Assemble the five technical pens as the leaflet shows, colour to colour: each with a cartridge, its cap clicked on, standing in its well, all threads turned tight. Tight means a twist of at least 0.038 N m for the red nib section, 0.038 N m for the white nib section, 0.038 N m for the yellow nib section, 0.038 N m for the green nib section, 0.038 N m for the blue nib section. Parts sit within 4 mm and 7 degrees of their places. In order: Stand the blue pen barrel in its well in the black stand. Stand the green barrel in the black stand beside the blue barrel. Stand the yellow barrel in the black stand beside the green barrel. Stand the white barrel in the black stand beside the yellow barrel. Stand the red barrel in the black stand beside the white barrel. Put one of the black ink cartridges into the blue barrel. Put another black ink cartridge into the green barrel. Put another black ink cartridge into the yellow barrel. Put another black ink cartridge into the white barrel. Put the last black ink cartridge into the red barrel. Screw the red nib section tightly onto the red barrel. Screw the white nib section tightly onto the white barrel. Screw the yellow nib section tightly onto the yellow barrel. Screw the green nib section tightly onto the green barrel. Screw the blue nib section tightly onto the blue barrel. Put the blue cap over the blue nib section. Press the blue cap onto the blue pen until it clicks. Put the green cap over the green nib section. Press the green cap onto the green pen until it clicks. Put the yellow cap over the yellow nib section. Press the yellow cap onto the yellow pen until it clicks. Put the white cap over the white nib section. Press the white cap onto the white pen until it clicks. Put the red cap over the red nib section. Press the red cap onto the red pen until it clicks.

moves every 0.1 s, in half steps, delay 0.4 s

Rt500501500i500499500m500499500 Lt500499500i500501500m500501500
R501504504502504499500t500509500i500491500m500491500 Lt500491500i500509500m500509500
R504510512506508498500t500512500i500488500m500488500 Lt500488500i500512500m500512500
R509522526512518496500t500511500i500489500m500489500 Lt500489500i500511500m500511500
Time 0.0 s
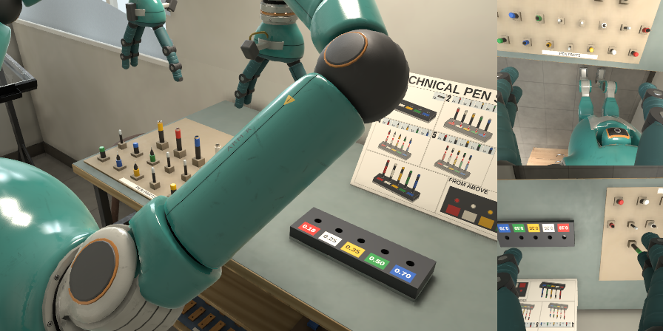C530 R512572428500600499421500561126t500425646i512574647m488574647e528535359 L450569476500600500580500439126t500575645i512426647m488426647e378534472

R514534539519532496500t500508499i500490499m500490499 Lt500492500i500511500m500511500
R520546555529544496500t500506500i500489500m500489500e519524499 Lt500493500i500511500m500511500
R525556568538556497500t500506500i500489500m500489500e522530499 Lt500494500i500511500m500511500
R524562574544562500500t500506500i500488500m500488500e519526496 Lt500494500i500511500m500511500
R523566575550564503500t500507500i500489500m500489500e518522494 Lt500494500i500511500m500511500
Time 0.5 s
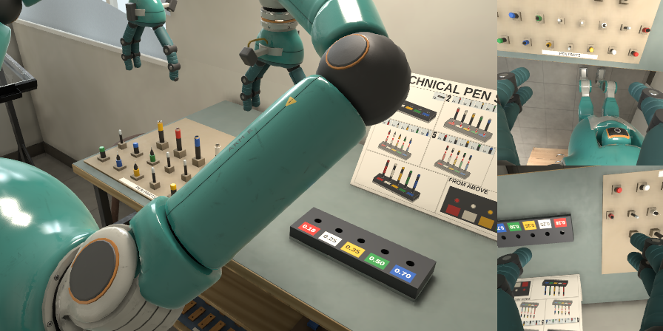C530 R513576433502600506428498569106t500438646i512561647m488561647e528536359 L449569476500600500580500439107t500563646i512439647m488439647e378534472

R519562570554564510500t500508500i500489500m500489500e517522493 Lt500493500i500511500m500511500
R517558564556562516500t500508500i500488500m500488500e516524495 Lt500492500i500511500m500511500
R516550555557558520500t500509500i500488500m500488500e516526498 Lt500491500i500512500m500512500
R511540546557554523500t500509500i500488500m500488500e520536500 Lt500491500i500512500m500512500
R507532540558550529500t500509500i500488500m500488500e528556502 Lt500491500i500512500m500512500
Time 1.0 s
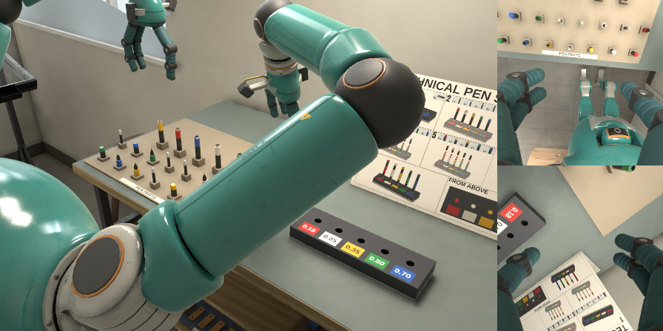C530 R520592452515591538474466590080t500447646i512544647m488544647e533542359 L449569476500600500580500439080t500553646i512455647m488455647e378534472

R505526534561546532500t500511500i500488500m500488500e528560502 Lt500490500i500513500m500513500
R503516525562542537500t500512500i500494500m500494500e526560498 Lt500489500i500506500m500506500
R499510518564538540500t500512500i500495500m500495500e526568498 Lt500488500i500506500m500506500
R497502510566534543500t500513500e525574497 Lt500487499
R496496501567528545500t500504499i500495499m500495499e524580492 Lt500496499i500504499m500504499
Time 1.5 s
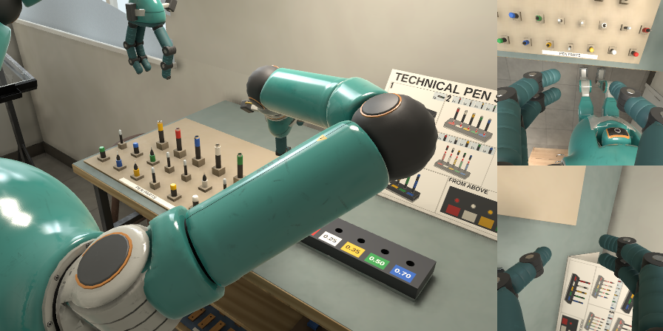C530 R523604468528563573534423554046t500462646i512525647m488525647e540555359 L450569476500600500580500439047t500539646i512474647m488474647e378534472

R491490491569522546500t500511496i500489497m500489497 Lt500488496i500510497m500510497
R488484484568516549500t500504499i500498499m500498499e516586488 Lt500498499i500502499m500502499
R487480475568510549500t500510497i500495498m500495498e513580483 Lt500490497i500506498m500506498
R482478469567504548500t500499502i500505502m500505502e507600482 Lt500501502i500496501m500496501
R480482463559500543500e499622478 Lt500499500i500500501m500500501
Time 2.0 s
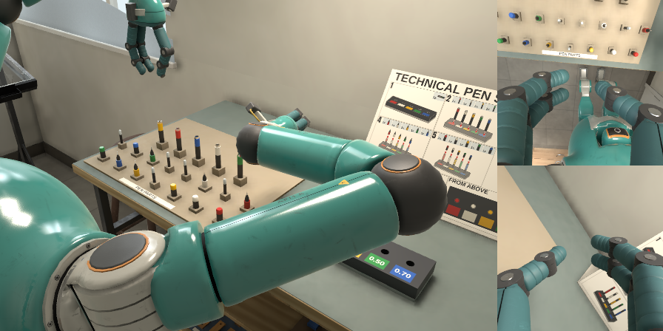C530 R522604470534529590570429497026t500476645i512519646m488519646e545571359 L450569476500600500580500439027t500525645i512481647m488481647e378534472

R482494461549498536500e489642471 Lt500503502i500495501m500495501
R483502460540496528500i500502500m500502500e474652464 Lt500501501i500497501m500497501
R484514457530496520500e465640459
R484524457522498513500e460618455
R482536459512500506500e456600453
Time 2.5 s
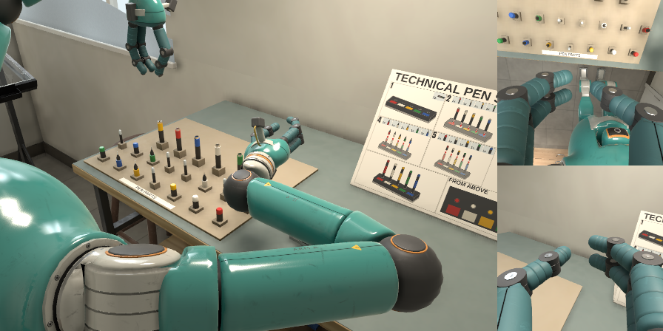C530 R517598462535490593591479464020t500481645i512518647m488518647e548597354 L450569476500600500580500439019t500519644i512484646m488484646e378534472

R483544463e456584453
R484542467e458568456
R487536472e464554462
R489528478e470540470
R491522484e475530476
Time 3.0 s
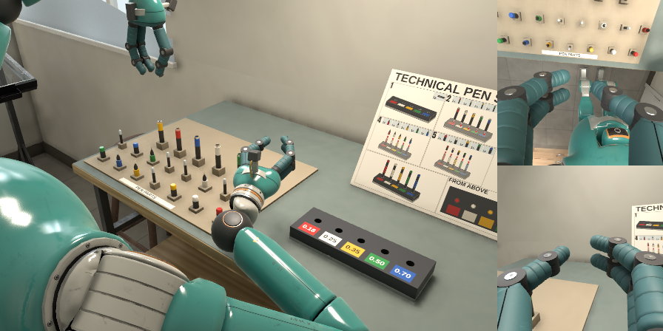C530 R512603451535476591593500464022t500480646i512519646m488519646e539631342 L450569476500600500580500439022t500521645i512481647m488481647e378534472

R496514491e480522483
R498508494e485518489
Re491510494
R500502500
hold
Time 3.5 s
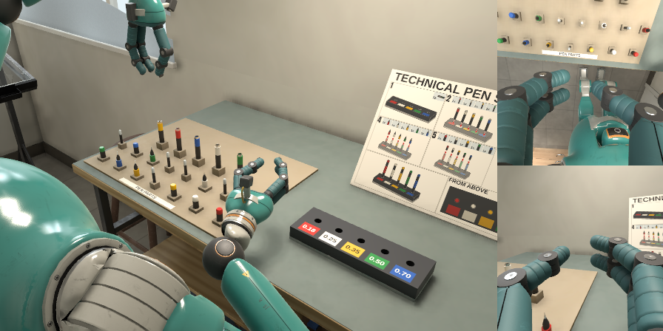C530 R509611445535476591593500464022t500480646i512519646m488519646e530644333 L450569476500600500580500439022t500521645i512481647m488481647e378534472

hold
hold
Re468532494
R500502500e436560487
Re423564487
Re420558492
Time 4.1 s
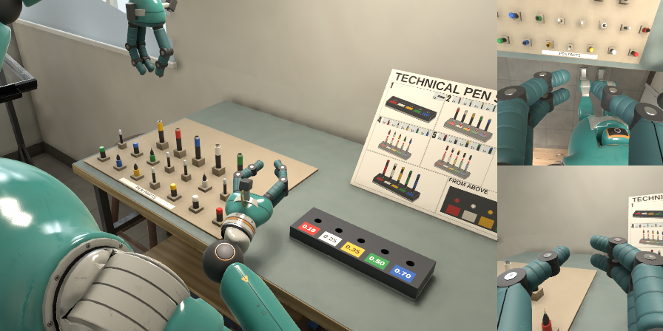C530 R509612444535475591593500464022t500480646i512519646m488519646e528647331 L450569476500600500580500439022t500521645i512481647m488481647e378534472

Re419552497
R500502500e418546500
Re419540505
Re422532508
Re424526511
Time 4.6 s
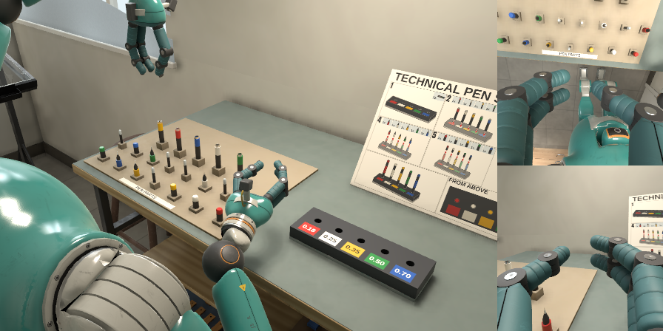C530 R508612444534475591593500464022t500480646i512519646m488519646e512660329 L450569476500600500580500439022t500521645i512481647m488481647e379534472

R500502500e425522513
Re433518514
hold
hold
R500500500498500501500
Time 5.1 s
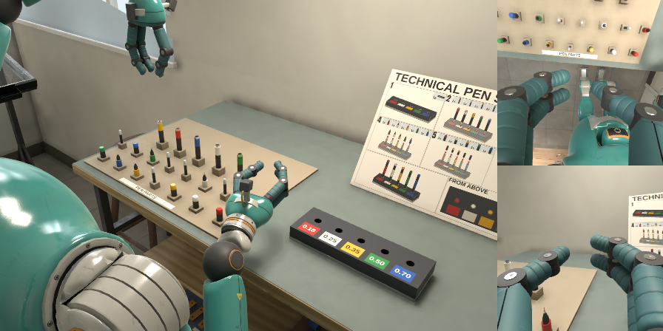C530 R508612444534475591594500465022t500480646i512519646m488519646e491670330 L450569476500600500580500439022t500521645i512481647m488481647e378534472

hold
hold
hold
B501496496
B501490490
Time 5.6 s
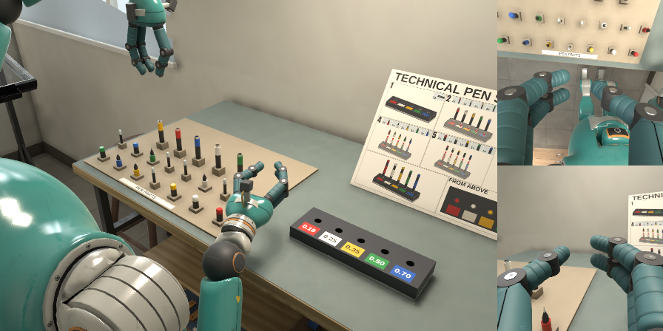C530 R509612444535476591593500464022t500480646i512519646m488519646e482672332 L450569476500600500580500439022t500521645i512481647m488481647e379534472

R503500498 B502485484
B503480479
B503475475
B503471471
B504468468
B504466465
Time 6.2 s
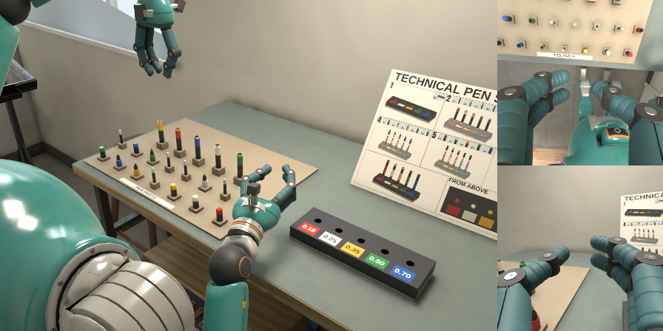C530 R514612440537476590592500462022t500480646i512519646m488519646e485672328 L456569473500600500578500437022t500521645i512481647m488481647e385534471

B504465464
B504465464
B504466465
B504467467
B504470470
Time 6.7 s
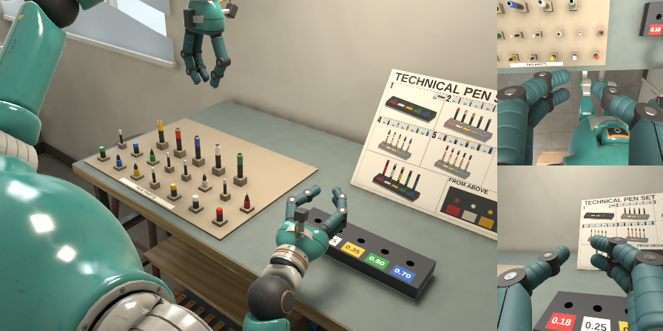C530 R537612418547476585587500452022t500480646i512519646m488519646e495672311 L483569458500600500570500429022t500521645i512481647m488481647e412534464

B503474473
B503478477
B502483483
B501489488
B501495494
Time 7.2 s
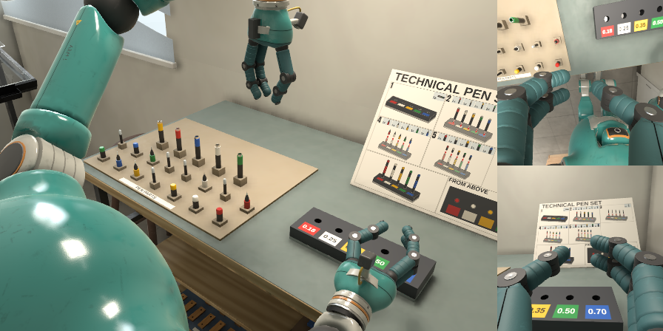C530 R560612390558476578581500441022t500480646i512519646m488519646e505672290 L511569437500600500560500420022t500521645i512481647m488481647e442534452

hold
hold
hold
hold
hold
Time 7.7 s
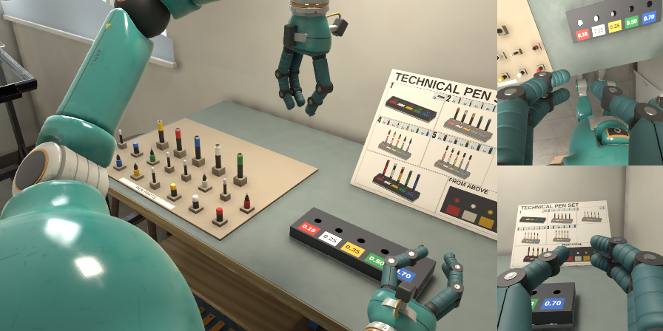C530 R569612377562476574577500436022t500480646i512519646m488519646e507672280 L523569426500600500555500417022t500521645i512481647m488481647e455534446

hold
hold
E510497
E536490
E568482
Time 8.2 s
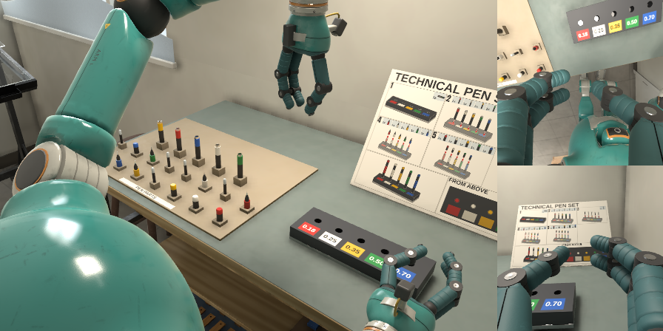C530 R568612378562476574577500436022t500480646i512519646m488519646e507672280 L523569427500600500556500417022t500521645i512481647m488481647e454534446

E595475
E604472
E592475
E562483
hold
hold
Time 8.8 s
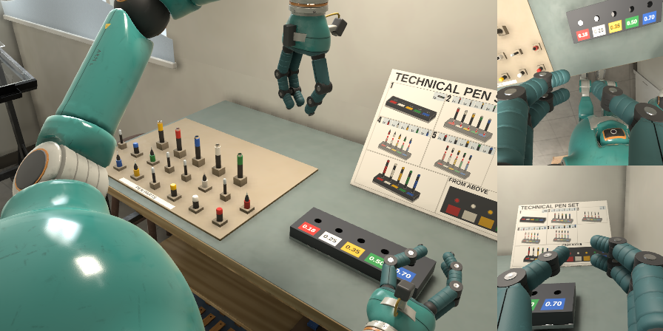C530 R568612377562476574577500436022t500480646i512519646m488519646e507672280 L523569427500600500556500417022t500521645i512481647m488481647e454534446

hold
hold
hold
hold
R501518502493500505500 L491498515500492500500
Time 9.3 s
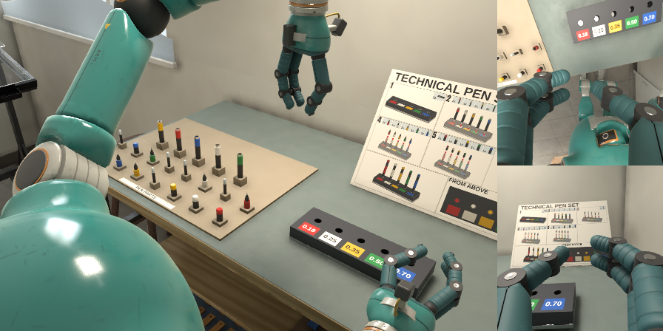C530 R568612377562476574577500436022t500480646i512519646m488519646e507672280 L523569427500600500556500417022t500521645i512481647m488481647e454534446

R501534502487500512500 L478500531500482500500
R502544504483500516500 L465516551501470502500
R502548504481500517500 L454534567503458501500
R502544506482502514500 L449544575503450501500
R502536504486502512500e512498497 L446546579501444502500e438526528
R501520502492500508500e512498497 L446546579502440504500e440526523
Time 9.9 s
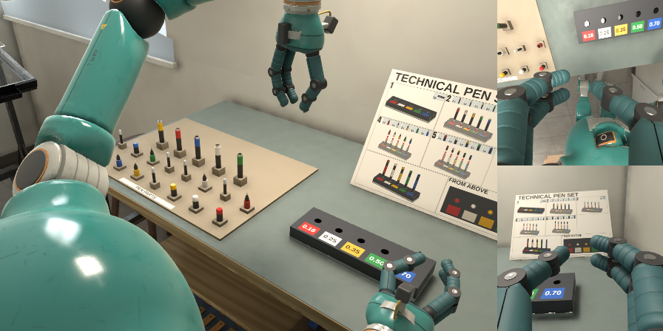C530 R569617378563484576577500436022t500480646i512519646m488519646e508672279 L520570431500600500563500422022t500521645i512481647m488481647e452535447

Re506498498 L447544576502440504500e446536527
L446546579501442502500e451544527
L447546580501442502500
L446546579502442504500
L447544576500442504500
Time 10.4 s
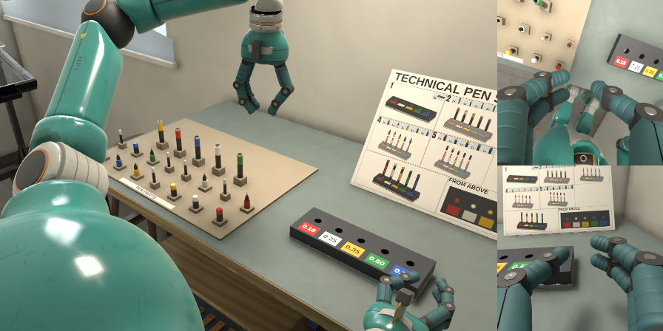C530 R569627379564500576576500436022t500480646i512519646m488519646e510671278 L505582452498600501593503464022t500521645i512481647m488481647e436542456

L448544578499442503500
L446546579501442502500
L446546579501442502500
L446544579499442503500
L446544579499446503500
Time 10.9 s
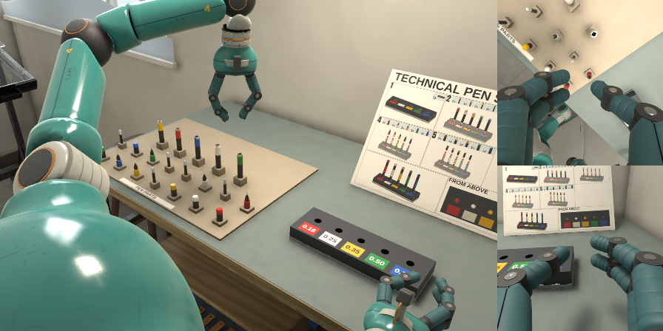C530 R569626379564500577577500436022t500480646i512519646m488519646e510671278 L490594474495600498598505519022t500521645i512481647m488481647e423553461

L448546578499454503500
L449544575499466503500
L454542567499478503500e498506501
L469540545501490502500e500502500
L486534523
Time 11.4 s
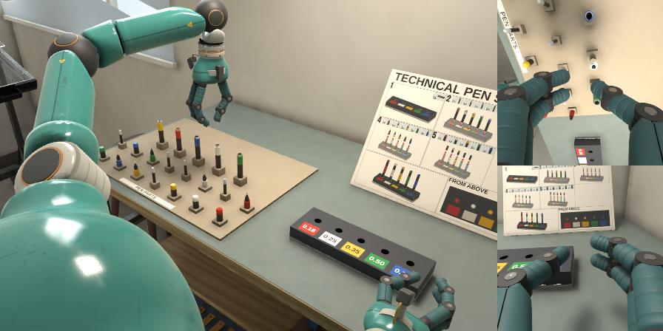C530 R569626379564500577577500436022t500480646i512519646m488519646e510671278 L475607495495600494575508566022t500521645i512481647m488481647e414560462

L495522509502500499500
hold
hold
hold
L501512502
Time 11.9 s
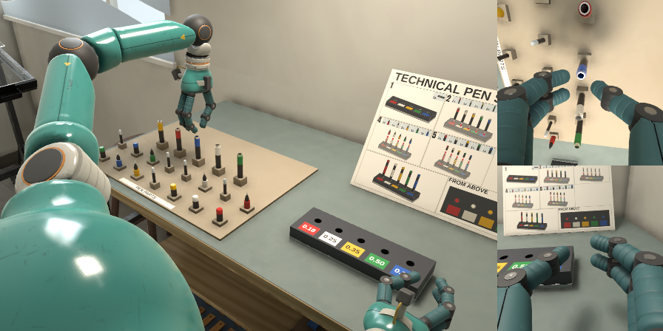C530 R569626379564500577577500436022t500480646i512519646m488519646e510671278 L466617508494600493564509576022t500521645i512481647m488481647e414562463

L502524504
L503530501
L502534499t500496500i500504500m500504500
L500532500t500495500i500505500m500505500
L500528500i500505500m500505500
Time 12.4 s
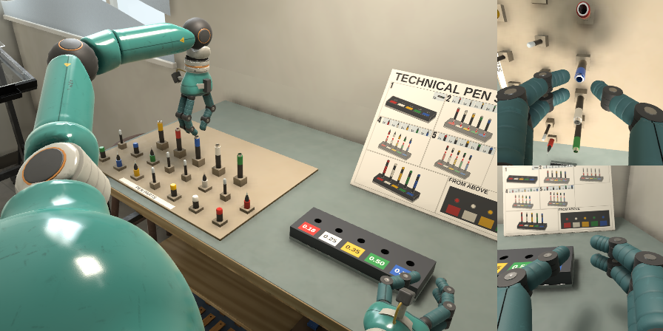C530 R569626379564500577577500436022t500480646i512519646m488519646e510671278 L466620509494600493564509576022t500521645i512481647m488481647e413563463

L500516500t500495500i500505500m500505500
Lt500495500i500505500m500505500
Lt500499500i500501500m500501500
Lt500496499i500504499m500504499
Lt500493497i500506497m500506497
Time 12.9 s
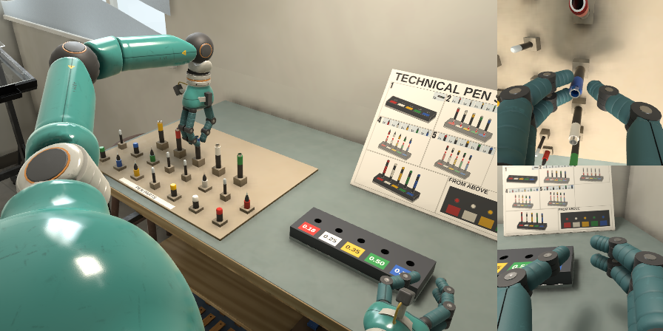C530 R569626379564500577577500436022t500480646i512519646m488519646e510671278 L466628509494600493564509576013t500516645i512486647m488486647e414564463

Lt500491496i500507497m500507497
Lt500493497
hold
L500496500
L500476500
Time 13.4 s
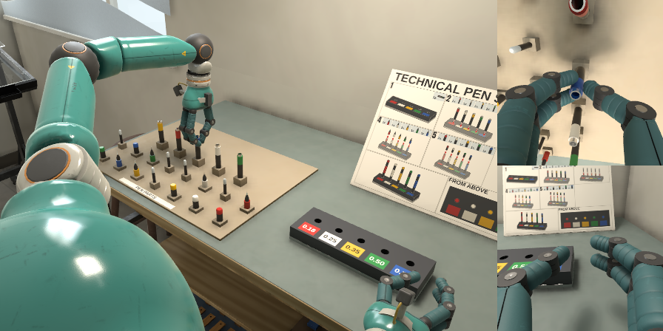C530 R569626379564500577577500436022t500480646i512519646m488519646e510671278 L466628509494600493564509576003t500511645i512490646m488490646e413564463

L500450500
L500426500
L501410497
L513406488
L526414474e522472495
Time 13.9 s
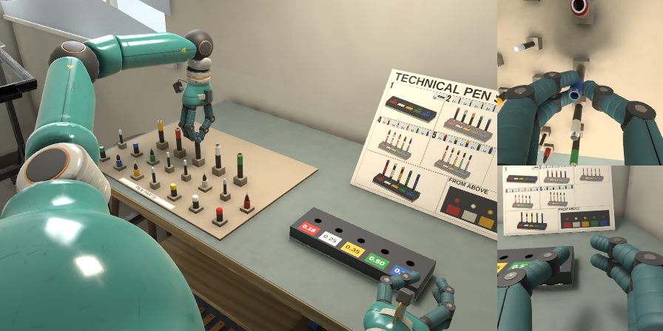C530 R569626379564500577577500436022t500480646i512519646m488519646e510671278 L466624509495600493564509576002t500510644i512491646m488491645e413564463

L548446454e524474496
L568480435e525482498
L578502427e528486499
L579508424
L579512424
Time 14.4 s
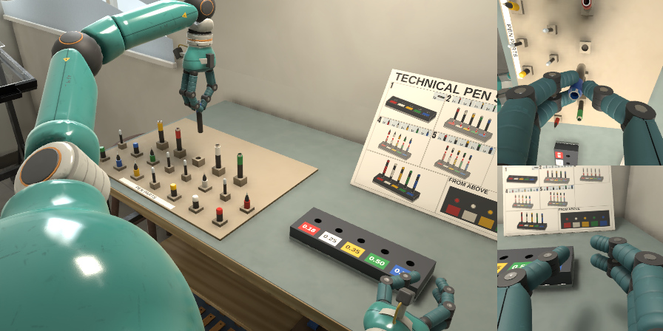C530 R569626379564500576576500436022t500480646i512519646m488519646e510671278 L471601505495600494564508576002t500510644i512491646m488491645e416559462

L579512424
L579510424
L577510425e555480492
L580512426
L580510426
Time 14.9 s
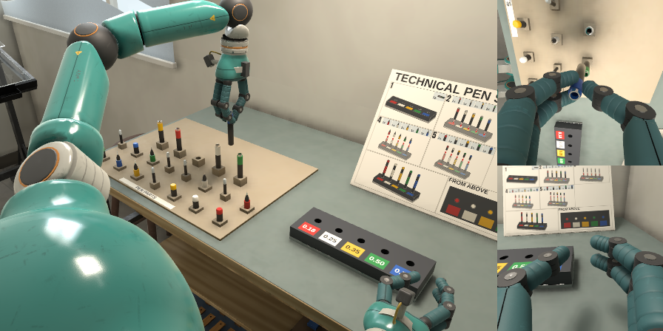C530 R569626379564500576576500436022t500480646i512519646m488519646e510671278 L492602484494600494564509576002t500510644i512491646m488491645e425555462

L579512424
L579512424
L578510427e576488475
L577510425e577490471
L579510424e579494465
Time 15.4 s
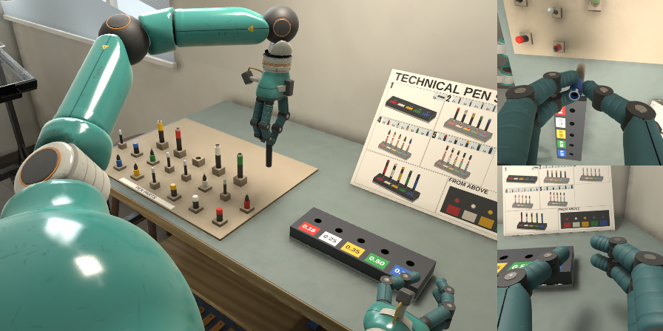C530 R569626379564500576576500436022t500480646i512519646m488519646e510671278 L516605461494600493564509576002t500510644i512491646m488491645e445550459

L579512424e581496460
L579512424500500500500
L579510424
L577512425
L577512425
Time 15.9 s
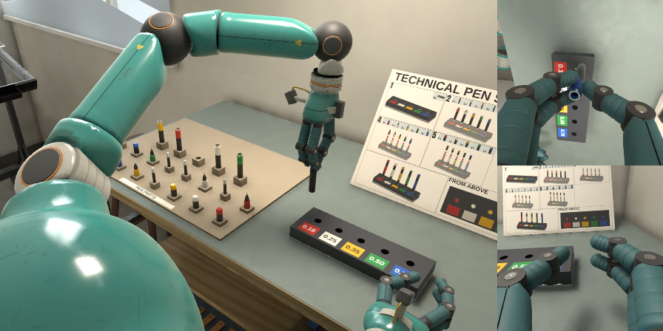C530 R569626379564500576576500436022t500480646i512519646m488519646e510671278 L536608443494600493564509576002t500510644i512491646m488491645e462548453

L577510425
L577510425
L576512428
L570514434
L548522454
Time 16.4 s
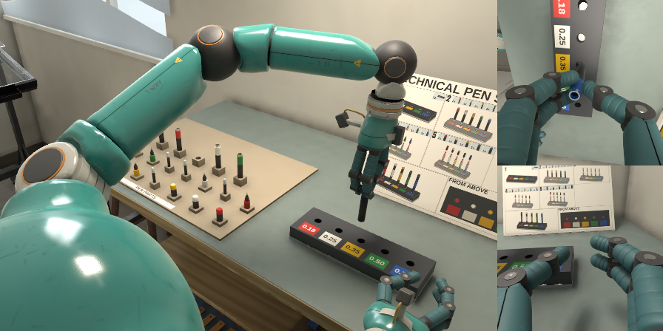C530 R569626379565500576576500436022t500480646i512519646m488519646e510671278 L557611422494600493564509576002t500510644i512491646m488491645e485551438

L525530477
L510520494
hold
L500500500
hold
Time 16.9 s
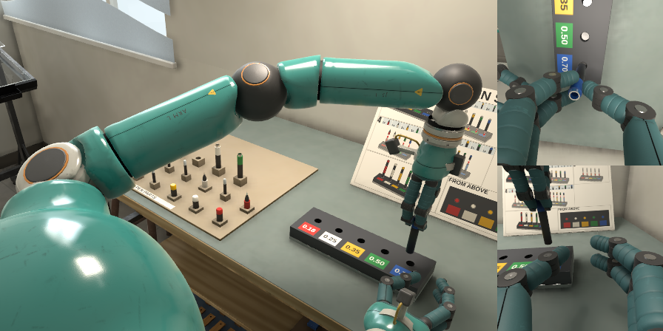C530 R569626379564500576576500436022t500480646i512519646m488519646e510671278 L574616405494600493564509576002t500510644i512491646m488491645e503560416

hold
L501508502498500501500
L501516502497500503500
L500514500497500503500
L500504500
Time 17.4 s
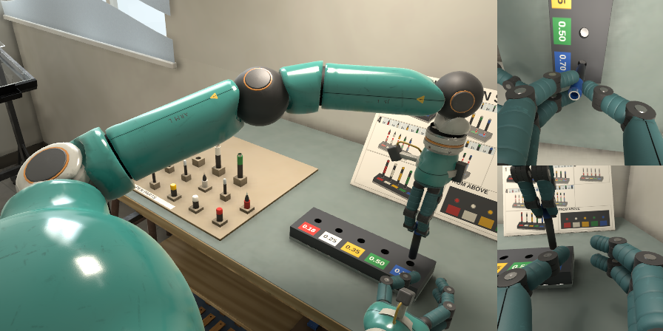C530 R569626379564500577577500436022t500480646i512519646m488519646e510671278 L575618405494600494564509576002t500510644i512491646m488491645e504562415

hold
hold
hold
hold
L503502501
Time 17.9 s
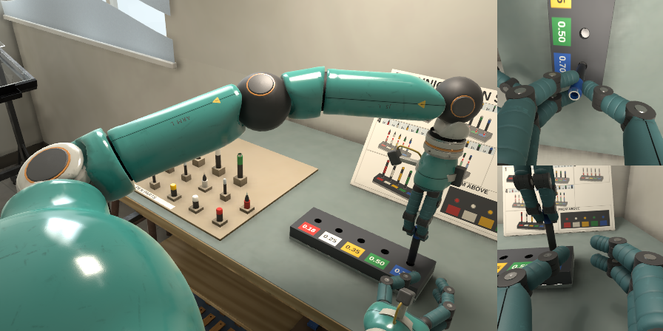C530 R569626379564500577577500436022t500480646i512519646m488519646e510671278 L575620405493599492564511576002t500510644i512491646m488491645e505564415

L503504501
L500506500
L499506498
L500506500
L500506500
L500506500
hold
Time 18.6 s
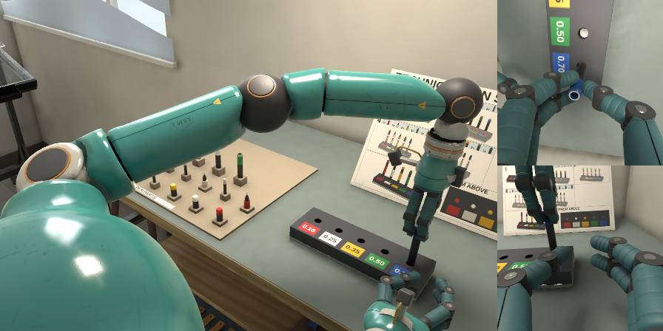C530 R569626379564500577577500436022t500480646i512519646m488519646e510671278 L575621405493599492564511576002t500510644i512491646m488491645e505564415

hold
hold
L500512500
L500524500
L500528500
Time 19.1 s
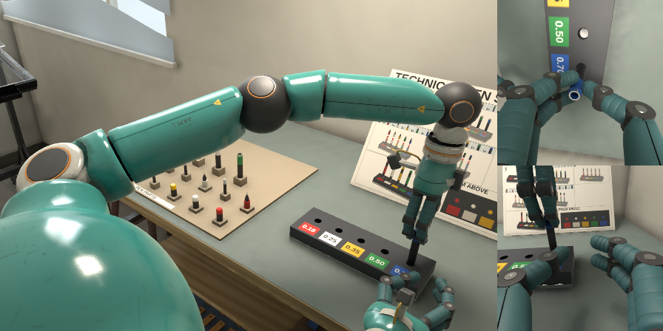C530 R569626379564500577577500436022t500480646i512519646m488519646e510671278 L575622405493599492564511576002t500510644i512491646m488491645e505565415

L500522500
L500514500t500498499i500501499m500501499
Lt500505501i500495501m500495501
Lt500510501i500491501m500490501
Lt500511501i500490501m500490501
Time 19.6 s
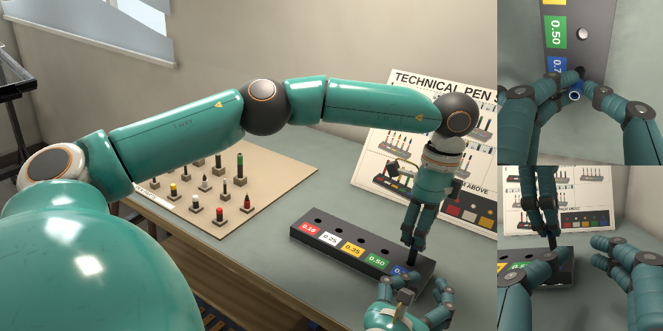C530 R569626379564500577577500436022t500480646i512519646m488519646e510671278 L575627405493599492564511576002t500510644i512491646m488491645e505566416

Lt500507501i500491501m500491501
Li500496500m500496500
Li500499500m500499500
Li500501500m500501500
hold
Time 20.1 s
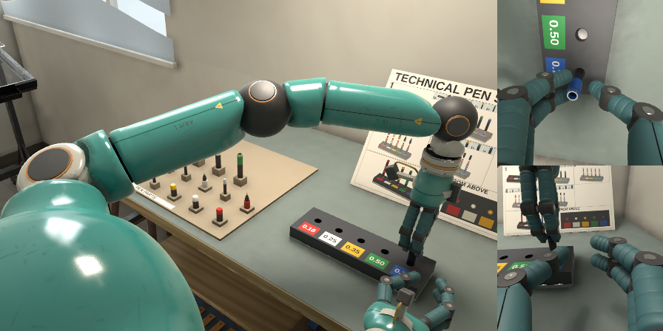C530 R569626379564500577577500436022t500480646i512519646m488519646e510671278 L575628405493599492564511576020t500520645i512482646m488482646e505567417

hold
L500476500
L495456504
L477454523
L457466544e456456557
L439480562e441454576
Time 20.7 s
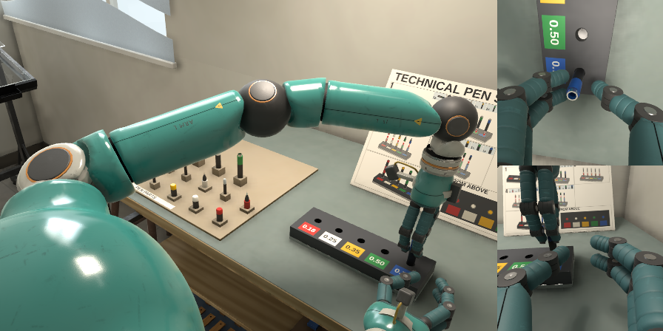C530 R569626379564500577577500436022t500480646i512519646m488519646e510671278 L575626405493599492564511576024t500521646i512480647m488480647e505566416

L429492570500500500500
L426498574
L426498574500500500500
L426496574
L426498574
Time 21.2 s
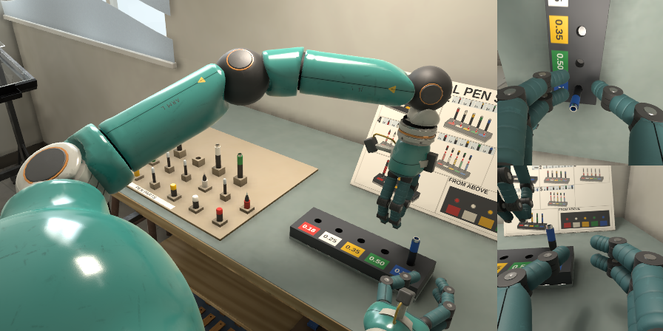C530 R569626379564500577577500436022t500480646i512519646m488519646e510671278 L565618416493599492564511576024t500521646i512480647m488480647e497558427

L426498572
L426498572502500499500
L426498574e425494538
L426498574e427498532
L426498574e428504530
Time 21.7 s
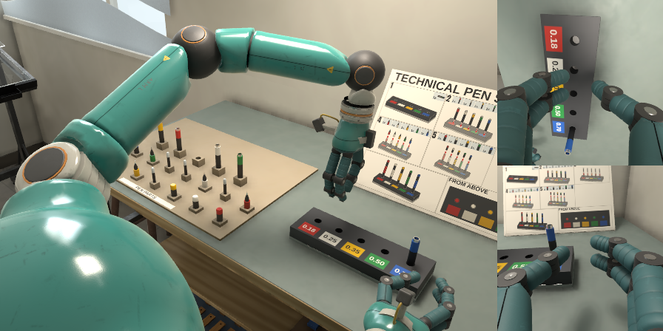C530 R569626379564500577577500436022t500480646i512519646m488519646e510671278 L544618436494599492564510576024t500521646i512480647m488480647e476553447

L425498574e428504525
L426498574
L426498574
L426498574
L426498572
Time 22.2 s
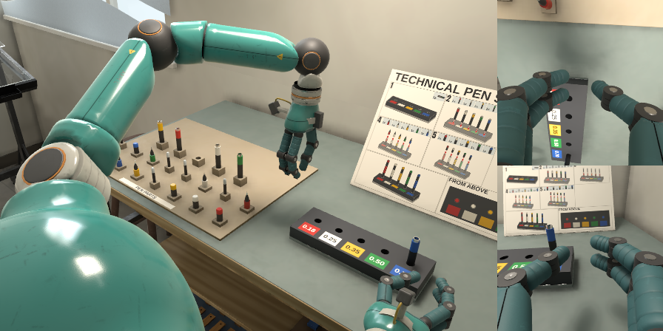C530 R569626379564500577577500436022t500480646i512519646m488519646e510671278 L522617458495600492564509576024t500521646i512480647m488480647e450553459

L429498568
L435500563
L456512544502500499500
L478522524
L491518510
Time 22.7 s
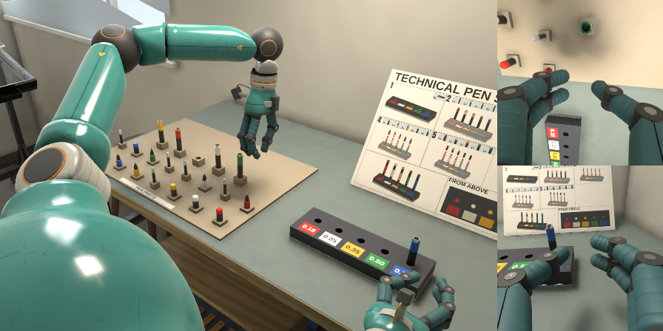C530 R569626379564500577577500436022t500480646i512519646m488519646e510671278 L503617476494600492564509576024t500521646i512480647m488480647e436556463

hold
hold
hold
L501514497
L503530497t500495500i500504500m500504500e504500500
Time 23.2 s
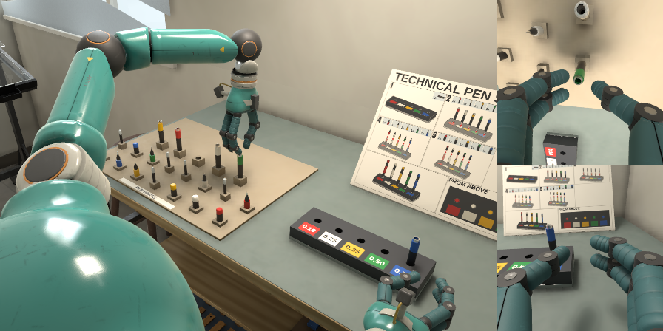C530 R569626379564500577577500436022t500480646i512519646m488519646e510671278 L495620485495600493564509576024t500521646i512480647m488480647e427559464

L501538497i500505500m500505500
L502532499t500494500i500505500m500505500
L498520501t500494500i500505500m500505500
L500508500t500495500i500505500m500505500
Lt500498499i500502499m500502499
L500500500t500495498i500505499m500504499
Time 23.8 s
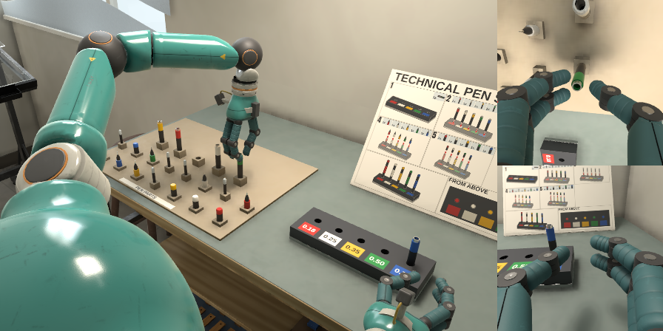C530 R569626379564500577577500436022t500480646i512519646m488519646e510671278 L495626484495600493564509576016t500517646i512484647m488484647e428560464

Lt500498499i500502499m500501499
Lt500495499i500504499m500503499
Lt500493497i500505498m500506498
Lt500492497i500506498
L500496500
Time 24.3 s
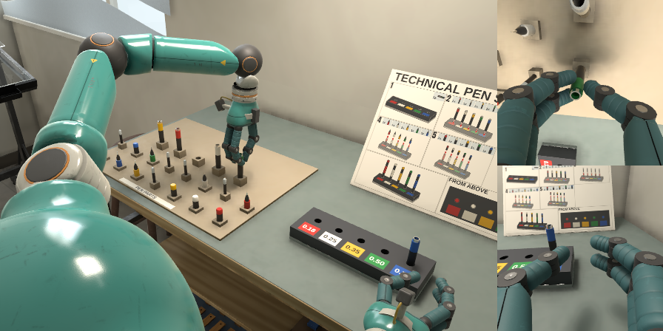C530 R569626379564500577577500436022t500480646i512519646m488519646e510671278 L495628484495600493564509576005t500511645i512489646m488488646e428560464

L500478500
L503458497
L515448485
L531448470
L550468449
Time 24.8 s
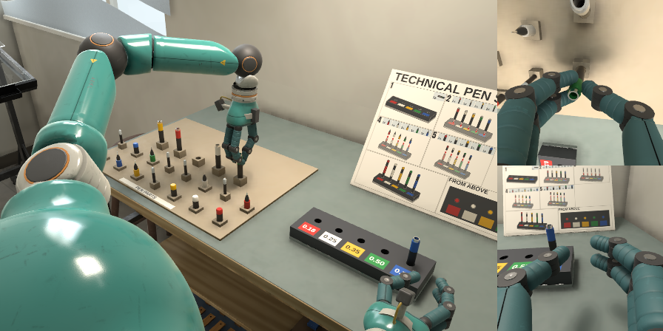C530 R569626379564500577577500436022t500480646i512519646m488519646e510671278 L495628484495600493564509576002t500509644i512490646m488490646e428560464

L569488431t500495498i500505498e555478491
L575498424499500503500
L575498424m500504499
L575500426
L575500426
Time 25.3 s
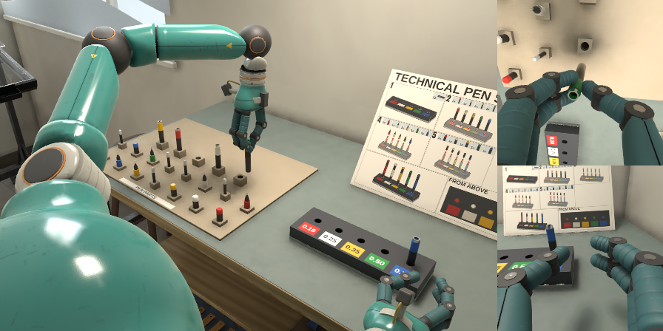C530 R569626379564500576576500436022t500480646i512519646m488519646e510671278 L502616478495600493564508576002t500509644i512490646m488490646e432557463

L575498424i500504499e573486472
L573498425m500503499e573486468
L574498426t500496499e574492465
L574498426498500501500
L575498424i500503499m500502499
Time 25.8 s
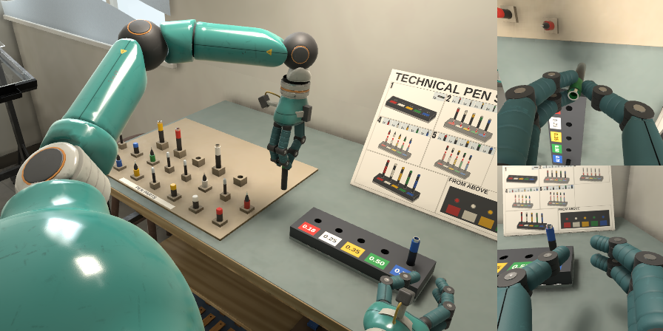C530 R569626379564500576576500436022t500480646i512519646m488519646e510671278 L522616457494600493564509576002t500509645i512490646m488490646e452553459

L575498424t500497499
L575498424t500498499i500502499m500501500
L574498426t500499499i500501499
L571498430m500501500
L564502435497500499500m500500499
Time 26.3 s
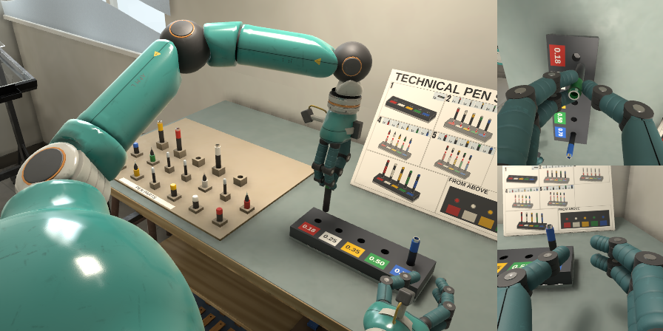C530 R569626379564500576576500436022t500480646i512519646m488519646e510671278 L543615436493599492564511576002t500510645i512490646m488490646e473551448

L544516454t500497499i500502499m500501499
L523528477500500500500t500496498i500504499m500503499
L510518492t500494497i500505498m500505498
L502506499t500493497i500506498
hold
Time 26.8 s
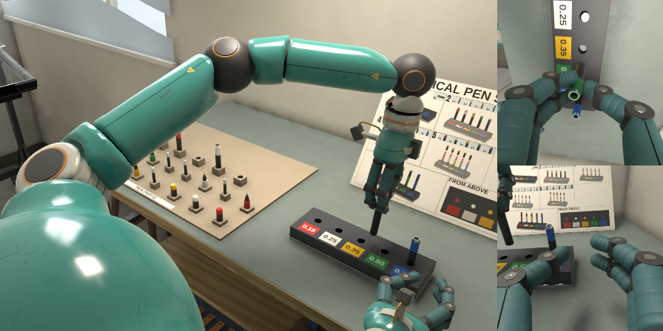C530 R569626379565500576576500435022t500480646i512519646m488519646e510671278 L563615416493599492564511576004t500510645i512489646m488490646e493555431

hold
L500500500
hold
hold
L500504500
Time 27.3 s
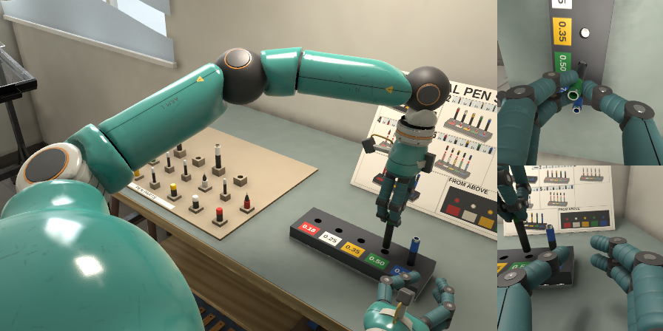C530 R569626379564500577577500436022t500480646i512519646m488519646e510671278 L566619413493599492564511576002t500509644i512490646m488490646e496558428

L500508500
L500510500
L500510500
L500508500
L500506500
L500506500
L500506500
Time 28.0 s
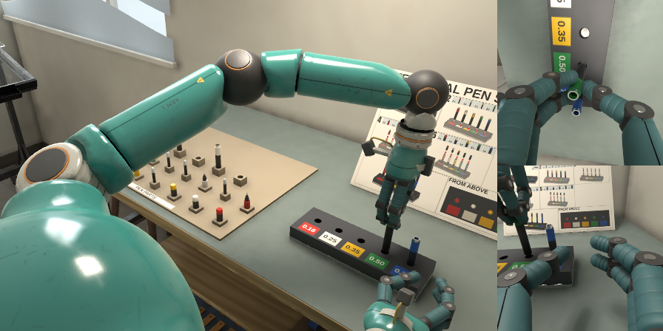C530 R569626379564500577577500436022t500480646i512519646m488519646e510671278 L566620413493599492564511576002t500509644i512490646m488490646e496558429

L500504500
hold
hold
L500512500e499498498
L500524500
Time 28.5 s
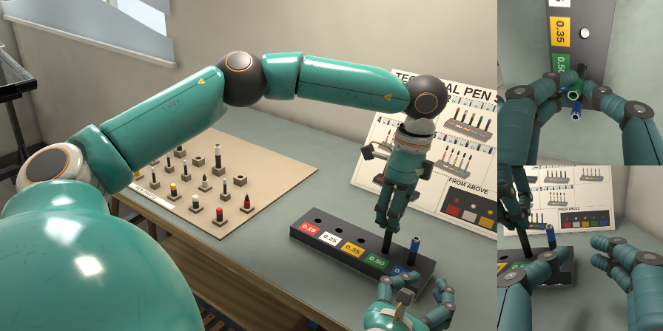C530 R569626379564500577577500436022t500480646i512519646m488519646e510671278 L566622413493599492564511576002t500509644i512490646m488490646e496559429

L500526500
L501524502t500495498i500505498
L500514500t500499499i500502499m500501499
Lt500506500i500495500m500495500
Lt500511501i500491501m500491501
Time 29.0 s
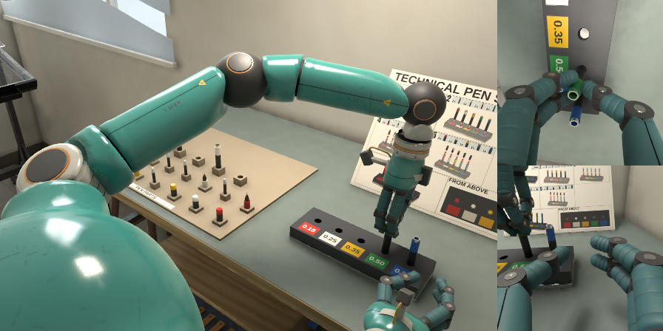C530 R569626379564500577577500436022t500480646i512519646m488519646e510671278 L566626413493599492564511576002t500509644i512490646m488490646e496560429

Lt500511501i500491500m500490501
Lt500507501i500492501m500491501
Li500497500m500496500
Lm500499500
Li500501500m500501500
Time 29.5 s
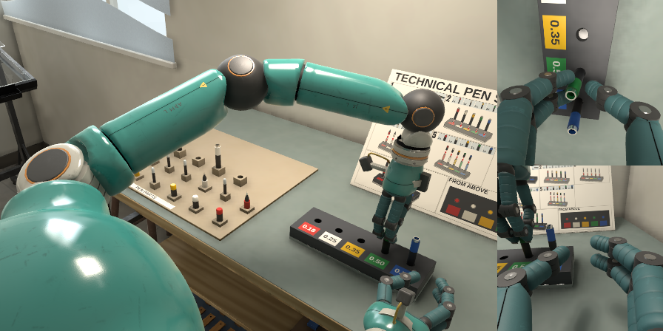C530 R569626379564500577577500436022t500480646i512519646m488519646e510671278 L566628413493599492564511576018t500518645i512483646m488483646e497561430

hold
hold
L500476500
L497454503
L478446520
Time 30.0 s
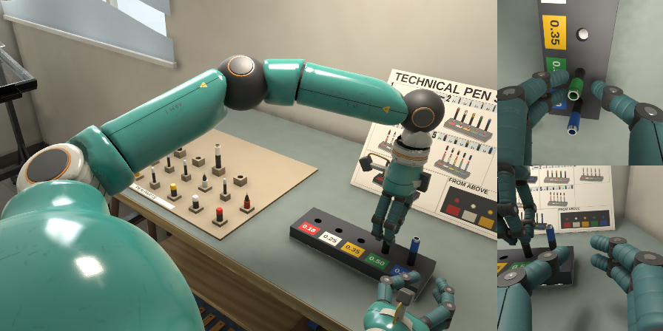C530 R569626379564500577577500436022t500480646i512519646m488519646e510671278 L566628413493599492564511576024t500521645i512480647m488480646e497561430

L458454539
L440474559
L427492569
L422500573500500500500
L421500576e421484556
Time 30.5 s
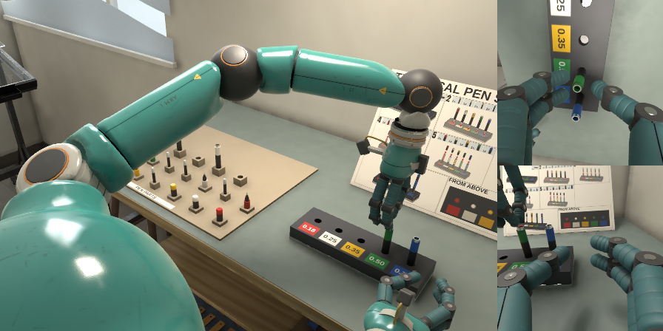C530 R569626379564500577577500436022t500480646i512519646m488519646e510671278 L563619416493599492564511576023t500521646i512481647m488480646e494557431

L421500576
L424498572
L422500573
L422500573
L422500573502500499500
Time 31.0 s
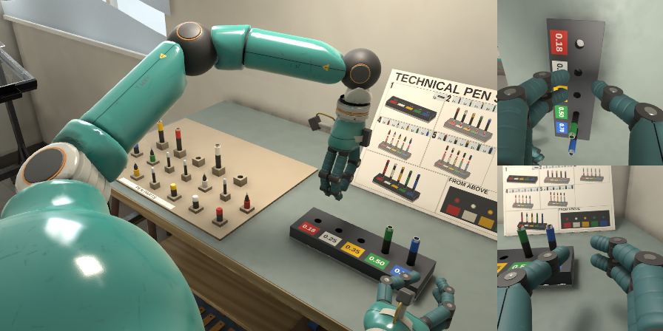C530 R569626379564500577577500436022t500480646i512519646m488519646e510671278 L542617435494599492564510576023t500521646i512481647m488480646e474552447

L420500574
L422500573e425506518
L423502575
L422500573
L422500573
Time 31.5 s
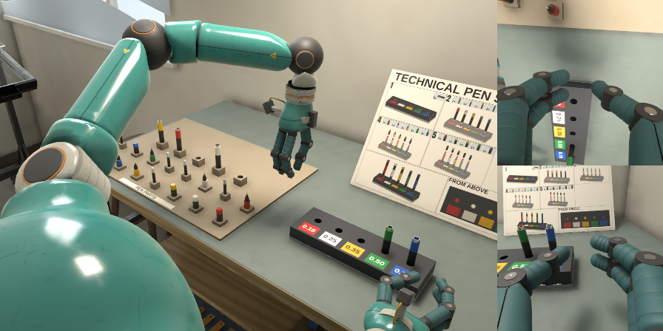C530 R569626379564500577577500436022t500480646i512519646m488519646e510671278 L521617455494600492564510576023t500521646i512481647m488480646e452553459

L422500573
L422500573
L422500573
L422500573
L422500573
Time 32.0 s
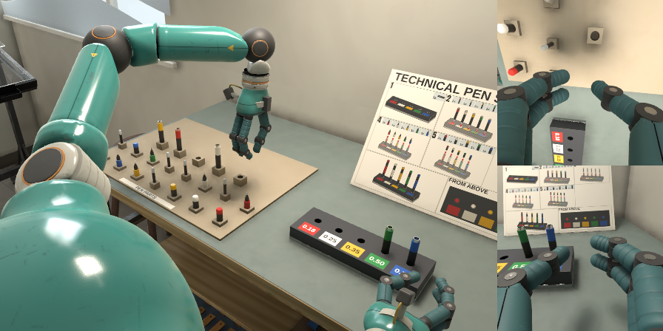C530 R569626379564500577577500436022t500480646i512519646m488519646e510671278 L499617476494600492564510576023t500521646i512481647m488480646e431556463

L422500573e465506495
L423500575
L424498572502500499500
L422500573
L422502573
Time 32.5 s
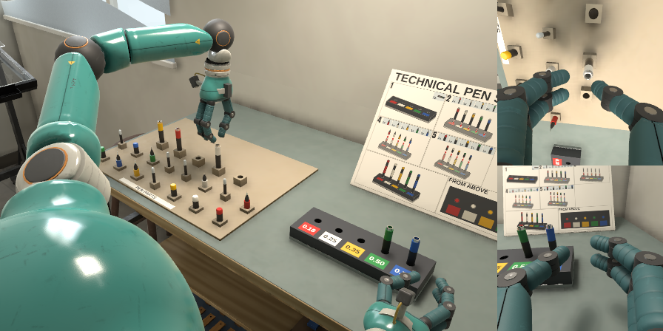C530 R569626379564500577577500436022t500480646i512519646m488519646e510671278 L477617496494600492564510576023t500521646i512481647m488480646e417561463

L424502572
L424500572
L428500571
L433502564
L454514545
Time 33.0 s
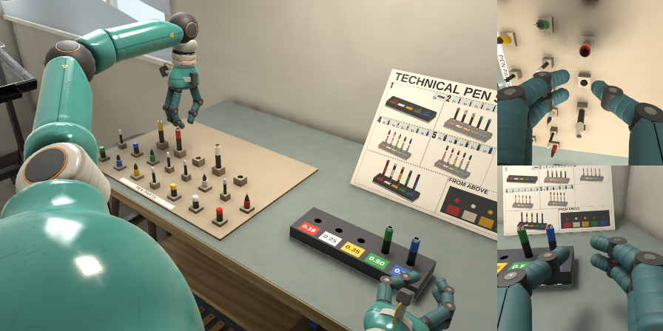C530 R569626379564500577577500436022t500480646i512519646m488519646e510671278 L455617517494600492564509576023t500521646i512481647m488480646e412564463

L476524525
L491518510
L497506503502500499500
hold
hold
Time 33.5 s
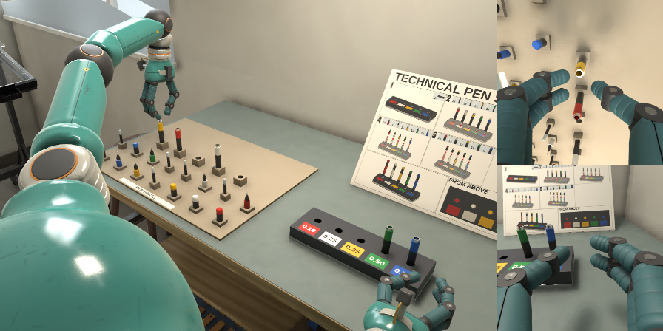C530 R569626379564500576576500436022t500480646i512519646m488519646e510671278 L438619533494600493564509576023t500521646i512481647m488480646e420566465

L502514499
L501528497t500496500i500504500m500504500
L499534498t500495500i500505500
L500532500t500495500i500505500m500504500
L500520500t500495500i500505500m500505500
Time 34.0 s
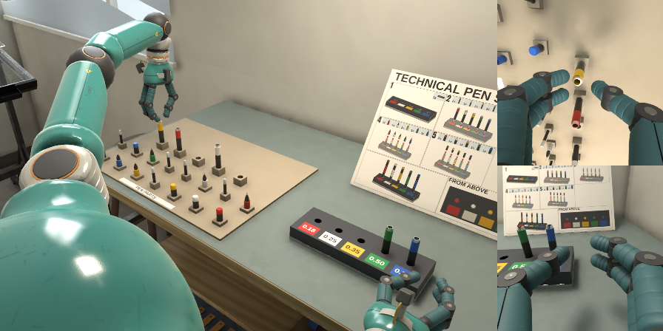C530 R569626379564500577577500436022t500480646i512519646m488519646e510671278 L438621533494600494564509576023t500521646i512481647m488480646e420567465

Lt500495500i500505500
Lt500496500i500504500m500505500
Lt500498499i500502499m500501499
Lt500495498i500504499m500504499
Lt500492497i500506498m500506498
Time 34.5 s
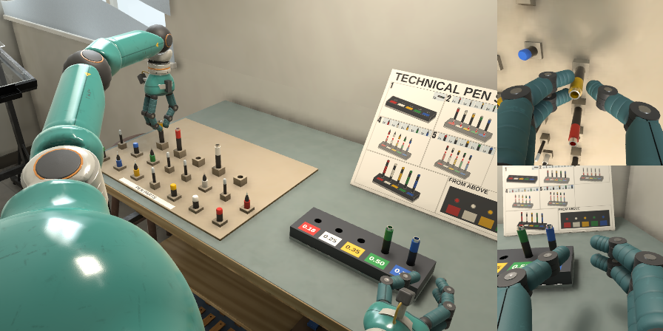C530 R569626379564500577577500436022t500480646i512519646m488519646e510671278 L438628533494600493564509576011t500515646i512487647m488486646e418569466

Lt500492497i500506498
hold
L500496500t500496499i500503499m500503499
L500476500e509488501
L500450500
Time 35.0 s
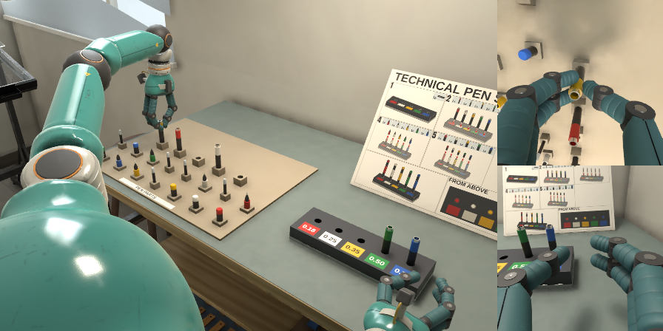C530 R569626379564500577577500436022t500480646i512519646m488519646e510671278 L438628533494600493564509576003t500510645i512491646m488489646e418569466

L502422499t500497498
L501406497i500502499m500502499
L509400490
L520408481t500496499i500503499m500503499
L535442468t500494498i500505498m500505498
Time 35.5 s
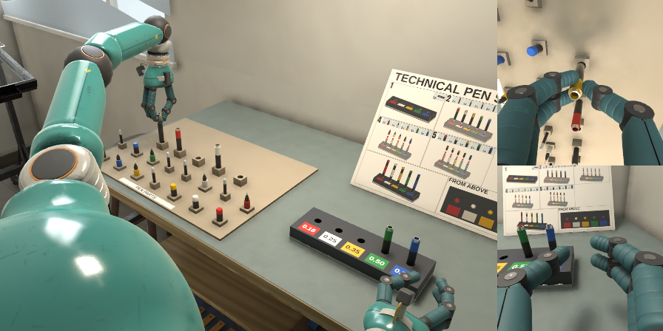C530 R569626379564500576576500436022t500480646i512519646m488519646e510671278 L438617533495600494564508576003t500510645i512491646m488489646e421565465

L547478457t500493497
L550494449498500501500t500495498m500504499
L562502440498500501500t500496498i500503499m500503499
L575508430i500504499m500504499e474496494
L579510424498500501500i500503499m500503499
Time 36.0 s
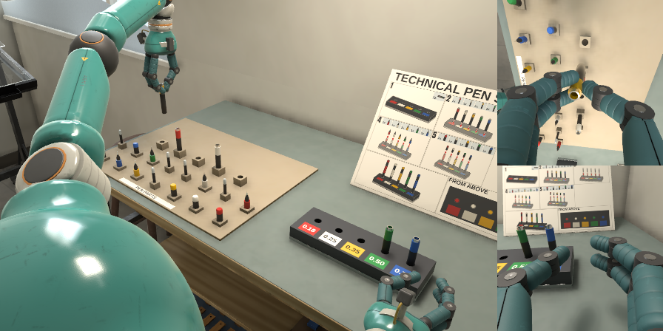C530 R569626379564500577577500436022t500480646i512519646m488519646e510671278 L444598528495600494564508576002t500510645i512491646m488489646e424559464

L581510423i500504499m500504499
L581514423t500495498
L581514423i500504498
L580512426
L582510425e534482499
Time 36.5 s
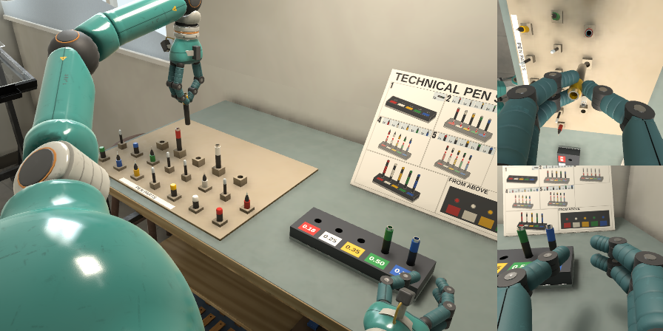C530 R569626379564500576576500436022t500480646i512519646m488519646e510671278 L463600509493600493564509576002t500510644i512491646m488489646e415558462

L581512423498500501500e542478498
L580510426e547482498
L580512426t500496499i500503499m500503499e552480496
L581514423m500504498
L581512423
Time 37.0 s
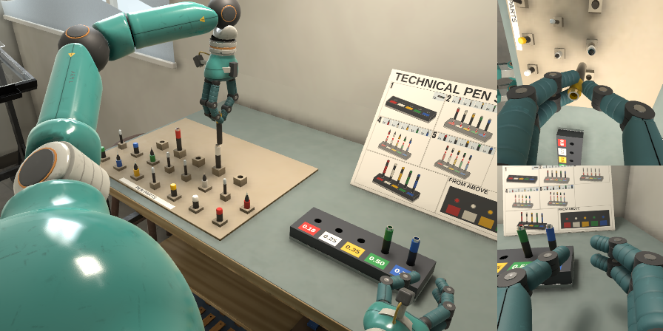C530 R569626379564500576576500436022t500480646i512519646m488519646e510671278 L485603488493600493564510576002t500510644i512491646m488489646e420556462

L580512426t500497499i500502499m500503499
L580510426i500502500m500502500
L580510426t500498499e576484480
L581512423498500501500m500502499e578486474
L581512423i500502499e581492471
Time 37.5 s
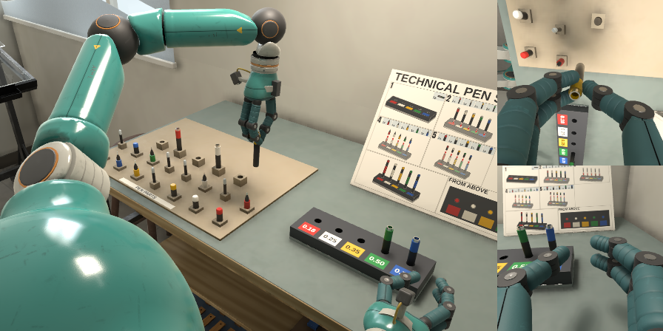C530 R569626379564500576576500436022t500480646i512519646m488519646e510671278 L507607467493599493564510576002t500510645i512491646m488490646e436551460

L579512424e580498467
L579512424t500498499i500501499m500501499e579498461
L580512426
L580512426
L576512428t500497499i500502499m500502499
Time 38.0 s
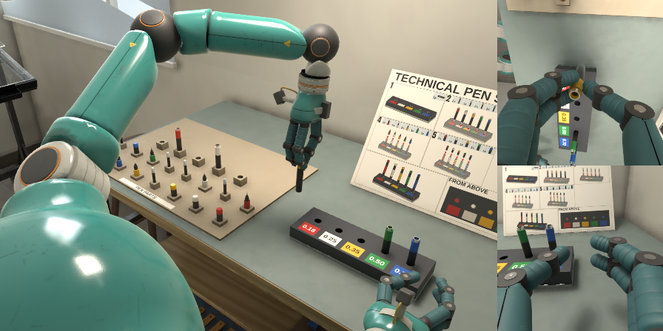C530 R569626379564500576576500436022t500480646i512519646m488519646e510671278 L530610446492599492564511576003t500511645i512491646m488489646e457547454

L571514432t500496498i500503499m500503499
L548526454
L525532477
L508522492t500496499i500504499m500504499
hold
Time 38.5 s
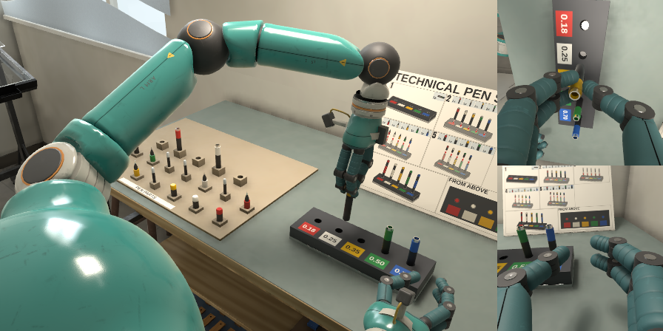C530 R569626379564500576576500436022t500480646i512519646m488519646e510671278 L551613426492599492564511576003t500510645i512491646m488489646e480549442

hold
Li500503499
L501498502498500501500t500497498i500502499m500503499
Lt500498499m500502499
L500500500i500501499
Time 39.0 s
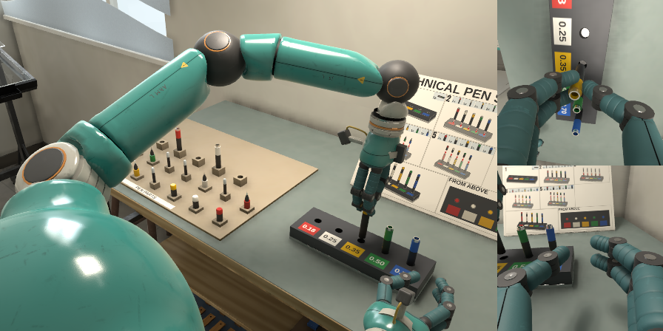C530 R569626379564500576576500436022t500480646i512519646m488519646e510671278 L556618421492599492564511576002t500510645i512491646m488489646e487553437

L499502498
L500506500t500497499
L500510504i500502500
L500512504t500496498i500503499m500503499
L500510500
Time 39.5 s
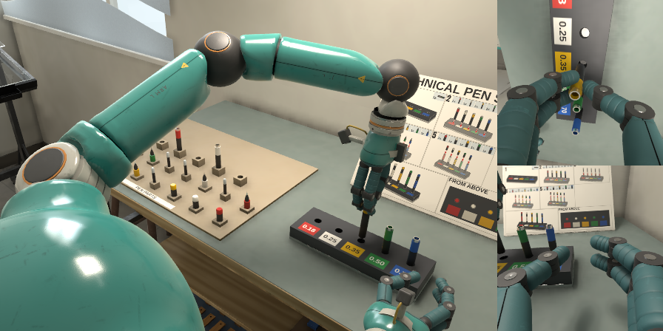C530 R569626379564500577577500436022t500480646i512519646m488519646e510671278 L556618421492599491564512576003t500510645i512491646m488489646e487553437

L500508500t500496499
L500508500t500497499
L500508500
L500506500
L500504500
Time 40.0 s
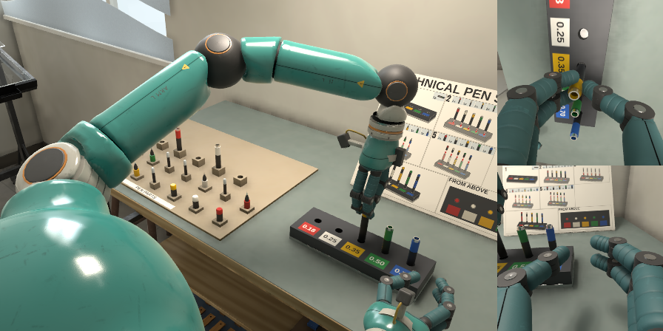C530 R569626379564500577577500436022t500480646i512519646m488519646e510671278 L556621421492599491564512576002t500510645i512491646m488489646e487554437

Lm500502500
Li500502500
hold
L500502500t500498499
L500512500i500502499
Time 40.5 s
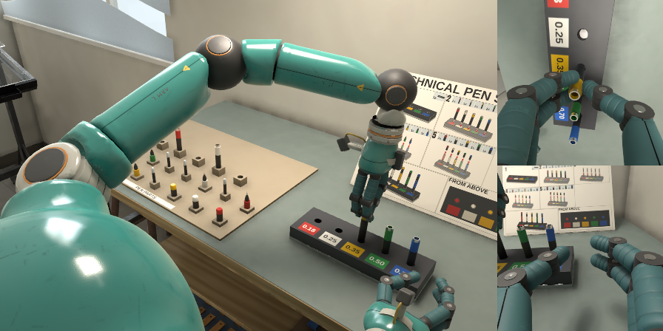C530 R569626379564500577577500436022t500480646i512519646m488519646e510671278 L556622421492599491564512576003t500510645i512491646m488489646e487555438

L500522500
L500526500t500498499i500501499m500501499
L500524500t500499500
L500514500t500501500i500498500m500499500
Lt500506500i500494500m500495500
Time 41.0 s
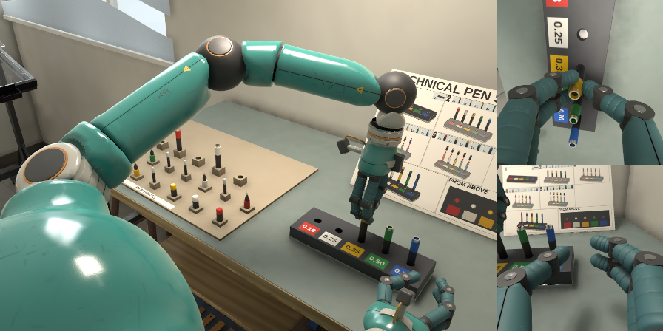C530 R569626379564500577577500436022t500480646i512519646m488519646e510671278 L556624421492599491564512576003t500510645i512491647m488489647e487555438

Lt500510500i500490500m500492500
Li500491500m500492500
Li500492500m500494500
hold
Li500499500m500499500
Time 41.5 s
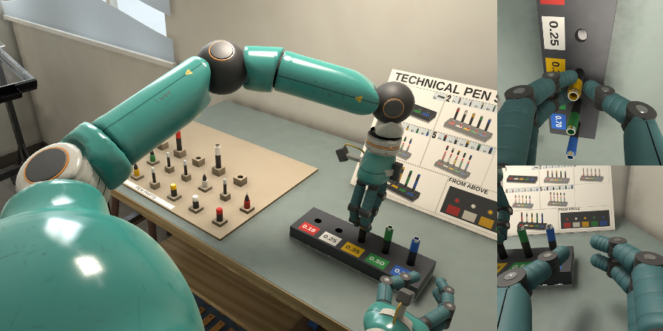C530 R569626379564500577577500436022t500480646i512519646m488519646e510671278 L556628421492599491564512576009t500514645i512488646m488486646e488557438

Lm500501500
hold
hold
L500476500
L497452503
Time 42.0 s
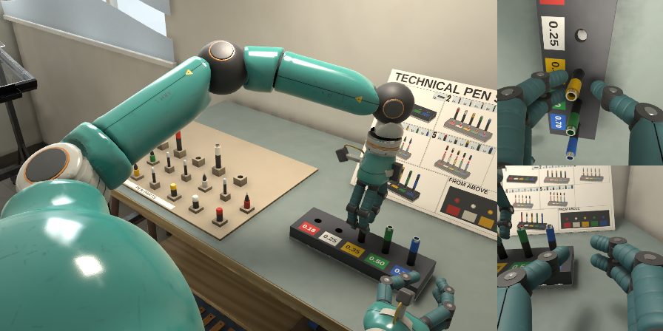C530 R569626379564500577577500436022t500480646i512519646m488519646e510671278 L556628421492599491564512576024t500520645i512479646m488479646e488557439

L480442519e474466506
L460450540
L440470559502500499500
L426492574
L422500580
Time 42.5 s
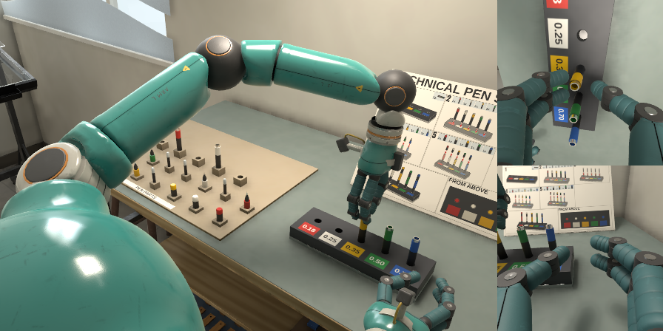C530 R569626379564500577577500436022t500480646i512519646m488519646e510671278 L556621422492599491564512576023t500520645i512480646m488481646e487555438

L422500580
L422500578e421498539
L424500577500500500500
L424500579
L422502580
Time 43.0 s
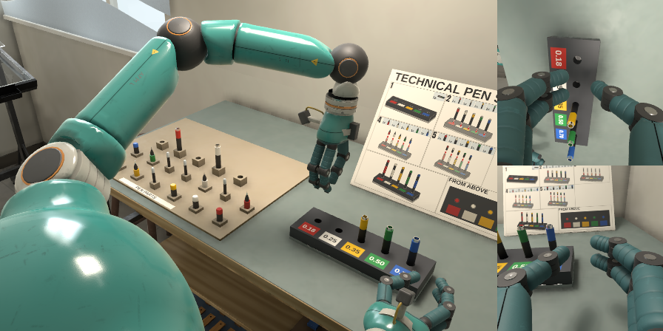C530 R569626379564500577577500436022t500480646i512519646m488519646e510671278 L537616440493599492564511576023t500520645i512480646m488481646e470550450

L422502578502500499500
L422502578
L422500578e435512511
L422500580e440512507
L424500577e444514506
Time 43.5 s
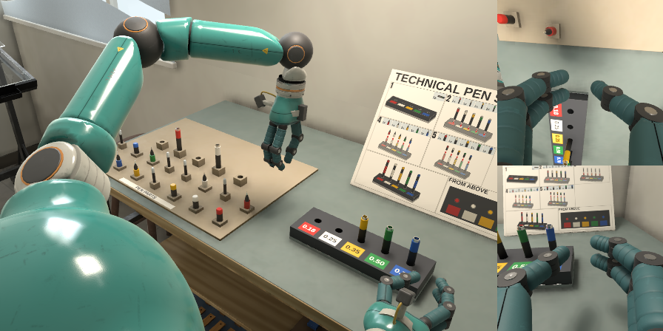C530 R569626379564500577577500436022t500480646i512519646m488519646e510671278 L516616462494599492564510576023t500520645i512480646m488481646e448552459

L424502577
L425502576
L431502569502500499500
L453512548
L474524526
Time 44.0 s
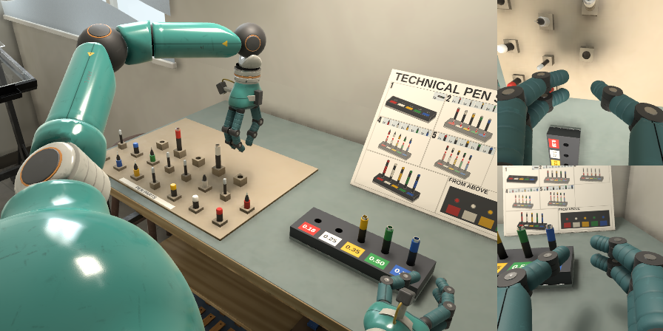C530 R569626379564500577577500436022t500480646i512519646m488519646e510671278 L494616484494600492564510576023t500520645i512480646m488481646e429556463

L489518511
L497506503
hold
hold
L501516497
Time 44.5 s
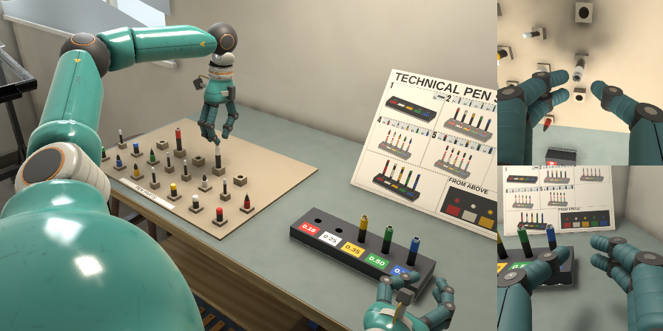C530 R569626379564500577577500436022t500480646i512519646m488519646e510671278 L481620497495600493564509576023t500520645i512480646m488481646e420560463

L500530494t500497500i500503500m500503500
L498536496t500496500m500504500
L500534500t500496500i500504500m500504500
L500522500t500496500i500504500m500504500
Lt500496500m500504500
Lt500496500i500504500m500504500
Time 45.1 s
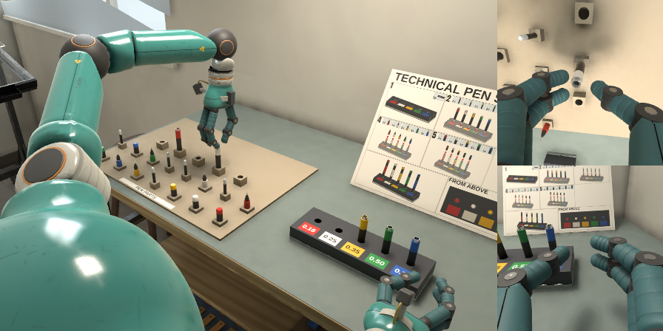C530 R569626379564500577577500436022t500480646i512519646m488519646e510671278 L481623496494600493564509576022t500520645i512480646m488481646e419561464

Lt500496500i500504500m500504500
hold
Lt500499500i500500501m500501500
Lt500496498i500502499m500503499
Lt500493497i500505498m500505498
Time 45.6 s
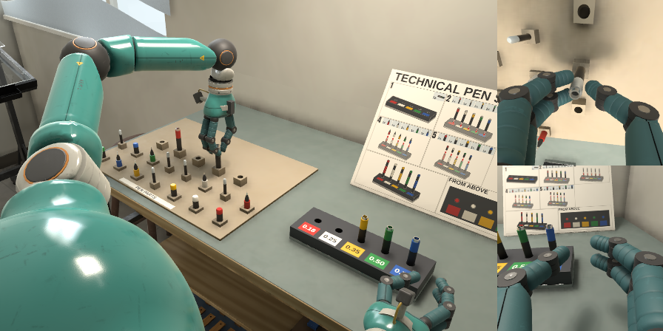C530 R569626379564500577577500436022t500480646i512519646m488519646e510671278 L481628496494600493564509576010t500514645i512486646m488487646e419562464

L500496500t500493497m500506498
L500478500t500493497i500505498
L503456497
L518448482t500494498i500505498e511480495
L537452463
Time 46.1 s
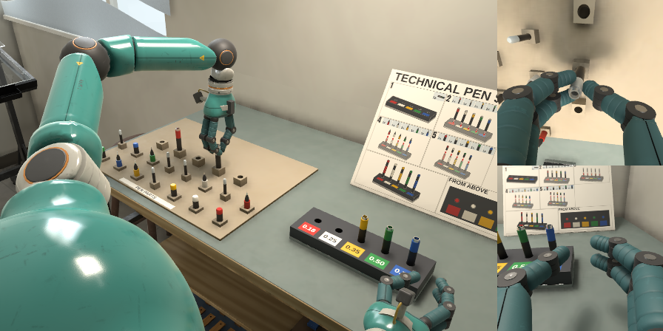C530 R569626379564500577577500436022t500480646i512519646m488519646e510671278 L481628496495600493564509576004t500510644i512488646m488490646e419562464

L556468442
L570488428m500505498
L578498420
L578498420499500503500e560478493
L578498420e565476489
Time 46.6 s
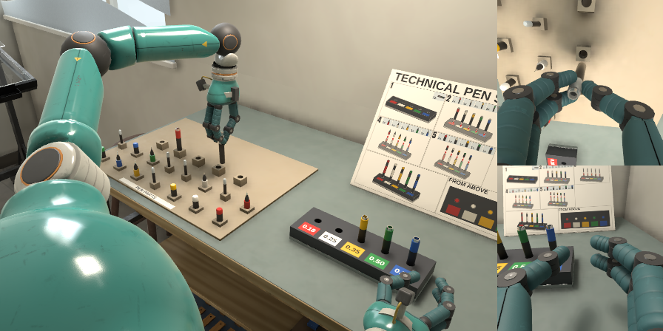C530 R569626379564500576576500436022t500480646i512519646m488519646e510671278 L486617491495600493564509576002t500509644i512489646m488491646e423558463

L578498420e566480488
L578498420e569482484
L578498422e571482479
L578498420
L578496420
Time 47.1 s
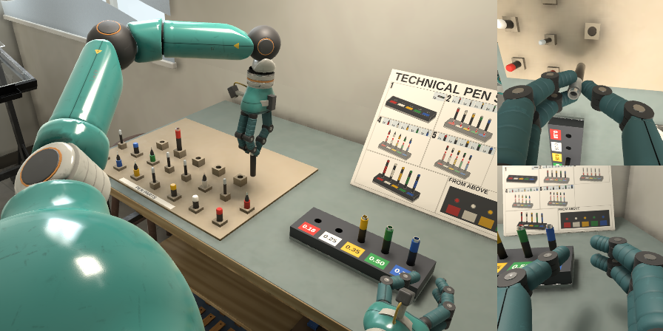C530 R569626379564500576576500436022t500480646i512519646m488519646e510671278 L508616469493600493564510576001t500509644i512489646m488491646e440552461

L576498421
L576498421
L575498424
L569500431e572498455
L547514450498500501500e551502466
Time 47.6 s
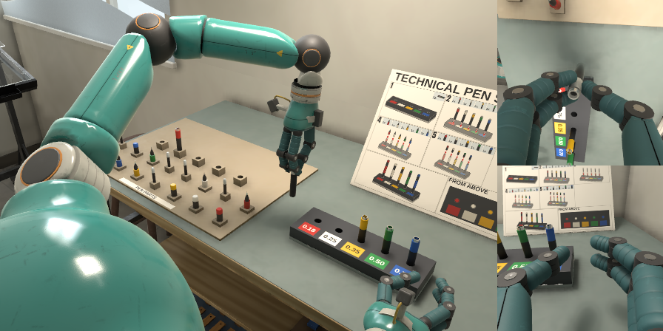C530 R569626379564500576576500436022t500480646i512519646m488519646e510671278 L527615449493600493564510576001t500509644i512489646m488491646e457549455

L524526475
L510520492
hold
hold
hold
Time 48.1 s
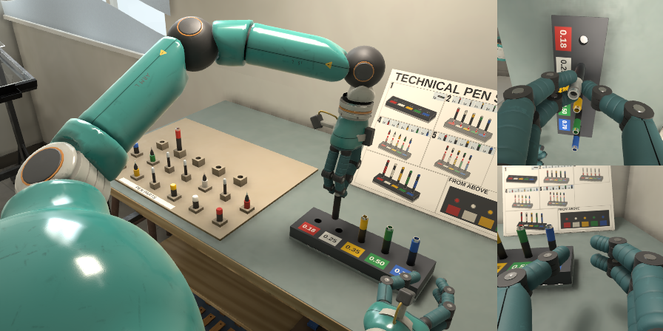C530 R569626379564500576576500436022t500480646i512519646m488519646e510671278 L545616430493599493564510576001t500509644i512489646m488491646e476549445

L502504499
L502508499
L502512499
L500510500
L500508500
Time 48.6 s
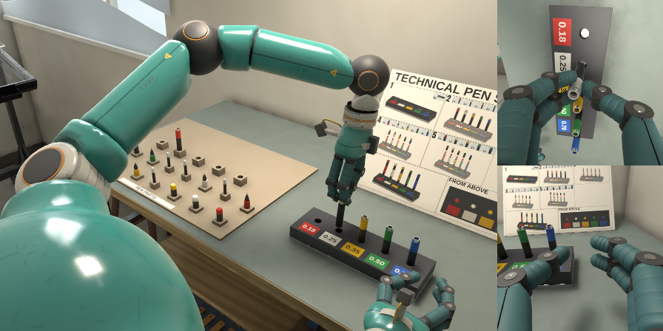C530 R569626379564500577577500436022t500480646i512519646m488519646e510671278 L547619429493599492564511576001t500509644i512489646m488491646e477550444

L500508500
L500508500
L500506500
L500504500
hold
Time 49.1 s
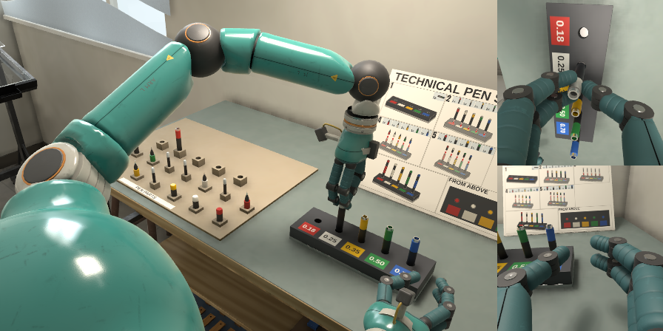C530 R569626379564500577577500436022t500480646i512519646m488519646e510671278 L547621429493599492564510576001t500509644i512489646m488491646e478551444

hold
hold
L500512500
L500524500
L500526500
L501522502t500495498i500505499m500504499
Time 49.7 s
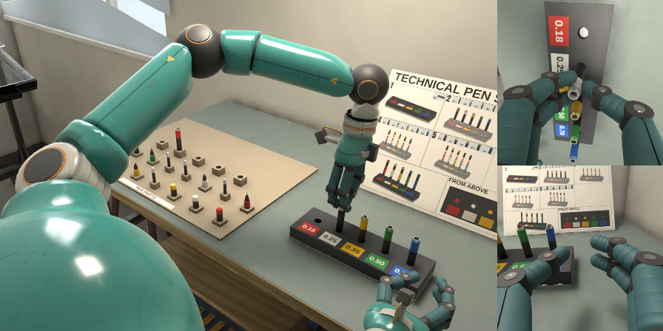C530 R569626379564500577577500436022t500480646i512519646m488519646e510671278 L547622429493599492564511576001t500509644i512489646m488491646e478552445

L500514500t500499499i500502499m500500499
Lt500506500i500496500m500494500
Lt500511501i500492501m500490501
Lt500511501i500492501m500490501
Lt500507501i500493501m500491501
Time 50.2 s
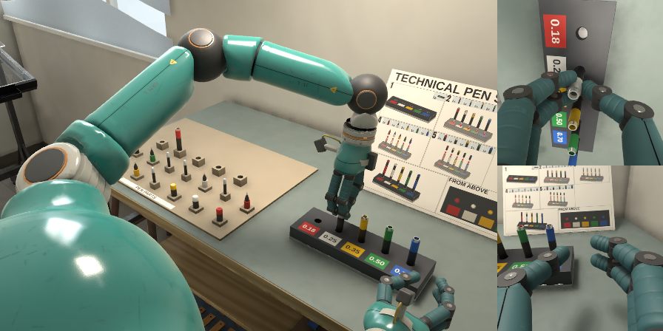C530 R569626379564500577577500436022t500480646i512519646m488519646e510671278 L547627429493599492564511576002t500509644i512489646m488491646e479554445

Li500497500m500496500
Li500499500m500499500
Li500501500
hold
hold
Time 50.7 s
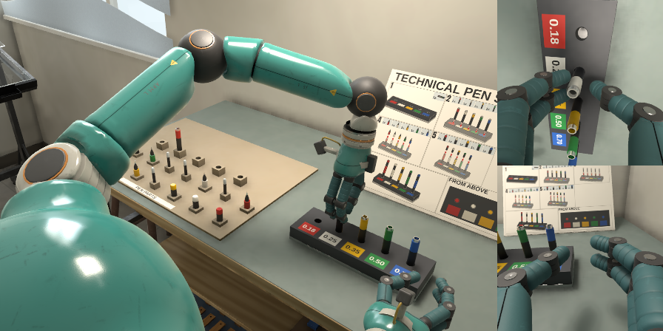C530 R569626379564500577577500436022t500480646i512519646m488519646e510671278 L547628429493599492564511576022t500520645i512481647m488481646e479554445

L501476502
L495452504
L478446520
L457456542
L437474563
L426492574e421492539
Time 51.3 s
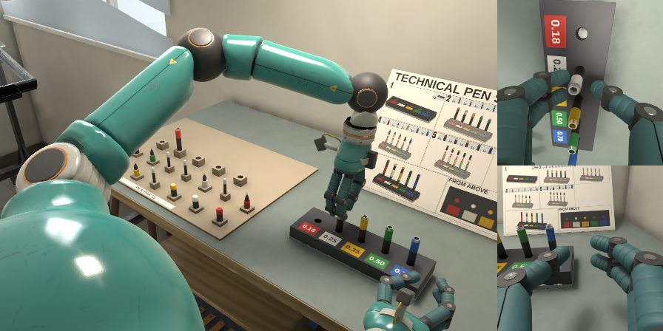C530 R569626379564500577577500436022t500480646i512519646m488519646e510671278 L547624429493599492564511576023t500521645i512481647m488480646e479554445

L422500578500500500500e416498539
L421500576e418506536
L419500577e420508531
L419500577e421510524
L422500578502500499500e426512520
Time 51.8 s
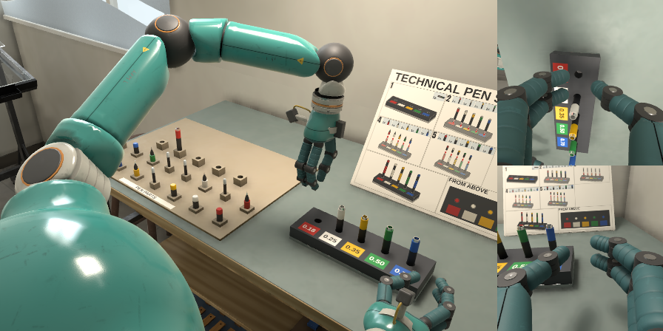C530 R569626379564500577577500436022t500480646i512519646m488519646e510671278 L532617444493599492564510576023t500521645i512481647m488480646e464549452

L421500576
L421498576
L421500576
L424500577
L422500578
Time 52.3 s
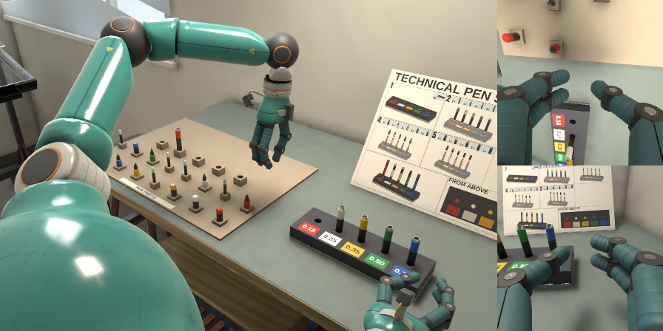C530 R569626379564500577577500436022t500480646i512519646m488519646e510671278 L510617465494600493564509576023t500521645i512481647m488480646e441552460

L421500576
L421500576
L421500576
L423500575e470508495
L423500575e477506497
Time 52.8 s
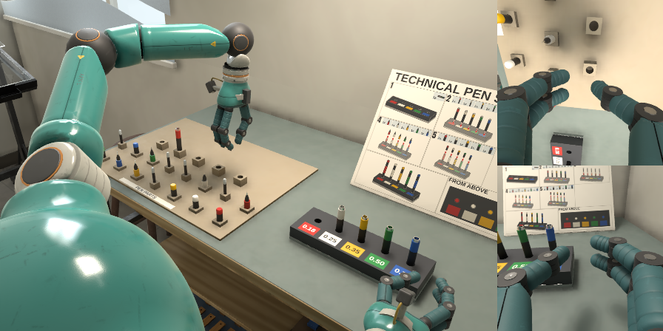C530 R569626379564500577577500436022t500480646i512519646m488519646e510671278 L488616486494600493564509576023t500521645i512481647m488480646e423558463

L423500575e484508498
L425502574500500500500e494508500
L430502568e501506502
L450512547e503502501
L474524526
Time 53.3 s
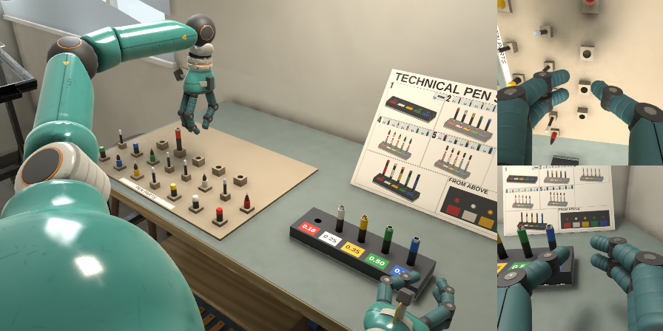C530 R569626379564500577577500436022t500480646i512519646m488519646e510671278 L466616507494600493564509576023t500521645i512481647m488480646e413562462

L489518511
hold
L500500500
hold
L503502501
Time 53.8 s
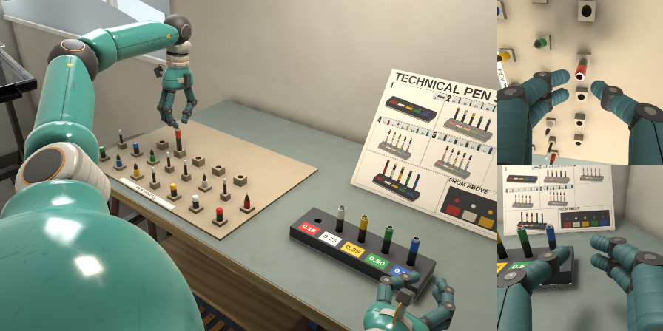C530 R569626379564500577577500436022t500480646i512519646m488519646e510671278 L452620520494600493564509576023t500521645i512481647m488480646e413563463

L503516501
L501530502t500496500i500505500m500504500
L501534502t500495500
L500532500t500495500i500505500m500505500
L500520500t500495500i500506500m500505500
L500508500t500495500i500505500m500505500
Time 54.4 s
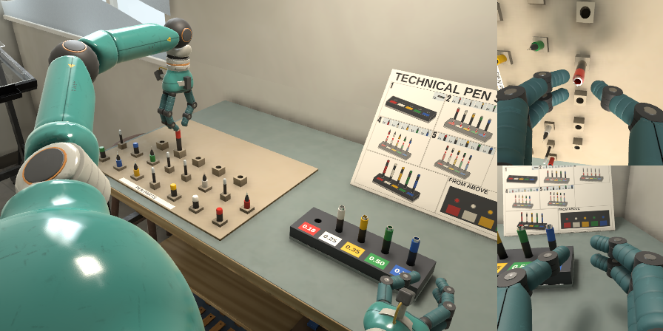C530 R569626379564500577577500436022t500480646i512519646m488519646e510671278 L452622521494600493564509576023t500521645i512481647m488480646e414563463

Lm500505500
Lt500497499i500503499m500502499
Lt500494498i500505498m500504499
Lt500492496i500507497m500506497
Lm500506498
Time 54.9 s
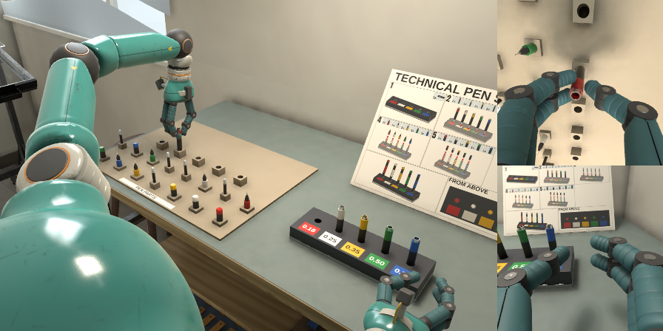C530 R569626379564500577577500436022t500480646i512519646m488519646e510671278 L452628521494600493564509576007t500512646i512489647m488488647e413565463

Lt500493497
L500496500
L500476500i500505498
L503454497
L518448482
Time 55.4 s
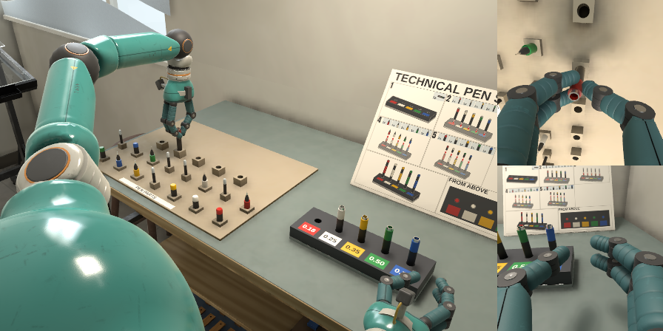C530 R569626379564500577577500436022t500480646i512519646m488519646e510671278 L452628521494600493564509576002t500510644i512492646m488489646e413565463

L537452463
L557470444
L572490429
L578498422
L578498422
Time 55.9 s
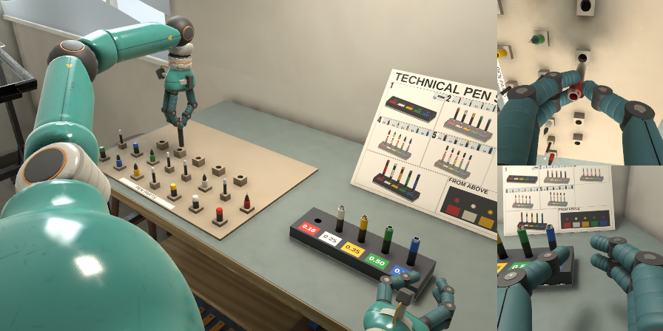C530 R569626379564500577577500436022t500480646i512519646m488519646e510671278 L455618518494600493564509576002t500509644i512492646m488489646e413563463

L578498422e529482501
L580498422e537478500
L580498422e541480500
L578498422e548480500
L579498424
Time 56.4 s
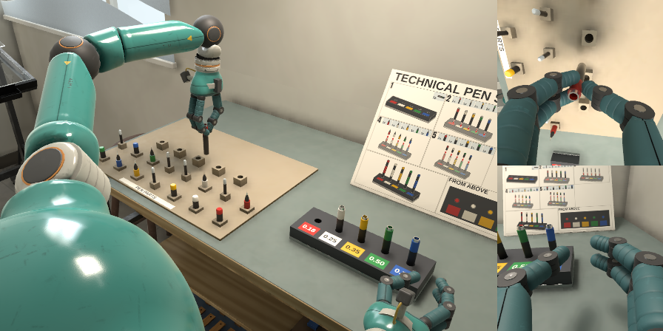C530 R569626379564500576576500436022t500480646i512519646m488519646e510671278 L477616496494600493564509576001t500509644i512492646m488489646e416560463

L580498422
L578498422
L578498422e566478488
L578500422e573478483
L578498422e576480480
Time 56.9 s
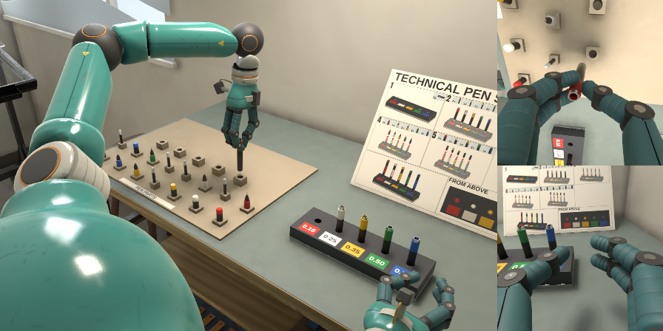C530 R569626379564500576576500436022t500480646i512519646m488519646e510671278 L497615477494600493564509576001t500509644i512492646m488489646e427556462

L580496422
L578498422498500501500
L575500426
L571502432
L549514452
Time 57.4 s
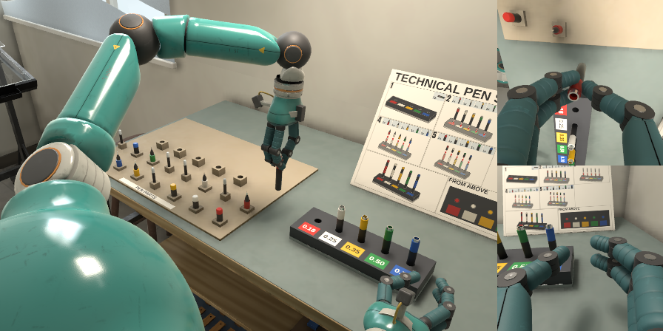C530 R569626379564500576576500436022t500480646i512519646m488519646e510671278 L521615453494600493564509576001t500509644i512492646m488489646e451549457

L526526474
L510520492
hold
hold
hold
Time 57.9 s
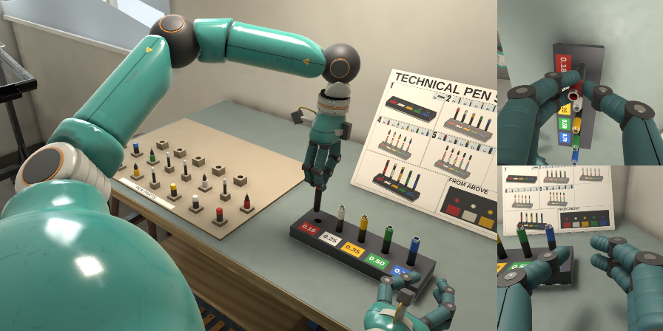C530 R569626379564500576576500436022t500480646i512519646m488519646e510671278 L537617438493599492564510576001t500509644i512492646m488489646e466549451

hold
L497504499
L497508497
L499510498
L500510500
L500510500
L500508500
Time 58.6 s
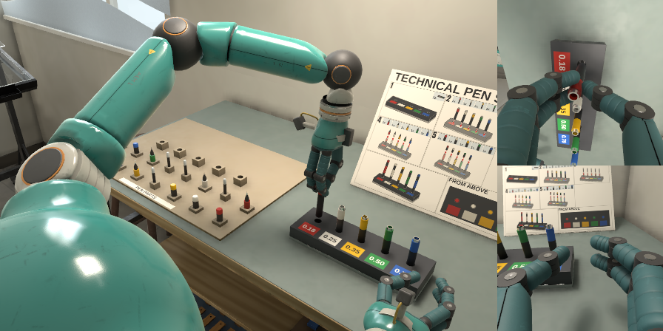C530 R569626379564500577577500436022t500480646i512519646m488519646e510671278 L537619437493599492564510576001t500509644i512492646m488489646e467550451

L500506500
L500506500
hold
L500502500
hold
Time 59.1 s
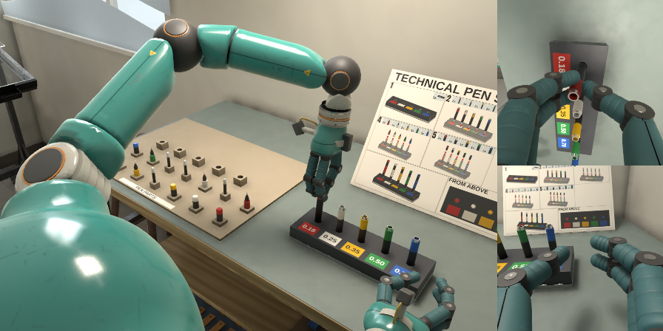C530 R569626379564500577577500436022t500480646i512519646m488519646e510671278 L537621437493599492564510576001t500509644i512492646m488489646e467551451

hold
L500512500
L500524500e504502498
L500528500
L500522500t500495498
L500514500t500499499i500501499m500501499
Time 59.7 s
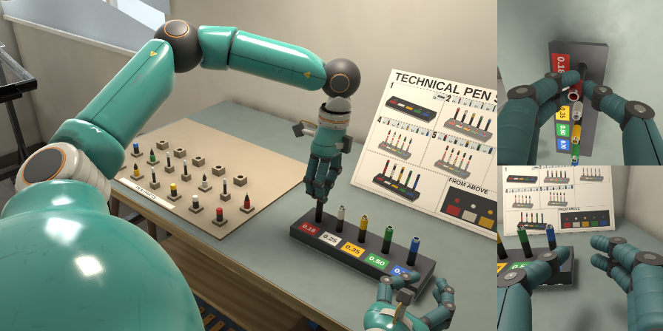C530 R569626379564500577577500436022t500480646i512519646m488519646e510671278 L537622437493599492564510576001t500509644i512492646m488489646e468551452

Lt500506500i500494500m500496500
Lt500510501i500489501m500492501
Lt500510501i500489501m500491501
Li500490501m500492501
Li500496500m500497500
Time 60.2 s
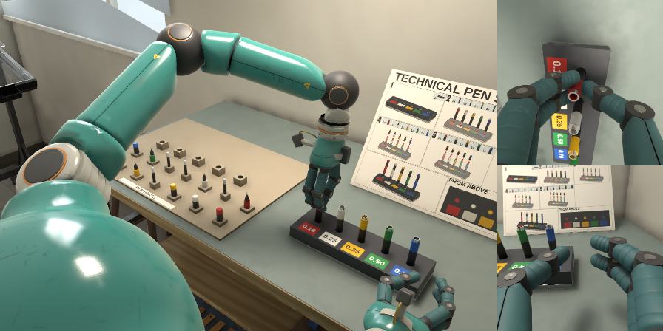C530 R569626379564500577577500436022t500480646i512519646m488519646e510671278 L537628437493599492564510576002t500510644i512492646m488489646e469553452

Li500499500
Li500501500
hold
Li500501500
hold
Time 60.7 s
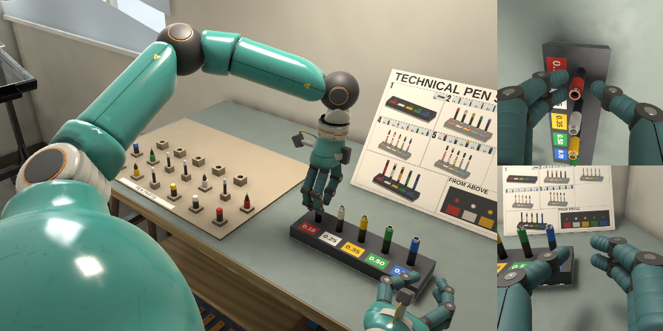C530 R569626379564500577577500436022t500480646i512519646m488519646e510671278 L537628437493599492564510576023t500521645i512480646m488480647e469553452

hold
L500476500
L495450504
L476442514
L452452526
L428478540501500502500
L413504551
L406516556503500501500e408506529
L404516557
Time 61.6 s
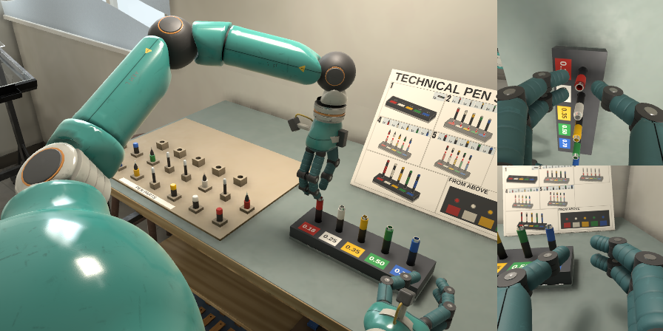C530 R569626379564500577577500436022t500480646i512519646m488519646e510671278 L533618439494599492564510576023t500521645i512480646m488480647e465550452

L405516554502500504500
L405518554
L409516553
L416516548503500501500
L440524533
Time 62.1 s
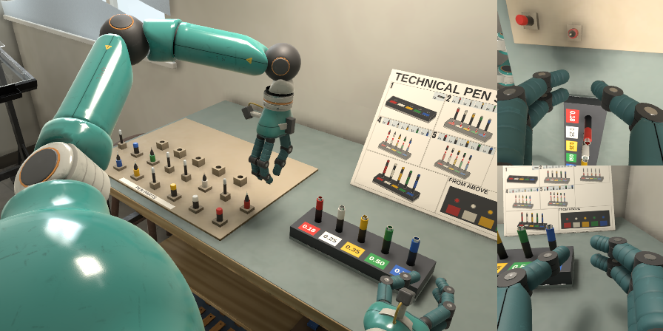C530 R569626379564500577577500436022t500480646i512519646m488519646e510671278 L509619453493600494564509576023t500521645i512480646m488480647e441551460

L469530519
L489520509
L498506501501500502500
hold
L500500500
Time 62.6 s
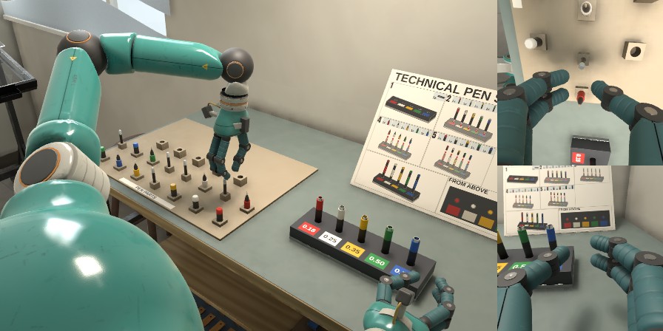C530 R569626379564500577577500436022t500480646i512519646m488519646e510671278 L487626465492600495564509576023t500521645i512480646m488480647e418559463

L500502500
L500512500
L500522500t500496500i500504500m500504500
L500528500m500505500
L502526499t500496500i500505500m500505500e506496500
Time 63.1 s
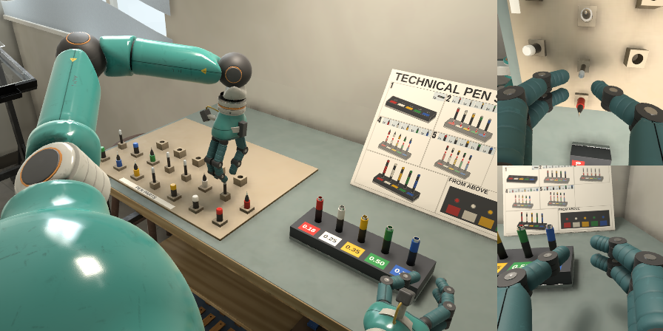C530 R569626379564500577577500436022t500480646i512519646m488519646e510671278 L487627465491599495564510576023t500521645i512480646m488480647e418560463

L500516500t500496500i500505500m500505500
L500504500t500496500i500505500m500505500
Lt500496500i500505500m500505500
Lt500496500i500505500m500505500
Lt500496500i500505500m500505500
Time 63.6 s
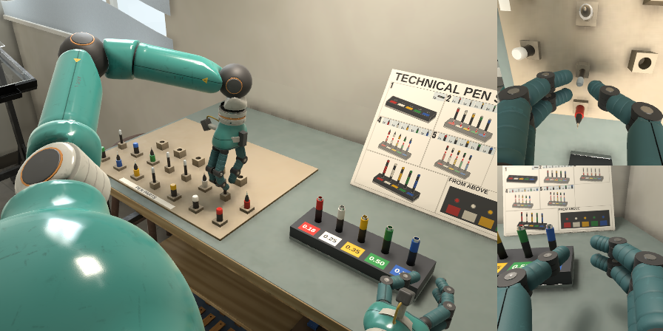C530 R569626379564500577577500436022t500480646i512519646m488519646e510671278 L487633465491599495564510576014t500516645i512485646m488485647e419560463

Lt500496500i500505500m500505500
Lt500496500i500505500m500505500
Lt500498499i500502499m500501499
Lt500496497i500504497m500502498
Lt500493496i500507496m500504497
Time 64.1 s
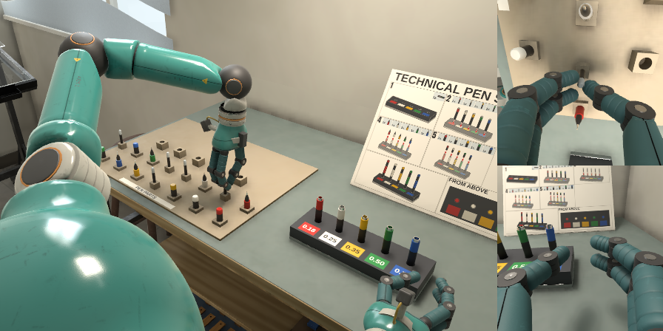C530 R569626379564500577577500436022t500480646i512519646m488519646e510671278 L487633465491599495564510576002t500511645i512491647m488492647e419560463

L500498500i500506497
L500476500t500495498m500502499
L502450499t500496499
L504428498t500497499
L508418492i500505498m500500501
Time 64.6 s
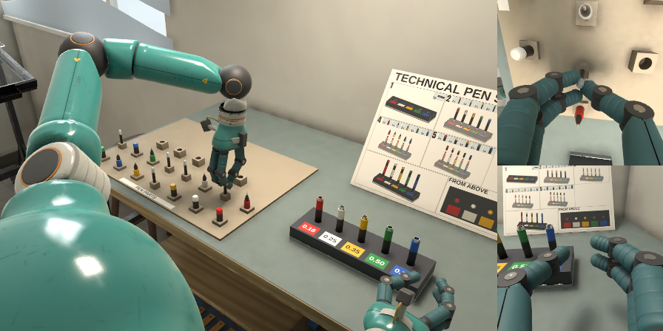C530 R569626379564500577577500436022t500480646i512519646m488519646e510671278 L487633465491599495564510576000t500509644i512492646m488497645e419560463

L528424480
L554438463
L574464448
L585484439
L591494437
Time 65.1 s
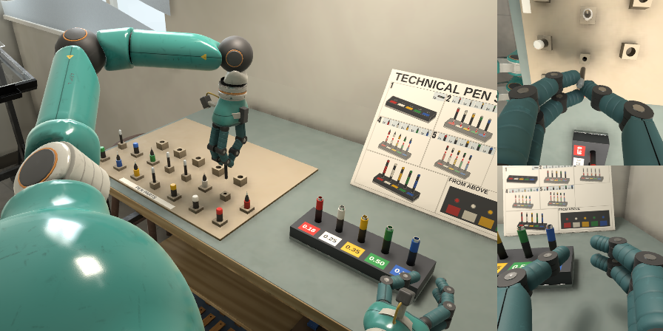C530 R569626379564500577577500436022t500480646i512519646m488519646e510671278 L489616464492600495564509577000t500509645i512492646m488497645e418557462

L593494436
L590494435
L590494435
L589494437t500497499
L589494437e589490455
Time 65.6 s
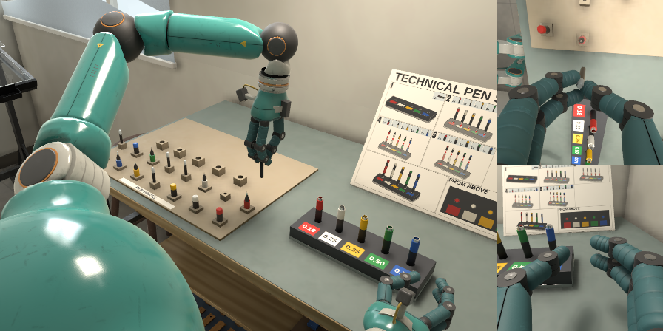C530 R569626379564500576576500436022t500480646i512519646m488519646e510671278 L510609449491599495564510576000t500509645i512492646m488497645e439549459

L589494437e589494448
L590492435e589502444
L591494437e587510438
L589494437e586512430
L589496437e584518420
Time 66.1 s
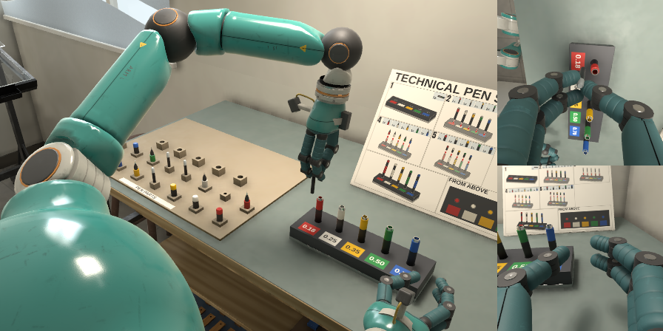C530 R569626379565500576576500435022t500480646i512519646m488519646e510671278 L535607431491599495564510577000t500509645i512492646m488497645e465546450

L587494438499502498500e581520408
L574496448
L560496458
L553500465500498500500
L539514473
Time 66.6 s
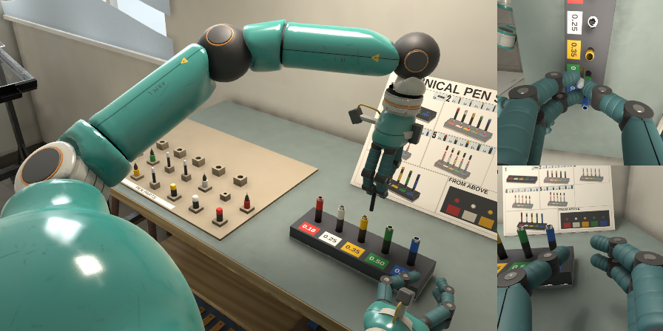C530 R569626379565500576576500435022t500480646i512519646m488519646e510671278 L560606414491599495564510576000t500509645i512492646m488497645e490549431

L525528481
L513522495
hold
hold
hold
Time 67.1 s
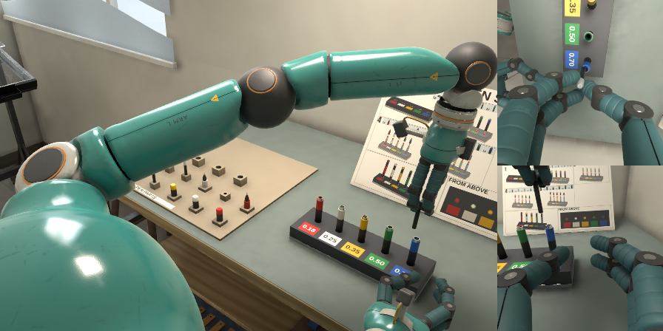C530 R569626379564500576576500436022t500480646i512519646m488519646e510671278 L575607403490599495564510576000t500509645i512492646m488497645e506559408

L501502502
L503506501
L503510501
L500510500
L500506500
L500504500
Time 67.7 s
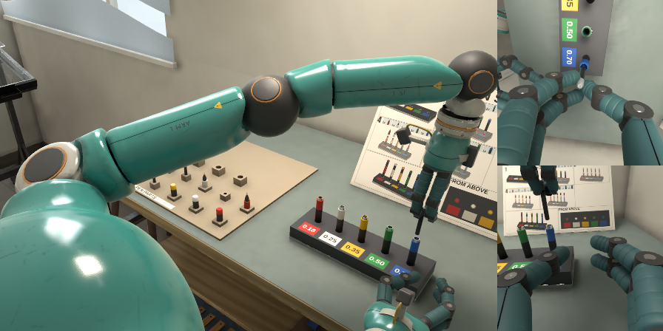C530 R569626379564500577577500436022t500480646i512519646m488519646e510671278 L576609403491599495564510576000t500509645i512492646m488497645e507562406

L500508500
L500508500
hold
hold
hold
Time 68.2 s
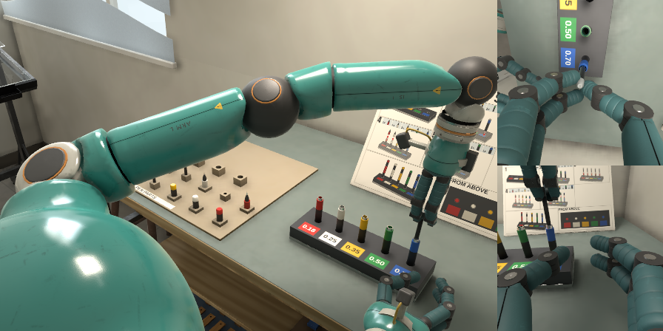C530 R569626379564500577577500436022t500480646i512519646m488519646e510671278 L576612403491599495564510576000t500509645i512492646m488497645e507562407

L500512500
L500524500
L500532500
L500532500
L500530500
L500524500t500497499i500504499
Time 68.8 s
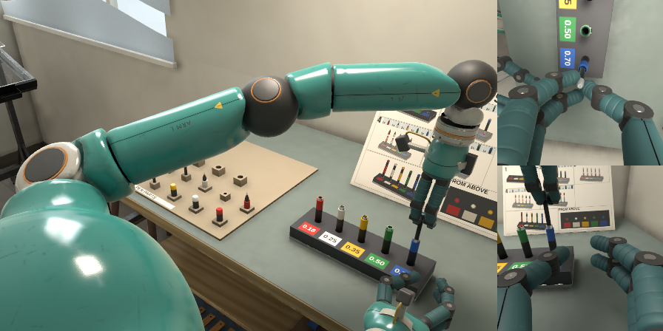C530 R569626379564500577577500436022t500480646i512519646m488519646e510671278 L576613403491599495564510576000t500509645i512492646m488497645e507563408

Lt500499500i500501500
Lt500501500i500499500m500499500
L500500500t500502500i500498500m500497500
Lt500504500i500497499m500496500
Lt500505499i500496499m500495500
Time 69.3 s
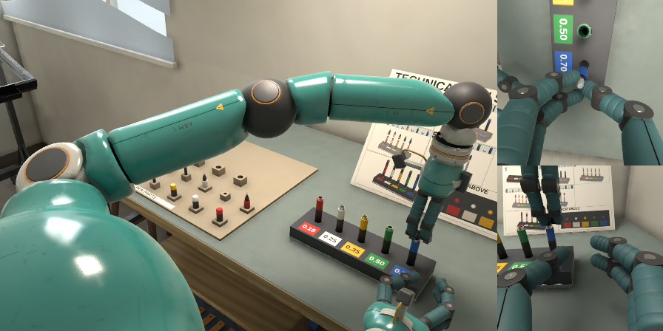C530 R569626379564500577577500436022t500480646i512519646m488519646e510671278 L576621403491599495564510576000t500509645i512492646m488497645e507565411

Lt500509500i500491500m500487501
Lm500488501
Lt500505501m500490501
hold
hold
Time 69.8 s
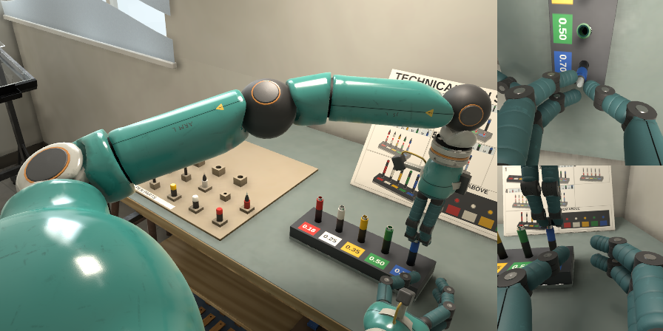C530 R569626379564500577577500436022t500480646i512519646m488519646e510671278 L576622403491599495564510576006t500514645i512488646m488493645e507565411

hold
L500476500
L495454504
L473452520
L446466542
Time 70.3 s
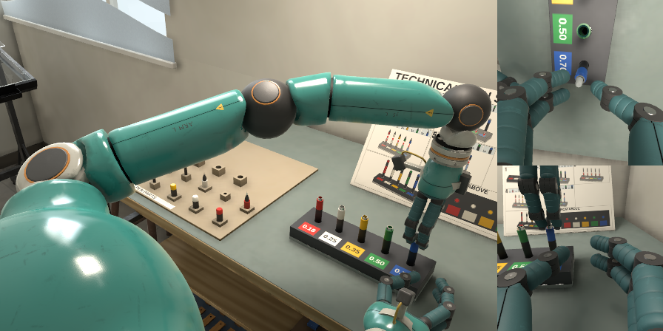C530 R569626379564500577577500436022t500480646i512519646m488519646e510671278 L576622403491599495564510576022t500520646i512481647m488481646e507565411

L426484556
L415500561e420452596
L414508564
L412510564
L412510564
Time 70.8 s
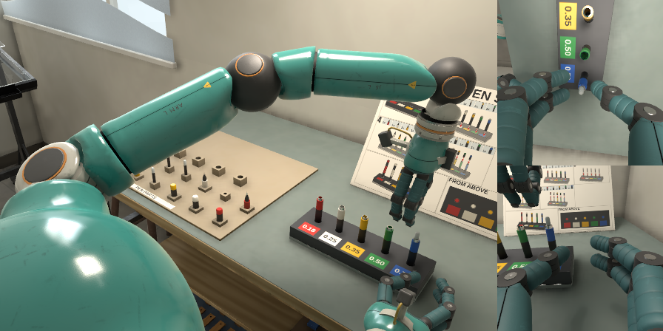C530 R569626379564500577577500436022t500480646i512519646m488519646e510671278 L568612409491599495564509576022t500520646i512481647m488481646e501557419

L414508564
L414508564
L414510564
L414510564e412500543
L412508564e410500535
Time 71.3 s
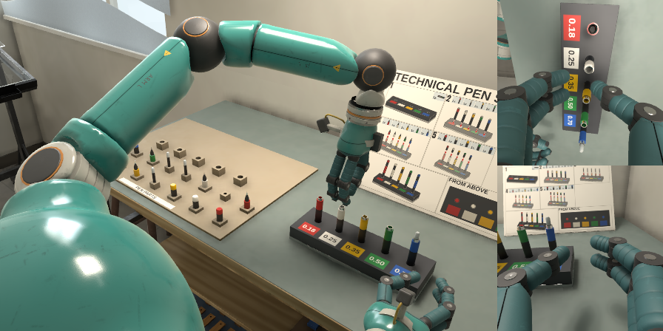C530 R569626379564500577577500436022t500480646i512519646m488519646e510671278 L544615427491599495564510576022t500520646i512481647m488481646e478548442

L412508564
L415510565
L415510565
L414510564
L414510564
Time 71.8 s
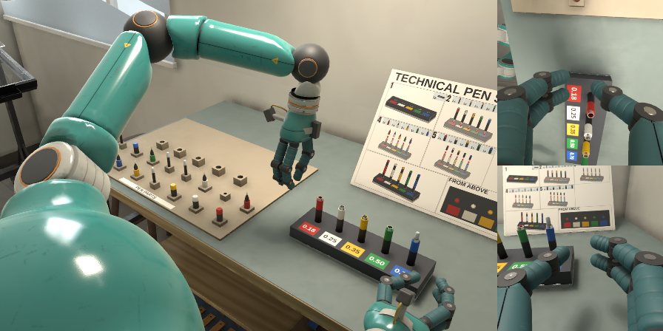C530 R569627379564500577577500436022t500480646i512519646m488519646e510671278 L519617444491599494564510576022t500520646i512481647m488481646e454548456

L414510564502500499500
L412510564
L412508564
L414508564
L414510564
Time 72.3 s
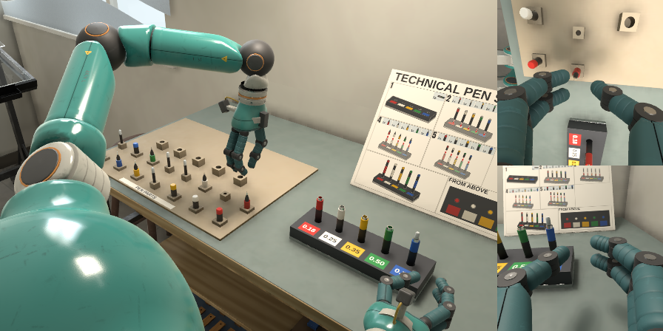C530 R569626379564500577577500436022t500480646i512519646m488519646e510671278 L496620462491599494564510576022t500520646i512481647m488481646e429555462

L417510560
L423510555
L447520539
L472526522501500502500
L490518508
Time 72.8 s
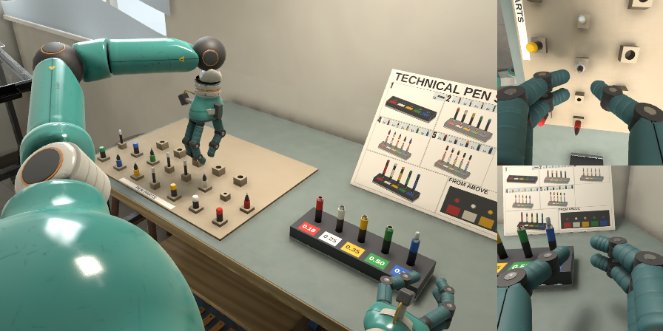C530 R569626379564500577577500436022t500480646i512519646m488519646e510671278 L471622480492600495564509576022t500520646i512481647m488481646e407564461

hold
hold
L500500500
L500502500
L500512500
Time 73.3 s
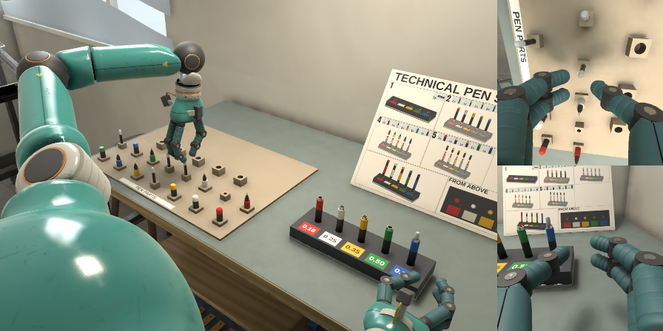C530 R569626379564500577577500436022t500480646i512519646m488519646e510671278 L461627487491599495564510576022t500520646i512481647m488481646e399568459

L502524499t500496500i500504500m500504500
L502530499t500495500i500505500
L500528500t500495500i500505500m500505500
L500516500t500495500i500505500m500505500
Lt500495500i500505500m500505500
Lt500495500i500505500m500505500
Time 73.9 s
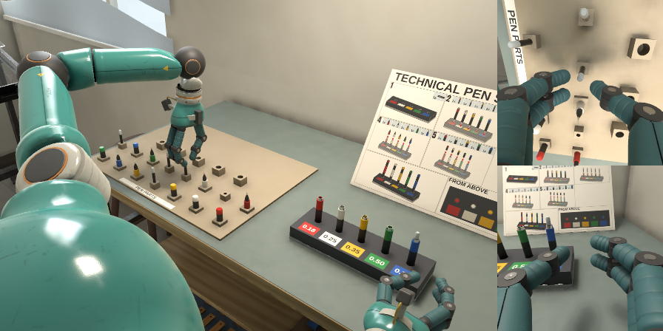C530 R569626379564500577577500436022t500480646i512519646m488519646e510671278 L462630487491599495564510576019t500519646i512482647m488482646e399568459

Lt500495500i500505500m500505500
Lt500495500i500505500m500505500
Lt500495500i500506500m500505500
Lt500499499i500502499m500501500
Lt500496498i500505498m500501499
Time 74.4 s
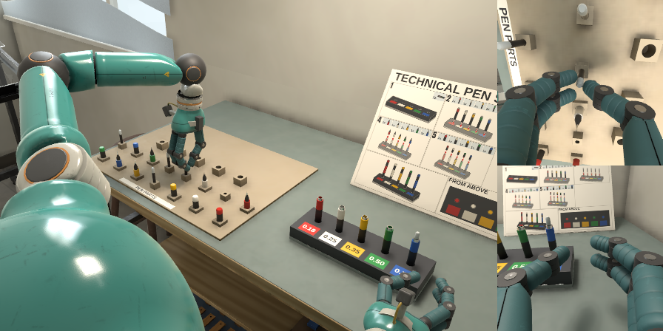C530 R569626379564500577577500436022t500480646i512519646m488519646e510671278 L462633487491599495564510576004t500511646i512490647m488489647e399568459

Lt500493496i500507496m500503498
Lt500491495i500508496m500504497
L500496500t500493496m500503498
L500478500t500494497i500507497
L501456497t500495498m500501500
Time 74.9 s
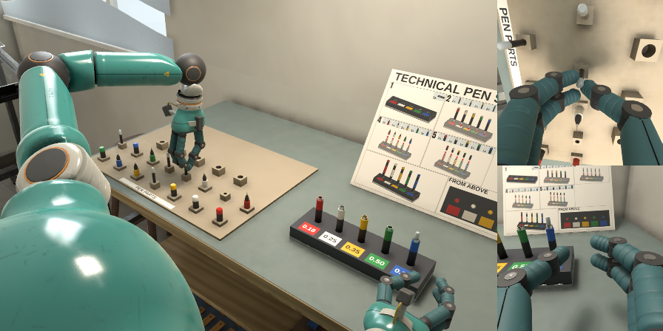C530 R569626379564500577577500436022t500480646i512519646m488519646e510671278 L462633487491599495564510576000t500509646i512491647m488494646e399568459

L510438492t500495499
L524432484t500498500i500505498m500499501
L546446466t500498500m500498501
L568466450
L580478441e558468511
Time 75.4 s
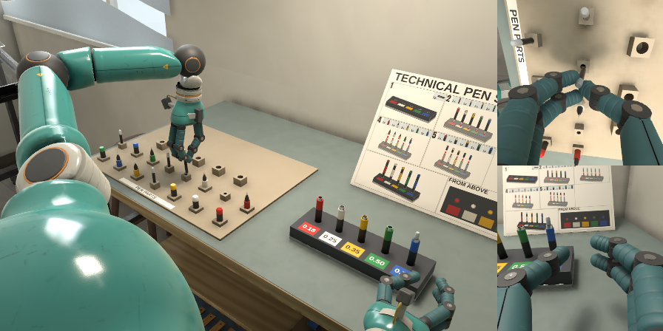C530 R569626379564500577577500436022t500480646i512519646m488519646e510671278 L462627487491599495564509576000t500507645i512491647m488496644e399568459

L585484439
L585486439
L584490437499500498500
L585488439
L585488439
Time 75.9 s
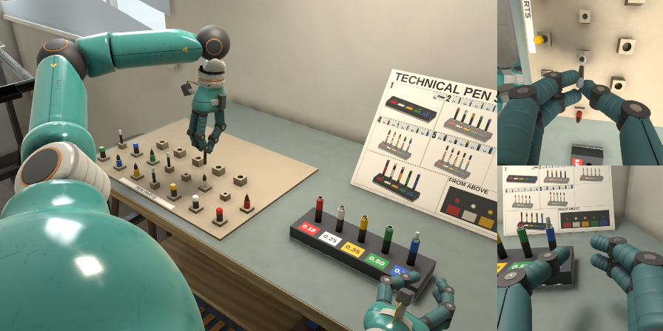C530 R569626379564500576576500436022t500480646i512519646m488519646e510671278 L478615475491599495564509576000t500508646i512491647m488495645e409562461

L585486439e582470490
L584486437e584470483
L584486437e585478480
L583488440e585482476
L585488439e585482469
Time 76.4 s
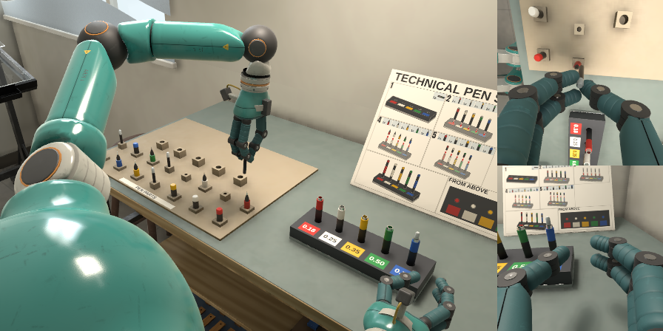C530 R569626379564500576576500436022t500480646i512519646m488519646e510671278 L502612458491600495564509576000t500508646i512491647m488495645e430554462

L584488437e584484463
L583488438
L583486438501500497500
L585488439
L583488440
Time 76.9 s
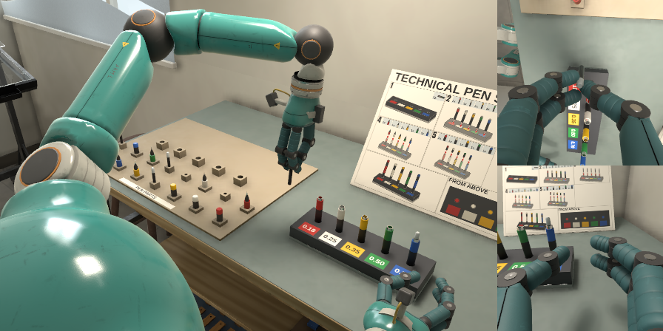C530 R569626379564500576576500436022t500480646i512519646m488519646e510671278 L525608441491600495564509576000t500508646i512491647m488495645e454548455

L583488438
L583490438
L580498441
L572506449
L545524468
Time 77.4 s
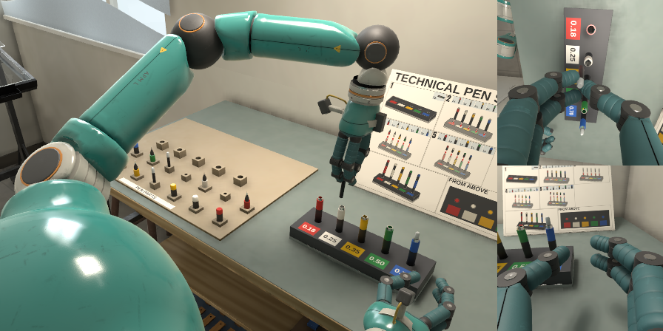C530 R569626379565500576576500435022t500480646i512519646m488519646e510671278 L549605424492600496564508577000t500508646i512491647m488495645e477547442

L518534486t500497498
L504524498
hold
Lt500497499i500504499
hold
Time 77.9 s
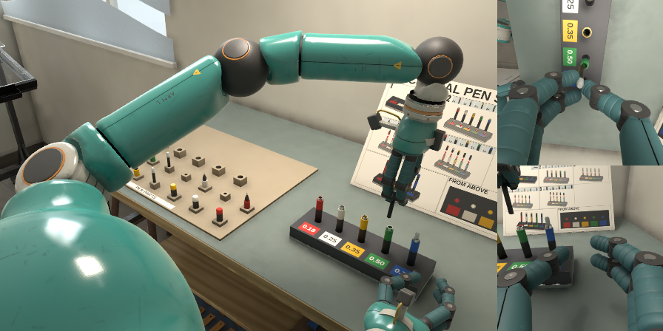C530 R569626379564500576576500436022t500480646i512519646m488519646e510671278 L566607411492600496564508576000t500508646i512491647m488495645e496553424

hold
hold
L501504502
L503508501
L503508501
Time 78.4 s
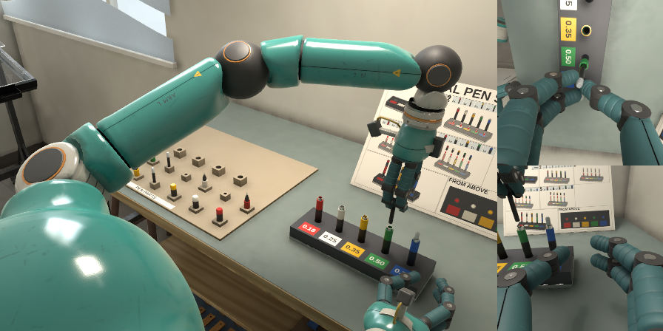C530 R569626379564500577577500436022t500480646i512519646m488519646e510671278 L566609411493600496564508576000t500508645i512491647m488495645e496554425

L501508502
L500508500
L500506500
L500506500
L500506500
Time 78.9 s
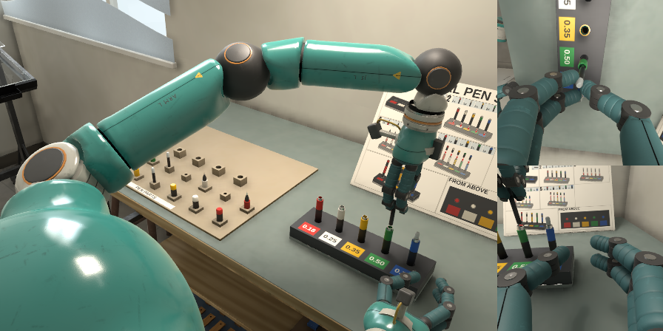C530 R569626379564500577577500436022t500480646i512519646m488519646e510671278 L566611411493600496564508576000t500508645i512491647m488495645e497555425

L500504500
hold
Li500506498
hold
L500502500
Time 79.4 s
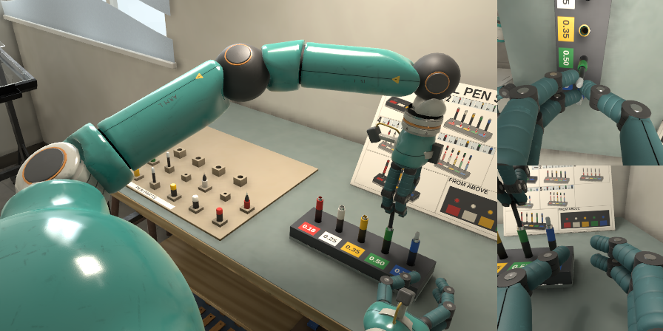C530 R569626379564500577577500436022t500480646i512519646m488519646e510671278 L566612411493600496564508576000t500508645i512491647m488495645e497555425

L500512500
L500524500
L500532500
L500532500e501504502
L500528500e501504502
L500522500t500498499i500504498
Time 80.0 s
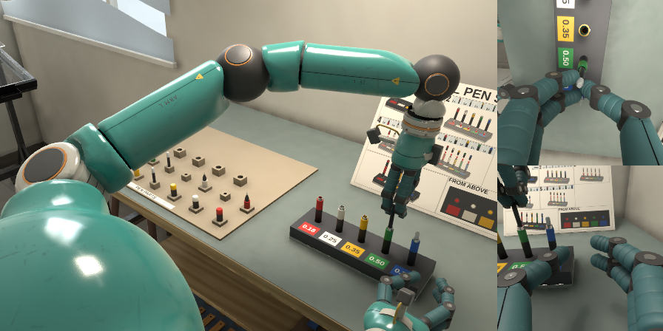C530 R569626379564500577577500436022t500480646i512519646m488519646e510671278 L566614411493600496564508576000t500508645i512491647m488495645e497556425

L500514500t500499500i500501500
Lt500501500i500499500m500499500
L500500500t500502500i500498500m500497500
Lt500504500i500497500m500496500
Lt500505500i500496500m500495500
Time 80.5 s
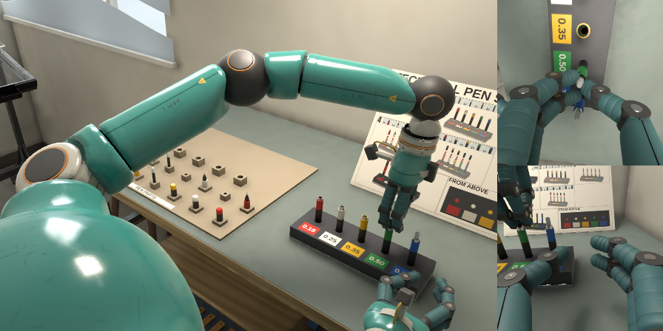C530 R569626379564500577577500436022t500480646i512519646m488519646e510671278 L566621411492600496564508576000t500508645i512491647m488495645e497558427

Lt500511500i500490500m500489501
Lt500509500i500492499
Li500495499
Lm500496501
Lm500498500
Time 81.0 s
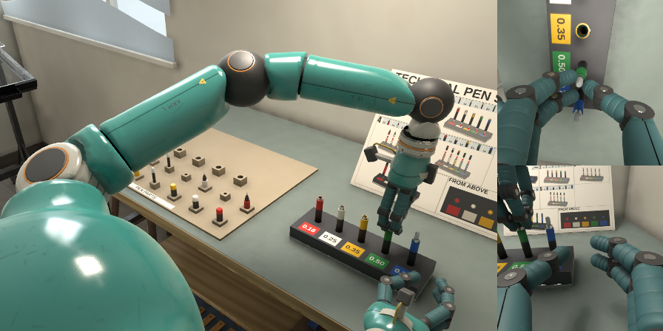C530 R569626379564500577577500436022t500480646i512519646m488519646e510671278 L566622411493600496564508576005t500512646i512488648m488491645e497558427

hold
hold
L500476500
L494456502
L468456517
L439470536
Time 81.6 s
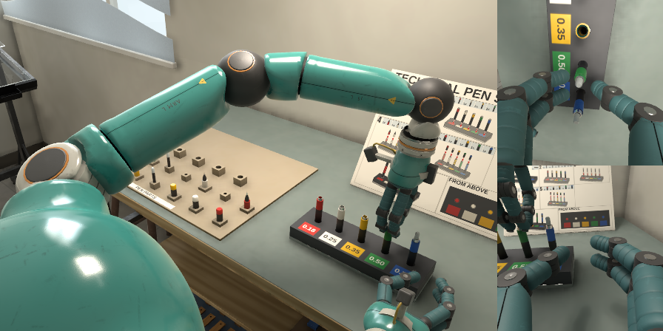C530 R569626379564500577577500436022t500480646i512519646m488519646e510671278 L566622411493600496564508576023t500521646i512481647m488481646e497558427

L418488547
L410502550
L408508551
L407508551
L407508551e411490552
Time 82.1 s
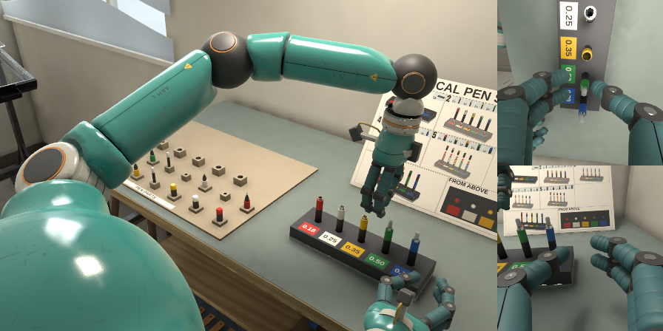C530 R569626379564500577577500436022t500480646i512519646m488519646e510671278 L557613416493600496564507576023t500521646i512481647m488481646e490552432

L407508551e410492544
L407506551
L407508553
L407508551
L407508551
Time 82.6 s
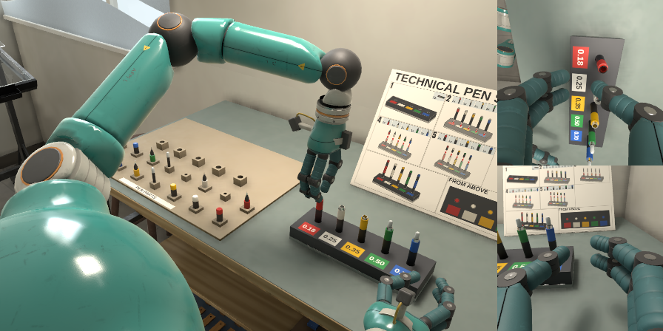C530 R569626379564500577577500436022t500480646i512519646m488519646e510671278 L531615430493600496564508577023t500521646i512481647m488481646e466548451

L407508551
L407508551499500503500
L407508551
L407508551
L407508551501500502500
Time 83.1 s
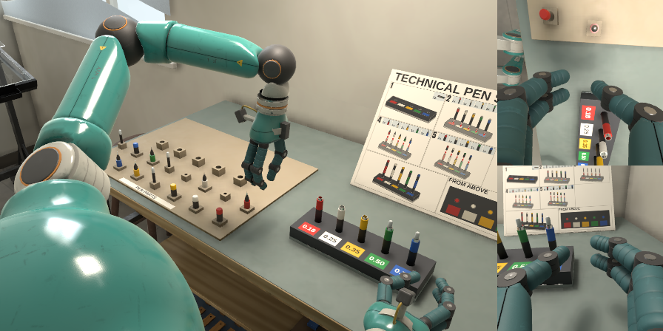C530 R569626379564500577577500436022t500480646i512519646m488519646e510671278 L505617445493600496564508576023t500521646i512481647m488481646e439551460

L408508551
L408508551
L407508551
L407508551
L407508551499500503500e434538471
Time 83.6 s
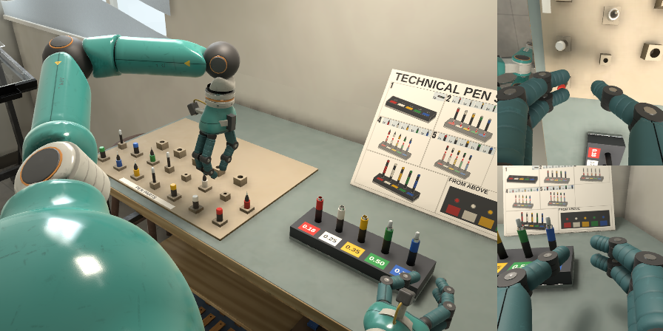C530 R569626379564500577577500436022t500480646i512519646m488519646e510671278 L479620459492600495564509576023t500521646i512481647m488481646e412561462

L410508550
L419510544
L445520529
L473530513e484498487
L492522506
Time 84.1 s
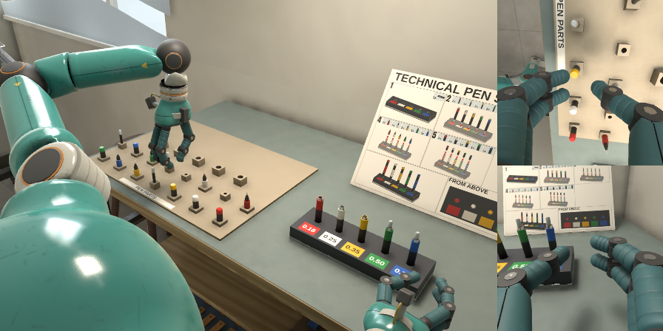C530 R569626379564500577577500436022t500480646i512519646m488519646e510671278 L454622473492600494564510576023t500521646i512481647m488481646e389572455

hold
hold
hold
L499512498
L500524496t500495500i500504500m500504500
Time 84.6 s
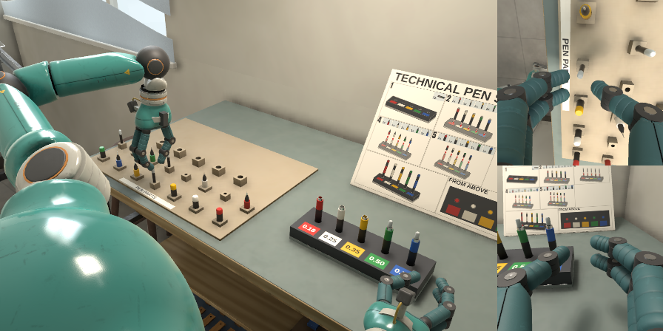C530 R569626379564500577577500436022t500480646i512519646m488519646e510671278 L443627479491599495564510576023t500521646i512481647m488481646e381575450

L499530498i500505500
L500526500t500494500i500505500m500504500
L500516500t500494500i500505500m500504500
Lt500495500i500505500m500504500
Lt500494500i500505500m500504500
Lt500494500i500505500m500504500
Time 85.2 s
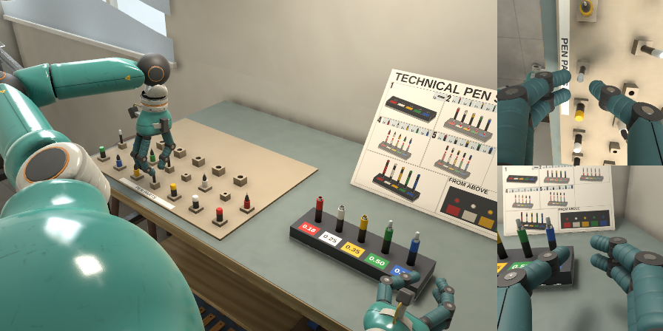C530 R569626379564500577577500436022t500480646i512519646m488519646e510671278 L443631478491599495564510576017t500517646i512483647m488483646e381574449

Lt500494500i500505500m500504500
Lt500499500i500501500m500504500
Lm500505500
Lm500505500
Lt500497499i500503499m500500499
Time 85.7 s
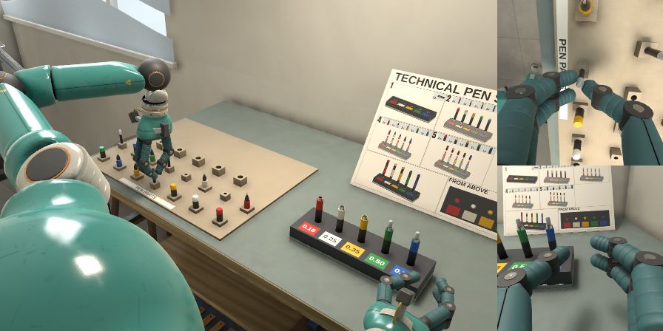C530 R569626379564500577577500436022t500480646i512519646m488519646e510671278 L443633478491599495564510576002t500509646i512490647m488489646e381574449

Lt500493497i500505498m500501499
L500496500t500490496i500508497m500503498
L500476500
L504454498t500494497m500502499
L520442490t500495498
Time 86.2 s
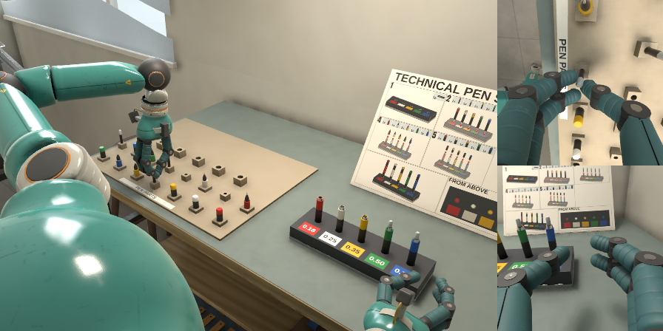C530 R569626379564500577577500436022t500480646i512519646m488519646e510671278 L443633478491599495564510576000t500509646i512490647m488494646e381574449

L541442479i500507498
L568456466t500496498e550482531
L589474455i500507497e563478537
L596484450i500508497
L598486449500500500500m500500499
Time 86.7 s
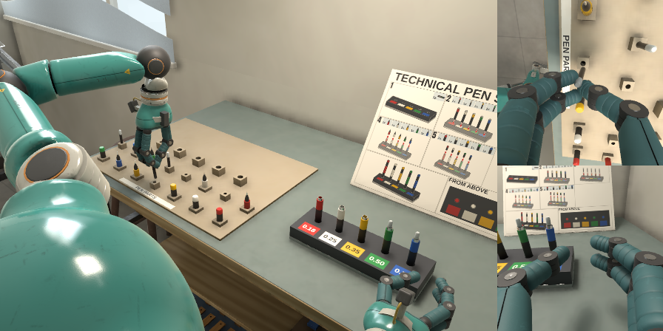C530 R569626379564500577577500436022t500480646i512519646m488519646e510671278 L445625477492600495564509576000t500506645i512490647m488495645e382573450

L598486449i500507497m500499500
L599486451m500500501
L599486451
L598484449e594464509
L596484450501500497500e595462500
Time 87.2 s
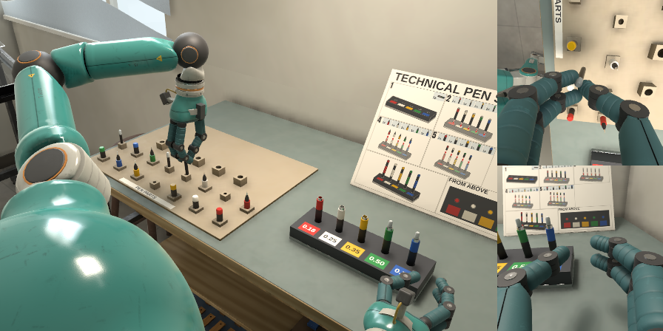C530 R569626379564500576576500436022t500480646i512519646m488519646e510671278 L468617465491599495564510576000t500506645i512490647m488495645e400566459

L596484450
L598486449
L598484449
L596484450
L596486450e598480466
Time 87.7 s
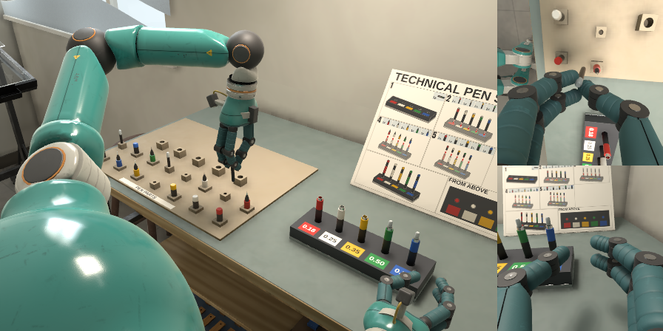C530 R569626379564500576576500436022t500480646i512519646m488519646e510671278 L495613451491600496564509576000t500506645i512490647m488495646e426556463

L596486450
L598484449
L596484450
L596486450
L592490451
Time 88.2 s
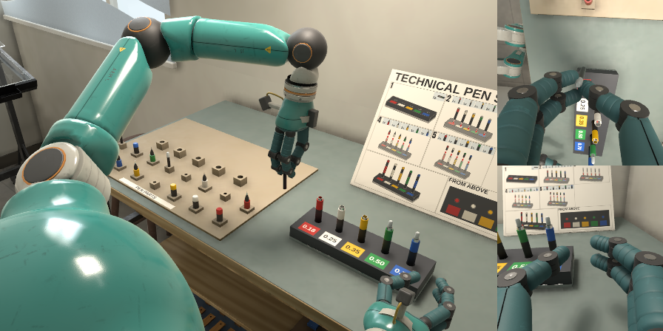C530 R569626379565500576576500435022t500480646i512519646m488519646e510671278 L522609437491600496564509576000t500506645i512490647m488495646e455551457

L585498454
L557516470
L525532487
L508524499
hold
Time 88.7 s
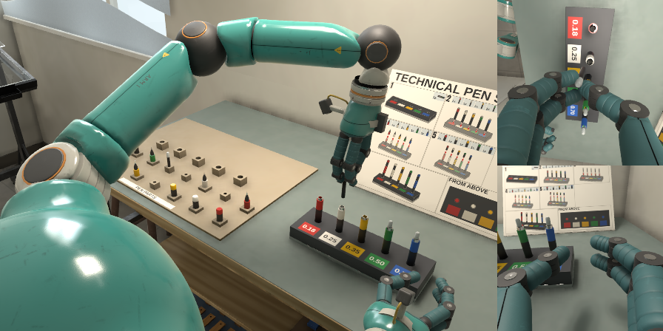C530 R569626379565500576576500435022t500480646i512519646m488519646e510671278 L549605423491600496564509576000t500506645i512490647m488495646e481551442

L500500500
hold
hold
hold
hold
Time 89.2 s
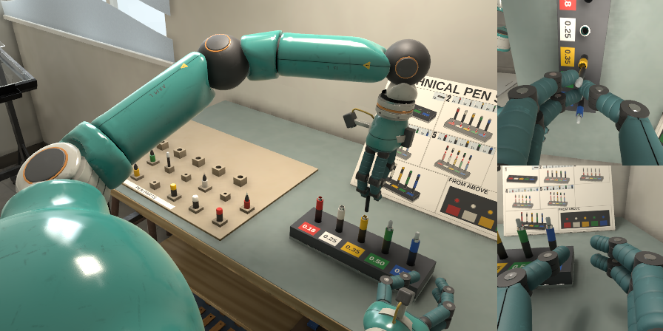C530 R569626379564500576576500436022t500480646i512519646m488519646e510671278 L557609419492600496564509576000t500506645i512490647m488495646e489554436

L500506500498500505500
L502510499495500509500
L502508499
hold
hold
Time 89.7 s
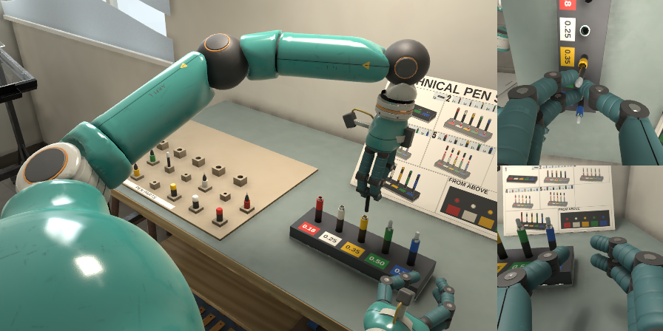C530 R569626379564500577577500436022t500480646i512519646m488519646e510671278 L557609419492600496564509576000t500506645i512490647m488495646e488554436

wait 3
L501502502
hold
L500504500
L500504500
L500506500
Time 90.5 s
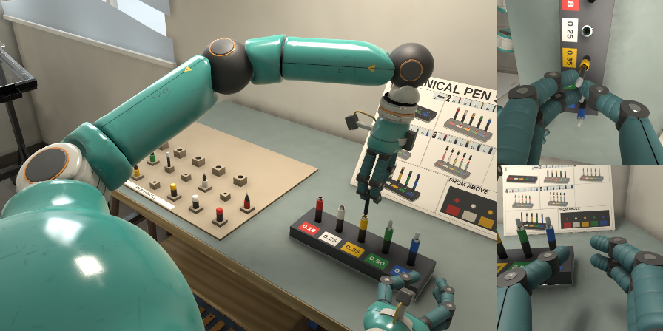C530 R569626379564500577577500436022t500480646i512519646m488519646e510671278 L557611419488599494564512576000t500506645i512490647m488495646e490556435

L500506500t500496499i500508497m500500499
L500506500
L500506500
L500504500
hold
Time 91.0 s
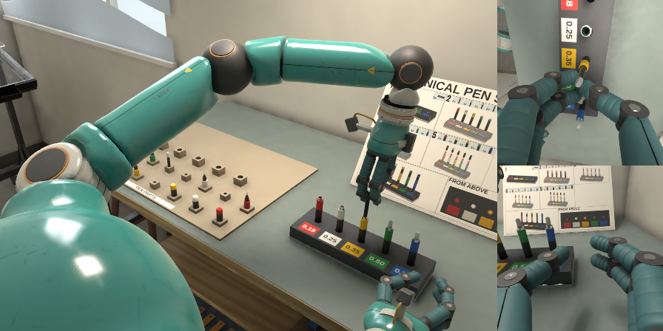C530 R569626379564500577577500436022t500480646i512519646m488519646e510671278 L557612419488599494564512576000t500506645i512490647m488495646e490556435

hold
L500512500
L500524500
L500532500
L500532500e503508503
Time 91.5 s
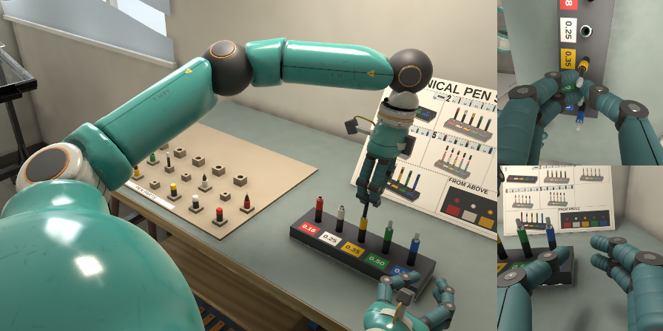C530 R569626379564500577577500436022t500480646i512519646m488519646e510671278 L557613419488599494564512576000t500507646i512491647m488495645e490557436

L500530500e503506501
L502522499t500497499i500506498
L500514500t500499499i500502499
Lt500501500i500499500m500499500
Lt500502500i500498500m500497500
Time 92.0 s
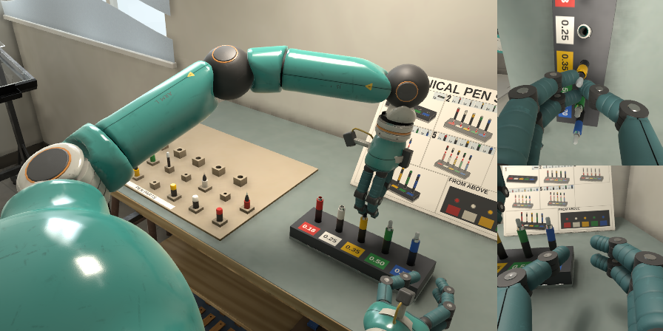C530 R569626379564500577577500436022t500480646i512519646m488519646e510671278 L557620419488599494563512576000t500507646i512491647m488495645e490559437

Lt500504500i500497500m500496500
Lt500505500i500496500m500495500
Lt500514499i500489499m500488501
Lt500511499i500491499m500490501
Lt500507500i500495500
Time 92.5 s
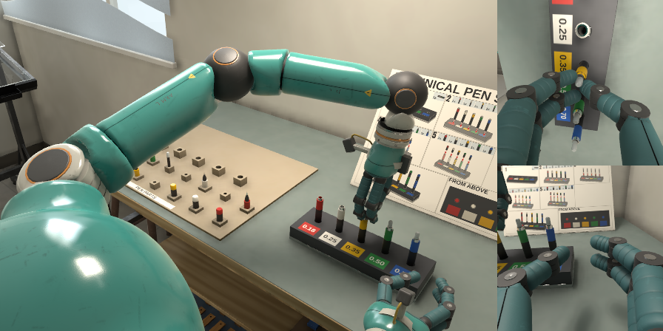C530 R569626379564500577577500436022t500480646i512519646m488519646e510671278 L557622419488599494564512576000t500508646i512489647m488493645e491560437

Lm500496501
Li500501500
hold
hold
L500474500
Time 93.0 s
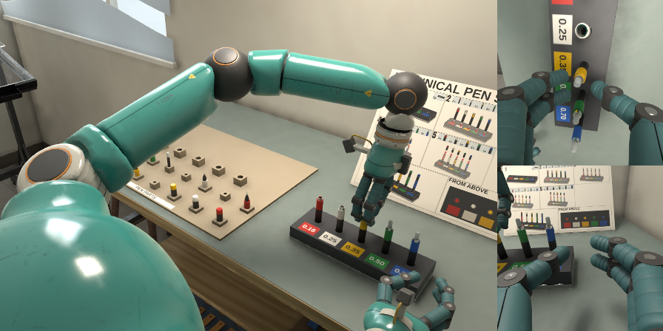C530 R569626379564500577577500436022t500480646i512519646m488519646e510671278 L557622419488599494564512576023t500521645i512479647m488482646e491560437

L495452504
L470452521
L441468541
L422486558
L414502564
L412510564500500500500
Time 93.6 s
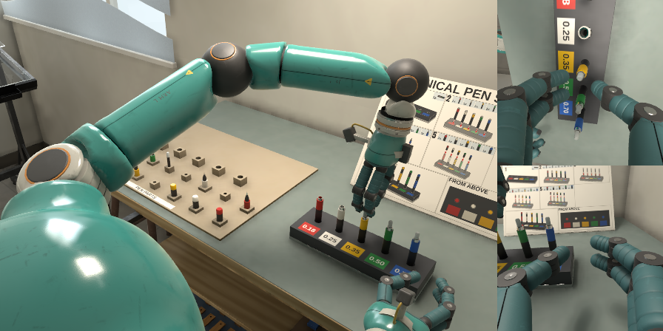C530 R569626379564500577577500436022t500480646i512519646m488519646e510671278 L556616420488599494564512576023t500521646i512480647m488481647e490558437

L412510564e410496550
L412510564
L410510565
L411512567502500499500
L413508566
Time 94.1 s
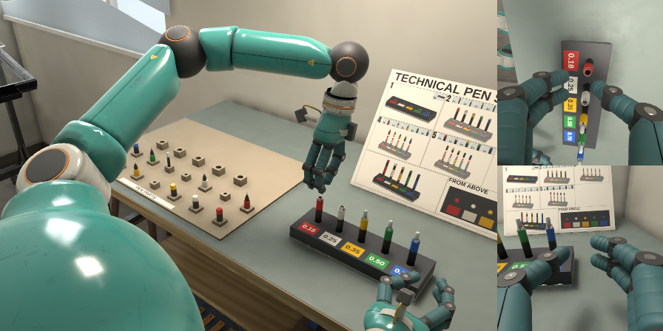C530 R569626379564500577577500436022t500480646i512519646m488519646e510671278 L534614436489599494564512576023t500521646i512480647m488481647e469554452

L412508564
L411510563
L410510565e414514505
L410508565e415510498
L412508564
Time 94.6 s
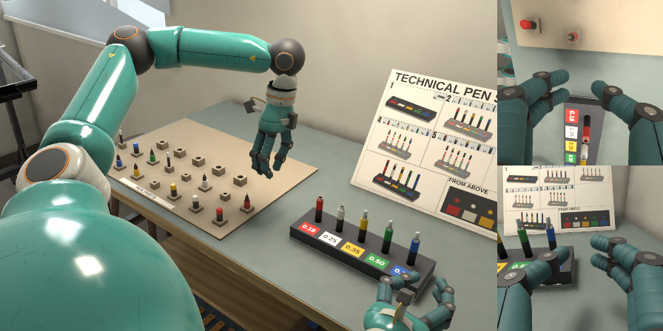C530 R569626379564500577577500436022t500480646i512519646m488519646e510671278 L509617454490599495564511576023t500521646i512480647m488481647e443556462

L412510564
L412510564
L411510563502500499500
L412508564
L410508565500500500500
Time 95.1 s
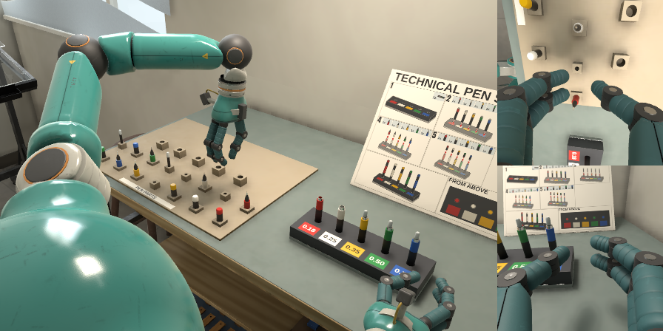C530 R569626379564500577577500436022t500480646i512519646m488519646e510671278 L484619472490599494564511576023t500521646i512480647m488481647e418561463

L413510562
L421512556
L447518539
L472526522
L489520509
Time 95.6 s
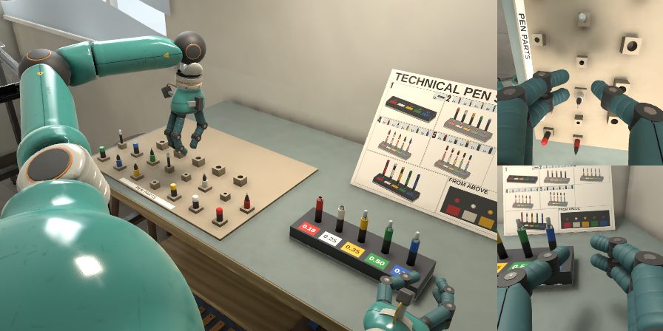C530 R569626379564500577577500436022t500480646i512519646m488519646e510671278 L460622490491599494564510576023t500521646i512480647m488481647e400567459

hold
L500500500
hold
L500502500
L500512500
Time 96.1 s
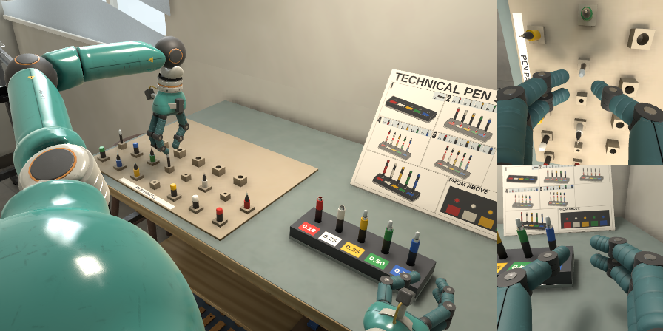C530 R569626379564500577577500436022t500480646i512519646m488519646e510671278 L449627498491599495564510576023t500521646i512480647m488481647e394568457

L500524500t500495500i500504500m500504500
L500530500t500494500i500505500m500505500
L500528500t500494500i500505500m500505500
L500518500t500494500i500505500m500505500
Lt500494500i500505500m500505500
Lt500494500i500505500m500505500
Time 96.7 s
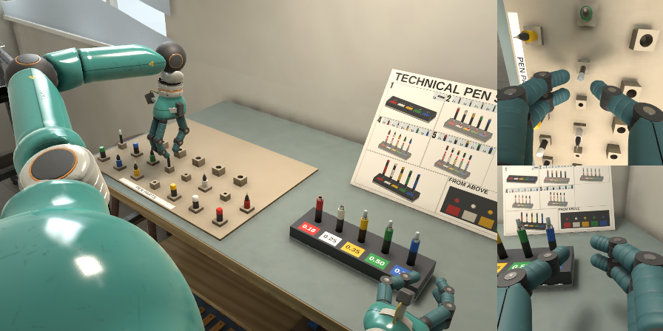C530 R569626379564500577577500436022t500480646i512519646m488519646e510671278 L449630498490599495564510576019t500519646i512482647m488482647e394569457

Lt500494500i500505500m500505500
Lt500495500i500505500m500505500
Lt500499500i500501500m500505500
Lt500497498i500503498m500501499
Lt500494497i500505497m500502498
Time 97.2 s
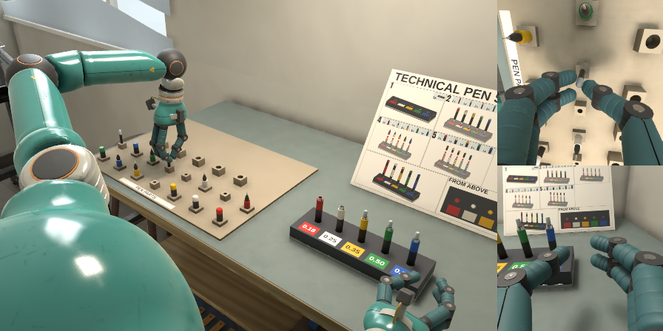C530 R569626379564500577577500436022t500480646i512519646m488519646e510671278 L449633498490599495564510576003t500510646i512489647m488489647e394569457

Lt500491496i500508497m500504498
Lm500504498
L500496500
L500478500t500494497i500507497m500502499
L502456499t500495498m500501500
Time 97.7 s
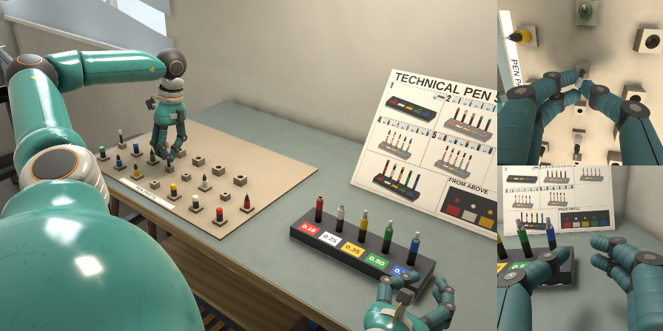C530 R569626379564500577577500436022t500480646i512519646m488519646e510671278 L449633498491599495564510576000t500506645i512490647m488495645e394569457

L513442490
L528438478500500500500t500496498i500506498
L553454461m500501500
L574472448i500507498
L584484442
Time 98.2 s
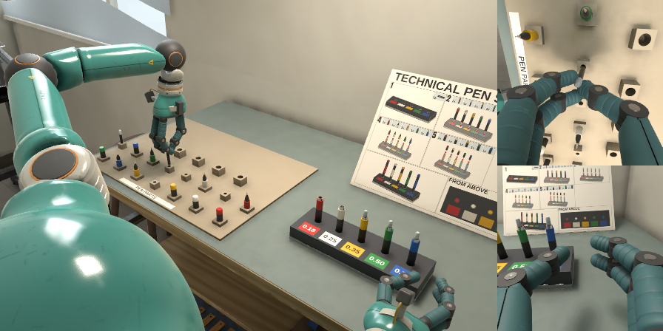C530 R569626379564500577577500436022t500480646i512519646m488519646e510671278 L449627497491599495564510576000t500506645i512490647m488496645e394568457

L586488441
L585488439e558480515
L585488439m500500499e564476513
L587486438e568472509
L585488439e572476507
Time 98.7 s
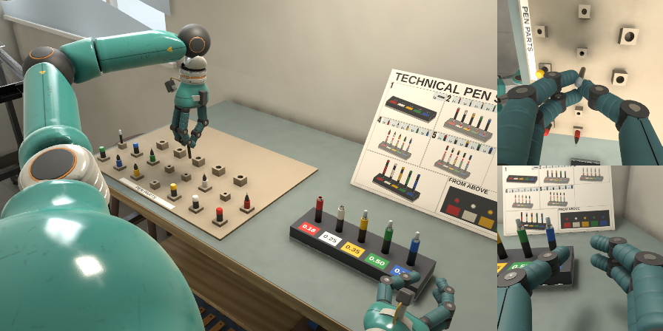C530 R569626379564500576576500436022t500480646i512519646m488519646e510671278 L467617485491599495564510576000t500506645i512490647m488496645e402566460

L585486439500500500500
L583488440
L585488439
L585488439
L585488439e586478482
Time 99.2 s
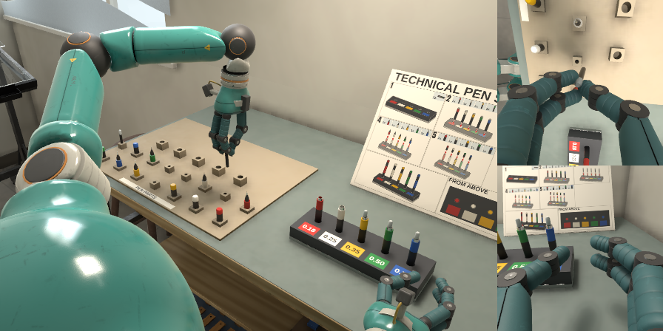C530 R569626379564500576576500436022t500480646i512519646m488519646e510671278 L491613468490599495564510576000t500506645i512490647m488495645e420560463

L585486439
L585486439
L585488439
L585488439
L583488440
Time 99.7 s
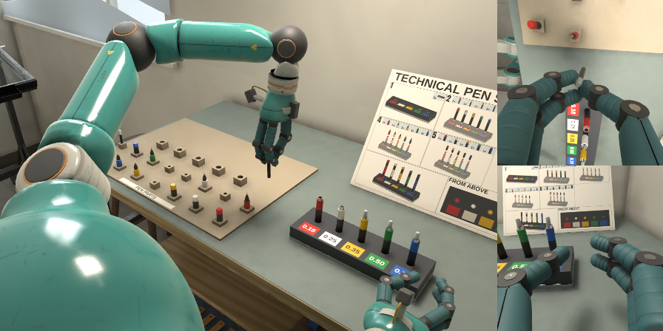C530 R569627379564500576576500436022t500480646i512519646m488519646e510671278 L517610449490599495564510576000t500506645i512490647m488495645e448553460

L581488440500500500500e583492449
L573492446
L550508464
L525526483
L509520496
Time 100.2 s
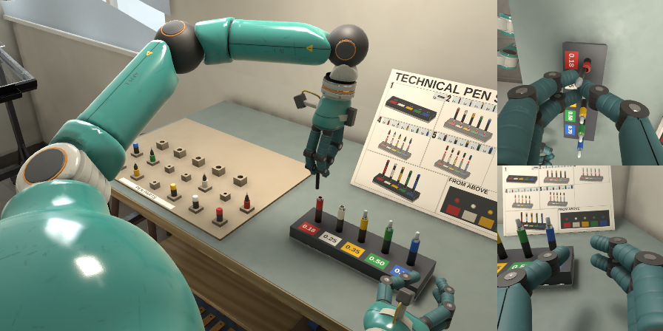C530 R569626379564500576576500436022t500480646i512519646m488519646e510671278 L540606432489599495564511576000t500506645i512490647m488495645e473551448

L502506499
hold
hold
L500500500
Lt500496499i500507497
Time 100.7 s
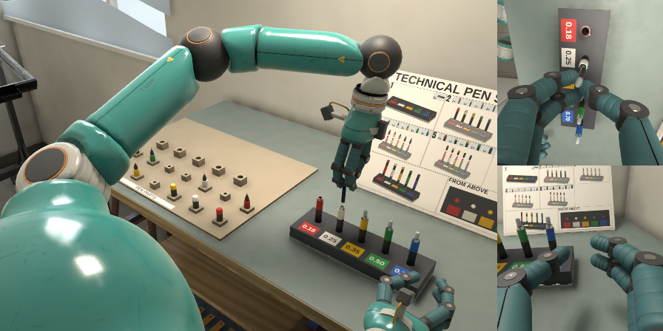C530 R569626379564500576576500436022t500480646i512519646m488519646e510671278 L547609427490599495564510576000t500506645i512490647m488495645e480553444

hold
L498504501
L497508499
L498510501
L498508501
L500506500
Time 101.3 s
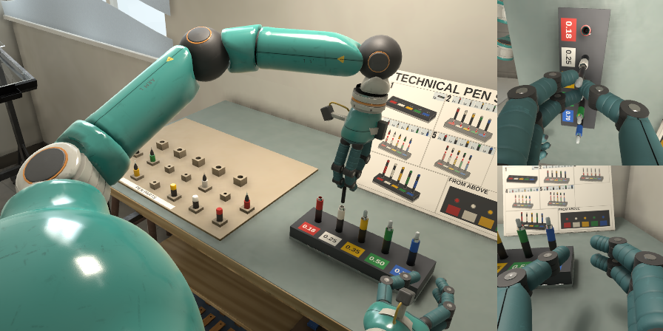C530 R569626379564500577577500436022t500480646i512519646m488519646e510671278 L547609427490599495564510576000t500507646i512490647m488495645e480553444

L500506500
L500508500
L500508500
hold
hold
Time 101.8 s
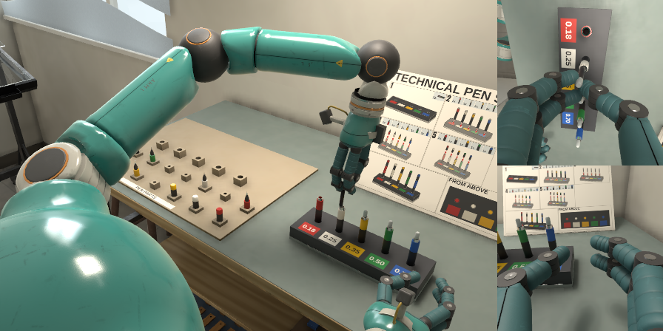C530 R569626379564500577577500436022t500480646i512519646m488519646e510671278 L547611427490599495564510576000t500507646i512490647m488495645e480554445

L501500502
L499496503
L500492500
L499488498
hold
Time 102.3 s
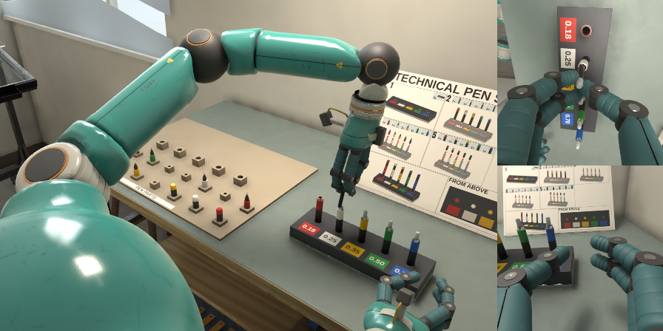C530 R569626379564500577577500436022t500480646i512519646m488519646e510671278 L547612427490599495564510576000t500507646i512491646m488495645e480554445

hold
hold
hold
L501500502500500494500
L501500502499500487500
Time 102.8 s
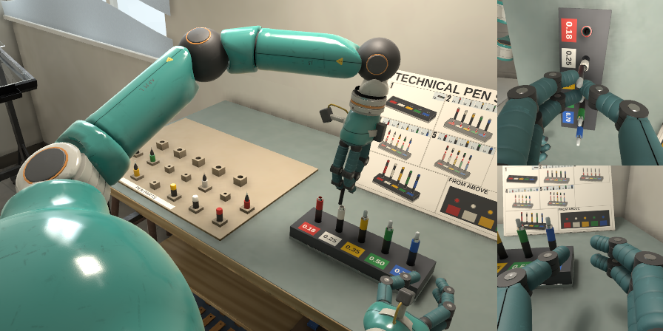C530 R569626379564500577577500436022t500480646i512519646m488519646e510671278 L547610427490599495564510576000t500507646i512491647m488495645e480553444

L501500502498500490500
hold
hold
hold
hold
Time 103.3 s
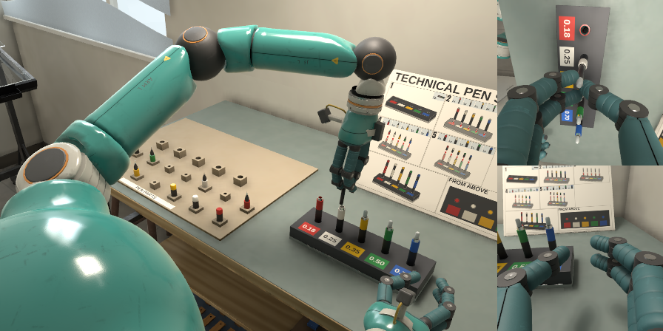C530 R569626379564500577577500436022t500480646i512519646m488519646e510671278 L547610427494600495564507576000t500507646i512491647m488495645e477553446

hold
L499502498
L499504498
L500504500
L500506500
L500506500
L500506500
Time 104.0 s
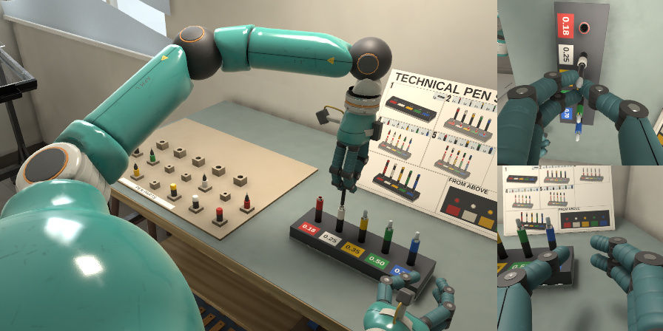C530 R569626379564500577577500436022t500480646i512519646m488519646e510671278 L547611427496600494565507576000t500507646i512491647m488495645e477553447

L500506500
hold
L500502500
hold
hold
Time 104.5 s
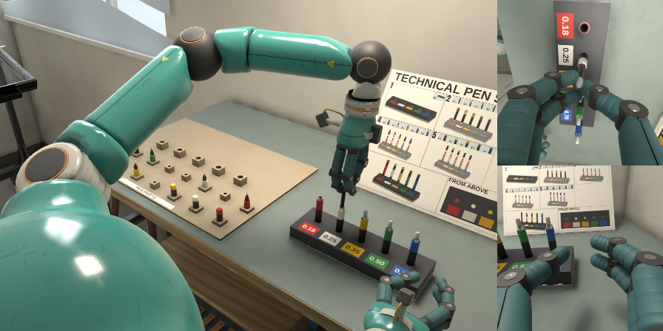C530 R569626379564500577577500436022t500480646i512519646m488519646e510671278 L547612427496600494565507576000t500507646i512491647m488495645e477554447

L500512500
L500524500
L501532502
L500532500
L500530500
L500522500t500496498i500504498
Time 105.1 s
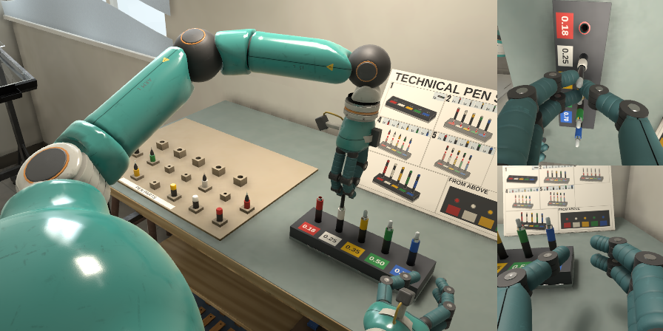C530 R569626379564500577577500436022t500480646i512519646m488519646e510671278 L547615427496600494564507576000t500507646i512491647m488495645e477555447

L500512500t500499499i500501499
Lt500501500i500499500m500499500
Lt500503500i500498500m500497500
Lt500504500i500497500m500496500
Lt500504500i500496500m500495500
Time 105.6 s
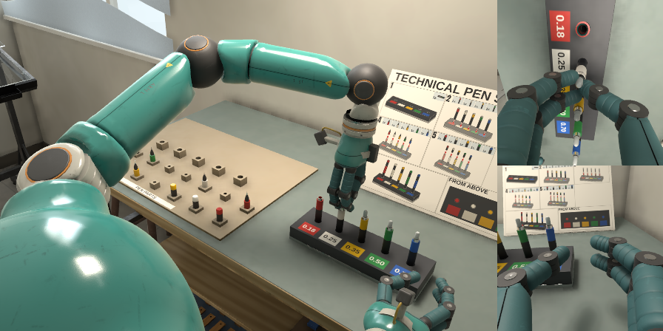C530 R569626379564500577577500436022t500480646i512519646m488519646e510671278 L547622427496600494564507576000t500507646i512490647m488495645e477558449

Lt500512500i500490500m500488501
Lt500510500i500494500
Lm500492502
hold
Lm500498501
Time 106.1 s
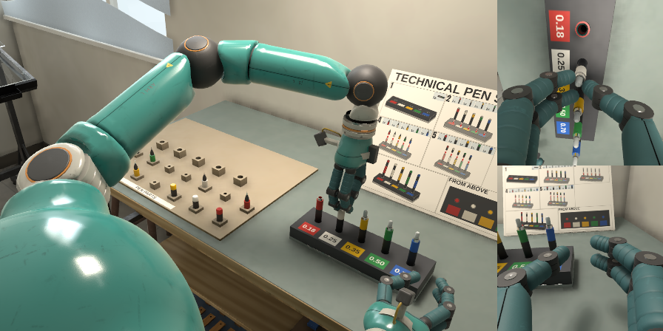C530 R569626379564500577577500436022t500480646i512519646m488519646e510671278 L547622427496600494565507576006t500512646i512486647m488491645e477558449

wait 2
L500476500
L493454505
L467454524e466474512
L439472547e435480531
L419490561e418492542
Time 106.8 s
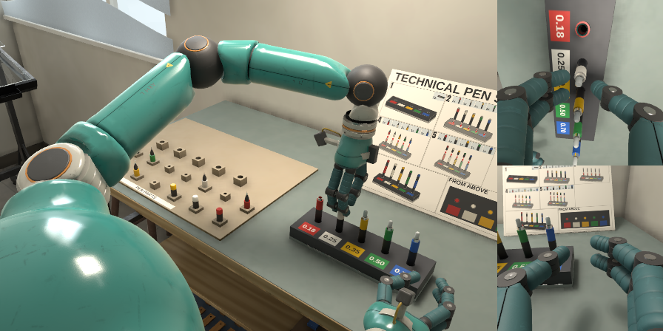C530 R569626379564500577577500436022t500480646i512519646m488519646e510671278 L547622427496600494564507576022t500521646i512481647m488481647e477558449

L413502566501500502500
L412506569
L411508567
L411508567
L411506567501500502500
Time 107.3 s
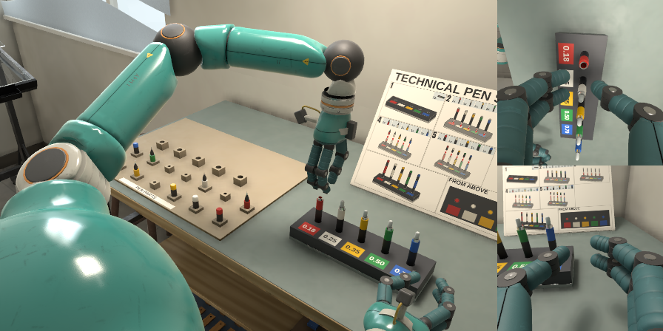C530 R569626379564500577577500436022t500480646i512519646m488519646e510671278 L536613436496600494564507576023t500521646i512481647m488481647e464553454

L412506569e414510512
L413506568
L413506566499500503500
L411508567500500504500
L411508567
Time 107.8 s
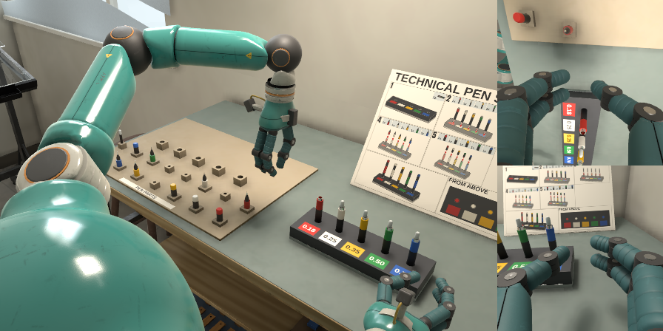C530 R569626379564500577577500436022t500480646i512519646m488519646e510671278 L511615455496600495564507576023t500521646i512481647m488481647e439557463

L411508567
L411506567
L413506566501500502500
L413506568
L411508567501500502500
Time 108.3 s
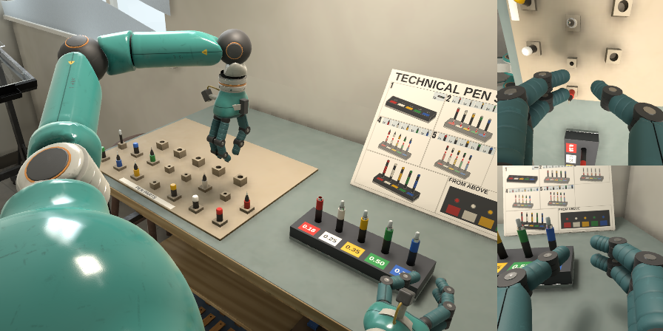C530 R569626379564500577577500436022t500480646i512519646m488519646e510671278 L486617473494600494564508576023t500521646i512481647m488481647e416562463

L411508567501500502500
L413506566
L413506566501500502500e475514491
L413508566
L413508568501500502500
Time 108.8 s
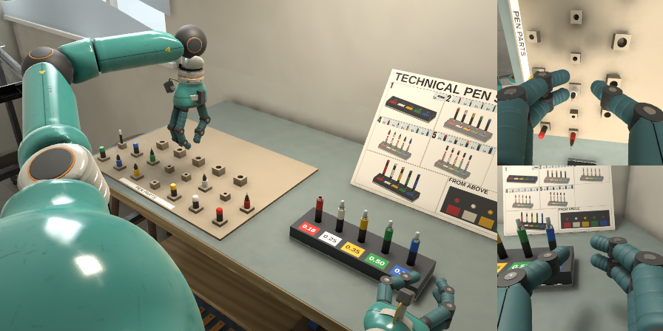C530 R569626379564500577577500436022t500480646i512519646m488519646e510671278 L462619492494600495564508576023t500521646i512481647m488481647e400566459

L411508567
L413506566
L413506566
L416508565
L424510562
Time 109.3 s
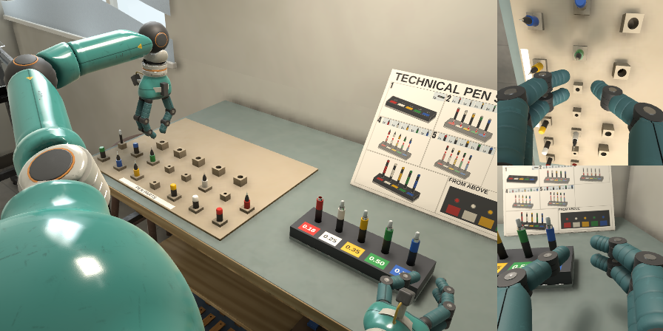C530 R569626379564500577577500436022t500480646i512519646m488519646e510671278 L437621511493600494564509576023t500521646i512481647m488481647e394569457

L448518543
L471526525
L489518511502500504500
L497506503
hold
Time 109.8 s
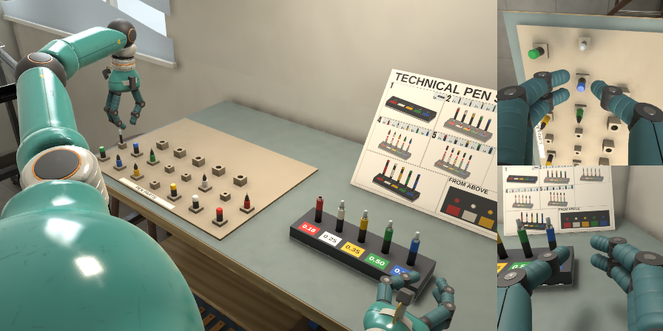C530 R569626379564500577577500436022t500480646i512519646m488519646e510671278 L413623528492600494564509576023t500521646i512481647m488481647e399568459

hold
L502514499
L504526498t500495500i500504500m500504500
L502530499t500494500i500505500m500505500
L500528500t500494500i500505500m500505500
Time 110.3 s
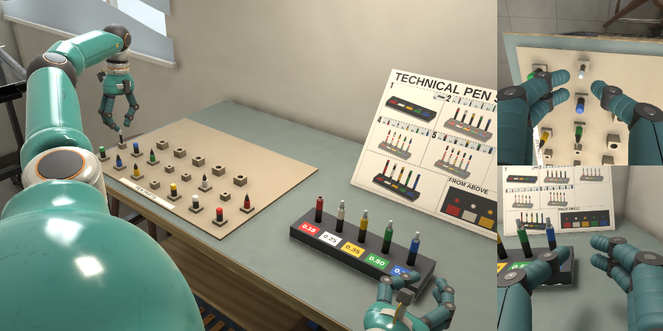C530 R569626379564500577577500436022t500480646i512519646m488519646e510671278 L409626532490599495564510576023t500521646i512481647m488481647e402569461

L499518498t500494500i500505500m500505500
Lt500494500i500505500m500505500
L500500500t500494500i500505500m500505500
Lt500494500i500506500m500506500
Lt500495500i500506500m500506500
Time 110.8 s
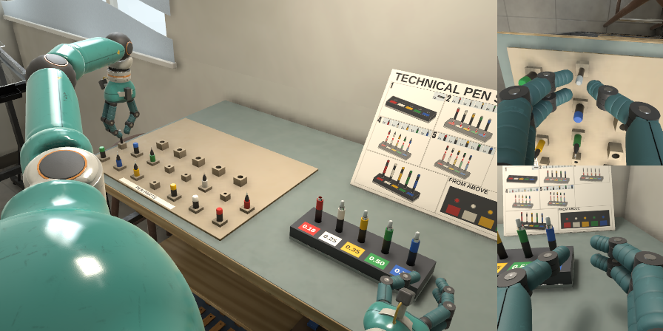C530 R569626379564500577577500436022t500480646i512519646m488519646e510671278 L409632531490599495564510576013t500515646i512485647m488485647e402570461

Lt500499500i500501500m500506500
Lt500496498i500504498m500502499
Lt500493496i500506497m500502498
Lt500490495i500508496m500503497
Lt500492496
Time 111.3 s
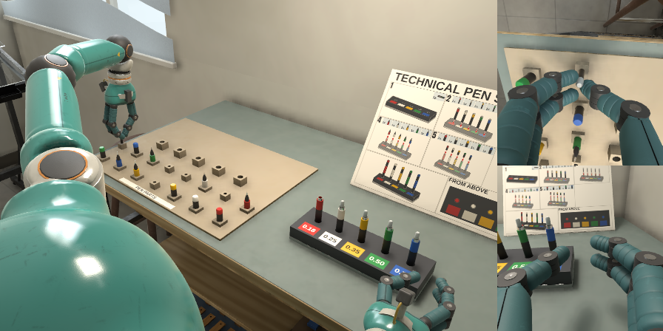C530 R569626379564500577577500436022t500480646i512519646m488519646e510671278 L410633531491599495564510576000t500508646i512490648m488492647e401570461

L500496500i500508497m500503499
L500476500t500494497m500502499
L501454497t500494498m500501500
L513440490t500495498i500507498
L528436478
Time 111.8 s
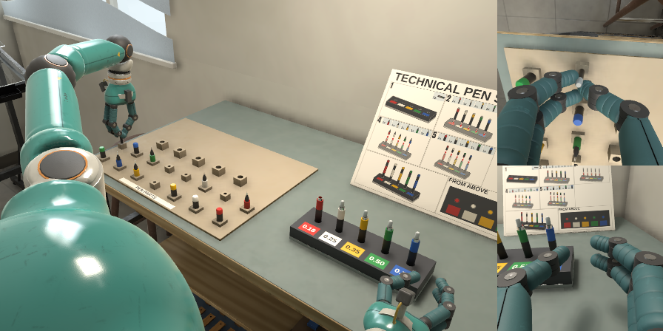C530 R569626379564500577577500436022t500480646i512519646m488519646e510671278 L410633531491599495564510576000t500506645i512490647m488496645e401570461

L552452459i500507497
L573474446i500508497
L583486438
L586490436
L585490435498500501500
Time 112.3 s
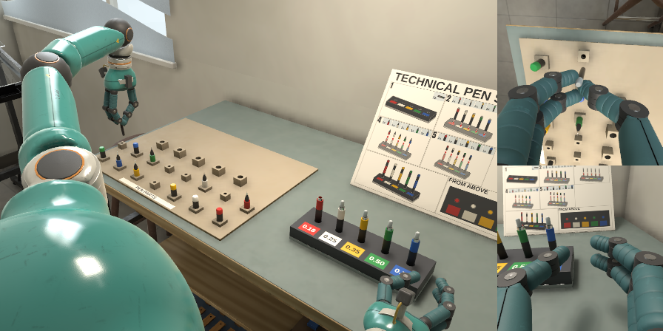C530 R569626379564500576576500436022t500480646i512519646m488519646e510671278 L413621529491599495564509576000t500506645i512490647m488496645e399568459

L585492434t500496498i500507497
L586492436
L586492436m500501500
L588492436t500495498
L586492436
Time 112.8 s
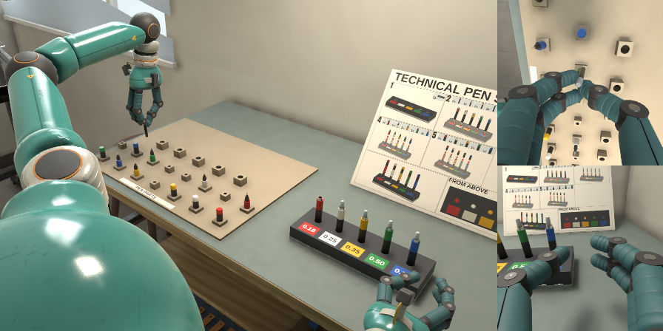C530 R569626379564500576576500436022t500480646i512519646m488519646e510671278 L435616512490599496564510576000t500506645i512490647m488496645e395567457

L586492436
L586490436498500501500
L586490436e555486514
L586492436500500500500
L585490435
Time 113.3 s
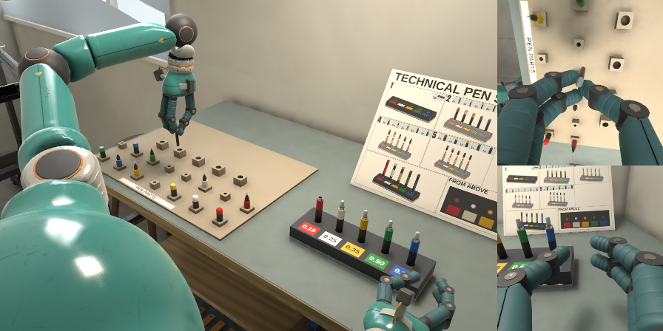C530 R569626379564500576576500436022t500480646i512519646m488519646e510671278 L459614495490599495564510576000t500507645i512491647m488496646e401566460

L585492435
L586492436
L586492436
L586492436498500501500e583482496
L586490436e585480491
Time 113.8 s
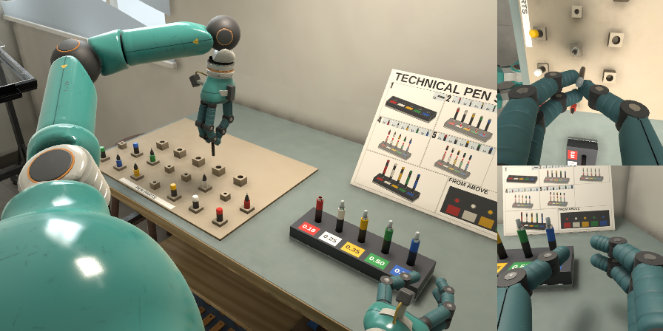C530 R569626379564500576576500436022t500480646i512519646m488519646e510672278 L483611477489599495564510576000t500507645i512491647m488496646e416563463

L586490436e585484487
L585492435e587488481
L585492435e589488474
L585490435
L583492438500500500500
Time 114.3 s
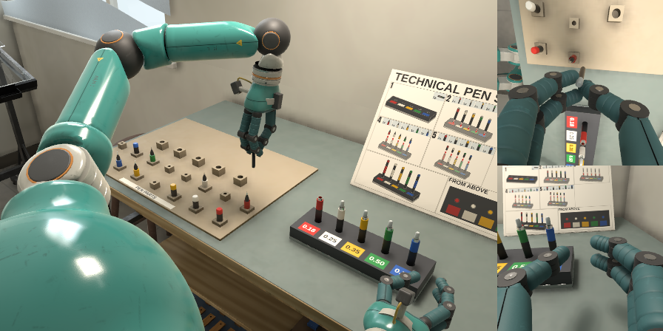C530 R569626379564500576576500436022t500480646i512519646m488519646e510671278 L507609459489599495564511576000t500507645i512491647m488496646e439558463

L577496445
L553510461
L526524479
L508520494
hold
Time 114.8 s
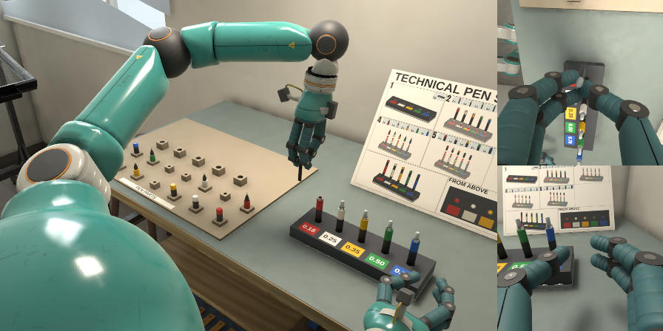C530 R569626379564500576576500436022t500480646i512519646m488519646e510671278 L530606441488599495564512576000t500507645i512491647m488496646e463556456

L500500500
hold
hold
L501504502
L503508501
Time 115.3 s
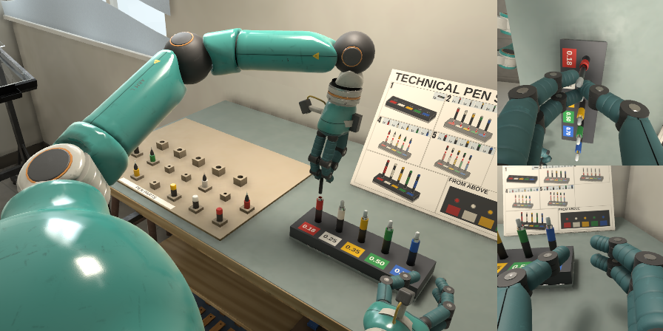C530 R569626379564500577577500436022t500480646i512519646m488519646e510671278 L538610435488599495564512576000t500507645i512491647m488496646e471557452

L502508499
L500508500
L500508500
L500506500
L500506500
L500506500
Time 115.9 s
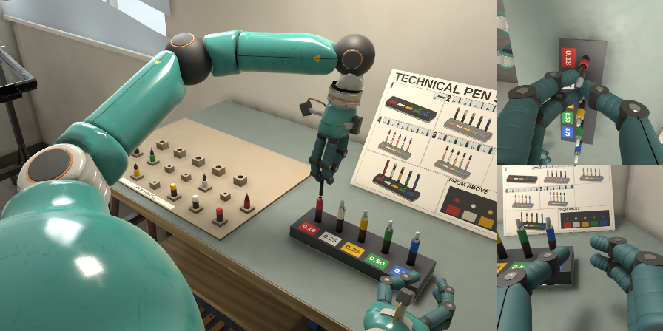C530 R569626379564500577577500436022t500480646i512519646m488519646e510671278 L538611435488599495564512576000t500507645i512491647m488496646e471558452

Lt500496498i500508496
hold
hold
L500512500
L500526500
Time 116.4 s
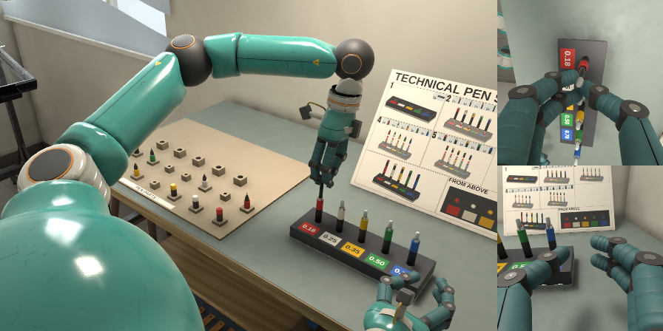C530 R569626379564500577577500436022t500480646i512519646m488519646e510671278 L538613435488599495564512576000t500507645i512491647m488496646e471558453

L498532501
L500532500
L500530500
L500524500t500496499i500505499
L500514500t500499500i500502500
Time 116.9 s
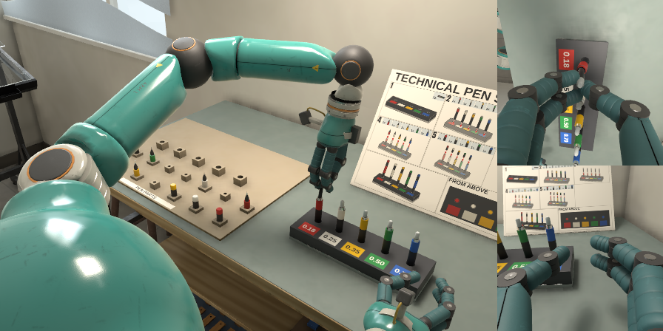C530 R569626379564500577577500436022t500480646i512519646m488519646e510671278 L538616435488599495564512576000t500507645i512491646m488496646e472560453

L500504500t500501500i500499500m500499500
Lt500502500i500498499m500497500
Lt500504500i500497499m500496500
Lt500505500i500496500m500495500
Lt500513500i500488500m500488501
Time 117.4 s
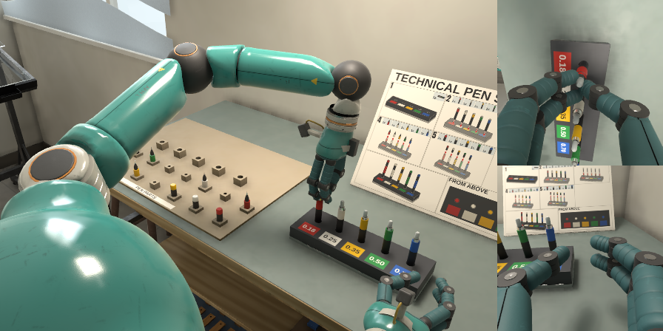C530 R569626379564500577577500436022t500480646i512519646m488519646e510671278 L538622435488599495564512576000t500507646i512490647m488496646e472563454

Lt500510500i500491500m500488501
Li500496500
hold
Li500501500
hold
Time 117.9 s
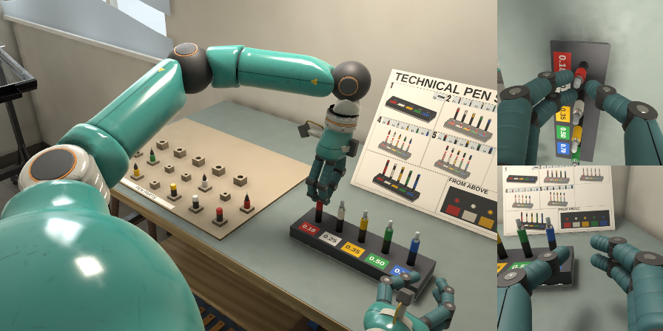C530 R569626379564500577577500436022t500480646i512519646m488519646e510671278 L538622435488599495564512576014t500517646i512483646m488488646e472563454

hold
R485502517 L500474500
R471504534 L494450502
R459506547 L471446514
R450508557e459506552 L447458528501500497500e443476519
R445508561 L426490541502500495500e416486532
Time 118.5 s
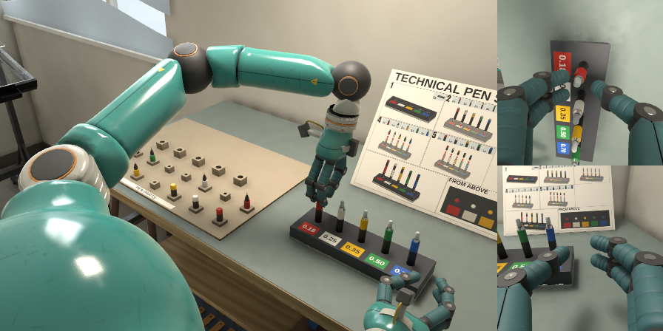C530 R569626379564500576576500436022t500480646i512519646m488519646e510671278 L538622435488599495564512576023t500521646i512481646m488481647e472563454

R446510559 L413524547500500496500
R447510561 L408540549500500496500
R447508561 L410540550502500495500
R446508559e454490545 L411540547500500496500
R445508560498498501500e463488541 L418538542500500496500
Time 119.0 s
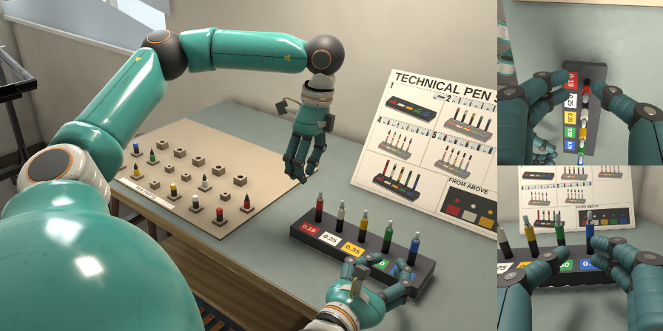C530 R556628393565500576576500435022t500480646i512519646m488519646e500673291 L525613442491600496564509576023t500521646i512481646m488481647e460557458

R445506561e481488538 L443538530
R447508561e502490536 L470536517
R451510559500500500500e516492534 L490524506500500500500
R452508557e523492536 L498508501
R458504545e513490531
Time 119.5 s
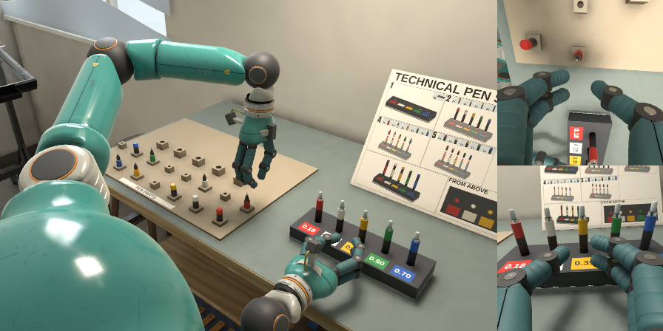C530 R541631410564500577577500436022t500480646i512519646m488519646e486671304 L502624455496600496564505576023t500521646i512481646m488481647e431563465

R469504534e510492524
R483502518e507496512
Re503500503
R500500500
hold
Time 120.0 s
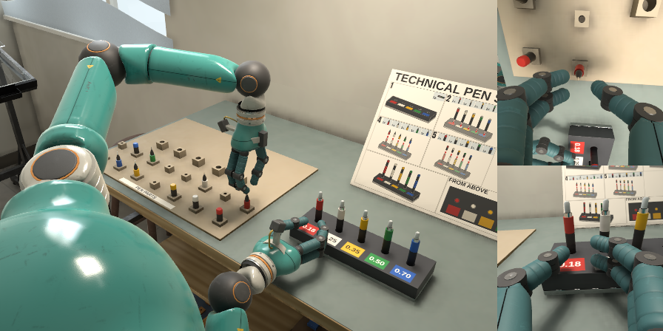C530 R529633424565500576576500435022t500480646i512519646m488519646e488669314 L499628456496600496564505576023t500521646i512481646m488481647e427564465

R501500502 L500502500
R510498513 L500514500
R519494525 L500528500
R522494528 L500536500
R520494528e531490524 L500540500t500495500i500504500m500504500
R521498526e535490522 L500538500t500494500i500505500m500505500
R521500524e523492519 L498532501t500494500
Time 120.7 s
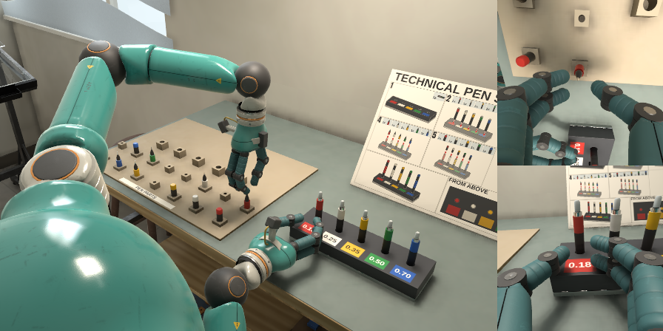C530 R528632427564500577577500436022t500480646i512519646m488519646e489668317 L499629456496600496564505576023t500521646i512481646m488481647e427565466

R512500513 L500518500t500494500i500505500m500505500
R503500503 Li500505500m500505500
R500500500 L500500500t500499499i500501500m500501500
Rt500504500i500496500m500496500 Lt500495498i500503499m500503499
Rt500505500i500495500m500495500 Lt500492497i500505498m500505498
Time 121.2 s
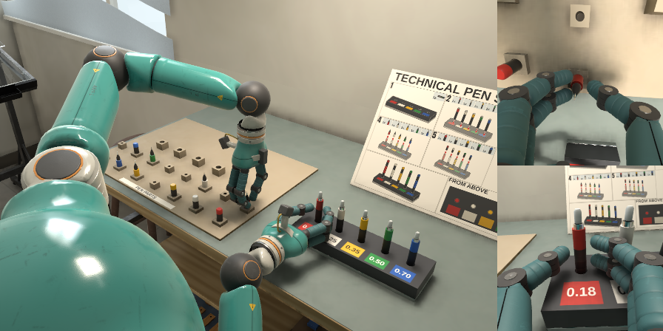C530 R534632434564500577577500436022t500480646i512519646m488519646e496665323 L499639456496600496564505576014t500516646i512484647m488485647e428567466

Rt500505500 Lt500491497i500507498m500507498
Rt500505500i500495500m500495500 Li500506498m500506498
Rt500502500i500499500m500499500 Lt500493497
Rt500505498i500497499m500497499
Rt500508497i500495498m500494498 Lt500494498
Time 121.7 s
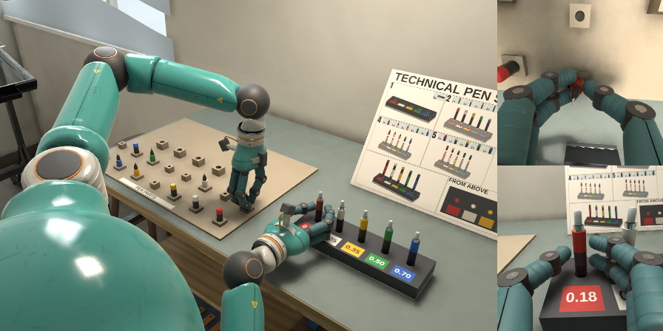C530 R535631435564500577577500436017t500483646i512517647m488517647e496665323 L499640456496600496564505576004t500510645i512488646m488489646e428567466

Rt500508496i500494497m500494497 Li500504499m500504499
Rt500508497i500493498m500493498 Lt500495498
Li500503499m500503499
Rm500493498 Lt500496499
Lt500497499i500502499m500502499
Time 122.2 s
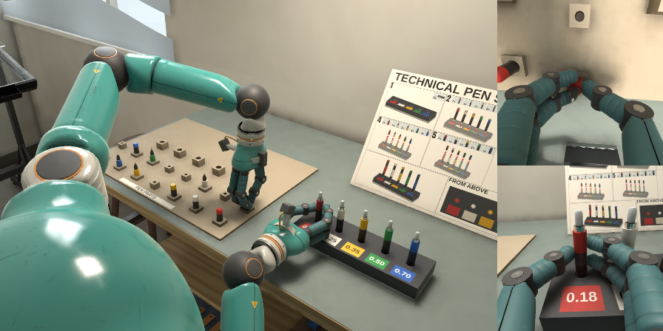C530 R535631435564500577577500436010t500487645i512514646m488514647e496665323 L499640456496600496564505576002t500509645i512489646m488490646e428567466

Lt500498499m500501499
Lt500498499i500501499
Lt500499499
L500496500t500497498i500502499
L501478497t500495498i500503499m500503499
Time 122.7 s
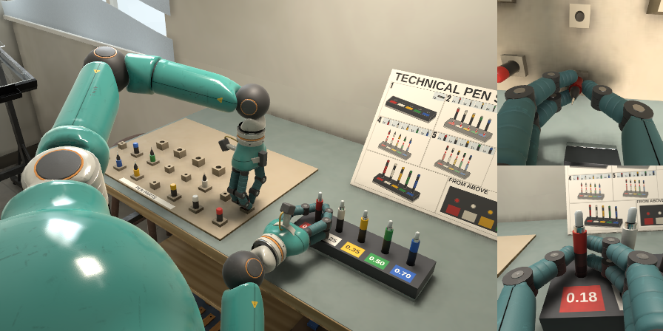C530 R535631435564500577577500436008t500487645i512513646m488513646e496665324 L499640456496600496564505576003t500510645i512489646m488490646e428567466

L507456495t500493497i500505498m500505498
L529442486t500493497i500506498
L554440473e553474493
L573444461m500505498
L582446458
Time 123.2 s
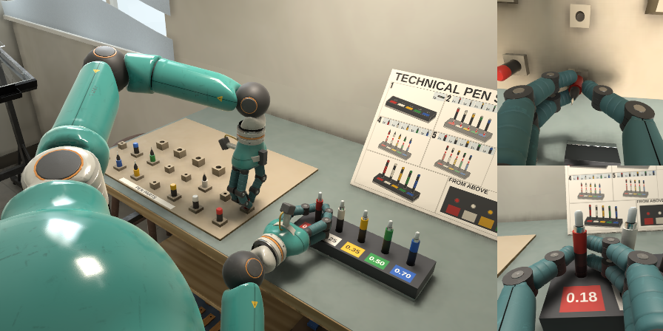C530 R535631435564500577577500436008t500487645i512513646m488513646e496665324 L499638456497600496565505576003t500510645i512489646m488489646e428567466

L586448456
L584450457
L582452458
L575458461
L553482472
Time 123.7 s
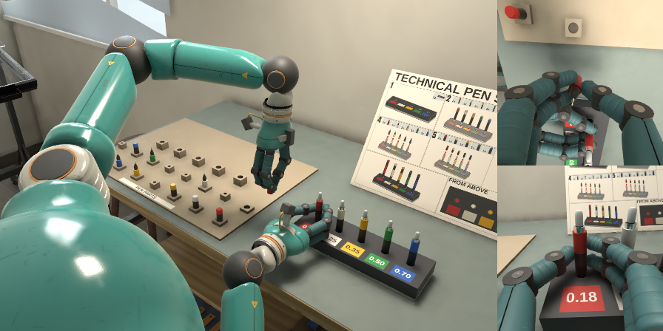C530 R535631435564500576576500436008t500487645i512513646m488513647e496665323 L515622448496600496564505576002t500509644i512489646m488490646e443561464

L530508483
L513514495
hold
hold
hold
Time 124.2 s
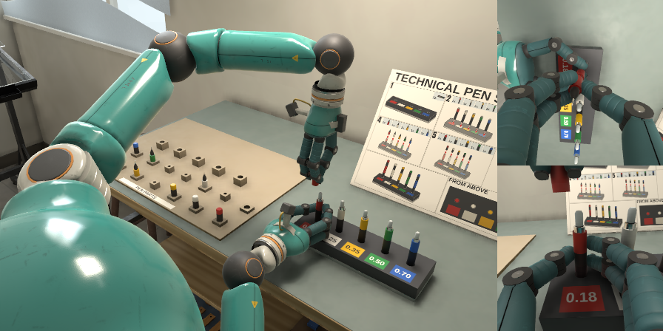C530 R535631435564500576576500436008t500487645i512513646m488513646e496665323 L535612437496600496564505576002t500509644i512489646m488490646e464558456

L499508498502500499500
L500516496506500498500
L500522496
L499522498
L500514500
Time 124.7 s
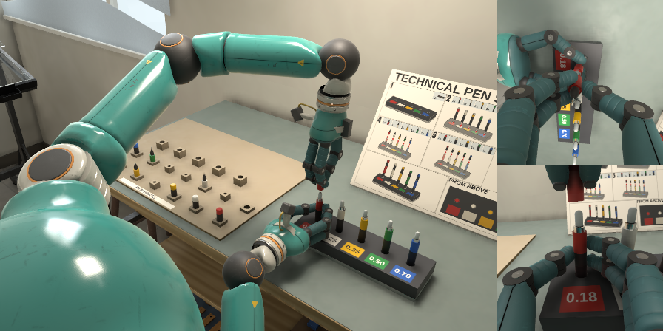C530 R535631435564500577577500436008t500487645i512513646m488513646e496665323 L537613437496600497564505576002t500509644i512489646m488490646e466558456

hold
hold
L500500500
hold
L501502502
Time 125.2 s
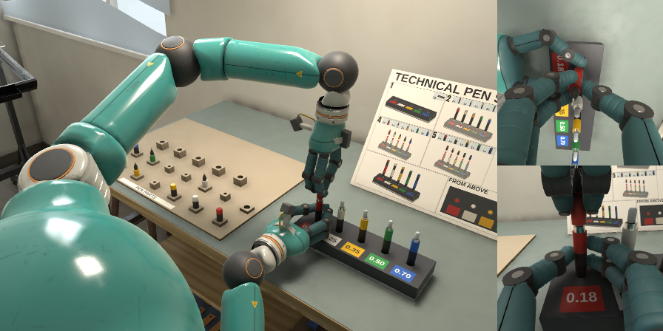C530 R535631435564500577577500436008t500487645i512513646m488513647e496665323 L537618436497600499564503576002t500509644i512489646m488490646e466560456

L501504502
L500506500
L500506500500508500500e501494497
L501504497501544502500
L503502497502584504500
L502502495502604504500
L500502496502606504500
L500502496502606504500
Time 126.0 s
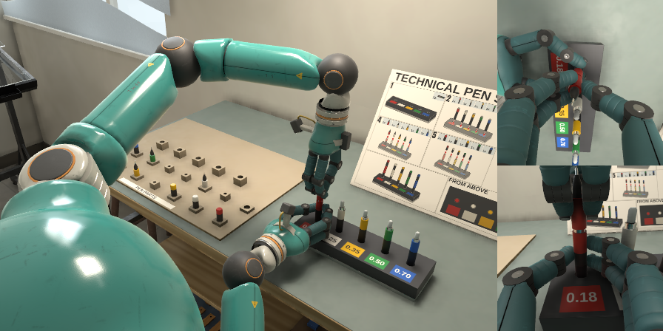C530 R535631435564500577577500436008t500487645i512512646m488513647e496665323 L537619436497600499566503575002t500509644i512489646m488490646e466560456

L500502494502606504500e504502498
L498502494503606503500
L496500495503606503500
L497500497502606504500
L496502500502606506500
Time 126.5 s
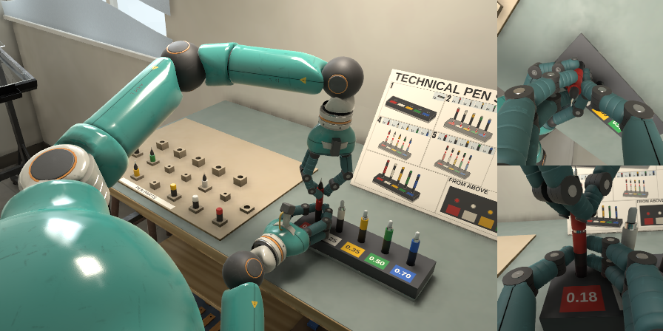C530 R535631435564500577577500436008t500487645i512512646m488513647e496665323 L537619435495600504600505493001t500508644i512489646m488490646e469562456

L495502498502606504500e488502507
L496500500502606504500
L494500500502608504500
L494502502502606504500
L495502504502606504500e484506509
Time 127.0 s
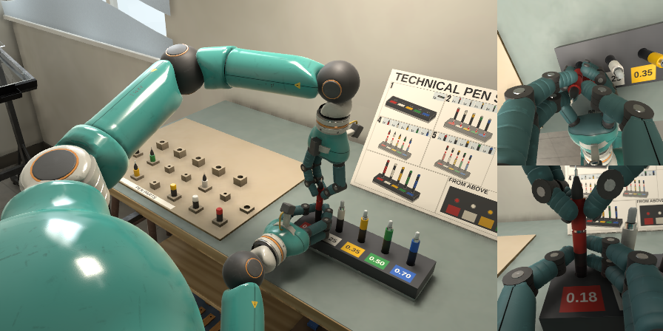C530 R535631435564500577577500436008t500487645i512512646m488513646e496665324 L536620434499600510547509412001t500508644i512489646m488490645e468564457

L494502502502606506500
L495500504502606506500
L498500505502606504500
L498502505502608504500e490508506
L500500504502600504500
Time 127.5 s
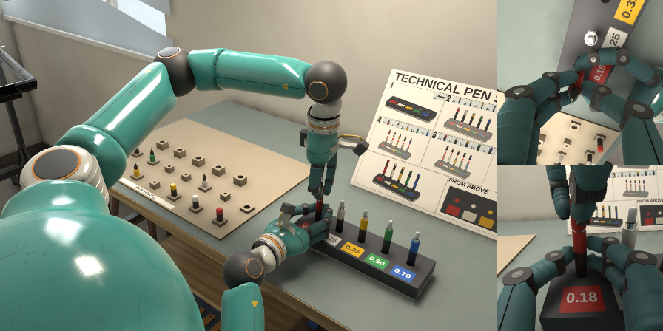C530 R535632435564500577577500436008t500487645i512512646m488513646e496665323 L535620434506599509450510414001t500508644i512489646m488490645e463566459

Rt500506498m500493497 L500500504501562502500
hold
hold
hold
Lt500495498i500504498m500503499
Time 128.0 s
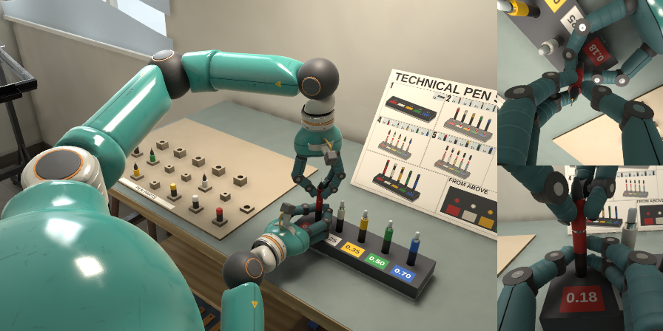C530 R535631435564500577577500436008t500487645i512512646m488513647e496665324 L534620435508600503400508495001t500508644i512489646m488490645e461568461

Lt500501500i500500499m500499500
Lt500507501i500495500m500494501
Lt500509501i500494501m500493501
Lt500508501i500494501m500493501
hold
Li500499500m500499500
hold
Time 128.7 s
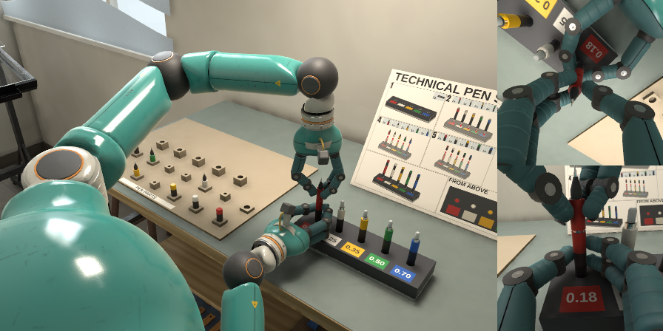C530 R535631435564500577577500436008t500487645i512512646m488512646e496665324 L534620435508600502400508504005t500511645i512488646m488489646e460569462

L501500497500476500500
L503498497498430501500
L503498497498398501500e513484490
L503498497498390501500
L505496496496390500500
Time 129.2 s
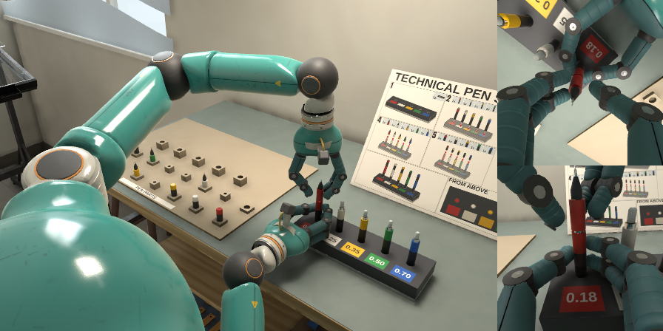C530 R535631435564500577577500436008t500487645i512512646m488512646e496665323 L534620435508600503400508501018t500518646i512483646m488483647e460569462

L504496498495388498500
L504496498495388498500
L504498498494388496500e502486495
L503498501494388496500
L501498502496388495500
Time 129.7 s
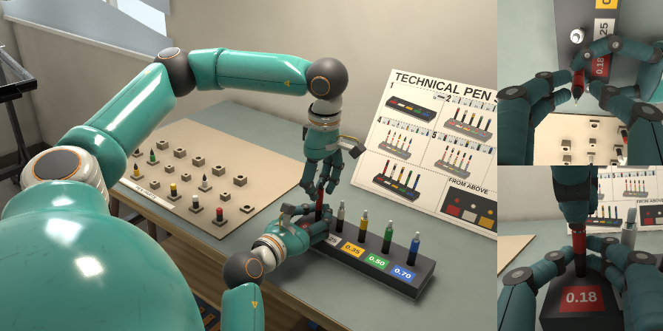C530 R535631435564500577577500436008t500487645i512512646m488512646e496665323 L535619435503600505441506419018t500518646i512483646m488483647e464566459

L501500502498388496500
L503500501498388496500
L503500501498388496500e500488496
L501500502498388496500
L501498502498388494500
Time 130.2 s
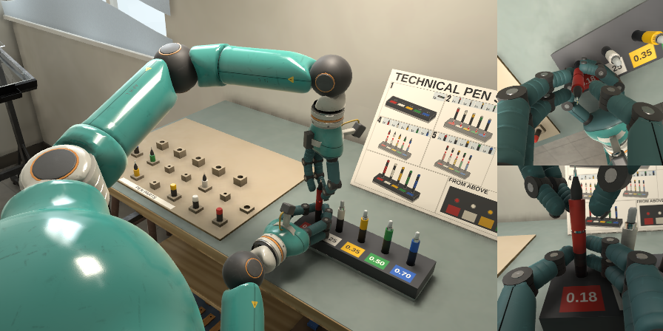C530 R535631435564500577577500436008t500487645i512512646m488512646e496665323 L536618435502600503543502410018t500518646i512483646m488483647e465564458

L501500502498388494500e497488497
L501500502498390496500
L499500503498388496500
L499500503498388496500e496484495
L498500501498388494500
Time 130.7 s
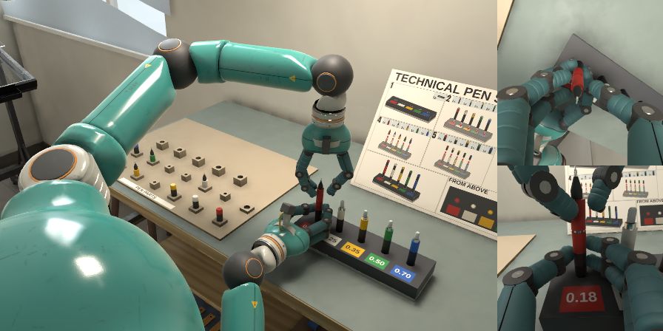C530 R535631435564500577577500436008t500487645i512512646m488512646e496665323 L536618435502600503600498493018t500518646i512483646m488483647e465562458

L498500501498388494500
L498500501497388497500
L498500501497388497500
L497500499498388496500e498484494
L497500499498388496500
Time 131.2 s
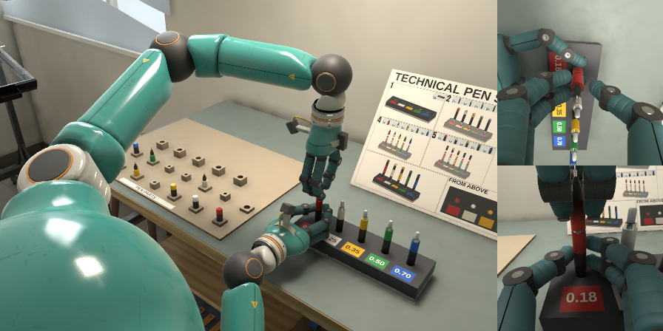C530 R535631435564500577577500436008t500487645i512512646m488512646e496665323 L536618436502600504545496589018t500518646i512483646m488483647e463557456

L497500499498388496500
L498500501498414496500
L500500500499460498500
L500500500500490500500
hold
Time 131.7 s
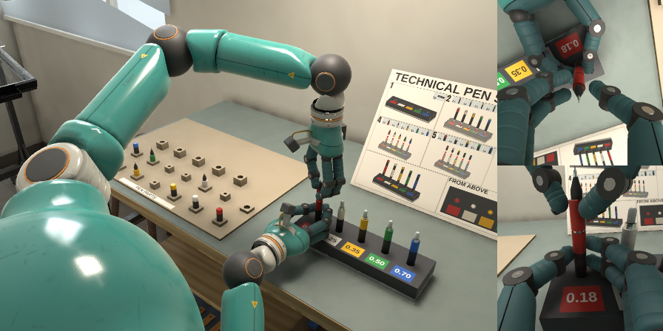C530 R535631435564500577577500436008t500487645i512512646m488512646e496665323 L535619436501600503444498583018t500518646i512483646m488483647e463554455

hold
Lt500495500i500505500m500505500
hold
Lt500495500m500505500
Lt500499500i500501500m500501500
Lt500496498i500503499m500503499
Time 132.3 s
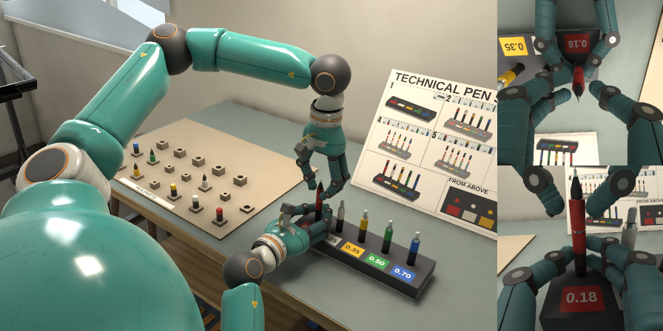C530 R535631435564500577577500436008t500487645i512512646m488512646e496665323 L535618436501600504430498571018t500518646i512483646m488483647e463554455

Lt500492497i500506498m500506498
Lt500489496i500508497m500508497
Lt500492497i500506498m500505498
Li500506498
Li500507498
L500500500500526500500m500504499
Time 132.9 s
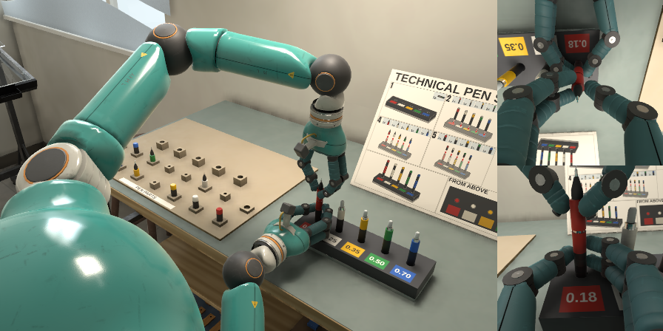C530 R535631435564500577577500436008t500487645i512512646m488512646e496665323 L535618436501600504430498571006t500512645i512488646m488490646e463554455

L502500499501572502500e501506502
L502500499502602504500
L502500499502612504500
L503500501502614506500t500491496i500507497m500504498e503510503
L503500501502614506500m500505498
L502500499502614504500
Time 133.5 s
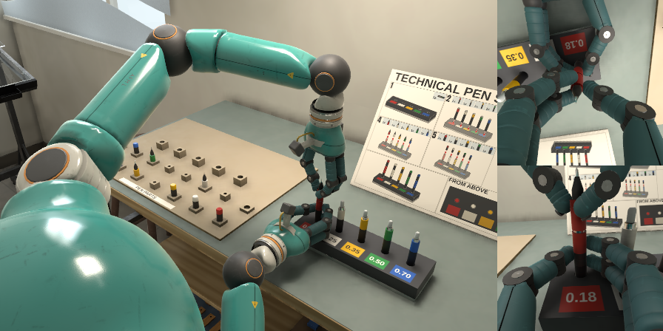C530 R535631435564500577577500436008t500487645i512512646m488512646e496665323 L536619436502600503459498591003t500511645i512490646m488491646e463555456

L502500499503614503500
L501500497503616503500e503506501
L501500497502614504500
L501500497502614504500
L499500498502614504500
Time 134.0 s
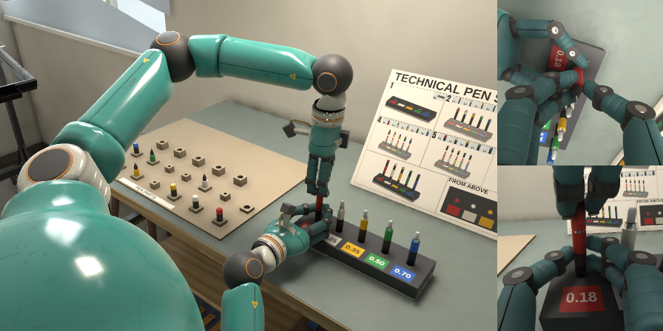C530 R535631435564500577577500436008t500487645i512512646m488512646e496665323 L536619436501600503552497585002t500510644i512490646m488492645e464558457

L499500498502614506500e503506501
L499500498504614505500
L499500498503614503500
L499500498502614504500
L497500499502614504500e499506503
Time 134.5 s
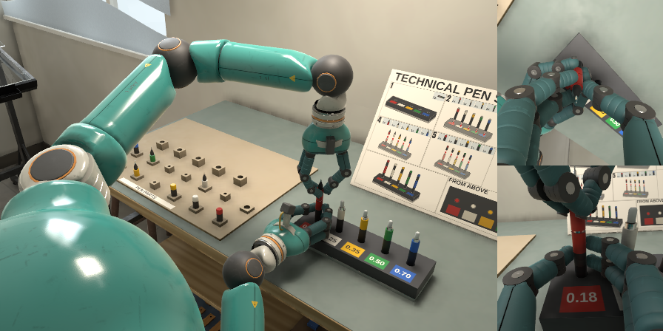C530 R535631435564500577577500436008t500487645i512512646m488512646e496665324 L536619435502600503600498493002t500510644i512490646m488492645e464561458

L497500499502614504500
L497500499502614506500
L498500501502614506500
L498500501502614504500e499506503
Rt500508497i500494497m500494498 L498500501502614504500
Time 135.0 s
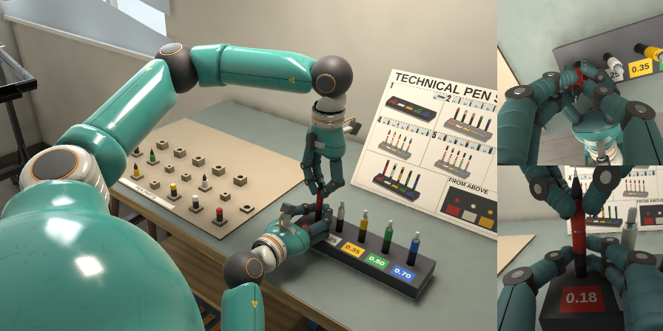C530 R535632435564500576576500436008t500487646i512512646m488512646e496665324 L536619435502600504541503409002t500510644i512490646m488492645e465564458

L498500501502614504500
L498500501502614504500
L499500503502614506500e503508501
L499500503502614506500
L501500502502590504500
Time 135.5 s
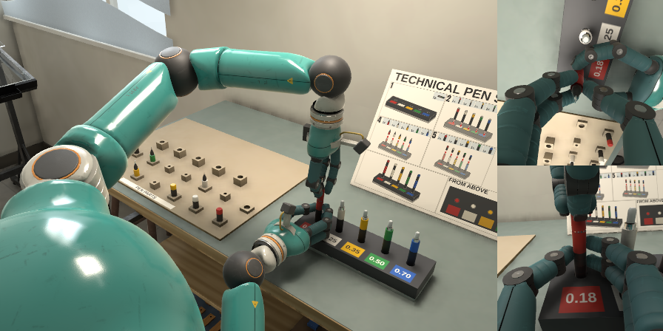C530 R535631435564500576576500436008t500487646i512512646m488512646e496664323 L535619435502600504439504421002t500510644i512490646m488492645e465566459

L501500502501544502500
L500500500
hold
hold
Lt500496498i500504498m500502499
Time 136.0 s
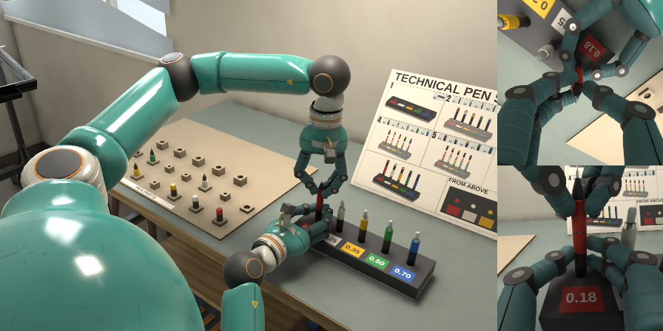C530 R535631435564500577577500436008t500487645i512512646m488513646e496664323 L535619435501600503401501510002t500510644i512490646m488492645e465569460

Lt500500501i500500501m500501500
Lt500501500i500498500m500498500
Lt500502500i500497500m500497500
Lt500503499i500496499m500496500
Lt500503499i500496500m500496500
Lt500503500
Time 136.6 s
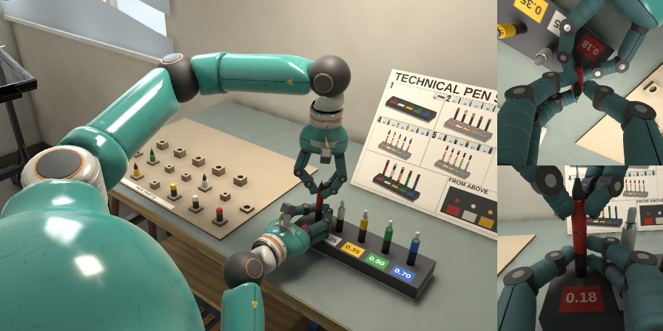C530 R535631435564500577577500436008t500487645i512512646m488513646e496664323 L535619435501600503401501515004t500511645i512489646m488492645e465569460

Lm500497500
L500500500499474498500t500502501m500497501e497492499
L499500498498428496500m500497501
L499498498498398496500t500502501i500499501
L501500497498388496500
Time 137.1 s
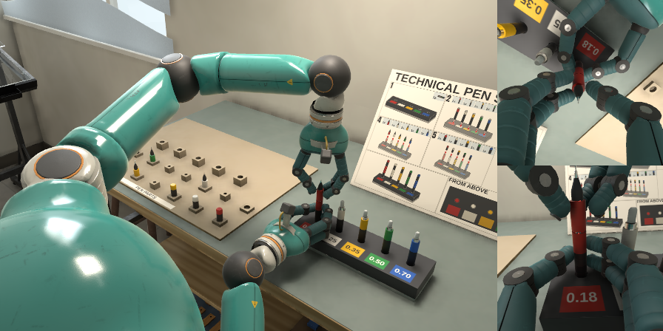C530 R535631435564500577577500436008t500487645i512512646m488513646e496664323 L535619435501600503401501515012t500515644i512485646m488487646e465569460

L501500497498386496500t500501500i500499500e500486496
L501500497498384494500m500499500
L502500499498384494500
L502500499498386496500
L504500498498386496500e500486496
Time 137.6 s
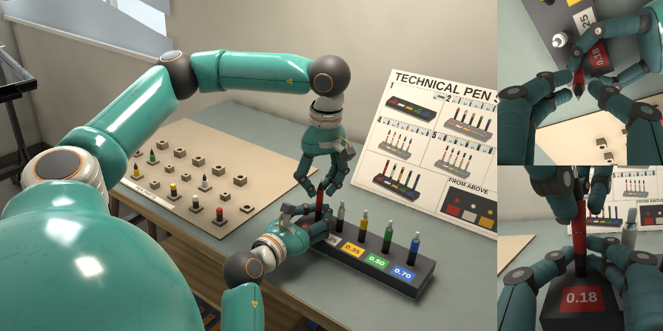C530 R535631435564500577577500436008t500487645i512512646m488513646e496665324 L535619435502600503414503450017t500518646i512483647m488484646e465568459

L502500499498386496500
L503498501498386494500
L503500501498386494500
L501500502498384496500
L501500502498384496500e500488496
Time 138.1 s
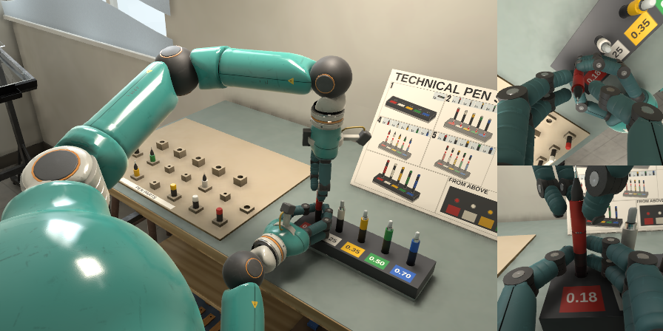C530 R535631435564500577577500436008t500487645i512512646m488513646e496665324 L536619435501600504505504400018t500518645i512483646m488483646e465565458

L503500501498386494500
L501500502498386494500
Ri500495499 L499500503498386496500e498488496
L499500503498386496500
L501498502498386494500
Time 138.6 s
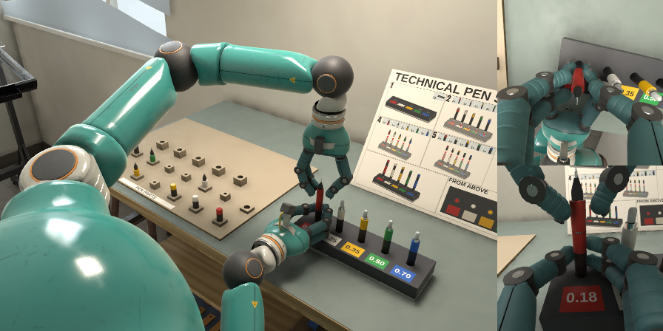C530 R535631435564500577577500436008t500487645i512512646m488513646e496665324 L536619435501600504591500458018t500518645i512483646m488483646e465562458

L499500503498386494500e496484495
L498500501498386496500
L498500501497386497500
L498500501496386495500
L496500502498386496500e496484495
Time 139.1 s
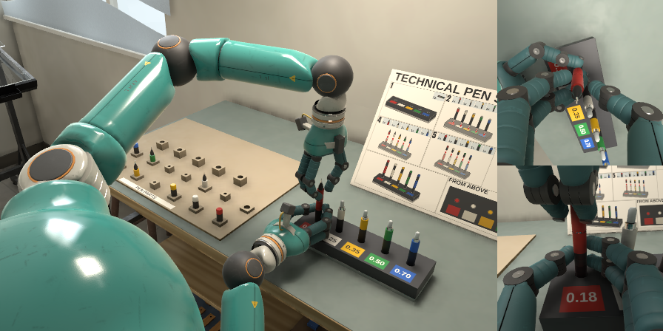C530 R535631435564500577577500436008t500487645i512512646m488513646e496665323 L536619436502600504579496561018t500518645i512483646m488483646e464560457

L497500499498386496500
L498500496498386496500
L497500499498412496500
L498500501499458498500
L500500500
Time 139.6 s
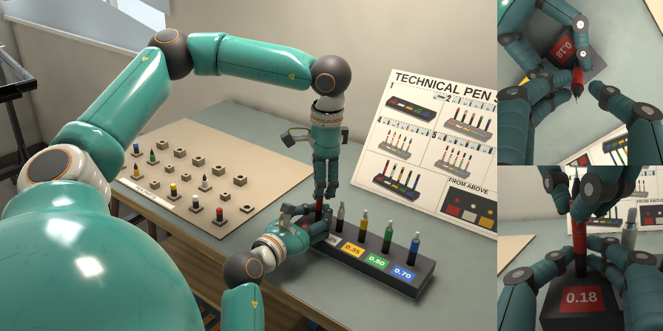C530 R535631435564500577577500436008t500487645i512512647m488513646e496665324 L536619436502600503483497598018t500518645i512483646m488483646e463556456

hold
L500500500500500500500
hold
hold
Lt500495500i500504500m500505500
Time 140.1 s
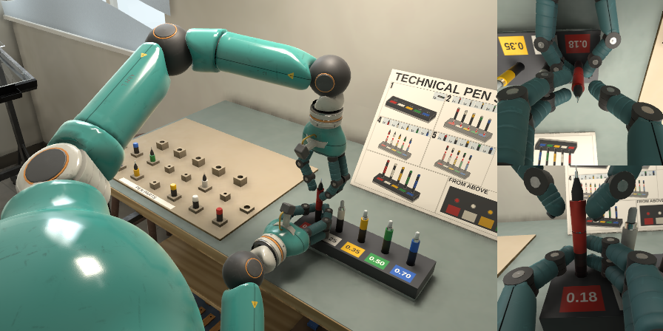C530 R535631435564500577577500436008t500487645i512512647m488513646e496665323 L535619436502600504429499570018t500518645i512483646m488483646e463554455

hold
Lt500495500i500504500m500505500
Lt500496500i500505500m500504500
Lt500497499i500502499m500502499
Lt500494497i500504498m500505498
Lt500493497i500504498
Lt500495498m500503499
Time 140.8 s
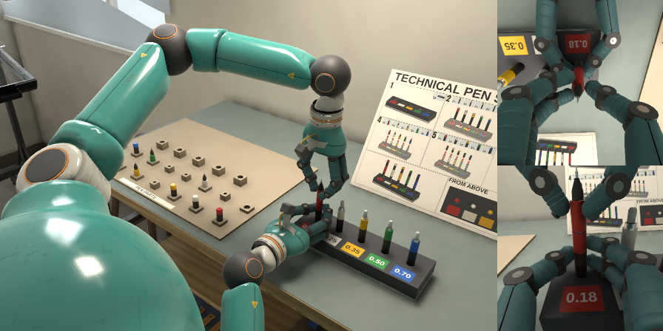C530 R535631435564500577577500436008t500487645i512512647m488513646e496665323 L535619436502600503429499570009t500513645i512487646m488487647e463554455

Lt500495498i500504499m500503499
hold
L500498500500526500500t500494498i500505499m500504499
Ri500494497 L502500499501572502500
L503500501502602504500i500505498e503506501
L503500501502612506500t500493497
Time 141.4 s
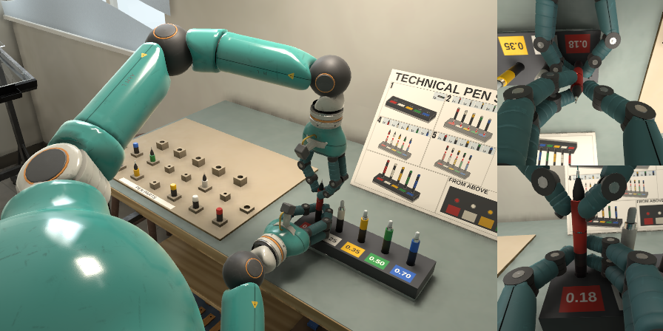C530 R535631435564500577577500436008t500487645i512512647m488513646e496665323 L535619436501600503429499570004t500511645i512489646m488490646e463554455

L502500499502614504500i500505498m500504498
L502500499502616504500t500492497i500506498m500505498
L502500499503614503500
L502500499503614503500e504504500
L501500497502614506500
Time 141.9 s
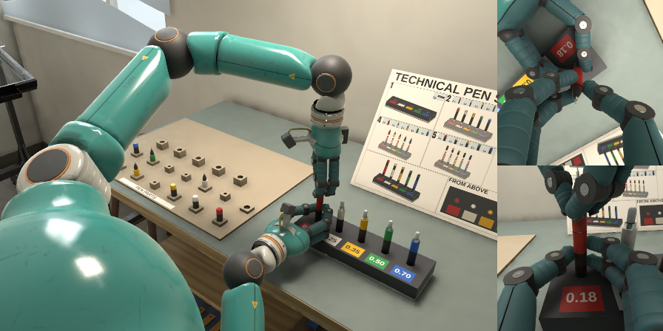C530 R535631435564500577577500436008t500487645i512512646m488513646e496665324 L536619436502600503510497599003t500510645i512489646m488491646e464557456

L501500497502614506500t500493497i500505498
L501500497502614504500t500494497m500504499
L499500498502614504500
L499500498502614504500t500495498
L499500498502614504500i500504499m500504499e501506502
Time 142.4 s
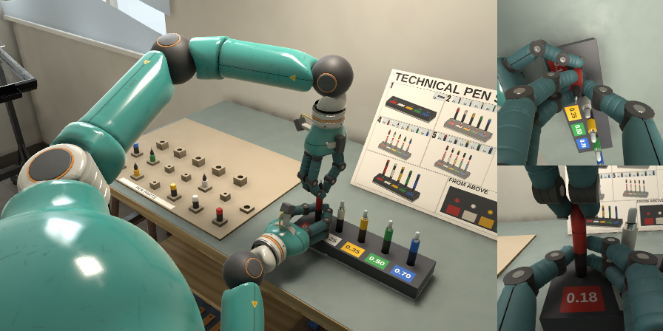C530 R535631435564500577577500436008t500487645i512512646m488513646e496665323 L536619435501600503588497547002t500510645i512489646m488491646e464559457

L499500498503614503500
L499500498503614503500m500503499
L497500499502614504500t500495498
L497500499502614506500t500496499i500503499m500502499e497508503
L498500501502614506500t500497499
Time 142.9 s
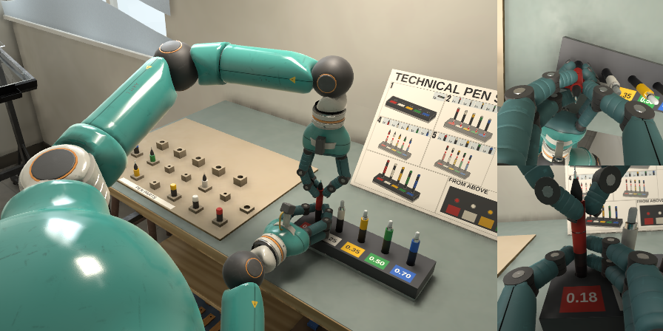C530 R535631435564500577577500436008t500487645i512512646m488513646e496665324 L536619435502600503583500444003t500510645i512489646m488491646e465562458

L498500501502614504500m500501499
L498500501502614504500i500502499e497506503
L496500502502616504500t500497499
L498500501502616504500m500501500
L499502503502614506500e503508501
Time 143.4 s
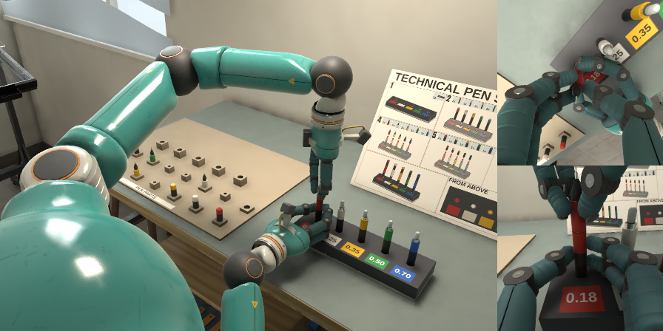C530 R535631435564500576576500436008t500487645i512512646m488513646e496665324 L536619434501600503490504401003t500511645i512489646m488491646e465565459

L499500503504614505500t500496498
L501500502502614504500
L501502502502588504500t500497498
L500500500501542502500
L500500500m500502499
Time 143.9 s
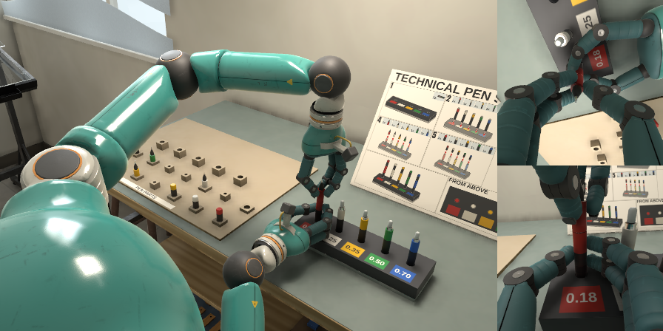C530 R535631435564500576576500436008t500487645i512512646m488513646e496664323 L535619435501600503407503463004t500511645i512489646m488491646e465568459

Lt500496499i500503499
Lt500495498m500503499
Lt500497499i500502499m500501499
Lt500501500i500499500m500499500
Lt500502500i500498500m500498500
Lt500503500i500497500m500497500
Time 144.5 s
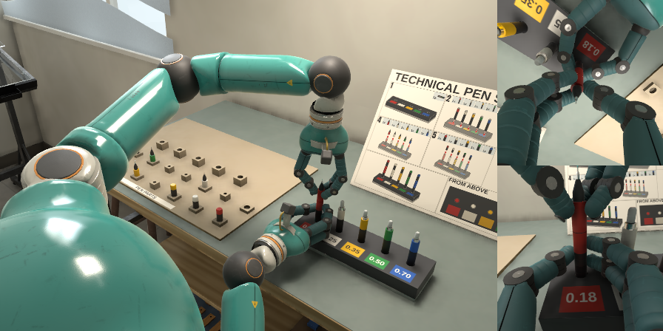C530 R535631435564500577577500436008t500487645i512513646m488513646e496664323 L535619435501600503401501513004t500511645i512489646m488491646e465569460

Lt500504500i500496500m500495500
Li500496500
Lt500503500m500496501
Lm500497501
L499500498499474498500e497492499
L499500498498430496500t500501500m500498500
L499500498498398496500
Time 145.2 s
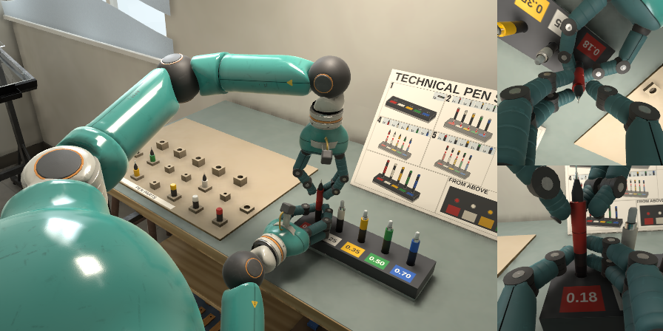C530 R535631435564500577577500436008t500487645i512512646m488513646e496664323 L535619435502600503401501513012t500515645i512485646m488487646e465569460

L501500497498388496500
Ri500495498 L501500497498388496500e500486496
L502500499498386496500
L502500499498386494500
L502500499498386494500
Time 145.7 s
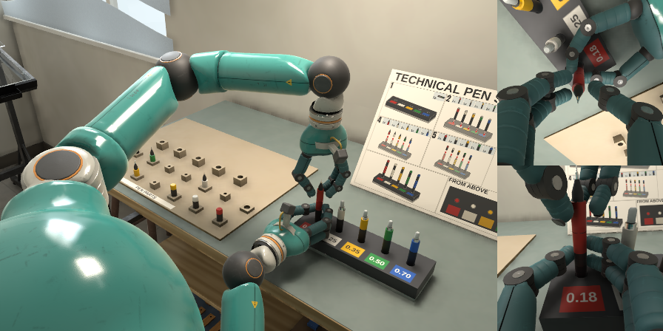C530 R535631435564500577577500436008t500487645i512512646m488513646e496665324 L535619435502600503405503468017t500518645i512483646m488483646e465568460

L502500499498386496500e497486497
L502500499498386496500
L502498499498388494500
L503500501498388494500
L501500502498386496500
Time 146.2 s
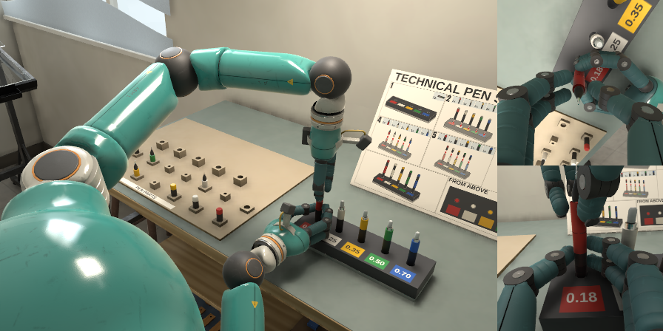C530 R535631435564500577577500436008t500487645i512512646m488513646e496665324 L536619435502600504494504400017t500518645i512483646m488483646e465565458

L501500502498386496500e500488496
L501500502498388494500
L501498502498386494500
L501500502498386496500e498488496
L501500502498388496500
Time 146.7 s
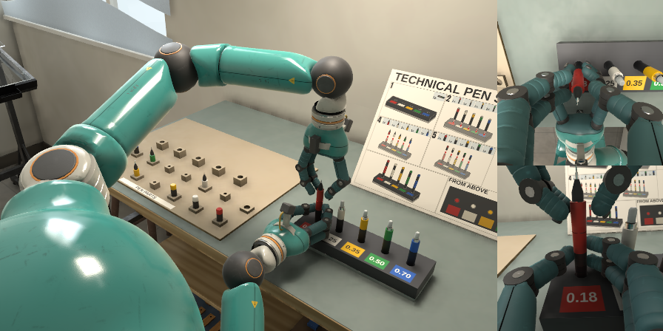C530 R535631435564500577577500436008t500487645i512512646m488513646e496665323 L536619435502600504579501439017t500518645i512483646m488483646e465563458

L500500500498388494500
L499500498496386495500e498488496
L503498497497386497500
L506500498498386496500
L504502498498412496500
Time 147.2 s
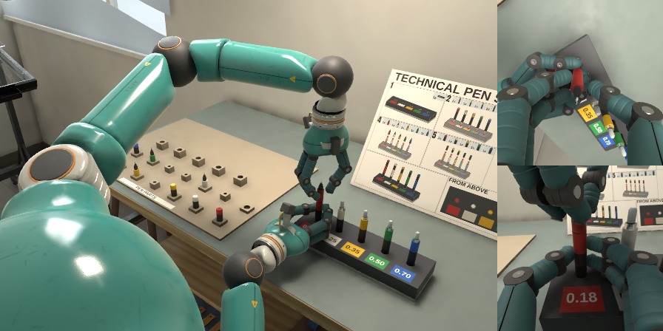C530 R535631435564500577577500436008t500487645i512512646m488513646e496665323 L536619435502600504592497540017t500518645i512483646m488483646e464560457

L500500500499458498500e500490496
hold
hold
hold
Rt500510495i500493498m500491496 Lt500496500i500504500m500504500
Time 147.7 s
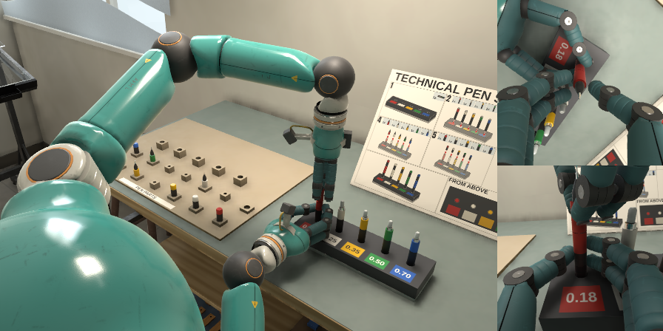C530 R535631435564500577577500436008t500487645i512512646m488513646e496665323 L537619435502600503515496599017t500518645i512483646m488483646e465558456

Rt500511495m500490496
Rt500512495i500492498 Lt500496500i500504500m500505500
Rt500512495m500489496 Lt500496500i500504500m500505500
Ri500492497 Lt500496500i500504500m500505500
Rt500511495 Lt500501500i500499500m500505500
Rm500490496 Li500499500m500505500
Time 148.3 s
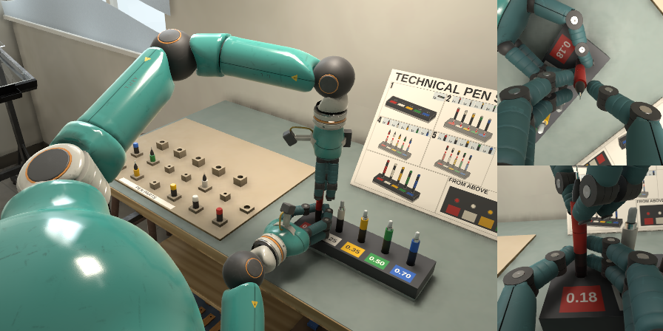C530 R535631435564500577577500436007t500488645i512512646m488512646e496665324 L537619435502600503510496599011t500515645i512486646m488486646e465557455

Rt500510495i500493497 Lm500505500
Lt500494498i500504499m500502499
Rt500510496 Lt500486495i500511496m500507496
Rt500511495 Lt500480490i500516493m500511493
Rt500512495i500492497m500489496 Lt500480490i500517493m500511494
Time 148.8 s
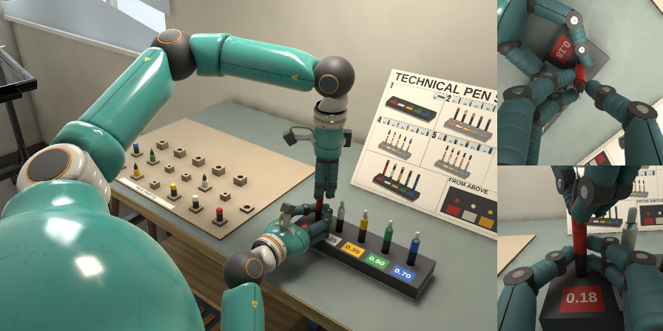C530 R535631435564500577577500436007t500488645i512512646m488512646e496665324 L537619435502600503510496599007t500514646i512486647m488493647e465557456

Li500518492m500508496
hold
hold
hold
L498498496501526502500
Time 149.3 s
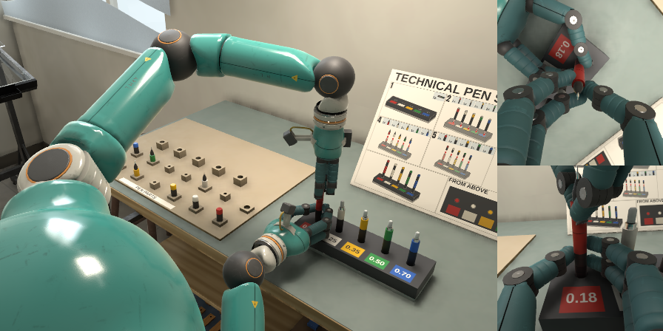C530 R535631435564500577577500436007t500488645i512512646m488512646e496665323 L537619435502600503510496599000t500510644i512487647m488501642e465557456

L498498494502572504500
L497498493502602504500
L497498493502612504500
L496498495502614504500e499506503
L494500496502616504500
L492498497502614504500
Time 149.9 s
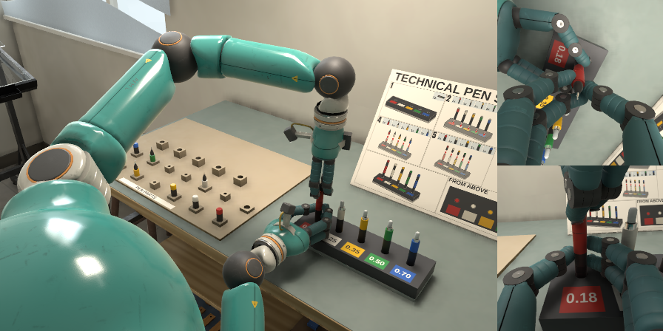C530 R535631435564500577577500436007t500488645i512512646m488512646e496665323 L537619435502600504553496585000t500510644i512487647m488502642e465559456

L493498499502614506500
L494500500504614505500e497504503
Rt500511496i500493498m500490496 L494498502503614503500t500483492i500519492
L495498504502614504500
L495500504502612506500
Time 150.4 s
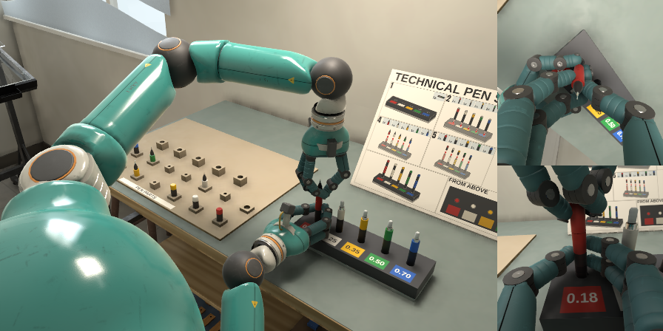C530 R535631435564500577577500436007t500488645i512511646m488512646e496665324 L536619434501600503600499493000t500509644i512487647m488502642e464562458

Rt500510495i500495497m500491496 L498500505502612504500i500520491
Rt500509496i500495498m500492497 L498500505502614504500e497506503
Rt500508496i500496498 L499500507502614504500
Rt500509496 L500498506502612504500
Rt500510496i500495498 L502500506503612503500
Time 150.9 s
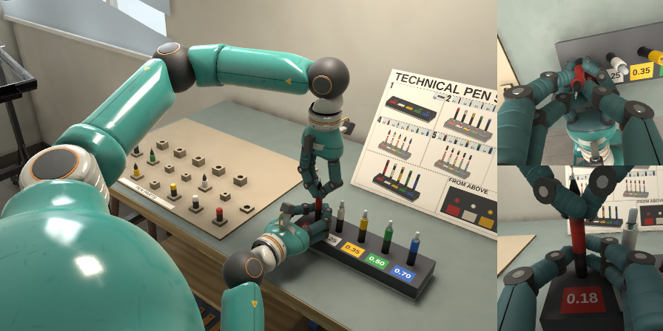C530 R535631435564500577577500436007t500487645i512511647m488512646e496664324 L535619434502600504550502414000t500509644i512487647m488502642e464564459

Rt500511496i500494498m500491497 L504500505503614503500e504508500
Rt500511495m500491496 L503498503502614506500
L503498503502614506500
Rm500492497 L505500502502614504500i500521490e504502498
L505500502502614504500
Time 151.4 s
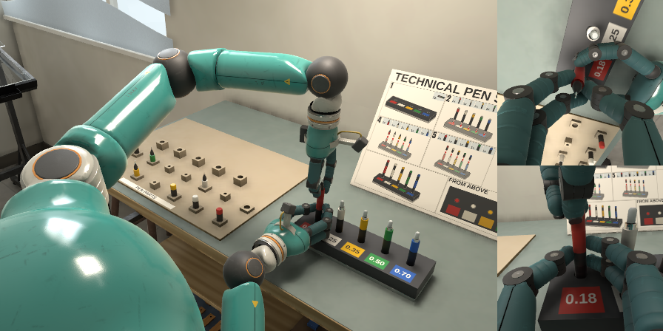C530 R535632435565501576576500435008t500487645i512512646m488512646e496664324 L535619436502600503448504415000t500509644i512487647m488502642e463567460

L504498500502588504500
L503500501501542502500
L502500499t500491496i500511496m500503499
Lt500501500i500500501m500501500
Lt500502500i500499500m500499500
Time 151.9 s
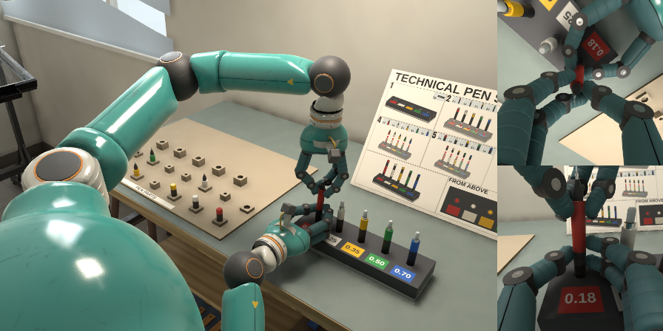C530 R535632435565500576576500435008t500487646i512512646m488512646e496665324 L536619437502600503400501503000t500509644i512487647m488502642e464568460

Lt500502500i500497500m500497500
Lt500503500i500496499m500495500
Ri500492497 Lt500507500i500493500m500486502
Lt500509500i500495500m500485503
Li500498500m500486503
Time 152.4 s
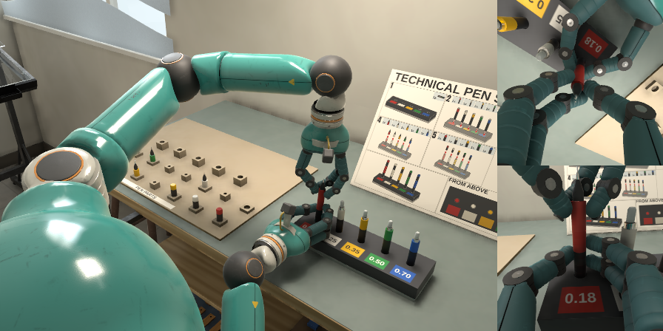C530 R535632435565500576576500435008t500487645i512512647m488512646e496665324 L536619437501600503401501513001t500512645i512486648m488501642e465569459

Lt500503500m500491502
hold
Lt500499500m500497501
Lm500498501
hold
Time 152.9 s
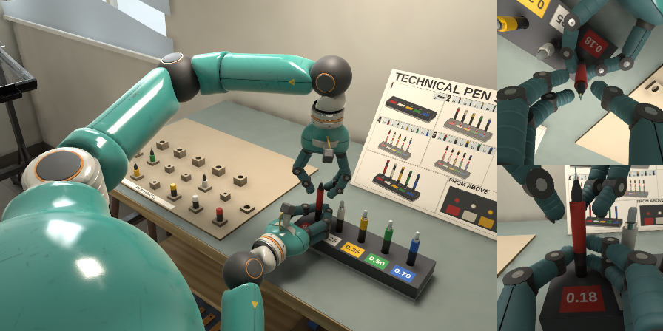C530 R535632435564500577577500436008t500487645i512512646m488512646e496665324 L536619437501600503401501513021t500521645i512480647m488485645e465569459

hold
Rt500506498i500496499m500495499 L498476501
Rt500501500i500499500m500499500 L498454501
Rt500498500i500501500m500501500 L491454504499488498500
R497500497t500497500i500503500m500503500 L484466509500472500500
R488500486t500497499i500504499m500504499 L478474515500452500500
R480500473t500495500i500506500m500506500 L473480518500432500500
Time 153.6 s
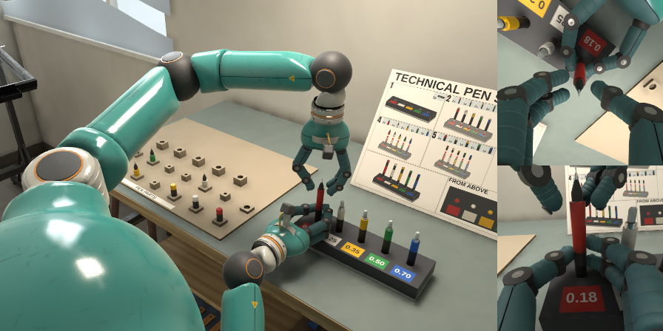C530 R535632435564500577577500436009t500487645i512513647m488513647e496665324 L536616437502600503401501513023t500520645i512480647m488481647e465568459

R478502463t500496500m500504500 L462494524499416498500e460488512
R484500461 L454508530499406498500e448488515
R511500463 L451516533499404498500
R536500466e525512470 L451518533500404500500
R542500470e531508474 L453516532500402500500
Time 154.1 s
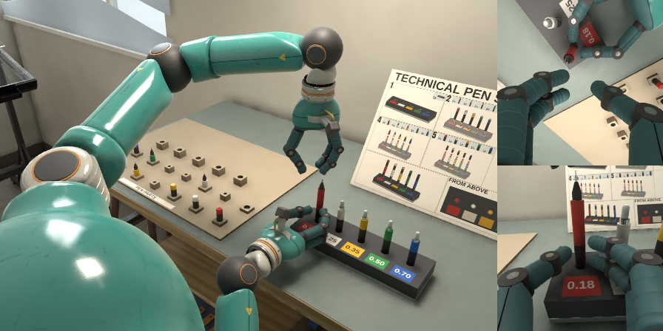C530 R532631431564500577577500436019t500481645i512518646m488518646e494666321 L530608440501600504405502470023t500520645i512480647m488481647e461564460

R535498475e524506479 L452514531502402499500
R520500485e513504488 L448514532502404499500
L449514534501404497500
L451514533501402497500
L451516533500402500500
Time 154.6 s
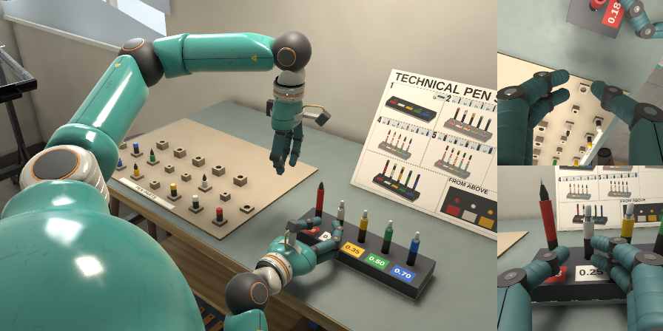C530 R537632421564500577577500436022t500480646i512519647m488519647e497669313 L517612449499600503466503406023t500520645i512480647m488481647e447563464

L451516533500404500500
L451514533502404499500
L451514533503404501500e451500496
L451516533501402502500e452498494
L451514533500402500500
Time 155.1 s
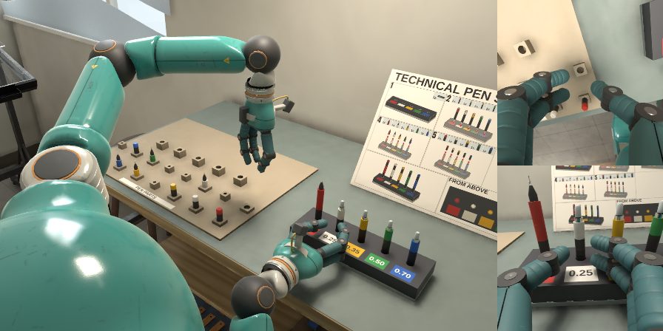C530 R539632420564500577577500436022t500480646i512519647m488519647e498670311 L503616458497600502555503416023t500520645i512480647m488481647e432564465

L451514533502404499500
L450516531503404501500
L452514531501406502500
L455514532500412500500
L456514531500422500500
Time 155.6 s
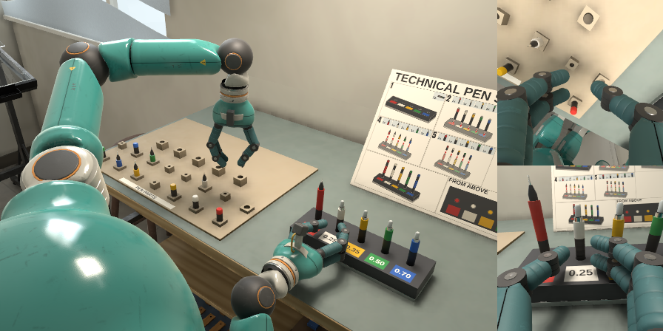C530 R539632420564500577577500436022t500480646i512519647m488519647e498670311 L489620467496600499600504494023t500520645i512480647m488481647e418565464

L466516523501442502500
L476518514501464502500
L485520511500482500500
L490518506
L494512502
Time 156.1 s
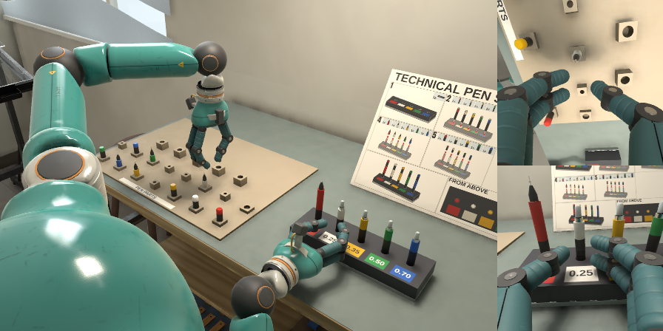C530 R539631420564500577577500436022t500480646i512519647m488519647e498670311 L476624476497600497573505568023t500520645i512480647m488481647e406566462

hold
hold
hold
R508498508 L503512501
R514498518 L503526503
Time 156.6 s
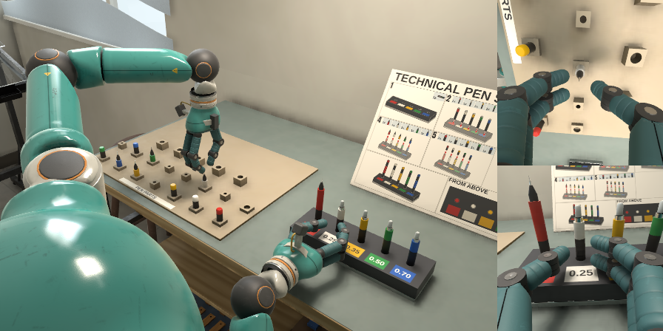C530 R539632420564500577577500436022t500480646i512519647m488519647e498670311 L473628478497600496564505577023t500520645i512480647m488481647e403567461

R517500521 L501536502
R517500519 L500538500t500496500i500505499m500504500
R516500517 L500536500i500506499m500505500
R513500516 L500532500t500496500i500506500m500505500
R509500511 L500518500t500496500i500505500m500505500
L500506500t500496500i500505500m500505500
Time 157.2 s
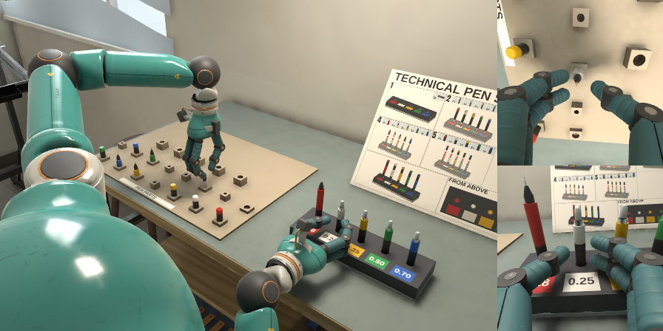C530 R541631423564500577577500436022t500480646i512519647m488519647e500669314 L474633478497600496564505576023t500520645i512480647m488481647e403567461

Lt500496500
Rt500504500i500496500m500496500 Lt500498499m500502499
Rt500505500i500495500m500495500 Lt500495498i500505498m500504498
Rt500505500i500495500m500495500 Lt500492497i500507497m500507497
Rt500505500i500495500m500495500
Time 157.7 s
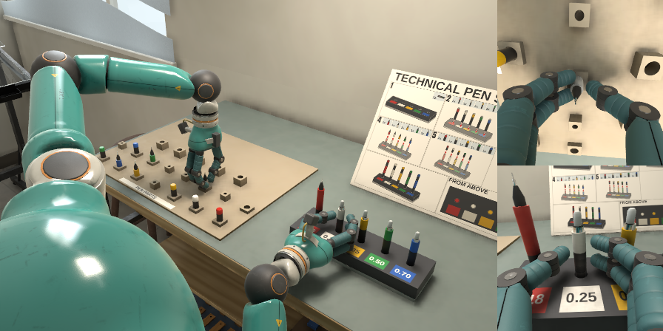C530 R544631427564500577577500436022t500480646i512519647m488519647e501667317 L474640478497600496564505576009t500514645i512488647m488488647e404568461

Rt500502499i500498499m500498499
Rt500505498i500496499m500496499
Rt500508496i500494497m500494497
hold
Rt500508497i500494498m500494498
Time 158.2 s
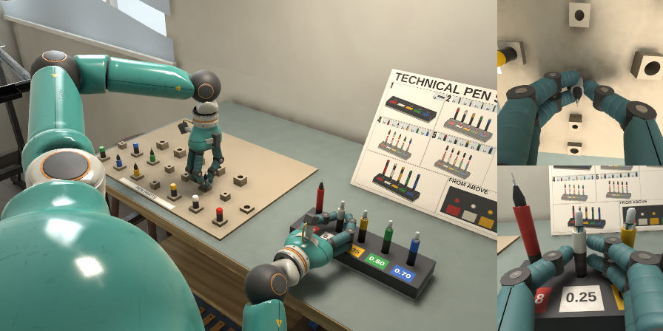C530 R544631427564500577577500436011t500485646i512514647m488514647e501668317 L474640478497600496564505576002t500511644i512491646m488491646e404568461

hold
hold
hold
L502476499
L507452495
L530444479
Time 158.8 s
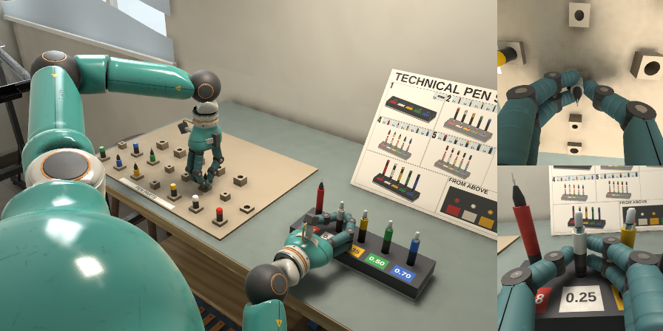C530 R544631427564500577577500436009t500487645i512513646m488513646e501667317 L474640478497600496564505576002t500511644i512491646m488491646e404568461

L556446462
L572450449e563486515
Re506498498 L580454443
L584456442502500499500
L584460442
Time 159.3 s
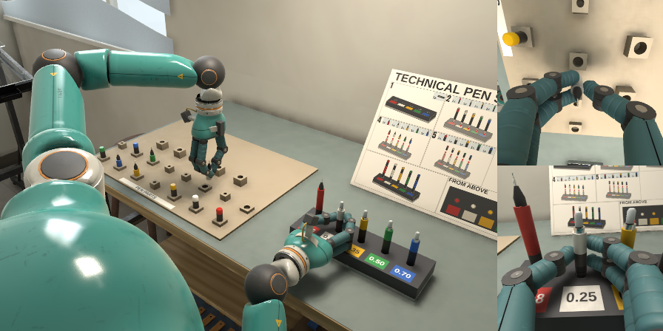C530 R544631427564500577577500436009t500487645i512513646m488513646e501667317 L478630475497600496564505576002t500511644i512491646m488491646e405567462

L584458442
L584458442500500500500e590476493
L584458442e592474486
L584456442
L584458442502500499500
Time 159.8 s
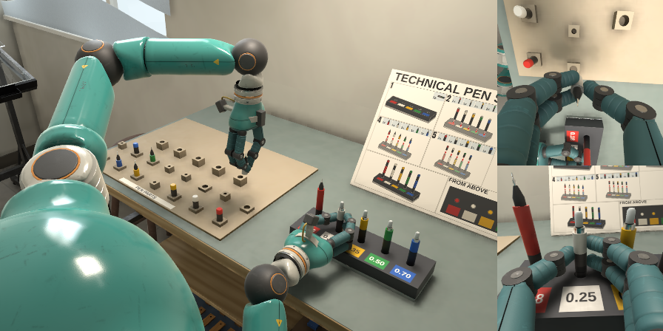C530 R544631427564500577577500436009t500487645i512513646m488513646e502667317 L501617459497600497564504576002t500511644i512491646m488491646e425564465

L584456442
L584458442
L584462442
L579480446
L571502451
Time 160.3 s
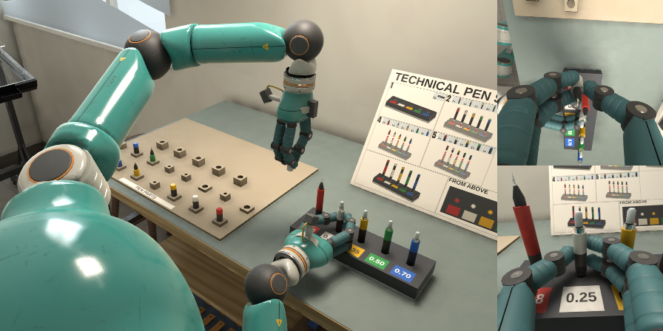C530 R544631427564500577577500436009t500487645i512513646m488513646e502667317 L524606443497600498564503576002t500511644i512491646m488491646e451558461

L544536469
L517562489e510520503
L504564500e500522511
L501552502e499516509
L500530500e496508506
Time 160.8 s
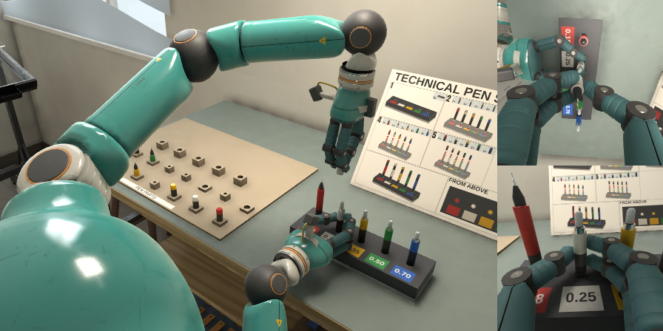C530 R544631427564500577577500436009t500487645i512513646m488513646e502667317 L545601428497600498564503576002t500511644i512491646m488491646e475555449

Le497504503
hold
hold
hold
Rt500506498m500493497 L499506498507500491500
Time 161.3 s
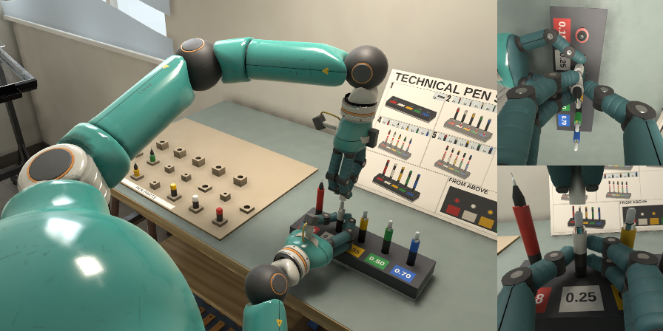C530 R544631427564500577577500436009t500487645i512513646m488513646e502667317 L546614428497600499564503576002t500511644i512491646m488491646e476560450

L496512495515500483500
L497518497510500487500
L500520500
hold
L500504500
hold
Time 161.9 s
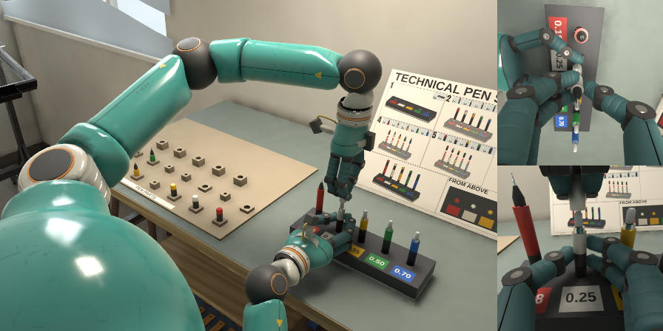C530 R544631427564500577577500436009t500487645i512513646m488513646e502667317 L546615428503600504564495576002t500511644i512491646m488491646e474559451

hold
hold
hold
L499502498
L499504498
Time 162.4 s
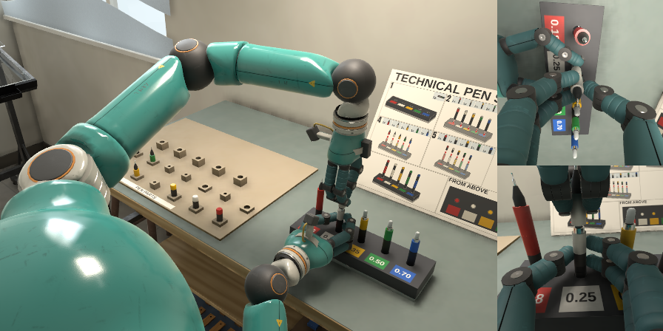C530 R544631427564500577577500436009t500487645i512513646m488512646e502667317 L546618428505600505564493576002t500511644i512491646m488491646e473560452

L500506500
L500506500
L500506500500508500500
L500504500501546502500
L502502499502588504500
L502502499502606504500
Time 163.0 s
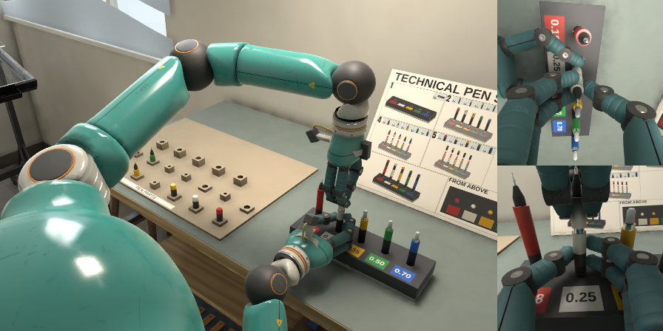C530 R544631427564500577577500436009t500487645i512513646m488512646e502667317 L546619427505600505564493576002t500511644i512491646m488491646e473561453

L501502497502610504500
L499502498502610504500e503506501
L499502498502610504500
L501502497502610504500
L499502498502610506500
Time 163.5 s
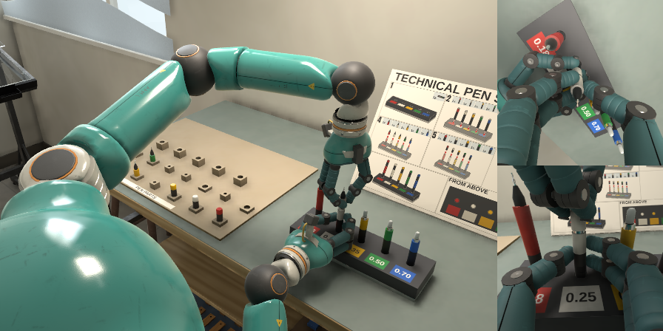C530 R544631427564500577577500436009t500486645i512513646m488512646e502667317 L546619427505600502597494521002t500511644i512491646m488492645e473563453

L499502498502610504500
L497502499502610504500
L498502501502610504500e507506497
L498502501502610504500
L497500499503608503500
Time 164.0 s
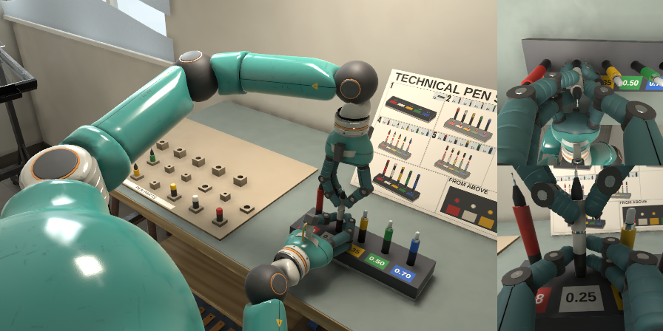C530 R544631427564500577577500436009t500486645i512512646m488512646e502667317 L546619426502600500568498426002t500511644i512491646m488492645e475566454

L498502501503608503500
L498502501502610506500
L498500501502610506500e504504498
L499502503502610504500
L499502503502610504500
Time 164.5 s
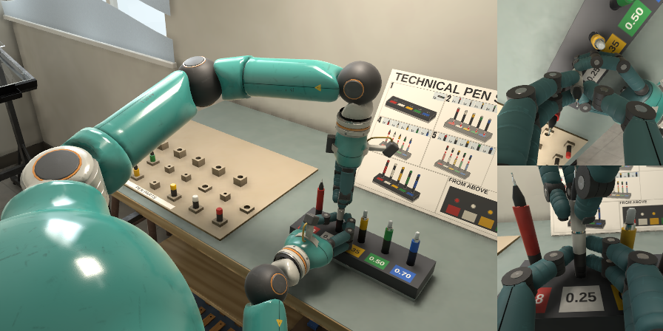C530 R544631427564500577577500436009t500486645i512512646m488512646e502667317 L545619426499600501471501404002t500511644i512491646m488492645e476569453

L499502503502610506500
L501500502502602504500
L501502502501564502500
hold
hold
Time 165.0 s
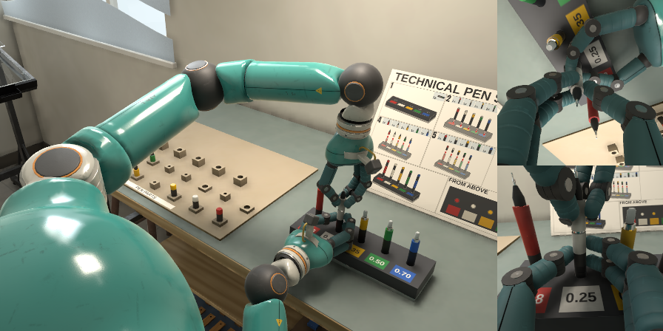C530 R544631427564500577577500436009t500486645i512512646m488512646e502666316 L544619427498600505403499477002t500510644i512491646m488492645e477571453

Rt500508497m500495498
hold
Lt500497498i500502499m500501499
Lt500503500i500496500m500495500
Lt500507501i500492501m500492501
Lt500507501i500492501m500492501
Lt500505501i500493501m500493501
Re500502500 L499498498500492500500i500497501m500497501e499490498
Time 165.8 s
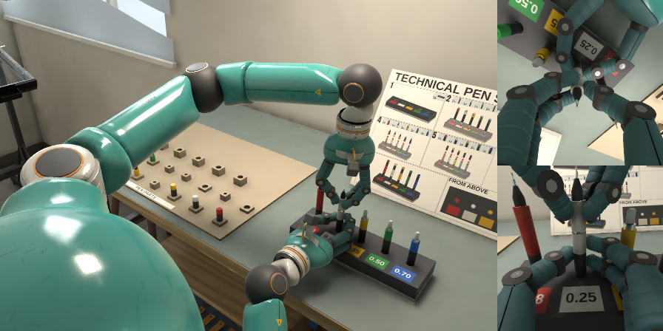C530 R544631427564500577577500436009t500487645i512512646m488513646e502667316 L545619427499600506401498515002t500511644i512491646m488492645e477572453

L499498498499452498500
L501496497498410494500i500501500
L502496499497392493500m500501500
L502498499497388493500
L501498497499386492500e492486501
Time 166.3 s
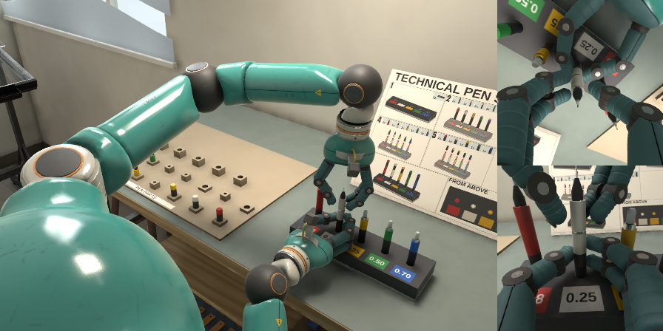C530 R544631427564500577577500436009t500487645i512512646m488513646e502667316 L544620427498600506401498513018t500518645i512482647m488483646e477571453

L501498497500386494500
L502496499500386494500
L502496499500386494500
L502498499500386494500
L502500499498388496500
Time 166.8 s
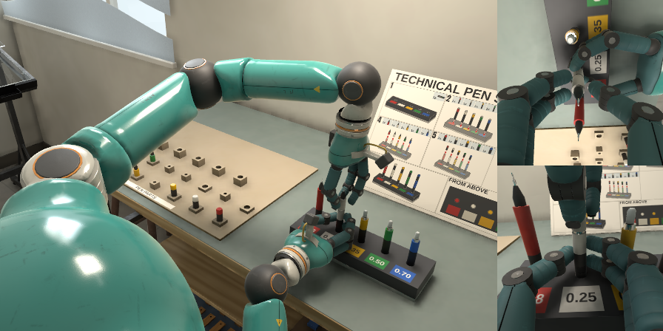C530 R544631427564500577577500436009t500487645i512512646m488513646e502667317 L545619426500600503434502425018t500518645i512483647m488483647e476569453

L503500501498388496500e497486497
L503500501498386496500
L501500502498386494500
L501502502498386494500
L501500502498386496500
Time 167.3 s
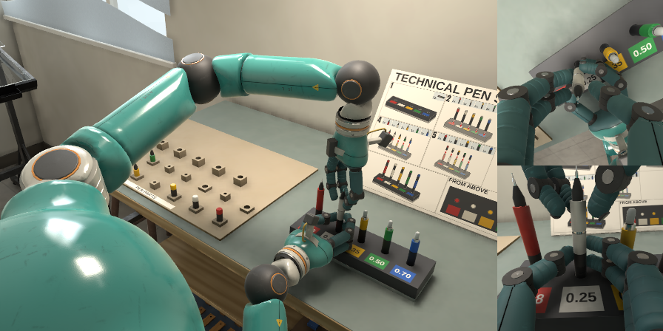C530 R544631427564500577577500436009t500487645i512512646m488513646e502667317 L545618426502600504535503406018t500518645i512483647m488483647e476567453

L501500502498386496500
L501500502498388496500e497486497
L499498503498388494500
L499498503498386494500
L498502501498386496500
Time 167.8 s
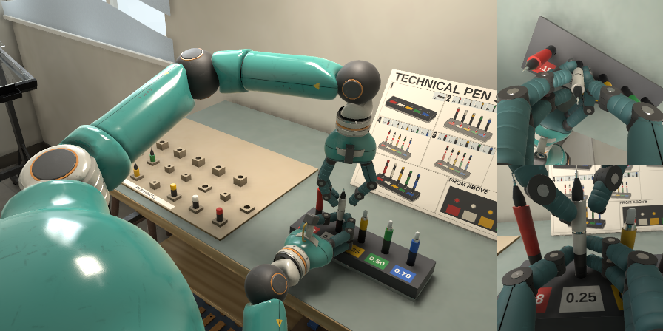C530 R544631427564500577577500436009t500487645i512512646m488513646e502667317 L546619427502600504599499487018t500518645i512483647m488483647e476565452

L498500501498386496500e498484494
L498498501498386496500
L496500502498386496500
L498500501498386494500
L497500499498388494500
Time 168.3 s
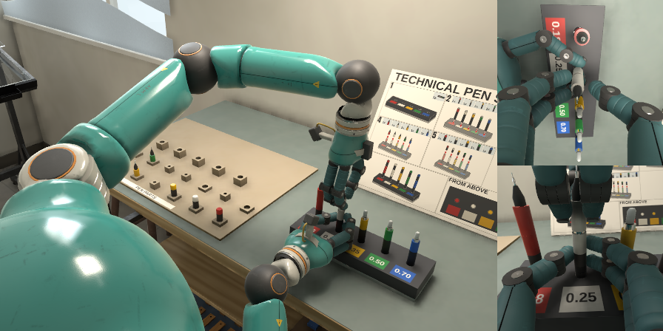C530 R544631427564500577577500436009t500487645i512513646m488513646e502667317 L546619427502600504559496581018t500518645i512483647m488483647e475562452

L497500499498396496500e498484494
L499500498499434498500
L500500500499476498500
L500500500
hold
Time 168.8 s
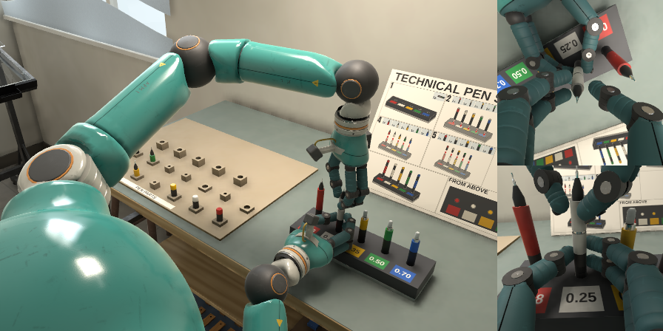C530 R544631427564500577577500436009t500487645i512513646m488513646e502667317 L545618428502600504456497590018t500518645i512483647m488483647e474558451

Lt500496500i500505500m500504500
Lm500505500
Lt500495500i500505500m500505500
Lt500499500i500501500m500501500
Lt500496499i500504499m500503499
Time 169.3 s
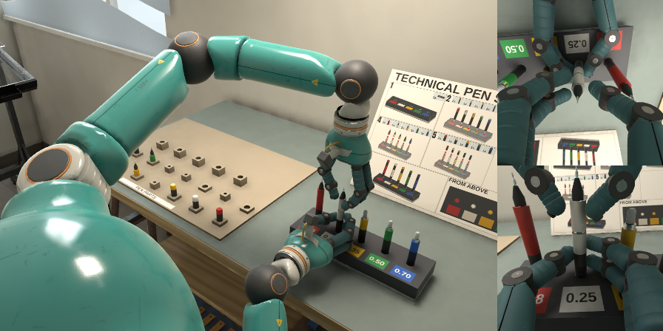C530 R544631427564500577577500436009t500487645i512513646m488513646e502667317 L545618427502600504432499573018t500518645i512483647m488483647e473557451

Lt500493498i500507498m500506498
Lt500489496i500509497m500509497
Lt500493497i500506498m500506498
L500500500500508500500t500494498m500504499
L500500500501548502500t500495498m500503499
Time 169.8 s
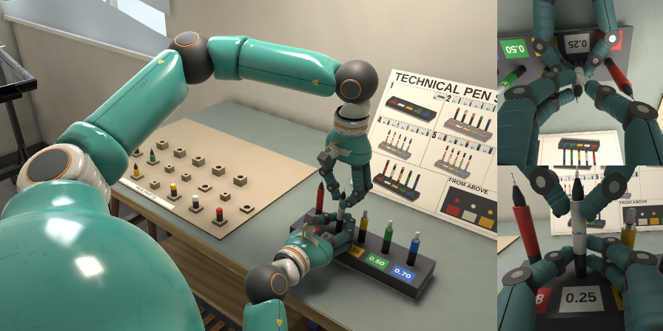C530 R544631427564500577577500436009t500487645i512513646m488513646e502667317 L545618427502600504432499573007t500513645i512489647m488488646e473557451

L501500502502590504500i500505498
L503500501502610506500m500503499
L502500499502614506500t500494498
L502500499502614504500i500506498m500504499e503506501
L502500499502614504500
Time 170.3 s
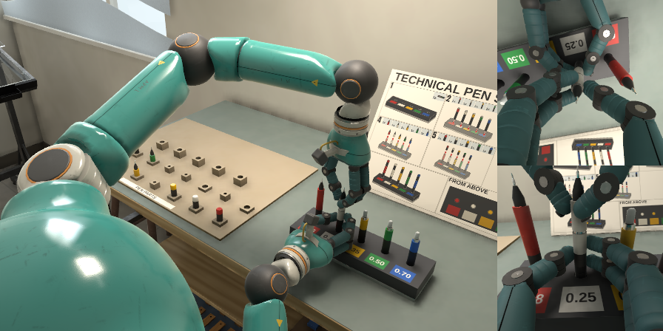C530 R544631427564500577577500436009t500487645i512513646m488513646e502667317 L545618427502600504453498588003t500511645i512490646m488491646e473557451

L502500499502614506500i500505498
L502500499502614506500t500495498m500503499
L501500497502614504500t500496498i500504499m500502499
L501500497502614504500i500503499m500501499
L501500497502614504500t500497499e503508501
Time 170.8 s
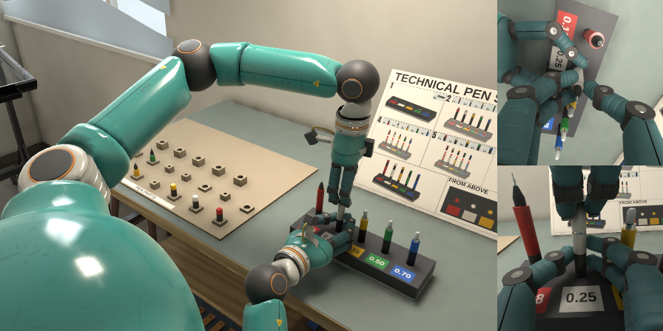C530 R544631427564500577577500436009t500487645i512513646m488513646e502667317 L546618427502600504555496583003t500511645i512490646m488491646e474561452

L501502497502614504500
L499500498502614504500t500496498i500504498m500502499
L499500498503614503500
L499502498503614503500e499506503
L497500499502614506500t500495498i500505498m500504499
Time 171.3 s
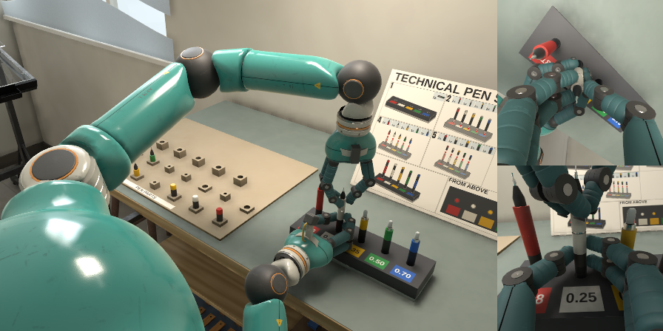C530 R544631427564500577577500436009t500487645i512513646m488513646e502667317 L546619427502600503600499490004t500511645i512490647m488490646e476564452

L497500499502614506500t500493497i500507497m500505498
L497500499502614504500t500492496
L497500499502614504500t500492497
L498500501502616506500e500502500
L498500501502614506500i500507497m500505498
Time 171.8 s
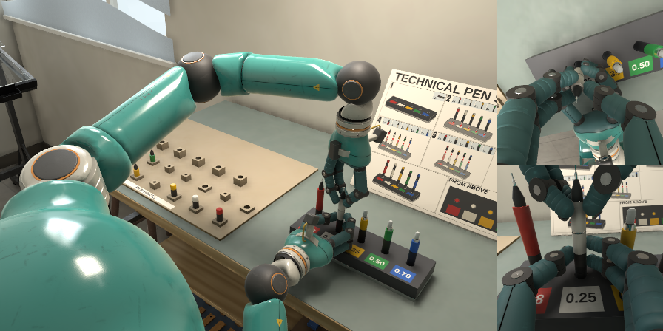C530 R544631427564500577577500436009t500487645i512513646m488513646e502667317 L546619426501600504538503408003t500511645i512490646m488491646e476567453

L499500503502614504500
L499500503502614504500i500507498
L499500503502614504500m500504499
L499500503502614506500i500506498e501506502
L499500503502606506500t500493498
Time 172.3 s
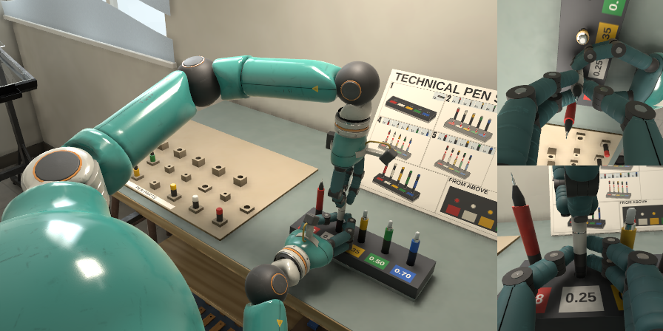C530 R544631427564500577577500436009t500487645i512513646m488513646e502668317 L545619426501600504436504423002t500511645i512490646m488491646e476569453

L500502500501566502500t500494498i500505498m500503499
L500504500t500495498
Lt500496498i500503498m500502499
L500500500500500500500t500498499i500502499m500501500
Lt500499499m500501500
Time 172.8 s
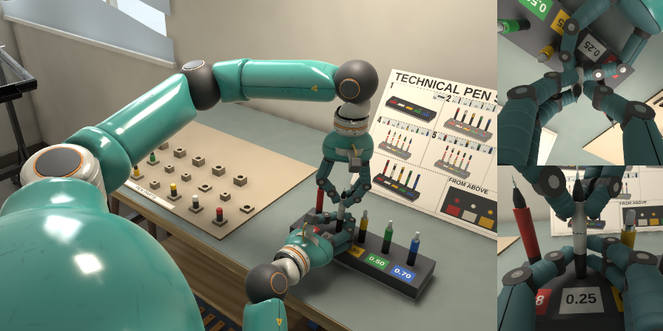C530 R544631427564500577577500436009t500487645i512513646m488513646e502666316 L545619427501600504401501514003t500511645i512490646m488491646e476571454

Lt500499500i500501500m500501500
Lt500501500i500499500m500499500
Lt500502500i500498500m500498500
Lt500503500i500497500m500496500
Lt500504500i500496500m500495500
Lt500504500i500495500m500494500
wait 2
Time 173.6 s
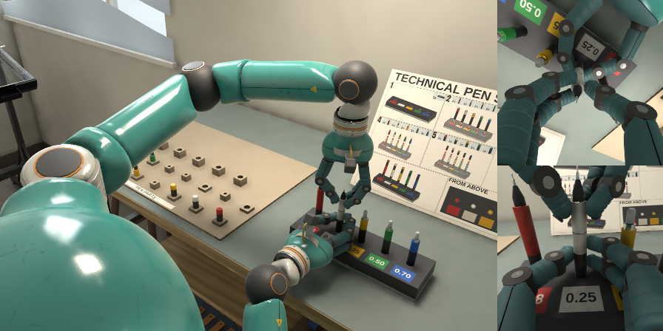C530 R544631427564500577577500436009t500487645i512513646m488513646e502667316 L545619427502600503402501518007t500513645i512488647m488490646e476572454

Lt500501500
L500500500500492500500
L500500500499452498500
Re500502500 L499500498498410496500e499490498
L501500497498390496500
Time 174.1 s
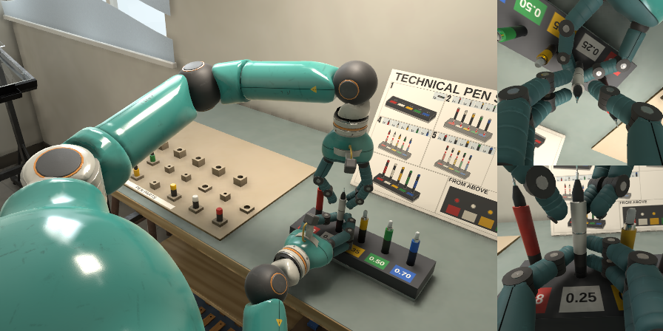C530 R544631427564500577577500436009t500487645i512513646m488513646e502667316 L545619427502600503402501518017t500517645i512483647m488483646e476572454

L501500497498386496500
L501500497498386496500
L501500497498386494500e497490499
Rm500495499 L502500499498386494500
L502498499498386496500
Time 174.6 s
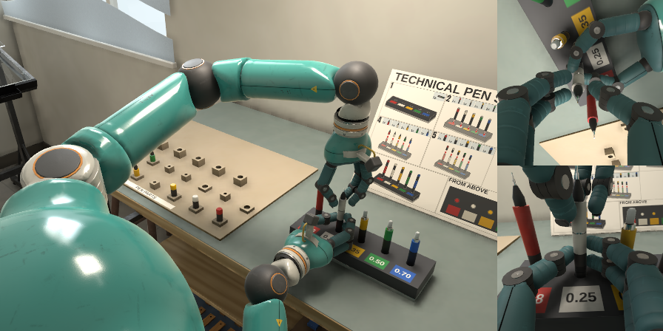C530 R544631427564500577577500436009t500487645i512513646m488513646e502667316 L545619427501600504418503443018t500518645i512483647m488483646e476570454

L504498498498386496500
L504500498498386494500e500486496
L503502501498386494500
L501498502498386496500
L503498501498386496500
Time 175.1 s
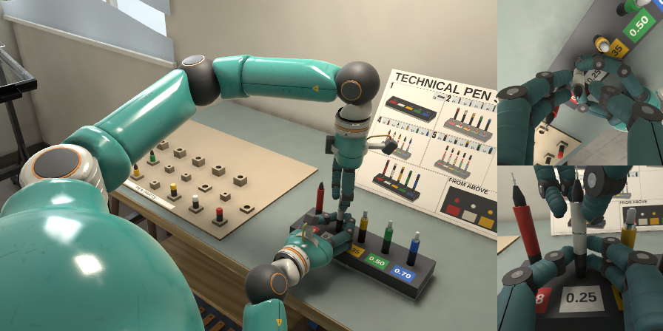C530 R544631427564500577577500436009t500487645i512513646m488513646e502667316 L545619426501600504501504400018t500518645i512483647m488483646e476568453

L501502502498386496500
L501500502498386494500e497484497
L501498502498386494500
L499500503498386496500
L499502503498386496500
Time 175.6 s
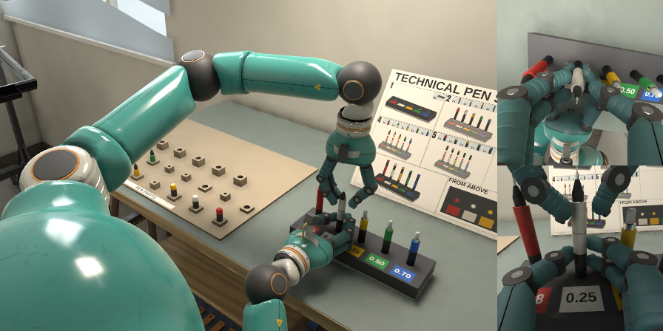C530 R544631427564500577577500436009t500487645i512513646m488513646e502668317 L546619426501600504589500454018t500518645i512483647m488483646e476566452

L499500503498386496500
L499498503498386496500
L498500501498386494500
L498500501498386494500e495484498
L496500502498386496500
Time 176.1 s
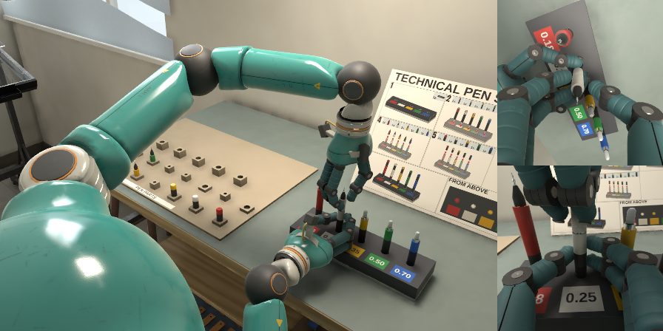C530 R544631427564500577577500436009t500487645i512513646m488513646e502668317 L546619427502600504582497557018t500518645i512483647m488483646e475563452

L497498499498386496500
L497502499498386496500
L497500499498394494500e496484495
L499500498498434496500
hold
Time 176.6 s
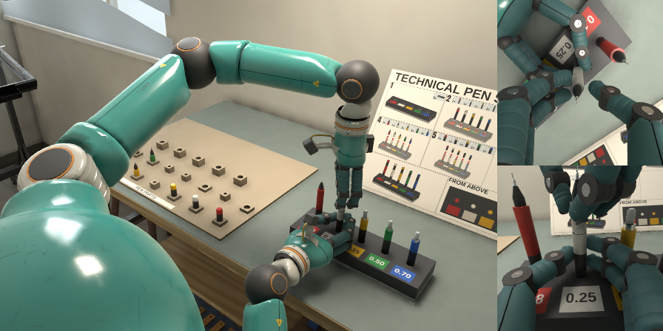C530 R544631427564500577577500436009t500487645i512513646m488513646e502667317 L545619427502600504488496599018t500518645i512483647m488483646e474559451

L500500500500496500500
hold
hold
Lt500496500i500504500m500504500
Lt500495500i500505500
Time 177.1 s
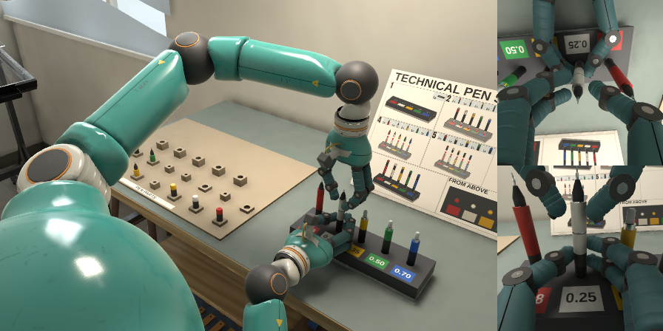C530 R544631427564500577577500436009t500487645i512513646m488513646e502667317 L545619427502600504432498574018t500518645i512483647m488483646e474557450

Li500505500m500505500
Lt500496500i500504500m500505500
Lt500497499i500502499m500502499
Lt500493497i500505498m500505498
Lt500490496i500508497m500507497
hold
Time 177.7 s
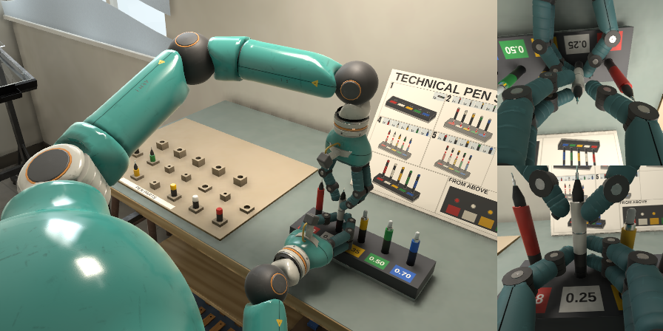C530 R544631427564500577577500436009t500487645i512513646m488513646e502667317 L545619427502600504432498573009t500513645i512488647m488487646e474557451

hold
Lm500507498
L500498500500508500500
L503498501501548502500
L503500501502592504500
L503500501502610504500m500505498
L503500501502614506500
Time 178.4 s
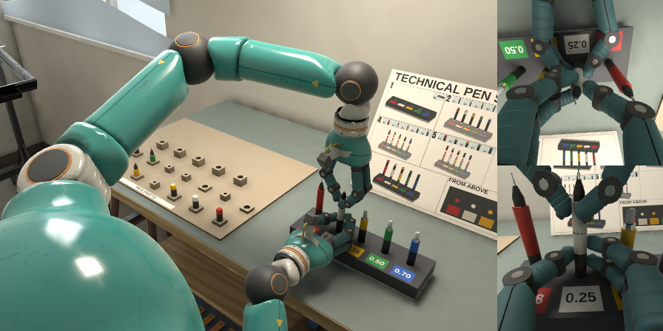C530 R544631427564500577577500436008t500487645i512513646m488513646e502667317 L545619427502600504432498573002t500510645i512491646m488490646e474557451

L502500499502614506500t500493497i500505498e504508500
L502500499502614504500
L502498499502614504500m500504498
L501500497502614506500
L501500497502614506500
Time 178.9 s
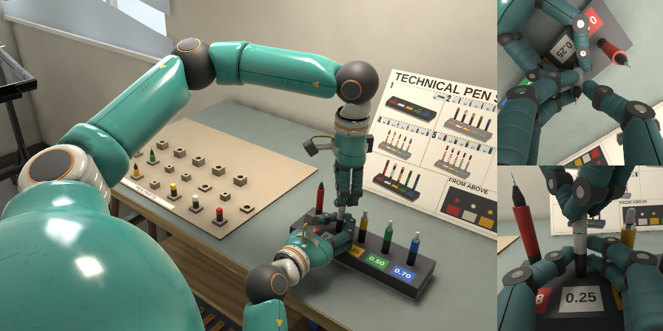C530 R544631427564500577577500436008t500487645i512513646m488513647e502667317 L545619428501600504515496599002t500510645i512491646m488491646e475561451

L501500497502614504500e503506501
L501500497502614504500
L499500498502614504500
L499500498502614504500
L499500498502614504500
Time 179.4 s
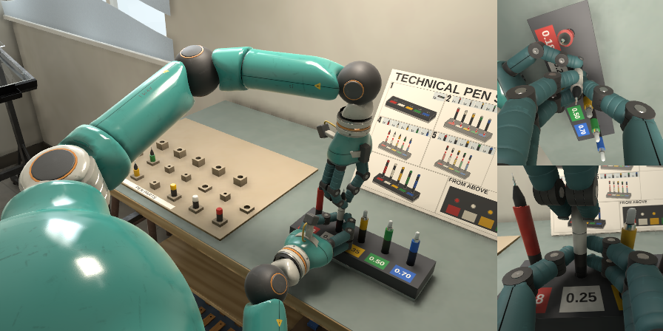C530 R544631427564500577577500436009t500487645i512513646m488513647e502667317 L546619427501600504590497543003t500510645i512491646m488490646e475564452

L498500496502614504500e501506502
L497500499503614503500
L497500499503614503500
Rt500507497m500494497 L497500499502614506500
L498500501502614506500
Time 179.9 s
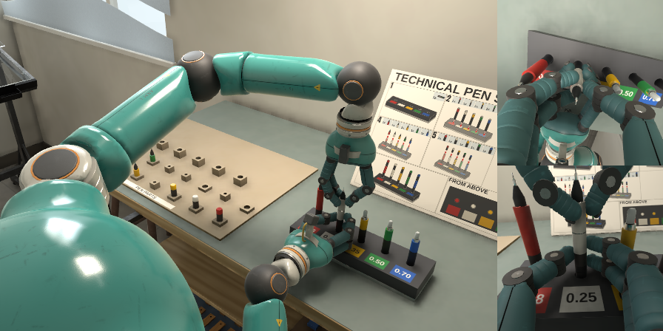C530 R544631427564500577577500436009t500487645i512513646m488513647e502667317 L546619427502600503580501440003t500510645i512491646m488490646e476566453

L498500501502616504500e497506503
L496498502502614504500
L497500503502614506500
L499500503502614506500
L501500502502614504500
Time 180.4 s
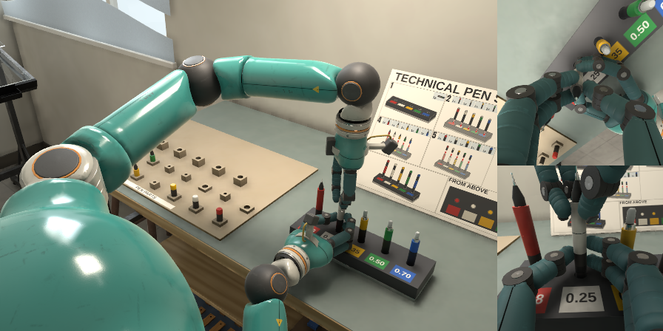C530 R544631427564500577577500436009t500487645i512513646m488513646e502667317 L545619426501600504485504401003t500510645i512491646m488490646e476569453

L499500503502614504500e496500502
R497500499 L499500503502606504500
L500498500502566504500
L500500500501524502500
hold
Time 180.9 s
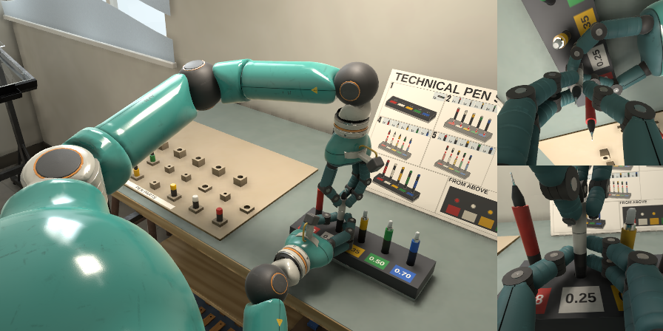C530 R544631427564500577577500436009t500487645i512513646m488513646e502667317 L545619427502600504405503468003t500510645i512491646m488490646e476571454

hold
Lm500505498
Lt500496498i500502499m500502499
Lt500503500i500497500m500497500
Lt500507501i500493501m500493501
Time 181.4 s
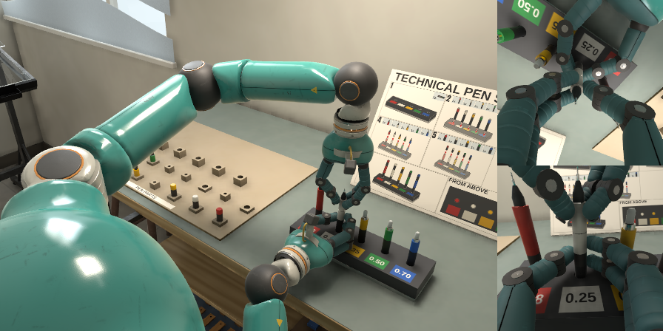C530 R544631427564500577577500436009t500487645i512513646m488513646e502667317 L545619427501600504402501519002t500510645i512491646m488490646e476571454

Lt500508501i500493501m500493501
Li500493501
Lt500502500i500497500
Li500499500m500499500
L500500500500492500500
L499500498499452498500
L501500497498410496500
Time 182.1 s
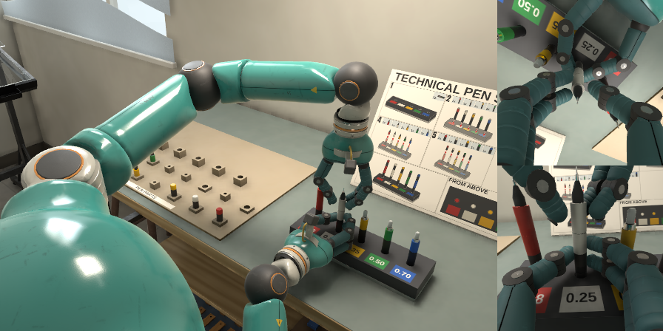C530 R544631427564500577577500436008t500487645i512513646m488513646e502667317 L545619427501600504402501519017t500518646i512484647m488484647e476571454

L501500497498390496500
L501500497498386496500
L501500497498388494500e499490498
L501500497498388494500
L500498500498386496500
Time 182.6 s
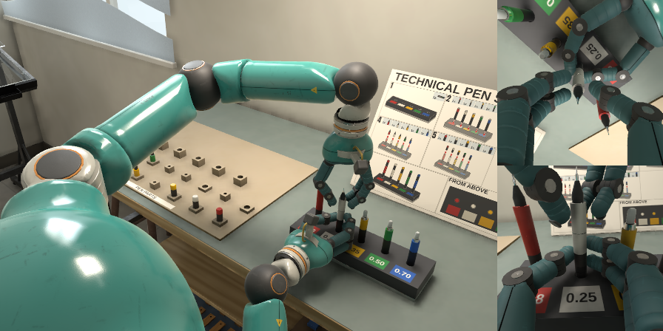C530 R544631427564500577577500436008t500487645i512513646m488513646e502667317 L545619427502600504401502483018t500518645i512483647m488483647e476571454

L502498499498386496500
L502500499498386494500e500484496
L502500499498386494500
L501498502498388496500
L503498501498388496500
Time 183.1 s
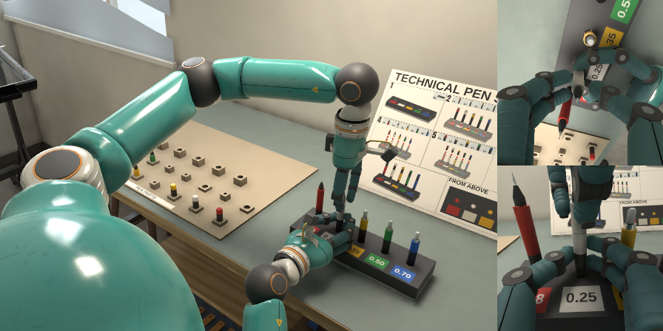C530 R544631427564500577577500436008t500487645i512513646m488513646e502667317 L545619426501600503468504405018t500518645i512483647m488483647e476569454

L503500501498386496500
L501500502498386496500
L501502502498388496500
L501500502498388494500e497488499
L499500503498386494500
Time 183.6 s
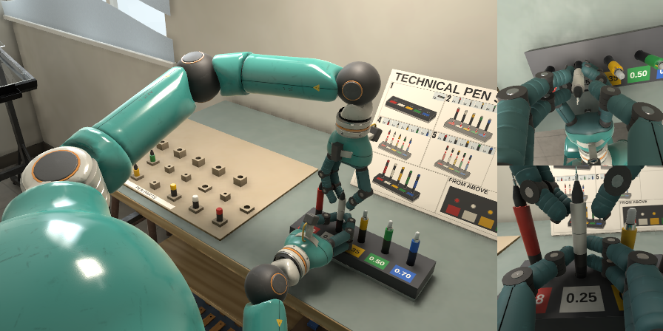C530 R544631427564500577577500436008t500487645i512513646m488513646e502668317 L546619427502600504568501427018t500518645i512483647m488483647e476566453

L498500501498386496500
L499502498498386496500e500484494
L503498497498388496500
L503498497498388496500
L504500498498394496500
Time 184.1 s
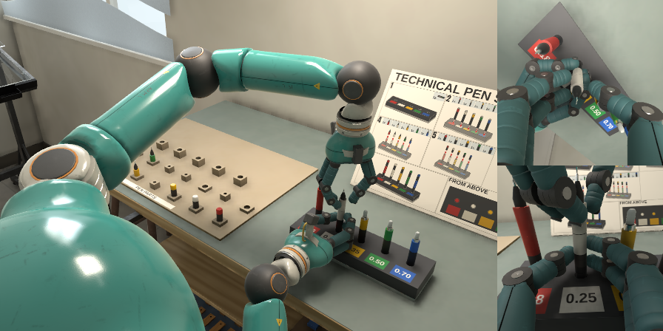C530 R544631427564500577577500436008t500487645i512513646m488513646e502667317 L546619427502600503597497526018t500518645i512483647m488483647e475564452

L504500498498434496500
L502500499499476498500
hold
hold
Rt500509497i500492497m500493498 Lt500496500i500504500m500504500
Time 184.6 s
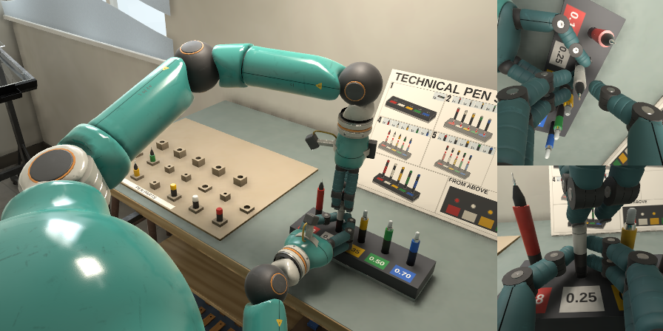C530 R544631427564500577577500436008t500487645i512513646m488513646e502667317 L546619427501600504526496597018t500518645i512483647m488483647e476561451

Rt500514494i500488495m500489496 Lt500495500i500505500m500505500
Rt500516492i500487494m500487495 Lt500495500i500505500m500505500
Rt500515493 Lt500495500i500505500m500505500
Lt500499500i500505500m500505500
Rt500514494i500488495m500488496 Lt500501500i500501500m500505500
Li500500499m500505500
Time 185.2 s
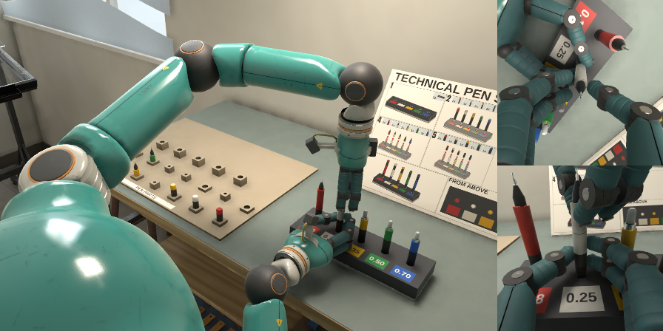C530 R544631427564500577577500436008t500488645i512512646m488513646e502667317 L547619427502600504515496599013t500515645i512485647m488485647e476560451

Lt500499500i500502499m500503500
Lt500490496i500509497m500505497
Rt500513494i500489496m500489496 Lt500483492i500515494m500510494
Ri500490496m500490496 Lt500479489i500519492m500513493
Rt500512495
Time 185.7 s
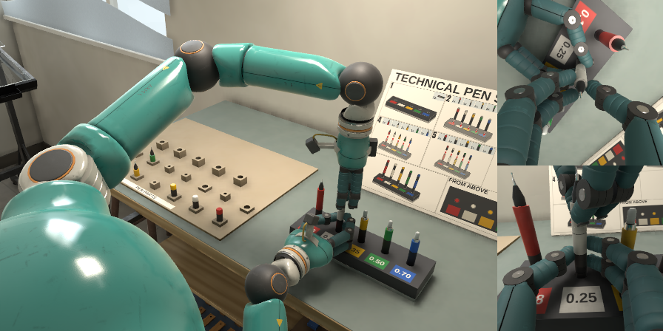C530 R544631427564500577577500436007t500488645i512512646m488512646e502667317 L547619427502600504515496599007t500514646i512487647m488492647e476560451

Lt500482491i500519491m500506497
Rt500511495 Li500520491
L499498498500508500500
Ri500491496m500491496 L498498496501548502500
L498498494502590504500
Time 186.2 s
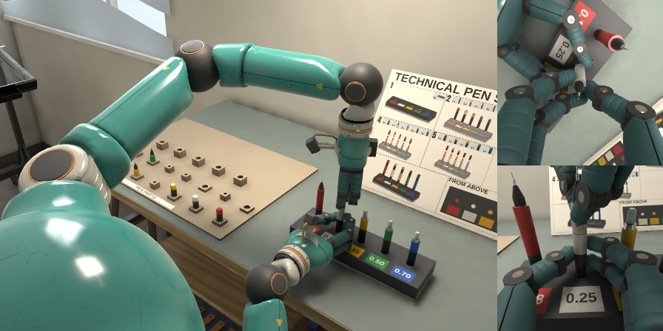C530 R544631427564500577577500436007t500488645i512512646m488512646e502667317 L547619427502600504515496599000t500510644i512488647m488503642e476561451

L495498493502610504500
L496498495502612504500e499504503
L494498496504612505500
Rt500512495i500490496m500489496 L494498496503614503500
L495498498502614504500
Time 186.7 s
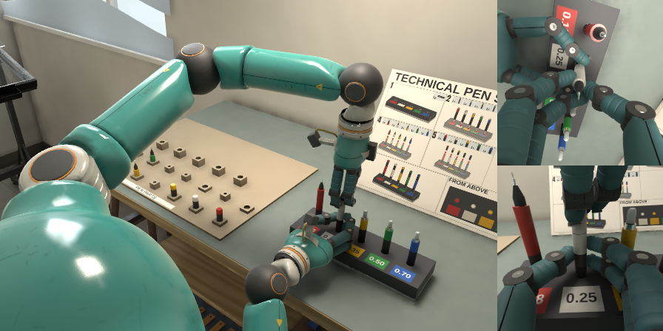C530 R544631427564500577577500436007t500488645i512512646m488512646e502667317 L546619426502600503566496575000t500510644i512488647m488503642e476563452

L494498500502614506500
L494498502502612506500
L495498504502612504500e495502504
L495498504502614504500
L495498504502614504500t500484492i500521490
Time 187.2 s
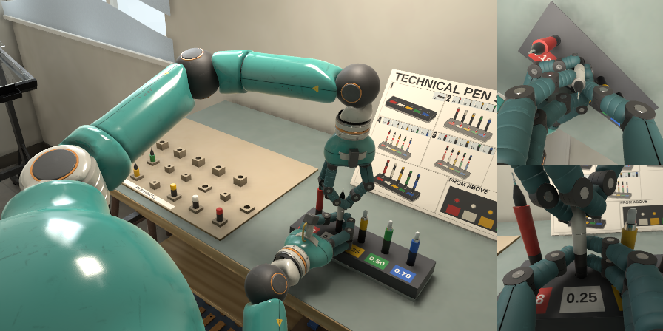C530 R544631427564500577577500436007t500488645i512512646m488512646e502667317 L545619425502600504599499488000t500510644i512488647m488503642e475565452

Rt500512495i500491497m500490496 L498500505502612504500
L500500506502612504500
L500498506502614504500
L500498506502614506500e502502499
Rt500510496i500491497m500491497 L502498506503614503500
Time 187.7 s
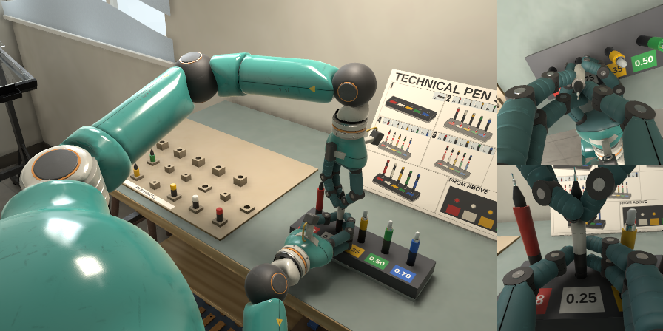C530 R544631427564500577577500436007t500487645i512512646m488512646e502667317 L544619426502600503536503407000t500510644i512488647m488503642e475567454

Ri500492497 L503498503502612504500
Rm500492497 L503500503502612506500
Ri500493497m500493497 L505500502502614504500
Rt500510495 L504498500502614504500
Rt500509496i500494498m500494498 L504500500502606504500e506502498
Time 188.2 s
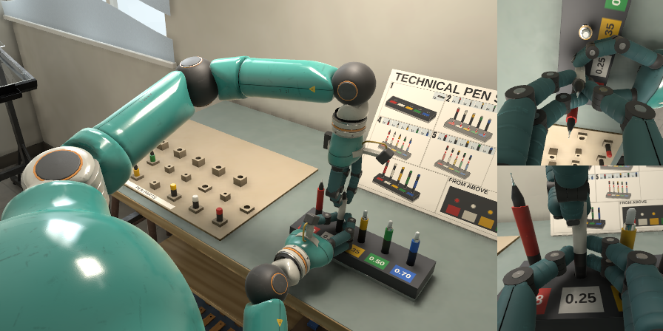C530 R544631427564500577577500436008t500487645i512512646m488512646e502668317 L544619428502600504436504424000t500510644i512488647m488503642e475569454

Rt500510495 L504500498502566504500
Rt500511495i500493497m500493497 L502500499501524502500t500488495i500517493m500503499
L500500500500504500500t500496498i500506498m500501499
Lt500501500i500499500m500499500
Rt500511495i500493497m500492497 Lt500502500i500498500m500498500
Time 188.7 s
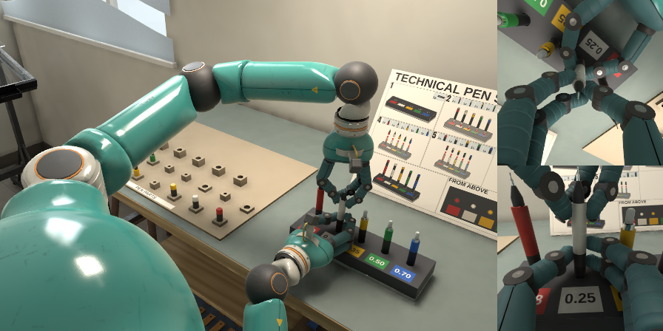C530 R545631427565500576576500435008t500487646i512512646m488512646e502667317 L545619428502600504401501513000t500510644i512488647m488503642e476572454

Lt500502499i500497499m500496500
Rt500512495i500492497 Lt500503499i500496499m500495500
Lt500508500i500494500m500485503
Lt500508501m500484504
Lt500504501m500486504
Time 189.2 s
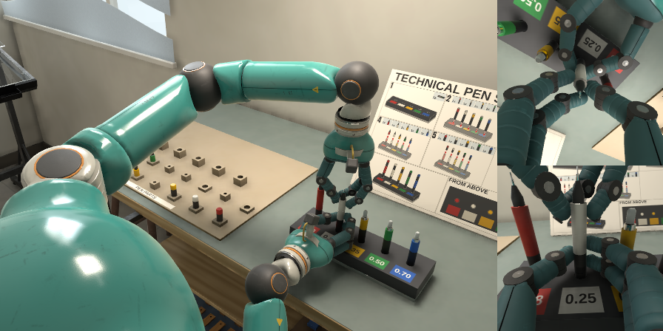C530 R544631427564500576576500436007t500487645i512511646m488512646e502667317 L546619428502600504402501517002t500513645i512486647m488501642e476572454

Li500499500
Lm500496501
Lm500497501
hold
Rt500511495i500493498
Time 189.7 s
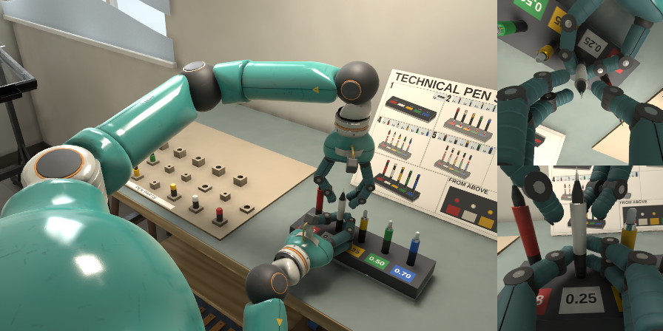C530 R544631427564500577577500436007t500488645i512511646m488512646e502667317 L546619428502600504402501517021t500521645i512481647m488484646e476572454

hold
Rt500508496i500495498m500494498 L500496500
Rt500503499i500498499m500498499 L500476500
Rt500499500i500501500m500501500 L497452499500498500500
Rt500498500i500502500m500502500 L492430501500488500500
R496500495t500497500i500503500m500503500 L482424508500474500500
R488500486t500496500i500504500m500504500 L458446524500450500500
R478500472t500494500i500506500m500505500 L433478536500430500500
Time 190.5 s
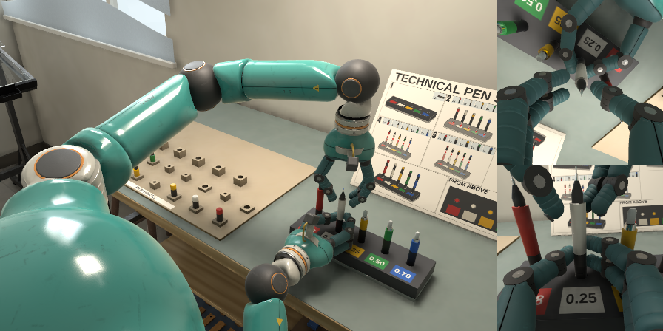C530 R544631427564500577577500436008t500487645i512512646m488512646e502667317 L546617428502600503402501517022t500520645i512481647m488481647e476571454

R475500465t500496500i500504500e486514471 L420502546499416498500e418490538
R484500461e493514468 L415512546499406498500
R510500461e509512468 L413516547499402498500
R535500464e524508469 L414518548499402498500
R542500470e528504473 L414520548500402500500
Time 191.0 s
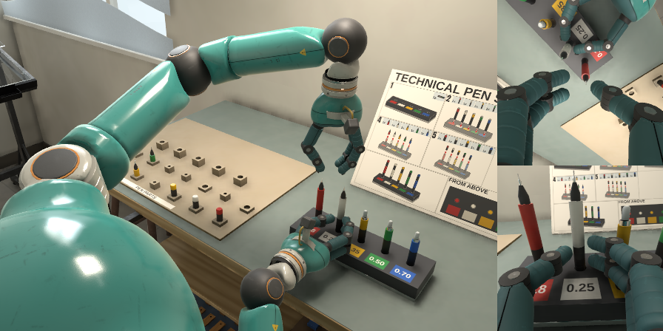C530 R541631424564500577577500436018t500482646i512517646m488517646e500668314 L537603433501600504402501481022t500520645i512481647m488481647e469564456

R533500476e523502477 L414520548500402500500
R520500485 L413518547500402500500
L413518547500402500500
L414518548502404499500
L414518548502402499500
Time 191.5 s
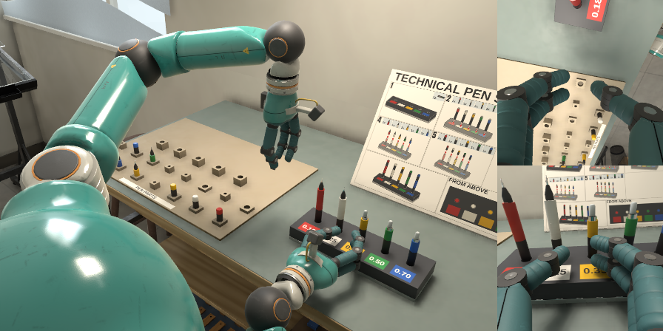C530 R545631414564500577577500436022t500480646i512519646m488519646e503671306 L513607446499600504455503411022t500520645i512481647m488481647e443563465

L413518547500402500500
L413518547500404500500
L414518548503402501500
L414518548503402501500
L413518547500404500500
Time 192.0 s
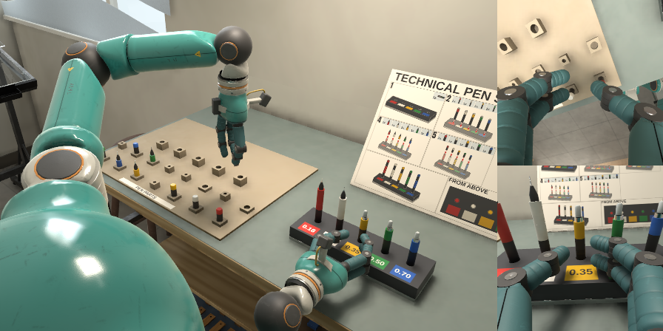C530 R548631412564500577577500436022t500480646i512519646m488519646e505671304 L486613460497600502553503415022t500520645i512481647m488481647e412565463

L413518547500404500500e434504465
L414518548503404501500e442506465
L414518548501404502500e448500463
L413518547501410502500e455498464
L417518545501422502500e460500467
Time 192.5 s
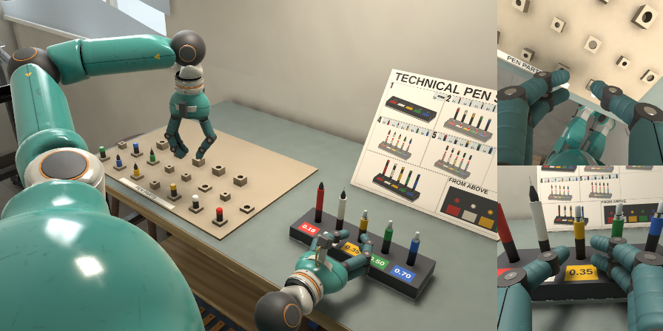C530 R548631412564500577577500436022t500480646i512519646m488519646e505671304 L464617472496600500599504483022t500520645i512481647m488481647e394565456

L421518544501444502500
L428520540501464502500
L449524528501482502500
L474528515
L490518506
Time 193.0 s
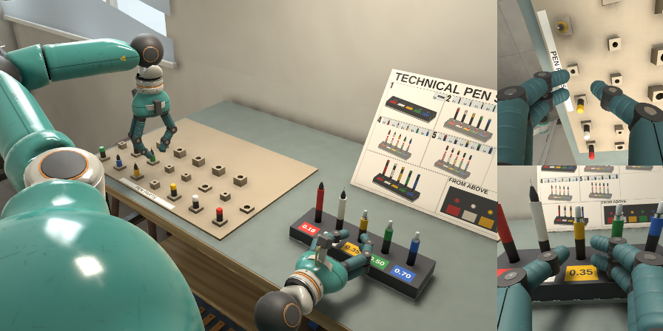C530 R548631412564500577577500436022t500480646i512519646m488519646e505671304 L441622485497600497577505564022t500520645i512481647m488481647e380565446

hold
hold
hold
R508500510 L501514497
R517500519 L500528496
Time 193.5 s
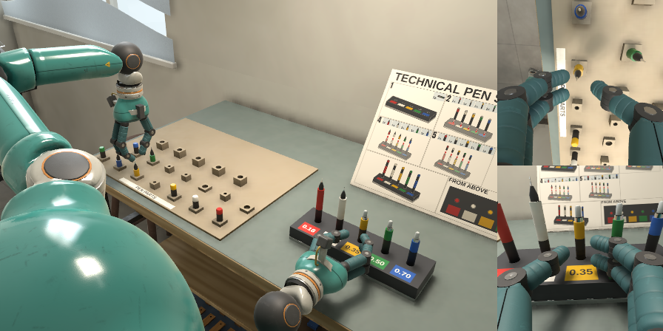C530 R548631412564500577577500436022t500480646i512519646m488519646e505671304 L429628492496600496565505576022t500520645i512481647m488481647e377565443

R518500523 L501536497
R517500521 L499538498t500496500i500505500m500505500e499508503
R517500519 L499538498t500495500
R516500517 L501532502t500495500i500505500m500506500
R509500511 L500518500t500495500i500506500m500506500
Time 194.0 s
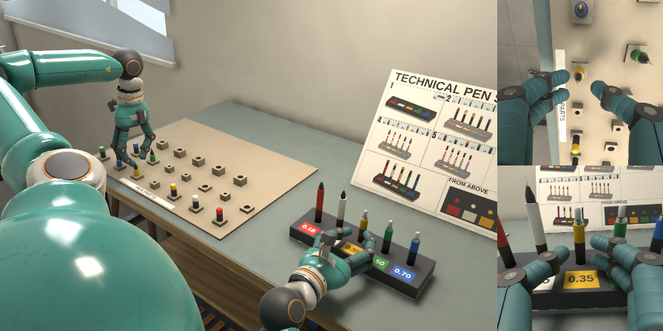C530 R550631415564500577577500436022t500480646i512519646m488519646e506670306 L429632491496600496565505576022t500520645i512481647m488481647e377565442

Lt500495500m500505500
L500500500t500497499i500503499m500503499
Rt500505499i500496500m500496500 Lt500498500i500502500m500502500
Rt500506499 Lt500497499i500503499m500503499
Rt500505500i500495500m500496500 Lt500494498i500505498m500505498
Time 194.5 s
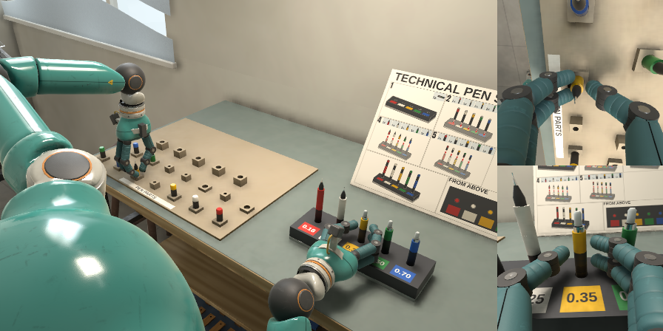C530 R553631419564500577577500436022t500480646i512519646m488519646e508669310 L429640491496600496565505576009t500514645i512487647m488487647e377566443

Rt500504500i500495500m500496500 Lt500492496i500507497m500506497
Rt500503500i500496500m500496500 Lt500494497i500505498m500505498
Rt500501500i500499500m500499500
Rt500504498i500498499m500498499 Lt500494498i500506498m500505498
Rt500507497i500495498m500496498
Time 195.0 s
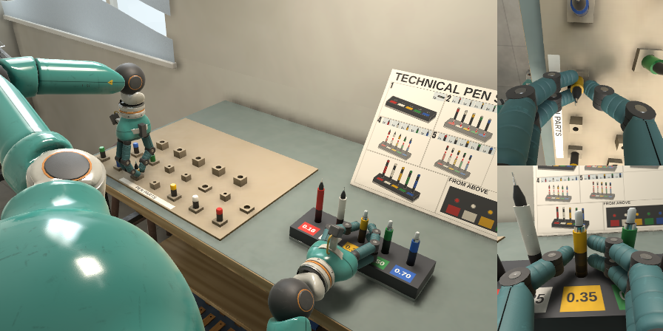C530 R553631419564500577577500436013t500485645i512515646m488516646e508669310 L429640491496600496565505576003t500511645i512490646m488491646e377566443

Rt500508497m500495498 Lm500505498
Rt500508497i500493498m500494498
hold
Lt500495498i500505498m500504499
hold
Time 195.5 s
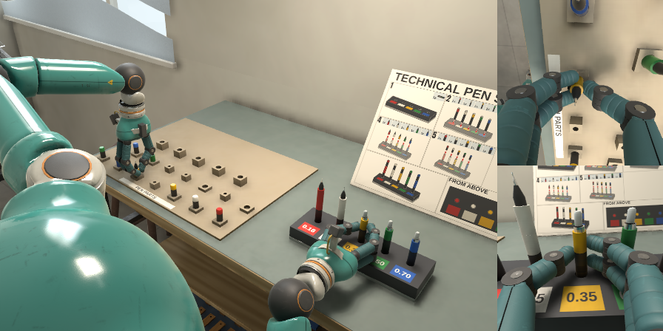C530 R553631419564500577577500436010t500487645i512513646m488514646e508669310 L429640491496600496565505576002t500510645i512490646m488492646e377566443

Li500504499m500503499
Lt500496499
L500496500t500497499i500503499
L502478499m500502499
L507458495t500497499
L531452481t500498499i500502499m500501500
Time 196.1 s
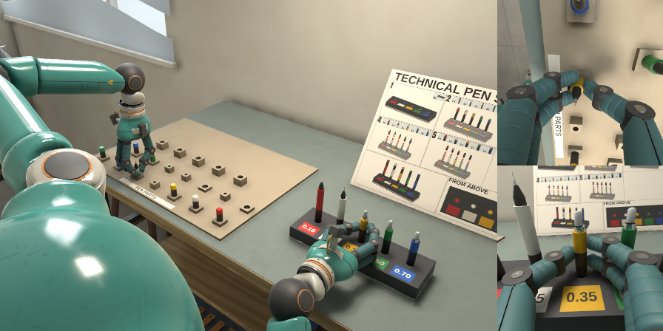C530 R553631419564500577577500436009t500487645i512513647m488514646e508669310 L429640491496600496565505576002t500510645i512490646m488492646e377566443

L558456467
L578464457500500500500t500499499m500501500
L588470451e533506532
L592474449t500498499e539508536
L590474450t500496499i500503499m500502499
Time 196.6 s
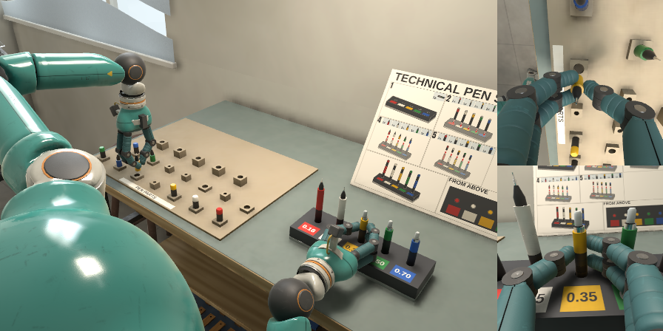C530 R553631419564500577577500436009t500487645i512513647m488514646e508669310 L432632489496600497565505576003t500511645i512490646m488491646e377565443

L589476448500500500500t500495498i500504498m500503498
L590476450
L592474449i500504499m500503499
L590474450t500495498i500504499
L592474449501500497500t500494498i500505499m500504499
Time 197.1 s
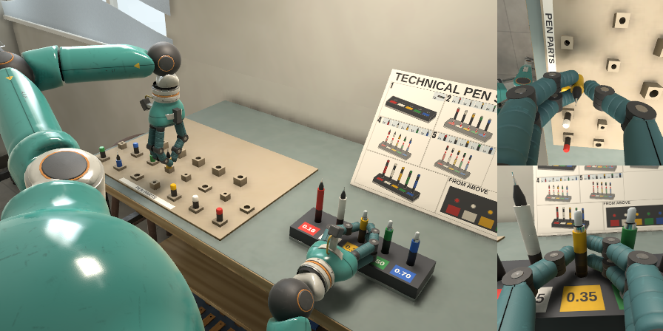C530 R553631419564500577577500436009t500487645i512513647m488513646e508669310 L455624476496600497565505576003t500511645i512490646m488491646e387566452

L589476448i500505498e586492525
L589474448t500495498e593490520
L590474450t500496498i500504498m500503499
L592476449t500497499i500503499m500502499
L592474449t500498499
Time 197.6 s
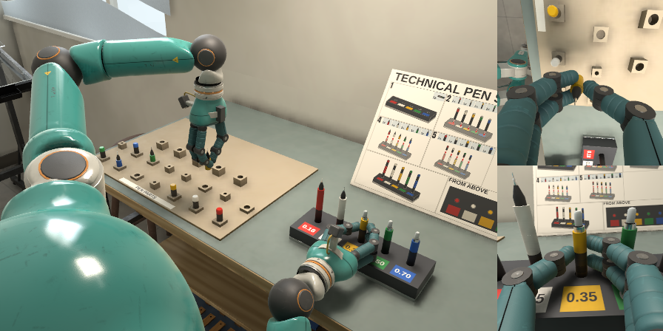C530 R553631419564500577577500436009t500487645i512513647m488513646e508669310 L480617462497600498565504576002t500510645i512490646m488492646e408566462

L589474448m500501499
L589474448i500503499e601484482
L592474449502500499500e600482474
L590474450t500496499m500502500e595482467
L589476448t500495498i500504498m500503499
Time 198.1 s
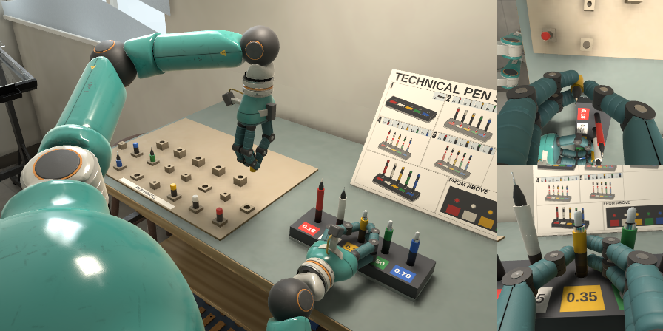C530 R553631419564500577577500436009t500487645i512513647m488513646e508669310 L505610448497600498565504576003t500511645i512490646m488492646e435564465

L589476448
L590474450
L590478450t500496499i500504499
L582496453
L570520460
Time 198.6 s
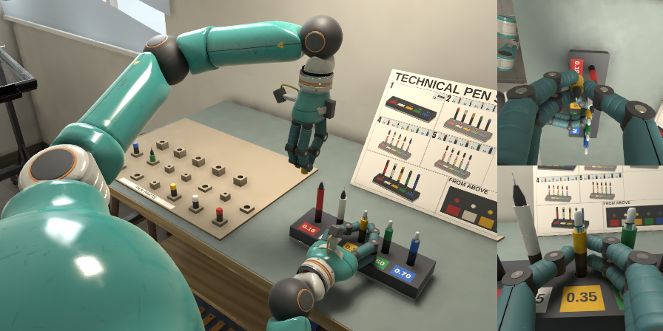C530 R553631419564500577577500436009t500487645i512513647m488513646e508669310 L530602434496600498565504576003t500511645i512490646m488491646e463560458

Ri500493497 L544546475i500503499
L518564491t500498499m500501500
L504562498i500502499
L500548500t500499499
L500526500i500501500m500501500
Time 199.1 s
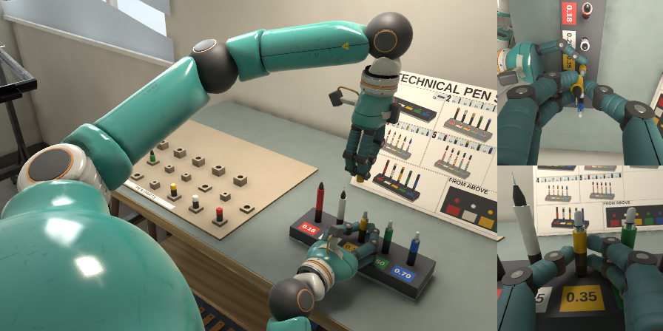C530 R553631419564500577577500436009t500487645i512513647m488513646e508669310 L555602420496600499565503576002t500511645i512490647m488492646e487560441

L500508500
Lt500498499i500502499
Lt500497499i500503499m500502499
hold
hold
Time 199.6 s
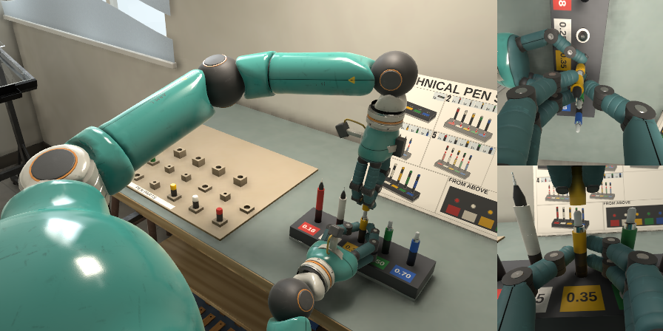C530 R553631419564500577577500436009t500487645i512513646m488513646e508669310 L556614420497600499565503576004t500512645i512490647m488491646e487565443

L500508504497500499500
L500514504497500497500
L500518504497500497500
L501518502
L500512500
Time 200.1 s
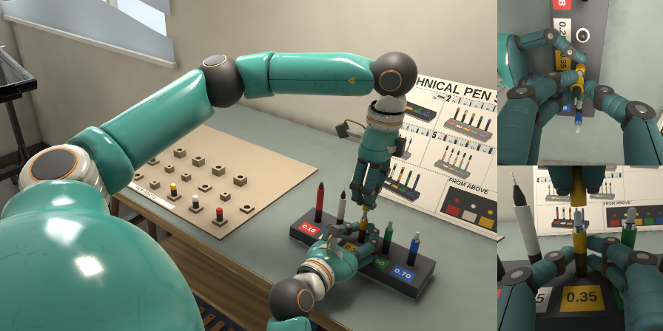C530 R553631419564500577577500436009t500487645i512513646m488513646e508669310 L556614420497600499565503576003t500511645i512490647m488492646e487565443

hold
hold
hold
L499502498
hold
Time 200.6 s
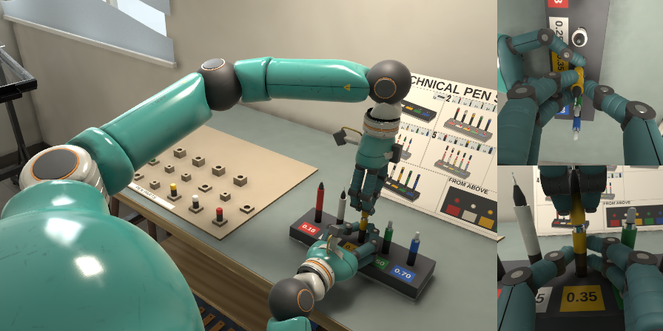C530 R553631419564500577577500436009t500487645i512513646m488513646e508669310 L556618420499600497565503576003t500511645i512490647m488492646e486568445

L500504500
L500506500
L502508499500508500500
L502504499500546500500
L501502497501586502500
L501502497503604501500
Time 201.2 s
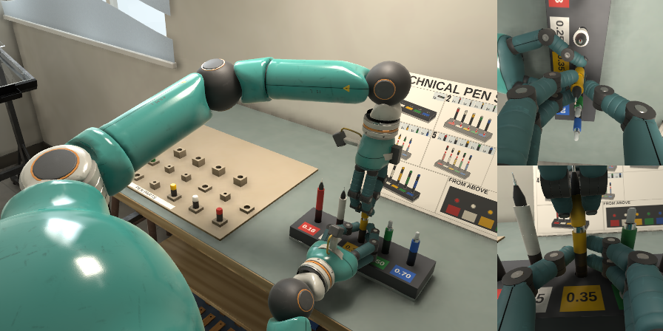C530 R553631419564500577577500436009t500487645i512513646m488513646e508669310 L555619420499600497565503576003t500511645i512490647m488492646e486568446

L503500497503608501500
L500502496501608502500
L500502496501608502500e502496495
L498500496501608502500
L497500497503608501500
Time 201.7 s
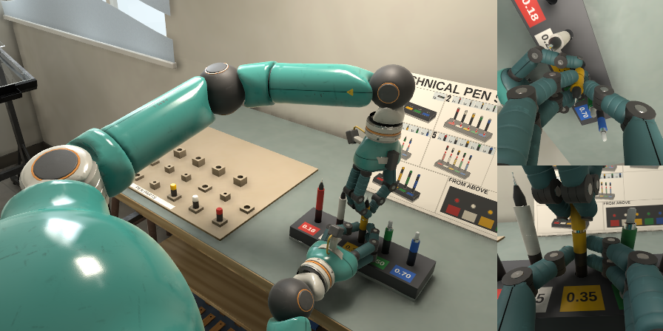C530 R553631419564500577577500436009t500487645i512513646m488513646e508669310 L556619420497600499595503532003t500511645i512490647m488492646e487569444

L497500499502608499500
L497500499501608502500
L497502499501606502500
L497502499501608502500
L496500500501608502500
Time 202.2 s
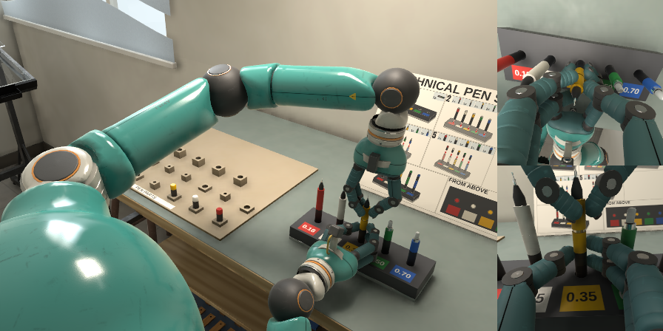C530 R553631419564500577577500436009t500487645i512513646m488513646e508669310 L556619419497600504576505435003t500511645i512490647m488492646e488570443

L496500502501608502500
L499500503501608502500
L496502502501608502500
L496500502501608502500e489498511
L497500503503608501500
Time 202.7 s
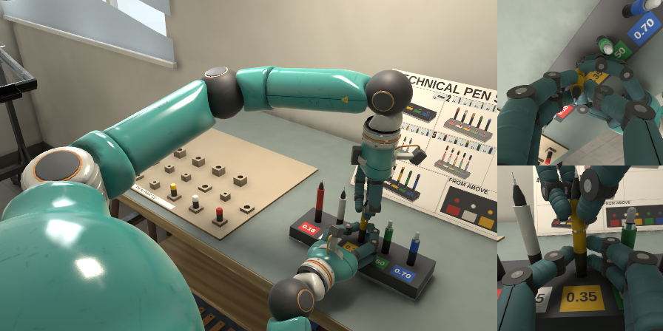C530 R553631419564500577577500436009t500487645i512513646m488513646e508669310 L555619418501600506484506401003t500511645i512490647m488492646e487572445

L500502504503608501500
L500502504501600502500
L501500502501562502500
L500500500500522500500
hold
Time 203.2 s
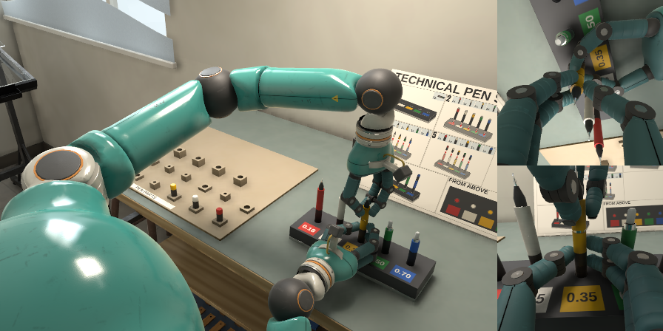C530 R553631419564500577577500436009t500487645i512513646m488513646e508669310 L554619419506600504408507462003t500511645i512490647m488492646e484573448

hold
Lt500499499i500502499m500501500
Lt500499500i500501500m500501500
Lt500501500i500499500m500499500
Lt500502500i500498500m500497500
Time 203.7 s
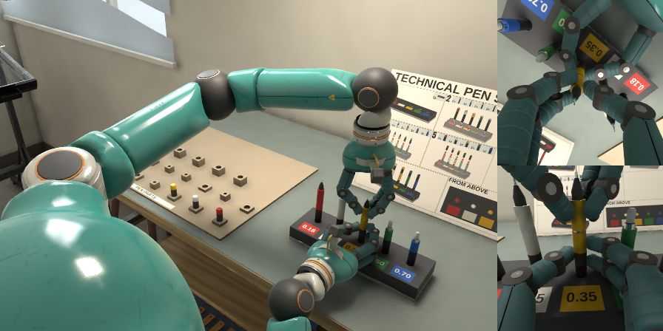C530 R553631419564500577577500436009t500487645i512513646m488513646e508669310 L554619419507600502401507510003t500511645i512490647m488492646e483574449

Lt500504500i500496500m500496500
Lt500505500i500495500m500495500
Li500494500m500492500
Li500496500
Li500498500m500496501
hold
L500500500500494500500t500501501
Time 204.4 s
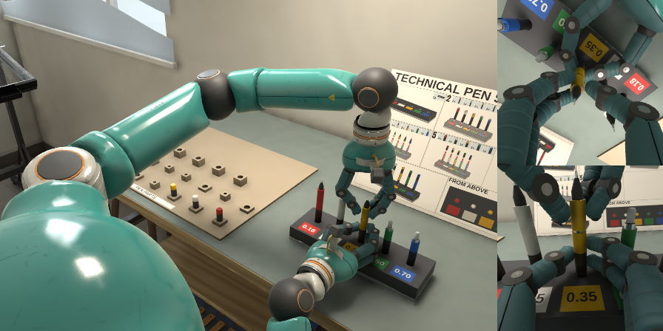C530 R553631419564500577577500436009t500487645i512513646m488513646e508669310 L554619419507600502401507510010t500515645i512486647m488489646e483574449

L502500499498454501500t500501500
L501498497498410501500
L503498497496392502500
L503498497496388502500
L502498499496388502500
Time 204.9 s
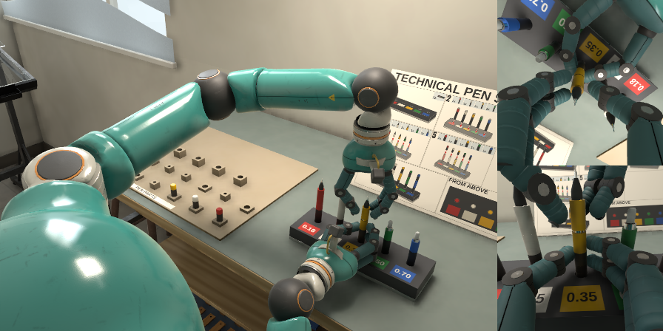C530 R553631419564500577577500436009t500487645i512513646m488513646e508669310 L554619419507600502401507508017t500517645i512483647m488482647e483574449

L502498499496388500500
L504498498496388500500e501490497
L504498498495388498500
L502498499497388497500
L501500502497388499500
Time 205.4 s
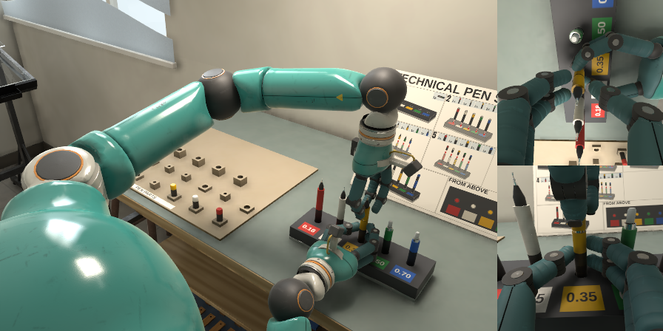C530 R553631419564500577577500436009t500487645i512513646m488513646e508669310 L555619419502600503437504422018t500518645i512483647m488483647e486573447

L503498501499388498500
L503500501499388498500
L503500501499388498500e498486496
Re506500498 L502500504497388499500
L501498502497388499500
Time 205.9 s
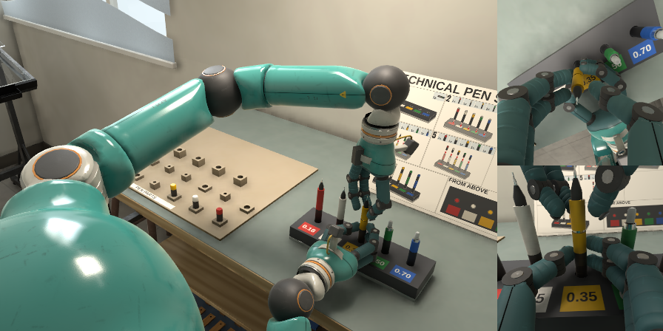C530 R553631419564500577577500436009t500487645i512513646m488513646e508669310 L555619419501600501537501407018t500518645i512483647m488483647e486571446

L501498502499388498500
L499502503499388498500
L499500503499390498500
L499500503499388498500
L498500501497388499500
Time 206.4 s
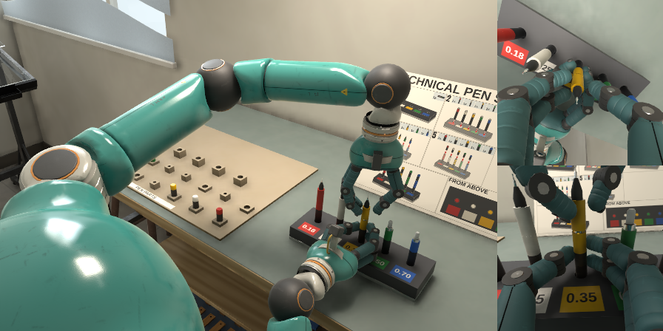C530 R553631419564500577577500436009t500487645i512513646m488513646e509669310 L556618419501600501599499488018t500518645i512483647m488483647e486568446

L498500501497388499500
L498500501499388498500
L498500501499388498500
L498500501497388499500
L498500501497388499500
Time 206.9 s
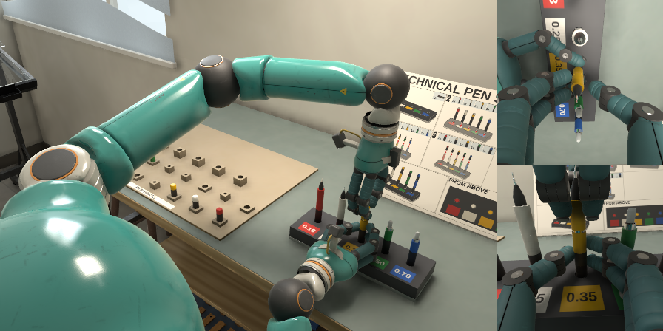C530 R553631419564500577577500436009t500487645i512513646m488513646e509669310 L555618420501600501559498580018t500518645i512483647m488483647e485566446

L497500499499396498500e497484497
L499500498500434500500
hold
hold
hold
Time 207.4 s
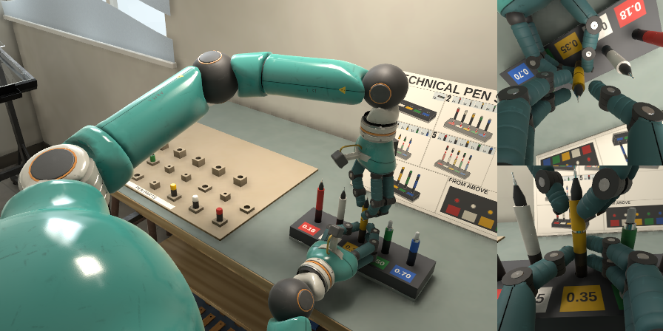C530 R553631419564500577577500436009t500487645i512513646m488513646e509669310 L555618420501600501458500591018t500518645i512483647m488483647e484564445

Lt500496501i500506500m500506500
hold
Lt500495500i500506500m500506500
Li500502499m500502499
Lt500494497i500505498m500505498
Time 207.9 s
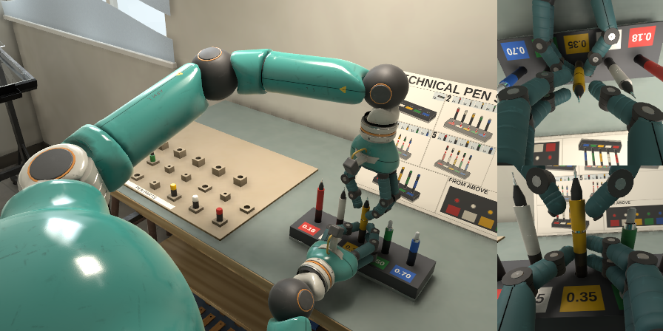C530 R553631419564500577577500436009t500487645i512513646m488513646e509669310 L555618420501600501434500575018t500518645i512483647m488483647e484562445

Lt500491496i500507497m500507497
Lt500491497
Lt500492497i500507497
Li500506498
hold
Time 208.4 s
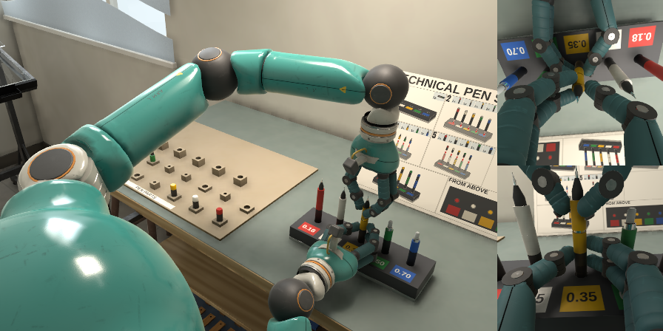C530 R553631419564500577577500436009t500487645i512513646m488513646e509669310 L555619420501600501434500575005t500512645i512489646m488490646e484562445

L500500500500524500500
L501500502500570500500
L501500502501604502500t500494498i500505498m500503499
L503500501503614501500
L504500498503614501500t500493497i500506498m500504499
L502500499501614502500
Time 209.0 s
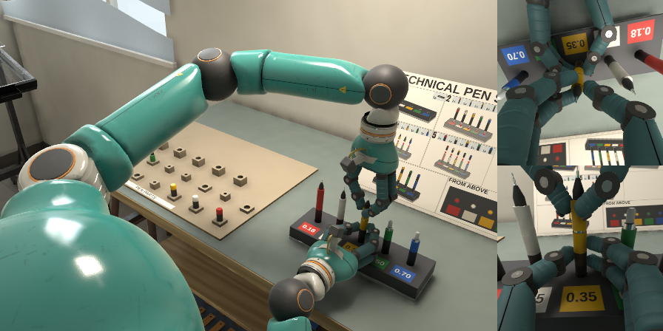C530 R553631419564500577577500436009t500487645i512513646m488513646e509669310 L555619420501600501455500589003t500511645i512490646m488491645e484563445

L502500499501614502500t500492497m500505498
L502500499503614501500t500493497
L502500499503614501500e504504498
L501500497501614502500t500494498m500504499
L501500497501614502500t500495498i500505498m500503499
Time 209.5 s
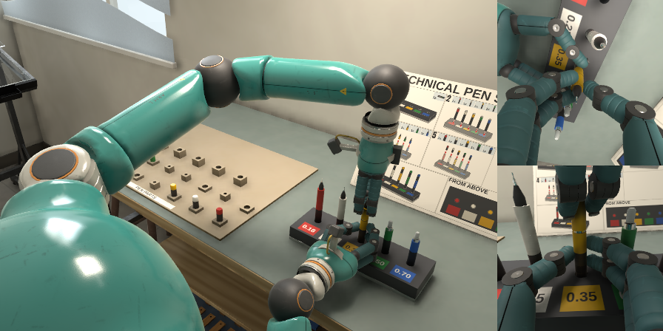C530 R553631419564500577577500436009t500487645i512513646m488513646e509669310 L555619420501600501548499588003t500511645i512490646m488491646e485566446

L501500497503616501500
L499500498503614501500t500495498
L499500498501614502500t500496498i500504499m500502499
L499500498501614502500
L499500498501614502500e500502500
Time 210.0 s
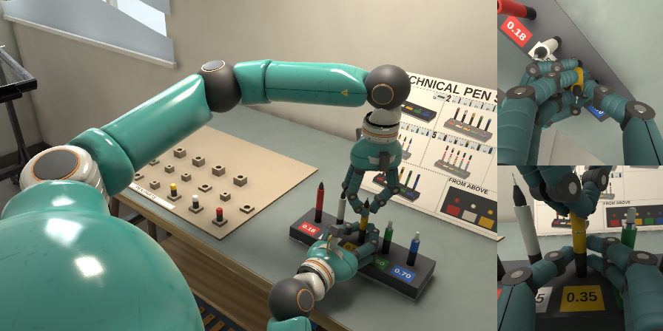C530 R553631419564500577577500436009t500487645i512513646m488513646e509669310 L556619419501600501600499498003t500511645i512490646m488491646e486569446

L497500499501614502500
L497500499503614501500m500503499
L497500499503614501500
L498500501501616502500
L498500501501616502500
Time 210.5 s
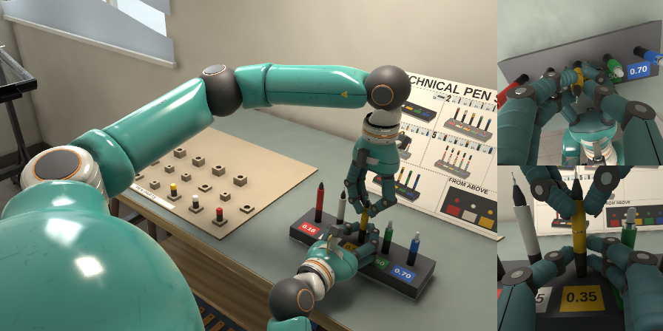C530 R553631419564500577577500436009t500487645i512513646m488513646e509669310 L555619419501600501545501411003t500511645i512490647m488491646e486571446

L498500501501614502500
L498500501501614502500
L499500503501614502500
L499500503501614502500e498498501
L499500503503614501500
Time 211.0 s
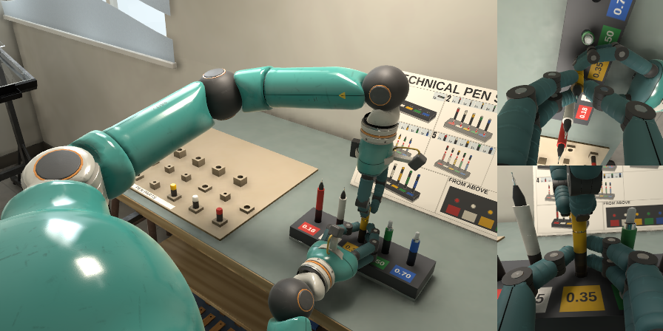C530 R553631419564500577577500436009t500487645i512513646m488513646e509669310 L555619419501600501442502418003t500511645i512490647m488491646e486573446

L501502502503588501500
L500502500501542502500
L500500500
L500500500500502500500t500497499i500503499m500501500
hold
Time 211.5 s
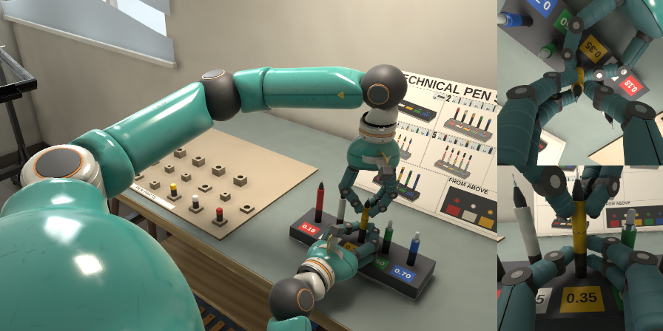C530 R553631419564500577577500436009t500487645i512513646m488513646e509668309 L554619419502600502401501510003t500511645i512490647m488491646e486573447

hold
Lt500498499i500502499
Lt500499500i500501500m500501500
Lt500501500i500498500m500499500
Lt500503500i500497500m500497500
Lt500504500i500496500m500495500
Lt500505500i500494500m500493500
Lt500503500
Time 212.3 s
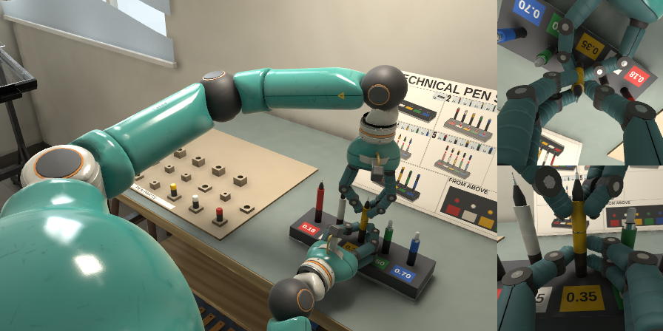C530 R553631419564500577577500436009t500487645i512513646m488513646e509668309 L554619419501600502402501521005t500512645i512490647m488491646e486574447

Lt500502500i500497500
hold
hold
L500500500500476500500
L499500498499432498500
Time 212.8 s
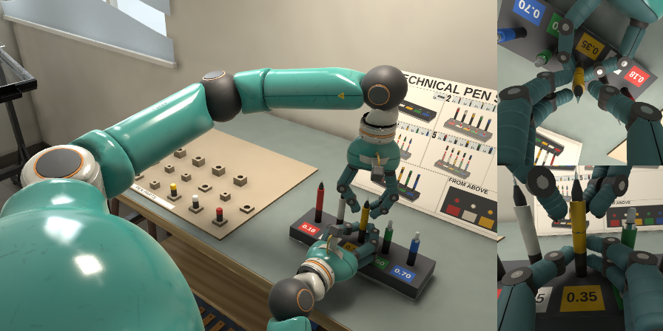C530 R553631419564500577577500436009t500487645i512513646m488513646e509668309 L554619419501600502402501521017t500518645i512483647m488484646e486574447

L499500498497402499500
L502500499497394499500
L502500499499394498500
L501500497499394498500
L501500497499394498500
L504500498499394498500e499488498
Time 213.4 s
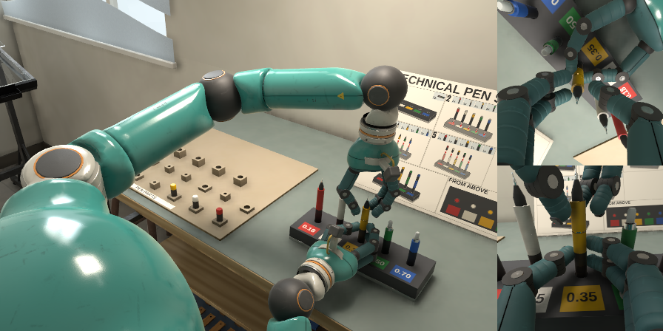C530 R553631419564500577577500436009t500487645i512513646m488513646e509668309 L554619419501600501403501477017t500518646i512483647m488484646e486574447

L504500498499392498500
L502500499499392498500
L503498501499394498500
L503500501497394499500
L503500501497394499500
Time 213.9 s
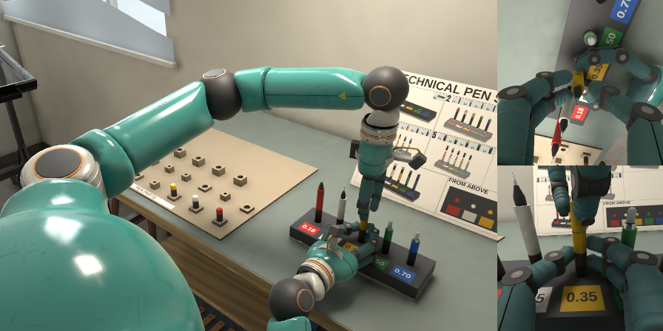C530 R553631419564500577577500436009t500487645i512513646m488513646e509668310 L555619419501600501467502406017t500518646i512483647m488484646e486572446

L501500502499394498500
L501500502499394498500
L501500502499394498500e496490500
L501500502499392498500
L501500502499392498500
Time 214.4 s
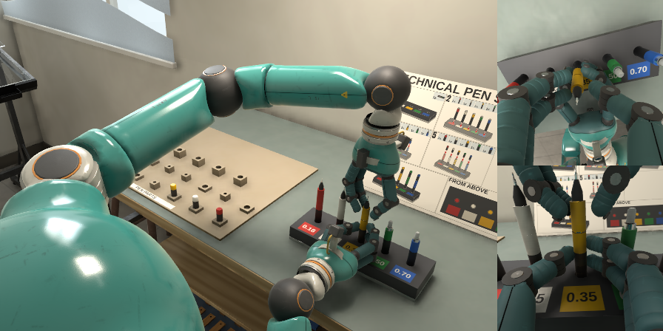C530 R553631419564500577577500436009t500487645i512513646m488513646e509669310 L556619419501600501563500422017t500518646i512483647m488484646e486571446

L499500503497394499500
L499500503497394499500
L499500503499394498500e497488499
L498500501499394498500
L498498501499394498500
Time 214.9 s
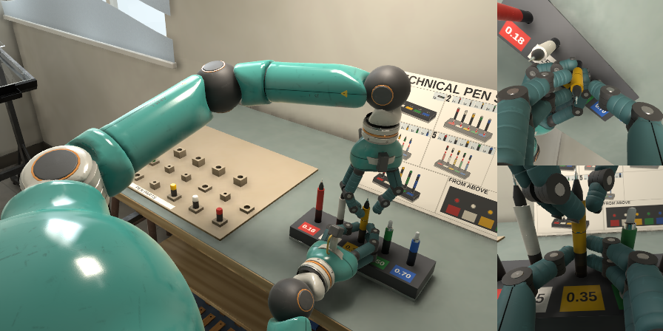C530 R553631419564500577577500436009t500487645i512513646m488513646e509669310 L556619419501600502599498513017t500518646i512483647m488484646e486569446

L498500501497392499500
L498500501497392499500
L498500501499394498500e497484497
L497500499499394498500
L497500499497394499500
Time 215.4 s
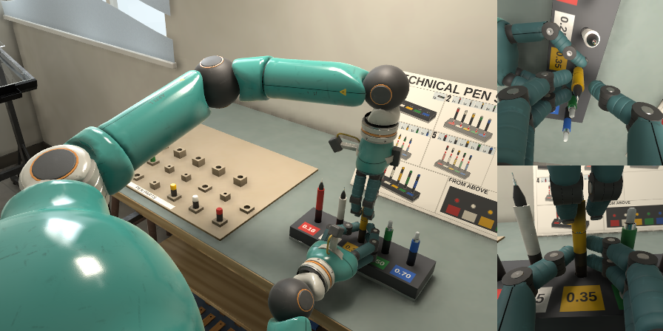C530 R553631419564500577577500436009t500487645i512513646m488513646e509669310 L555619420501600502542498591017t500518646i512483647m488484646e485566446

L500500500497418499500
L500500500500460500500
hold
L499500498500500500500
hold
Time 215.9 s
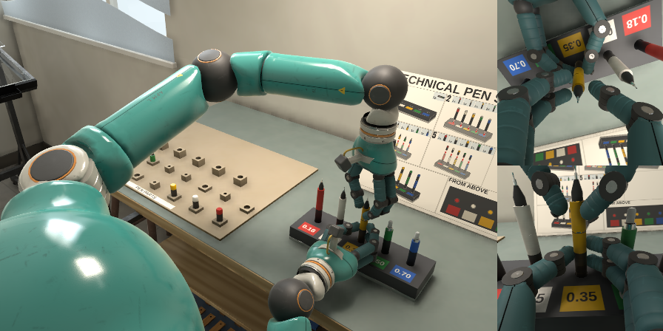C530 R553631419564500577577500436009t500487645i512513646m488513646e509669310 L555619420501600501445500583017t500518646i512483647m488484646e484563445

Lt500495500i500505500m500504501
hold
Lt500495500i500505500m500504500
Lt500498499i500502499
Lt500495498i500504498m500504498
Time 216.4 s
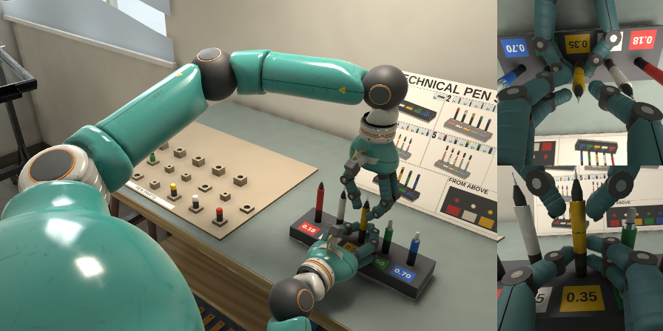C530 R553631419564500577577500436009t500487645i512513646m488513646e509669310 L555619420501600501431500572017t500518646i512483647m488484646e484563445

Lt500491496i500506497m500507497
Rm500496499 Lt500490496i500508497m500508497
Lm500506498
hold
Li500506498
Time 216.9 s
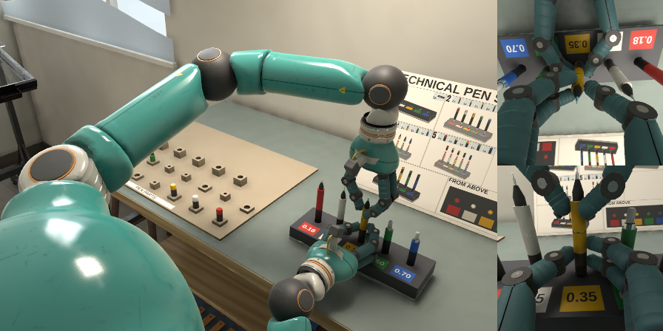C530 R553631419564500577577500436009t500487645i512513646m488513646e509669310 L555619420501600501431500572006t500512645i512489646m488489646e484563445

L500500500500526500500
L503500501500572500500
L503500501501604502500
L503500501503612501500
L503500501503614501500
L502500499501614502500
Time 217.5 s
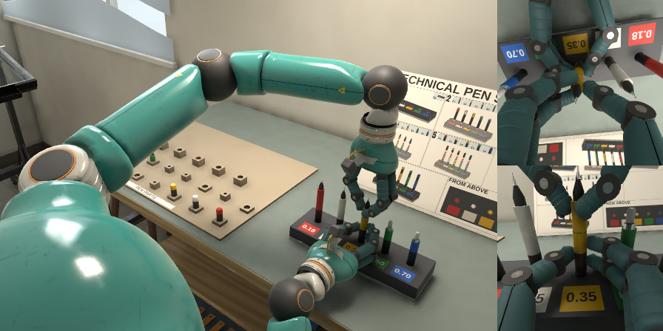C530 R553631419564500577577500436009t500487645i512513646m488513646e509669310 L555619420501600501443500582003t500510644i512490645m488491645e484563445

L502500499501614502500e506504498
L502500499503614501500
L502500499503614501500
L501500497503614501500
L501500497501614502500
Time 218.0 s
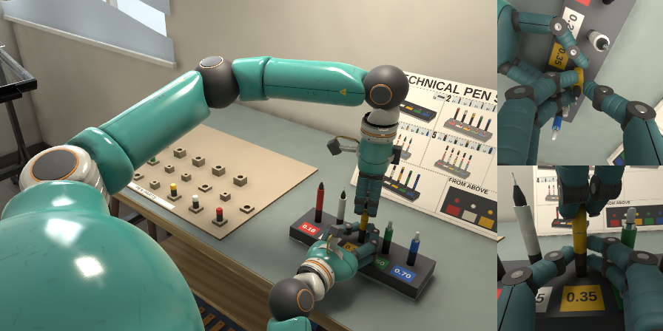C530 R553631419564500577577500436009t500487645i512513646m488513646e509669310 L555619420501600501544499590003t500510644i512490645m488491645e485567446

L501500497501616502500
L501500497503614501500
L499500498503614501500
L499500498501614502500
L497500499501614502500e499504503
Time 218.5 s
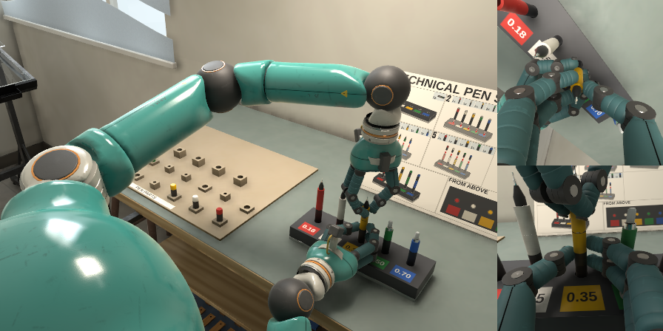C530 R553631419564500577577500436009t500487645i512513646m488513646e509669310 L556619419501600501600499503003t500510644i512490646m488491645e486569446

L497500499501614502500
L497500499501614502500
L497502499501614502500
L498500501502614499500
L498500501503614501500
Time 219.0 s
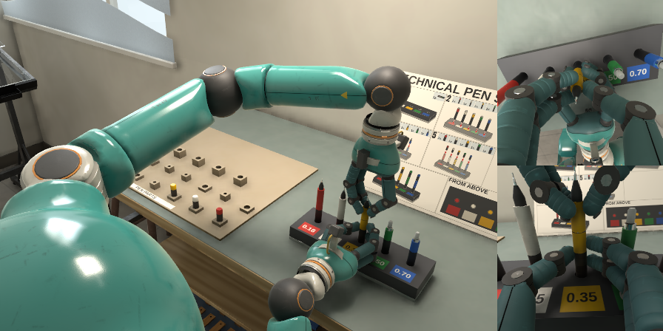C530 R553631419564500577577500436009t500487645i512513646m488513646e509669310 L555619419501600501549501413002t500510644i512490646m488491645e486571446

L498500501501614502500
L498500501501614502500
L499500503501614502500e500496500
L499500503501616502500
L499500503503616501500
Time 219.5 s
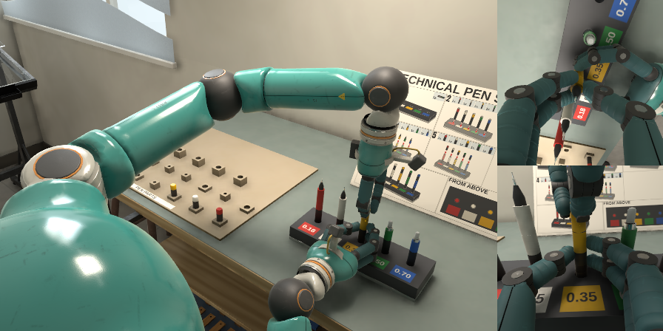C530 R553631419564500577577500436009t500487645i512513646m488513646e509668310 L555619419501600501437502422002t500510644i512490646m488491645e486573447

L501502502503588501500
L501500502500542500500
L500500500
hold
hold
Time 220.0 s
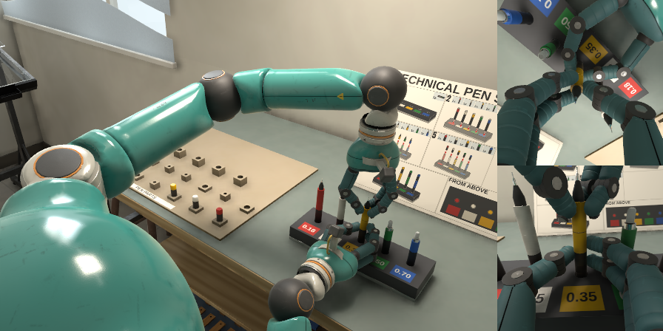C530 R553631419564500577577500436009t500487645i512513646m488513646e509668309 L554619419502600502400501507002t500510644i512490646m488491645e486574447

Lt500496498i500503499m500502499
Lt500501500i500501500m500501500
Lt500502500i500498500m500498500
Lt500502500i500497500m500497500
Lt500503500i500496500m500496500
hold
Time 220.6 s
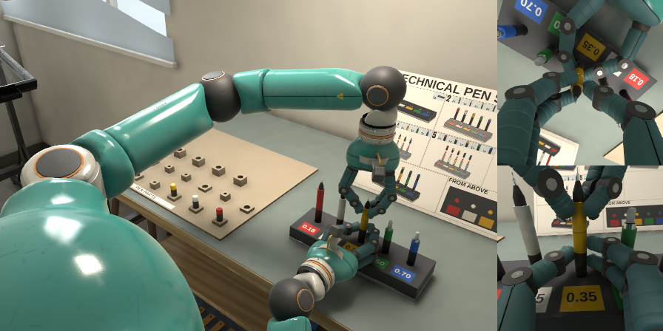C530 R553631419564500577577500436009t500487645i512513646m488513646e509668309 L554619419502600501401502517003t500511644i512490646m488491645e486574447

hold
Lt500502500i500498500m500498500
L500500500500476500500i500498501m500497501
L499500498500432500500t500502501i500498501
L501500497497400499500t500502501
L501500497497390499500i500499500
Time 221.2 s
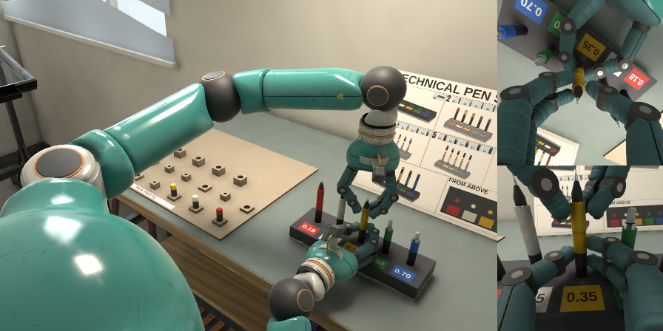C530 R553631419564500577577500436009t500487645i512513646m488513646e509668309 L554619419502600501401502517011t500515645i512486646m488487646e486574447

L502500499499390498500m500499500
L502500499499392498500
L501500497499390498500
L502498499499390498500e501486497
L502498499499392498500
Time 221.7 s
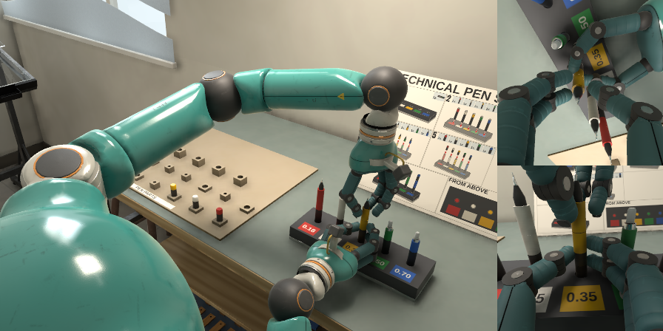C530 R553631419564500577577500436009t500487645i512513646m488513646e509668309 L555619419501600501412501453016t500518646i512484647m488484646e486574447

L502500499497390499500
L503500501497390499500
L503500501499390498500
L503500501499390498500
L501500502499390498500
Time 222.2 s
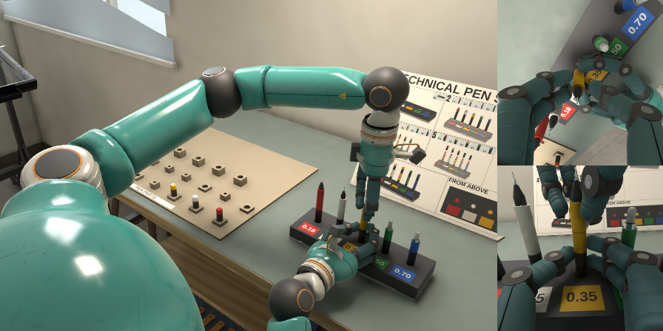C530 R553631419564500577577500436009t500487645i512513646m488513646e509669310 L555619419501600502495502400017t500518646i512483647m488483646e486572446

L501500502499390498500
Rm500495498 L501500502497392499500e497490499
L501500502497392499500
L501500502499390498500
L499500503499390498500
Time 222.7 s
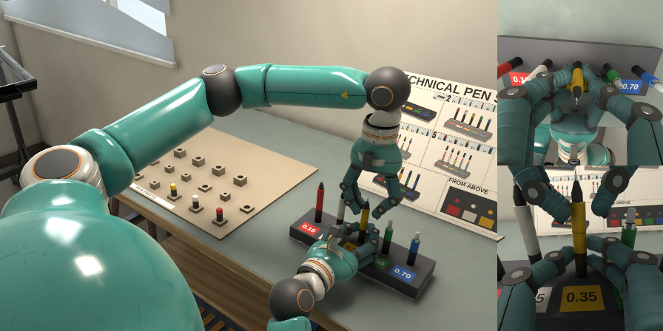C530 R553631419564500577577500436009t500487645i512513646m488513646e509669310 L556619419501600501584500446017t500518646i512483647m488483646e486570446

L499500503499390498500
L500500500499390498500
L501500497497390499500e498486496
L504500498497390499500
L504500500499392498500
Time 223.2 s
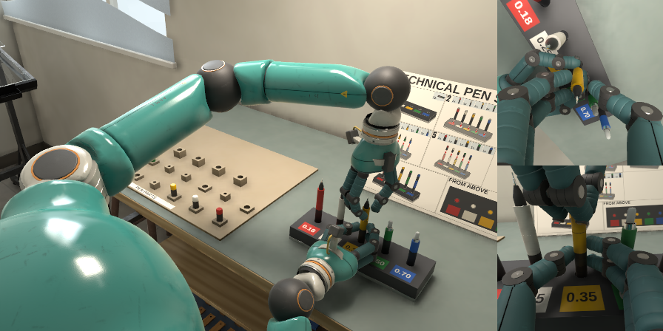C530 R553631419564500577577500436009t500487645i512513646m488513646e509669310 L556619420501600501589498545017t500518646i512483647m488483646e485568446

L504500500499416498500
L502500499500460500500
L500500500500490500500
hold
L500500500
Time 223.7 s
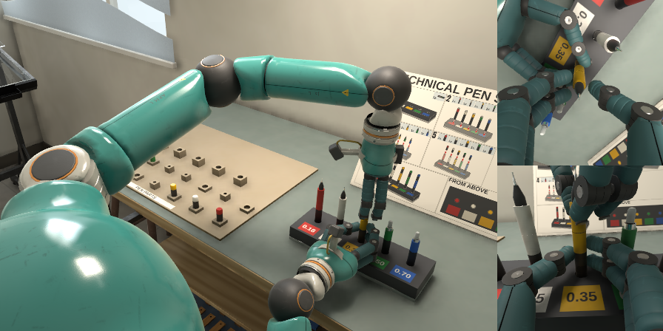C530 R553631419564500577577500436009t500487645i512513646m488513646e509669310 L556619419501600502507498600017t500518646i512483647m488483646e485565445

Rt500512495i500490496m500491497 Lt500495500i500505500m500505500
Rt500517492i500486494m500487495
Lt500495500i500505500
Rt500517492 Lt500495500i500505500m500505500
Lt500499500i500500499m500505500
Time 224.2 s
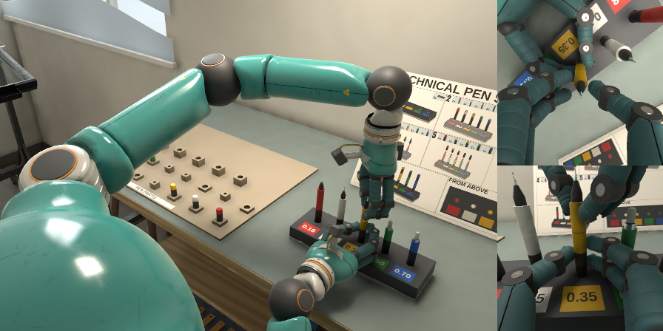C530 R553631419564500577577500436009t500487645i512513646m488513646e509669310 L556619419502600502489499599016t500517646i512484647m488484646e486565445

Li500500499m500505500
Lm500505500
Lt500497499i500501500m500501500
Lt500490496i500507498m500505498
Lt500482492i500513495m500510495
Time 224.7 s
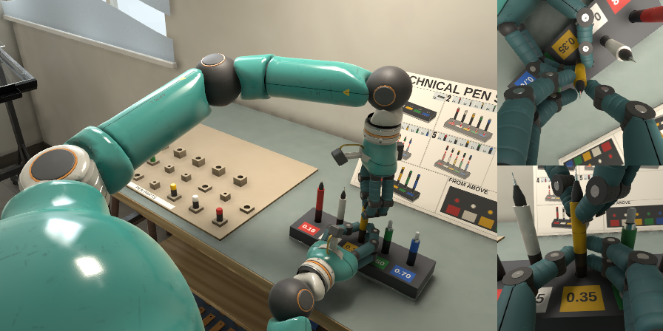C530 R553631419564500577577500436008t500487645i512512646m488513646e509669310 L556619419501600502489499599007t500513646i512487647m488491647e486565445

Lt500479489i500518492m500513492
Lt500482490m500510494
Li500520491
Lt500483491m500506497
hold
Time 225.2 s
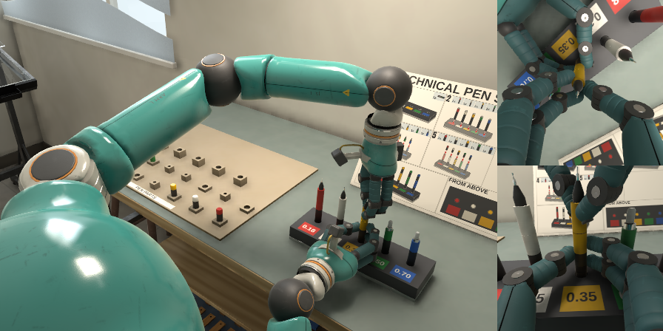C530 R553631419564500577577500436008t500488645i512512646m488513646e509669310 L556619420501600502489499599000t500509645i512486647m488500643e486565445

hold
L499498498500524500500
L500498496501568502500
L500500494501600502500
L498500494501610502500
L496498495501610502500
L494500496503608501500
L495500498503610501500
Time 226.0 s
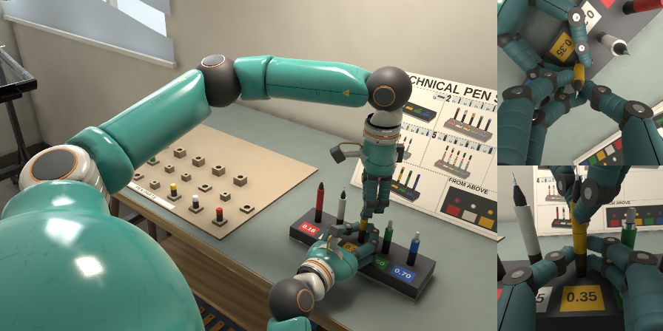C530 R553631419564500577577500436008t500488645i512512646m488513646e509669310 L556619419501600501512498599000t500508644i512486647m488501642e486566445

Ri500488496 L496498500501610502500e495502504
L496500500501610502500
L494500500503608501500
L494502502503608501500
Rt500516493 L495498504501610502500
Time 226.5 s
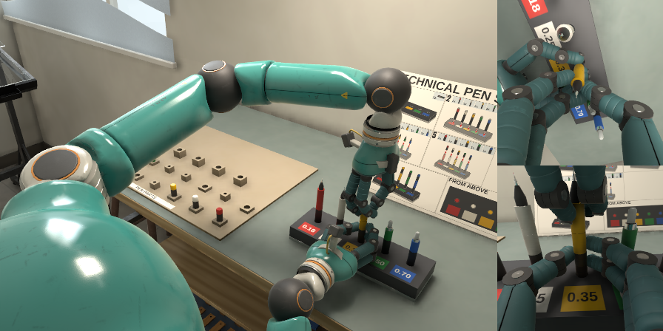C530 R553631419564500577577500436008t500487645i512512646m488513646e509669310 L556619418501600501592498539000t500508644i512486647m488501642e486569445

L497500503501610502500
Rt500515493i500489495m500489495 L498500505503610501500t500484492i500521490
Ri500490496m500490496 L498498505503610501500
Rt500514494 L498498505501608502500
L500500504501608502500
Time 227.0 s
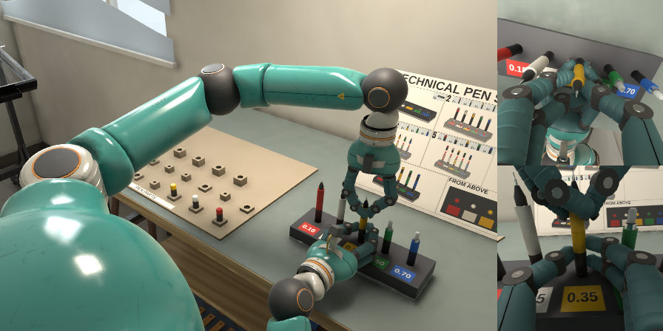C530 R553631419564500577577500436008t500487645i512512646m488513646e509668310 L554619418501600501581500441000t500508644i512486647m488501642e485571447

L502500506501610502500
Ri500490496 L502498506501610502500e500498500
Rm500491497 L504498505501610502500
L503498503502610499500
L505500502502610499500
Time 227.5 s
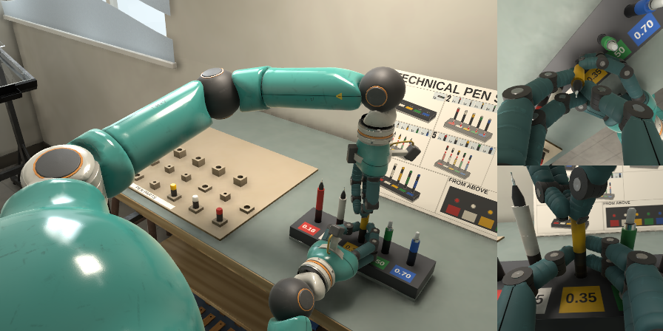C530 R554631419564500577577500436008t500487645i512512646m488512646e509668310 L554620419501600501490501401000t500508644i512486647m488501642e485573447

L505500502501610502500
L506498500501610502500
Rt500513494i500490496m500493497 L505500496501586502500
L500500496501542502500t500483490i500516493
L498500494500512500500t500486492i500514494m500504498
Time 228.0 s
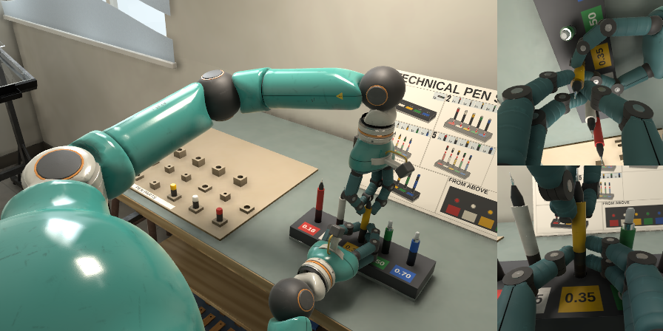C530 R554631419565501576576500435008t500487645i512512646m488512646e509669310 L555620421502600501409502458000t500508644i512486647m488501642e485574448

Rt500513494i500489496m500491497 Lt500497497i500505497m500495501
Rt500515493i500488495 Lt500511501i500496500m500484503
Ri500487495m500490496 Lt500515503i500493501m500481504
Lt500515503i500492501m500485503
Lt500511502i500495501
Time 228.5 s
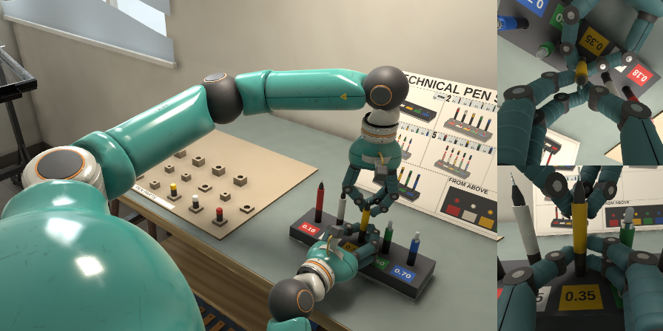C530 R554631418565500576576500435008t500487645i512513646m488512645e509669309 L556620421502600502401501517000t500505643i512488646m488500643e486575447

Lt500503500i500498500
hold
Lt500498500
hold
Lt500499500
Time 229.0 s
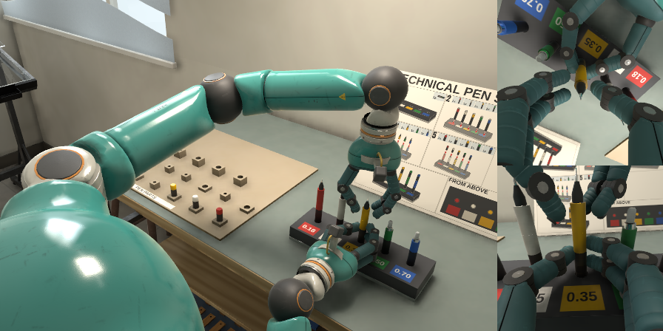C530 R553631419564500577577500436008t500488645i512512646m488513646e509669310 L555619420502600501402501517023t500521646i512481647m488482646e486575447

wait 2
Rt500508497i500494498m500495498 L500474500
Rt500501500i500499500m500499500 L498446501500498500500
Rt500498500i500501500m500501500 L493420503500488500500
R498500496t500497500i500503500m500503500 L483414511500474500500e484438493
R488500486t500497500i500504500m500504500 L455438534500450500500e454442519
R479500474t500495500i500505500m500505500 L428474556500430500500
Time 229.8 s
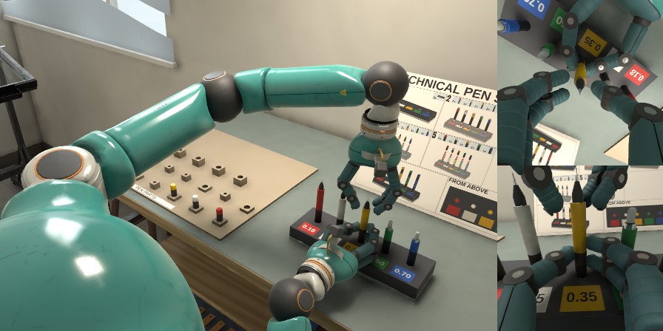C530 R553631419564500577577500436008t500487645i512513646m488513646e509669310 L555616421502600501401501517023t500521646i512481647m488481646e486574447

R477500466m500503500 L415502566499416498500
R486500460 L413516566499406498500
R510498461m500501501e509504464 L413518566500402500500
R535500464t500499500e529498464 L413518566500402500500
R542500470e531498470 L413520566500402500500
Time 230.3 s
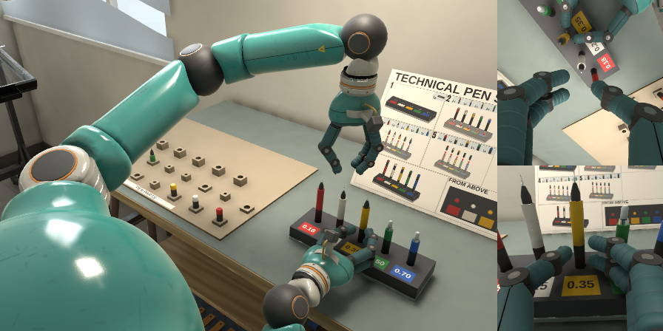C530 R550631415564500577577500436019t500482646i512517646m488518646e507670307 L544601430501600502404502473023t500521646i512481647m488481646e477562450

R534502477e523500477 L413522566500402500500
R521500487e514500488 L413520566500404500500
R507498495e505500496 L413518566500404500500
Re498500501 L413518566502402499500
L413520566503402501500
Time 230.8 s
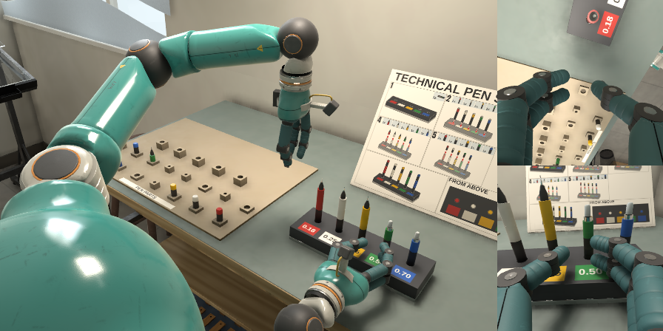C530 R557632405564501577577500436022t500479646i512519646m488519647e511671297 L517607450500600503473503404023t500521646i512481647m488481646e445564464

L413520566501402502500
L413520566500402500500
L413518568500404500500
L413518566501404502500
L413520566501402502500
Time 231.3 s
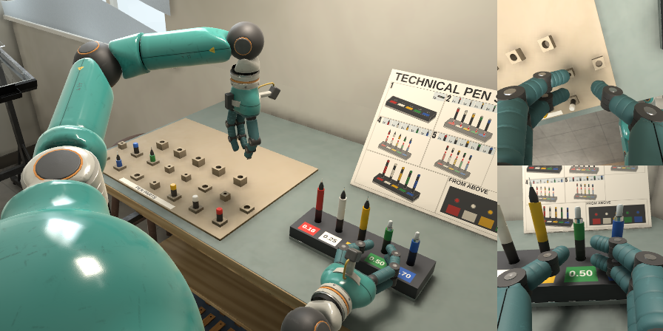C530 R557631404564500577577500436022t500479646i512519646m488519647e512671296 L495612466498600503553504415023t500521646i512481647m488481646e424565465

L413520568503402501500
L413520566503404501500
L413520566500406500500
L413518566500412500500
L413518566501422502500
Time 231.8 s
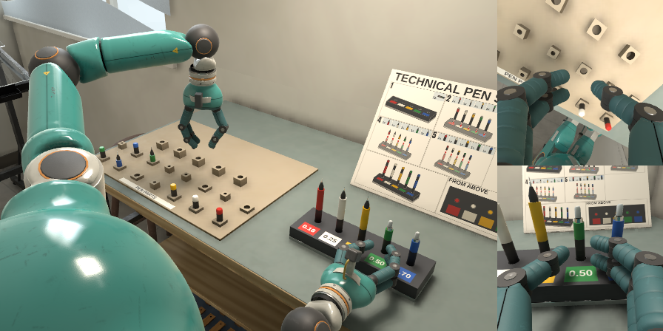C530 R557631404564500577577500436022t500479646i512519646m488519647e512671296 L471617485496600500600504493023t500521646i512481647m488481646e404566461

L416518563501442502500e478504489
L422520558500464500500
L446526542500484500500
L471530523
L490520508
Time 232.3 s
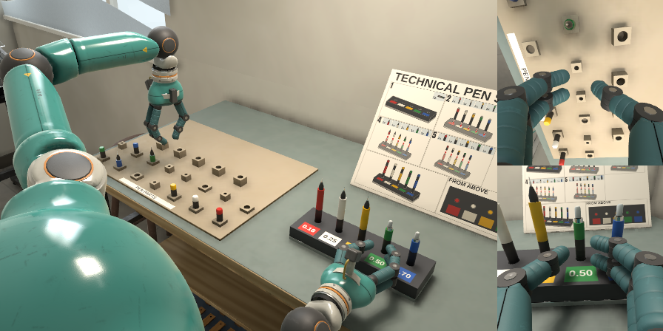C530 R557631404564500577577500436022t500479646i512519646m488519647e512671296 L446622503496600497573505568023t500521646i512481647m488481646e393565455

hold
R500500500
L500500500
R501500502 L500502500
R508500510 L499514498
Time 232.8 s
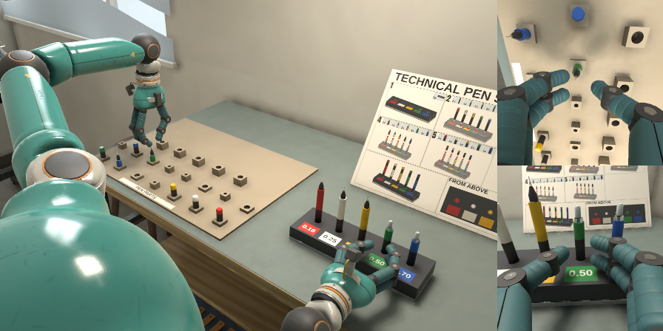C530 R557631404564501577577500436022t500479646i512519646m488519647e512671296 L436628511497600496565505576023t500521646i512481647m488481646e391566455

R516500517 L497526497
R517500521 L497536497
R517500519e515494515 L500540500t500495500i500504500m500504500
R514500518e517494515 L500538500i500505500m500505500
R513500516e512496514 L500532500t500495500i500505500
R508500510e506498508 L500520500t500495500i500505500m500505500
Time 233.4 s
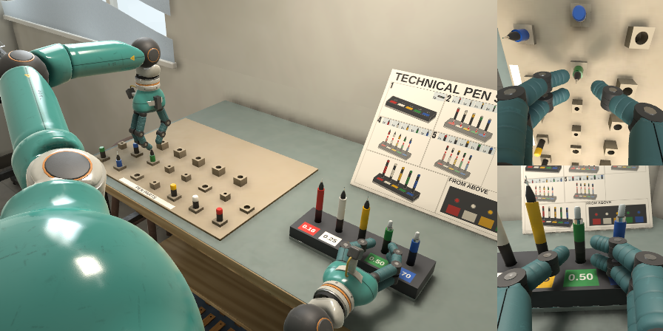C530 R560631407564500577577500436022t500479646i512519646m488519647e513670299 L435632511496600496565505576023t500521646i512481647m488481646e391566454

R503500503e502498504 Lt500495500i500505500m500505500
Lt500498499i500502499m500501499
Rt500505500i500496500m500495500 Lt500495498i500504499m500504499
Rt500506500m500494500 Lt500498500i500501500m500501500
Rt500506500i500496501m500494500 Lt500495498i500504499m500504499
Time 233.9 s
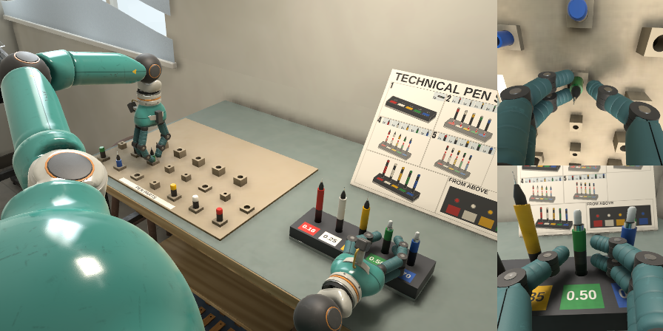C530 R563631411564500577577500436022t500479646i512519646m488519647e516669302 L435640510496600496565505576010t500514646i512486647m488486647e392567455

Rt500505500i500496501m500495500 Lt500493497i500506498m500506498
Rt500501500i500498500m500499500 Lt500492497
Rt500504498i500498498m500497498
Rt500507496i500496497m500494497 Lm500505498
Rt500509496i500495498m500493497
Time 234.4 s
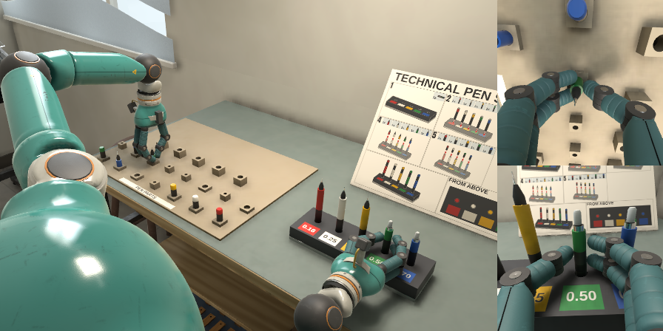C530 R563631411564500577577500436013t500485646i512516647m488514647e516669302 L435640510497600496565505576005t500511645i512489646m488488646e392567455

hold
Rm500493497 Lt500495498m500504499
Lt500496498i500504499
Ri500495498 Lm500503499
hold
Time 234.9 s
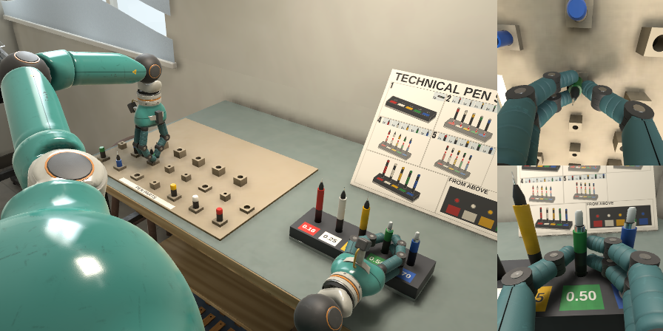C530 R563631411564500577577500436009t500487645i512514646m488513646e516669302 L435640511497600496565505576002t500509645i512490646m488490646e392567455

Lt500497499i500503499
hold
L500496500m500502499
L502478499
R500500500 L507458495t500497499
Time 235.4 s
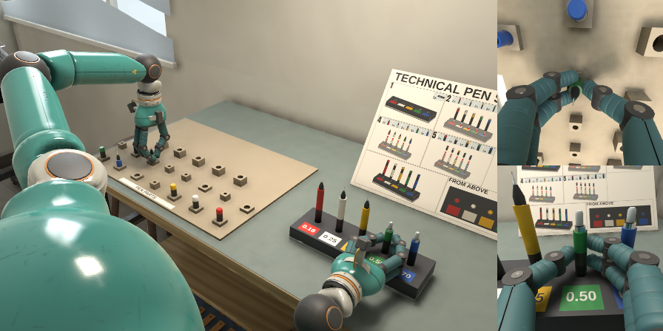C530 R563631411564500577577500436009t500487645i512514646m488513646e516669302 L435640510497600496565505576002t500509645i512490646m488490646e392567455

L528452478i500502499
L552456459
L571464447
L579472439500500500500
L582476436
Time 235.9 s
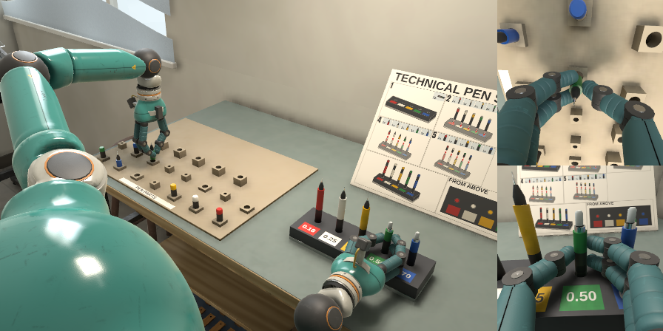C530 R563631411564500577577500436009t500487645i512514646m488513646e516669302 L436634510497600496565505576003t500510645i512490646m488490646e391566454

L583476438
L583476438
L583474438
L581474439
L581476439500500500500
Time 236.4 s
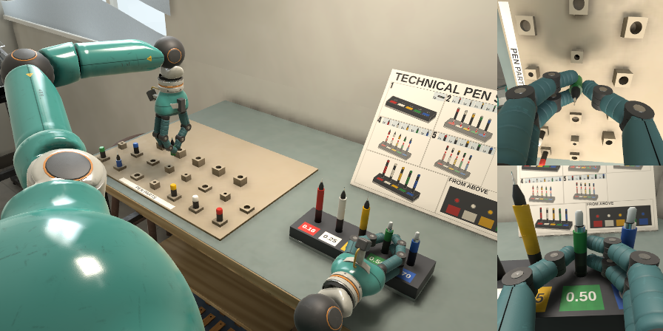C530 R563631411564500577577500436009t500487645i512514646m488513646e516669302 L457625494497600497565505576003t500510645i512490646m488490646e396566457

L583476438e562498520
L583476438e570492517
L583474438499500498500
L581476439
L583476438
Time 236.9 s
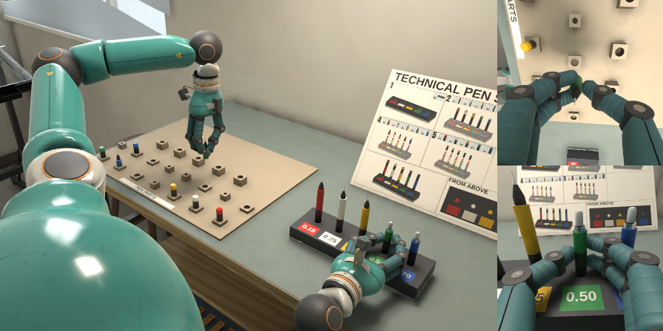C530 R563631411564500577577500436009t500487645i512514646m488513646e516669302 L477619478497600497565505576003t500510645i512490646m488490646e407567462

L583476438
L583476438
L582476436e588484488
L580474437
L583474438501500497500
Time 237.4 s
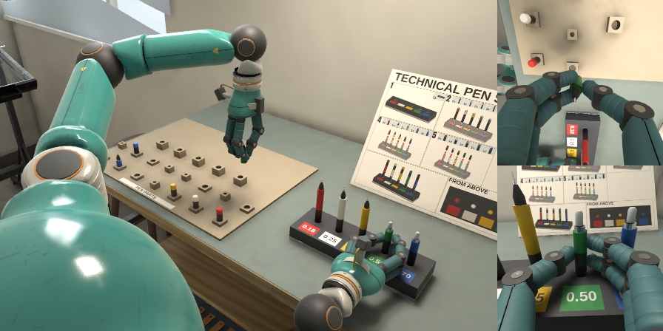C530 R563631411564500577577500436009t500487645i512514646m488513646e516669302 L503611459497600497565504576003t500510645i512490646m488490646e433565466

L583476438
L583476438
L582476436
L580476437
L581474439
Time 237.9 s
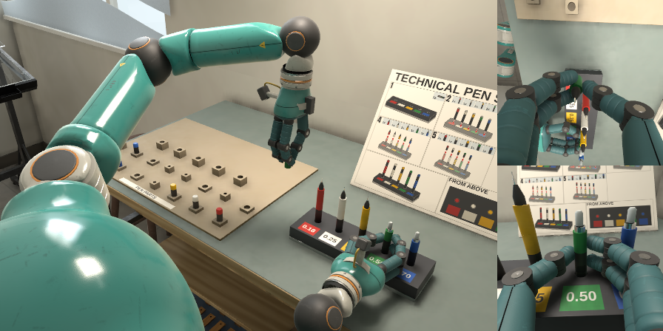C530 R563631411564500577577500436009t500487645i512514646m488513646e516669302 L523605444497600497565504576003t500510645i512490646m488490646e453562462

L583476438
L582478436
L577486440
L563516453
L545546466
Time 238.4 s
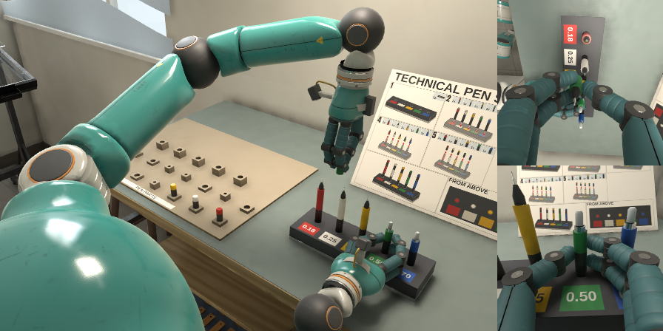C530 R563631411564500577577500436009t500487645i512514646m488513646e516669302 L548597425498600497565504576003t500510645i512490646m488490646e482558444

L524564486
L507568497
L500562500
L500548500
L500526500
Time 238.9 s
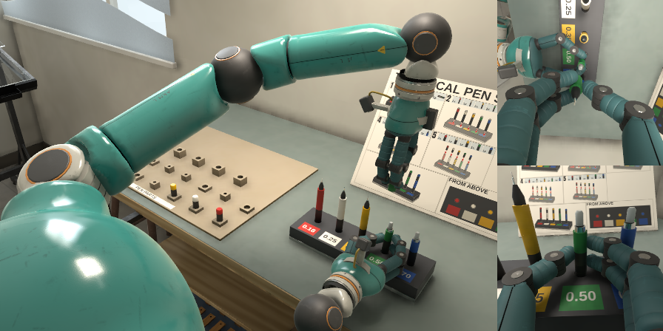C530 R563631411564500577577500436009t500487645i512514646m488513646e516669302 L564600412498600497565504576003t500510645i512490646m488490646e495559431

hold
hold
hold
Ri500496499m500492497
L502504499504500498500
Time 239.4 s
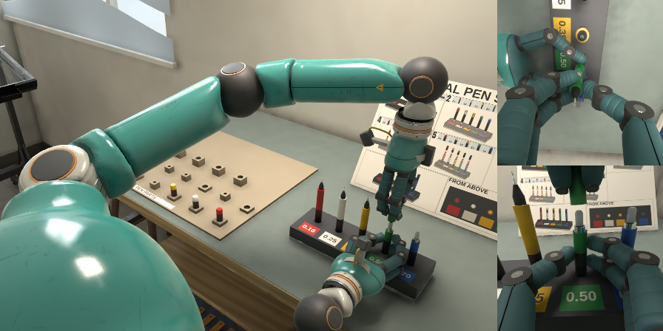C530 R563631411564500577577500436009t500487645i512514646m488513646e516669302 L565614412498600498565503576003t500510645i512490646m488490646e495566434

L502510499510500498500e504492494
L501514497513500499500e501490493
L499516498
L500516500
hold
hold
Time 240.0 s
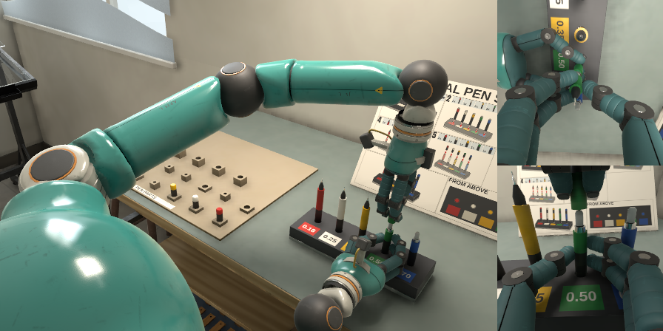C530 R563631411564500577577500436009t500487645i512514646m488513646e516669302 L565615412499600501565500576003t500510645i512490646m488490646e495565434

hold
L500500500
L500502500
L500504500
L500506500
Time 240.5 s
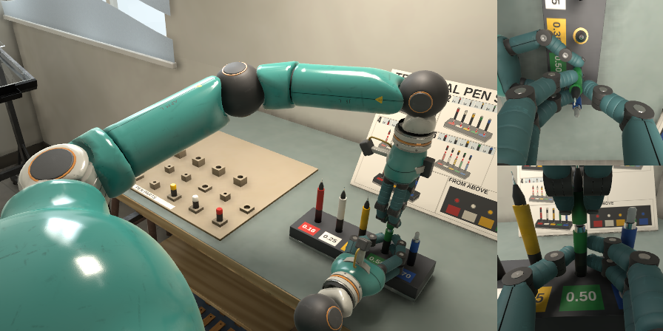C530 R563631411564500577577500436009t500487645i512514646m488513646e516669302 L565618412499600504565498576003t500510645i512490646m488490646e495566434

L500506500
L500506500500506500500
L501504497501544502500
L501502497502586504500
L501502497502606504500
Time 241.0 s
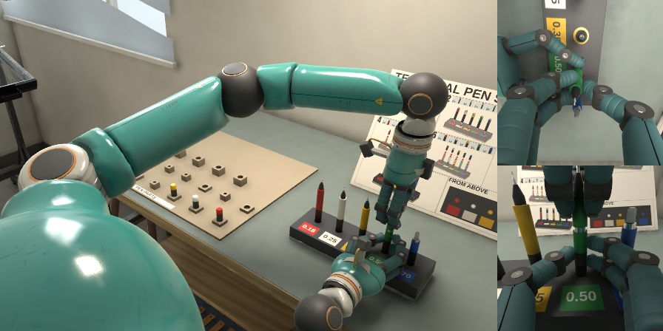C530 R563631411564500577577500436009t500487645i512514646m488513646e516669302 L565619412499600504565498576003t500510645i512490646m488490646e496566434

L500502496500608504500i500503499
L500502496500608506500
L500502496502608506500t500496499
L498500496502608504500
L497500497500608504500
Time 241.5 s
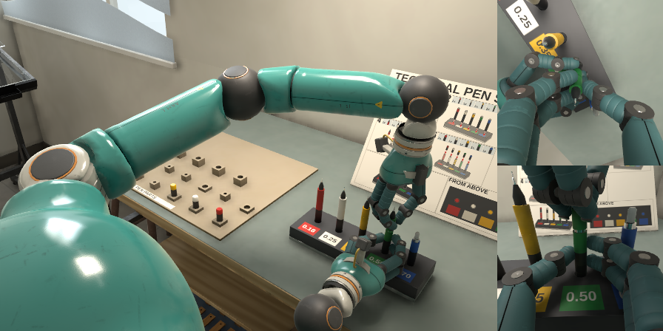C530 R563631411564500577577500436009t500487645i512514646m488513646e516669302 L566619411500600505598499522003t500510645i512490646m488490646e496567434

L497502497500608504500
L497502497502608504500t500498499
L495500498502608504500i500502499m500501500
L496500500500608504500t500499499
L496502502500608506500
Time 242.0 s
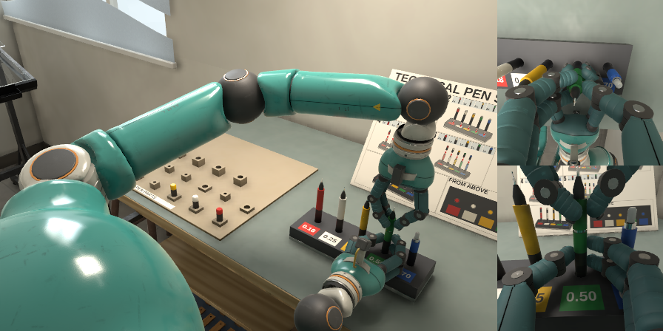C530 R563631411564500577577500436009t500487645i512514646m488513646e516669302 L565619410501600506569504428002t500510645i512489646m488490646e496569434

L494502502502608506500
L494500502502608504500t500497499i500503499m500502499
L497500503500606504500t500495498i500504499m500503499
L499500503500608504500i500505499
L499500503502608504500t500495498m500503499
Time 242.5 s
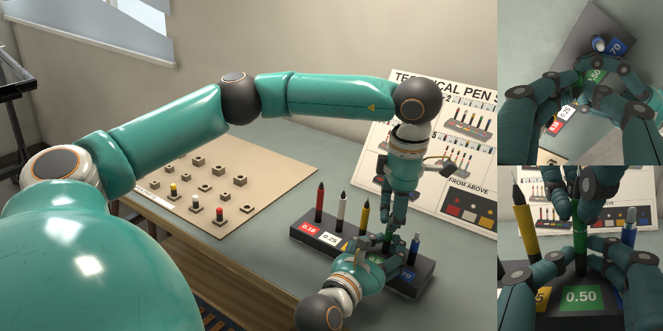C530 R563631411564500577577500436009t500487645i512514646m488513646e516669302 L564619409502600505474506404003t500510645i512489646m488490646e495571436

L498500505502608504500
L500500504500600506500t500496498i500504498
L500500504502562504500t500497499i500503499m500502500
L500500500501522502500
L500500500500504500500
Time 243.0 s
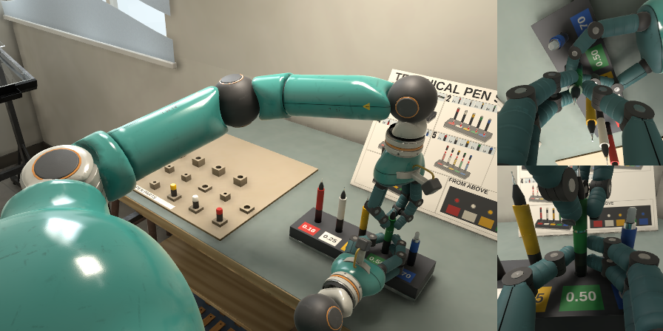C530 R563631411564500577577500436009t500487645i512514646m488513646e516669302 L563619410503600503402504482002t500510645i512490647m488491646e494573438

Lt500498499i500502499m500501499
hold
Lt500501500i500500499m500499500
Lt500505500i500496500m500495500
Lt500507500i500494500m500493500
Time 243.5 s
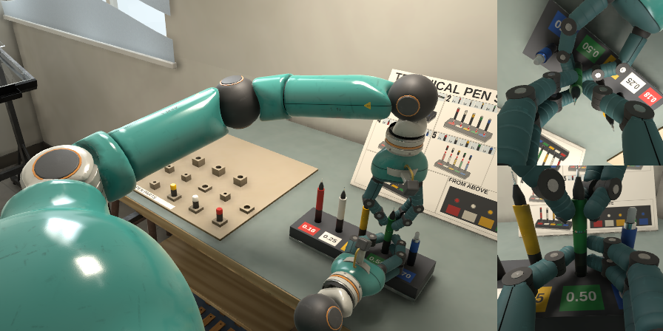C530 R563631411564500577577500436009t500487645i512514646m488513646e516669302 L563619411502600503401502510003t500510645i512489647m488490646e494573438

Lt500507500i500494500m500493500
Li500495500m500494501
L500500500500492500500i500498501m500498501
L499500498499452498500e498490501
L500498496501410497500i500501500
L502496495500392496500
L505496496498388496500
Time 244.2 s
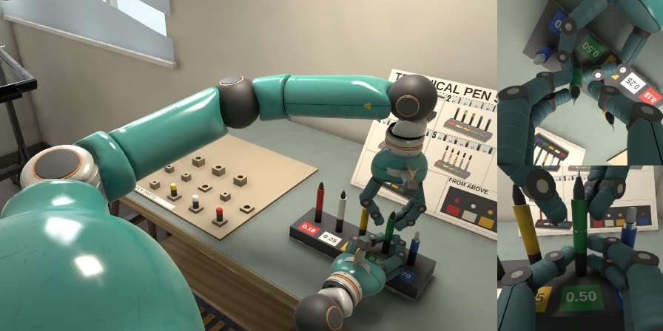C530 R563631411564500577577500436009t500487645i512514646m488513646e516669302 L563619411502600503400502509018t500518645i512483646m488483646e494573438

L504498498498388496500
L504496498498388496500
L502496499498388496500
L503498501498386496500
L503498501498386496500
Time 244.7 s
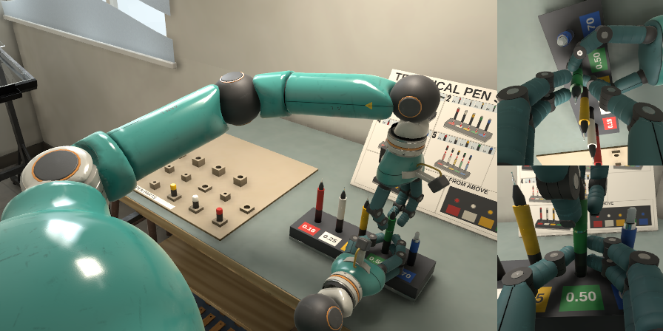C530 R563631411564500577577500436009t500487645i512514646m488513646e516669302 L564619410502600504422504437018t500518645i512483647m488483647e495571437

L502500499500388496500
L502500499500388494500
L503500501500388494500
L502500504498388496500e498486496
L501500502498388496500
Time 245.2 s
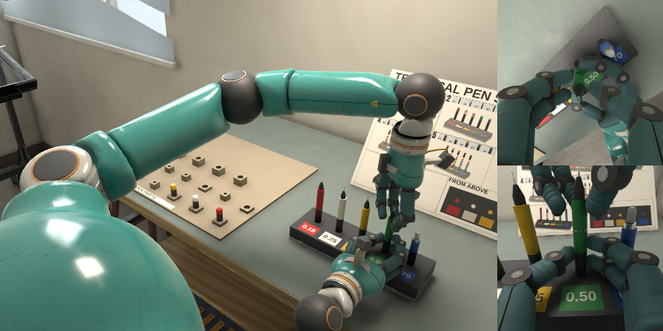C530 R563631411564500577577500436009t500487645i512514646m488513646e516669302 L565618410501600504518504402018t500518645i512483647m488483647e495570435

L501498502500386494500
L499500503500386494500
L499500503498388496500
L501500502498388496500
L500500500500388496500
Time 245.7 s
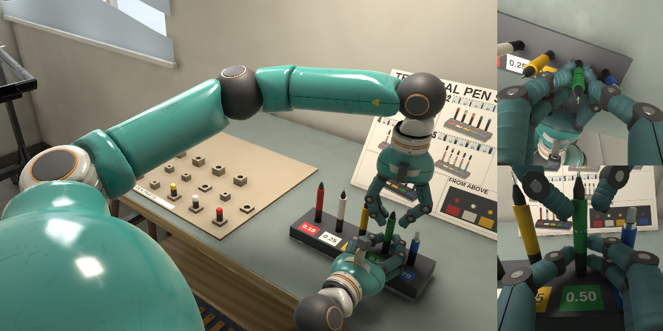C530 R563631411564500577577500436009t500487645i512514646m488513646e516669302 L565618410501600504595501468018t500518645i512483647m488483647e495567435

L498500501500388496500
L498500501498386494500
L498500501498386494500
L496500502498388496500
L498500501498388496500
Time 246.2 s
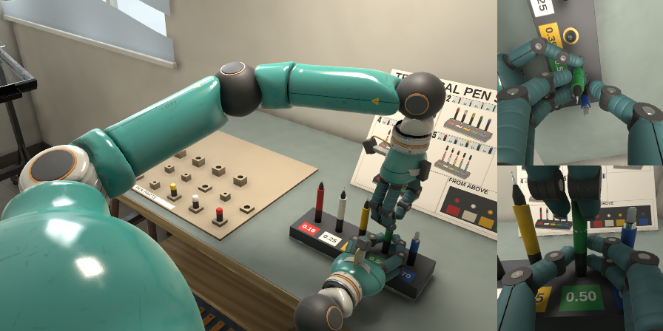C530 R563631411564500577577500436009t500487645i512514646m488513646e516669302 L565618411501600505573496568018t500518645i512483647m488483647e495566435

L497500499500388494500
L497500499500396496500
L498500501499434498500
L500500500
hold
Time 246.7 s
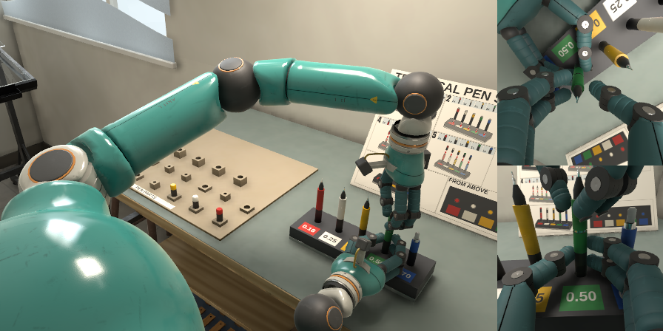C530 R563631411564500577577500436009t500487645i512514646m488513646e516669302 L564618411501600504475496597018t500518645i512483647m488483647e494564435

L500500500500500500500
L500500500
Lt500497501i500504500m500505500
Lt500496501i500505500m500506500
Lt500496500i500505500m500506500
Lt500497500i500502500m500501500
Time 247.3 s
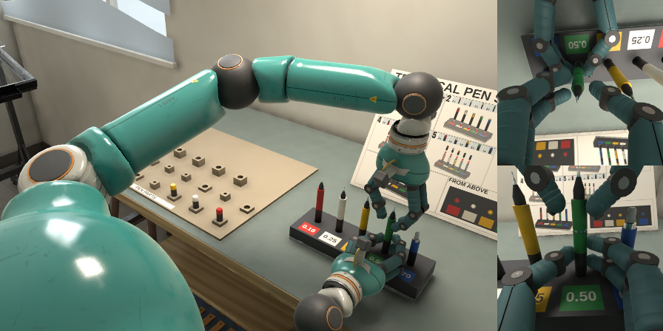C530 R563631411564500577577500436009t500487645i512514646m488513646e516669302 L564618411501600504431497573018t500518645i512483647m488483647e494563435

Lt500495498i500503499m500503499
Lt500497500i500502500m500502500
Lt500497499i500503499m500504499
Lt500494498i500505498m500506498
Lt500491496i500507497m500508497
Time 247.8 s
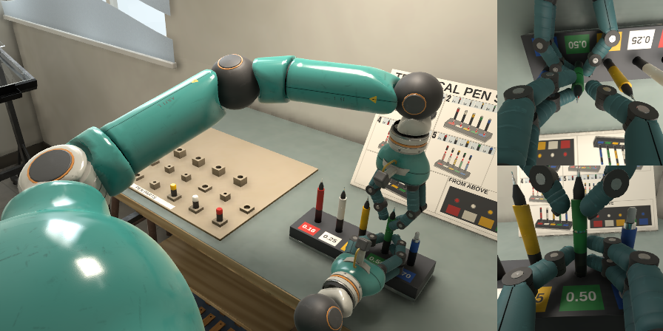C530 R563631411564500577577500436009t500487645i512514646m488513646e516669302 L564618411501600504431497573009t500514646i512488647m488488647e494563435

Lt500492496m500506497
L500500500500508500500t500492497m500506498
Rt500506498m500491497 L500500500501548502500t500493497e498498501
L503500501502590504500
L503500501500610504500
L503500501500614504500
L502500499502614504500
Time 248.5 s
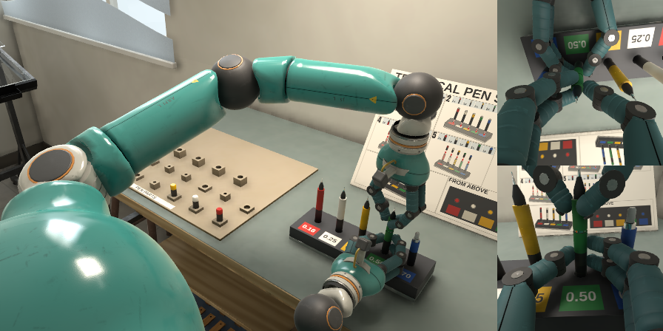C530 R563631411564500577577500436009t500487645i512514646m488513646e516669302 L564618411501600504437497578003t500511645i512490646m488491646e494563435

L501500497502614506500t500494498i500505499
L502500499502616506500m500505498
L502500499500616504500
L501500497502614504500t500495498i500504499
L501500497502614506500t500496498i500503499m500503499
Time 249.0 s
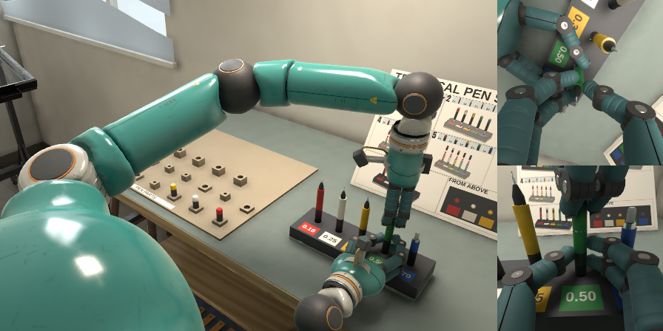C530 R563631411564500577577500436009t500487645i512514646m488513646e516669302 L565618411501600504544496589003t500511645i512491646m488491646e494565435

L501500497502614506500t500497499i500502499
L501500497500614504500t500497499m500502499
L499500498500614504500t500498499i500501499
L499500498502614504500
L499500498502614504500
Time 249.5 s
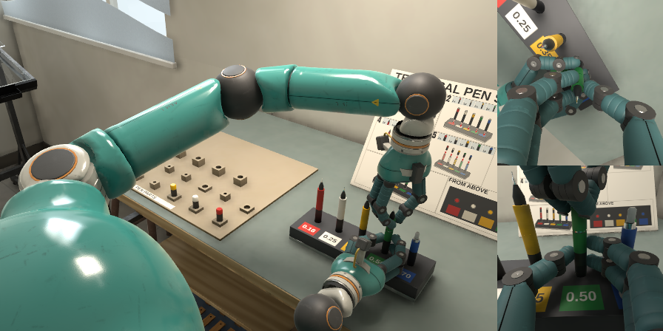C530 R563631411564500577577500436009t500487645i512514646m488513646e516669302 L565618411501600504599499513003t500511645i512491646m488491646e495567435

L497500499502614506500t500496498i500503499m500503499e498500501
L497500499502614506500t500495498i500504499m500504499
L497500499500614504500t500494497i500505498m500505498
L498500501500614504500
L498500501502614504500t500494498
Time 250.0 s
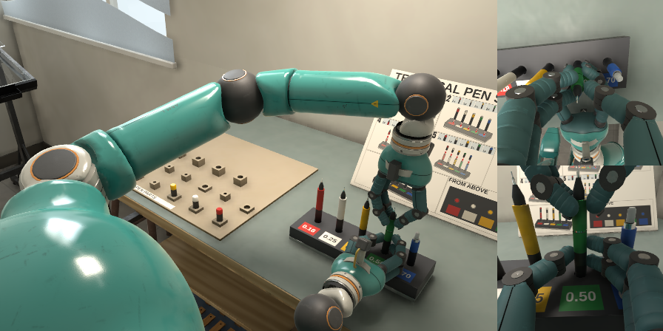C530 R563631411564500577577500436009t500487645i512514646m488513646e516669302 L565618410501600504558503418004t500512645i512490646m488491646e495569435

L498500501502614506500
L496500502500614506500t500493497i500505498m500505498
L498500501500614506500t500493497
L499500503502614504500t500494497
L499500503500614504500t500495498i500504499m500504498
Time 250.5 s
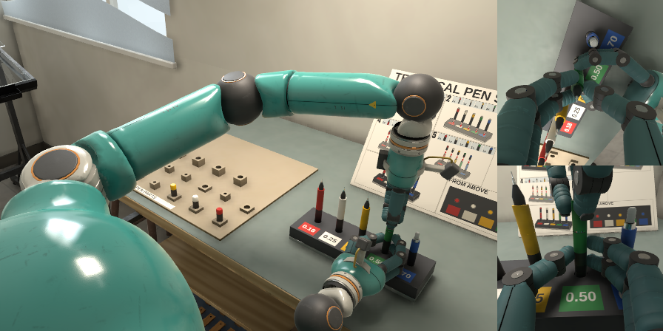C530 R563631411564500577577500436009t500487645i512514646m488513646e516669302 L564619410501600504454505411003t500511645i512491646m488492646e495571436

L499500503500606504500
L501500502502566504500t500494498
L500500500501524502500
Rt500507497i500497499m500491496
hold
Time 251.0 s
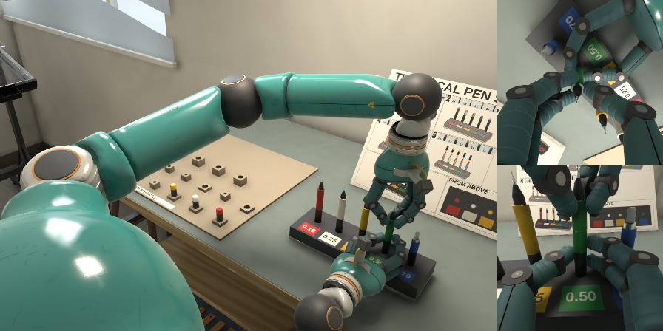C530 R563631411564500577577500436009t500487645i512514646m488513646e516669302 L564619411501600504400501498003t500511645i512490646m488492646e495572437

Lt500495498m500504499
Lt500498499i500501499m500501499
Lt500503500i500496500m500496500
Lt500507500i500493500m500492500
Li500493501m500492501
Lt500505501m500494501
L500500500500492500500i500498500
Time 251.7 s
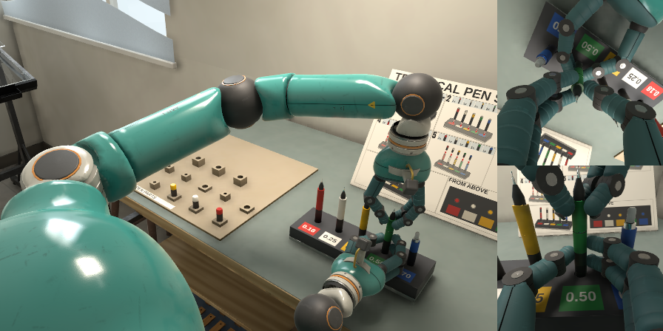C530 R563631411564500577577500436009t500487645i512514646m488513646e516669302 L564619411501600504402500517004t500511645i512490646m488491646e495573436

L500500500501452497500m500499500
L499500498500410496500e498488501
L501498497498390494500t500499500
L501498497498386494500
L501502497500386496500
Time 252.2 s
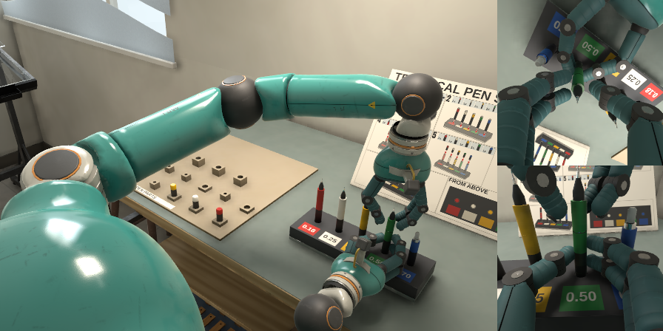C530 R563631411564500577577500436009t500487645i512514646m488513646e516669302 L564619411501600504400500510018t500519646i512483647m488483647e495573436

L501502497500386496500
L502500499498386494500
L502498499498386494500
L502500499498386496500
L504500498500384496500
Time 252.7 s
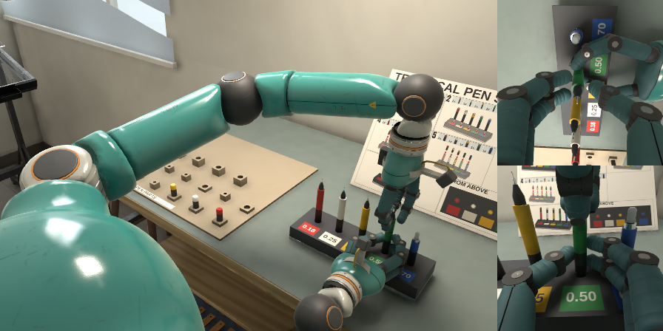C530 R563631411564500577577500436009t500487645i512514646m488513646e516669302 L564619410501600505441504419018t500518646i512483646m488483647e495571436

L503500501500386494500
L501500502500386494500
L502500504498386496500
L503500501498386496500
L501500502500386496500e498486496
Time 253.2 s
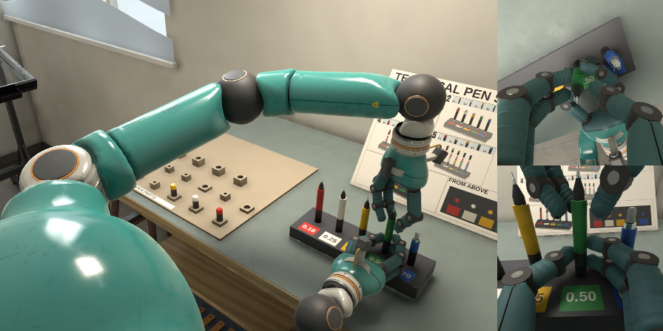C530 R563631411564500577577500436009t500487645i512514646m488513646e516669302 L565619410501600504545504411018t500518646i512483646m488483647e496570435

L499500503500384494500
L499498503500384494500
L499500503498386496500
L501500502498386496500
L498500501498386494500
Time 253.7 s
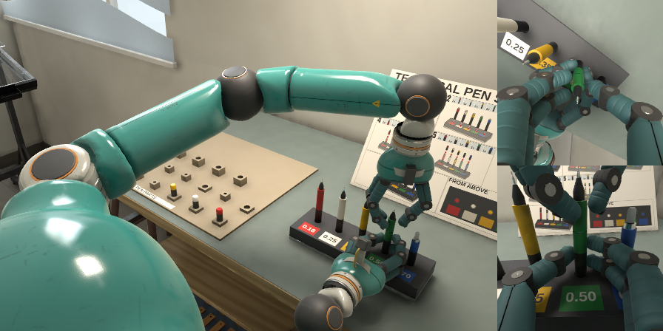C530 R563631411564500577577500436009t500487645i512514646m488513646e516669302 L565619411501600505600499497018t500518646i512483646m488483647e495568435

L498500501500386494500
L496500502500386496500
L497500499498386496500
L497500499498386494500
L498500501498386494500e496486500
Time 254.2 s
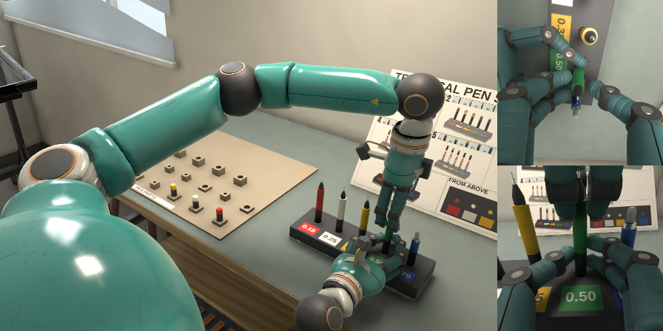C530 R563631411564500577577500436009t500487645i512514646m488513646e516669302 L565619411501600504549496587018t500518646i512483646m488483647e495566435

L497500499498394496500
L498498501499434498500
L500500500500476500500
hold
hold
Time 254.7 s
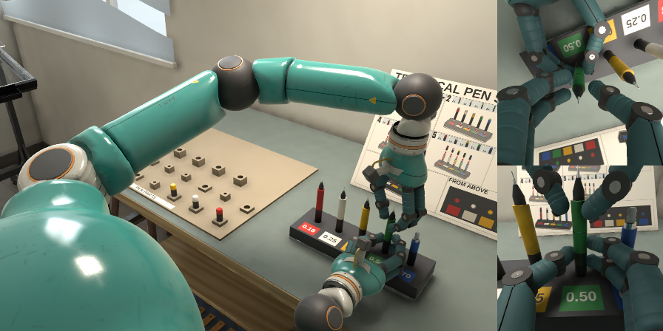C530 R563631411564500577577500436009t500487645i512514646m488513646e516669302 L564619411501600504446497584018t500518646i512483646m488483647e494563435

Lt500495500i500504500m500504500
Lt500494500m500505500
Lt500494500i500505500m500505500
Li500505500m500505500
Lt500497498i500502499m500502499
Lt500494497i500503498m500504498
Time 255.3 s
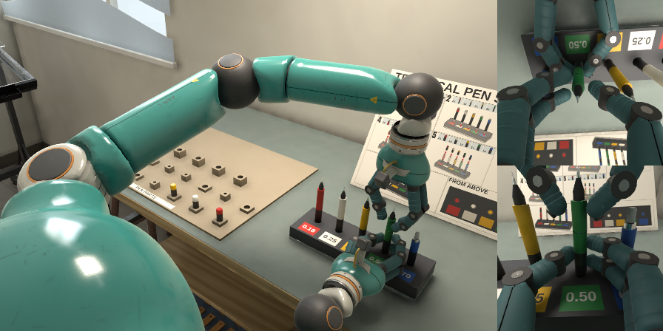C530 R563631411564500577577500436009t500487645i512514646m488513646e516669302 L564619411501600504430497572016t500517646i512484646m488483647e494562434

Lt500492496i500504498m500504498
Lt500492497i500505498m500505498
L500498500500508500500t500492497i500506498m500505498
L500498500501548502500t500491496m500506498
L500498500501590502500i500506498
L502500499502610504500t500491496m500506498
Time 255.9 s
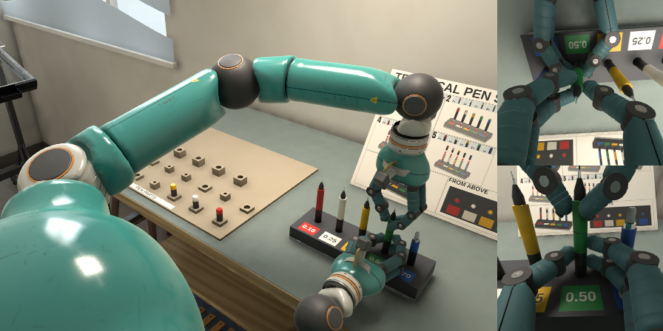C530 R563631411564500577577500436009t500487645i512514646m488513646e516669302 L564619411500600504431497572004t500511645i512489646m488489646e494562434

L502498499502614506500i500506498
L502498499500614506500
L502500499500614504500
L501500497502616504500
L501498497502616506500
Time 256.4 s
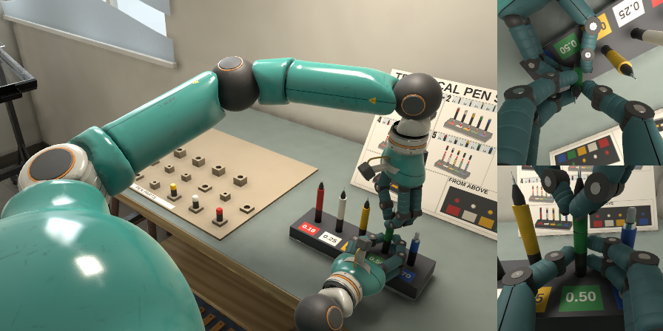C530 R563631411564500577577500436009t500487645i512514646m488513646e516669302 L564619411501600504480496598002t500510645i512489646m488490646e494564435

L501500497502614506500
L501500497500614504500
L499500498500614504500
L499500498502614504500
L499500498502614506500t500492497i500505498m500504498
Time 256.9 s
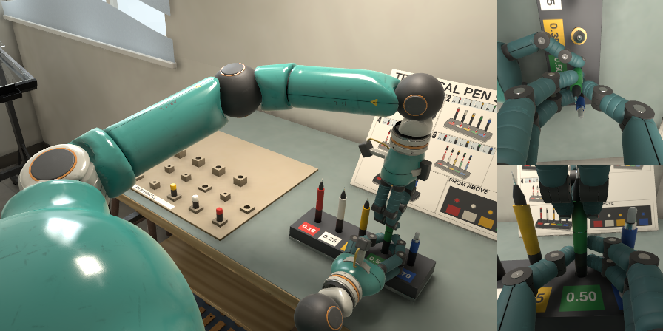C530 R563631411564500577577500436009t500487645i512514646m488513646e516669302 L565619411501600504584497554002t500510645i512490646m488491646e495567435

L499500498502614506500e501498497
L499500498502614504500
L497498499500614504500
L497500499500614506500t500493497
L497500499502614504500
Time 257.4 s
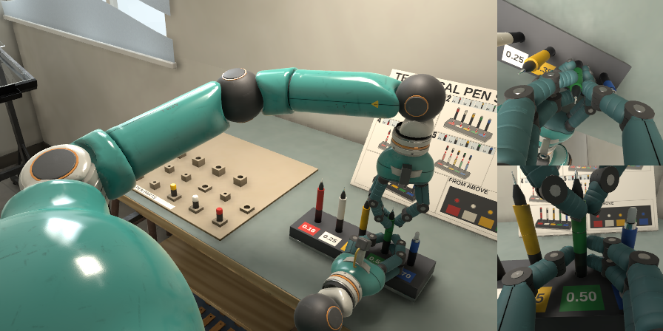C530 R563631411564500577577500436009t500487645i512514646m488513646e516669302 L565619410501600504592501460002t500510645i512490646m488491646e496569435

L498500501502614504500i500504499m500504499
L496500502502614504500
L498500501500614506500
L499500503500614506500t500494497
L499500503502614504500
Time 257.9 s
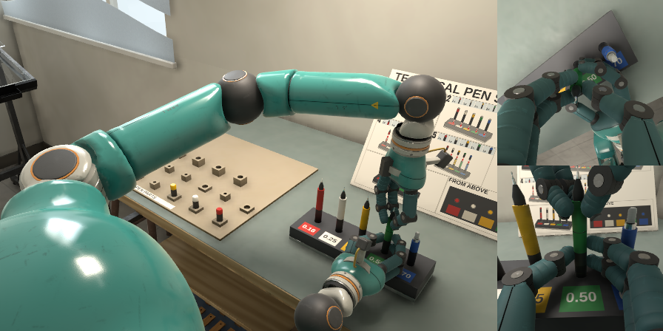C530 R563631411564500577577500436009t500487645i512514646m488513646e516669302 L565619410501600504508504400002t500510645i512489646m488490646e495570435

L497500503502614504500t500495498m500503499
L499500503500614506500
L500500500500606506500
L500500500501566502500
L500500500500524500500i500503499
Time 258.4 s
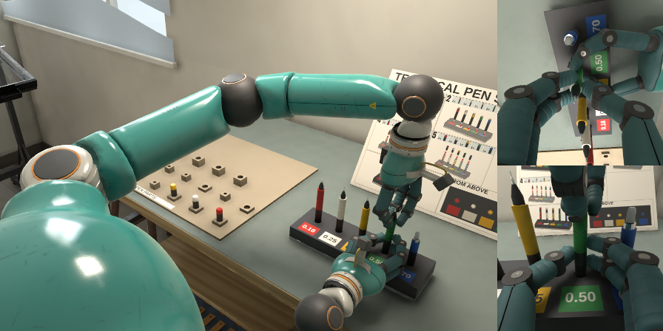C530 R563631411564500577577500436009t500487645i512514646m488513646e516669302 L564619410501600504416503446003t500510645i512489646m488490646e495572436

hold
Lt500495498m500502499
Lt500496498i500502499
Lt500499500i500501500m500501500
Lt500501500i500499500m500499500
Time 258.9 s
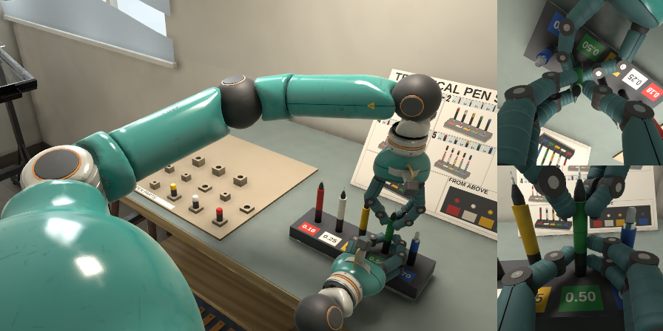C530 R563631411564500577577500436009t500487645i512514646m488513646e516669302 L564619411501600504401500516003t500510645i512489646m488490646e495573437

Lt500502500i500498500m500498500
Lt500503500i500496500m500496500
Lt500504500i500495500m500495500
Lt500506500i500495500m500495500
Lt500504500i500498500
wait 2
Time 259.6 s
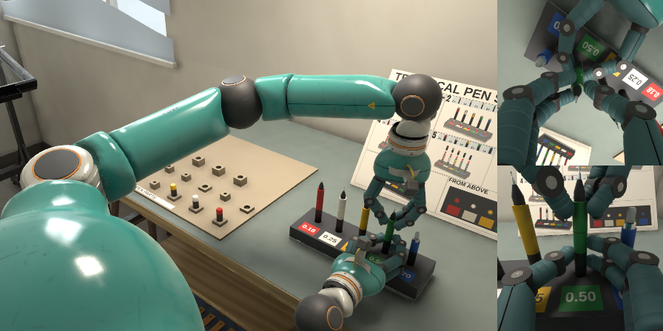C530 R563631411564500577577500436009t500487645i512514646m488513646e516669302 L564619411501600504401500516008t500513645i512487646m488488646e495573437

L500500500500492500500
L500500500499454498500
L499500498500414496500
L499498498500398496500e500488500
L501498497498394496500
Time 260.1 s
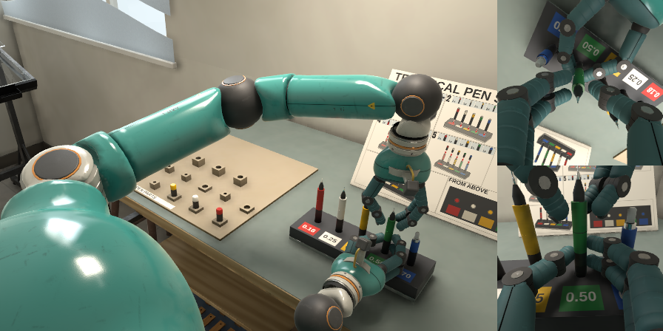C530 R563631411564500577577500436009t500487645i512514646m488513646e516669302 L564619411501600504401500514017t500518645i512483646m488483646e495573436

L501500497498394496500
L501502497500394496500
L502500499500394496500
L502500499498394494500
L502500499498394494500
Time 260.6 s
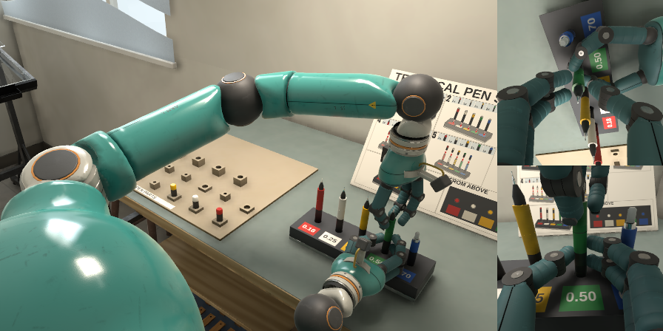C530 R563631411564500577577500436009t500487645i512514646m488513646e516669302 L564619410501600504422503437017t500518645i512483646m488483646e495571436

L500500500500392496500
L502498499500392496500
L503500501498394494500
L503500501498394494500
L501500502500394496500e498486496
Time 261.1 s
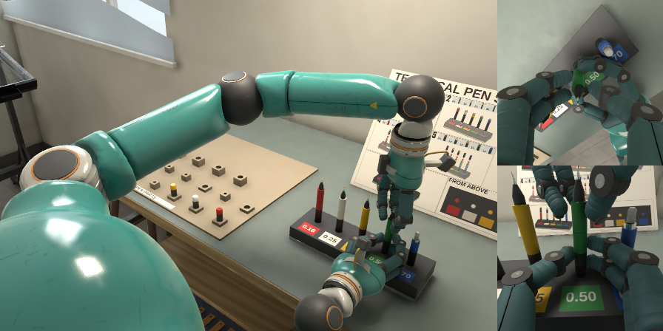C530 R563631411564500577577500436009t500487645i512514646m488513646e516669302 L565619410501600504512504401017t500518645i512483646m488483646e495570436

L501500502500394496500
L501500502498392496500
L499500503498392496500
L499500503498394496500
L499500503500394496500
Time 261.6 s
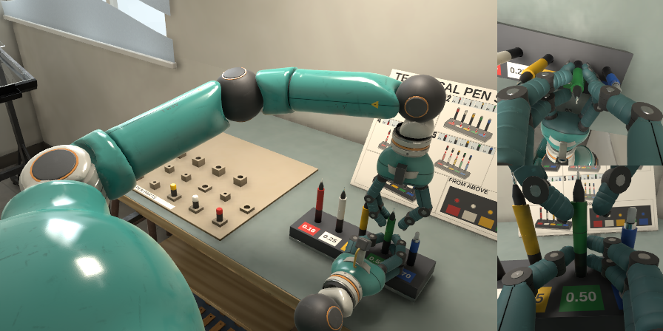C530 R563631411564500577577500436009t500487645i512514646m488513646e516669302 L565619410501600505591501458017t500518645i512483646m488483646e495569435

L499500503500394496500
L500498500500394494500
L503500497498392494500
L505500496498394496500
L504500498498402496500
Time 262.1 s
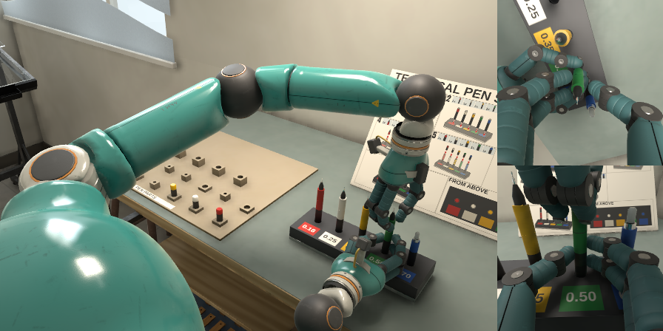C530 R563631411564500577577500436009t500487645i512514646m488513646e516669302 L565619411501600505584497555017t500518645i512483646m488483646e495567435

L503500501499438498500
L501500502500478500500
hold
hold
Rt500509497i500495499m500490496 Lt500496500i500503500m500503500
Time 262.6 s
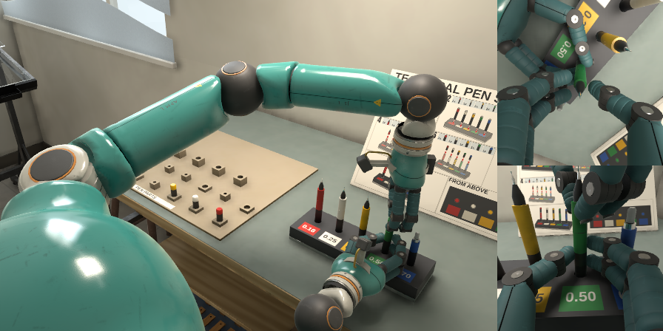C530 R563631411564500577577500436009t500487645i512514646m488513646e516669302 L566619411501600504505496600017t500518645i512483646m488483646e495565434

Rt500515493i500490496m500485493 Lt500495500i500504500m500504500
Rt500518491i500488495m500483492 Lt500495500
Lt500495500i500504500m500504500
Rt500516492i500489496 Lt500497500i500499500m500504500
Lt500500499m500504501
Lt500501500m500504501
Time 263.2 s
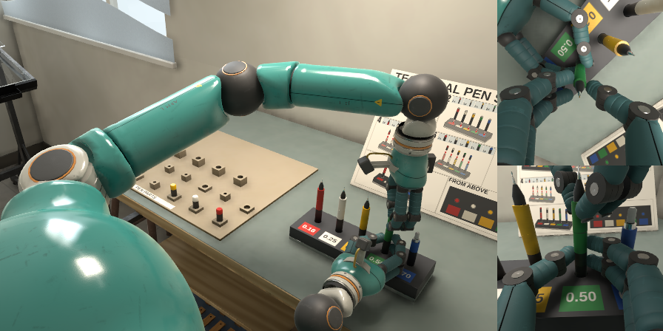C530 R563631411564500577577500436007t500488644i512513646m488512646e516669302 L566619411501600504500496600010t500513646i512486646m488487646e495565433

Lm500505500
Lt500499500m500503500
Lt500491496i500506498m500506497
Lt500483492i500512495m500511494
Li500512496
Li500512496
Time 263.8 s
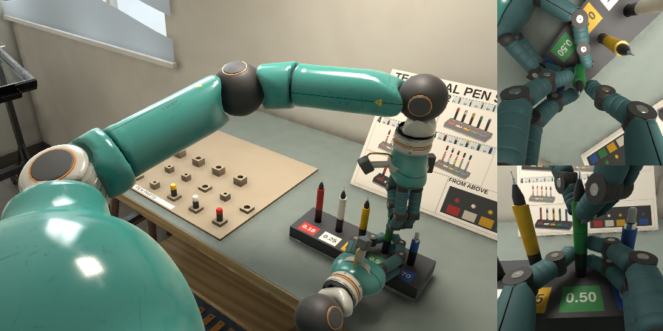C530 R563631411564500577577500436007t500488644i512513646m488512646e516669302 L566619411501600504501496600008t500514646i512485646m488492647e495565433

Lt500485493i500514495m500505498
Lt500484491i500516493m500506497
Lt500483491i500517493m500507497
L498498496500508500500t500482491
L498498494501544502500
L497500493501584502500
L497500493502604504500
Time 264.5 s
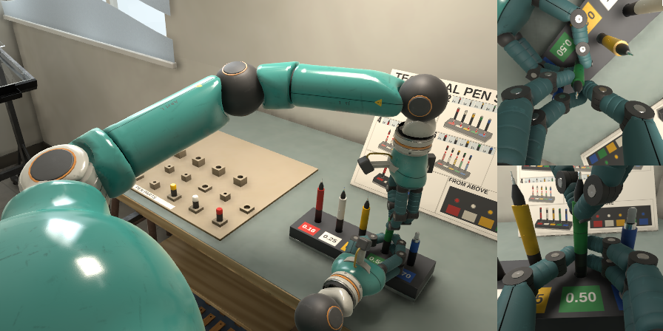C530 R563631411564500577577500436007t500488644i512513646m488512646e516669302 L566619411501600504500496600000t500509644i512486646m488501643e495565434

L497498493500610506500
L495500493500610506500
L493500494502608504500
L494498496502608504500
L495500498500608504500e499498503
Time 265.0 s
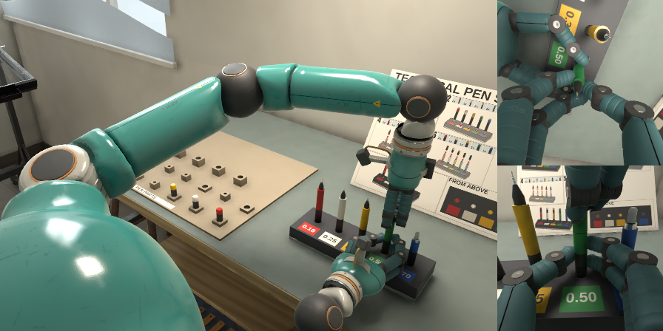C530 R563631411564500577577500436007t500488644i512512646m488512646e516669302 L566619410501600504550495586000t500509644i512487646m488502643e495566434

L493500499500608504500
L492498501502606504500i500518492
L494500502502606506500
L497500503502606506500
L497500503502606504500
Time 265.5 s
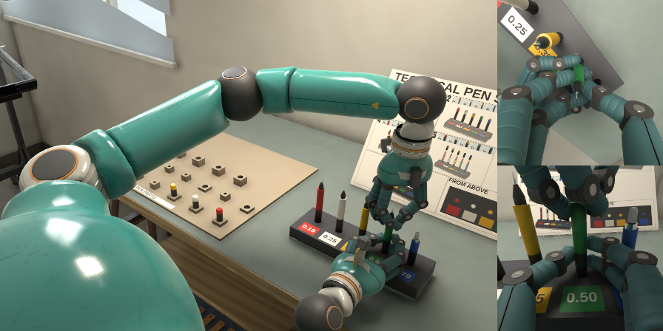C530 R563631411564500577577500436007t500488644i512512646m488512646e516669302 L565619409501600504600499502000t500509644i512486646m488502643e495568435

L496498506500606504500
L498498505500606504500
L500500506502606504500
L500500506502608504500
L500498504500608504500
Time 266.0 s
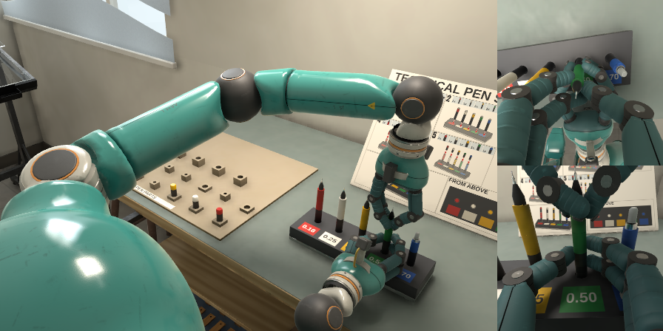C530 R563631411564500577577500436007t500488644i512512646m488512646e516669302 L564619410501600505554503416000t500509644i512486646m488502643e495569436

L502498506500606504500
L504500505502606504500t500485493i500517493m500505498
L503500503502608504500t500488495i500515494m500503499
Rt500516493i500490496m500485494 L505500502502608506500t500486493i500516493m500504498
L504500500502606506500t500487494i500515494m500503498
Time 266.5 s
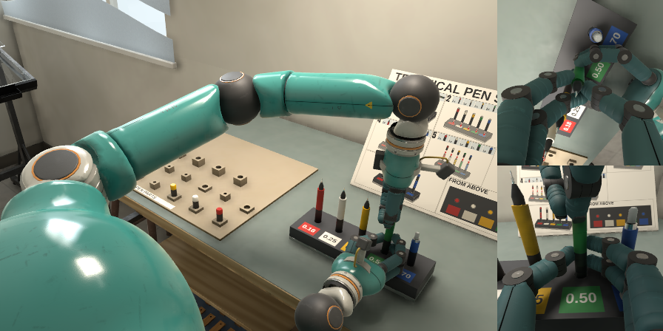C530 R563631411564501577577500436007t500488644i512512646m488512646e516669302 L563619411501600504457504410000t500509644i512486646m488502643e494571437

L506500498500600504500t500486494i500515494m500504498
Rt500515493i500491496 L503500497499564503500t500485492i500517493m500505497
L500500494t500488494i500513494m500505497
Rt500514493m500486494 L500500494500504500500t500497498i500505498m500502499
Rt500514494i500492497 Lt500502500i500499500m500499500
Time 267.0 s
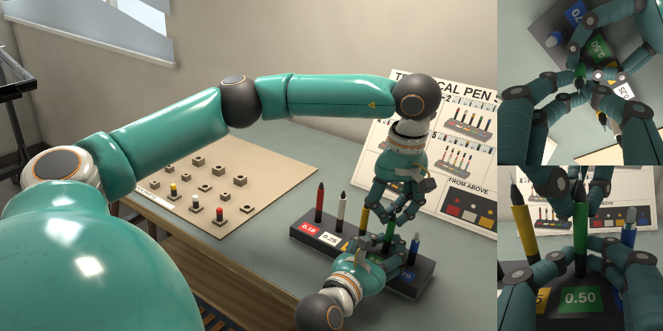C530 R563631411564501576576500436007t500488645i512512646m488512645e516669302 L564619413501600505400501497000t500509645i512487646m488502643e495573437

Lt500503500i500498500m500498500
Lt500503500i500497500m500496500
Lt500504500i500496500m500495500
Lt500509500i500492500m500485502
Rt500513494m500486495 Lt500510500i500495500m500485503
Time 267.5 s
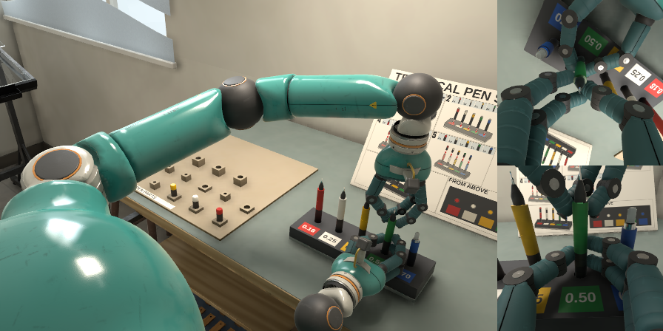C530 R563631411564501577577500436007t500488645i512513646m488512645e516669302 L565619413501600504401500516000t500509645i512486646m488501643e495573436

Lt500507501i500499501m500487503
Lt500502501m500492502
Rm500487495 Li500502500
hold
hold
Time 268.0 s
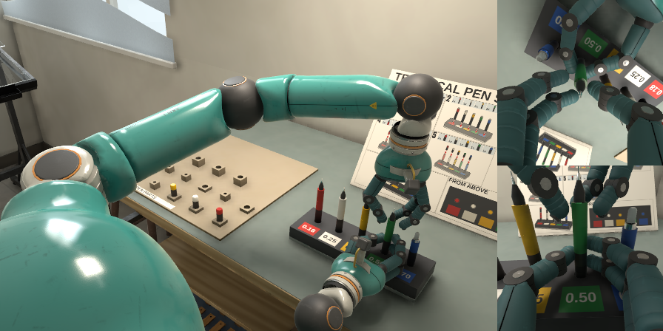C530 R563631411564500577577500436007t500488645i512512646m488512646e516669302 L565619412501600504401500516017t500519645i512479646m488489645e496573436

Rt500506498i500496499m500493498 L500476500
Rt500499500i500499500m500499500 L497450499500498500500
Rt500498500i500501500m500501500 L494424500500490500500
R497500499t500498500i500503500m500503500 L488416507500480500500e491444489
R488500487t500497500i500504500m500504500 L462432524500462500500e464440517
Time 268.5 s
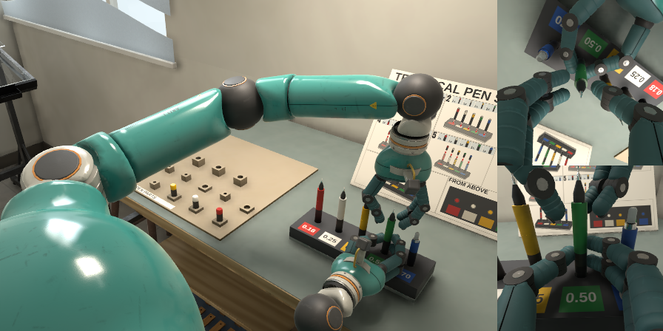C530 R563631411564501577577500436007t500488645i512513646m488512646e516669302 L565619412501600504401500516022t500521646i512481646m488481646e496573436

R478500472t500495500i500505500m500505500 L432458541500444500500
R477500464t500495500 L415488552499432498500
R484500461e490508465 L413508555499426498500
R511500463e511502463 L411516556500424500500
R535500464e526496463 L410518554500424500500
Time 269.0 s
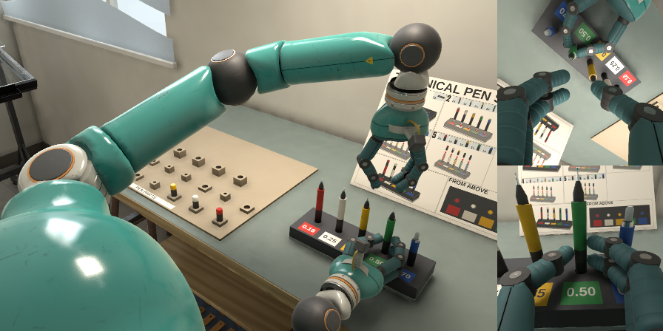C530 R561631409564500577577500436015t500484645i512516647m488516647e515669301 L559600416500600504400501494022t500521646i512481646m488481647e492561436

R542500470e529494466 L411518556500424500500
R536500477e524494475 L411518556500424500500
R519498488e514496486 L411516556499422498500
Re505500496 L411516556499422498500
R500500500 L411516556500424500500
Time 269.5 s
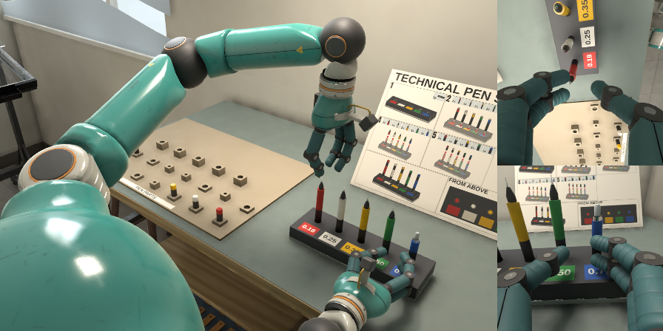C530 R563632398564501577577500436022t500480646i512519647m488519647e515670291 L534603431499600504428503431022t500521646i512481646m488481647e469560454

L410516554500424500500
L412516554500424500500
L413518555500424500500
L411516556500424500500
L410516554500424500500
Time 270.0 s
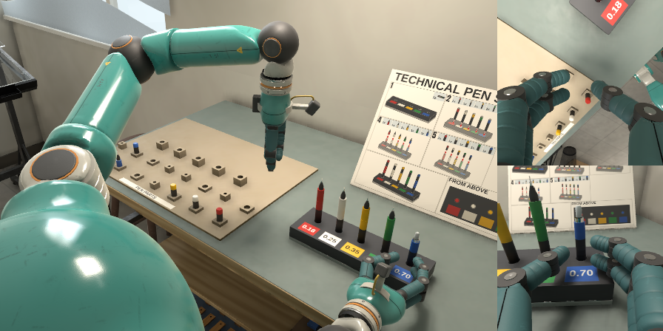C530 R567631396564501577577500436022t500480646i512519647m488519647e519670288 L509607446498600503493503400022t500521646i512481646m488481647e442561464

L410516554503424501500
L411516556503424501500
L413516555501424502500
L411516556500424500500
L411518556502424499500
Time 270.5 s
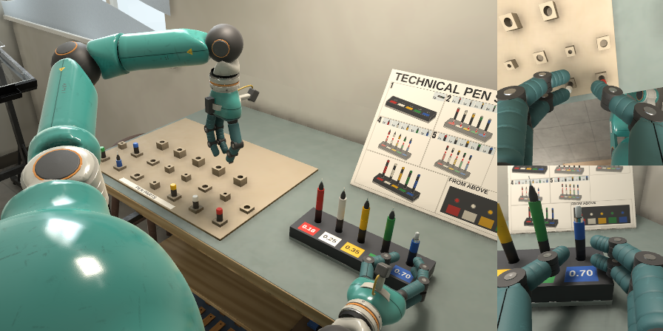C530 R567631396564500577577500436022t500480646i512519647m488519647e519670288 L484612461497600501562503422022t500521646i512481646m488481647e415564464

L410518554501424502500e439508467
L410516554501424502500
R500500500 L413516555501424502500
L410516554501424502500
L410516554501426502500
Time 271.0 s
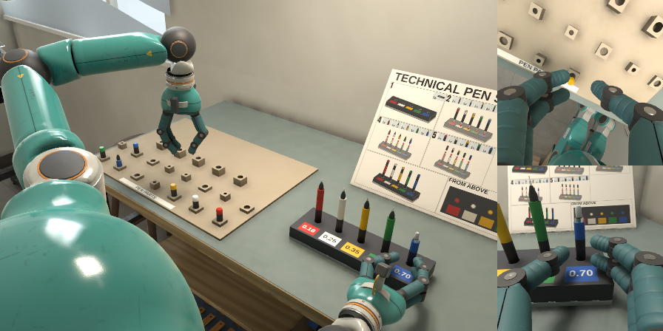C530 R567631396564500577577500436022t500480646i512519647m488519647e519670288 L459616477496600500599503483022t500521646i512481646m488481647e392565455

L410516554501432502500e473502477
L413516555503440501500e479504481
L416516554503456501500e486502486
L422516547501472502500e492498492
L446524533500486500500e497500497
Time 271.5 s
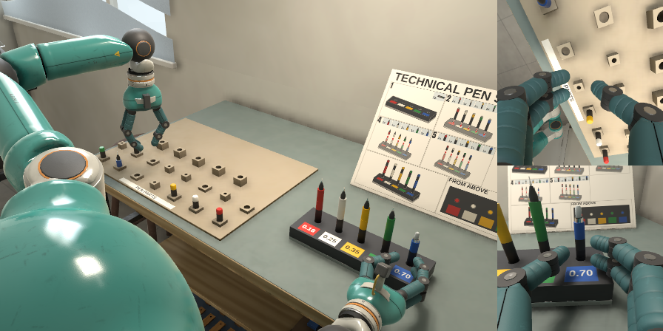C530 R567631396564501577577500436022t500480646i512519647m488519647e519669288 L432621493496600497581505558022t500521646i512481646m488481647e379566445

L473530518e497504499
L490520506
hold
hold
hold
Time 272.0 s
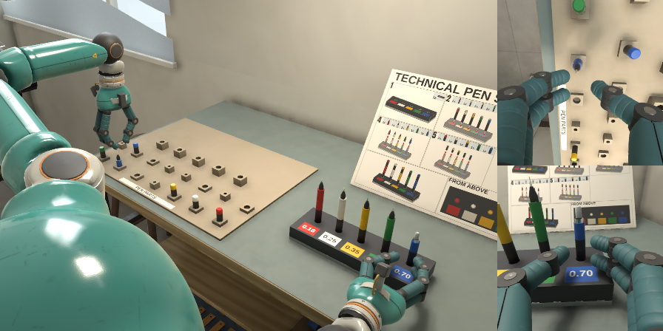C530 R567631396564501577577500436022t500480646i512519647m488519647e519670288 L415627504497600496565505576022t500521646i512481646m488481647e377566443

R508500510 L499512498
R514500518 L498528496
R517500521 L499536498
R517500519 L500538500t500495500i500504500m500504500
R516500517e512494514 L500538500m500505500
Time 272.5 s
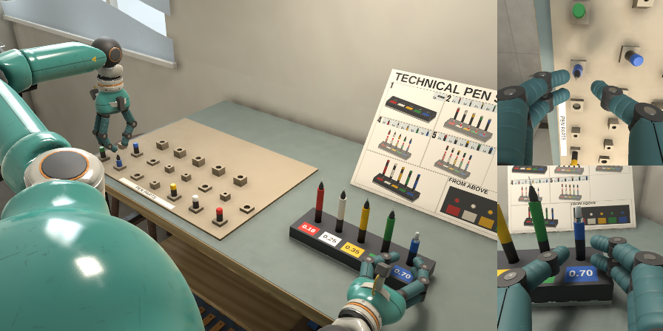C530 R567631397564501577577500436022t500480646i512519647m488519647e519669289 L414629504497600497565505576022t500521646i512481646m488481647e376567443

R515500515e512494513 L500532500t500494500i500504500m500505500
R511500511e508496508 L502518499t500494500i500505500m500505500
Re503500503 L502506499m500505500
Li500505500
Rt500504500i500496500m500496500 Lt500497498i500502499m500502499
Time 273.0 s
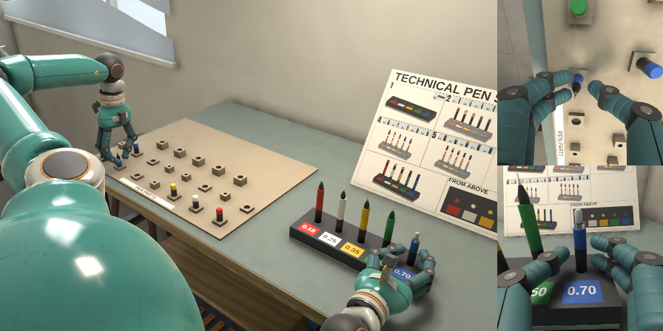C530 R571631402564500577577500436022t500480646i512519647m488519647e522668292 L414638504497600496565505576015t500517646i512484646m488484647e377567443

Rt500505500i500495500m500495500 Lt500493497i500504498m500504498
Rt500505500i500495500m500495500 Lt500492497i500505498m500505498
Rt500505500i500495500m500495500 Lt500492497m500505498
Rt500502499i500498499m500498499 Lm500505498
Rt500505498i500496499m500496499 Li500505498m500505498
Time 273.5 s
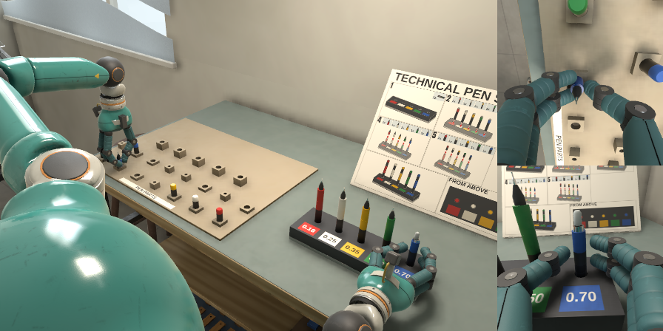C530 R572631403564500577577500436019t500481646i512518647m488518647e523668294 L414640504497600497565505576005t500511645i512488646m488489646e377567444

Rt500508496i500494497m500494497 Lt500495498i500504499m500504499
Rt500508497i500494498m500494498 Lt500496499i500503499m500503499
hold
hold
Lt500497498
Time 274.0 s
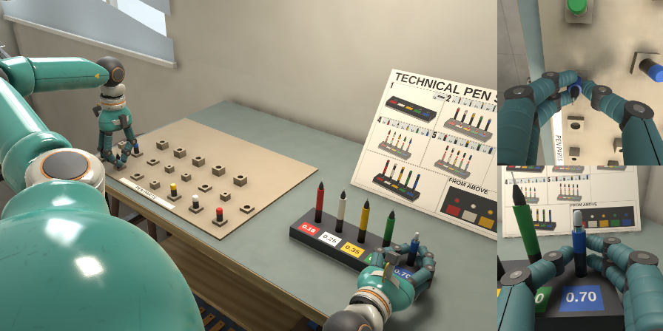C530 R572631403564500577577500436010t500486645i512513646m488513646e523668294 L414640504497600497565505576002t500509644i512489646m488490646e377567444

Li500502499m500502499
Lt500498499
Lt500497499
Lt500496499i500503499m500503499
L500496500t500495498
L502478499i500504499
L507458495
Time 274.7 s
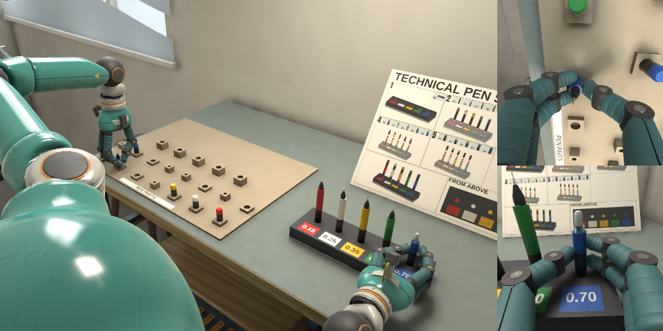C530 R572631403564500577577500436009t500487645i512513646m488513646e523668294 L414640504497600497565505576003t500510645i512489646m488490646e377567444

L530452479e497500497
L558458463e501502502
L578468453e508500508
L586474447t500497499i500503499e514498514
L589478444500500500500e520496518
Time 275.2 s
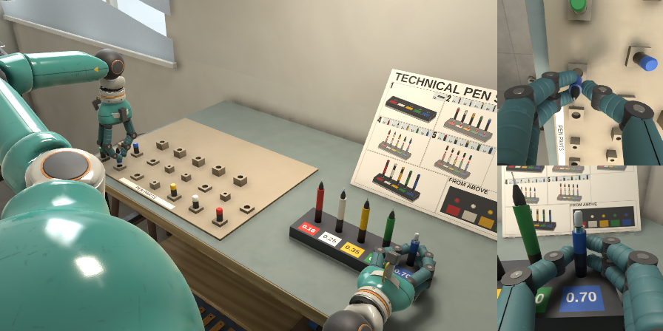C530 R572631403564500577577500436009t500487645i512513646m488513646e523668294 L416634503497600497565505576003t500509645i512489646m488490646e377566443

L589478444e527498523
L587478445500500500500e533498528
L589478444e539500532
L589478444
L590478446502500499500i500502499
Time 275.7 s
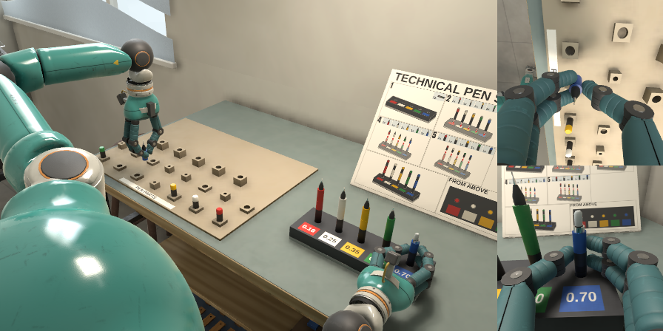C530 R572631403564500577577500436009t500487645i512513646m488513646e523668294 L438625489497600497565504576003t500510645i512489646m488490646e379566445

L589478444
L589478444499500498500
L587478445
L589478444
L589476444
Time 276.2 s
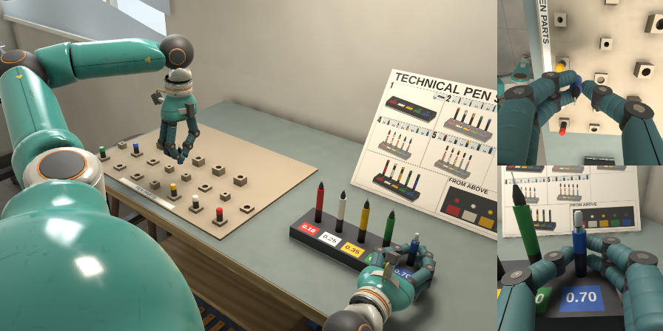C530 R572631403564500577577500436009t500487645i512513646m488513646e523668294 L463619473497600499565503576003t500510645i512489646m488490646e391566454

L589478444502500499500e593490520
L590478446e594486513
L590476446e597484505
L589478444499500498500
L589478444
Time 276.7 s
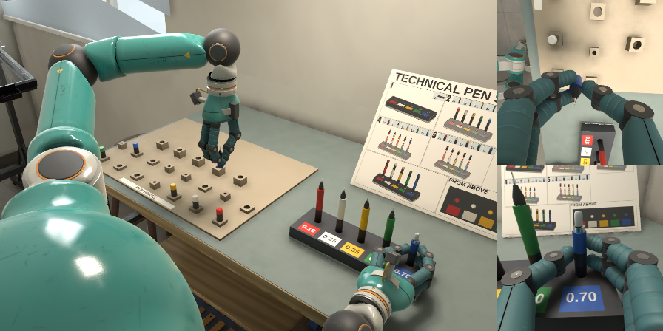C530 R572631403564501577577500436009t500487645i512513646m488513646e523668294 L488613458497600498565503576003t500510645i512488646m488490646e413565463

L589478444
L589478444
L589476444
L587478445
L587478445501500497500
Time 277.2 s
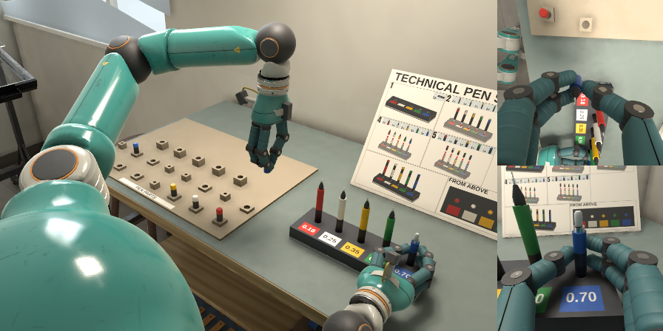C530 R572631403564500577577500436009t500487645i512513646m488513646e523668294 L512607442497600499565502576003t500510645i512488646m488490646e441562464

L589478444e587480445
L589478444t500496498i500504499
L589478442502502499500t500495498m500504499
L587478443
L587478445t500495498
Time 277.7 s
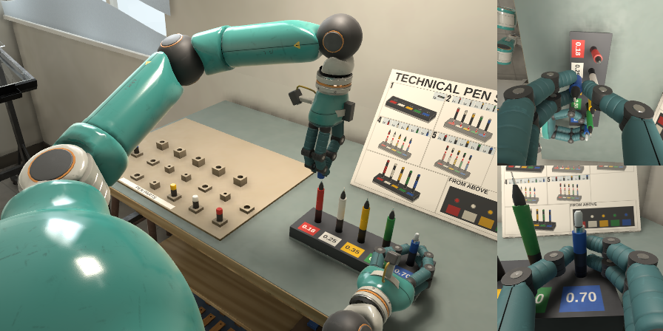C530 R572631403564501577577500436009t500487645i512513646m488513646e523668294 L537601427498600499565502576003t500510645i512488646m488490646e468559455

L585482448
L581490449m500503499
L565516458t500496499i500503499
L545548473
L524568490501498497500t500497499i500502499m500502499
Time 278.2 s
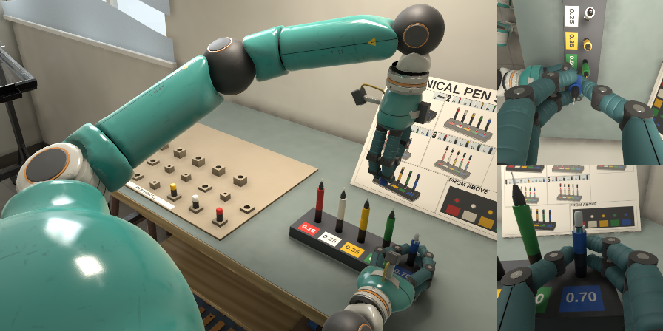C530 R572631403564500577577500436009t500487645i512513646m488513646e523668294 L562594411498600500566501576002t500509645i512489646m488490646e491555433

L510572498t500498499
Ri500494498m500494498 L503564501
L500552500m500501499
L500530500
L500510500
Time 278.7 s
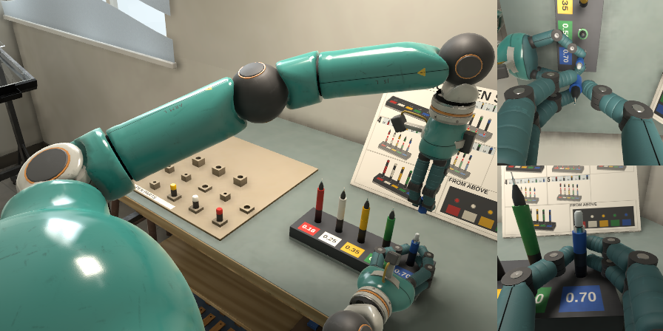C530 R572631403564500577577500436009t500487645i512513646m488513646e523668294 L575605403498600501565500576003t500509645i512489646m488490646e504560415

Lm500502500
Lt500497499
hold
hold
L498508501503500497500
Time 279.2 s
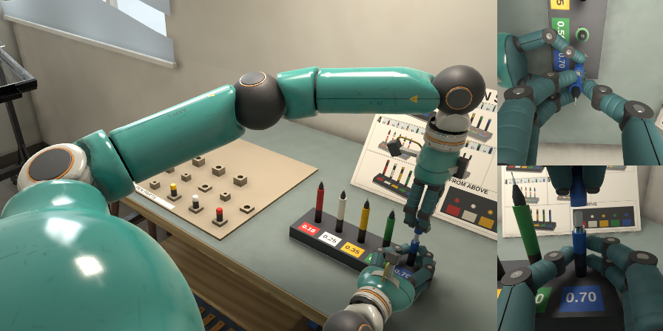C530 R572631403564500577577500436009t500487645i512512646m488513646e523668294 L575614403499600501565500576003t500510645i512489646m488490646e503566420

L499514503506500493500
L499518503
L500516500
L500510500
L500502500502500499500
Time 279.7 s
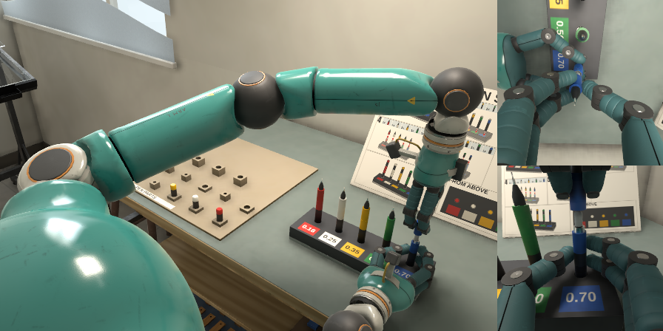C530 R572631403564500577577500436009t500487645i512512646m488513646e523668294 L575615403501600502565498576003t500510645i512489646m488490646e503566421

hold
Lt500498499
hold
hold
hold
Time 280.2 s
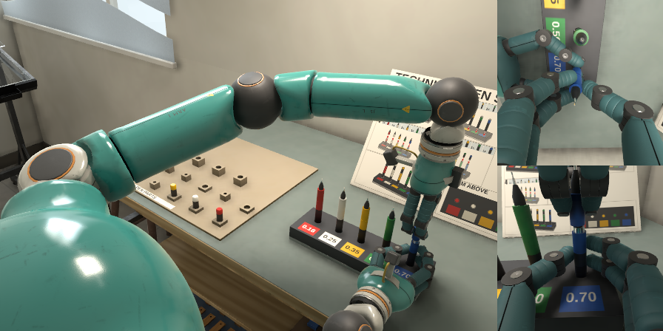C530 R572631403564500577577500436009t500487645i512512646m488513646e523668294 L574618404502600504565496576003t500510645i512489646m488490646e502567423

L501500497
L501504497
L502506499
L501506502
L500506500500508500500
L499504498501546502500
L501502497502586504500
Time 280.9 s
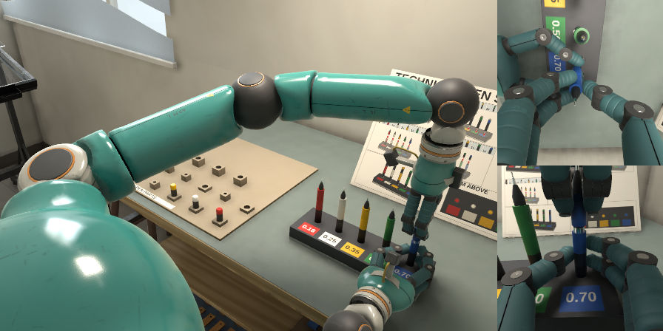C530 R572631403564500577577500436009t500487645i512512646m488513646e523668294 L575618403502600504565495576003t500510645i512489646m488490646e502567423

L503502497502604504500
L500502496502606504500
L498502496502606506500t500497499
L498502496504608505500m500502499
L498502496502608504500
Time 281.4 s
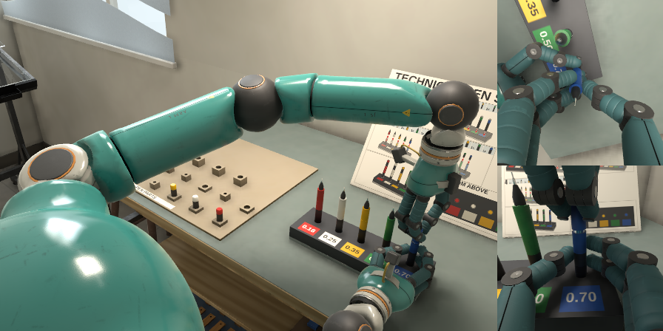C530 R572631403564501577577500436009t500487645i512513646m488513646e523668294 L575619403502600504595497531003t500510645i512488646m488490646e503568423

L498500496502606504500i500503499
L497500497502606504500
L497502497502608504500
L496502500502608504500
L496500500502606504500
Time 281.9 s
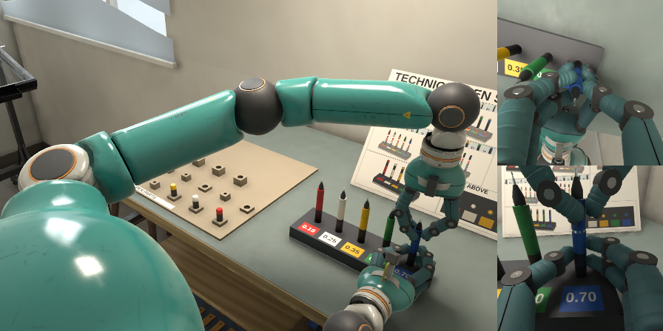C530 R572631403564501577577500436009t500487645i512512646m488513646e523668294 L575619402502600504577501436003t500510645i512489646m488491646e503569423

L496500502502606504500
L496502502503608503500
L497502503503608503500
L497500503502606506500
L497500503502606506500
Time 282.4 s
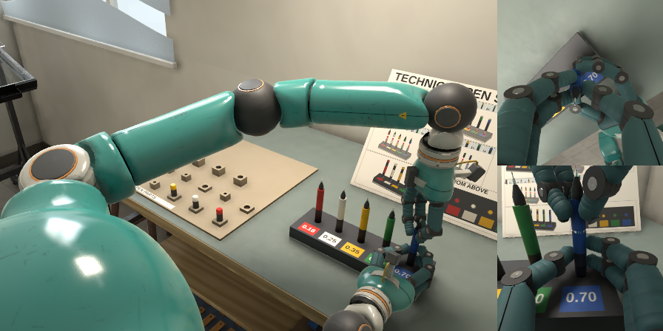C530 R572631403564500577577500436009t500487645i512512646m488513646e523668294 L574619401502600504496504400003t500510645i512489646m488491646e502570424

L497502503502606504500
L500502504502606504500
L500500504502600504500
L501500502502562504500
L501500502501522502500
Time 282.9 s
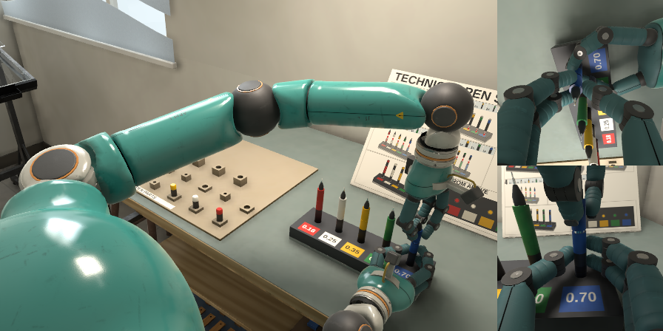C530 R572631403564500577577500436009t500487645i512512646m488513646e523668294 L573619402502600504413504451003t500510645i512489646m488491646e502571426

Lm500500501
hold
Lt500498499i500502500
Lt500499500i500501500m500500499
Rt500506498m500493497 L500502500t500501500i500499500
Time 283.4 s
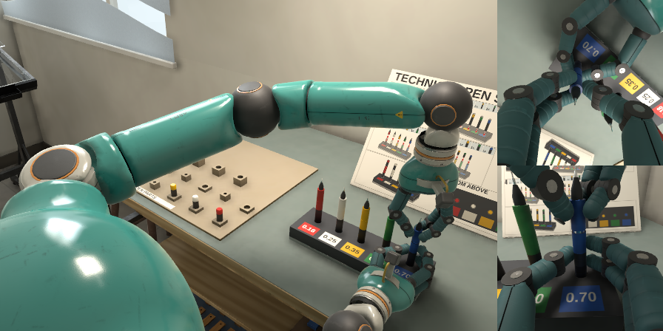C530 R572631403564500577577500436009t500487645i512512646m488513646e523668294 L573619403502600503400502507003t500510645i512489646m488491646e502572426

Lt500502500i500498500m500498499
Lt500504500i500496500m500496500
Lt500505500i500495500m500495500
Lt500506500i500494500m500493501
Li500496500m500495501
Li500499500m500497501
Li500501500m500499500
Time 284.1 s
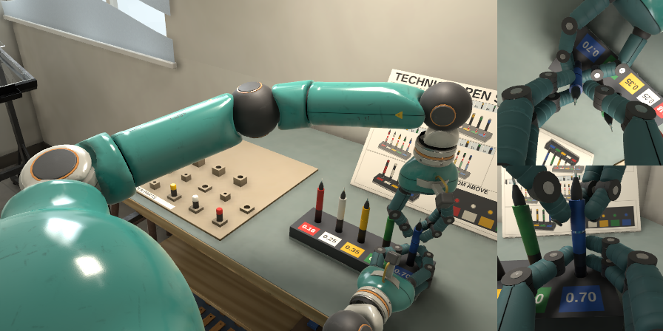C530 R572631403564500577577500436009t500486645i512512646m488512646e523668294 L573620403502600503400502507008t500513645i512486646m488488646e502572426

L500498500500492500500
L501498497499452498500
L500498496498410496500
L502498495498392496500
L503498497498388496500
L503500497498386494500
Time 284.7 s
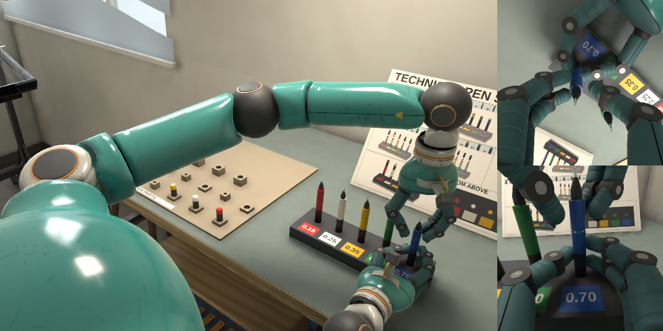C530 R572631403564500577577500436009t500486645i512512646m488512646e523668294 L573619403502600503400502505018t500518645i512482646m488483646e502572426

L502498499498386494500e501488497
Re500502500 L503498501498386496500
L504498500498388496500
L503502501498388496500
L502496499498388494500
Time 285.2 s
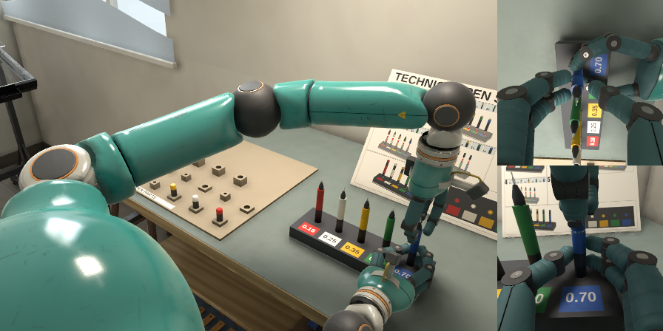C530 R572631403564500577577500436009t500486645i512512646m488512646e523668294 L573619402502600504440504420018t500518645i512483646m488483646e502571425

L500500500498386494500
L501500502498386494500
L503500501498386496500e500490494
L503500501497388497500
L501498502498388494500
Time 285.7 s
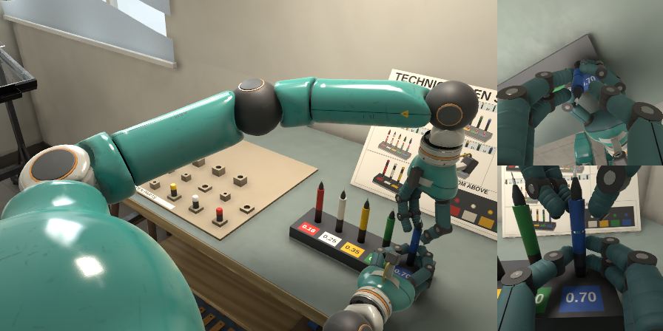C530 R572631403564500577577500436009t500486645i512512646m488512646e523668294 L574619402502600504542503409018t500518645i512483646m488483646e503570424

L500500504498386494500
L499500503498386496500
L498500501497386497500
L498500501498386494500
L499500503498386494500
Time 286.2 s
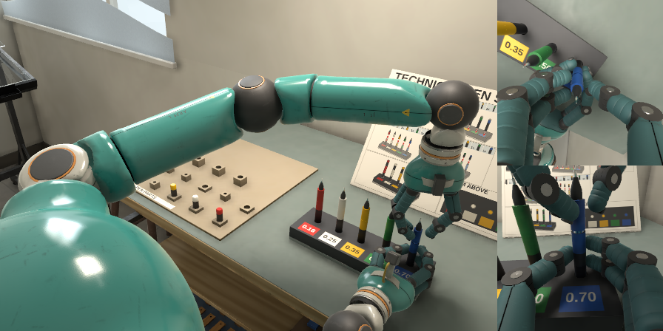C530 R572631403564500577577500436009t500486645i512512646m488512646e523668294 L574619403502600504600498493018t500518645i512483646m488483646e502568423

L498500501498388496500
L498500501497388497500
L497500499496386495500
L498500501498386496500
L497498499498386496500
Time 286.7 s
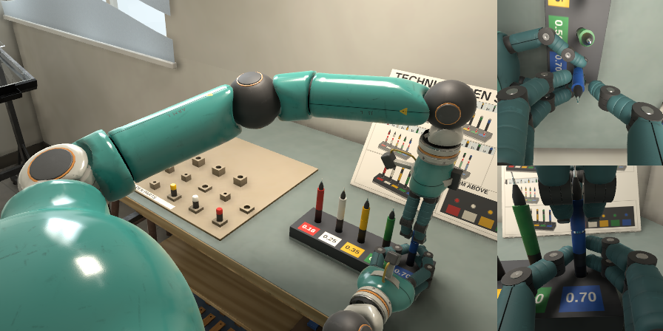C530 R572631403564500577577500436009t500486645i512512646m488512646e523668294 L574619403503600504553495585018t500518645i512483646m488483646e502567424

L498500496498396496500
L497500499498436496500e498490501
L500500500499476498500
hold
hold
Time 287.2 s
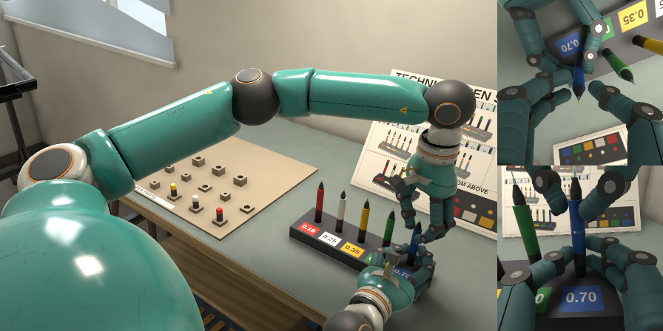C530 R572631403564500577577500436009t500486645i512512646m488512646e523668294 L574618403502600504450498587018t500518645i512483646m488483646e501565424

Lt500496500i500504500m500504500
Lt500495500
Li500504500m500504500
Lt500496500i500504500m500505500
Lt500499500i500501500m500501500
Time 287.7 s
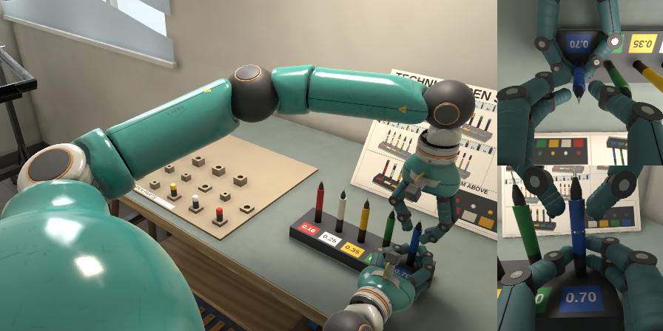C530 R572631403564500577577500436009t500486645i512512646m488512646e523668294 L573619403502600504427499568018t500518645i512483646m488483646e501564424

Lt500496498i500502499m500502499
Lt500492496i500505498m500504498
Lt500491495i500506497m500505497
Lt500491497i500506498m500506498
Rt500507497m500495498 Lt500492497
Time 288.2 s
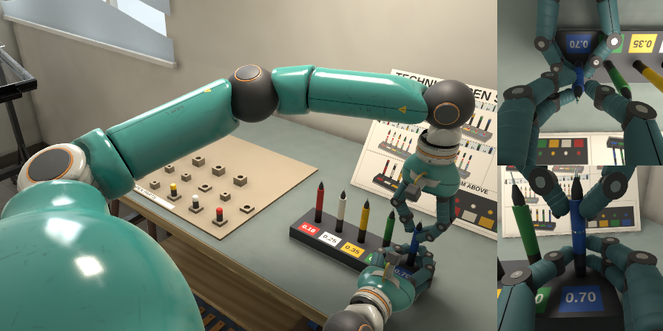C530 R572631403564500577577500436009t500486645i512512646m488512646e523668294 L573619403502600504427499569008t500513646i512488646m488488646e501564424

L500498500500508500500
L500498500501548502500i500506498
L503500501502592504500t500492497m500506498
L503500501502610506500
L502500499502614506500
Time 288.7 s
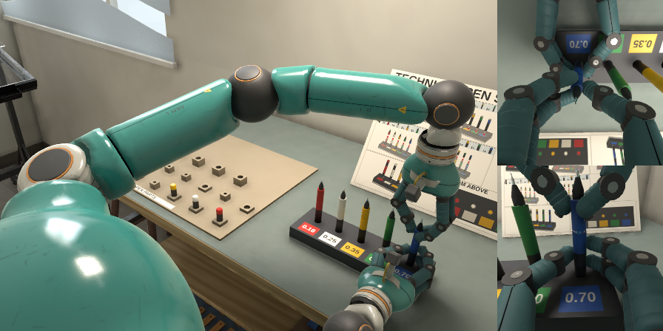C530 R573631403564500577577500436008t500487645i512512646m488512646e523668294 L573619403502600504428499569003t500510644i512490645m488490645e501564424

L502500499502614504500
L502500499502614504500
L502500499503614503500
L501500497503614503500
L501500497502614506500
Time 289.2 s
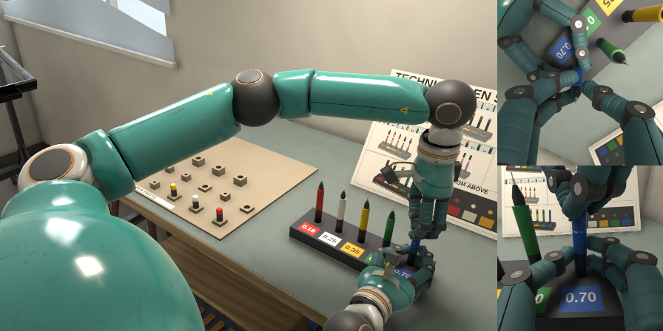C530 R572631403564500577577500436008t500487645i512512646m488513646e523668294 L574619403502600504508496600002t500510645i512490645m488491645e502566424

L501500497502614506500
L501500497502614504500
L499500498503614503500
L499500498503614503500
L499500498502616506500
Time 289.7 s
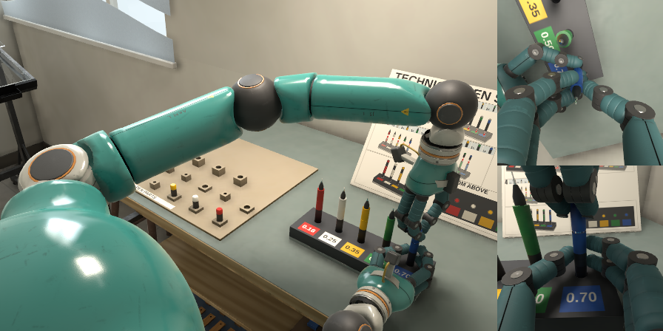C530 R572631403564500577577500436008t500487645i512512646m488513646e523668294 L574619403502600504592497539002t500510645i512490645m488491645e502568423

L499500498502614506500
L499500498502614504500
L497500499502614504500
L497500499503614503500
L497500499503614503500
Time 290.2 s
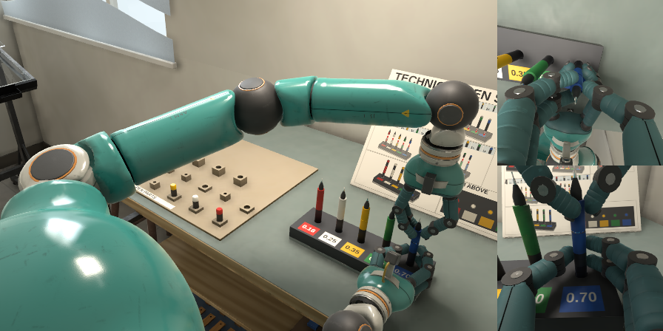C530 R572631403564500577577500436009t500487645i512512646m488513646e523668294 L574619402502600504570501429002t500510645i512490645m488491646e503569423

L496500502502614506500
R497500499 L497500503502614506500
L499500503502614504500
L498500501502614504500
L498500501502614504500
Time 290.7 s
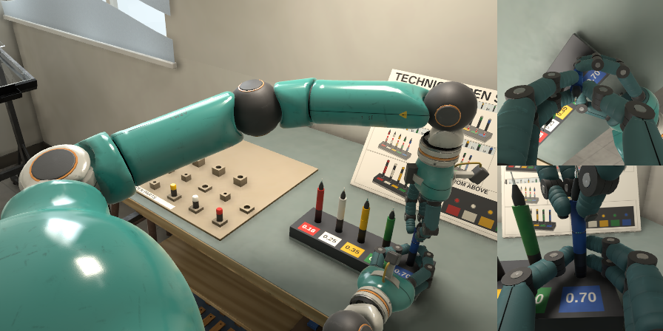C530 R572631403564501577577500436009t500487645i512512646m488513646e523668294 L574619402502600504480504402002t500510645i512490645m488491646e503570424

L499500503502614506500
L501500502504606505500
L501500502501566502500
L500500500500524500500
hold
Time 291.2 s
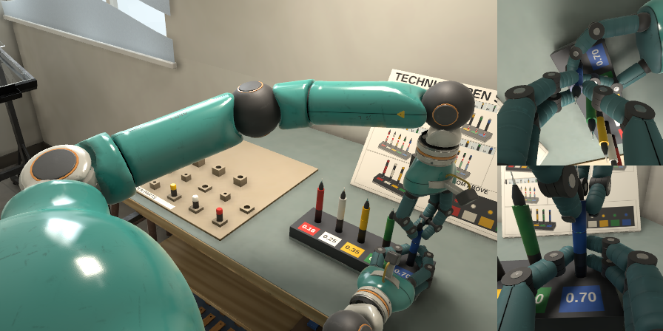C530 R572631403564501577577500436009t500487645i512512646m488513646e523668294 L573619403502600504402503482002t500510645i512490645m488491646e502572425

hold
Lt500493497i500505498m500505498
Lt500499499i500500499m500500499
Lt500506501i500495501m500494501
Lt500508501i500493501m500493501
Lt500508500i500493501m500493501
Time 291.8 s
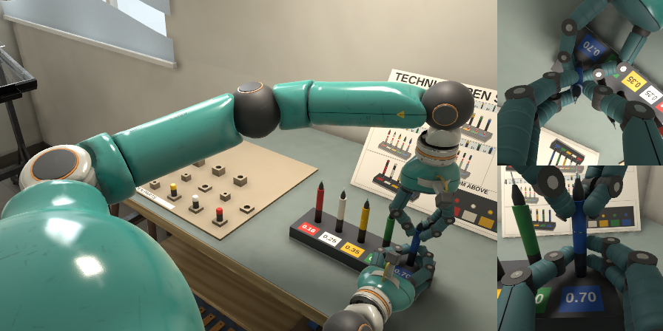C530 R572631403564501577577500436009t500487645i512513646m488513646e523668294 L573619403502600504401502512002t500510645i512490645m488491646e502572425

Lt500504500i500496501
Lt500501500m500498500
hold
L500500500500474500500
L499500498499428498500
L499500498498398496500
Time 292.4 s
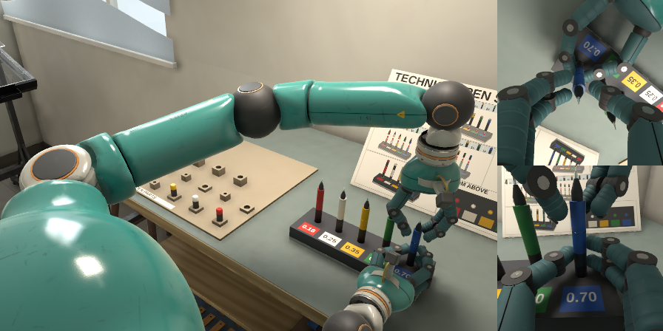C530 R572631403564500577577500436009t500487645i512512646m488513646e523668294 L573619403502600504401502511019t500519645i512483647m488483646e502572425

L501500497498388494500
L501500497498386494500e500492500
L501500497498386494500
L502498499498386494500
L502500499496386495500
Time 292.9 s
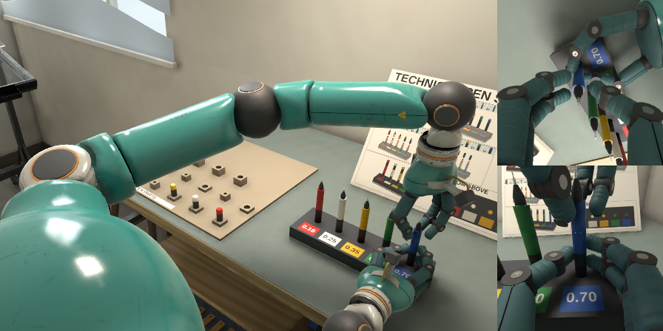C530 R572631403564500577577500436009t500487645i512512646m488513646e523668294 L573619402502600504410504456018t500518645i512483647m488483646e502572425

L502500499496386495500
L503500501498384496500
L503498501498386496500
L502500499498386496500
L503500501498386494500
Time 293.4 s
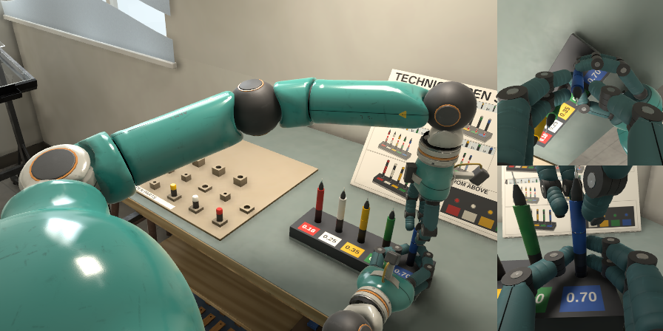C530 R572631403564500577577500436009t500487645i512512646m488513646e523668294 L574619402502600503497504400018t500518645i512483647m488483646e502570424

L501500502498386494500
L501500502498386496500
L501500502498386496500e498486494
L501500502498386494500
L499498503498386494500
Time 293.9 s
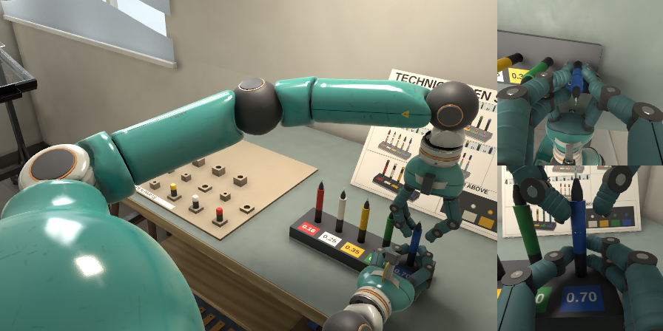C530 R572631403564500577577500436009t500487645i512512646m488513646e523668294 L574619402502600504587500451018t500518645i512483647m488483646e503569423

L499498503496386495500
L498500501497386497500
L496500502498386496500
L496500502498386496500
L496500502498386494500
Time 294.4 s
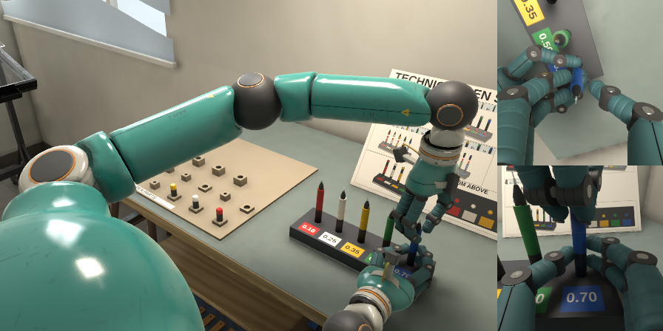C530 R572631403564500577577500436009t500487645i512512646m488513646e523668294 L575619403502600504578496563018t500518645i512483647m488483646e502567423

L497500499498386494500
L497500499498386496500
L499500498497386497500
L499500498497412497500
L497500499499458498500
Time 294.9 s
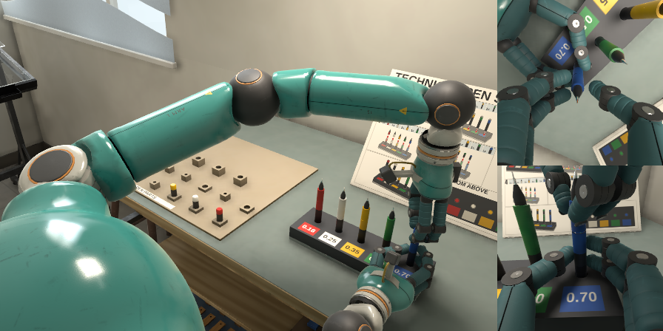C530 R572631403564500577577500436009t500487645i512512646m488513646e523668294 L574619403502600504491496600018t500518645i512483647m488483646e501565424

hold
L500500500
Rt500506498i500493497m500494498
Lt500495500i500506500m500504500
hold
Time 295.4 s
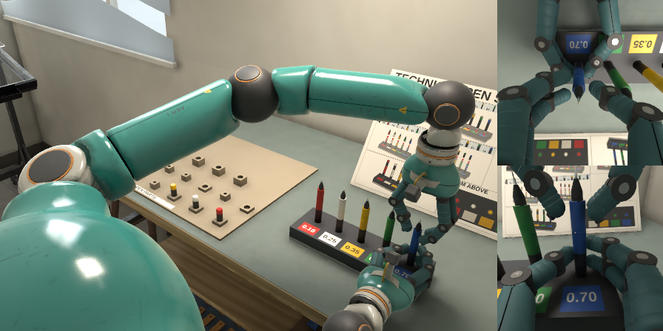C530 R572631403564500577577500436009t500487645i512512646m488513646e523668294 L573619403502600504427499568018t500518645i512483647m488483646e501564424

Lt500495500i500506500m500504500
Lt500496500m500505500
Lt500499499i500502499m500501500
Lt500496498i500504498m500502499
Lt500492496i500506497m500504498
Lt500495498i500503499m500502499
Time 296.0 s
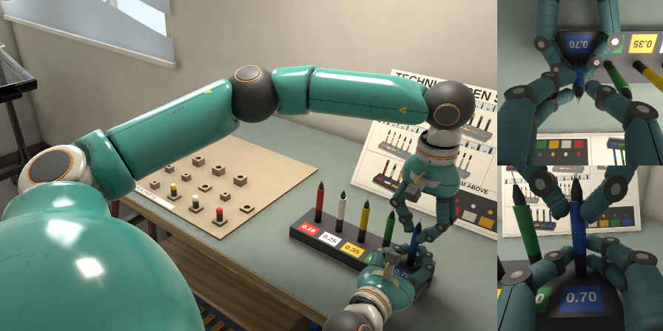C530 R572631403564501577577500436009t500487645i512512646m488513646e523668294 L573619403502600504427499569009t500514645i512488647m488486646e501564424

Lt500497499
Lt500496499i500504499
L500498500500526500500t500495498m500502499
L503498501501572502500t500494498i500505498
L503500501502604504500m500503499
L503500501504612505500t500494498i500506498
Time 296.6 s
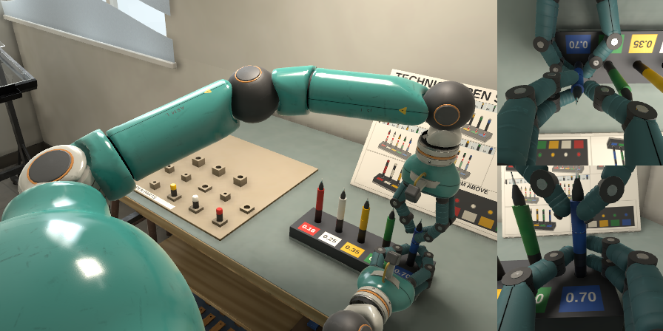C530 R572631403564501577577500436008t500487645i512512646m488513646e523668294 L573619403502600504427499569005t500512645i512490646m488489645e501564424

L502498499503614503500t500493497m500504499
L502498499502614504500t500492496i500507497m500505498
L502500499502614506500i500508497
L503500497502614506500t500491496m500505498
L501498497502614504500t500492497
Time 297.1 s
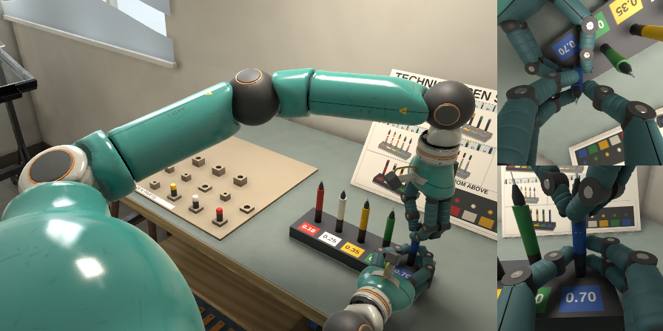C530 R572631403564501577577500436009t500487645i512512646m488513646e523668294 L574619403502600504487496599003t500511645i512491646m488490645e501566424

L501498497502614504500
L501500497503614503500
L501500497503614503500
L499500498502614506500
L499500498502614506500
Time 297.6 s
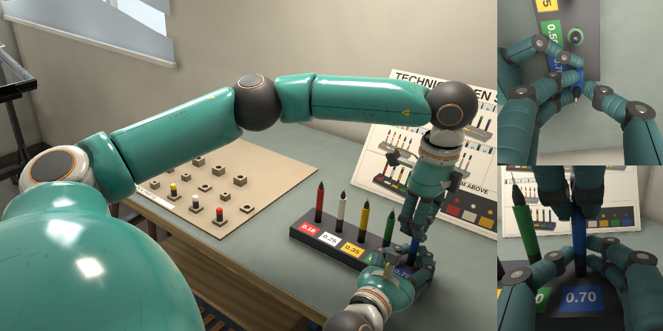C530 R572631403564501577577500436009t500487645i512512646m488513646e523668294 L574619403502600503581496558002t500510644i512491646m488490645e502568424

L499500498502614504500
L497500497502616504500
L497498499503614503500
L498498501503614503500t500493497i500507498
L498500501502614506500
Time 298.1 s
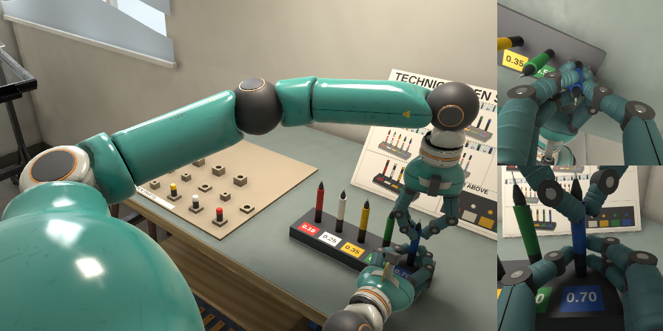C530 R572631403564501577577500436009t500486645i512512646m488513646e523668294 L575619402502600504590500455002t500510644i512491646m488490645e503569423

L498500501502614506500m500504499
L497500499502614504500i500506497
L498500501502614504500t500494497
L499500503502614504500t500495498i500505498m500503499
L499500503502614504500
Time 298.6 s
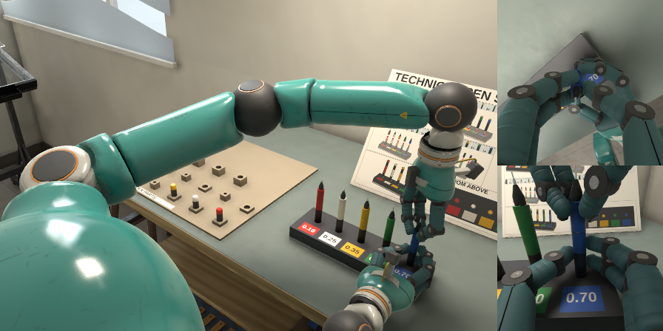C530 R572631403564501577577500436009t500486645i512512646m488513646e523668294 L574619402502600504502504400002t500510644i512491647m488490645e503571424

L499498503504614505500
L499500503504614505500
L500500500502588504500
L500500500501542502500
L500500500500512500500t500496498i500503498m500502499
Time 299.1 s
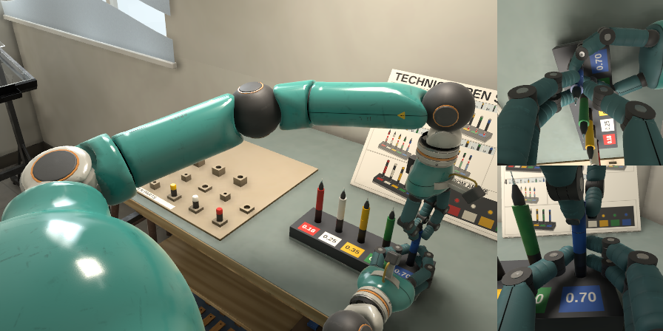C530 R572631403564501577577500436009t500486645i512512646m488513646e523668294 L573619402502600503413504451002t500510645i512491646m488490646e502572425

Lt500497499i500503499m500501500
hold
Lt500498500i500501500
Lt500499500i500501500m500500499
Lt500501500i500499500m500498500
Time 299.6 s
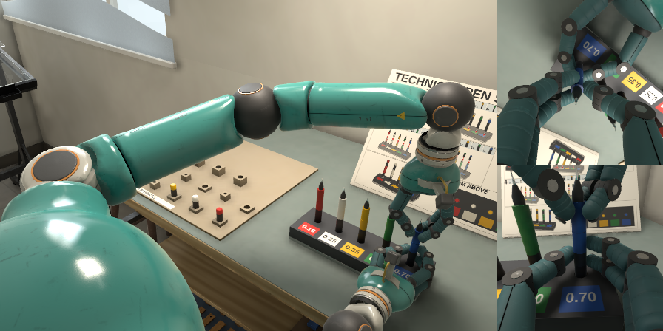C530 R572631403564501577577500436009t500486645i512512646m488513646e523668294 L573619403502600504401502512003t500511645i512491646m488490646e502572425

Lt500502500i500497500m500497500
Lt500504499i500496499m500495500
Lt500504499i500495500
Lm500498500
Li500496500m500499500
L500500500500474500500t500501501i500497500m500498501
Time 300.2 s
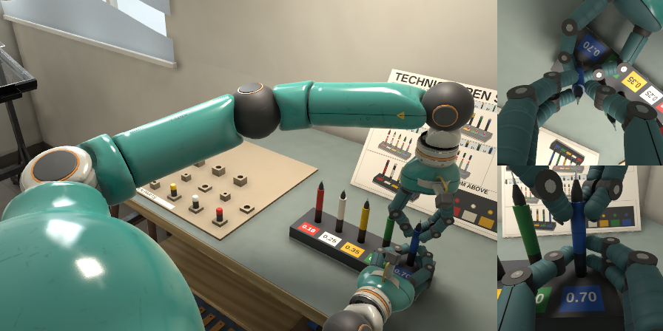C530 R572631403564501577577500436009t500486645i512512646m488513646e523668294 L573619403502600504401502512007t500514646i512489647m488488646e502572425

L499500498499430498500
L501498497498400496500e497490499
L501498497498390494500
Ri500495498 L501500497498388494500m500499500
L501502497498388494500t500501500
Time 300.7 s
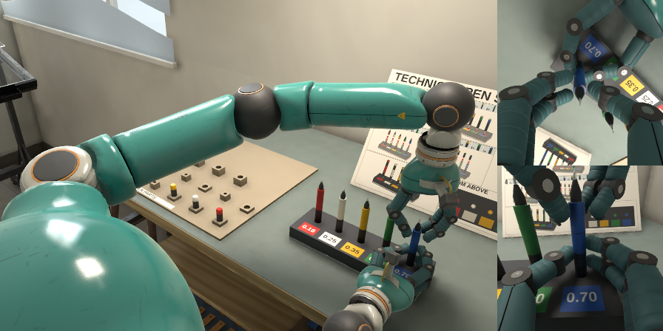C530 R572631403564501577577500436009t500486645i512512646m488513646e523668294 L573619403502600504400502496016t500517645i512484646m488485646e502572425

L502500499498388494500
L502498499497388497500
L502498499497388497500
L502500499498388496500
L502500499498388494500
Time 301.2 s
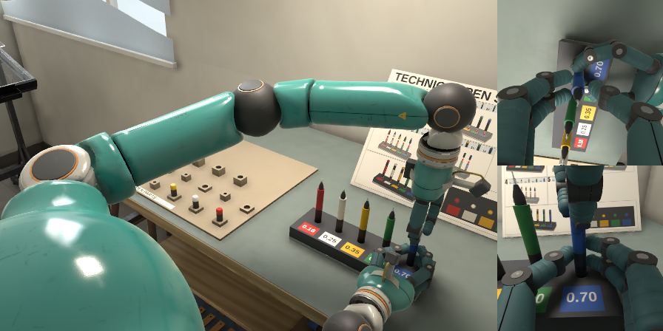C530 R572631403564501577577500436009t500486645i512512646m488513646e523668294 L574619402502600504453505412017t500518646i512483646m488483646e502571425

L503500501498388494500
L501500502498388496500
L501500502498388496500
L501500502498388496500
L501500502498388494500
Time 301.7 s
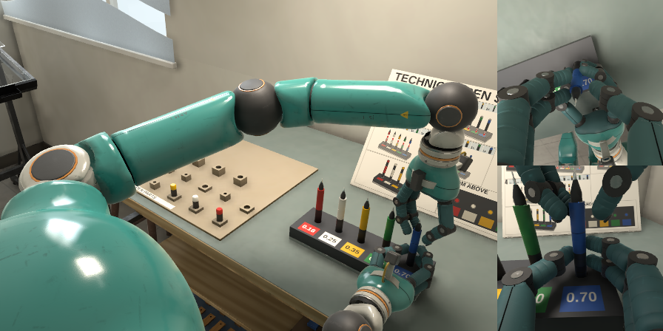C530 R572631403564501577577500436009t500486645i512512646m488513646e523668294 L574619402502600504554502416018t500518646i512483646m488483646e503570424

L500500500498388494500
L499498503498388496500
L499498503497388497500e496490500
L498500501498388494500
L498500501498388496500
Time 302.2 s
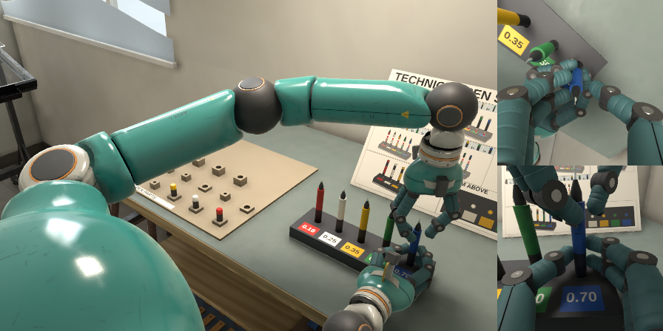C530 R572631403564501577577500436009t500486645i512512646m488513646e523668294 L575619403503600504600497507018t500518646i512483646m488483646e503569424

L502500499497388497500
L504500498498388494500
L504500500498388496500
L503500501498414496500
L502500499499460498500
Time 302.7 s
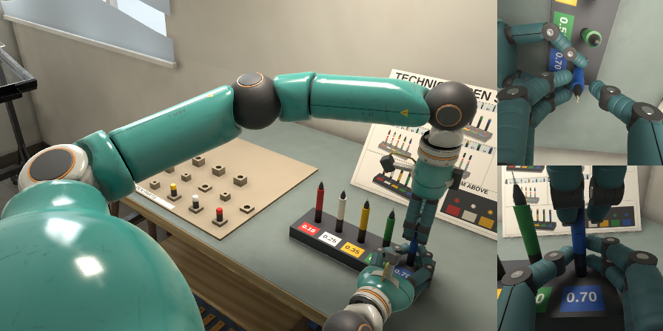C530 R572631403564501577577500436009t500486645i512512646m488513646e523668294 L574619403502600504542496591018t500518646i512483646m488483646e502567424

L500500500500490500500
hold
hold
Rt500512495i500491497m500491497 Lt500495500i500505500m500504500
Rt500516493i500488495m500487495
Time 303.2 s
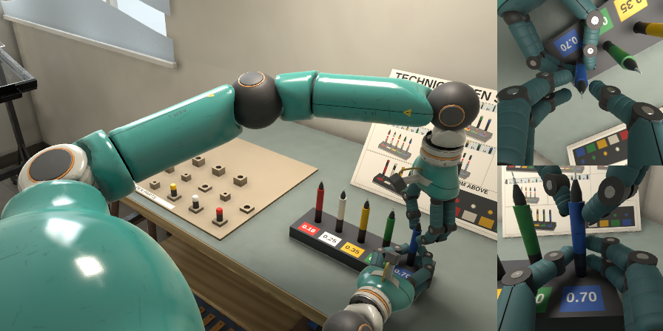C530 R572631403564501577577500436009t500486645i512512646m488513646e523668294 L575619403502600504473497596018t500518646i512483646m488483646e502566422

Lt500495500i500505500m500504500
Ri500488495 Lt500495500i500505500m500504500
Rt500514493 Lt500499500i500501500m500504500
Rt500514494i500489496 Lm500504500
Rt500513494m500489496 Li500500499m500505500
Ri500490496 Lm500505500
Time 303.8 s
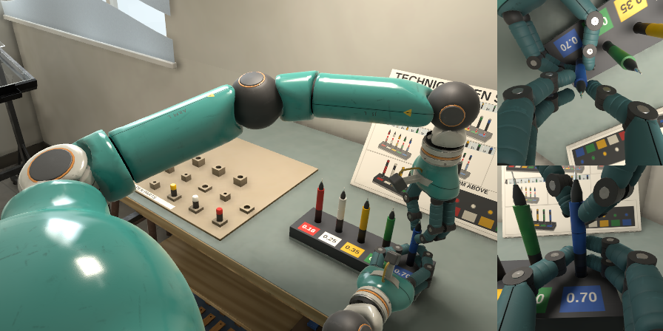C530 R572631403564501577577500436007t500488645i512512646m488512646e523668294 L575619403502600504473497596009t500514646i512487647m488487646e502566422

Lm500505500
Rt500512495 Lt500494498i500504499m500502499
Lt500487494i500510496m500506496
Lt500487494i500511496m500506496
Ri500491496m500490496 Lt500489495i500510496
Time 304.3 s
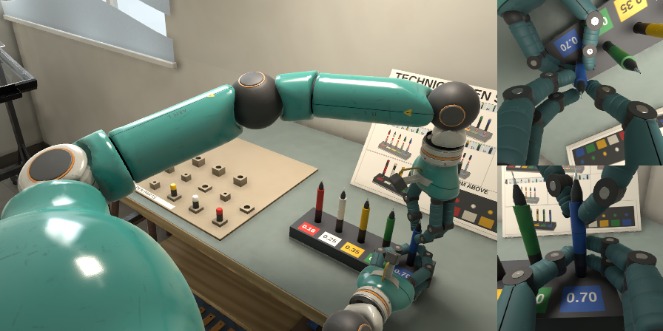C530 R572631403564501577577500436007t500487645i512512646m488512646e523668294 L575619403502600504473497596006t500514646i512487647m488493647e502566422

Rt500511495 Lt500492497i500509497m500501500
Lm500499501
hold
L501498497500526500500
L500498496501570502500
L500500494502600504500
L497500493502610506500t500491496i500510496m500501499
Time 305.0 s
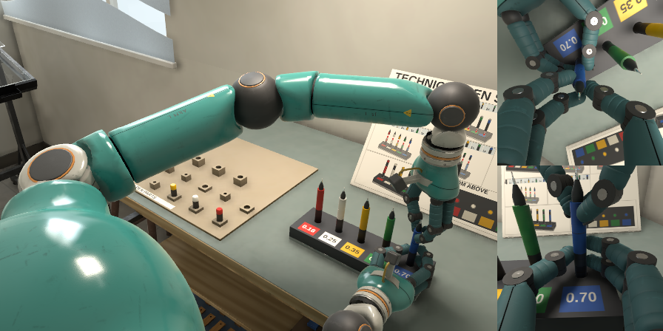C530 R572631403564501577577500436007t500487645i512512646m488512646e523668294 L575619403502600504473497596001t500511645i512488646m488499644e502566422

L497500493502612506500t500489495i500512495m500503498
L496500495502612504500t500487494i500513495m500504498
L496498495503612503500t500485493i500515494m500505498
L495498498503612503500t500483492i500517493m500505498
L495500498502612504500t500482491i500519492m500506497
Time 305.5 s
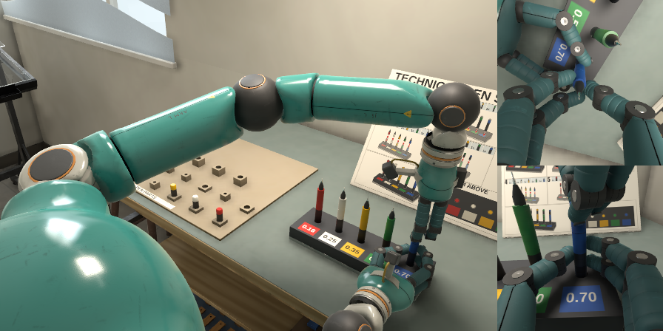C530 R572631403564501577577500436007t500487645i512512646m488512646e523668294 L575619402502600504547496588000t500511645i512488647m488499643e503568422

L494500500502612506500
L494498500502612506500t500482491i500520491m500506497
L494498502502612504500
Rt500512495 L495498504502612504500
L496498506503612503500
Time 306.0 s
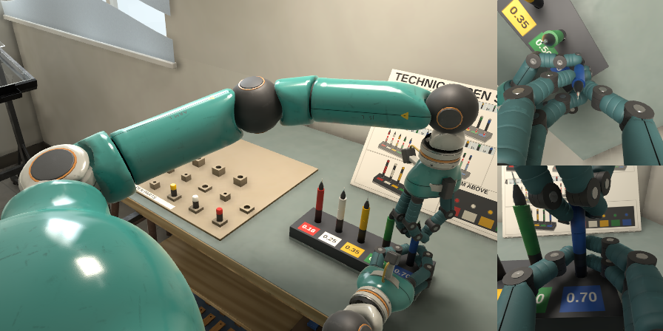C530 R572631403564501577577500436007t500487645i512512646m488512646e523668294 L574620401502600504600498501000t500509645i512487647m488502642e502569424

L498498505503612503500
L500498504502612504500
L500498504502612504500
L500498506502612504500
L500498506502612506500
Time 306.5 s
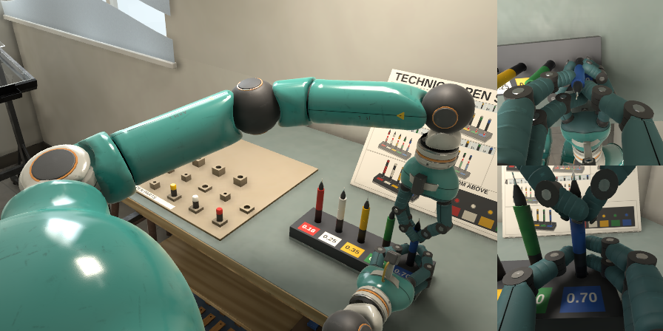C530 R572631403564501577577500436008t500487645i512512646m488512646e523668294 L573620402502600504558502419000t500509645i512487647m488502642e502570425

L502498504502612506500
L503500503502612504500
L505500502502612504500
L505500502502612504500
L506500500502612504500
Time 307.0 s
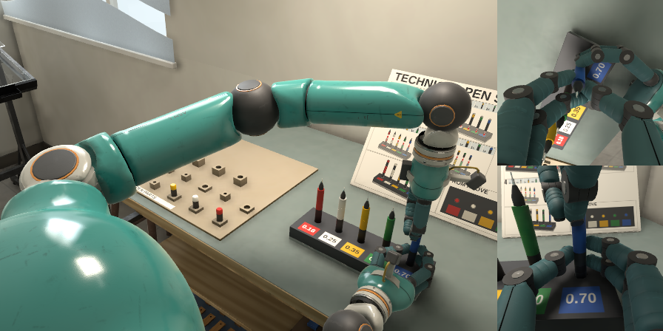C530 R573631403564501577577500436008t500487645i512512646m488512646e523668294 L572620403502600504457504410000t500509645i512487647m488502642e502571426

L504498498502586504500t500483491i500521490m500506497
Rt500514493 L502498499501542502500
L500498500t500491496i500511496m500503499
Lt500499500i500501500m500499500
Lt500501500i500499500m500498500
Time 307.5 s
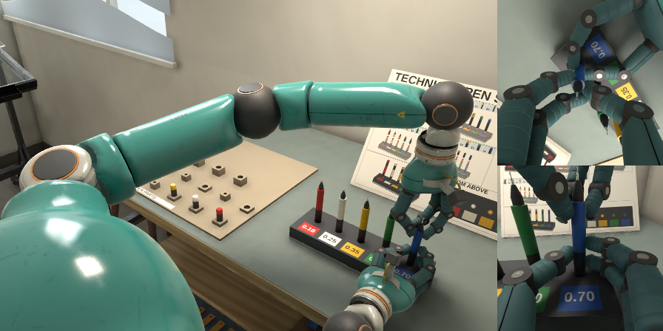C530 R573631402565501576576500435008t500486646i512512646m488511646e523668294 L574620404502600504400502493000t500509645i512487647m488502642e502572425

L500500500t500502500i500497500m500497500
Rt500513494i500490497m500489496 Lt500503499i500496499m500496500
Lt500507500i500492500m500487502
Lt500509500i500495500m500484503
Li500498500m500486503
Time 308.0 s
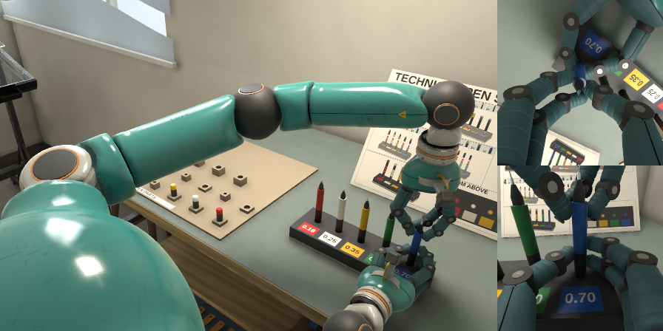C530 R573631403564501576576500436007t500488645i512512646m488512646e523668294 L574619404502600504401502511000t500511646i512486647m488501643e503572425

Lt500503500m500491502
Rt500512495i500492497m500490496
Rt500511495 Lt500499500m500497501
Rm500491496
Ri500493497
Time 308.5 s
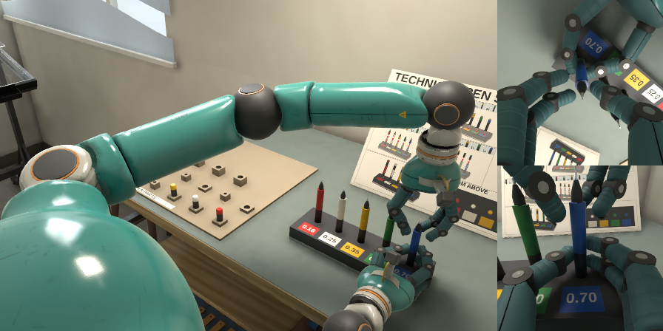C530 R572631403564501577577500436007t500488645i512511646m488512646e523668294 L574619404502600504401502511020t500521646i512480647m488486645e503572425

Rt500511495 Lm500499500
Rm500491497
Rt500505498i500496499m500495499 L500486500
Rt500499500i500499500m500499500 L499462498
Rt500498500i500501500m500501500 L497434499500496500500
R499500498t500498500i500503500m500503500 L498412501500488500500
R494500492t500497500i500504500m500504500 L481412512500474500500
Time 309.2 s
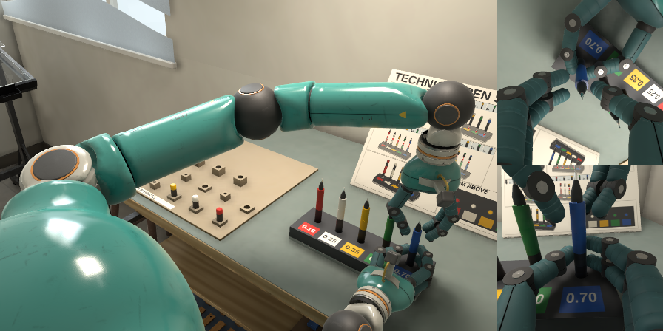C530 R572632403564501577577500436007t500487645i512512646m488512646e523668294 L574619404502600504401502511023t500520646i512480647m488481646e503572425

R483500481t500495500i500506500m500505500 L454430534502456499500
R475500471e482508473 L432462556502442499500e442464576
R471500466e483508468 L420494563499434498500e427472591
R474498459e483506464 L415514567499430498500e421490591
R482492451m500501500e487504458 L413520568498430501500e420502585
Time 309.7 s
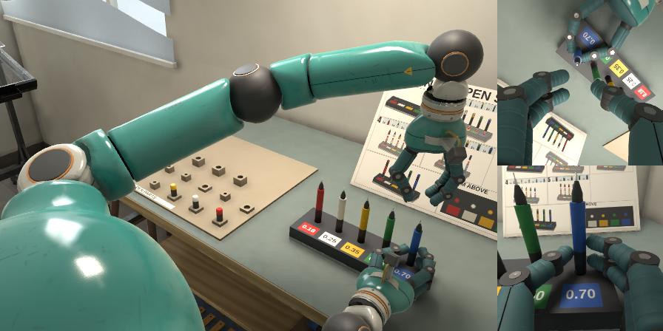C530 R571631401564500577577500436015t500483646i512515646m488516647e522668293 L571600406502600504400502496023t500520646i512480647m488481646e502563422

R495486446e500496452 L413520568498430501500
R512482441e515490446 L415520567500428500500
R519480447e521488450 L415518567500428500500
R518484460e519488462 L415520567500430500500
R512490476502502499500e512492476 L415520567500430500500
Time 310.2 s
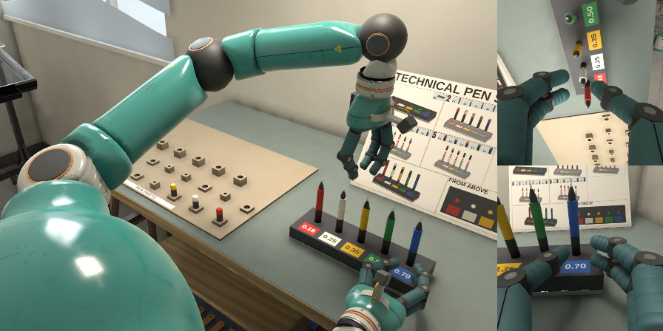C530 R565630390564501577577500436022t500480646i512519647m488519647e518670284 L548600424501600504422503438023t500520646i512480647m488481646e482558444

R504496490e503498490 L415518567500430500500
R501498497e499500498 L415518567502428499500
R500498500500500500500e498500501 L415518565502428499500
R500500500 L415518565500430500500
L415520567500430500500
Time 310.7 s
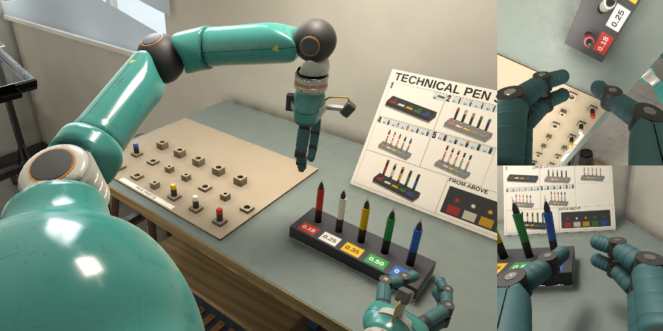C530 R569627379564500577577500436022t500480646i512519647m488519647e522667272 L525605442499600504478504402023t500520646i512480647m488481646e457559460

L415520567500430500500
L415518567501430502500
L415518567503430501500
L415520567503430501500
L413520568500430500500
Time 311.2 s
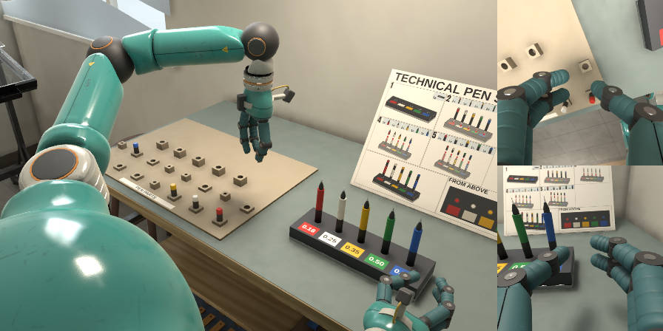C530 R569626379564500577577500436022t500480646i512519647m488519647e522667272 L501610461497600503545504411023t500520646i512480647m488481646e431562465

L413518568500430500500
L415518567503430501500
L415518567503430501500
L415520567501430502500
L415520566500430500500
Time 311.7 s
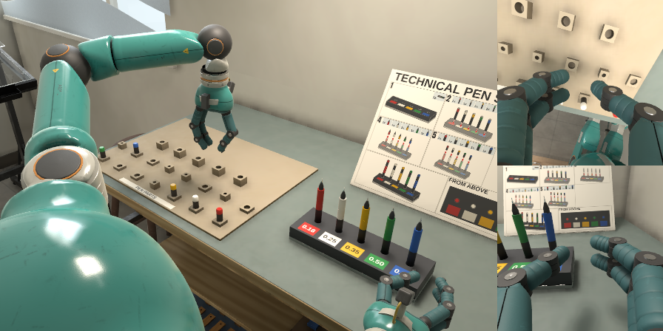C530 R569626379564500577577500436022t500480646i512519647m488519647e522667272 L477616480495600501591505459023t500520646i512480647m488481646e409565462

L415518566500430500500
L415518567501432502500
L415520567501434502500e484508493
L415520567501440502500
L418518564501452502500
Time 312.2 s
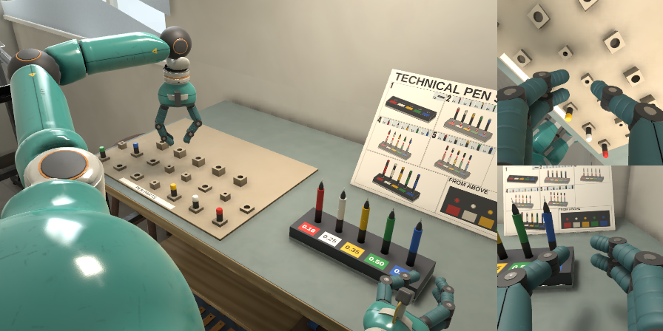C530 R569626379564500577577500436022t500480646i512519647m488519647e522667272 L453621498495600498597505525023t500520646i512480647m488481646e396566457

L417518562501466502500
L437522552503482501500
L462530533503494501500
L483526516
hold
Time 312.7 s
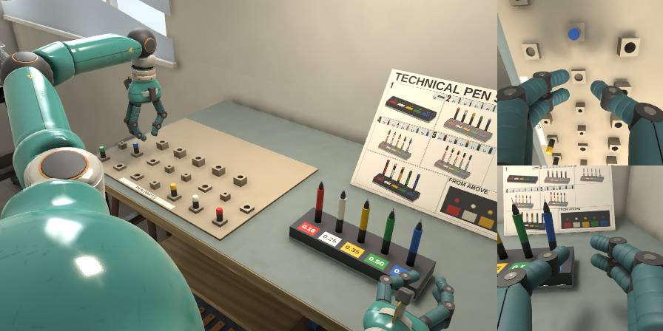C530 R569626379564500577577500436022t500480646i512519647m488519647e522667272 L430626516496600495569507572023t500520646i512480647m488481646e393567456

L500502500500500500500
hold
hold
L498514496
L497526493t500496500i500505500m500504500
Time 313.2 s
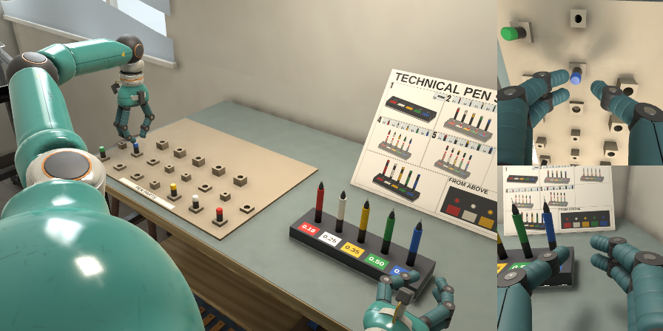C530 R569626379564500577577500436022t500480646i512519647m488519647e522667272 L422631523496600495565506576023t500520646i512480647m488481646e395568457

L498532494t500495500m500505500
L499532498t500495500i500505500
L500520500t500495500i500506500m500505500
Lt500495500i500505500m500505500
Lt500499500i500501500m500501500
Lt500496499i500503499m500503499
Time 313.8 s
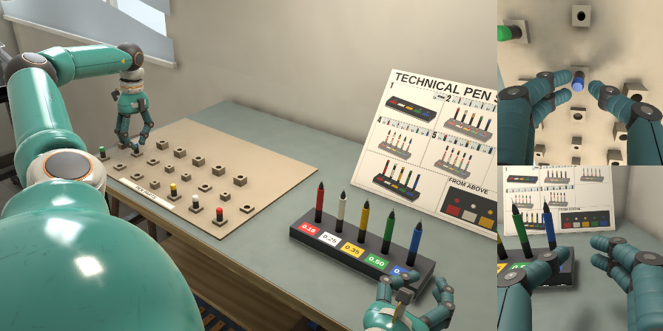C530 R569626379564500577577500436022t500480646i512519647m488519647e522667272 L422637522496600495565507576015t500517646i512484647m488484646e394568457

Lt500493497i500506498m500505498
Lt500495498i500505498m500503499
Lt500497499
Lt500497499
L500496500t500496498i500504498m500503499
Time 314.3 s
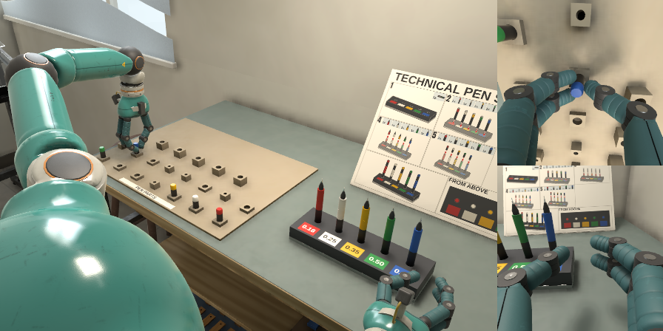C530 R569626379564500577577500436022t500480646i512519647m488519647e522667272 L421639522496600495565507576006t500512645i512488647m488489646e394568457

L502478499t500495498
L507458495i500504499
L531452474
L557458455i500505498
L576466443t500495498m500503499
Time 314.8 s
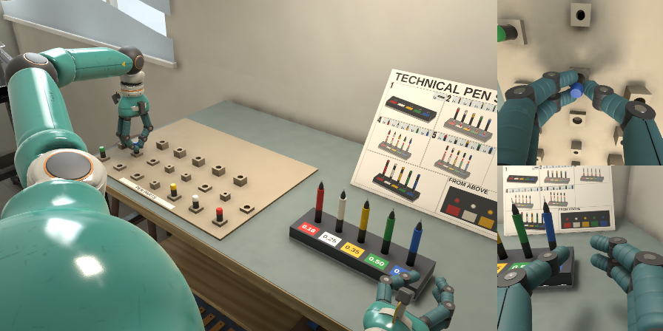C530 R569626379564500577577500436022t500480646i512519647m488519647e522667272 L422638522496600495565507576003t500511645i512490646m488490646e394568457

L583474438
L584478435i500505498m500504499e507504506
L584478435t500494497i500506498e513506510
L585478434500500500500
L585478433
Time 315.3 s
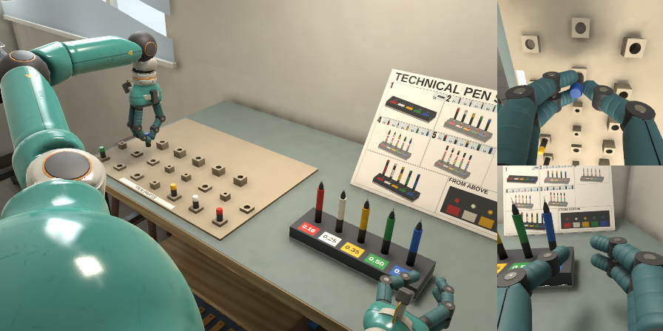C530 R569626379564500576576500436022t500480646i512519647m488519647e522667272 L435626511496600496565506576003t500510645i512490646m488490646e392566455

L585478435t500494498m500504498
L584478435
L585478435
L585478435
L585478435
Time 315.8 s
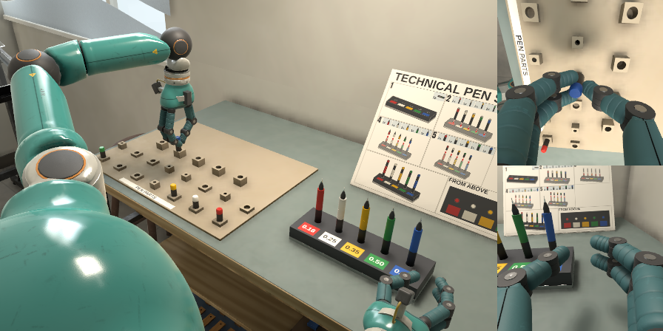C530 R569626379564500576576500436022t500480646i512519647m488519647e522667272 L461620491495600496565506576002t500510644i512490646m488491646e398566458

L585478435
L584478435
L584478435e577486509
L585476435e584484504
L585476435e586484499
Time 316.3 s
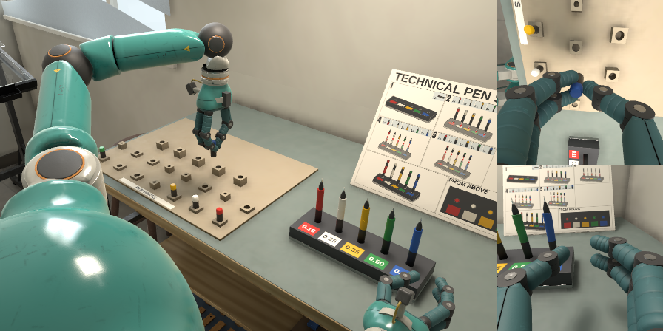C530 R569626379564500576576500436022t500480646i512519647m488519647e522667272 L482614475495600496565506576002t500510645i512490646m488491645e410565463

L585478435
L585478435
L584478435
L584478435
L585478433
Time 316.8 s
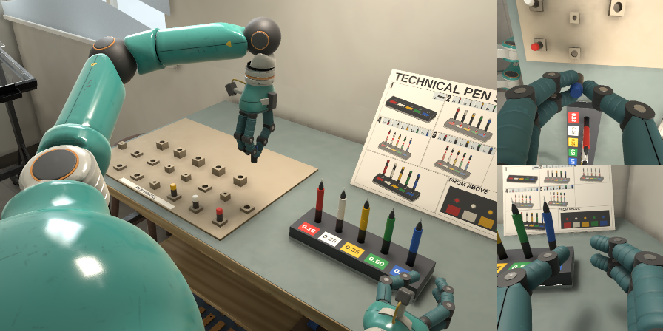C530 R569626379564500576576500436022t500480646i512519647m488519647e522667272 L506608457495600496565507576002t500510645i512490646m488491645e432562465

L585478433e587482460
L585478435e588480451
L584476435
L584478435
L585478435
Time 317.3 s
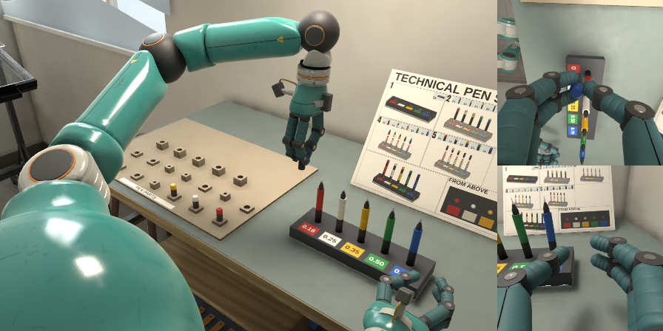C530 R569626379564500576576500436022t500480646i512519647m488519647e522667272 L529602438495600495565507576002t500510645i512490646m488491645e458559459

L585478433
L581478434
L573482442
L567488448500500500500
L560502456
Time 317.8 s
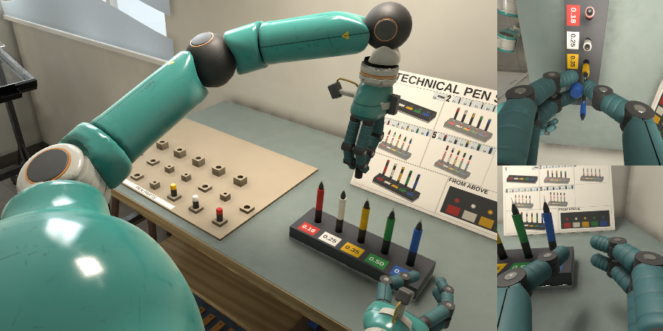C530 R569626379565500576576500435022t500480646i512519647m488519647e522667272 L553595420495600495565507576002t500510645i512490646m488491645e483555442

L546534466
L534554477
L516556491
L506542498499500498500
L501520502
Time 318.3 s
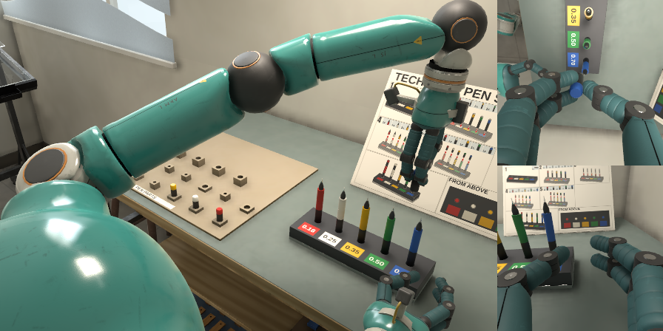C530 R569626379565500576576500435022t500480646i512519647m488519647e522667272 L571593405495600495565507575002t500510645i512490646m488491645e502556415

L500504500
hold
hold
hold
L502504506502500499500
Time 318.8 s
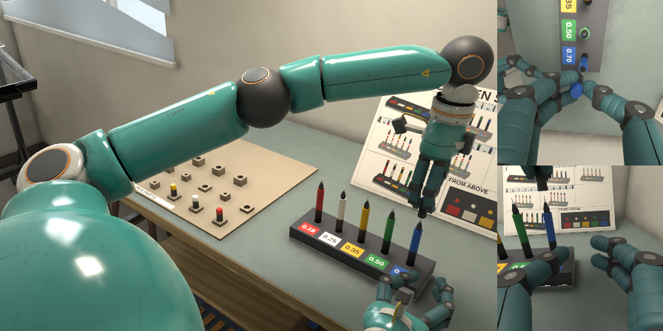C530 R569626379564500577577500436022t500480646i512519647m488519647e522667272 L575604403495600495565507575002t500510645i512490646m488491645e505562413

L504508509
L503506507502500499500
L501502502
hold
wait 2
L500510500
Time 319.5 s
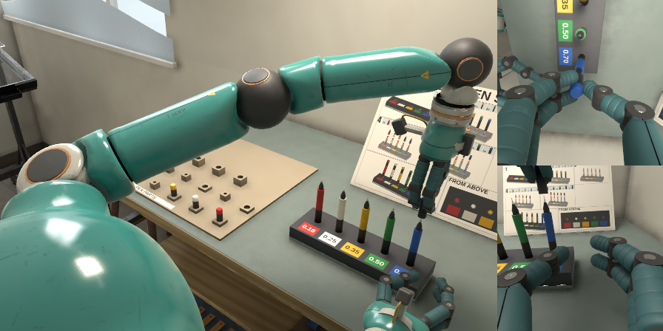C530 R569626379564500577577500436022t500480646i512519647m488519647e522667272 L575605405496600496565506576002t500510645i512490646m488491645e505562414

L500520500
L500524500
L500520500
L500518500
L500514500t500496498i500504498m500502499
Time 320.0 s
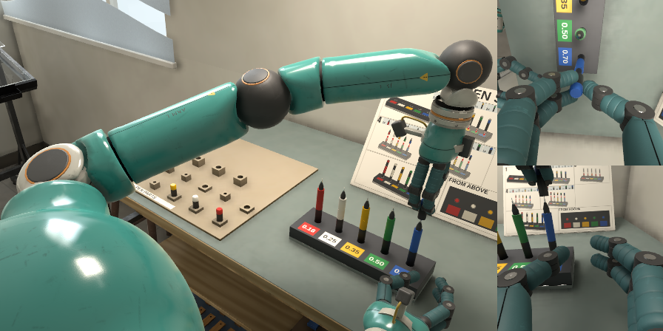C530 R569626379564500577577500436022t500480646i512519647m488519647e522667272 L575607404496600497565505575002t500510645i512490646m488491645e505562414

L500508500t500499500i500501500m500501500
Lt500501500i500499500m500499500
Lt500502500i500498500m500498500
Lt500503500i500497500m500497500
Lt500504500i500496500m500495500
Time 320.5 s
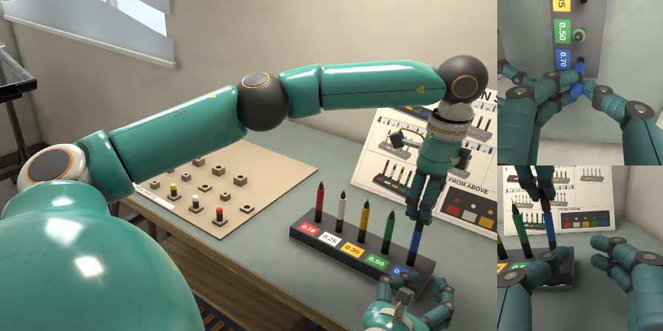C530 R569626379564500577577500436022t500480646i512519647m488519647e522667272 L575611404496600497565505575003t500510645i512490646m488491645e504565417

Lt500507500i500492500m500491500
Lt500506500i500492500m500490501
Lt500505500i500493500m500491501
Li500495500m500493501
Li500500501m500500501
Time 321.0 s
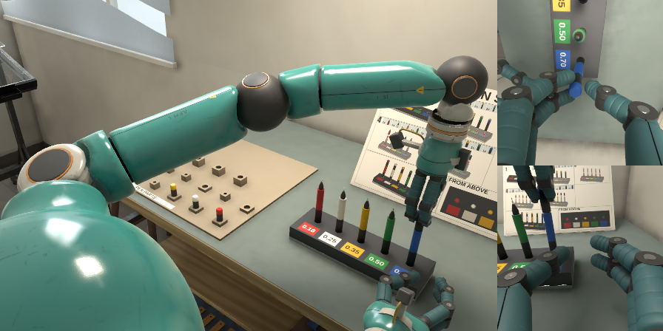C530 R569626379564500577577500436022t500480646i512519647m488519647e522667272 L575612405496600496565505576011t500514645i512486646m488487646e504565417

Li500502500m500503500
hold
hold
Li500501500
L499510498502500499500
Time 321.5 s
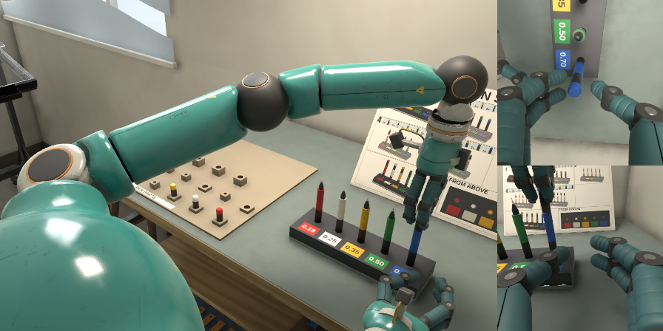C530 R569626379564500577577500436022t500480646i512519647m488519647e522667272 L575612405496600496565505576025t500520645i512478647m488477647e504565417

L497530497505500496500
L497550499506500493500
L497562499504500494500
L497562499503500497500
L500554500
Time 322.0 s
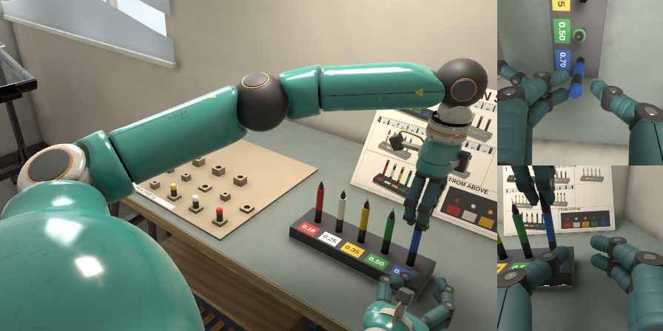C530 R569626379564500577577500436022t500480646i512519647m488519647e522667272 L575613404497600498565504576023t500520645i512480647m488480646e504565417

L500542500
L500530500
L501520502
L500516500
L500518500
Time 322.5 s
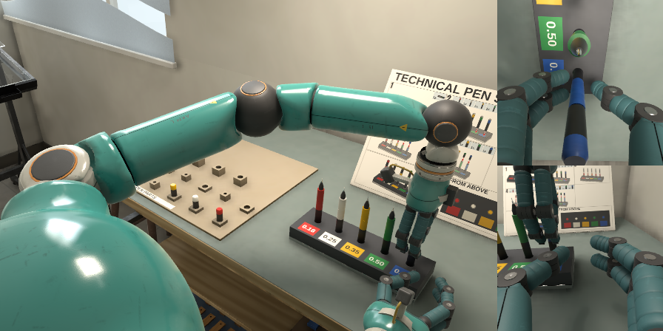C530 R569626379564500577577500436022t500480646i512519647m488519647e522667272 L574629404500600501565499576023t500520645i512480647m488480646e503571424

L500522500
L498524501
L498524501
L499514503
L498496501
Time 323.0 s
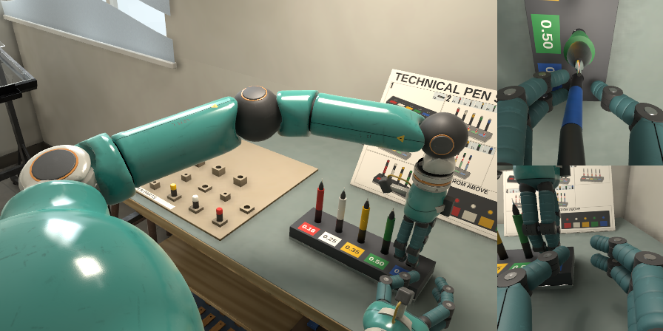C530 R569626379564500577577500436022t500480646i512519647m488519647e522667272 L575633404501600501565499576023t500520645i512480647m488480646e503573425

L500476500499500503500
L501452502497500503500
L500434500495500504500
L502424499495500504500
L503430501495500504500
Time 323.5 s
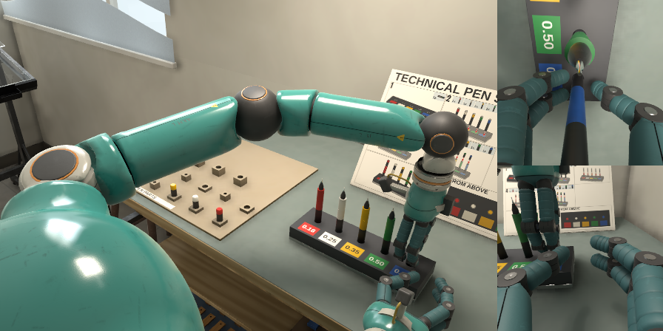C530 R569627379564500577577500436022t500480646i512519647m488519647e522667272 L574632404500600500565500576023t500520645i512480647m488480646e503573425

L501446502495500504500
L500466500497500503500
hold
L500496500
hold
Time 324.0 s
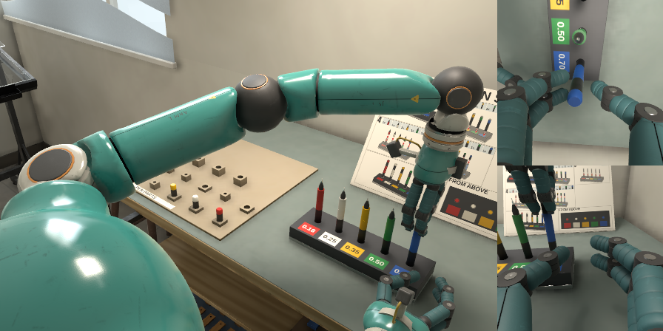C530 R569626379564500577577500436022t500480646i512519647m488519647e522667272 L575614404496600496565505576023t500520645i512480647m488480646e504566420

Lt500496500i500505500m500505500
hold
Lt500496500i500505500m500505500
Lt500496500i500505500m500505500
Lt500496500i500505500m500505500
Lt500496500m500504500
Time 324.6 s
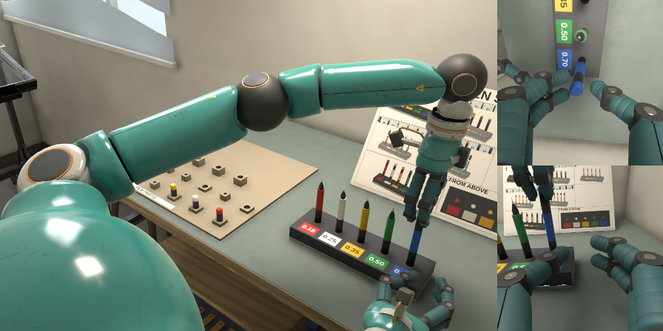C530 R569626379564500577577500436022t500480646i512519647m488519647e522667272 L575611404495600495565507576019t500519645i512482647m488482647e504565417

Lt500499500m500501500
Lt500496499i500504499m500504499
Lt500493497i500506497m500506497
Li500506497
Lt500493497i500506498m500506498
hold
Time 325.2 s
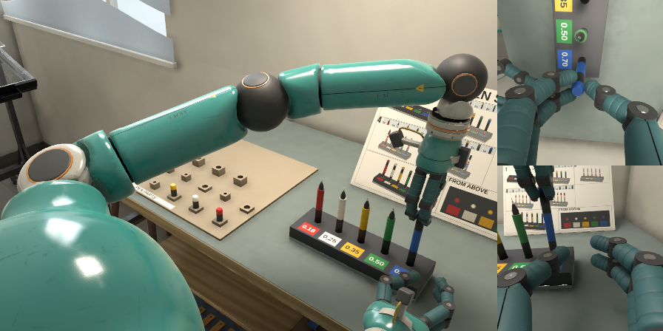C530 R569626379564500577577500436022t500480646i512519647m488519647e522667272 L575611404495600495565507576007t500513645i512489647m488489647e504565417

hold
hold
hold
hold
L500498500
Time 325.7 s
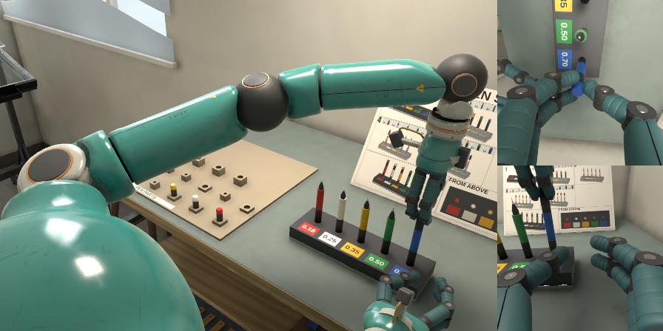C530 R569626379564500577577500436022t500480646i512519647m488519647e522667272 L575611404495600495565507576003t500511644i512491646m488491646e504565417

L500494500
L500492500
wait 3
L500506500
L500510500t500495498i500503499m500504499
Lt500498500i500501500m500501500
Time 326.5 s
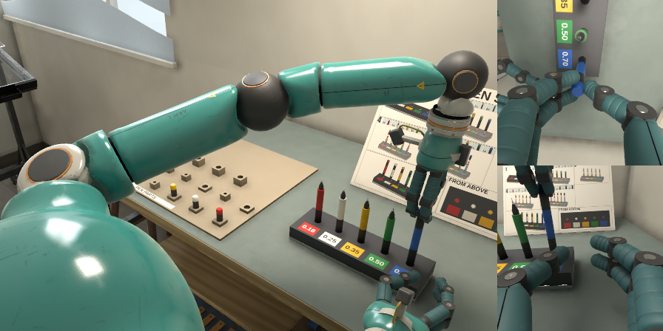C530 R569626379564500577577500436022t500480646i512519647m488519647e522667272 L575610404495600495565507576003t500511644i512491646m488491646e504564416

L500502500t500501500i500499500m500499500
Lt500502500i500498500m500498500
Lt500503500i500497500m500497500
Lt500504500i500495500m500495500
Lt500507500i500490500m500491500
Lt500505500i500492500m500493500
Li500495500
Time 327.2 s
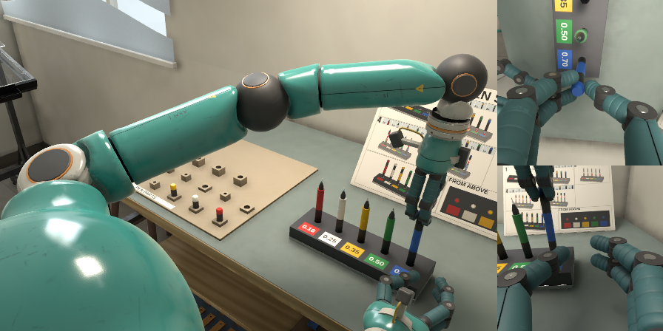C530 R569626379564500577577500436022t500480646i512519647m488519647e522667272 L575611404495600495565507576006t500513645i512490646m488489646e504565417

hold
Lt500501500
hold
hold
L500476500
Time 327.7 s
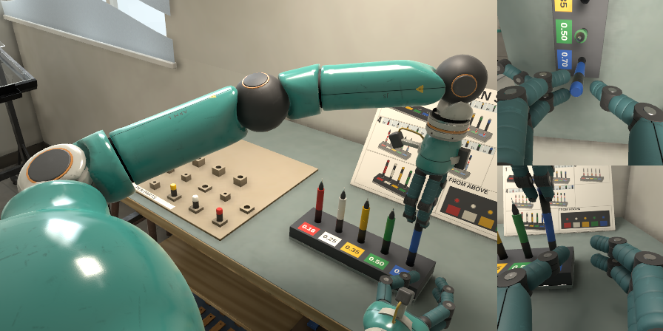C530 R569626379564500577577500436022t500480646i512519647m488519647e522667272 L575611404495600495565507576022t500520645i512481646m488481646e504565417

L496452502
L482434509
L466434523
L446460537
L432492545
L422510552e429492601
L414514555e420492594
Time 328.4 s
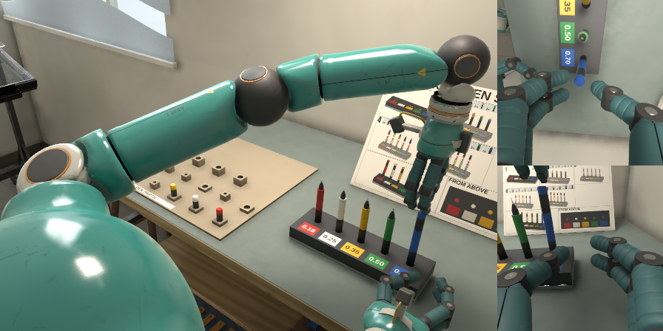C530 R569626379564500577577500436022t500480646i512519647m488519647e522667272 L573602405495600495565507576023t500520645i512481646m488481646e503561416

L411516556
L409518557
L411516556
L411516556
L411516558
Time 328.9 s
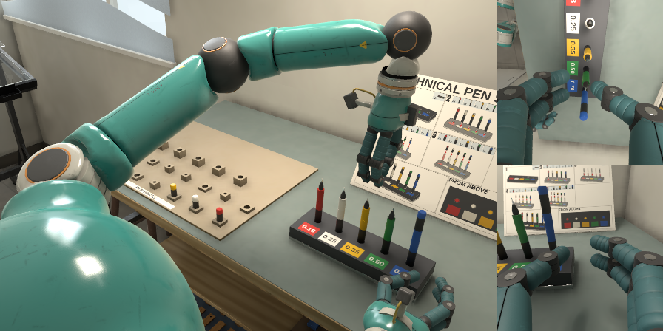C530 R569626379564500577577500436022t500480646i512519647m488519647e522667272 L554599418496600495565506576023t500520645i512481646m488481646e486556440

L410518559
L411518556
L411516556
L411516558
L411518558e401506511
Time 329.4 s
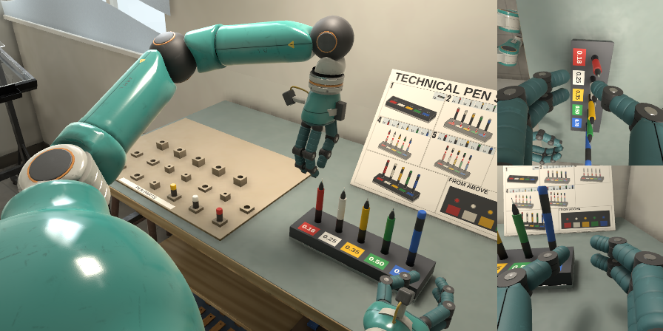C530 R569626379564500577577500436022t500480646i512519647m488519647e522667272 L529603433496600495565506576023t500520645i512481646m488481646e461558458

L411516556
L411516556
L410516559
L411518558
L411516556
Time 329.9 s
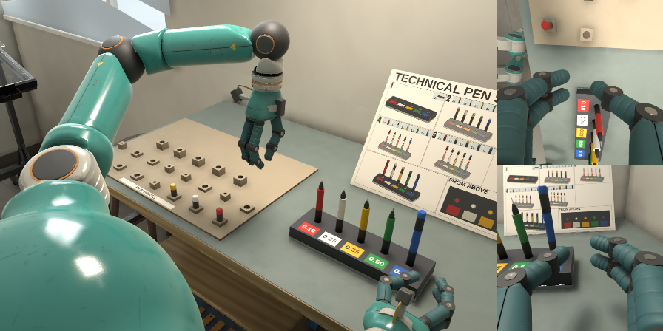C530 R569627379564500577577500436022t500480646i512519647m488519647e522667272 L504608449496600495565507576023t500520645i512481646m488481646e434562465

L411516556
L411516556
L411518556
L411518558
L411516558
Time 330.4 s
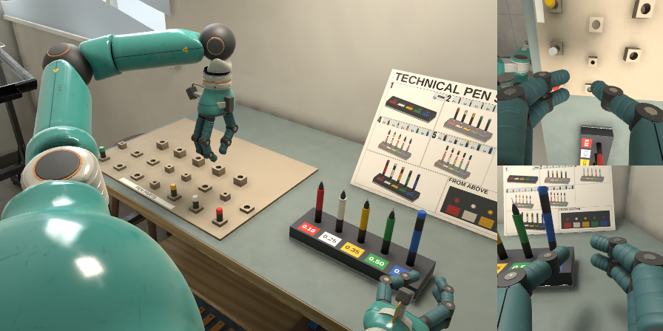C530 R569626379564500577577500436022t500480646i512519647m488519647e522667272 L477613467496600495565507576023t500520645i512481646m488481646e404565460

L411516556e448508469
L411518556
L411518556
L411516556
L411516558e477502481
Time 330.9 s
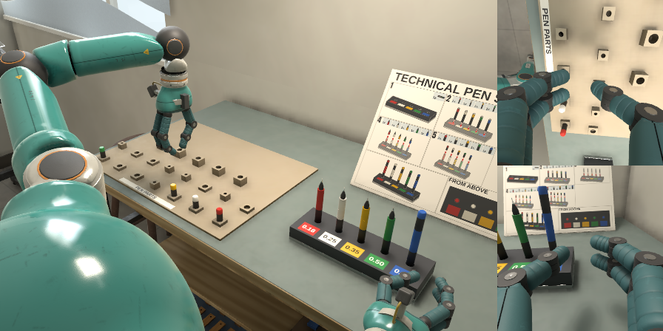C530 R569626379564500577577500436022t500480646i512519647m488519647e522667272 L455618481496600495565507575023t500520645i512481646m488481646e389566453

L411518558e481506486
L411518556e487506490
L411516556e493504494
L413516555
L418516553502500499500
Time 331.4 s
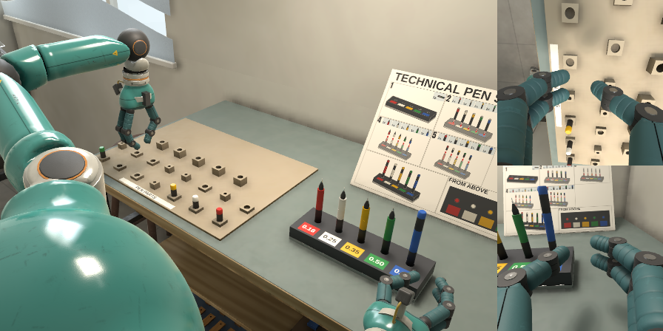C530 R569626379564500577577500436022t500480646i512519647m488519647e522667272 L430622497495600495565507576023t500520645i512481646m488481646e380567447

L437522541
L463528526
L483524511
hold
hold
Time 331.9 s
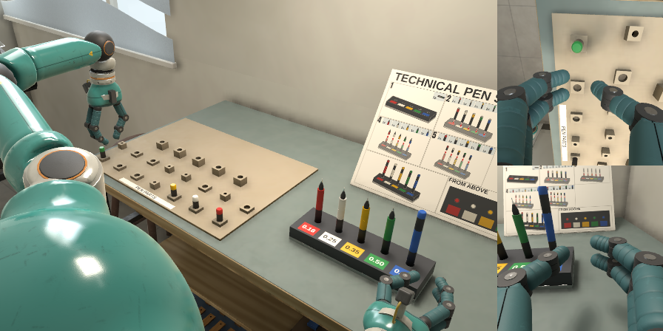C530 R569626379564500577577500436022t500480646i512519647m488519647e522667272 L405627512496600495565507576023t500520645i512481646m488481646e379568446

L500502500
L500514500
L502526499t500497500i500504500m500504500
L502530499t500496500m500505500
L500530500i500504500
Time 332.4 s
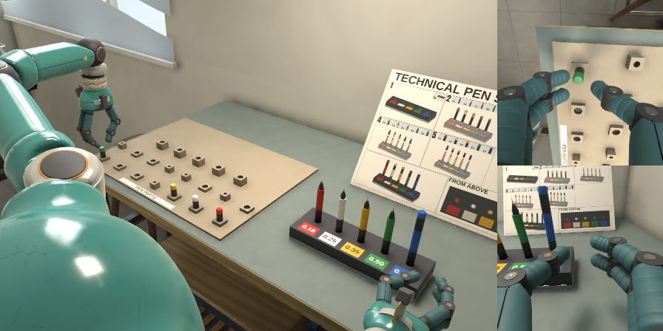C530 R569626379564500577577500436022t500480646i512519647m488519647e522667272 L400631516496600495565506576023t500520645i512481646m488481646e380568447

L500518500t500496500i500505500m500505500
Lt500496500m500505500
Li500505500
Lt500496500m500503500
L500500500t500498499i500502499m500502499
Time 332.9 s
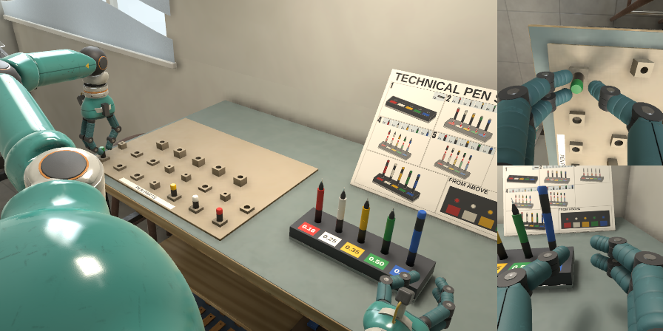C530 R569626379564500577577500436022t500480646i512519647m488519647e522667272 L400638516495600495565507576015t500517645i512485646m488485646e381568448

Lt500495498i500504498m500505498
Lt500493497i500506497m500506497
Lm500505498
L500496500e499506503
L502478499i500505499e495506498
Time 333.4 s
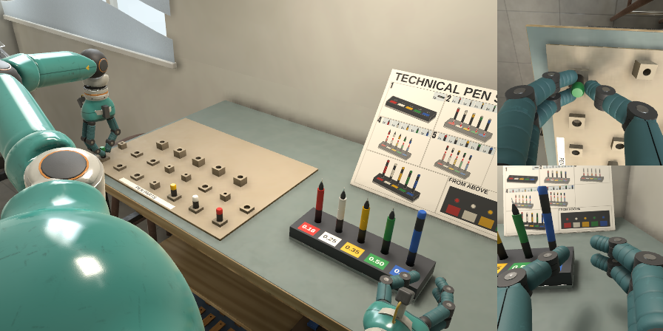C530 R569626379564500577577500436022t500480646i512519647m488519647e522667272 L400638516495600496565506576006t500513645i512489647m488489647e381568448

L507458495
L532454478
L560460462
L577468451
L586476445e497500497
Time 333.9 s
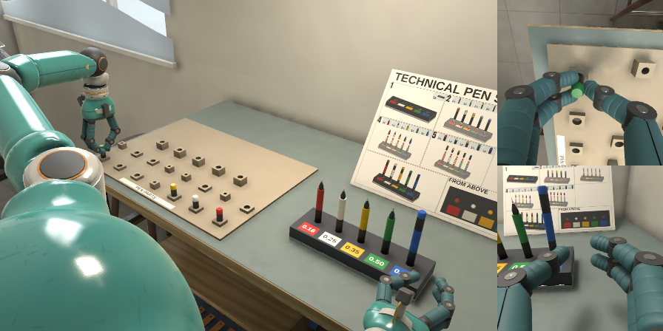C530 R569626379564500577577500436022t500480646i512519647m488519647e522667272 L400636516496600496565506576003t500511644i512490646m488491645e380569447

L589480444e504504505
L590480446e510500509
L590480446e517498515
L591480443e523498519
L591482443500500500500e529498523
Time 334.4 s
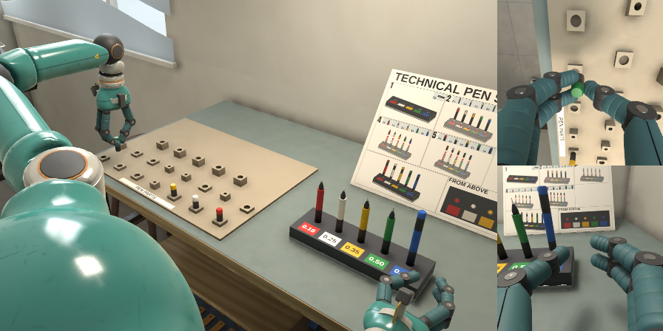C530 R569626379564500576576500436022t500480646i512519647m488519647e522667272 L416626505495600496565506576003t500511644i512490646m488491645e378567445

L589482444
L590480446
L590480446
L589480444
L589480444
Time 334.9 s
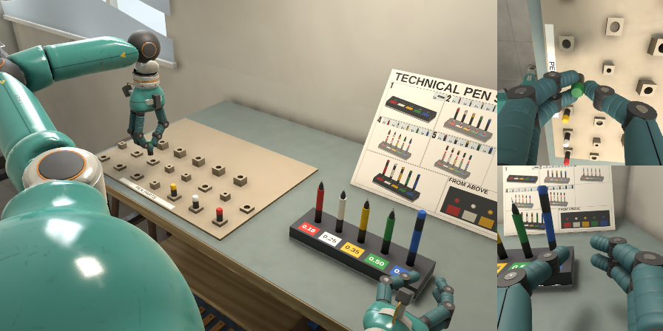C530 R569627379564500576576500436022t500480646i512519647m488519647e522667272 L442621490495600496565506576003t500511644i512490646m488491645e383567449

L590480446
L591480443
L589480444
L590480446e584486520
L590480446
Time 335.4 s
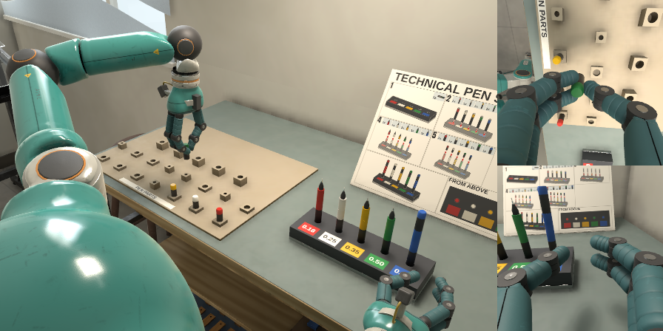C530 R569626379564500576576500436022t500480646i512519647m488519647e522667272 L466615474495600496565506576003t500511644i512490646m488491645e397566458

L591480443
L591482443
L590480446i500506497m500504499
L589480444
L589480444
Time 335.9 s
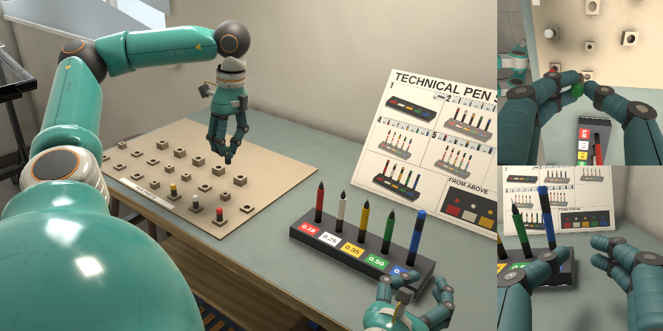C530 R569626379564500576576500436022t500480646i512519647m488519647e522667272 L491610459495600496565506576003t500511644i512490646m488491645e420563464

L591480443501500497500i500504498m500505498e595484474
L589480444e594482466
L589480444e591482458
L589482444
L589480444
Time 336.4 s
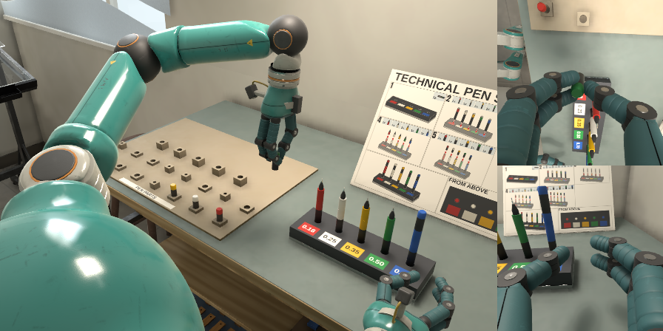C530 R569626379564500576576500436022t500480646i512519647m488519647e522667272 L516604443495600496565507576003t500511644i512491645m488491646e448560463

L589480444
L589480444
L587486445
L579506450
L564528461
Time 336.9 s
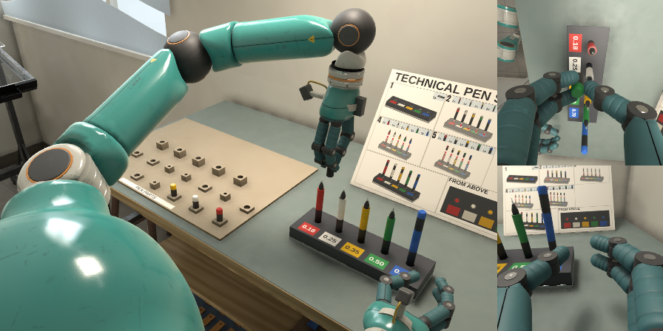C530 R569626379565500576576500435022t500480646i512519647m488519647e522667272 L541599427495600496565506576003t500511644i512491646m488491646e474556450

L538542478
L517544493
L503526501500500500500
L500508500
hold
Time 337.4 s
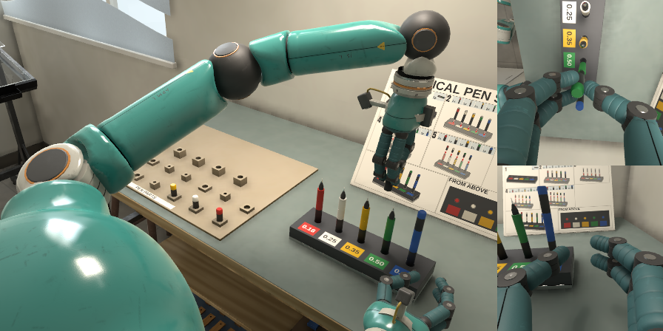C530 R569626379564500576576500436022t500480646i512519647m488519647e522667272 L564599413495600496565506576003t500511644i512491646m488491646e495557430

L500500500
hold
hold
L497510499499500498500
L497522499497500497500
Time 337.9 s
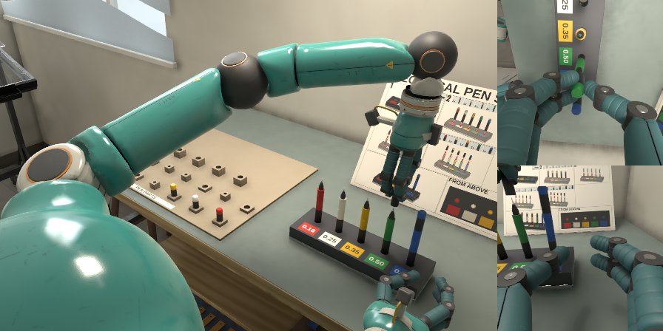C530 R569626379564500577577500436022t500480646i512519647m488519647e522667272 L566605413495600497565506576003t500511644i512491646m488491646e496560429

L498524501
L500522500
L500518500
L501514502t500494498
L501508502t500498499i500501499m500501499
Lt500504500i500495500m500494500
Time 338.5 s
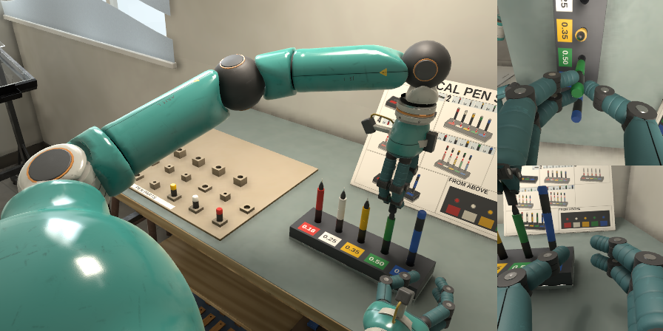C530 R569626379564500577577500436022t500480646i512519647m488519647e522667272 L565609412497600495565506576003t500511644i512491646m488491646e495562432

Lt500509501i500491501m500490501
Lt500509501i500491501m500490501
hold
Lm500497500
hold
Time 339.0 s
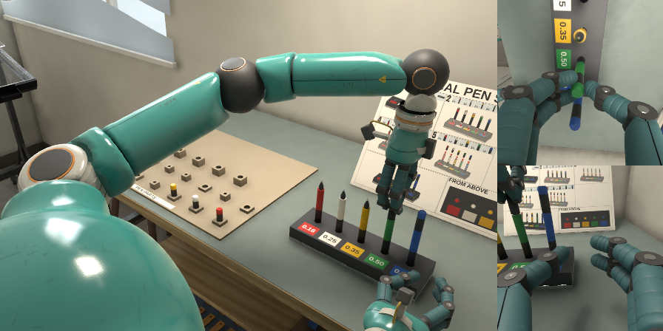C530 R569626379564500577577500436022t500480646i512519647m488519647e522667272 L565611413497600495565506576008t500513644i512488645m488488646e495563433

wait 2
L497520499504500498500
L497542497507500495500
L497558499507500495500
L499564498506500498500
L499562498504500498500
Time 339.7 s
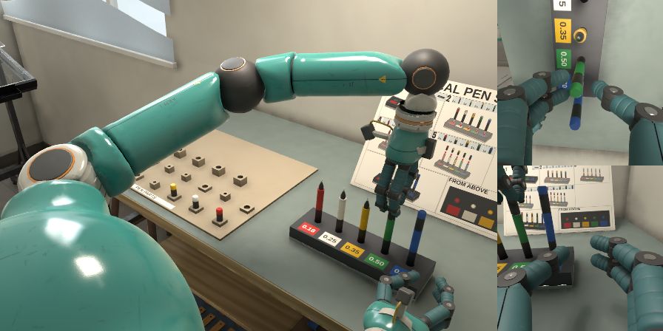C530 R569626379564500577577500436022t500480646i512519647m488519647e522667272 L565611413497600495565506576023t500521645i512480647m488480646e495563433

L500552500
L501536502
L500524500
L501516497
L500516500
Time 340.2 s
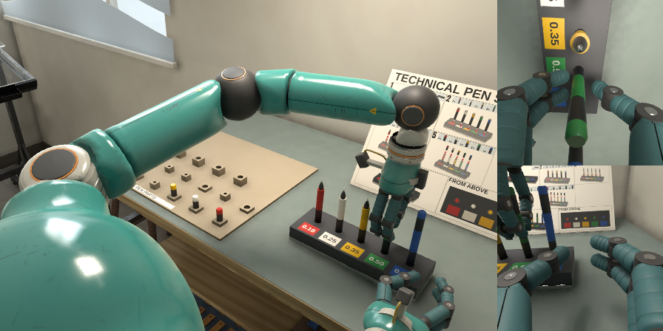C530 R569626379564500577577500436022t500480646i512519647m488519647e522667272 L565626412500600500565500576024t500521645i512480647m488480646e494569436

L500520500
L499524503
L498524501
L499520503
L499506503
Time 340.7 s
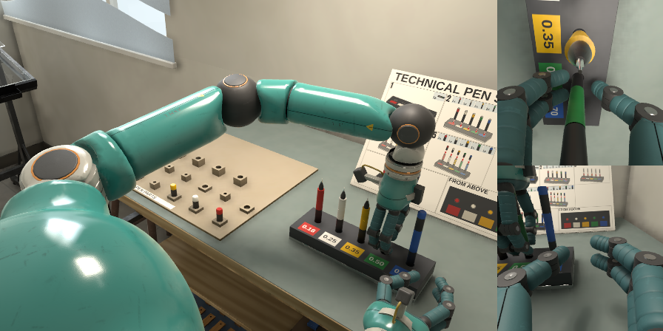C530 R569626379564500577577500436022t500480646i512519647m488519647e522667272 L565632412500600500565499576024t500521645i512480647m488480646e495572437

L498488501
L498464501499500503500
L501440502497500503500
L501428502495500504500
L501426502493500505500
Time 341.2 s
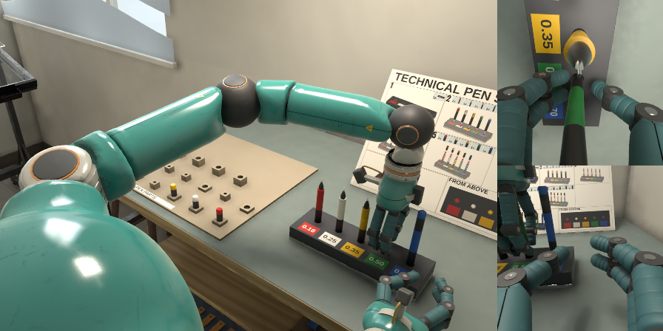C530 R569627379564500577577500436022t500480646i512519647m488519647e522667272 L565632412500600500565500576024t500521645i512480647m488480646e495572437

L503436501493500505500
L500454500
L500478500499500503500
L500492500
hold
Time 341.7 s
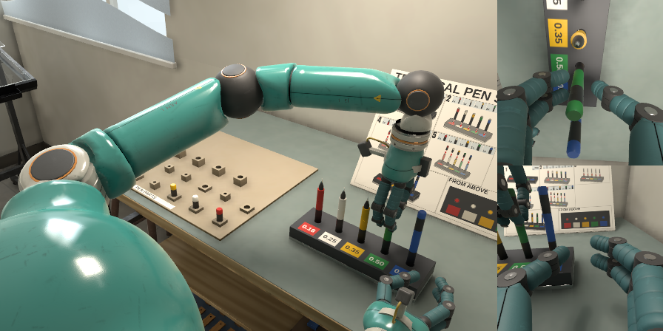C530 R569626379564500577577500436022t500480646i512519647m488519647e522667272 L565617412497600497565504576024t500521645i512480647m488480646e495566434

Lt500496500i500504500m500504500
Lt500495500i500505500
Lt500495500m500504500
Lt500495500i500505500m500505500
Lt500495500i500505500
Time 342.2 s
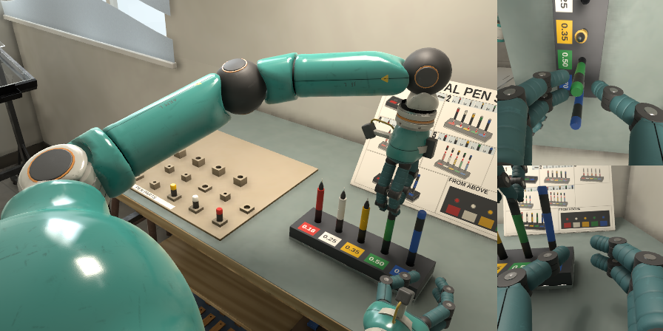C530 R569626379564500577577500436022t500480646i512519647m488519647e522667272 L565611412495600495565507576024t500521645i512480647m488480646e496564432

Lt500496500i500505500m500505500
Li500501500m500501500
Lt500495498i500504499m500504499
Lt500492497i500506498m500506498
Li500506497m500507497
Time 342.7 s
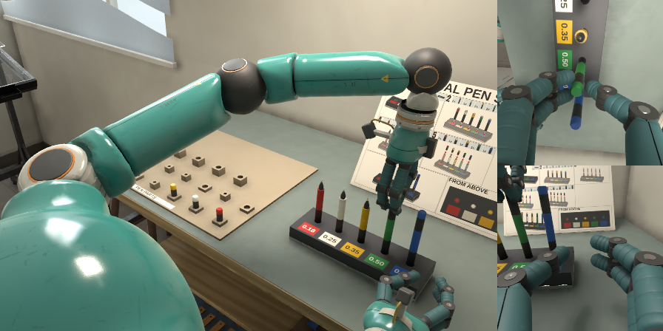C530 R569626379564500577577500436022t500480646i512519647m488519647e522667272 L565611412495600495565507576010t500514645i512487647m488486646e496564432

Lt500493497i500506498
Li500505498
Li500504499m500506498
hold
hold
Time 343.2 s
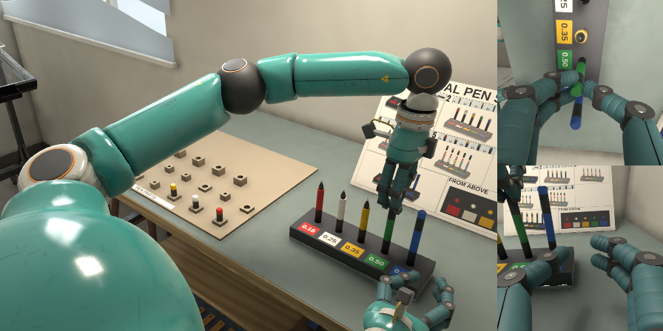C530 R569626379564500577577500436022t500480646i512519647m488519647e522667272 L565611412495600495565507576003t500510645i512491646m488489646e496564432

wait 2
L500496500t500494498i500503499
L500492500
Lt500495498
L500498500m500505498
Li500502499
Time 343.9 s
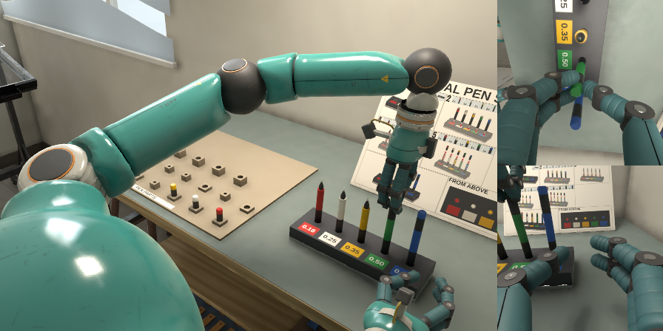C530 R569626379564500577577500436022t500480646i512519647m488519647e522667272 L565611413495600495565507576003t500510645i512491646m488489646e496564432

Lt500496498
hold
Lm500504499
Lm500505498
L500502500t500495498i500503499
L500508500
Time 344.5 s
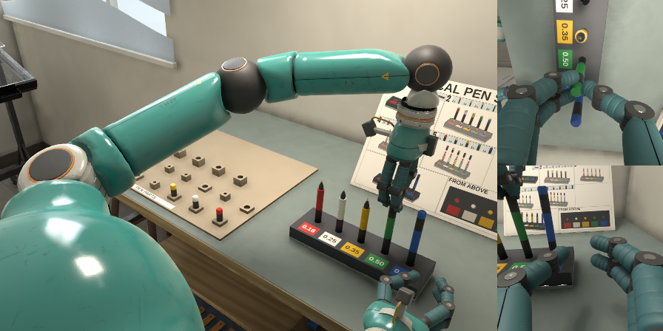C530 R569626379564500577577500436022t500480646i512519647m488519647e522667272 L565610412495600495565507576003t500510645i512491646m488489646e496563432

L500510500t500498499i500501499m500502499
Lt500501500i500499500m500499500
Lt500502500i500498500m500498500
Lt500503500i500497500m500497500
Lt500504500i500496500m500496500
Lt500507500i500491500m500492500
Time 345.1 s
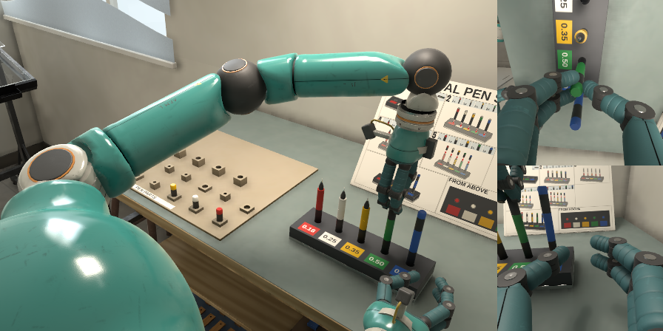C530 R569626379564500577577500436022t500480646i512519647m488519647e522667272 L565611412495600495565507576005t500511645i512490646m488488646e496564432

Lt500506500m500495500
Lt500505500
Li500498501
hold
hold
L500478500
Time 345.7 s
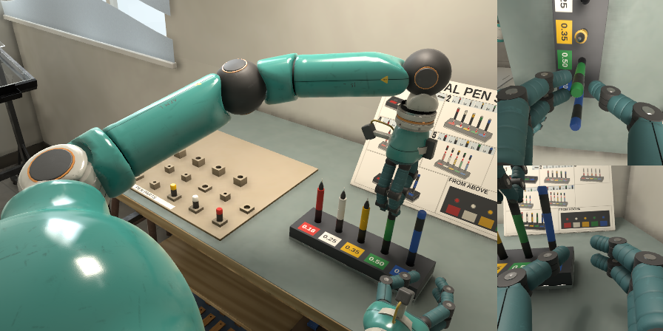C530 R569626379564500577577500436022t500480646i512519647m488519647e522667272 L565611412495600495565507576020t500519645i512482646m488481646e496564432

L500452500
L496428502
L485420506
L457442522e463462526
L429474538
L413504547500500500500
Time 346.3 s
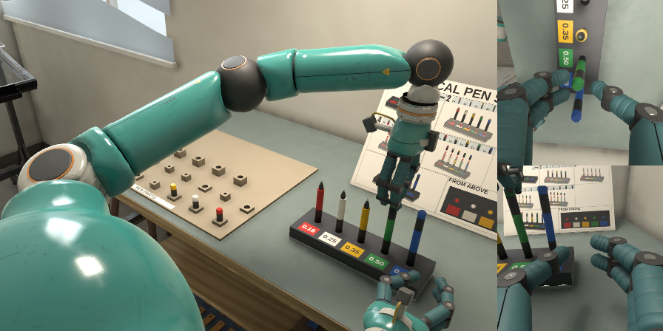C530 R569626379564500577577500436022t500480646i512519647m488519647e522667272 L565606413495600495565507576022t500520645i512481647m488481646e496562431

L411524547
L413530547
L412530545
L411530545
L411530547
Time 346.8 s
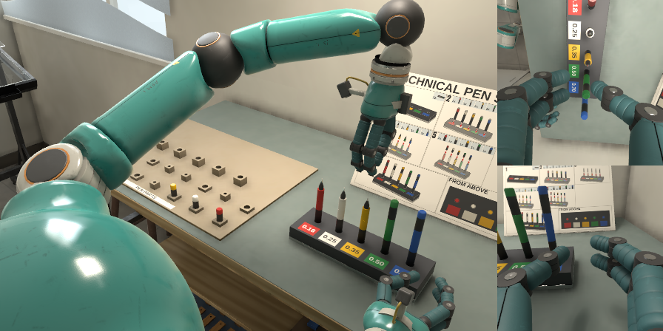C530 R569626379564500577577500436022t500480646i512519647m488519647e522667272 L551595420496600495565506576022t500520645i512481647m488481646e484554441

L413530547
L412530545
L412532545
L412532545e401508517
L411530547
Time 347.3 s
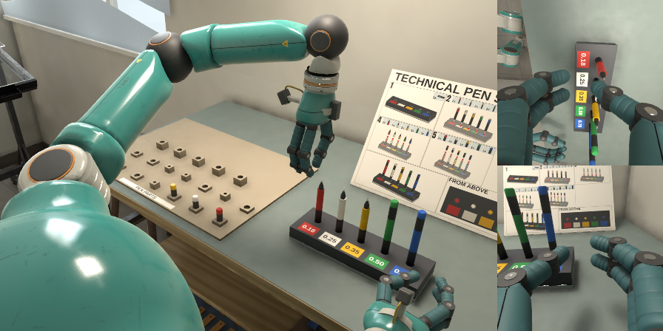C530 R569626379564500577577500436022t500480646i512519647m488519647e522667272 L527603432496600495565506576022t500520645i512481647m488481646e460559459

L411528545
L411530545
L413530547
L413530547
L411530545
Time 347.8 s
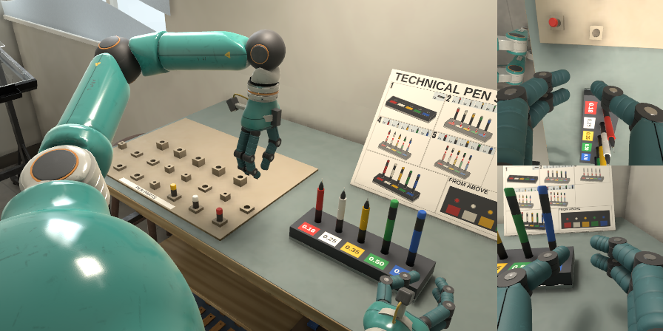C530 R569626379564500577577500436022t500480646i512519647m488519647e522667272 L502612445496600495565507575022t500520645i512481647m488481646e433562465

L411530545
L412530545
L416530543
L425530539
L451532527
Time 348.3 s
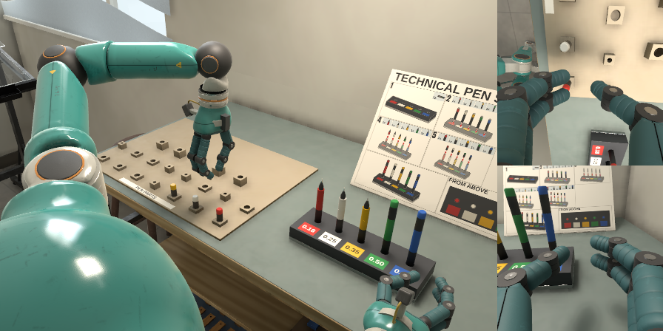C530 R569626379564500577577500436022t500480646i512519647m488519647e522667272 L478620457496600495565507575022t500520645i512481647m488481646e405566461

L475534513
L491522504
hold
L500500500
hold
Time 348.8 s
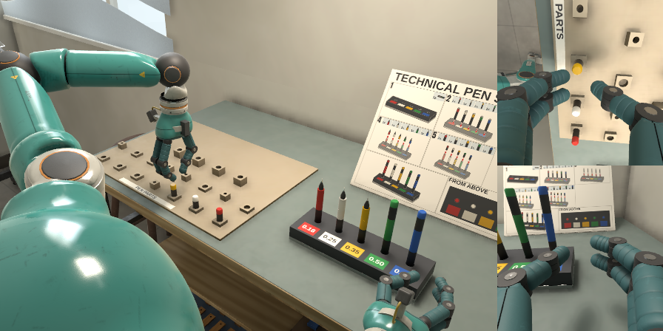C530 R569626379564500577577500436022t500480646i512519647m488519647e522667272 L457629468496600495565507575022t500520645i512481647m488481646e388566452

L502502499
L501514497e499508503
L501526497t500497501i500505500m500503501
L501530497t500496501m500504501
L500530500t500496500i500506500m500505500
L500520500t500495500i500506500m500506500
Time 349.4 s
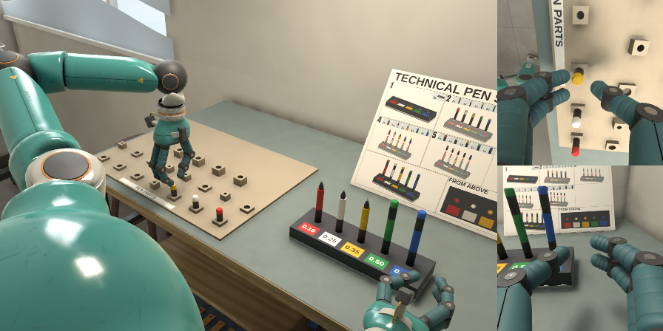C530 R569626379564500577577500436022t500480646i512519647m488519647e522667272 L456632468495600495565507575022t500520645i512481647m488481646e387566451

Lt500494500m500506500
Lt500499500i500501500m500501500
Lt500496498i500504498m500504498
Lt500493497i500507498m500506498
Lt500491496i500508497m500507497
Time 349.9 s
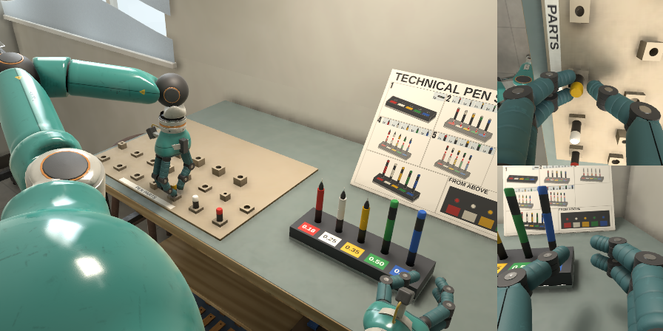C530 R569626379564500577577500436022t500480646i512519647m488519647e522667272 L456639468495600495565507575010t500515646i512488647m488487647e388566452

Lt500492497
Lm500506498
L500496500
L500478500
L506456498
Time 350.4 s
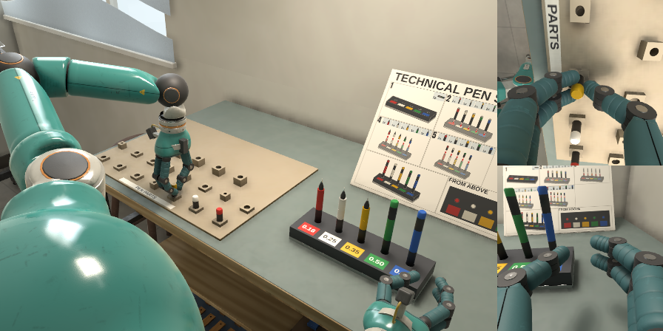C530 R569626379564500577577500436022t500480646i512519647m488519647e522667272 L456639468495600495565507575003t500511644i512492646m488491646e388566452

L521444489
L543442478
L567452468
L584462461500500500500
L589466459
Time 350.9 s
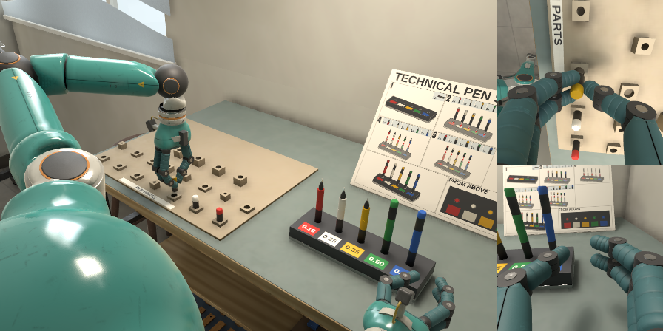C530 R569626379564500577577500436022t500480646i512519647m488519647e522667272 L457632467495600495565507576002t500511644i512492646m488491646e387566452

L591468458
L591468458e593488527
L590466456e595486519
L588464457e596488512
L588468457e597488505
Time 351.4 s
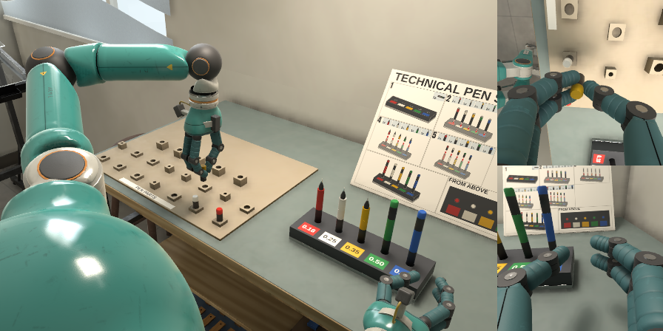C530 R569626379564500576576500436022t500480646i512519647m488519647e522667272 L477620458495600495565507575002t500511644i512492646m488491646e403566460

L588468457501500497500
L590466456
L590466456
L588466457
L589468459
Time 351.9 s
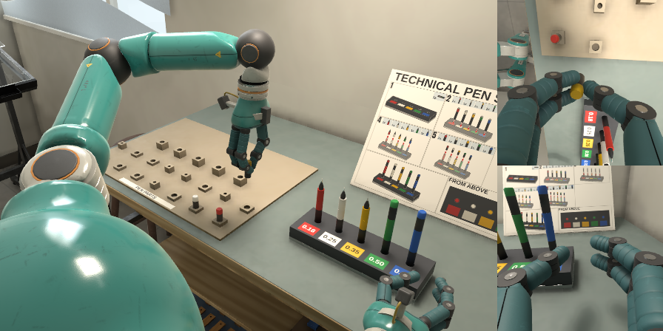C530 R569626379564500576576500436022t500480646i512519647m488519647e522667272 L502611446495600495565507576002t500511644i512492646m488491646e430563465

L589468459
L590466456e588476451
L588466457e585476443
L588468457
L585480459
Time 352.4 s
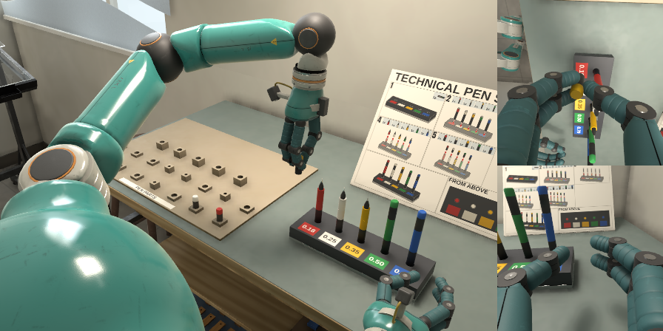C530 R569626379565500576576500435022t500480646i512519647m488519647e522667272 L527601434496600495565506576002t500511644i512492646m488491646e457559460

L569510467
L547542478
L524552490
L507544497
L500526500
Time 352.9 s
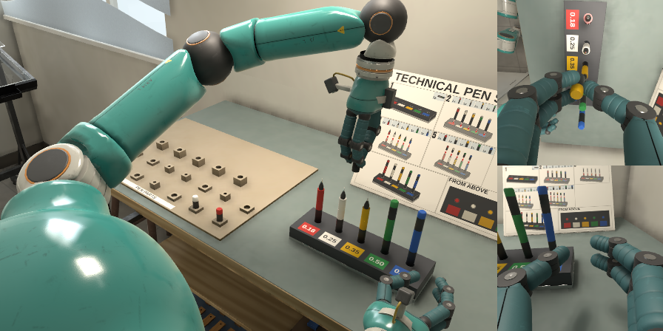C530 R569626379565500576576500435022t500480646i512519647m488519647e522667272 L551594423496600496565506576002t500511644i512492646m488491646e481555443

hold
hold
hold
L500510500494500500500
L500522500489500500500
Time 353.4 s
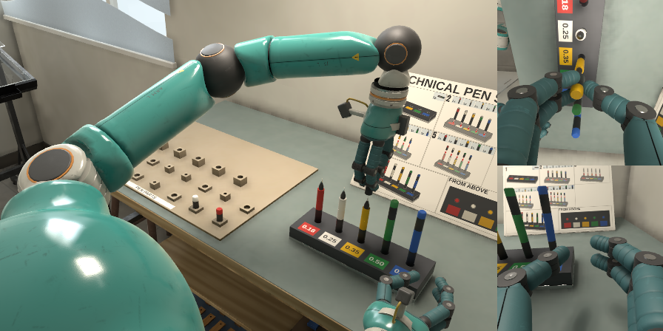C530 R569626379564500577577500436022t500480646i512519647m488519647e522667272 L556605421496600496565506576002t500511644i512492646m488491646e487560441

L501526502
L500524500
L498520501
L500516500t500494498i500505498m500505498
L500508500t500498499i500501499m500502499
Lt500504500i500494500m500495500
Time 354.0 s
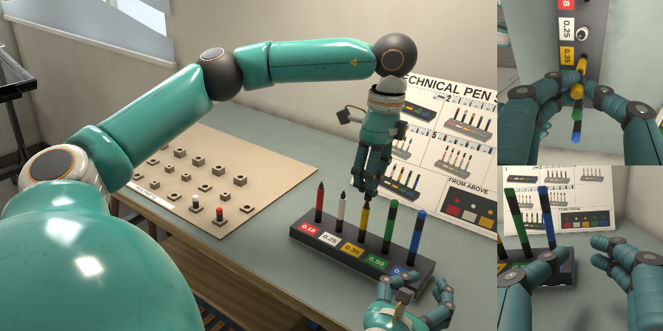C530 R569626379564500577577500436022t500480646i512519647m488519647e522667272 L556609421496600491565509575002t500511644i512492646m488491646e486563443

L500500500t500509501i500490501m500491501
Lt500509501i500490501m500490501
hold
Lm500497500
hold
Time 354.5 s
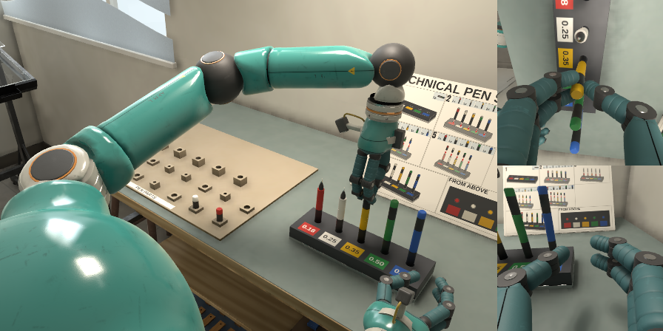C530 R569626379564500577577500436022t500480646i512519647m488519647e522667272 L556612421496600491565509575005t500512645i512490646m488489646e486564444

hold
hold
L499520498506500498500
L498540496513500495500
L498558496513500495500
L499566498509500496500
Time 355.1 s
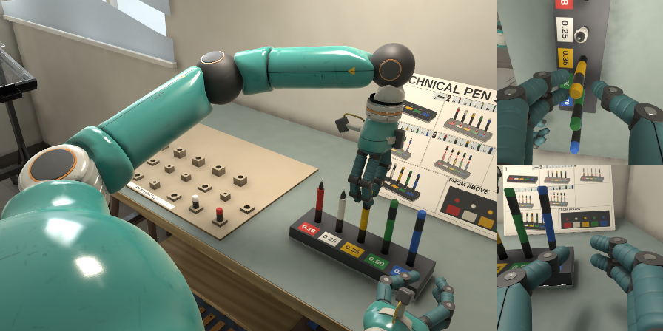C530 R569626379564500577577500436022t500480646i512519647m488519647e522667272 L556612421496600491565509575023t500521646i512480647m488480647e486564444

L498560501
L498548501502500499500
L500534500
L499524498
L500518500
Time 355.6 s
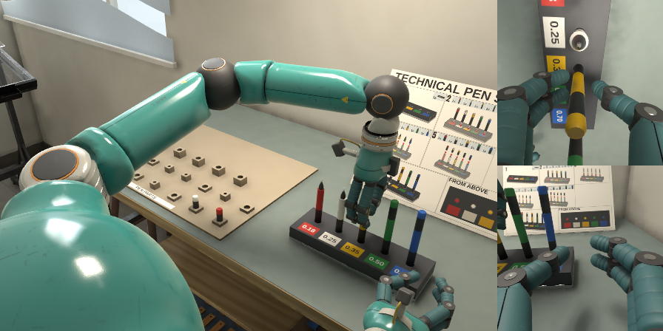C530 R569626379564500577577500436022t500480646i512519647m488519647e522667272 L555625420500600500566500575023t500521646i512480647m488480647e485567446

L500516500
L500520500
L500524500
L499522503
L499520503
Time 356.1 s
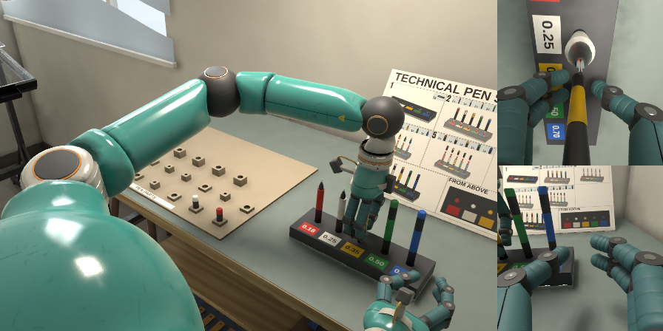C530 R569626379564500577577500436022t500480646i512519647m488519647e522667272 L555632420500600500566499576023t500521646i512480647m488480647e485572447

L499506503
L498486501
L500462500499500503500
L501440502497500503500
L500428500493500505500
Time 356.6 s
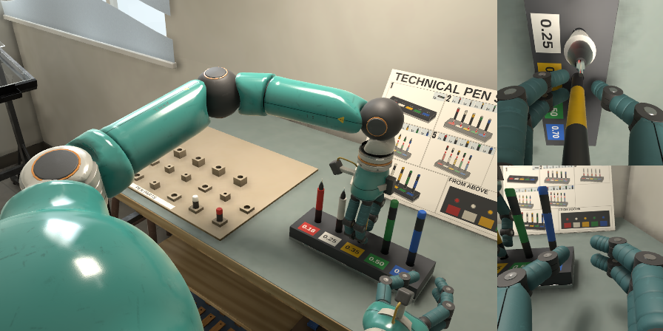C530 R569626379564500577577500436022t500480646i512519647m488519647e522667272 L555633420501600500566499576023t500521646i512480647m488480647e486572447

L501426502493500505500
L503438501495500504500
L503456501497500503500
L500476500
hold
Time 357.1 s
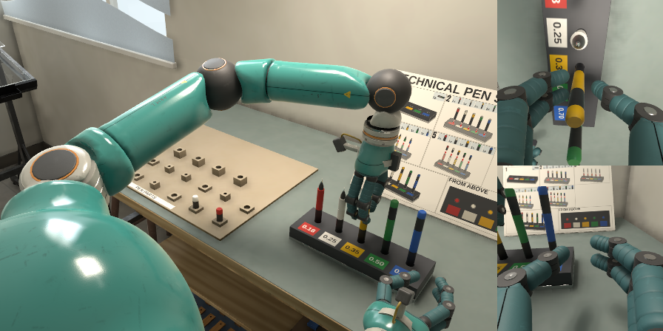C530 R569626379564500577577500436022t500480646i512519647m488519647e522667272 L555619420497600497565504576023t500521646i512480647m488480647e486567445

hold
Lt500495500i500505500m500505500
Li500506500m500506500
Lt500495500i500506500m500506500
Lt500495500i500506500m500506500
Lt500495500i500505500
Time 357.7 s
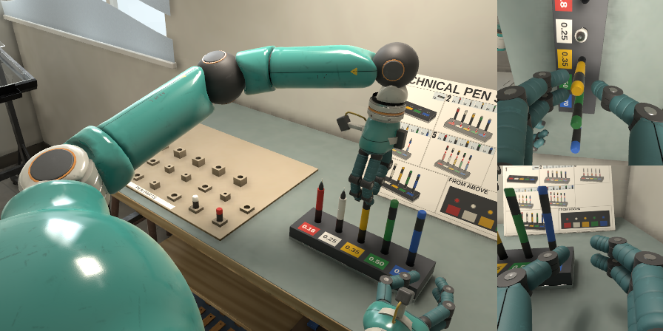C530 R569626379564500577577500436022t500480646i512519647m488519647e522667272 L556611420496600495565506575023t500521646i512480647m488480647e487563443

Lt500496499i500503499m500503499
Lt500498500
Lt500497499i500503499m500503499
Lt500494497i500506498m500505498
Lt500492497i500507498m500507498
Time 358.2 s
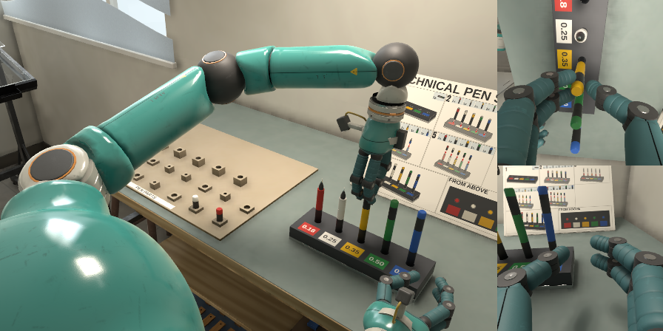C530 R569626379564500577577500436022t500480646i512519647m488519647e522667272 L556611420496600495565506576008t500513646i512488647m488488647e487563443

Lt500493497
Lm500505498
Lt500494498i500505498m500504499
L500494500t500495498i500504498m500503499
L500490500t500496498
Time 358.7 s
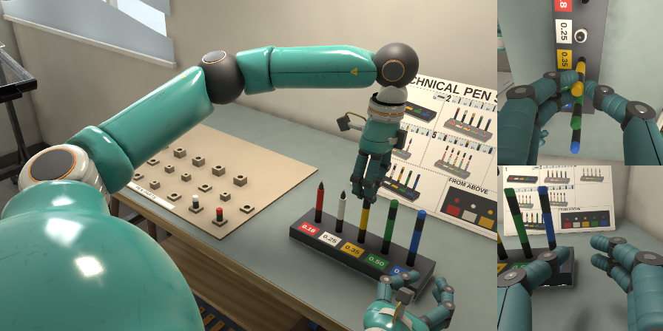C530 R569626379564500577577500436022t500480646i512519647m488519647e522667272 L556611420496600495565506576003t500511645i512490646m488491646e487563443

Li500503499m500502499
Lt500497498
Lt500496498
Lt500495498i500504498m500503499
Lt500493498i500505498m500504499
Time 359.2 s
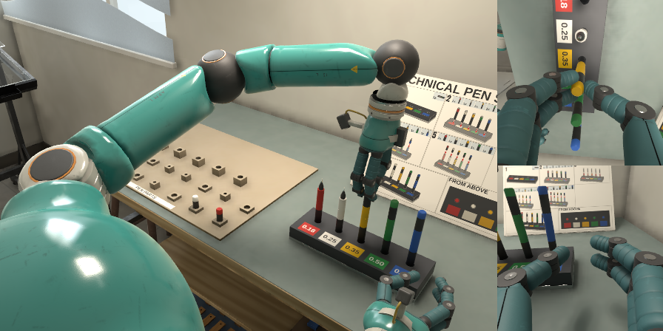C530 R569626379564500577577500436022t500480646i512519647m488519647e522667272 L556610420496600495565506576003t500511645i512490646m488491646e487563442

Lt500493497i500506498m500504498
hold
L500506500
L500510500t500496498i500504498m500503499e500498500
L501508502t500499500i500501500m500501500
Lt500501500i500499500m500499500
Lt500502500i500498500m500498500
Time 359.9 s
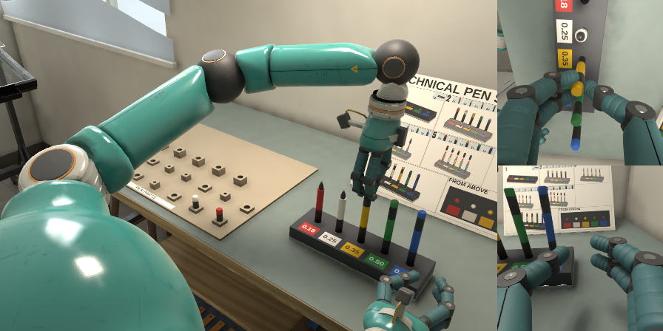C530 R569626379564500577577500436022t500480646i512519647m488519647e522667272 L556610420496600495565506576003t500511645i512491646m488491646e487563442

Lt500503500i500496500m500496500
Lt500504500i500495500m500495500
Lt500506500i500491500m500491500
Lt500505500i500494500
Lt500504500
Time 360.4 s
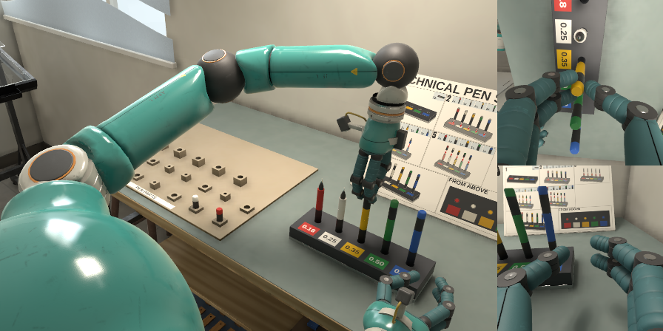C530 R569626379564500577577500436022t500480646i512519647m488519647e522667272 L556611420496600495565506576006t500513645i512489646m488490646e487563442

hold
hold
hold
L500476500
L498448501
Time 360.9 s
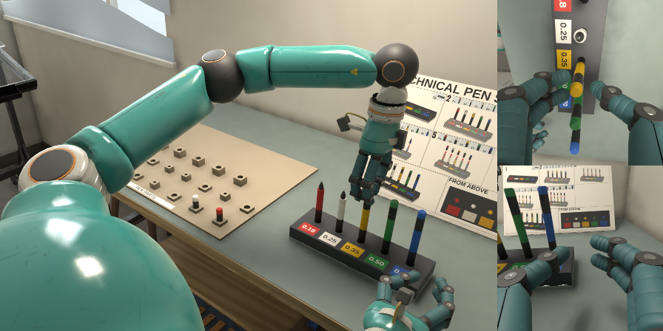C530 R569626379564500577577500436022t500480646i512519647m488519647e522667272 L556611421496600495565506576022t500520645i512481647m488480646e487563442

L492424501
L479418507
L450450521
L420492533
L406524541
L406536541
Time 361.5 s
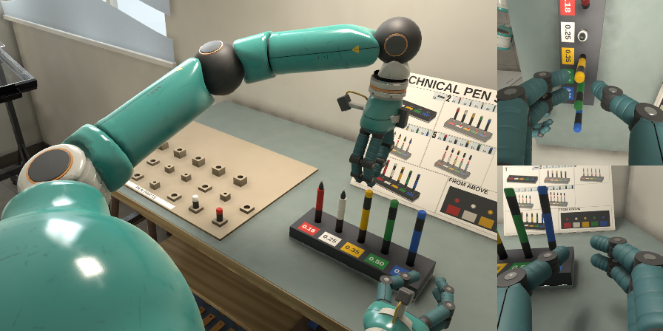C530 R569626379564500577577500436022t500480646i512519647m488519647e522667272 L555599421496600495565506576022t500520645i512481647m488480646e486558441

L408540538
L408540538e406512545
L406542539
L406542539
L408540540
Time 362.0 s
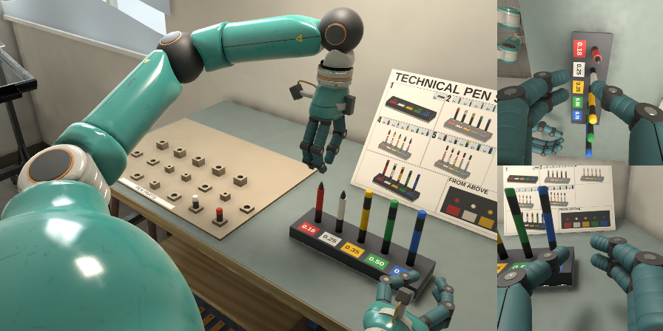C530 R569626379564500577577500436022t500480646i512519647m488519647e522667272 L532600430496600496565506576022t500520645i512481647m488480646e468557454

L408540540
L408540538
L406542539
L408540540
L408540540
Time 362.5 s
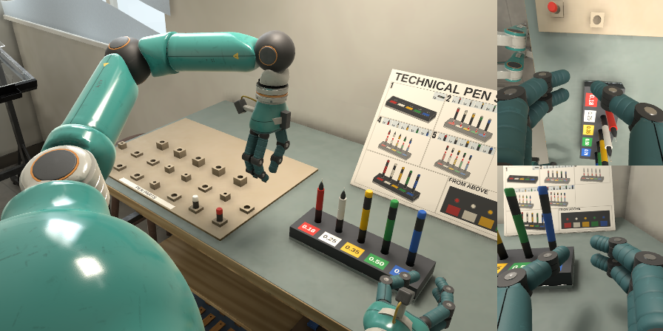C530 R569626379564500577577500436022t500480646i512519647m488519647e522667272 L506612441496600495565506576022t500520645i512481647m488480646e440562464

L411540537
L419538534
L445540523
L472538511
L492524506
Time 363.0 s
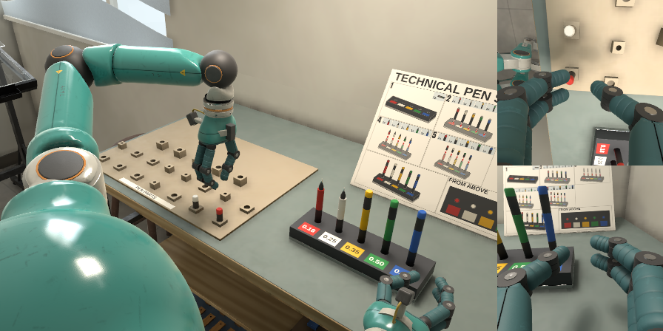C530 R569626379564500577577500436022t500480646i512519647m488519647e522667272 L481623452496600495565507575022t500520645i512481647m488480646e411566463

L498508501
hold
hold
L500512500
L500526500t500497500i500504500m500503500
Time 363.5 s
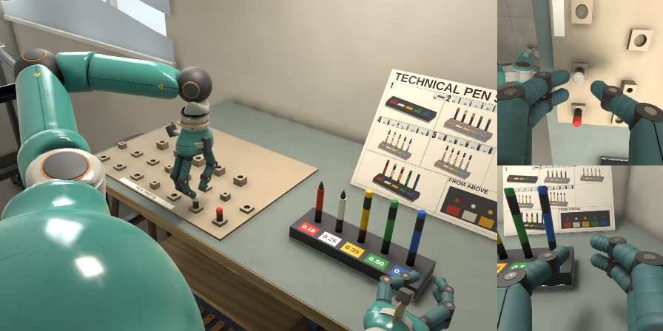C530 R569626379564500577577500436022t500480646i512519647m488519647e522667272 L470632456496600495565507575022t500520645i512481647m488480646e398566458

L500532500t500496500i500505500
L500528500i500505500m500504500
L502516499t500496500i500505500m500504500
L500506500t500496500i500505500
Lt500496500m500504500
Lt500496501m500504501
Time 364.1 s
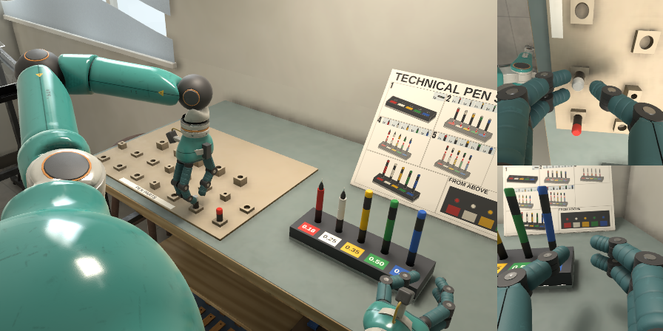C530 R569626379564500577577500436022t500480646i512519647m488519647e522667272 L470636456495600495565507575018t500518645i512483647m488482646e399567459

hold
Lt500498499i500503499m500501499
Lt500496497i500505498m500503498
Lt500497498m500502499
L500496500t500496498m500503499
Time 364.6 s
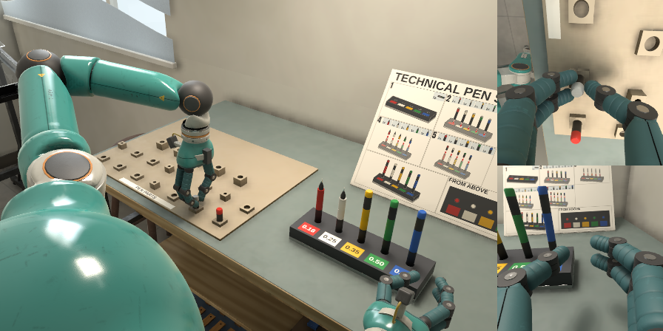C530 R569626379564500577577500436022t500480646i512519647m488519647e522667272 L470638456496600495565507575007t500513645i512489647m488487646e399567459

L502476499t500496498
L507456497
L527444491t500496499
L551442483i500504499
L574448474e576494527
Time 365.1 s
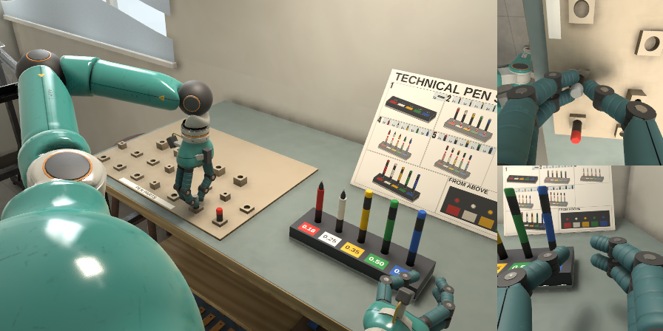C530 R569626379564500577577500436022t500480646i512519647m488519647e522667272 L470638456496600495565507575004t500511645i512491646m488488646e399567459

L587454469m500503499e593492527
L592454466e599488520
L592456466m500504499
L592456466497500499500
L592458466m500503499
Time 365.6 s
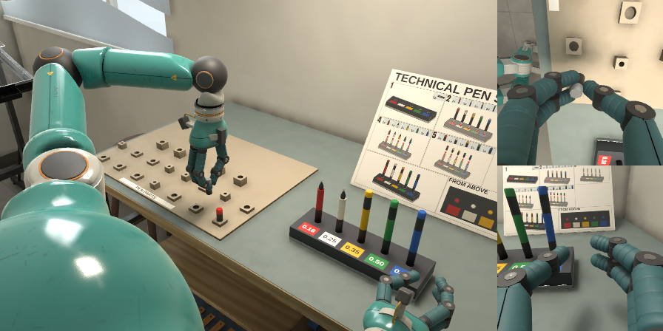C530 R569626379564500576576500436022t500480646i512519647m488519647e522667272 L480624452496600495565507575004t500511645i512491646m488488646e409566462

L592456466
L590456467
L590456467
L592458466499500498500e591476465
L592458466
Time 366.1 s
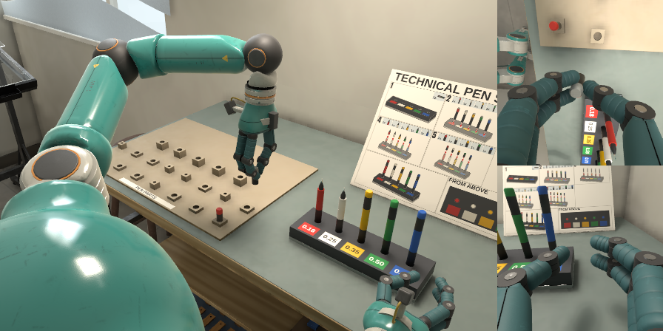C530 R569626379564500576576500436022t500480646i512519647m488519647e522667272 L506612443496600494565508575003t500511645i512491646m488489646e437563465

L588462468i500504499
L583484470499500498500t500495498m500503499
L570512476i500505498m500504499
L542534487
L516540496
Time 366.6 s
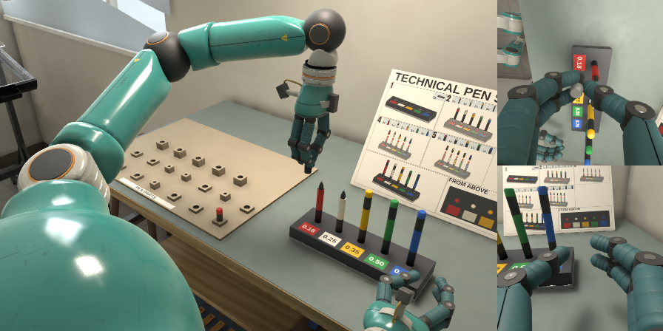C530 R569626379564500576576500436022t500480646i512519647m488519647e522667272 L531600434496600493565508575003t500511645i512491646m488489646e463558457

L502526499i500504499m500503499
Lt500496499
hold
Lm500502499
Lt500497499i500503499m500501499
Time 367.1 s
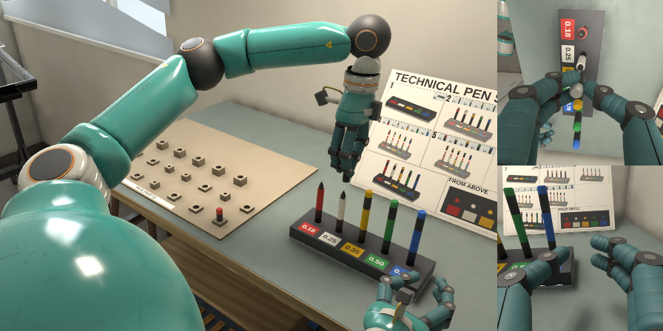C530 R569627379564500576576500436022t500480646i512519647m488519647e522667272 L546603429496600493565508575003t500511645i512492646m488489646e477560449

Lt500498499i500502499
L498502501t500499500m500500499
L498512501500500504500i500501499m500500501
L498522501499500509500t500498499i500502499m500501500
L500526500
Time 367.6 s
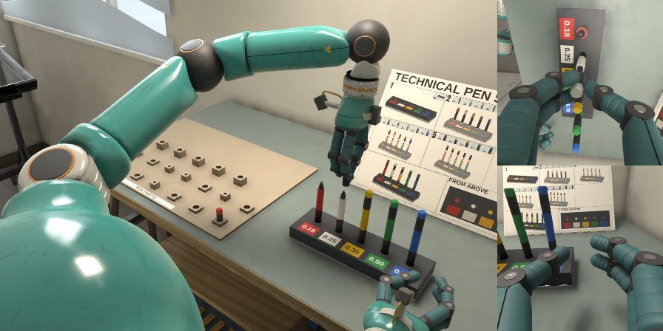C530 R569626379564500577577500436022t500480646i512519647m488519647e522667272 L546604429497600493565508575003t500511645i512492647m488489646e477560450

L501524502501500502500
L501520502
L500514500
L500508500t500499500i500501500m500501500
Lt500501500i500499500m500499500
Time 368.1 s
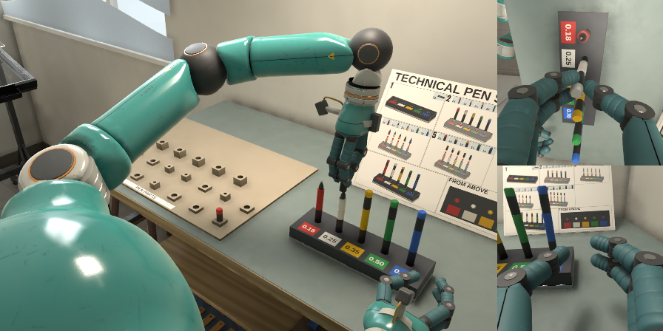C530 R569626379564500577577500436022t500480646i512519647m488519647e522667272 L546608429492599493565510575004t500511645i512491647m488488646e478562449

Lt500502500i500498500m500497500
Lt500504500i500496500m500496500
Lt500505500i500495500m500495500
Lt500507500i500491500m500494500
Lm500496500
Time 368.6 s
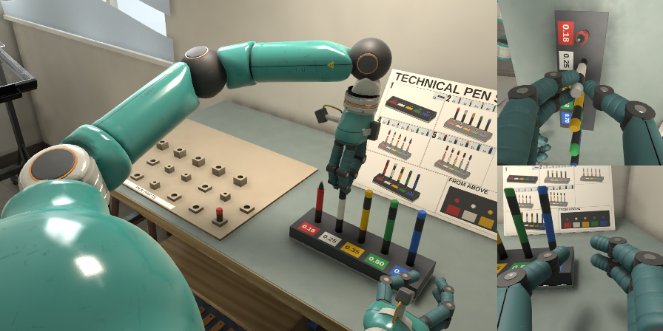C530 R569626379564500577577500436022t500480646i512519647m488519647e522667272 L546611429492599493565510575005t500512646i512491647m488488647e478563450

hold
hold
hold
hold
L499520498505500496500
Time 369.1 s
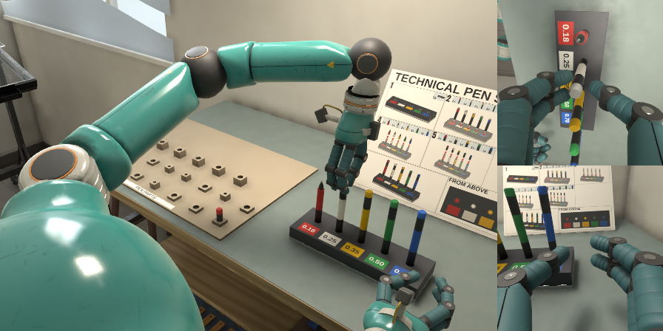C530 R569626379564500577577500436022t500480646i512519647m488519647e522667272 L546611429492599493565510575020t500519645i512483647m488482646e478563450

L497542497511500489500
L497558497511500489500
L498564496508500492500
L499562498503500497500
L500552500
L500538500
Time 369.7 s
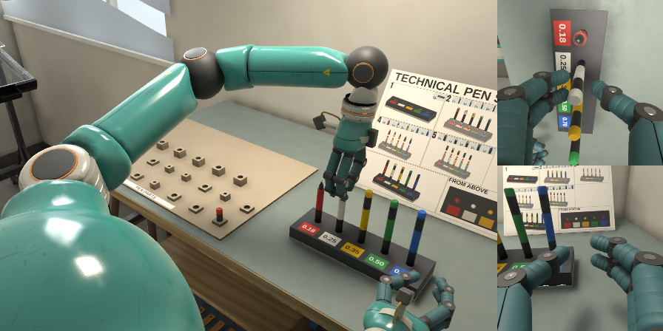C530 R569626379564500577577500436022t500480646i512519647m488519647e522667272 L546616429496600497565505576022t500520645i512480647m488481647e477564452

L500524500
L500518500
L500518500
L500520500
L498524501e501506502
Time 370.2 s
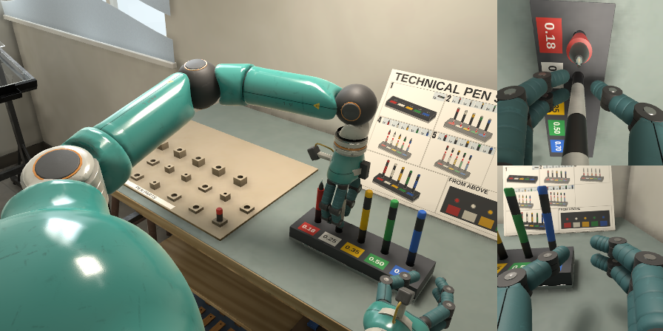C530 R569626379564500577577500436022t500480646i512519647m488519647e522667272 L545631428499600500565500576022t500520645i512480647m488481647e476571454

L498526501e501504502
L499522503
L496506502
L496488502
L499464503499500503500
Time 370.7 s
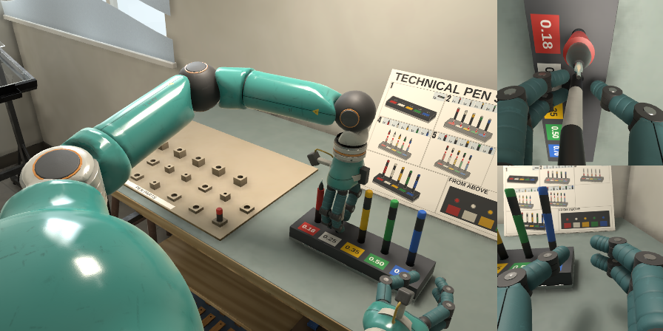C530 R569626379564500577577500436022t500480646i512519647m488519647e522667272 L546633428501600500565499576022t500520645i512480647m488481647e476572454

L501442502496500502500
L500428500495500504500
L501426502494500507500
L503436501495500504500
L503454501497500503500
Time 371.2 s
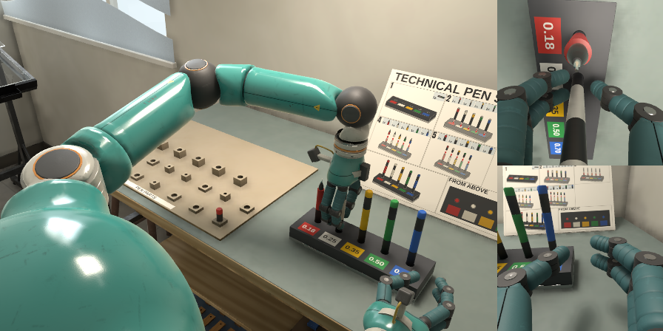C530 R569627379564500577577500436022t500480646i512519647m488519647e522667272 L546628429499600499565501576022t500520645i512480647m488481647e476568454

L500476500
hold
hold
Lt500496500i500504500m500504500
Lt500495500i500505500m500505500
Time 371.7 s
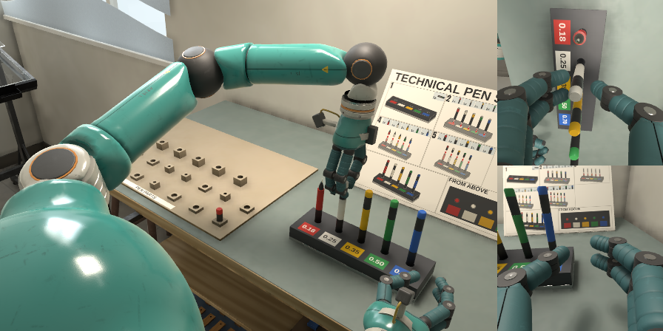C530 R569626379564500577577500436022t500480646i512519647m488519647e522667272 L546612429496600495565506576022t500520645i512480647m488481647e477563451

Lt500495500i500505500m500505500
Lt500495500i500505500m500505500
Lt500495500i500505500m500505500
Lt500497499i500502499m500502499
Lt500494498i500505498m500505498
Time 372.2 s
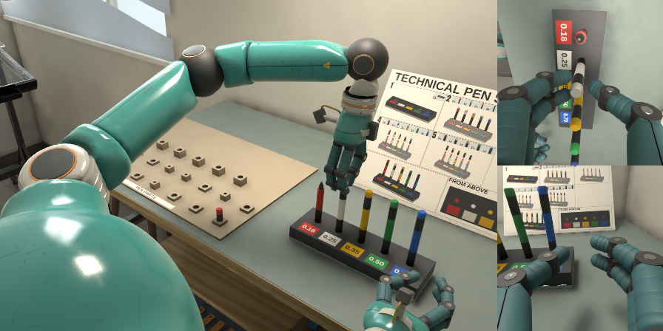C530 R569626379564500577577500436022t500480646i512519647m488519647e522667272 L546611429495600495565507576015t500517645i512484647m488484647e477563451

hold
Lt500497499i500502499m500503499
Li500502500m500503499
Lt500497499m500504499
Lt500496498i500503499
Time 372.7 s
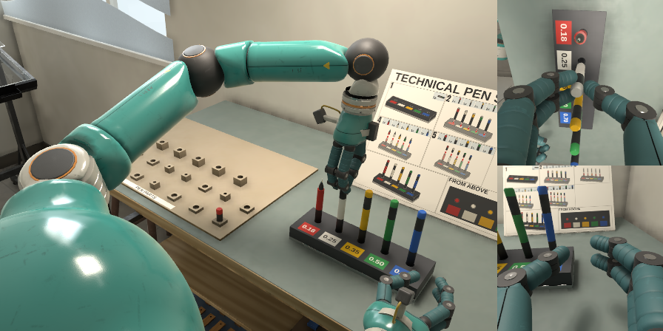C530 R569626379564500577577500436022t500480646i512519647m488519647e522667272 L546611429495600495565507576005t500511645i512489646m488488646e477563451

Lm500505499
hold
hold
L500494500
L500490500
hold
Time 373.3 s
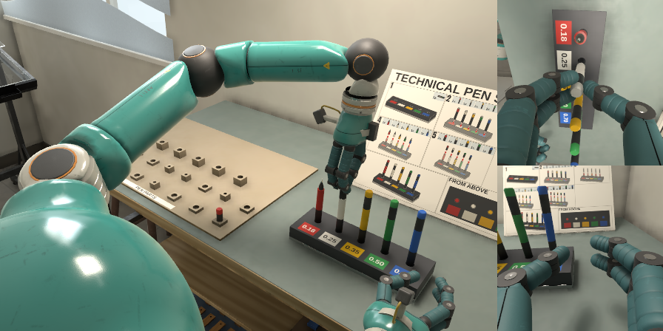C530 R569626379564500577577500436022t500480646i512519647m488519647e522667272 L546611429495600495565507576004t500511645i512490646m488489646e477563451

hold
hold
L500506500
L500510500t500497499m500503499
L500508500t500499500i500501500m500501500
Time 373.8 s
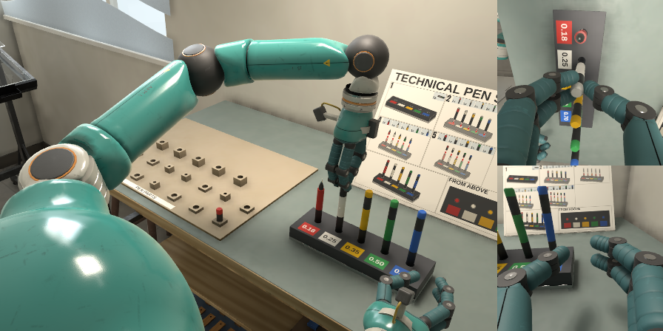C530 R569626379564500577577500436022t500480646i512519647m488519647e522667272 L546610429495600495565507576004t500511645i512491646m488489646e477562450

Lt500501500i500499500m500499500
Lt500502500i500498500m500498500
Lt500503500i500496500m500496500
Lt500504500i500495500m500495500
Lt500506500i500492500m500493500
Lt500505500i500494501
Lt500504500
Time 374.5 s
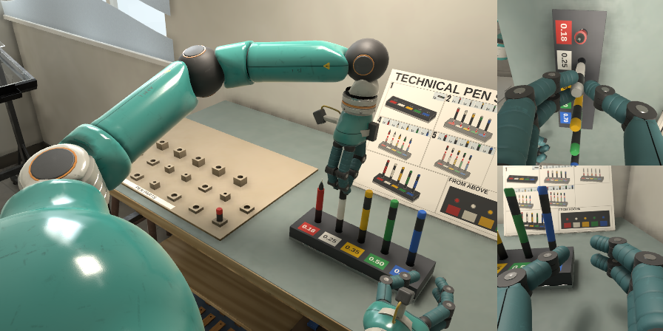C530 R569626379564500577577500436022t500480646i512519647m488519647e522667272 L546611429495600495565507576006t500513645i512490646m488488647e477563451

Li500498501
hold
hold
L500478500
L498452501
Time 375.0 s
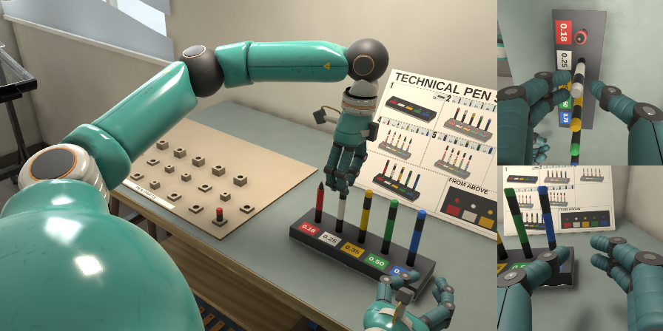C530 R569626379564500577577500436022t500480646i512519647m488519647e522667272 L546611429495600495565507576022t500520645i512481647m488480647e477563451

L492430501
L478424505
L449460512
L421506519e427498543
L410536524e412508549
L410548524
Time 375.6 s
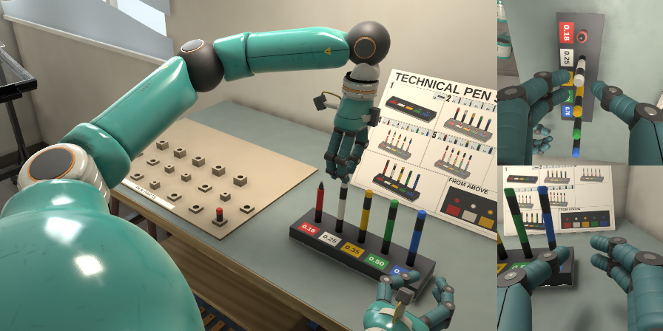C530 R569626379564500577577500436022t500480646i512519647m488519647e522667272 L545602429495600495565507576022t500520645i512481647m488480647e477559449

L411552521
L412552523
L412550523
L412552523
L412552523
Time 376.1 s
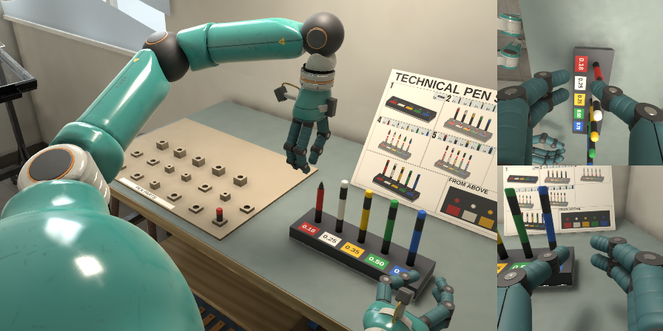C530 R569626379564500577577500436022t500480646i512519647m488519647e522667272 L525603434496600496565506576022t500520645i512481647m488480647e458559459

L412552523
L415550520
L425548518
L451546513
L479542507
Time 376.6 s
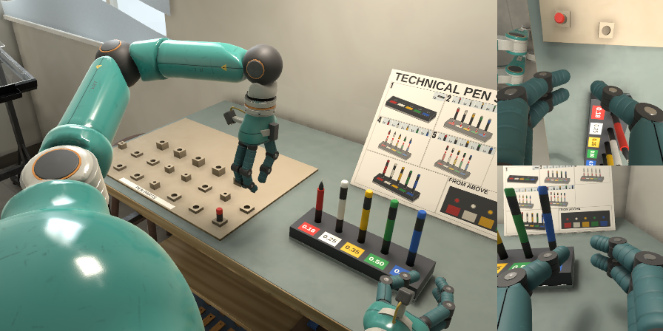C530 R569626379564500577577500436022t500480646i512519647m488519647e522667272 L498619441496600495565506576022t500520645i512481647m488480647e427565466

L494524502
hold
L500500500
hold
L500502500
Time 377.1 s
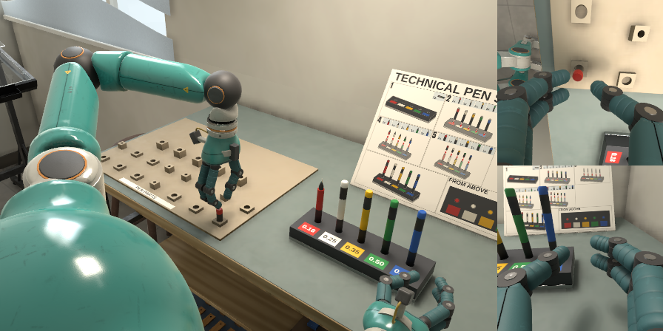C530 R569626379564500577577500436022t500480646i512519647m488519647e522667272 L485631444495600495565507575022t500520645i512481647m488480647e415567464

L499514498
L499526498t500497500i500504500m500504500
L499530498t500496500i500505500m500505500
L500528500t500496500i500505500m500505500
L500518500t500496500i500505500m500505500
Lt500496500i500505500m500505500
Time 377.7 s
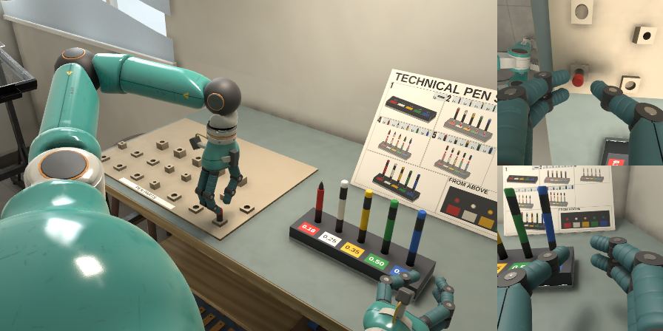C530 R569626379564500577577500436022t500480646i512519647m488519647e522667272 L484634444495600495565507575022t500520645i512481647m488480647e415568465

Lt500496501m500504500
Lt500499500m500501500
Lt500496498i500505498m500504498
Lt500493496i500507497m500506497
Lt500495498i500504498m500504498
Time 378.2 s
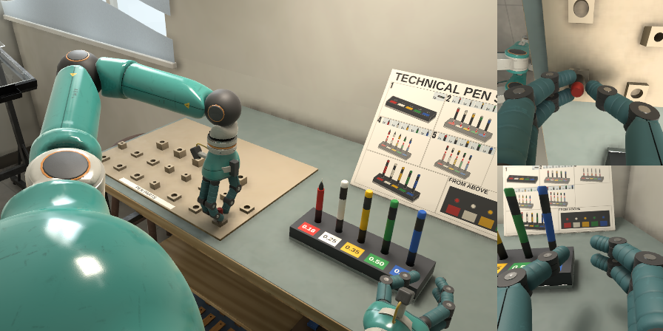C530 R569626379564500577577500436022t500480646i512519647m488519647e522667272 L484638444495600495565507575008t500514645i512488647m488488647e415569465

hold
L500496500i500503499
L502476499m500504499
L508454499t500495498
L533442495e529482501
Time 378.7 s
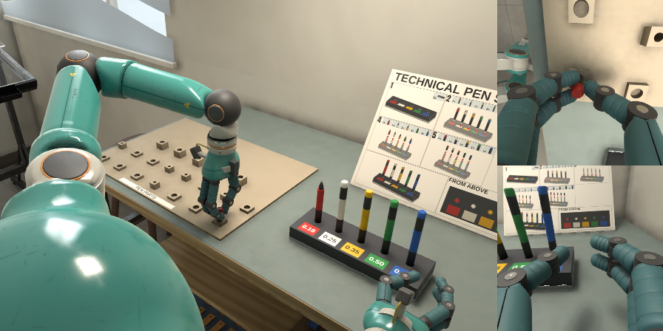C530 R569626379564500577577500436022t500480646i512519647m488519647e522667272 L484638444495600495565507575004t500512644i512491646m488490646e415569465

L562440492e561486507
L582440490e585486506
L591446489498500501500i500504498
L594444487498500501500t500495498m500505498
L594446487
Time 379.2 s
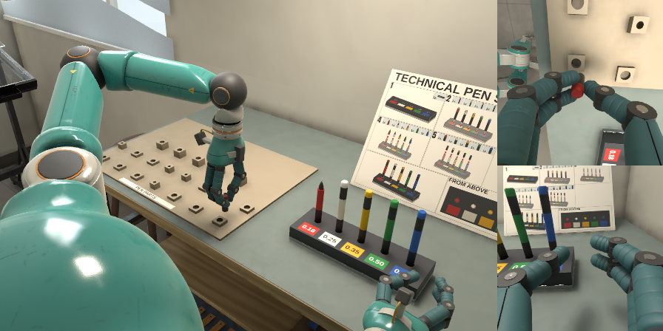C530 R569626379564500576576500436022t500480646i512519647m488519647e522667272 L489628443495600495565507576004t500511644i512491646m488490646e418567465

L596446486i500504499
L594448487500500500500t500494498
L592448486498500501500
L583454487m500505498
L562482492i500505498
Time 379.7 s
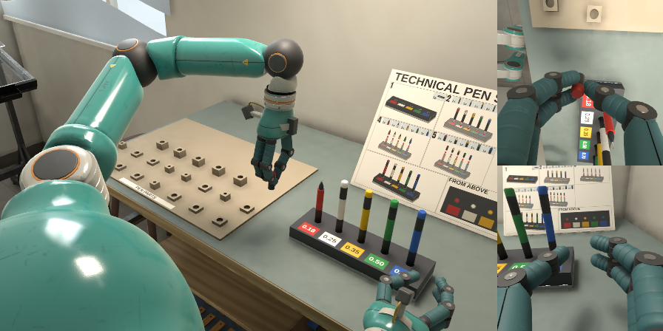C530 R569626379564500576576500436022t500480646i512519647m488519647e522667272 L515613440494600494565508575003t500511644i512492646m488490646e444563464

L535508496
L515512500
L503504501
hold
hold
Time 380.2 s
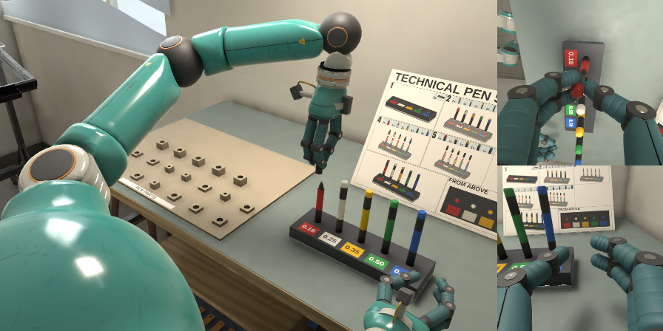C530 R569626379564500576576500436022t500480646i512519647m488519647e522667272 L536603437493600493565510575003t500511645i512491646m488490646e467560456

hold
L499512498501500497500
L498524496503500497500
L499526498
L500524500
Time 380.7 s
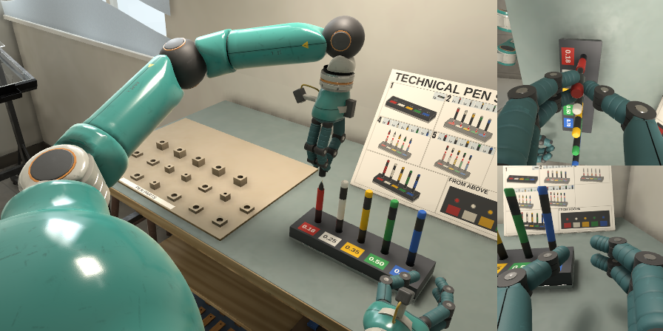C530 R569626379564500577577500436022t500480646i512519647m488519647e522667272 L537604437494600493565509575003t500511645i512492646m488491646e468561455

L500522500
L500516500t500495498i500504498
L500508500t500498500i500501500m500501500
Lt500501500i500499500m500499500
Lt500502500i500498500m500498500
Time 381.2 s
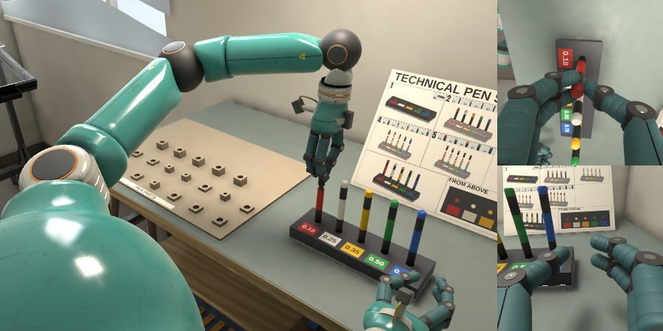C530 R569626379564500577577500436022t500480646i512519647m488519647e522667272 L537610437495600495565507576003t500511645i512492646m488491646e467563457

Lt500503500i500497500m500497500
Lt500504500i500496500m500496500
Lt500507500i500490500m500492500
Li500492500
hold
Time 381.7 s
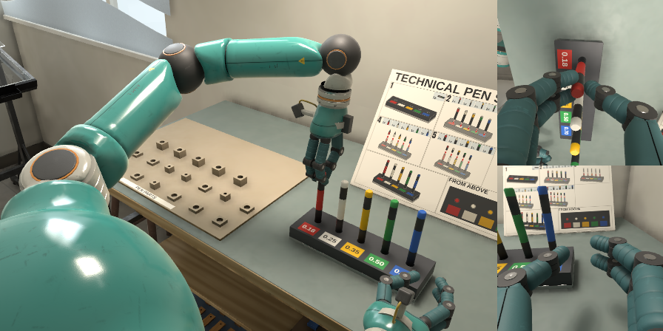C530 R569626379564500577577500436022t500480646i512519647m488519647e522667272 L537612437495600495565507576006t500513645i512490646m488489646e467564457

hold
hold
hold
L499520498506500498500
L497542497508500494500e488504507
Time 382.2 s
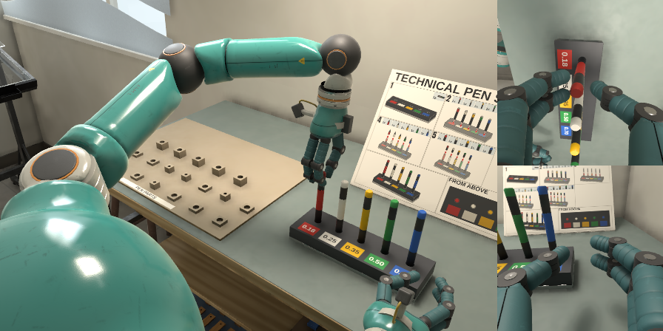C530 R569626379564500577577500436022t500480646i512519647m488519647e522667272 L537612437495600495565507576022t500520645i512481646m488481646e467564457

L497558499508500492500
L500562500504500494500
L500562500
L500552500502500499500
L500536500
L500522500
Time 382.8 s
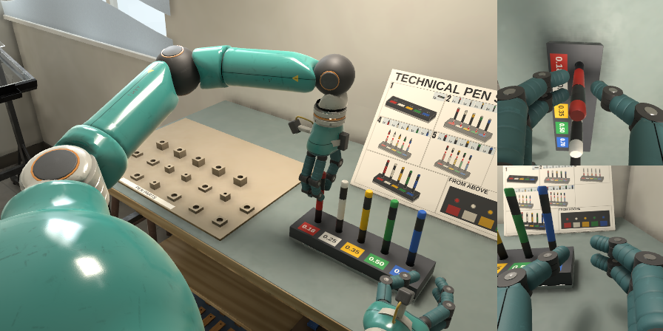C530 R569626379564500577577500436022t500480646i512519647m488519647e522667272 L536621436499600500565501576023t500520645i512480646m488481646e465565458

L500518500
L500518500
L500520500
L498524501
L498524501
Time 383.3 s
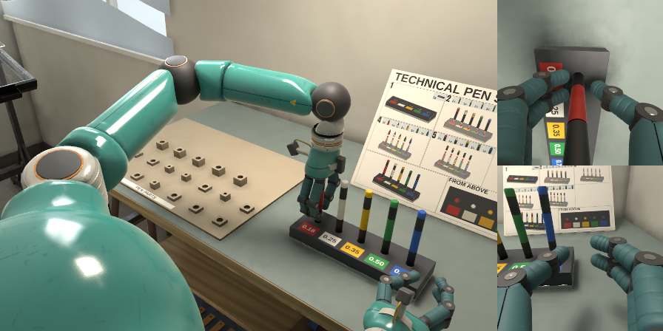C530 R569626379564500577577500436022t500480646i512519647m488519647e522667272 L536632436500600501565500576023t500520645i512480646m488481646e465571460

L497520503
L497506503
L497488503
L499464503497500503500
L500440500495500504500
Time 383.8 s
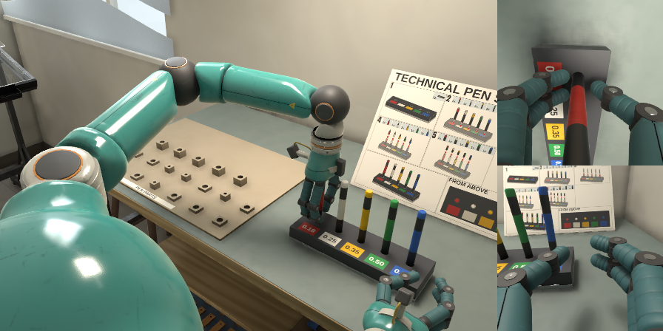C530 R569626379564500577577500436022t500480646i512519647m488519647e522667272 L537633436501600501566499576023t500520645i512480646m488481646e465571460

L502428499495500504500
L503426501495500504500
L501438502495500504500
L501454502497500503500
L502476499
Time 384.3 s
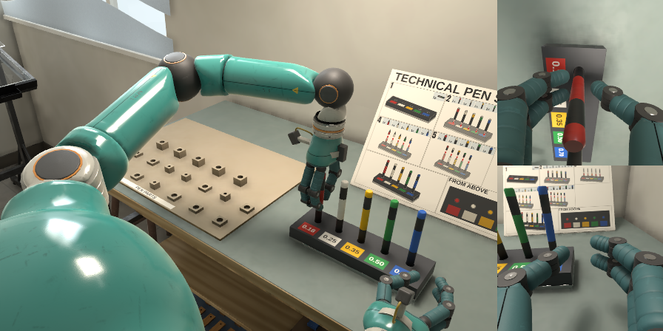C530 R569626379564500577577500436022t500480646i512519647m488519647e522667272 L536621436498600498565503576023t500520645i512480646m488481646e466567459

L502492499498500501500
L500500500e499492498
Lt500497500i500504500m500503500
Lt500496500
Li500504500m500504500
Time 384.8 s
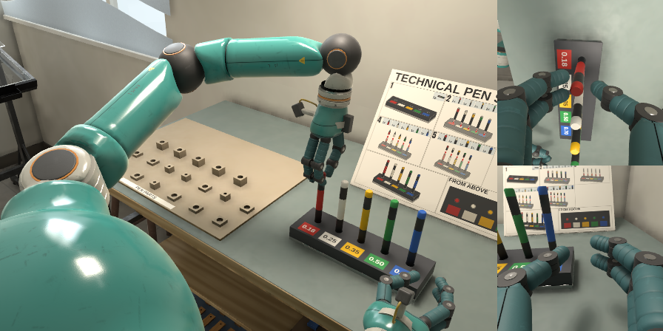C530 R569626379564500577577500436022t500480646i512519647m488519647e522667272 L537611436495600495565506575023t500520645i512480646m488481646e467563457

Lt500496500i500504500m500504500
Lt500496500i500504500
Li500504500m500504500
Lt500496500i500504500m500504500
hold
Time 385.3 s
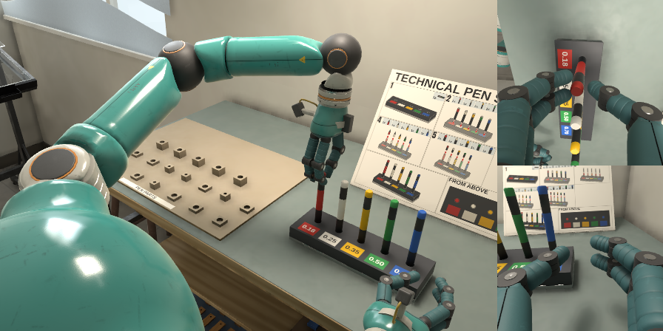C530 R569626379564500577577500436022t500480646i512519647m488519647e522667272 L537611436495600495565507575015t500517645i512484646m488484646e467562457

Lm500501500
Lt500496498i500504498m500503499
Lt500493497i500506498m500505498
hold
Lt500493497i500506498m500505498
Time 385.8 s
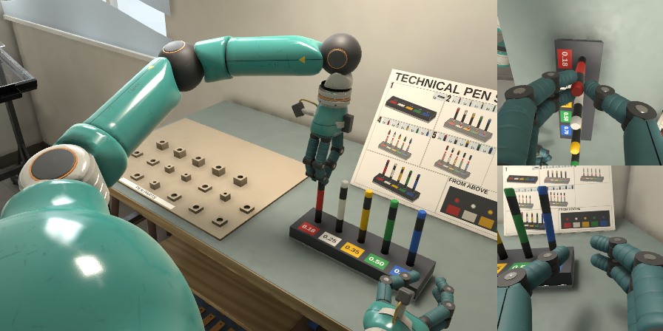C530 R569626379564500577577500436022t500480646i512519647m488519647e522667272 L537611436495600495565507576006t500512645i512489647m488488646e467562457

hold
hold
hold
hold
L500494500
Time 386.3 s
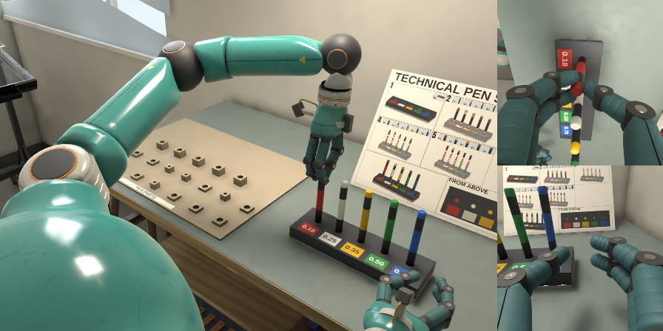C530 R569626379564500577577500436022t500480646i512519647m488519647e522667272 L537611436495600495565507576003t500510644i512490646m488490646e467562457

L500490500
hold
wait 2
L500506500
L500510500t500495498i500504498m500503499
L500508500t500498500i500501500m500501500
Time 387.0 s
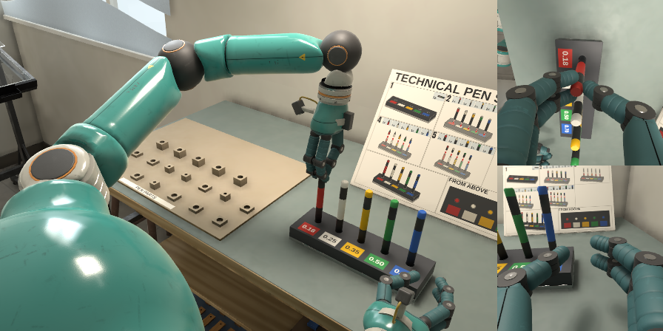C530 R569626379564500577577500436022t500480646i512519647m488519647e522667272 L537610436495600495565507576003t500510644i512490646m488490646e467562456

Lt500501500i500499500m500499500
Lt500502500i500498500m500498500
Lt500503500i500497500m500496500
Lt500504500i500495500m500495500
Lt500507500i500492500m500492500
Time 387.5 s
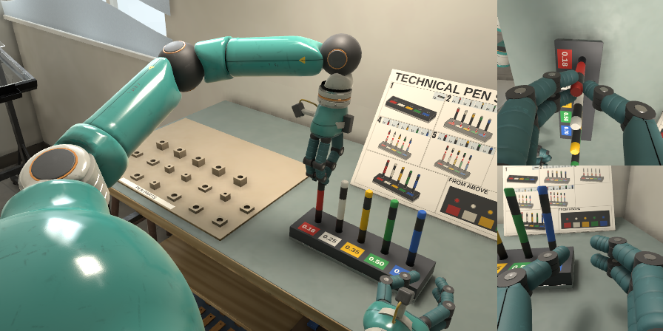C530 R569626379564500577577500436022t500480646i512519647m488519647e522667272 L537611436495600495565507576006t500512645i512489646m488488646e467562457

Lm500495500
hold
Lt500502501m500499501
hold
hold
L500478500t500501500
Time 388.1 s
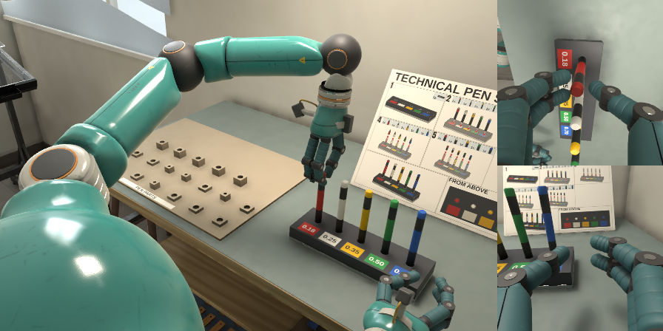C530 R569626379564500577577500436022t500480646i512519647m488519647e522667272 L537611436495600495565507576020t500519645i512481646m488481646e467562457

L498452501
L493436499
L485434500t500504500i500496500m500496500
L460442497t500512500i500488500m500487500
L436454496t500513500i500487500m500487500
L418470495
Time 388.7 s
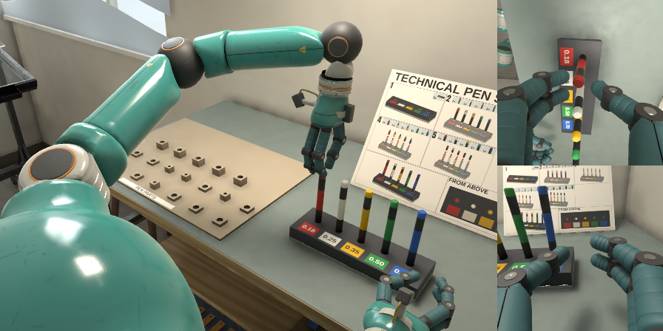C530 R569626379564500577577500436022t500480646i512519647m488519647e522667272 L536604437496600495565507576023t500521646i512480646m488481647e467560456

L415482494t500504500
L430490494
L451494496
L473498498501500502500
hold
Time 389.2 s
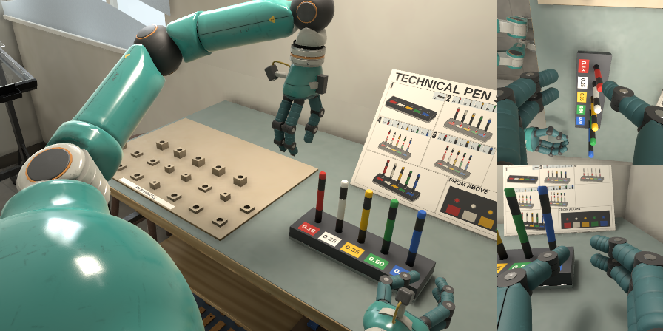C530 R569626379564500577577500436022t500480646i512519647m488519647e522667272 L521592435496600495565507576048t500534646i512468646m488468647e457555458

hold
hold
hold
hold
hold
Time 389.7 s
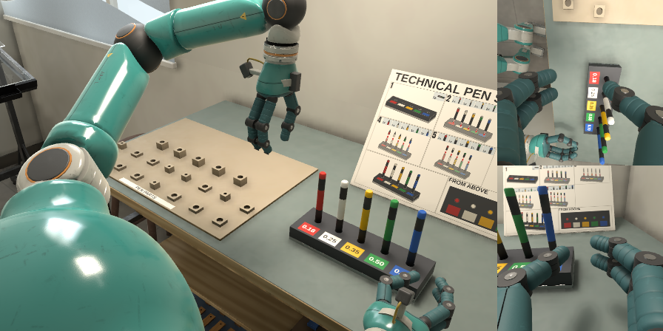C530 R569626379564500577577500436022t500480646i512519647m488519647e522667272 L512591435495600495565507576050t500534646i512467646m488467647e447555461

hold
hold
hold
hold
hold
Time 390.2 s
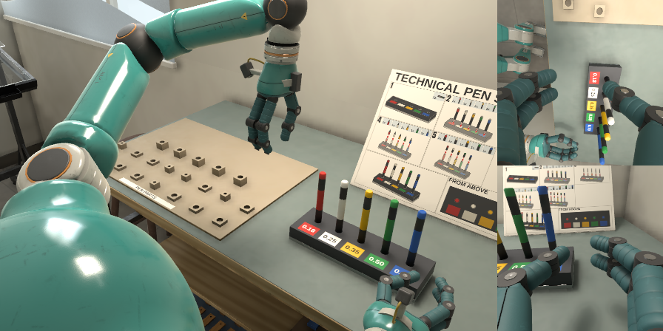C530 R569626379564500577577500436022t500480646i512519647m488519647e522667272 L512591435495600495565507576050t500534646i512467646m488467647e447555461

hold
hold
hold
hold
hold
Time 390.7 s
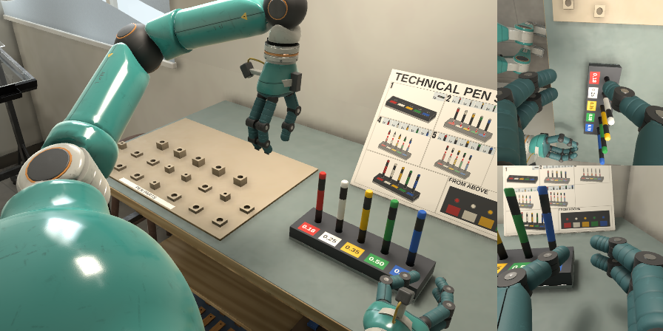C530 R569626379564500577577500436022t500480646i512519647m488519647e522667272 L512591435495600495565507576050t500534646i512467646m488467647e447555461

done
